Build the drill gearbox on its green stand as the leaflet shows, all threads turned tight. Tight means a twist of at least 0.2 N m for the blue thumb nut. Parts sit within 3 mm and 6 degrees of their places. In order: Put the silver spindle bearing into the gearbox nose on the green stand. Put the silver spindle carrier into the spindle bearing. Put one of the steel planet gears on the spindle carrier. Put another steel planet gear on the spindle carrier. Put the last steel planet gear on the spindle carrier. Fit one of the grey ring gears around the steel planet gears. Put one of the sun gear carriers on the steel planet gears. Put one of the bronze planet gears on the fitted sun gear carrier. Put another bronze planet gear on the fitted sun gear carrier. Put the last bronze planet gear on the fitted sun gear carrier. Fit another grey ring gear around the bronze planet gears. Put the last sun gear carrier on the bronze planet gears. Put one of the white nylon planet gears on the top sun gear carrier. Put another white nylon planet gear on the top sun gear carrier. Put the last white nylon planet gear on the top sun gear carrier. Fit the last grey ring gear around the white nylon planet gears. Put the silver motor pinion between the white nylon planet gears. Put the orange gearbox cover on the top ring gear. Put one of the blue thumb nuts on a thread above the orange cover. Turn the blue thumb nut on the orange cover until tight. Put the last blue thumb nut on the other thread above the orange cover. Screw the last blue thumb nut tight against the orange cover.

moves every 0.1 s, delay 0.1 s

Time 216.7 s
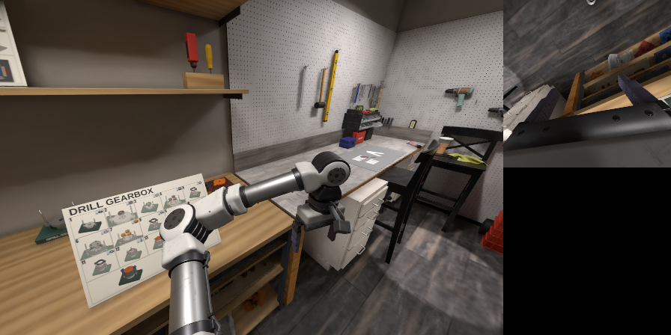C525 R543601333500600500405500469110e459577324

hold
R500498500
R500493500e500493500
R500485500e500485500
R500478500e500478500
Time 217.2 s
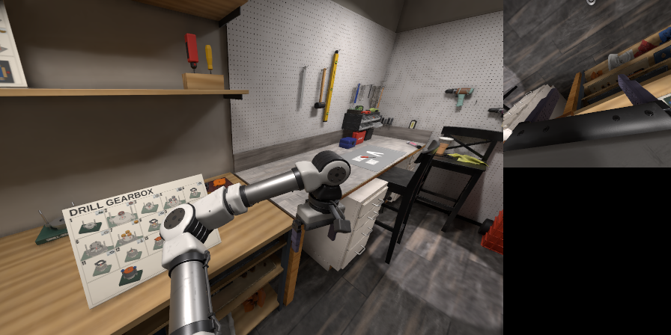C525 R543601333500600500405500469110e459578324

R500473500e501475500
R500473500e501475500
R500476500e500477500
R500478500e500477500
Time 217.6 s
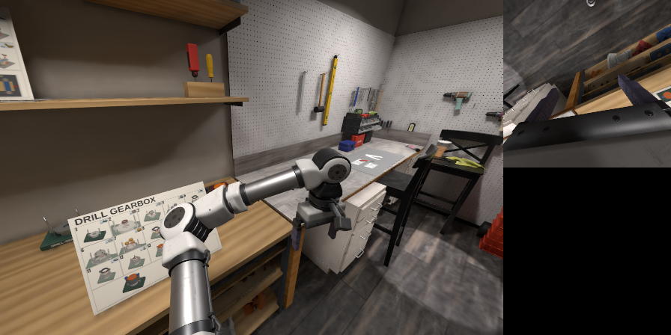C525 R543599333500600500405500469110e460576324

R500477500e500477500
R500478500e500478500
R500479500e500479500
R500480500e500479500
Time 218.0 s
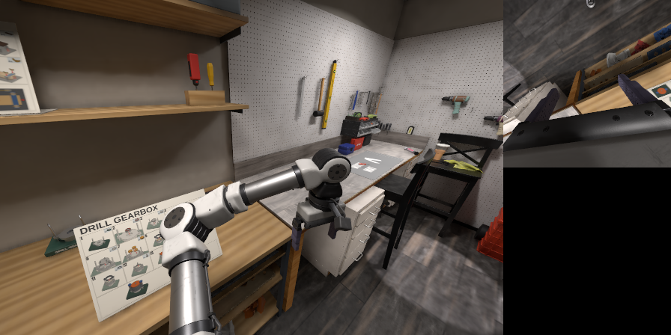C525 R543599333500600500405500469110e460577324

R500479500e500478500
R500482500e499480500
R500488500e499485500
hold
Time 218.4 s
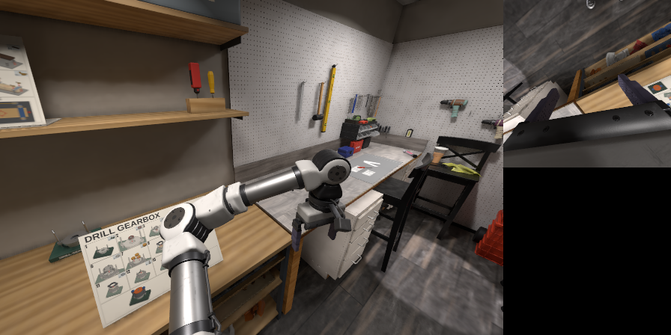C525 R543601333500600500405500469110e459578324

hold
hold
hold
hold
R500499500 B502499501
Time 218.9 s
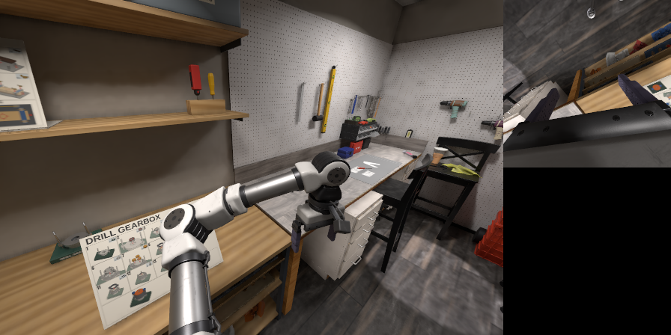C525 R543601333500600500405500469110e459577324

B509497505
B521493511
B535488518
B547484524
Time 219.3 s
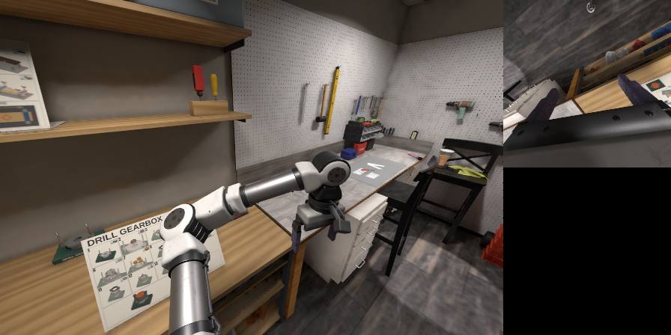C525 R543601333500600500405500469110e461577323

B556482528
B561481530
B561480531
B558481530
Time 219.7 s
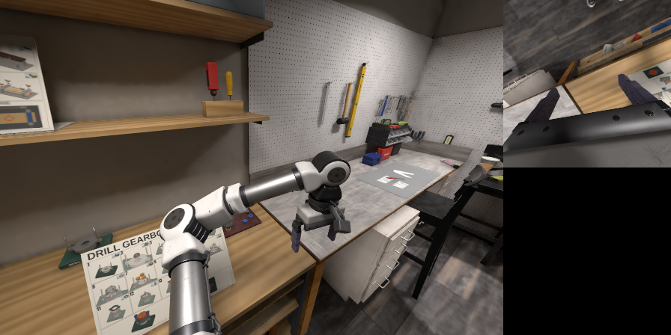C525 R543601333500600500405500469110e459577324

B551483526
B542487521
B529490515
B515495508
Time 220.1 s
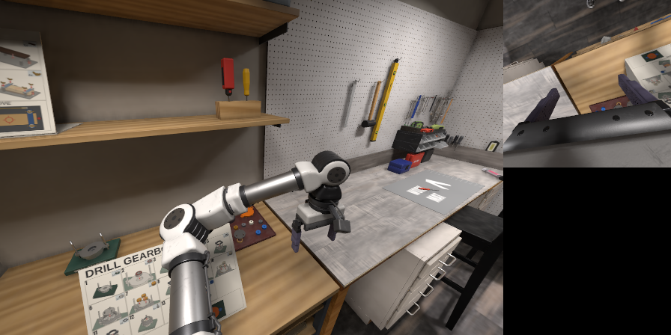C525 R543601332500600499405500469110e460577323

hold
B500500500
B501500501
B504499502
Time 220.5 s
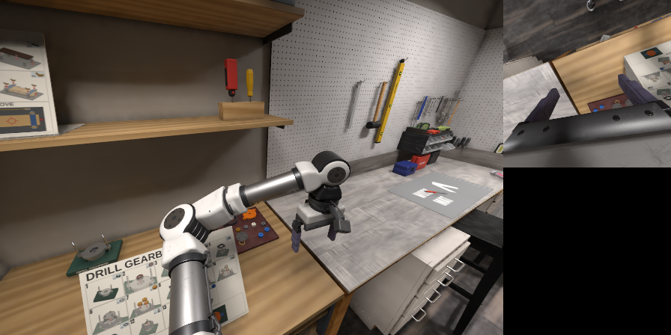C525 R543601333500600500405500469110e459577324

B505498502
B506498503
B506498503
B507497504
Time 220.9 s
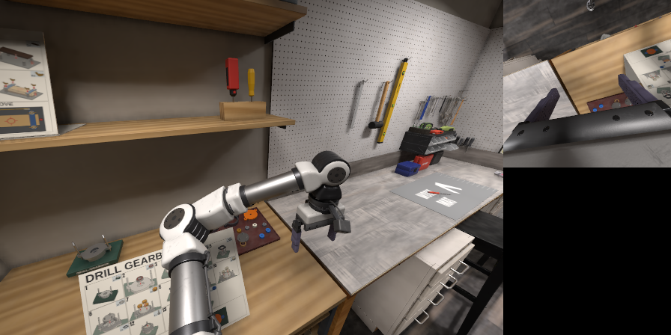C525 R543601333500600500405500469110e460577324

B508497504
B509497504
B509497504
B509497505
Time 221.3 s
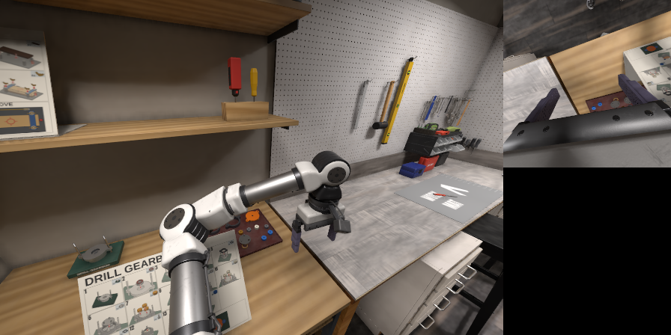C525 R543601333500600500405500469110e460577324

B510497505
B510496505
B510496505
B511496506
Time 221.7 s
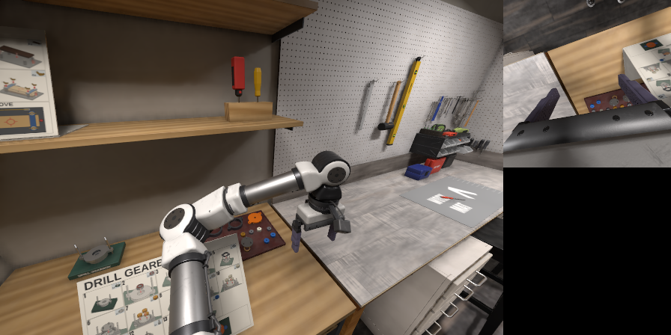C525 R543601333500600500405500469110e459577324

B511496506
B511496506
B510497505
B510497505
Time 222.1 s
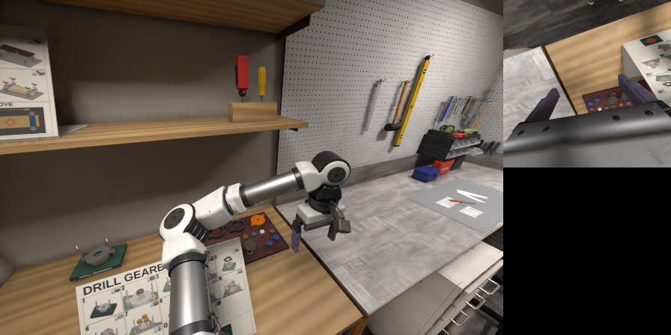C525 R543601333500600500405500469110e459577324

B510497505
B510496505
B509497505
B508497504
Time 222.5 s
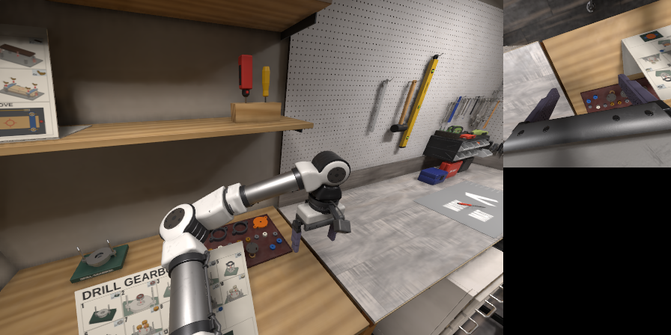C525 R543601333500600500405500469110e459577324

B507498504
B507498503
B506498503
B505498502
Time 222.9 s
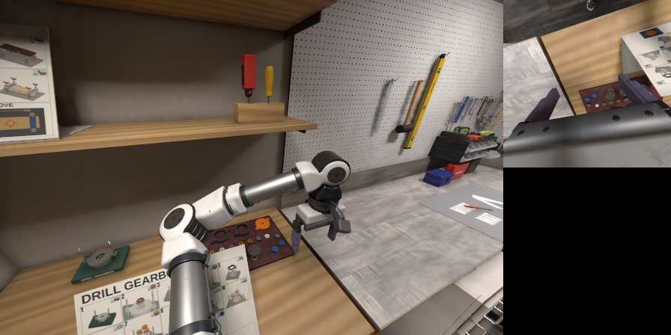C525 R543601333500600500405500469110e459577324

B504498502
B503499502
hold
hold
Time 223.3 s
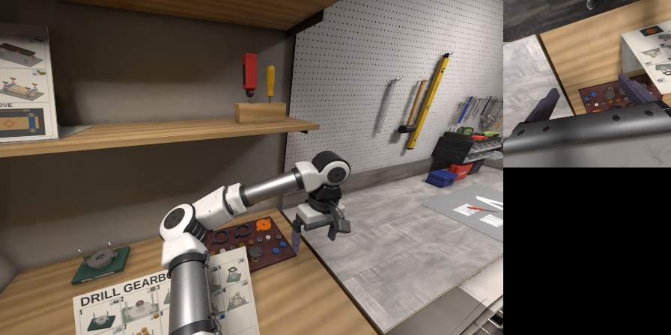C525 R543601333500600500405500469110e459577324

B501500500
hold
B502499501
B503498502
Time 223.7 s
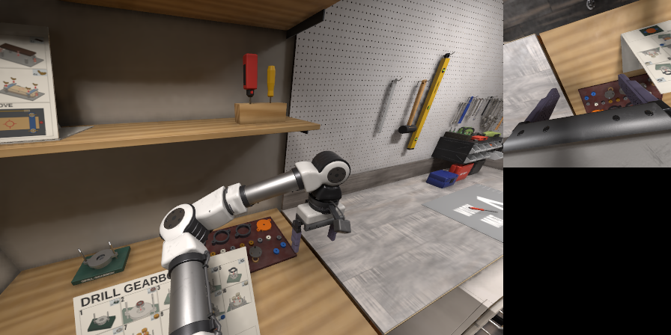C525 R543601333500600500405500469110e459577324

B504498502
B504499502
B504499502
B505498502
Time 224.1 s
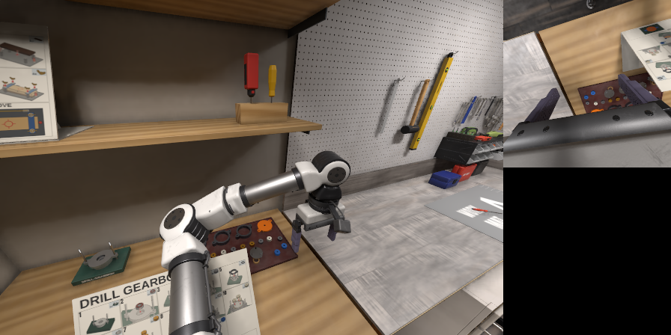C525 R543601333500600500405500469110e459577324

B505498503
B505498503
B505499503
B505499502
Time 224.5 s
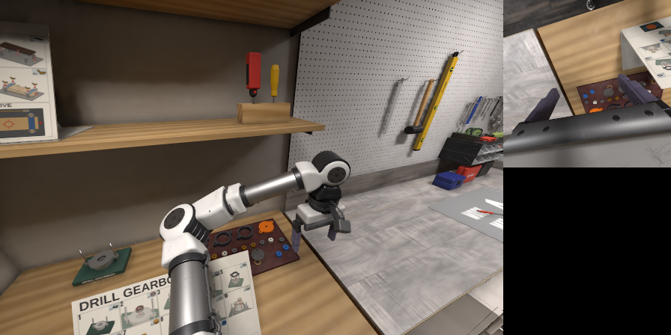C525 R543601333500600500405500469110e459577324

B504498502
B504498502
hold
B503499501
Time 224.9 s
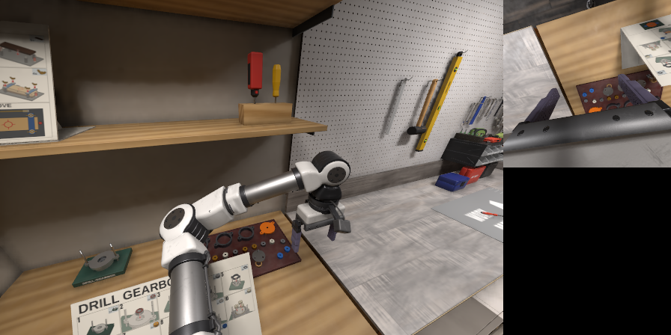C525 R543601333500600500405500469110e459577324

hold
hold
hold
hold
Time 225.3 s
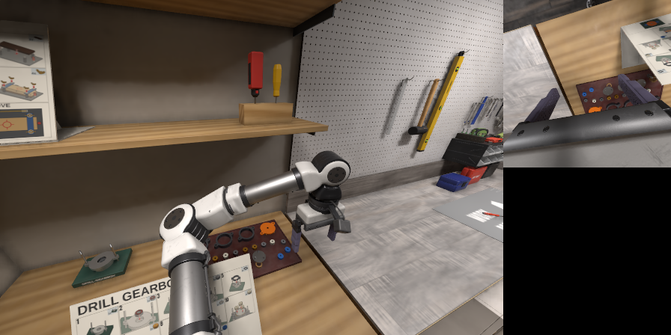C525 R543601333500600500405500469110e459577324

hold
hold
R498503511500500500460e496492497
R496505522500500500460e494486495
R494507531500500500460e491479492
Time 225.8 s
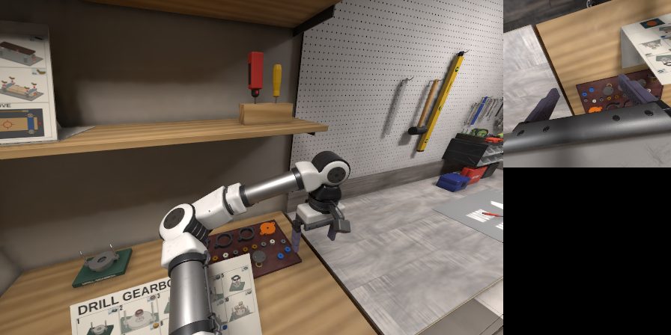C525 R542602337500600500405500469110e458574323

R493508534e494476492
R493507534501500500460e495473491
R494506531501500500460e498475492
R495506528500500500469e502484496
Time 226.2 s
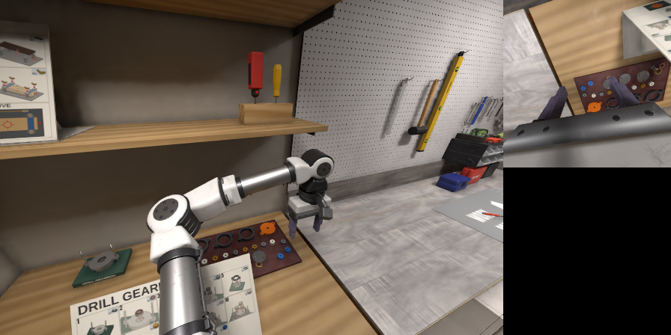C525 R540605349500600500405500469063e456564320

R495506525e504497501
R496505522
R497504518
R498503514
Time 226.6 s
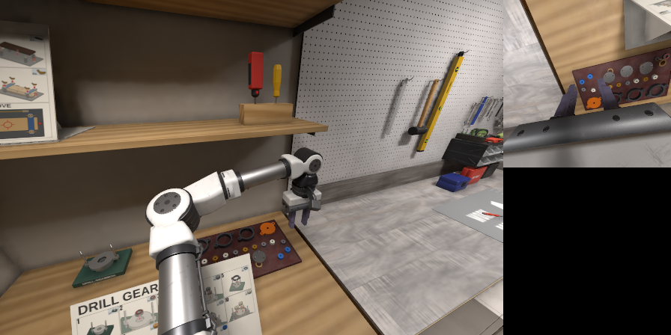C525 R538607359500600499405500469039e458564321

R498502510
R498502507
R499501504
R500501502
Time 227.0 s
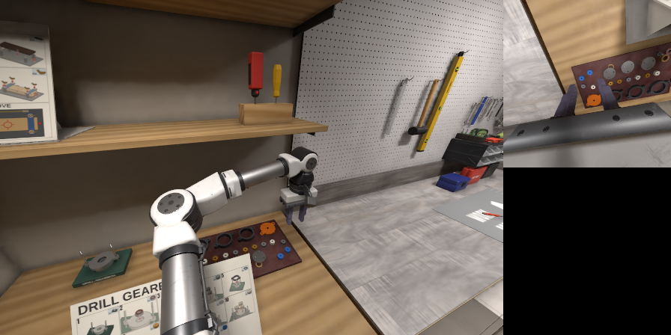C525 R537608363500600499405500469039e458565321

hold
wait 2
B500501500
B500504500
B500509500
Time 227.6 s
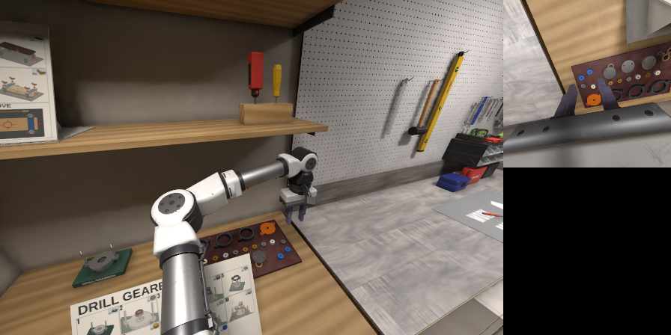C525 R537608363500600500405500469039e458565321

B500515500
B500520500
B499525500
B499529500
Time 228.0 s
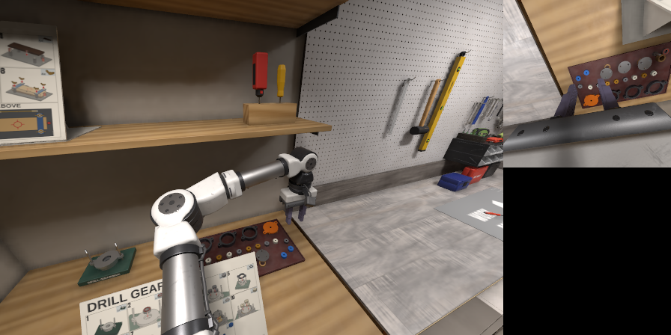C525 R537608363500600500405500469039e457565321

B499533500
B500536500
B500539501
B500542501
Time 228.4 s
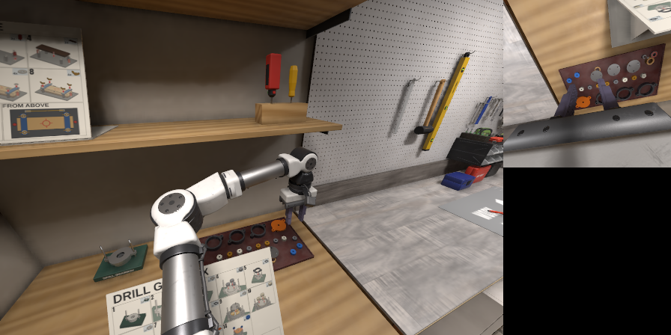C525 R537608363500600500405500469039e456565320

B499544500
B499545500
B499545500
B500545500
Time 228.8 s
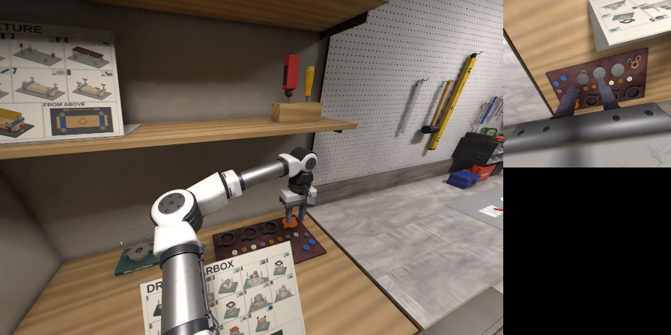C525 R537608363500600500405500469039e456565320

B500545500
B500545500
B499543501
B499541500
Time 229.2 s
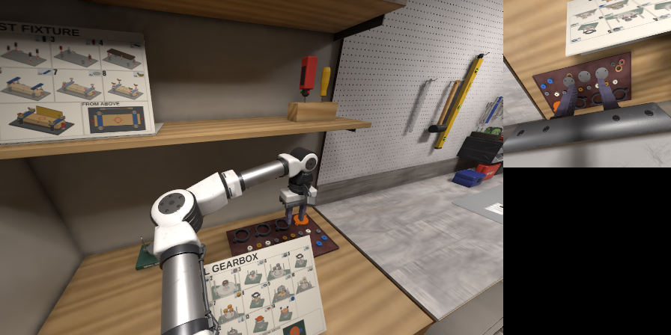C525 R537608363500600500405500469039e456565320

B499537500
B500534500
B500531501
B500527500
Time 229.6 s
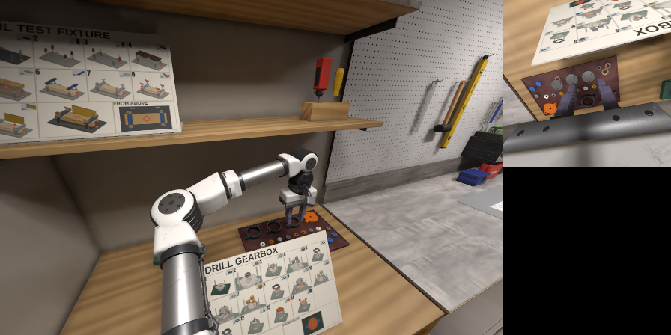C525 R537608363500600500405500469039e457565321

B500522500
B500517500
B500512500
B500507500
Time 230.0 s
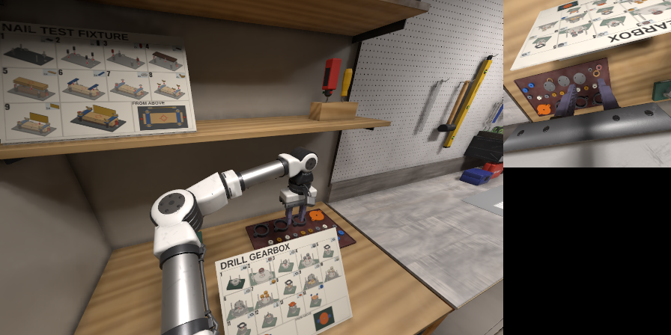C525 R537608363500600500405500469039e459565321

hold
hold
hold
hold
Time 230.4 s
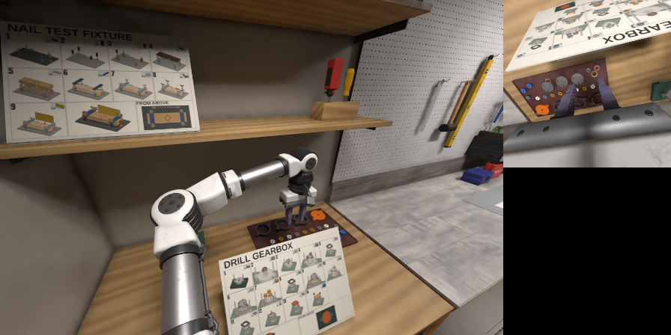C525 R537608363500600500405500469039e458565321

hold
R496509504500506500500
R491518509500512500500
R487525512500517500500
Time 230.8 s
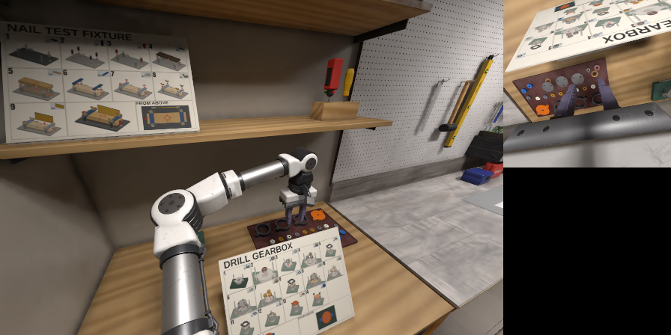C525 R536610364500600500403500474039e457567321

R487525513501518500500
R487526513500519500500
R487527512500518500500
R487528512500518500500
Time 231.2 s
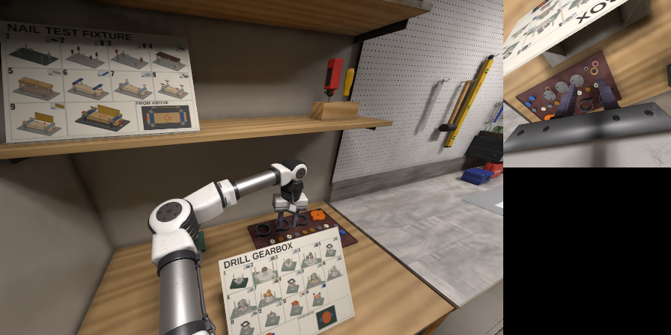C525 R530622370500600500400500503039e454574322

R489529510500518500500
R491531509500515500500
R492534507500512500500
R494536504500508500500
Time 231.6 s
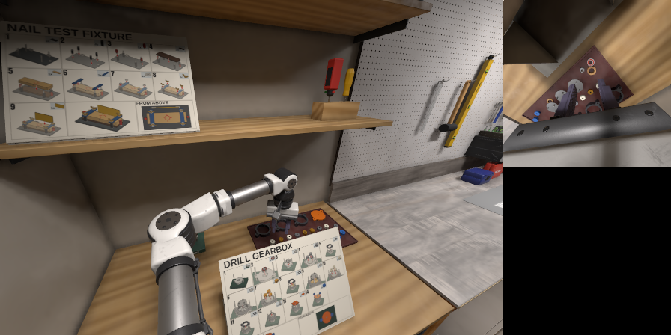C525 R526635374500600500403500524039e452581321

R495536502501505500500
R497534500501503500500
R498532499500503500500
R499528499500503500500
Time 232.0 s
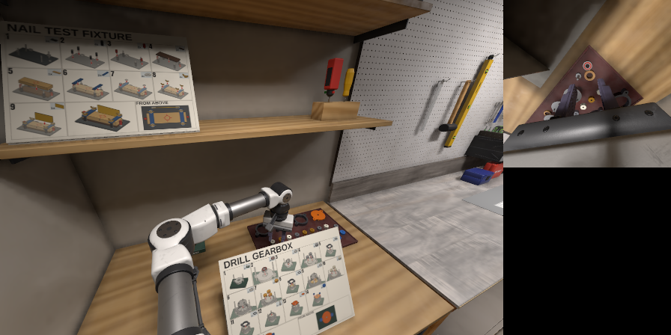C525 R525649374500600500405500530039e451588321

R500525500500502500500
R500521499500502500500
R500518499
R499513500500501500500
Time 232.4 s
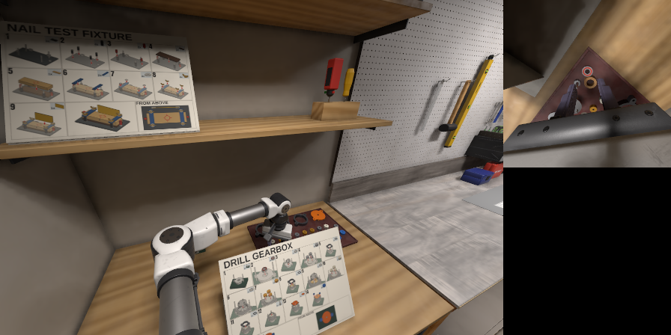C525 R525658373500600500406500533039e451593321

R499510500500501500500
R500506500
R500503499
R500501500
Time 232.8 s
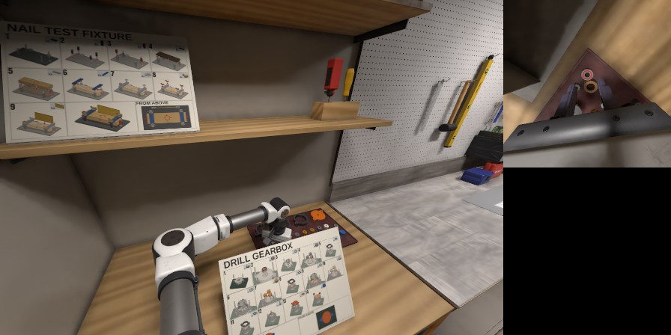C525 R525661373500600500406500534039e451594321

hold
hold
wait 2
Re501495501
Re502482502
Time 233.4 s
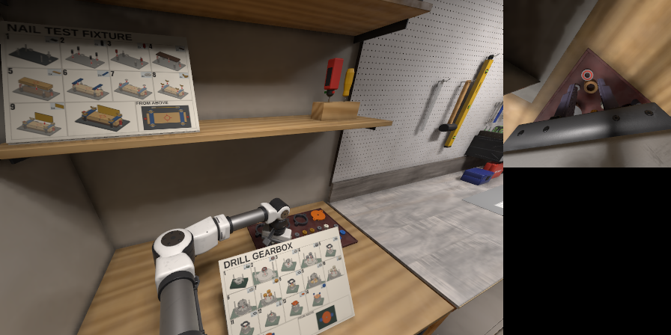C525 R525661374500600500406500534039e451593321

hold
Re506466502
Re508462502
Re509463501
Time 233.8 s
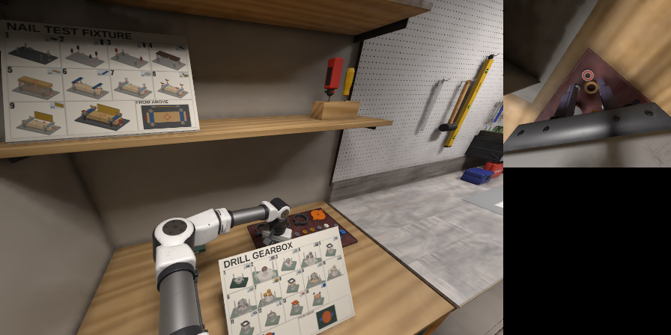C525 R524661374500600500406500534039e453581322

hold
hold
hold
hold
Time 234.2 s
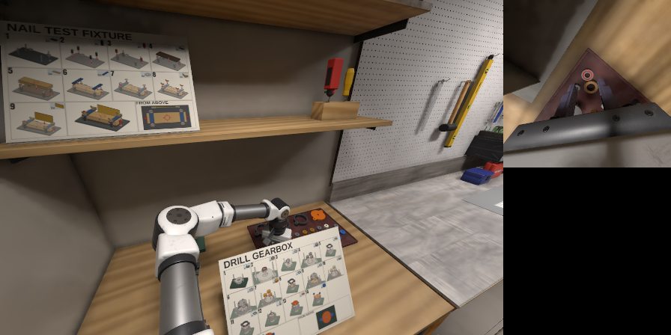C525 R525661373500600500406500534039e454577322

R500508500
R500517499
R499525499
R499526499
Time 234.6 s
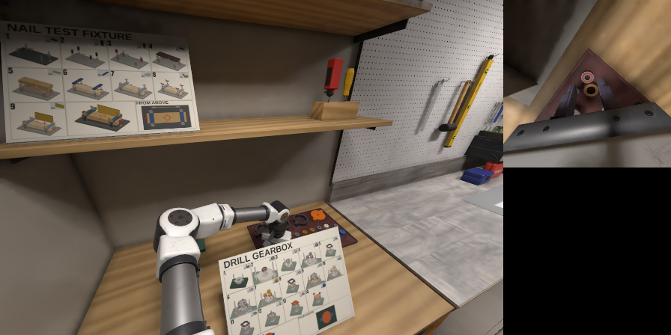C525 R524667373500600500406500534039e455580322

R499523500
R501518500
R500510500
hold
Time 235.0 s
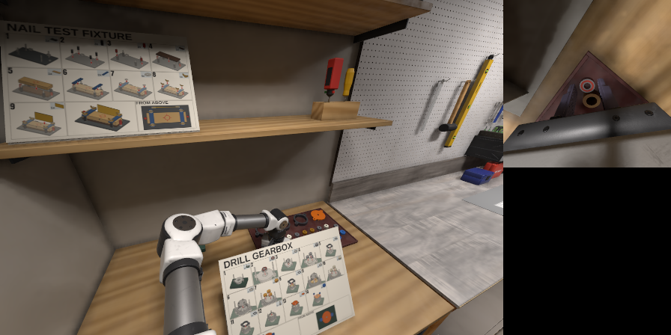C525 R524675373500600500406500534039e455584323

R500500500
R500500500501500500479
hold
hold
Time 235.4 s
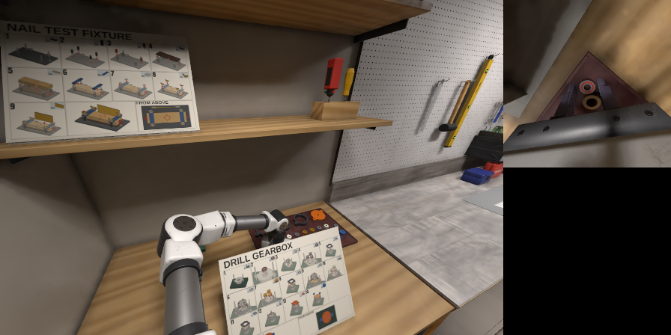C525 R524675373500600501406500534039e455584323

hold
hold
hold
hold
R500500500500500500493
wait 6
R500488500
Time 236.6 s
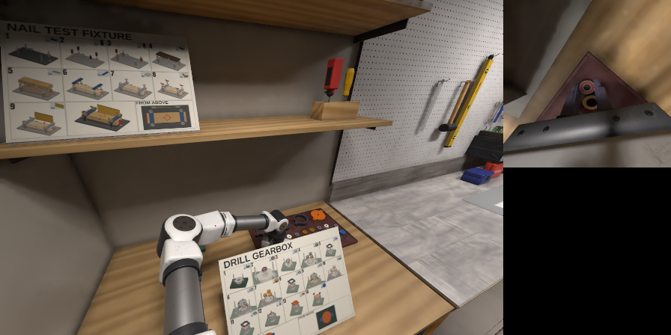C525 R524675373500600501406500534025e455584323

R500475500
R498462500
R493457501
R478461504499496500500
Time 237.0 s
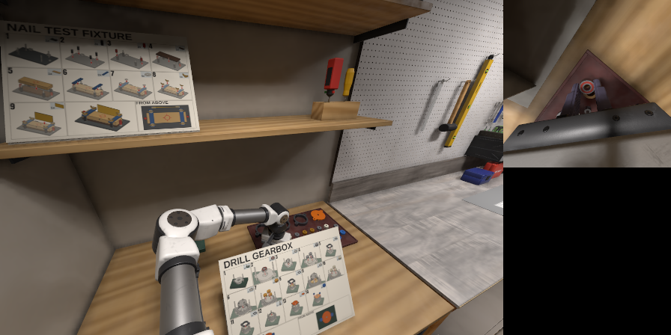C525 R522659374500600501406500534025e453577321

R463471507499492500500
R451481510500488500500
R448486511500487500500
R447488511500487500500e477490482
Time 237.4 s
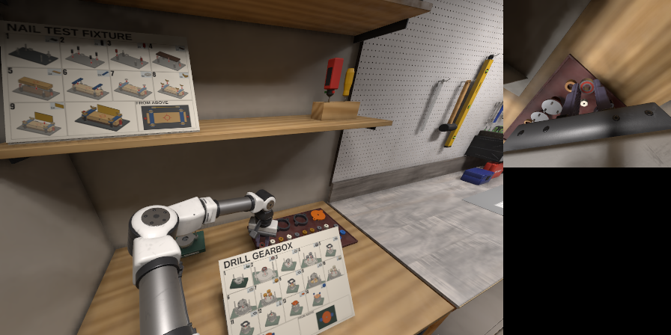C525 R505652377500600500402500520025e443571314

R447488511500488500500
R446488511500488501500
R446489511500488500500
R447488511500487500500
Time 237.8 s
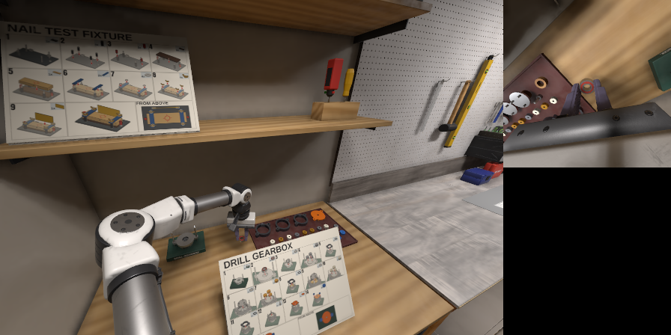C525 R481647382500600500400500500025e435569307

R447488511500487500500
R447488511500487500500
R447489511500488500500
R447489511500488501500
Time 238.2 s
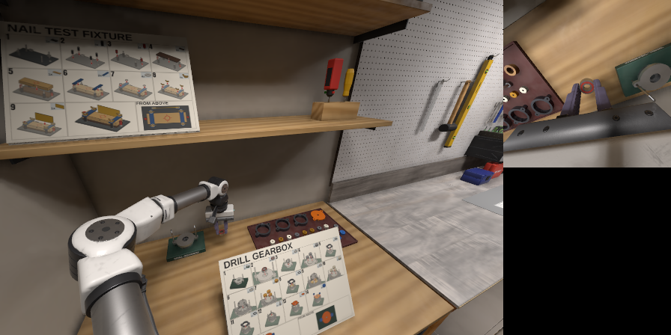C525 R462642386500600500401501484025e430569302

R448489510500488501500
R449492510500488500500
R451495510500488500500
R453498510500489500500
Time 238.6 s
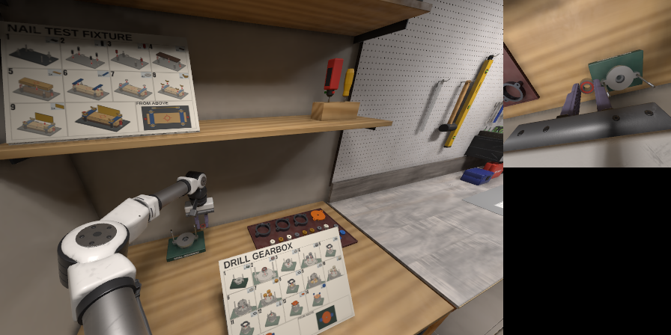C525 R441639391501600500405500468025e428570301

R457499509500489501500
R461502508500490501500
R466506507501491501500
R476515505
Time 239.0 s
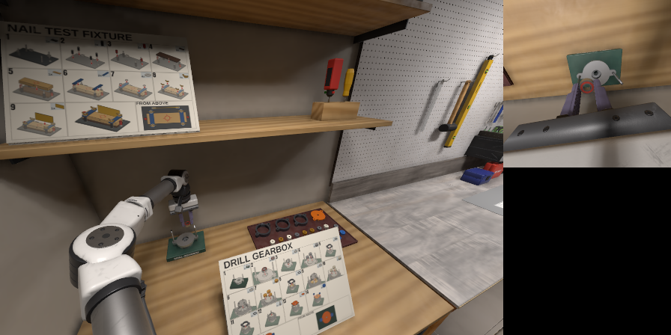C525 R423640394500600500412500453025e430574304

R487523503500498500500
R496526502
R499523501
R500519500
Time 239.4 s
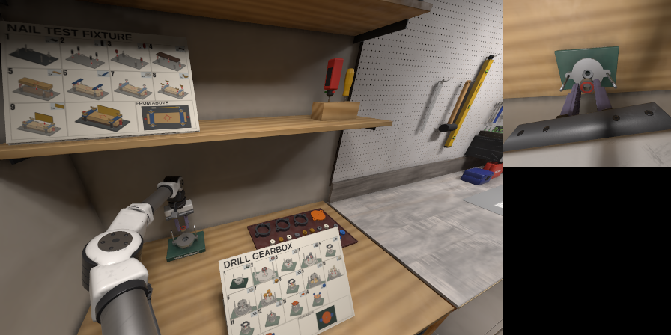C525 R421650395500600500412500453025e430580305

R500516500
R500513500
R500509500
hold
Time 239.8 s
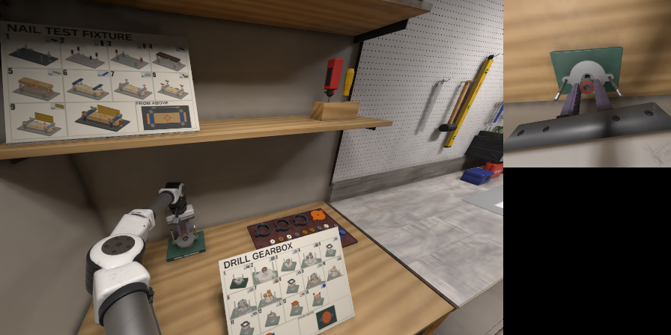C525 R421655395500600500412500453025e430583306

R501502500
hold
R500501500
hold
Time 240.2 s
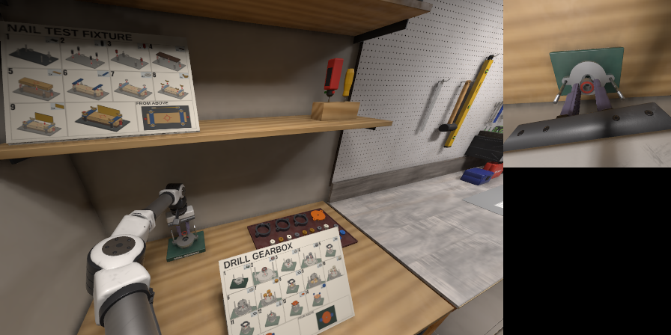C525 R421656395500600500412500453025e430583306

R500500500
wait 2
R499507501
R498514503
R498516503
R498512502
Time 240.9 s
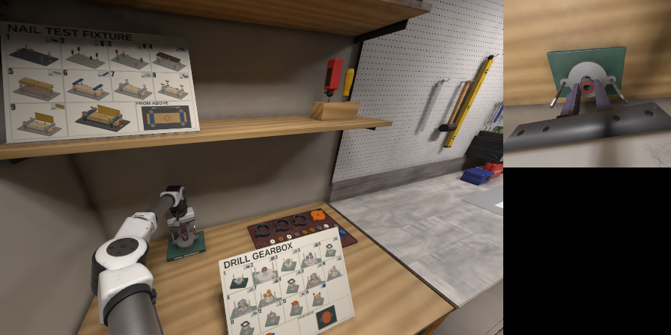C525 R420660396500600500412500453025e431586307

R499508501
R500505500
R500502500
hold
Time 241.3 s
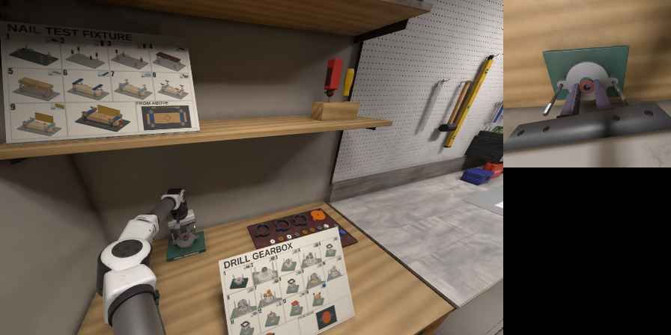C525 R420662396500600500412500453025e432587307

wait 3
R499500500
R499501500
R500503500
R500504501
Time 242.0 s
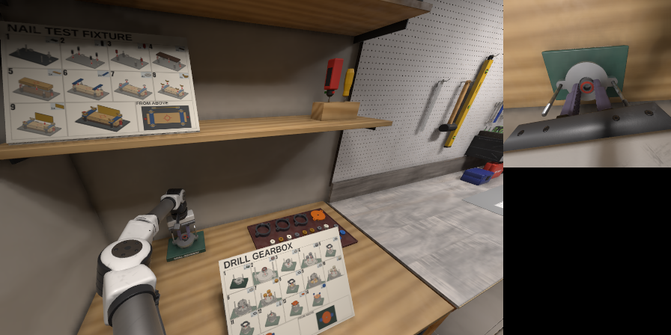C525 R420663396500600500412500453025e432588307

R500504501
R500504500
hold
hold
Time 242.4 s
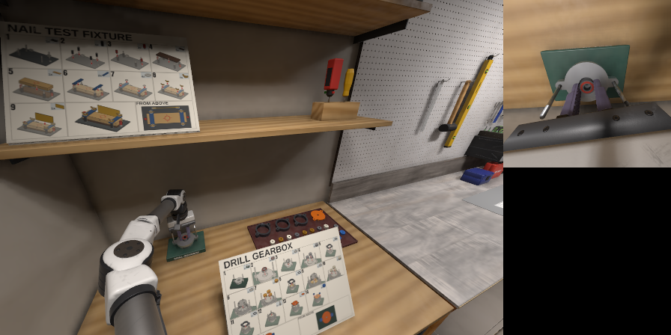C525 R420663396500600500412500453025e432588308

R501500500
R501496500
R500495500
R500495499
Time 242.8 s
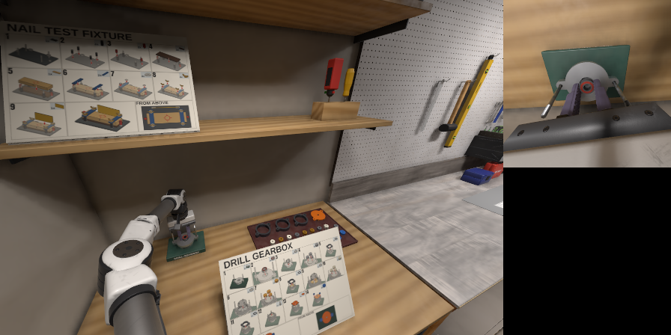C525 R420662396500600500412500453025e432588308

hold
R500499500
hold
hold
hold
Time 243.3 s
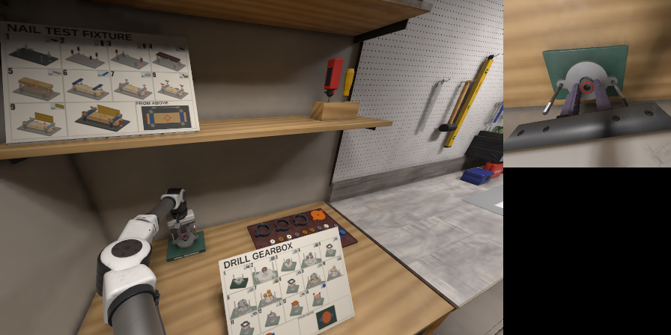C525 R420662396500600500412500453025e432587307

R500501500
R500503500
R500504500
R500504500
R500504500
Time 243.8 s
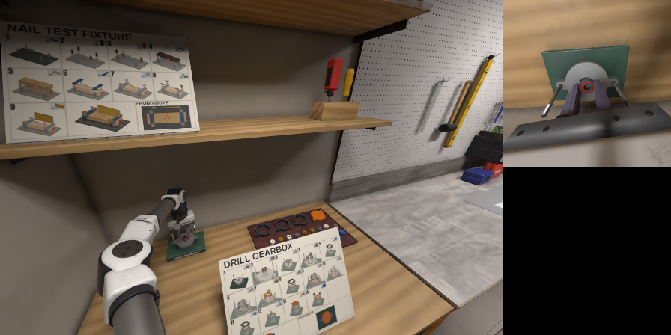C525 R420663396500600500412500453025e432588308

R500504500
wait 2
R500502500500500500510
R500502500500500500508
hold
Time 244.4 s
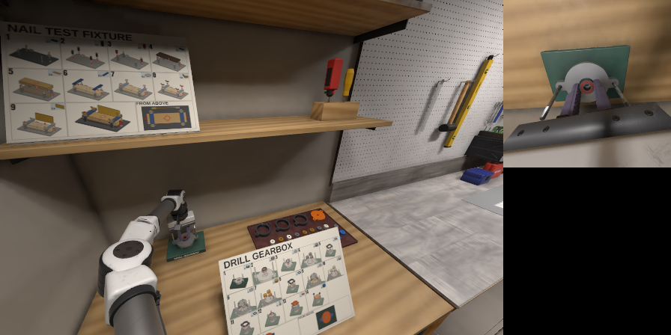C525 R420664396500600500412500453030e432588308

hold
R500497500
R500490500
R500489500500500500467
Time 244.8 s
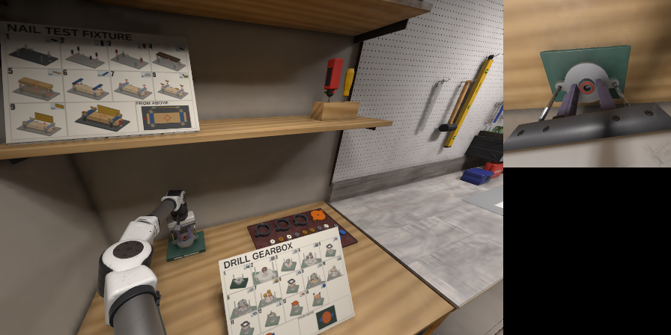C525 R420663396500600500412500453033e432588307

R500493500
hold
hold
R500502500
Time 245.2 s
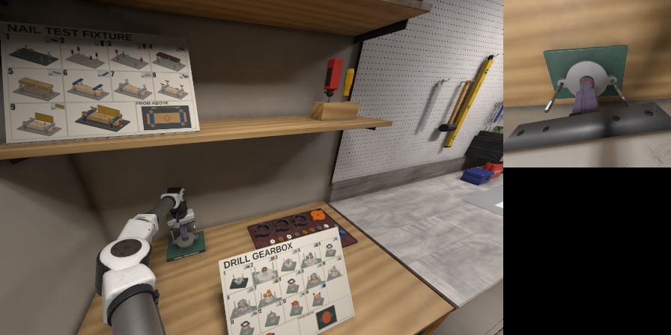C525 R420661396500600500412500453000e431587307

R500506500
R500509500
R500510500
R500511500
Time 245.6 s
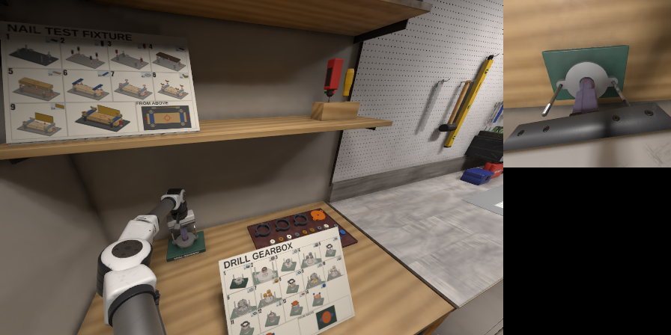C525 R420663396500600500412500453000e432588308

R500515500
R499518500
R499519500
R499517500
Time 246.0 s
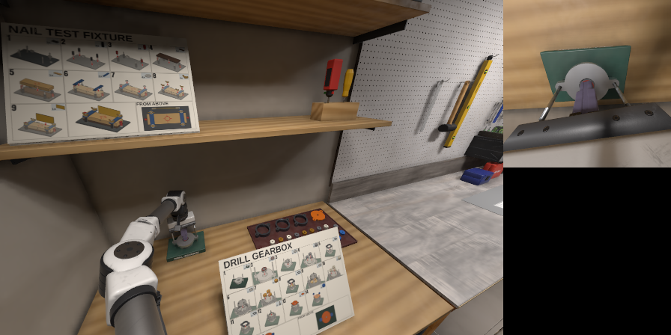C525 R420665397500600501412500453000e432590309

hold
hold
R499506500
R499492500
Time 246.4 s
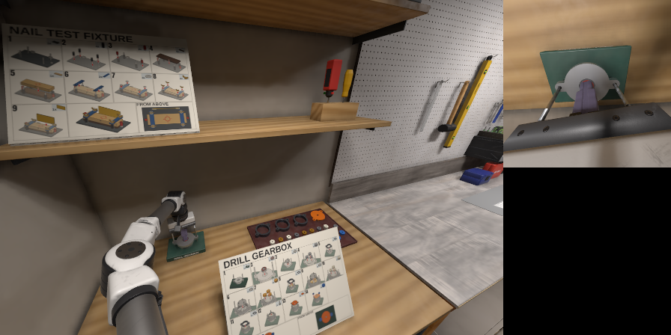C525 R420665397500600500412500453000e432590309

R499473500e497480496
R501454500
R502447499
R507452500500500500540
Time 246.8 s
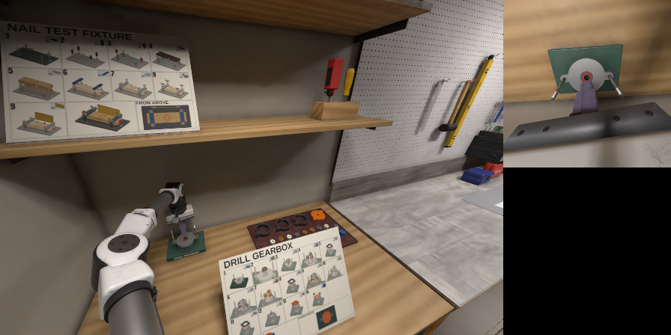C525 R420649396500600500412500453000e431580307

R523467499500497500540
R541481497500494500540
R552493496500492500540
R556499497500491500540
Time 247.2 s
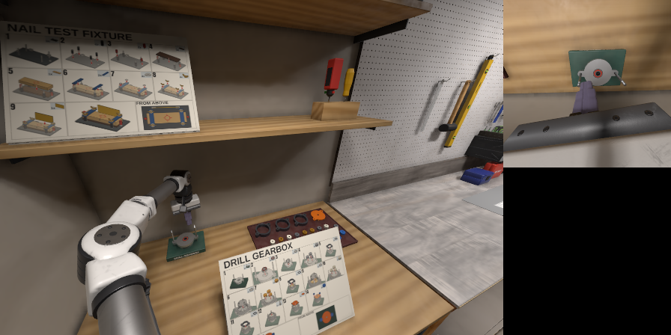C525 R437640395499600501416500445017e431572305

R557503497500491499540
R557503497500491499540
R556503496500492500532e512491509
R556504496500492500500e514491510
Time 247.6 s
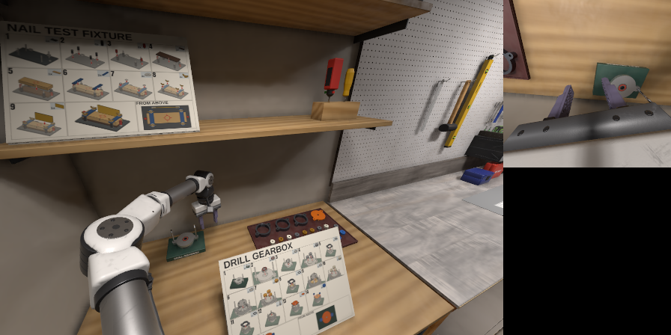C525 R460641393499600501423500436071e434569307

R556505496500491499500e516493512
R555505496500491499500
R556504497500492500500
R556504497500492500500
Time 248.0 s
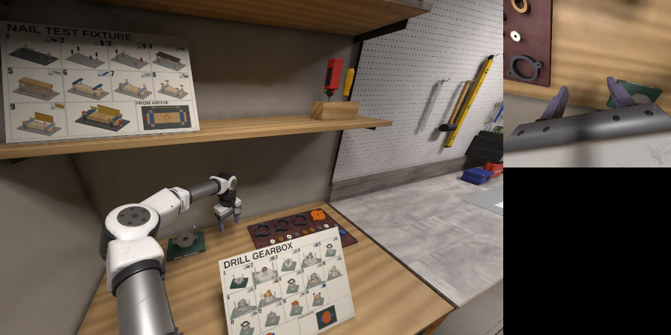C525 R483643392500600500432500427071e441566312

R556504497500492500500
R555504496500491500500
R556504496500491499500
R556504496500492499500
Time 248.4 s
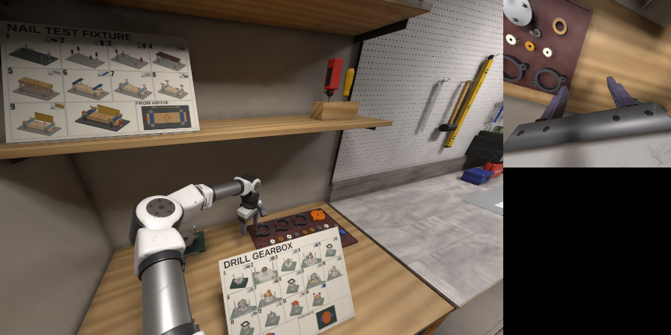C525 R506645390500600500442500419071e451566318

R555505497500492500500
R553504497500492500500
R550504497500492500500
R546503497500493500500
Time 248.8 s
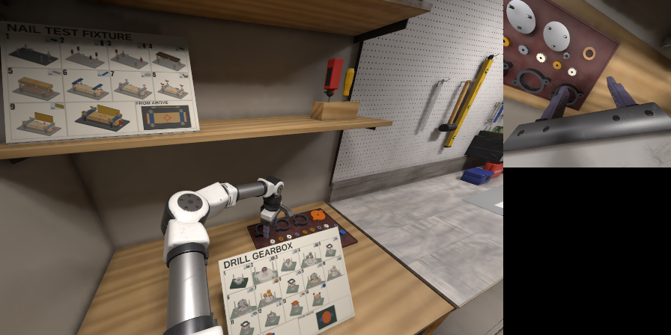C525 R527646389499600500451500413071e465567324

R542504497500494500500
R539504497501494499500
R534509498501495499500e524503506
R528514498500496500500
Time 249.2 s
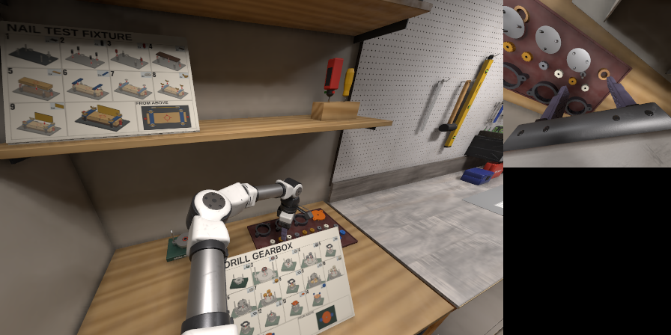C525 R543649387500600500458500409071e476569328

R518519499
R510522499
R504521500
R501518500
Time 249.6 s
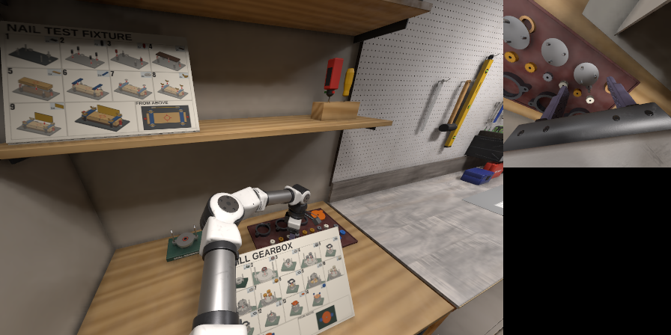C525 R547656387499600500459500409071e481574329

R500514500
R500510500
R500506500
R500503500
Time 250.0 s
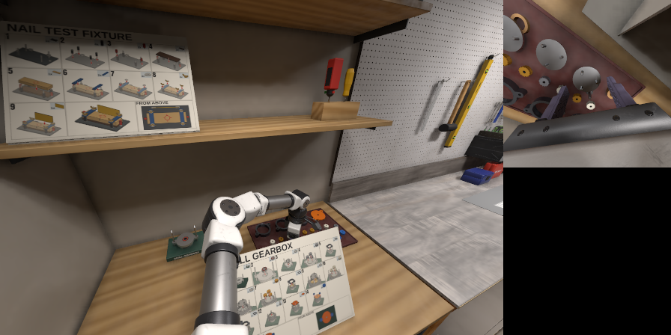C525 R547661387500600500459500409071e481576330

hold
R500501500
hold
hold
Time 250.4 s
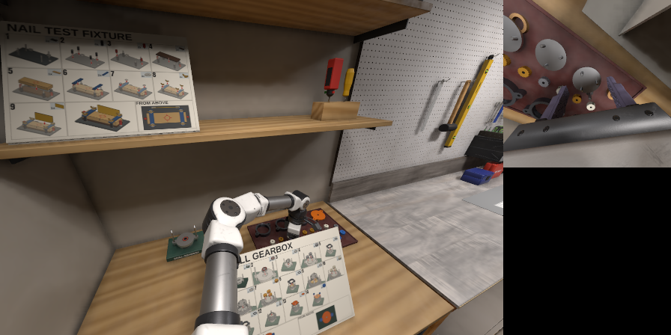C525 R547661387500600500459500409071e481576330

hold
R499507501
R498515501
R499519501
R500516501
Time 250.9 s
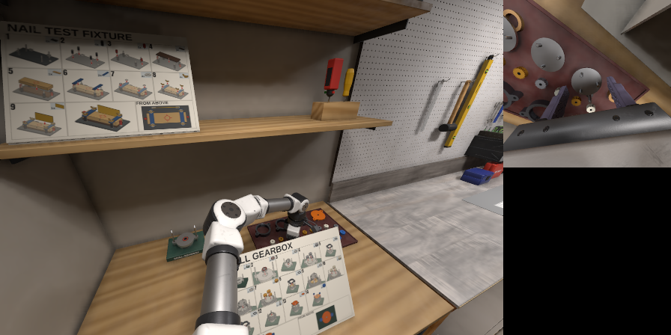C525 R546666387500600500459500409071e482579330

R500510500
hold
R500500500
R500500500500500500479
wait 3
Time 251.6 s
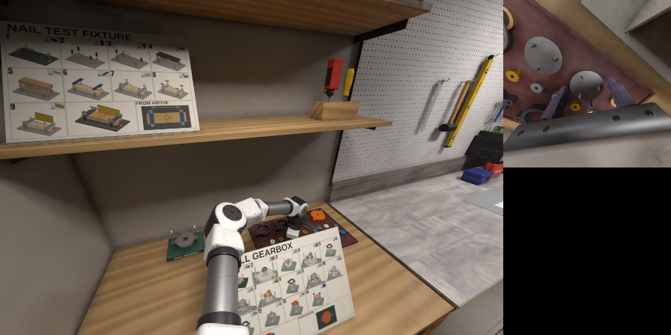C525 R546669387500600500459500409071e482581331

hold
hold
hold
hold
R500488500
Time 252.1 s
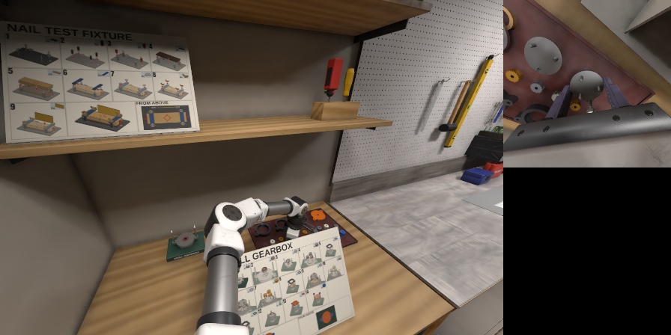C525 R546669387500600500459500409059e482581331

R500474500
R497460501
R491456500
R475462502
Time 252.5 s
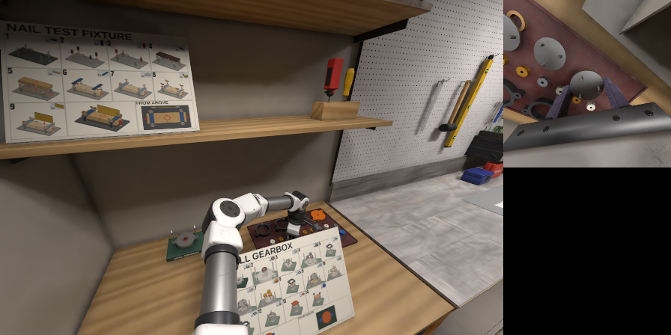C525 R545658388500600500459500409059e479573329

R459473502
R447483504
R445488503
R444490504e465489485
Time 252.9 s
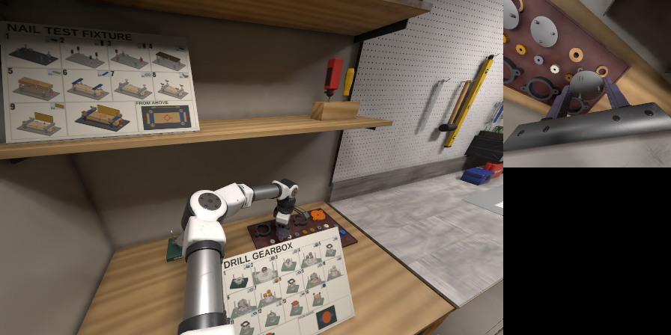C525 R526647389500600500459500409059e465567324

R445490503500500500500
R444491504
R444491503
R444490504
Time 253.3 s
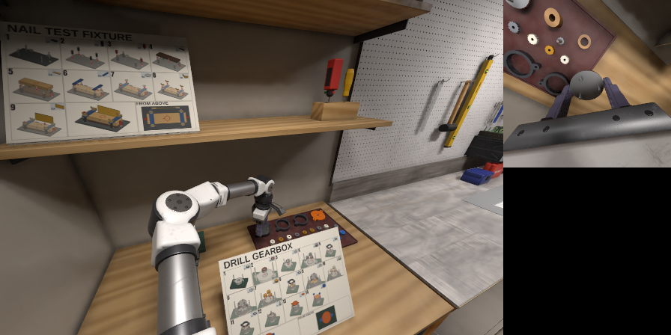C525 R506644390500600500459500409059e452565318

R444490503
R445490503
R445490503
R444490504
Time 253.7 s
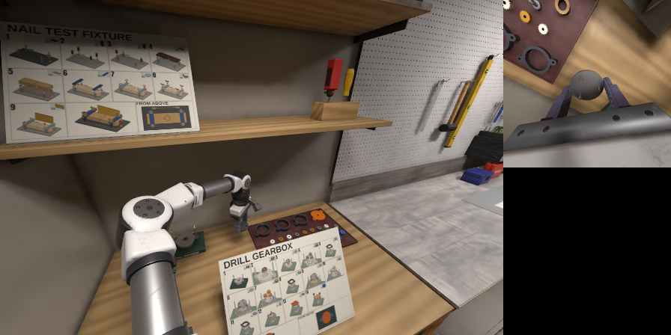C525 R480639392500600500459500409059e442564311

R444490504
R445490504
R445490503
R444492503e491500492
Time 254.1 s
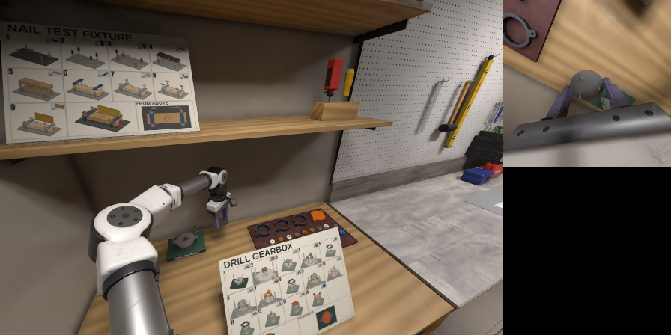C525 R460636393500600500459500409059e435565306

R444493503
R446495504
R448497503
R451500503
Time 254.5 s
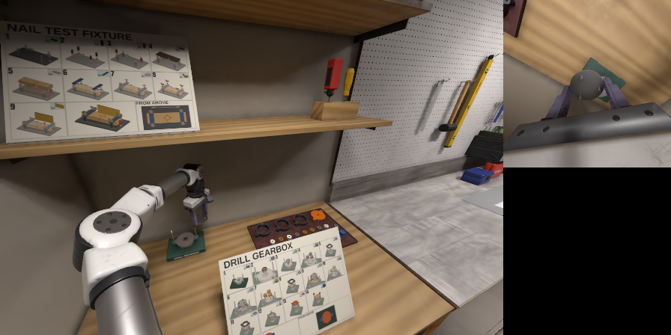C525 R435633395500600500459500409059e432567304

R456503503
R468514502
R480525501
R491531501
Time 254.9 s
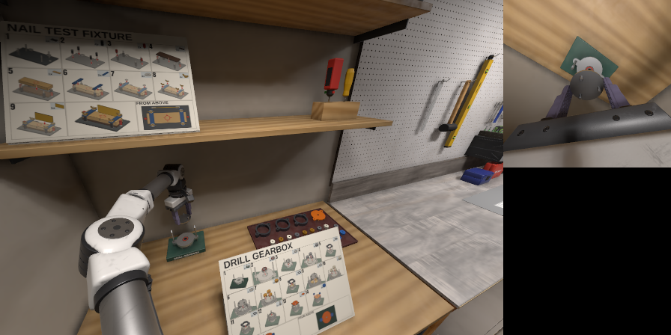C525 R421637396500600500459500409059e432573306

R497530501
R501527501
R501524500
R500520500
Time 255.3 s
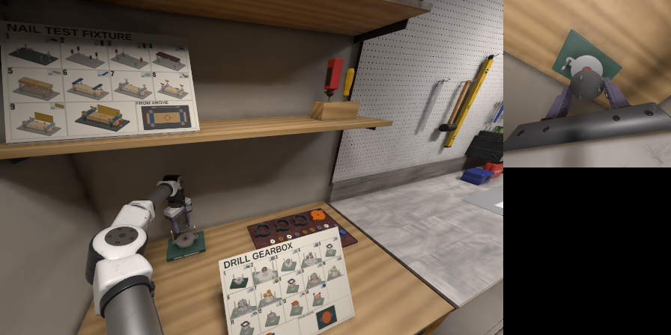C525 R420649396500600500459500409059e432579307

R500517500
R500512500
R501509500
R500505500
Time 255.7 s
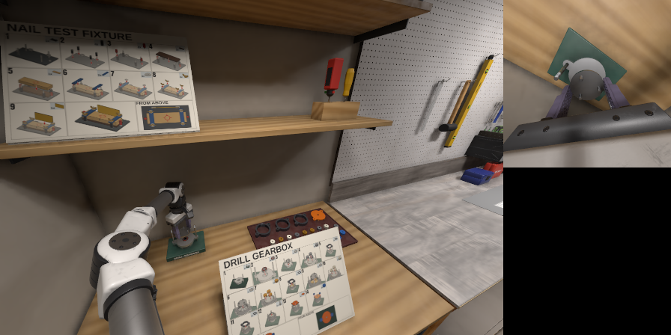C525 R420656396500600500459500409059e432582307

R500502500
R500500500
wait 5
R500500500500499500500
R500502500
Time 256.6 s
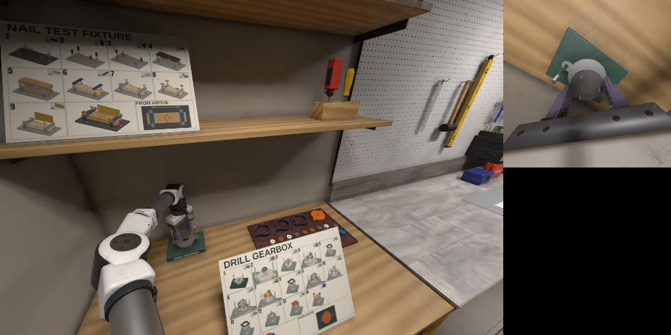C525 R420657396500600500460500408059e432582307

R500504500
R500506500
R500507500
hold
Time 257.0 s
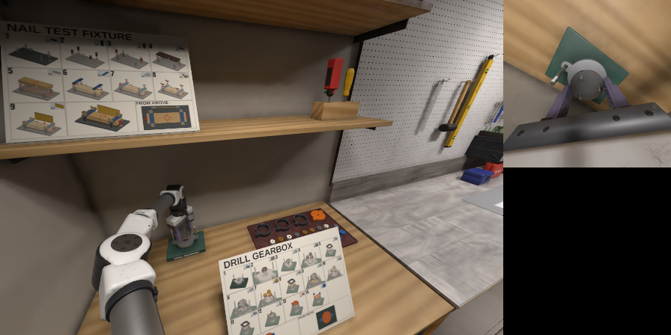C525 R420659396500600500460500408059e432584307

hold
hold
R500506499
R500511500
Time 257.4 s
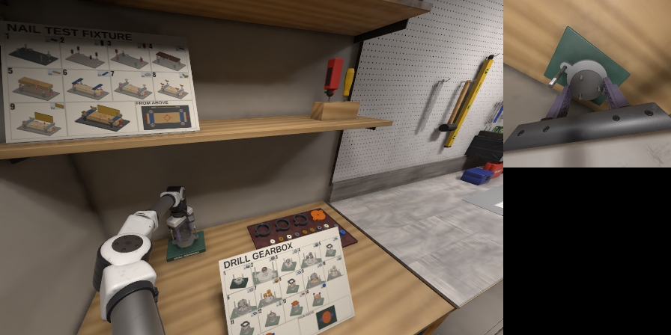C525 R420660396500600500460500408059e432584308

R500513500
R500510500500500500510
R500505499500500500508
hold
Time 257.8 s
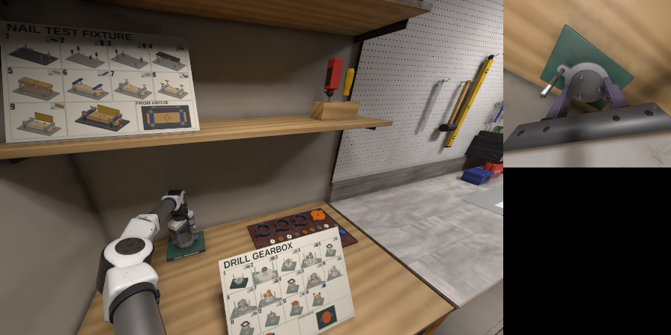C525 R420664396500600500460500408067e432587308

R500500500
hold
hold
hold
hold
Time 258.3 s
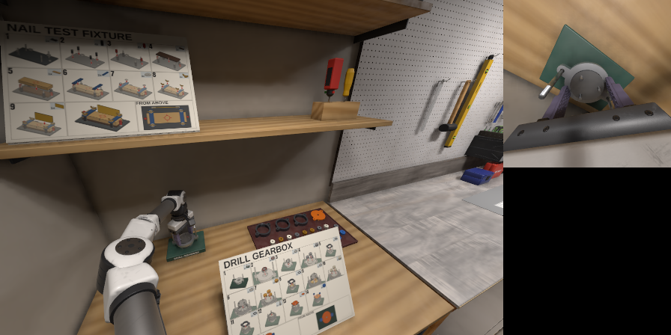C525 R420664396500600500460500408067e432587308

hold
R500488500
R500475500
R500460500
R502454500500500500467
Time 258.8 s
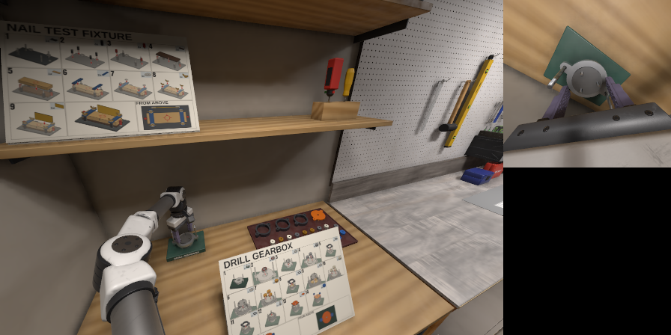C525 R420656396500600500460500408067e432582307

R510454500
R521462500500498500500
R536477501500496500500e504478499
R549491502500495500500
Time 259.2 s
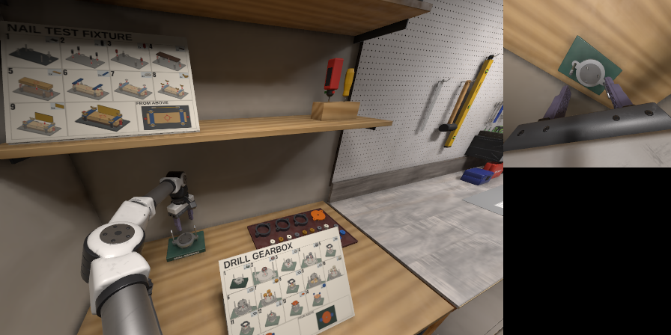C525 R428640396499600501463500407050e432572306

R556500503499495499500
R557502503500495499500
R557504502500494500500
R556504502500494500500
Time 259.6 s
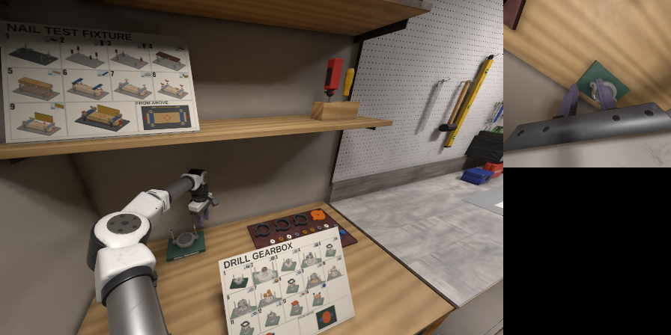C525 R451641397500600500470500405034e436568308

R556504503500495500500
R556504503500495499500
R556504502500495499500
R556505502500494500500
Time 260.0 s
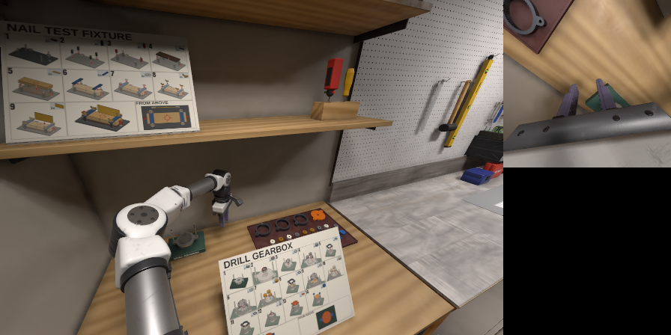C525 R474642398500600500477500403034e443568314

R556505503500494500500e527497516
R556504503500495500500
R556504502500495500500
R556505502500495500500
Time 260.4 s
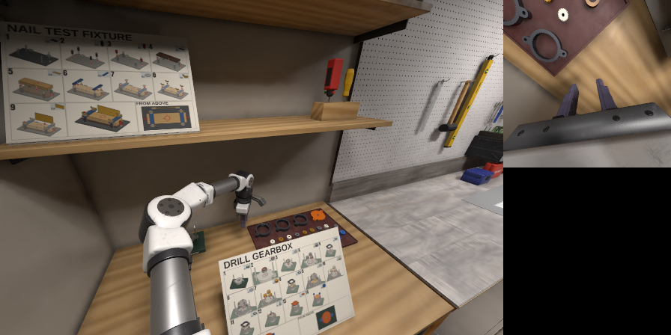C525 R497644399499600500485500401034e455568320

R556505502500494499500
R556504502500494499500
R556504502500495500500
R556504503501495500500
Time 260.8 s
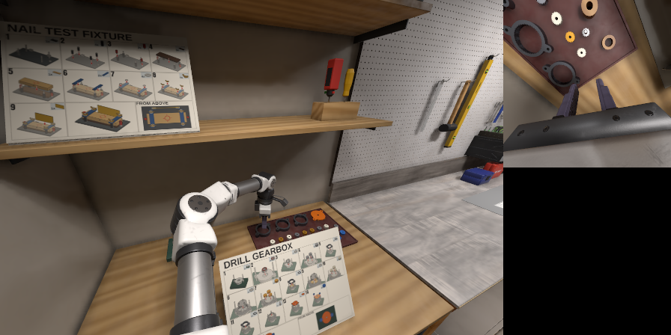C525 R523646400500600500494500400034e469570326

R556506502501495500500
R553509502500495500500
R541521502500496500500
R527532502
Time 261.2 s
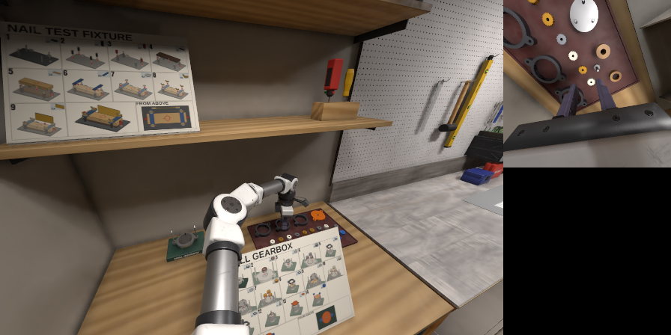C525 R542653400500600500500500400034e486575330

R513534501
R504527500
R500515500
hold
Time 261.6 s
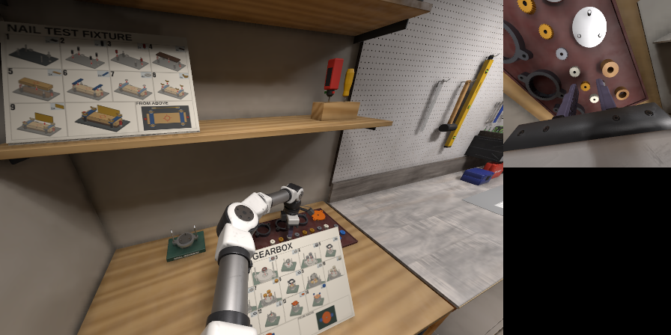C525 R544662400500600500500500400034e490582331

hold
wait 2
B500498500
B500497500
B500495500
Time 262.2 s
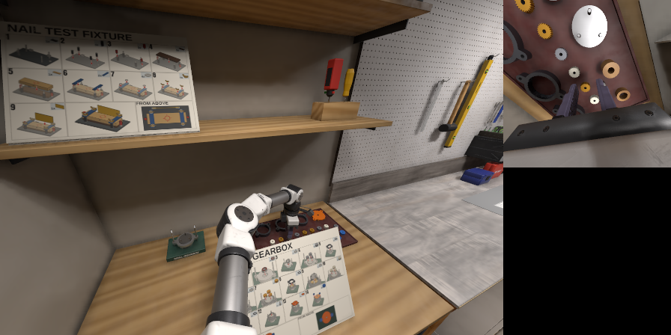C525 R544662400500600500500500400034e489582331

B500494500
B500493500
B500492500
B500491500
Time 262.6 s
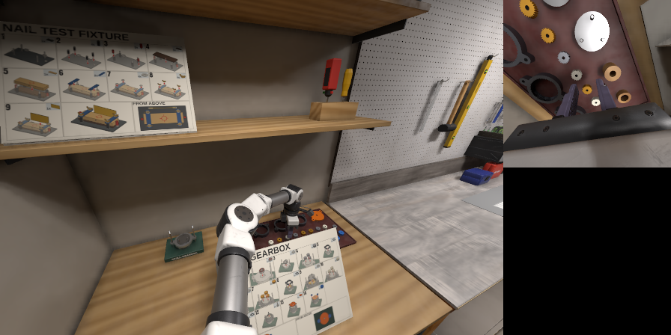C525 R544662400500600500500500400034e489582331

B500490500
B500489500
B500489500
B500489500
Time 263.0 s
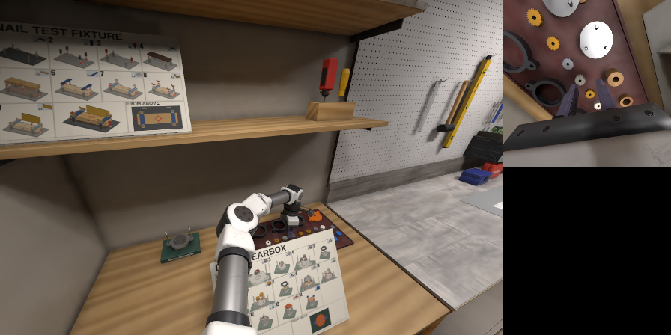C525 R544662400500600500500500400034e489582331

B500489500
B500490500
B500490500
B500491500
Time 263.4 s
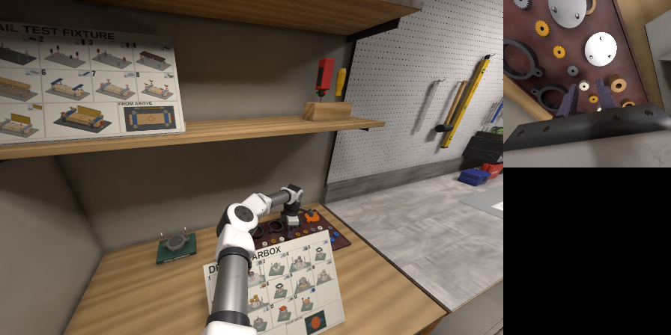C525 R544662400500600500500500400034e489582331

B500492501
B500494501
B500495500
B500496500
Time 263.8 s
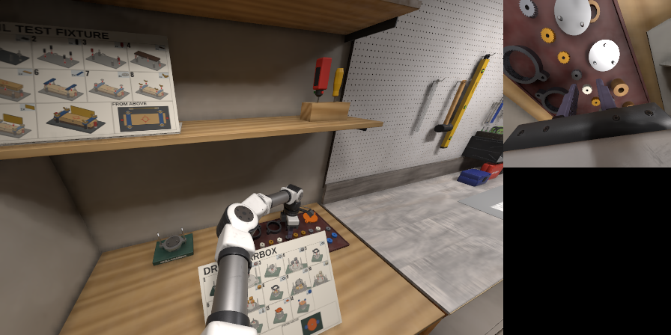C525 R544662400500600500500500400034e490582331

hold
hold
B500499500
hold
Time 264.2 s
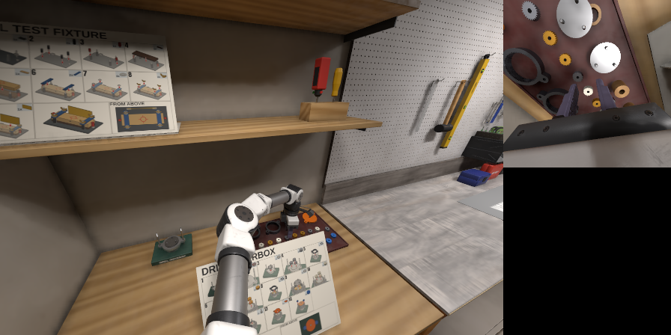C525 R544662400500600500500500400034e489582331

hold
B500499499
R499500500 B500498500
B500498500
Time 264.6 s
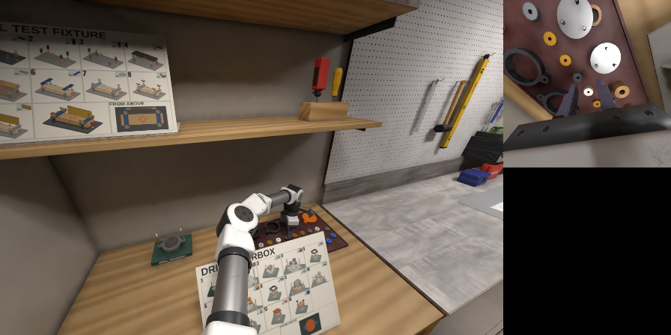C525 R544662400500600500500500400034e490582331

B500497500
B500497500
B500497500
B500497500
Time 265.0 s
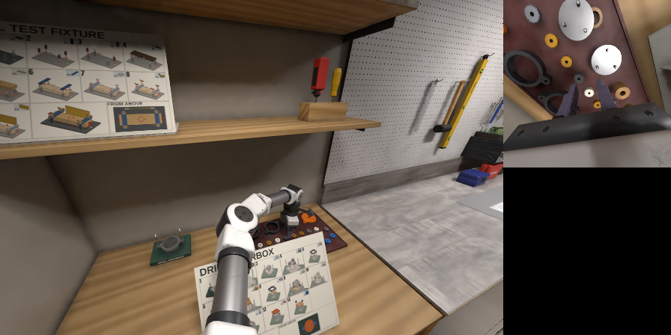C525 R544662400500600500500500400034e489582331

B501496500
B501496500
B500495500
B500495500
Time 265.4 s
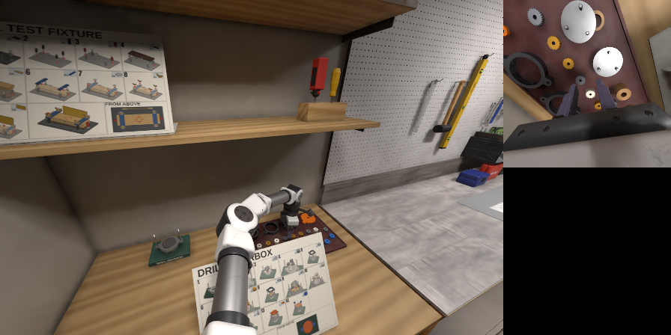C525 R544662400500600500500500400034e489582331

B500495500
B500495500
B500495500
B500495500
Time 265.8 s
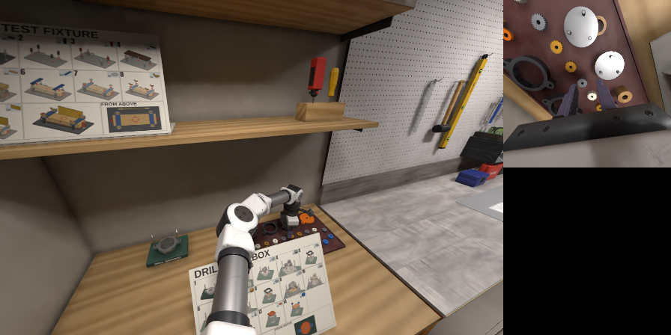C525 R544662400500600500500500400034e489582331

B500495500
B500494500
B500494500
B500494500
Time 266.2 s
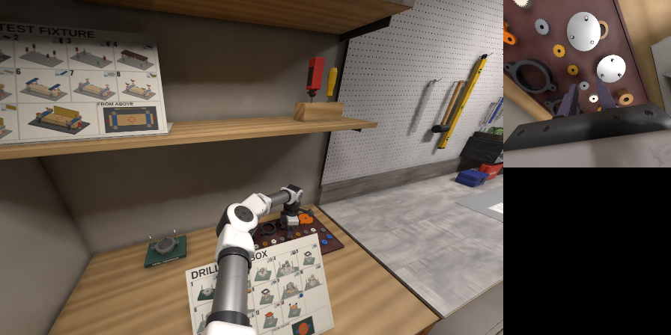C525 R544662400500600500500500400034e489582331

B500494500
B500494500
B500494500
B500495500
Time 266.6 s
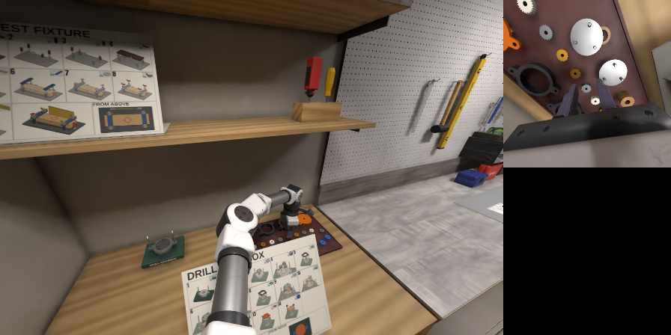C525 R544662400500600500500500400034e490582331

B500495500
B500495500
B500494500
B500494500
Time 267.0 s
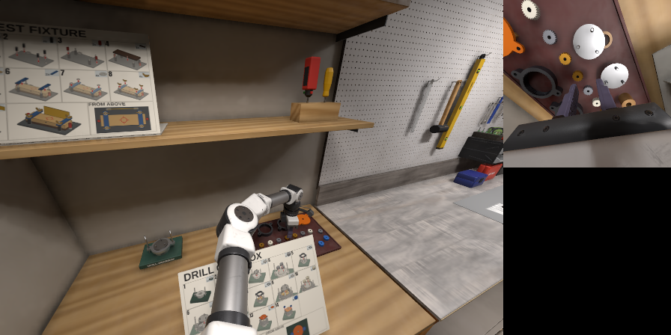C525 R544662400500600500500500400034e490582331

B500495500
B500495500
B500496500
B500496501
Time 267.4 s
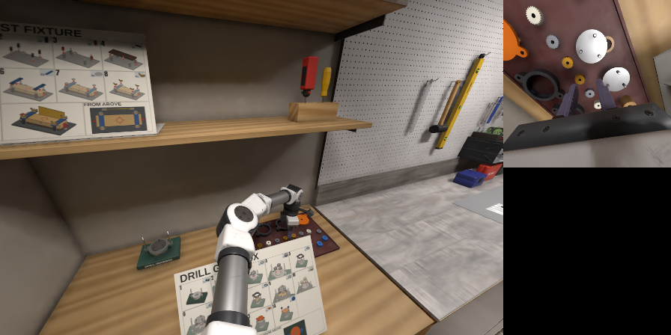C525 R544662400500600500500500400034e490582331

B500496500
B500496500
B500496500
B500497500
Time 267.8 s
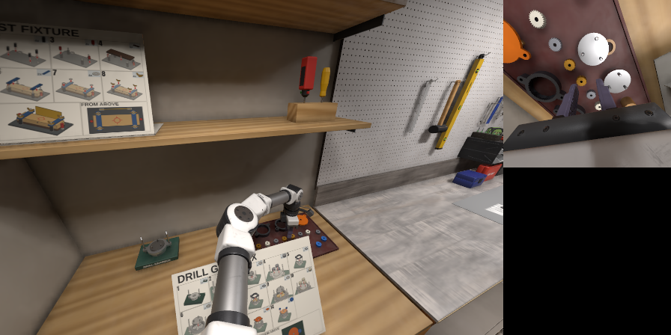C525 R544662400500600500500500400034e489582331

B500497500
B500498500
B500498500
B500498500
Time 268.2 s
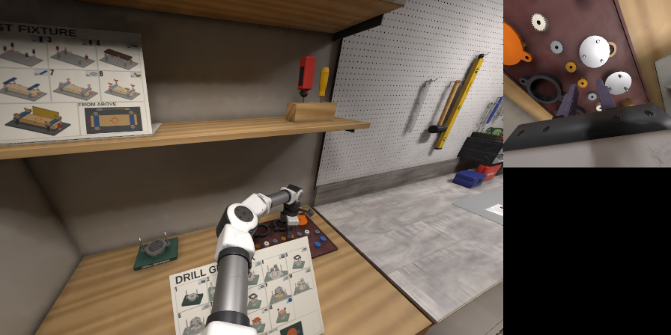C525 R544662400500600500500500400034e489582331

hold
hold
hold
B500499500
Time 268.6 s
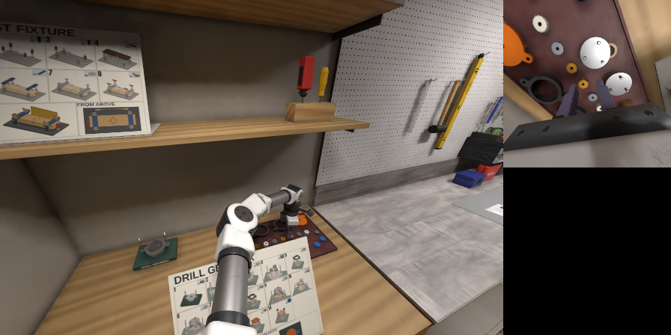C525 R544662400500600500500500400034e489582331

B500495500
B500488500
B500480500
B500473500
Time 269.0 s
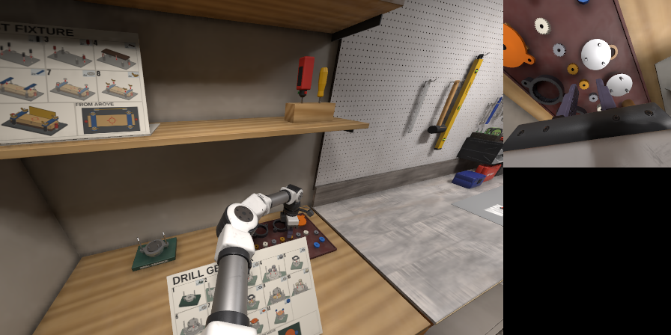C525 R544662401500600500500500400034e491582332

B500467501
B501463501
B501460501
B500458500
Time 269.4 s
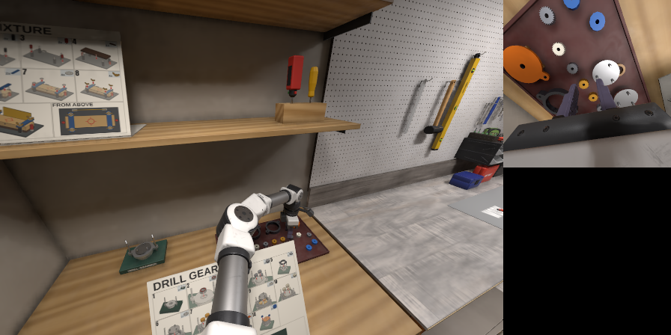C525 R544662400500600500500500400034e491582332

B500458500
B500460500
B500464500
B500468500
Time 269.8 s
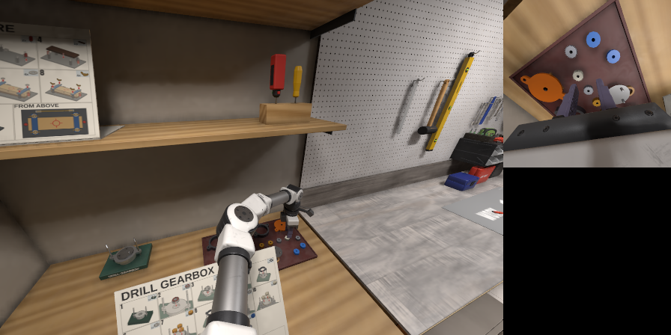C525 R544662400500600500500500400034e491582332

B500473501
B500480501
B500488500
hold
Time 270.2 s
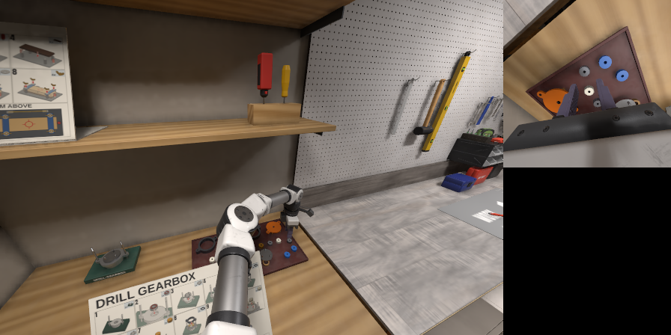C525 R544662400500600500500500400034e489582331

hold
B500500500
hold
R501506500
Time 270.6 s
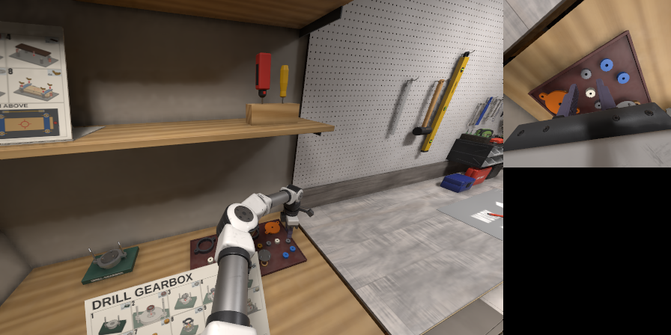C525 R544662400500600500500500400034e489582331

R502514500
R502522500
R503527501
R502526500
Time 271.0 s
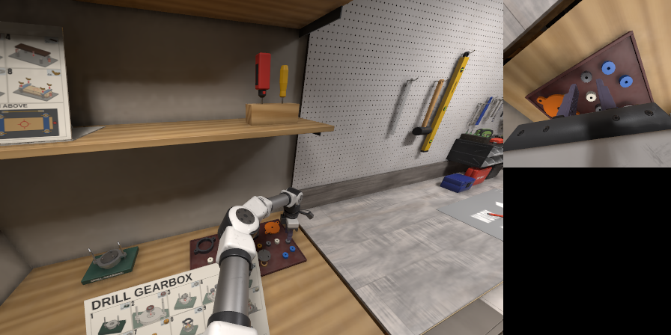C525 R545670401500600500500500400034e491587332

R501522500
R500514500
hold
hold
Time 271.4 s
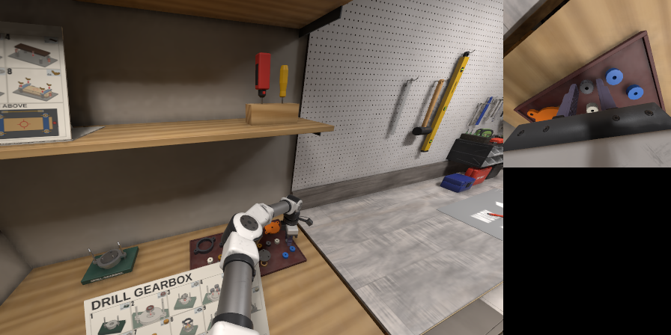C525 R545676401500600500500500400034e493591332

R500500500500500500480
hold
hold
hold
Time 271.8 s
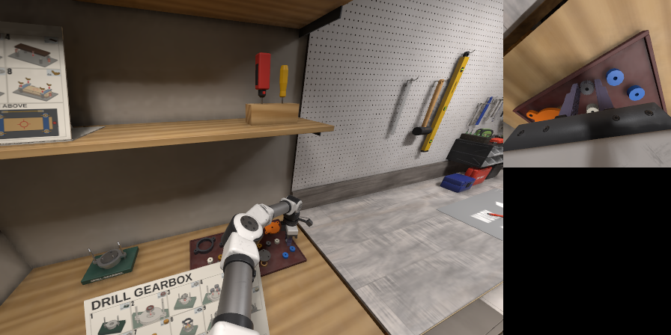C525 R545676401500600500500500400023e493591332

hold
hold
R500489500
R500478500
R500465500
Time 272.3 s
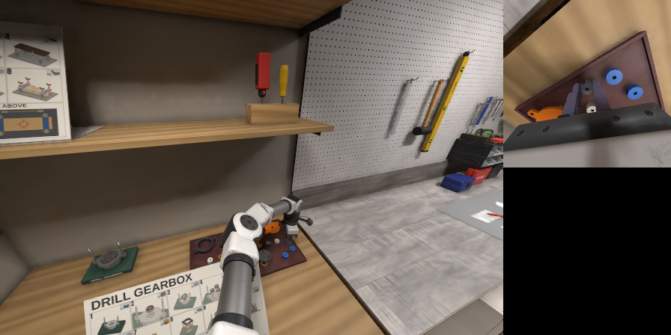C525 R545672400500600500500500400022e492588332

R500460500
R500464500
R500474500
R500486500
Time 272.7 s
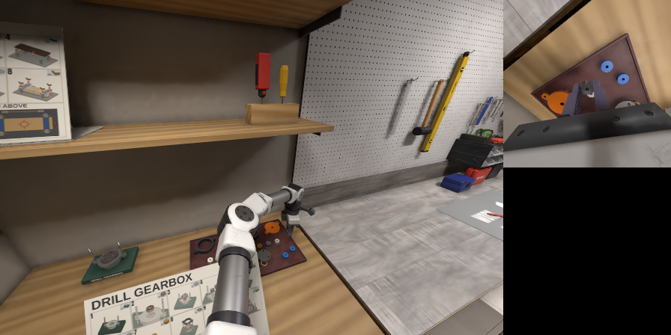C525 R545658401500600500500500400022e490580331

hold
hold
hold
B500501500
B500504500
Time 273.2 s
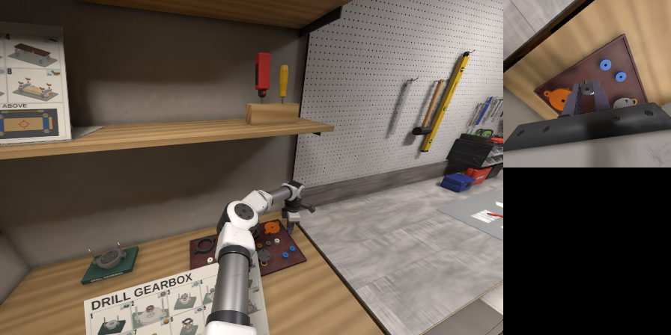C525 R545657401500600500500500400022e490580331

B500509500
B500515500
B500520500
B500524500
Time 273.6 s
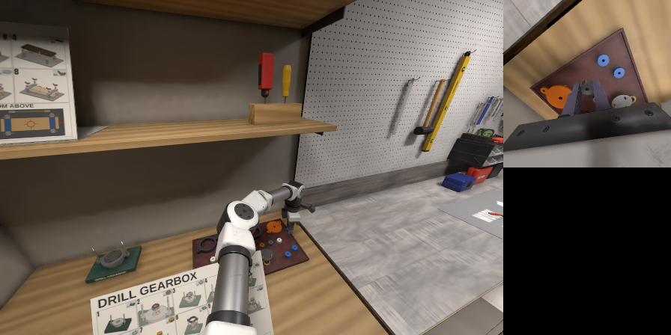C525 R545657401500600500500500400022e491580331

B500528500
B500532500
B500536500
B500539500
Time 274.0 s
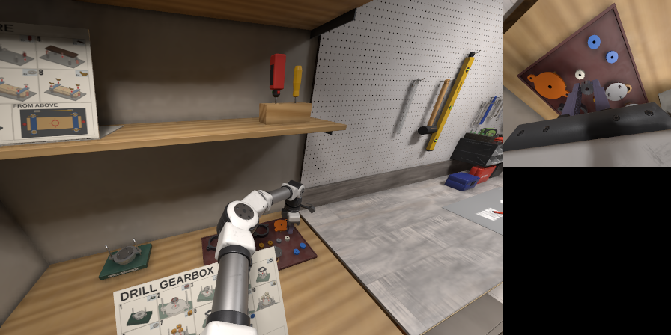C525 R545657401500600500500500400022e490580331

B500541500
B500543500
B500545500
B500546500
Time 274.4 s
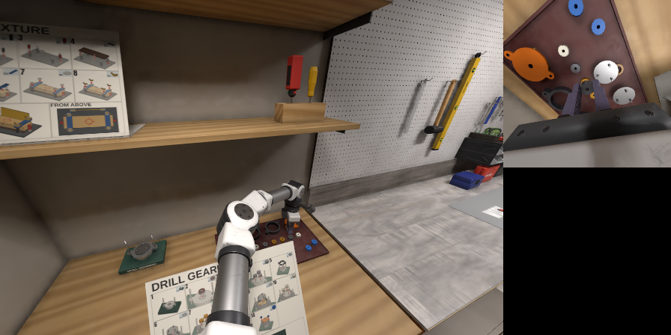C525 R545657401500600500500500400022e490580331

B500546500
B500545500
B500544500
B500543500
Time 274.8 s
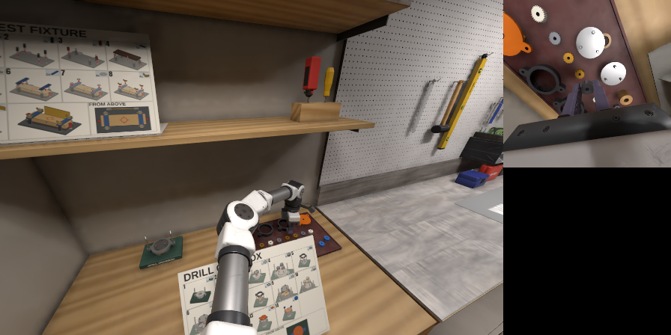C525 R545657401500600500500500400022e492580332

B500541499
B500539499
B500536500
B500532500
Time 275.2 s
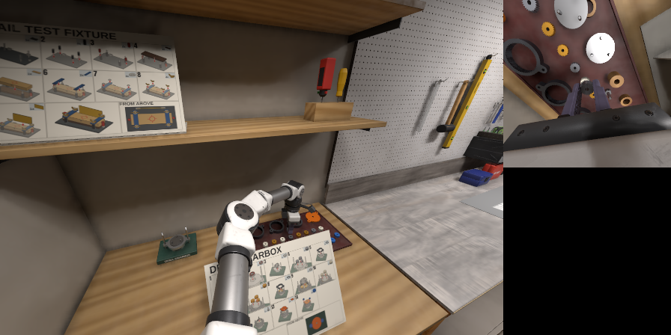C525 R545657401500600500500500400022e490580331

B500528500
B500524500
B500520500
B500515500
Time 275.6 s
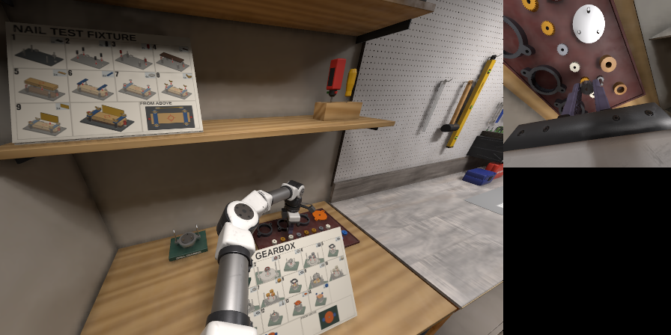C525 R545657401500600500500500400022e490580331

B500509500
B500504500
hold
hold
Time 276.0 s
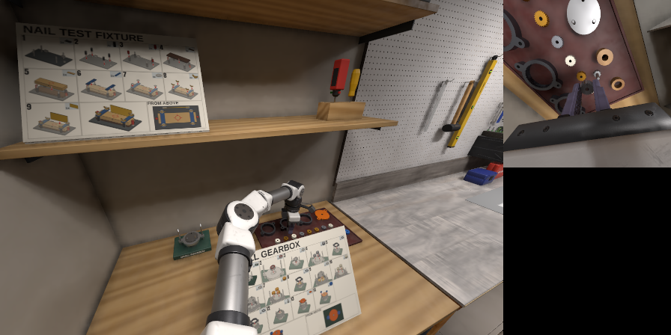C525 R545657401500600500500500400022e490580331

R500500500
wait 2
R489498500
R476495500
R460492501
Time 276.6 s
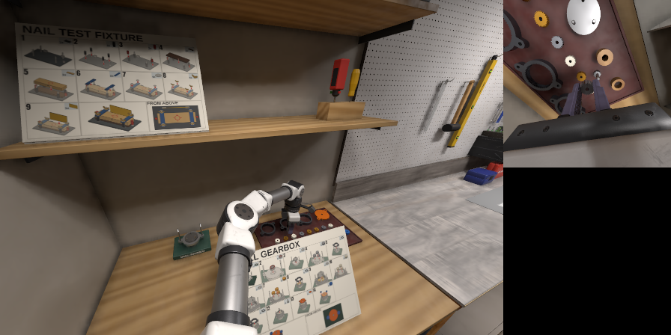C525 R542656401500600500500500400022e486579331

R452491501500501500500
R447491501
R446490501499501500500
R446490500499501500500
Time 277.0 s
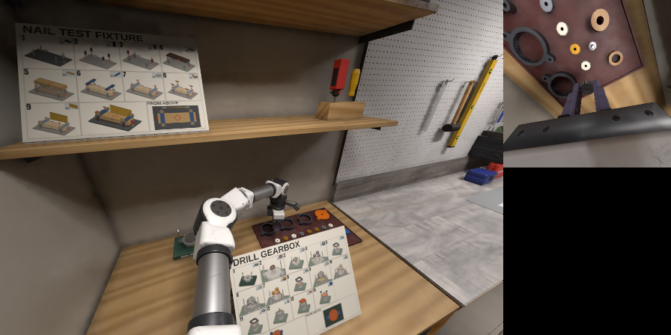C525 R520652401500600500499500400022e470575328

R446490500
R446490501500501500500
R445490501
R445490501
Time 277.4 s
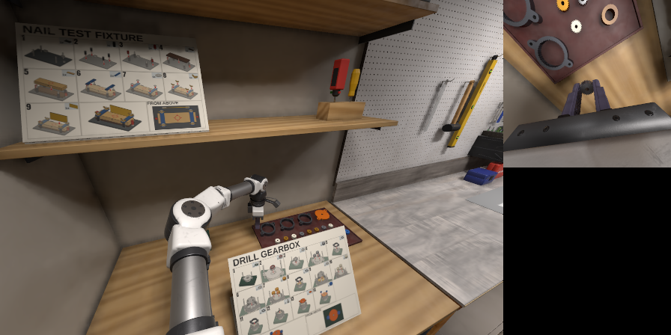C525 R501649402500600500498500400022e457572322

R446490501
R446490501500501500500
R446490501
R446490500500501500500
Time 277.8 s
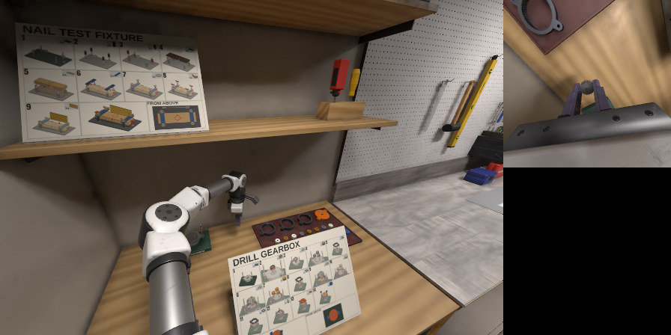C525 R478645402500600500497500400022e447571317

R446491500e485497490
R446491501500501501500
R446492501
R448494501500501500500
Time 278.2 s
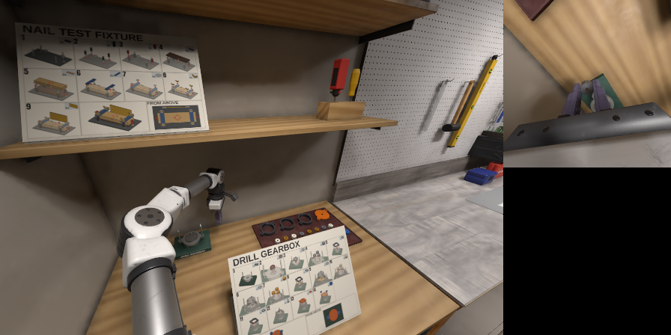C525 R453640402500600500496500400022e441571313

R450497501
R453498501
R457501500
R462505500500501501500
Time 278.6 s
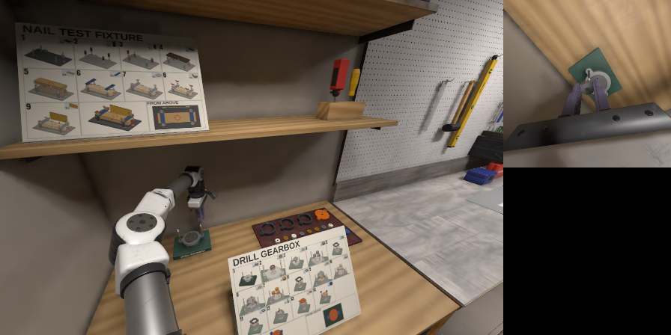C525 R434639403500600500495500400022e439574312

R469512500
R481520501
R492525501
R498526500
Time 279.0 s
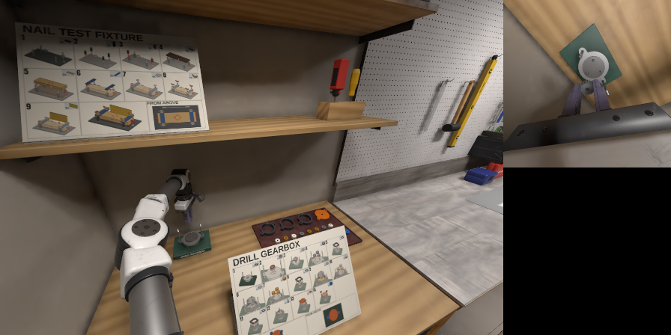C525 R425647403500600500494500400022e440580314

R499523500
R500520500
R500516500
R500512500
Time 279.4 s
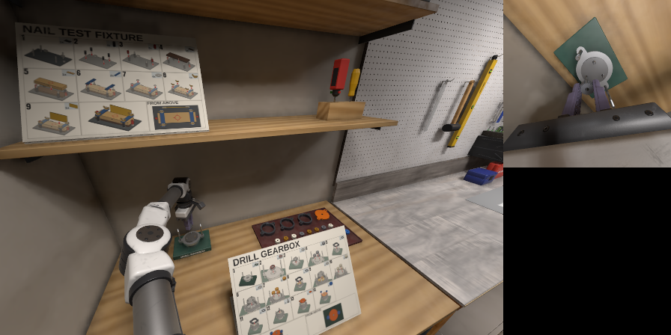C525 R425655403500600500494500400022e440585314

R500508500
R501505501
hold
R500501500
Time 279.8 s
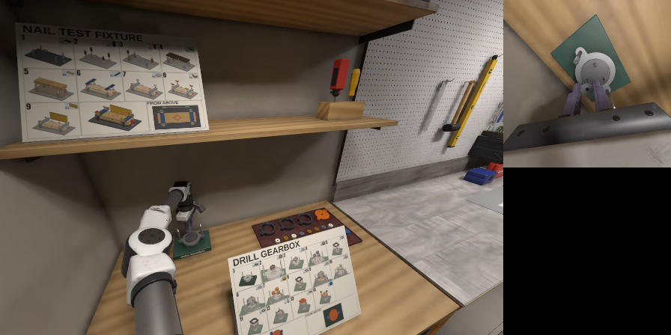C525 R425658403500600500494500400022e440586315

hold
hold
hold
hold
R501503500500500499500
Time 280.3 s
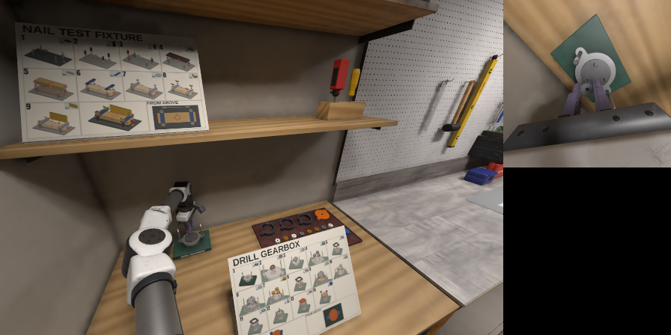C525 R425658403500600500494500400022e440586314

R502505500
R501506500
R501505500
R500506500
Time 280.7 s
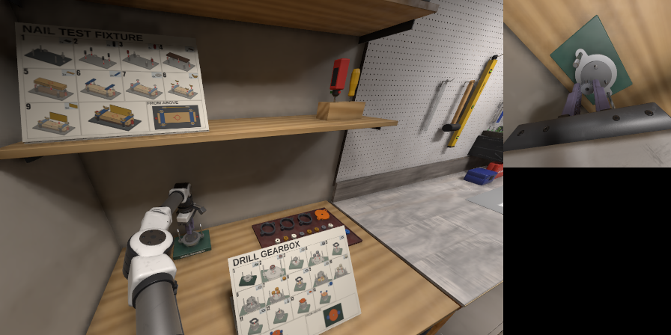C525 R425660403500600500494500400022e440587315

R500506500
R500507500
R500506500
R500504500
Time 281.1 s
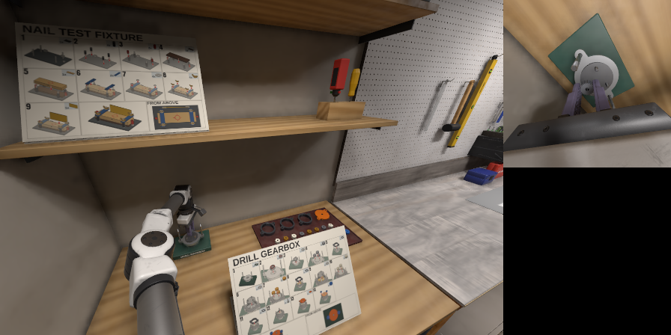C525 R425663403500600500494500400022e441589315

hold
hold
R500500500500500500510
R500500500500500500508
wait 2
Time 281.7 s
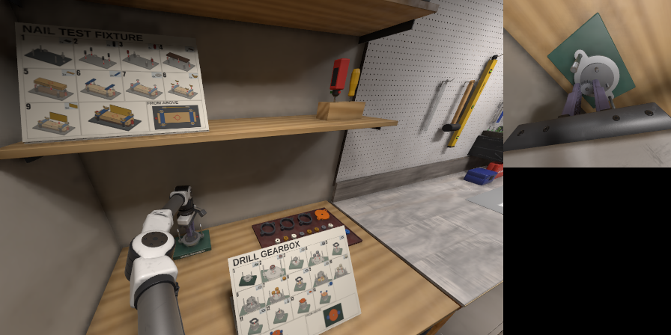C525 R425663403500600500494500400029e441589315

hold
hold
R500494500
R500482500
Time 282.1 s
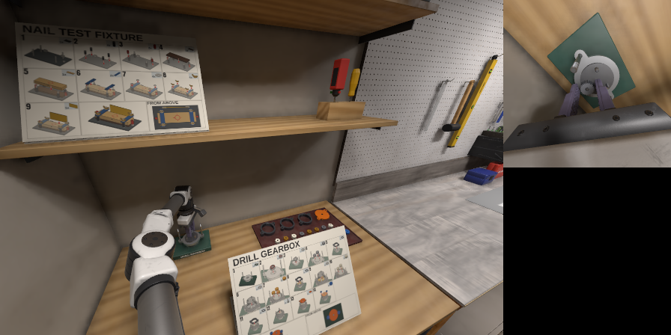C525 R425661403500600500494500400030e441589315

R500467500
R500455500
R508454500499500500504
R522462500
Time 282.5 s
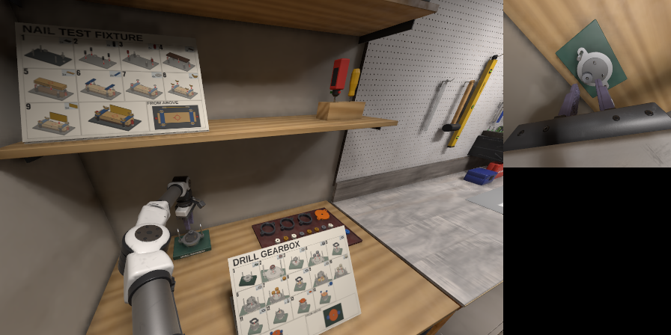C525 R426646403500600500494500400030e440580314

R539476500
R549489500e501482497
R556498501e506485500
R558503501
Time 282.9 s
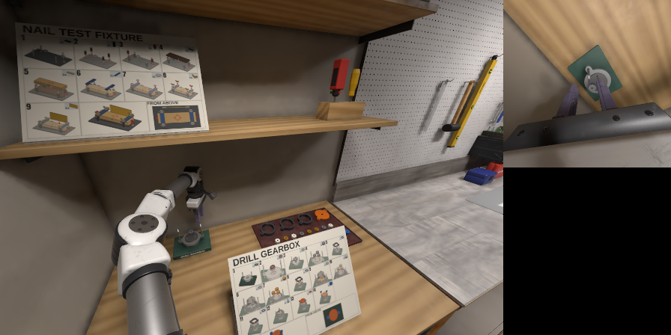C525 R445640403500600500494500400034e441573313

R558504501
R558505500
R558505500
R558505501
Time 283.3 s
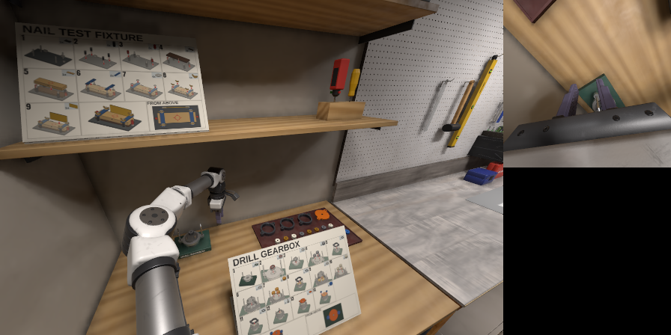C525 R468642403500600499494499400034e446571316

R558505501
R558505501
R557505500
R557505500
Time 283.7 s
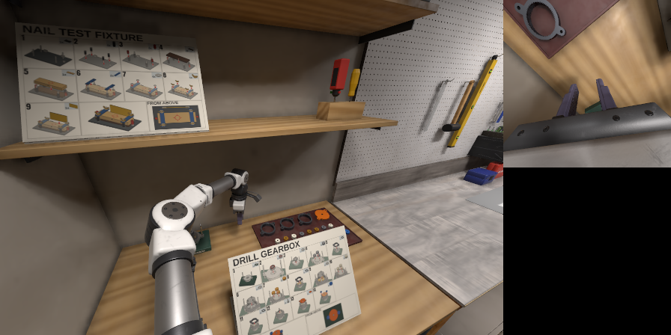C525 R492644403500600499494499400034e456571322

R558505500
R558505501
R558506501
R557507501
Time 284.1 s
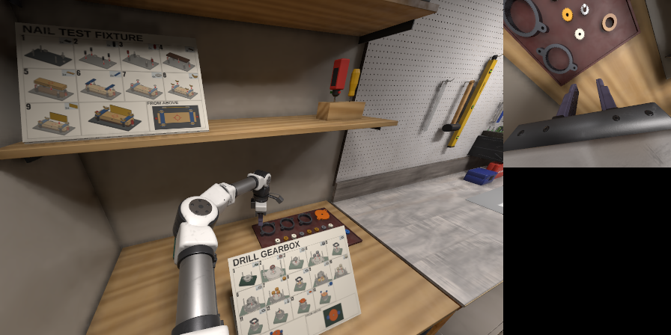C525 R516646403500600499494499400034e469573327

R550514500
R537527500501500500500
R522534500e518516505
R509532501
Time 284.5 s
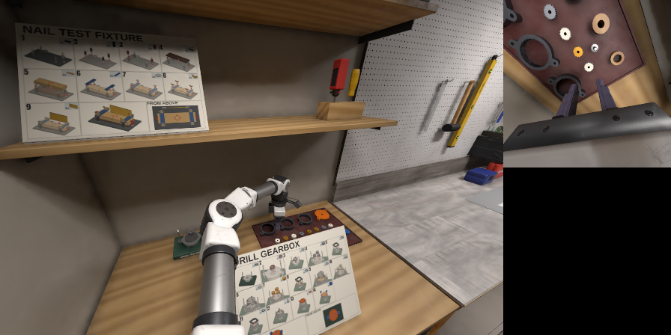C525 R532656403500600499494499400034e481579330

R502522500
R499511500
hold
hold
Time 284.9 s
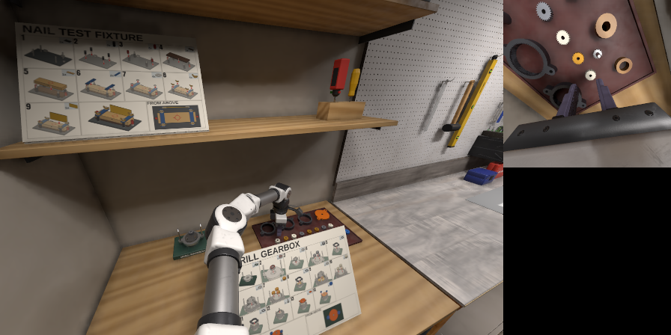C525 R532661403500600500494500400034e482582331

hold
B500498500
B500495500
B500489500
R501500500 B500484500
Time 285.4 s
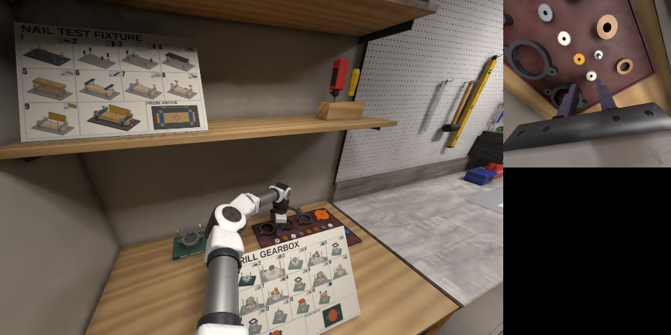C525 R533661403500600500494500400034e482582331

B499478500
B499473500
B499468500
B499464500
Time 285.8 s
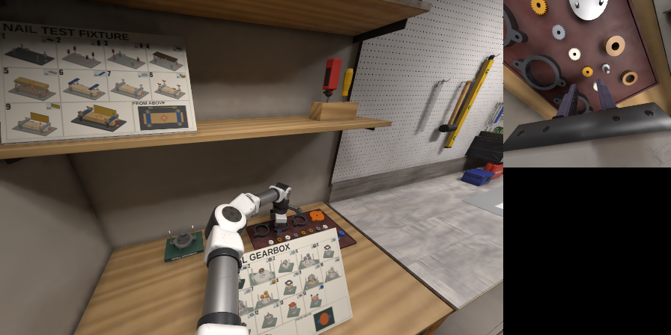C525 R533661403500600500494500400034e482582331

B499461500
B499458499
B499457499
B499456500
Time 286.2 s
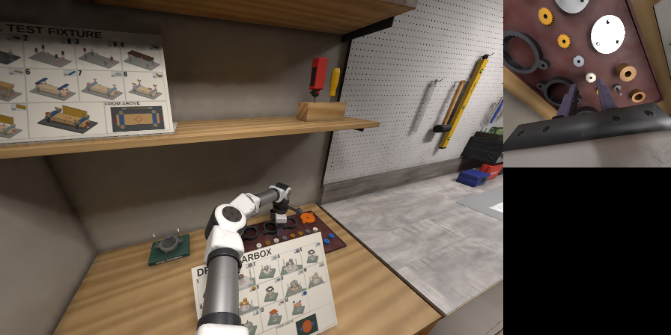C525 R532661403500600500494500400034e480582330

B499455500
B499455500
B499457500
B499459500
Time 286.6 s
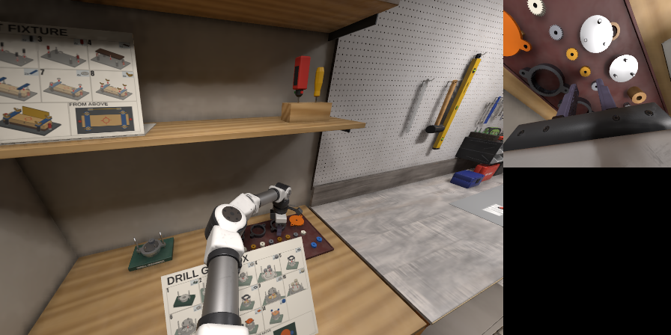C525 R532661403500600500494500400034e480582330

B499462500
B499465500
B499470500
B499474499
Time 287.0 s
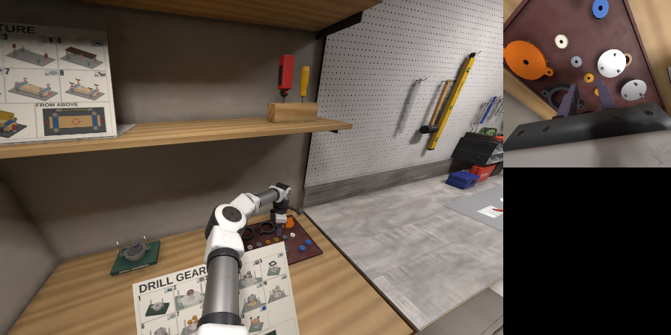C525 R532661403500600500494500400034e481582330

B499479499
B500484500
B500490500
hold
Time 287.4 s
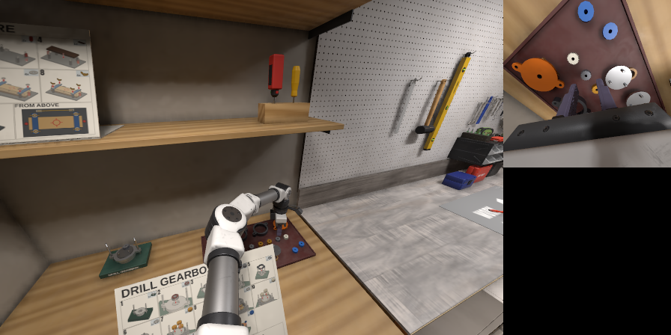C525 R532661403500600500494500400034e482582331

hold
hold
R500509500
R500519501
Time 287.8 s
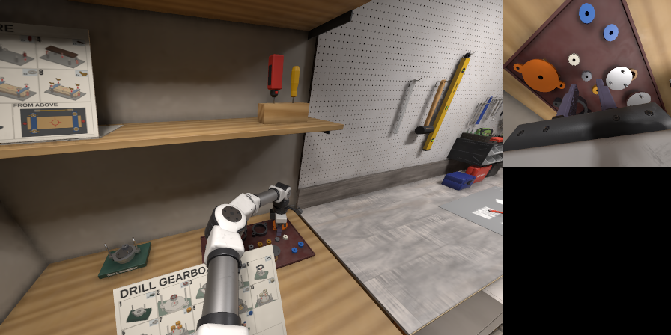C525 R533662403500600500494500400034e482583331

R500526501
R500527501
R500524500
R500519500
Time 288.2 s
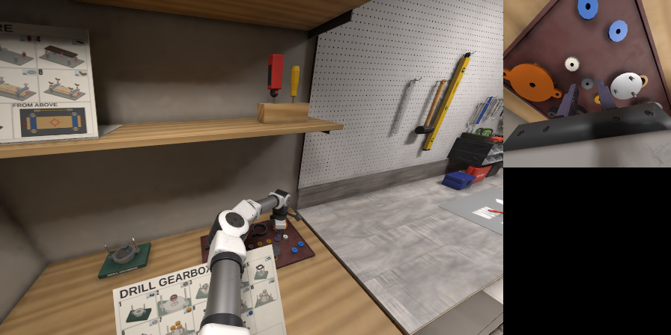C525 R533673403500600500494500400034e484589331

R500511501
hold
hold
R500499500500500500480
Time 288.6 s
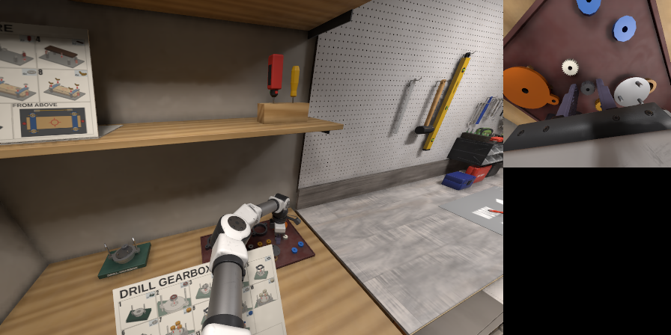C525 R533676404500600500494500400034e485591331

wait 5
R500500500500500500491
hold
hold
R500490500
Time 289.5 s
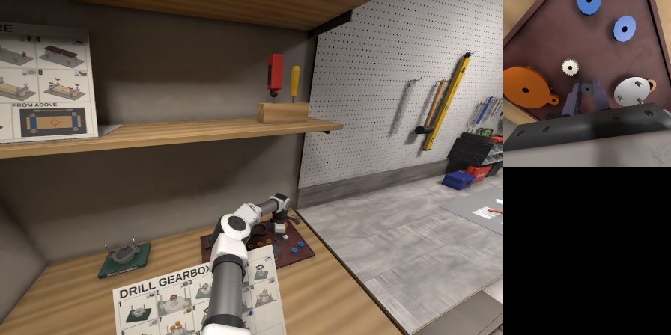C525 R533675404500600500494500400022e485591331

R500478500
R500465500
R500461499
R500465500
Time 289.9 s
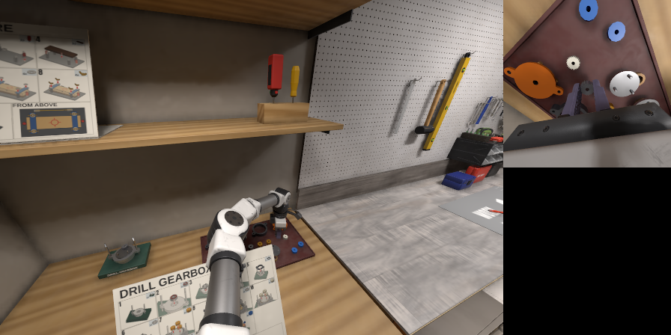C525 R532663404500600500494500400022e482584331

R500475500
R500487500
hold
hold
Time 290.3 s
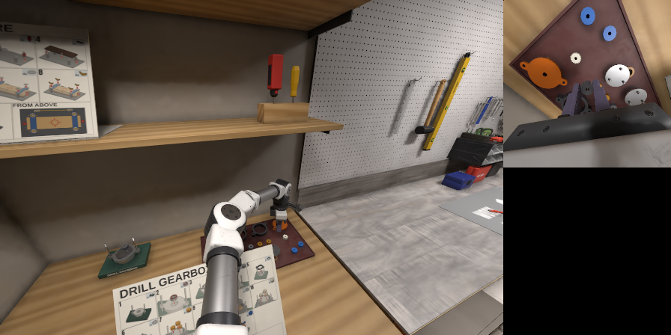C525 R533657404500600500494500400022e482580330

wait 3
B500503500
B500510500
B500519500
B500526500
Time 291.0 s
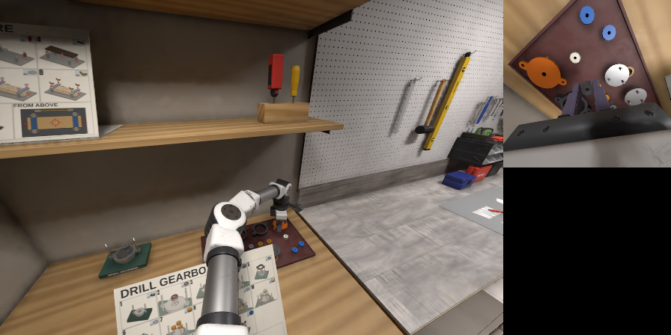C525 R532657403500600500494500400022e480580330

B500532500
B500537500
R500499500 B500540500
B499542500
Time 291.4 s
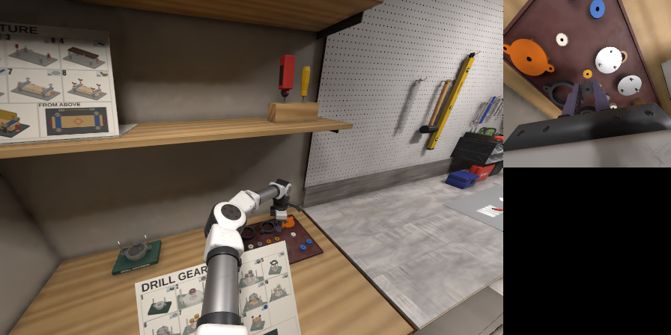C525 R532657404500600500494500400022e480580330

B499541500
B500539500
B500535500
B500531500
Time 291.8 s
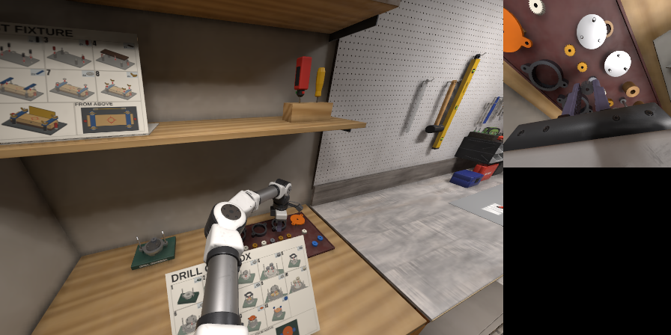C525 R533656404500600500494500400022e480580330

B500525500
B500518500
B500509500
hold
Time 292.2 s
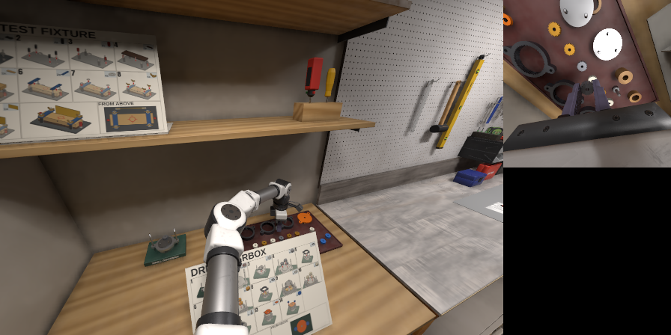C525 R533656404500600500494500400022e482580330

B501499500
B503499500
B504500500
B505501500
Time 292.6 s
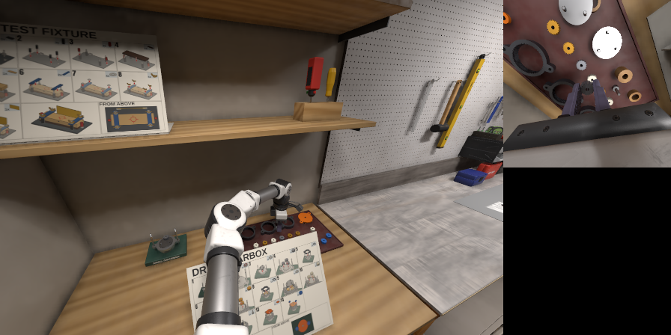C525 R533657404500600500494500400022e482580331

B504501500
B503500500
hold
hold
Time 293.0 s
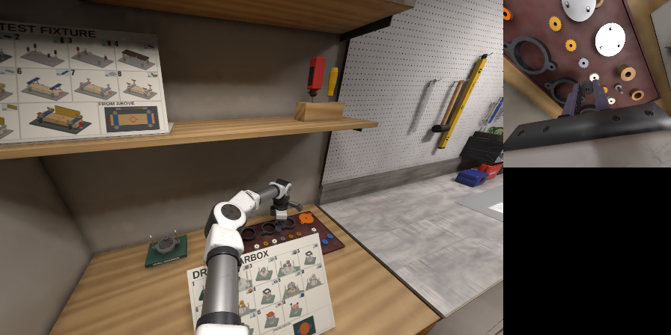C525 R533657404500600500494500400022e482580330

hold
hold
hold
R488498499
R474496497
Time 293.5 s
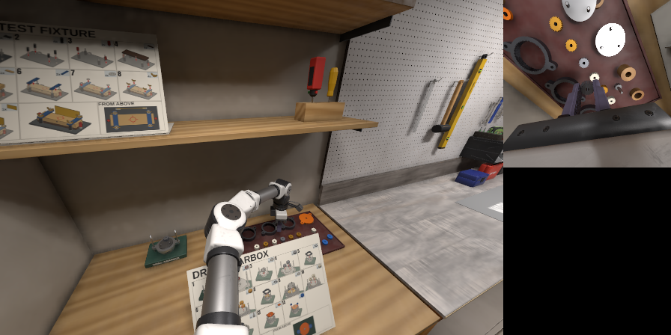C525 R531656403500600500494500400022e481580330

R458493495
R451491493
R445490493
R444490493
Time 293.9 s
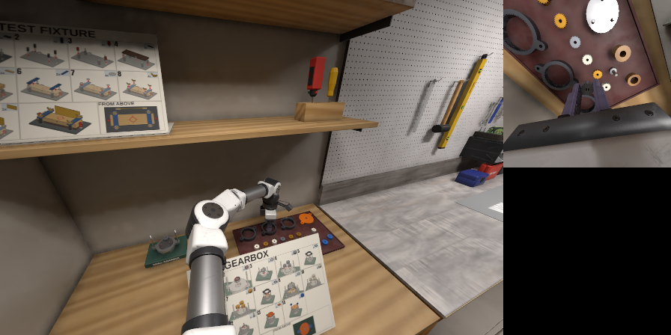C525 R515654401500600500494500400022e465575326

R443491492
R444491492
R444491493
R444491493
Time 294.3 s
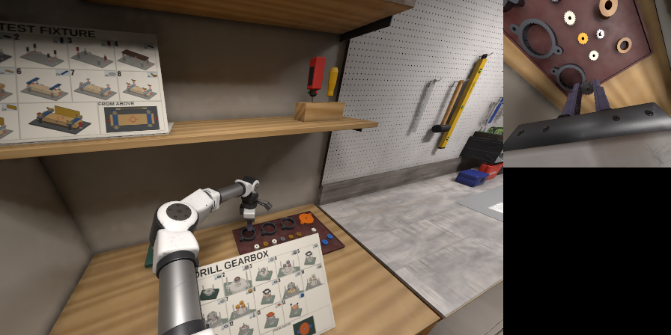C525 R492650398500600500494500400022e449572319

R444491492
R443490492
R443490493e477492480
R444490493
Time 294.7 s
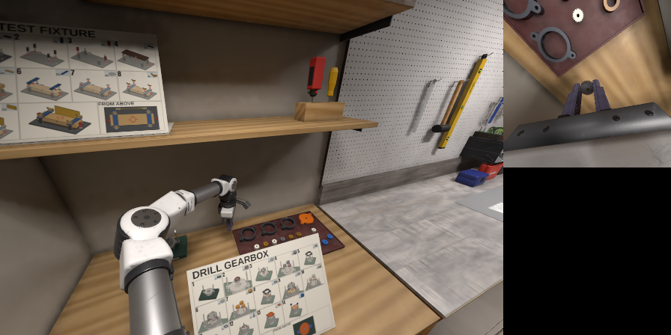C525 R466645395501600500494500400022e438570310

R444491493
R444491492
R444491493
R444491493
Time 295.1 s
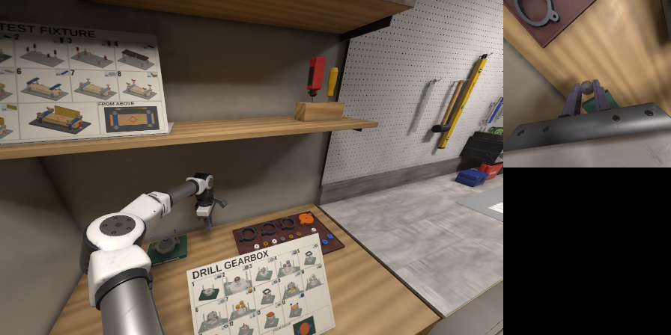C525 R446642393501600500494500400022e431569303

R445493493
R446496493500499501500
R450498493
R453500494
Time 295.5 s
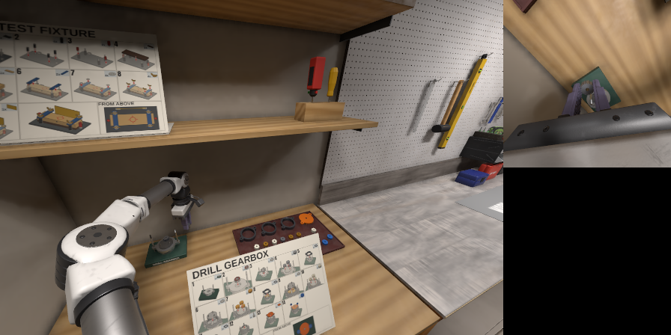C525 R423640390500600500495500400022e427571300

R458503494500500500500
R463507495
R476517497
R488525499
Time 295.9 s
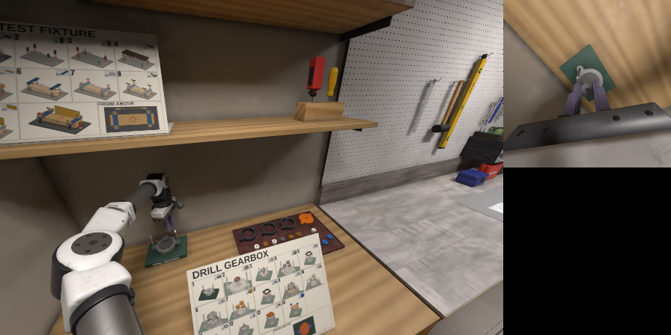C525 R407641388500600500495500400022e425575300

R496528500
R499525500
R500521500
R501518500
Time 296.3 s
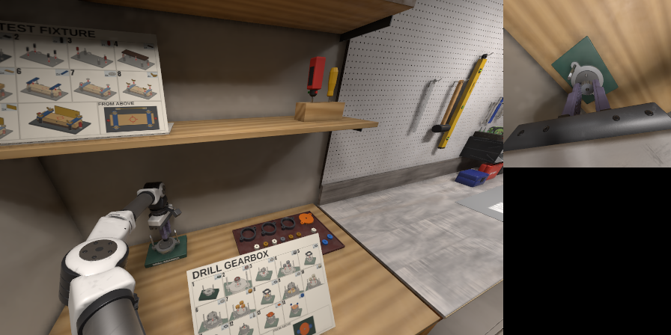C525 R405652388500600500495500400022e425581300

R500513500
R500509500
R500505500
R500503500
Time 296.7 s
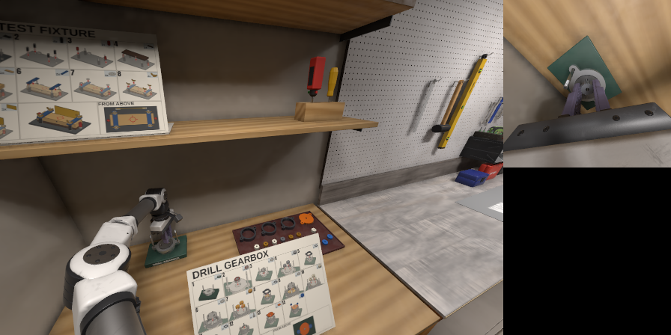C525 R405657388500600500495500400022e425583300

hold
hold
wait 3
R502502500
R503504501
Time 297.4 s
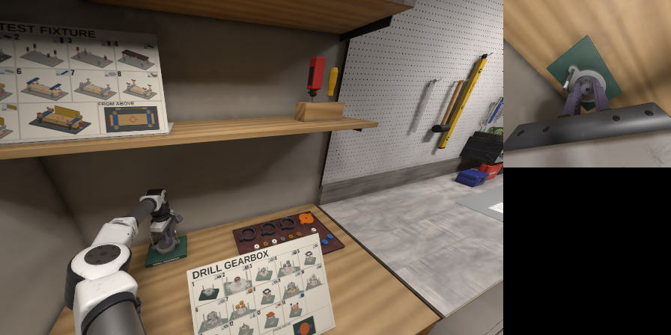C525 R405658388500600500495500400022e425583301

R503505501
R501505501
R500505500
R500506500
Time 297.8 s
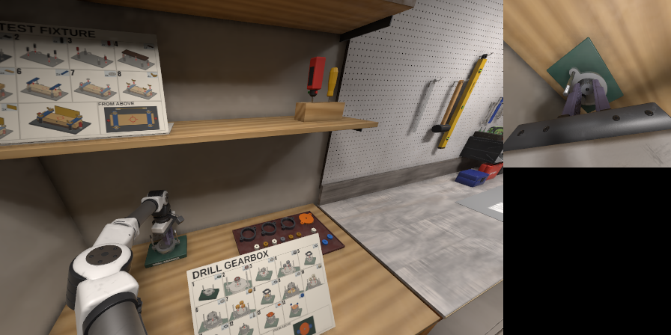C525 R406660388500600500495500400022e425585301

R500507500
R500507500
hold
hold
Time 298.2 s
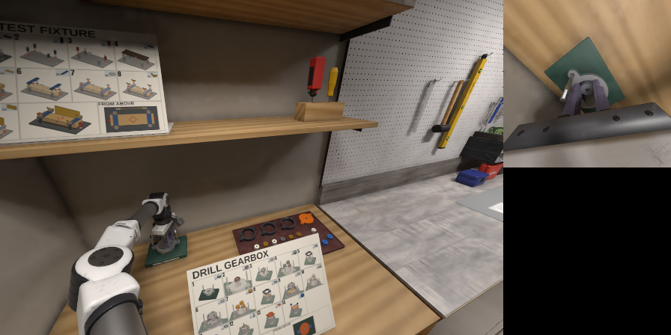C525 R406662388500600500495500400022e425586301

R500501500500500500510
R500501500500500500508
hold
hold
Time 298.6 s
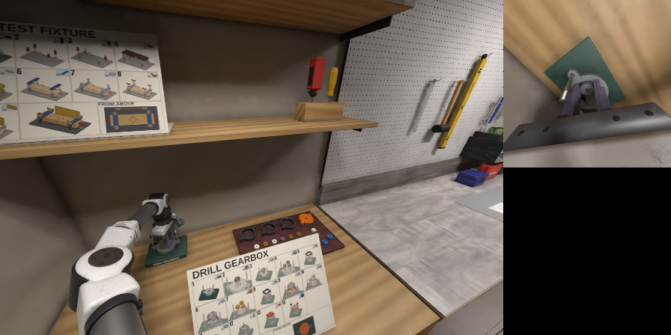C525 R406663388500600500495500400032e425586301

R500498500
R501488500
R500475500
R500462500
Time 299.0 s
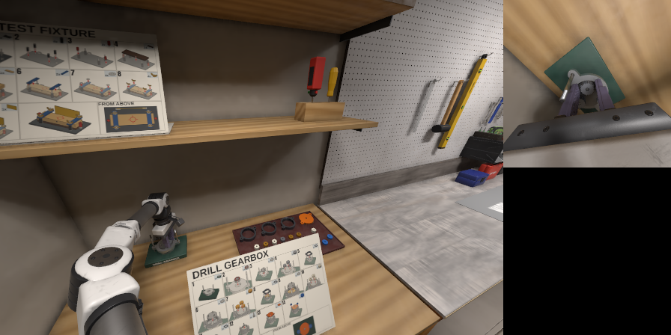C525 R406658388500600500495500400030e425583300

R502456500500500500504
R513458501
R526467503e503476498
R541482505e505480501
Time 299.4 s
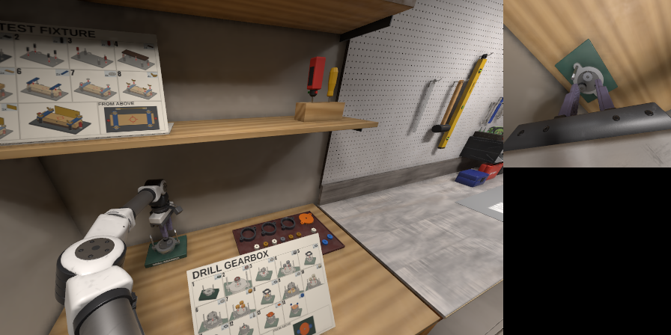C525 R409643388500600500495500400030e425574299

R550494507
R555502507
R555503508
R555504507
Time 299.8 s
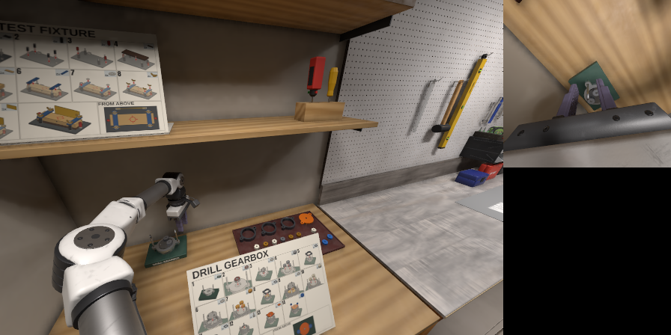C525 R429641391500600500495500400034e428569301

R555506507
R555507507
R555507507
R555506507
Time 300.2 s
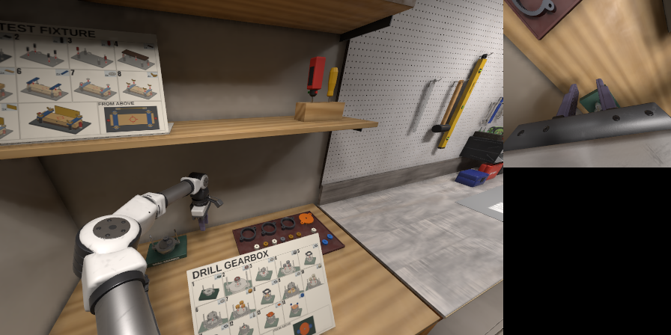C525 R452643393500600500495500400034e434569307

R555506507
R555506507e523499517
R555507507
R555506507
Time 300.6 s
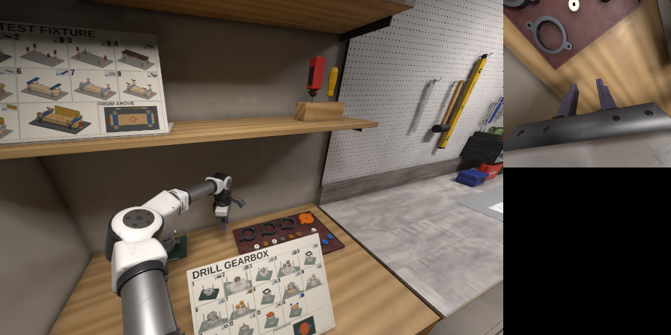C525 R475645396500600500495500400034e444569314

R555506507
R554506507
R554507507
R555506507
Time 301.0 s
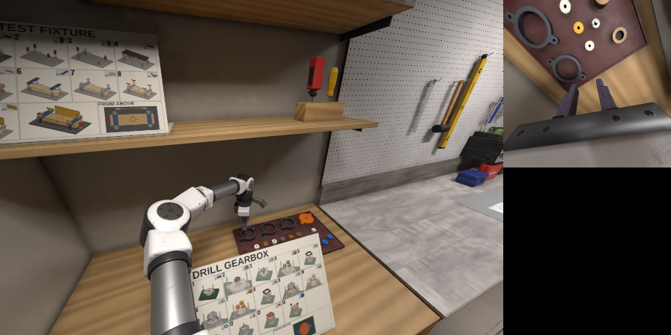C525 R500648399500600500495500400034e456572322

R555506507
R555506506
R554507507
R553508507
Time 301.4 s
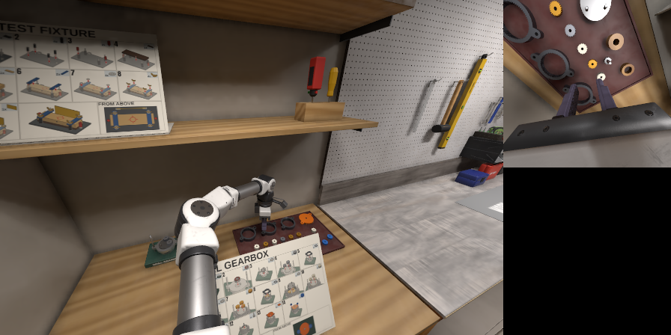C525 R520651401500600499495499400034e473576328

R549511506
R538518504
R525526503
R512527502
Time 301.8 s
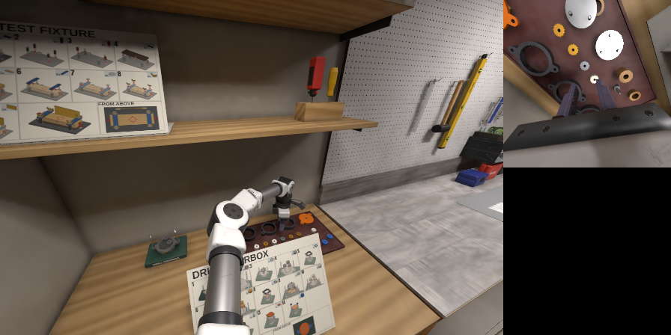C525 R538657404500600499495499400034e487582331

R505524501
R501517501
R500511500
R499506500
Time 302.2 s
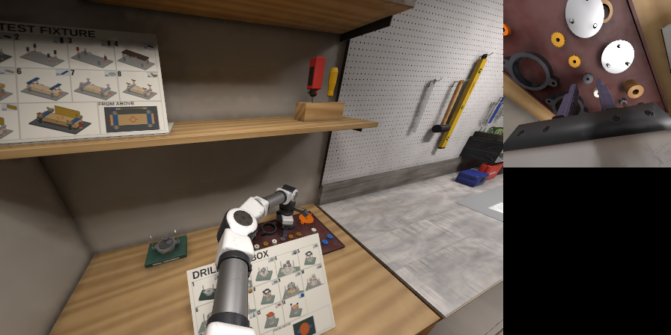C525 R540665404500600500495500400034e489587332

R499504500
hold
hold
hold
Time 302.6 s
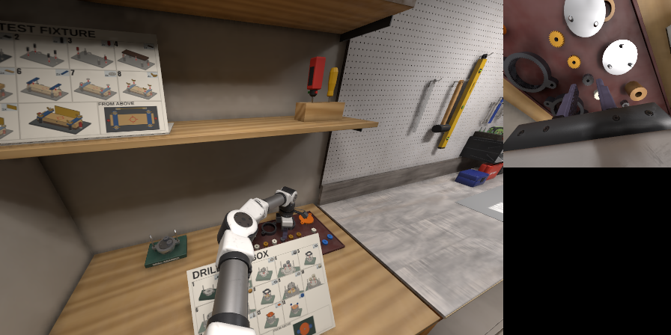C525 R540667404500600500495500400034e489588332

R499509499
R498518499
R498523499
R499519500
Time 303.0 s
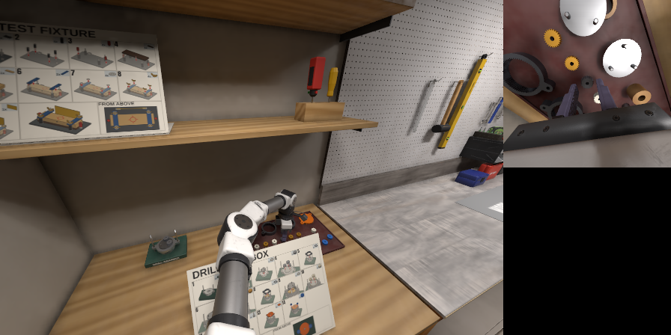C525 R539672404500600500495500400034e489591331

R500512500
R500504500
hold
R500500500500500500480
R500500500
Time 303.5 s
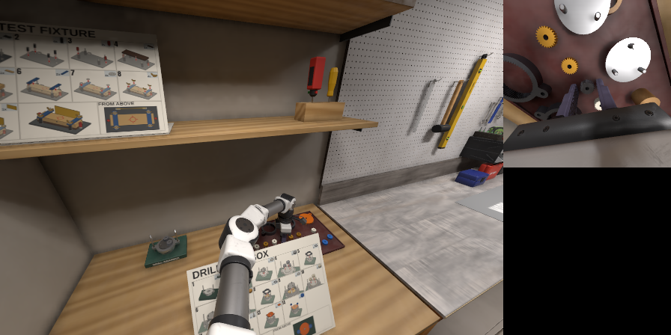C525 R539676404500600500495500400034e490592332

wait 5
R500500500500500500491
hold
hold
R500487500
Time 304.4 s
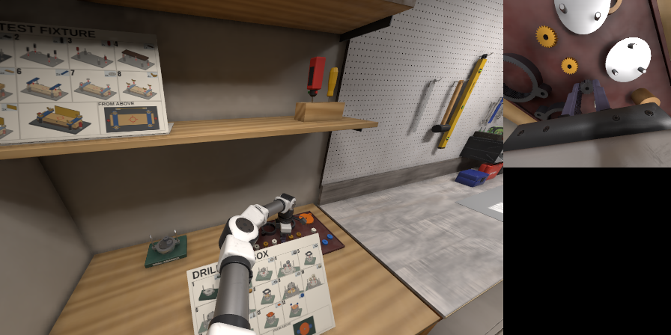C525 R539676404500600500495500400022e490592332

R500474500
R497460500
R492456499500499500500e486471497
R476461497500497500500e474469495
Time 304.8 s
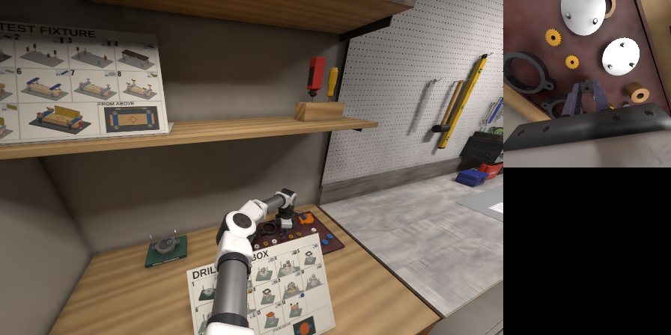C525 R538664404500600500495500400022e486584331

R459473494500494500500
R447485493499492500500
R445490492499491500500
R445492492500491500500
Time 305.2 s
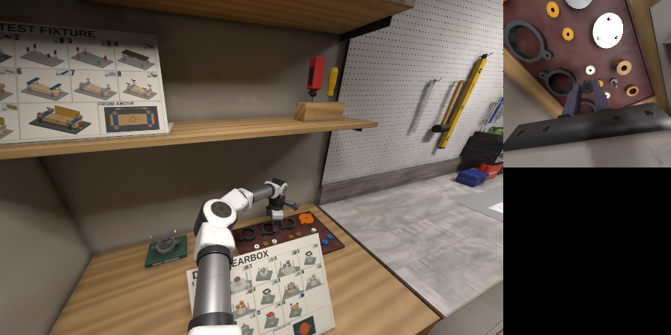C525 R519653401500600500505500400022e469575327

R444492492500491500500
R443491493500491500500
R444492493499491500500
R445492492500491500500
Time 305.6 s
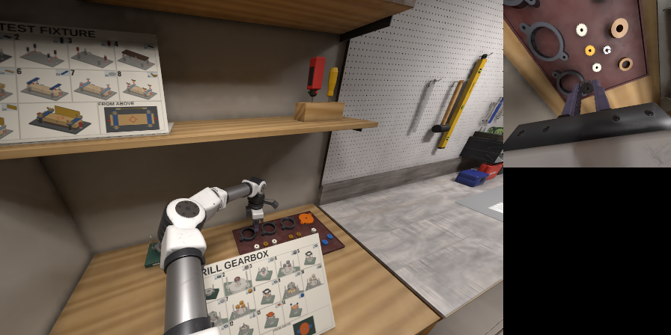C525 R499650398500600500516500401022e453571320

R444492492500491500500
R444491492500491500500
R444492493499491500500
R444492493499491500500
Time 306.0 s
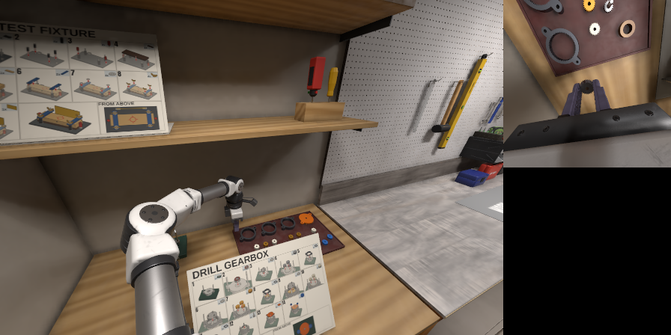C525 R476647395500600500529500404022e441568312

R444492492500491500500
R444491492500491500500e481493481
R444492492500491501500
R444492493500491501500
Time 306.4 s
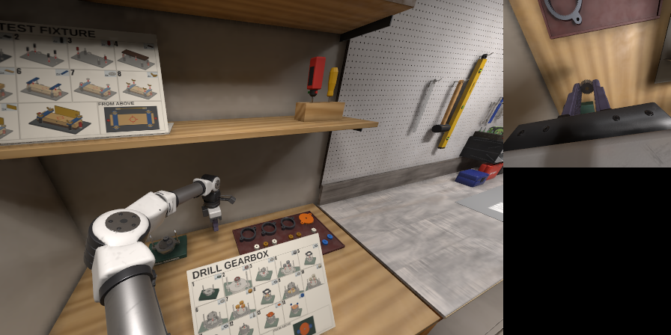C525 R450643392500600500543500410022e433566305

R445492493500491500500
R445492492500491500500
R445493492500491500500
R445495492500491500500
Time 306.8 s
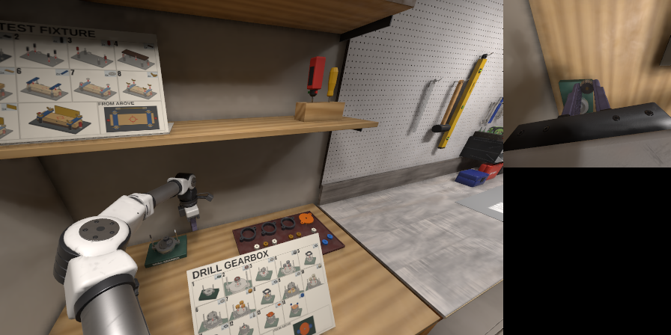C525 R430640389500600500553500415022e427567299

R448497493500491500500
R451499493500491501500
R454500494500492501500
R459505494500494500500
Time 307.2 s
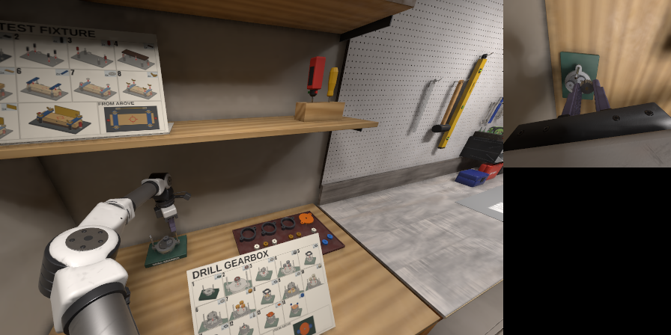C525 R409639386500600500563500422022e425571298

R466511496500495500500
R479520498
R492526499
R499528500
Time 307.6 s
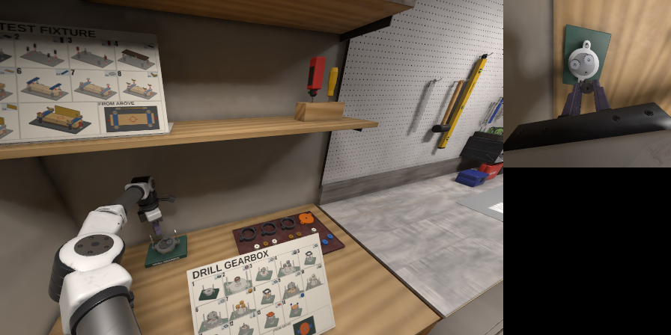C525 R397645385500600500567500426022e425577299

R499525500
R500521500
R500517500
R500513500
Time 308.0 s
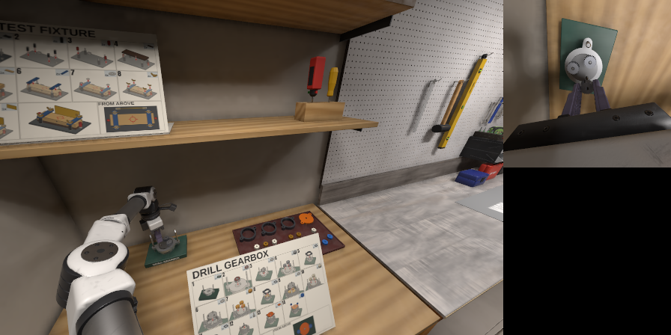C525 R397655385500600500567500426022e425582300

R500509500
R500505500
R500503500
hold
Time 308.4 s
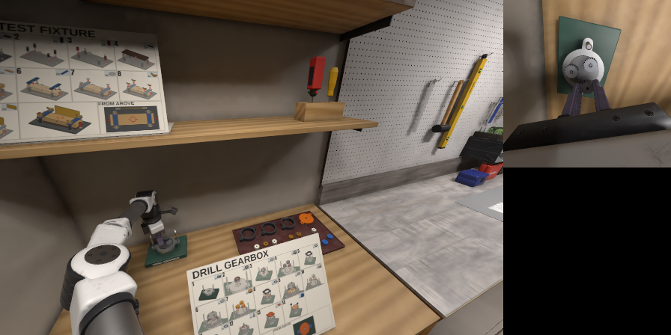C525 R397658385500600500567500426022e425583300

hold
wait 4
R500501500
R500502500
R500504500
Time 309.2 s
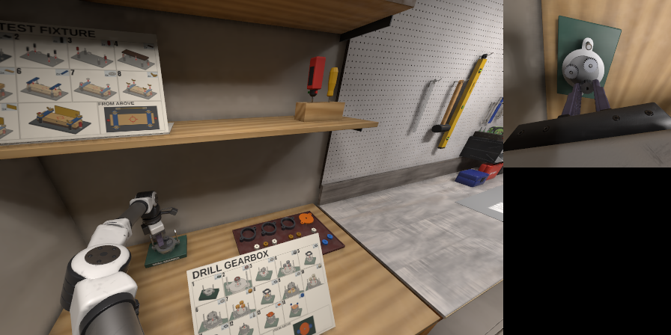C525 R397659385500600500567500426022e425584300

R500505500
R500506500
R500507500
R500507500
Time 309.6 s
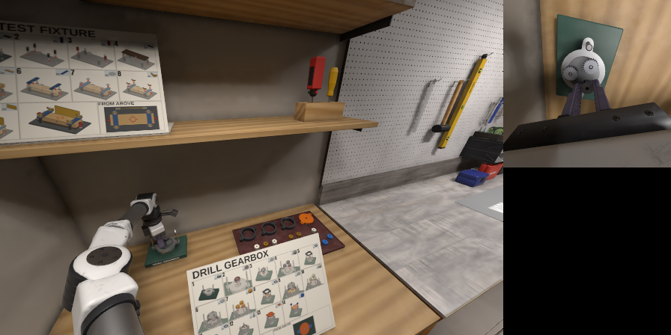C525 R397662385500600500567500426022e425585300

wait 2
R500500500
hold
R500500500500500500510
R500500500500500500508
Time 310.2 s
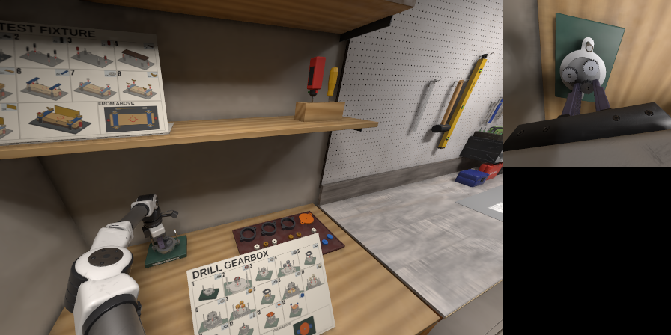C525 R397662385500600500567500426023e425586301

hold
hold
R500498500
R500488500
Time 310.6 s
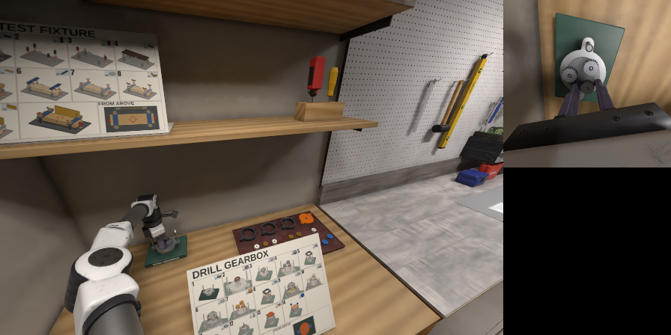C525 R397662385500600500567500426030e425586300

R500476500
R500462500
R502455500500499500540
R513458504500498500540
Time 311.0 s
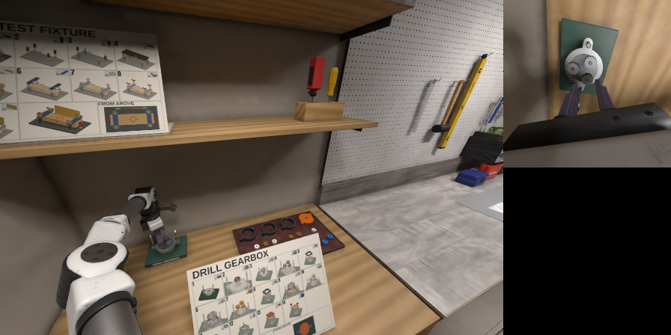C525 R397646385500600500568500427030e425578299

R527468508500497500540e505477501
R542483512500496500540e508479506
R550494514500494500540e509485507
R554502515500493500540
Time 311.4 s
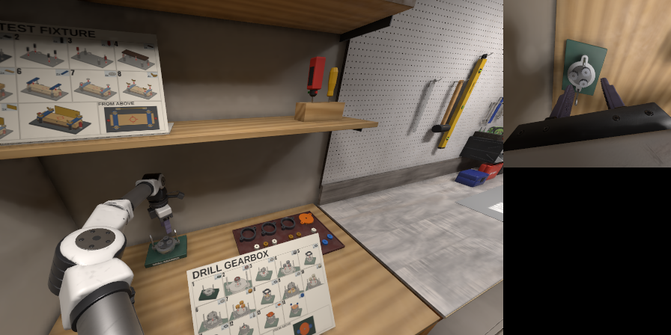C525 R414640390500600500573500432071e427570300

R554505515500493499529
R554507516500493499500
R554507516500493500500
R554508515500494500500
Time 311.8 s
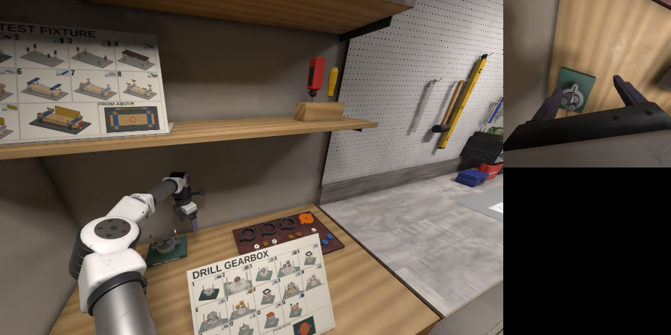C525 R437643396500600500579500439093e433569306

R553508515500494500500
R553508515500493500500
R553508515500493500500
R553508515500494500500
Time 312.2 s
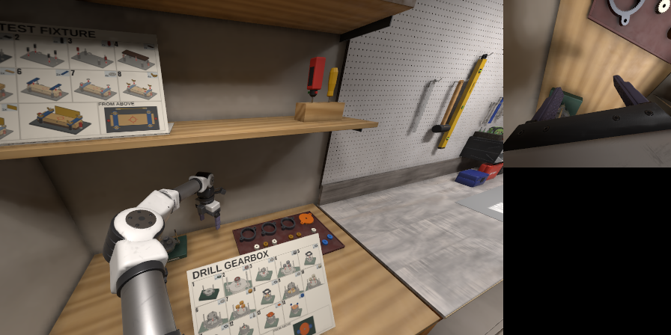C525 R459646402500600500585500447093e442570313

R553508515500494500500
R554508515500493500500
R553508515500493500500
R552509515500494500500
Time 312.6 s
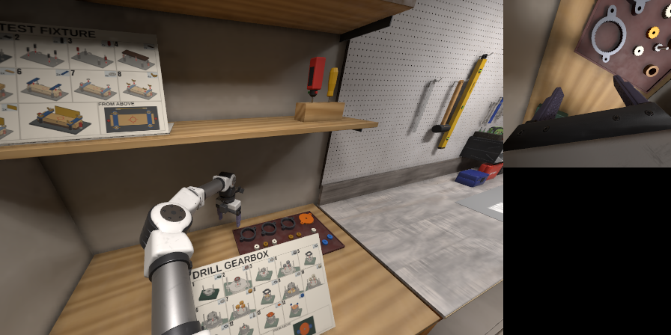C525 R481650408500600499589500455093e455573322

R548512514501494499500
R538519511501496499500
R525526507500498500500
R513528504500499500500
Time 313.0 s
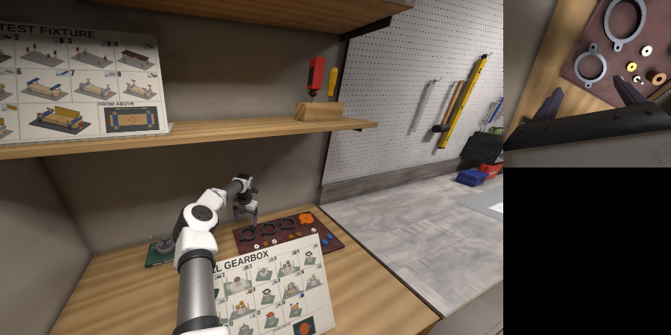C525 R494656412500600500591500460093e467580327

R505525502e508512504
R500518500
R500511500
R500506500
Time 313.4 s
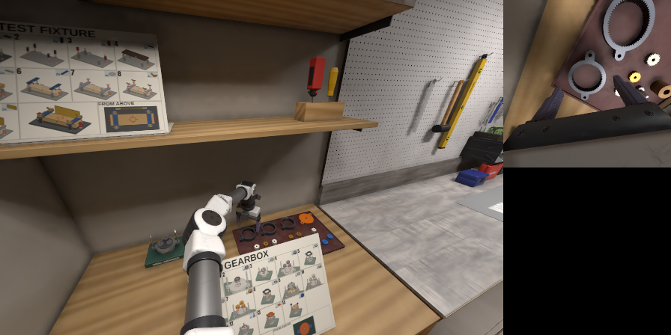C525 R495664412500600500592500460093e469584328

R500504500
hold
hold
hold
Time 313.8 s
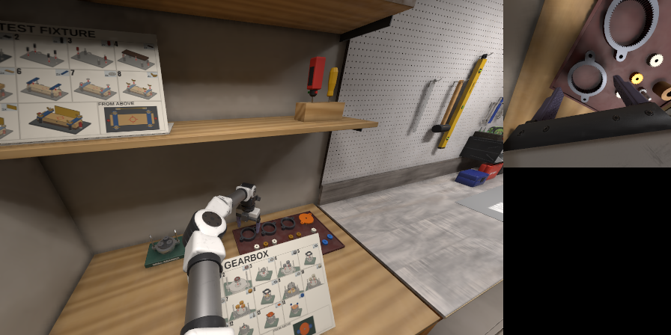C525 R495666412500600500592500460093e469584328

R500510499
R500520499
R500525499
R500521500
R499513499
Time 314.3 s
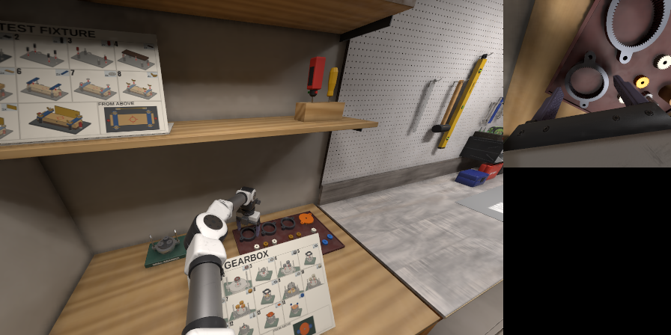C525 R495674412501600500592499460093e470589329

R499505500
hold
R500500500500500500479
hold
hold
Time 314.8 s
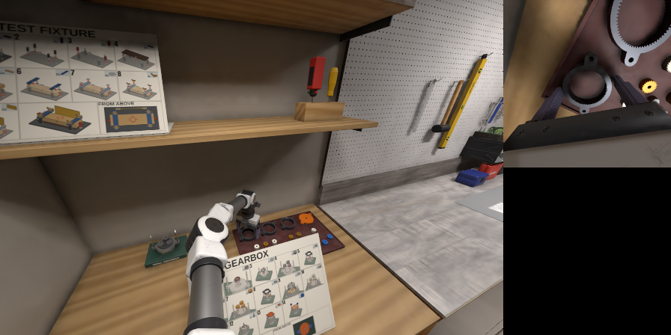C525 R495675412501600500592499460093e470590329

hold
hold
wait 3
R500488500
R500474500
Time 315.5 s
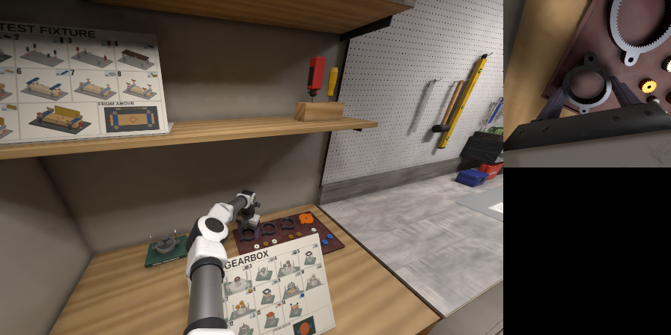C525 R495675412501600500592499460082e470589328

R498459500
R493452498
R478457495500503500500
R462468491500506500500
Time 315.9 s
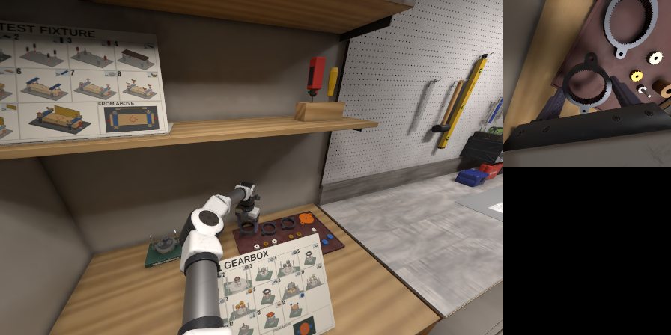C525 R493659411500600500592500460082e464579326

R451478488500507500500
R448482487500507500500
R447484486499508500500
R446484486499508500500
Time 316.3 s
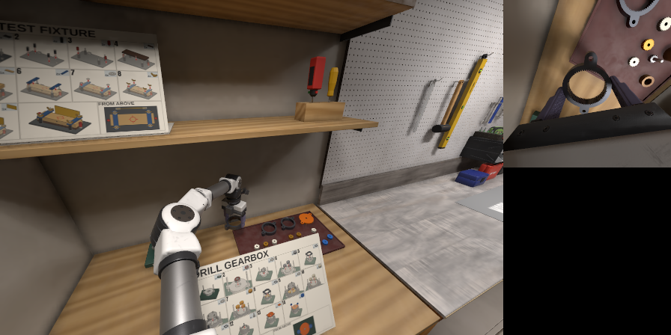C525 R473650406500600500587500451082e450573319

R446485487500508500500e474489482
R447485487500508500500
R447484487500508500500
R447485487500508500500
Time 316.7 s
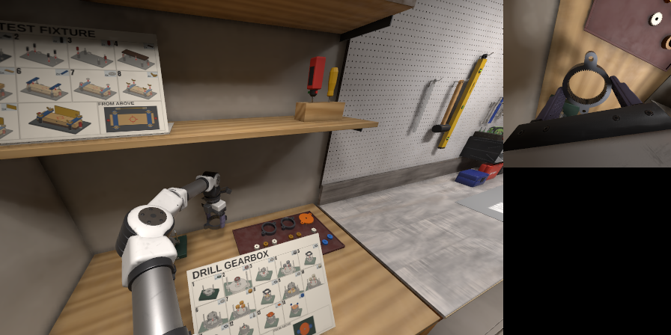C525 R451644401500600500580500441082e440569311

R447486487500507500500
R449489487500507500500
R453492488500507500500
R456496489500507500500
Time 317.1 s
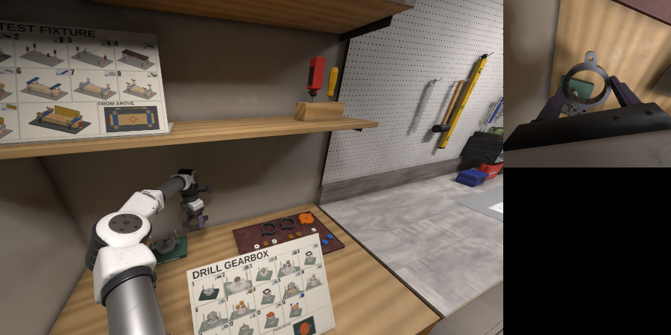C525 R428639395501600500573500431082e433569305

R459498490500506501500
R461499490500505501500
R466499491500505500500
R468499492500505500500
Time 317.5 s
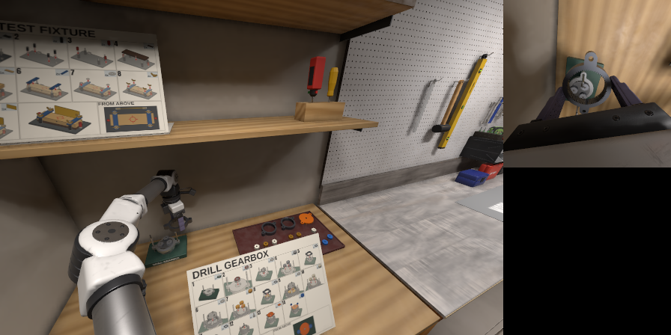C525 R412639391500600500567500426082e429572303

R473500493500504500500
R477501494500504500500
R483505496
R488508497
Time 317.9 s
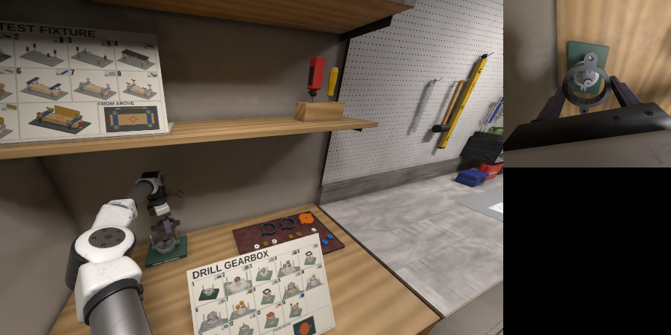C525 R403640389501600500563500422082e428575303

R494509498
R497507499
R499504500
R500502500
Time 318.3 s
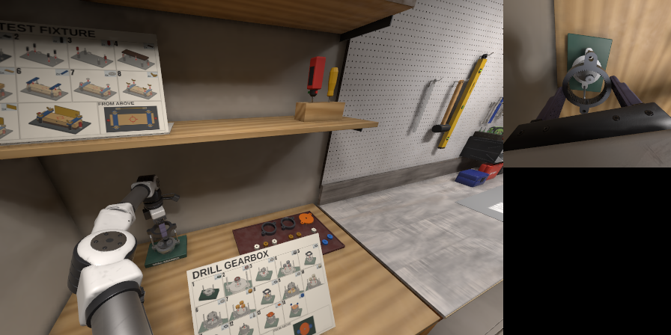C525 R400643389501600500563500422082e428577303

hold
hold
R500499500
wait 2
R500499500500501500500
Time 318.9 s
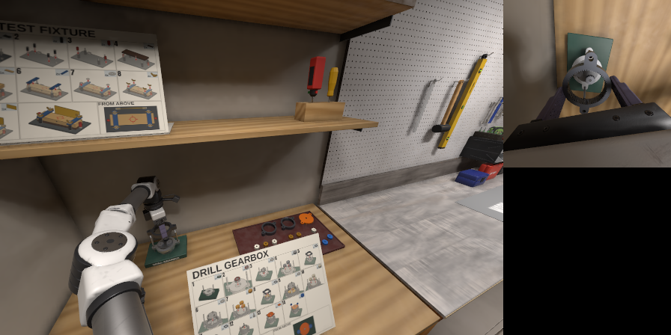C525 R400644389500600500563500422082e428577303

R499500499
R499501499
R499503500
R500505500
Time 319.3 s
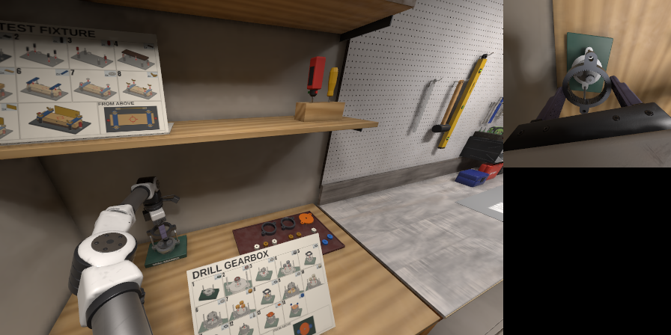C525 R400645389501600500562500422082e428578303

R501506500
R500504500
R500501500
hold
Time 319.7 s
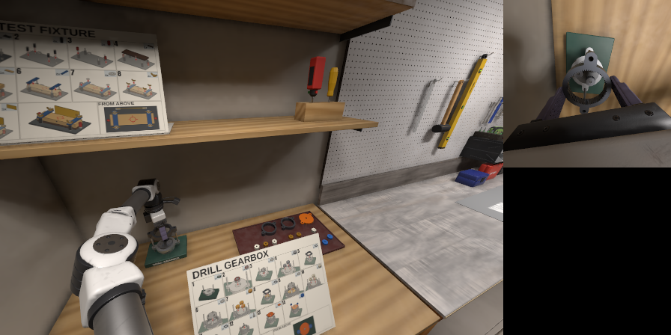C525 R400647389500600500562500422082e428579303

hold
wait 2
R500507500
R500516500
R500522500
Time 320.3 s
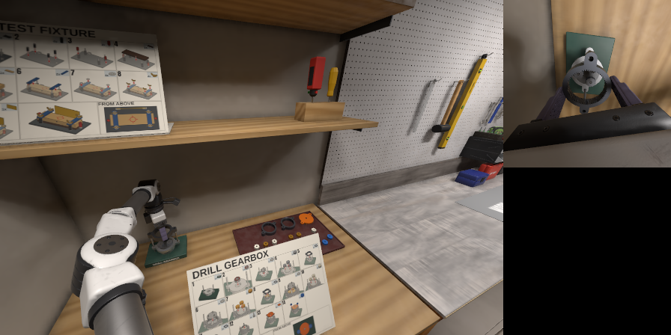C525 R400652389500600500562500422082e428581303

R500523500
R500523499
R500522500
R500517500
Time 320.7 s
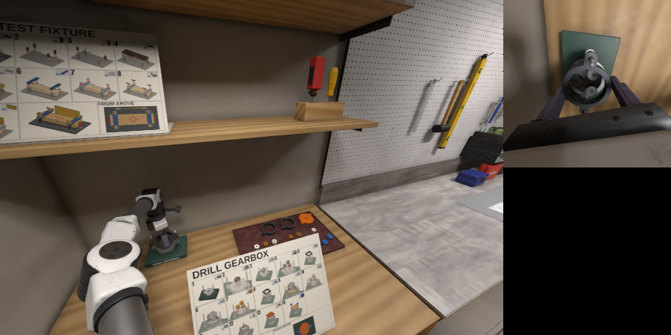C525 R400660389501600500562500422082e428586304

R500512500500500500510
R500506499500500500507
hold
R500500500
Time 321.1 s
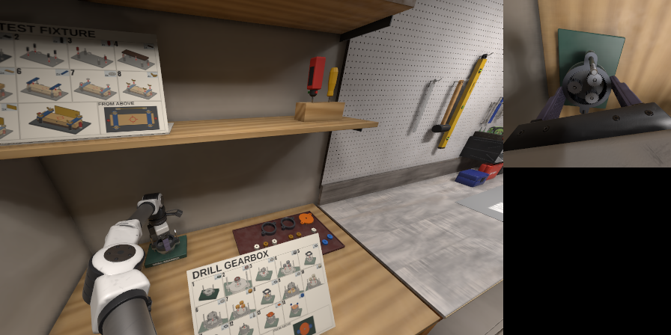C525 R400663389501600500562500422088e428588304

hold
hold
hold
hold
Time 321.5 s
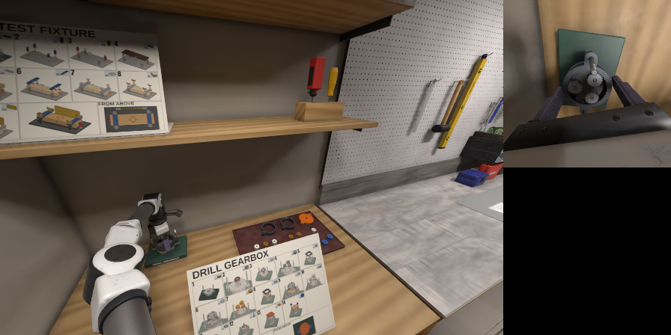C525 R400663389501600500562500422089e429588305

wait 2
R500488500
R500474500
R500460500
R502454499500500500482
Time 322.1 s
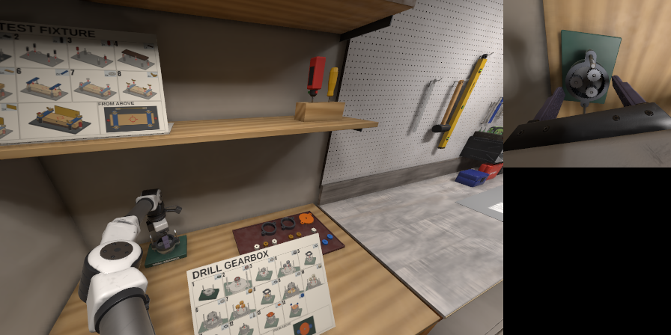C525 R400654389501600500562500422089e428583304

R513457500e499468493
R526466500e498470491
R541480500
R551493500
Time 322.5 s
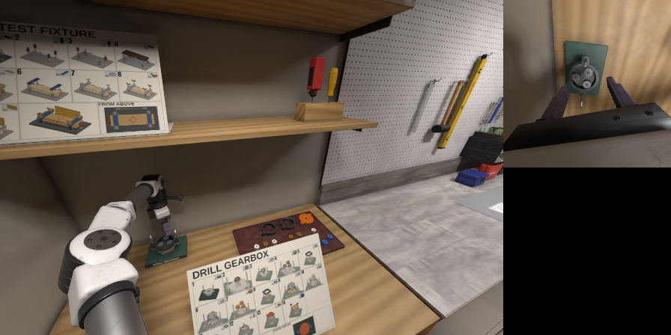C525 R412640389500600500562500422071e427571300

R557501500
R557503500
R556503500500500500500
R556504500
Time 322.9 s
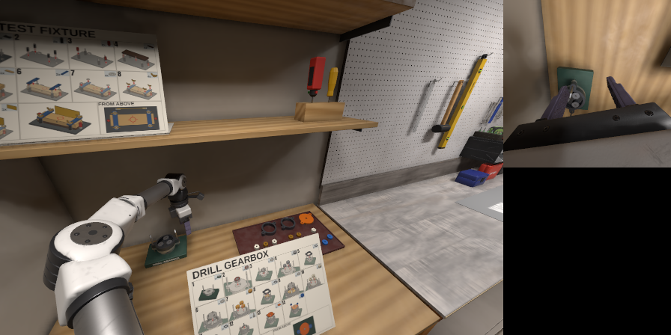C525 R432641388500600500562500422071e428566299

R557505500
R557505500
R557505500e515492512
R556505500
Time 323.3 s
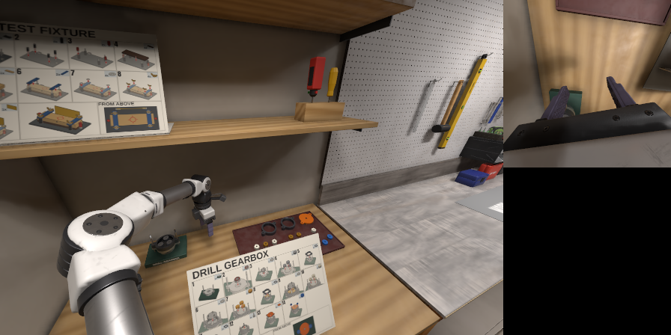C525 R456643388500600500562500422071e432563303

R556505500
R556505499
R557505500
R557505500
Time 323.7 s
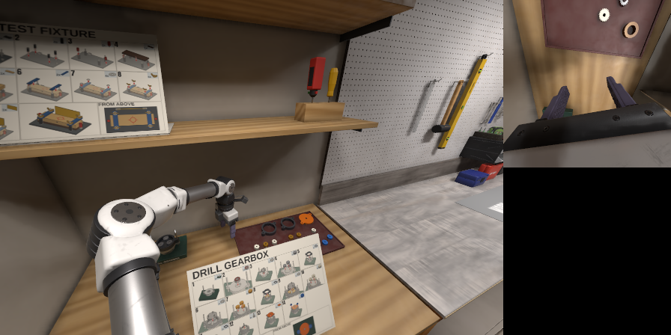C525 R479645388500600500562500422071e440562309

R557505500
R556505500
R556505500
R556505500
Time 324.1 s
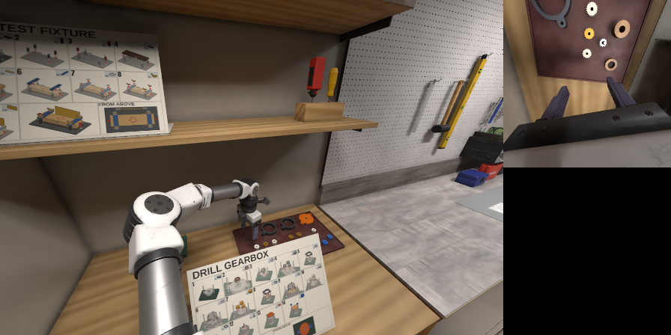C525 R502647388500600500562500422071e451563317

R555504500
R553504500
R551504499
R548504499e533504512
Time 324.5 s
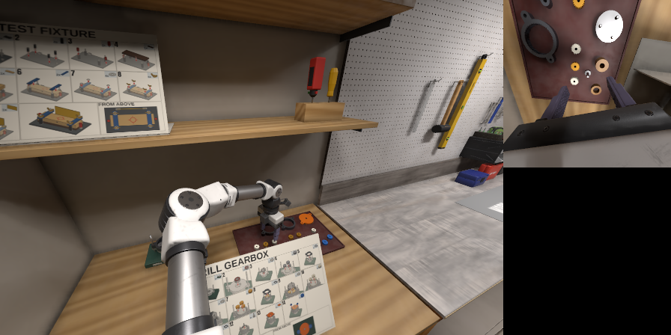C525 R527649387500600500562500422071e465565324

R544504500e532504510
R540504501
R534509500
R528514500
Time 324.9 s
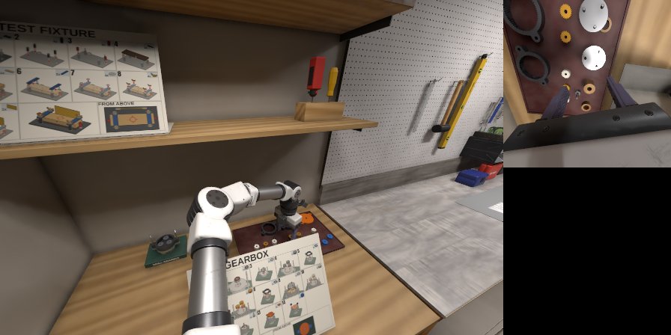C525 R541651387500600500562500422071e477568328

R518520500
R511522500
R505521500
R501518500
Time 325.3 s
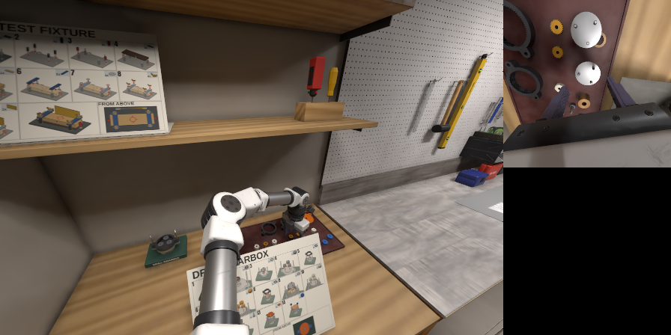C525 R546659387500600500562500422071e482573330

R500514500
R500510500
R500506500
R500504500
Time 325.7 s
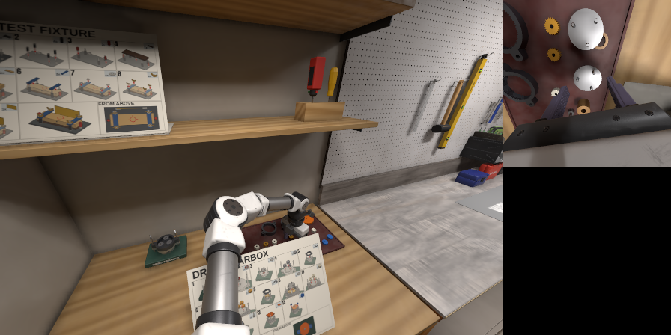C525 R546664387500600500562500422071e482576330

hold
hold
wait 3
R500508500
R500516499
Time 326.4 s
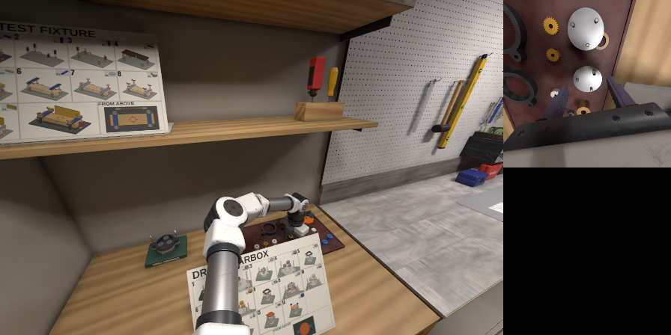C525 R546665387500600500562500422071e483576330

R501519499
R500516500
R500510500
hold
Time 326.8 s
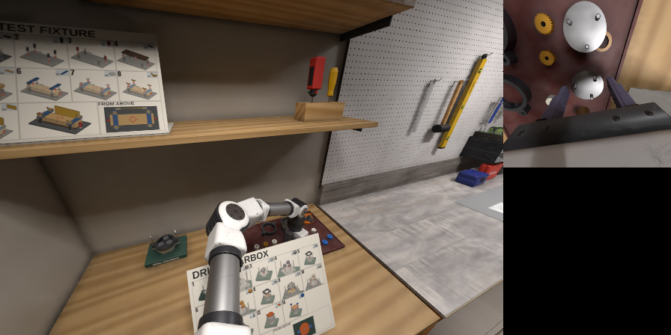C525 R547672387500600500562500422071e483580331

hold
R500499500500500500480
hold
R500500500
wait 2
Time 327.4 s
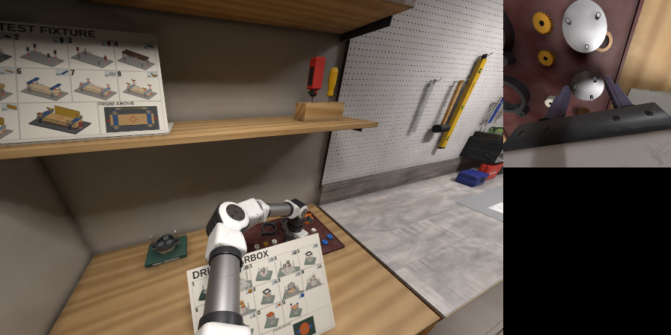C525 R547672387500600500562500422059e483580331

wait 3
R500488500
R499475500
R496460500
R489456500
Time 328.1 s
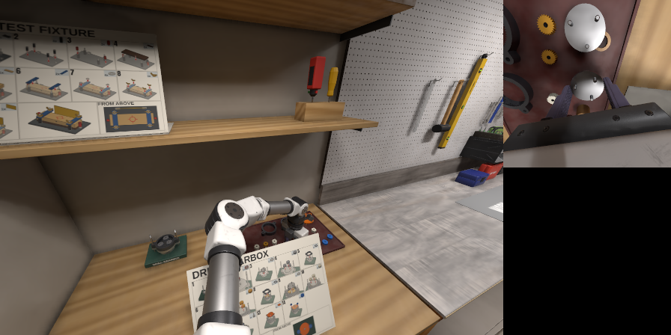C525 R546666387500600500562500422059e482575330

R473463500
R455477500
R445487500500500500500e461484487
R443490501e462486485
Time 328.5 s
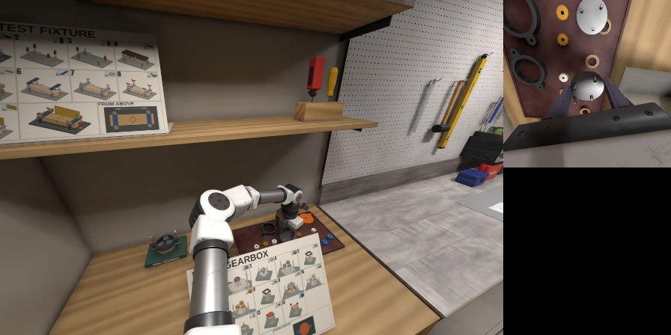C525 R533652387500600500562500422059e469567325

R443492500
R443492500
R443492500
R444491501
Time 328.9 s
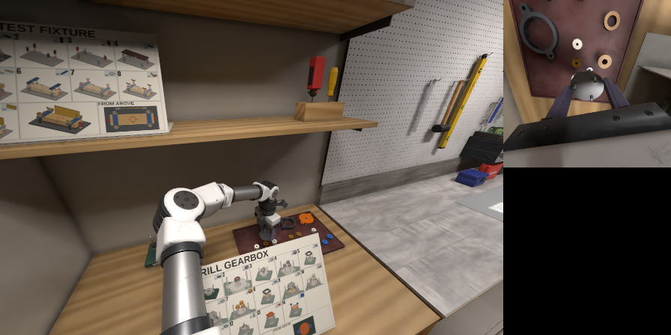C525 R510649387501600500562500422059e454563318

R444491501
R444492500
R443492500
R443492500
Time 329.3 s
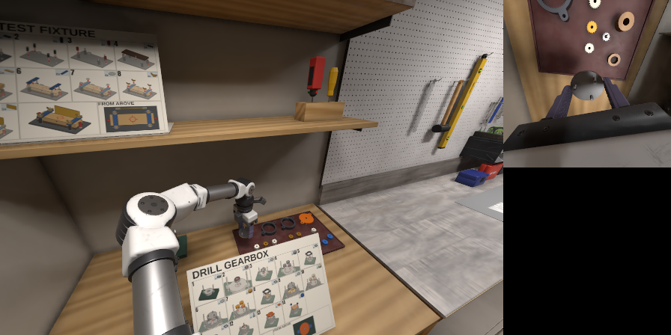C525 R487646388501600500562500422059e442562311

R443492501
R444492501
R444492500e484499486
R443491500
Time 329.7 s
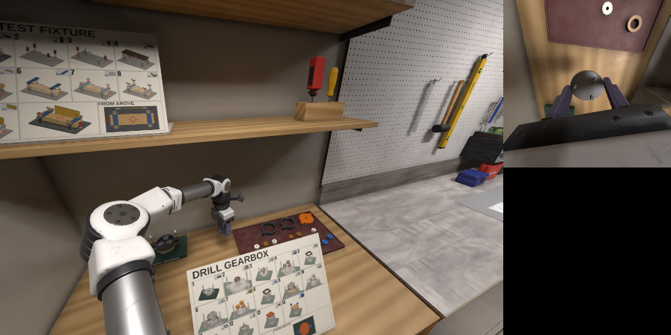C525 R464642388501600500562500422059e434562304

R443491500
R444492500
R444492500
R444492501
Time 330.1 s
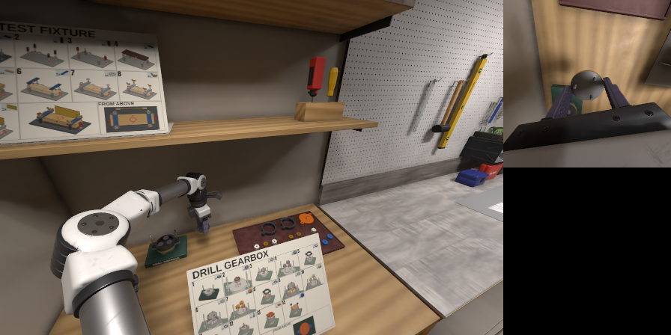C525 R440639388501600500562500422059e429564299

R445494501
R447496501
R449498500
R453500500
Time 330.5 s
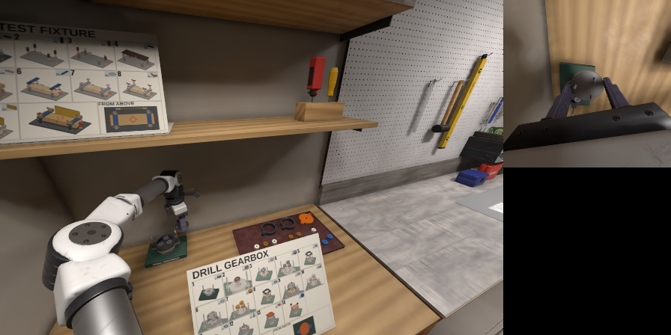C525 R418637389501600500562500422059e427568299

R458504500
R465509500
R478517501
R489525501
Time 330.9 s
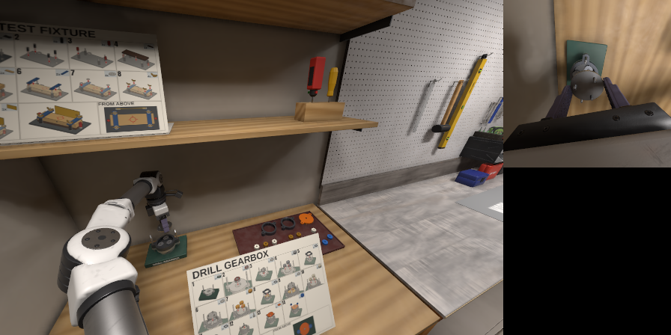C525 R401641389501600500562500422059e428575302

R497527500
R499525500
R501521500
R501517500
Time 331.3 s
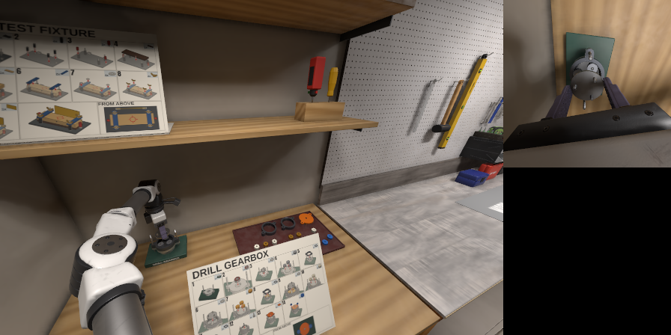C525 R400651389500600500562500422059e428581303

R501512500
R500509500
R500505500
R500502500
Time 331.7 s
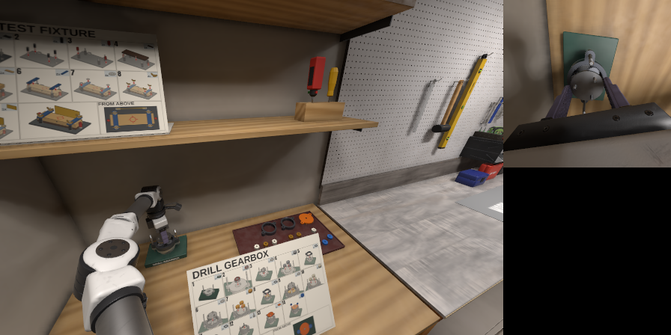C525 R400656389500600500562500422059e428583303

R500500500
R500500500
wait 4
R500500500
R500502500
R500503500
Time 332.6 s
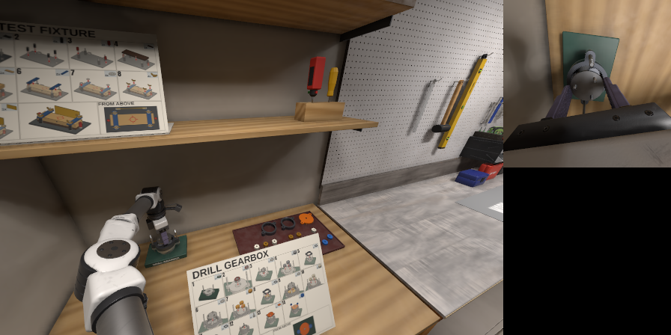C525 R400656389500600500562500422059e428583303

R500505500
R500506500
R500508500
R500507500
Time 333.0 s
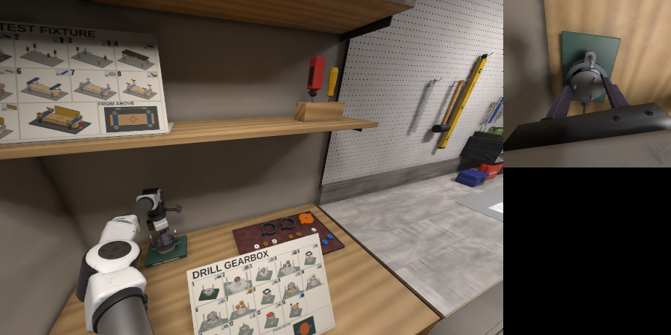C525 R400659389500600500562500422059e428585304

R500504500
R500500500500499500500
R500500500
hold
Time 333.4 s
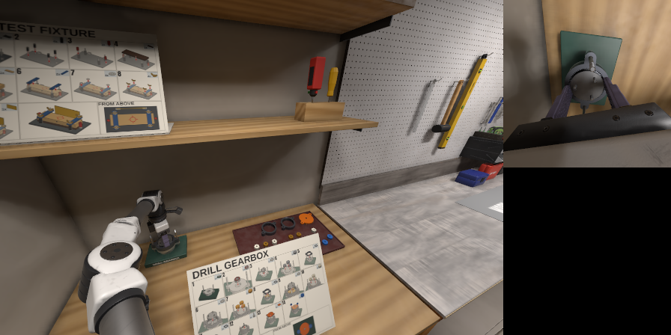C525 R400660389500600500563500422059e428585304

R500500500500500500510
R500500500500500500508
hold
hold
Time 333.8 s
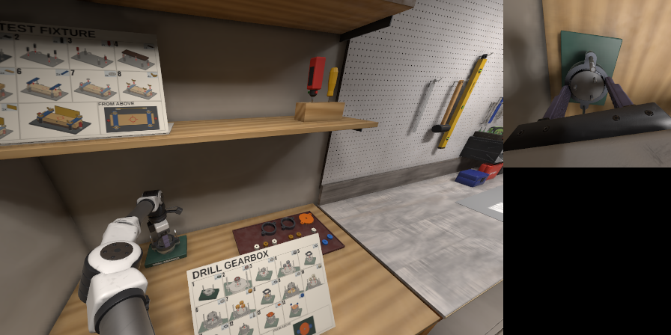C525 R400660389500600500563500422069e428585304

R500498500
R500488500
R500476500
R500462500
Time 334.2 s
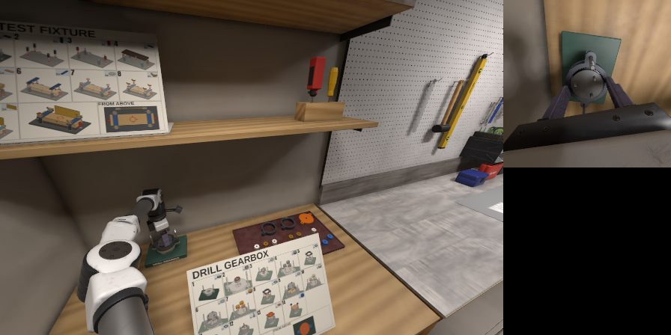C525 R400654389500600500563500422067e428583303

R504456500500500500467
R520463501e499472494
R538477502e499473494
R550491503
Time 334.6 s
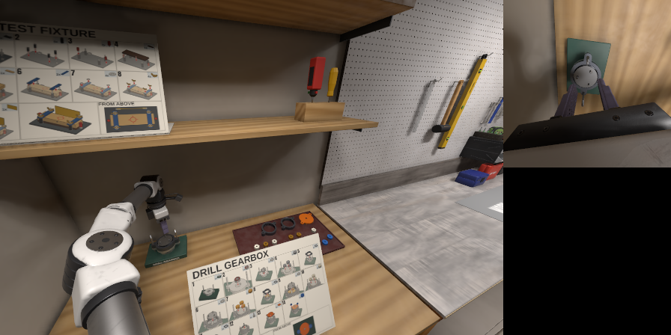C525 R408641389500600500563500422034e427572301

R555498504
R556503504
R556505504
R556506504
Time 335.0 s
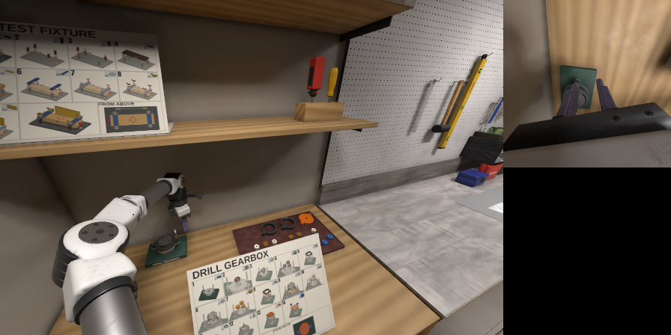C525 R430641391500600500563500422034e429567301

R556507504
R556508504
R556508503
R556508504
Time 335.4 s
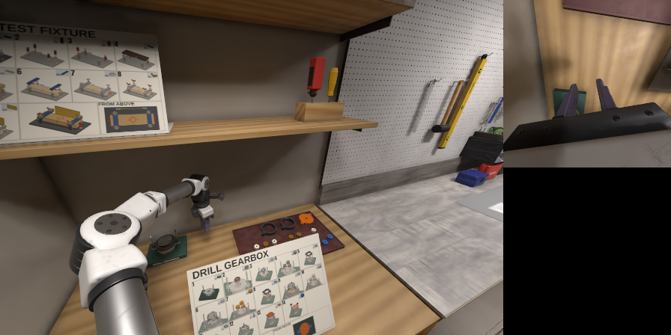C525 R456645392500600500563500422034e434566305

R555507504e520497516
R555508504
R556507503
R556508503
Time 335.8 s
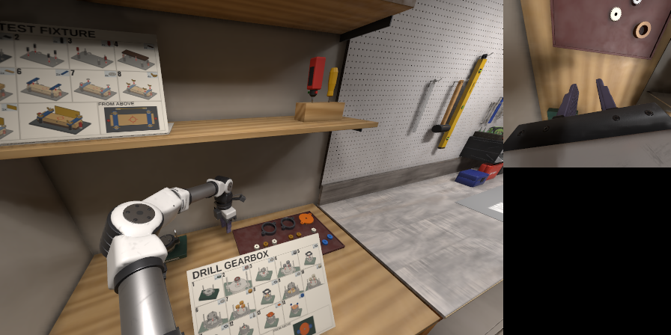C525 R479648393500600500563500422034e442565312

R555507504
R555508504
R555508504
R554509503
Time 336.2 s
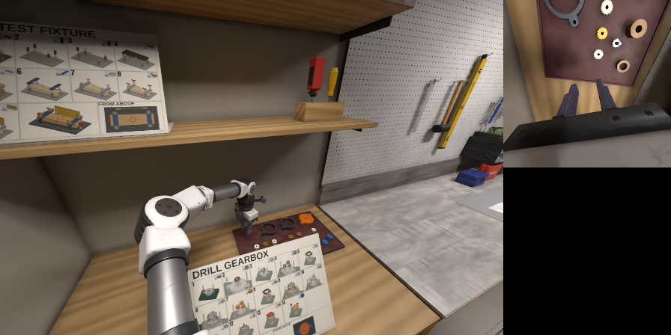C525 R499651395500600500563500422034e454568320

R551511503
R540518503
R527526502
R513529501
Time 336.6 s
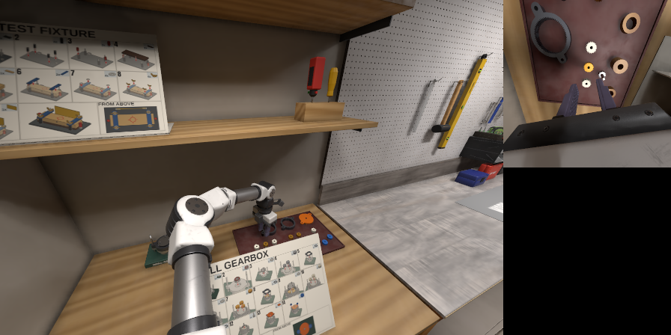C525 R516658396500600500563500422034e465573326

R505525501
R501517500
R500511500
R500506500
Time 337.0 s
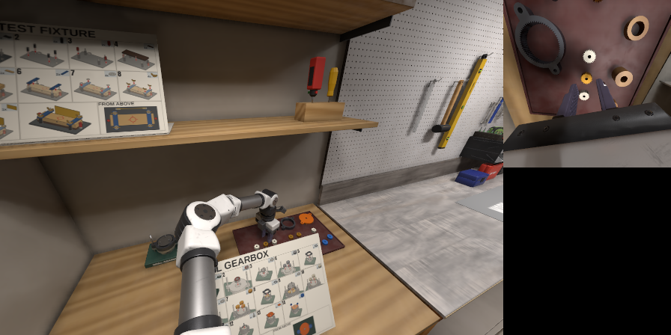C525 R517666396500600500563500422034e466577327

R500504500
hold
hold
hold
R499509501
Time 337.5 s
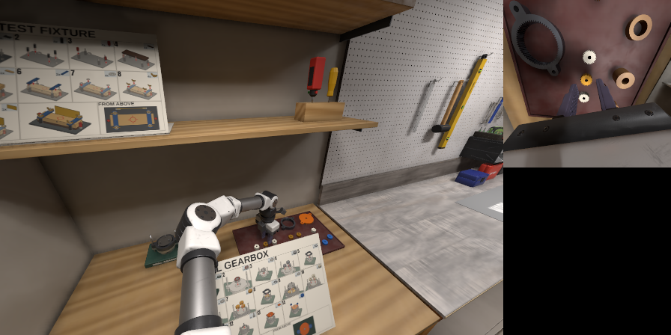C525 R517667396500600500563500422034e466578327

R499518501
R499522500
R499519500
R500512500
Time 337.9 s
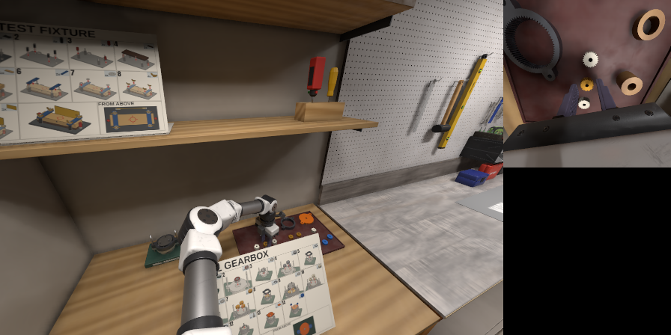C525 R517674396500600500563500422034e467583327

hold
hold
R500499500500500500480
hold
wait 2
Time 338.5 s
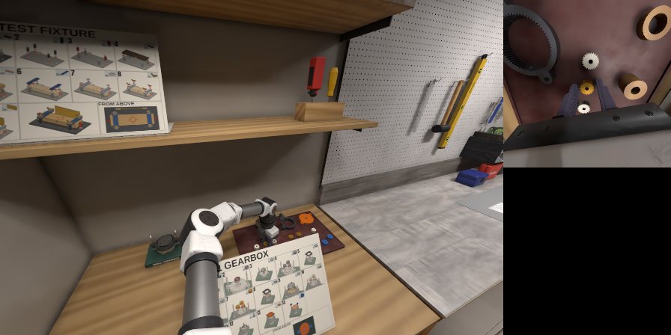C525 R517676396500600500563500422030e467583328

hold
hold
hold
hold
R500489500
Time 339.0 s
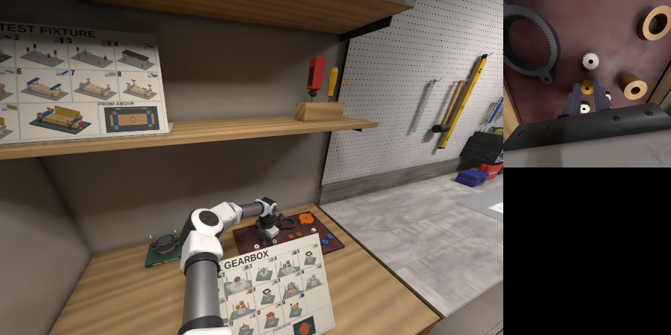C525 R517676396500600500563500422022e467583328

R500478500
R499466500e497478497
R499462499e498474496
R500465500e498479496
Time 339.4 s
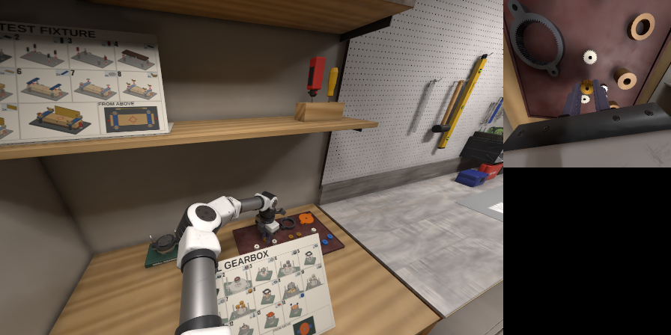C525 R517662396500600500563500422022e466575326

R501474500
R500486500
hold
hold
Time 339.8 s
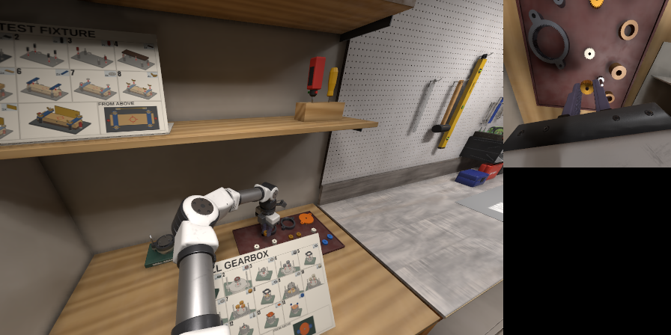C525 R517656396500600500563500422022e466572326

hold
B500502500
B500509500
B500519500
B500528500
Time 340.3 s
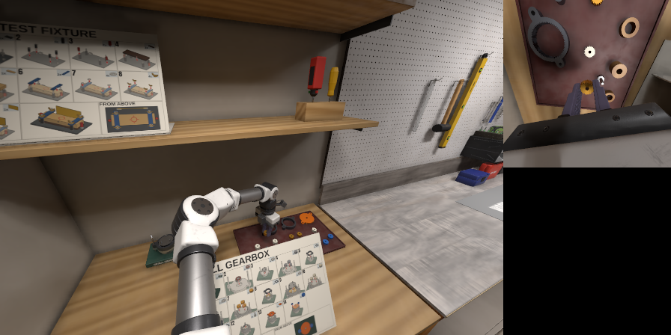C525 R517657396500600500563500422022e467572326

B499534500
B499536500
B500535500
B500531500
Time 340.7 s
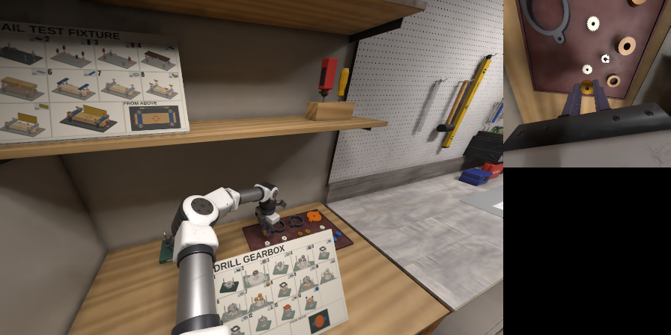C525 R517656396500600500563500422022e466572326

B500524500
B500515500
hold
hold
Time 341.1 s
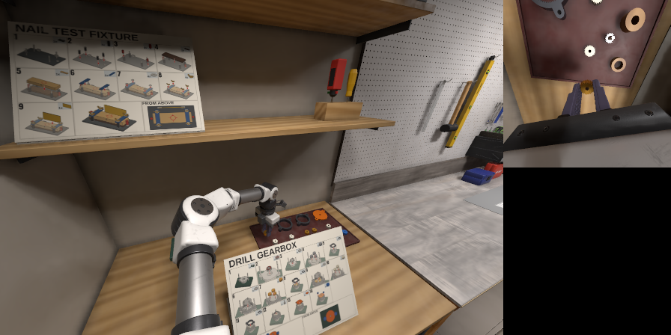C525 R517656396500600500563500422022e466572326

hold
hold
hold
hold
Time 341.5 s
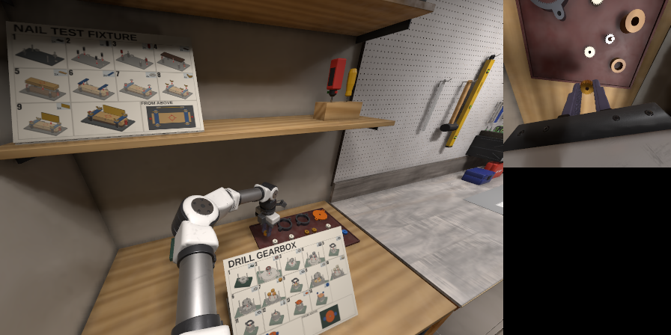C525 R517656396500600500563500422022e466572326

hold
R488497501
R475494501
R460490502
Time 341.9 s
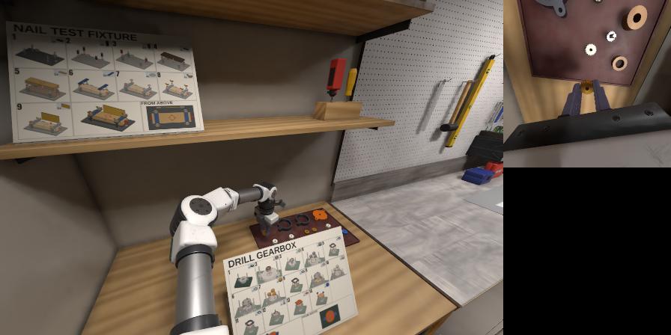C525 R510655396500600500563500422022e463571324

R452488502
R446487503
R445487503
R444486503
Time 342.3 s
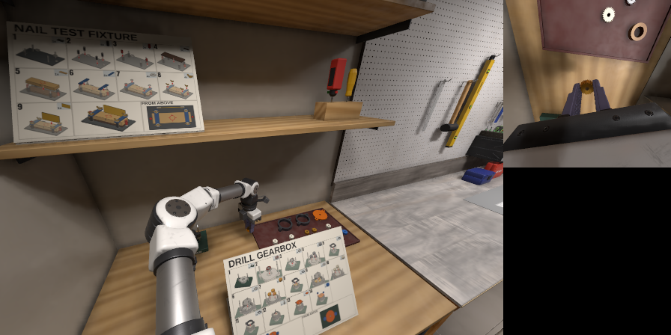C525 R488650398501600500563500422022e452569319

R444486503
R444486503
R445487503
R445487503
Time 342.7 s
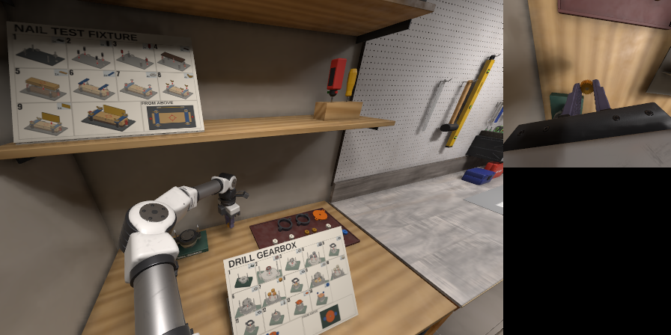C525 R466644399501600500563500422022e443568313

R446487504
R446489503
R448491503
R451495503
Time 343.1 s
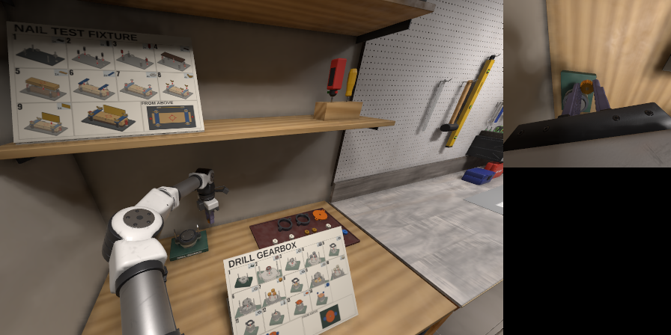C525 R446640400501600500563500422022e439569311

R454497503
R457500502
R461501502
R468508501
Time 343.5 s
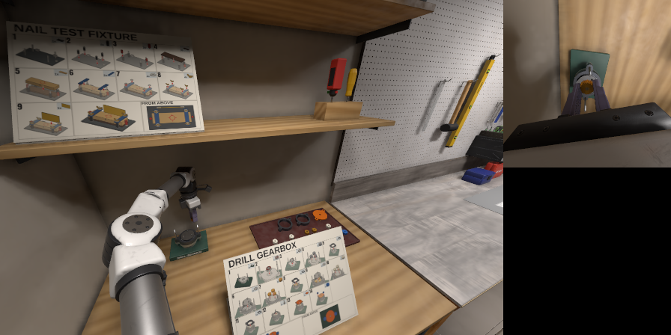C525 R428640401501600500563500422022e438574311

R476515502
R487520501
R495522501
R499521500
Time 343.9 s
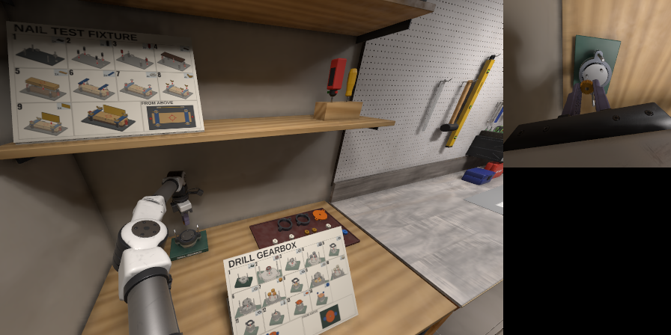C525 R422647402500600500563500422022e439580313

R500518500
R500513500
R500509500
R500504500
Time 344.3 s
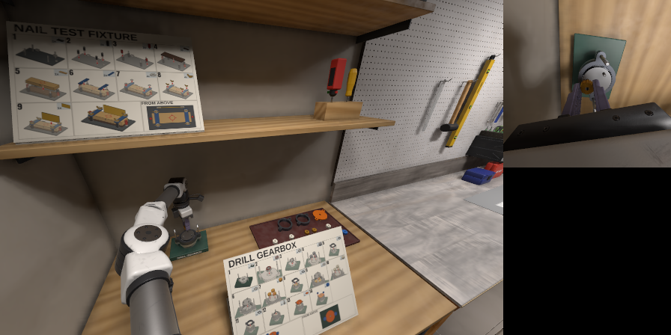C525 R422653402500600500563500422022e439583313

R500502500
R500501500
hold
hold
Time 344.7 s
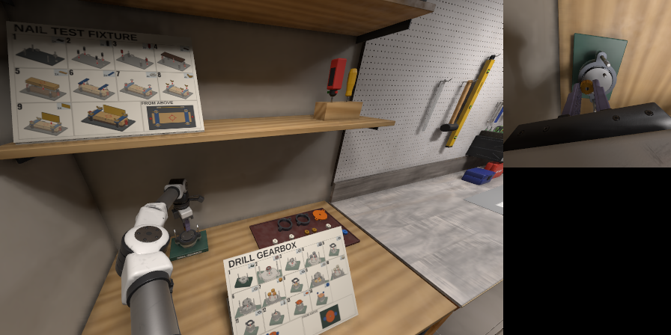C525 R422654402500600500563500422022e439583313

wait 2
R500502500
R500504500
R500505499
R500505499
R500505500
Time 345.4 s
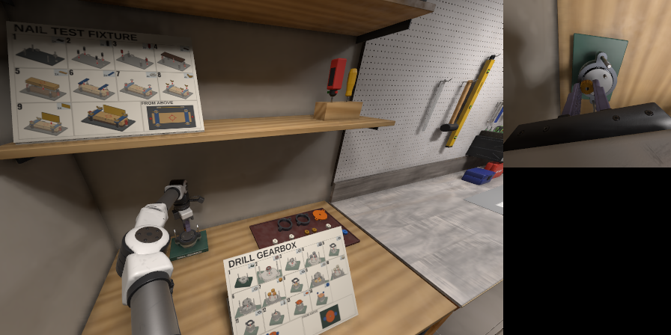C525 R422655402500600500563500422022e439584313

R500506500
R500507500
R500507500
hold
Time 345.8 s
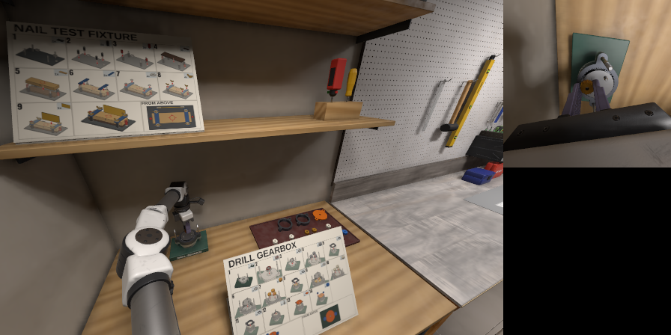C525 R422658401500600500563500422022e439585314

hold
hold
R499500500500500500510
R499500500500500500508
hold
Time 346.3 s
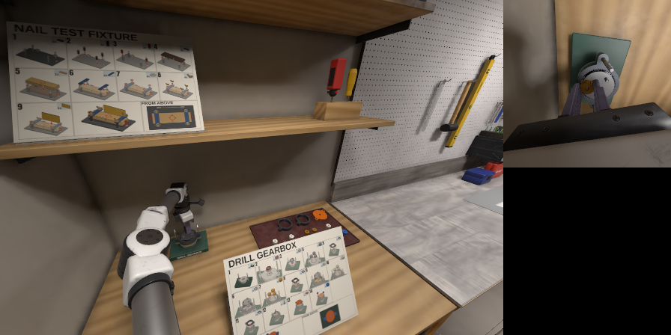C525 R422658402500600500563500422022e439586314

hold
hold
hold
R500494500
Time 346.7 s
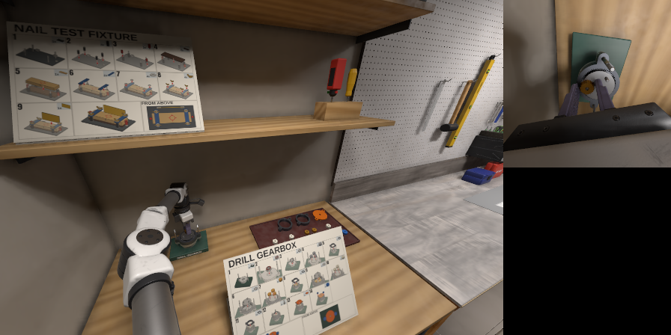C525 R422658402500600500563500422030e439586314

R500482500
R502467500
R504456500
R517460500500504500504e501472498
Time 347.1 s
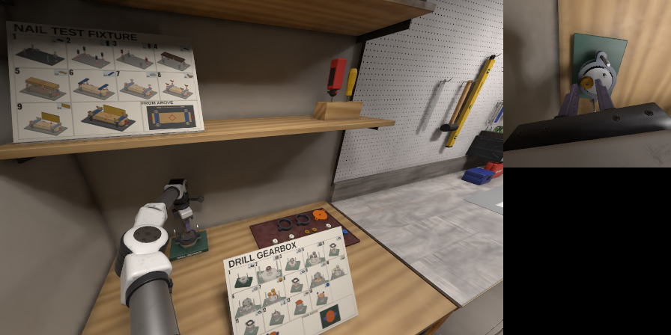C525 R422647402500600500563500422030e439579313

R536475501499511500500
R552491501499517500500
R558499502500519500500
R558502501500520500500
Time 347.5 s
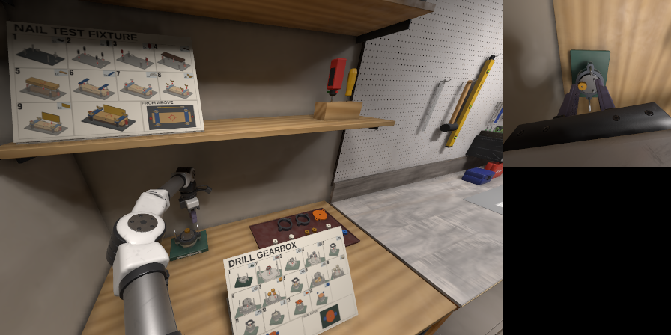C525 R440640402500600500546500411034e440571312

R558503502500519500500
R558504501500519500500
R558505501500519499500
R558505501500519499500
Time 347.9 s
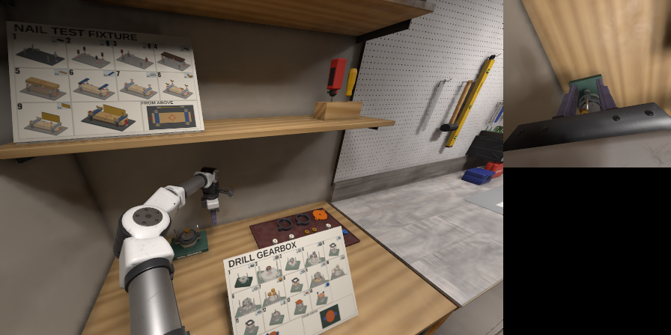C525 R464641402500600500520500402034e444569315

R558506502500519500500
R558506502500519500500
R558505501500519500500
R557504501500518500500
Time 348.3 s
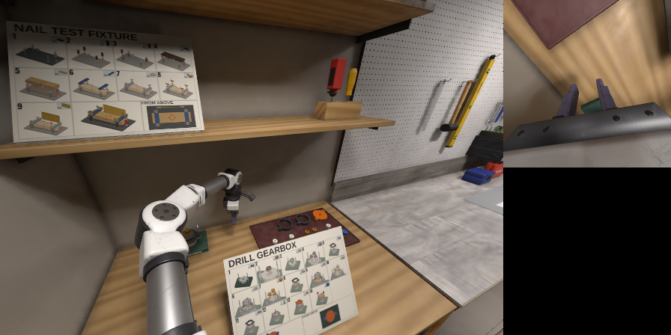C525 R488644403500600500493500400034e453571320

R558504501500518500500
R558505502500519500500
R558506502500519499500
R557506501500519499500e537505513
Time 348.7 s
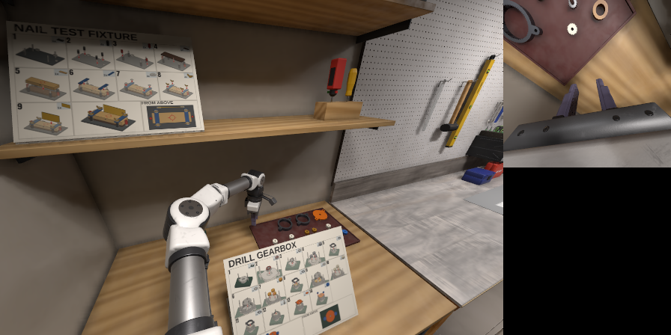C525 R509645403500600500470500405034e466574326

R557506501500518500500
R550514501500516500500
R538528501500511500500
R522535501500505500500
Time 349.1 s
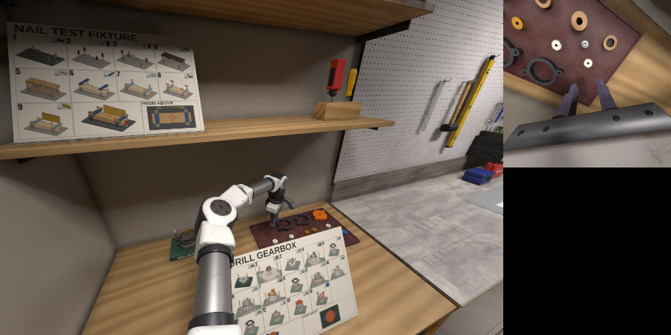C525 R532652404500600500447500415034e481579330

R509532500500502500500
R502521500
R500510500
hold
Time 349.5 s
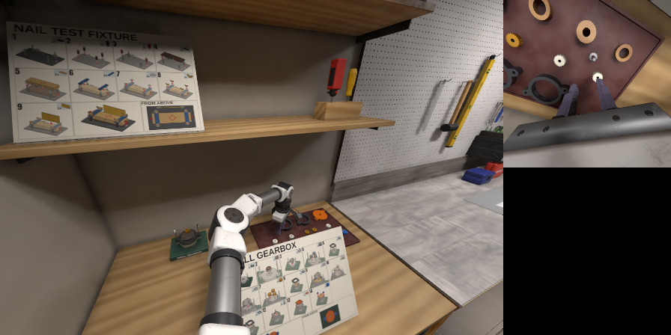C525 R535661404500600500445500416034e484584331

R499500500
hold
hold
hold
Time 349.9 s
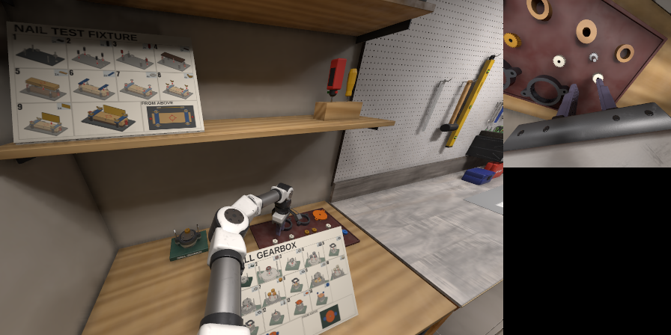C525 R535662404500600500445500416034e484584331

B500499500
B500498500
B500497500
B500496500
B500494500
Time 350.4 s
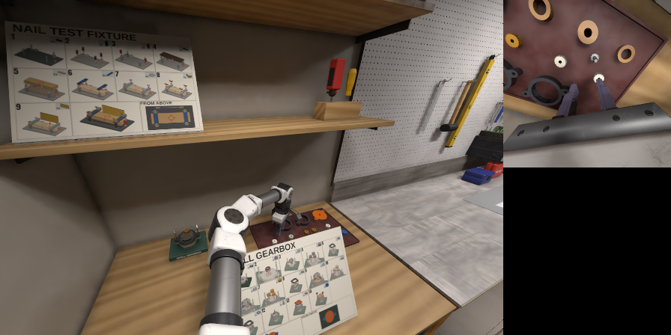C525 R535662404500600500445500416034e484584331

B500493500
B500492500
B500491500
B500490500
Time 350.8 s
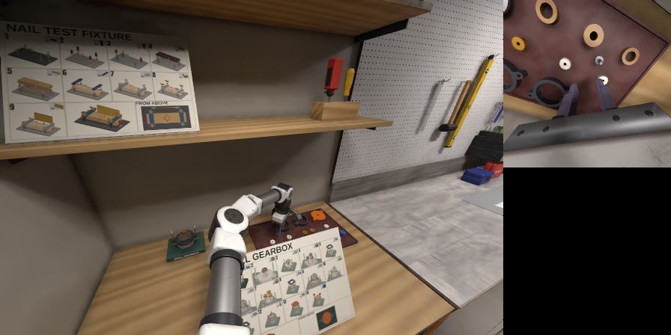C525 R535662404500600500445500416034e484584331

B499490500
B499489500
B500489500
B500489500
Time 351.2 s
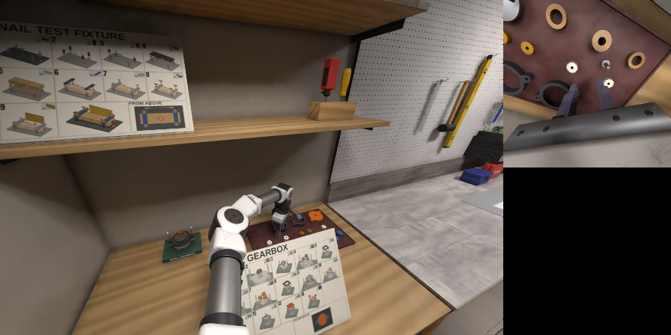C525 R535662404500600500445500416034e484584331

B500489500
B500489501
B500489501
B500490500
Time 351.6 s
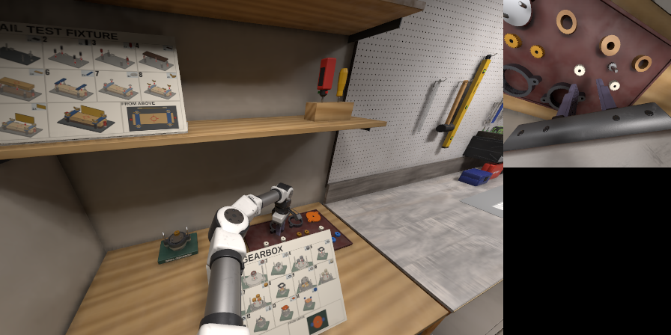C525 R535662404500600500445500416034e484584331

B500491500
B500492500
B500492500
B500493500
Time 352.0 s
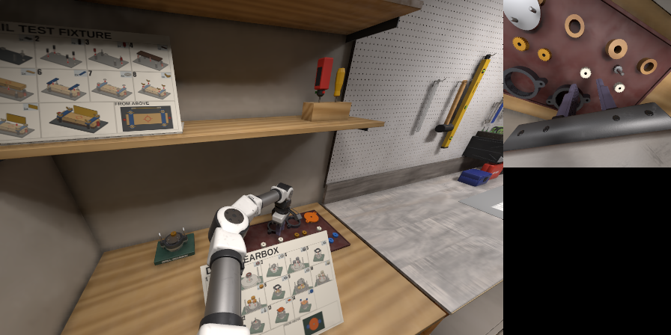C525 R535662404500600500445500416034e484584331

B500494500
B499496500
B499497500
hold
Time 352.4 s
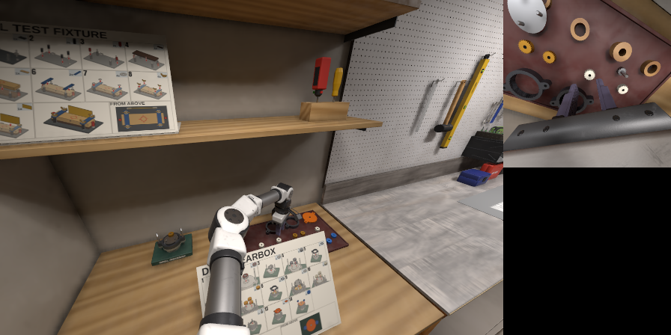C525 R535662404500600500445500416034e484584331

hold
hold
B501499500
hold
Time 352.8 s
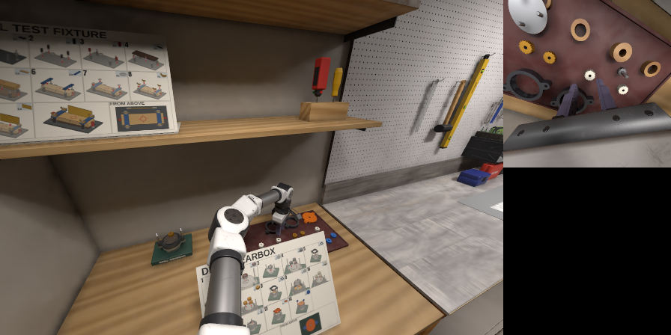C525 R535662404500600500445500416034e484584331

B500498500
hold
B500498500
B500497500
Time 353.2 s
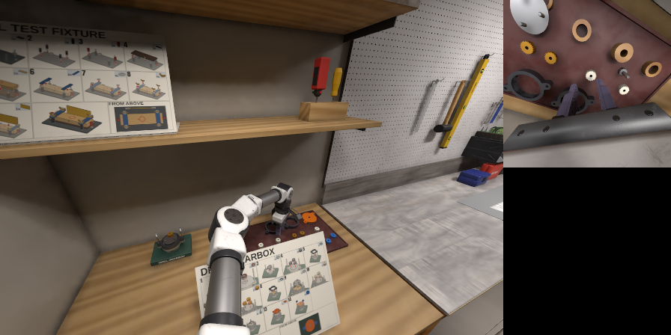C525 R535662404500600500445500416034e484584331

B500496500
B500497500
B500497500
B500496500
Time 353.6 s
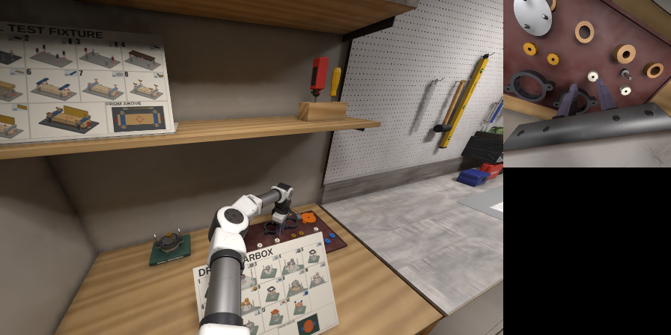C525 R535662404500600500445500416034e484584331

B500495500
B500495500
B500496500
B500496500
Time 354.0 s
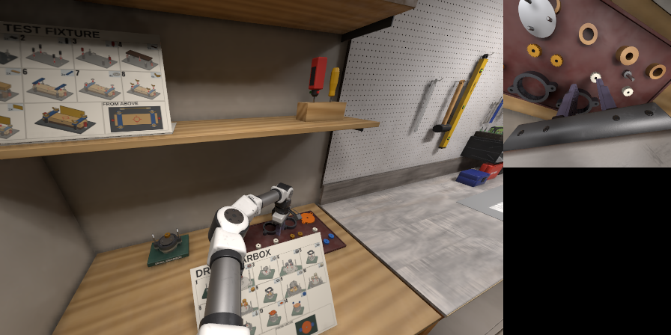C525 R535662404500600500445500416034e484584331

B500495500
B499494500
B499494500
R500500500 B500495500
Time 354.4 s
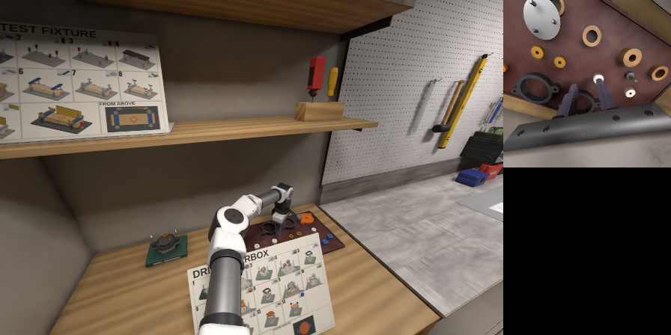C525 R535662404500600500445500416034e483584331

B500495500
B500494500
B500494500
B500494500
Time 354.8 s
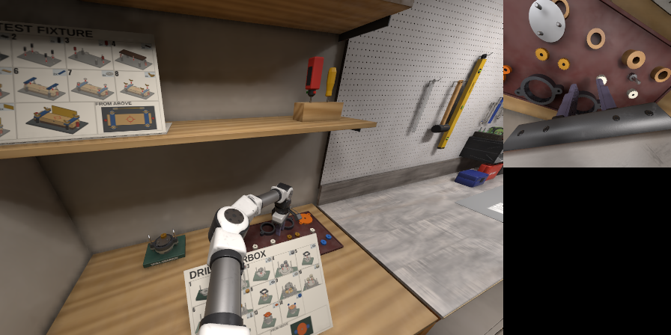C525 R534662404500600500445500416034e484584331

B500494500
B500494500
B500494500
B500495500
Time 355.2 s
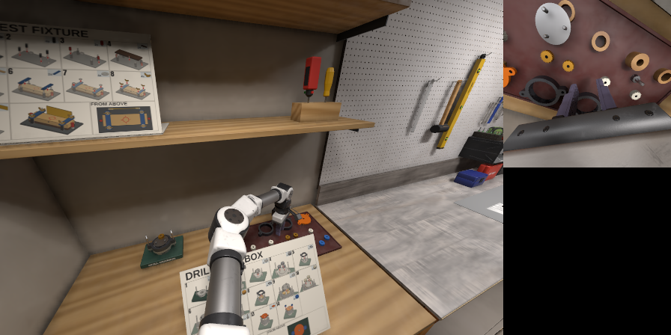C525 R535662404500600500445500416034e483584331

B500495500
B500495500
B500495500
B500495500
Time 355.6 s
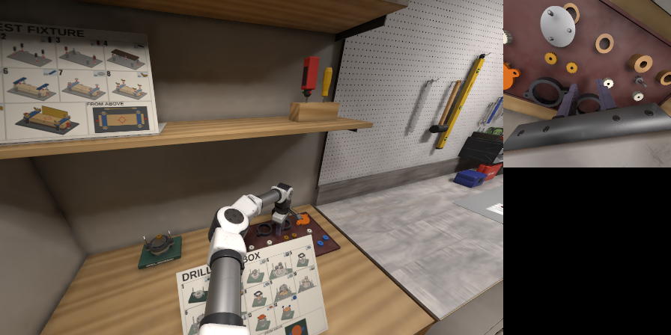C525 R535662404500600500445500416034e484584331

B500495500
B500495501
B500496500
B500496500
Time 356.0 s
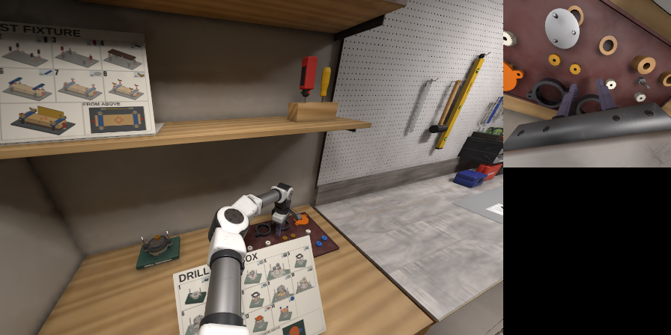C525 R535662404500600500445500416034e484584331

B500496500
B500496500
B500497500
B500498500
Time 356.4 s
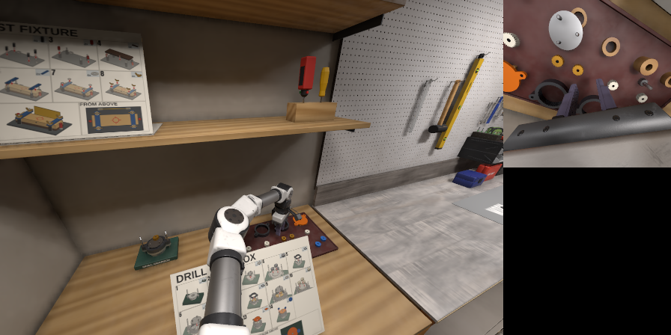C525 R535662404500600500445500416034e484584331

B500498500
B500498500
hold
B499499500
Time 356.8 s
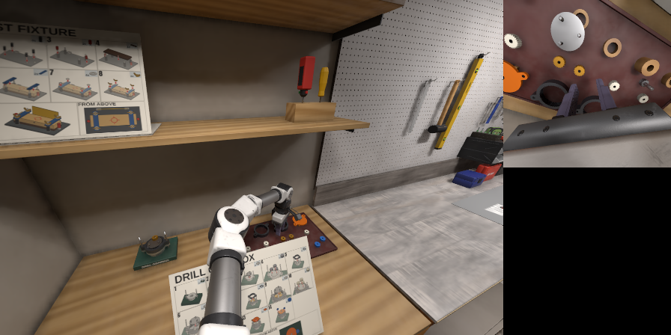C525 R534662404500600500445500416034e484584331

hold
B500499500
B500497500
B500490500
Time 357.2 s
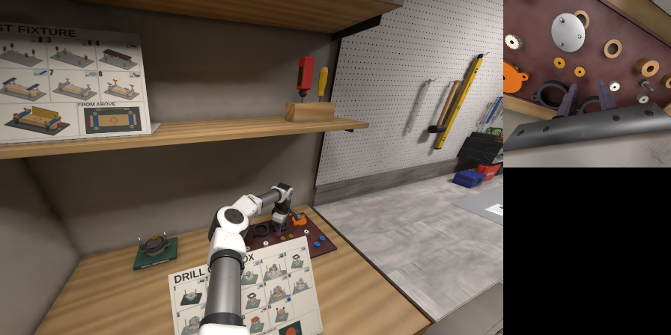C525 R535662404500600500445500416034e484584331

B500480500
B500471501
B499468501
B499469500
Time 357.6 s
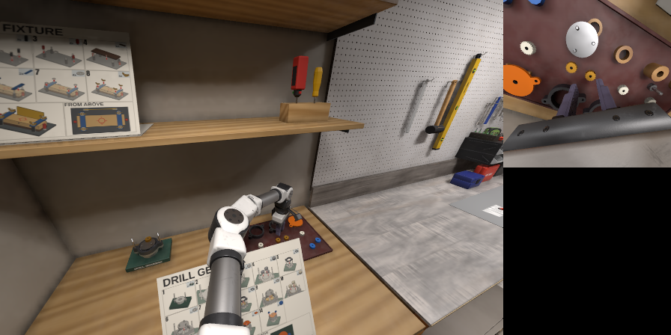C525 R534662403500600500445500416034e483584331

B500475500
B500485500
hold
hold
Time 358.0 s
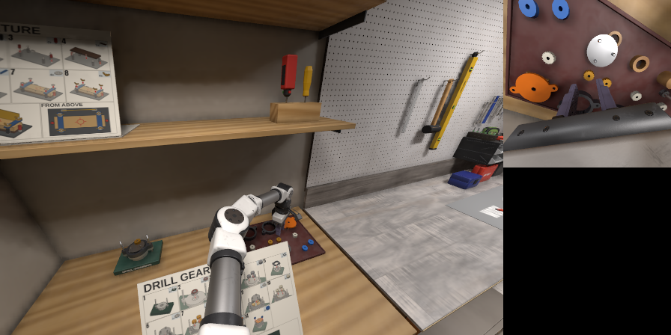C525 R535662403500600500445500416034e484584331

hold
hold
hold
hold
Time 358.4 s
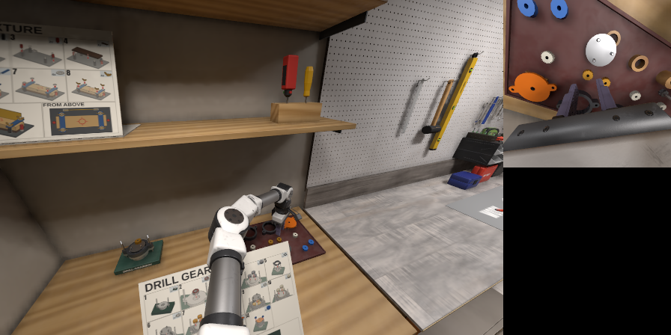C525 R535662404500600500445500416034e484584331

hold
R500509500
R500518499
R500525498
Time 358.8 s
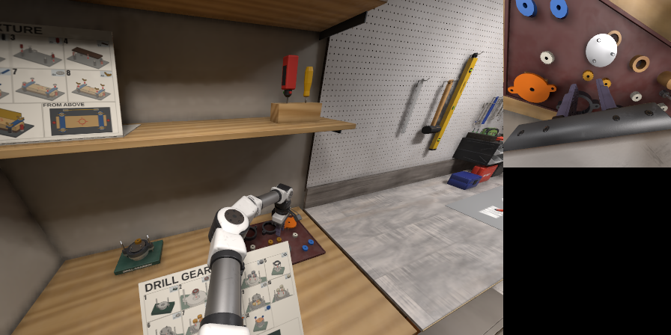C525 R534666403500600500445500416034e484586331

R500525499501501500500
R500524499
R500519500
R500511500
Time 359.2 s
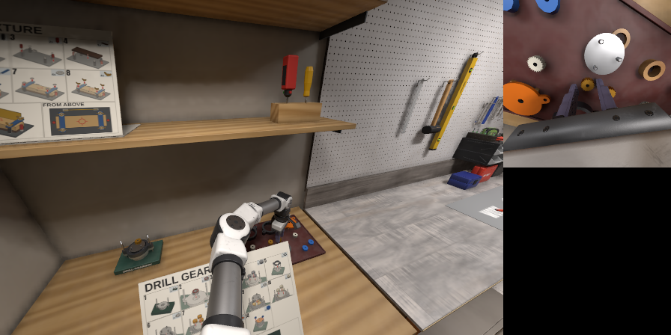C525 R534675403500600500445500417034e485591331

hold
hold
R500500500500500500480
R500500500
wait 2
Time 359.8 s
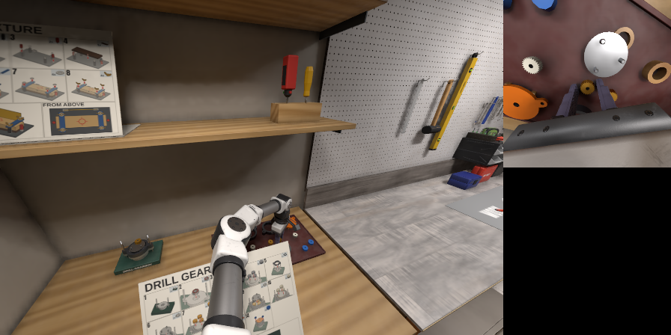C525 R535676403500600500445500417025e485592331

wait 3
R500500500500500500491
hold
hold
R500489500
R500478500
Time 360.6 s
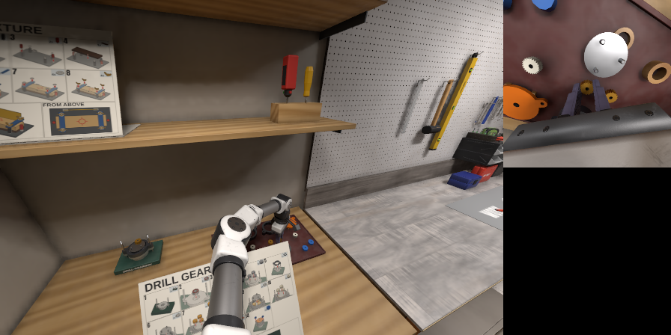C525 R535674403500600500445500417022e485591331

R500466500
R500462499
R500465500
R500474500
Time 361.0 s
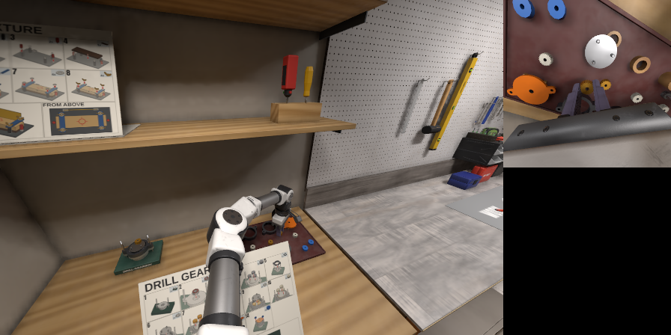C525 R535659403500600501445500417022e482583331

R500486500
hold
hold
hold
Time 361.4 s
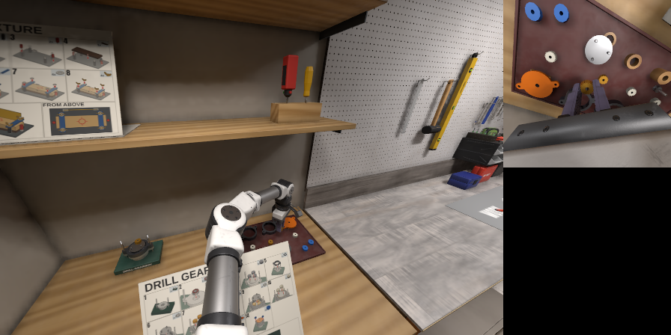C525 R534657403500600500445500417022e482581331

B500503500
B500509500
B500519500
B500528500
B500534500
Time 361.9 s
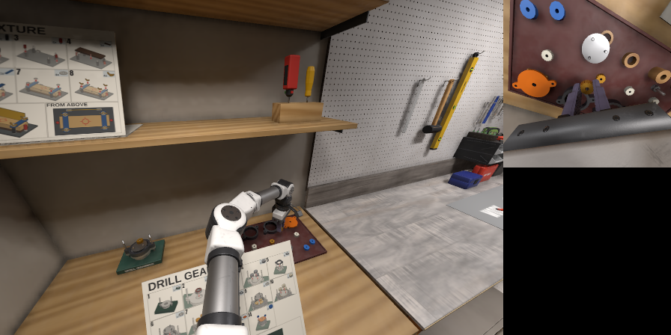C525 R534657403500600500445500417022e480581330

B500536500
B500535500
B500530500
B500521500
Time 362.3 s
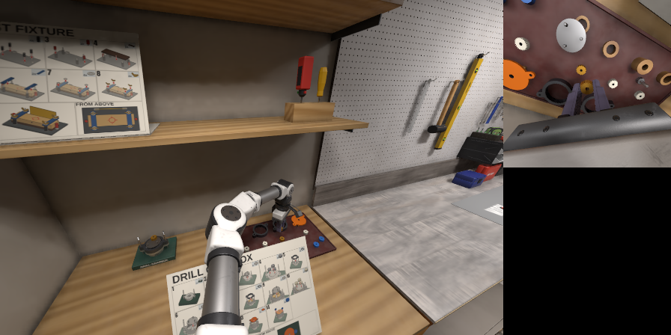C525 R535657403500600500445500417022e481581330

B500511500
B501503500
B503499500
B504499500
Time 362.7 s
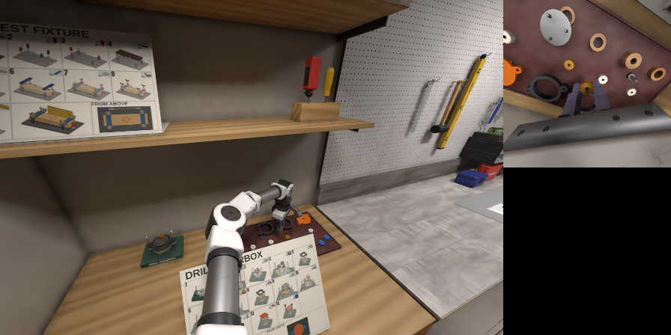C525 R535657403500600500445500417022e482581331

hold
hold
hold
hold
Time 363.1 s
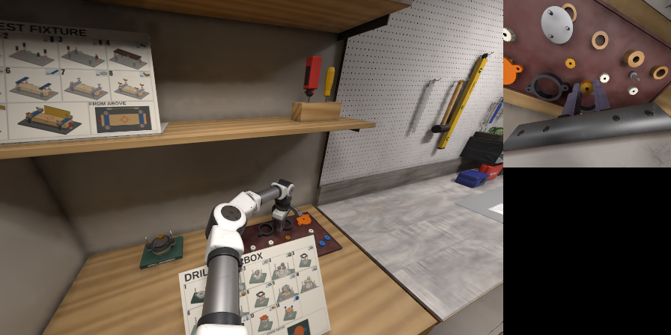C525 R535657403500600500445500417022e482581331

hold
R488498498500499500500
R474495496500497500500
R458493495500495500500
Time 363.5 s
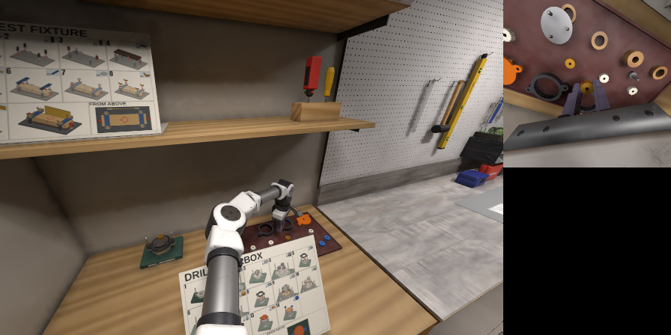C525 R532656402500600501445500416022e477580330

R449492494499494500500
R444491493499494500500
R443491492500493500500
R443491492500493500500
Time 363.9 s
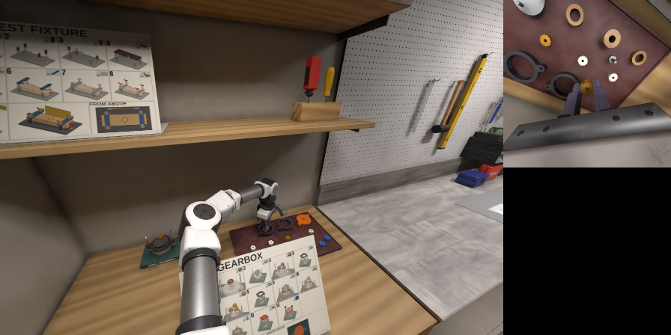C525 R508653400500600500454500411022e460576324

R443491493500493500500
R443491493499494500500
R443491493499494500500
R443491492500494500500
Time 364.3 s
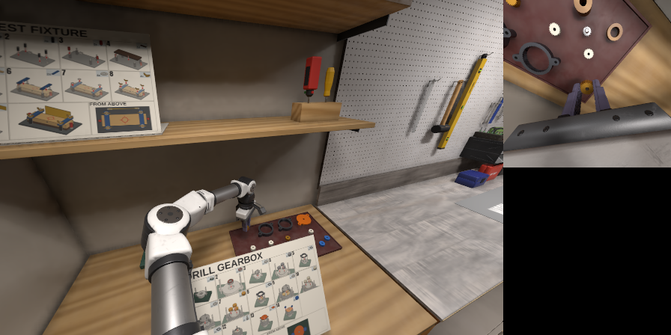C525 R485649397500600500462500408022e446572317

R443491492500493500500
R443491493500493500500e477492481
R443491493500493500500
R443491493500494500500
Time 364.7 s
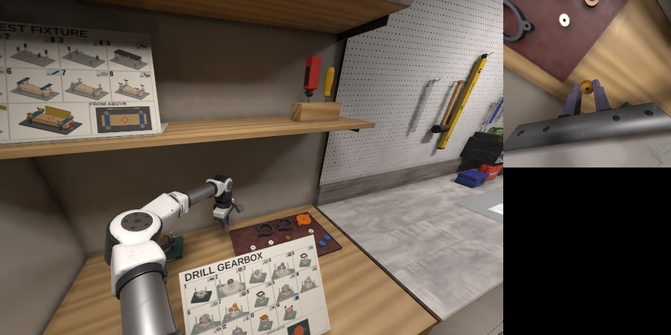C525 R464646394500600500470500405022e436570308

R443491492499494500500
R443491493500494501500
R444491493500493501500
R445492493500493500500
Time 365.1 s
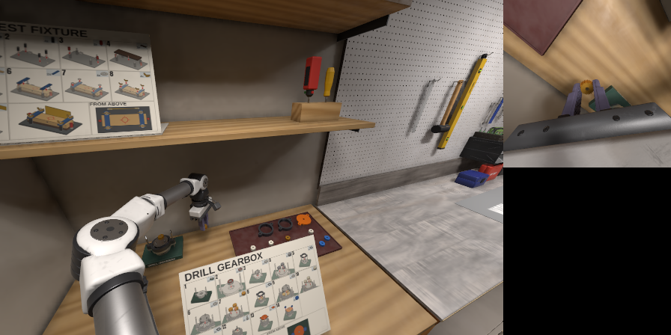C525 R441642391500600500478500402022e429569301

R446494493500494500500
R449496493500494500500
R452497494500494500500
R456499494500495500500
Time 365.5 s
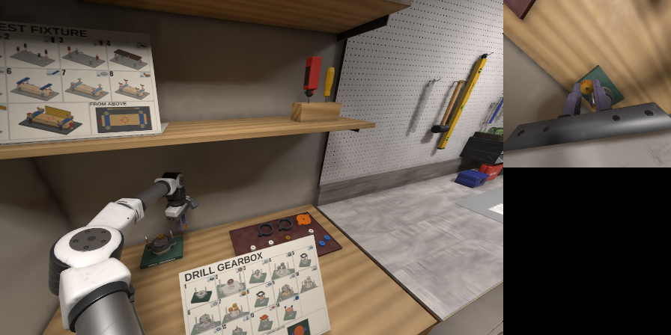C525 R417639388501600500489500401022e425572298

R460501495500496501500
R467507496500496501500
R474513497500497501500
R485520498
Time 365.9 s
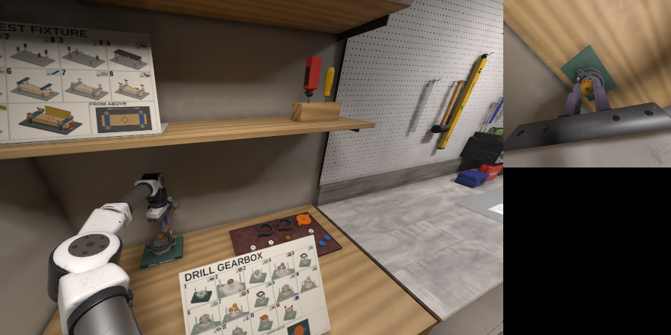C525 R402642386500600500494500400022e425576299

R493523499
R498521500500500500500
R500518500
R501513501
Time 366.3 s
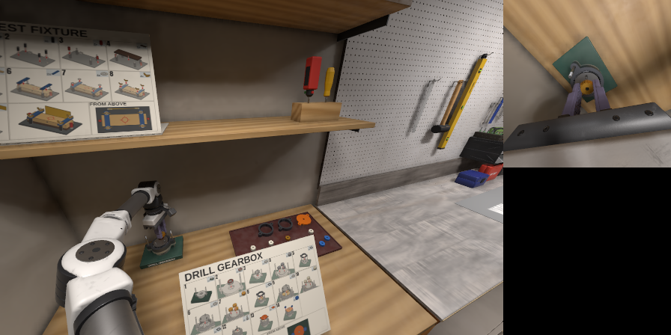C525 R401650386500600500494500400022e425580300

R501510500
R500506500
hold
R500501500
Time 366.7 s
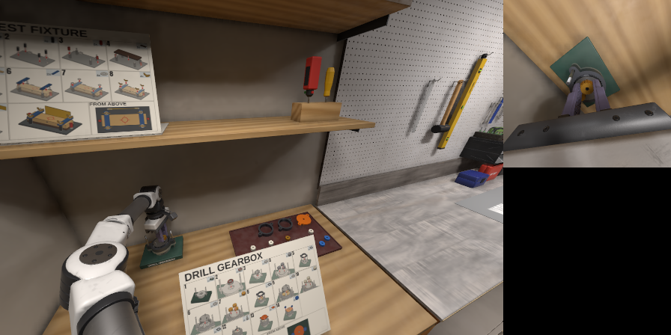C525 R401654386500600500494500400022e425582300

R500500500
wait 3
R500502500
R500504500
R501505500
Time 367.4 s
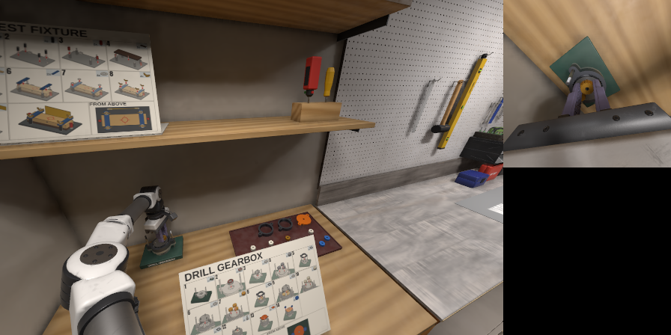C525 R401654386500600500494500400022e425582300

R500504500
R500505500
R500507500
R500508500
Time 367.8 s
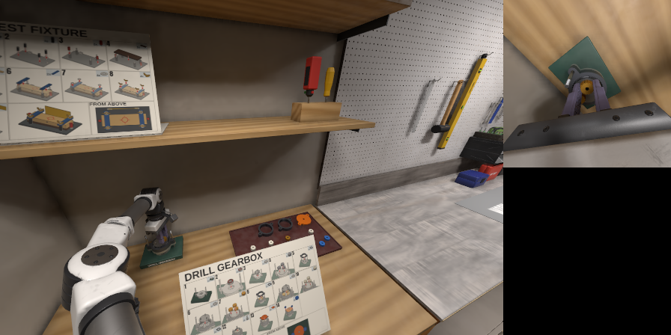C525 R401656386500600500494500400022e425584300

R500507500
hold
R500501500
hold
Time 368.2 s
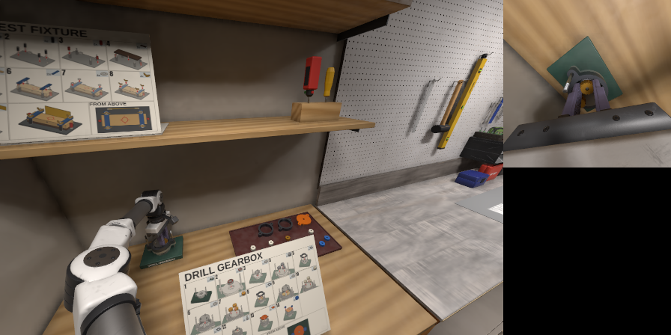C525 R401658386500600500494500400022e425585300

hold
R500500500500500500510
R500500500500500500508
hold
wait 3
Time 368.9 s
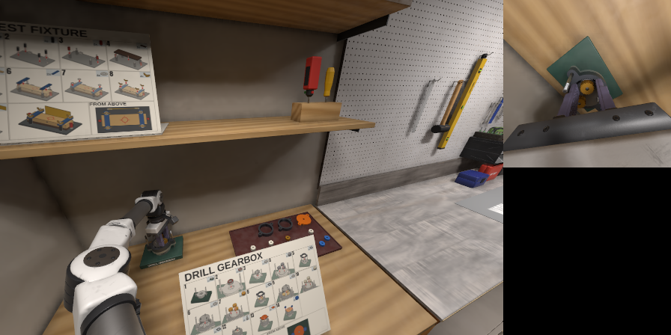C525 R401658386500600500494500400030e425585300

R500494500
R500482500
R501467500
R503456500
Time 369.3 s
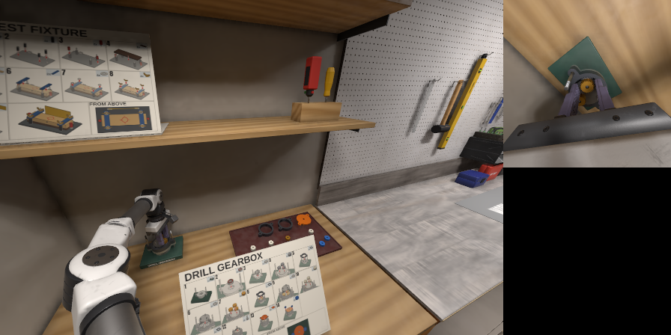C525 R401654386500600500494500400030e425581300

R516460502500499500504
R535475505e503476498
R551491508500498499500
R556498508
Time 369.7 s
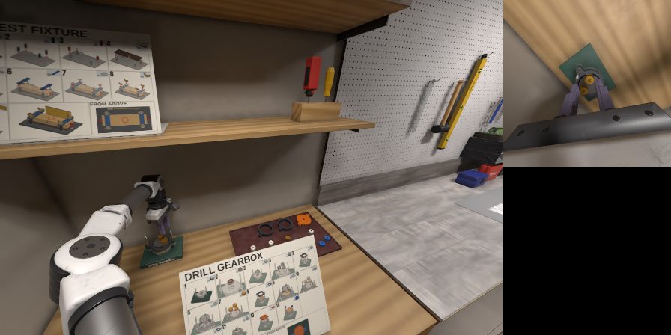C525 R410640388500600500495500400034e426572299

R557502508500498500500
R557503508500498500500
R557505508500498500500
R557506508500498500500
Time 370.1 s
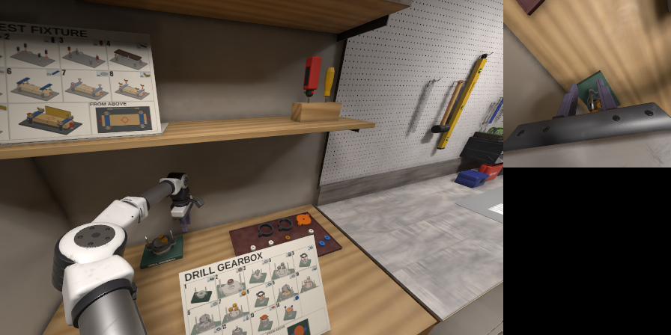C525 R434641391500600500499500400034e429569302

R557507508500498500500
R557506508500498499500
R557506508500498499500
R556506508500498500500
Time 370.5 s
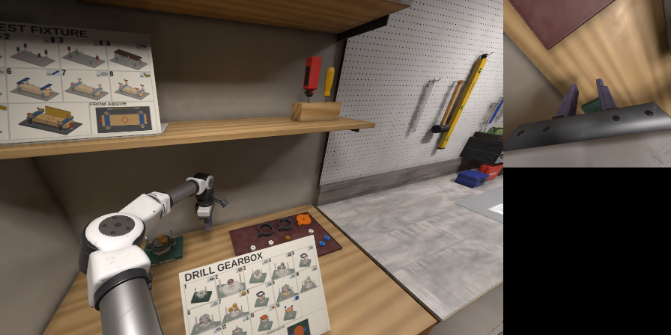C525 R460644394500600500502500400034e436569308

R557506508500498500500
R557506508
R557506508500498500500
R556506508500498500500e531503519
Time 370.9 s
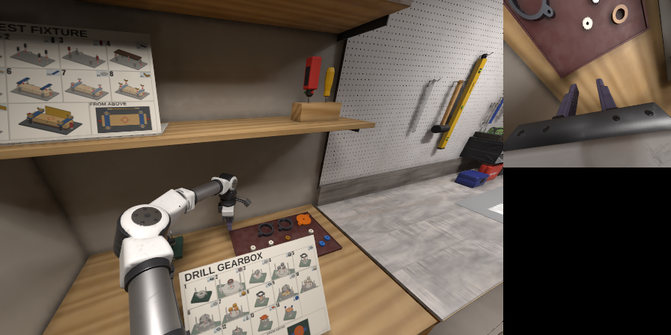C525 R480646397500600500504500400034e447570316

R556506508500498500500e534503519
R556506508500498500500e536504518
R556506507500498500500
R557506507501498499500
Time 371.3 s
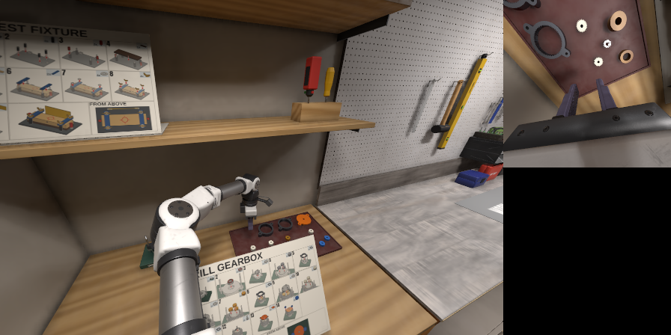C525 R503649400500600500507500400034e462572324

R557506508501498499500
R557506508500498500500
R556506508500498500500
R555507507
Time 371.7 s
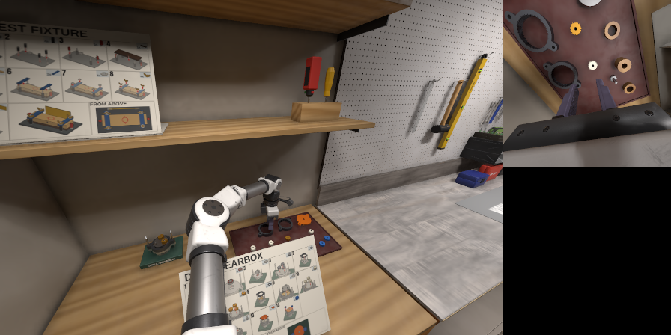C525 R530651404500600500510500401034e480577330

R548512507501499500500
R537521505500499500500
R522527504
R510528502
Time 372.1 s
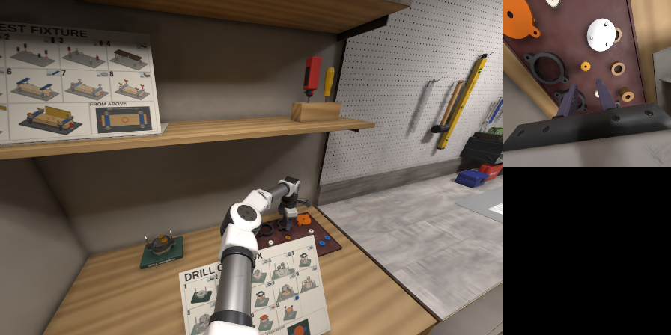C525 R545658405500600499512499401034e496585332

R502523501501500500500
R500516500
R500509500
R500504500
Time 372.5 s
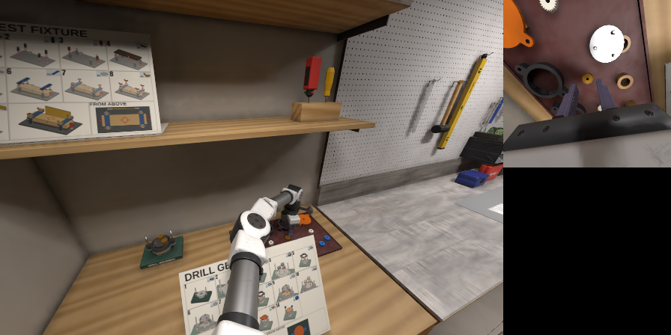C525 R546666406500600500512500401034e498589332

R500502500
hold
hold
hold
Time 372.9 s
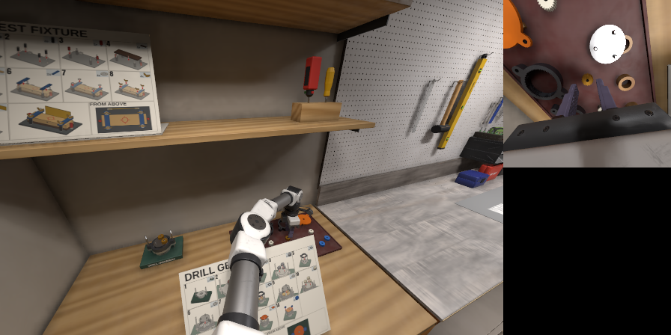C525 R546667406500600500512500401034e498589331

R499509500
R498519500
R498523500
R499519500
R500512499
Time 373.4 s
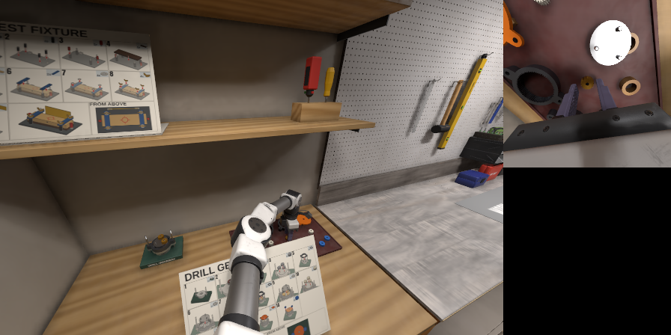C525 R546674406500600500512500401034e499594331

hold
hold
R500499500500500500480
hold
hold
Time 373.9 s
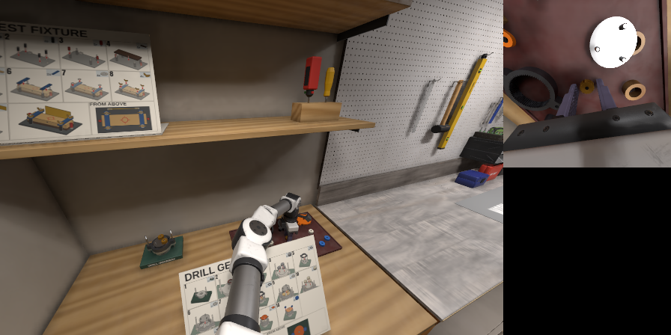C525 R546676406500600500512500401026e499594331

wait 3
R500500500500500500491
hold
hold
R500488500
R500475500
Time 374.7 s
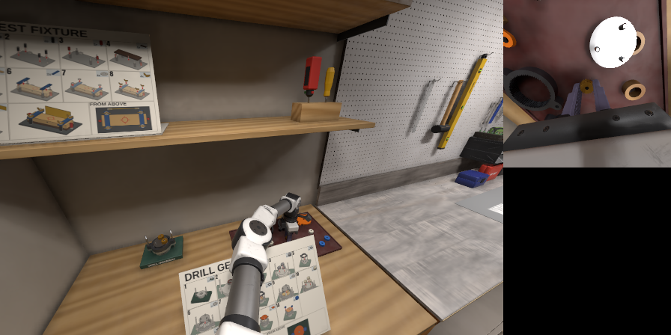C525 R546676405500600500512500401022e498593331

R498461500
R493457499
R478462497500498500500
R461473494500496500500
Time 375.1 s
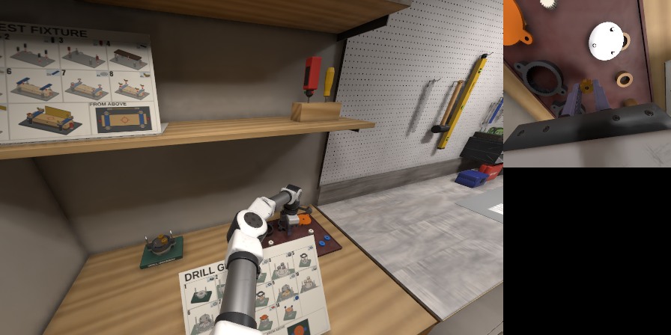C525 R542658405500600501513501401022e491583331

R449484493499495500500e452477493
R446490492499494500500
R446493491499494500500
R445493491500495500500
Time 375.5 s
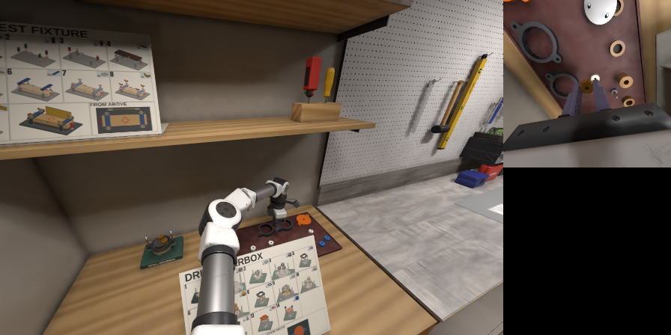C525 R523654402500600500519500402022e472576328

R445492492500495500500
R445492492500494500500
R445493492499494500500
R445493492499495500500
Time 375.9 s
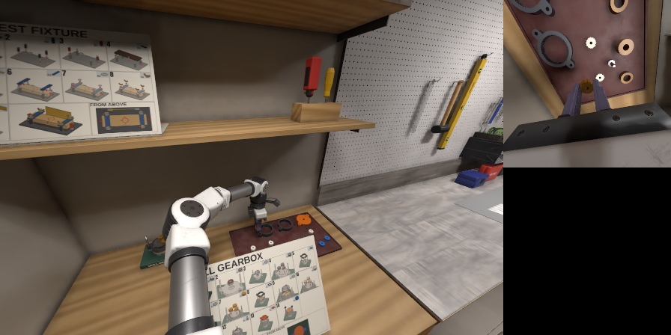C525 R501651399500600501527500404022e455571321

R445492492500495500500
R445492492500494500500
R445493492500494500500
R446493492500495500500
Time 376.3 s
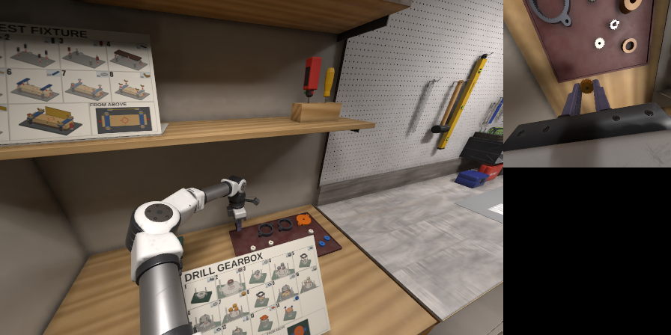C525 R475647396500600500536500407022e442569313

R445493491500495500500
R445492491500494500500
R445492492499494501500e483496482
R445492492499495501500e486496485
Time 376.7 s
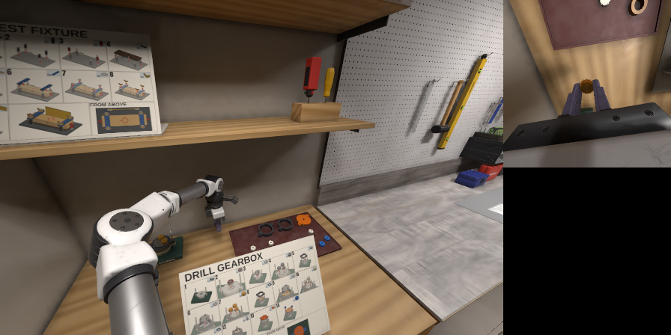C525 R453644392500600500543500410022e433567305

R446493492500495500500e486498486
R445493492500494500500
R445493492500494500500
R446493492500495500500
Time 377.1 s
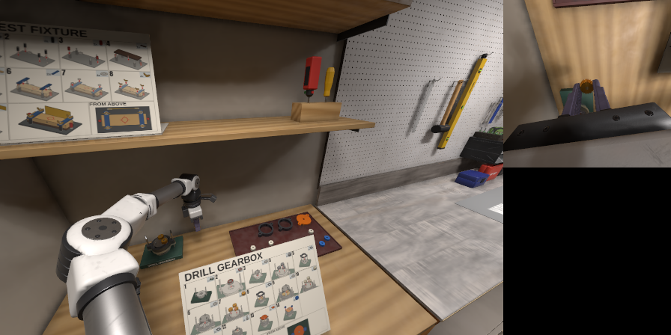C525 R433641389500600500549500413022e428567300

R448495492500495500500
R449496492500495501500
R453498493500495501500
R456499493500495500500
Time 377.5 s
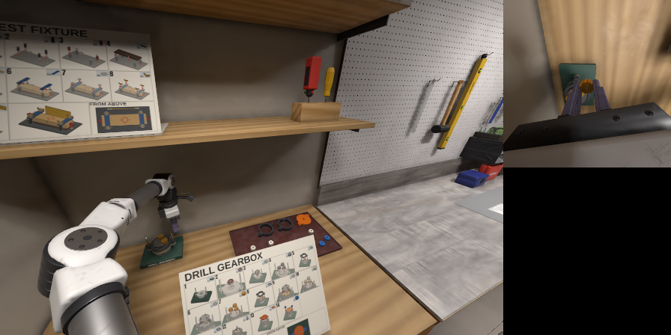C525 R409639386500600500556500417022e425570297

R459501494500496500500
R463503495500496500500
R472510496
R481518497
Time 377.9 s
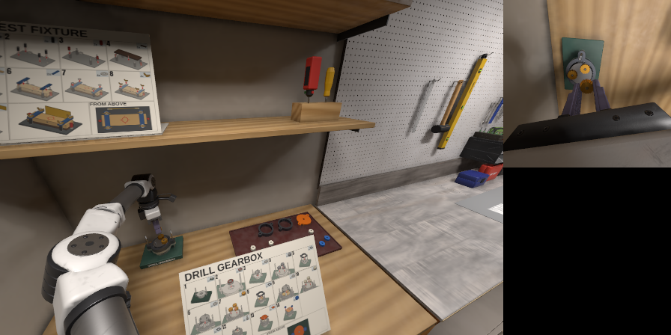C525 R394641384501600500560499420022e425575299

R491523499500499501500
R497523500
R500520500
R500516500
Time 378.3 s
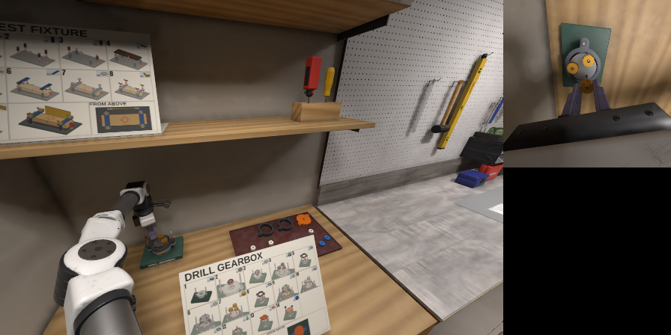C525 R392649383500600500561500421022e425580300

R500512501
R500509500
R500505500
R500502500
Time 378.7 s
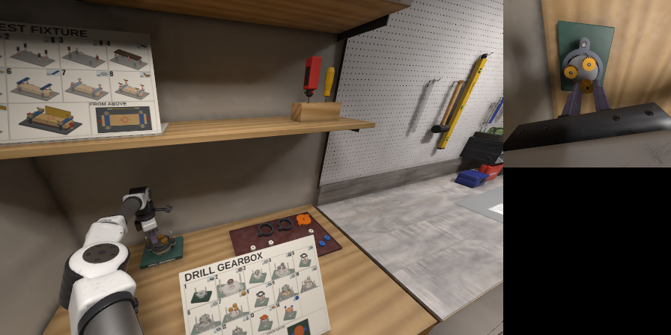C525 R392654383500600500561500421022e425582300

R500501500
hold
R500500500
hold
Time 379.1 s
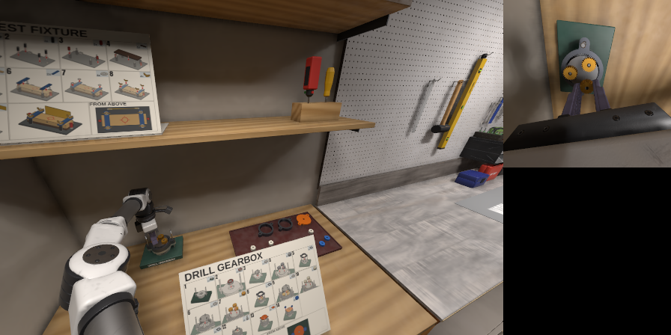C525 R392654383500600500561500421022e425582300

hold
R499500500
R499501500
R500503500
R500504500
R500505500
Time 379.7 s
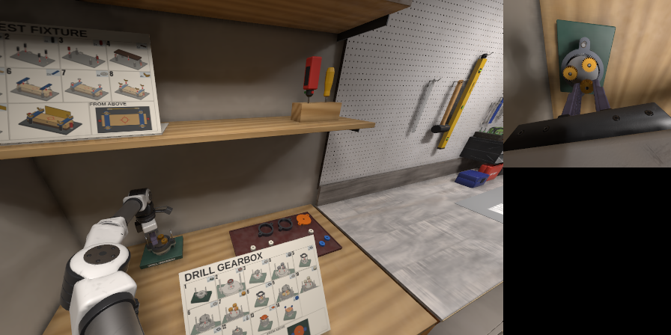C525 R392655383500600500561500421022e425583300

R500506500
R500507500
R500507500
hold
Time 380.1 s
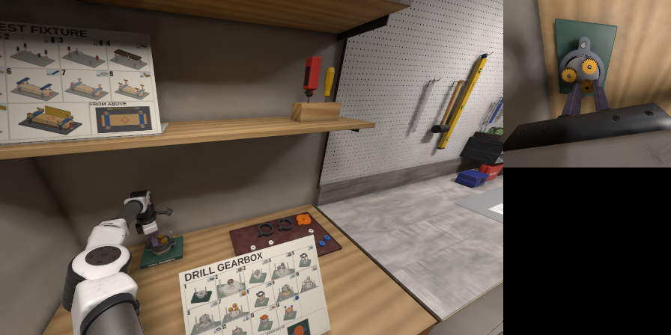C525 R392658383500600500561500421022e425585300

hold
hold
R500500500500500500510
R500500500500500500508
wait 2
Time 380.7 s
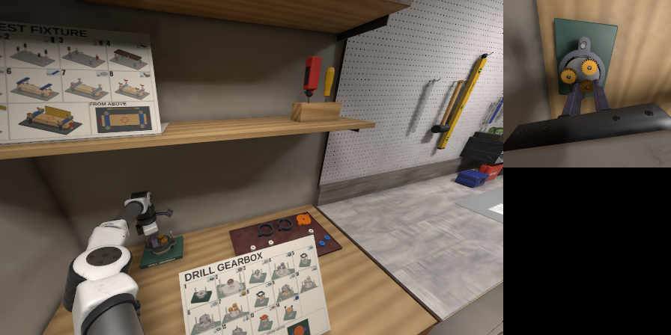C525 R392658383500600500561500421032e425585300

hold
hold
R500494499
R500482499
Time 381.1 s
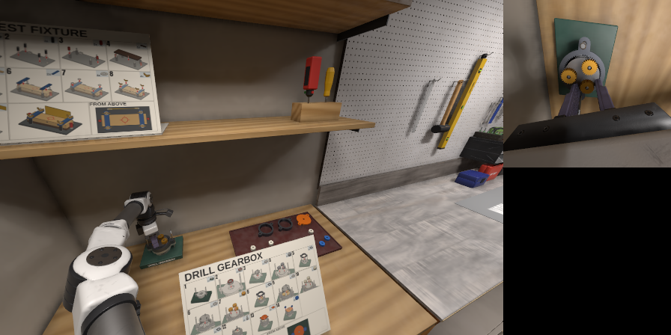C525 R392657383500600500561500421030e425584300

R500468500
R503458501
R515461504501499499540
R533474510501497499540
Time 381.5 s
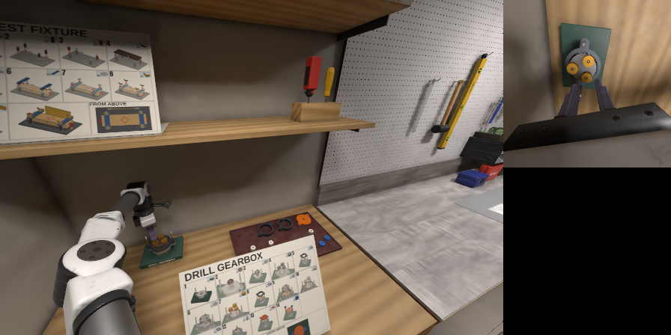C525 R394643384500600501561500421030e424576299

R547489514501494499540e504482499
R554497516502493499540e505484502
R554501515502493499540
R554504515502493499540
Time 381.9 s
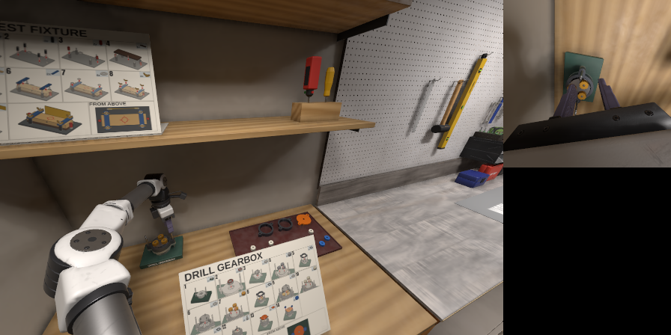C525 R415640390501600503568501427055e426570299

R554506516502493499538
R554506516502493499500
R554505516502493499500
R554505515502493499500
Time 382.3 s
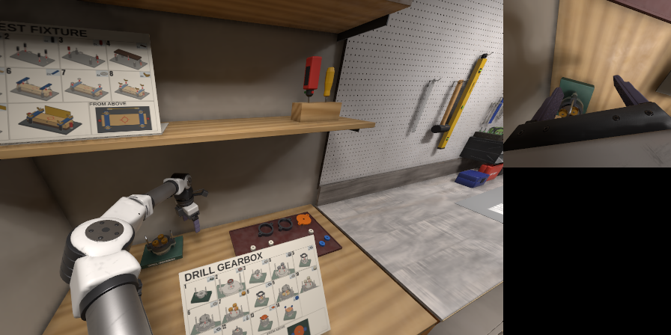C525 R437643396502600506575502434093e431568303

R554506515501493498500
R554506516501493498500
R555507516502493499500
R555506516502494499500
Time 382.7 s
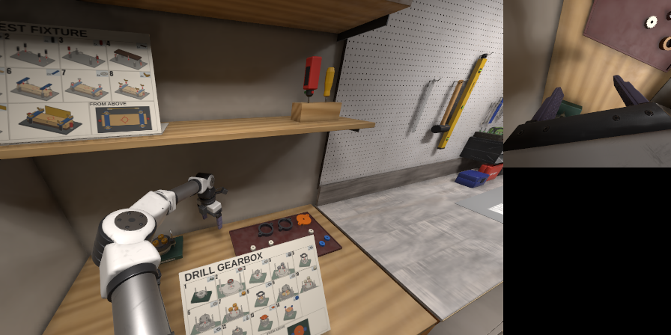C525 R462645403503600508582502443093e439569311

R554506515502494498500e526500519
R553505516502493498500
R554505516502493499500
R555506515502493499500
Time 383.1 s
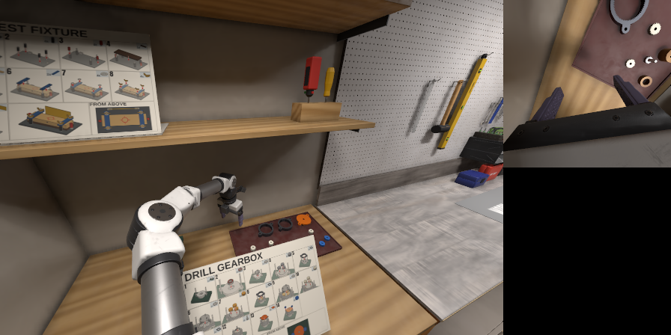C525 R484648409504599511587502451093e451570319

R554506515502493498500
R554506515502493498500
R553507516502493498500
R552508515502494499500
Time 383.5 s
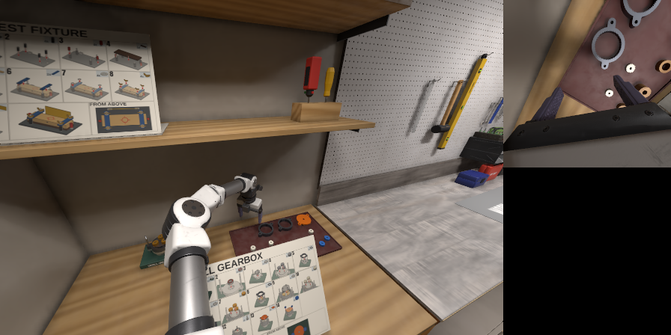C525 R504650415505599513591501459093e465573326

R544514513501495499500
R532521509501497499500
R519527506501498499500
R508527503
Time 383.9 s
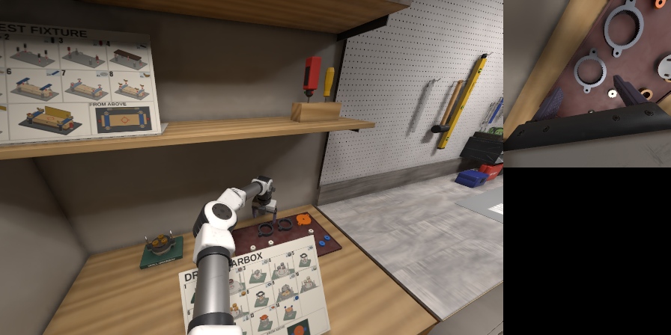C525 R518658419506599515593500464093e477580330

R503522501
R500515500
R500508500
R499504500
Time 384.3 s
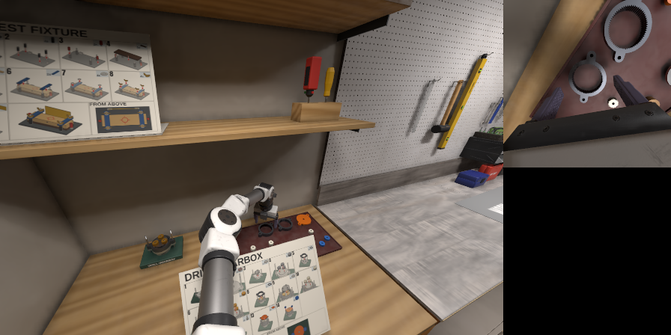C525 R519665419506599515594500465093e478585330

R499502500
R500501500
hold
hold
R501511501
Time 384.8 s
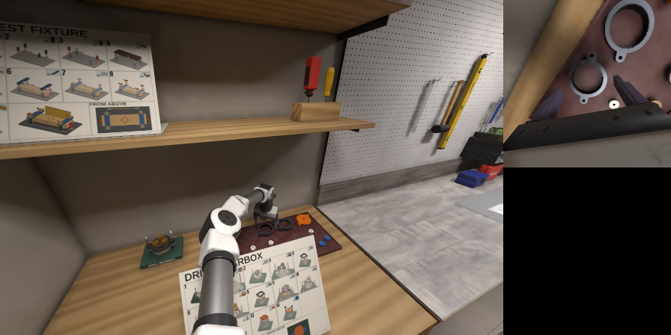C525 R519665419506599515594500465093e478585330

R501521502
R502526503
R501522503
R501513502
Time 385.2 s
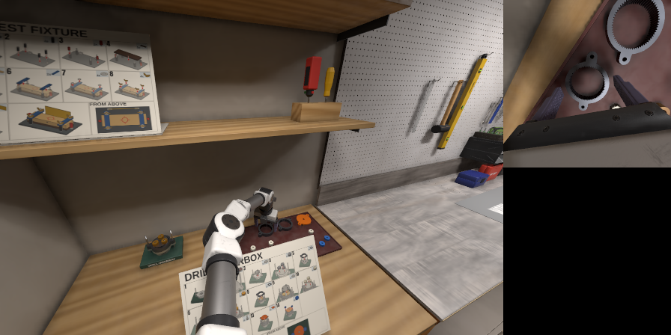C525 R519673420506599515593500465093e482591331

R500505501
hold
R500500500500500500479
hold
hold
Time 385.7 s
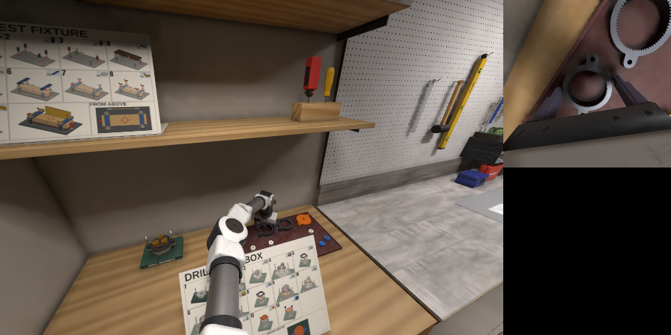C525 R519676420506599515593500464093e483592331

hold
hold
hold
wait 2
R500488500
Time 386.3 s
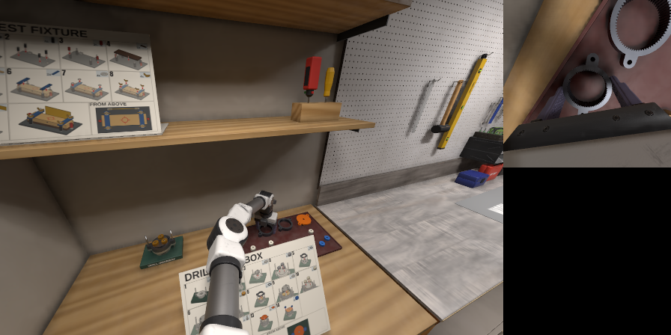C525 R519676420506599515593500464082e483592331

R500475500
R498459500
R494454498
R479458495500502500500
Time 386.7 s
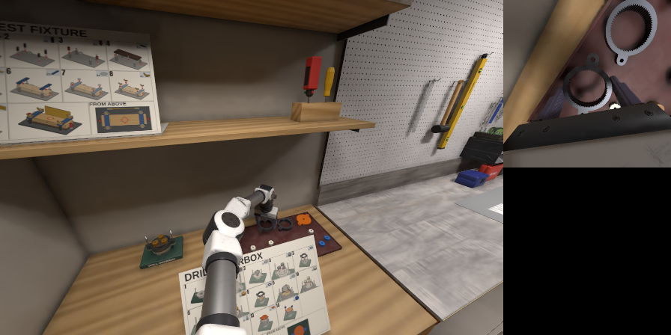C525 R518662420506599515593500464082e479584330

R465470490499504500500
R452481487499505500500
R448486486500506500500e458481485
R447488486500506500500
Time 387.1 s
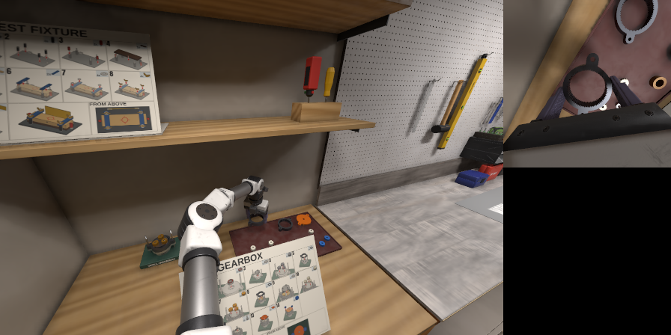C525 R498652415507599514590500457082e463575325

R448489486500506500500
R448490486499506500500
R447490486499506500500
R447489486500506500500
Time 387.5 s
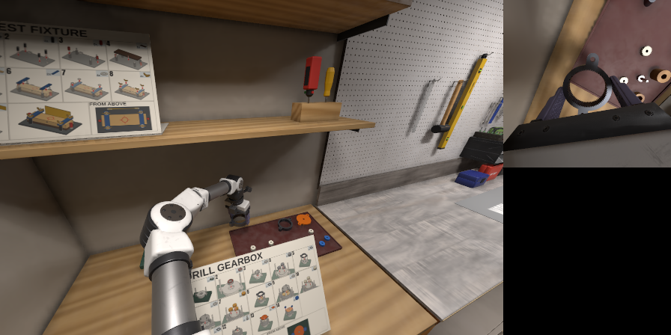C525 R480649410508599513587500450082e448571317

R447489486500506500500
R448489486500506500500
R448489486500505500500
R447489485500506500500
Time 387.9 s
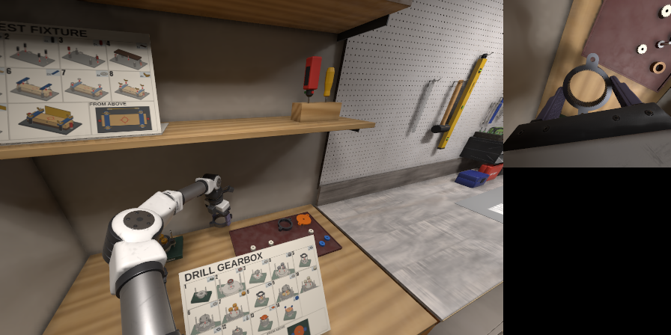C525 R458645404509599513582500443082e436570309

R448489485500506500500
R448490486500506500500
R449490486500506500500
R449491486500505500500
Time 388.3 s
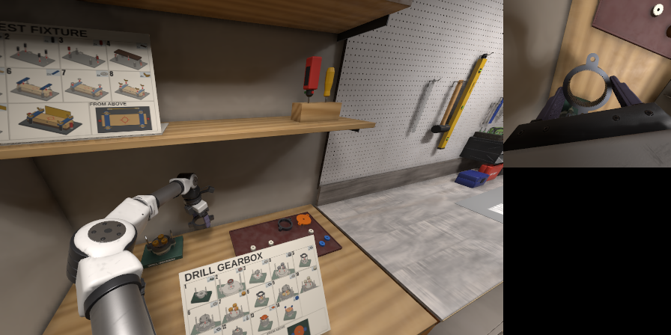C525 R436641398510599512577500436082e428570301

R452493487500505500500
R455496488500505501500
R458497489500505501500
R461498489500505500500
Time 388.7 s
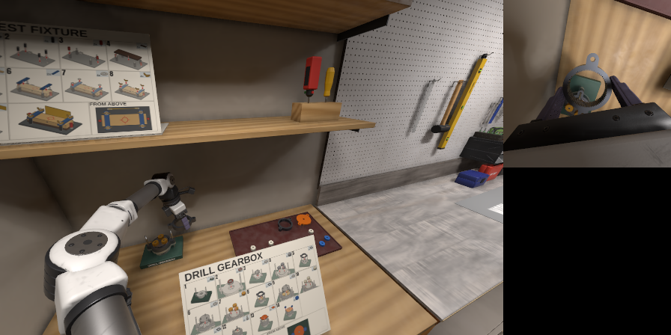C525 R416639393511599511572500430082e424572297

R463499490500504500500
R467499491500504500500
R471499492500503500500
R475500493500503500500
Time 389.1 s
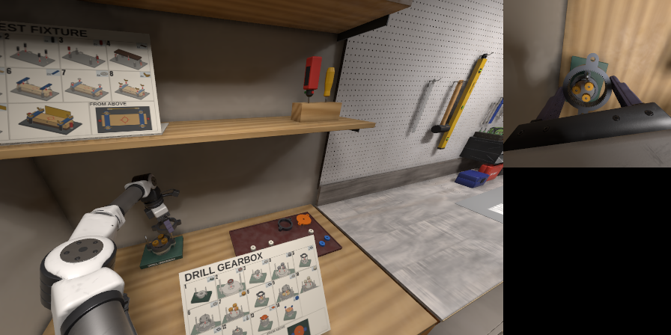C525 R404639390512599511568500427082e423575297

R478502494
R484506496500502500500
R489509497
R495509498
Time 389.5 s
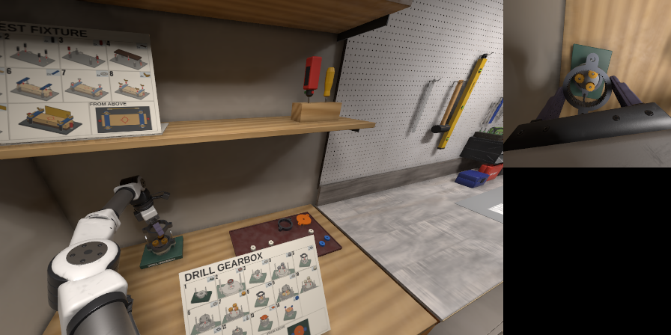C525 R397642388512599510566500425082e424579298

R498506499
R500504500
R500502500
hold
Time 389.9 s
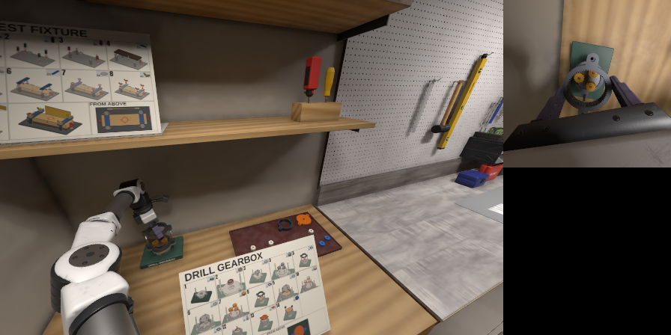C525 R396644388512599510566500425082e423580298

R500499500
hold
R500499500
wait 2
R500500500
R500501500
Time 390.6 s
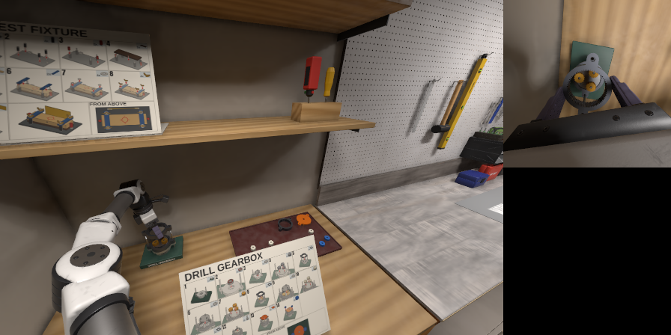C525 R396644388512599510566500425082e424580298

R500502500
R500503500
R500505500
R500506500
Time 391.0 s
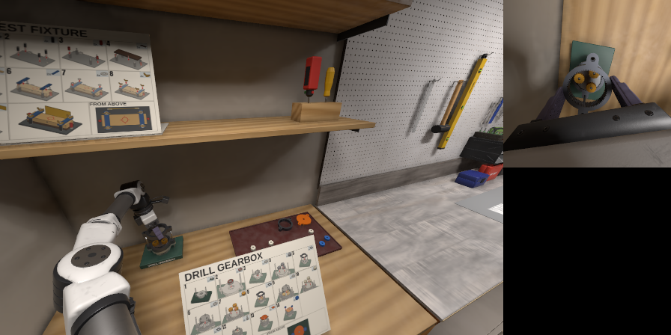C525 R396646388512599510566500425082e424581298

R500504500
hold
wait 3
R500507500
R501516500
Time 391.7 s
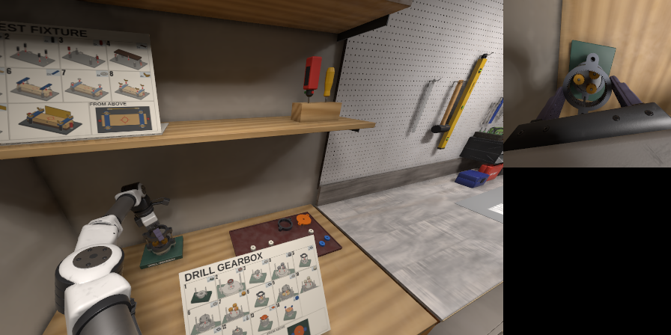C525 R396647388512599510566500425082e424582299

R500523500
R500523500
R500519500
R500514500500500501510
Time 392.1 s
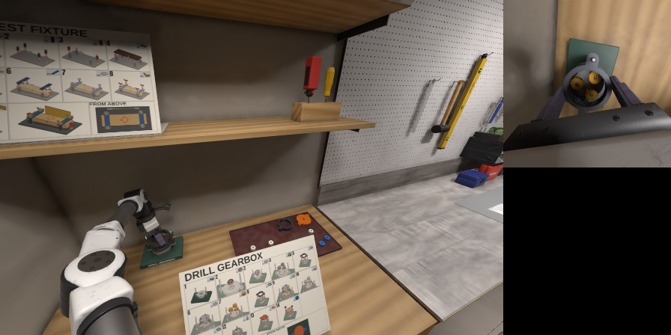C525 R396657388512599510566500425082e424587299

R500507500500500500507
R500501500500500500500
hold
hold
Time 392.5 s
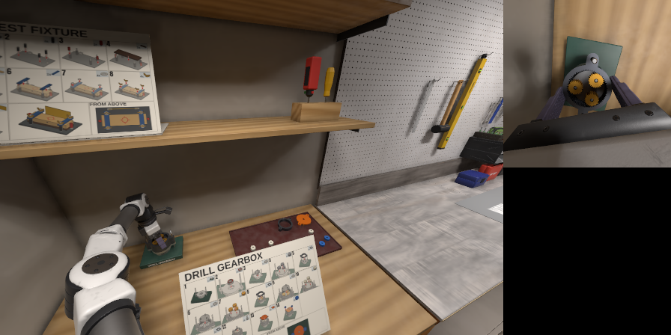C525 R396659388512599510566500425085e424588299

hold
hold
hold
R500488499
R500474499
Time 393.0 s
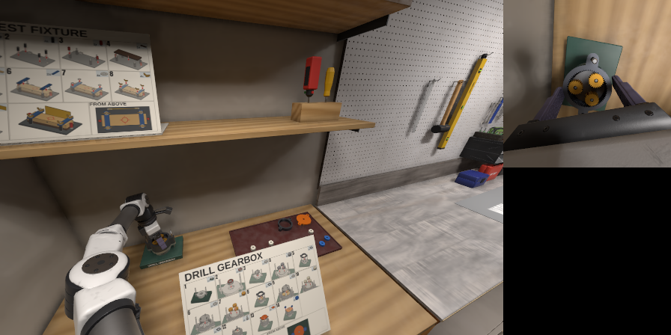C525 R396658388512599510566500425089e424587299

R501459500
R506455501500500500482e501471496
R523465501e497469492
R541480502499500501500e495476487
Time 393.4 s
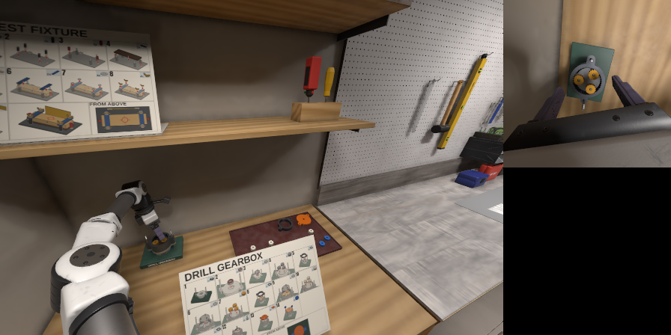C525 R399642388512599511566500425089e423577297

R553493503e496482490
R556498503499500501500e500483495
R557502503499500501500
R558504503499500501500
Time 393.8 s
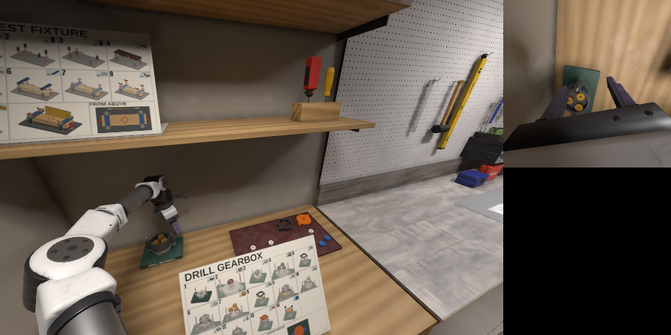C525 R425640389509599509566501425071e422569294

R558505503499500501500
R557505503499500501500
R557504503
R557504503499500500500
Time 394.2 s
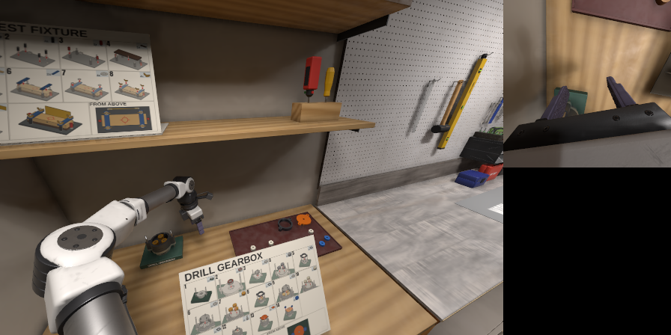C525 R445642390508599508566501425071e426566298

R557505503498500501500
R557505504
R557505503499500501500
R557504503499500501500
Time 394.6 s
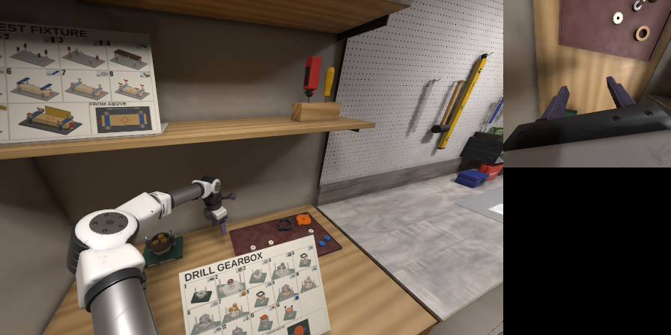C525 R472644391506600506566500425071e434564305

R557505503e527496521
R557505503499501501500
R557505503499500501500
R557504503499500501500
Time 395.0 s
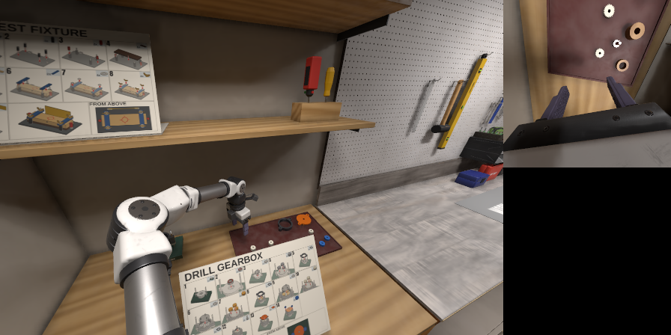C525 R495646393505600504566500425071e446564314

R557505503499500501500
R557505503
R557505503499500501500
R556504503499500501500
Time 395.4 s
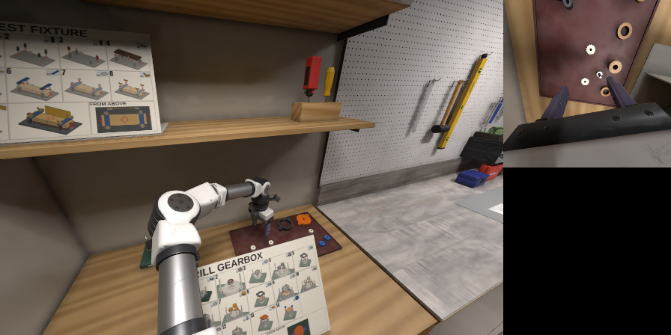C525 R516648394503600503566500425071e461566322

R556504503499500501500
R555504503
R552504503500500501500
R549504503500500501500
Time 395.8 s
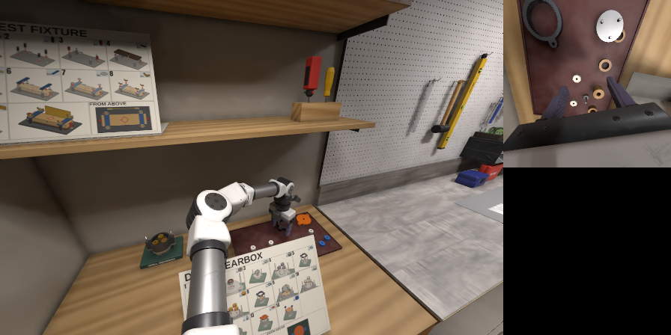C525 R541650395502600502566500425071e478570328

R545504502499500501500
R541505502499500501500
R536508502
R530513501
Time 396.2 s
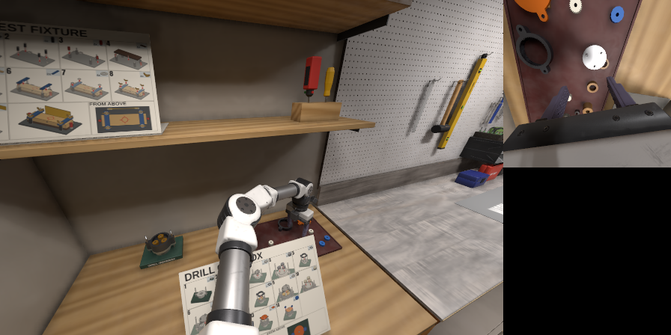C525 R557653396500600500566500425071e494575331

R520519501500500500500
R512522501
R505522501
R502519500
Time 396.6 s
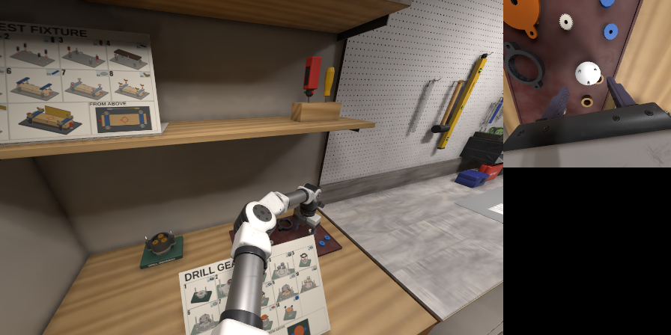C525 R562661396500600500566500425071e501582331

R500515500
R500510500
R500506501
R500504500
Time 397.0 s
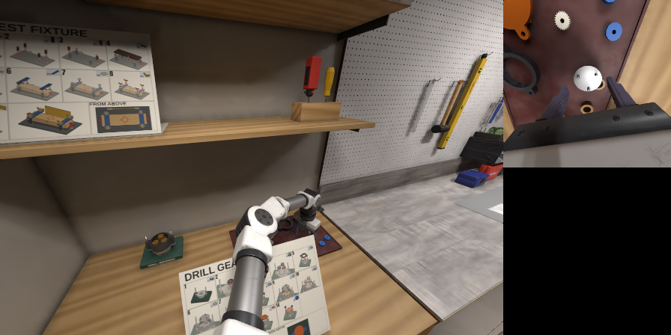C525 R562665396500600500566500425071e502584331

hold
hold
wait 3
R500508499
R500516499
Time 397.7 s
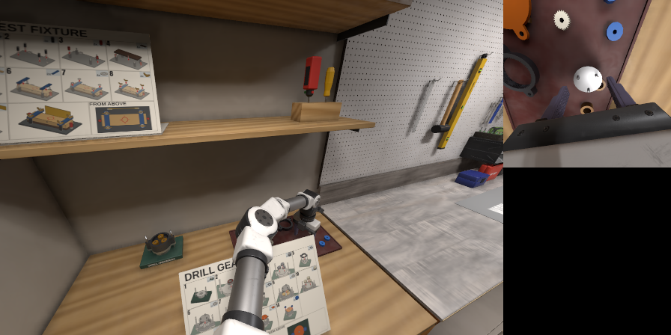C525 R562666396500600500566500425071e502585331

R500520499
R500517500
R500510500
R500504500
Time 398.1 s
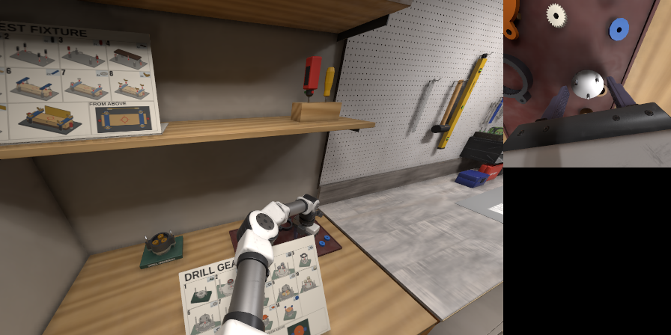C525 R562673395500600500566500425071e503589331

hold
R500500500500500500479
hold
hold
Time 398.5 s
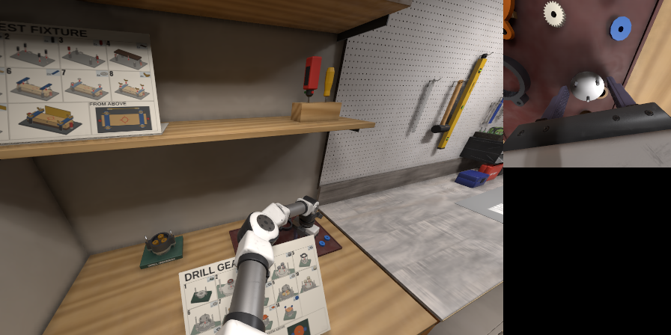C525 R562673395500600500566500425060e503589331

hold
hold
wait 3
R500487500
R499473500
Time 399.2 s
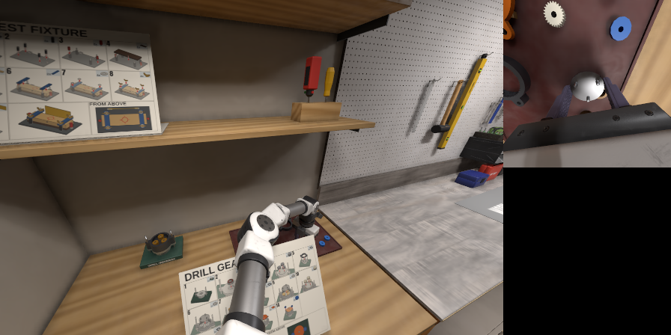C525 R562672395500600500566500425059e502588331

R497458500
R491454499e487470499
R474462498500499500500e472469498
R456475498500498500500e459473497
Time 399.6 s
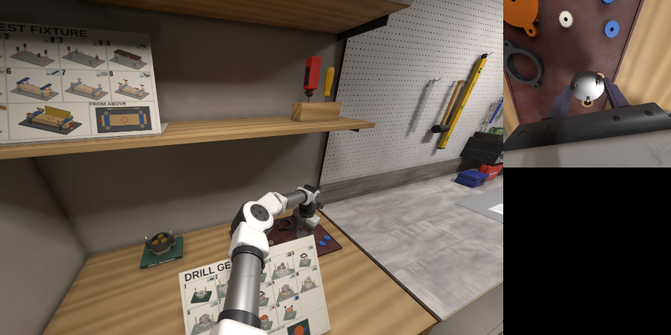C525 R557655395500600501566500425059e496577331

R445486497499497500500
R443490497499497500500
R442493496
R442493497500498500500
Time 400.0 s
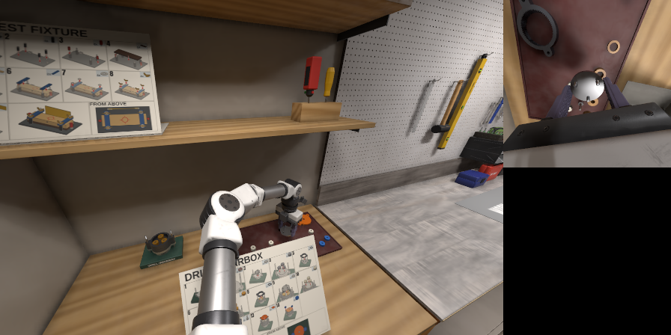C525 R534651394500600500569500428059e476569328

R442493497500497500500
R442492497500497500500
R442493497500497500500
R442493497500497501500
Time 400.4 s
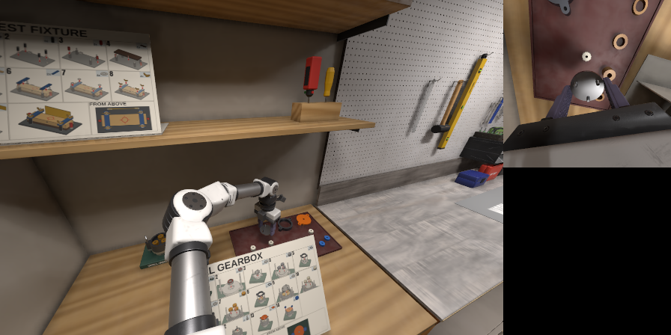C525 R510648393501600501572500431059e459565321

R442493497499497501500
R442492497
R442492497500498500500
R443492497500497500500e475493481
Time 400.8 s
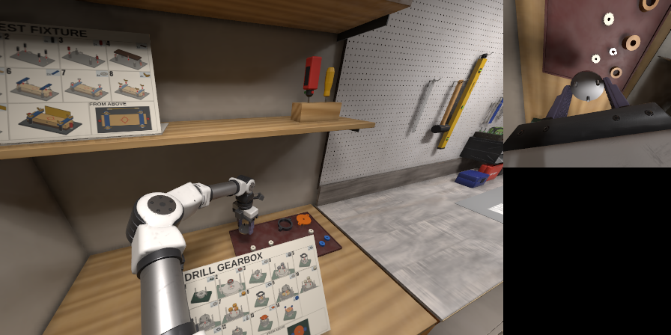C525 R483645391500600500575500433059e446563314

R443492497500497500500
R442493497500497500500
R442493497500497500500
R442493497500497500500
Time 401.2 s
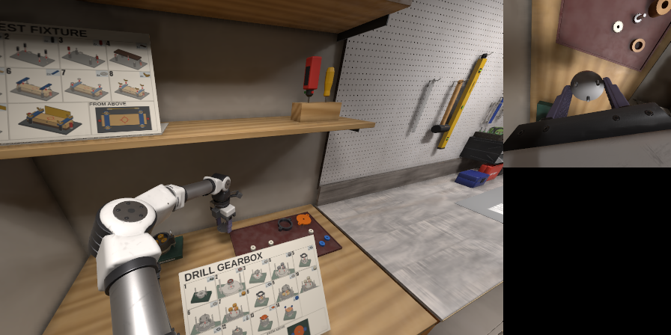C525 R460642391500600500577500437059e437562306

R442492497500497500500
R442493497
R443493497500498500500
R443493497500497501500
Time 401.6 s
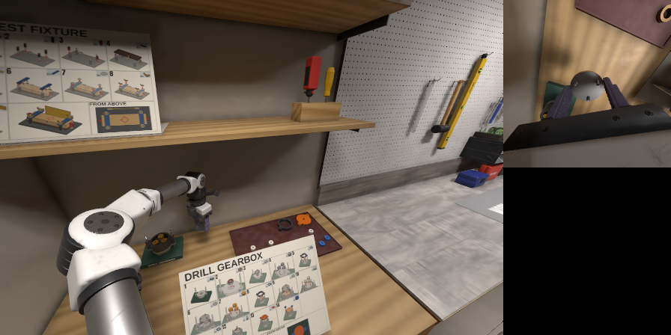C525 R436639389501600500579500439059e430563301

R444493497500497501500
R444495497500497500500
R448497497500498500500
R451498497500498500500
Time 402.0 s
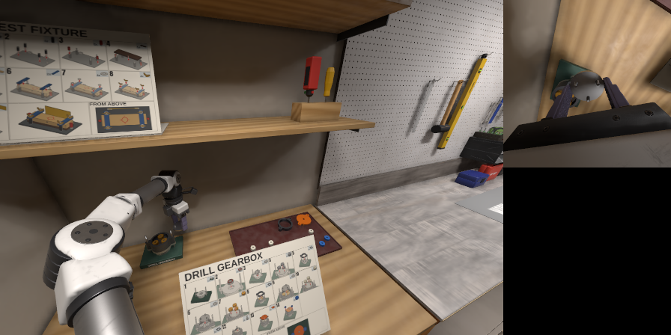C525 R416637388501600500581500442059e427567299

R456499497500498501500
R459500498500498501500
R467507499500498501500
R474514499
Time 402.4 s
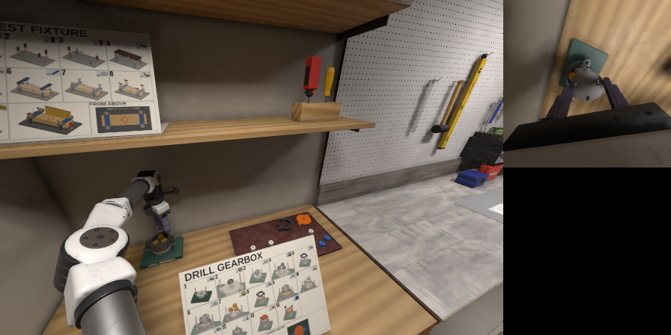C525 R398639388500600500583500445059e428573302

R485520499
R494522500500500500500
R500522501
R500518501
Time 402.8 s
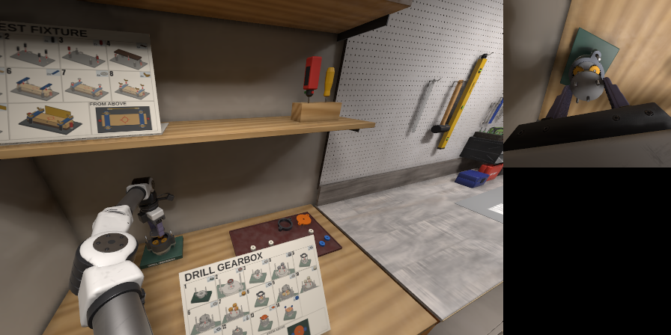C525 R395647387500600500583500445059e428579303

R500513500
R500509500
R500505500
R500503500
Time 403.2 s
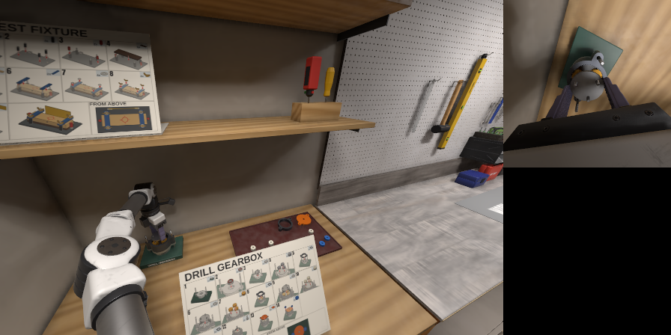C525 R395651388500600500583500445059e428582304

hold
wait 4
R501500500
R501501500
R501503500
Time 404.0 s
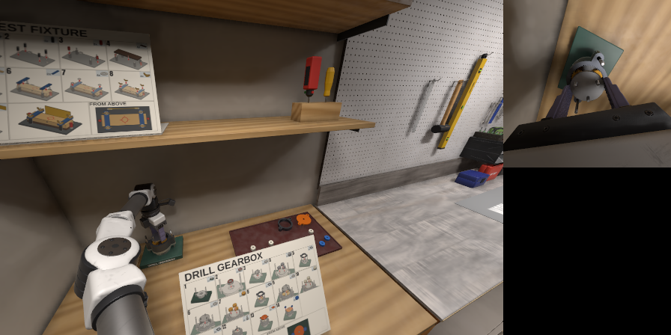C525 R396652388500600500583500445059e428582304

R500504500
R500505500
R500506500
R500507500
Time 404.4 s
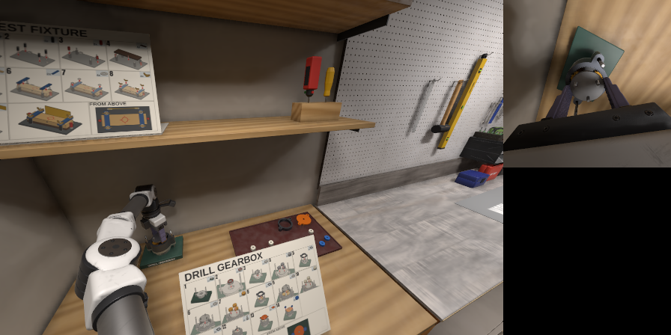C525 R396654388500600500583500445059e428583304

R500506500
R500503500
hold
hold
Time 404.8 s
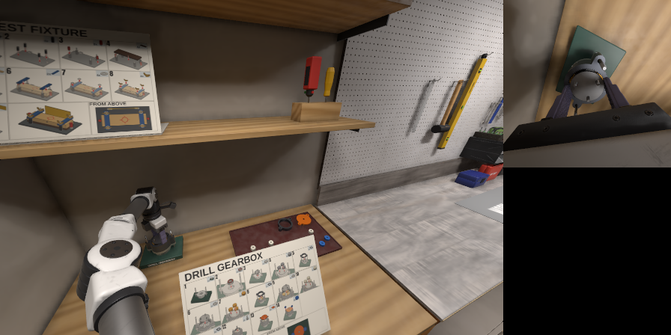C525 R396656388500600500583500445059e428584304

hold
R499500500500500500510
R499500500500500500508
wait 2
R500499500
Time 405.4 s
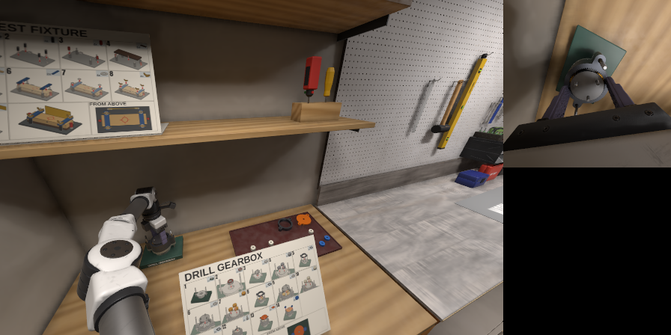C525 R396656388500600500583500445067e428584304

R500488500
R502475500500500500467
R507463501
R516461502
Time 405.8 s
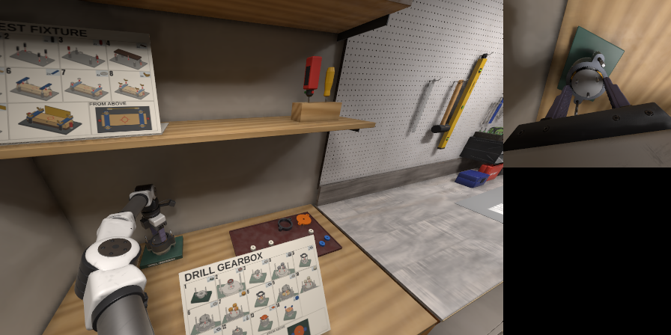C525 R396649388500600500583500445045e428579303

R533473504e500471493
R549489505
R556499506
R557501507
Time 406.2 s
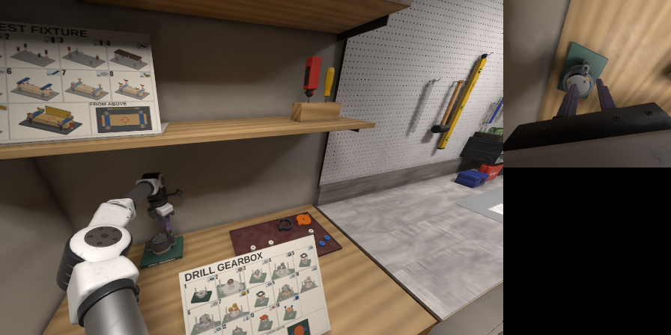C525 R411640389500600500583500445034e428569301

R558502508
R558503507
R558504507
R557504507
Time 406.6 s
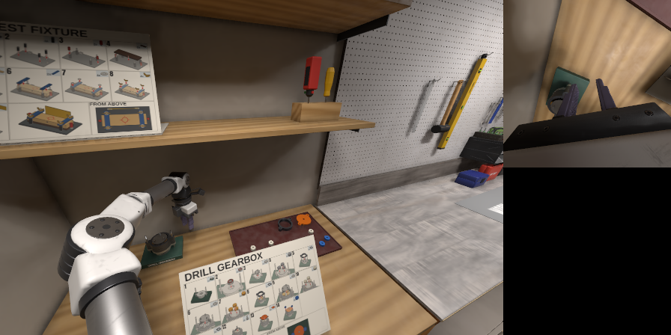C525 R435641392500600500583500445034e432566303

R557504507
R557504507
R558504507
R558504507
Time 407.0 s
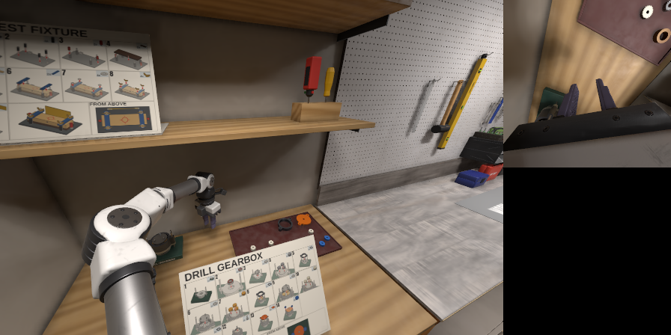C525 R461643395500600500583500445034e439564309

R557504507
R557504507
R557504507e529500518
R557504507
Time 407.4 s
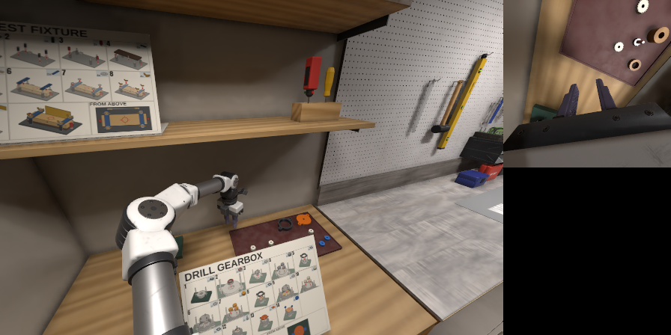C525 R485645398500600500583500445034e450565317

R557503507
R558504506
R557504507
R557504507
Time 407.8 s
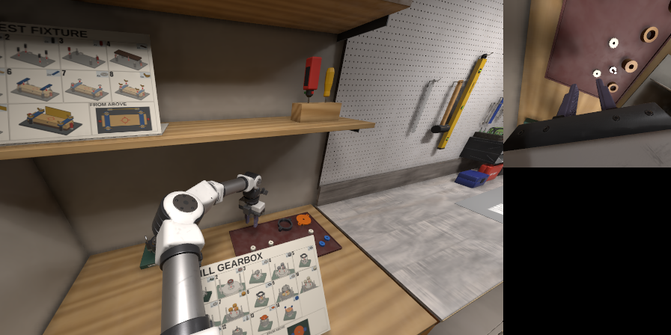C525 R505646400500600500583500445034e464568324

R557505507
R555508506
R544519505
R530531504
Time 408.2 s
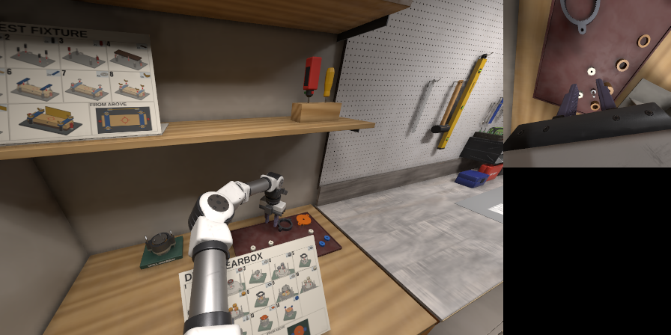C525 R530650403500600500583500445034e480573329

R515534502
R505528501
R499516501
hold
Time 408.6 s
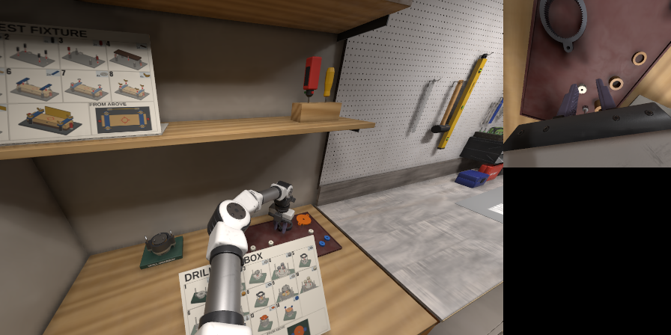C525 R534661403500600500583500445034e484580331

R500500500
hold
hold
B500496500
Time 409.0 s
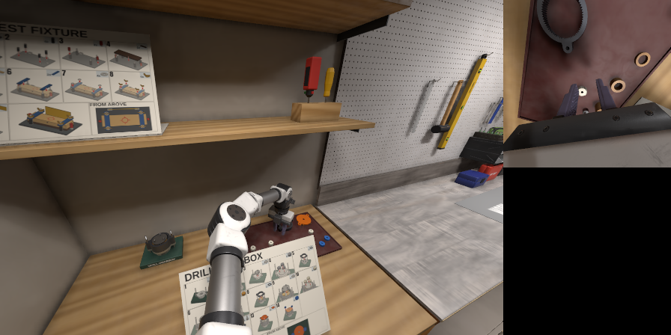C525 R534662403500600500583500445034e484580331

B500490500
B499482500
B499475500
B498469500
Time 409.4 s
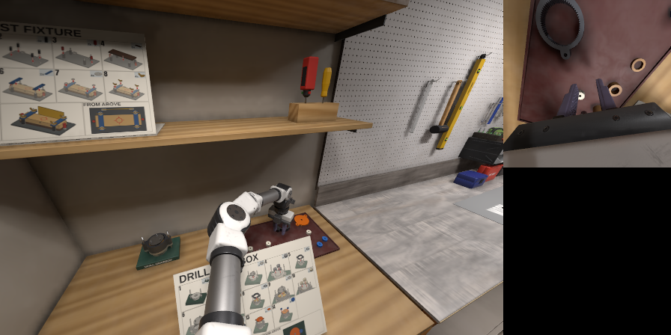C525 R534662403500600500583500445034e484580331

B498464500
B498461500
B499459500
B499458501
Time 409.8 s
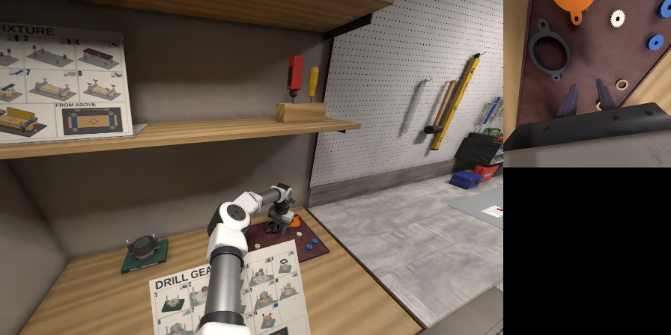C525 R534662403500600500583500445034e484580331

B498458501
B498460500
B498464500
B499469500
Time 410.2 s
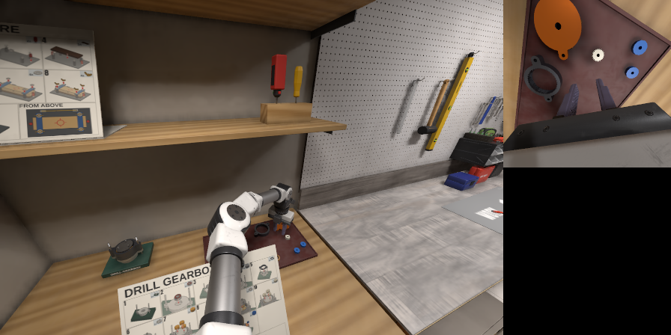C525 R534662403500600500583500445034e484580331

B499475500
B499482500
B500489500
hold
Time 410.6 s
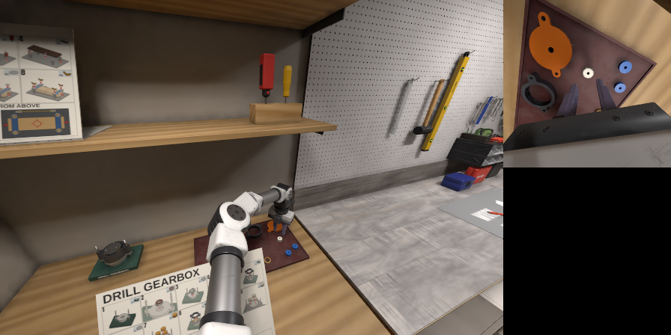C525 R534662403500600500583500445034e484580331

hold
hold
hold
hold
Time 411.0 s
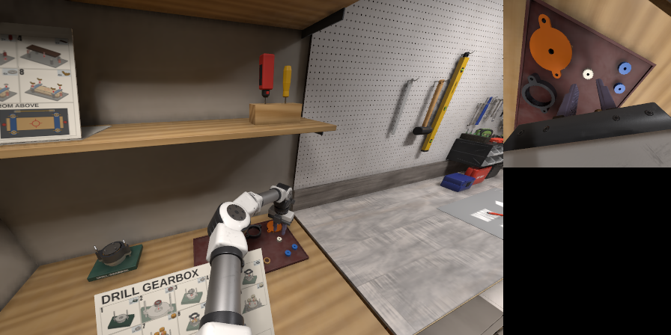C525 R534662403500600500583500445034e484580331

hold
hold
R501509500
R502518501
R503525501
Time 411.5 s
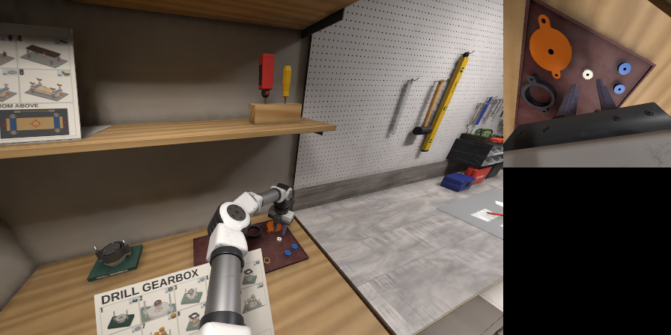C525 R534665404500600500583500445034e485583331

R503526501
R501524501
R500520500
R500511500
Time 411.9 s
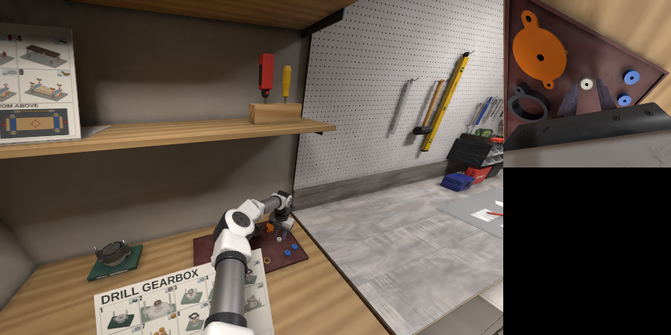C525 R535675404500600500583500445034e487589331

hold
hold
R500500500500500500480
hold
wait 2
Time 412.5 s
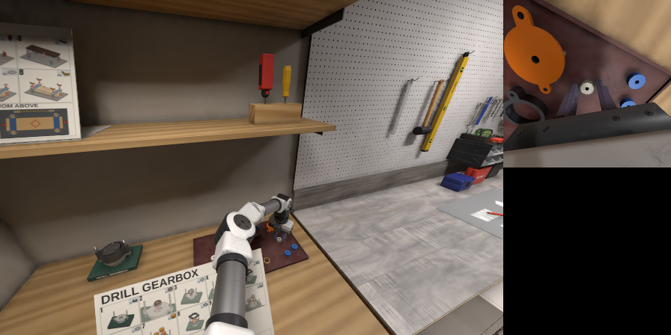C525 R535676404500600500583500445033e488589331

hold
hold
hold
hold
R500489500
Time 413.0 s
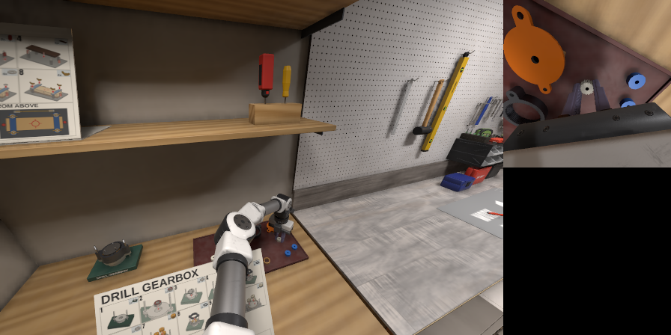C525 R535676404500600500583500445022e488589331

R500478500
R500466500
R500462500
R500465500
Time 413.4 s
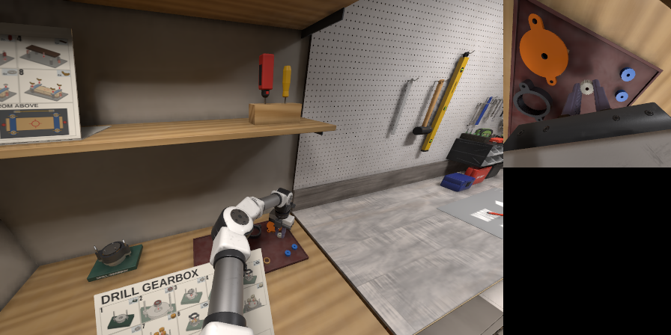C525 R535664404500600500583500445022e486582331

R500474500
R500487500
hold
hold
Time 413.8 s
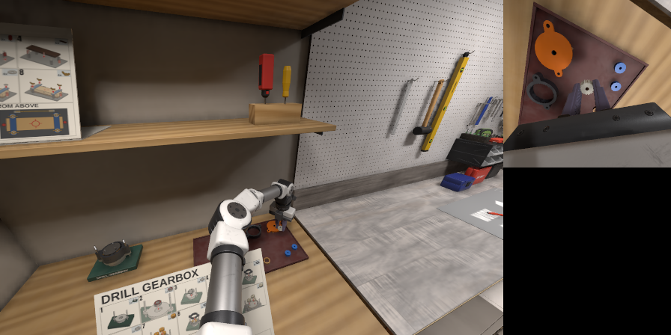C525 R535657404500600500583500445022e485578331

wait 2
B500503500
R500500500 B500508500
B500514500
B500519500
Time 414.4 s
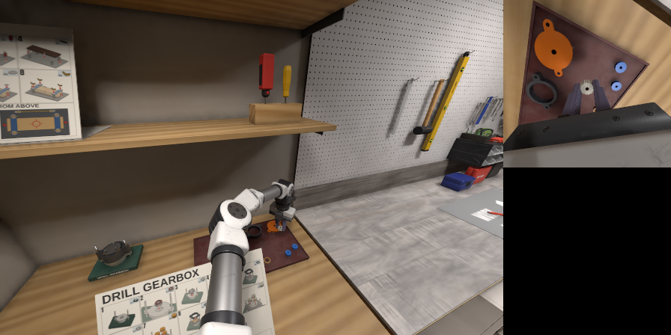C525 R535657404500600500583500445022e484579330

B500524499
B500529499
B500534499
B500537500
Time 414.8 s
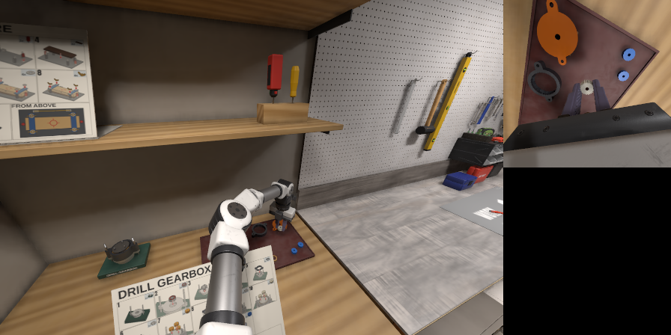C525 R535657404500600500583500445022e485579331

B500540499
B500542499
B500544499
B500545499
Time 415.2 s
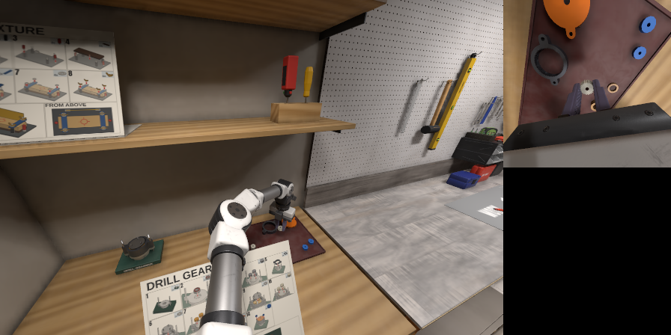C525 R535657404500600500583500445022e483579330

B500545499
B500544499
B500542500
B500541499
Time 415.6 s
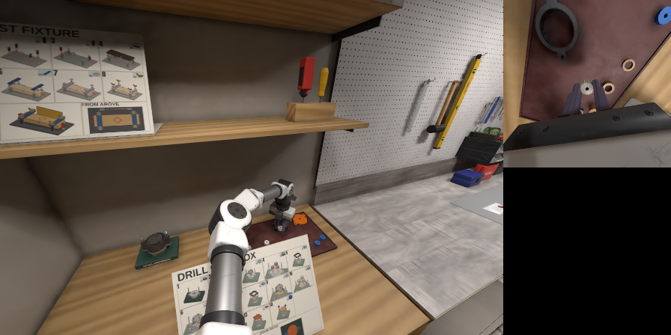C525 R535657404500600500583500445022e483579330

B500538499
B500534499
B500530500
B500526500
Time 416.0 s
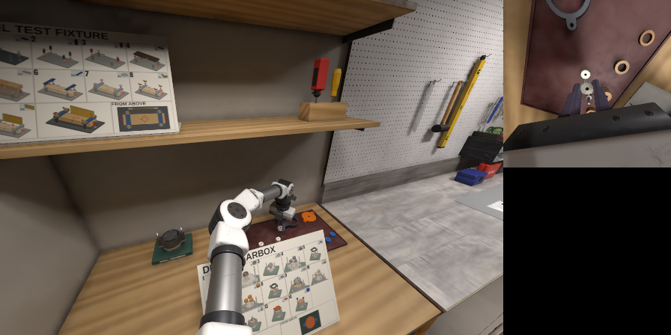C525 R535657404500600500583500445022e484579330

B500521500
B500515499
B500509499
B501504500
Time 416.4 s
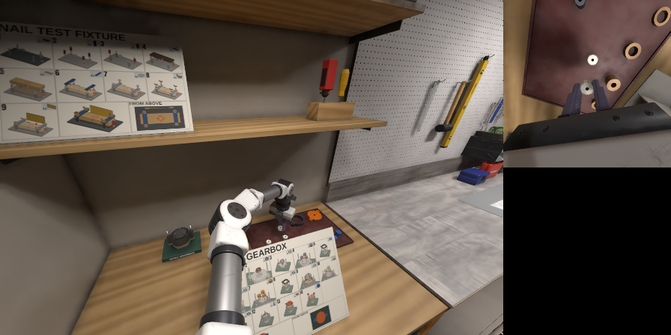C525 R535657404500600500583500445022e485579331

B503501501
B506500500
B506500500
hold
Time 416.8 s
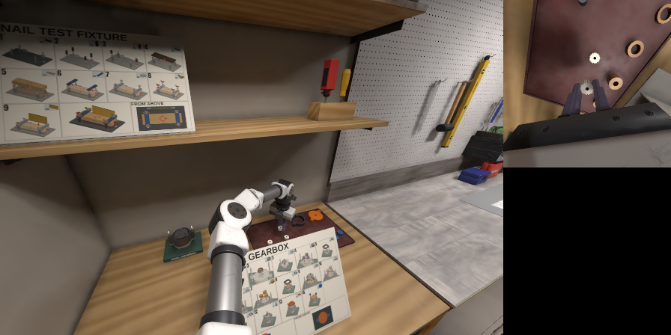C525 R535657404500600500583500445022e485579331

hold
hold
hold
hold
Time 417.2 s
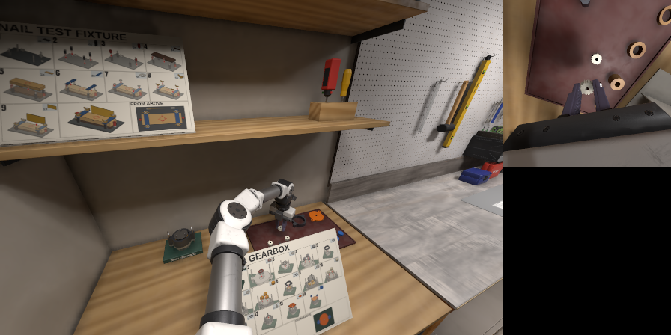C525 R535657404500600500583500445022e485579331

R488498500
R475495499
R460492499
R452491498
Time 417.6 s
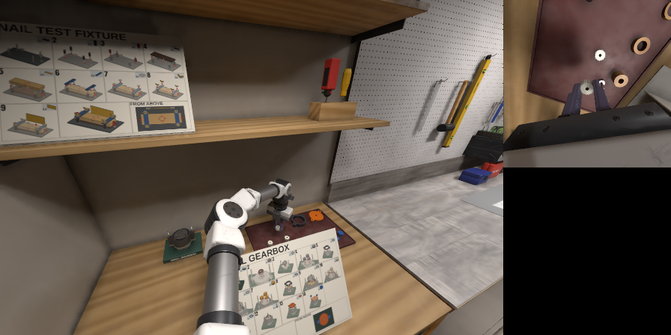C525 R526655404500600500583500445022e478576329

R447490498
R446490497
R445490498
R445490498
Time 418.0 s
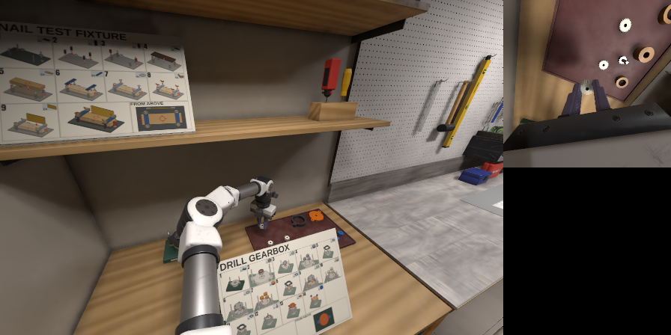C525 R507652403500600500583500445022e462572325

R445490498
R445490497
R445490497
R445490498
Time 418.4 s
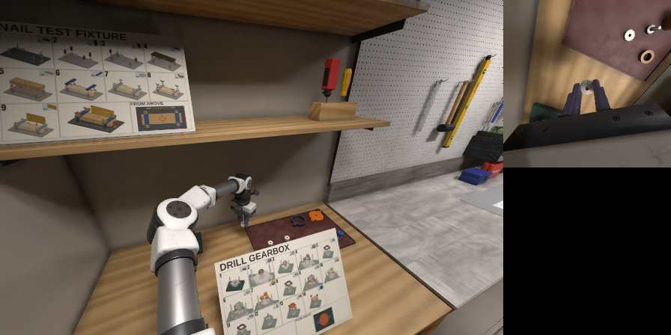C525 R484648402500600500583500445022e450570318

R445490498500499501500
R446490498
R446490498
R446490498
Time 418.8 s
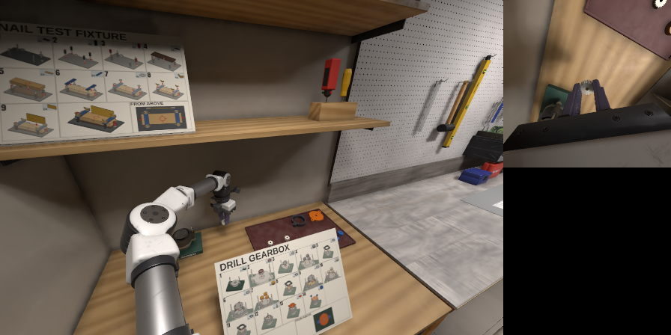C525 R462643401500600500584500445022e442569313

R447492498
R449493498
R453496498
R455497498
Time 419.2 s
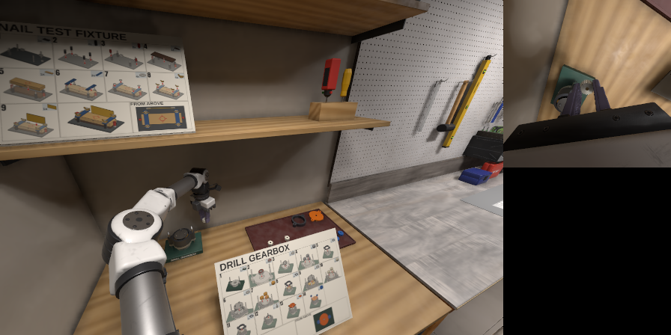C525 R438640400500600500584500445022e438571310

R459499498
R462499499
R467502499
R471504499
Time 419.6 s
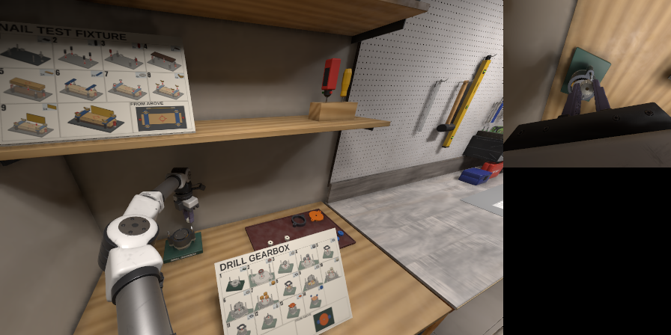C525 R422640400500600500584500445022e437575311

R479510499499500500500
R486516499
R493518500
R497516500
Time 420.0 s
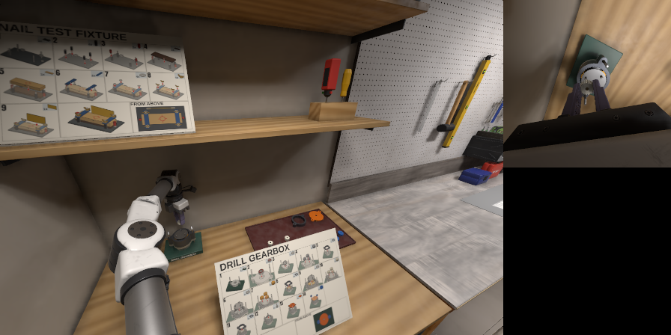C525 R415645399500600499584500445022e438580312

R500512500501500500500
R501509500
R500505500
R500503500
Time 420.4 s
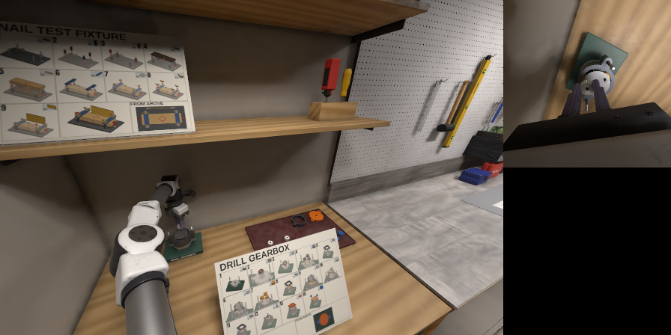C525 R416649400500600500584500445022e437582312

hold
hold
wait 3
R499502499
R499504499
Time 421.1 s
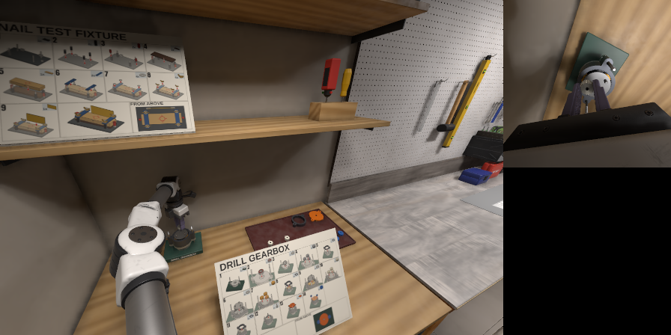C525 R415650399500600500584500445022e437582312

R499506499
R500505499
R500505500
R500506500
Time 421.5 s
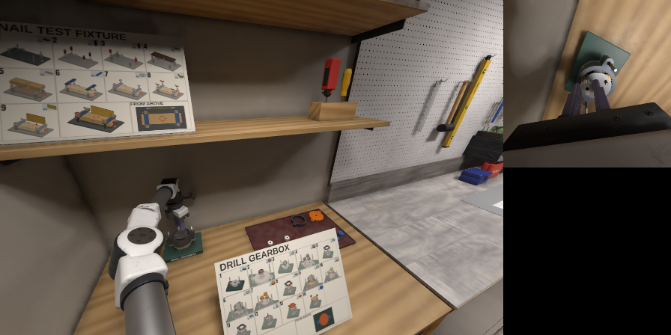C525 R415652399500600500584500445022e437583312

R500507500
R500507500
R500504500
hold
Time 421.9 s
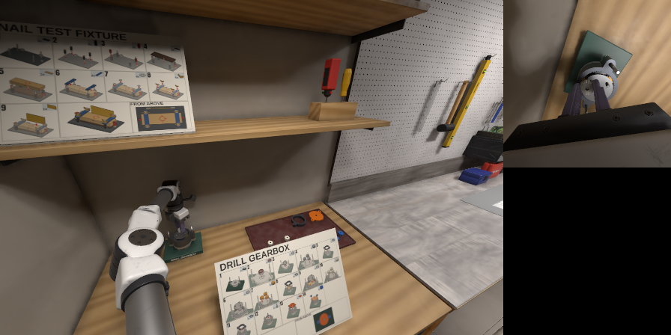C525 R415654399500600500584500445022e437584312

hold
R500500500500500500510
R500500500500500500508
hold
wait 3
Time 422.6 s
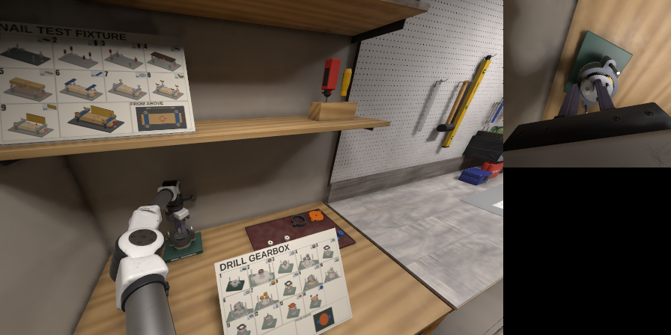C525 R415654399500600500584500445030e437584312

R500493500
R500481500
R505470500500500500504
R516465501e501474498
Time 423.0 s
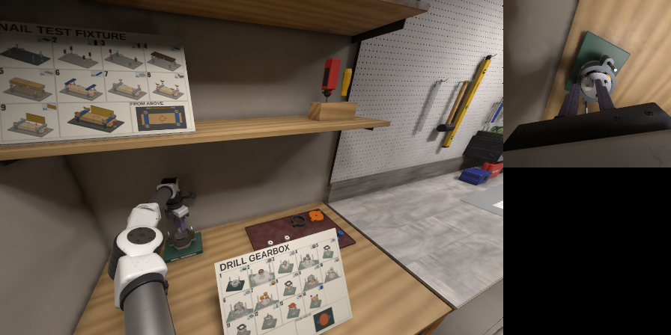C525 R417646399500600500584500445030e437580311

R532471502
R547485503
R555498503500501500500
R558503504
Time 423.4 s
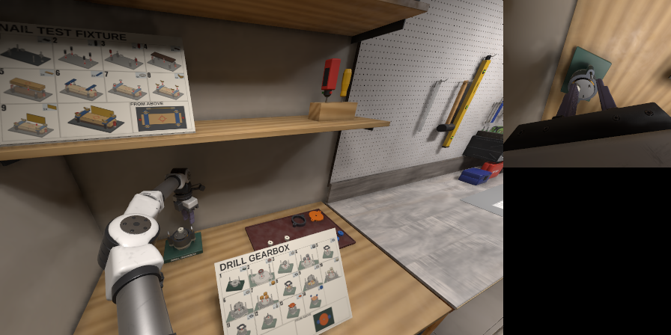C525 R433641400500600500584500445034e437571310

R558504504500501500500
R558506504
R558507504500501499500
R559507504
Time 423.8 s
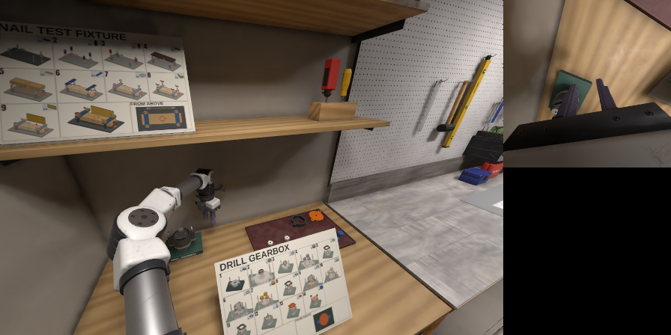C525 R457643402500600500583500444034e442569313

R558507503500501500500
R558507503500501500500
R557507504500501500500
R558507504
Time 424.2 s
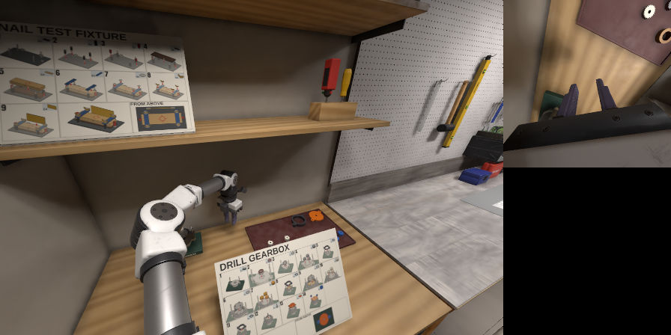C525 R480645403500600500582500443034e451570319

R558507504500501500500
R558507503
R557508503500501499500
R557507504500501499500
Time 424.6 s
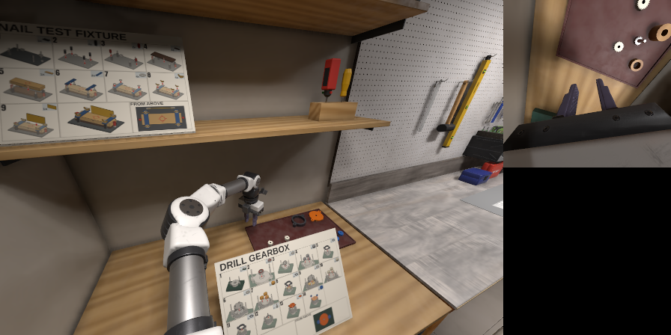C525 R504649404500600500581500442034e464572325

R558507504500501500500
R559507503500501500500
R557507503
R556508504501501500500
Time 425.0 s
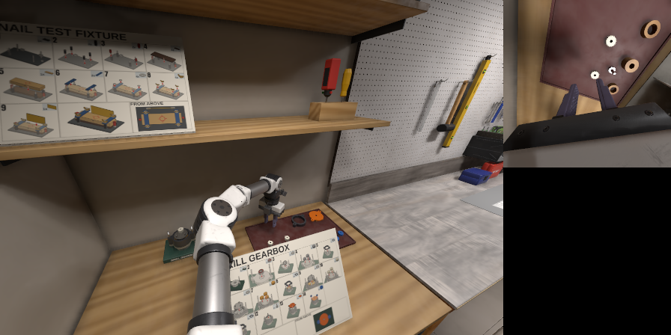C525 R531652406500600499581500441034e481577330

R549513503
R539522502500501500500
R524527502
R511528501
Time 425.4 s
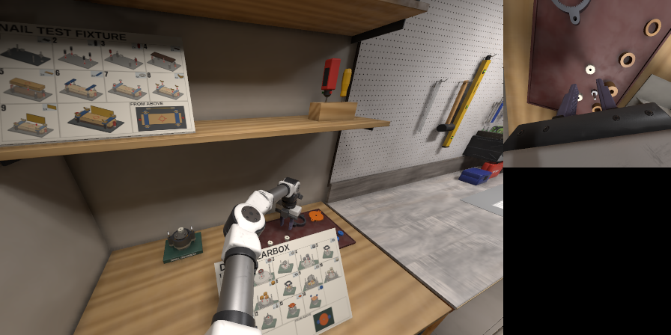C525 R544659406500600499580500440034e497584331

R503523501
R500516501
R500510500
R500505500
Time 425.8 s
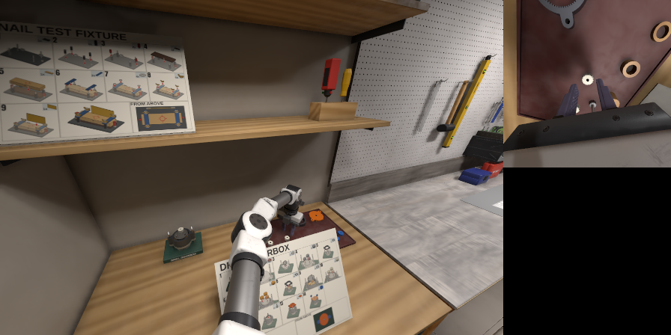C525 R545667406500600499580500440034e499589331

R500503500
hold
hold
hold
R499508499
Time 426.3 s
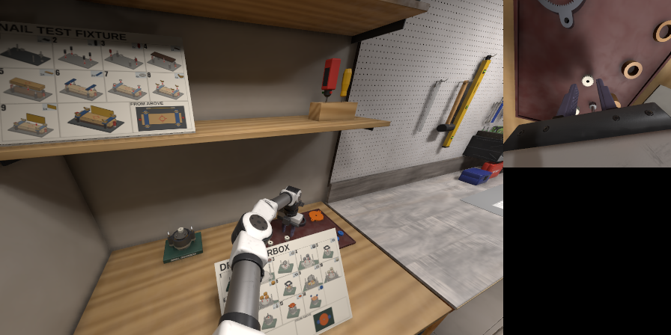C525 R545667406500600500580500440034e499589331

R499517497
R499522497
R500519499
R500511500
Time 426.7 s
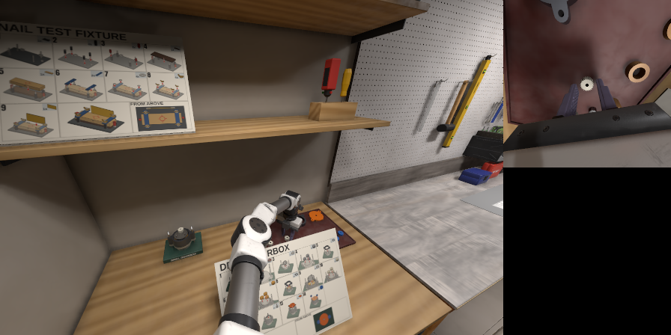C525 R545675406500600500580500440034e499593331

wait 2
R500500500500500500480
hold
R500500500
hold
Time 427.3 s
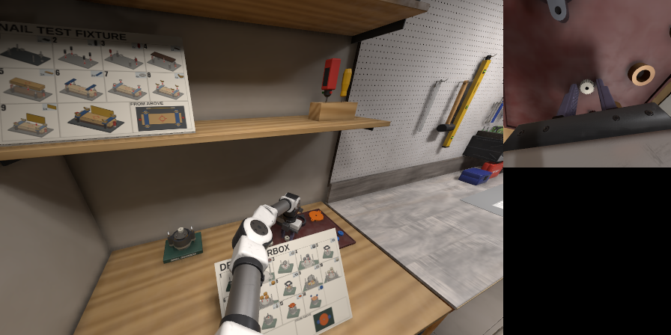C525 R545676406500600500580500440033e499594331

hold
hold
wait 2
R500487500
R500474500e495480501
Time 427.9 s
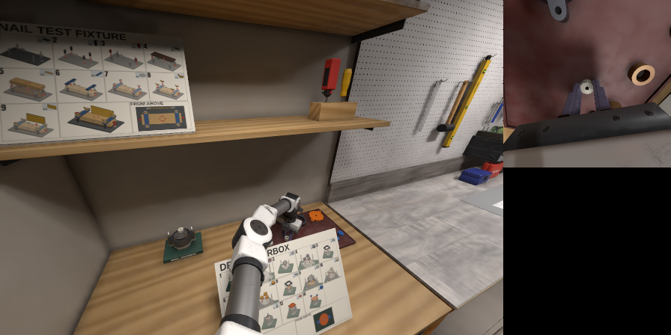C525 R545674405500600499580500440022e498593331

R497460500
R491455499
R474462497
R457474495
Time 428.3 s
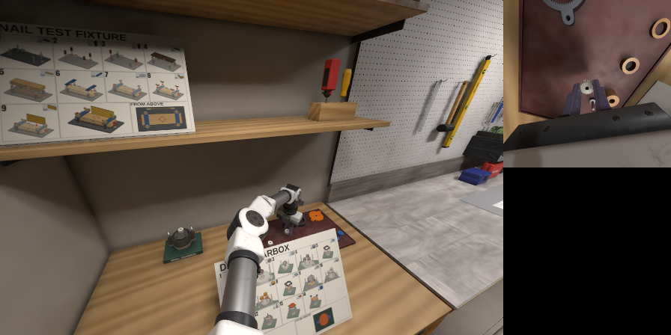C525 R543660405500600500580500440022e491581331

R446485494
R444489493
R443491493
R443491493
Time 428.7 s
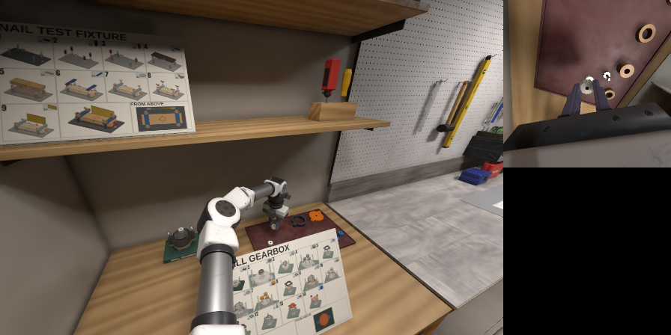C525 R518653403500600500580500440022e471574328

R443491493
R443491492
R443491493
R443490493
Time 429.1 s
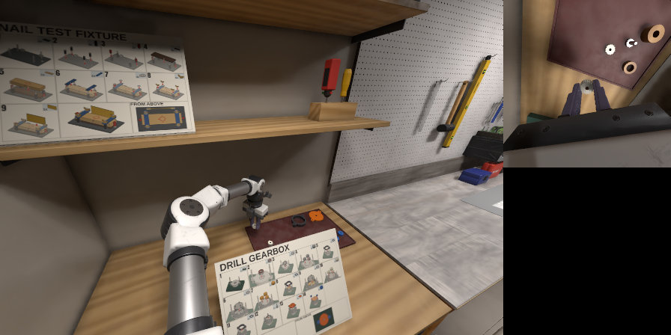C525 R494649400500600500580500440022e455570321

R444491493
R443491493e473491481
R443491493
R443490493
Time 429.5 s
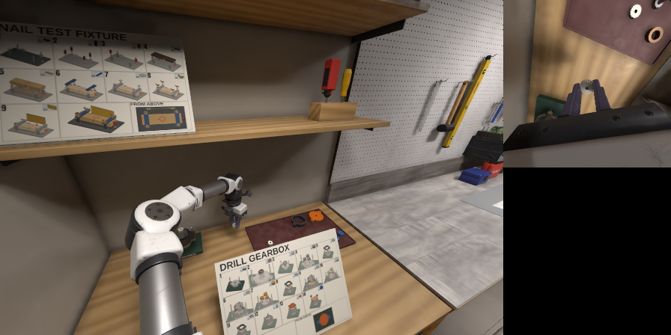C525 R471645397500600500580500440022e443567313

R444490493
R444491493
R444492493
R446493493
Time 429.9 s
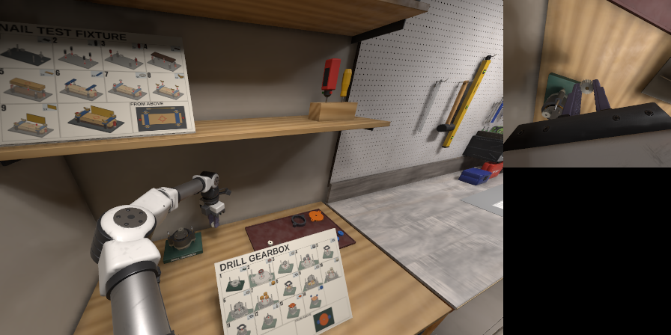C525 R448641394500600500580500440022e434566306

R449494494
R453497495
R456499495
R460500495
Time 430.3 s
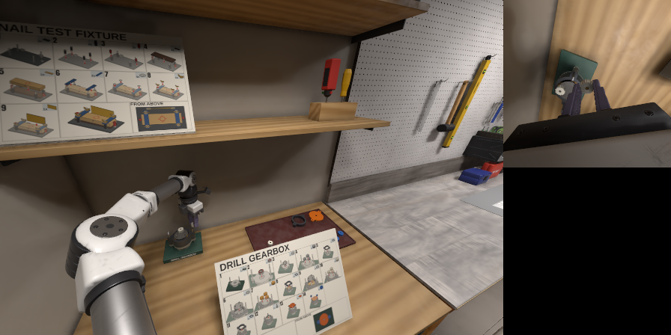C525 R428640392500600500580500440022e430568302

R464501495
R469504496
R476511497
R485517498
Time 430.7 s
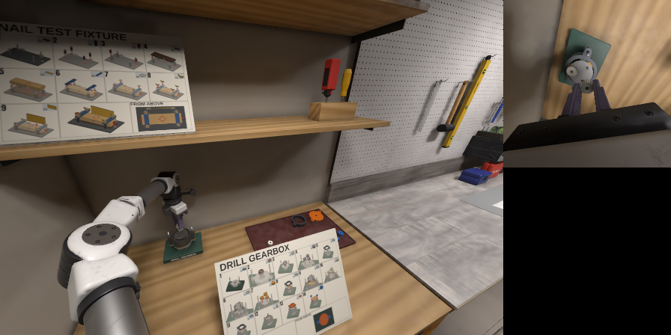C525 R415642390500600500580500440022e428572301

R493519499
R498518500
R500514501
R500509501
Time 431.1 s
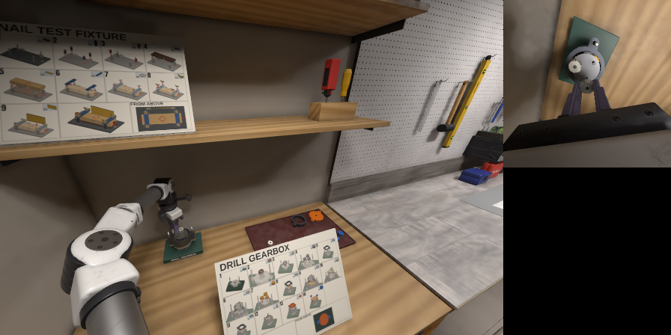C525 R413649390500600500580500440022e427576302

R500506500
hold
hold
R500500500
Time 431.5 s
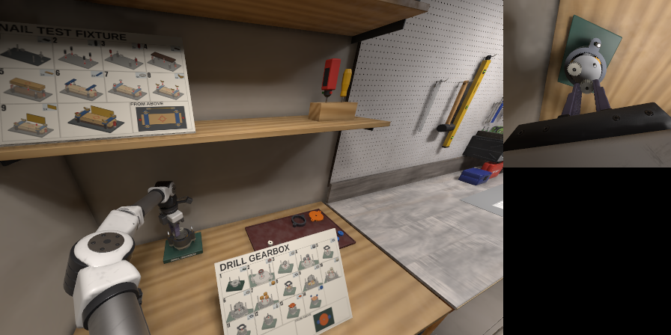C525 R413650390500600500580500440022e427576302

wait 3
R500501499
R500502499
R500503499
R500504500
R500505500
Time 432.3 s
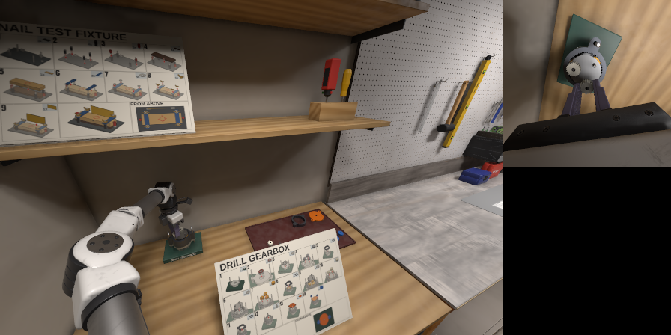C525 R414651390500600500580500440022e427577302

R500506500
R500507500
R500507500
hold
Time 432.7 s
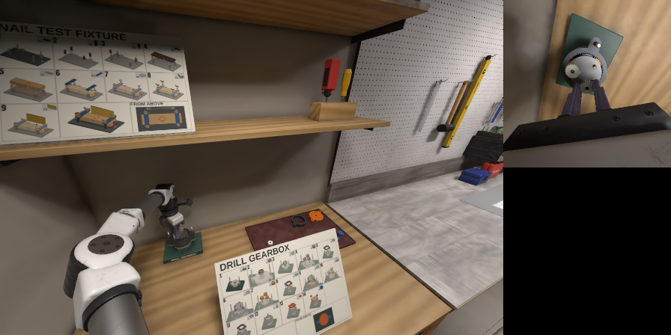C525 R414654390500600500580500440022e427578302

R500502500
hold
hold
R500501500500499500510
R500501500500499500508
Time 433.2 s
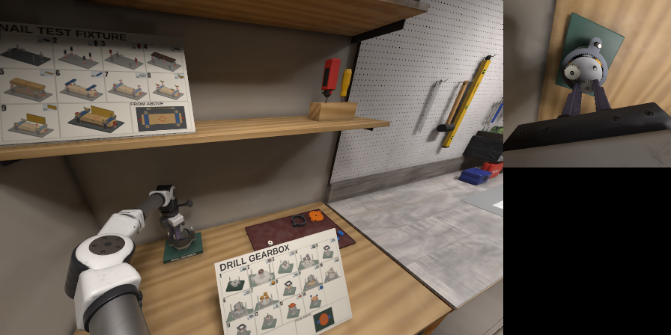C525 R414654390500600500580500440022e427578302

hold
hold
hold
hold
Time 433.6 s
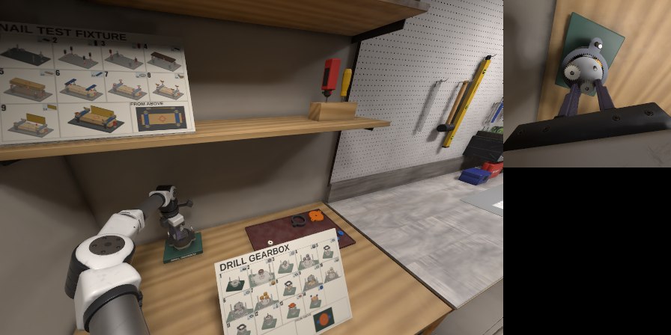C525 R414655390500600500581500441030e427579302

R500493500
R500482500
R504470501500501500504
R513464501500503500500
R528470502500506500500
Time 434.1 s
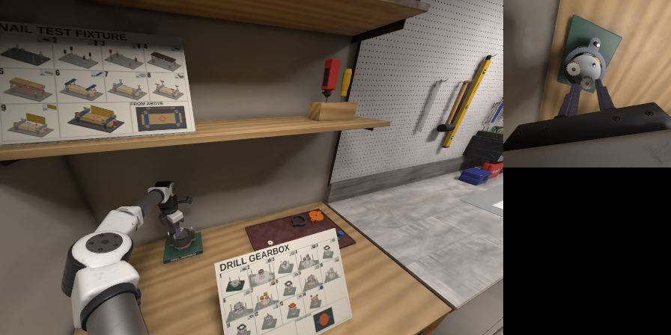C525 R415646390500600500580500440030e427573301

R542484504500509500500e507480501
R552497505500511500500e508487504
R556503505500512500500e509492507
R556505505500512499500
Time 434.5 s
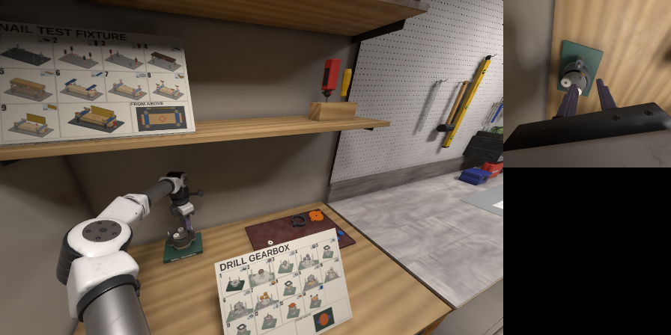C525 R435641392499600500570500429034e430567302

R556506505500512499500
R555508505500512500500
R555508505500512500500
R555508505500512500500
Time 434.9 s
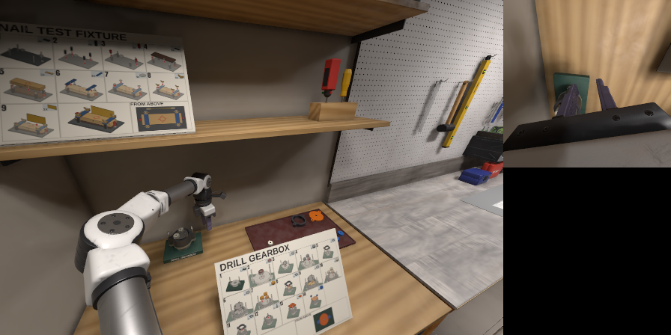C525 R455643393499600500558500419034e436567307

R555508504500511500500
R555509504500511500500
R554509505500512499500
R555508505500512499500
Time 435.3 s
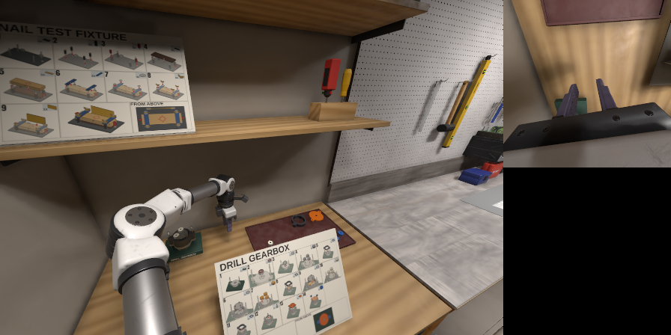C525 R480647395500600500542500409034e444569314

R555508505500512500500
R555508505500512500500
R554508505500512500500
R554509504500511500500
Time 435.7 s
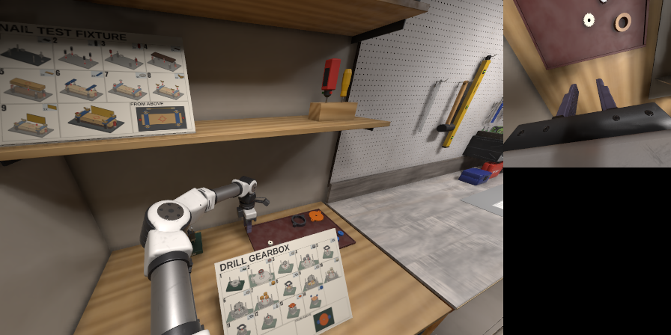C525 R503651397500600500526500403034e456572322

R552510504500511500500
R544516504500509500500
R531523503500506500500
R518528501
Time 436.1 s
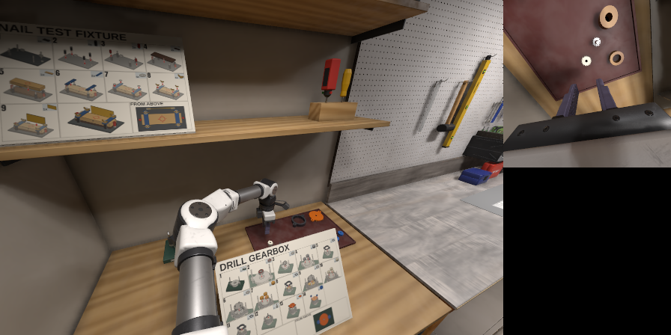C525 R520656398500600499514500401034e469578328

R508527501
R502521501e504508501
R500514500
R500508500
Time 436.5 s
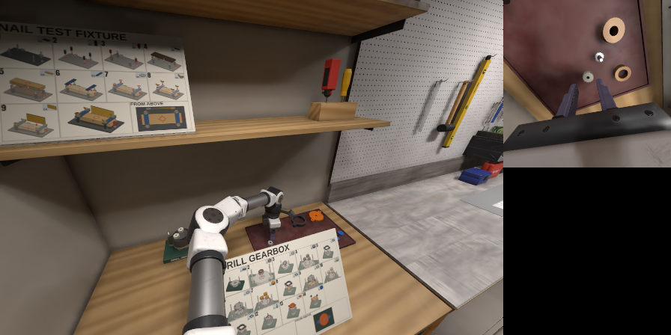C525 R523665399500600499513499401034e472582329

R500505500
hold
hold
hold
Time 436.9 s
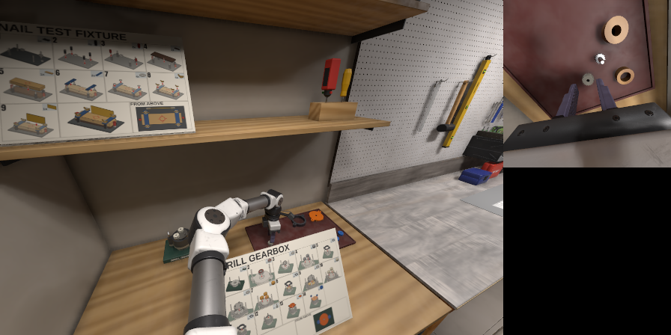C525 R523667399500600499513500401034e472583329

R499509499
R499518498
R499522498
R500519499
R500511500
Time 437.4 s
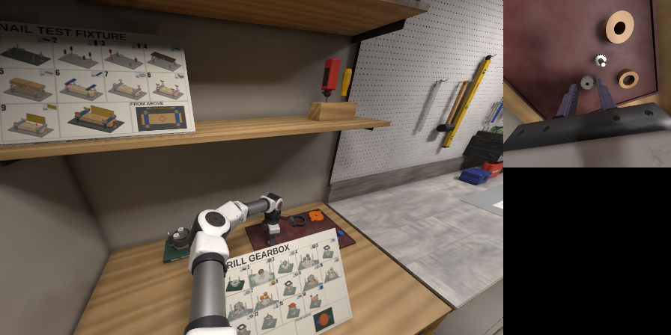C525 R523674398500600499513499401034e472587329

hold
hold
R500500499500501500480
hold
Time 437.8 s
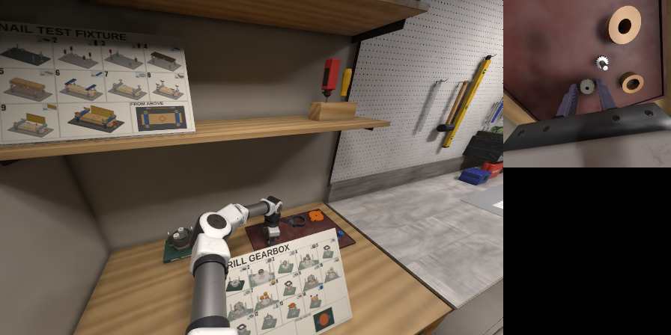C525 R523676398500600500513500401034e472587329

hold
hold
hold
hold
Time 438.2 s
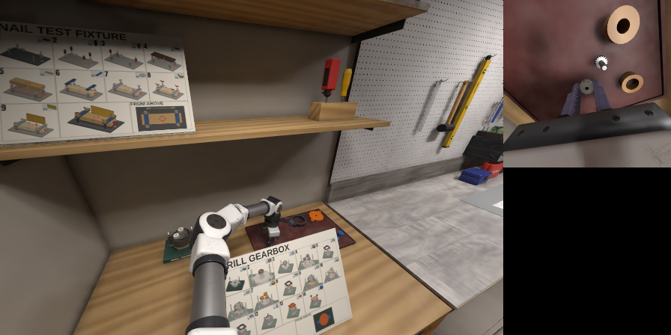C525 R523676398500600500513500401022e472587329

hold
hold
R500489500500500500491
R500476500
R498461500
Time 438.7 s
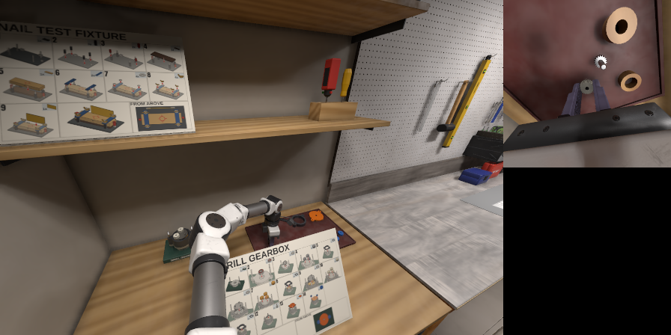C525 R523669398500600500513500401022e471585329

R493456500
R478460499500501500500
R461471498500502500500
R451480497500504499500
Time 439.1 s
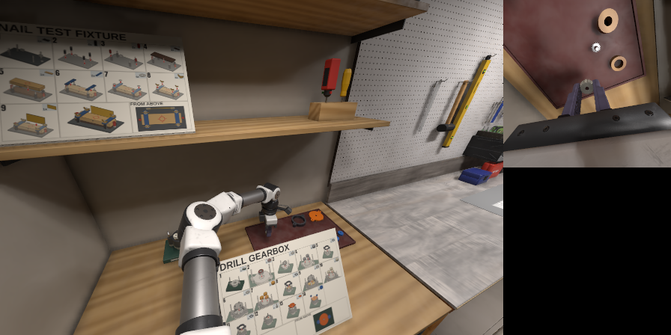C525 R514656398500600500511500401022e463576326

R447485497499504500500
R446488497499504500500
R445488497500504500500
R445488497500504500500
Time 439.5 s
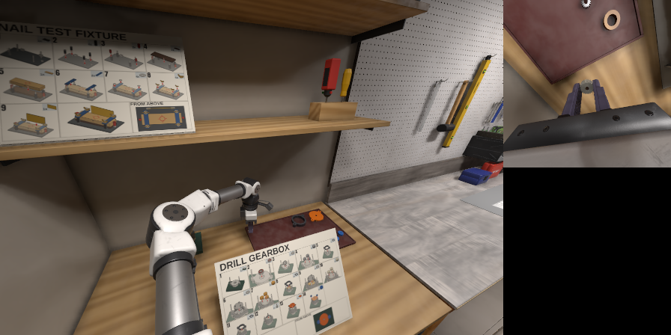C525 R492650396500600500505500400022e450572319

R446487497500504500500
R446487497500504500500
R445488497500504500500
R446488497500504501500
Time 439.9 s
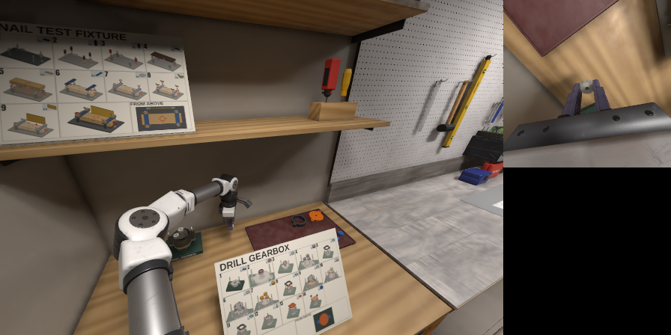C525 R470645395500600500499500400022e439570311

R447488497499504501500e486493486
R448489497499504500500e487496487
R449491497500503500500
R453495498500503500500
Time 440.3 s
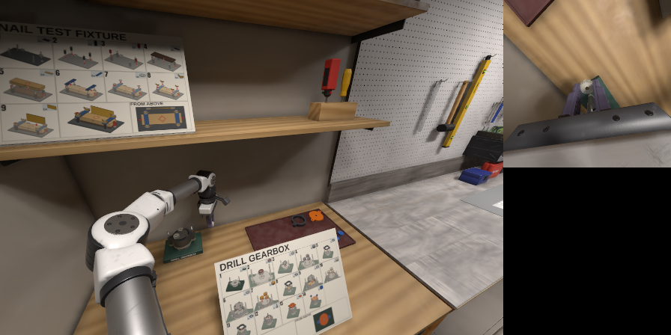C525 R448640394500600500494500400022e433569306

R456497498500503500500
R459499498500503500500
R462500498500503501500
R466503498500503501500
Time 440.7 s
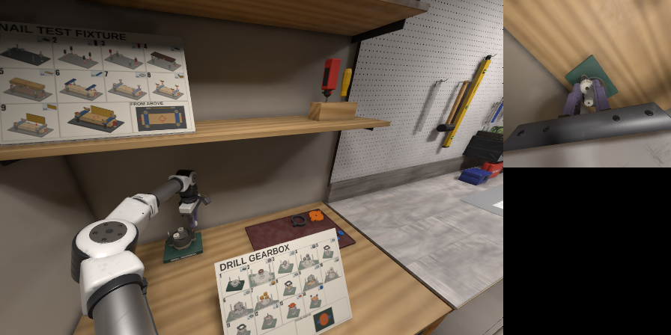C525 R431639394500600500490500401022e430571303

R471506498
R480512499500501500500
R489517500
R496519500
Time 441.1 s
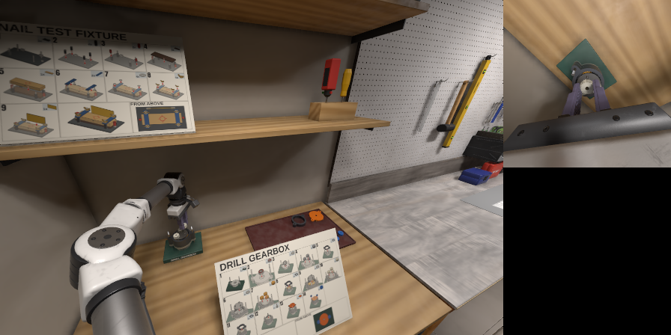C525 R422644393500600500487500401022e429575303

R499517500
R500512500
R500509500
R500506500
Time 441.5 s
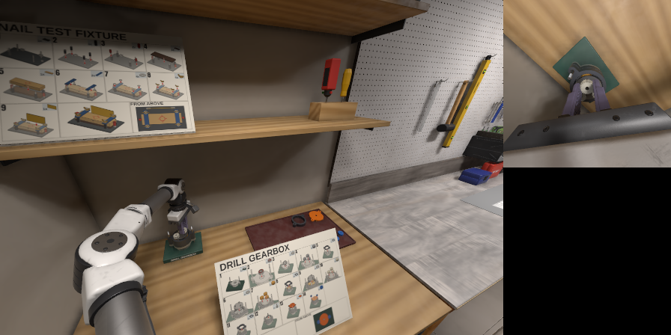C525 R422649393500600500488500401022e429578304

hold
R500501500
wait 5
R500501500
R500503500
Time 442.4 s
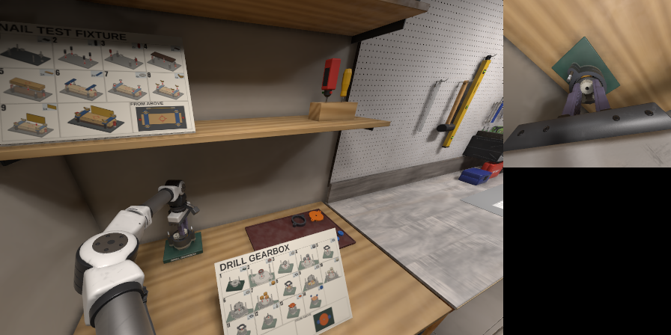C525 R422651393500600500488500401022e429578304

R500504500
R500505500
R500506501
R500507500
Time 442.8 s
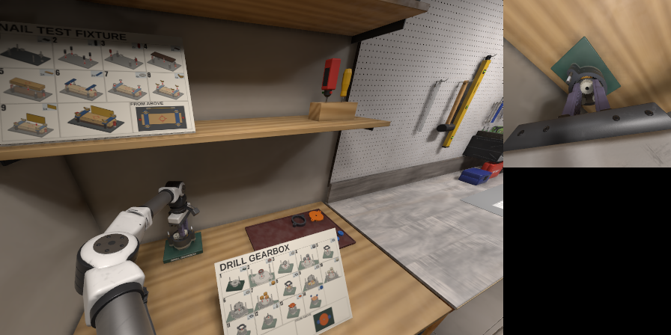C525 R422653393500600500488500401022e429580304

R500507500
hold
hold
hold
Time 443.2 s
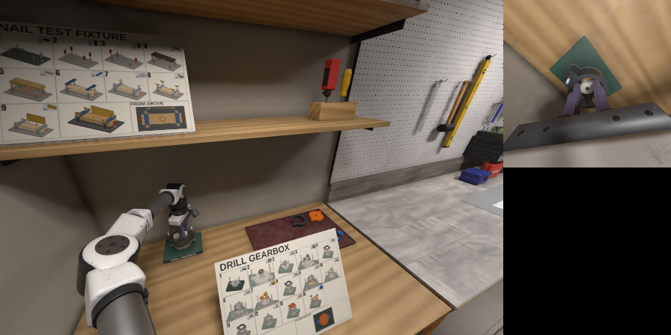C525 R422654393500600500488500401022e429580304

R500501500500500500510
R500501500500500500508
hold
hold
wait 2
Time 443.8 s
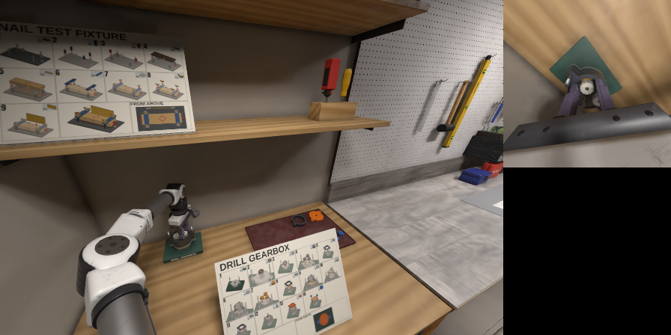C525 R422655393500600500488500401030e429580304

R500493500
R500482500
R502471501500500500540
R506466502500498500540
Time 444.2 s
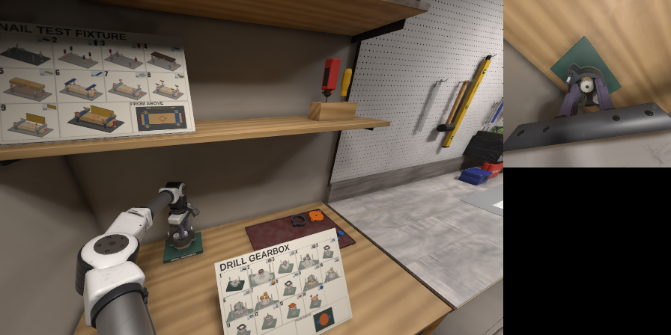C525 R422648393500600500488500401030e429577303

R513472504500494500540
R520484507500487500540
R525495508500483500540
R527499509500481500500
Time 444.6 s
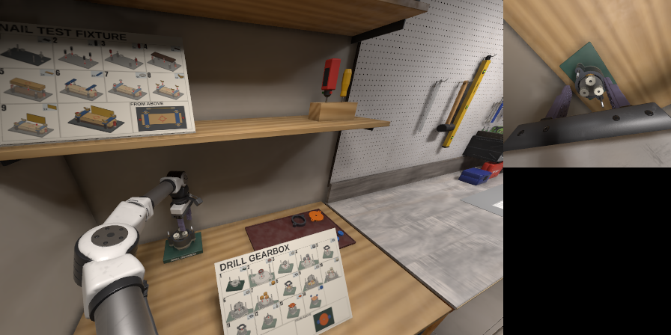C525 R428640395500600500500500400074e431573305

R527500509500481500500
R527501508500481500500
R527502508500481500500
R527502508500481500500
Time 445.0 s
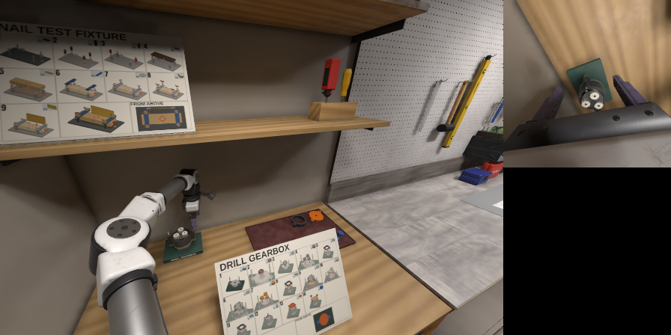C525 R439641398500600500527500404093e436572309

R527503509500481500500
R527504509500481500500e515496510
R527505509500482500500e515498510
R527504509501482500500
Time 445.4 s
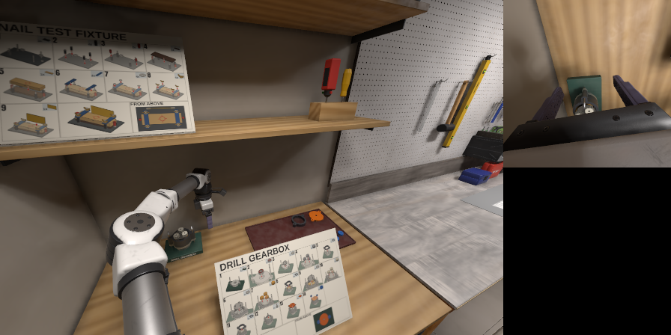C525 R450642402500600499552500414093e442571313

R527505508500481500500
R527506508500481500500
R527506509500481500500
R527506509500481500500
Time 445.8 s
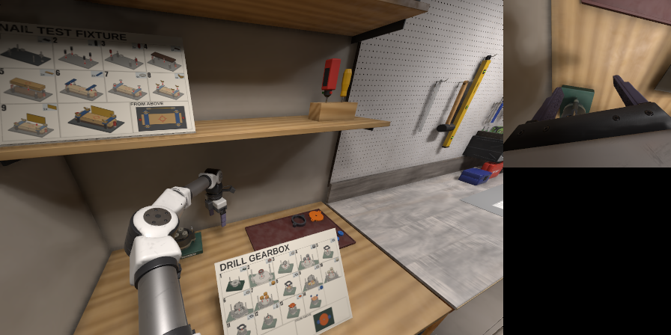C525 R463644406500600499575500434093e448573318

R527506509500481500500
R527506509501482500500
R526507509501481500500
R525510508500481500500
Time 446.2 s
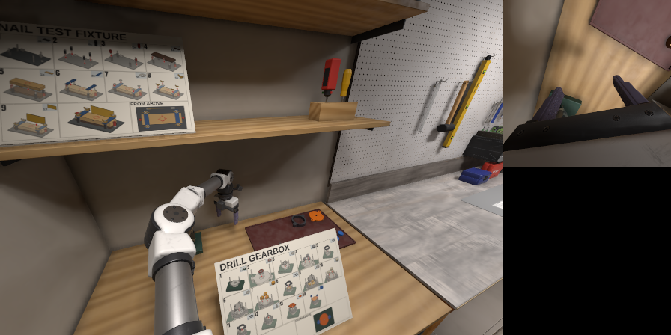C525 R473647409500600500588500453093e455574322

R522517506500485500500
R517527505500491500500
R511532503
R505530502
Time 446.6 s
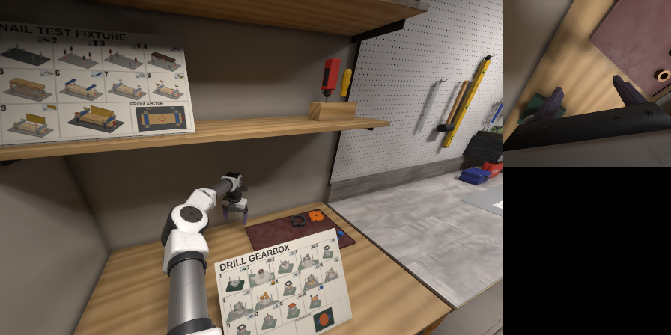C525 R481655411500600499595500470093e461580325

R501521501
R499510500
hold
hold
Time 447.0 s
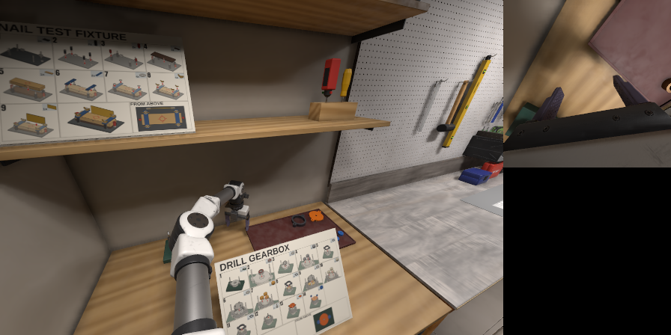C525 R482662412500600500595500470093e461583326

hold
B500499500
B500496500
B500491500
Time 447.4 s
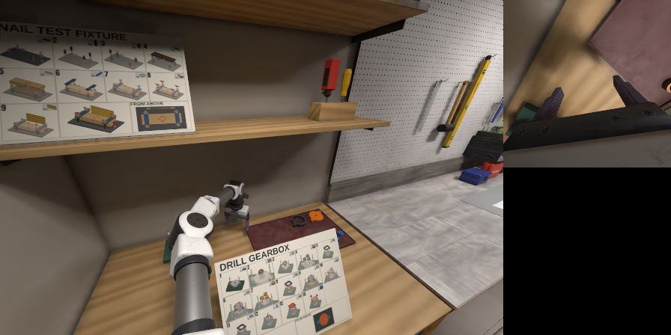C525 R482662412500600500595500470093e461583326

B499486500
B499481500
B499477500
B499473500
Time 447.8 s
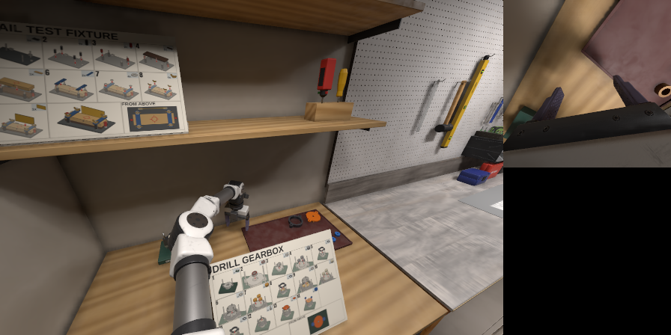C525 R482662412500600500595500470093e461583326

B499469500
B499465500
B499462500
B499460500
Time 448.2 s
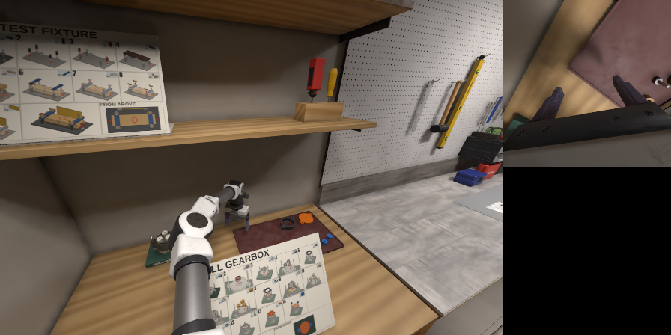C525 R481662412500600500595500470093e461583326

B499458500
B498456501
B498455501
B498454500
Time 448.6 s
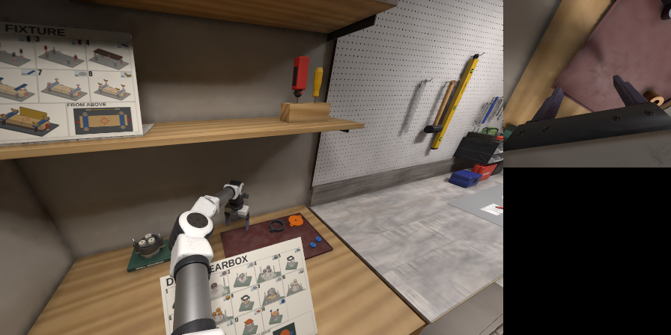C525 R481662412500600500595500470093e461583326

B499454500
B499454500
B499455500
B498456500
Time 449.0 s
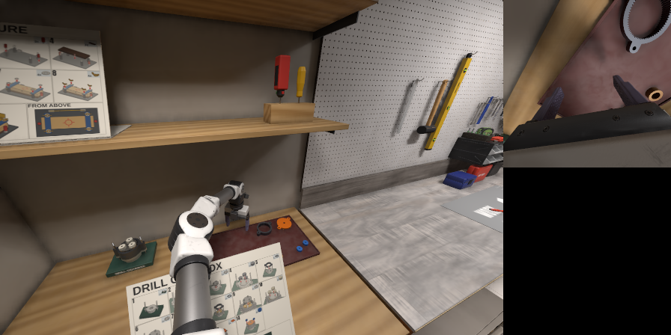C525 R481662412500600500595500470093e461583326

B498458500
B499461500
B499464500
B499467500
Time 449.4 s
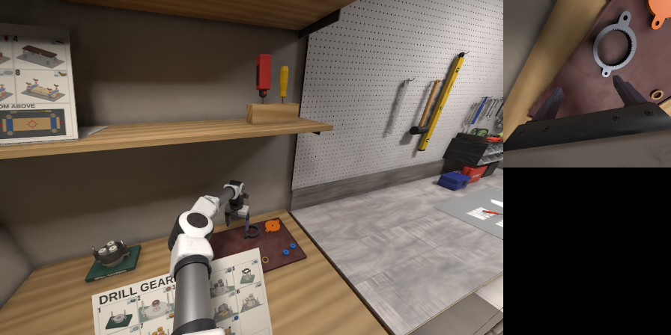C525 R481662412500600500595500470093e461583326

B499470500
B499474500
B499478500
B499483500
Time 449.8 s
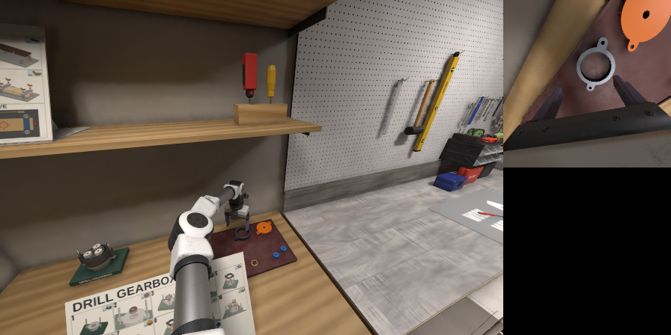C525 R481662412500600500595500470093e461583326

B500487500
B500492500
hold
hold
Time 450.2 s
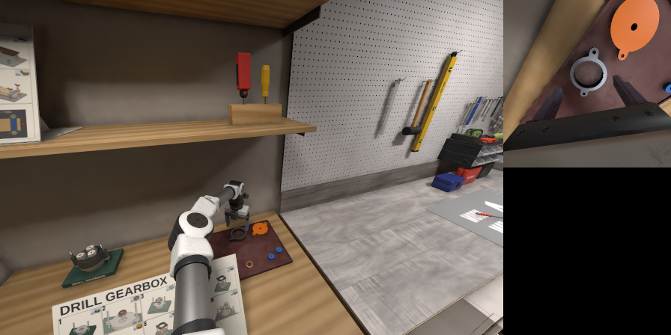C525 R481662411500600500595500470093e461583325

hold
hold
hold
R501509500
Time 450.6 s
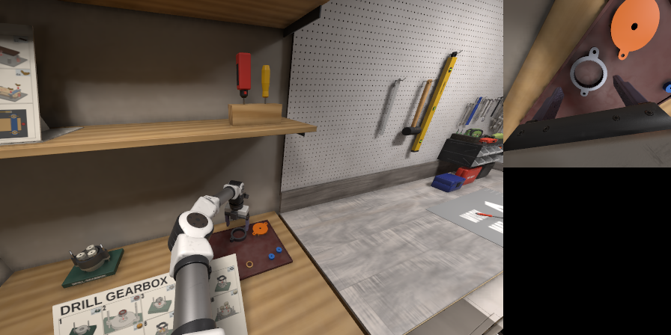C525 R481662412500600500595500470093e461583326

R502518501
R503525501
R503525501
R502522501
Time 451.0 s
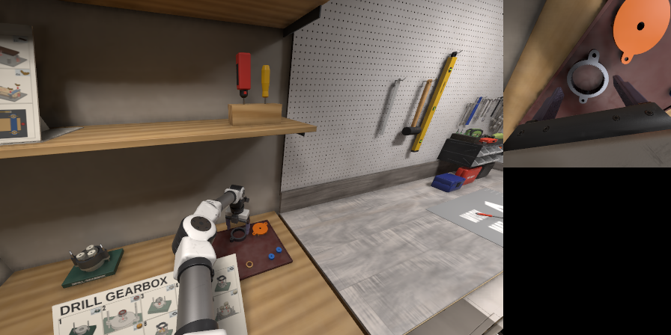C525 R482671412500600500595500470093e463589326

R501518500
R500511500
hold
hold
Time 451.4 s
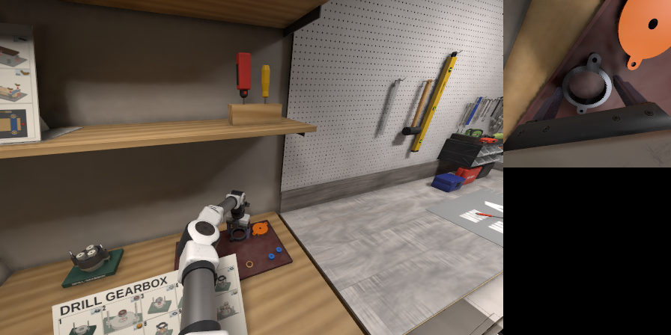C525 R483676412500600500595500470093e464592327

R500500500500500500479
hold
hold
hold
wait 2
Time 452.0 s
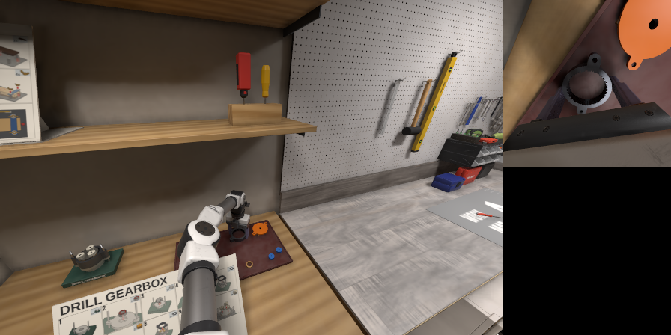C525 R483676412500600500595500470082e465592327

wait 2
R500489500
R500478500
R500464501
R500459500
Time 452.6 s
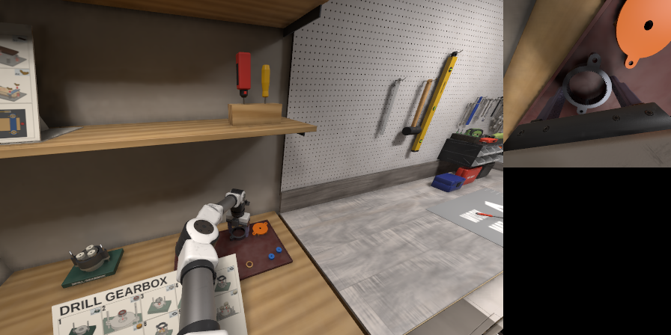C525 R483670412500600500595500470081e463587326

R500462500
R500473499
R500486500
hold
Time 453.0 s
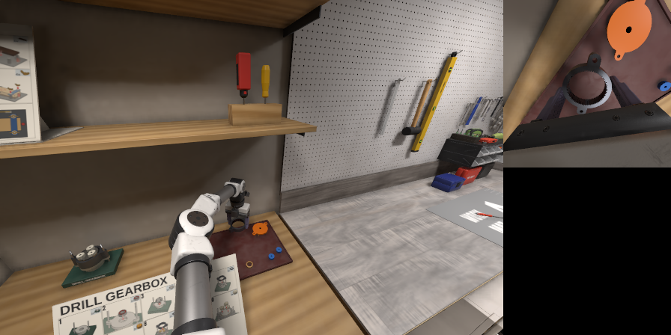C525 R483657412500600500595500470081e462581326

hold
hold
hold
B500503500
B500508500
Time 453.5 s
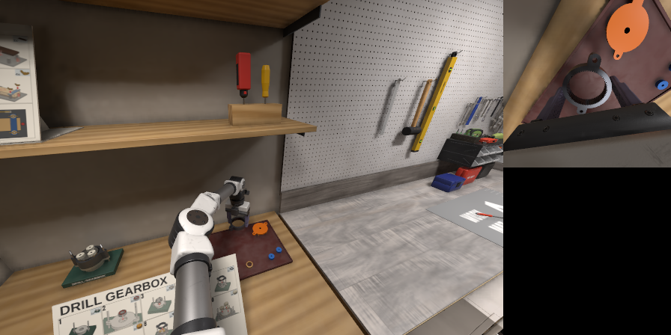C525 R482657412500600500595500470081e462581325

B500514500
B500520500
B500525500
B500530500
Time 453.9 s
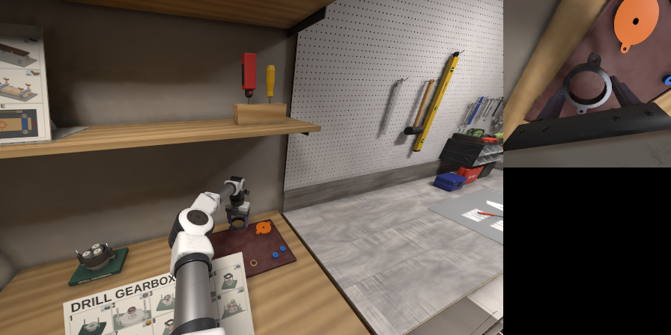C525 R482657412500600500595500470081e462581326

B499534500
B499537501
B500540501
B500543500
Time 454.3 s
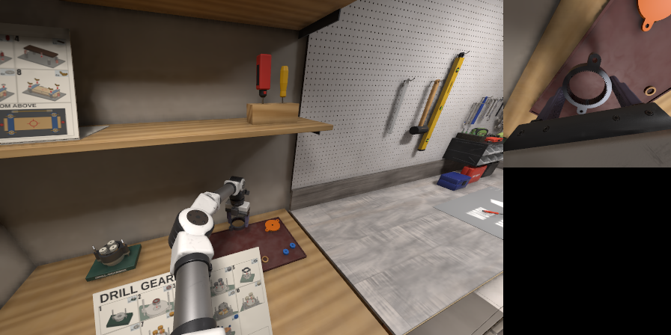C525 R482657412500600500595500470081e462581326

R500499500 B500544500
B499545500
B500545500
B500544500
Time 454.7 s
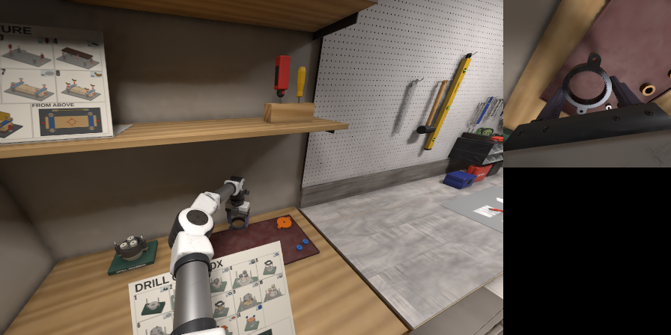C525 R483657412500600500595500470081e462581326

B500542501
B499540501
B499537500
B500533500
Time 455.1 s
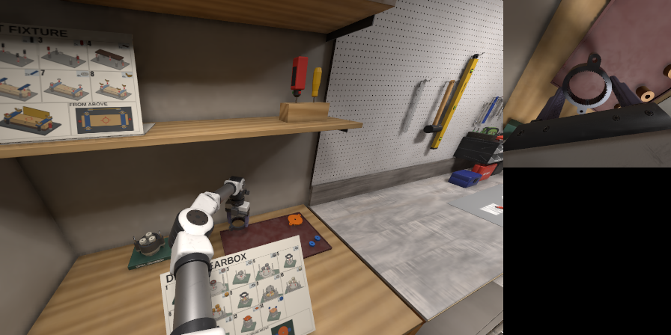C525 R483657412500600500595500470081e464581326

B500528500
B500523500
B500518500
B500513500
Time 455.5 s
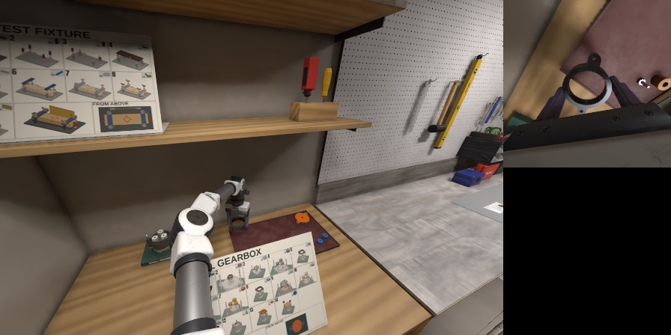C525 R483657412500600500595500470081e463581326

B500507500
hold
B501500500
B502500500
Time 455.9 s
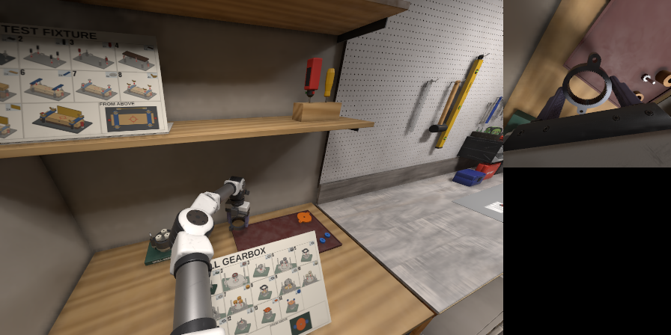C525 R482657412500600500595500470081e462581326

B504500500
B505500500
B505500500
B505500500
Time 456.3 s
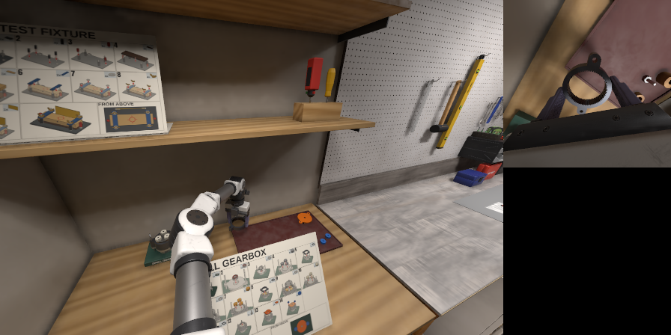C525 R483657412500600500595500470081e462581325

B504500500
B504500500
hold
hold
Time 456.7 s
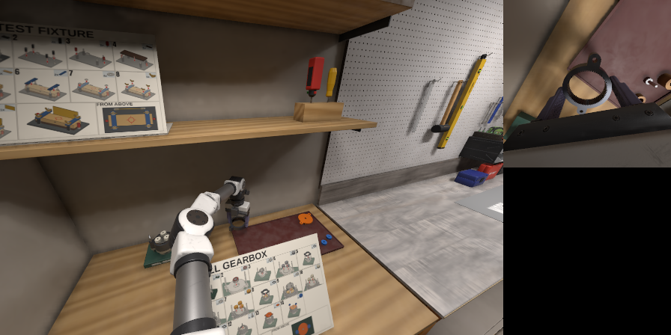C525 R483657412500600500595500470081e462581325

hold
R490495496500502500500
R478491493501504500500
R463486490501506500500
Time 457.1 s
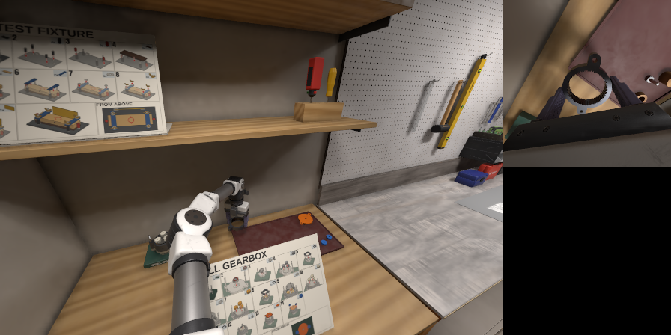C525 R478656411500600500594500467081e458580324

R456483488500507500500
R451483486499508500500
R450482485500508500500
R450482485500508500500
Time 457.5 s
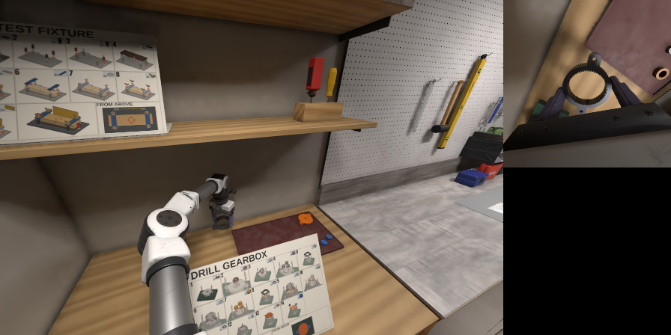C525 R459649405500600500590500457081e446575317

R450482485500508500500
R451482485500509500500
R450483485500509500500
R452485486500508500500
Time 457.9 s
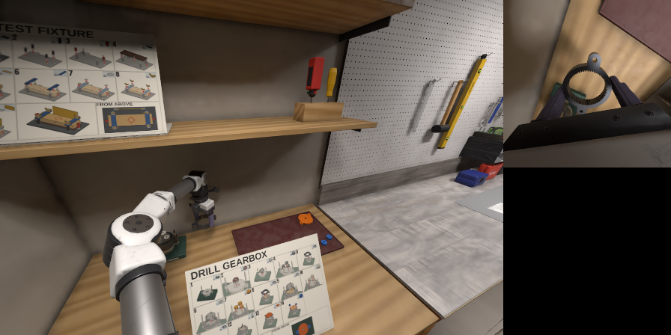C525 R436642399500600501584500445081e436572309

R453489486500507500500
R456493487500507500500
R458496488500507500500
R462498489500507500500
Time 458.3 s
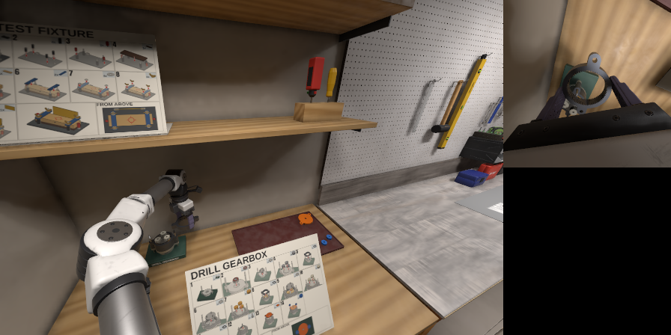C525 R420639394501600501578500438081e430572304

R465499490500506501500
R468499491500505501500
R471499491500505500500
R475499492500505500500
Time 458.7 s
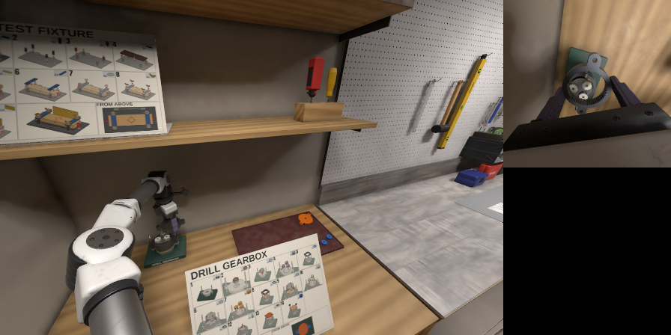C525 R407639390500600501573500432081e428574302

R478500493500504500500
R484504495
R489507497500501500500
R494508498
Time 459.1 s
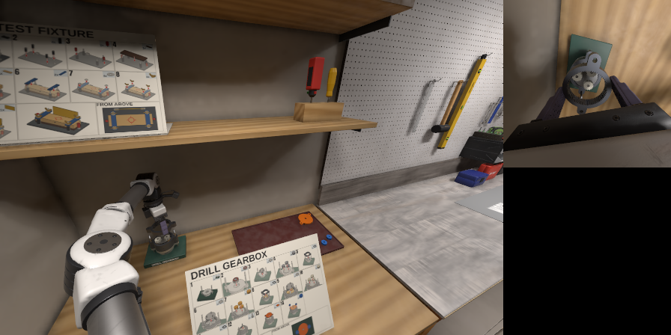C525 R400641388500600501570500429081e427577302

R497505499
R499504500
hold
hold
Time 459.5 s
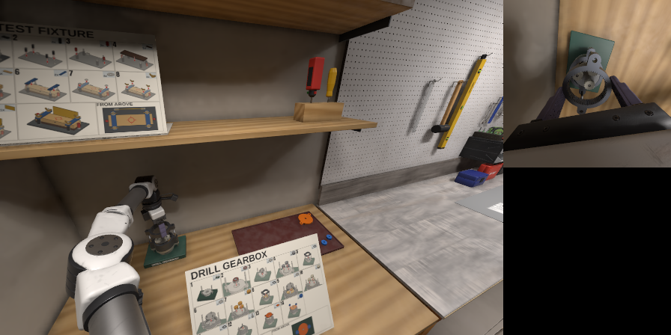C525 R399643388500600501570500429081e427578302

hold
R500499499
hold
R500499500
hold
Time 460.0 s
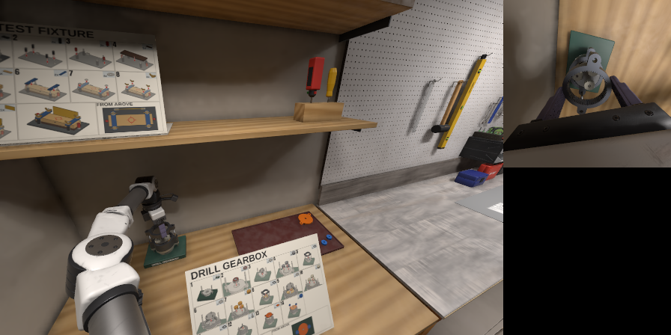C525 R399643388500600501570500429081e427578302

hold
hold
R500502500499500500500
R501504501
R501505501
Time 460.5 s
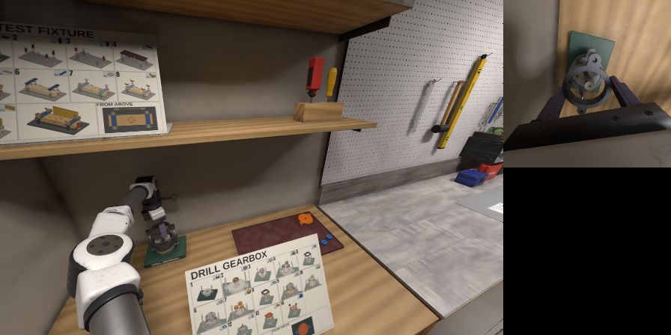C525 R399645388500600500570499429081e428579303

R500504501500500501500
R500505500
R500506500
hold
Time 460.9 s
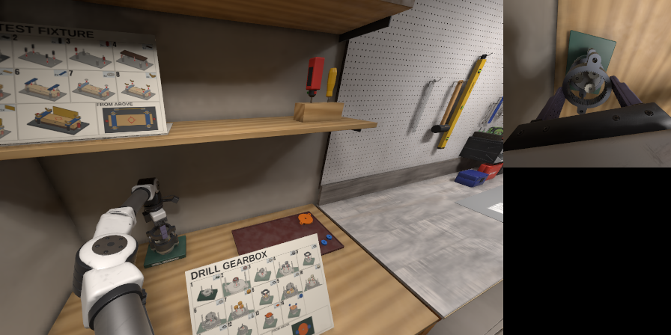C525 R399647389499600500570500429081e428580303

R500501500
hold
hold
R500508500
R500517500
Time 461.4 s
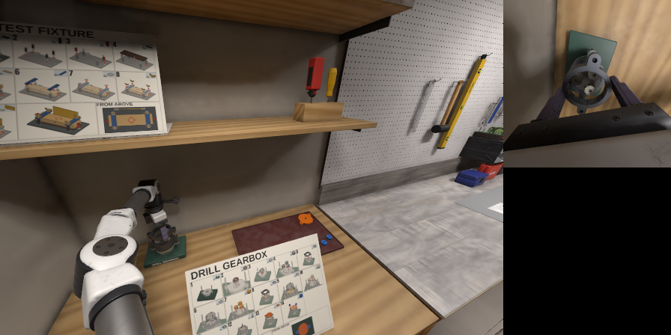C525 R399648389500600500570500429081e428581303

R500519499
R500518500500500500510
R500519500499500500507
hold
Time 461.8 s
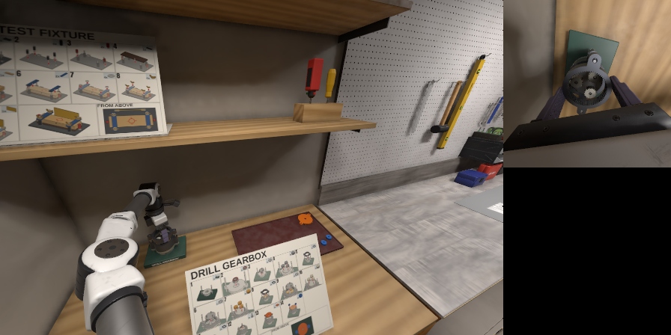C525 R399652389499600500570501429082e428583304

hold
hold
hold
hold
hold
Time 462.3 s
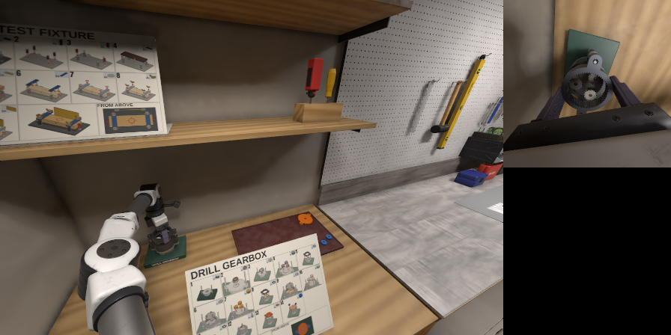C525 R399653389499600500570500429085e428584304

R500511500
hold
hold
hold
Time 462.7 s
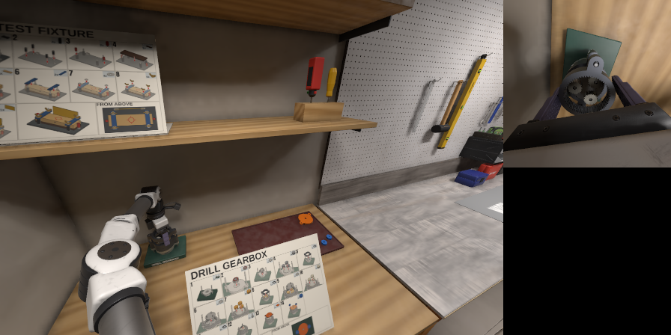C525 R399655389499600499570500429089e428584304

hold
hold
hold
R500494500
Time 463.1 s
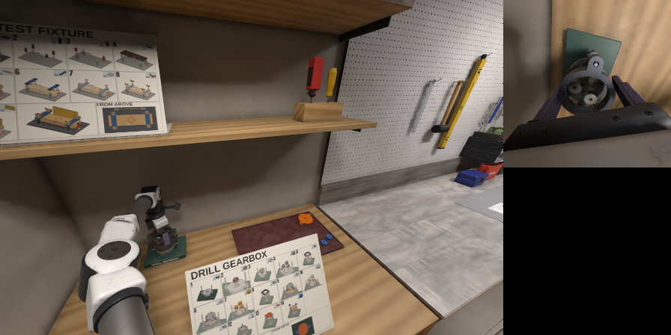C525 R399655389499600499570500429089e428584304

R500490500
R500488500
R500491500
R500494501
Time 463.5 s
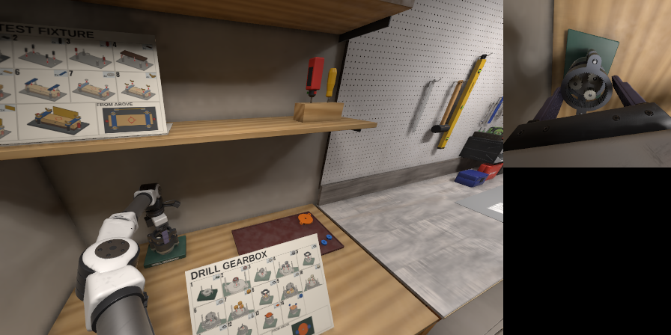C525 R399651389499600499570500429089e428582303

R500497501
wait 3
R500500500500500500484
hold
hold
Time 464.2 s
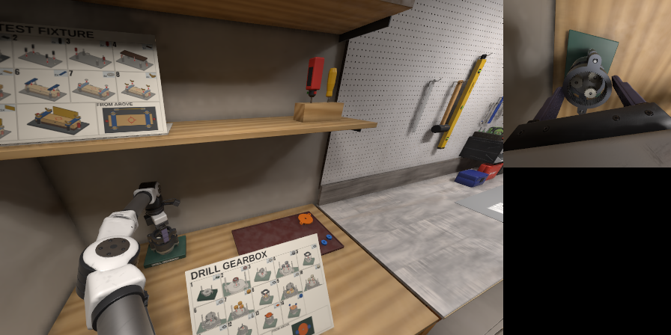C525 R399650389499600499570500429089e428582304

hold
hold
hold
R499500500
R499500499
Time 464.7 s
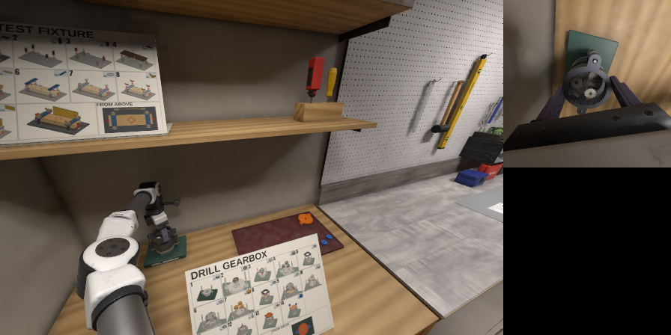C525 R399650389499600499570500429081e428582304

hold
hold
hold
hold
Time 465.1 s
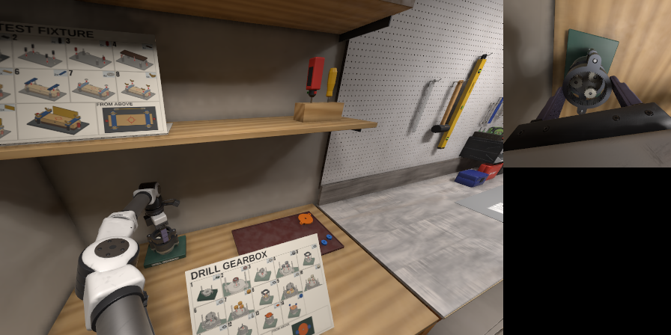C525 R399651388499600499570500429081e428582303

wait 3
R500497500
hold
hold
R500499500
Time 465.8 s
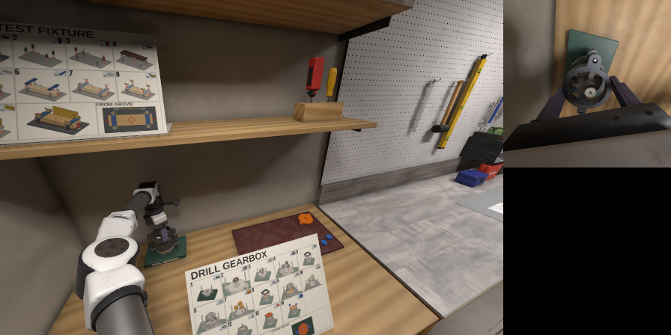C525 R399650389499600499570500429081e428582303

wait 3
R501499500
R501501500
R500502500
R500502500
R500500500
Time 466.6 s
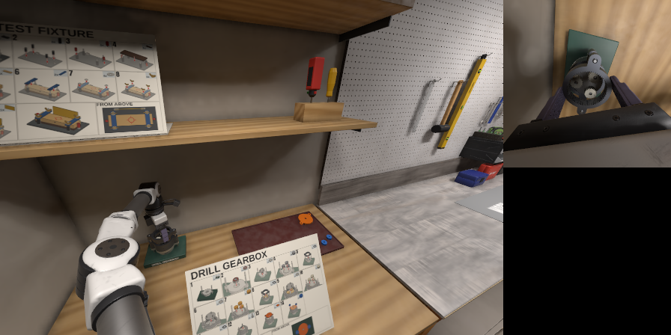C525 R399651389499600499570500429081e428582304

hold
hold
R500501500
R500503500
R500503500
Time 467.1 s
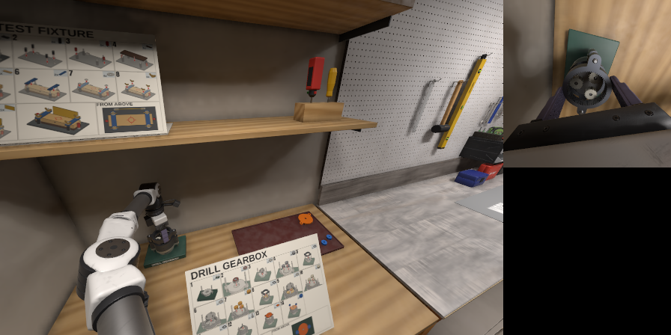C525 R399652389499600499570500429081e428583304

hold
hold
hold
R500501500
R500504500
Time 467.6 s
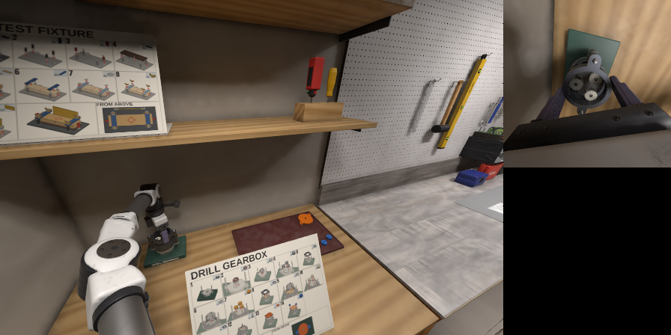C525 R399653389499600499570500429081e428583304

R500506500
R500506500500500500510
R500503499500500500508
hold
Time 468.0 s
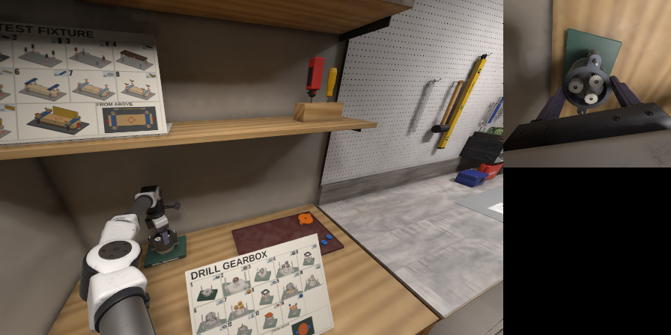C525 R399655389499600499570500429090e428585304

hold
hold
hold
hold
hold
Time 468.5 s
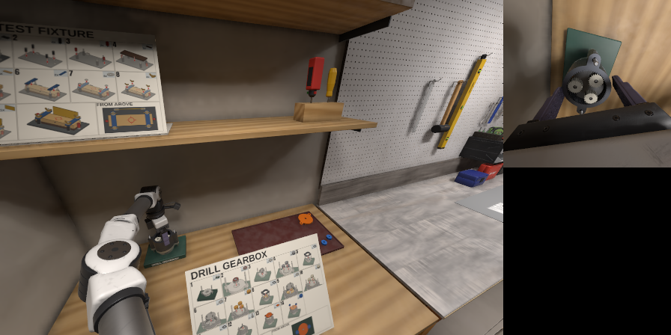C525 R399655388499600499570500429089e428584304

hold
hold
R500501501
hold
R500501500
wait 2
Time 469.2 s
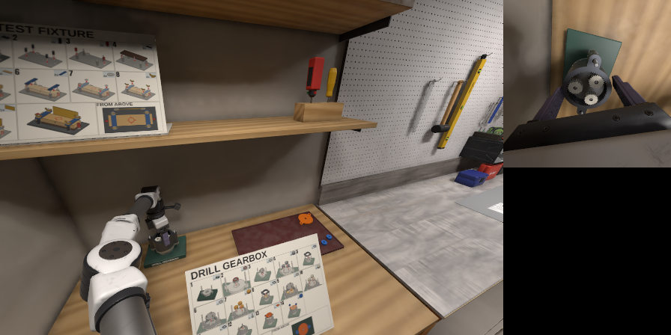C525 R399655389499600499570500429089e428585304

R500488500
R502475500500500500460
R509463499500500500460
R519463497500500500460e495470489
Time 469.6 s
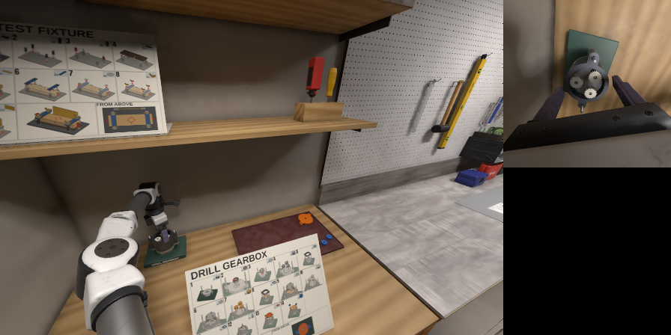C525 R400647388499600499570500429080e427580303

R535475495500498500460
R548491492500497500460
R557501490500497499473
R557503490500497499500
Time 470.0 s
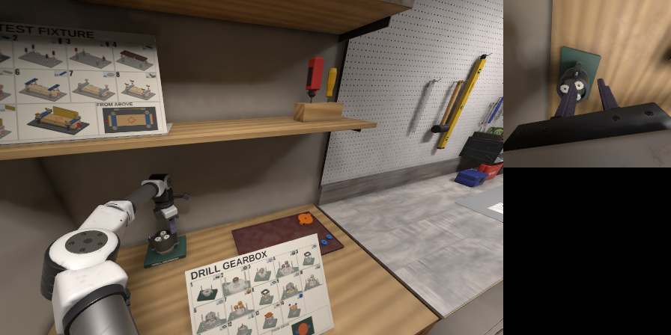C525 R421641385499600500573500431024e424569296

R557504491500497500500
R557504491500497500500
R557505491500497499500
R556505491500497499500
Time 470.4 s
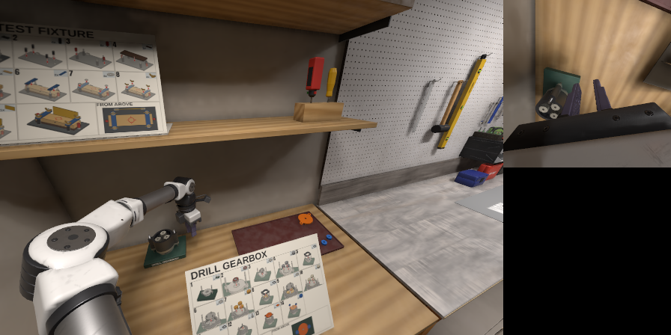C525 R441642381499600500575500434024e425564295

R557506491500497500500
R557506491500497500500
R557506491500497499500
R557505491500497499500e510503513
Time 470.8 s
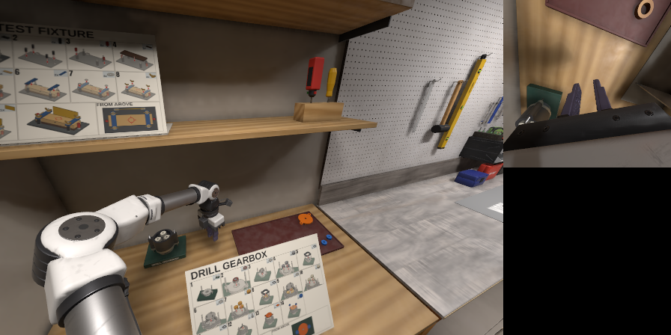C525 R467645377500600500578500438024e429561298

R557505491500497500500e512505515
R556506491500497500500
R557506491500497500500
R556505491500497500500
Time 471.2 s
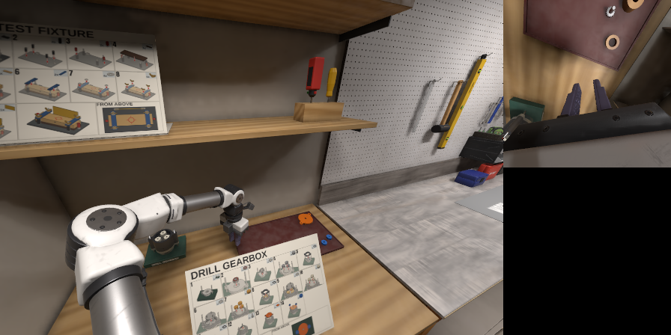C525 R491647373499600500581501441024e435561305

R555506491500497499500
R552508491500497499500
R543516493
R531524495500499500500
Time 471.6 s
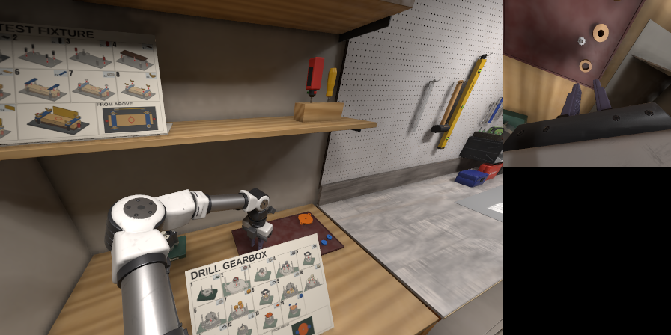C525 R509651370500600500583500444024e445563313

R516528497
R506526499
R500519500
R500512500
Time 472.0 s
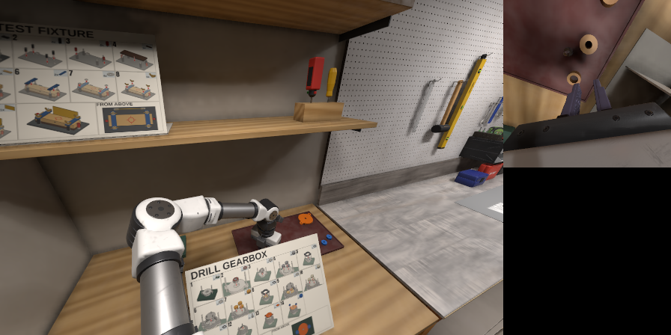C525 R513661369500600500583500445024e448568317

R500507500
R500504500
hold
hold
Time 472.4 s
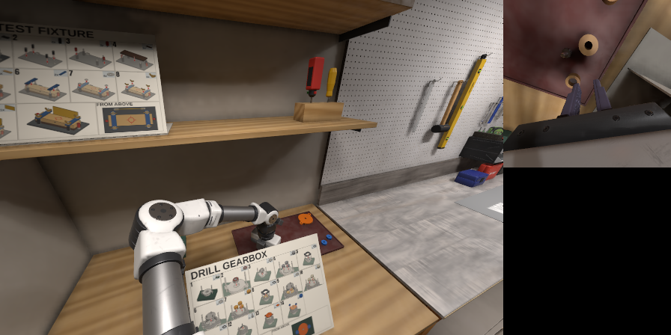C525 R513663369500600500583500445024e448569317

hold
R501498511500498500496
R503497522500496500500
R504496527500495500500
R504496525500495500500
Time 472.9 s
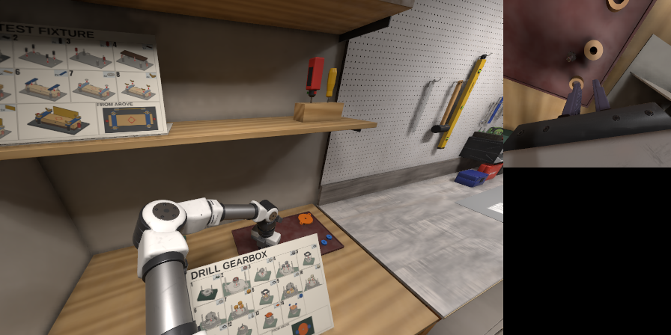C525 R514662375500600500585500448020e451571319

R503497522500495500500
R503498519500496500500
R502502513
R501505508500499500500
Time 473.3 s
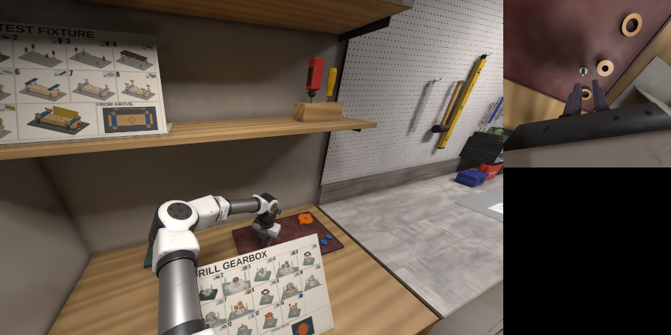C525 R515661384500600499588500453020e456573322

R500506503
R500504501
hold
hold
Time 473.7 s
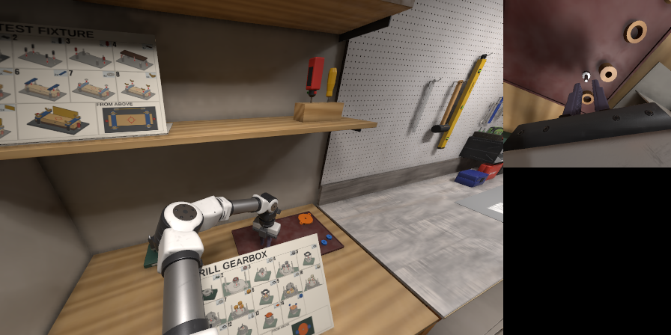C525 R515663385500600499588500453020e457574323

hold
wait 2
R500508502
R501517503
R501521502
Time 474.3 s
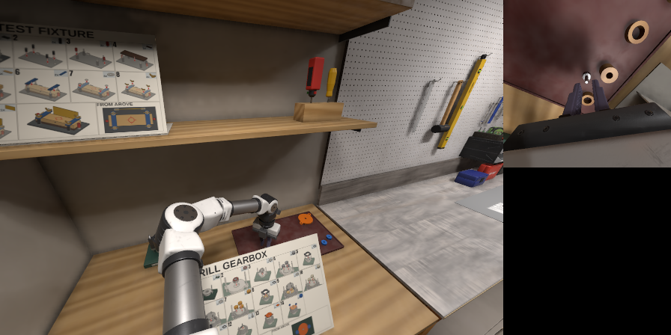C525 R515666385500600499588500453020e457576323

R500519501
R500511500
hold
R500500500
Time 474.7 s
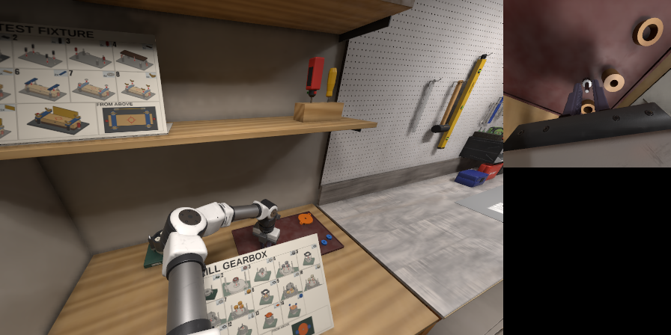C525 R515671386500600499588500453020e458579324

R500500500500500500480
hold
hold
hold
hold
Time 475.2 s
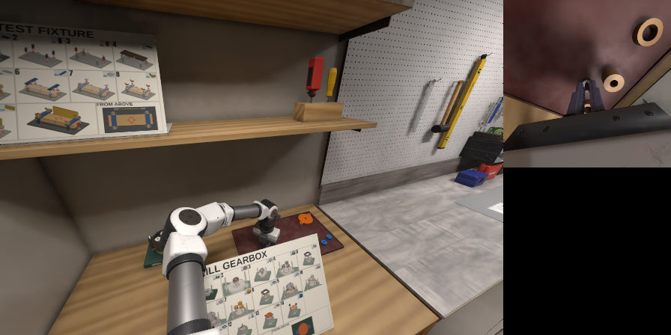C525 R515671386500600499588500453007e458579324

hold
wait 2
R500488500
R499474500
R497461500
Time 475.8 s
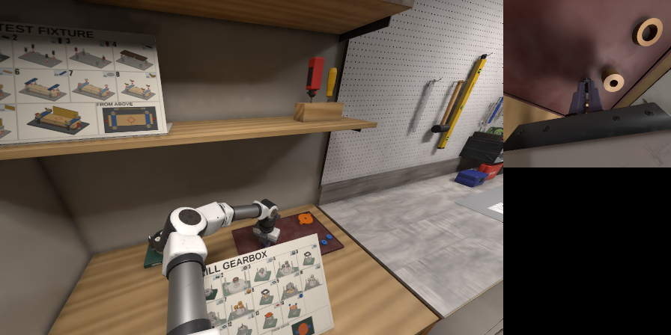C525 R515668386500600499588500453006e457577323

R491456500
R475462501500499500500
R459473501
R448483501500499500500
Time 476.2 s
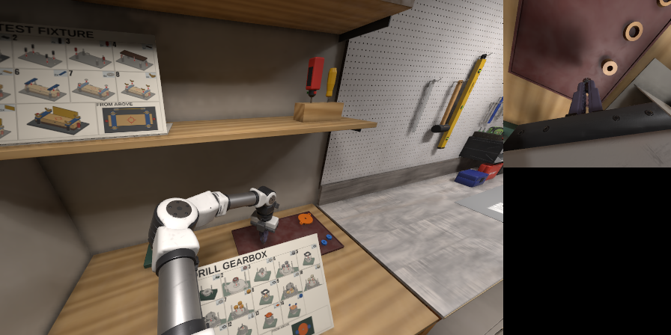C525 R506652386500600500589500454006e451568318

R445487501500499500500
R444489501500498500500
R444490501
R444490501
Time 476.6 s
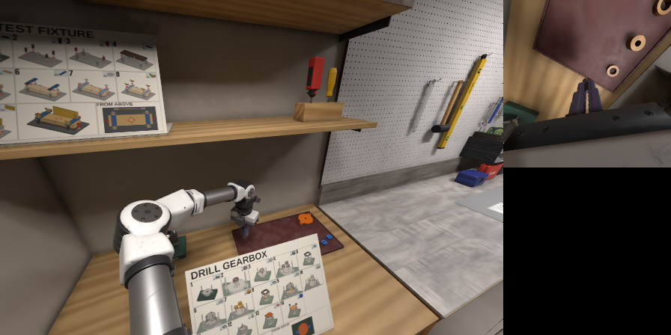C525 R486647386500600500590500456006e439566310

R444490501499499500500
R445489501500498500500
R445489501500498501500
R445489501
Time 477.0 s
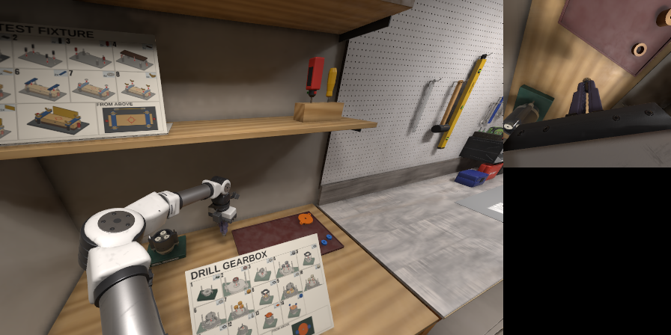C525 R463643387500600500590500457006e431565303

R444489501500499500500
R444489501500498500500
R445490501
R447491501500499500500
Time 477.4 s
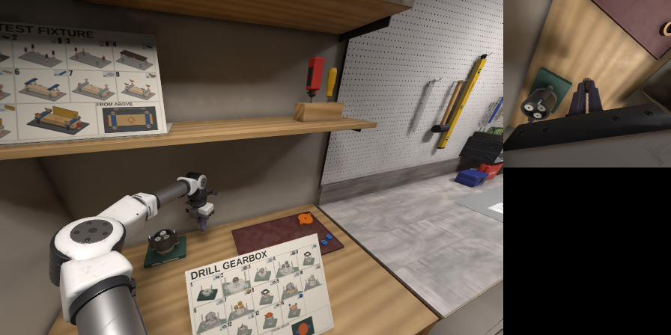C525 R440638387500600500591500459006e427566298

R448493501500499500500
R451495501
R454496501500499501500
R458498501
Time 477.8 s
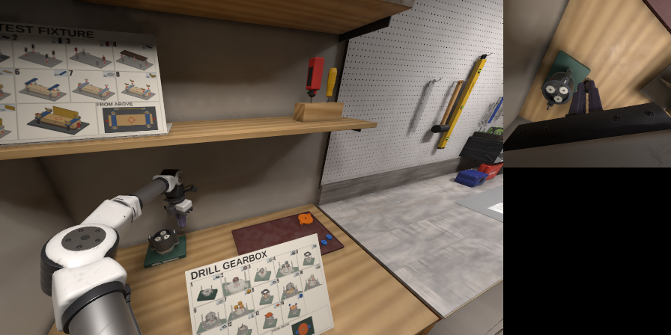C525 R417635388500600500592500460006e426569298

R461500501500499500500
R465502501500499500500
R470504501
R479511500500499501500
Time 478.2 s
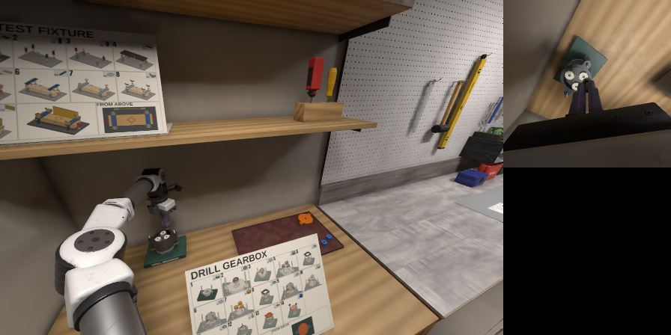C525 R403636388500600500592500462006e427574301

R487517500
R493519500
R498516501
R500512500
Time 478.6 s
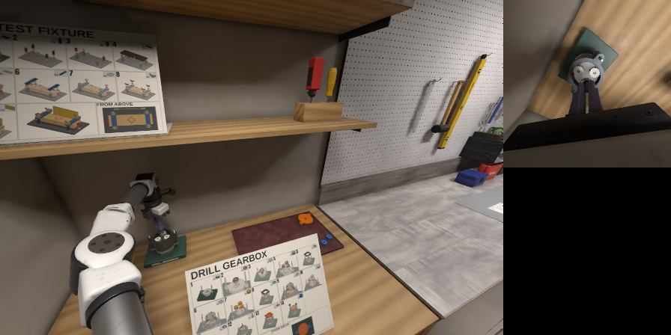C525 R399642388500600500593500462006e428578303

R500509500
R500506500
hold
R500501500
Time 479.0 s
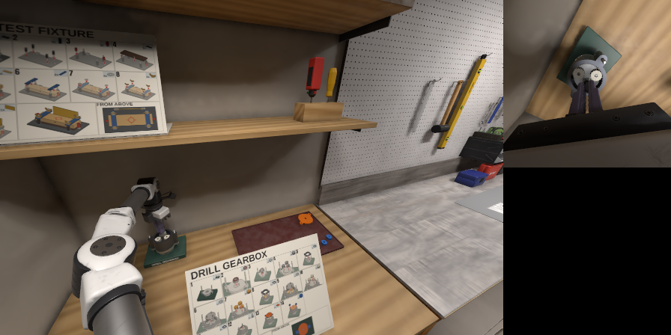C525 R399646388500600500593500462006e428580303

hold
R500500500
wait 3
R500501501
R500503501
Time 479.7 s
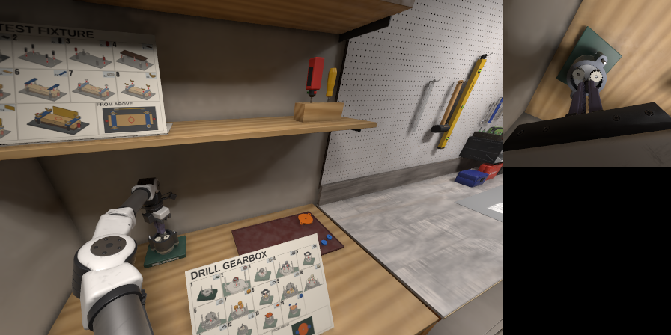C525 R399646389500600500593500462006e428580303

R500504500
R500506500
R500507500
R500507500
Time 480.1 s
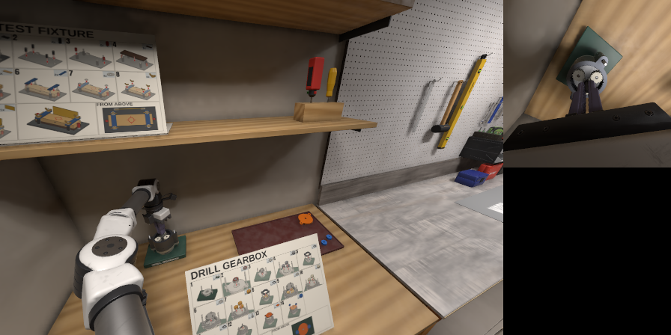C525 R399648389500600500593500462006e428581303

R500506500
R500504500
hold
hold
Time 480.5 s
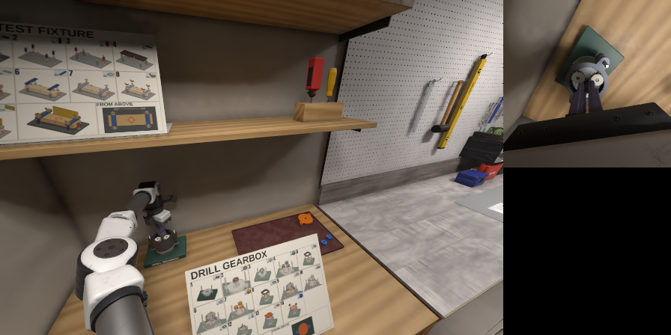C525 R399650389500600500593500462006e428582303

R500500500500500500512
hold
hold
hold
R500498500
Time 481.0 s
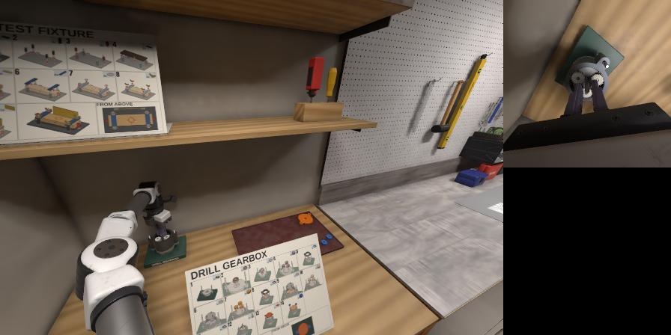C525 R399650389500600500593500462018e428582303

R500489500
R503479501500500500540
R517476505500502500540
R534480510500505500540
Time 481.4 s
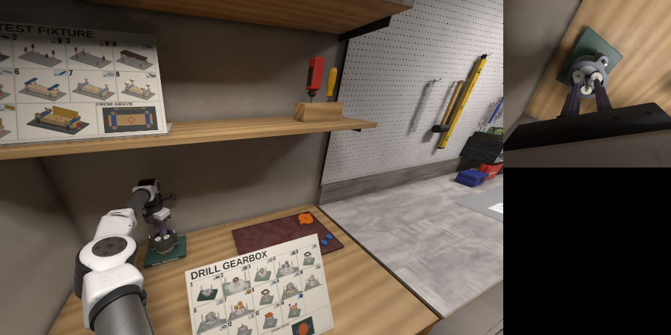C525 R400644389499600500593500462040e428578303

R546489513500507500540
R551497515500508500532e509489507
R553503515500508500500
R553505515500507500500
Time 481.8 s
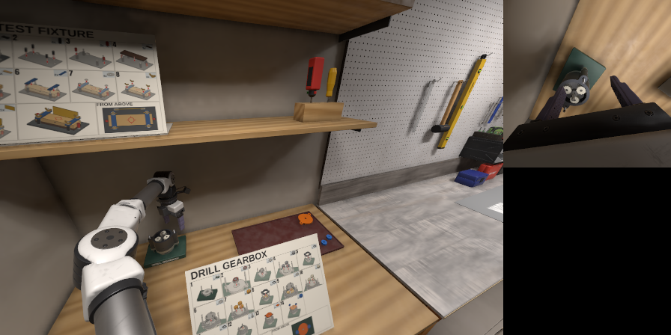C525 R419641394499600500588501453093e431574305

R553507515500507499500
R552507515500508499500
R552508515500508500500
R552508515500508500500
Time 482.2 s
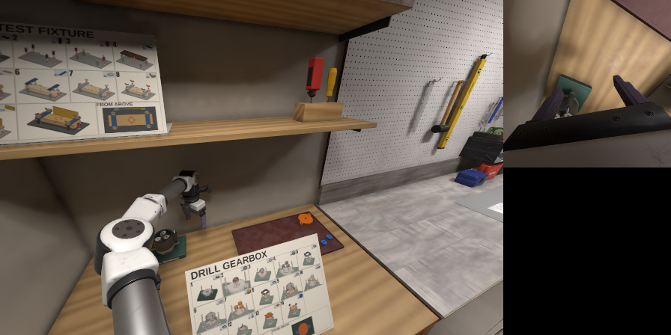C525 R440643400500600500583500444093e438574311

R552508515500508500500
R552508515500508500500
R552510515500507500500
R549513514500507500500
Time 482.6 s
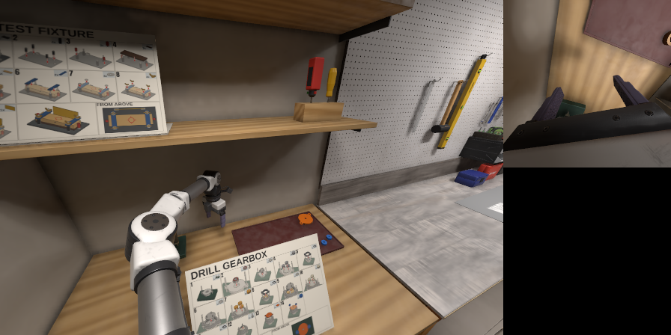C525 R464647407499600500575500434093e448577319

R537523510500505500500
R523533507500503499500
R510534503
R504527501
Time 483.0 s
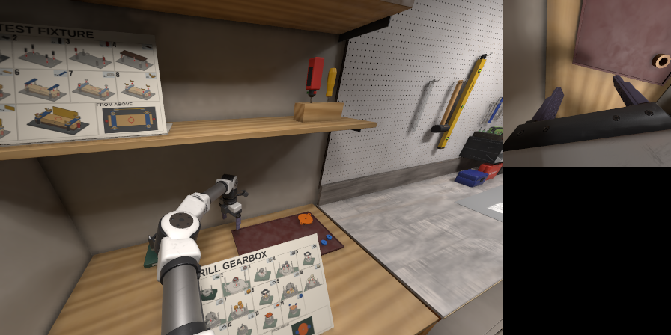C525 R476659410500600499572499430093e456584323

R500514500
hold
hold
R500500500
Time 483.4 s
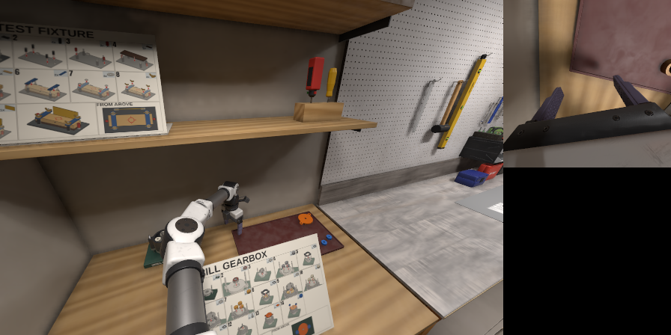C525 R476662410500600499572500430093e456586324

hold
B500498500
B500495500
B500490500
B500486500
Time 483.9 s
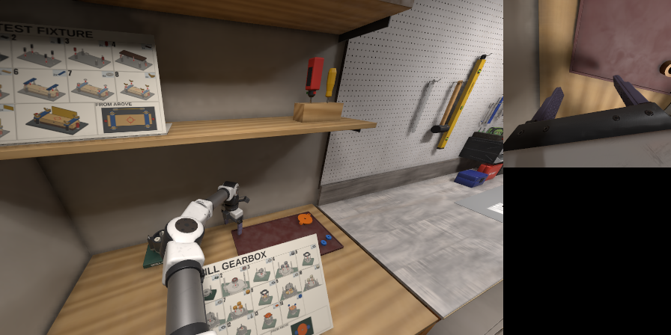C525 R476662410500600500572499430093e456586324

B499482500
B499478500
B499474500
B499471500
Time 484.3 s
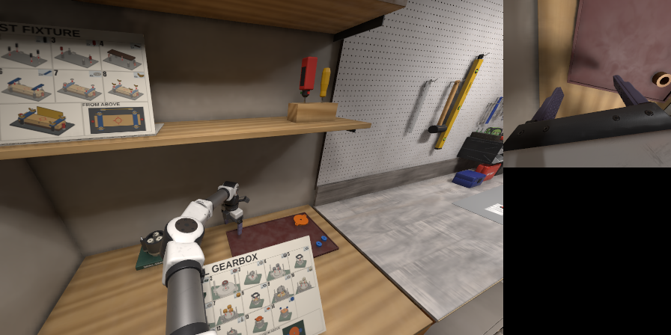C525 R476662410500600500572500430093e455586323

B499468500
B499465500
B499462500
B498459500
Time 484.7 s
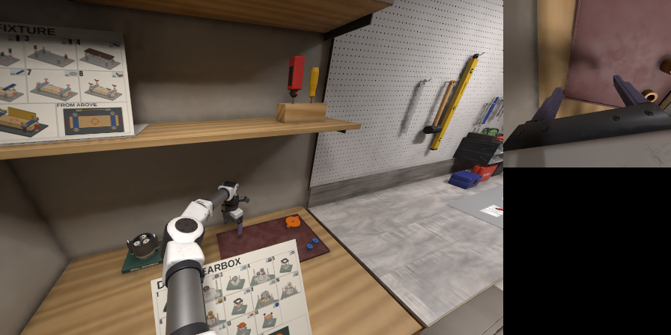C525 R476662410500600500572500430093e456586324

B498457500
B498456500
B498455500
B498454500
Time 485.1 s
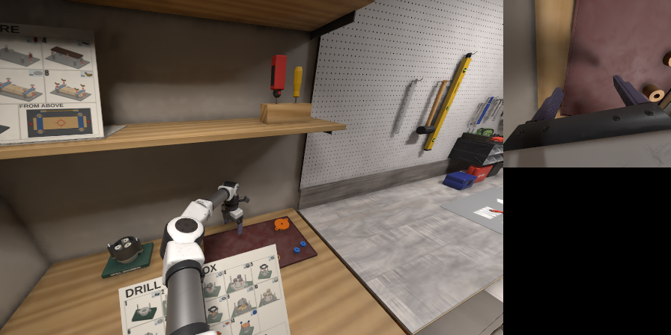C525 R476662410500600499572500430093e456586324

B499453500
B499453500
B498453500
B498454500
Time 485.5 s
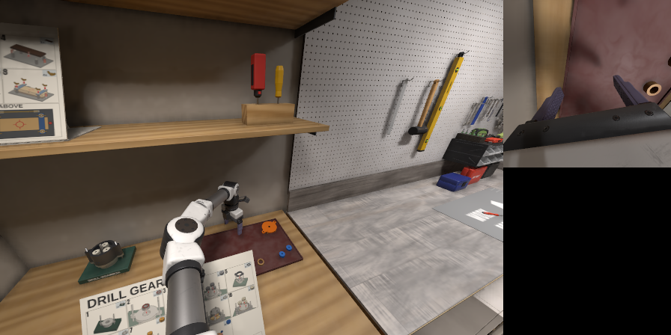C525 R476662410500600499572499430093e456586323

B498455500
B499456500
B498457500
B498459500
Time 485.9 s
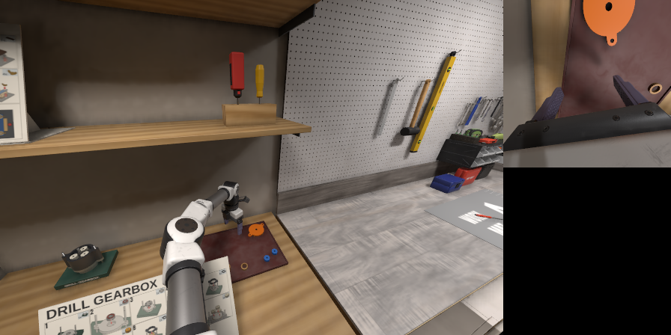C525 R476662410500600499572500430093e456586324

B498462500
B499465500
B499468500
B499471500
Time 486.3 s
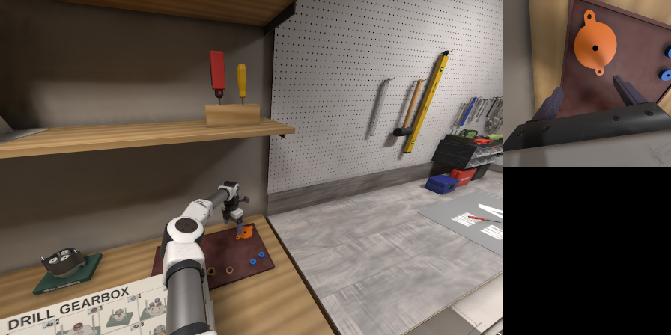C525 R476662410500600499572500430093e456586324

B499474500
B499477500
B500481500
B500486500
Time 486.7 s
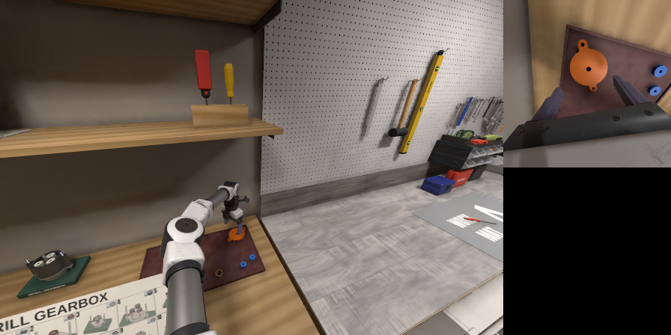C525 R476662410500600499572500430093e456586324

B500490500
B499494500
hold
hold
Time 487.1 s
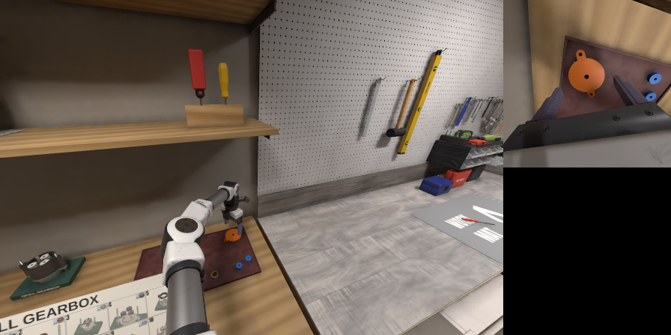C525 R476662410500600499572500430093e456586324

hold
hold
hold
R500507500
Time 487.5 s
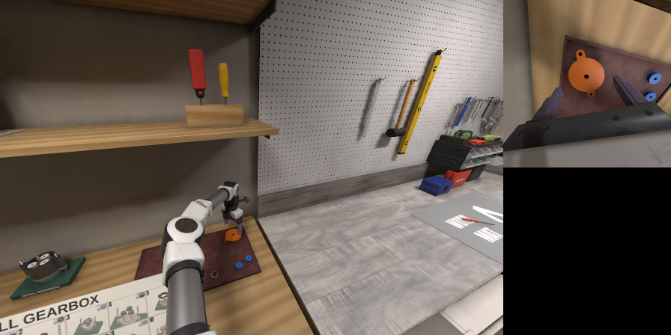C525 R476662410500600500572500430093e456586324

R499515501
R499522501
R500523501501501500500
R500521500
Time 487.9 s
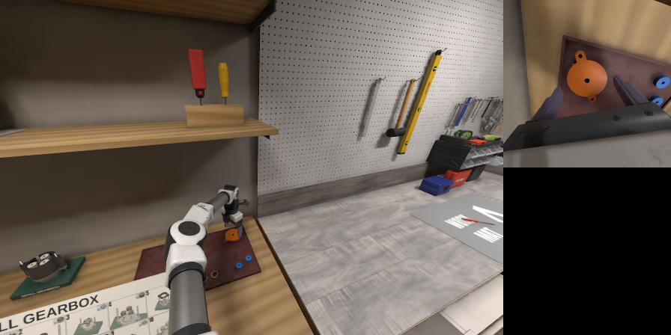C525 R476671411500600500571500430093e457591324

R500516500
R500509500
hold
R500500500
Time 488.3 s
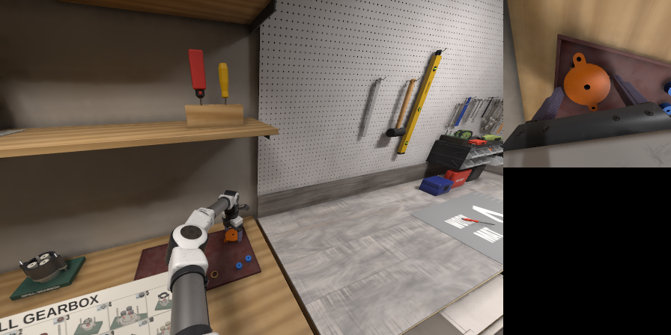C525 R475674410500600500571500430093e458593324

R500500500500500500479
R500500500
hold
hold
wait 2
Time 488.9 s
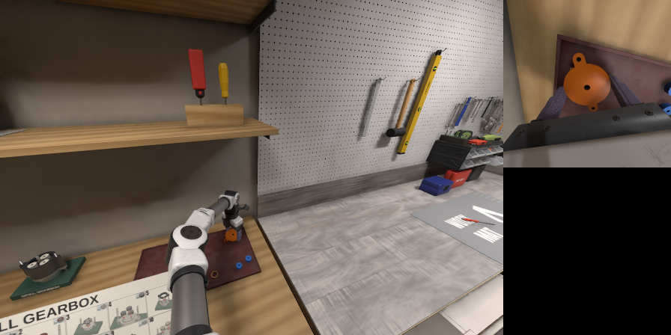C525 R476674410500600500571500430081e458593324

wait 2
R500490500
R500480500
R500469500
R500466500
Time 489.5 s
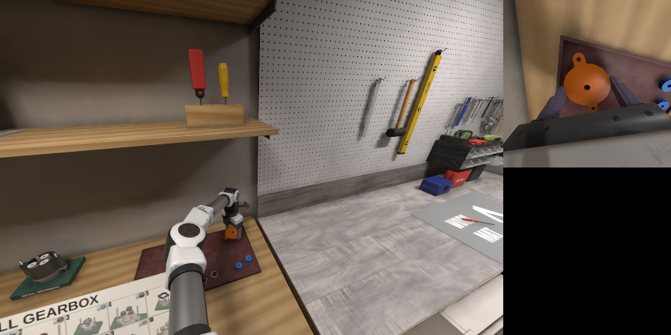C525 R476666410500600501571500430081e456589324

R500469500
R500477500
R500488500
R500495500
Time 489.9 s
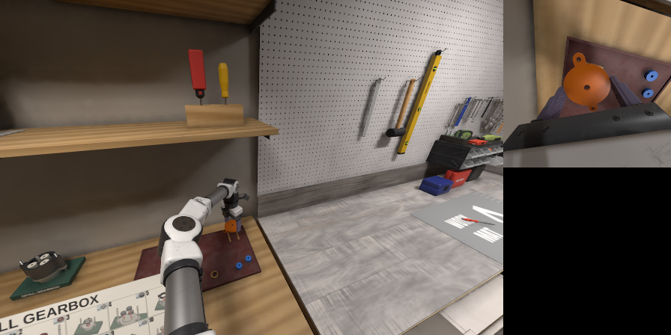C525 R476658411500600500571500430081e455584323

hold
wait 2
B500502500
B500506500
B500510500
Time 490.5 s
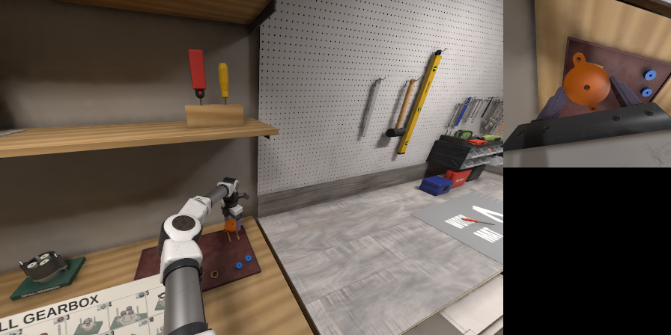C525 R475657410500600500571500430081e455584323

B500514500
B500518500
B500523499
B500526499
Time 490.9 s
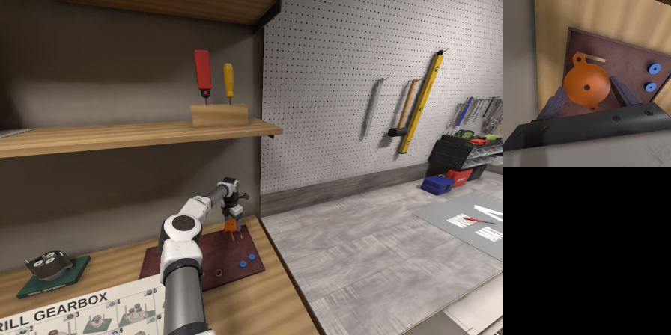C525 R475658410500600500571500430081e454584323

B500530499
B499532500
B499536500
B500538500
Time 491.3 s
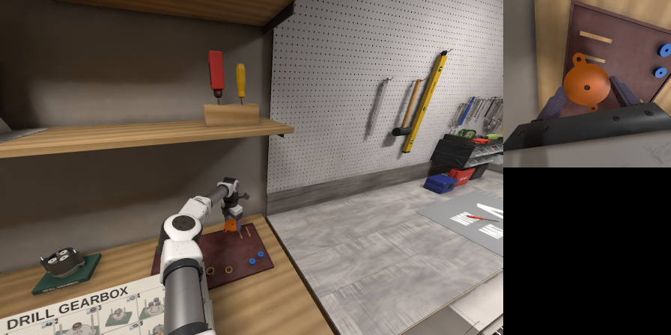C525 R475658410500600500571500430081e455584323

B500541499
B500542499
B500544499
B500545499
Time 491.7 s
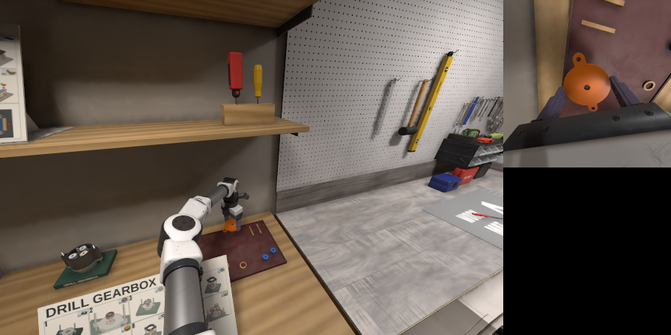C525 R476658410500600500571500430081e453584322

B500547499
B499547499
B499547499
B500546499
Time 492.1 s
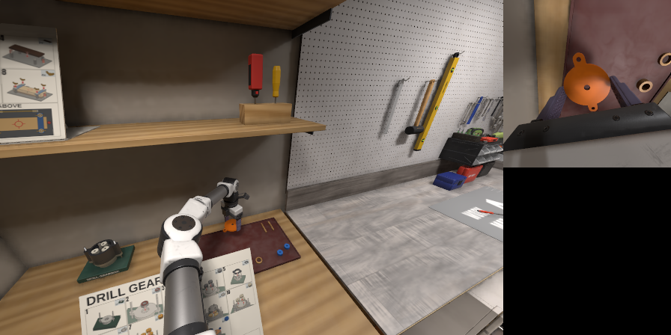C525 R476658410500600500571500430081e453584322

B500546499
B500545499
B499544500
B500542500
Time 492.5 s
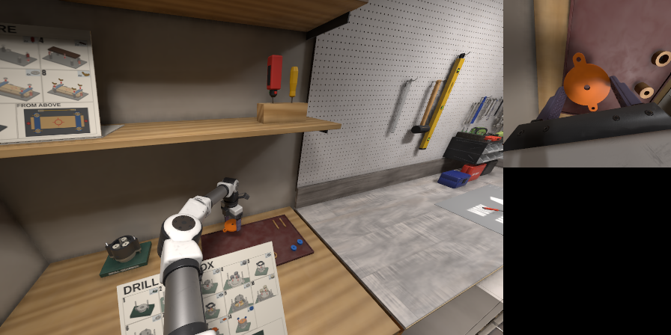C525 R476658410500600500571500430081e453584322

B500540499
B500537499
B500534499
B500531500
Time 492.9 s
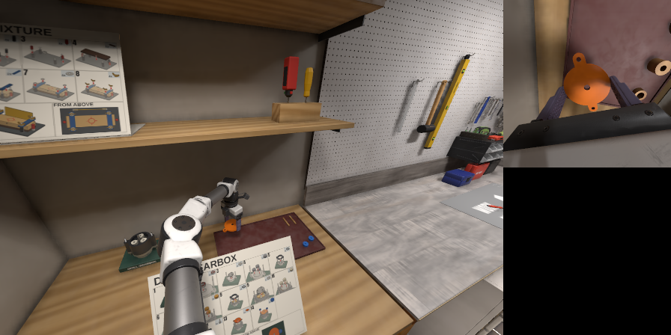C525 R476657410500600500571500430081e455584323

B500528500
B499525500
B499521499
B500517499
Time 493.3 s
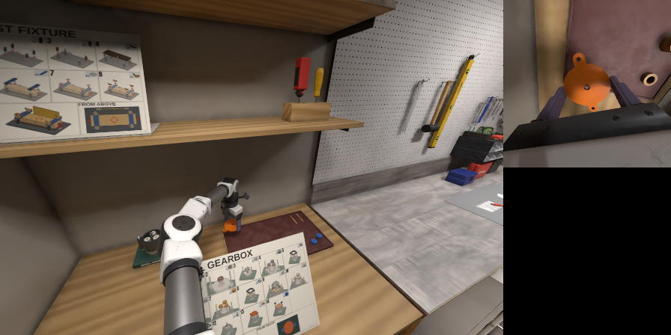C525 R476658410500600500571500430081e455584323

B500512500
B500508500
hold
hold
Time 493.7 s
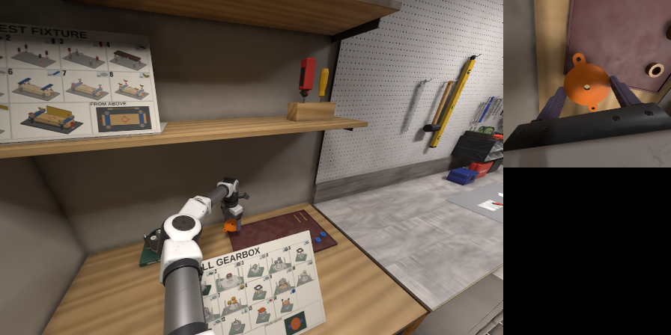C525 R476657411500600500571500430081e455584323

B501500500
B503501500
B504501500
B504500500
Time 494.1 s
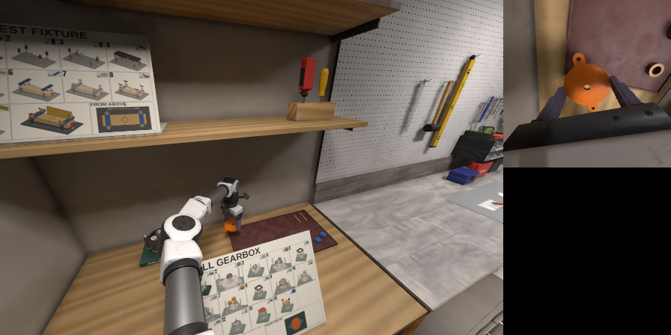C525 R476657411500600500571500430081e455584323

B504500500
B505500500
B505500500
B505500500
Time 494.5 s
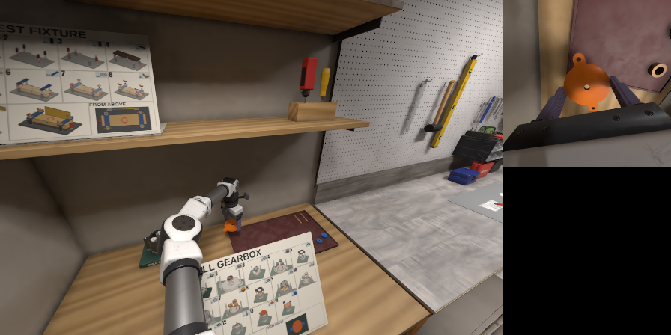C525 R476657411500600500571500430081e455584324

B505500500
B505500500
hold
B502500500
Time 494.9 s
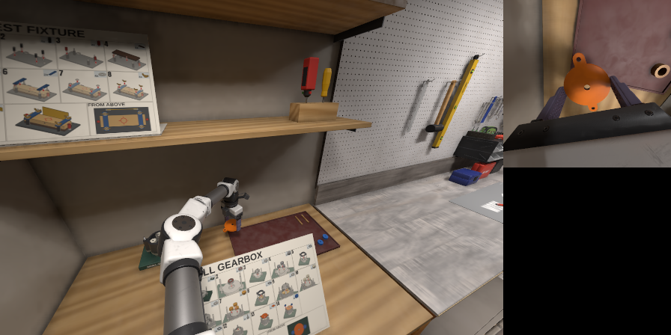C525 R476658410500600500571500430081e455584323

hold
hold
hold
R489496496500502500500
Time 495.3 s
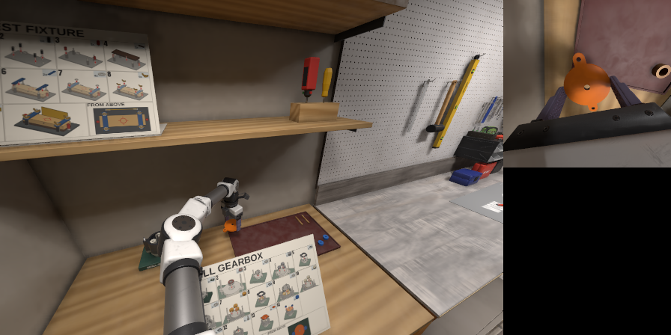C525 R476658410500600500571500430081e455584323

R476491492500504500500
R460486488500506500500
R453483486499508500500
R448481484499509500500
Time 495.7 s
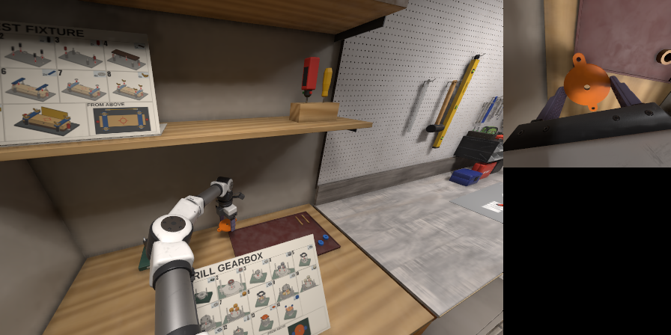C525 R462653406500600500565500424081e446580318

R448481483500509500500
R446481483500508500500
R447482484500508500500
R448484484500509500500
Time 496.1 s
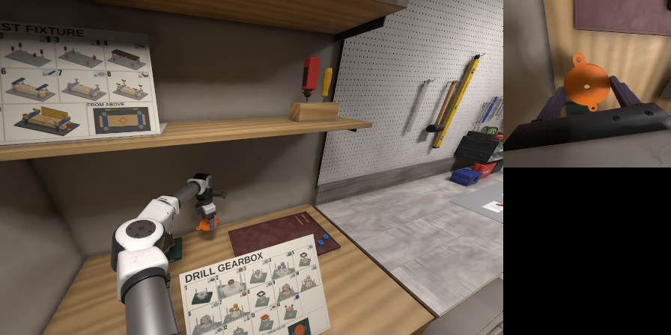C525 R443646400500600500557500418081e435577309

R449485484500509500500
R451489485500508500500
R454493486500507500500
R458498487499507500500
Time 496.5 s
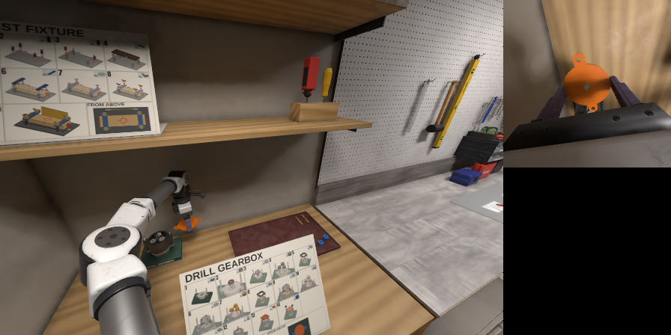C525 R422641394500600500546500411081e429576303

R460499487499507501500
R464500489500506501500
R467500490500505500500
R471500491500505500500
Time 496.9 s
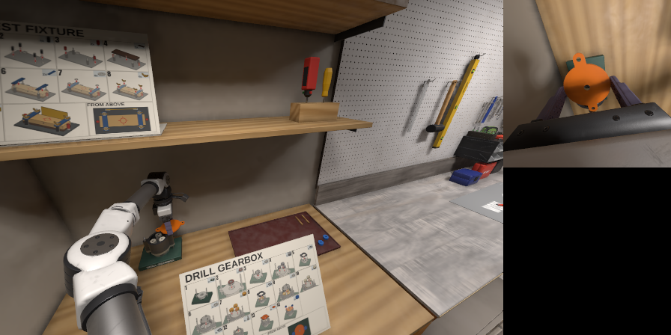C525 R406640389500600500538500407081e426577301

R476501492500505500500
R481504494
R485507496500502500500
R491509498
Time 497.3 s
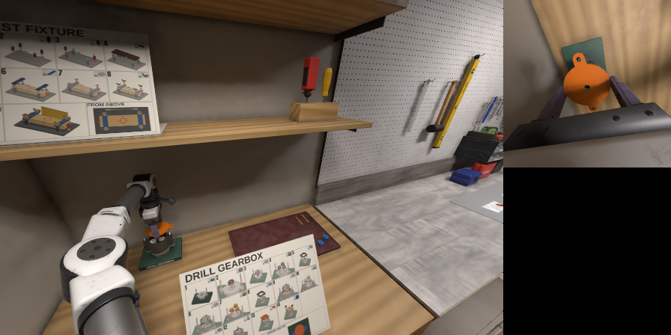C525 R397641386500600500533500405081e426579301

R496508499
R499506499
R500503500
hold
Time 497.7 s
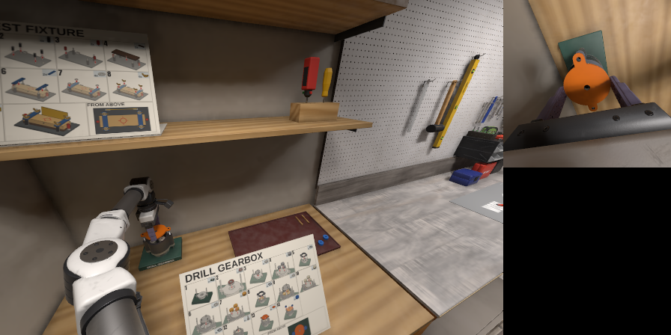C525 R395644386500600500532500405081e426581301

hold
R500500500
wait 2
R500502500
R500503500
R500506500500501500500
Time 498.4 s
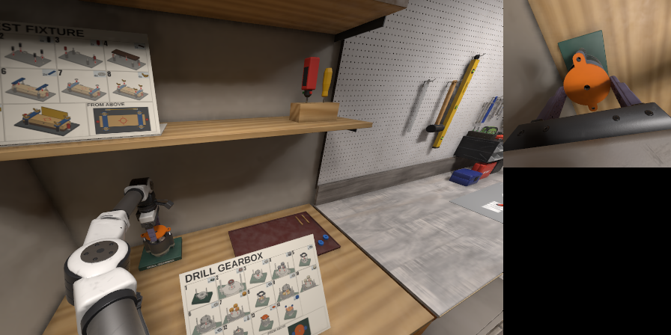C525 R395645386500600500532500405081e426581301

R500507500
R500507500
R500505500
R500503500
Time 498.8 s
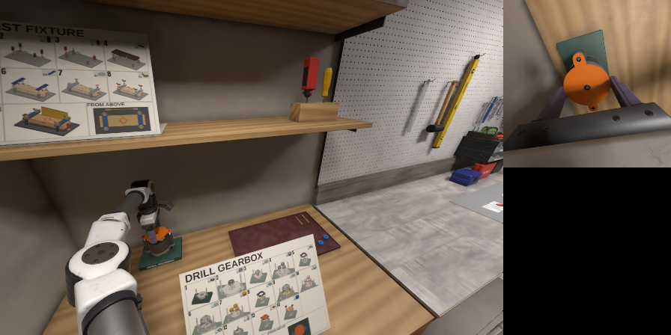C525 R395647386500600500531500405081e426583301

R500502500
hold
hold
hold
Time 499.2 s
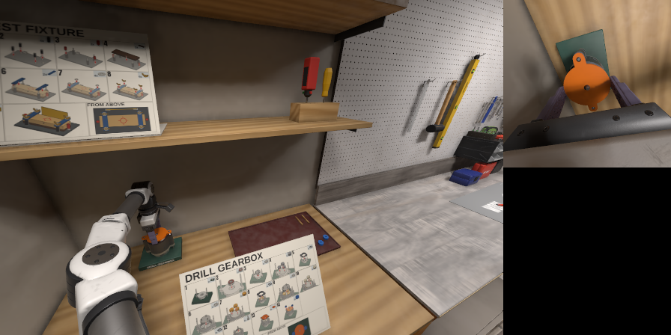C525 R395648386500600500531500405081e426583301

R500503500
R500506500
R500509500
R500509500500499501510
R500506500500499501508
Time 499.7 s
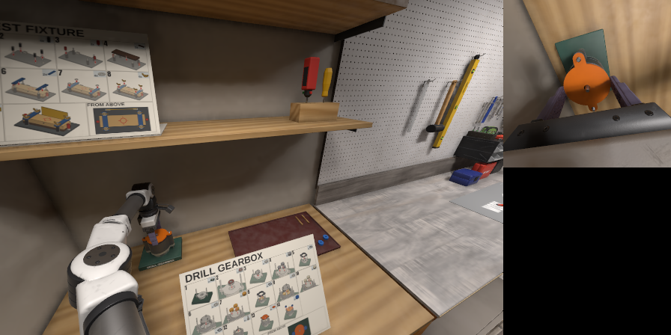C525 R395651386500600500531500405081e426584301

R500502500500500500500
hold
hold
hold
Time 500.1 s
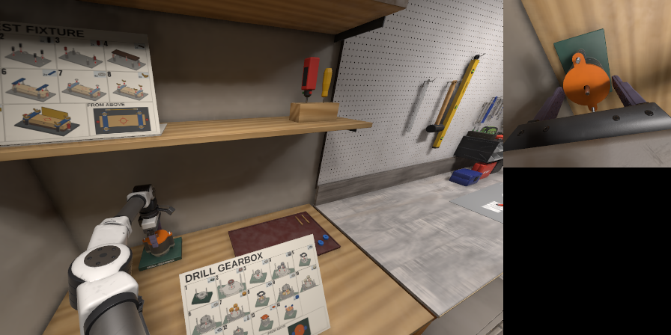C525 R395652386500600500531500405089e426585301

hold
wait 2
R500488500
R503476500500500500460
R515470500500500500460
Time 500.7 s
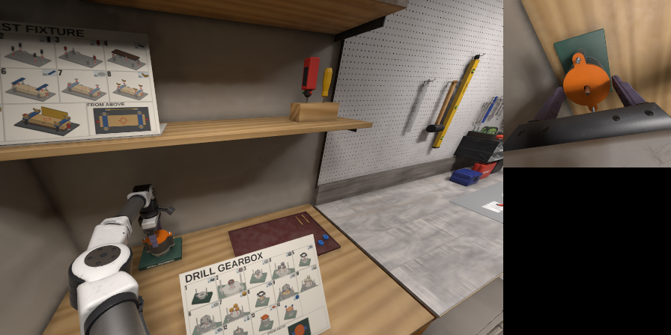C525 R395649386500600500531500405089e426582301

R530475500500500500460
R544484501
R553494502500500500460
R557501502500500500467e499488495
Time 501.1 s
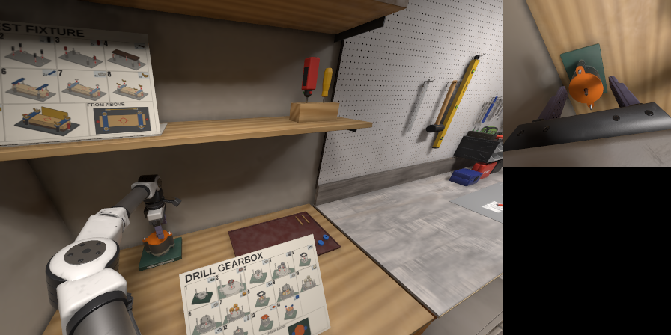C525 R408640386499600500531500405063e423575297

R558502502e503487500
R557503501
R557503501
R557504502
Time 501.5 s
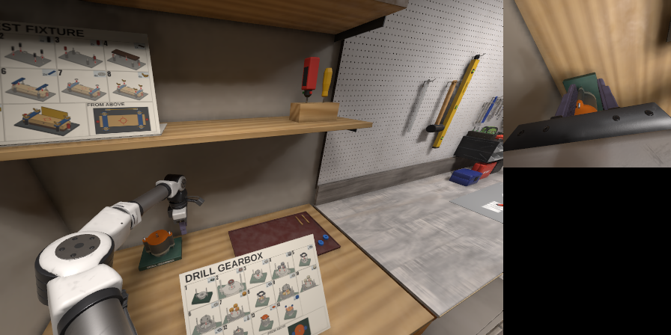C525 R435641387499600500531500405038e425571297

R557503502
R556503502
R556503502
R557504502
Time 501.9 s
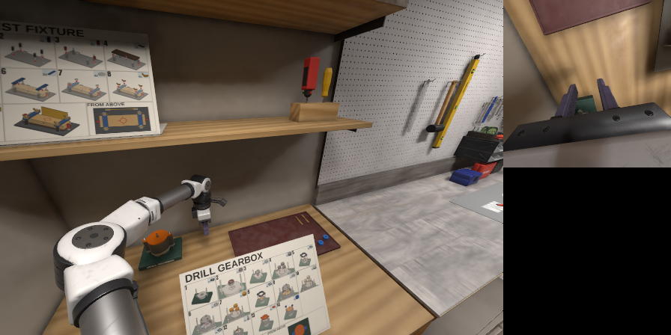C525 R455643387499600500531500405038e430569303

R557503502
R557503502
R556503502
R557504501
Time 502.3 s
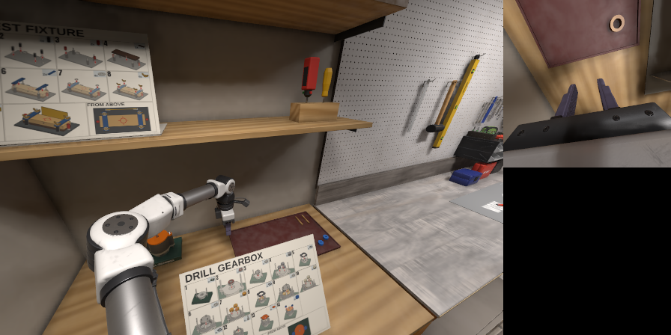C525 R479644388499600500531500405038e438569310

R556504502
R557503502
R556503502
R557503501
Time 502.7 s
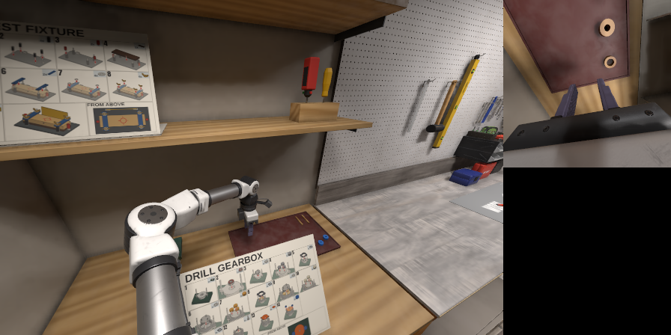C525 R502645388499600500531500405038e450570318

R557504501
R557503502
R556503502
R556503502
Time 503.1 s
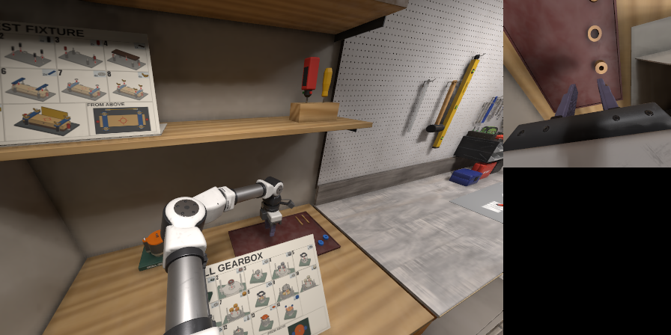C525 R525647389499600500531500405038e466572326

R557504501
R557505502
R554508502
R542520501
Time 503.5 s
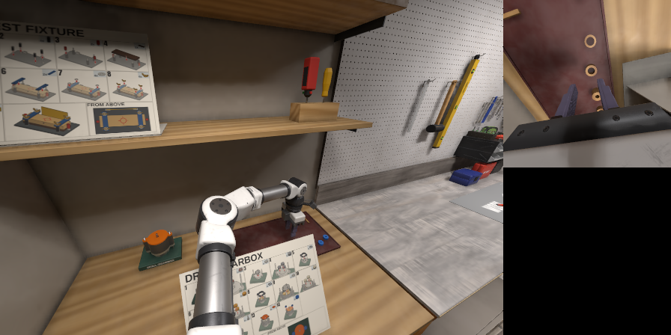C525 R548648390499600500531500405038e485576330

R529531501
R514533501
R505527501
R499515500
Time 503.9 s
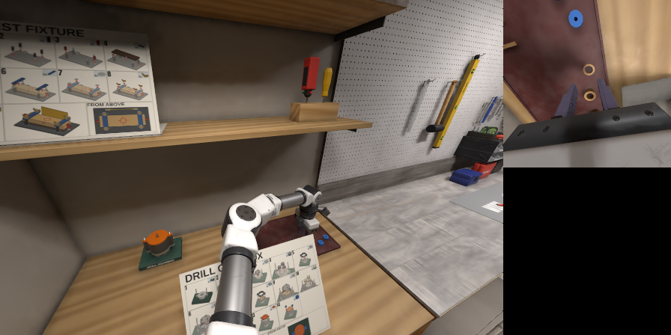C525 R559660390499600499531500405038e493584331

hold
R499500500
hold
hold
B500495500
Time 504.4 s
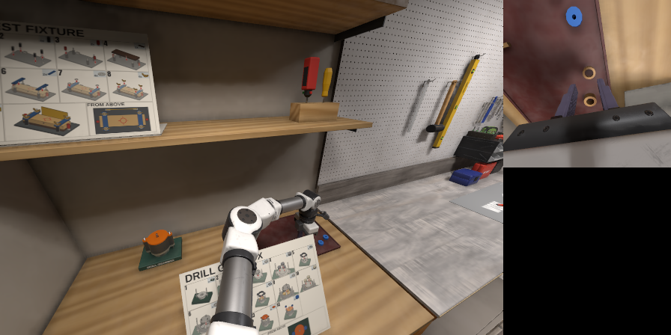C525 R559663390499600500531500405038e492584331

B500487500
B499477500
B499469500
B499464500
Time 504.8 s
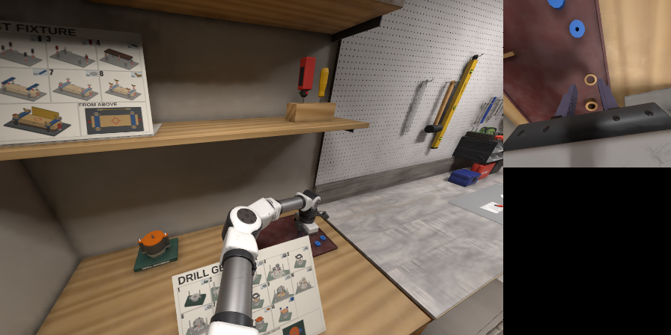C525 R559662390500600500531500405038e492584332

B499463500
B499464499
B499468499
B499474500
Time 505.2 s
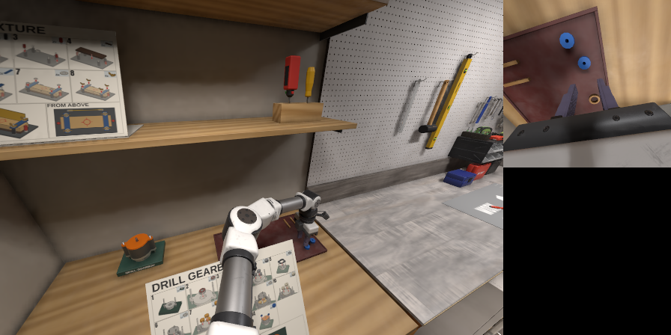C525 R559663390499600500531500405038e491584331

R500500500 B500483500
hold
hold
hold
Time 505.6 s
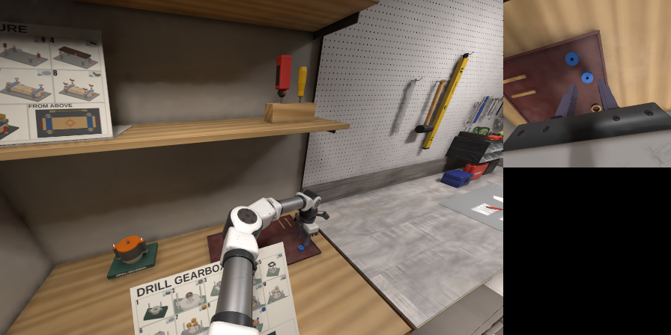C525 R559663390499600500531500405038e492584331

hold
hold
hold
hold
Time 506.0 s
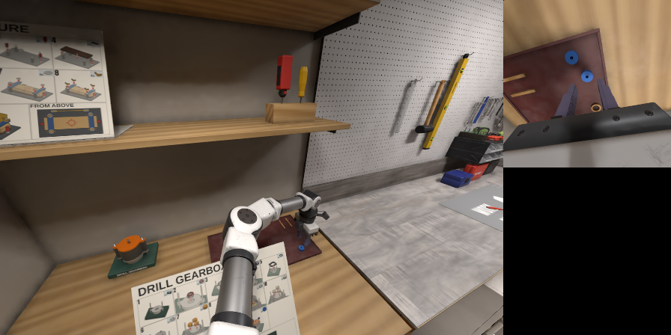C525 R559663390499600500531500405038e492584332

R500508500
R501518500
R501525500
R501525500500500499500
R500522500
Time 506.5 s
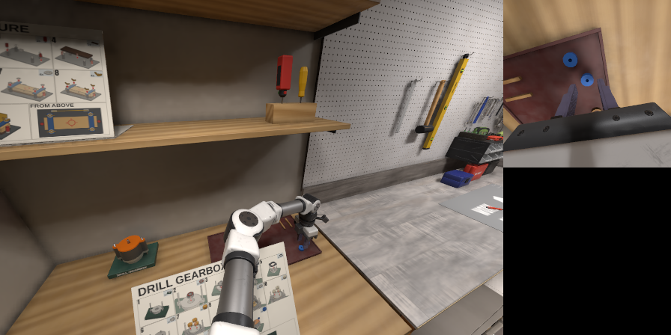C525 R559670390500600500531500405038e494589332

R500518500
R501511500
hold
hold
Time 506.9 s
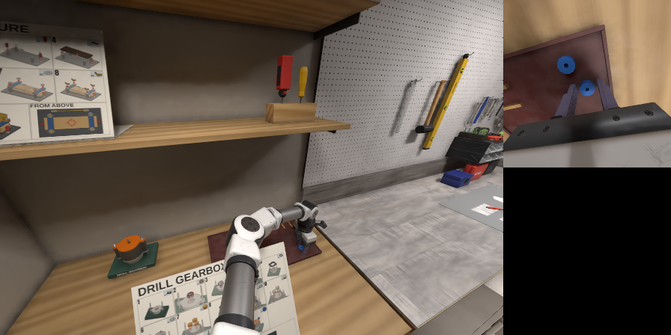C525 R559676390500600500531500405038e494592332

R500500500500499500479
hold
R500500500500500500500
hold
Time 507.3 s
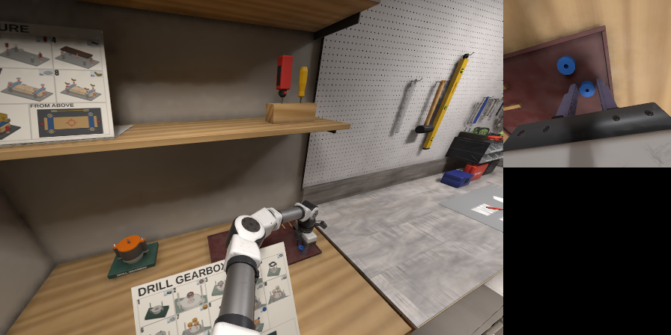C525 R559676390500600500532500405026e494592332

hold
hold
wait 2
R500489500
R500478500
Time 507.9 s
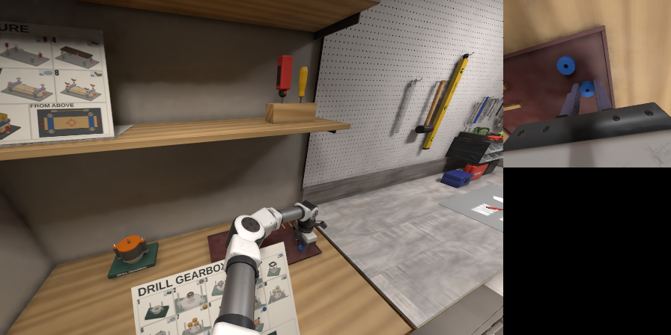C525 R559673390500600500532500405026e494591331

R500466500
R500462499
R499465500
R500474500
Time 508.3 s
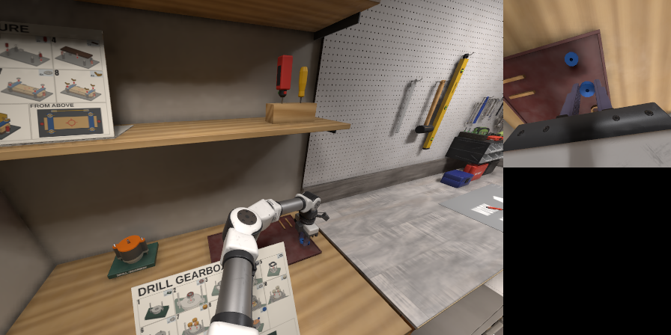C525 R559661390500600500532500405026e492584332

R500486500
hold
hold
hold
B500502500
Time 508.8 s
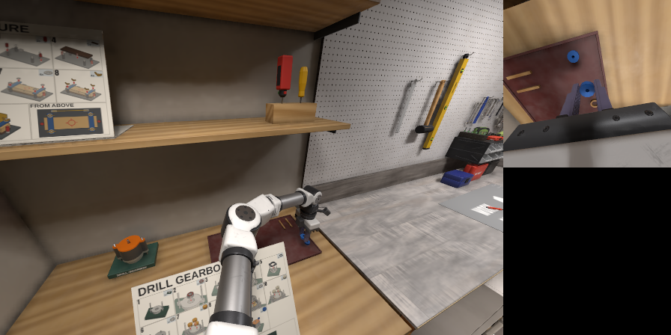C525 R559657390500600500532500405026e492582331

B500508500
B500517500
B499526500
B499533500
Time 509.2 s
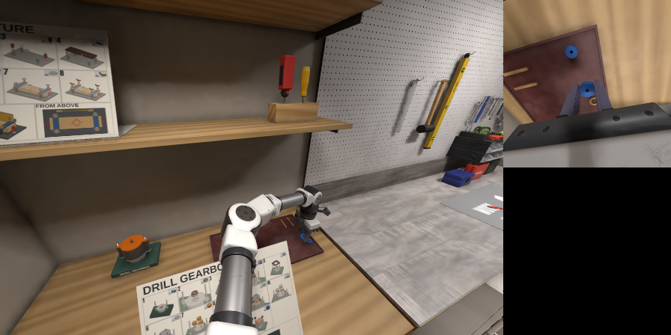C525 R559657390500600500532500405026e492582331

B499537500
B499539500
B499538500
B499535500
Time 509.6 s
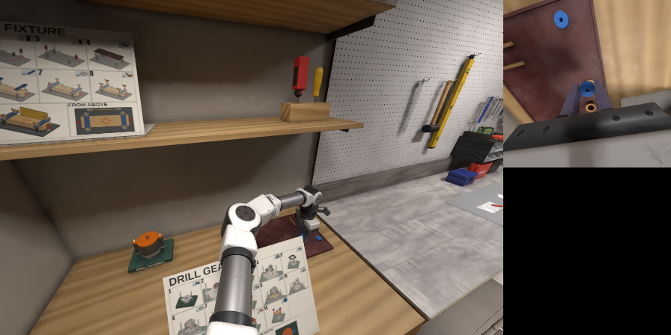C525 R559657390500600500532500405026e492582331

B500529499
B500521499
B500512500
hold
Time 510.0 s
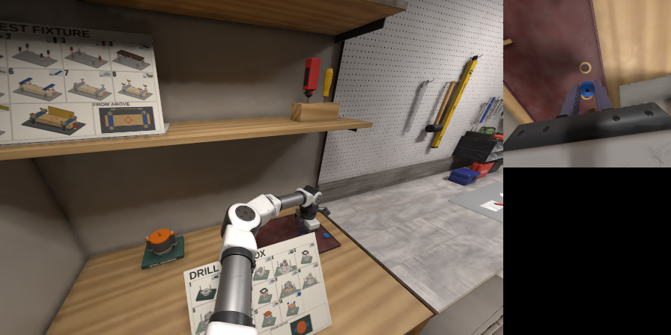C525 R559657390500600500532500405026e492582331

B502499500
hold
hold
hold
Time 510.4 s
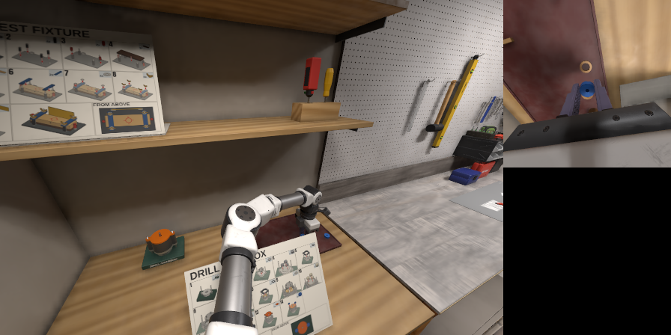C525 R559657389500600500532500405026e492582331

hold
hold
hold
R488498500500497500500
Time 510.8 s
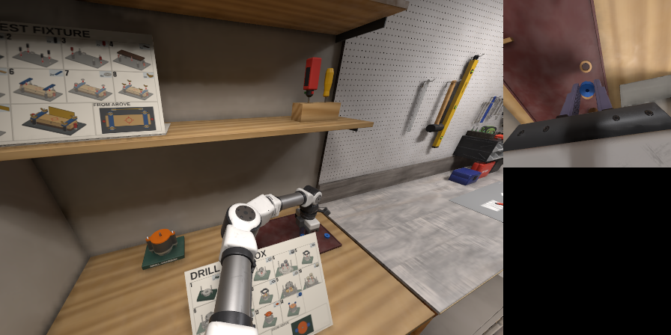C525 R559657390500600500532500405026e492582331

R475496500500494500500
R460494501500491500500
R451494500500490500500
R445493500500489500500
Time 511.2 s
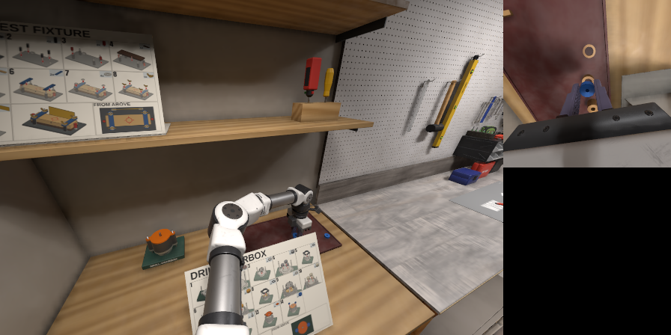C525 R542655390500600500544500410026e479579330

R444492500499488500500
R444492501499487500500
R444493501500487500500
R444492501500488501500
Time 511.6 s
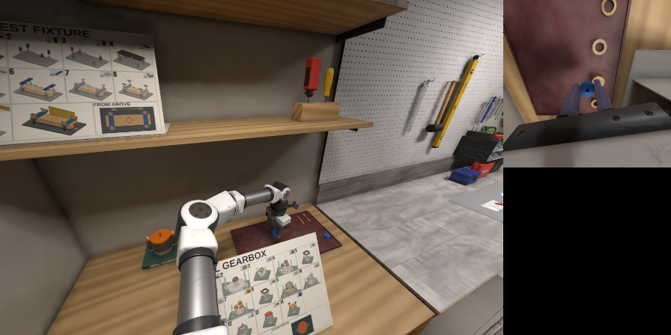C525 R522652390501600500557500418026e461575325

R444492500500488501500
R445492500500488500500
R444493500500488500500
R444493500499488500500
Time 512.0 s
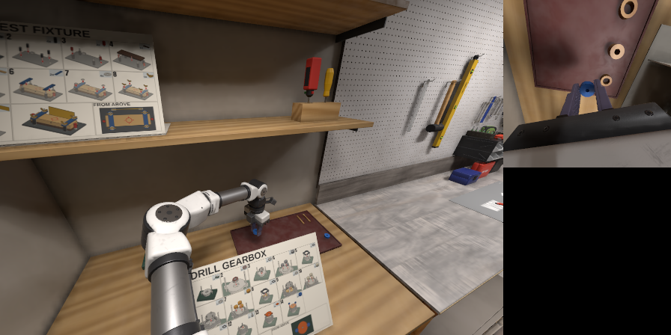C525 R499649390500600500571500429026e448572317

R445492501499488500500
R445492501500488500500
R444492500500488500500
R444492500500487501500
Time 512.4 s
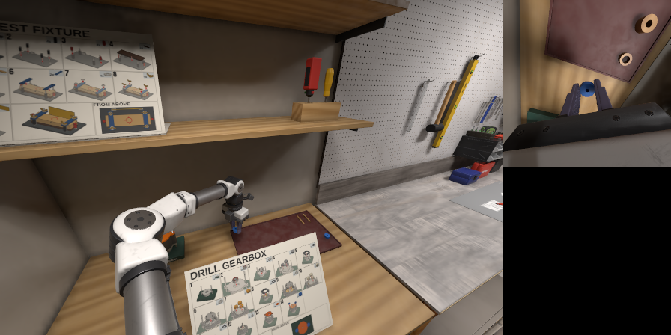C525 R476646391501600500582499442026e438570310

R444492501500487501500
R445493501500488500500
R444493500500488500500
R446493500500488500500
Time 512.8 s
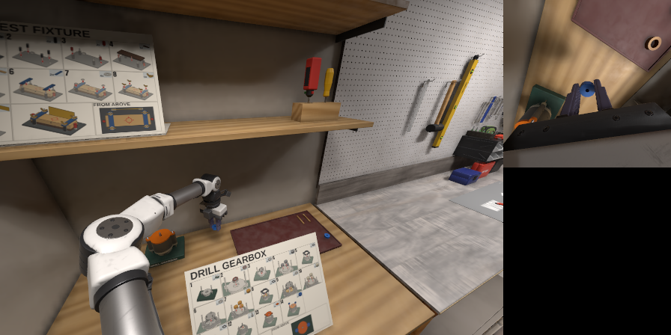C525 R450642391500600500592500460026e431570304

R448493501500488501500
R452495501500489500500
R455496500500490500500
R458498500500491500500
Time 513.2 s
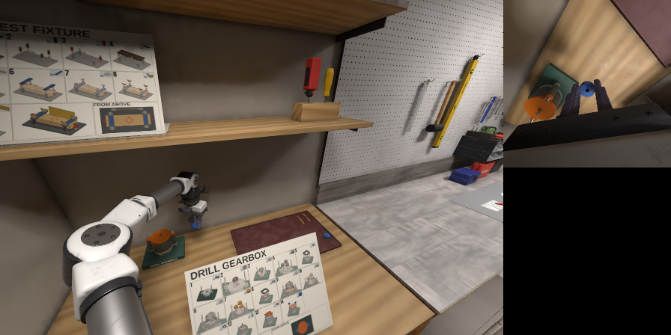C525 R431640391501600500597499474026e428571301

R461499500500492501500
R466500500500492501500
R469500500500493501500
R472500501500494500500
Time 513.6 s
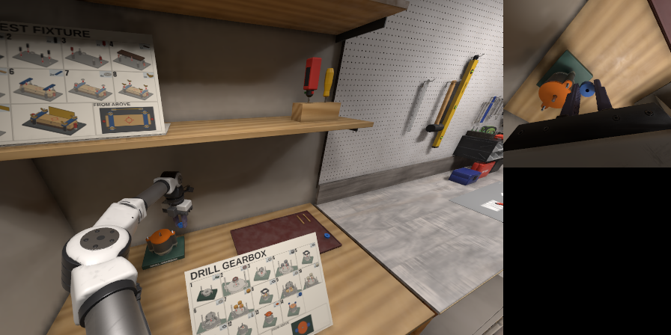C525 R417640391500600500599500485026e428573302

R476501501500495500500
R482505500500496500500
R487508500500497501500
R492509500
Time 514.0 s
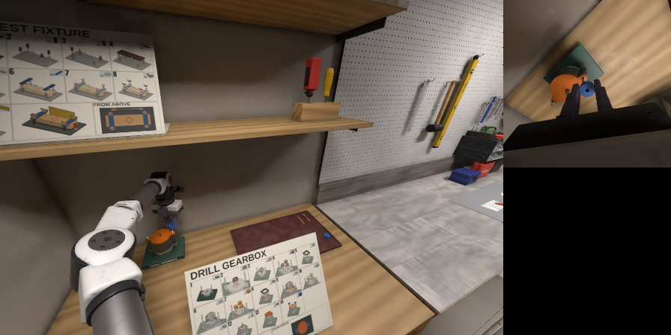C525 R410642392500600500599500490026e429576303

R497507501
R499505500
R500503500
hold
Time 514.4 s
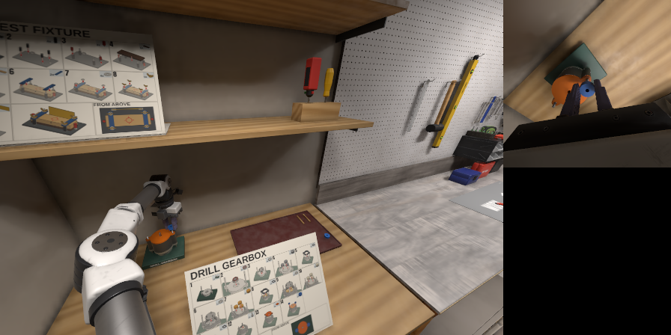C525 R409644392499600500600501490026e429577303

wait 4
R501502501501500499500
R501505502
R500506501
R500505501
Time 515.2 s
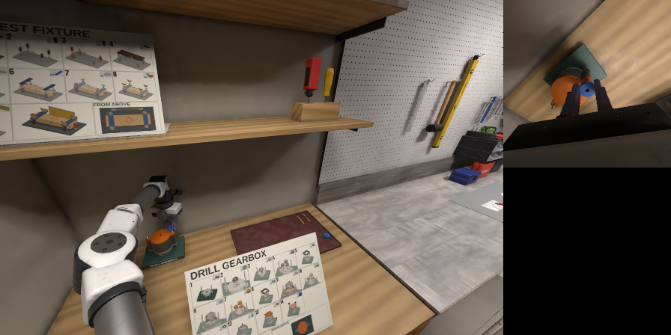C525 R410645392500600501600500490026e429578304

R500505500
R500506500
R500507500
R500507500
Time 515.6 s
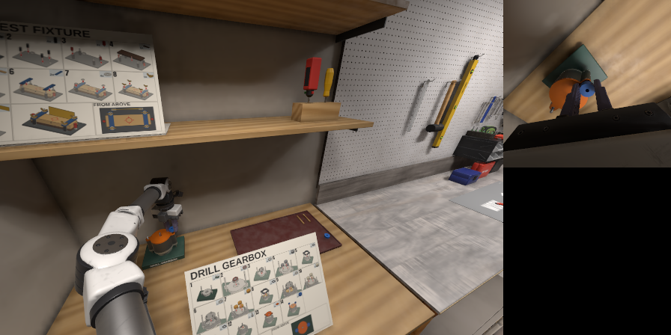C525 R409648392500600501600500490026e428580304

hold
hold
R500502500500523500500
R500502500500546500500
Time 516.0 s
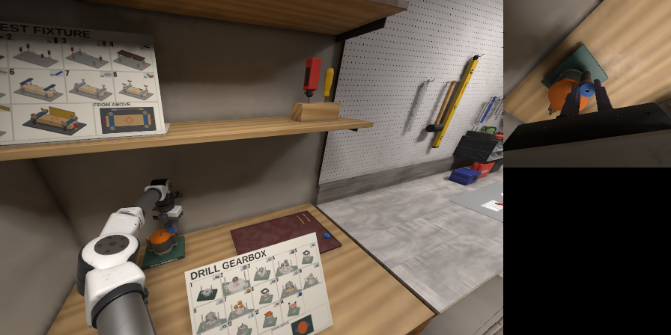C525 R409649392500600500598500480026e428580304

R500502500500558500500
R500502500500560500500
R500502501500560500500
R499502501500560500500
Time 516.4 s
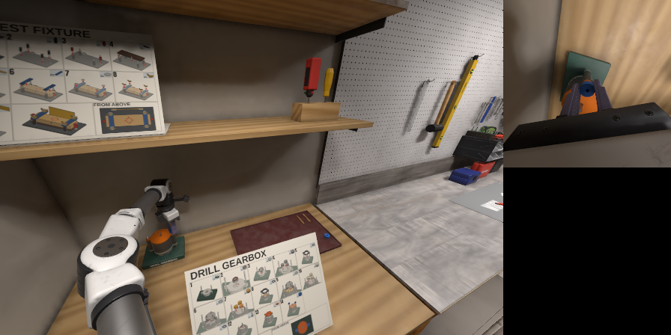C525 R410649392500600500561500420026e428582304

R499502501501560500500
R499502501501560500500
R499502502501560500500
R499502502501560500500
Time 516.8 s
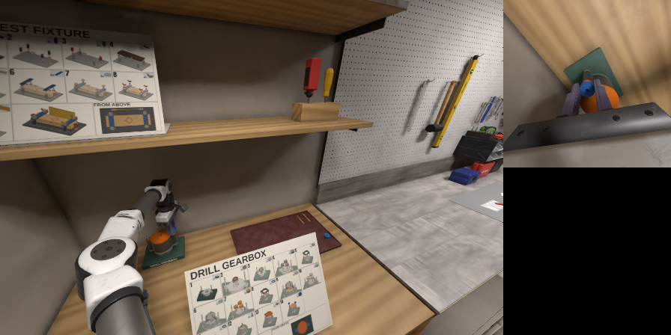C525 R410649392501600500482500402026e428583303

R499502502501560500500
R499502503501556500510
R499502503501537500507
hold
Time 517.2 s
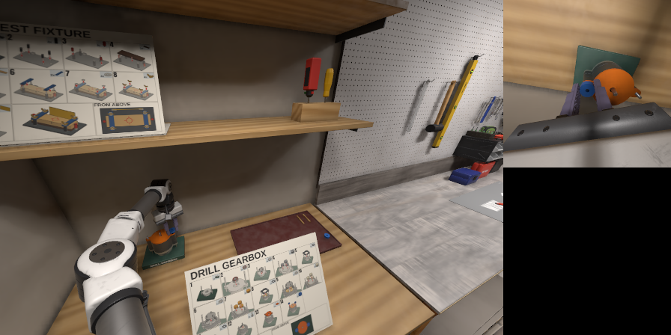C525 R410649392500600500418500443026e427584304

hold
hold
R500499499
R500499498500496500500
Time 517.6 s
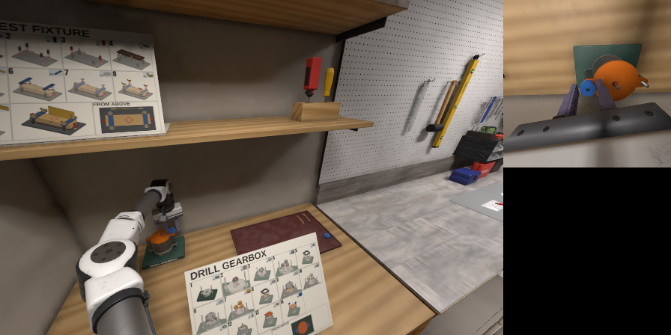C525 R410649392500600500414501448033e428584303

R500500499500477500500
R500500499500456500500e500494501
R500500500500444500500
R500500500500441500500
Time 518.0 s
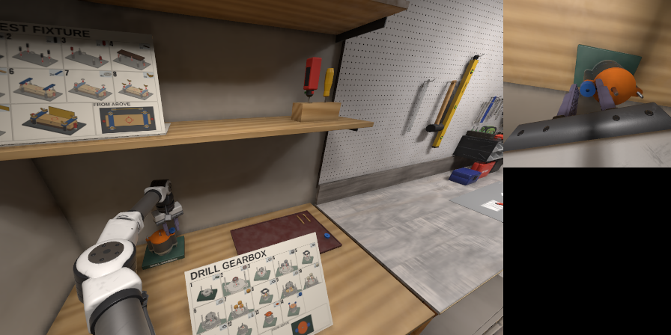C525 R409649392500600500451500413033e427582303

R500500500500441499500
R500500500500441499500
R500500500500441500500
R500500500499441500500
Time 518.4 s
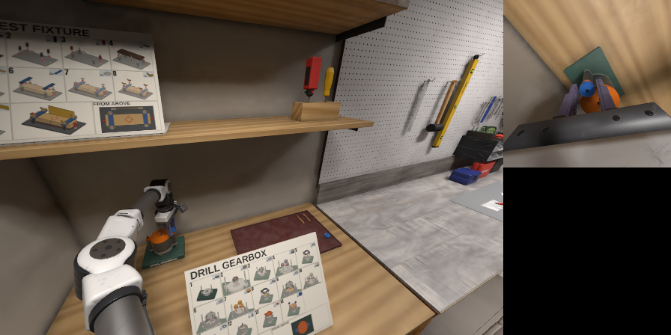C525 R409649392501600501531500405033e428581303

R500500500499441500500
R500500500500441500500
R500500500500441500500
R500500500500445500500
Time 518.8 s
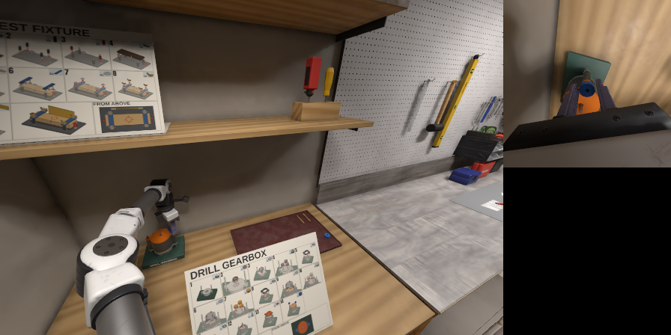C525 R409649392501600500587500450033e428580303

R501500500500464500500
R500500500500485500500
hold
R500500500500500500484
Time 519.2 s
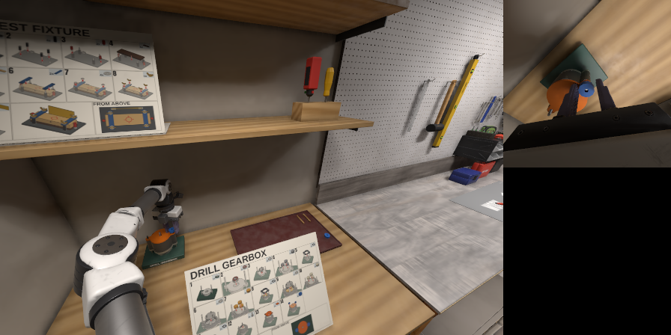C525 R409649392501600500600499491033e428580303

hold
hold
hold
R501500500500504500500
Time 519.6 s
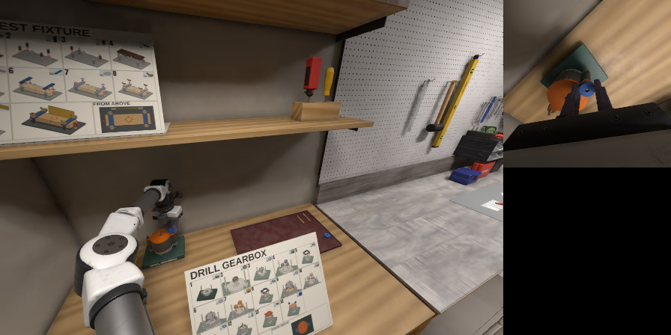C525 R409649392501600500600499491026e428580303

R501500500500524500500
R500500500500545500500
R500500500500557500500
R500500500500559500500
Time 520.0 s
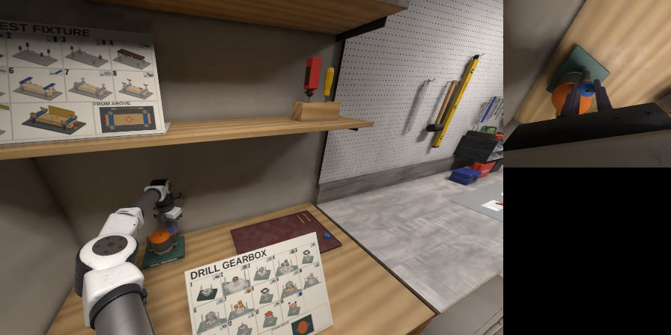C525 R409649392500600500582500442026e428581303

R501500500501559500500
R501500500501559500500
R501500500500559500500
R501500500500559500500
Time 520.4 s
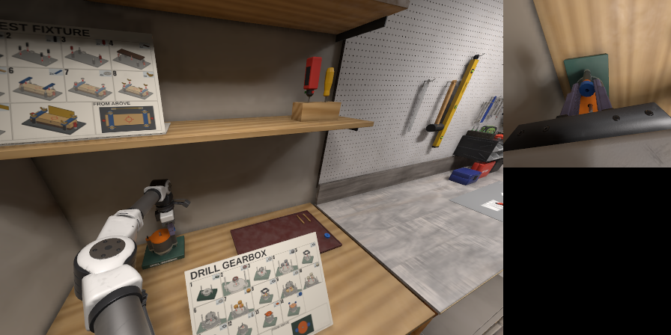C525 R409649392500600500523500403026e428582303

R501500500500559500500
R501500500500559500500
R501500500500559500500
R500500500500556500500
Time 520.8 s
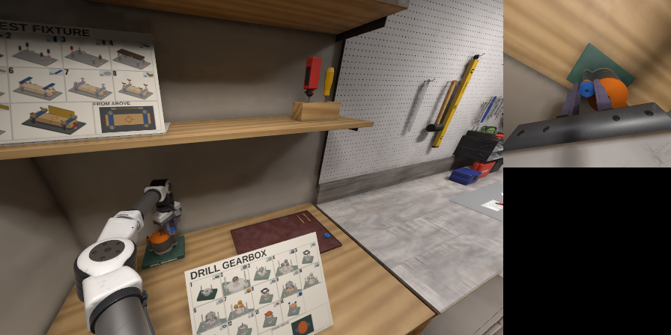C525 R409649392500600500443500418026e428583303

R501500500501536499500
R501499500501515499500
hold
R501499500500500500500
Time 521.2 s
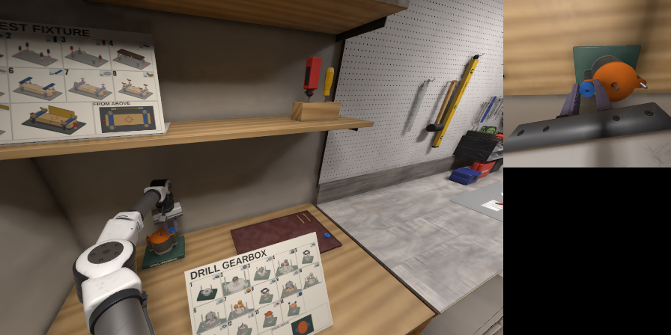C525 R409649392500600500414501449026e427583303

R501499500500499500510
R501499500500499500507
hold
hold
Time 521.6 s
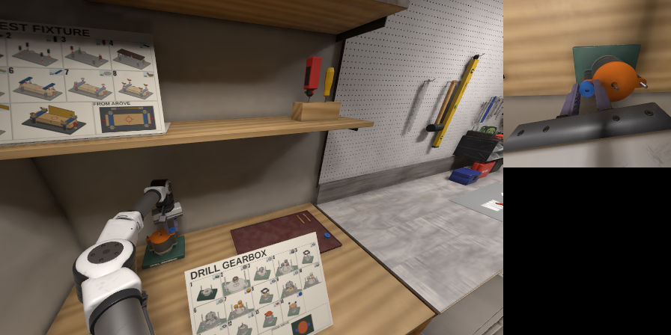C525 R410649392500600500414500449029e427583303

R500500500
hold
R499501500500496499500
R500500500500477500500
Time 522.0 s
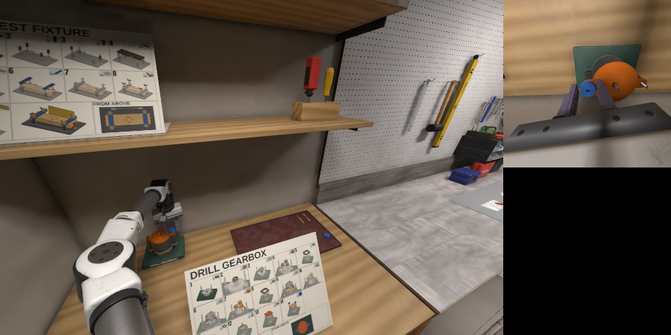C525 R410649392501600500415501447033e427584303

R500499500500456500500
R500499500500444500500e500495501
R500500500500441500500
R500500500500441500500
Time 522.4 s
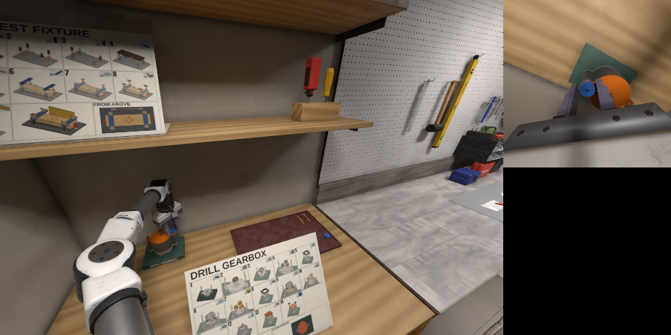C525 R410650392500600500480501402033e427583303

R500501500500441499500
R500500500500441499500
R500500500499441500500
R500500500499441500500
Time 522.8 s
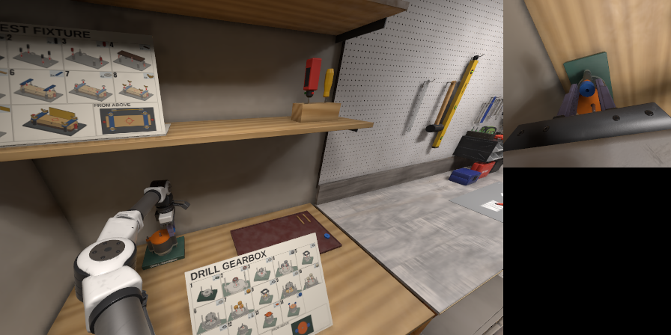C525 R410650392501600500550500413033e428582303

R500500500500441500500
R500500500500441500500e501494499
R500499500500444500500
R500499500500464500500
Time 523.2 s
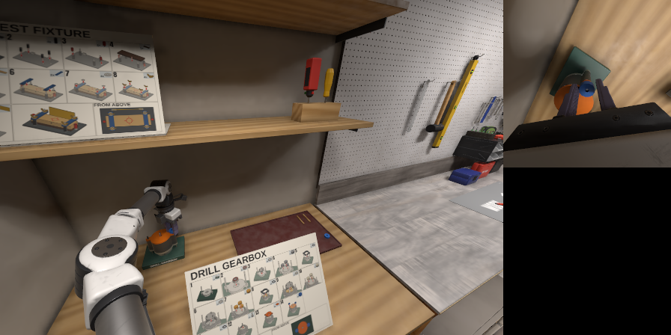C525 R409649392501600500597499478033e428580304

R500500500500485500500
hold
R500500500500500500484
hold
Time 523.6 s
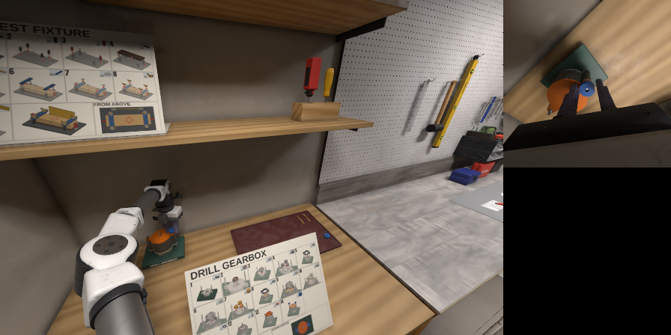C525 R409649392501600500600499491033e428580303

hold
hold
hold
hold
R501500500500504500500
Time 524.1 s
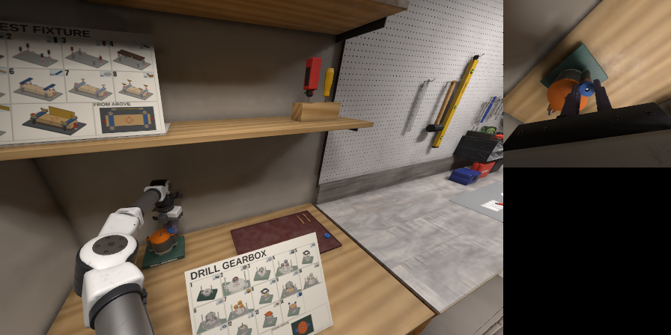C525 R409649392501600500600499491025e428580303

R501500500500523500500
R501500500500545500500
R500500500500557500500
R500500500500559500500
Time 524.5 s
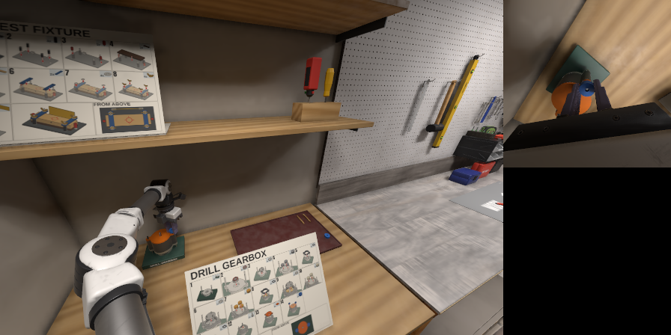C525 R410649392501600500587500451025e428581303

R501500500501559500500
R501500500501559500500
R501500500500559500500
R500500500500559500500
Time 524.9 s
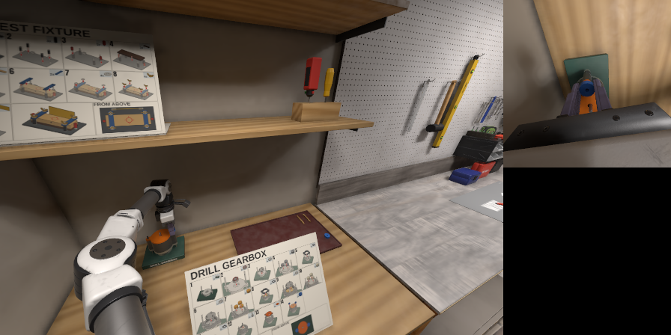C525 R410649392500600500513500401025e428582303

R500500500500559500500
R500500500500559500500
R500500500500559500500
R500500500500556500510
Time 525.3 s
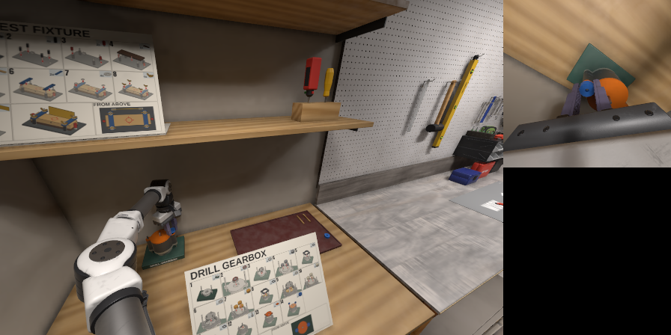C525 R409649392500600500435500424024e427583303

R500500500500536500509
R500500500500515500500
hold
R500500500500496500500
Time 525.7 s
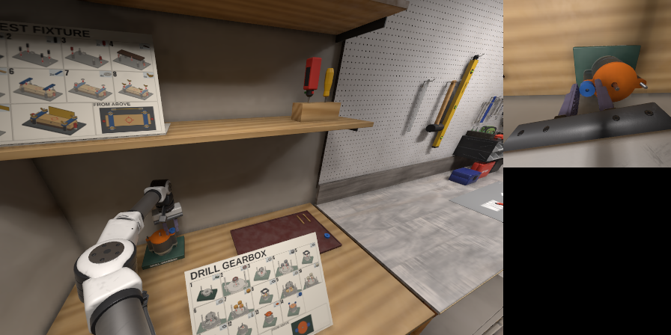C525 R409649392500600500414500449033e427584303

R500500500500476500500
R500500500500455500500
R500500500500444500500
R500500500500441500500
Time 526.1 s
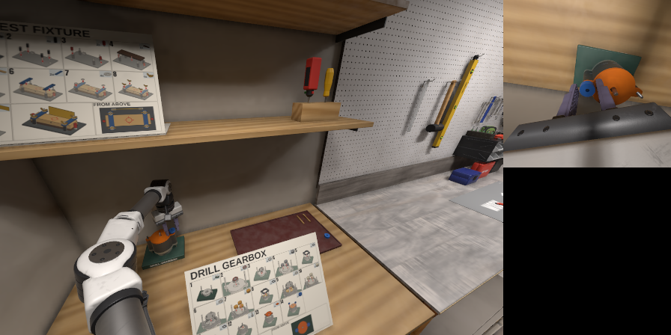C525 R410649392500600500450500413033e427583303

R500500500500441500500
R500500500500441500500e501494501
R500500500500441500500
R500499500500441500500
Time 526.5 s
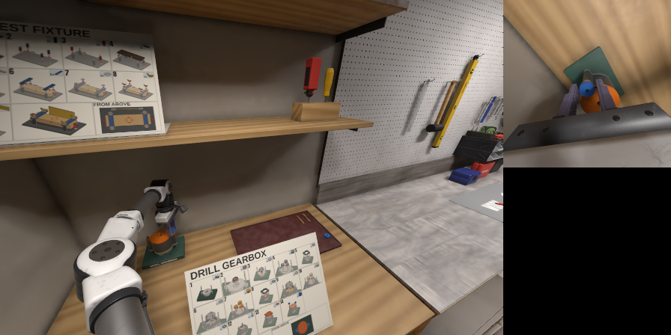C525 R409649392500600500521500402033e428581303

R501500500500441499500
R500500500500441500500
R500500500500441500500
R500500500500445500500
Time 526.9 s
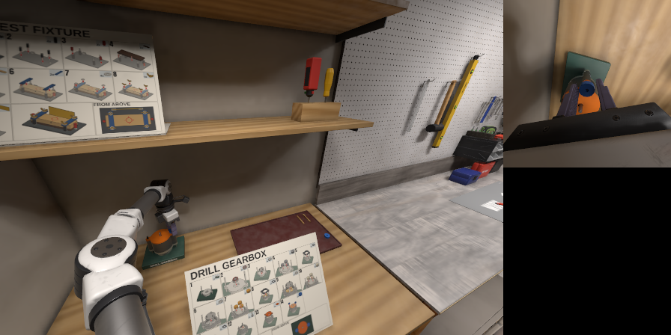C525 R409649392500600500587500450033e428580303

R500500500500464500500
R500500500500485500500
hold
R500500500500500500484
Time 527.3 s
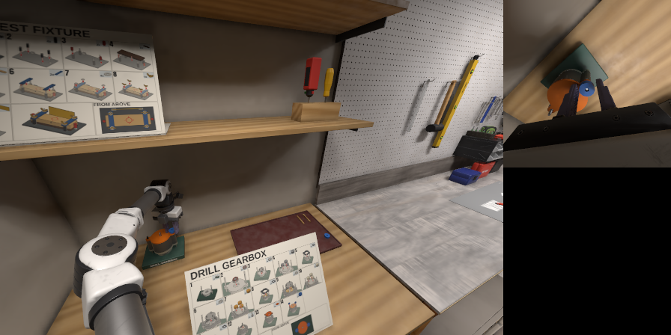C525 R409649392500600500600500491033e428580303

hold
hold
hold
hold
hold
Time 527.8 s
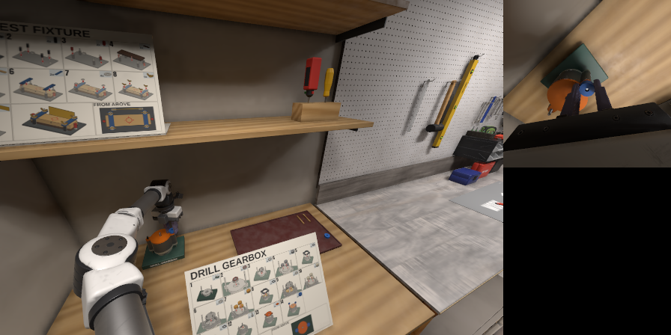C525 R409649392500600500600500490025e428580303

R501500500500504500500
R501500500500523500492
R500500500500544500500
R500500501500557500500
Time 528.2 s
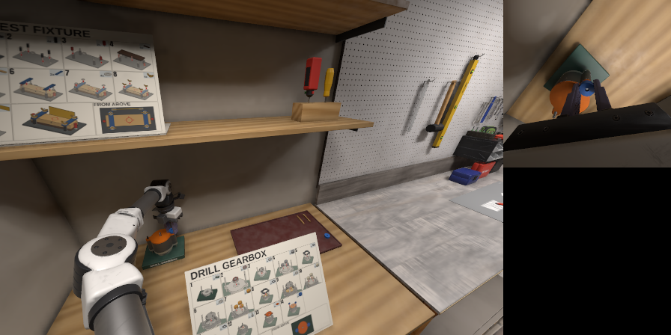C525 R409649392500600500592500461024e428580303

R501500500500559500500
R501500500500559500500
R501500500500559500500
R501500500500559500500
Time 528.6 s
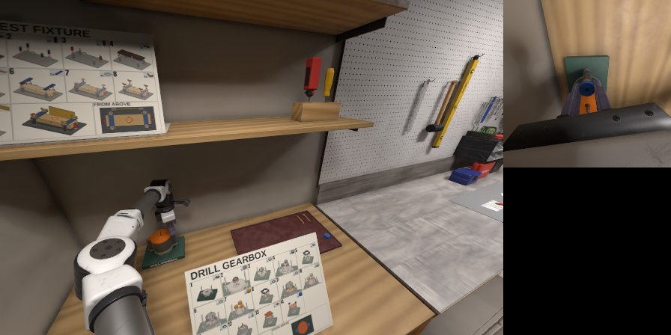C525 R409649392500600500533500406024e428582303

R501500500500559500500
R501500500500560500500
R501500500500560500500
R501500500500559500500
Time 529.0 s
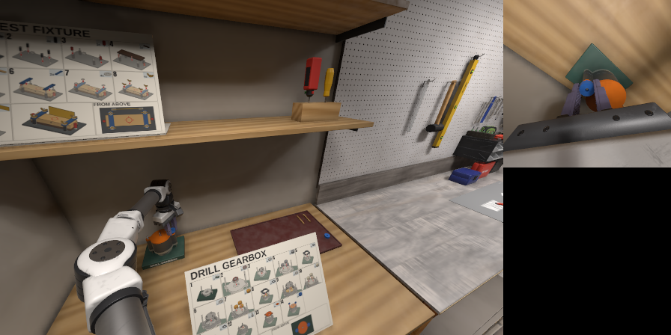C525 R409649392500600500443500418024e428583303

R501500500501555499500
R501500500501536499500
R501500500500515500500
hold
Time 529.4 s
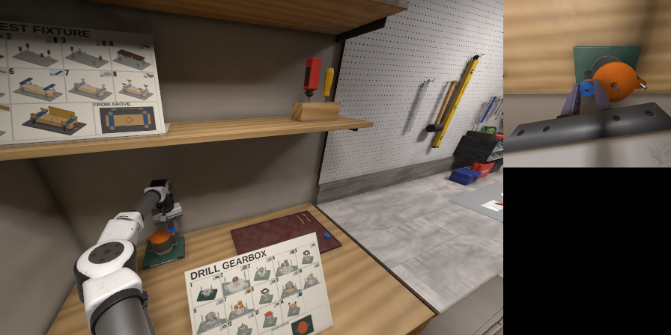C525 R409649392500600500414500449024e427584303

hold
R501500500500500500510
R501500500500500500509
hold
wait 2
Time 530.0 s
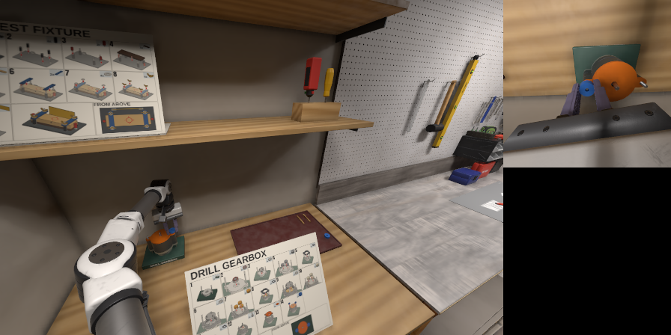C525 R410649392500600500414500449033e427584303

hold
R499500499500495500500
R499500500500476500500
R500500500500455500500
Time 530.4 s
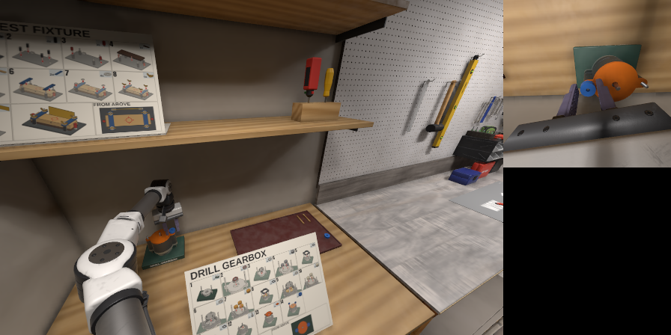C525 R410649392500600500417500445033e427584303

R500500500500444500500
R500500500500441500500
R500499500500441499500e501494501
R500500500500441499500
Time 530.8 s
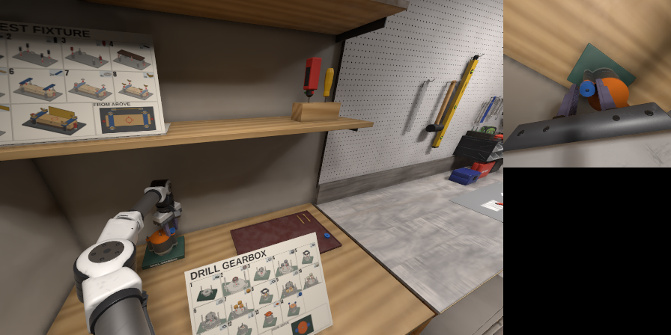C525 R410649392500600500480500402033e427582303

R500500500500441500500
R500500500499441500500
R500499500499441500500
R500500500500441500500
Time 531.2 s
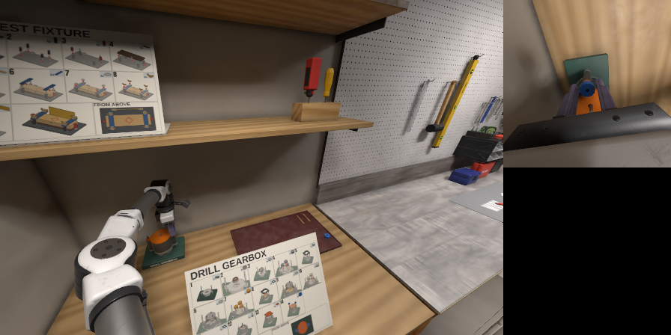C525 R409649392501600500559499419033e428581304

R500500500500441500500
R500500500500445500500
R501500500500464500500
R500501500500485500500
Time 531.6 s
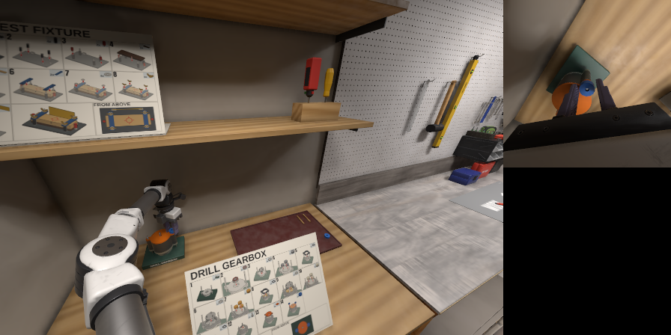C525 R410649392501600500599499485033e428580303

hold
R500500500500500500484
hold
hold
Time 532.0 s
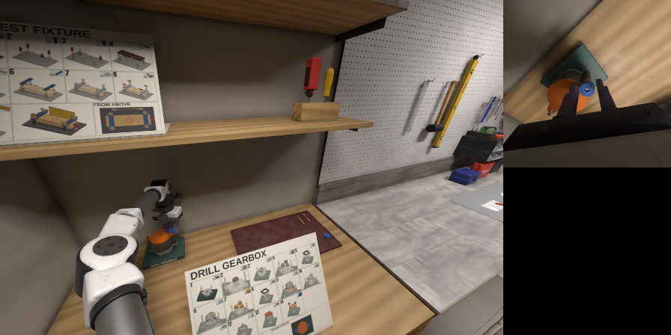C525 R410649392501600500600499491033e428580303

hold
hold
hold
R500500500500504500500
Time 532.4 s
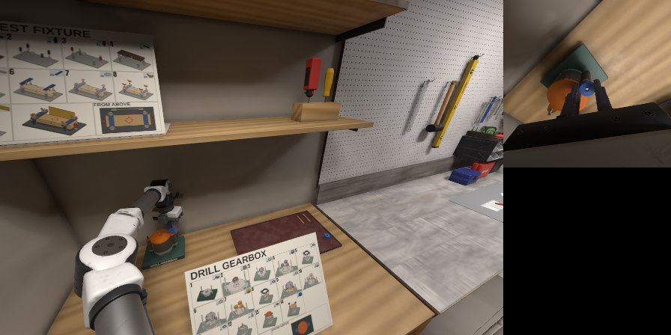C525 R409649392501600500600499491025e428580303

R501500500500524500500
R501500500500545500500
R501500500500556500500
R500500500500559500500
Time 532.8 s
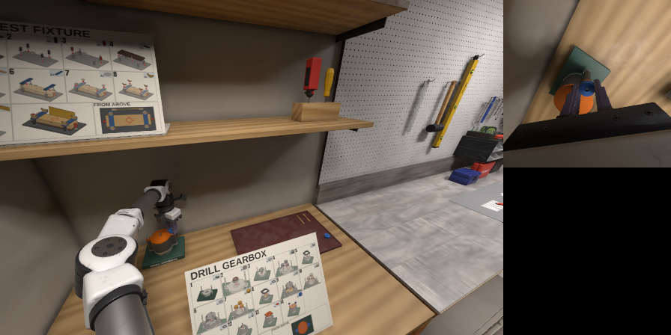C525 R410649392501600500582500443025e428581303

R500500500500559500500
R500500500501559500500
R501500500501559500500
R501500500500559500500
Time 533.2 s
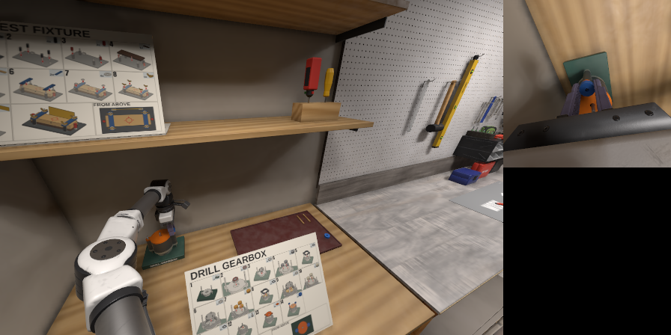C525 R409649392501600500513500401025e427582303

R501500500500559500500
R501500500500559500500
R500500500500560500500
R500500500500556500510
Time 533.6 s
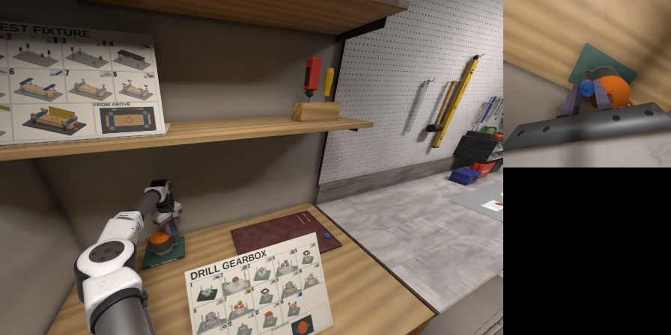C525 R409649392500600500427500431025e427584303

R500500500500536500508
hold
R501500500500502500500
hold
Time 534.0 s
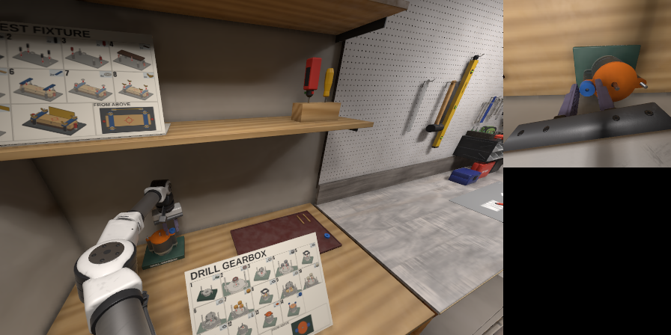C525 R410649392500600500414500449035e427584303

hold
R499500500500496500500
R499500500500477500500
R500500500500456500500
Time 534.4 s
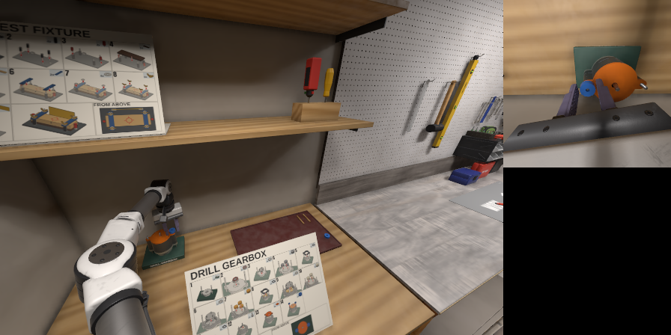C525 R410649392500600500427500432033e427584303

R500500500500444500500
R500500500500441500500
R500500500500441500500e501494501
R500499500500441500500
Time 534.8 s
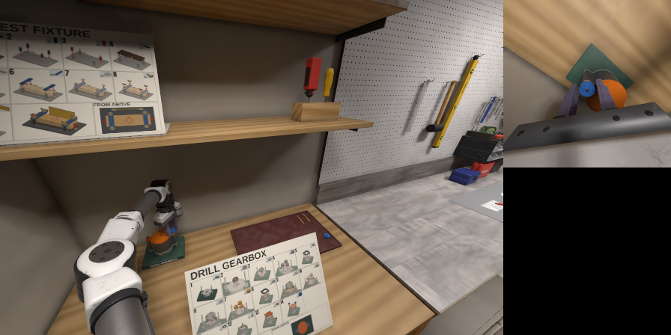C525 R409649392500600500500500400033e428583303

R500499500500441500500
R500500500500441499500
R500500500500441499500
R500500500500441500500
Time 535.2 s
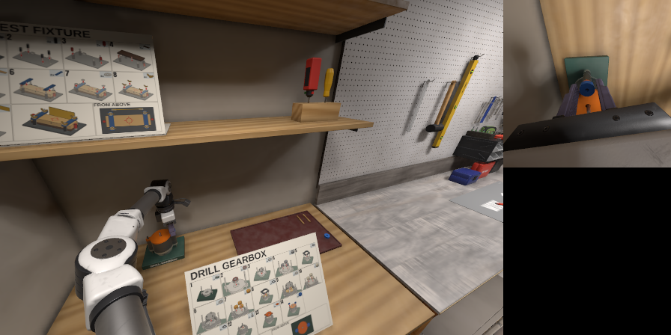C525 R409649392501600500567500426033e428581303

R500500500499441500500
R501500500499445500500
R500500500500464500500
R500500500500485500500
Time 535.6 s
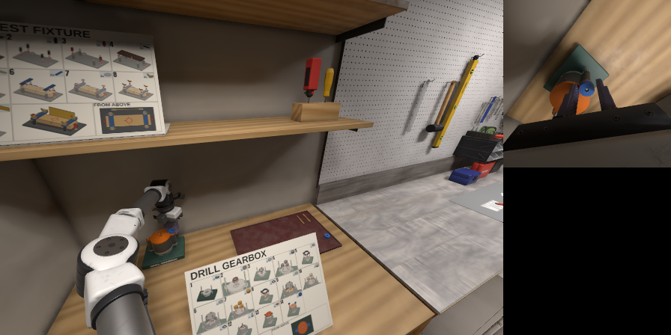C525 R410649392501600500599499488033e428580303

R499500500500497500500
R501501500500500500484
R500501500
hold
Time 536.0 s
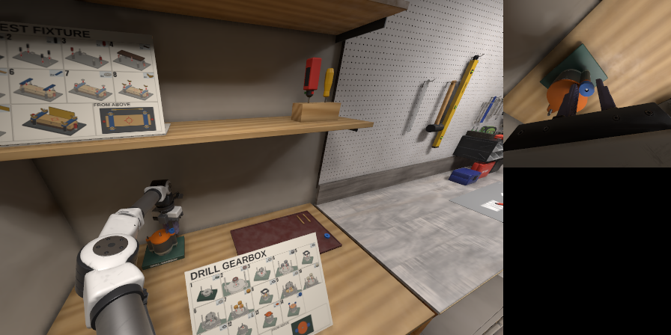C525 R410649392501600500600499491030e428580303

hold
hold
hold
R500500500500504500500
R500500500500523500500
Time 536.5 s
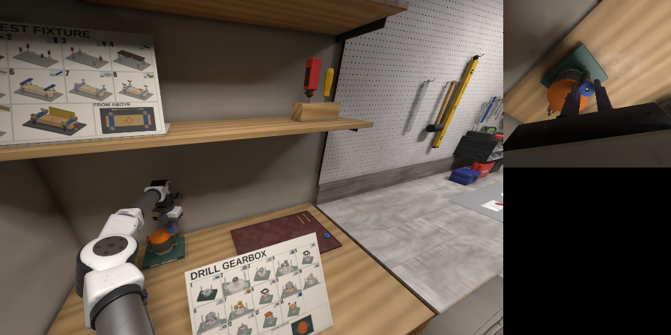C525 R409649392501600500599499486026e428580303

R500500500500545500500
R501500500500557500500
R501500500501559500500
R500500500501559500500
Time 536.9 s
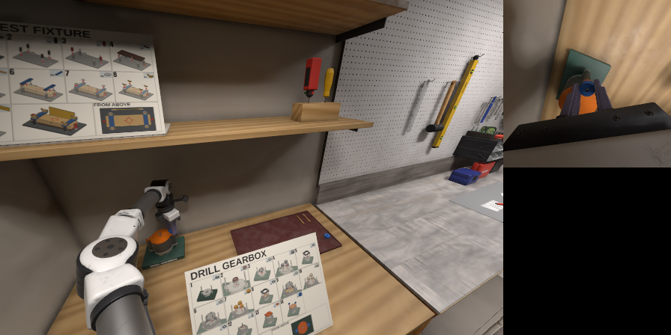C525 R410649392501600500568500427026e428582303

R500500500501559500500
R500500500500559500500
R500499500500559500500
R500499500501559500500
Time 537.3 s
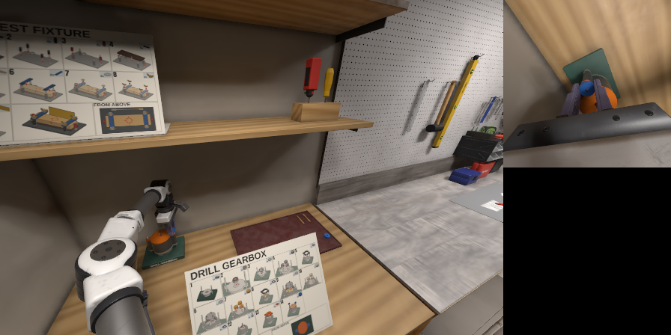C525 R409650392501600500492500400026e428583303

R500499500501559500500
R500499500501559500500
R500499500501555500500
R500499500501536500500
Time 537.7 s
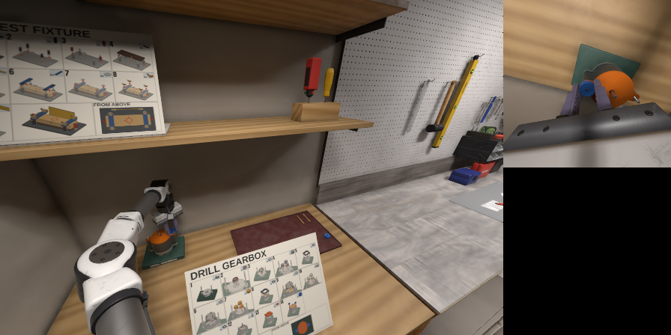C525 R409650392501600500422500438026e427584303

R500499500501515500500
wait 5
R501498500
hold
hold
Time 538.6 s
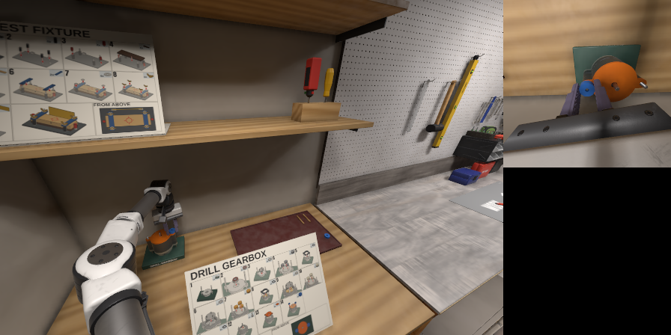C525 R410649391500600500414500449026e427584302

R500498500500500499510
R500498500500500499507
hold
hold
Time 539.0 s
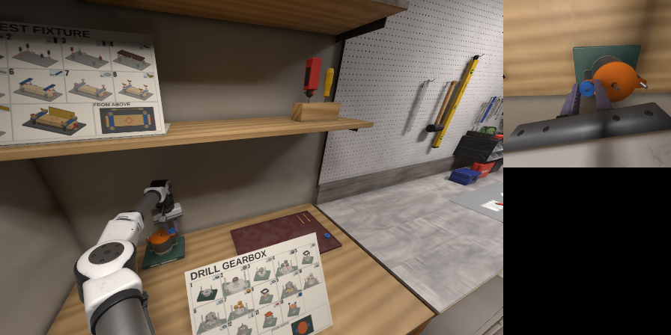C525 R409650391501600500414501449026e427584303

hold
R500500500500500500500
R500501500500488500500
R500501500500465500500
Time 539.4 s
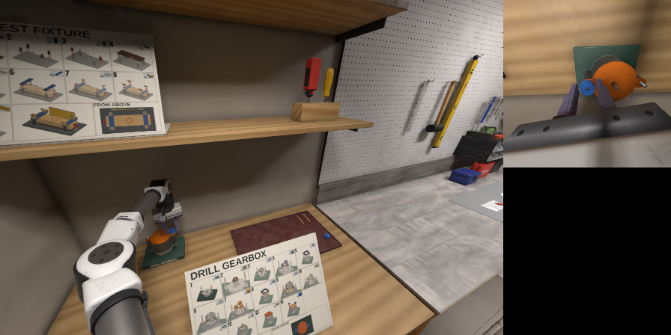C525 R410649392501600500417501444033e427584303

R500500500500448500500
R500500500500442500500
R500500500499441500500e502495501
R500500499499441500500
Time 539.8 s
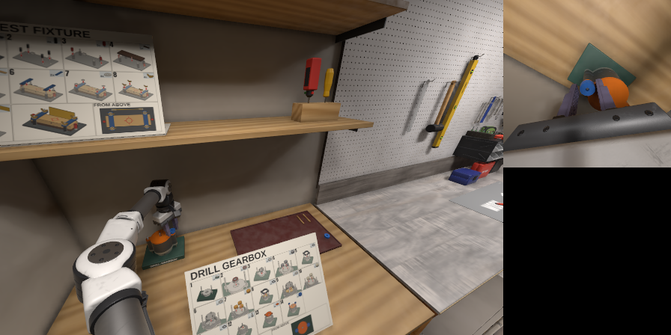C525 R409650392501600500480500402033e427583303

R501500500500441500500
R500501500500441500500
R500500500500441500500
R500500500500441500500
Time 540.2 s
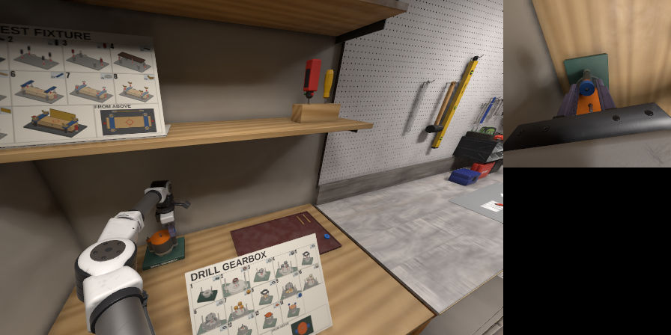C525 R410650392501600500559500419033e428583303

R500500500500441500500
R500500500500441500500
R501500500500453500500
R500499500500475500500
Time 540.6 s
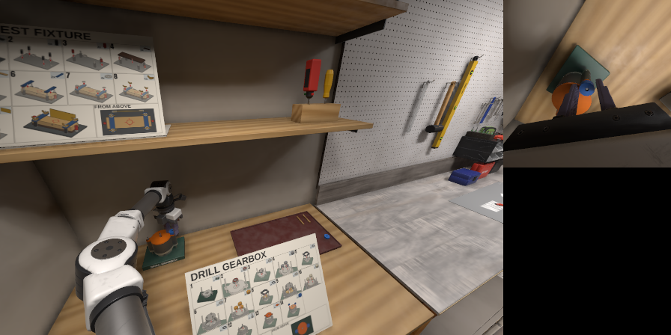C525 R410650392500600500599500489033e428582303

R500499500
R500500500
R500500500500501500484
hold
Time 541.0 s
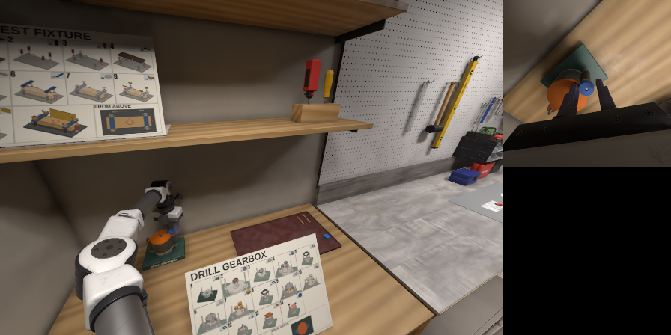C525 R410650392500600500600500490033e428581303

R500500500
hold
hold
hold
R501500500500512500500
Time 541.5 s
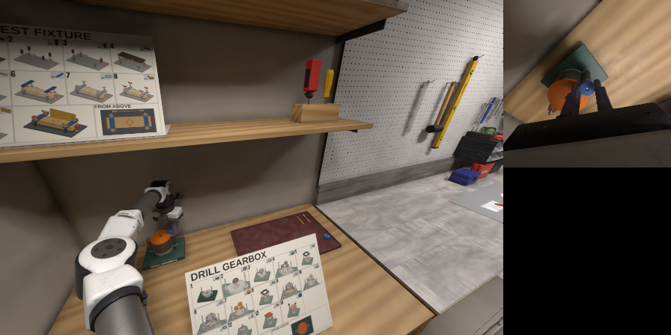C525 R409650392500600500600500490026e428582303

R501500500500534500500
R501500500500552500500
R501500500500559500500
R501500500500560500500
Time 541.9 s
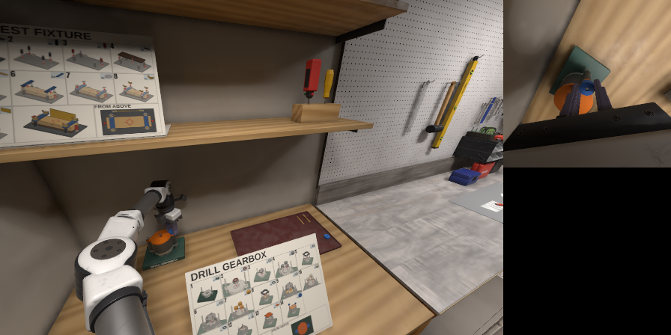C525 R409650392500600500582500443026e428582303

R501500500500560500500
R501500500500560500500
R501500500500560500500
R501500500500560500500
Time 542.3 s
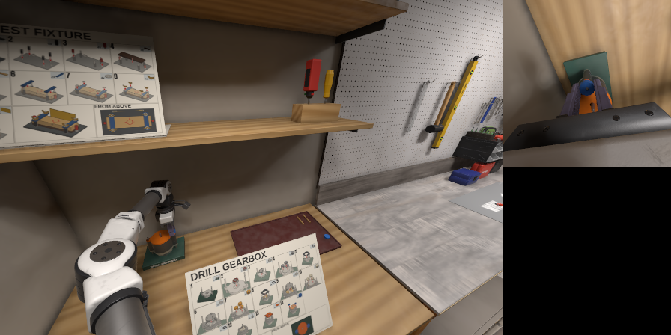C525 R409650392500600500513500401026e427584303

R501500500501559499500
R501500500501559499500
R501500500500560500500
R501500500500548500510
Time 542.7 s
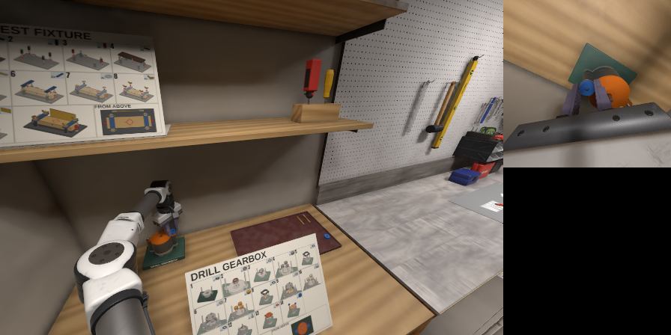C525 R409650392500600500435500424026e427585303

R501500500500525500507
hold
hold
hold
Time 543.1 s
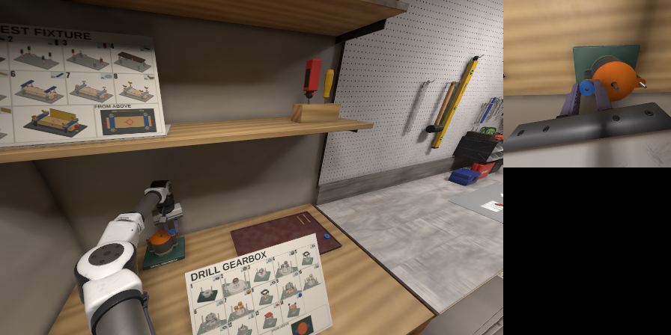C525 R410650392500600500414500448035e427585303

hold
R499500500500488500500
R499500500500466500500
R500500500500448500500
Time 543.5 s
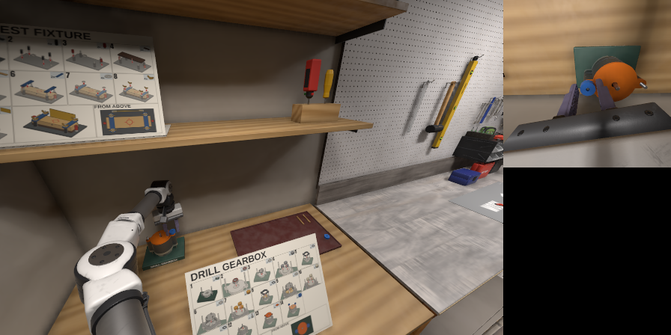C525 R410650392500600500421500439033e427585303

R500500500500442500500
R500500500500441500500e501495499
R500500500500441500500
R500499500500441500500
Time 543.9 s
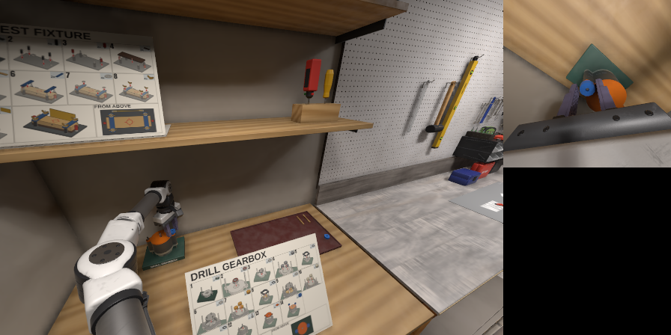C525 R409649392500600500490500400033e428582303

R500499500500441500500
R500500500500441500500
R501500500500441500500
R501500500500441500500
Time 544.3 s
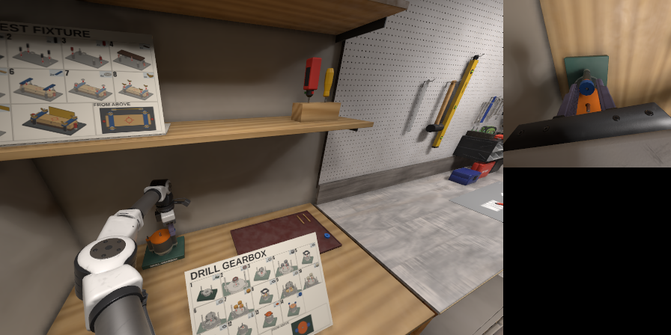C525 R410649392500600500574500433033e428581303

R500500500500441500500
R500500500500453500500
R500500500500475499500
hold
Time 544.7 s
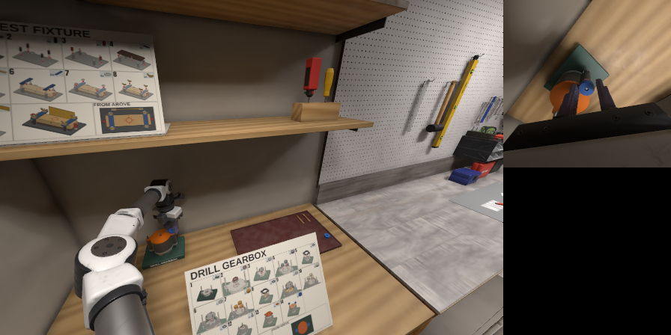C525 R410649392501600500599499490033e428580303

hold
R500500500500501500484
hold
hold
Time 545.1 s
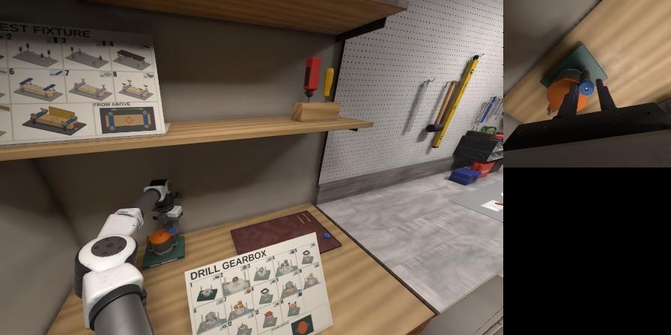C525 R410649392501600500600499490033e428580303

hold
hold
hold
R501500500500512500500
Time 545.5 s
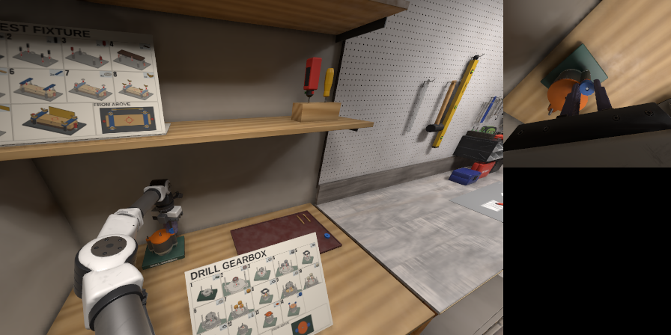C525 R409649392501600500600499490025e428580303

R501500500500534500500
R501500500500552500500
R501500500500559500500
R501500500501560500500
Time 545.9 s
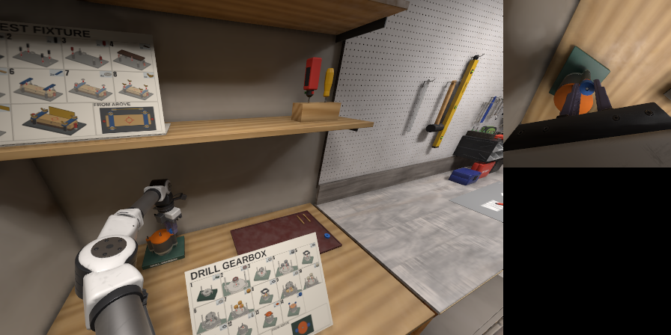C525 R409649392501600500582499443025e428581303

R501500500501560500500
R501500500501559500500
R501500500500559500500
R501500500500560500500
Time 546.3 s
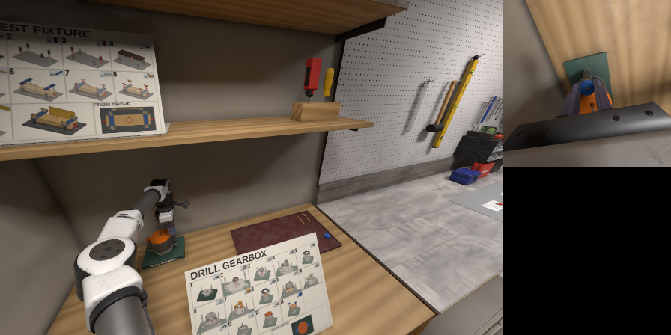C525 R409649392501600500513500401025e428583303

R501500500501560500500
R501500500501560500500
R501500500500560500500
R501500500500547500500
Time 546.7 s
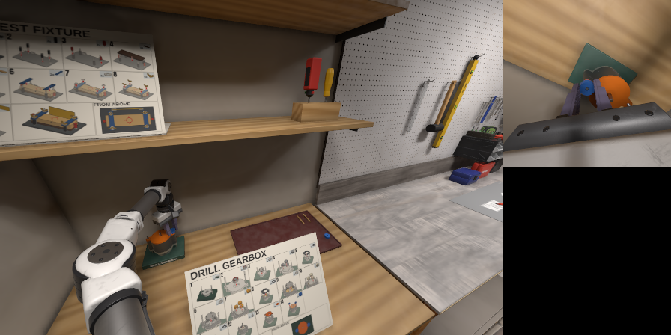C525 R409649392500600500435501424025e427584303

R501500500500525500500
hold
hold
hold
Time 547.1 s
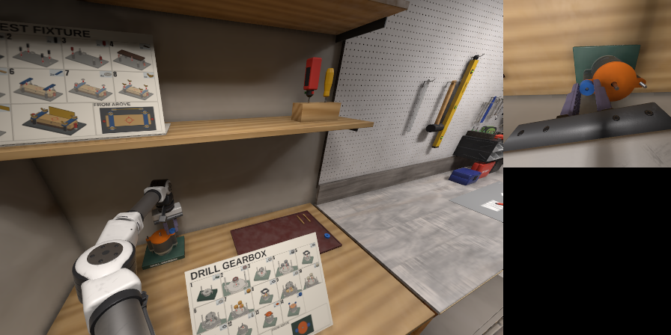C525 R409649392500600500414500449025e427584303

R501500500500500500510
R501500500500500500508
hold
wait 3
R499500500500487500500
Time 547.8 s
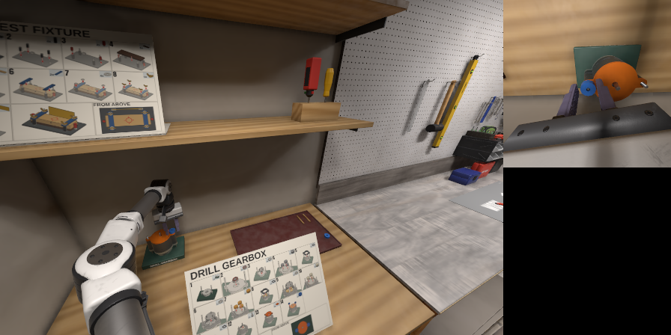C525 R410649392500600500414501449033e427584303

R499500500500465500500
R500500500500448500500e501494501
R500499500500442500500
R500499500500441499500
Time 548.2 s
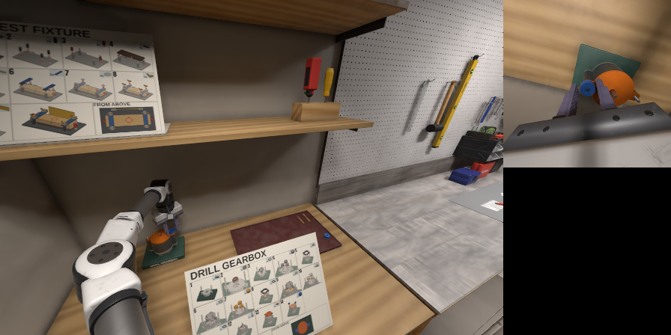C525 R410649392500600500451500413033e427582303

R500500500500441499500
R500501500499441500500
R500500500499441500500
R500500500500441500500
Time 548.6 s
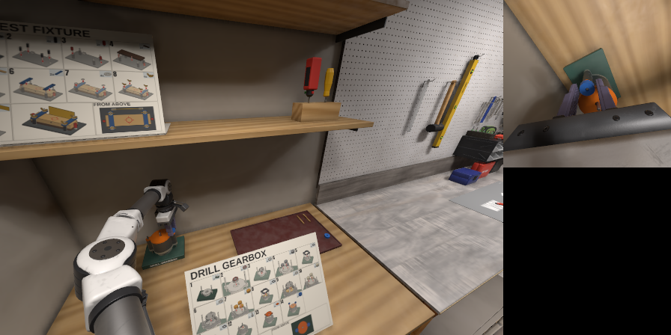C525 R410649392501600500541500409033e428582303

R500499500500441500500
R500500500500441500500
R500500500500441500500
R500501500500454500500
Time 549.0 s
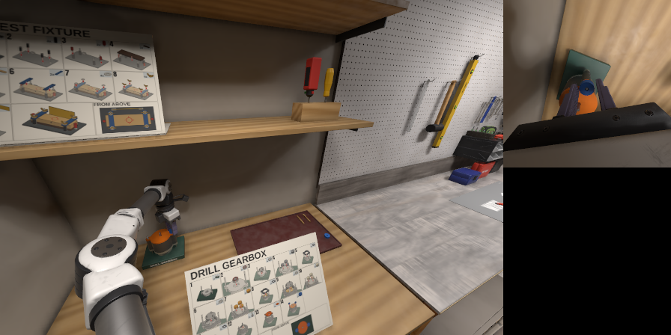C525 R410649392501600500595500469033e428580303

R500500500500476500500
R500500500500493500500
hold
R500500500500500500484
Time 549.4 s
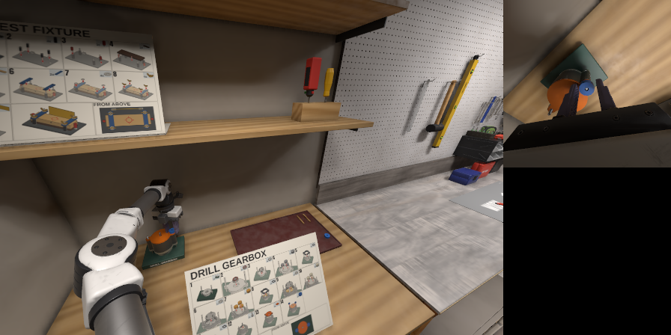C525 R410649392501600500600499490033e428580303

hold
hold
hold
hold
hold
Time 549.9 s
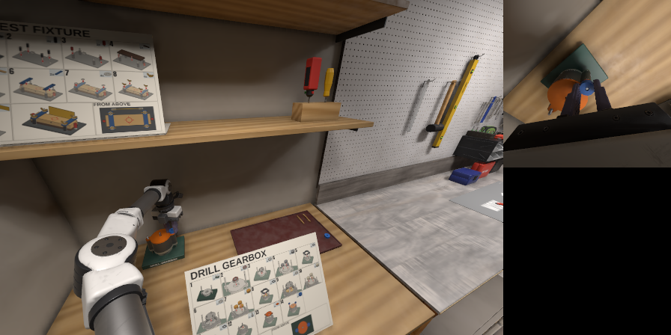C525 R409649392500600501600500491024e428580303

R501500500500513500492
R501500500500535500500
R501500500500552500500
R501500500500558500500
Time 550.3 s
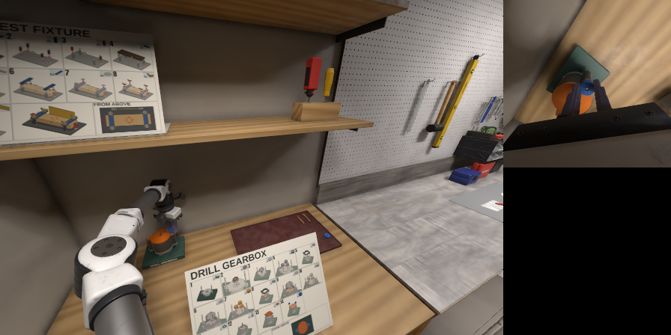C525 R410649392501600500582500443024e428581303

R501500500500559500500
R501500500500560500500
R501500500500560500500
R501500500501559500500
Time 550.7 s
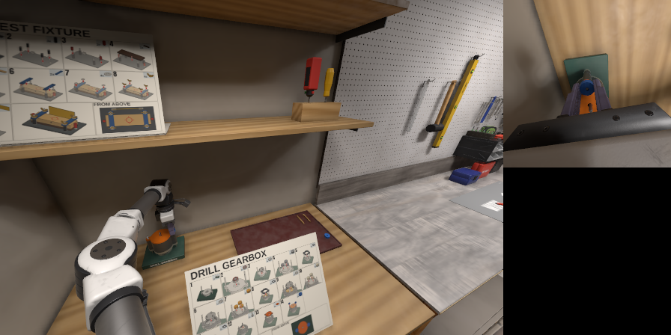C525 R410649392501600500513500401024e428582303

R501500500501559500500
R501500500500560500500
R501500500500560500500
R501500500501559500500
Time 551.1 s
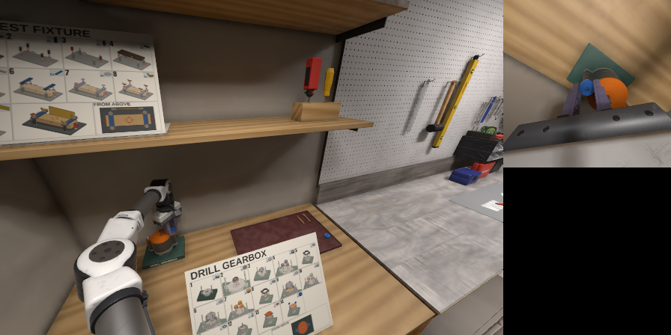C525 R409649392500600500443500418024e427583303

R501500500501547500510
R501500500500525500509
hold
hold
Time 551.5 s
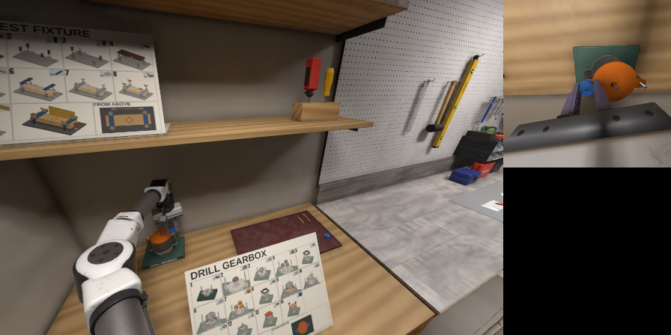C525 R410649392500600500414500449033e427584303

hold
hold
R499500500500488500500
R499500500500466500500
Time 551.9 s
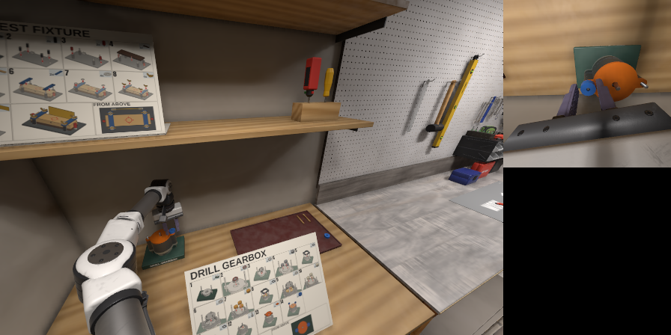C525 R410649392500600500421500439033e427584303

R500499500500448500500
R500499500500441500500
R500500500500441500500e501494500
R500501500500441499500
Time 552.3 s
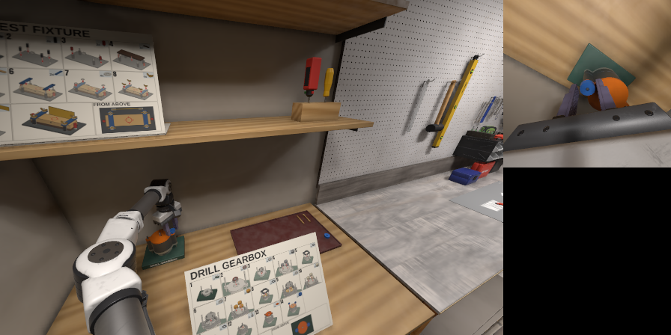C525 R410649392500600500480500402033e427583303

R500500500500441500500
R500500500500441500500
R500500500500441500500
R500500500500441499500
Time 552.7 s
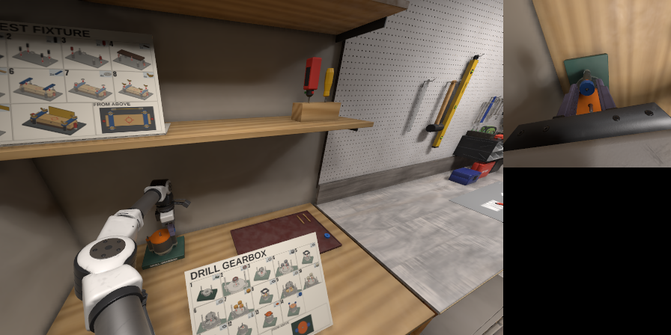C525 R410649392500600500559500419033e428581303

R500500500500441500500
R500500500499441500500
R500500500499453500500
R500500500500475500500
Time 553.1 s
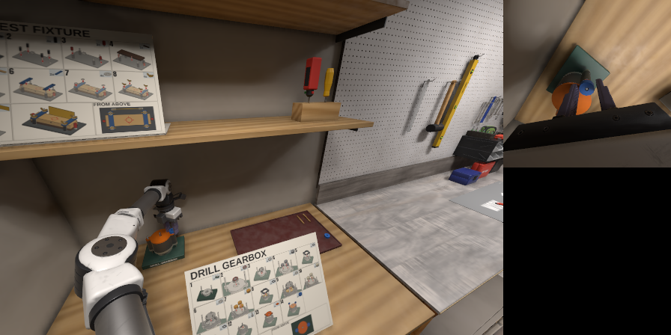C525 R410649392501600500599499484033e428580304

hold
hold
R500500500500501500484
hold
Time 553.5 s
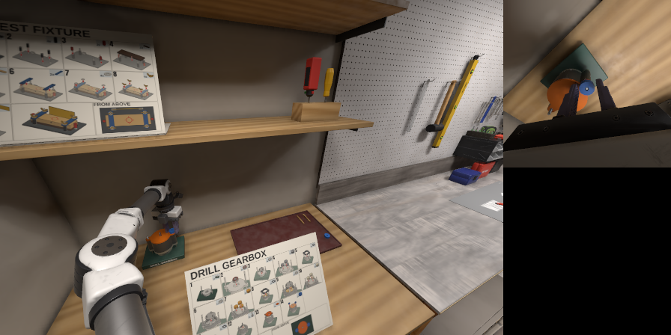C525 R409649392500600500600500491033e428580303

hold
hold
hold
hold
R501500500500512500492
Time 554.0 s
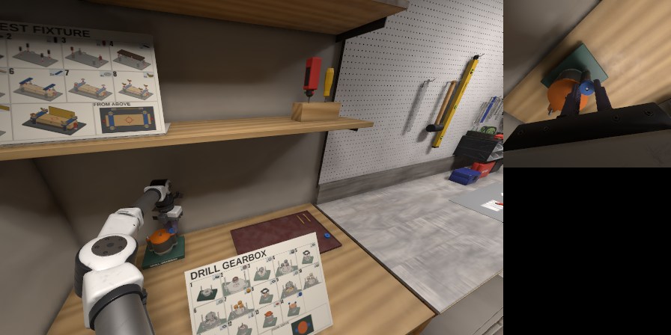C525 R409649392500600500600500490025e428580303

R501500500500534500500
R501500500500552500500
R501500500500559500500
R501500500500559500500
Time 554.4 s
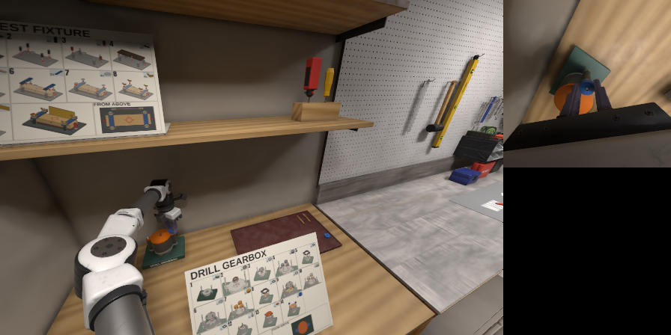C525 R409649392500600500575500434025e428581303

R501500500500559500500
R501500500500559499500
R500500500500559499500
R500500500500559500500
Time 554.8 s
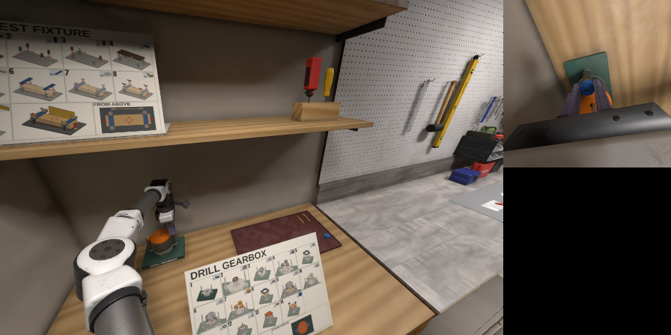C525 R410649392500600500513500401024e427582303

R500500500500559500500
R500500500500559500500
R500500500500559500500
R500500500500547500500
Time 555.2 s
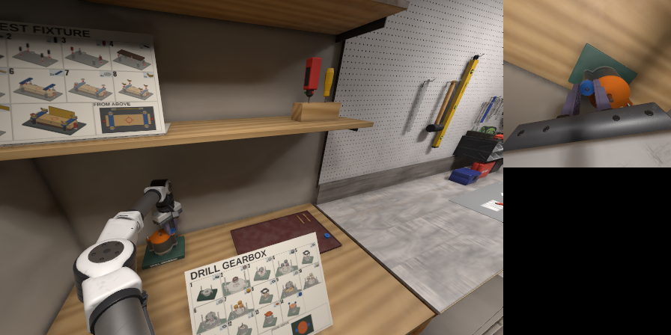C525 R409649392500600500428500431024e427584303

R500500500500525500500
hold
hold
hold
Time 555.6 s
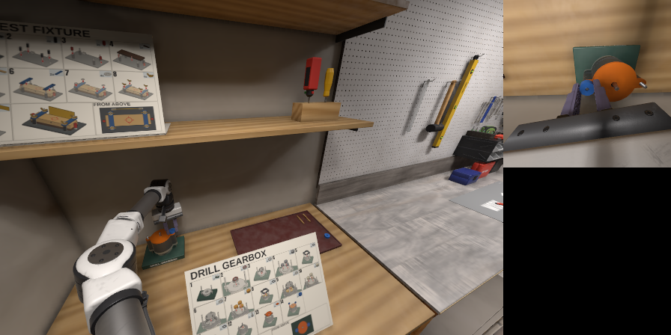C525 R409649392500600500414500449024e427584303

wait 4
R501500500500500500510
R501501500500500500509
hold
hold
hold
R499500500
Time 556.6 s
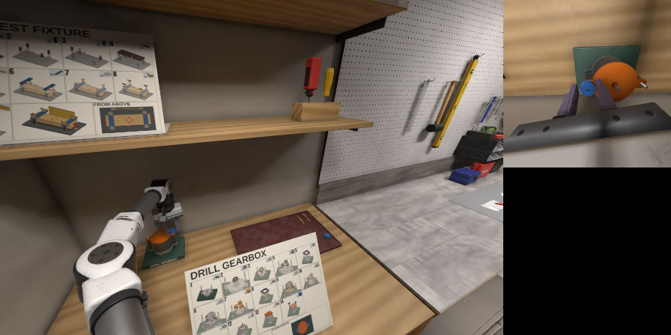C525 R410649392500600500414500449033e427584303

R499499500500488500500
R500499500500468500500
R500500500500451500500
R500500500500445500500
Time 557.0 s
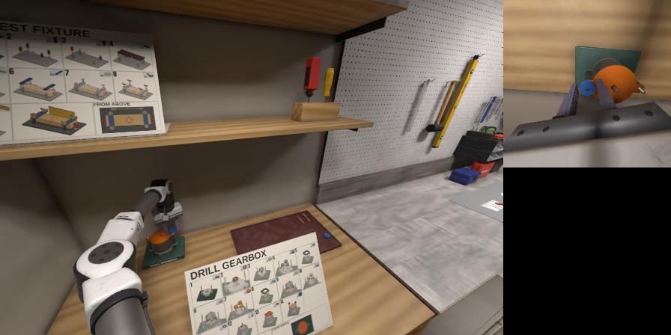C525 R410649392500600500432500426033e427584303

R500500500500444500500e501494501
R500500500500445500500
R500500500500445500500
R500500500500445500500
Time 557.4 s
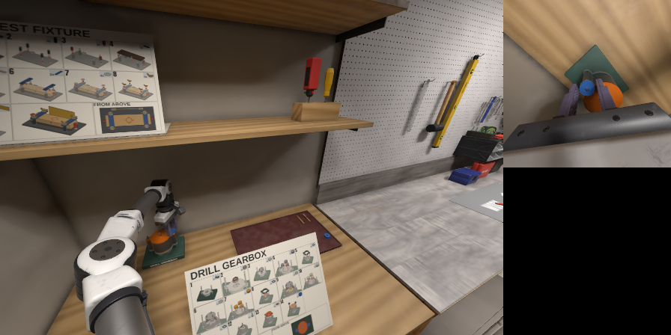C525 R410649392500600500514500401033e428582303

R500500500500456500500
R500500500500477500500
hold
hold
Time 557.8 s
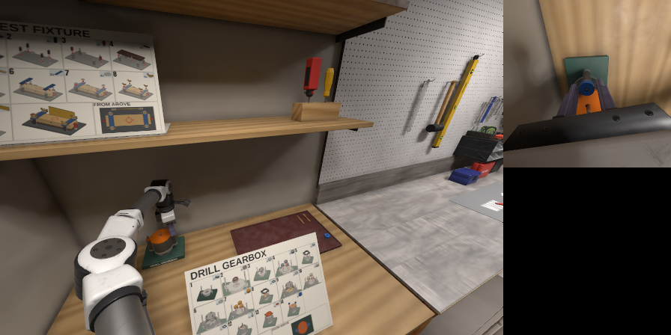C525 R410649392500600500552500414033e428581303

R500500500500500500484
hold
hold
hold
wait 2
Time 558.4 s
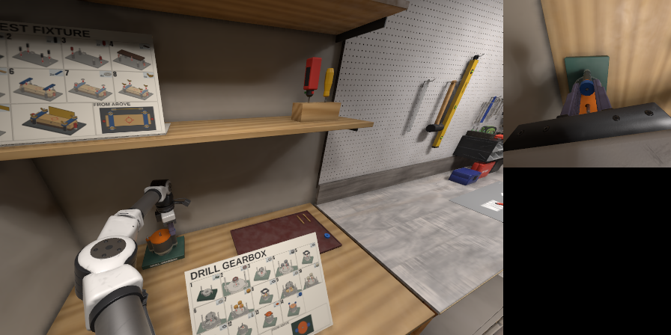C525 R409649392500600500551500414024e428581303

hold
R501500500500500499492
R501500500500511500500
R501500500500530500500
R500500500500546500500
R500500500500552500500
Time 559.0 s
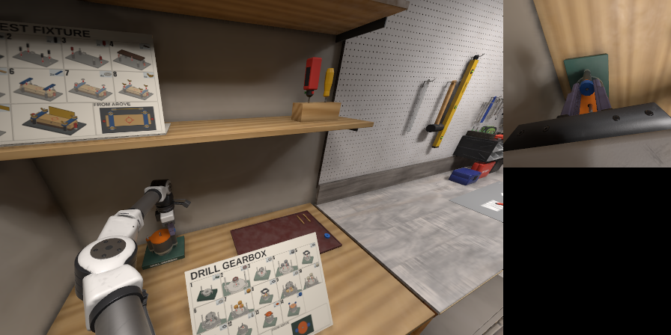C525 R410649392500600500527500404024e428582303

R500500500500541499500
R500500500500522499500
hold
hold
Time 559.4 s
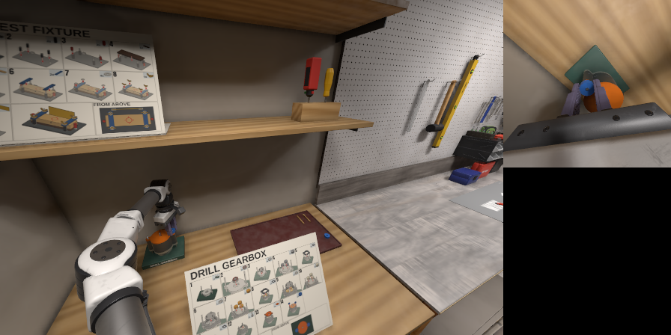C525 R409649392501600500482500402024e428583303

hold
R500500500500522500500
R500500500501539500500
R500500500501533500500
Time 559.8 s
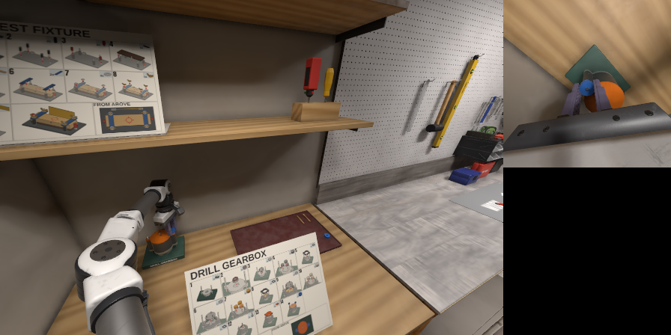C525 R409649392501600500465500407024e427583303

hold
hold
hold
R500500500500514500500
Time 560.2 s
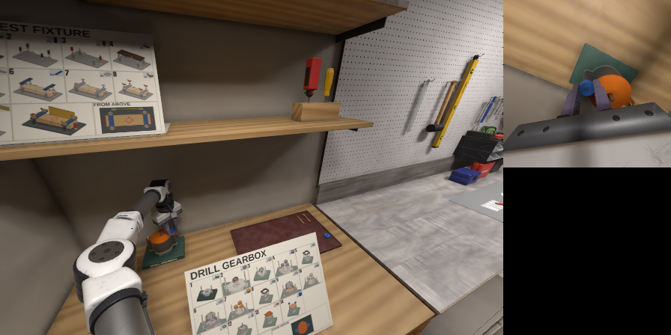C525 R409649392501600500448501415024e427583303

R500500500500523500500
R501500500500519500500
hold
R500500500500503500500
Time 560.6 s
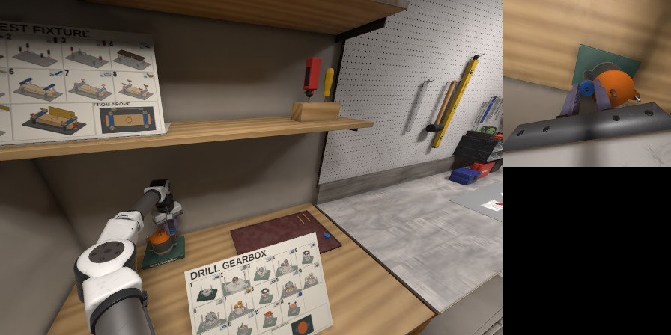C525 R410649392501600500431501427026e427583303

hold
hold
R500500500501518500500
R500500500501532500500
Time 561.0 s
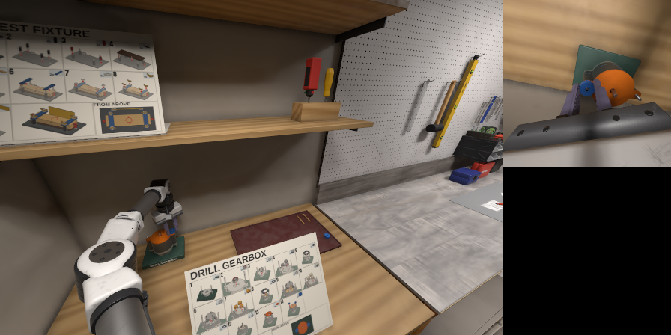C525 R409649392501600500425501433026e427584303

R500500500500527500500
hold
R500500501500503500500
hold
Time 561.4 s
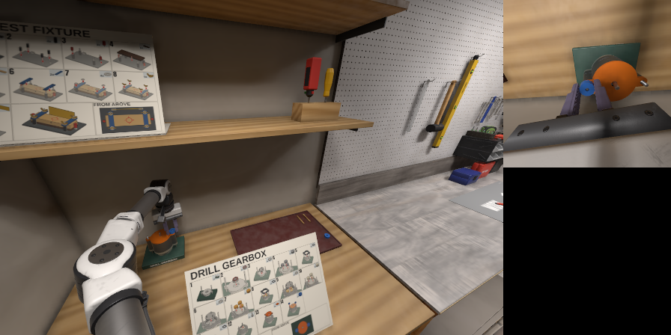C525 R409649391501600500412501453026e427584303

hold
R500500500500500500510
R500500500500500500507
hold
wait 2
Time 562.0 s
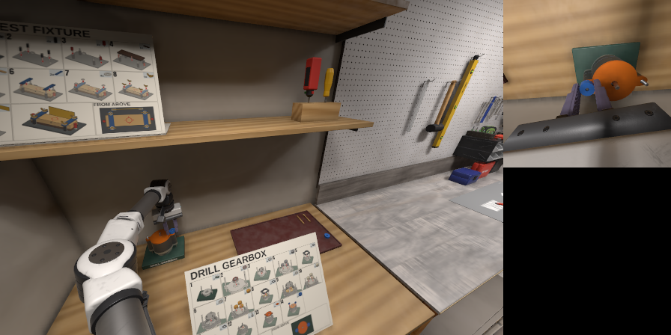C525 R410649392501600500412501453033e427584303

hold
R500500500500496500500
R500500500500478500500
R500500500500458500500
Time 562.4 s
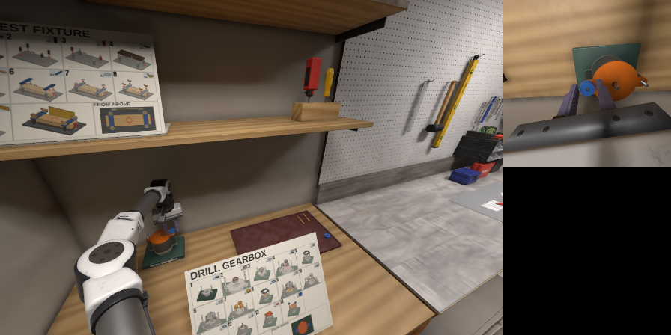C525 R410649392501600500418501443033e427584303

R500500500500447500500
R500500500500445500500
R500500500500445500500
R500500500499444500500
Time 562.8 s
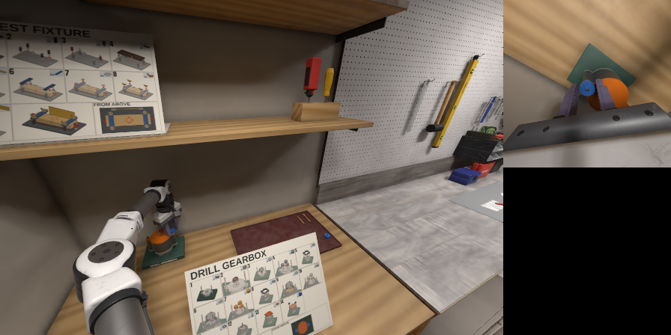C525 R410649392501600501489501401033e427583303

R500500500499444500500
R500500500500448500500
R500500500500467500500
R500500500500486500500
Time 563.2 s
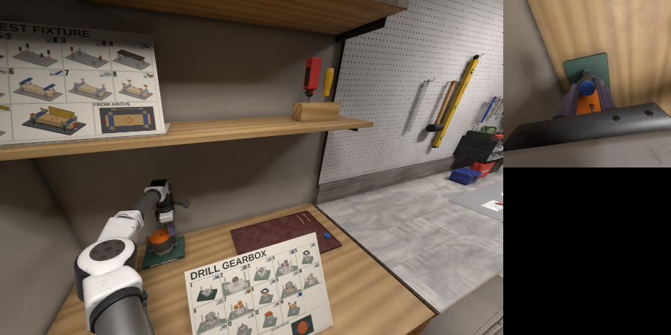C525 R409649392501600500545500411033e427582303

hold
R500500500500500500485
hold
hold
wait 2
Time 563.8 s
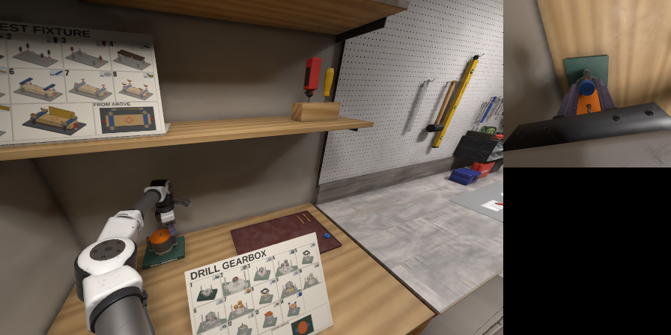C525 R410649392501600500547500412030e428582303

hold
R500500500500504500500
R500500500500523500500
R501500500500540500500
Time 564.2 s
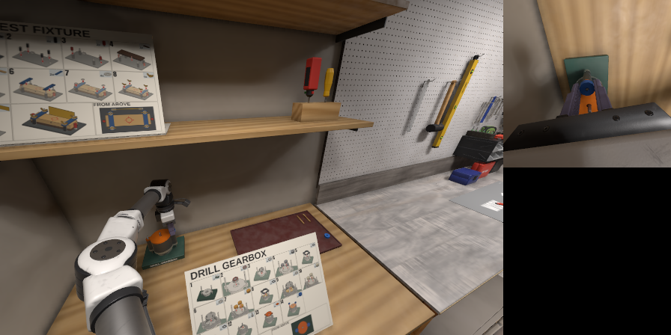C525 R409649392501600500536500407026e428582303

R500500500500533500490
hold
R500500500500504500500
hold
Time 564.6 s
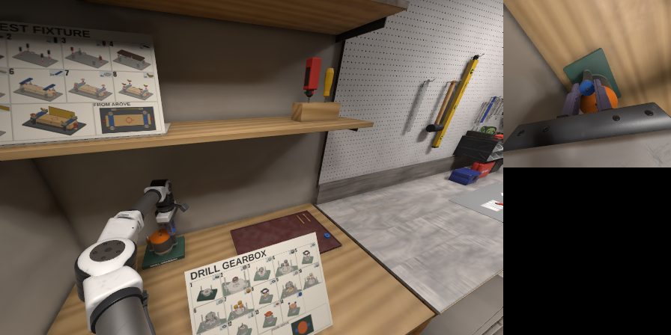C525 R410649392501600500509500400025e428583303

hold
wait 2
R500500500500511500500
R500500500500519500500
R500500500500516500500
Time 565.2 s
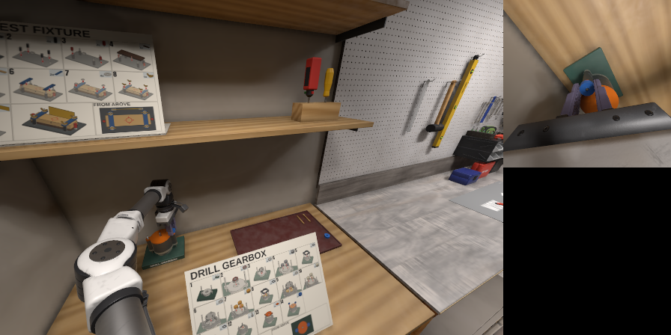C525 R410649392501600500494500400026e427583303

hold
hold
R500500500500501500510
R500500500500501500507
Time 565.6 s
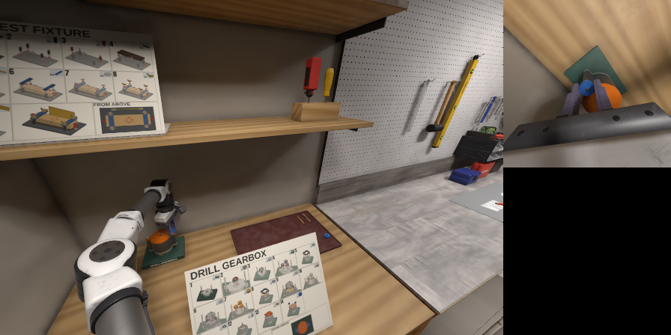C525 R410649392501600500491500400026e427583303

hold
hold
R500498500
R501489500
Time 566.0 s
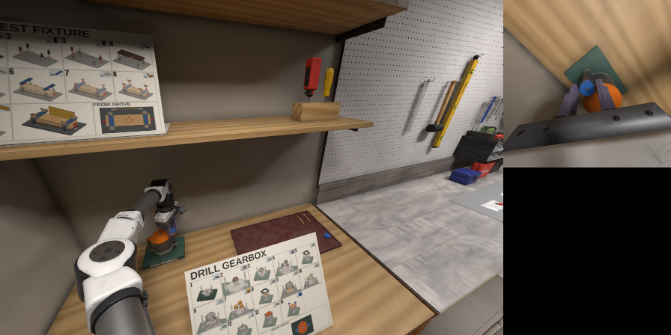C525 R410649392501600500491500400033e427583303

R504479500500500500505
R520477500e499480495
R537483500e498481495
R549491500
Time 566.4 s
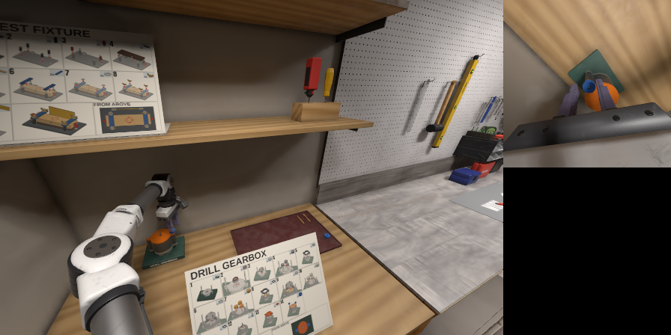C525 R417641392500600500491500400033e427577302

R553497501
R556501501
R556502501
R556503501
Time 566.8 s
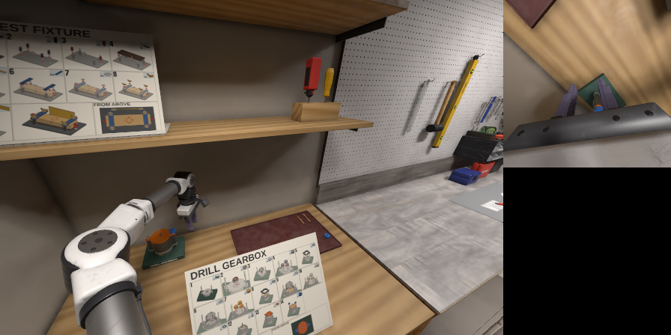C525 R440641392500600500491500400038e428573302

R555503501
R555504501
R555503501
R555503501
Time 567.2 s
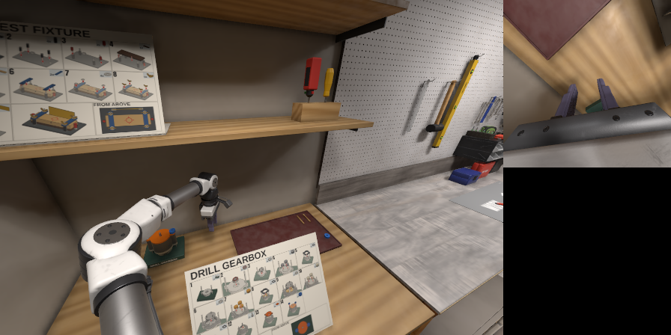C525 R465642392501600500491500400038e433572307

R555503501
R555504501
R555504501
R554503501
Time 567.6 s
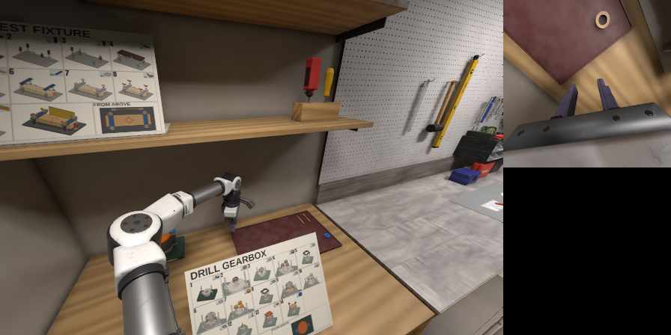C525 R485644392501600500491500400038e441572313

R555503500501500500500
R555503500
R555504501
R555504501
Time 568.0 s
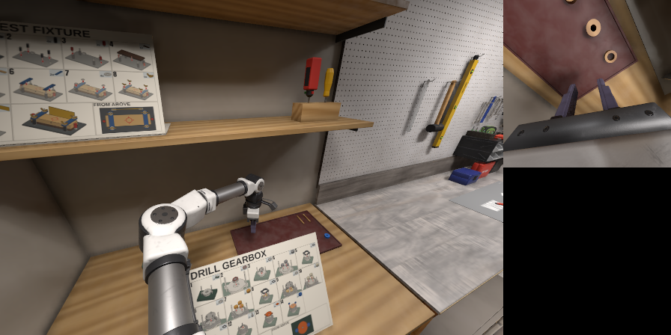C525 R507645392500600501491501400038e453573321

R555504501
R555503501
R555503501
R554505500
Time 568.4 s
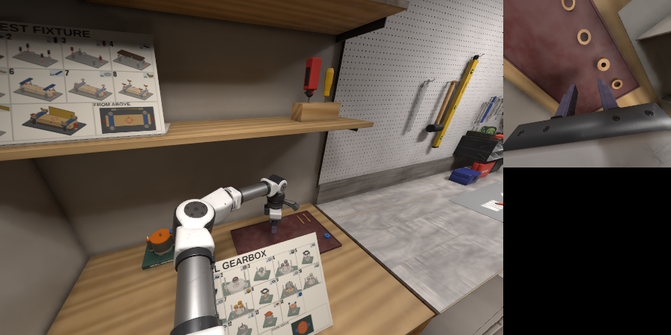C525 R530646393500600500491500400038e468575327

R552509500
R540520500
R526531501
R511533501
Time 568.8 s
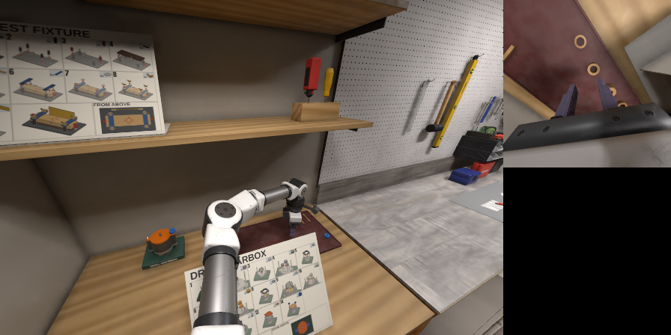C525 R547654393500600500491500400038e482581331

R504527501
R501515500
hold
hold
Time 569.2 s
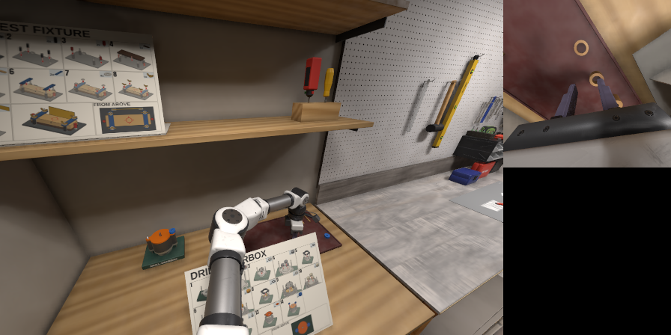C525 R548661393501600500491500400038e483585331

R499499500
hold
hold
B500498500
B500494500
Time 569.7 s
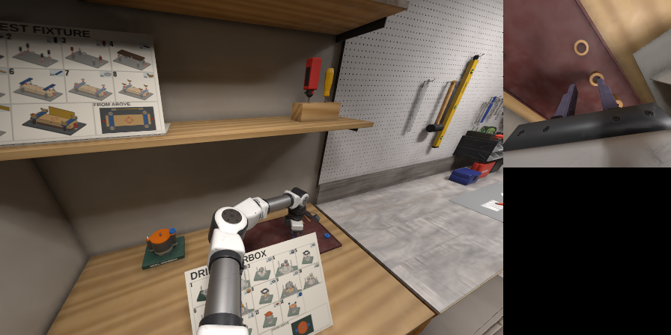C525 R548661393501600501491501400038e483585331

B500487500
B500480500
B499473500
B499468500
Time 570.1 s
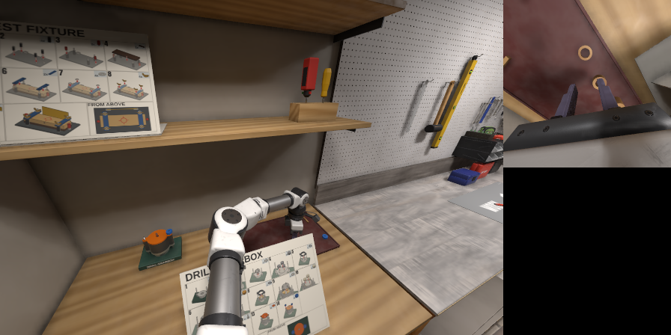C525 R548661393501600501491501400038e483584331

B499464500
B499460500
B499458499
B499457499
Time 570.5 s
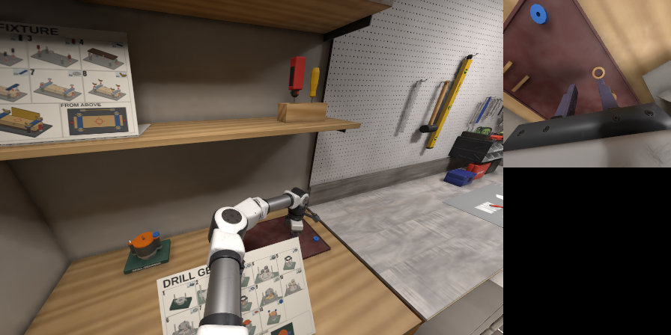C525 R548661393501600501491501400038e483584331

B499458500
B500459500
B500462500
B499465500
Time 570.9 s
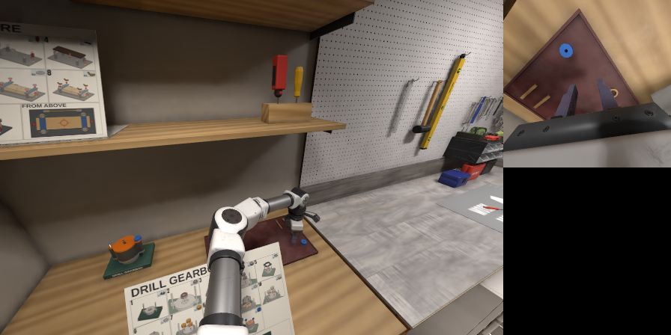C525 R548661393501600501491501400038e485584332

B499470500
B499476500
B500483500
B500490500
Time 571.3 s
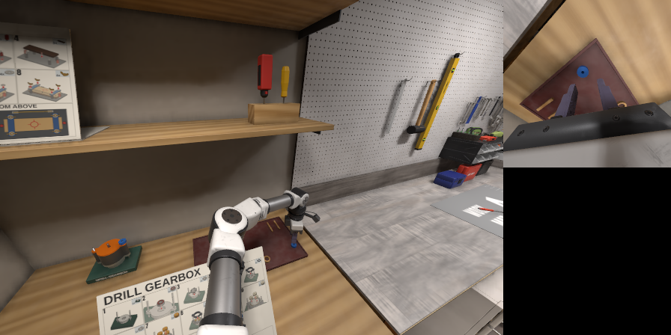C525 R548661393500600500491501400038e484584331

hold
hold
hold
hold
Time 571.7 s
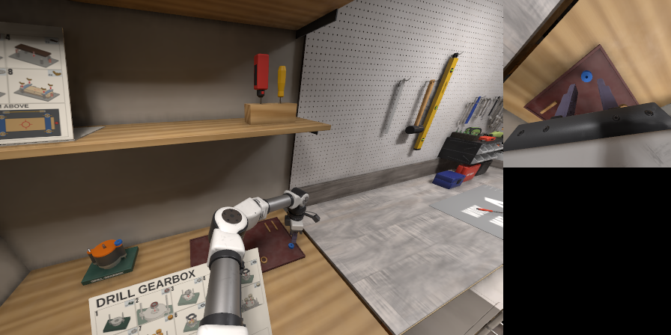C525 R548661393501600501491501400038e483584331

hold
R500510500
R499519501
R499527501499500501500
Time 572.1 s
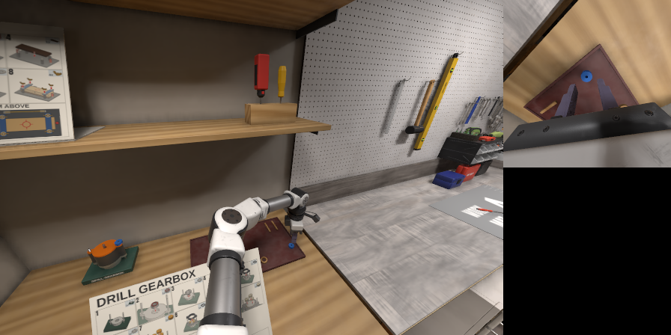C525 R548663393501600501491501400038e484587331

R499528501
R500526501500501500500
R500520501
R500511500
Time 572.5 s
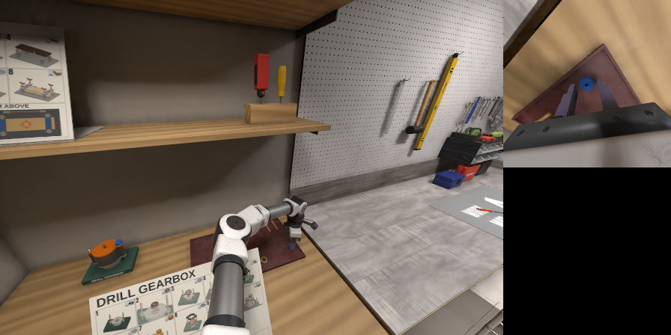C525 R548675393500600500490500401038e486592331

hold
hold
R500500500500500500479
hold
hold
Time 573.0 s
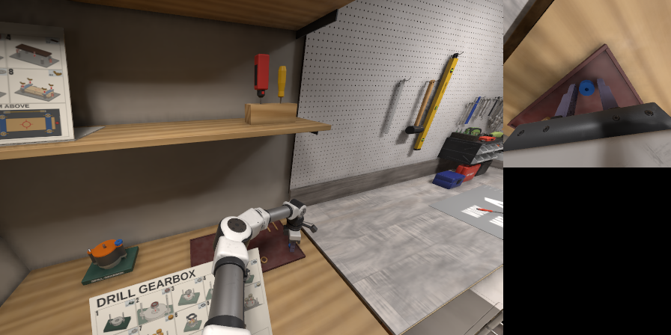C525 R548676393500600500490500401037e486593331

hold
hold
hold
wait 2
R500489500
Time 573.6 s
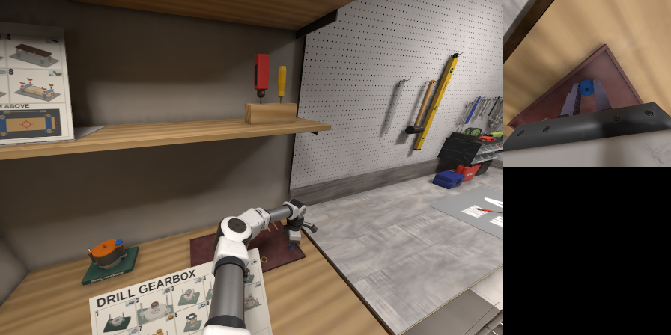C525 R548676393500600500490500401024e486593331

R500478500
R500466500
R500462500
R500465500
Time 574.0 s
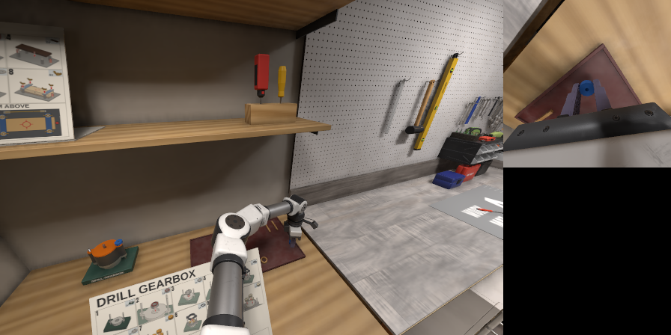C525 R548664393500600500490500401024e484586331

R500475500
R500487500
hold
R500500500
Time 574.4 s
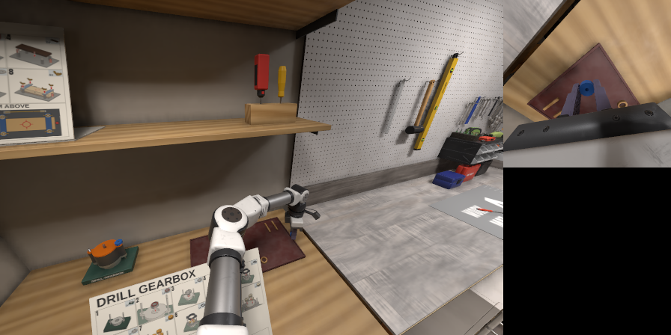C525 R548657393500600500490500401024e483583331

hold
R500500500
B500503500
B500508500
B500514500
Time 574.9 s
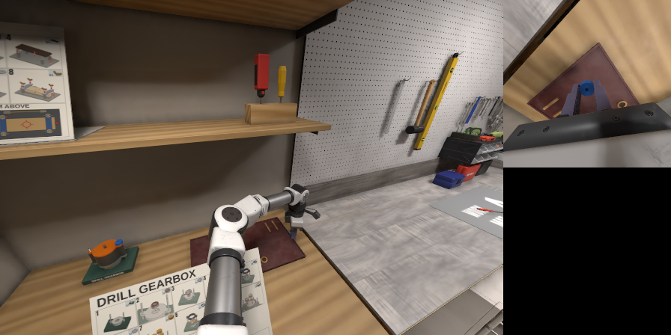C525 R547657393500600500490500401024e483583331

B499520500
B499525500
B499529500
B499533500
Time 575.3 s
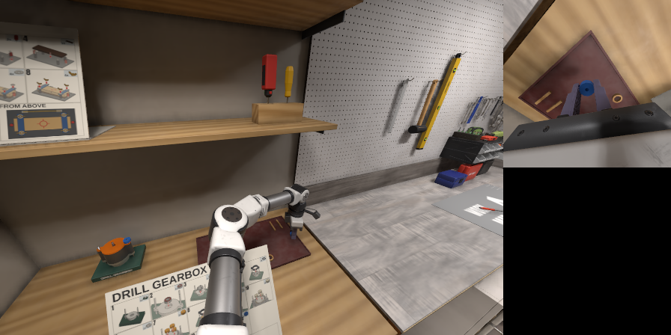C525 R548657393500600500490500401024e483583331

B499537500
B499540500
B499543500
B499544500
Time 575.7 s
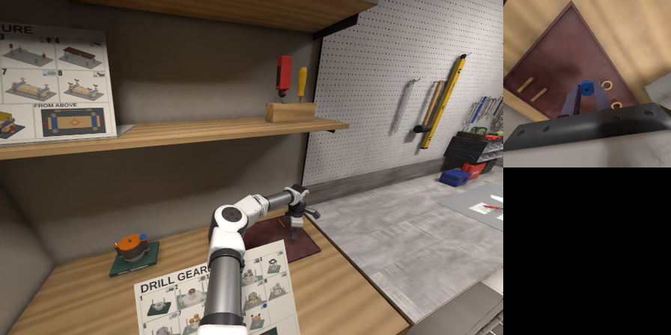C525 R548657393500600500490500401024e483583331

B499545500
B499544500
B499544500
B499542500
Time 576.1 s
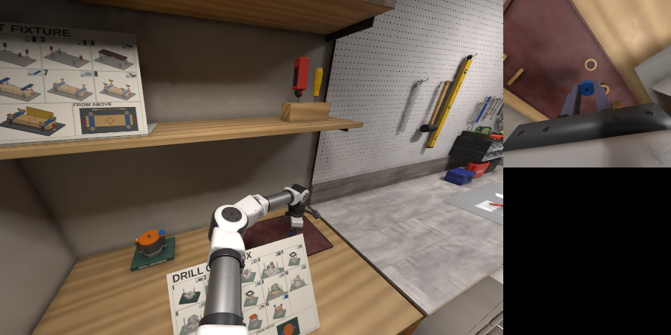C525 R548657393500600500490500401024e483583331

B499540500
B499537500
B499534500
B499529500
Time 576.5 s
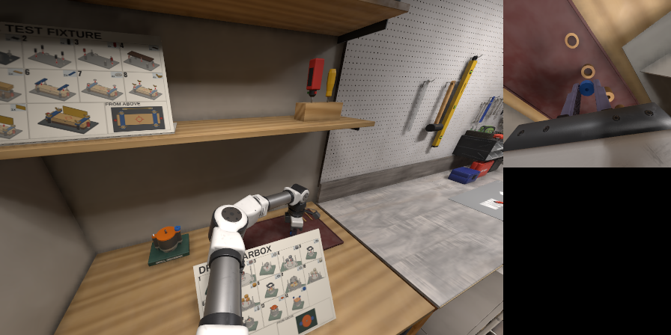C525 R548657393500600500490500401024e485583331

B500524500
B500519500
B500514499
B500508500
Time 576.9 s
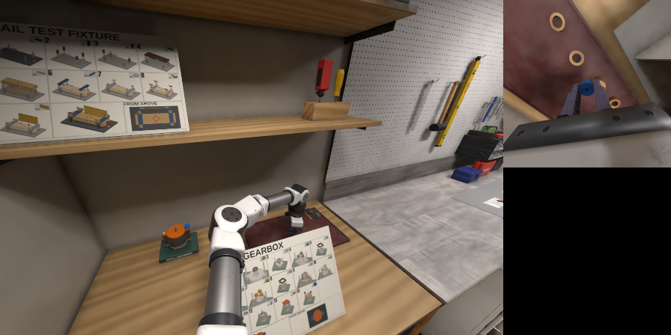C525 R548657393500600500490500401024e484583331

B501503500
B505500500
B508500500
B507500500
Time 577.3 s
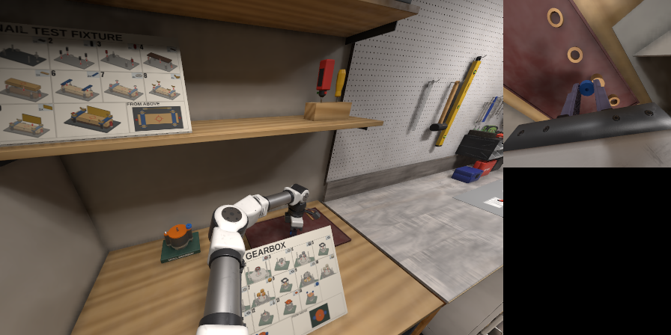C525 R548657393500600500490500401024e483583331

hold
hold
hold
hold
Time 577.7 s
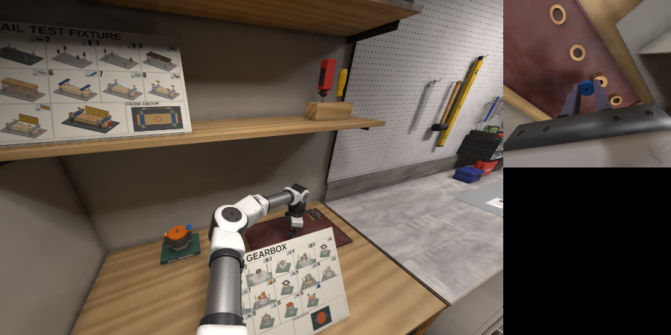C525 R548657393500600500490500401024e483583331

hold
hold
hold
R488498500500496500500
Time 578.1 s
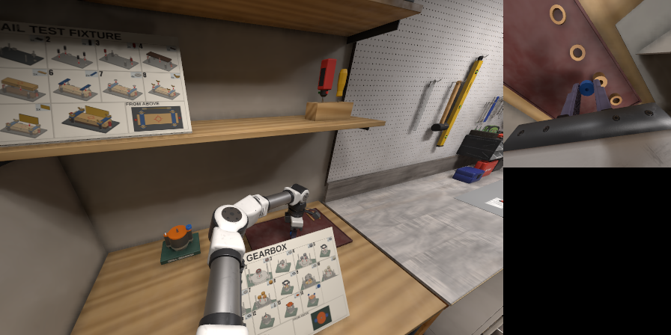C525 R548657393500600500490500401024e483583331

R473496499500492500500
R457494499500487500500
R449492498500484500500
R444491498500482500500
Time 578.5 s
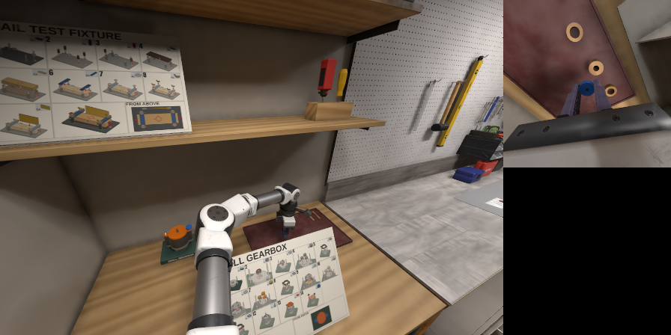C525 R533655393500600500506500400024e471580328

R443492498500482500500
R442492498499482500500
R442492498499482500500
R443491498500482500500
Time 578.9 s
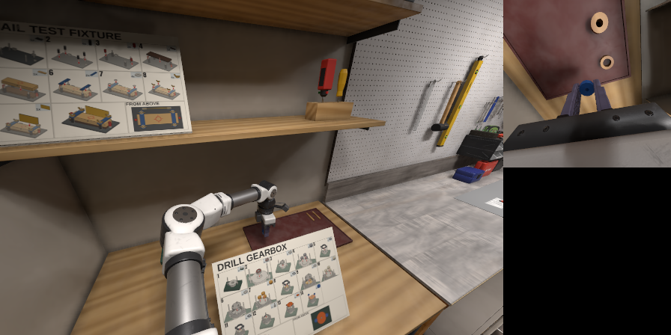C525 R509652392500600500532500405024e454576322

R443491498500482501500
R443491498500482501500
R442492498500482500500
R442492498500482500500
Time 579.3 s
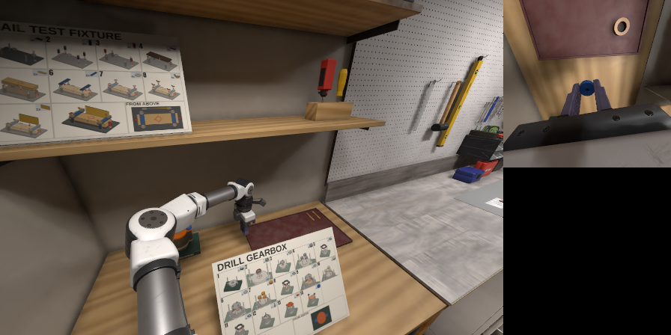C525 R485648391500600500555500416024e441573313

R442491499500482500500
R443491499500483500500
R443492498500483500500
R442492497500482501500
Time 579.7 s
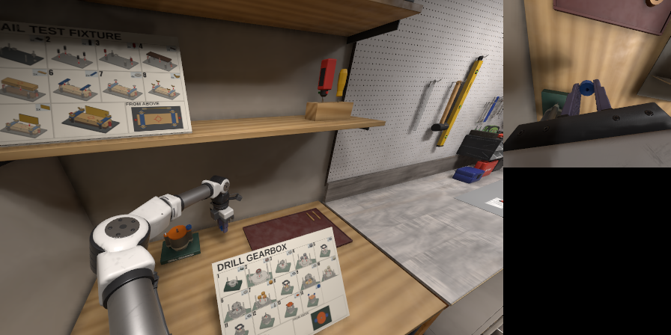C525 R462645391500600500574500433024e432571306

R442491498500482501500
R444491498500482500500
R446492498500483500500
R448494498500484500500
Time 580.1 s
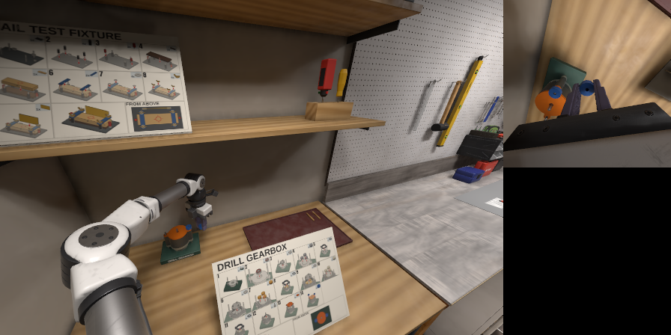C525 R439641390500600500589500454024e427571301

R451495499500485500500
R456497499500486500500
R459498499500487501500
R463500499500488501500
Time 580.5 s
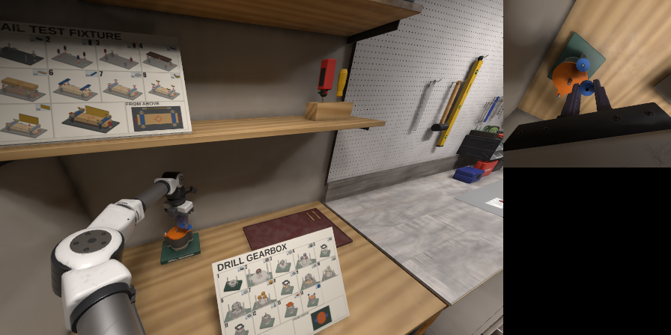C525 R420640390500600500596500472024e426572299

R466500499500489500500
R471500499500490500500
R474500499500492500500
R480504499500494501500
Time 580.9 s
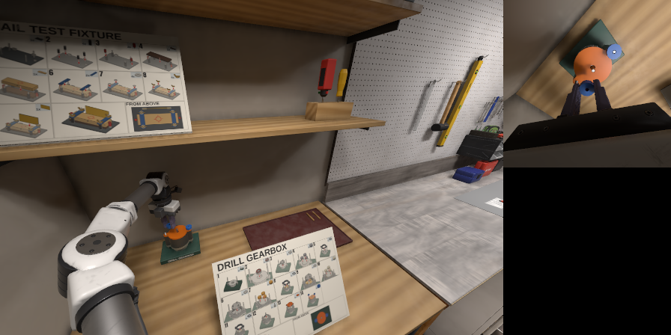C525 R407639389500600500599500487024e427575301

R485508500500496501500
R492509500
R496508500500499500500
R499506500
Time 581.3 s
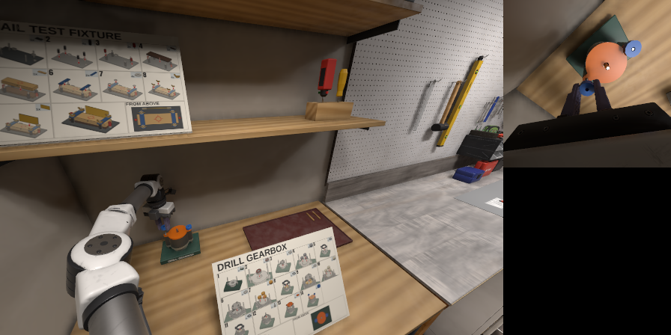C525 R403643389499600500600500490024e427578302

hold
R500501500
hold
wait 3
R500503499
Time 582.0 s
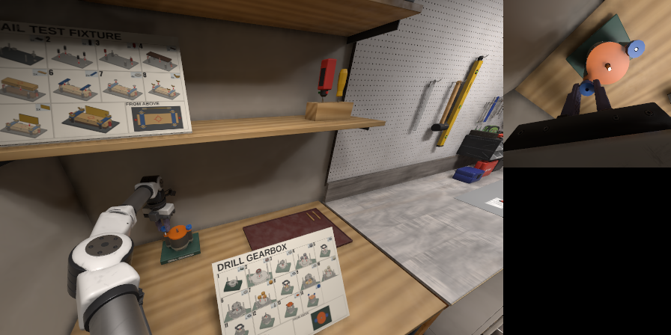C525 R403644389500600500600500491024e427578302

R500507498500500499500
R499507499
R500505500
R500505500
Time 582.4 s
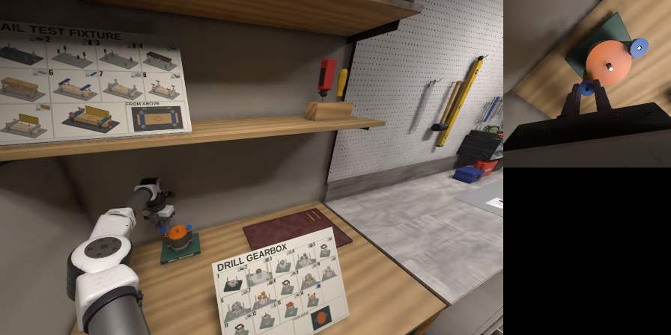C525 R403646389501600500600499491024e427579302

R500507500
R500507500
R500507500
R500505500
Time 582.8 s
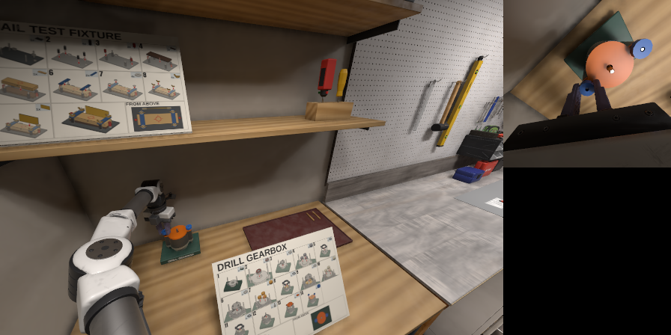C525 R403649389500600500600500491024e427581302

hold
hold
R500502500500523500500
R500502500500546500500
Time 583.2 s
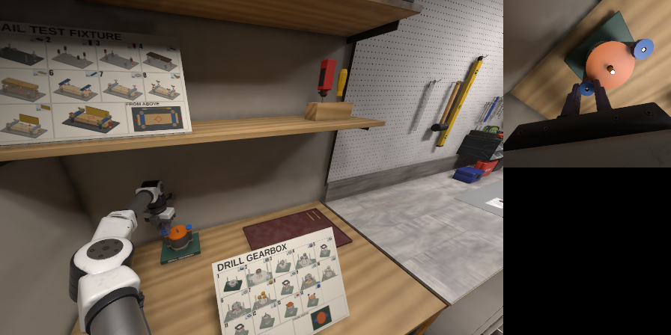C525 R403649389500600500598500481024e427581302

R500502500500559500500
R500502500500560500500
R500502500500560500500
R500502500500559500500
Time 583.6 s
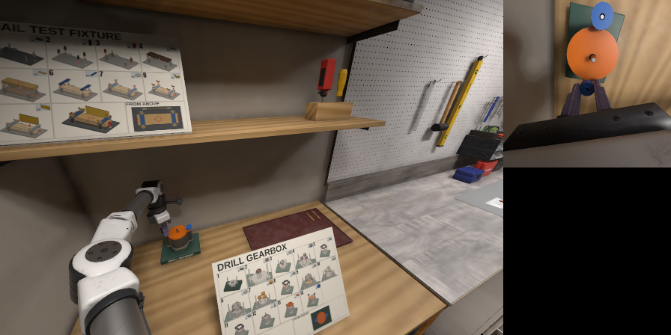C525 R402649389500600500552500415024e426582302

R500502500500560500500
R500502499500560500500
R500502499500560500500
R500502499500560500500
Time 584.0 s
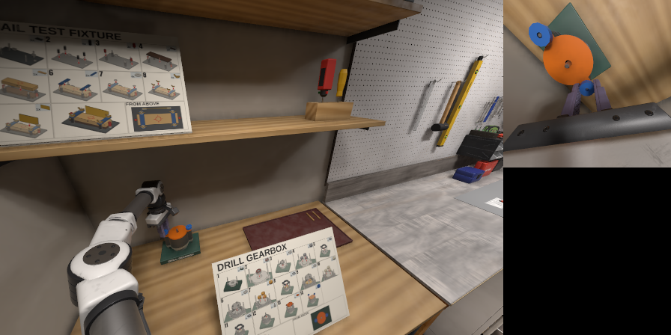C525 R402649389500600500472500404024e426583301

R500502499500560499500
R500502499500556499510
R500502499500536500509
R500502499500515500500
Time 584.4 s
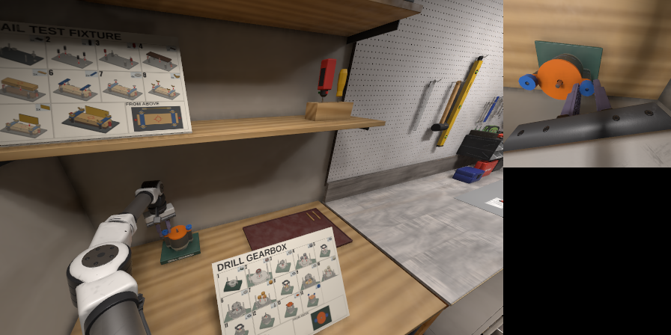C525 R402649389500600500416500446030e426584301

hold
R500500500500497499500
R500500500500477500500
R501500500500456500500
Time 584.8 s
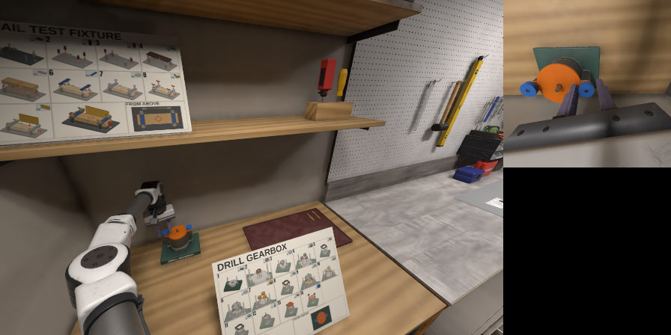C525 R402649389500600500421500438033e426584301

R500499500500444500500
R500499500500441500500e501495501
R500500501500441500500
R500500500500441500500
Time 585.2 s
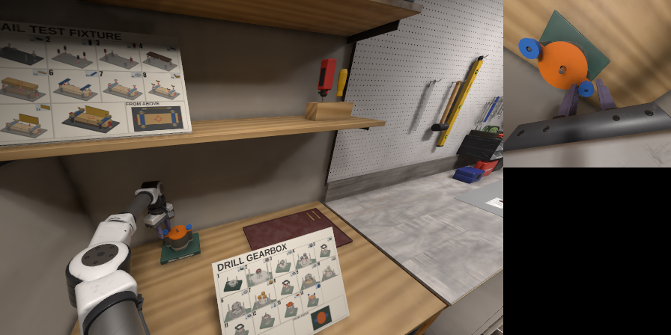C525 R402649389500600500490500400033e426583301

R500500500500441500500
R500500500500441500500
R501500500500441500500
R500500500500441500500
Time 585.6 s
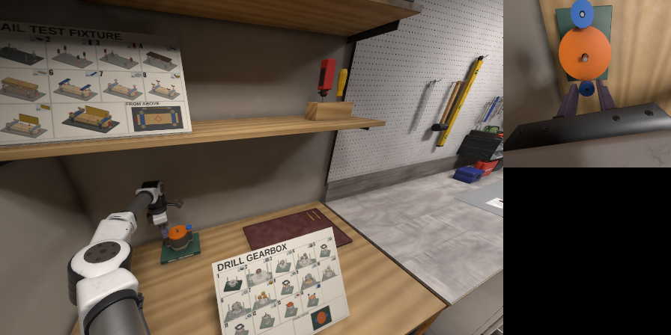C525 R403649389500600500567500426033e426582301

R500500500500441500500
R500500500500444500500
R500500500500464500500
R500500500500485500500
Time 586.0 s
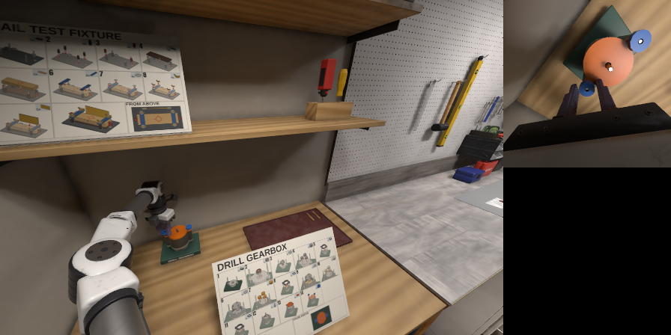C525 R403649389500600500599500488033e426581302

hold
R500500500500500500484
hold
hold
hold
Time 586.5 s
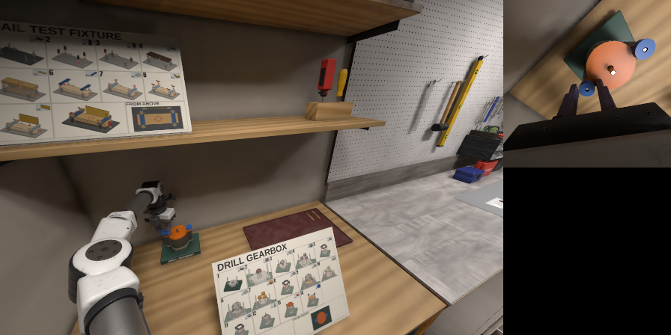C525 R403649389500600500600500491027e426581302

hold
hold
R500500500500504500492
R500500500500524500500
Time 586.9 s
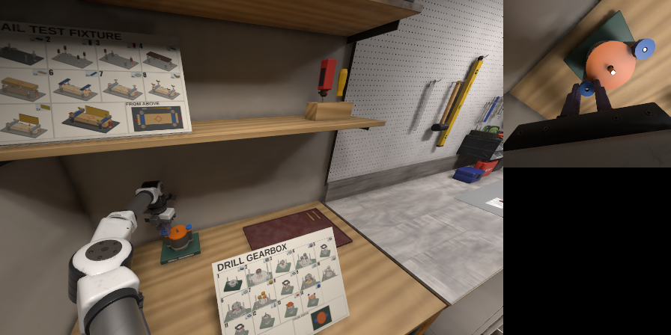C525 R403649389500600500599500489025e426581302

R500500500500545500500
R500500500500556500500
R500500500500558500500
R500500500500559500500
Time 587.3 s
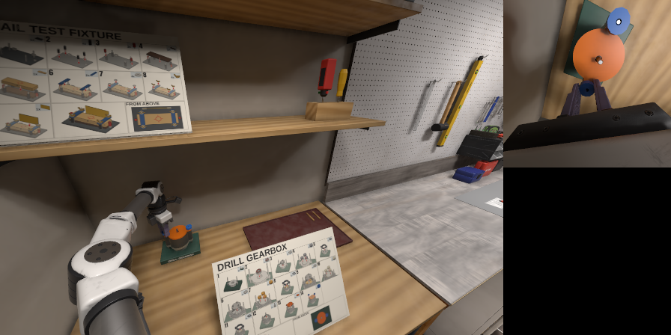C525 R403649389500600500561500421024e426582301

R500500500500559500500
R500500500500559500500
R501500500500559500500
R501500499500560500500
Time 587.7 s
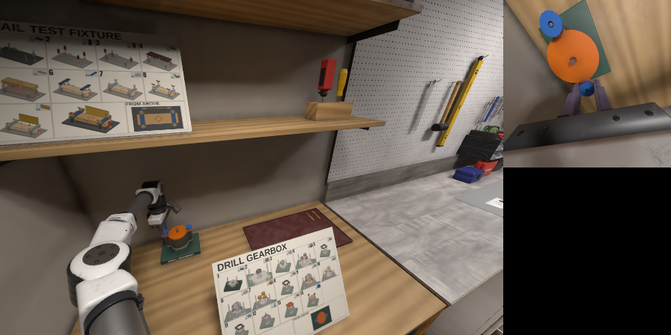C525 R403649389500600500482500402024e426583301

R501500499500560500500
R500500499500559500500
R500500499500555500500
R500500499500536500500
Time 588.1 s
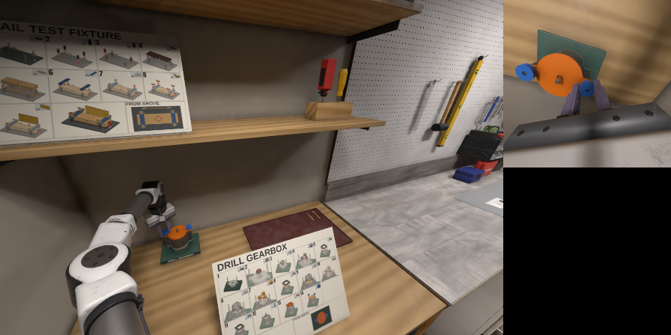C525 R402649389500600500422500438024e426584301

hold
hold
R500500499500500500500
hold
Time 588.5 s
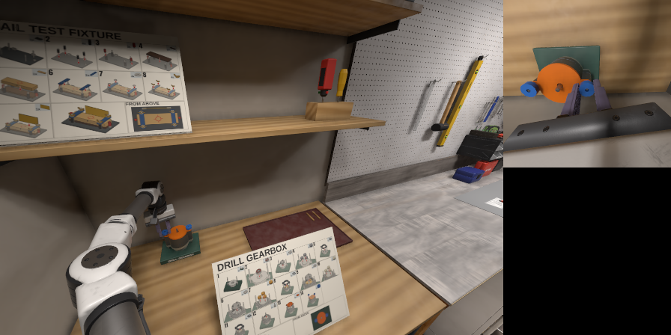C525 R403649389500600500414500449024e426584301

hold
R500500499500499500510
R500500499500499500509
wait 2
R500500499500500499500
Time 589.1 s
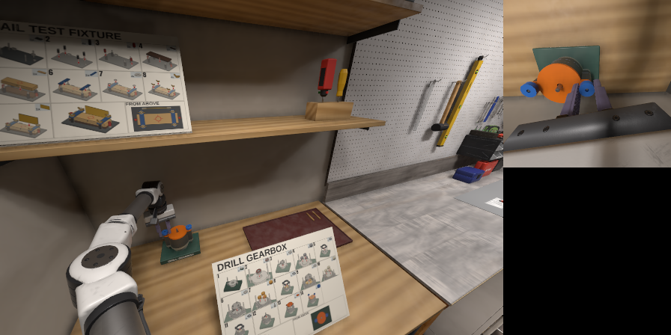C525 R402649389500600500414500448033e425584301

hold
R500500500500496500500
R500500501500476500500
R500499500500455500500e501494501
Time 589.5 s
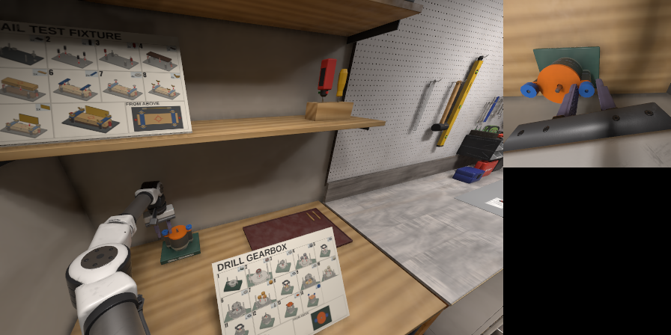C525 R403649389500600500417500445033e426584301

R500500500500444500500
R500499500500442500500
R501500500500441500500
R500500500500441500500
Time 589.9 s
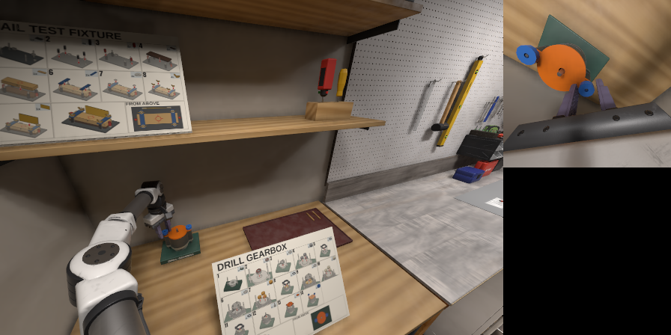C525 R403649389500600500480500402033e426582301

R500500500500441500500
R500500500500441500500
R500500500500441500500
R500500500500441500500
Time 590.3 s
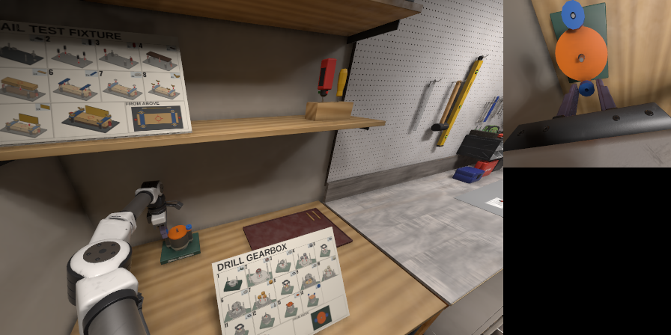C525 R403649389500600500567500426033e426581301

R500500500500441500500
R500500500500444500500
R500500500500464500500
R500500500500485500500
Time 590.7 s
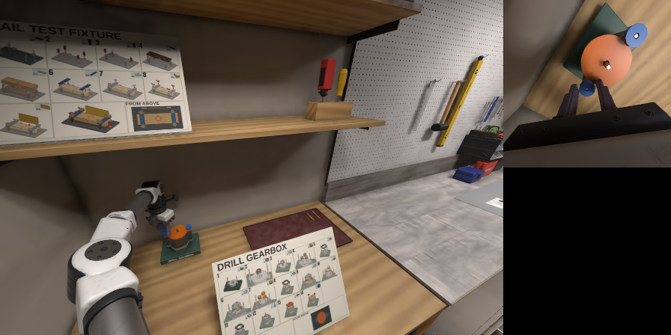C525 R403649389500600500599500485033e426581302

hold
R500500500500500500484
hold
hold
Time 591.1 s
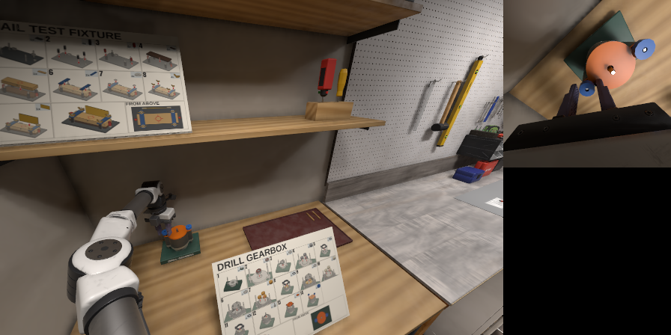C525 R403649389500600500600500491031e426581302

hold
hold
hold
R500500500500504500491
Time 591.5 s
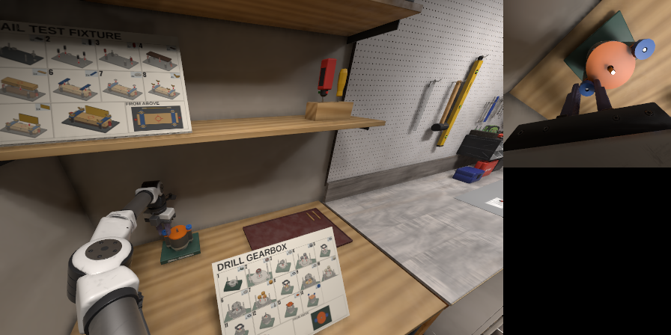C525 R403649389500600500600500491025e426581302

R500500500500523500500
R500500500500545500500
R500500500500557500500
R500500500500559500500
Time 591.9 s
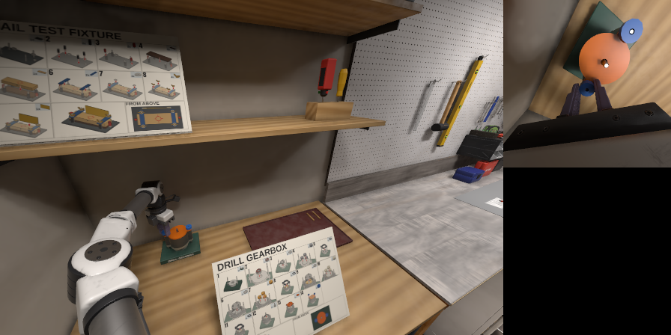C525 R403649389500600500582500443025e426581301

R500500500500559500500
R500500500500559500500
R500500500500559500500
R500500500500559500500
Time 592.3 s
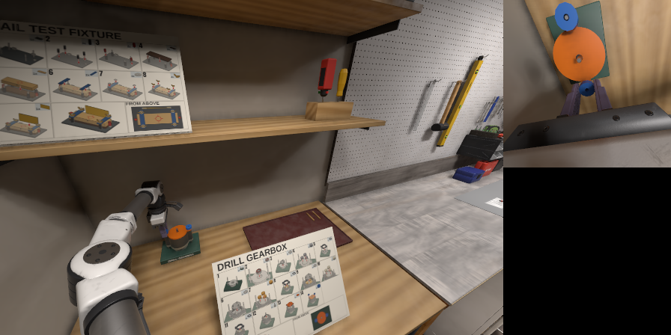C525 R402649389500600500502500400025e426583301

R500500499500559500500
R500500499500559500500
R500500499500559500500
R500500499500555500510
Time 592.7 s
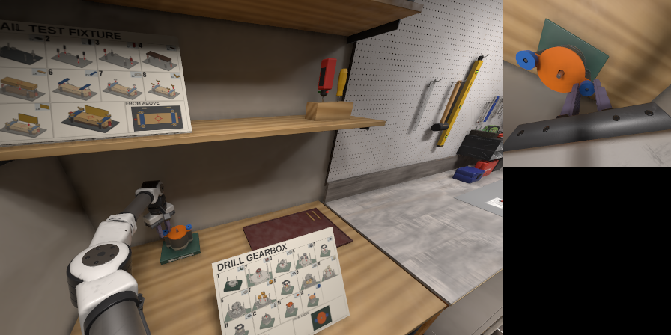C525 R402649389500600500428500431025e426584301

R500500499500536500508
R500500499500515500500
hold
hold
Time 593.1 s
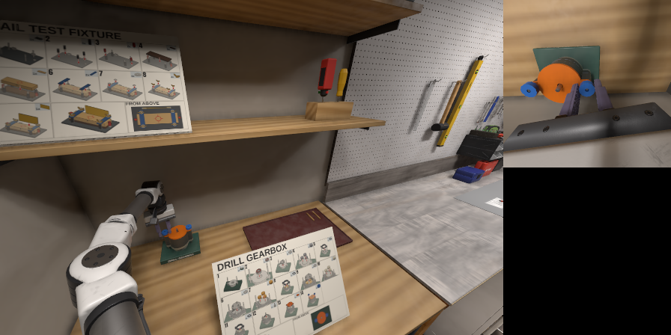C525 R403649389500600500414500449033e426584301

hold
R500500500500496500500
R500500500500477500500
R500500500500456500500
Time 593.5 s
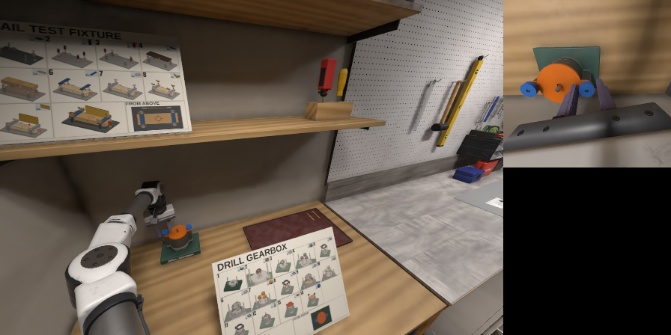C525 R403649389500600500427500432033e425584301

R500500500500443500500
R500500500500441500500
R500500500500441500500e501495500
R501499500500441500500
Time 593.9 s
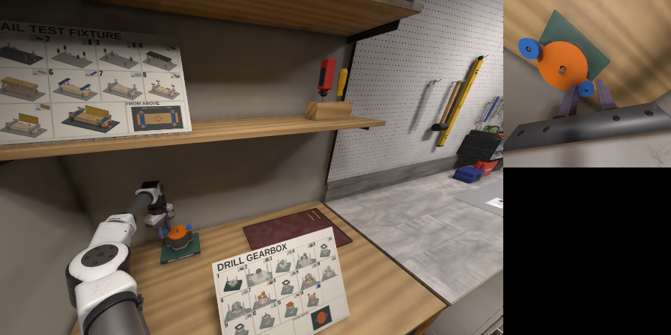C525 R403649389500600500490500400033e426583301

R500499500500441500500
R501500500500441500500
R500501500500441500500
R500500501500441500500
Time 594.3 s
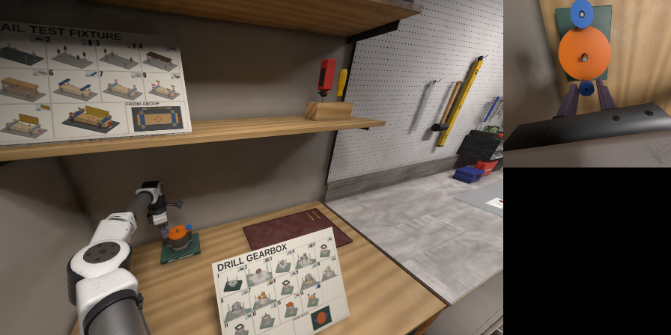C525 R403649388500600500567500426033e426582301

R500500501500441500500
R500500500500445500500
R499500499500464500500
R499499500500485500500
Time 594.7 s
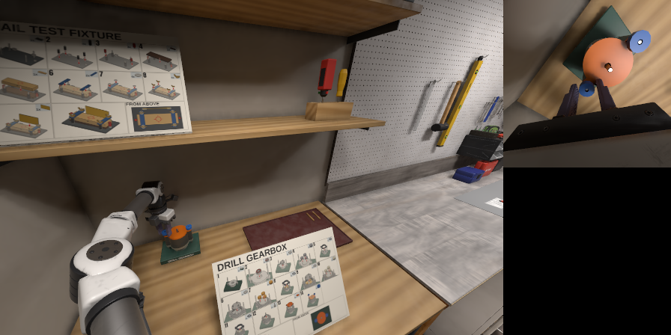C525 R402649389500600500599500490033e426581302

R500500500
R501500500500500500484
hold
hold
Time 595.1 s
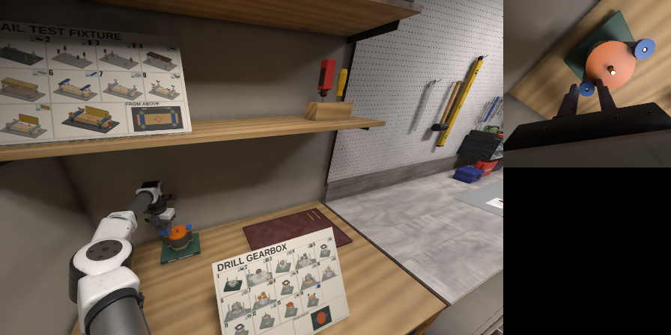C525 R403649389500600500600500491033e426581302

hold
hold
hold
R500500500500504500500
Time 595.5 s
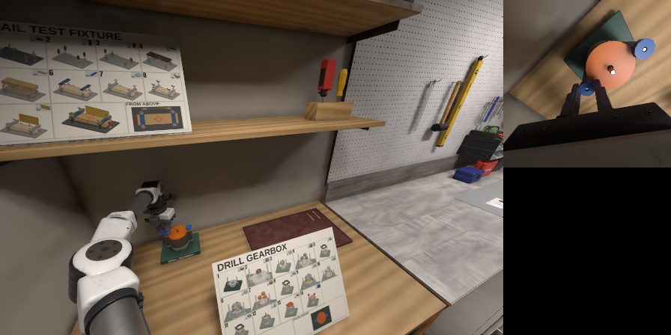C525 R403649389500600500600500490026e426581302

R500500500500523500500
R500500500500544500500
R500500500500557500500
R500500500500559500500
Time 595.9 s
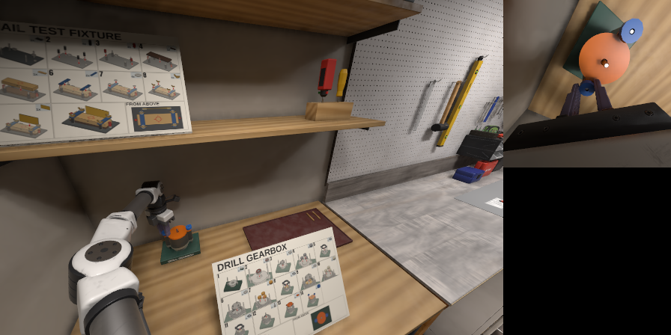C525 R403649389500600500582500443026e426582302

R500500500500559500500
R500500500500559500500
R501500500500559500500
R501500500500559499500
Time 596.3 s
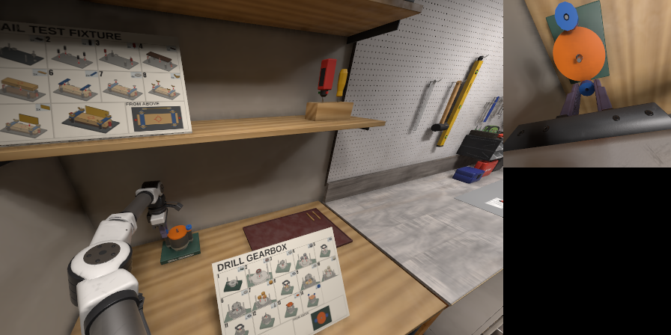C525 R402649389500600500503500400026e426583301

R501500499500559499500
R501500499500560500500
R501500499500560500500
R501500499500555500500
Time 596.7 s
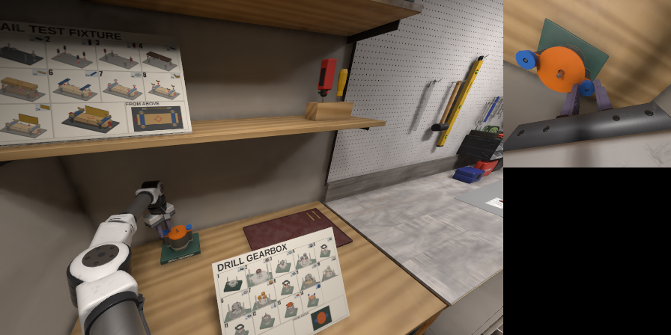C525 R403649389500600500435500424026e426584301

R500500499500536500500
hold
hold
hold
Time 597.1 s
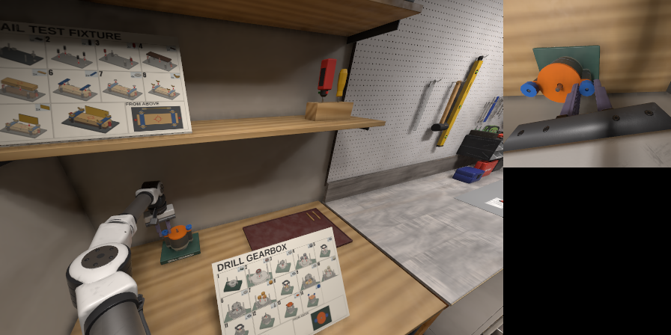C525 R402649389500600500414500449026e426584301

R500500499500500500510
R500500499500500500507
hold
hold
hold
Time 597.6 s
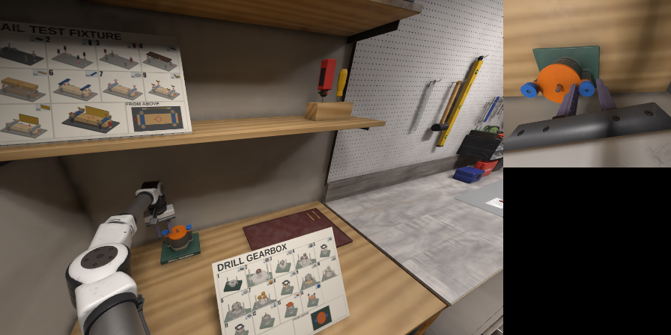C525 R402649389500600500414500449033e425584301

R500500500
R500500500500487500500
R500500500500465500500
R500500500500448499500
R500500500500442500500e501495500
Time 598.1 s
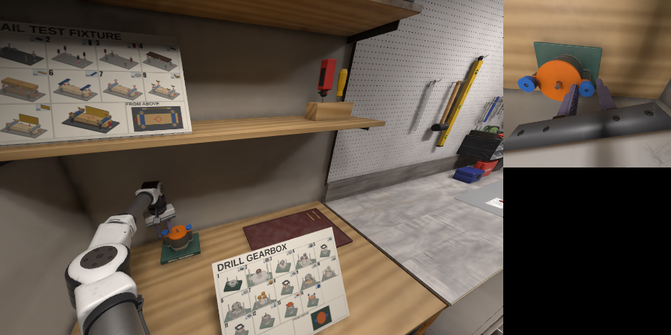C525 R403649389500600500442500419033e425584301

R500500500500441500500
R501499500500441500500
R500500500500441500500
R500500500500441500500
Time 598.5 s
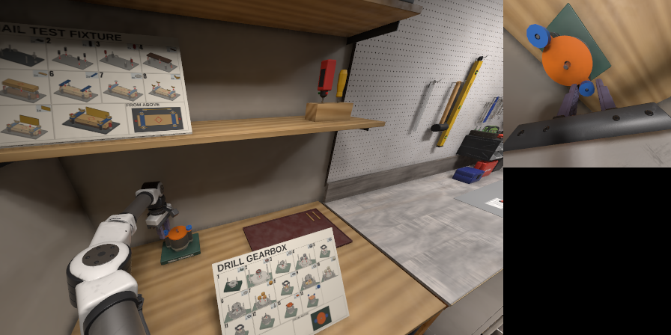C525 R403650389500600500521500402033e426583301

R500500500500441500500
R500500500500441500500
R500500500500441500500
R500500500500441500500
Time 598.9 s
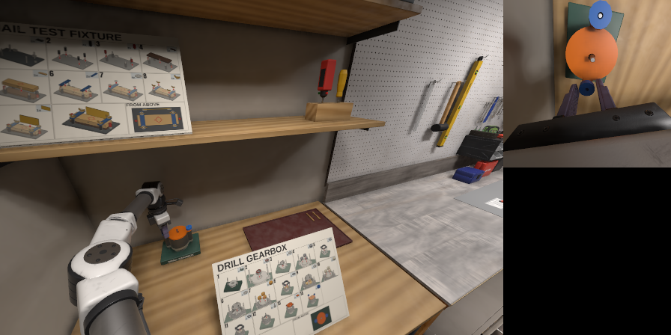C525 R403650389500600500581500441033e426582302

R500500500500453500500
R500500500500475500500
hold
hold
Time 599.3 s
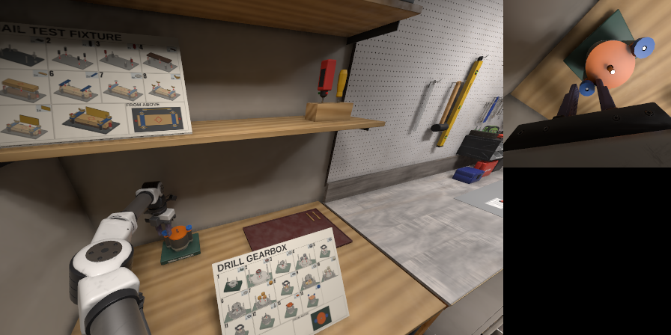C525 R403650389500600500600500491033e426582302

R500500500500500500484
hold
hold
hold
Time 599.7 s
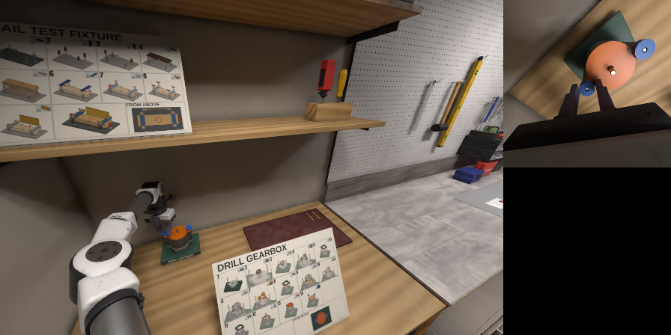C525 R403650389500600500600500491026e426582302

hold
hold
R500500500500513500500
R500500500500535500500
R500500500500552500500
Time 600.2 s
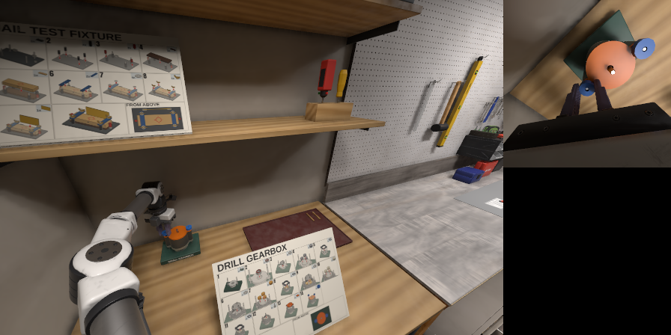C525 R403650389500600500598500479026e426582302

R500500500500558500500
R500500500500559500500
R500500500500559500500
R500500500500559500500
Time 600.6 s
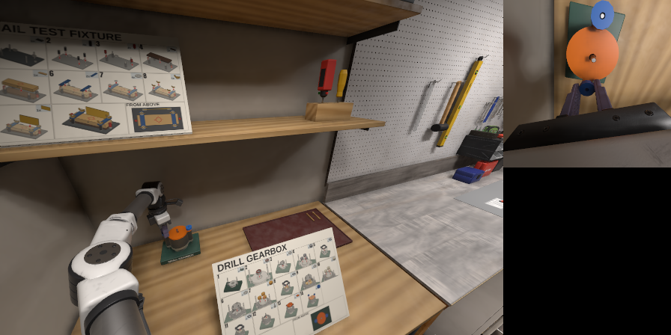C525 R402650389500600500552500415026e426583301

R500500500500559500500
R500500499500560499500
R501500499500560499500
R501500499500559500500
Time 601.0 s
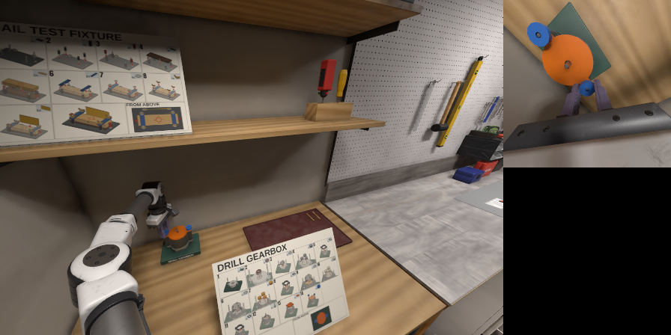C525 R402650389500600500461500408026e426584301

R501500499500559500500
R500500499500547500510
R500500499500524500507
R500500499500507500500
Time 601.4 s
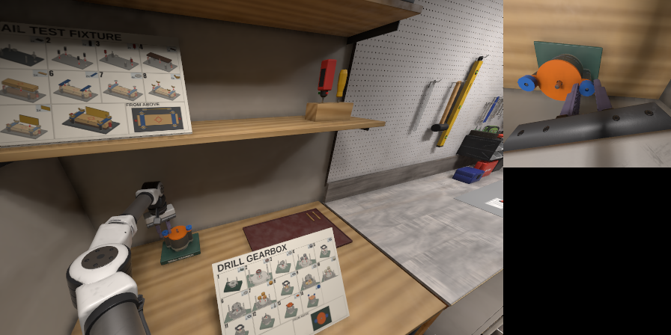C525 R403650389500600500415500447026e425585301

hold
hold
hold
R500500500500487500500
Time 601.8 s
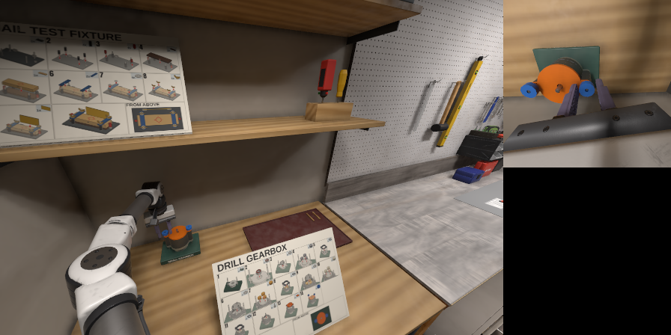C525 R403650389500600500414500449033e425585301

R500500500500465500500
R500500500500448500500
R500500500500442500500e502494502
R500500500500441500500
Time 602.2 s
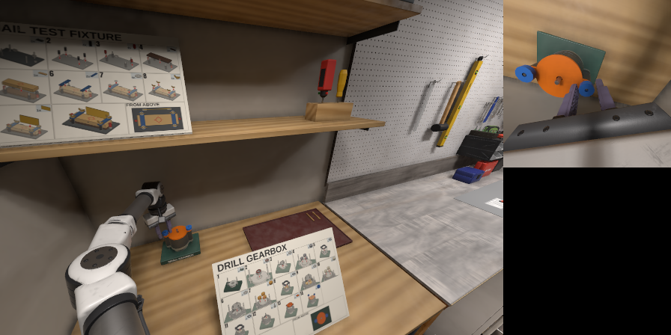C525 R403650389500600500451500413033e426584301

R500499500500441500500
R501499500500441499500
R500500500500441500500
R500500500500441500500
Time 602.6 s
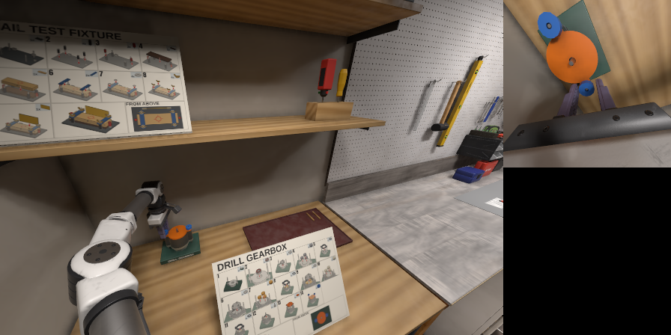C525 R403649389500600500531500405033e426582302

R500500501500441500500
R500500500500441500500
R500500500500441500500
R500500500500453500500
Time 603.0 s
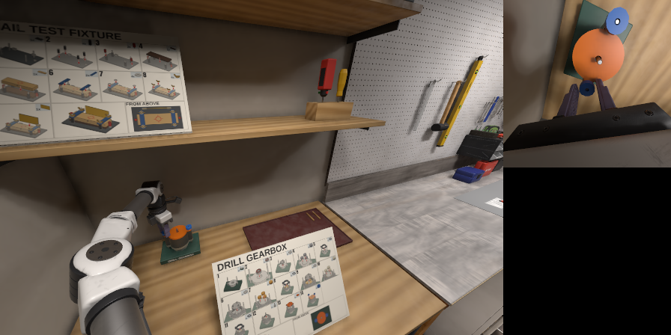C525 R403649389500600500595500469033e426581302

R500500500500475500500
hold
hold
R500500500500500500484
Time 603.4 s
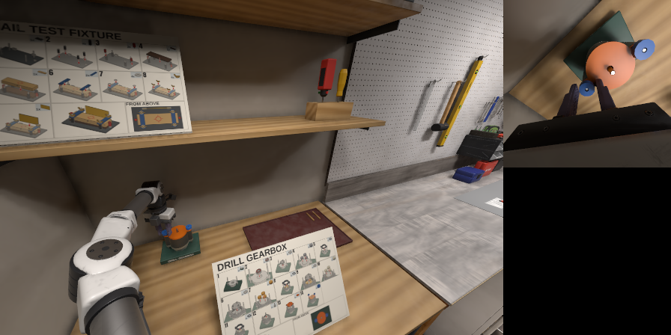C525 R403649389501600500600500491033e427581302

hold
R500500500
hold
hold
hold
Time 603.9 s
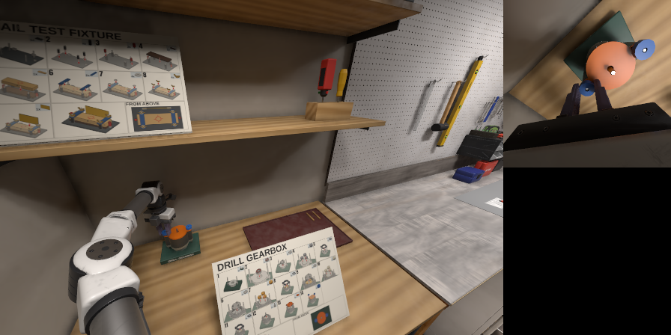C525 R403649389500600500600500491025e427581302

R500500500500513500500
R500500500500535500500
R500500500500552500500
R500500500500558500500
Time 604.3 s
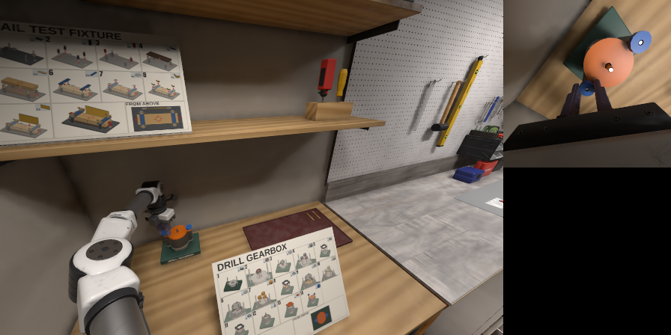C525 R403649389500600500588500452025e426582302

R500500500500559500500
R500500500500559500500
R500500500500559500500
R500500499500559500500
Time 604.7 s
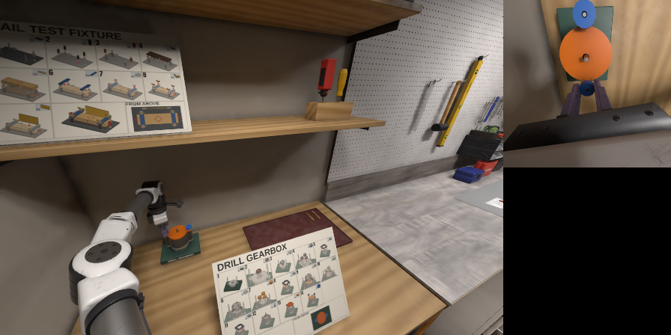C525 R403649389500600500533500406025e426583302

R500500499500559500500
R500500499500559500500
R500500499500560500500
R500500499500560499500
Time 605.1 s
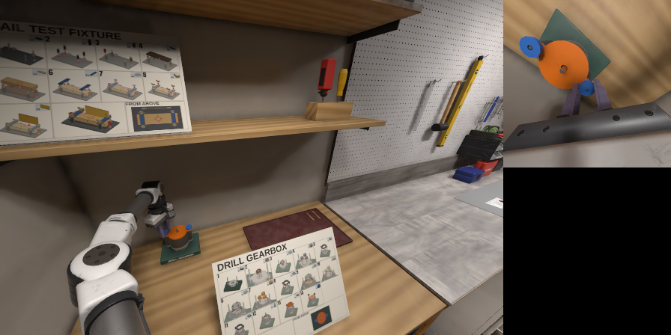C525 R403649389500600500453500412025e426584301

R500500499500547499500
R500500499500524500500
R500499499500507500500
hold
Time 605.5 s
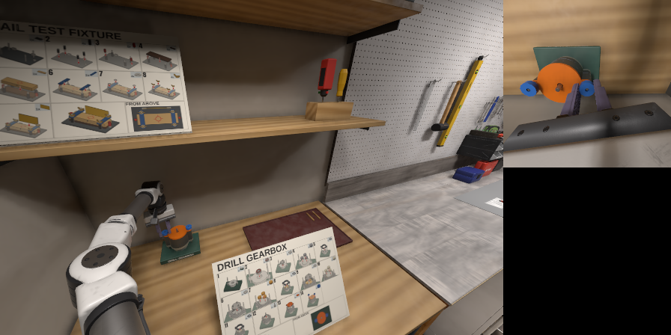C525 R403649389500600501414500448025e426584301

hold
R500499499500499500510
R500499499500499500508
hold
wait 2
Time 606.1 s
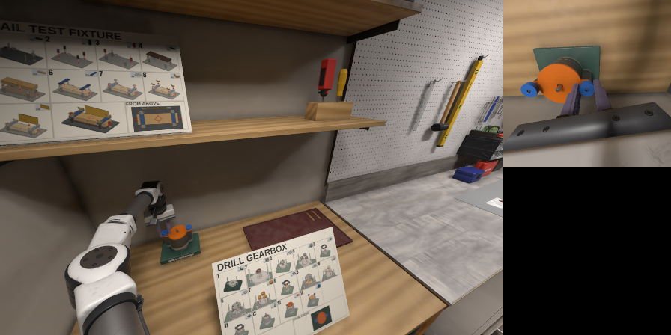C525 R403649389500600501414500449033e425584301

hold
R500501500500488500500
R500501500500466500500
R500500500500448500500
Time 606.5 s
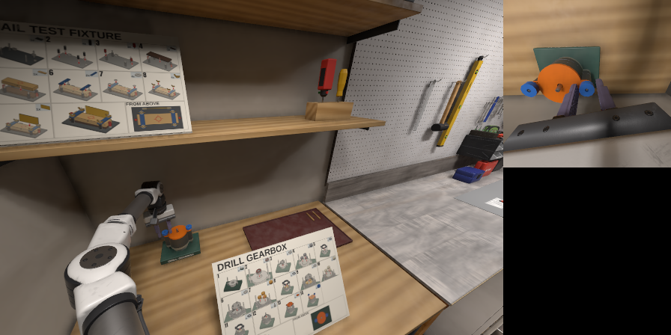C525 R403649389500600501427501432033e425584301

R500499500500441500500
R500500500500441500500
R500500500500441500500
R500500500500441499500
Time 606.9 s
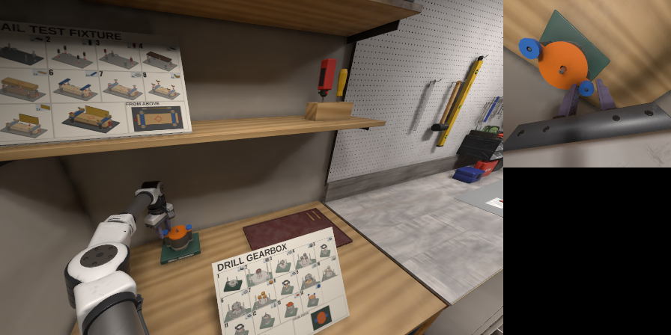C525 R403649389500600500490500400033e425583301

R500500500500441500500e502494503
R500500500500441500500
R501500501500441500500
R500500500500441500500
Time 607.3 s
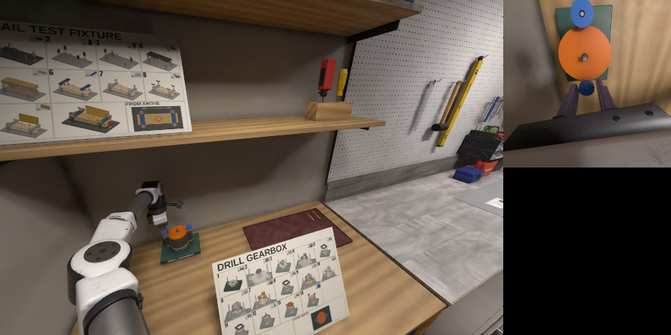C525 R403649389500600500575500433033e426581301

R500500500500441500500
R500499500500453500500
R500500500500475500500
hold
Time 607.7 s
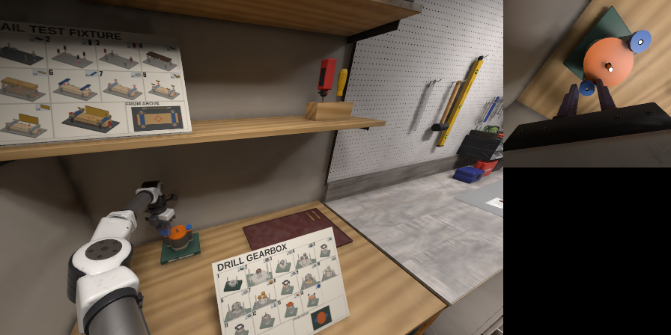C525 R403649389500600500599500489033e427581302

hold
R500500500500501500484
hold
hold
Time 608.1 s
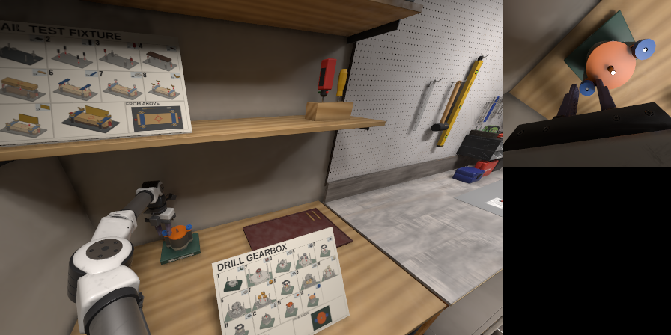C525 R403649389500600500600500491033e427581302

hold
hold
hold
R500500500500512500500
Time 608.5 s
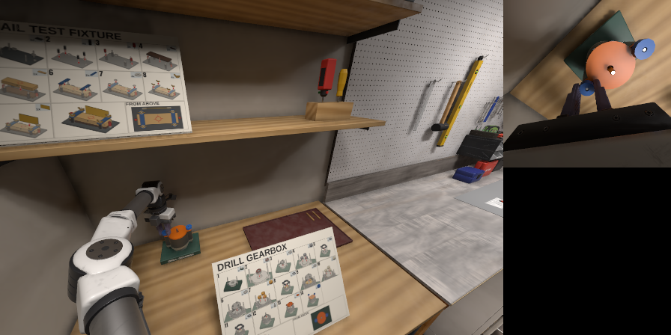C525 R403649389500600500600500490024e427581302

R500500500500534500500
R500500500500552500500
R500500500500558500500
R500500500500559500500
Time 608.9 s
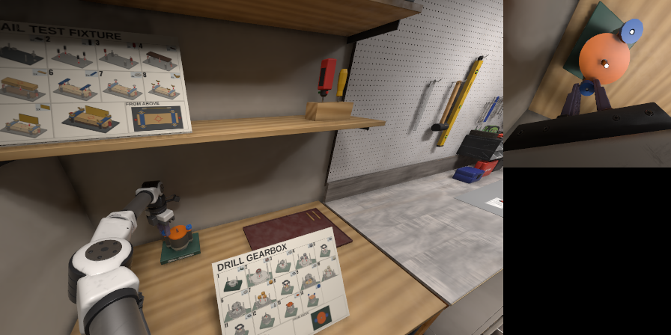C525 R403649389500600500582500443024e426582302

R500500500500559500500
R500500500500559500500
R500500499500559500500
R500500499500559500500
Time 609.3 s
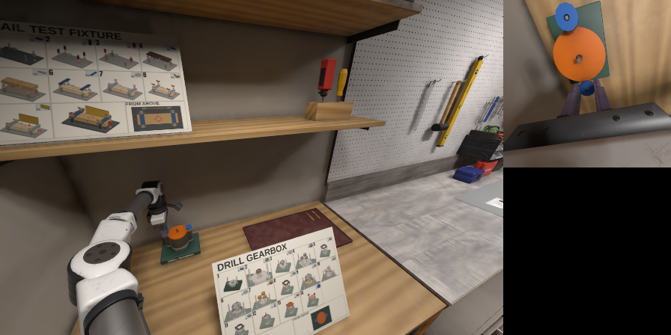C525 R403649389500600500513500401024e426583301

R500500499500559500500
R500500499500560500500
R500500499500560500500
R500500499500547500510
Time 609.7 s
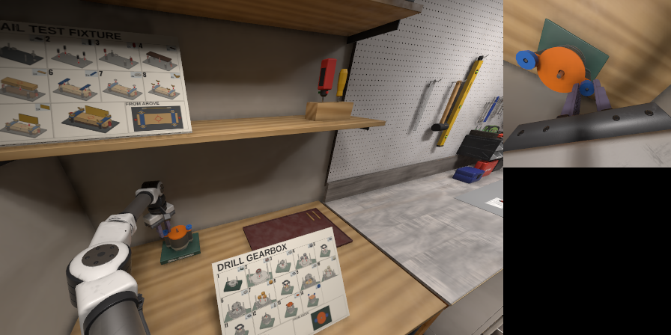C525 R403649389500600500435500424024e426584301

R500500499500524500509
hold
hold
hold
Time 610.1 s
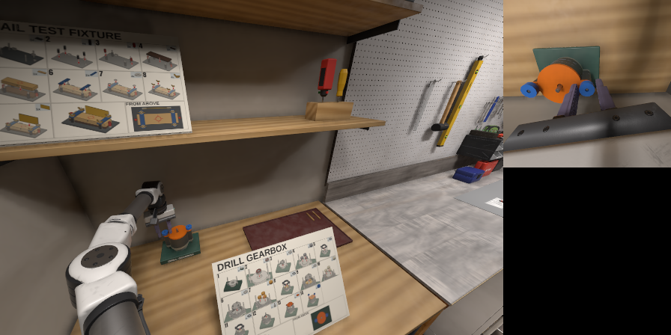C525 R403649389500600500414500448034e425584301

hold
R500500500500488500500
R500500500500466500500
R500500500500448500500
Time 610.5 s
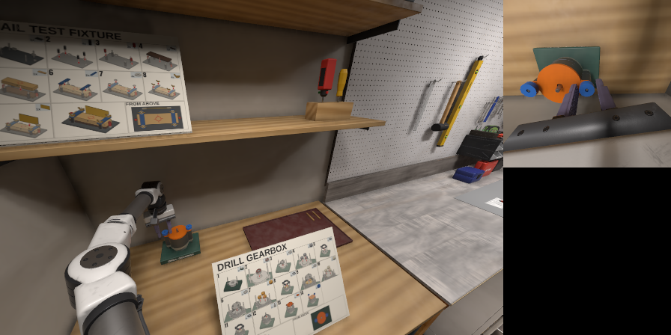C525 R403649389500600500421500439033e425584301

R500500500500442500500
R500499500500441500500
R500499500500441500500
R500500500500441500500
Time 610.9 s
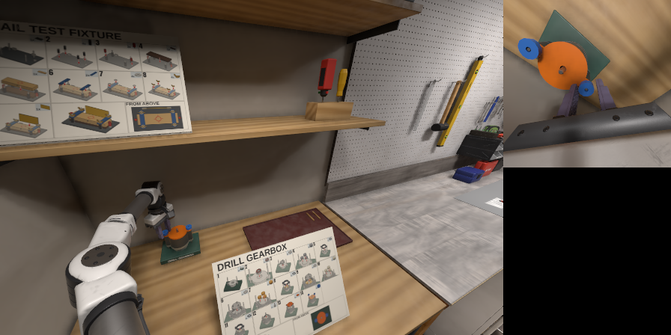C525 R402649389500600500490500400033e426583301

R500501500500441500500
R500500500500441500500e502493501
R501500500500441500500
R500500501500441500500
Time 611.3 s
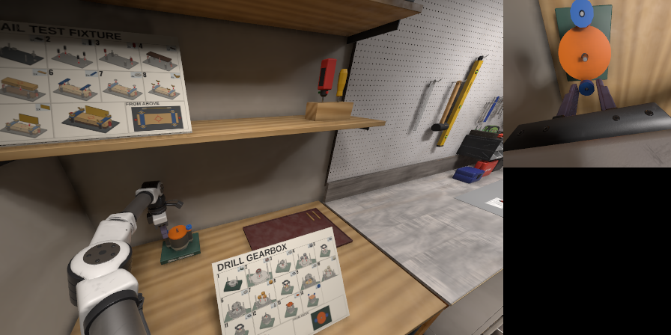C525 R402649389500600500574500433033e426581302

R500500501501441500500
R500500500501453500500
R500500499500475500500
hold
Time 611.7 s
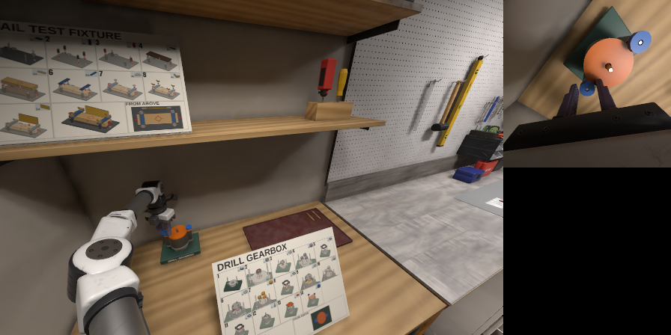C525 R403649389500600500599500488033e426580302

hold
R500500500500500500484
hold
hold
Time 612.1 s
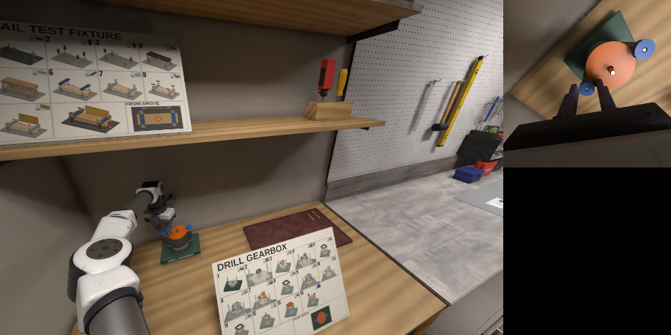C525 R403649389500600500600500491033e426580302

hold
hold
hold
R500500500500513500491
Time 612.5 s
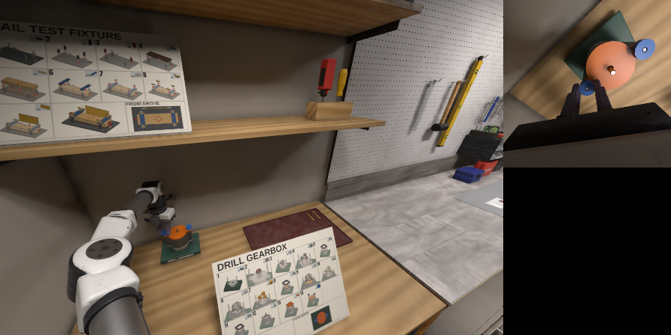C525 R403649389500600500600500491025e426580302

R500500500500535500500
R500500500500552500500
R500500500500558500500
R500500500500559500500
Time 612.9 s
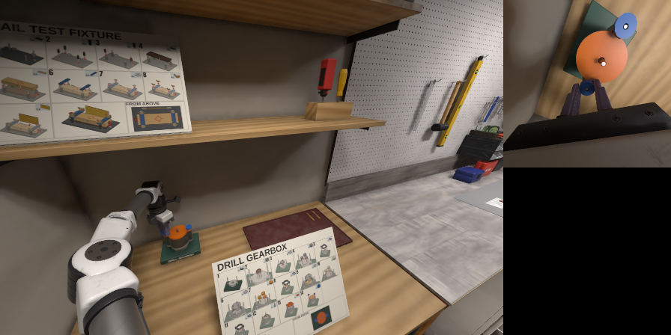C525 R403649389500600500576500435025e426581301

R500500500500559500500
R500500500500559500500
R500500500500559500500
R500500499500559500500
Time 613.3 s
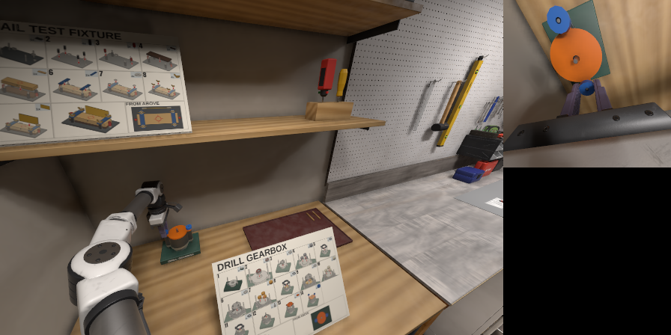C525 R402649389500600500492500400025e426583301

R500500499500559500500
R501500499500559500500
R500500499500559500500
R500500499500547500500
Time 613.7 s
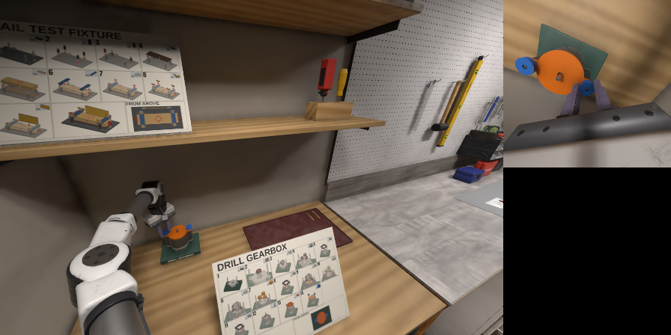C525 R403649389500600500422500438025e426584301

R500500499500525500500
hold
hold
hold
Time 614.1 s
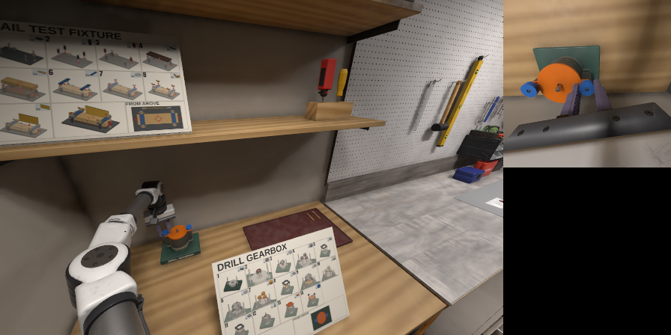C525 R403649389500600501414500449025e426584301

R500500499500500500510
R500500499500500500508
hold
hold
hold
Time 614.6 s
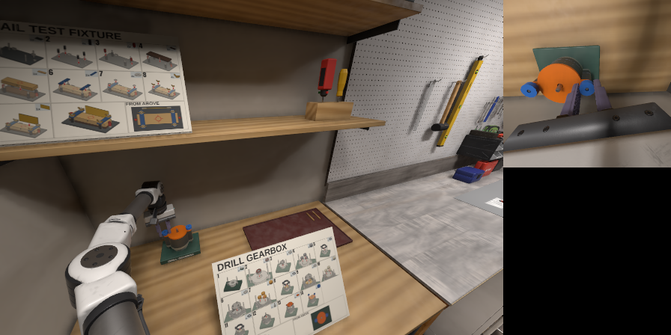C525 R403649389500600501414500449033e425584301

hold
R500500500500487500500
R500500500500465500500
R500500500500448500500
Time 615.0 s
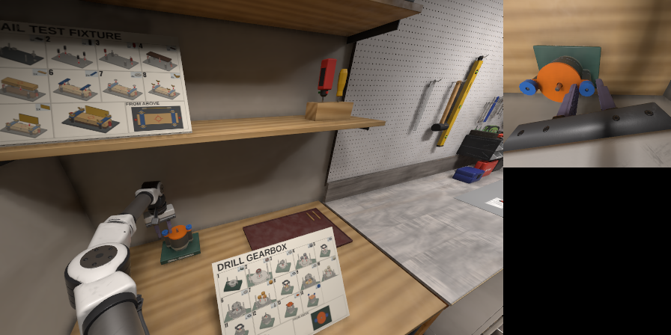C525 R403649389500600500427500432033e425584301

R500499500500442499500
R500499500500441499500
R500500500500441500500
R500500500500441500500
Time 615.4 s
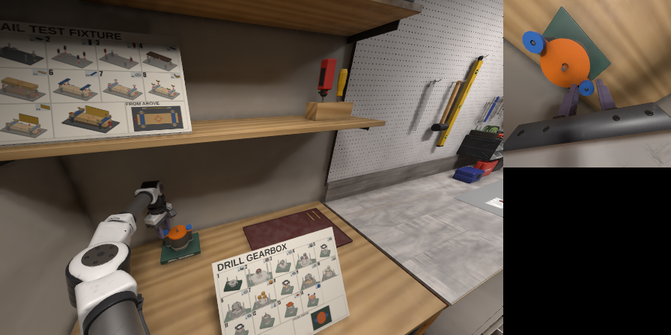C525 R403649389500600500511500401033e426583301

R500500500500441500500
R500500500500440500500
R501501500500441500500
R500500500500441500500e502493502
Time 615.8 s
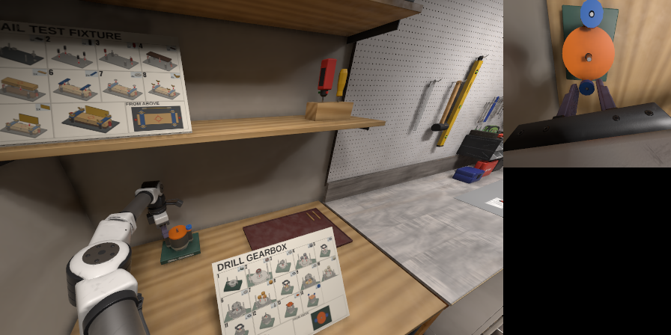C525 R403649389500600500575500433033e426582301

R500500500500441500500
R500499501500453500500
R500501500500476500500
R500500500500493500500
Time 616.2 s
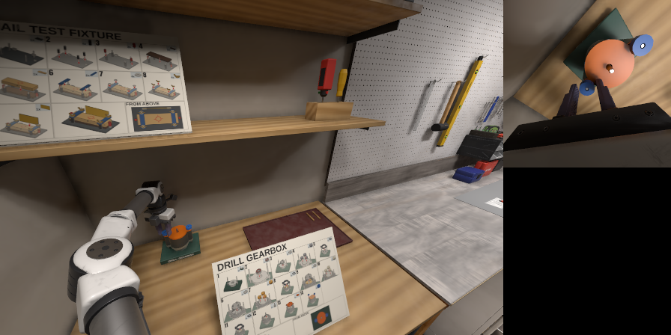C525 R403649389500600500600500490033e427580302

hold
R500500500500500500484
R500500500
hold
hold
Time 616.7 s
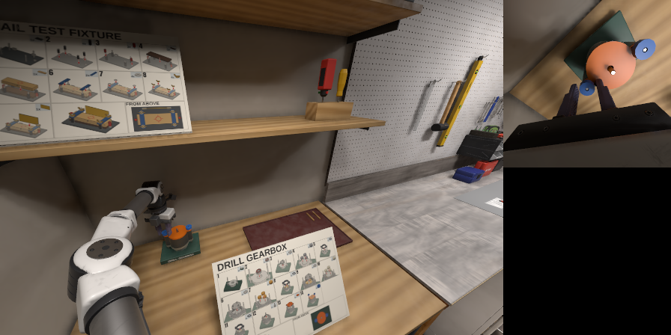C525 R403649389500600500600500491032e427580302

hold
hold
R500500500500513500500
R500500500500535500500
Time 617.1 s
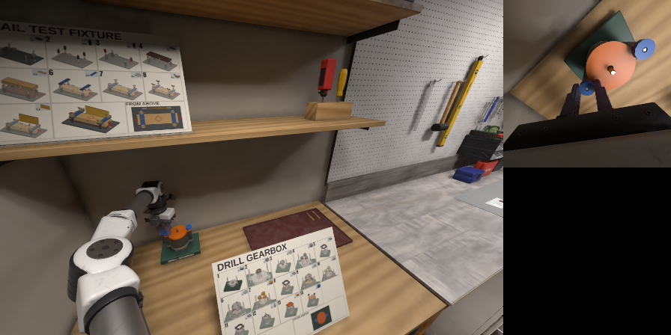C525 R403649389500600500598500479026e427580302

R500500500500552500500
R500500500500558500500
R500500500500559500500
R500500500500559500500
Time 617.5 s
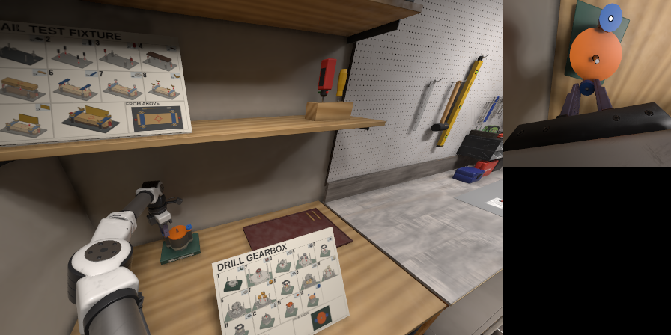C525 R403649389500600500560500420026e426582301

R500500500500559500500
R500500500500559500500
R500500499500559500500
R500500499500559500500
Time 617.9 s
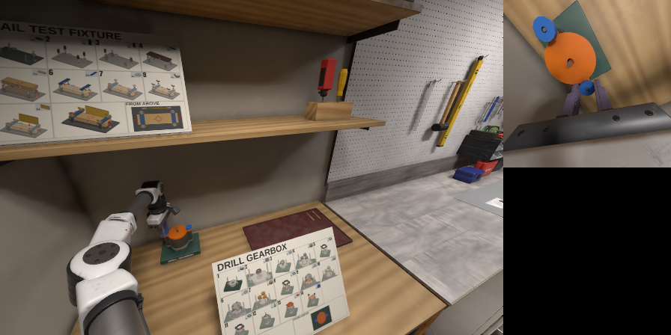C525 R402649389500600500472500404026e426583301

R500500499500559500500
R500500499500559500500
R500500499500547500510
R500500499500525500507
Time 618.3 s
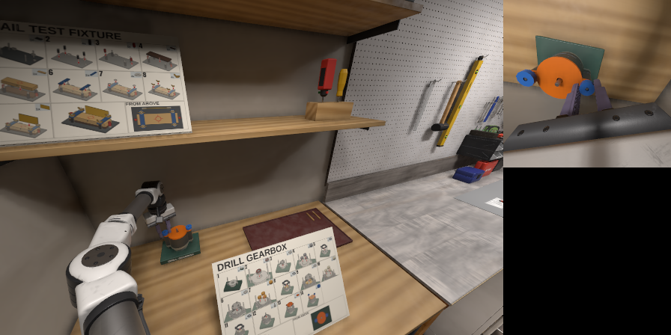C525 R403649389500600500418500443026e426584301

hold
hold
hold
hold
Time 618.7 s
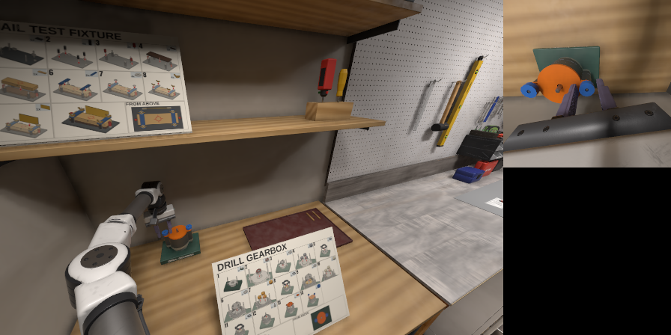C525 R403649389500600500414500449033e425584301

R500500500500487500500
R500500500500465500500
R500499500500448500500
R500499500500442500500
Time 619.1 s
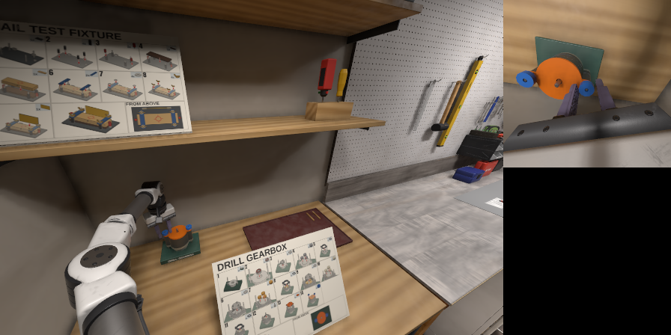C525 R402649389500600500442500418033e425584301

R500500500500441500500
R500501500500441500500
R500500500500441500500
R500500500500441500500
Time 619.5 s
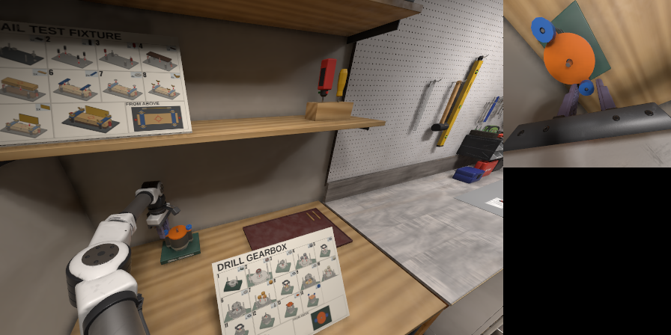C525 R402649389500600500532500405033e426583301

R501500500500441499500
R501500500500441500500
R500500500500441500500
R500500501500441500500
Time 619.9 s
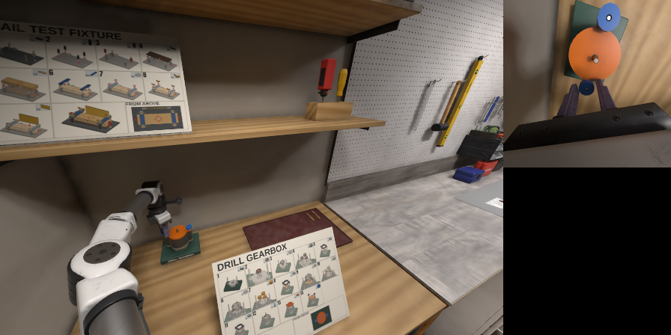C525 R403649389500600500591500460033e426582301

R500500501500453500500e502495501
R500500500500476500500
R499499499500493500500
hold
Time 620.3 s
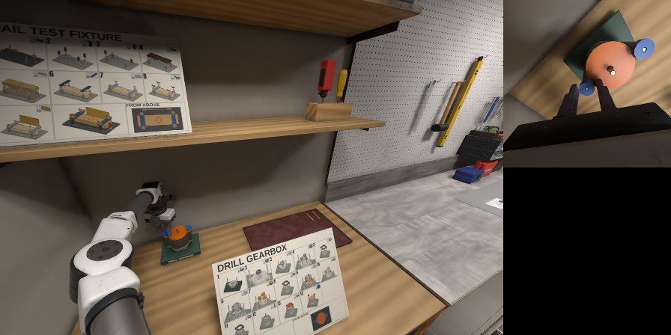C525 R402650389500600500600500491033e426582302

R500500501500500500484
hold
hold
hold
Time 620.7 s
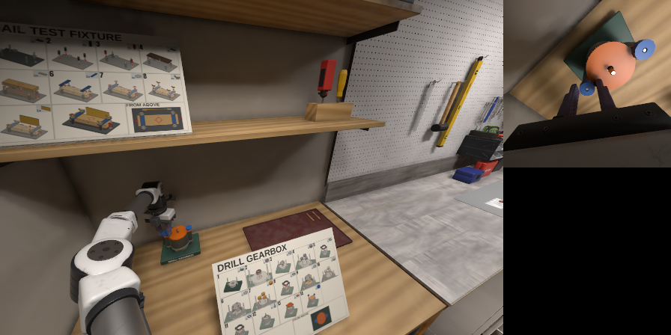C525 R403650389500600500600500491033e427582302

hold
hold
R500500499500513500500
R500500499500535500500
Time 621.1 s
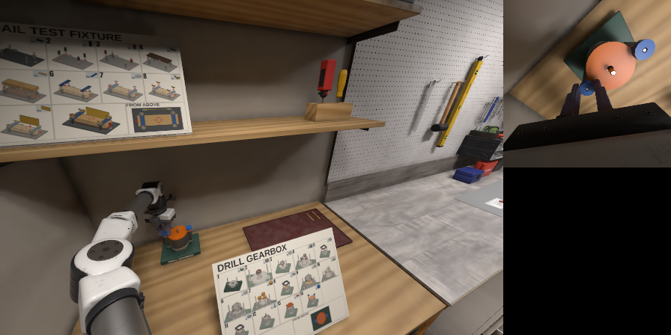C525 R403650389500600500598500479026e427582302

R500500499500552500500
R500500500500558500500
R500500500500559500500
R500500500501559500500
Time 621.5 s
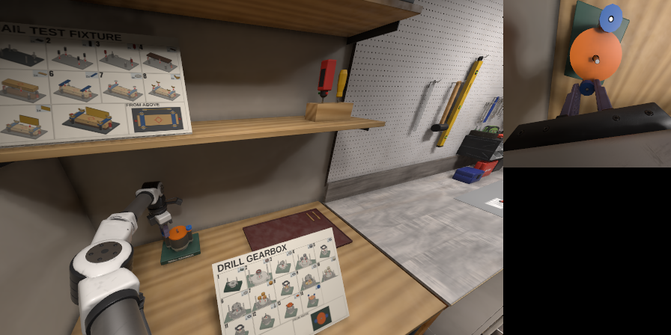C525 R403650389500600500552500415026e426583302

R500500499501559500500
R500500499500559500500
R500500499500559500500
R500500499500560500500
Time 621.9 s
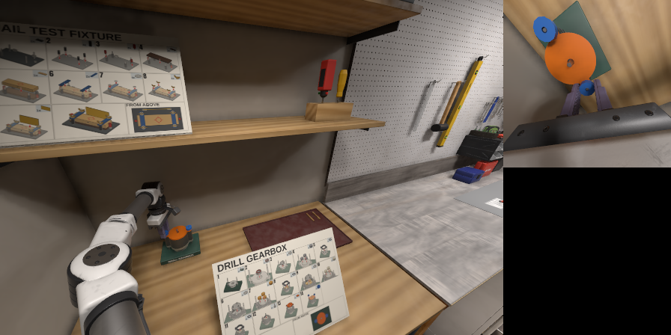C525 R403650389500600500482500402026e426584301

R500500499500560500500
R500500499500559500500
R500499499500546500500
R500499499500525500500
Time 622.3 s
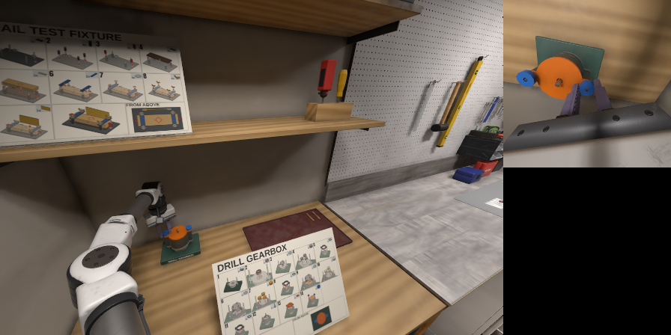C525 R403650389500600500416500446026e426585301

hold
hold
hold
R500499499500500500510
R500499499500500500507
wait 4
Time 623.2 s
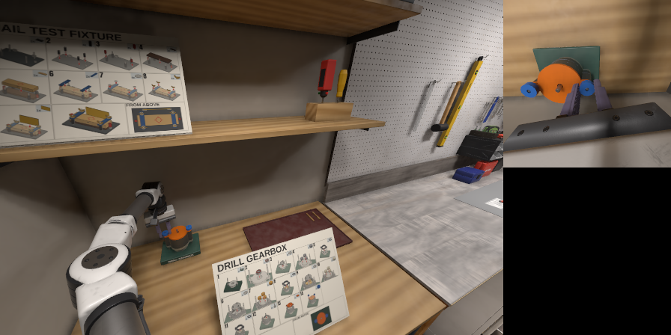C525 R403650389500600500414500449026e426585301

hold
R500500500
R500501501500488500500
R500501501500467500500
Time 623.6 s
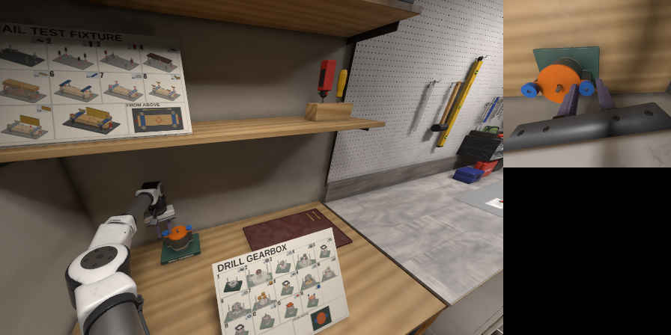C525 R402650389500600500415500448033e426585301

R500500500500451500500
R500499500500445500500
R500500500500445500500
R500500500500445500500
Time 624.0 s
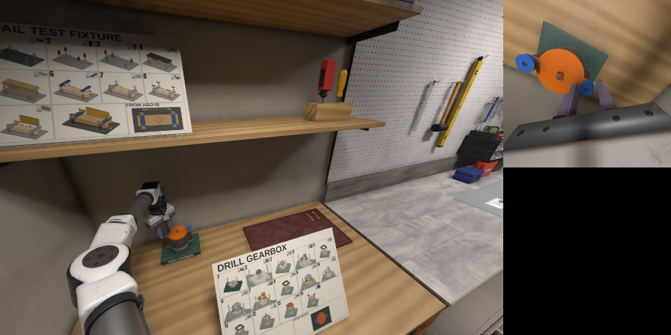C525 R403650389500600500466500406033e426584301

R500500500500444500500
R500499500500444500500
R500500500500456500500
R500500500500477500500
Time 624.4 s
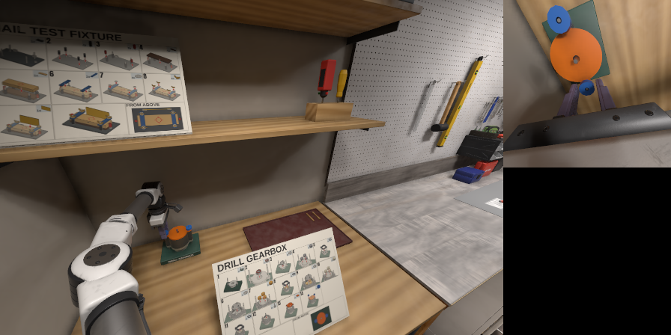C525 R402650389500600500547500412033e426584302

hold
hold
R500500500500500500484
hold
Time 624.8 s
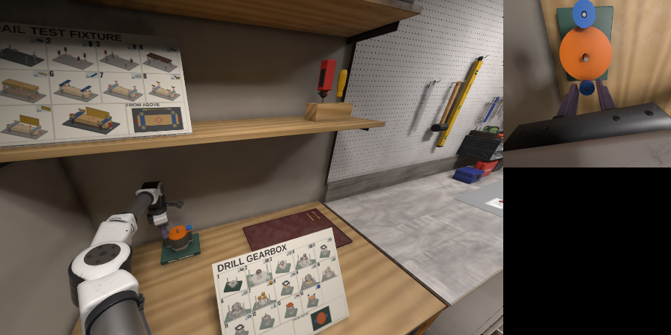C525 R403650389500600500552500415033e426584302

hold
hold
hold
hold
R500500500500509500500
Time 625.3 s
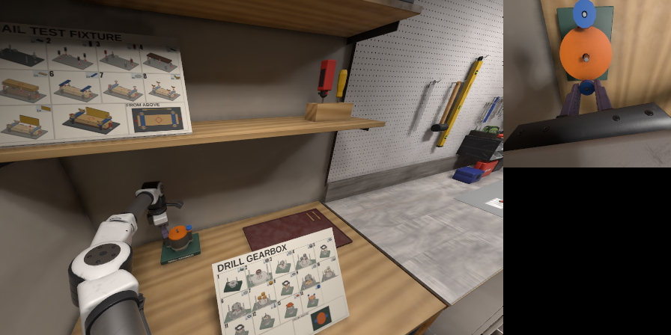C525 R402650389500600500552500415026e426584302

R500500500500525500500
R500500500500538500500
R500500500500542500500
R500500499500534500500
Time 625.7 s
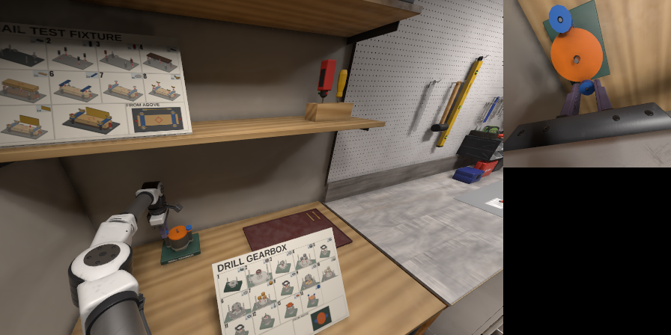C525 R402650389500600500511500401026e426584301

R501500499500519500500
hold
hold
R500500499500522499500
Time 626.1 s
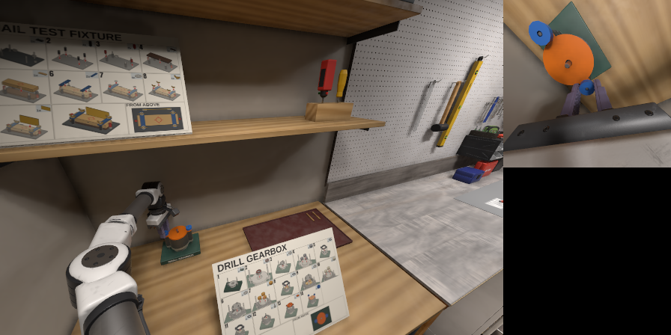C525 R403650389500600500494500400025e426584301

R500500499500541499500
R500500499500534500500
R500500499500515501500
hold
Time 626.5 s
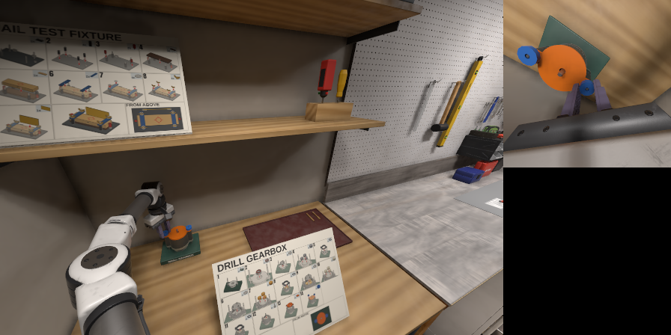C525 R403650389500600501456501410024e425585301

hold
R500500499499515500500
R500500499499528500500
R500500499500523500500
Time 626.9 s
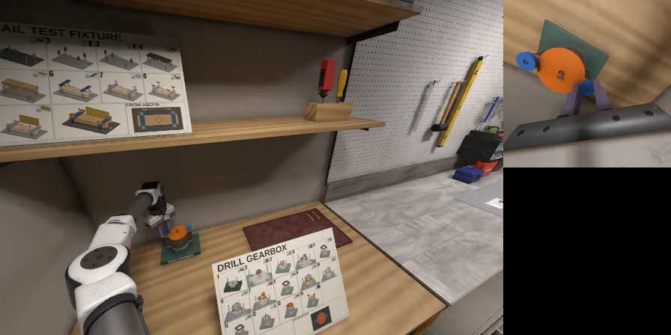C525 R403650389500600500441500419024e426585301

R500500499500511500500
hold
hold
R500500499500501500510
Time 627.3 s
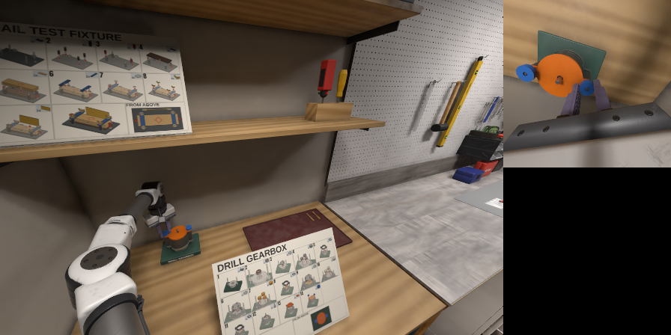C525 R403650389500600501434501425024e425585301

R500500499500501500509
hold
hold
hold
hold
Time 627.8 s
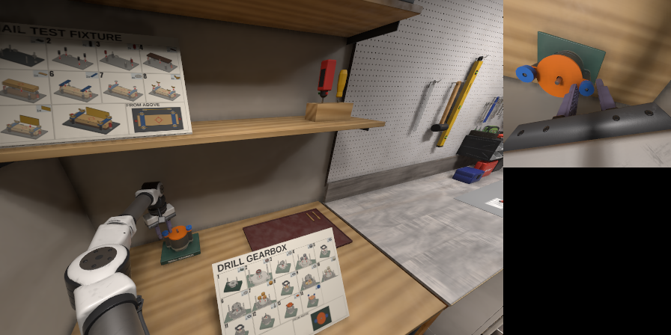C525 R403650389500600501434501425033e425585301

R500499501500500500517
R500491500
R500482500
R500471500
R500465500
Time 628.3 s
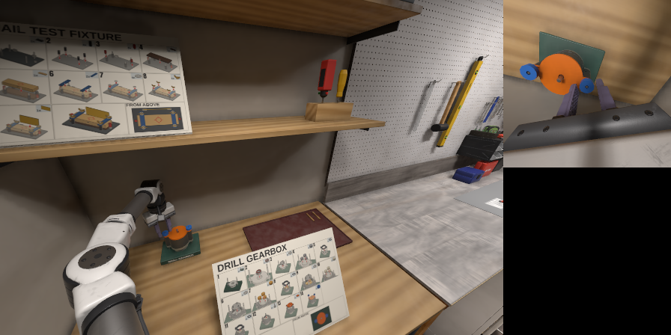C525 R403643389500600501434501425050e425582301

R500463500
R500464500
R500470500
R500478500
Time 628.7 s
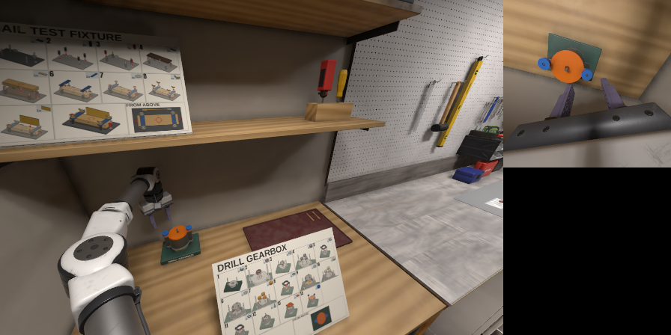C525 R402630389500600501434501425050e427575301

R500489500
hold
hold
hold
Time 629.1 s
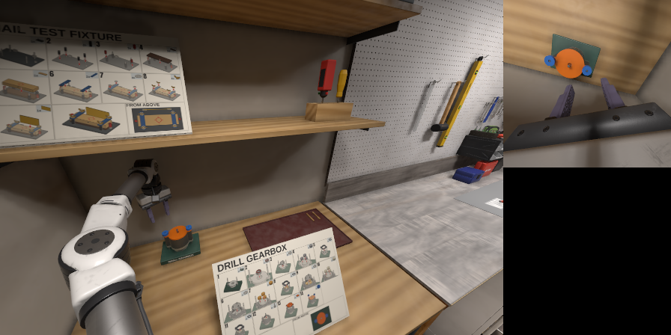C525 R403626389500600501434501425050e428574302

hold
hold
hold
hold
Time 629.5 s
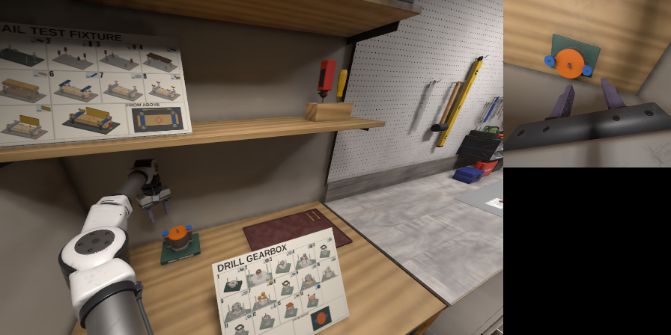C525 R402626389500600500434500425050e428574302

hold
hold
hold
hold
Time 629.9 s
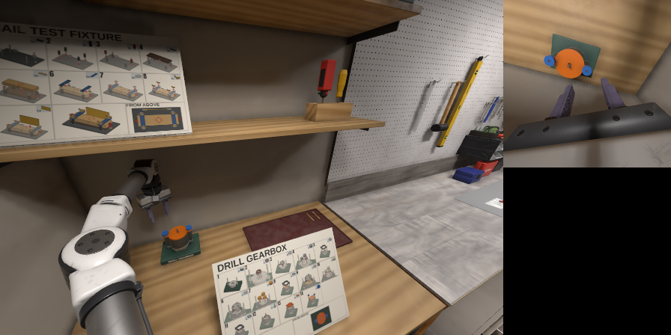C525 R402626389500600500434500425050e428574302

done
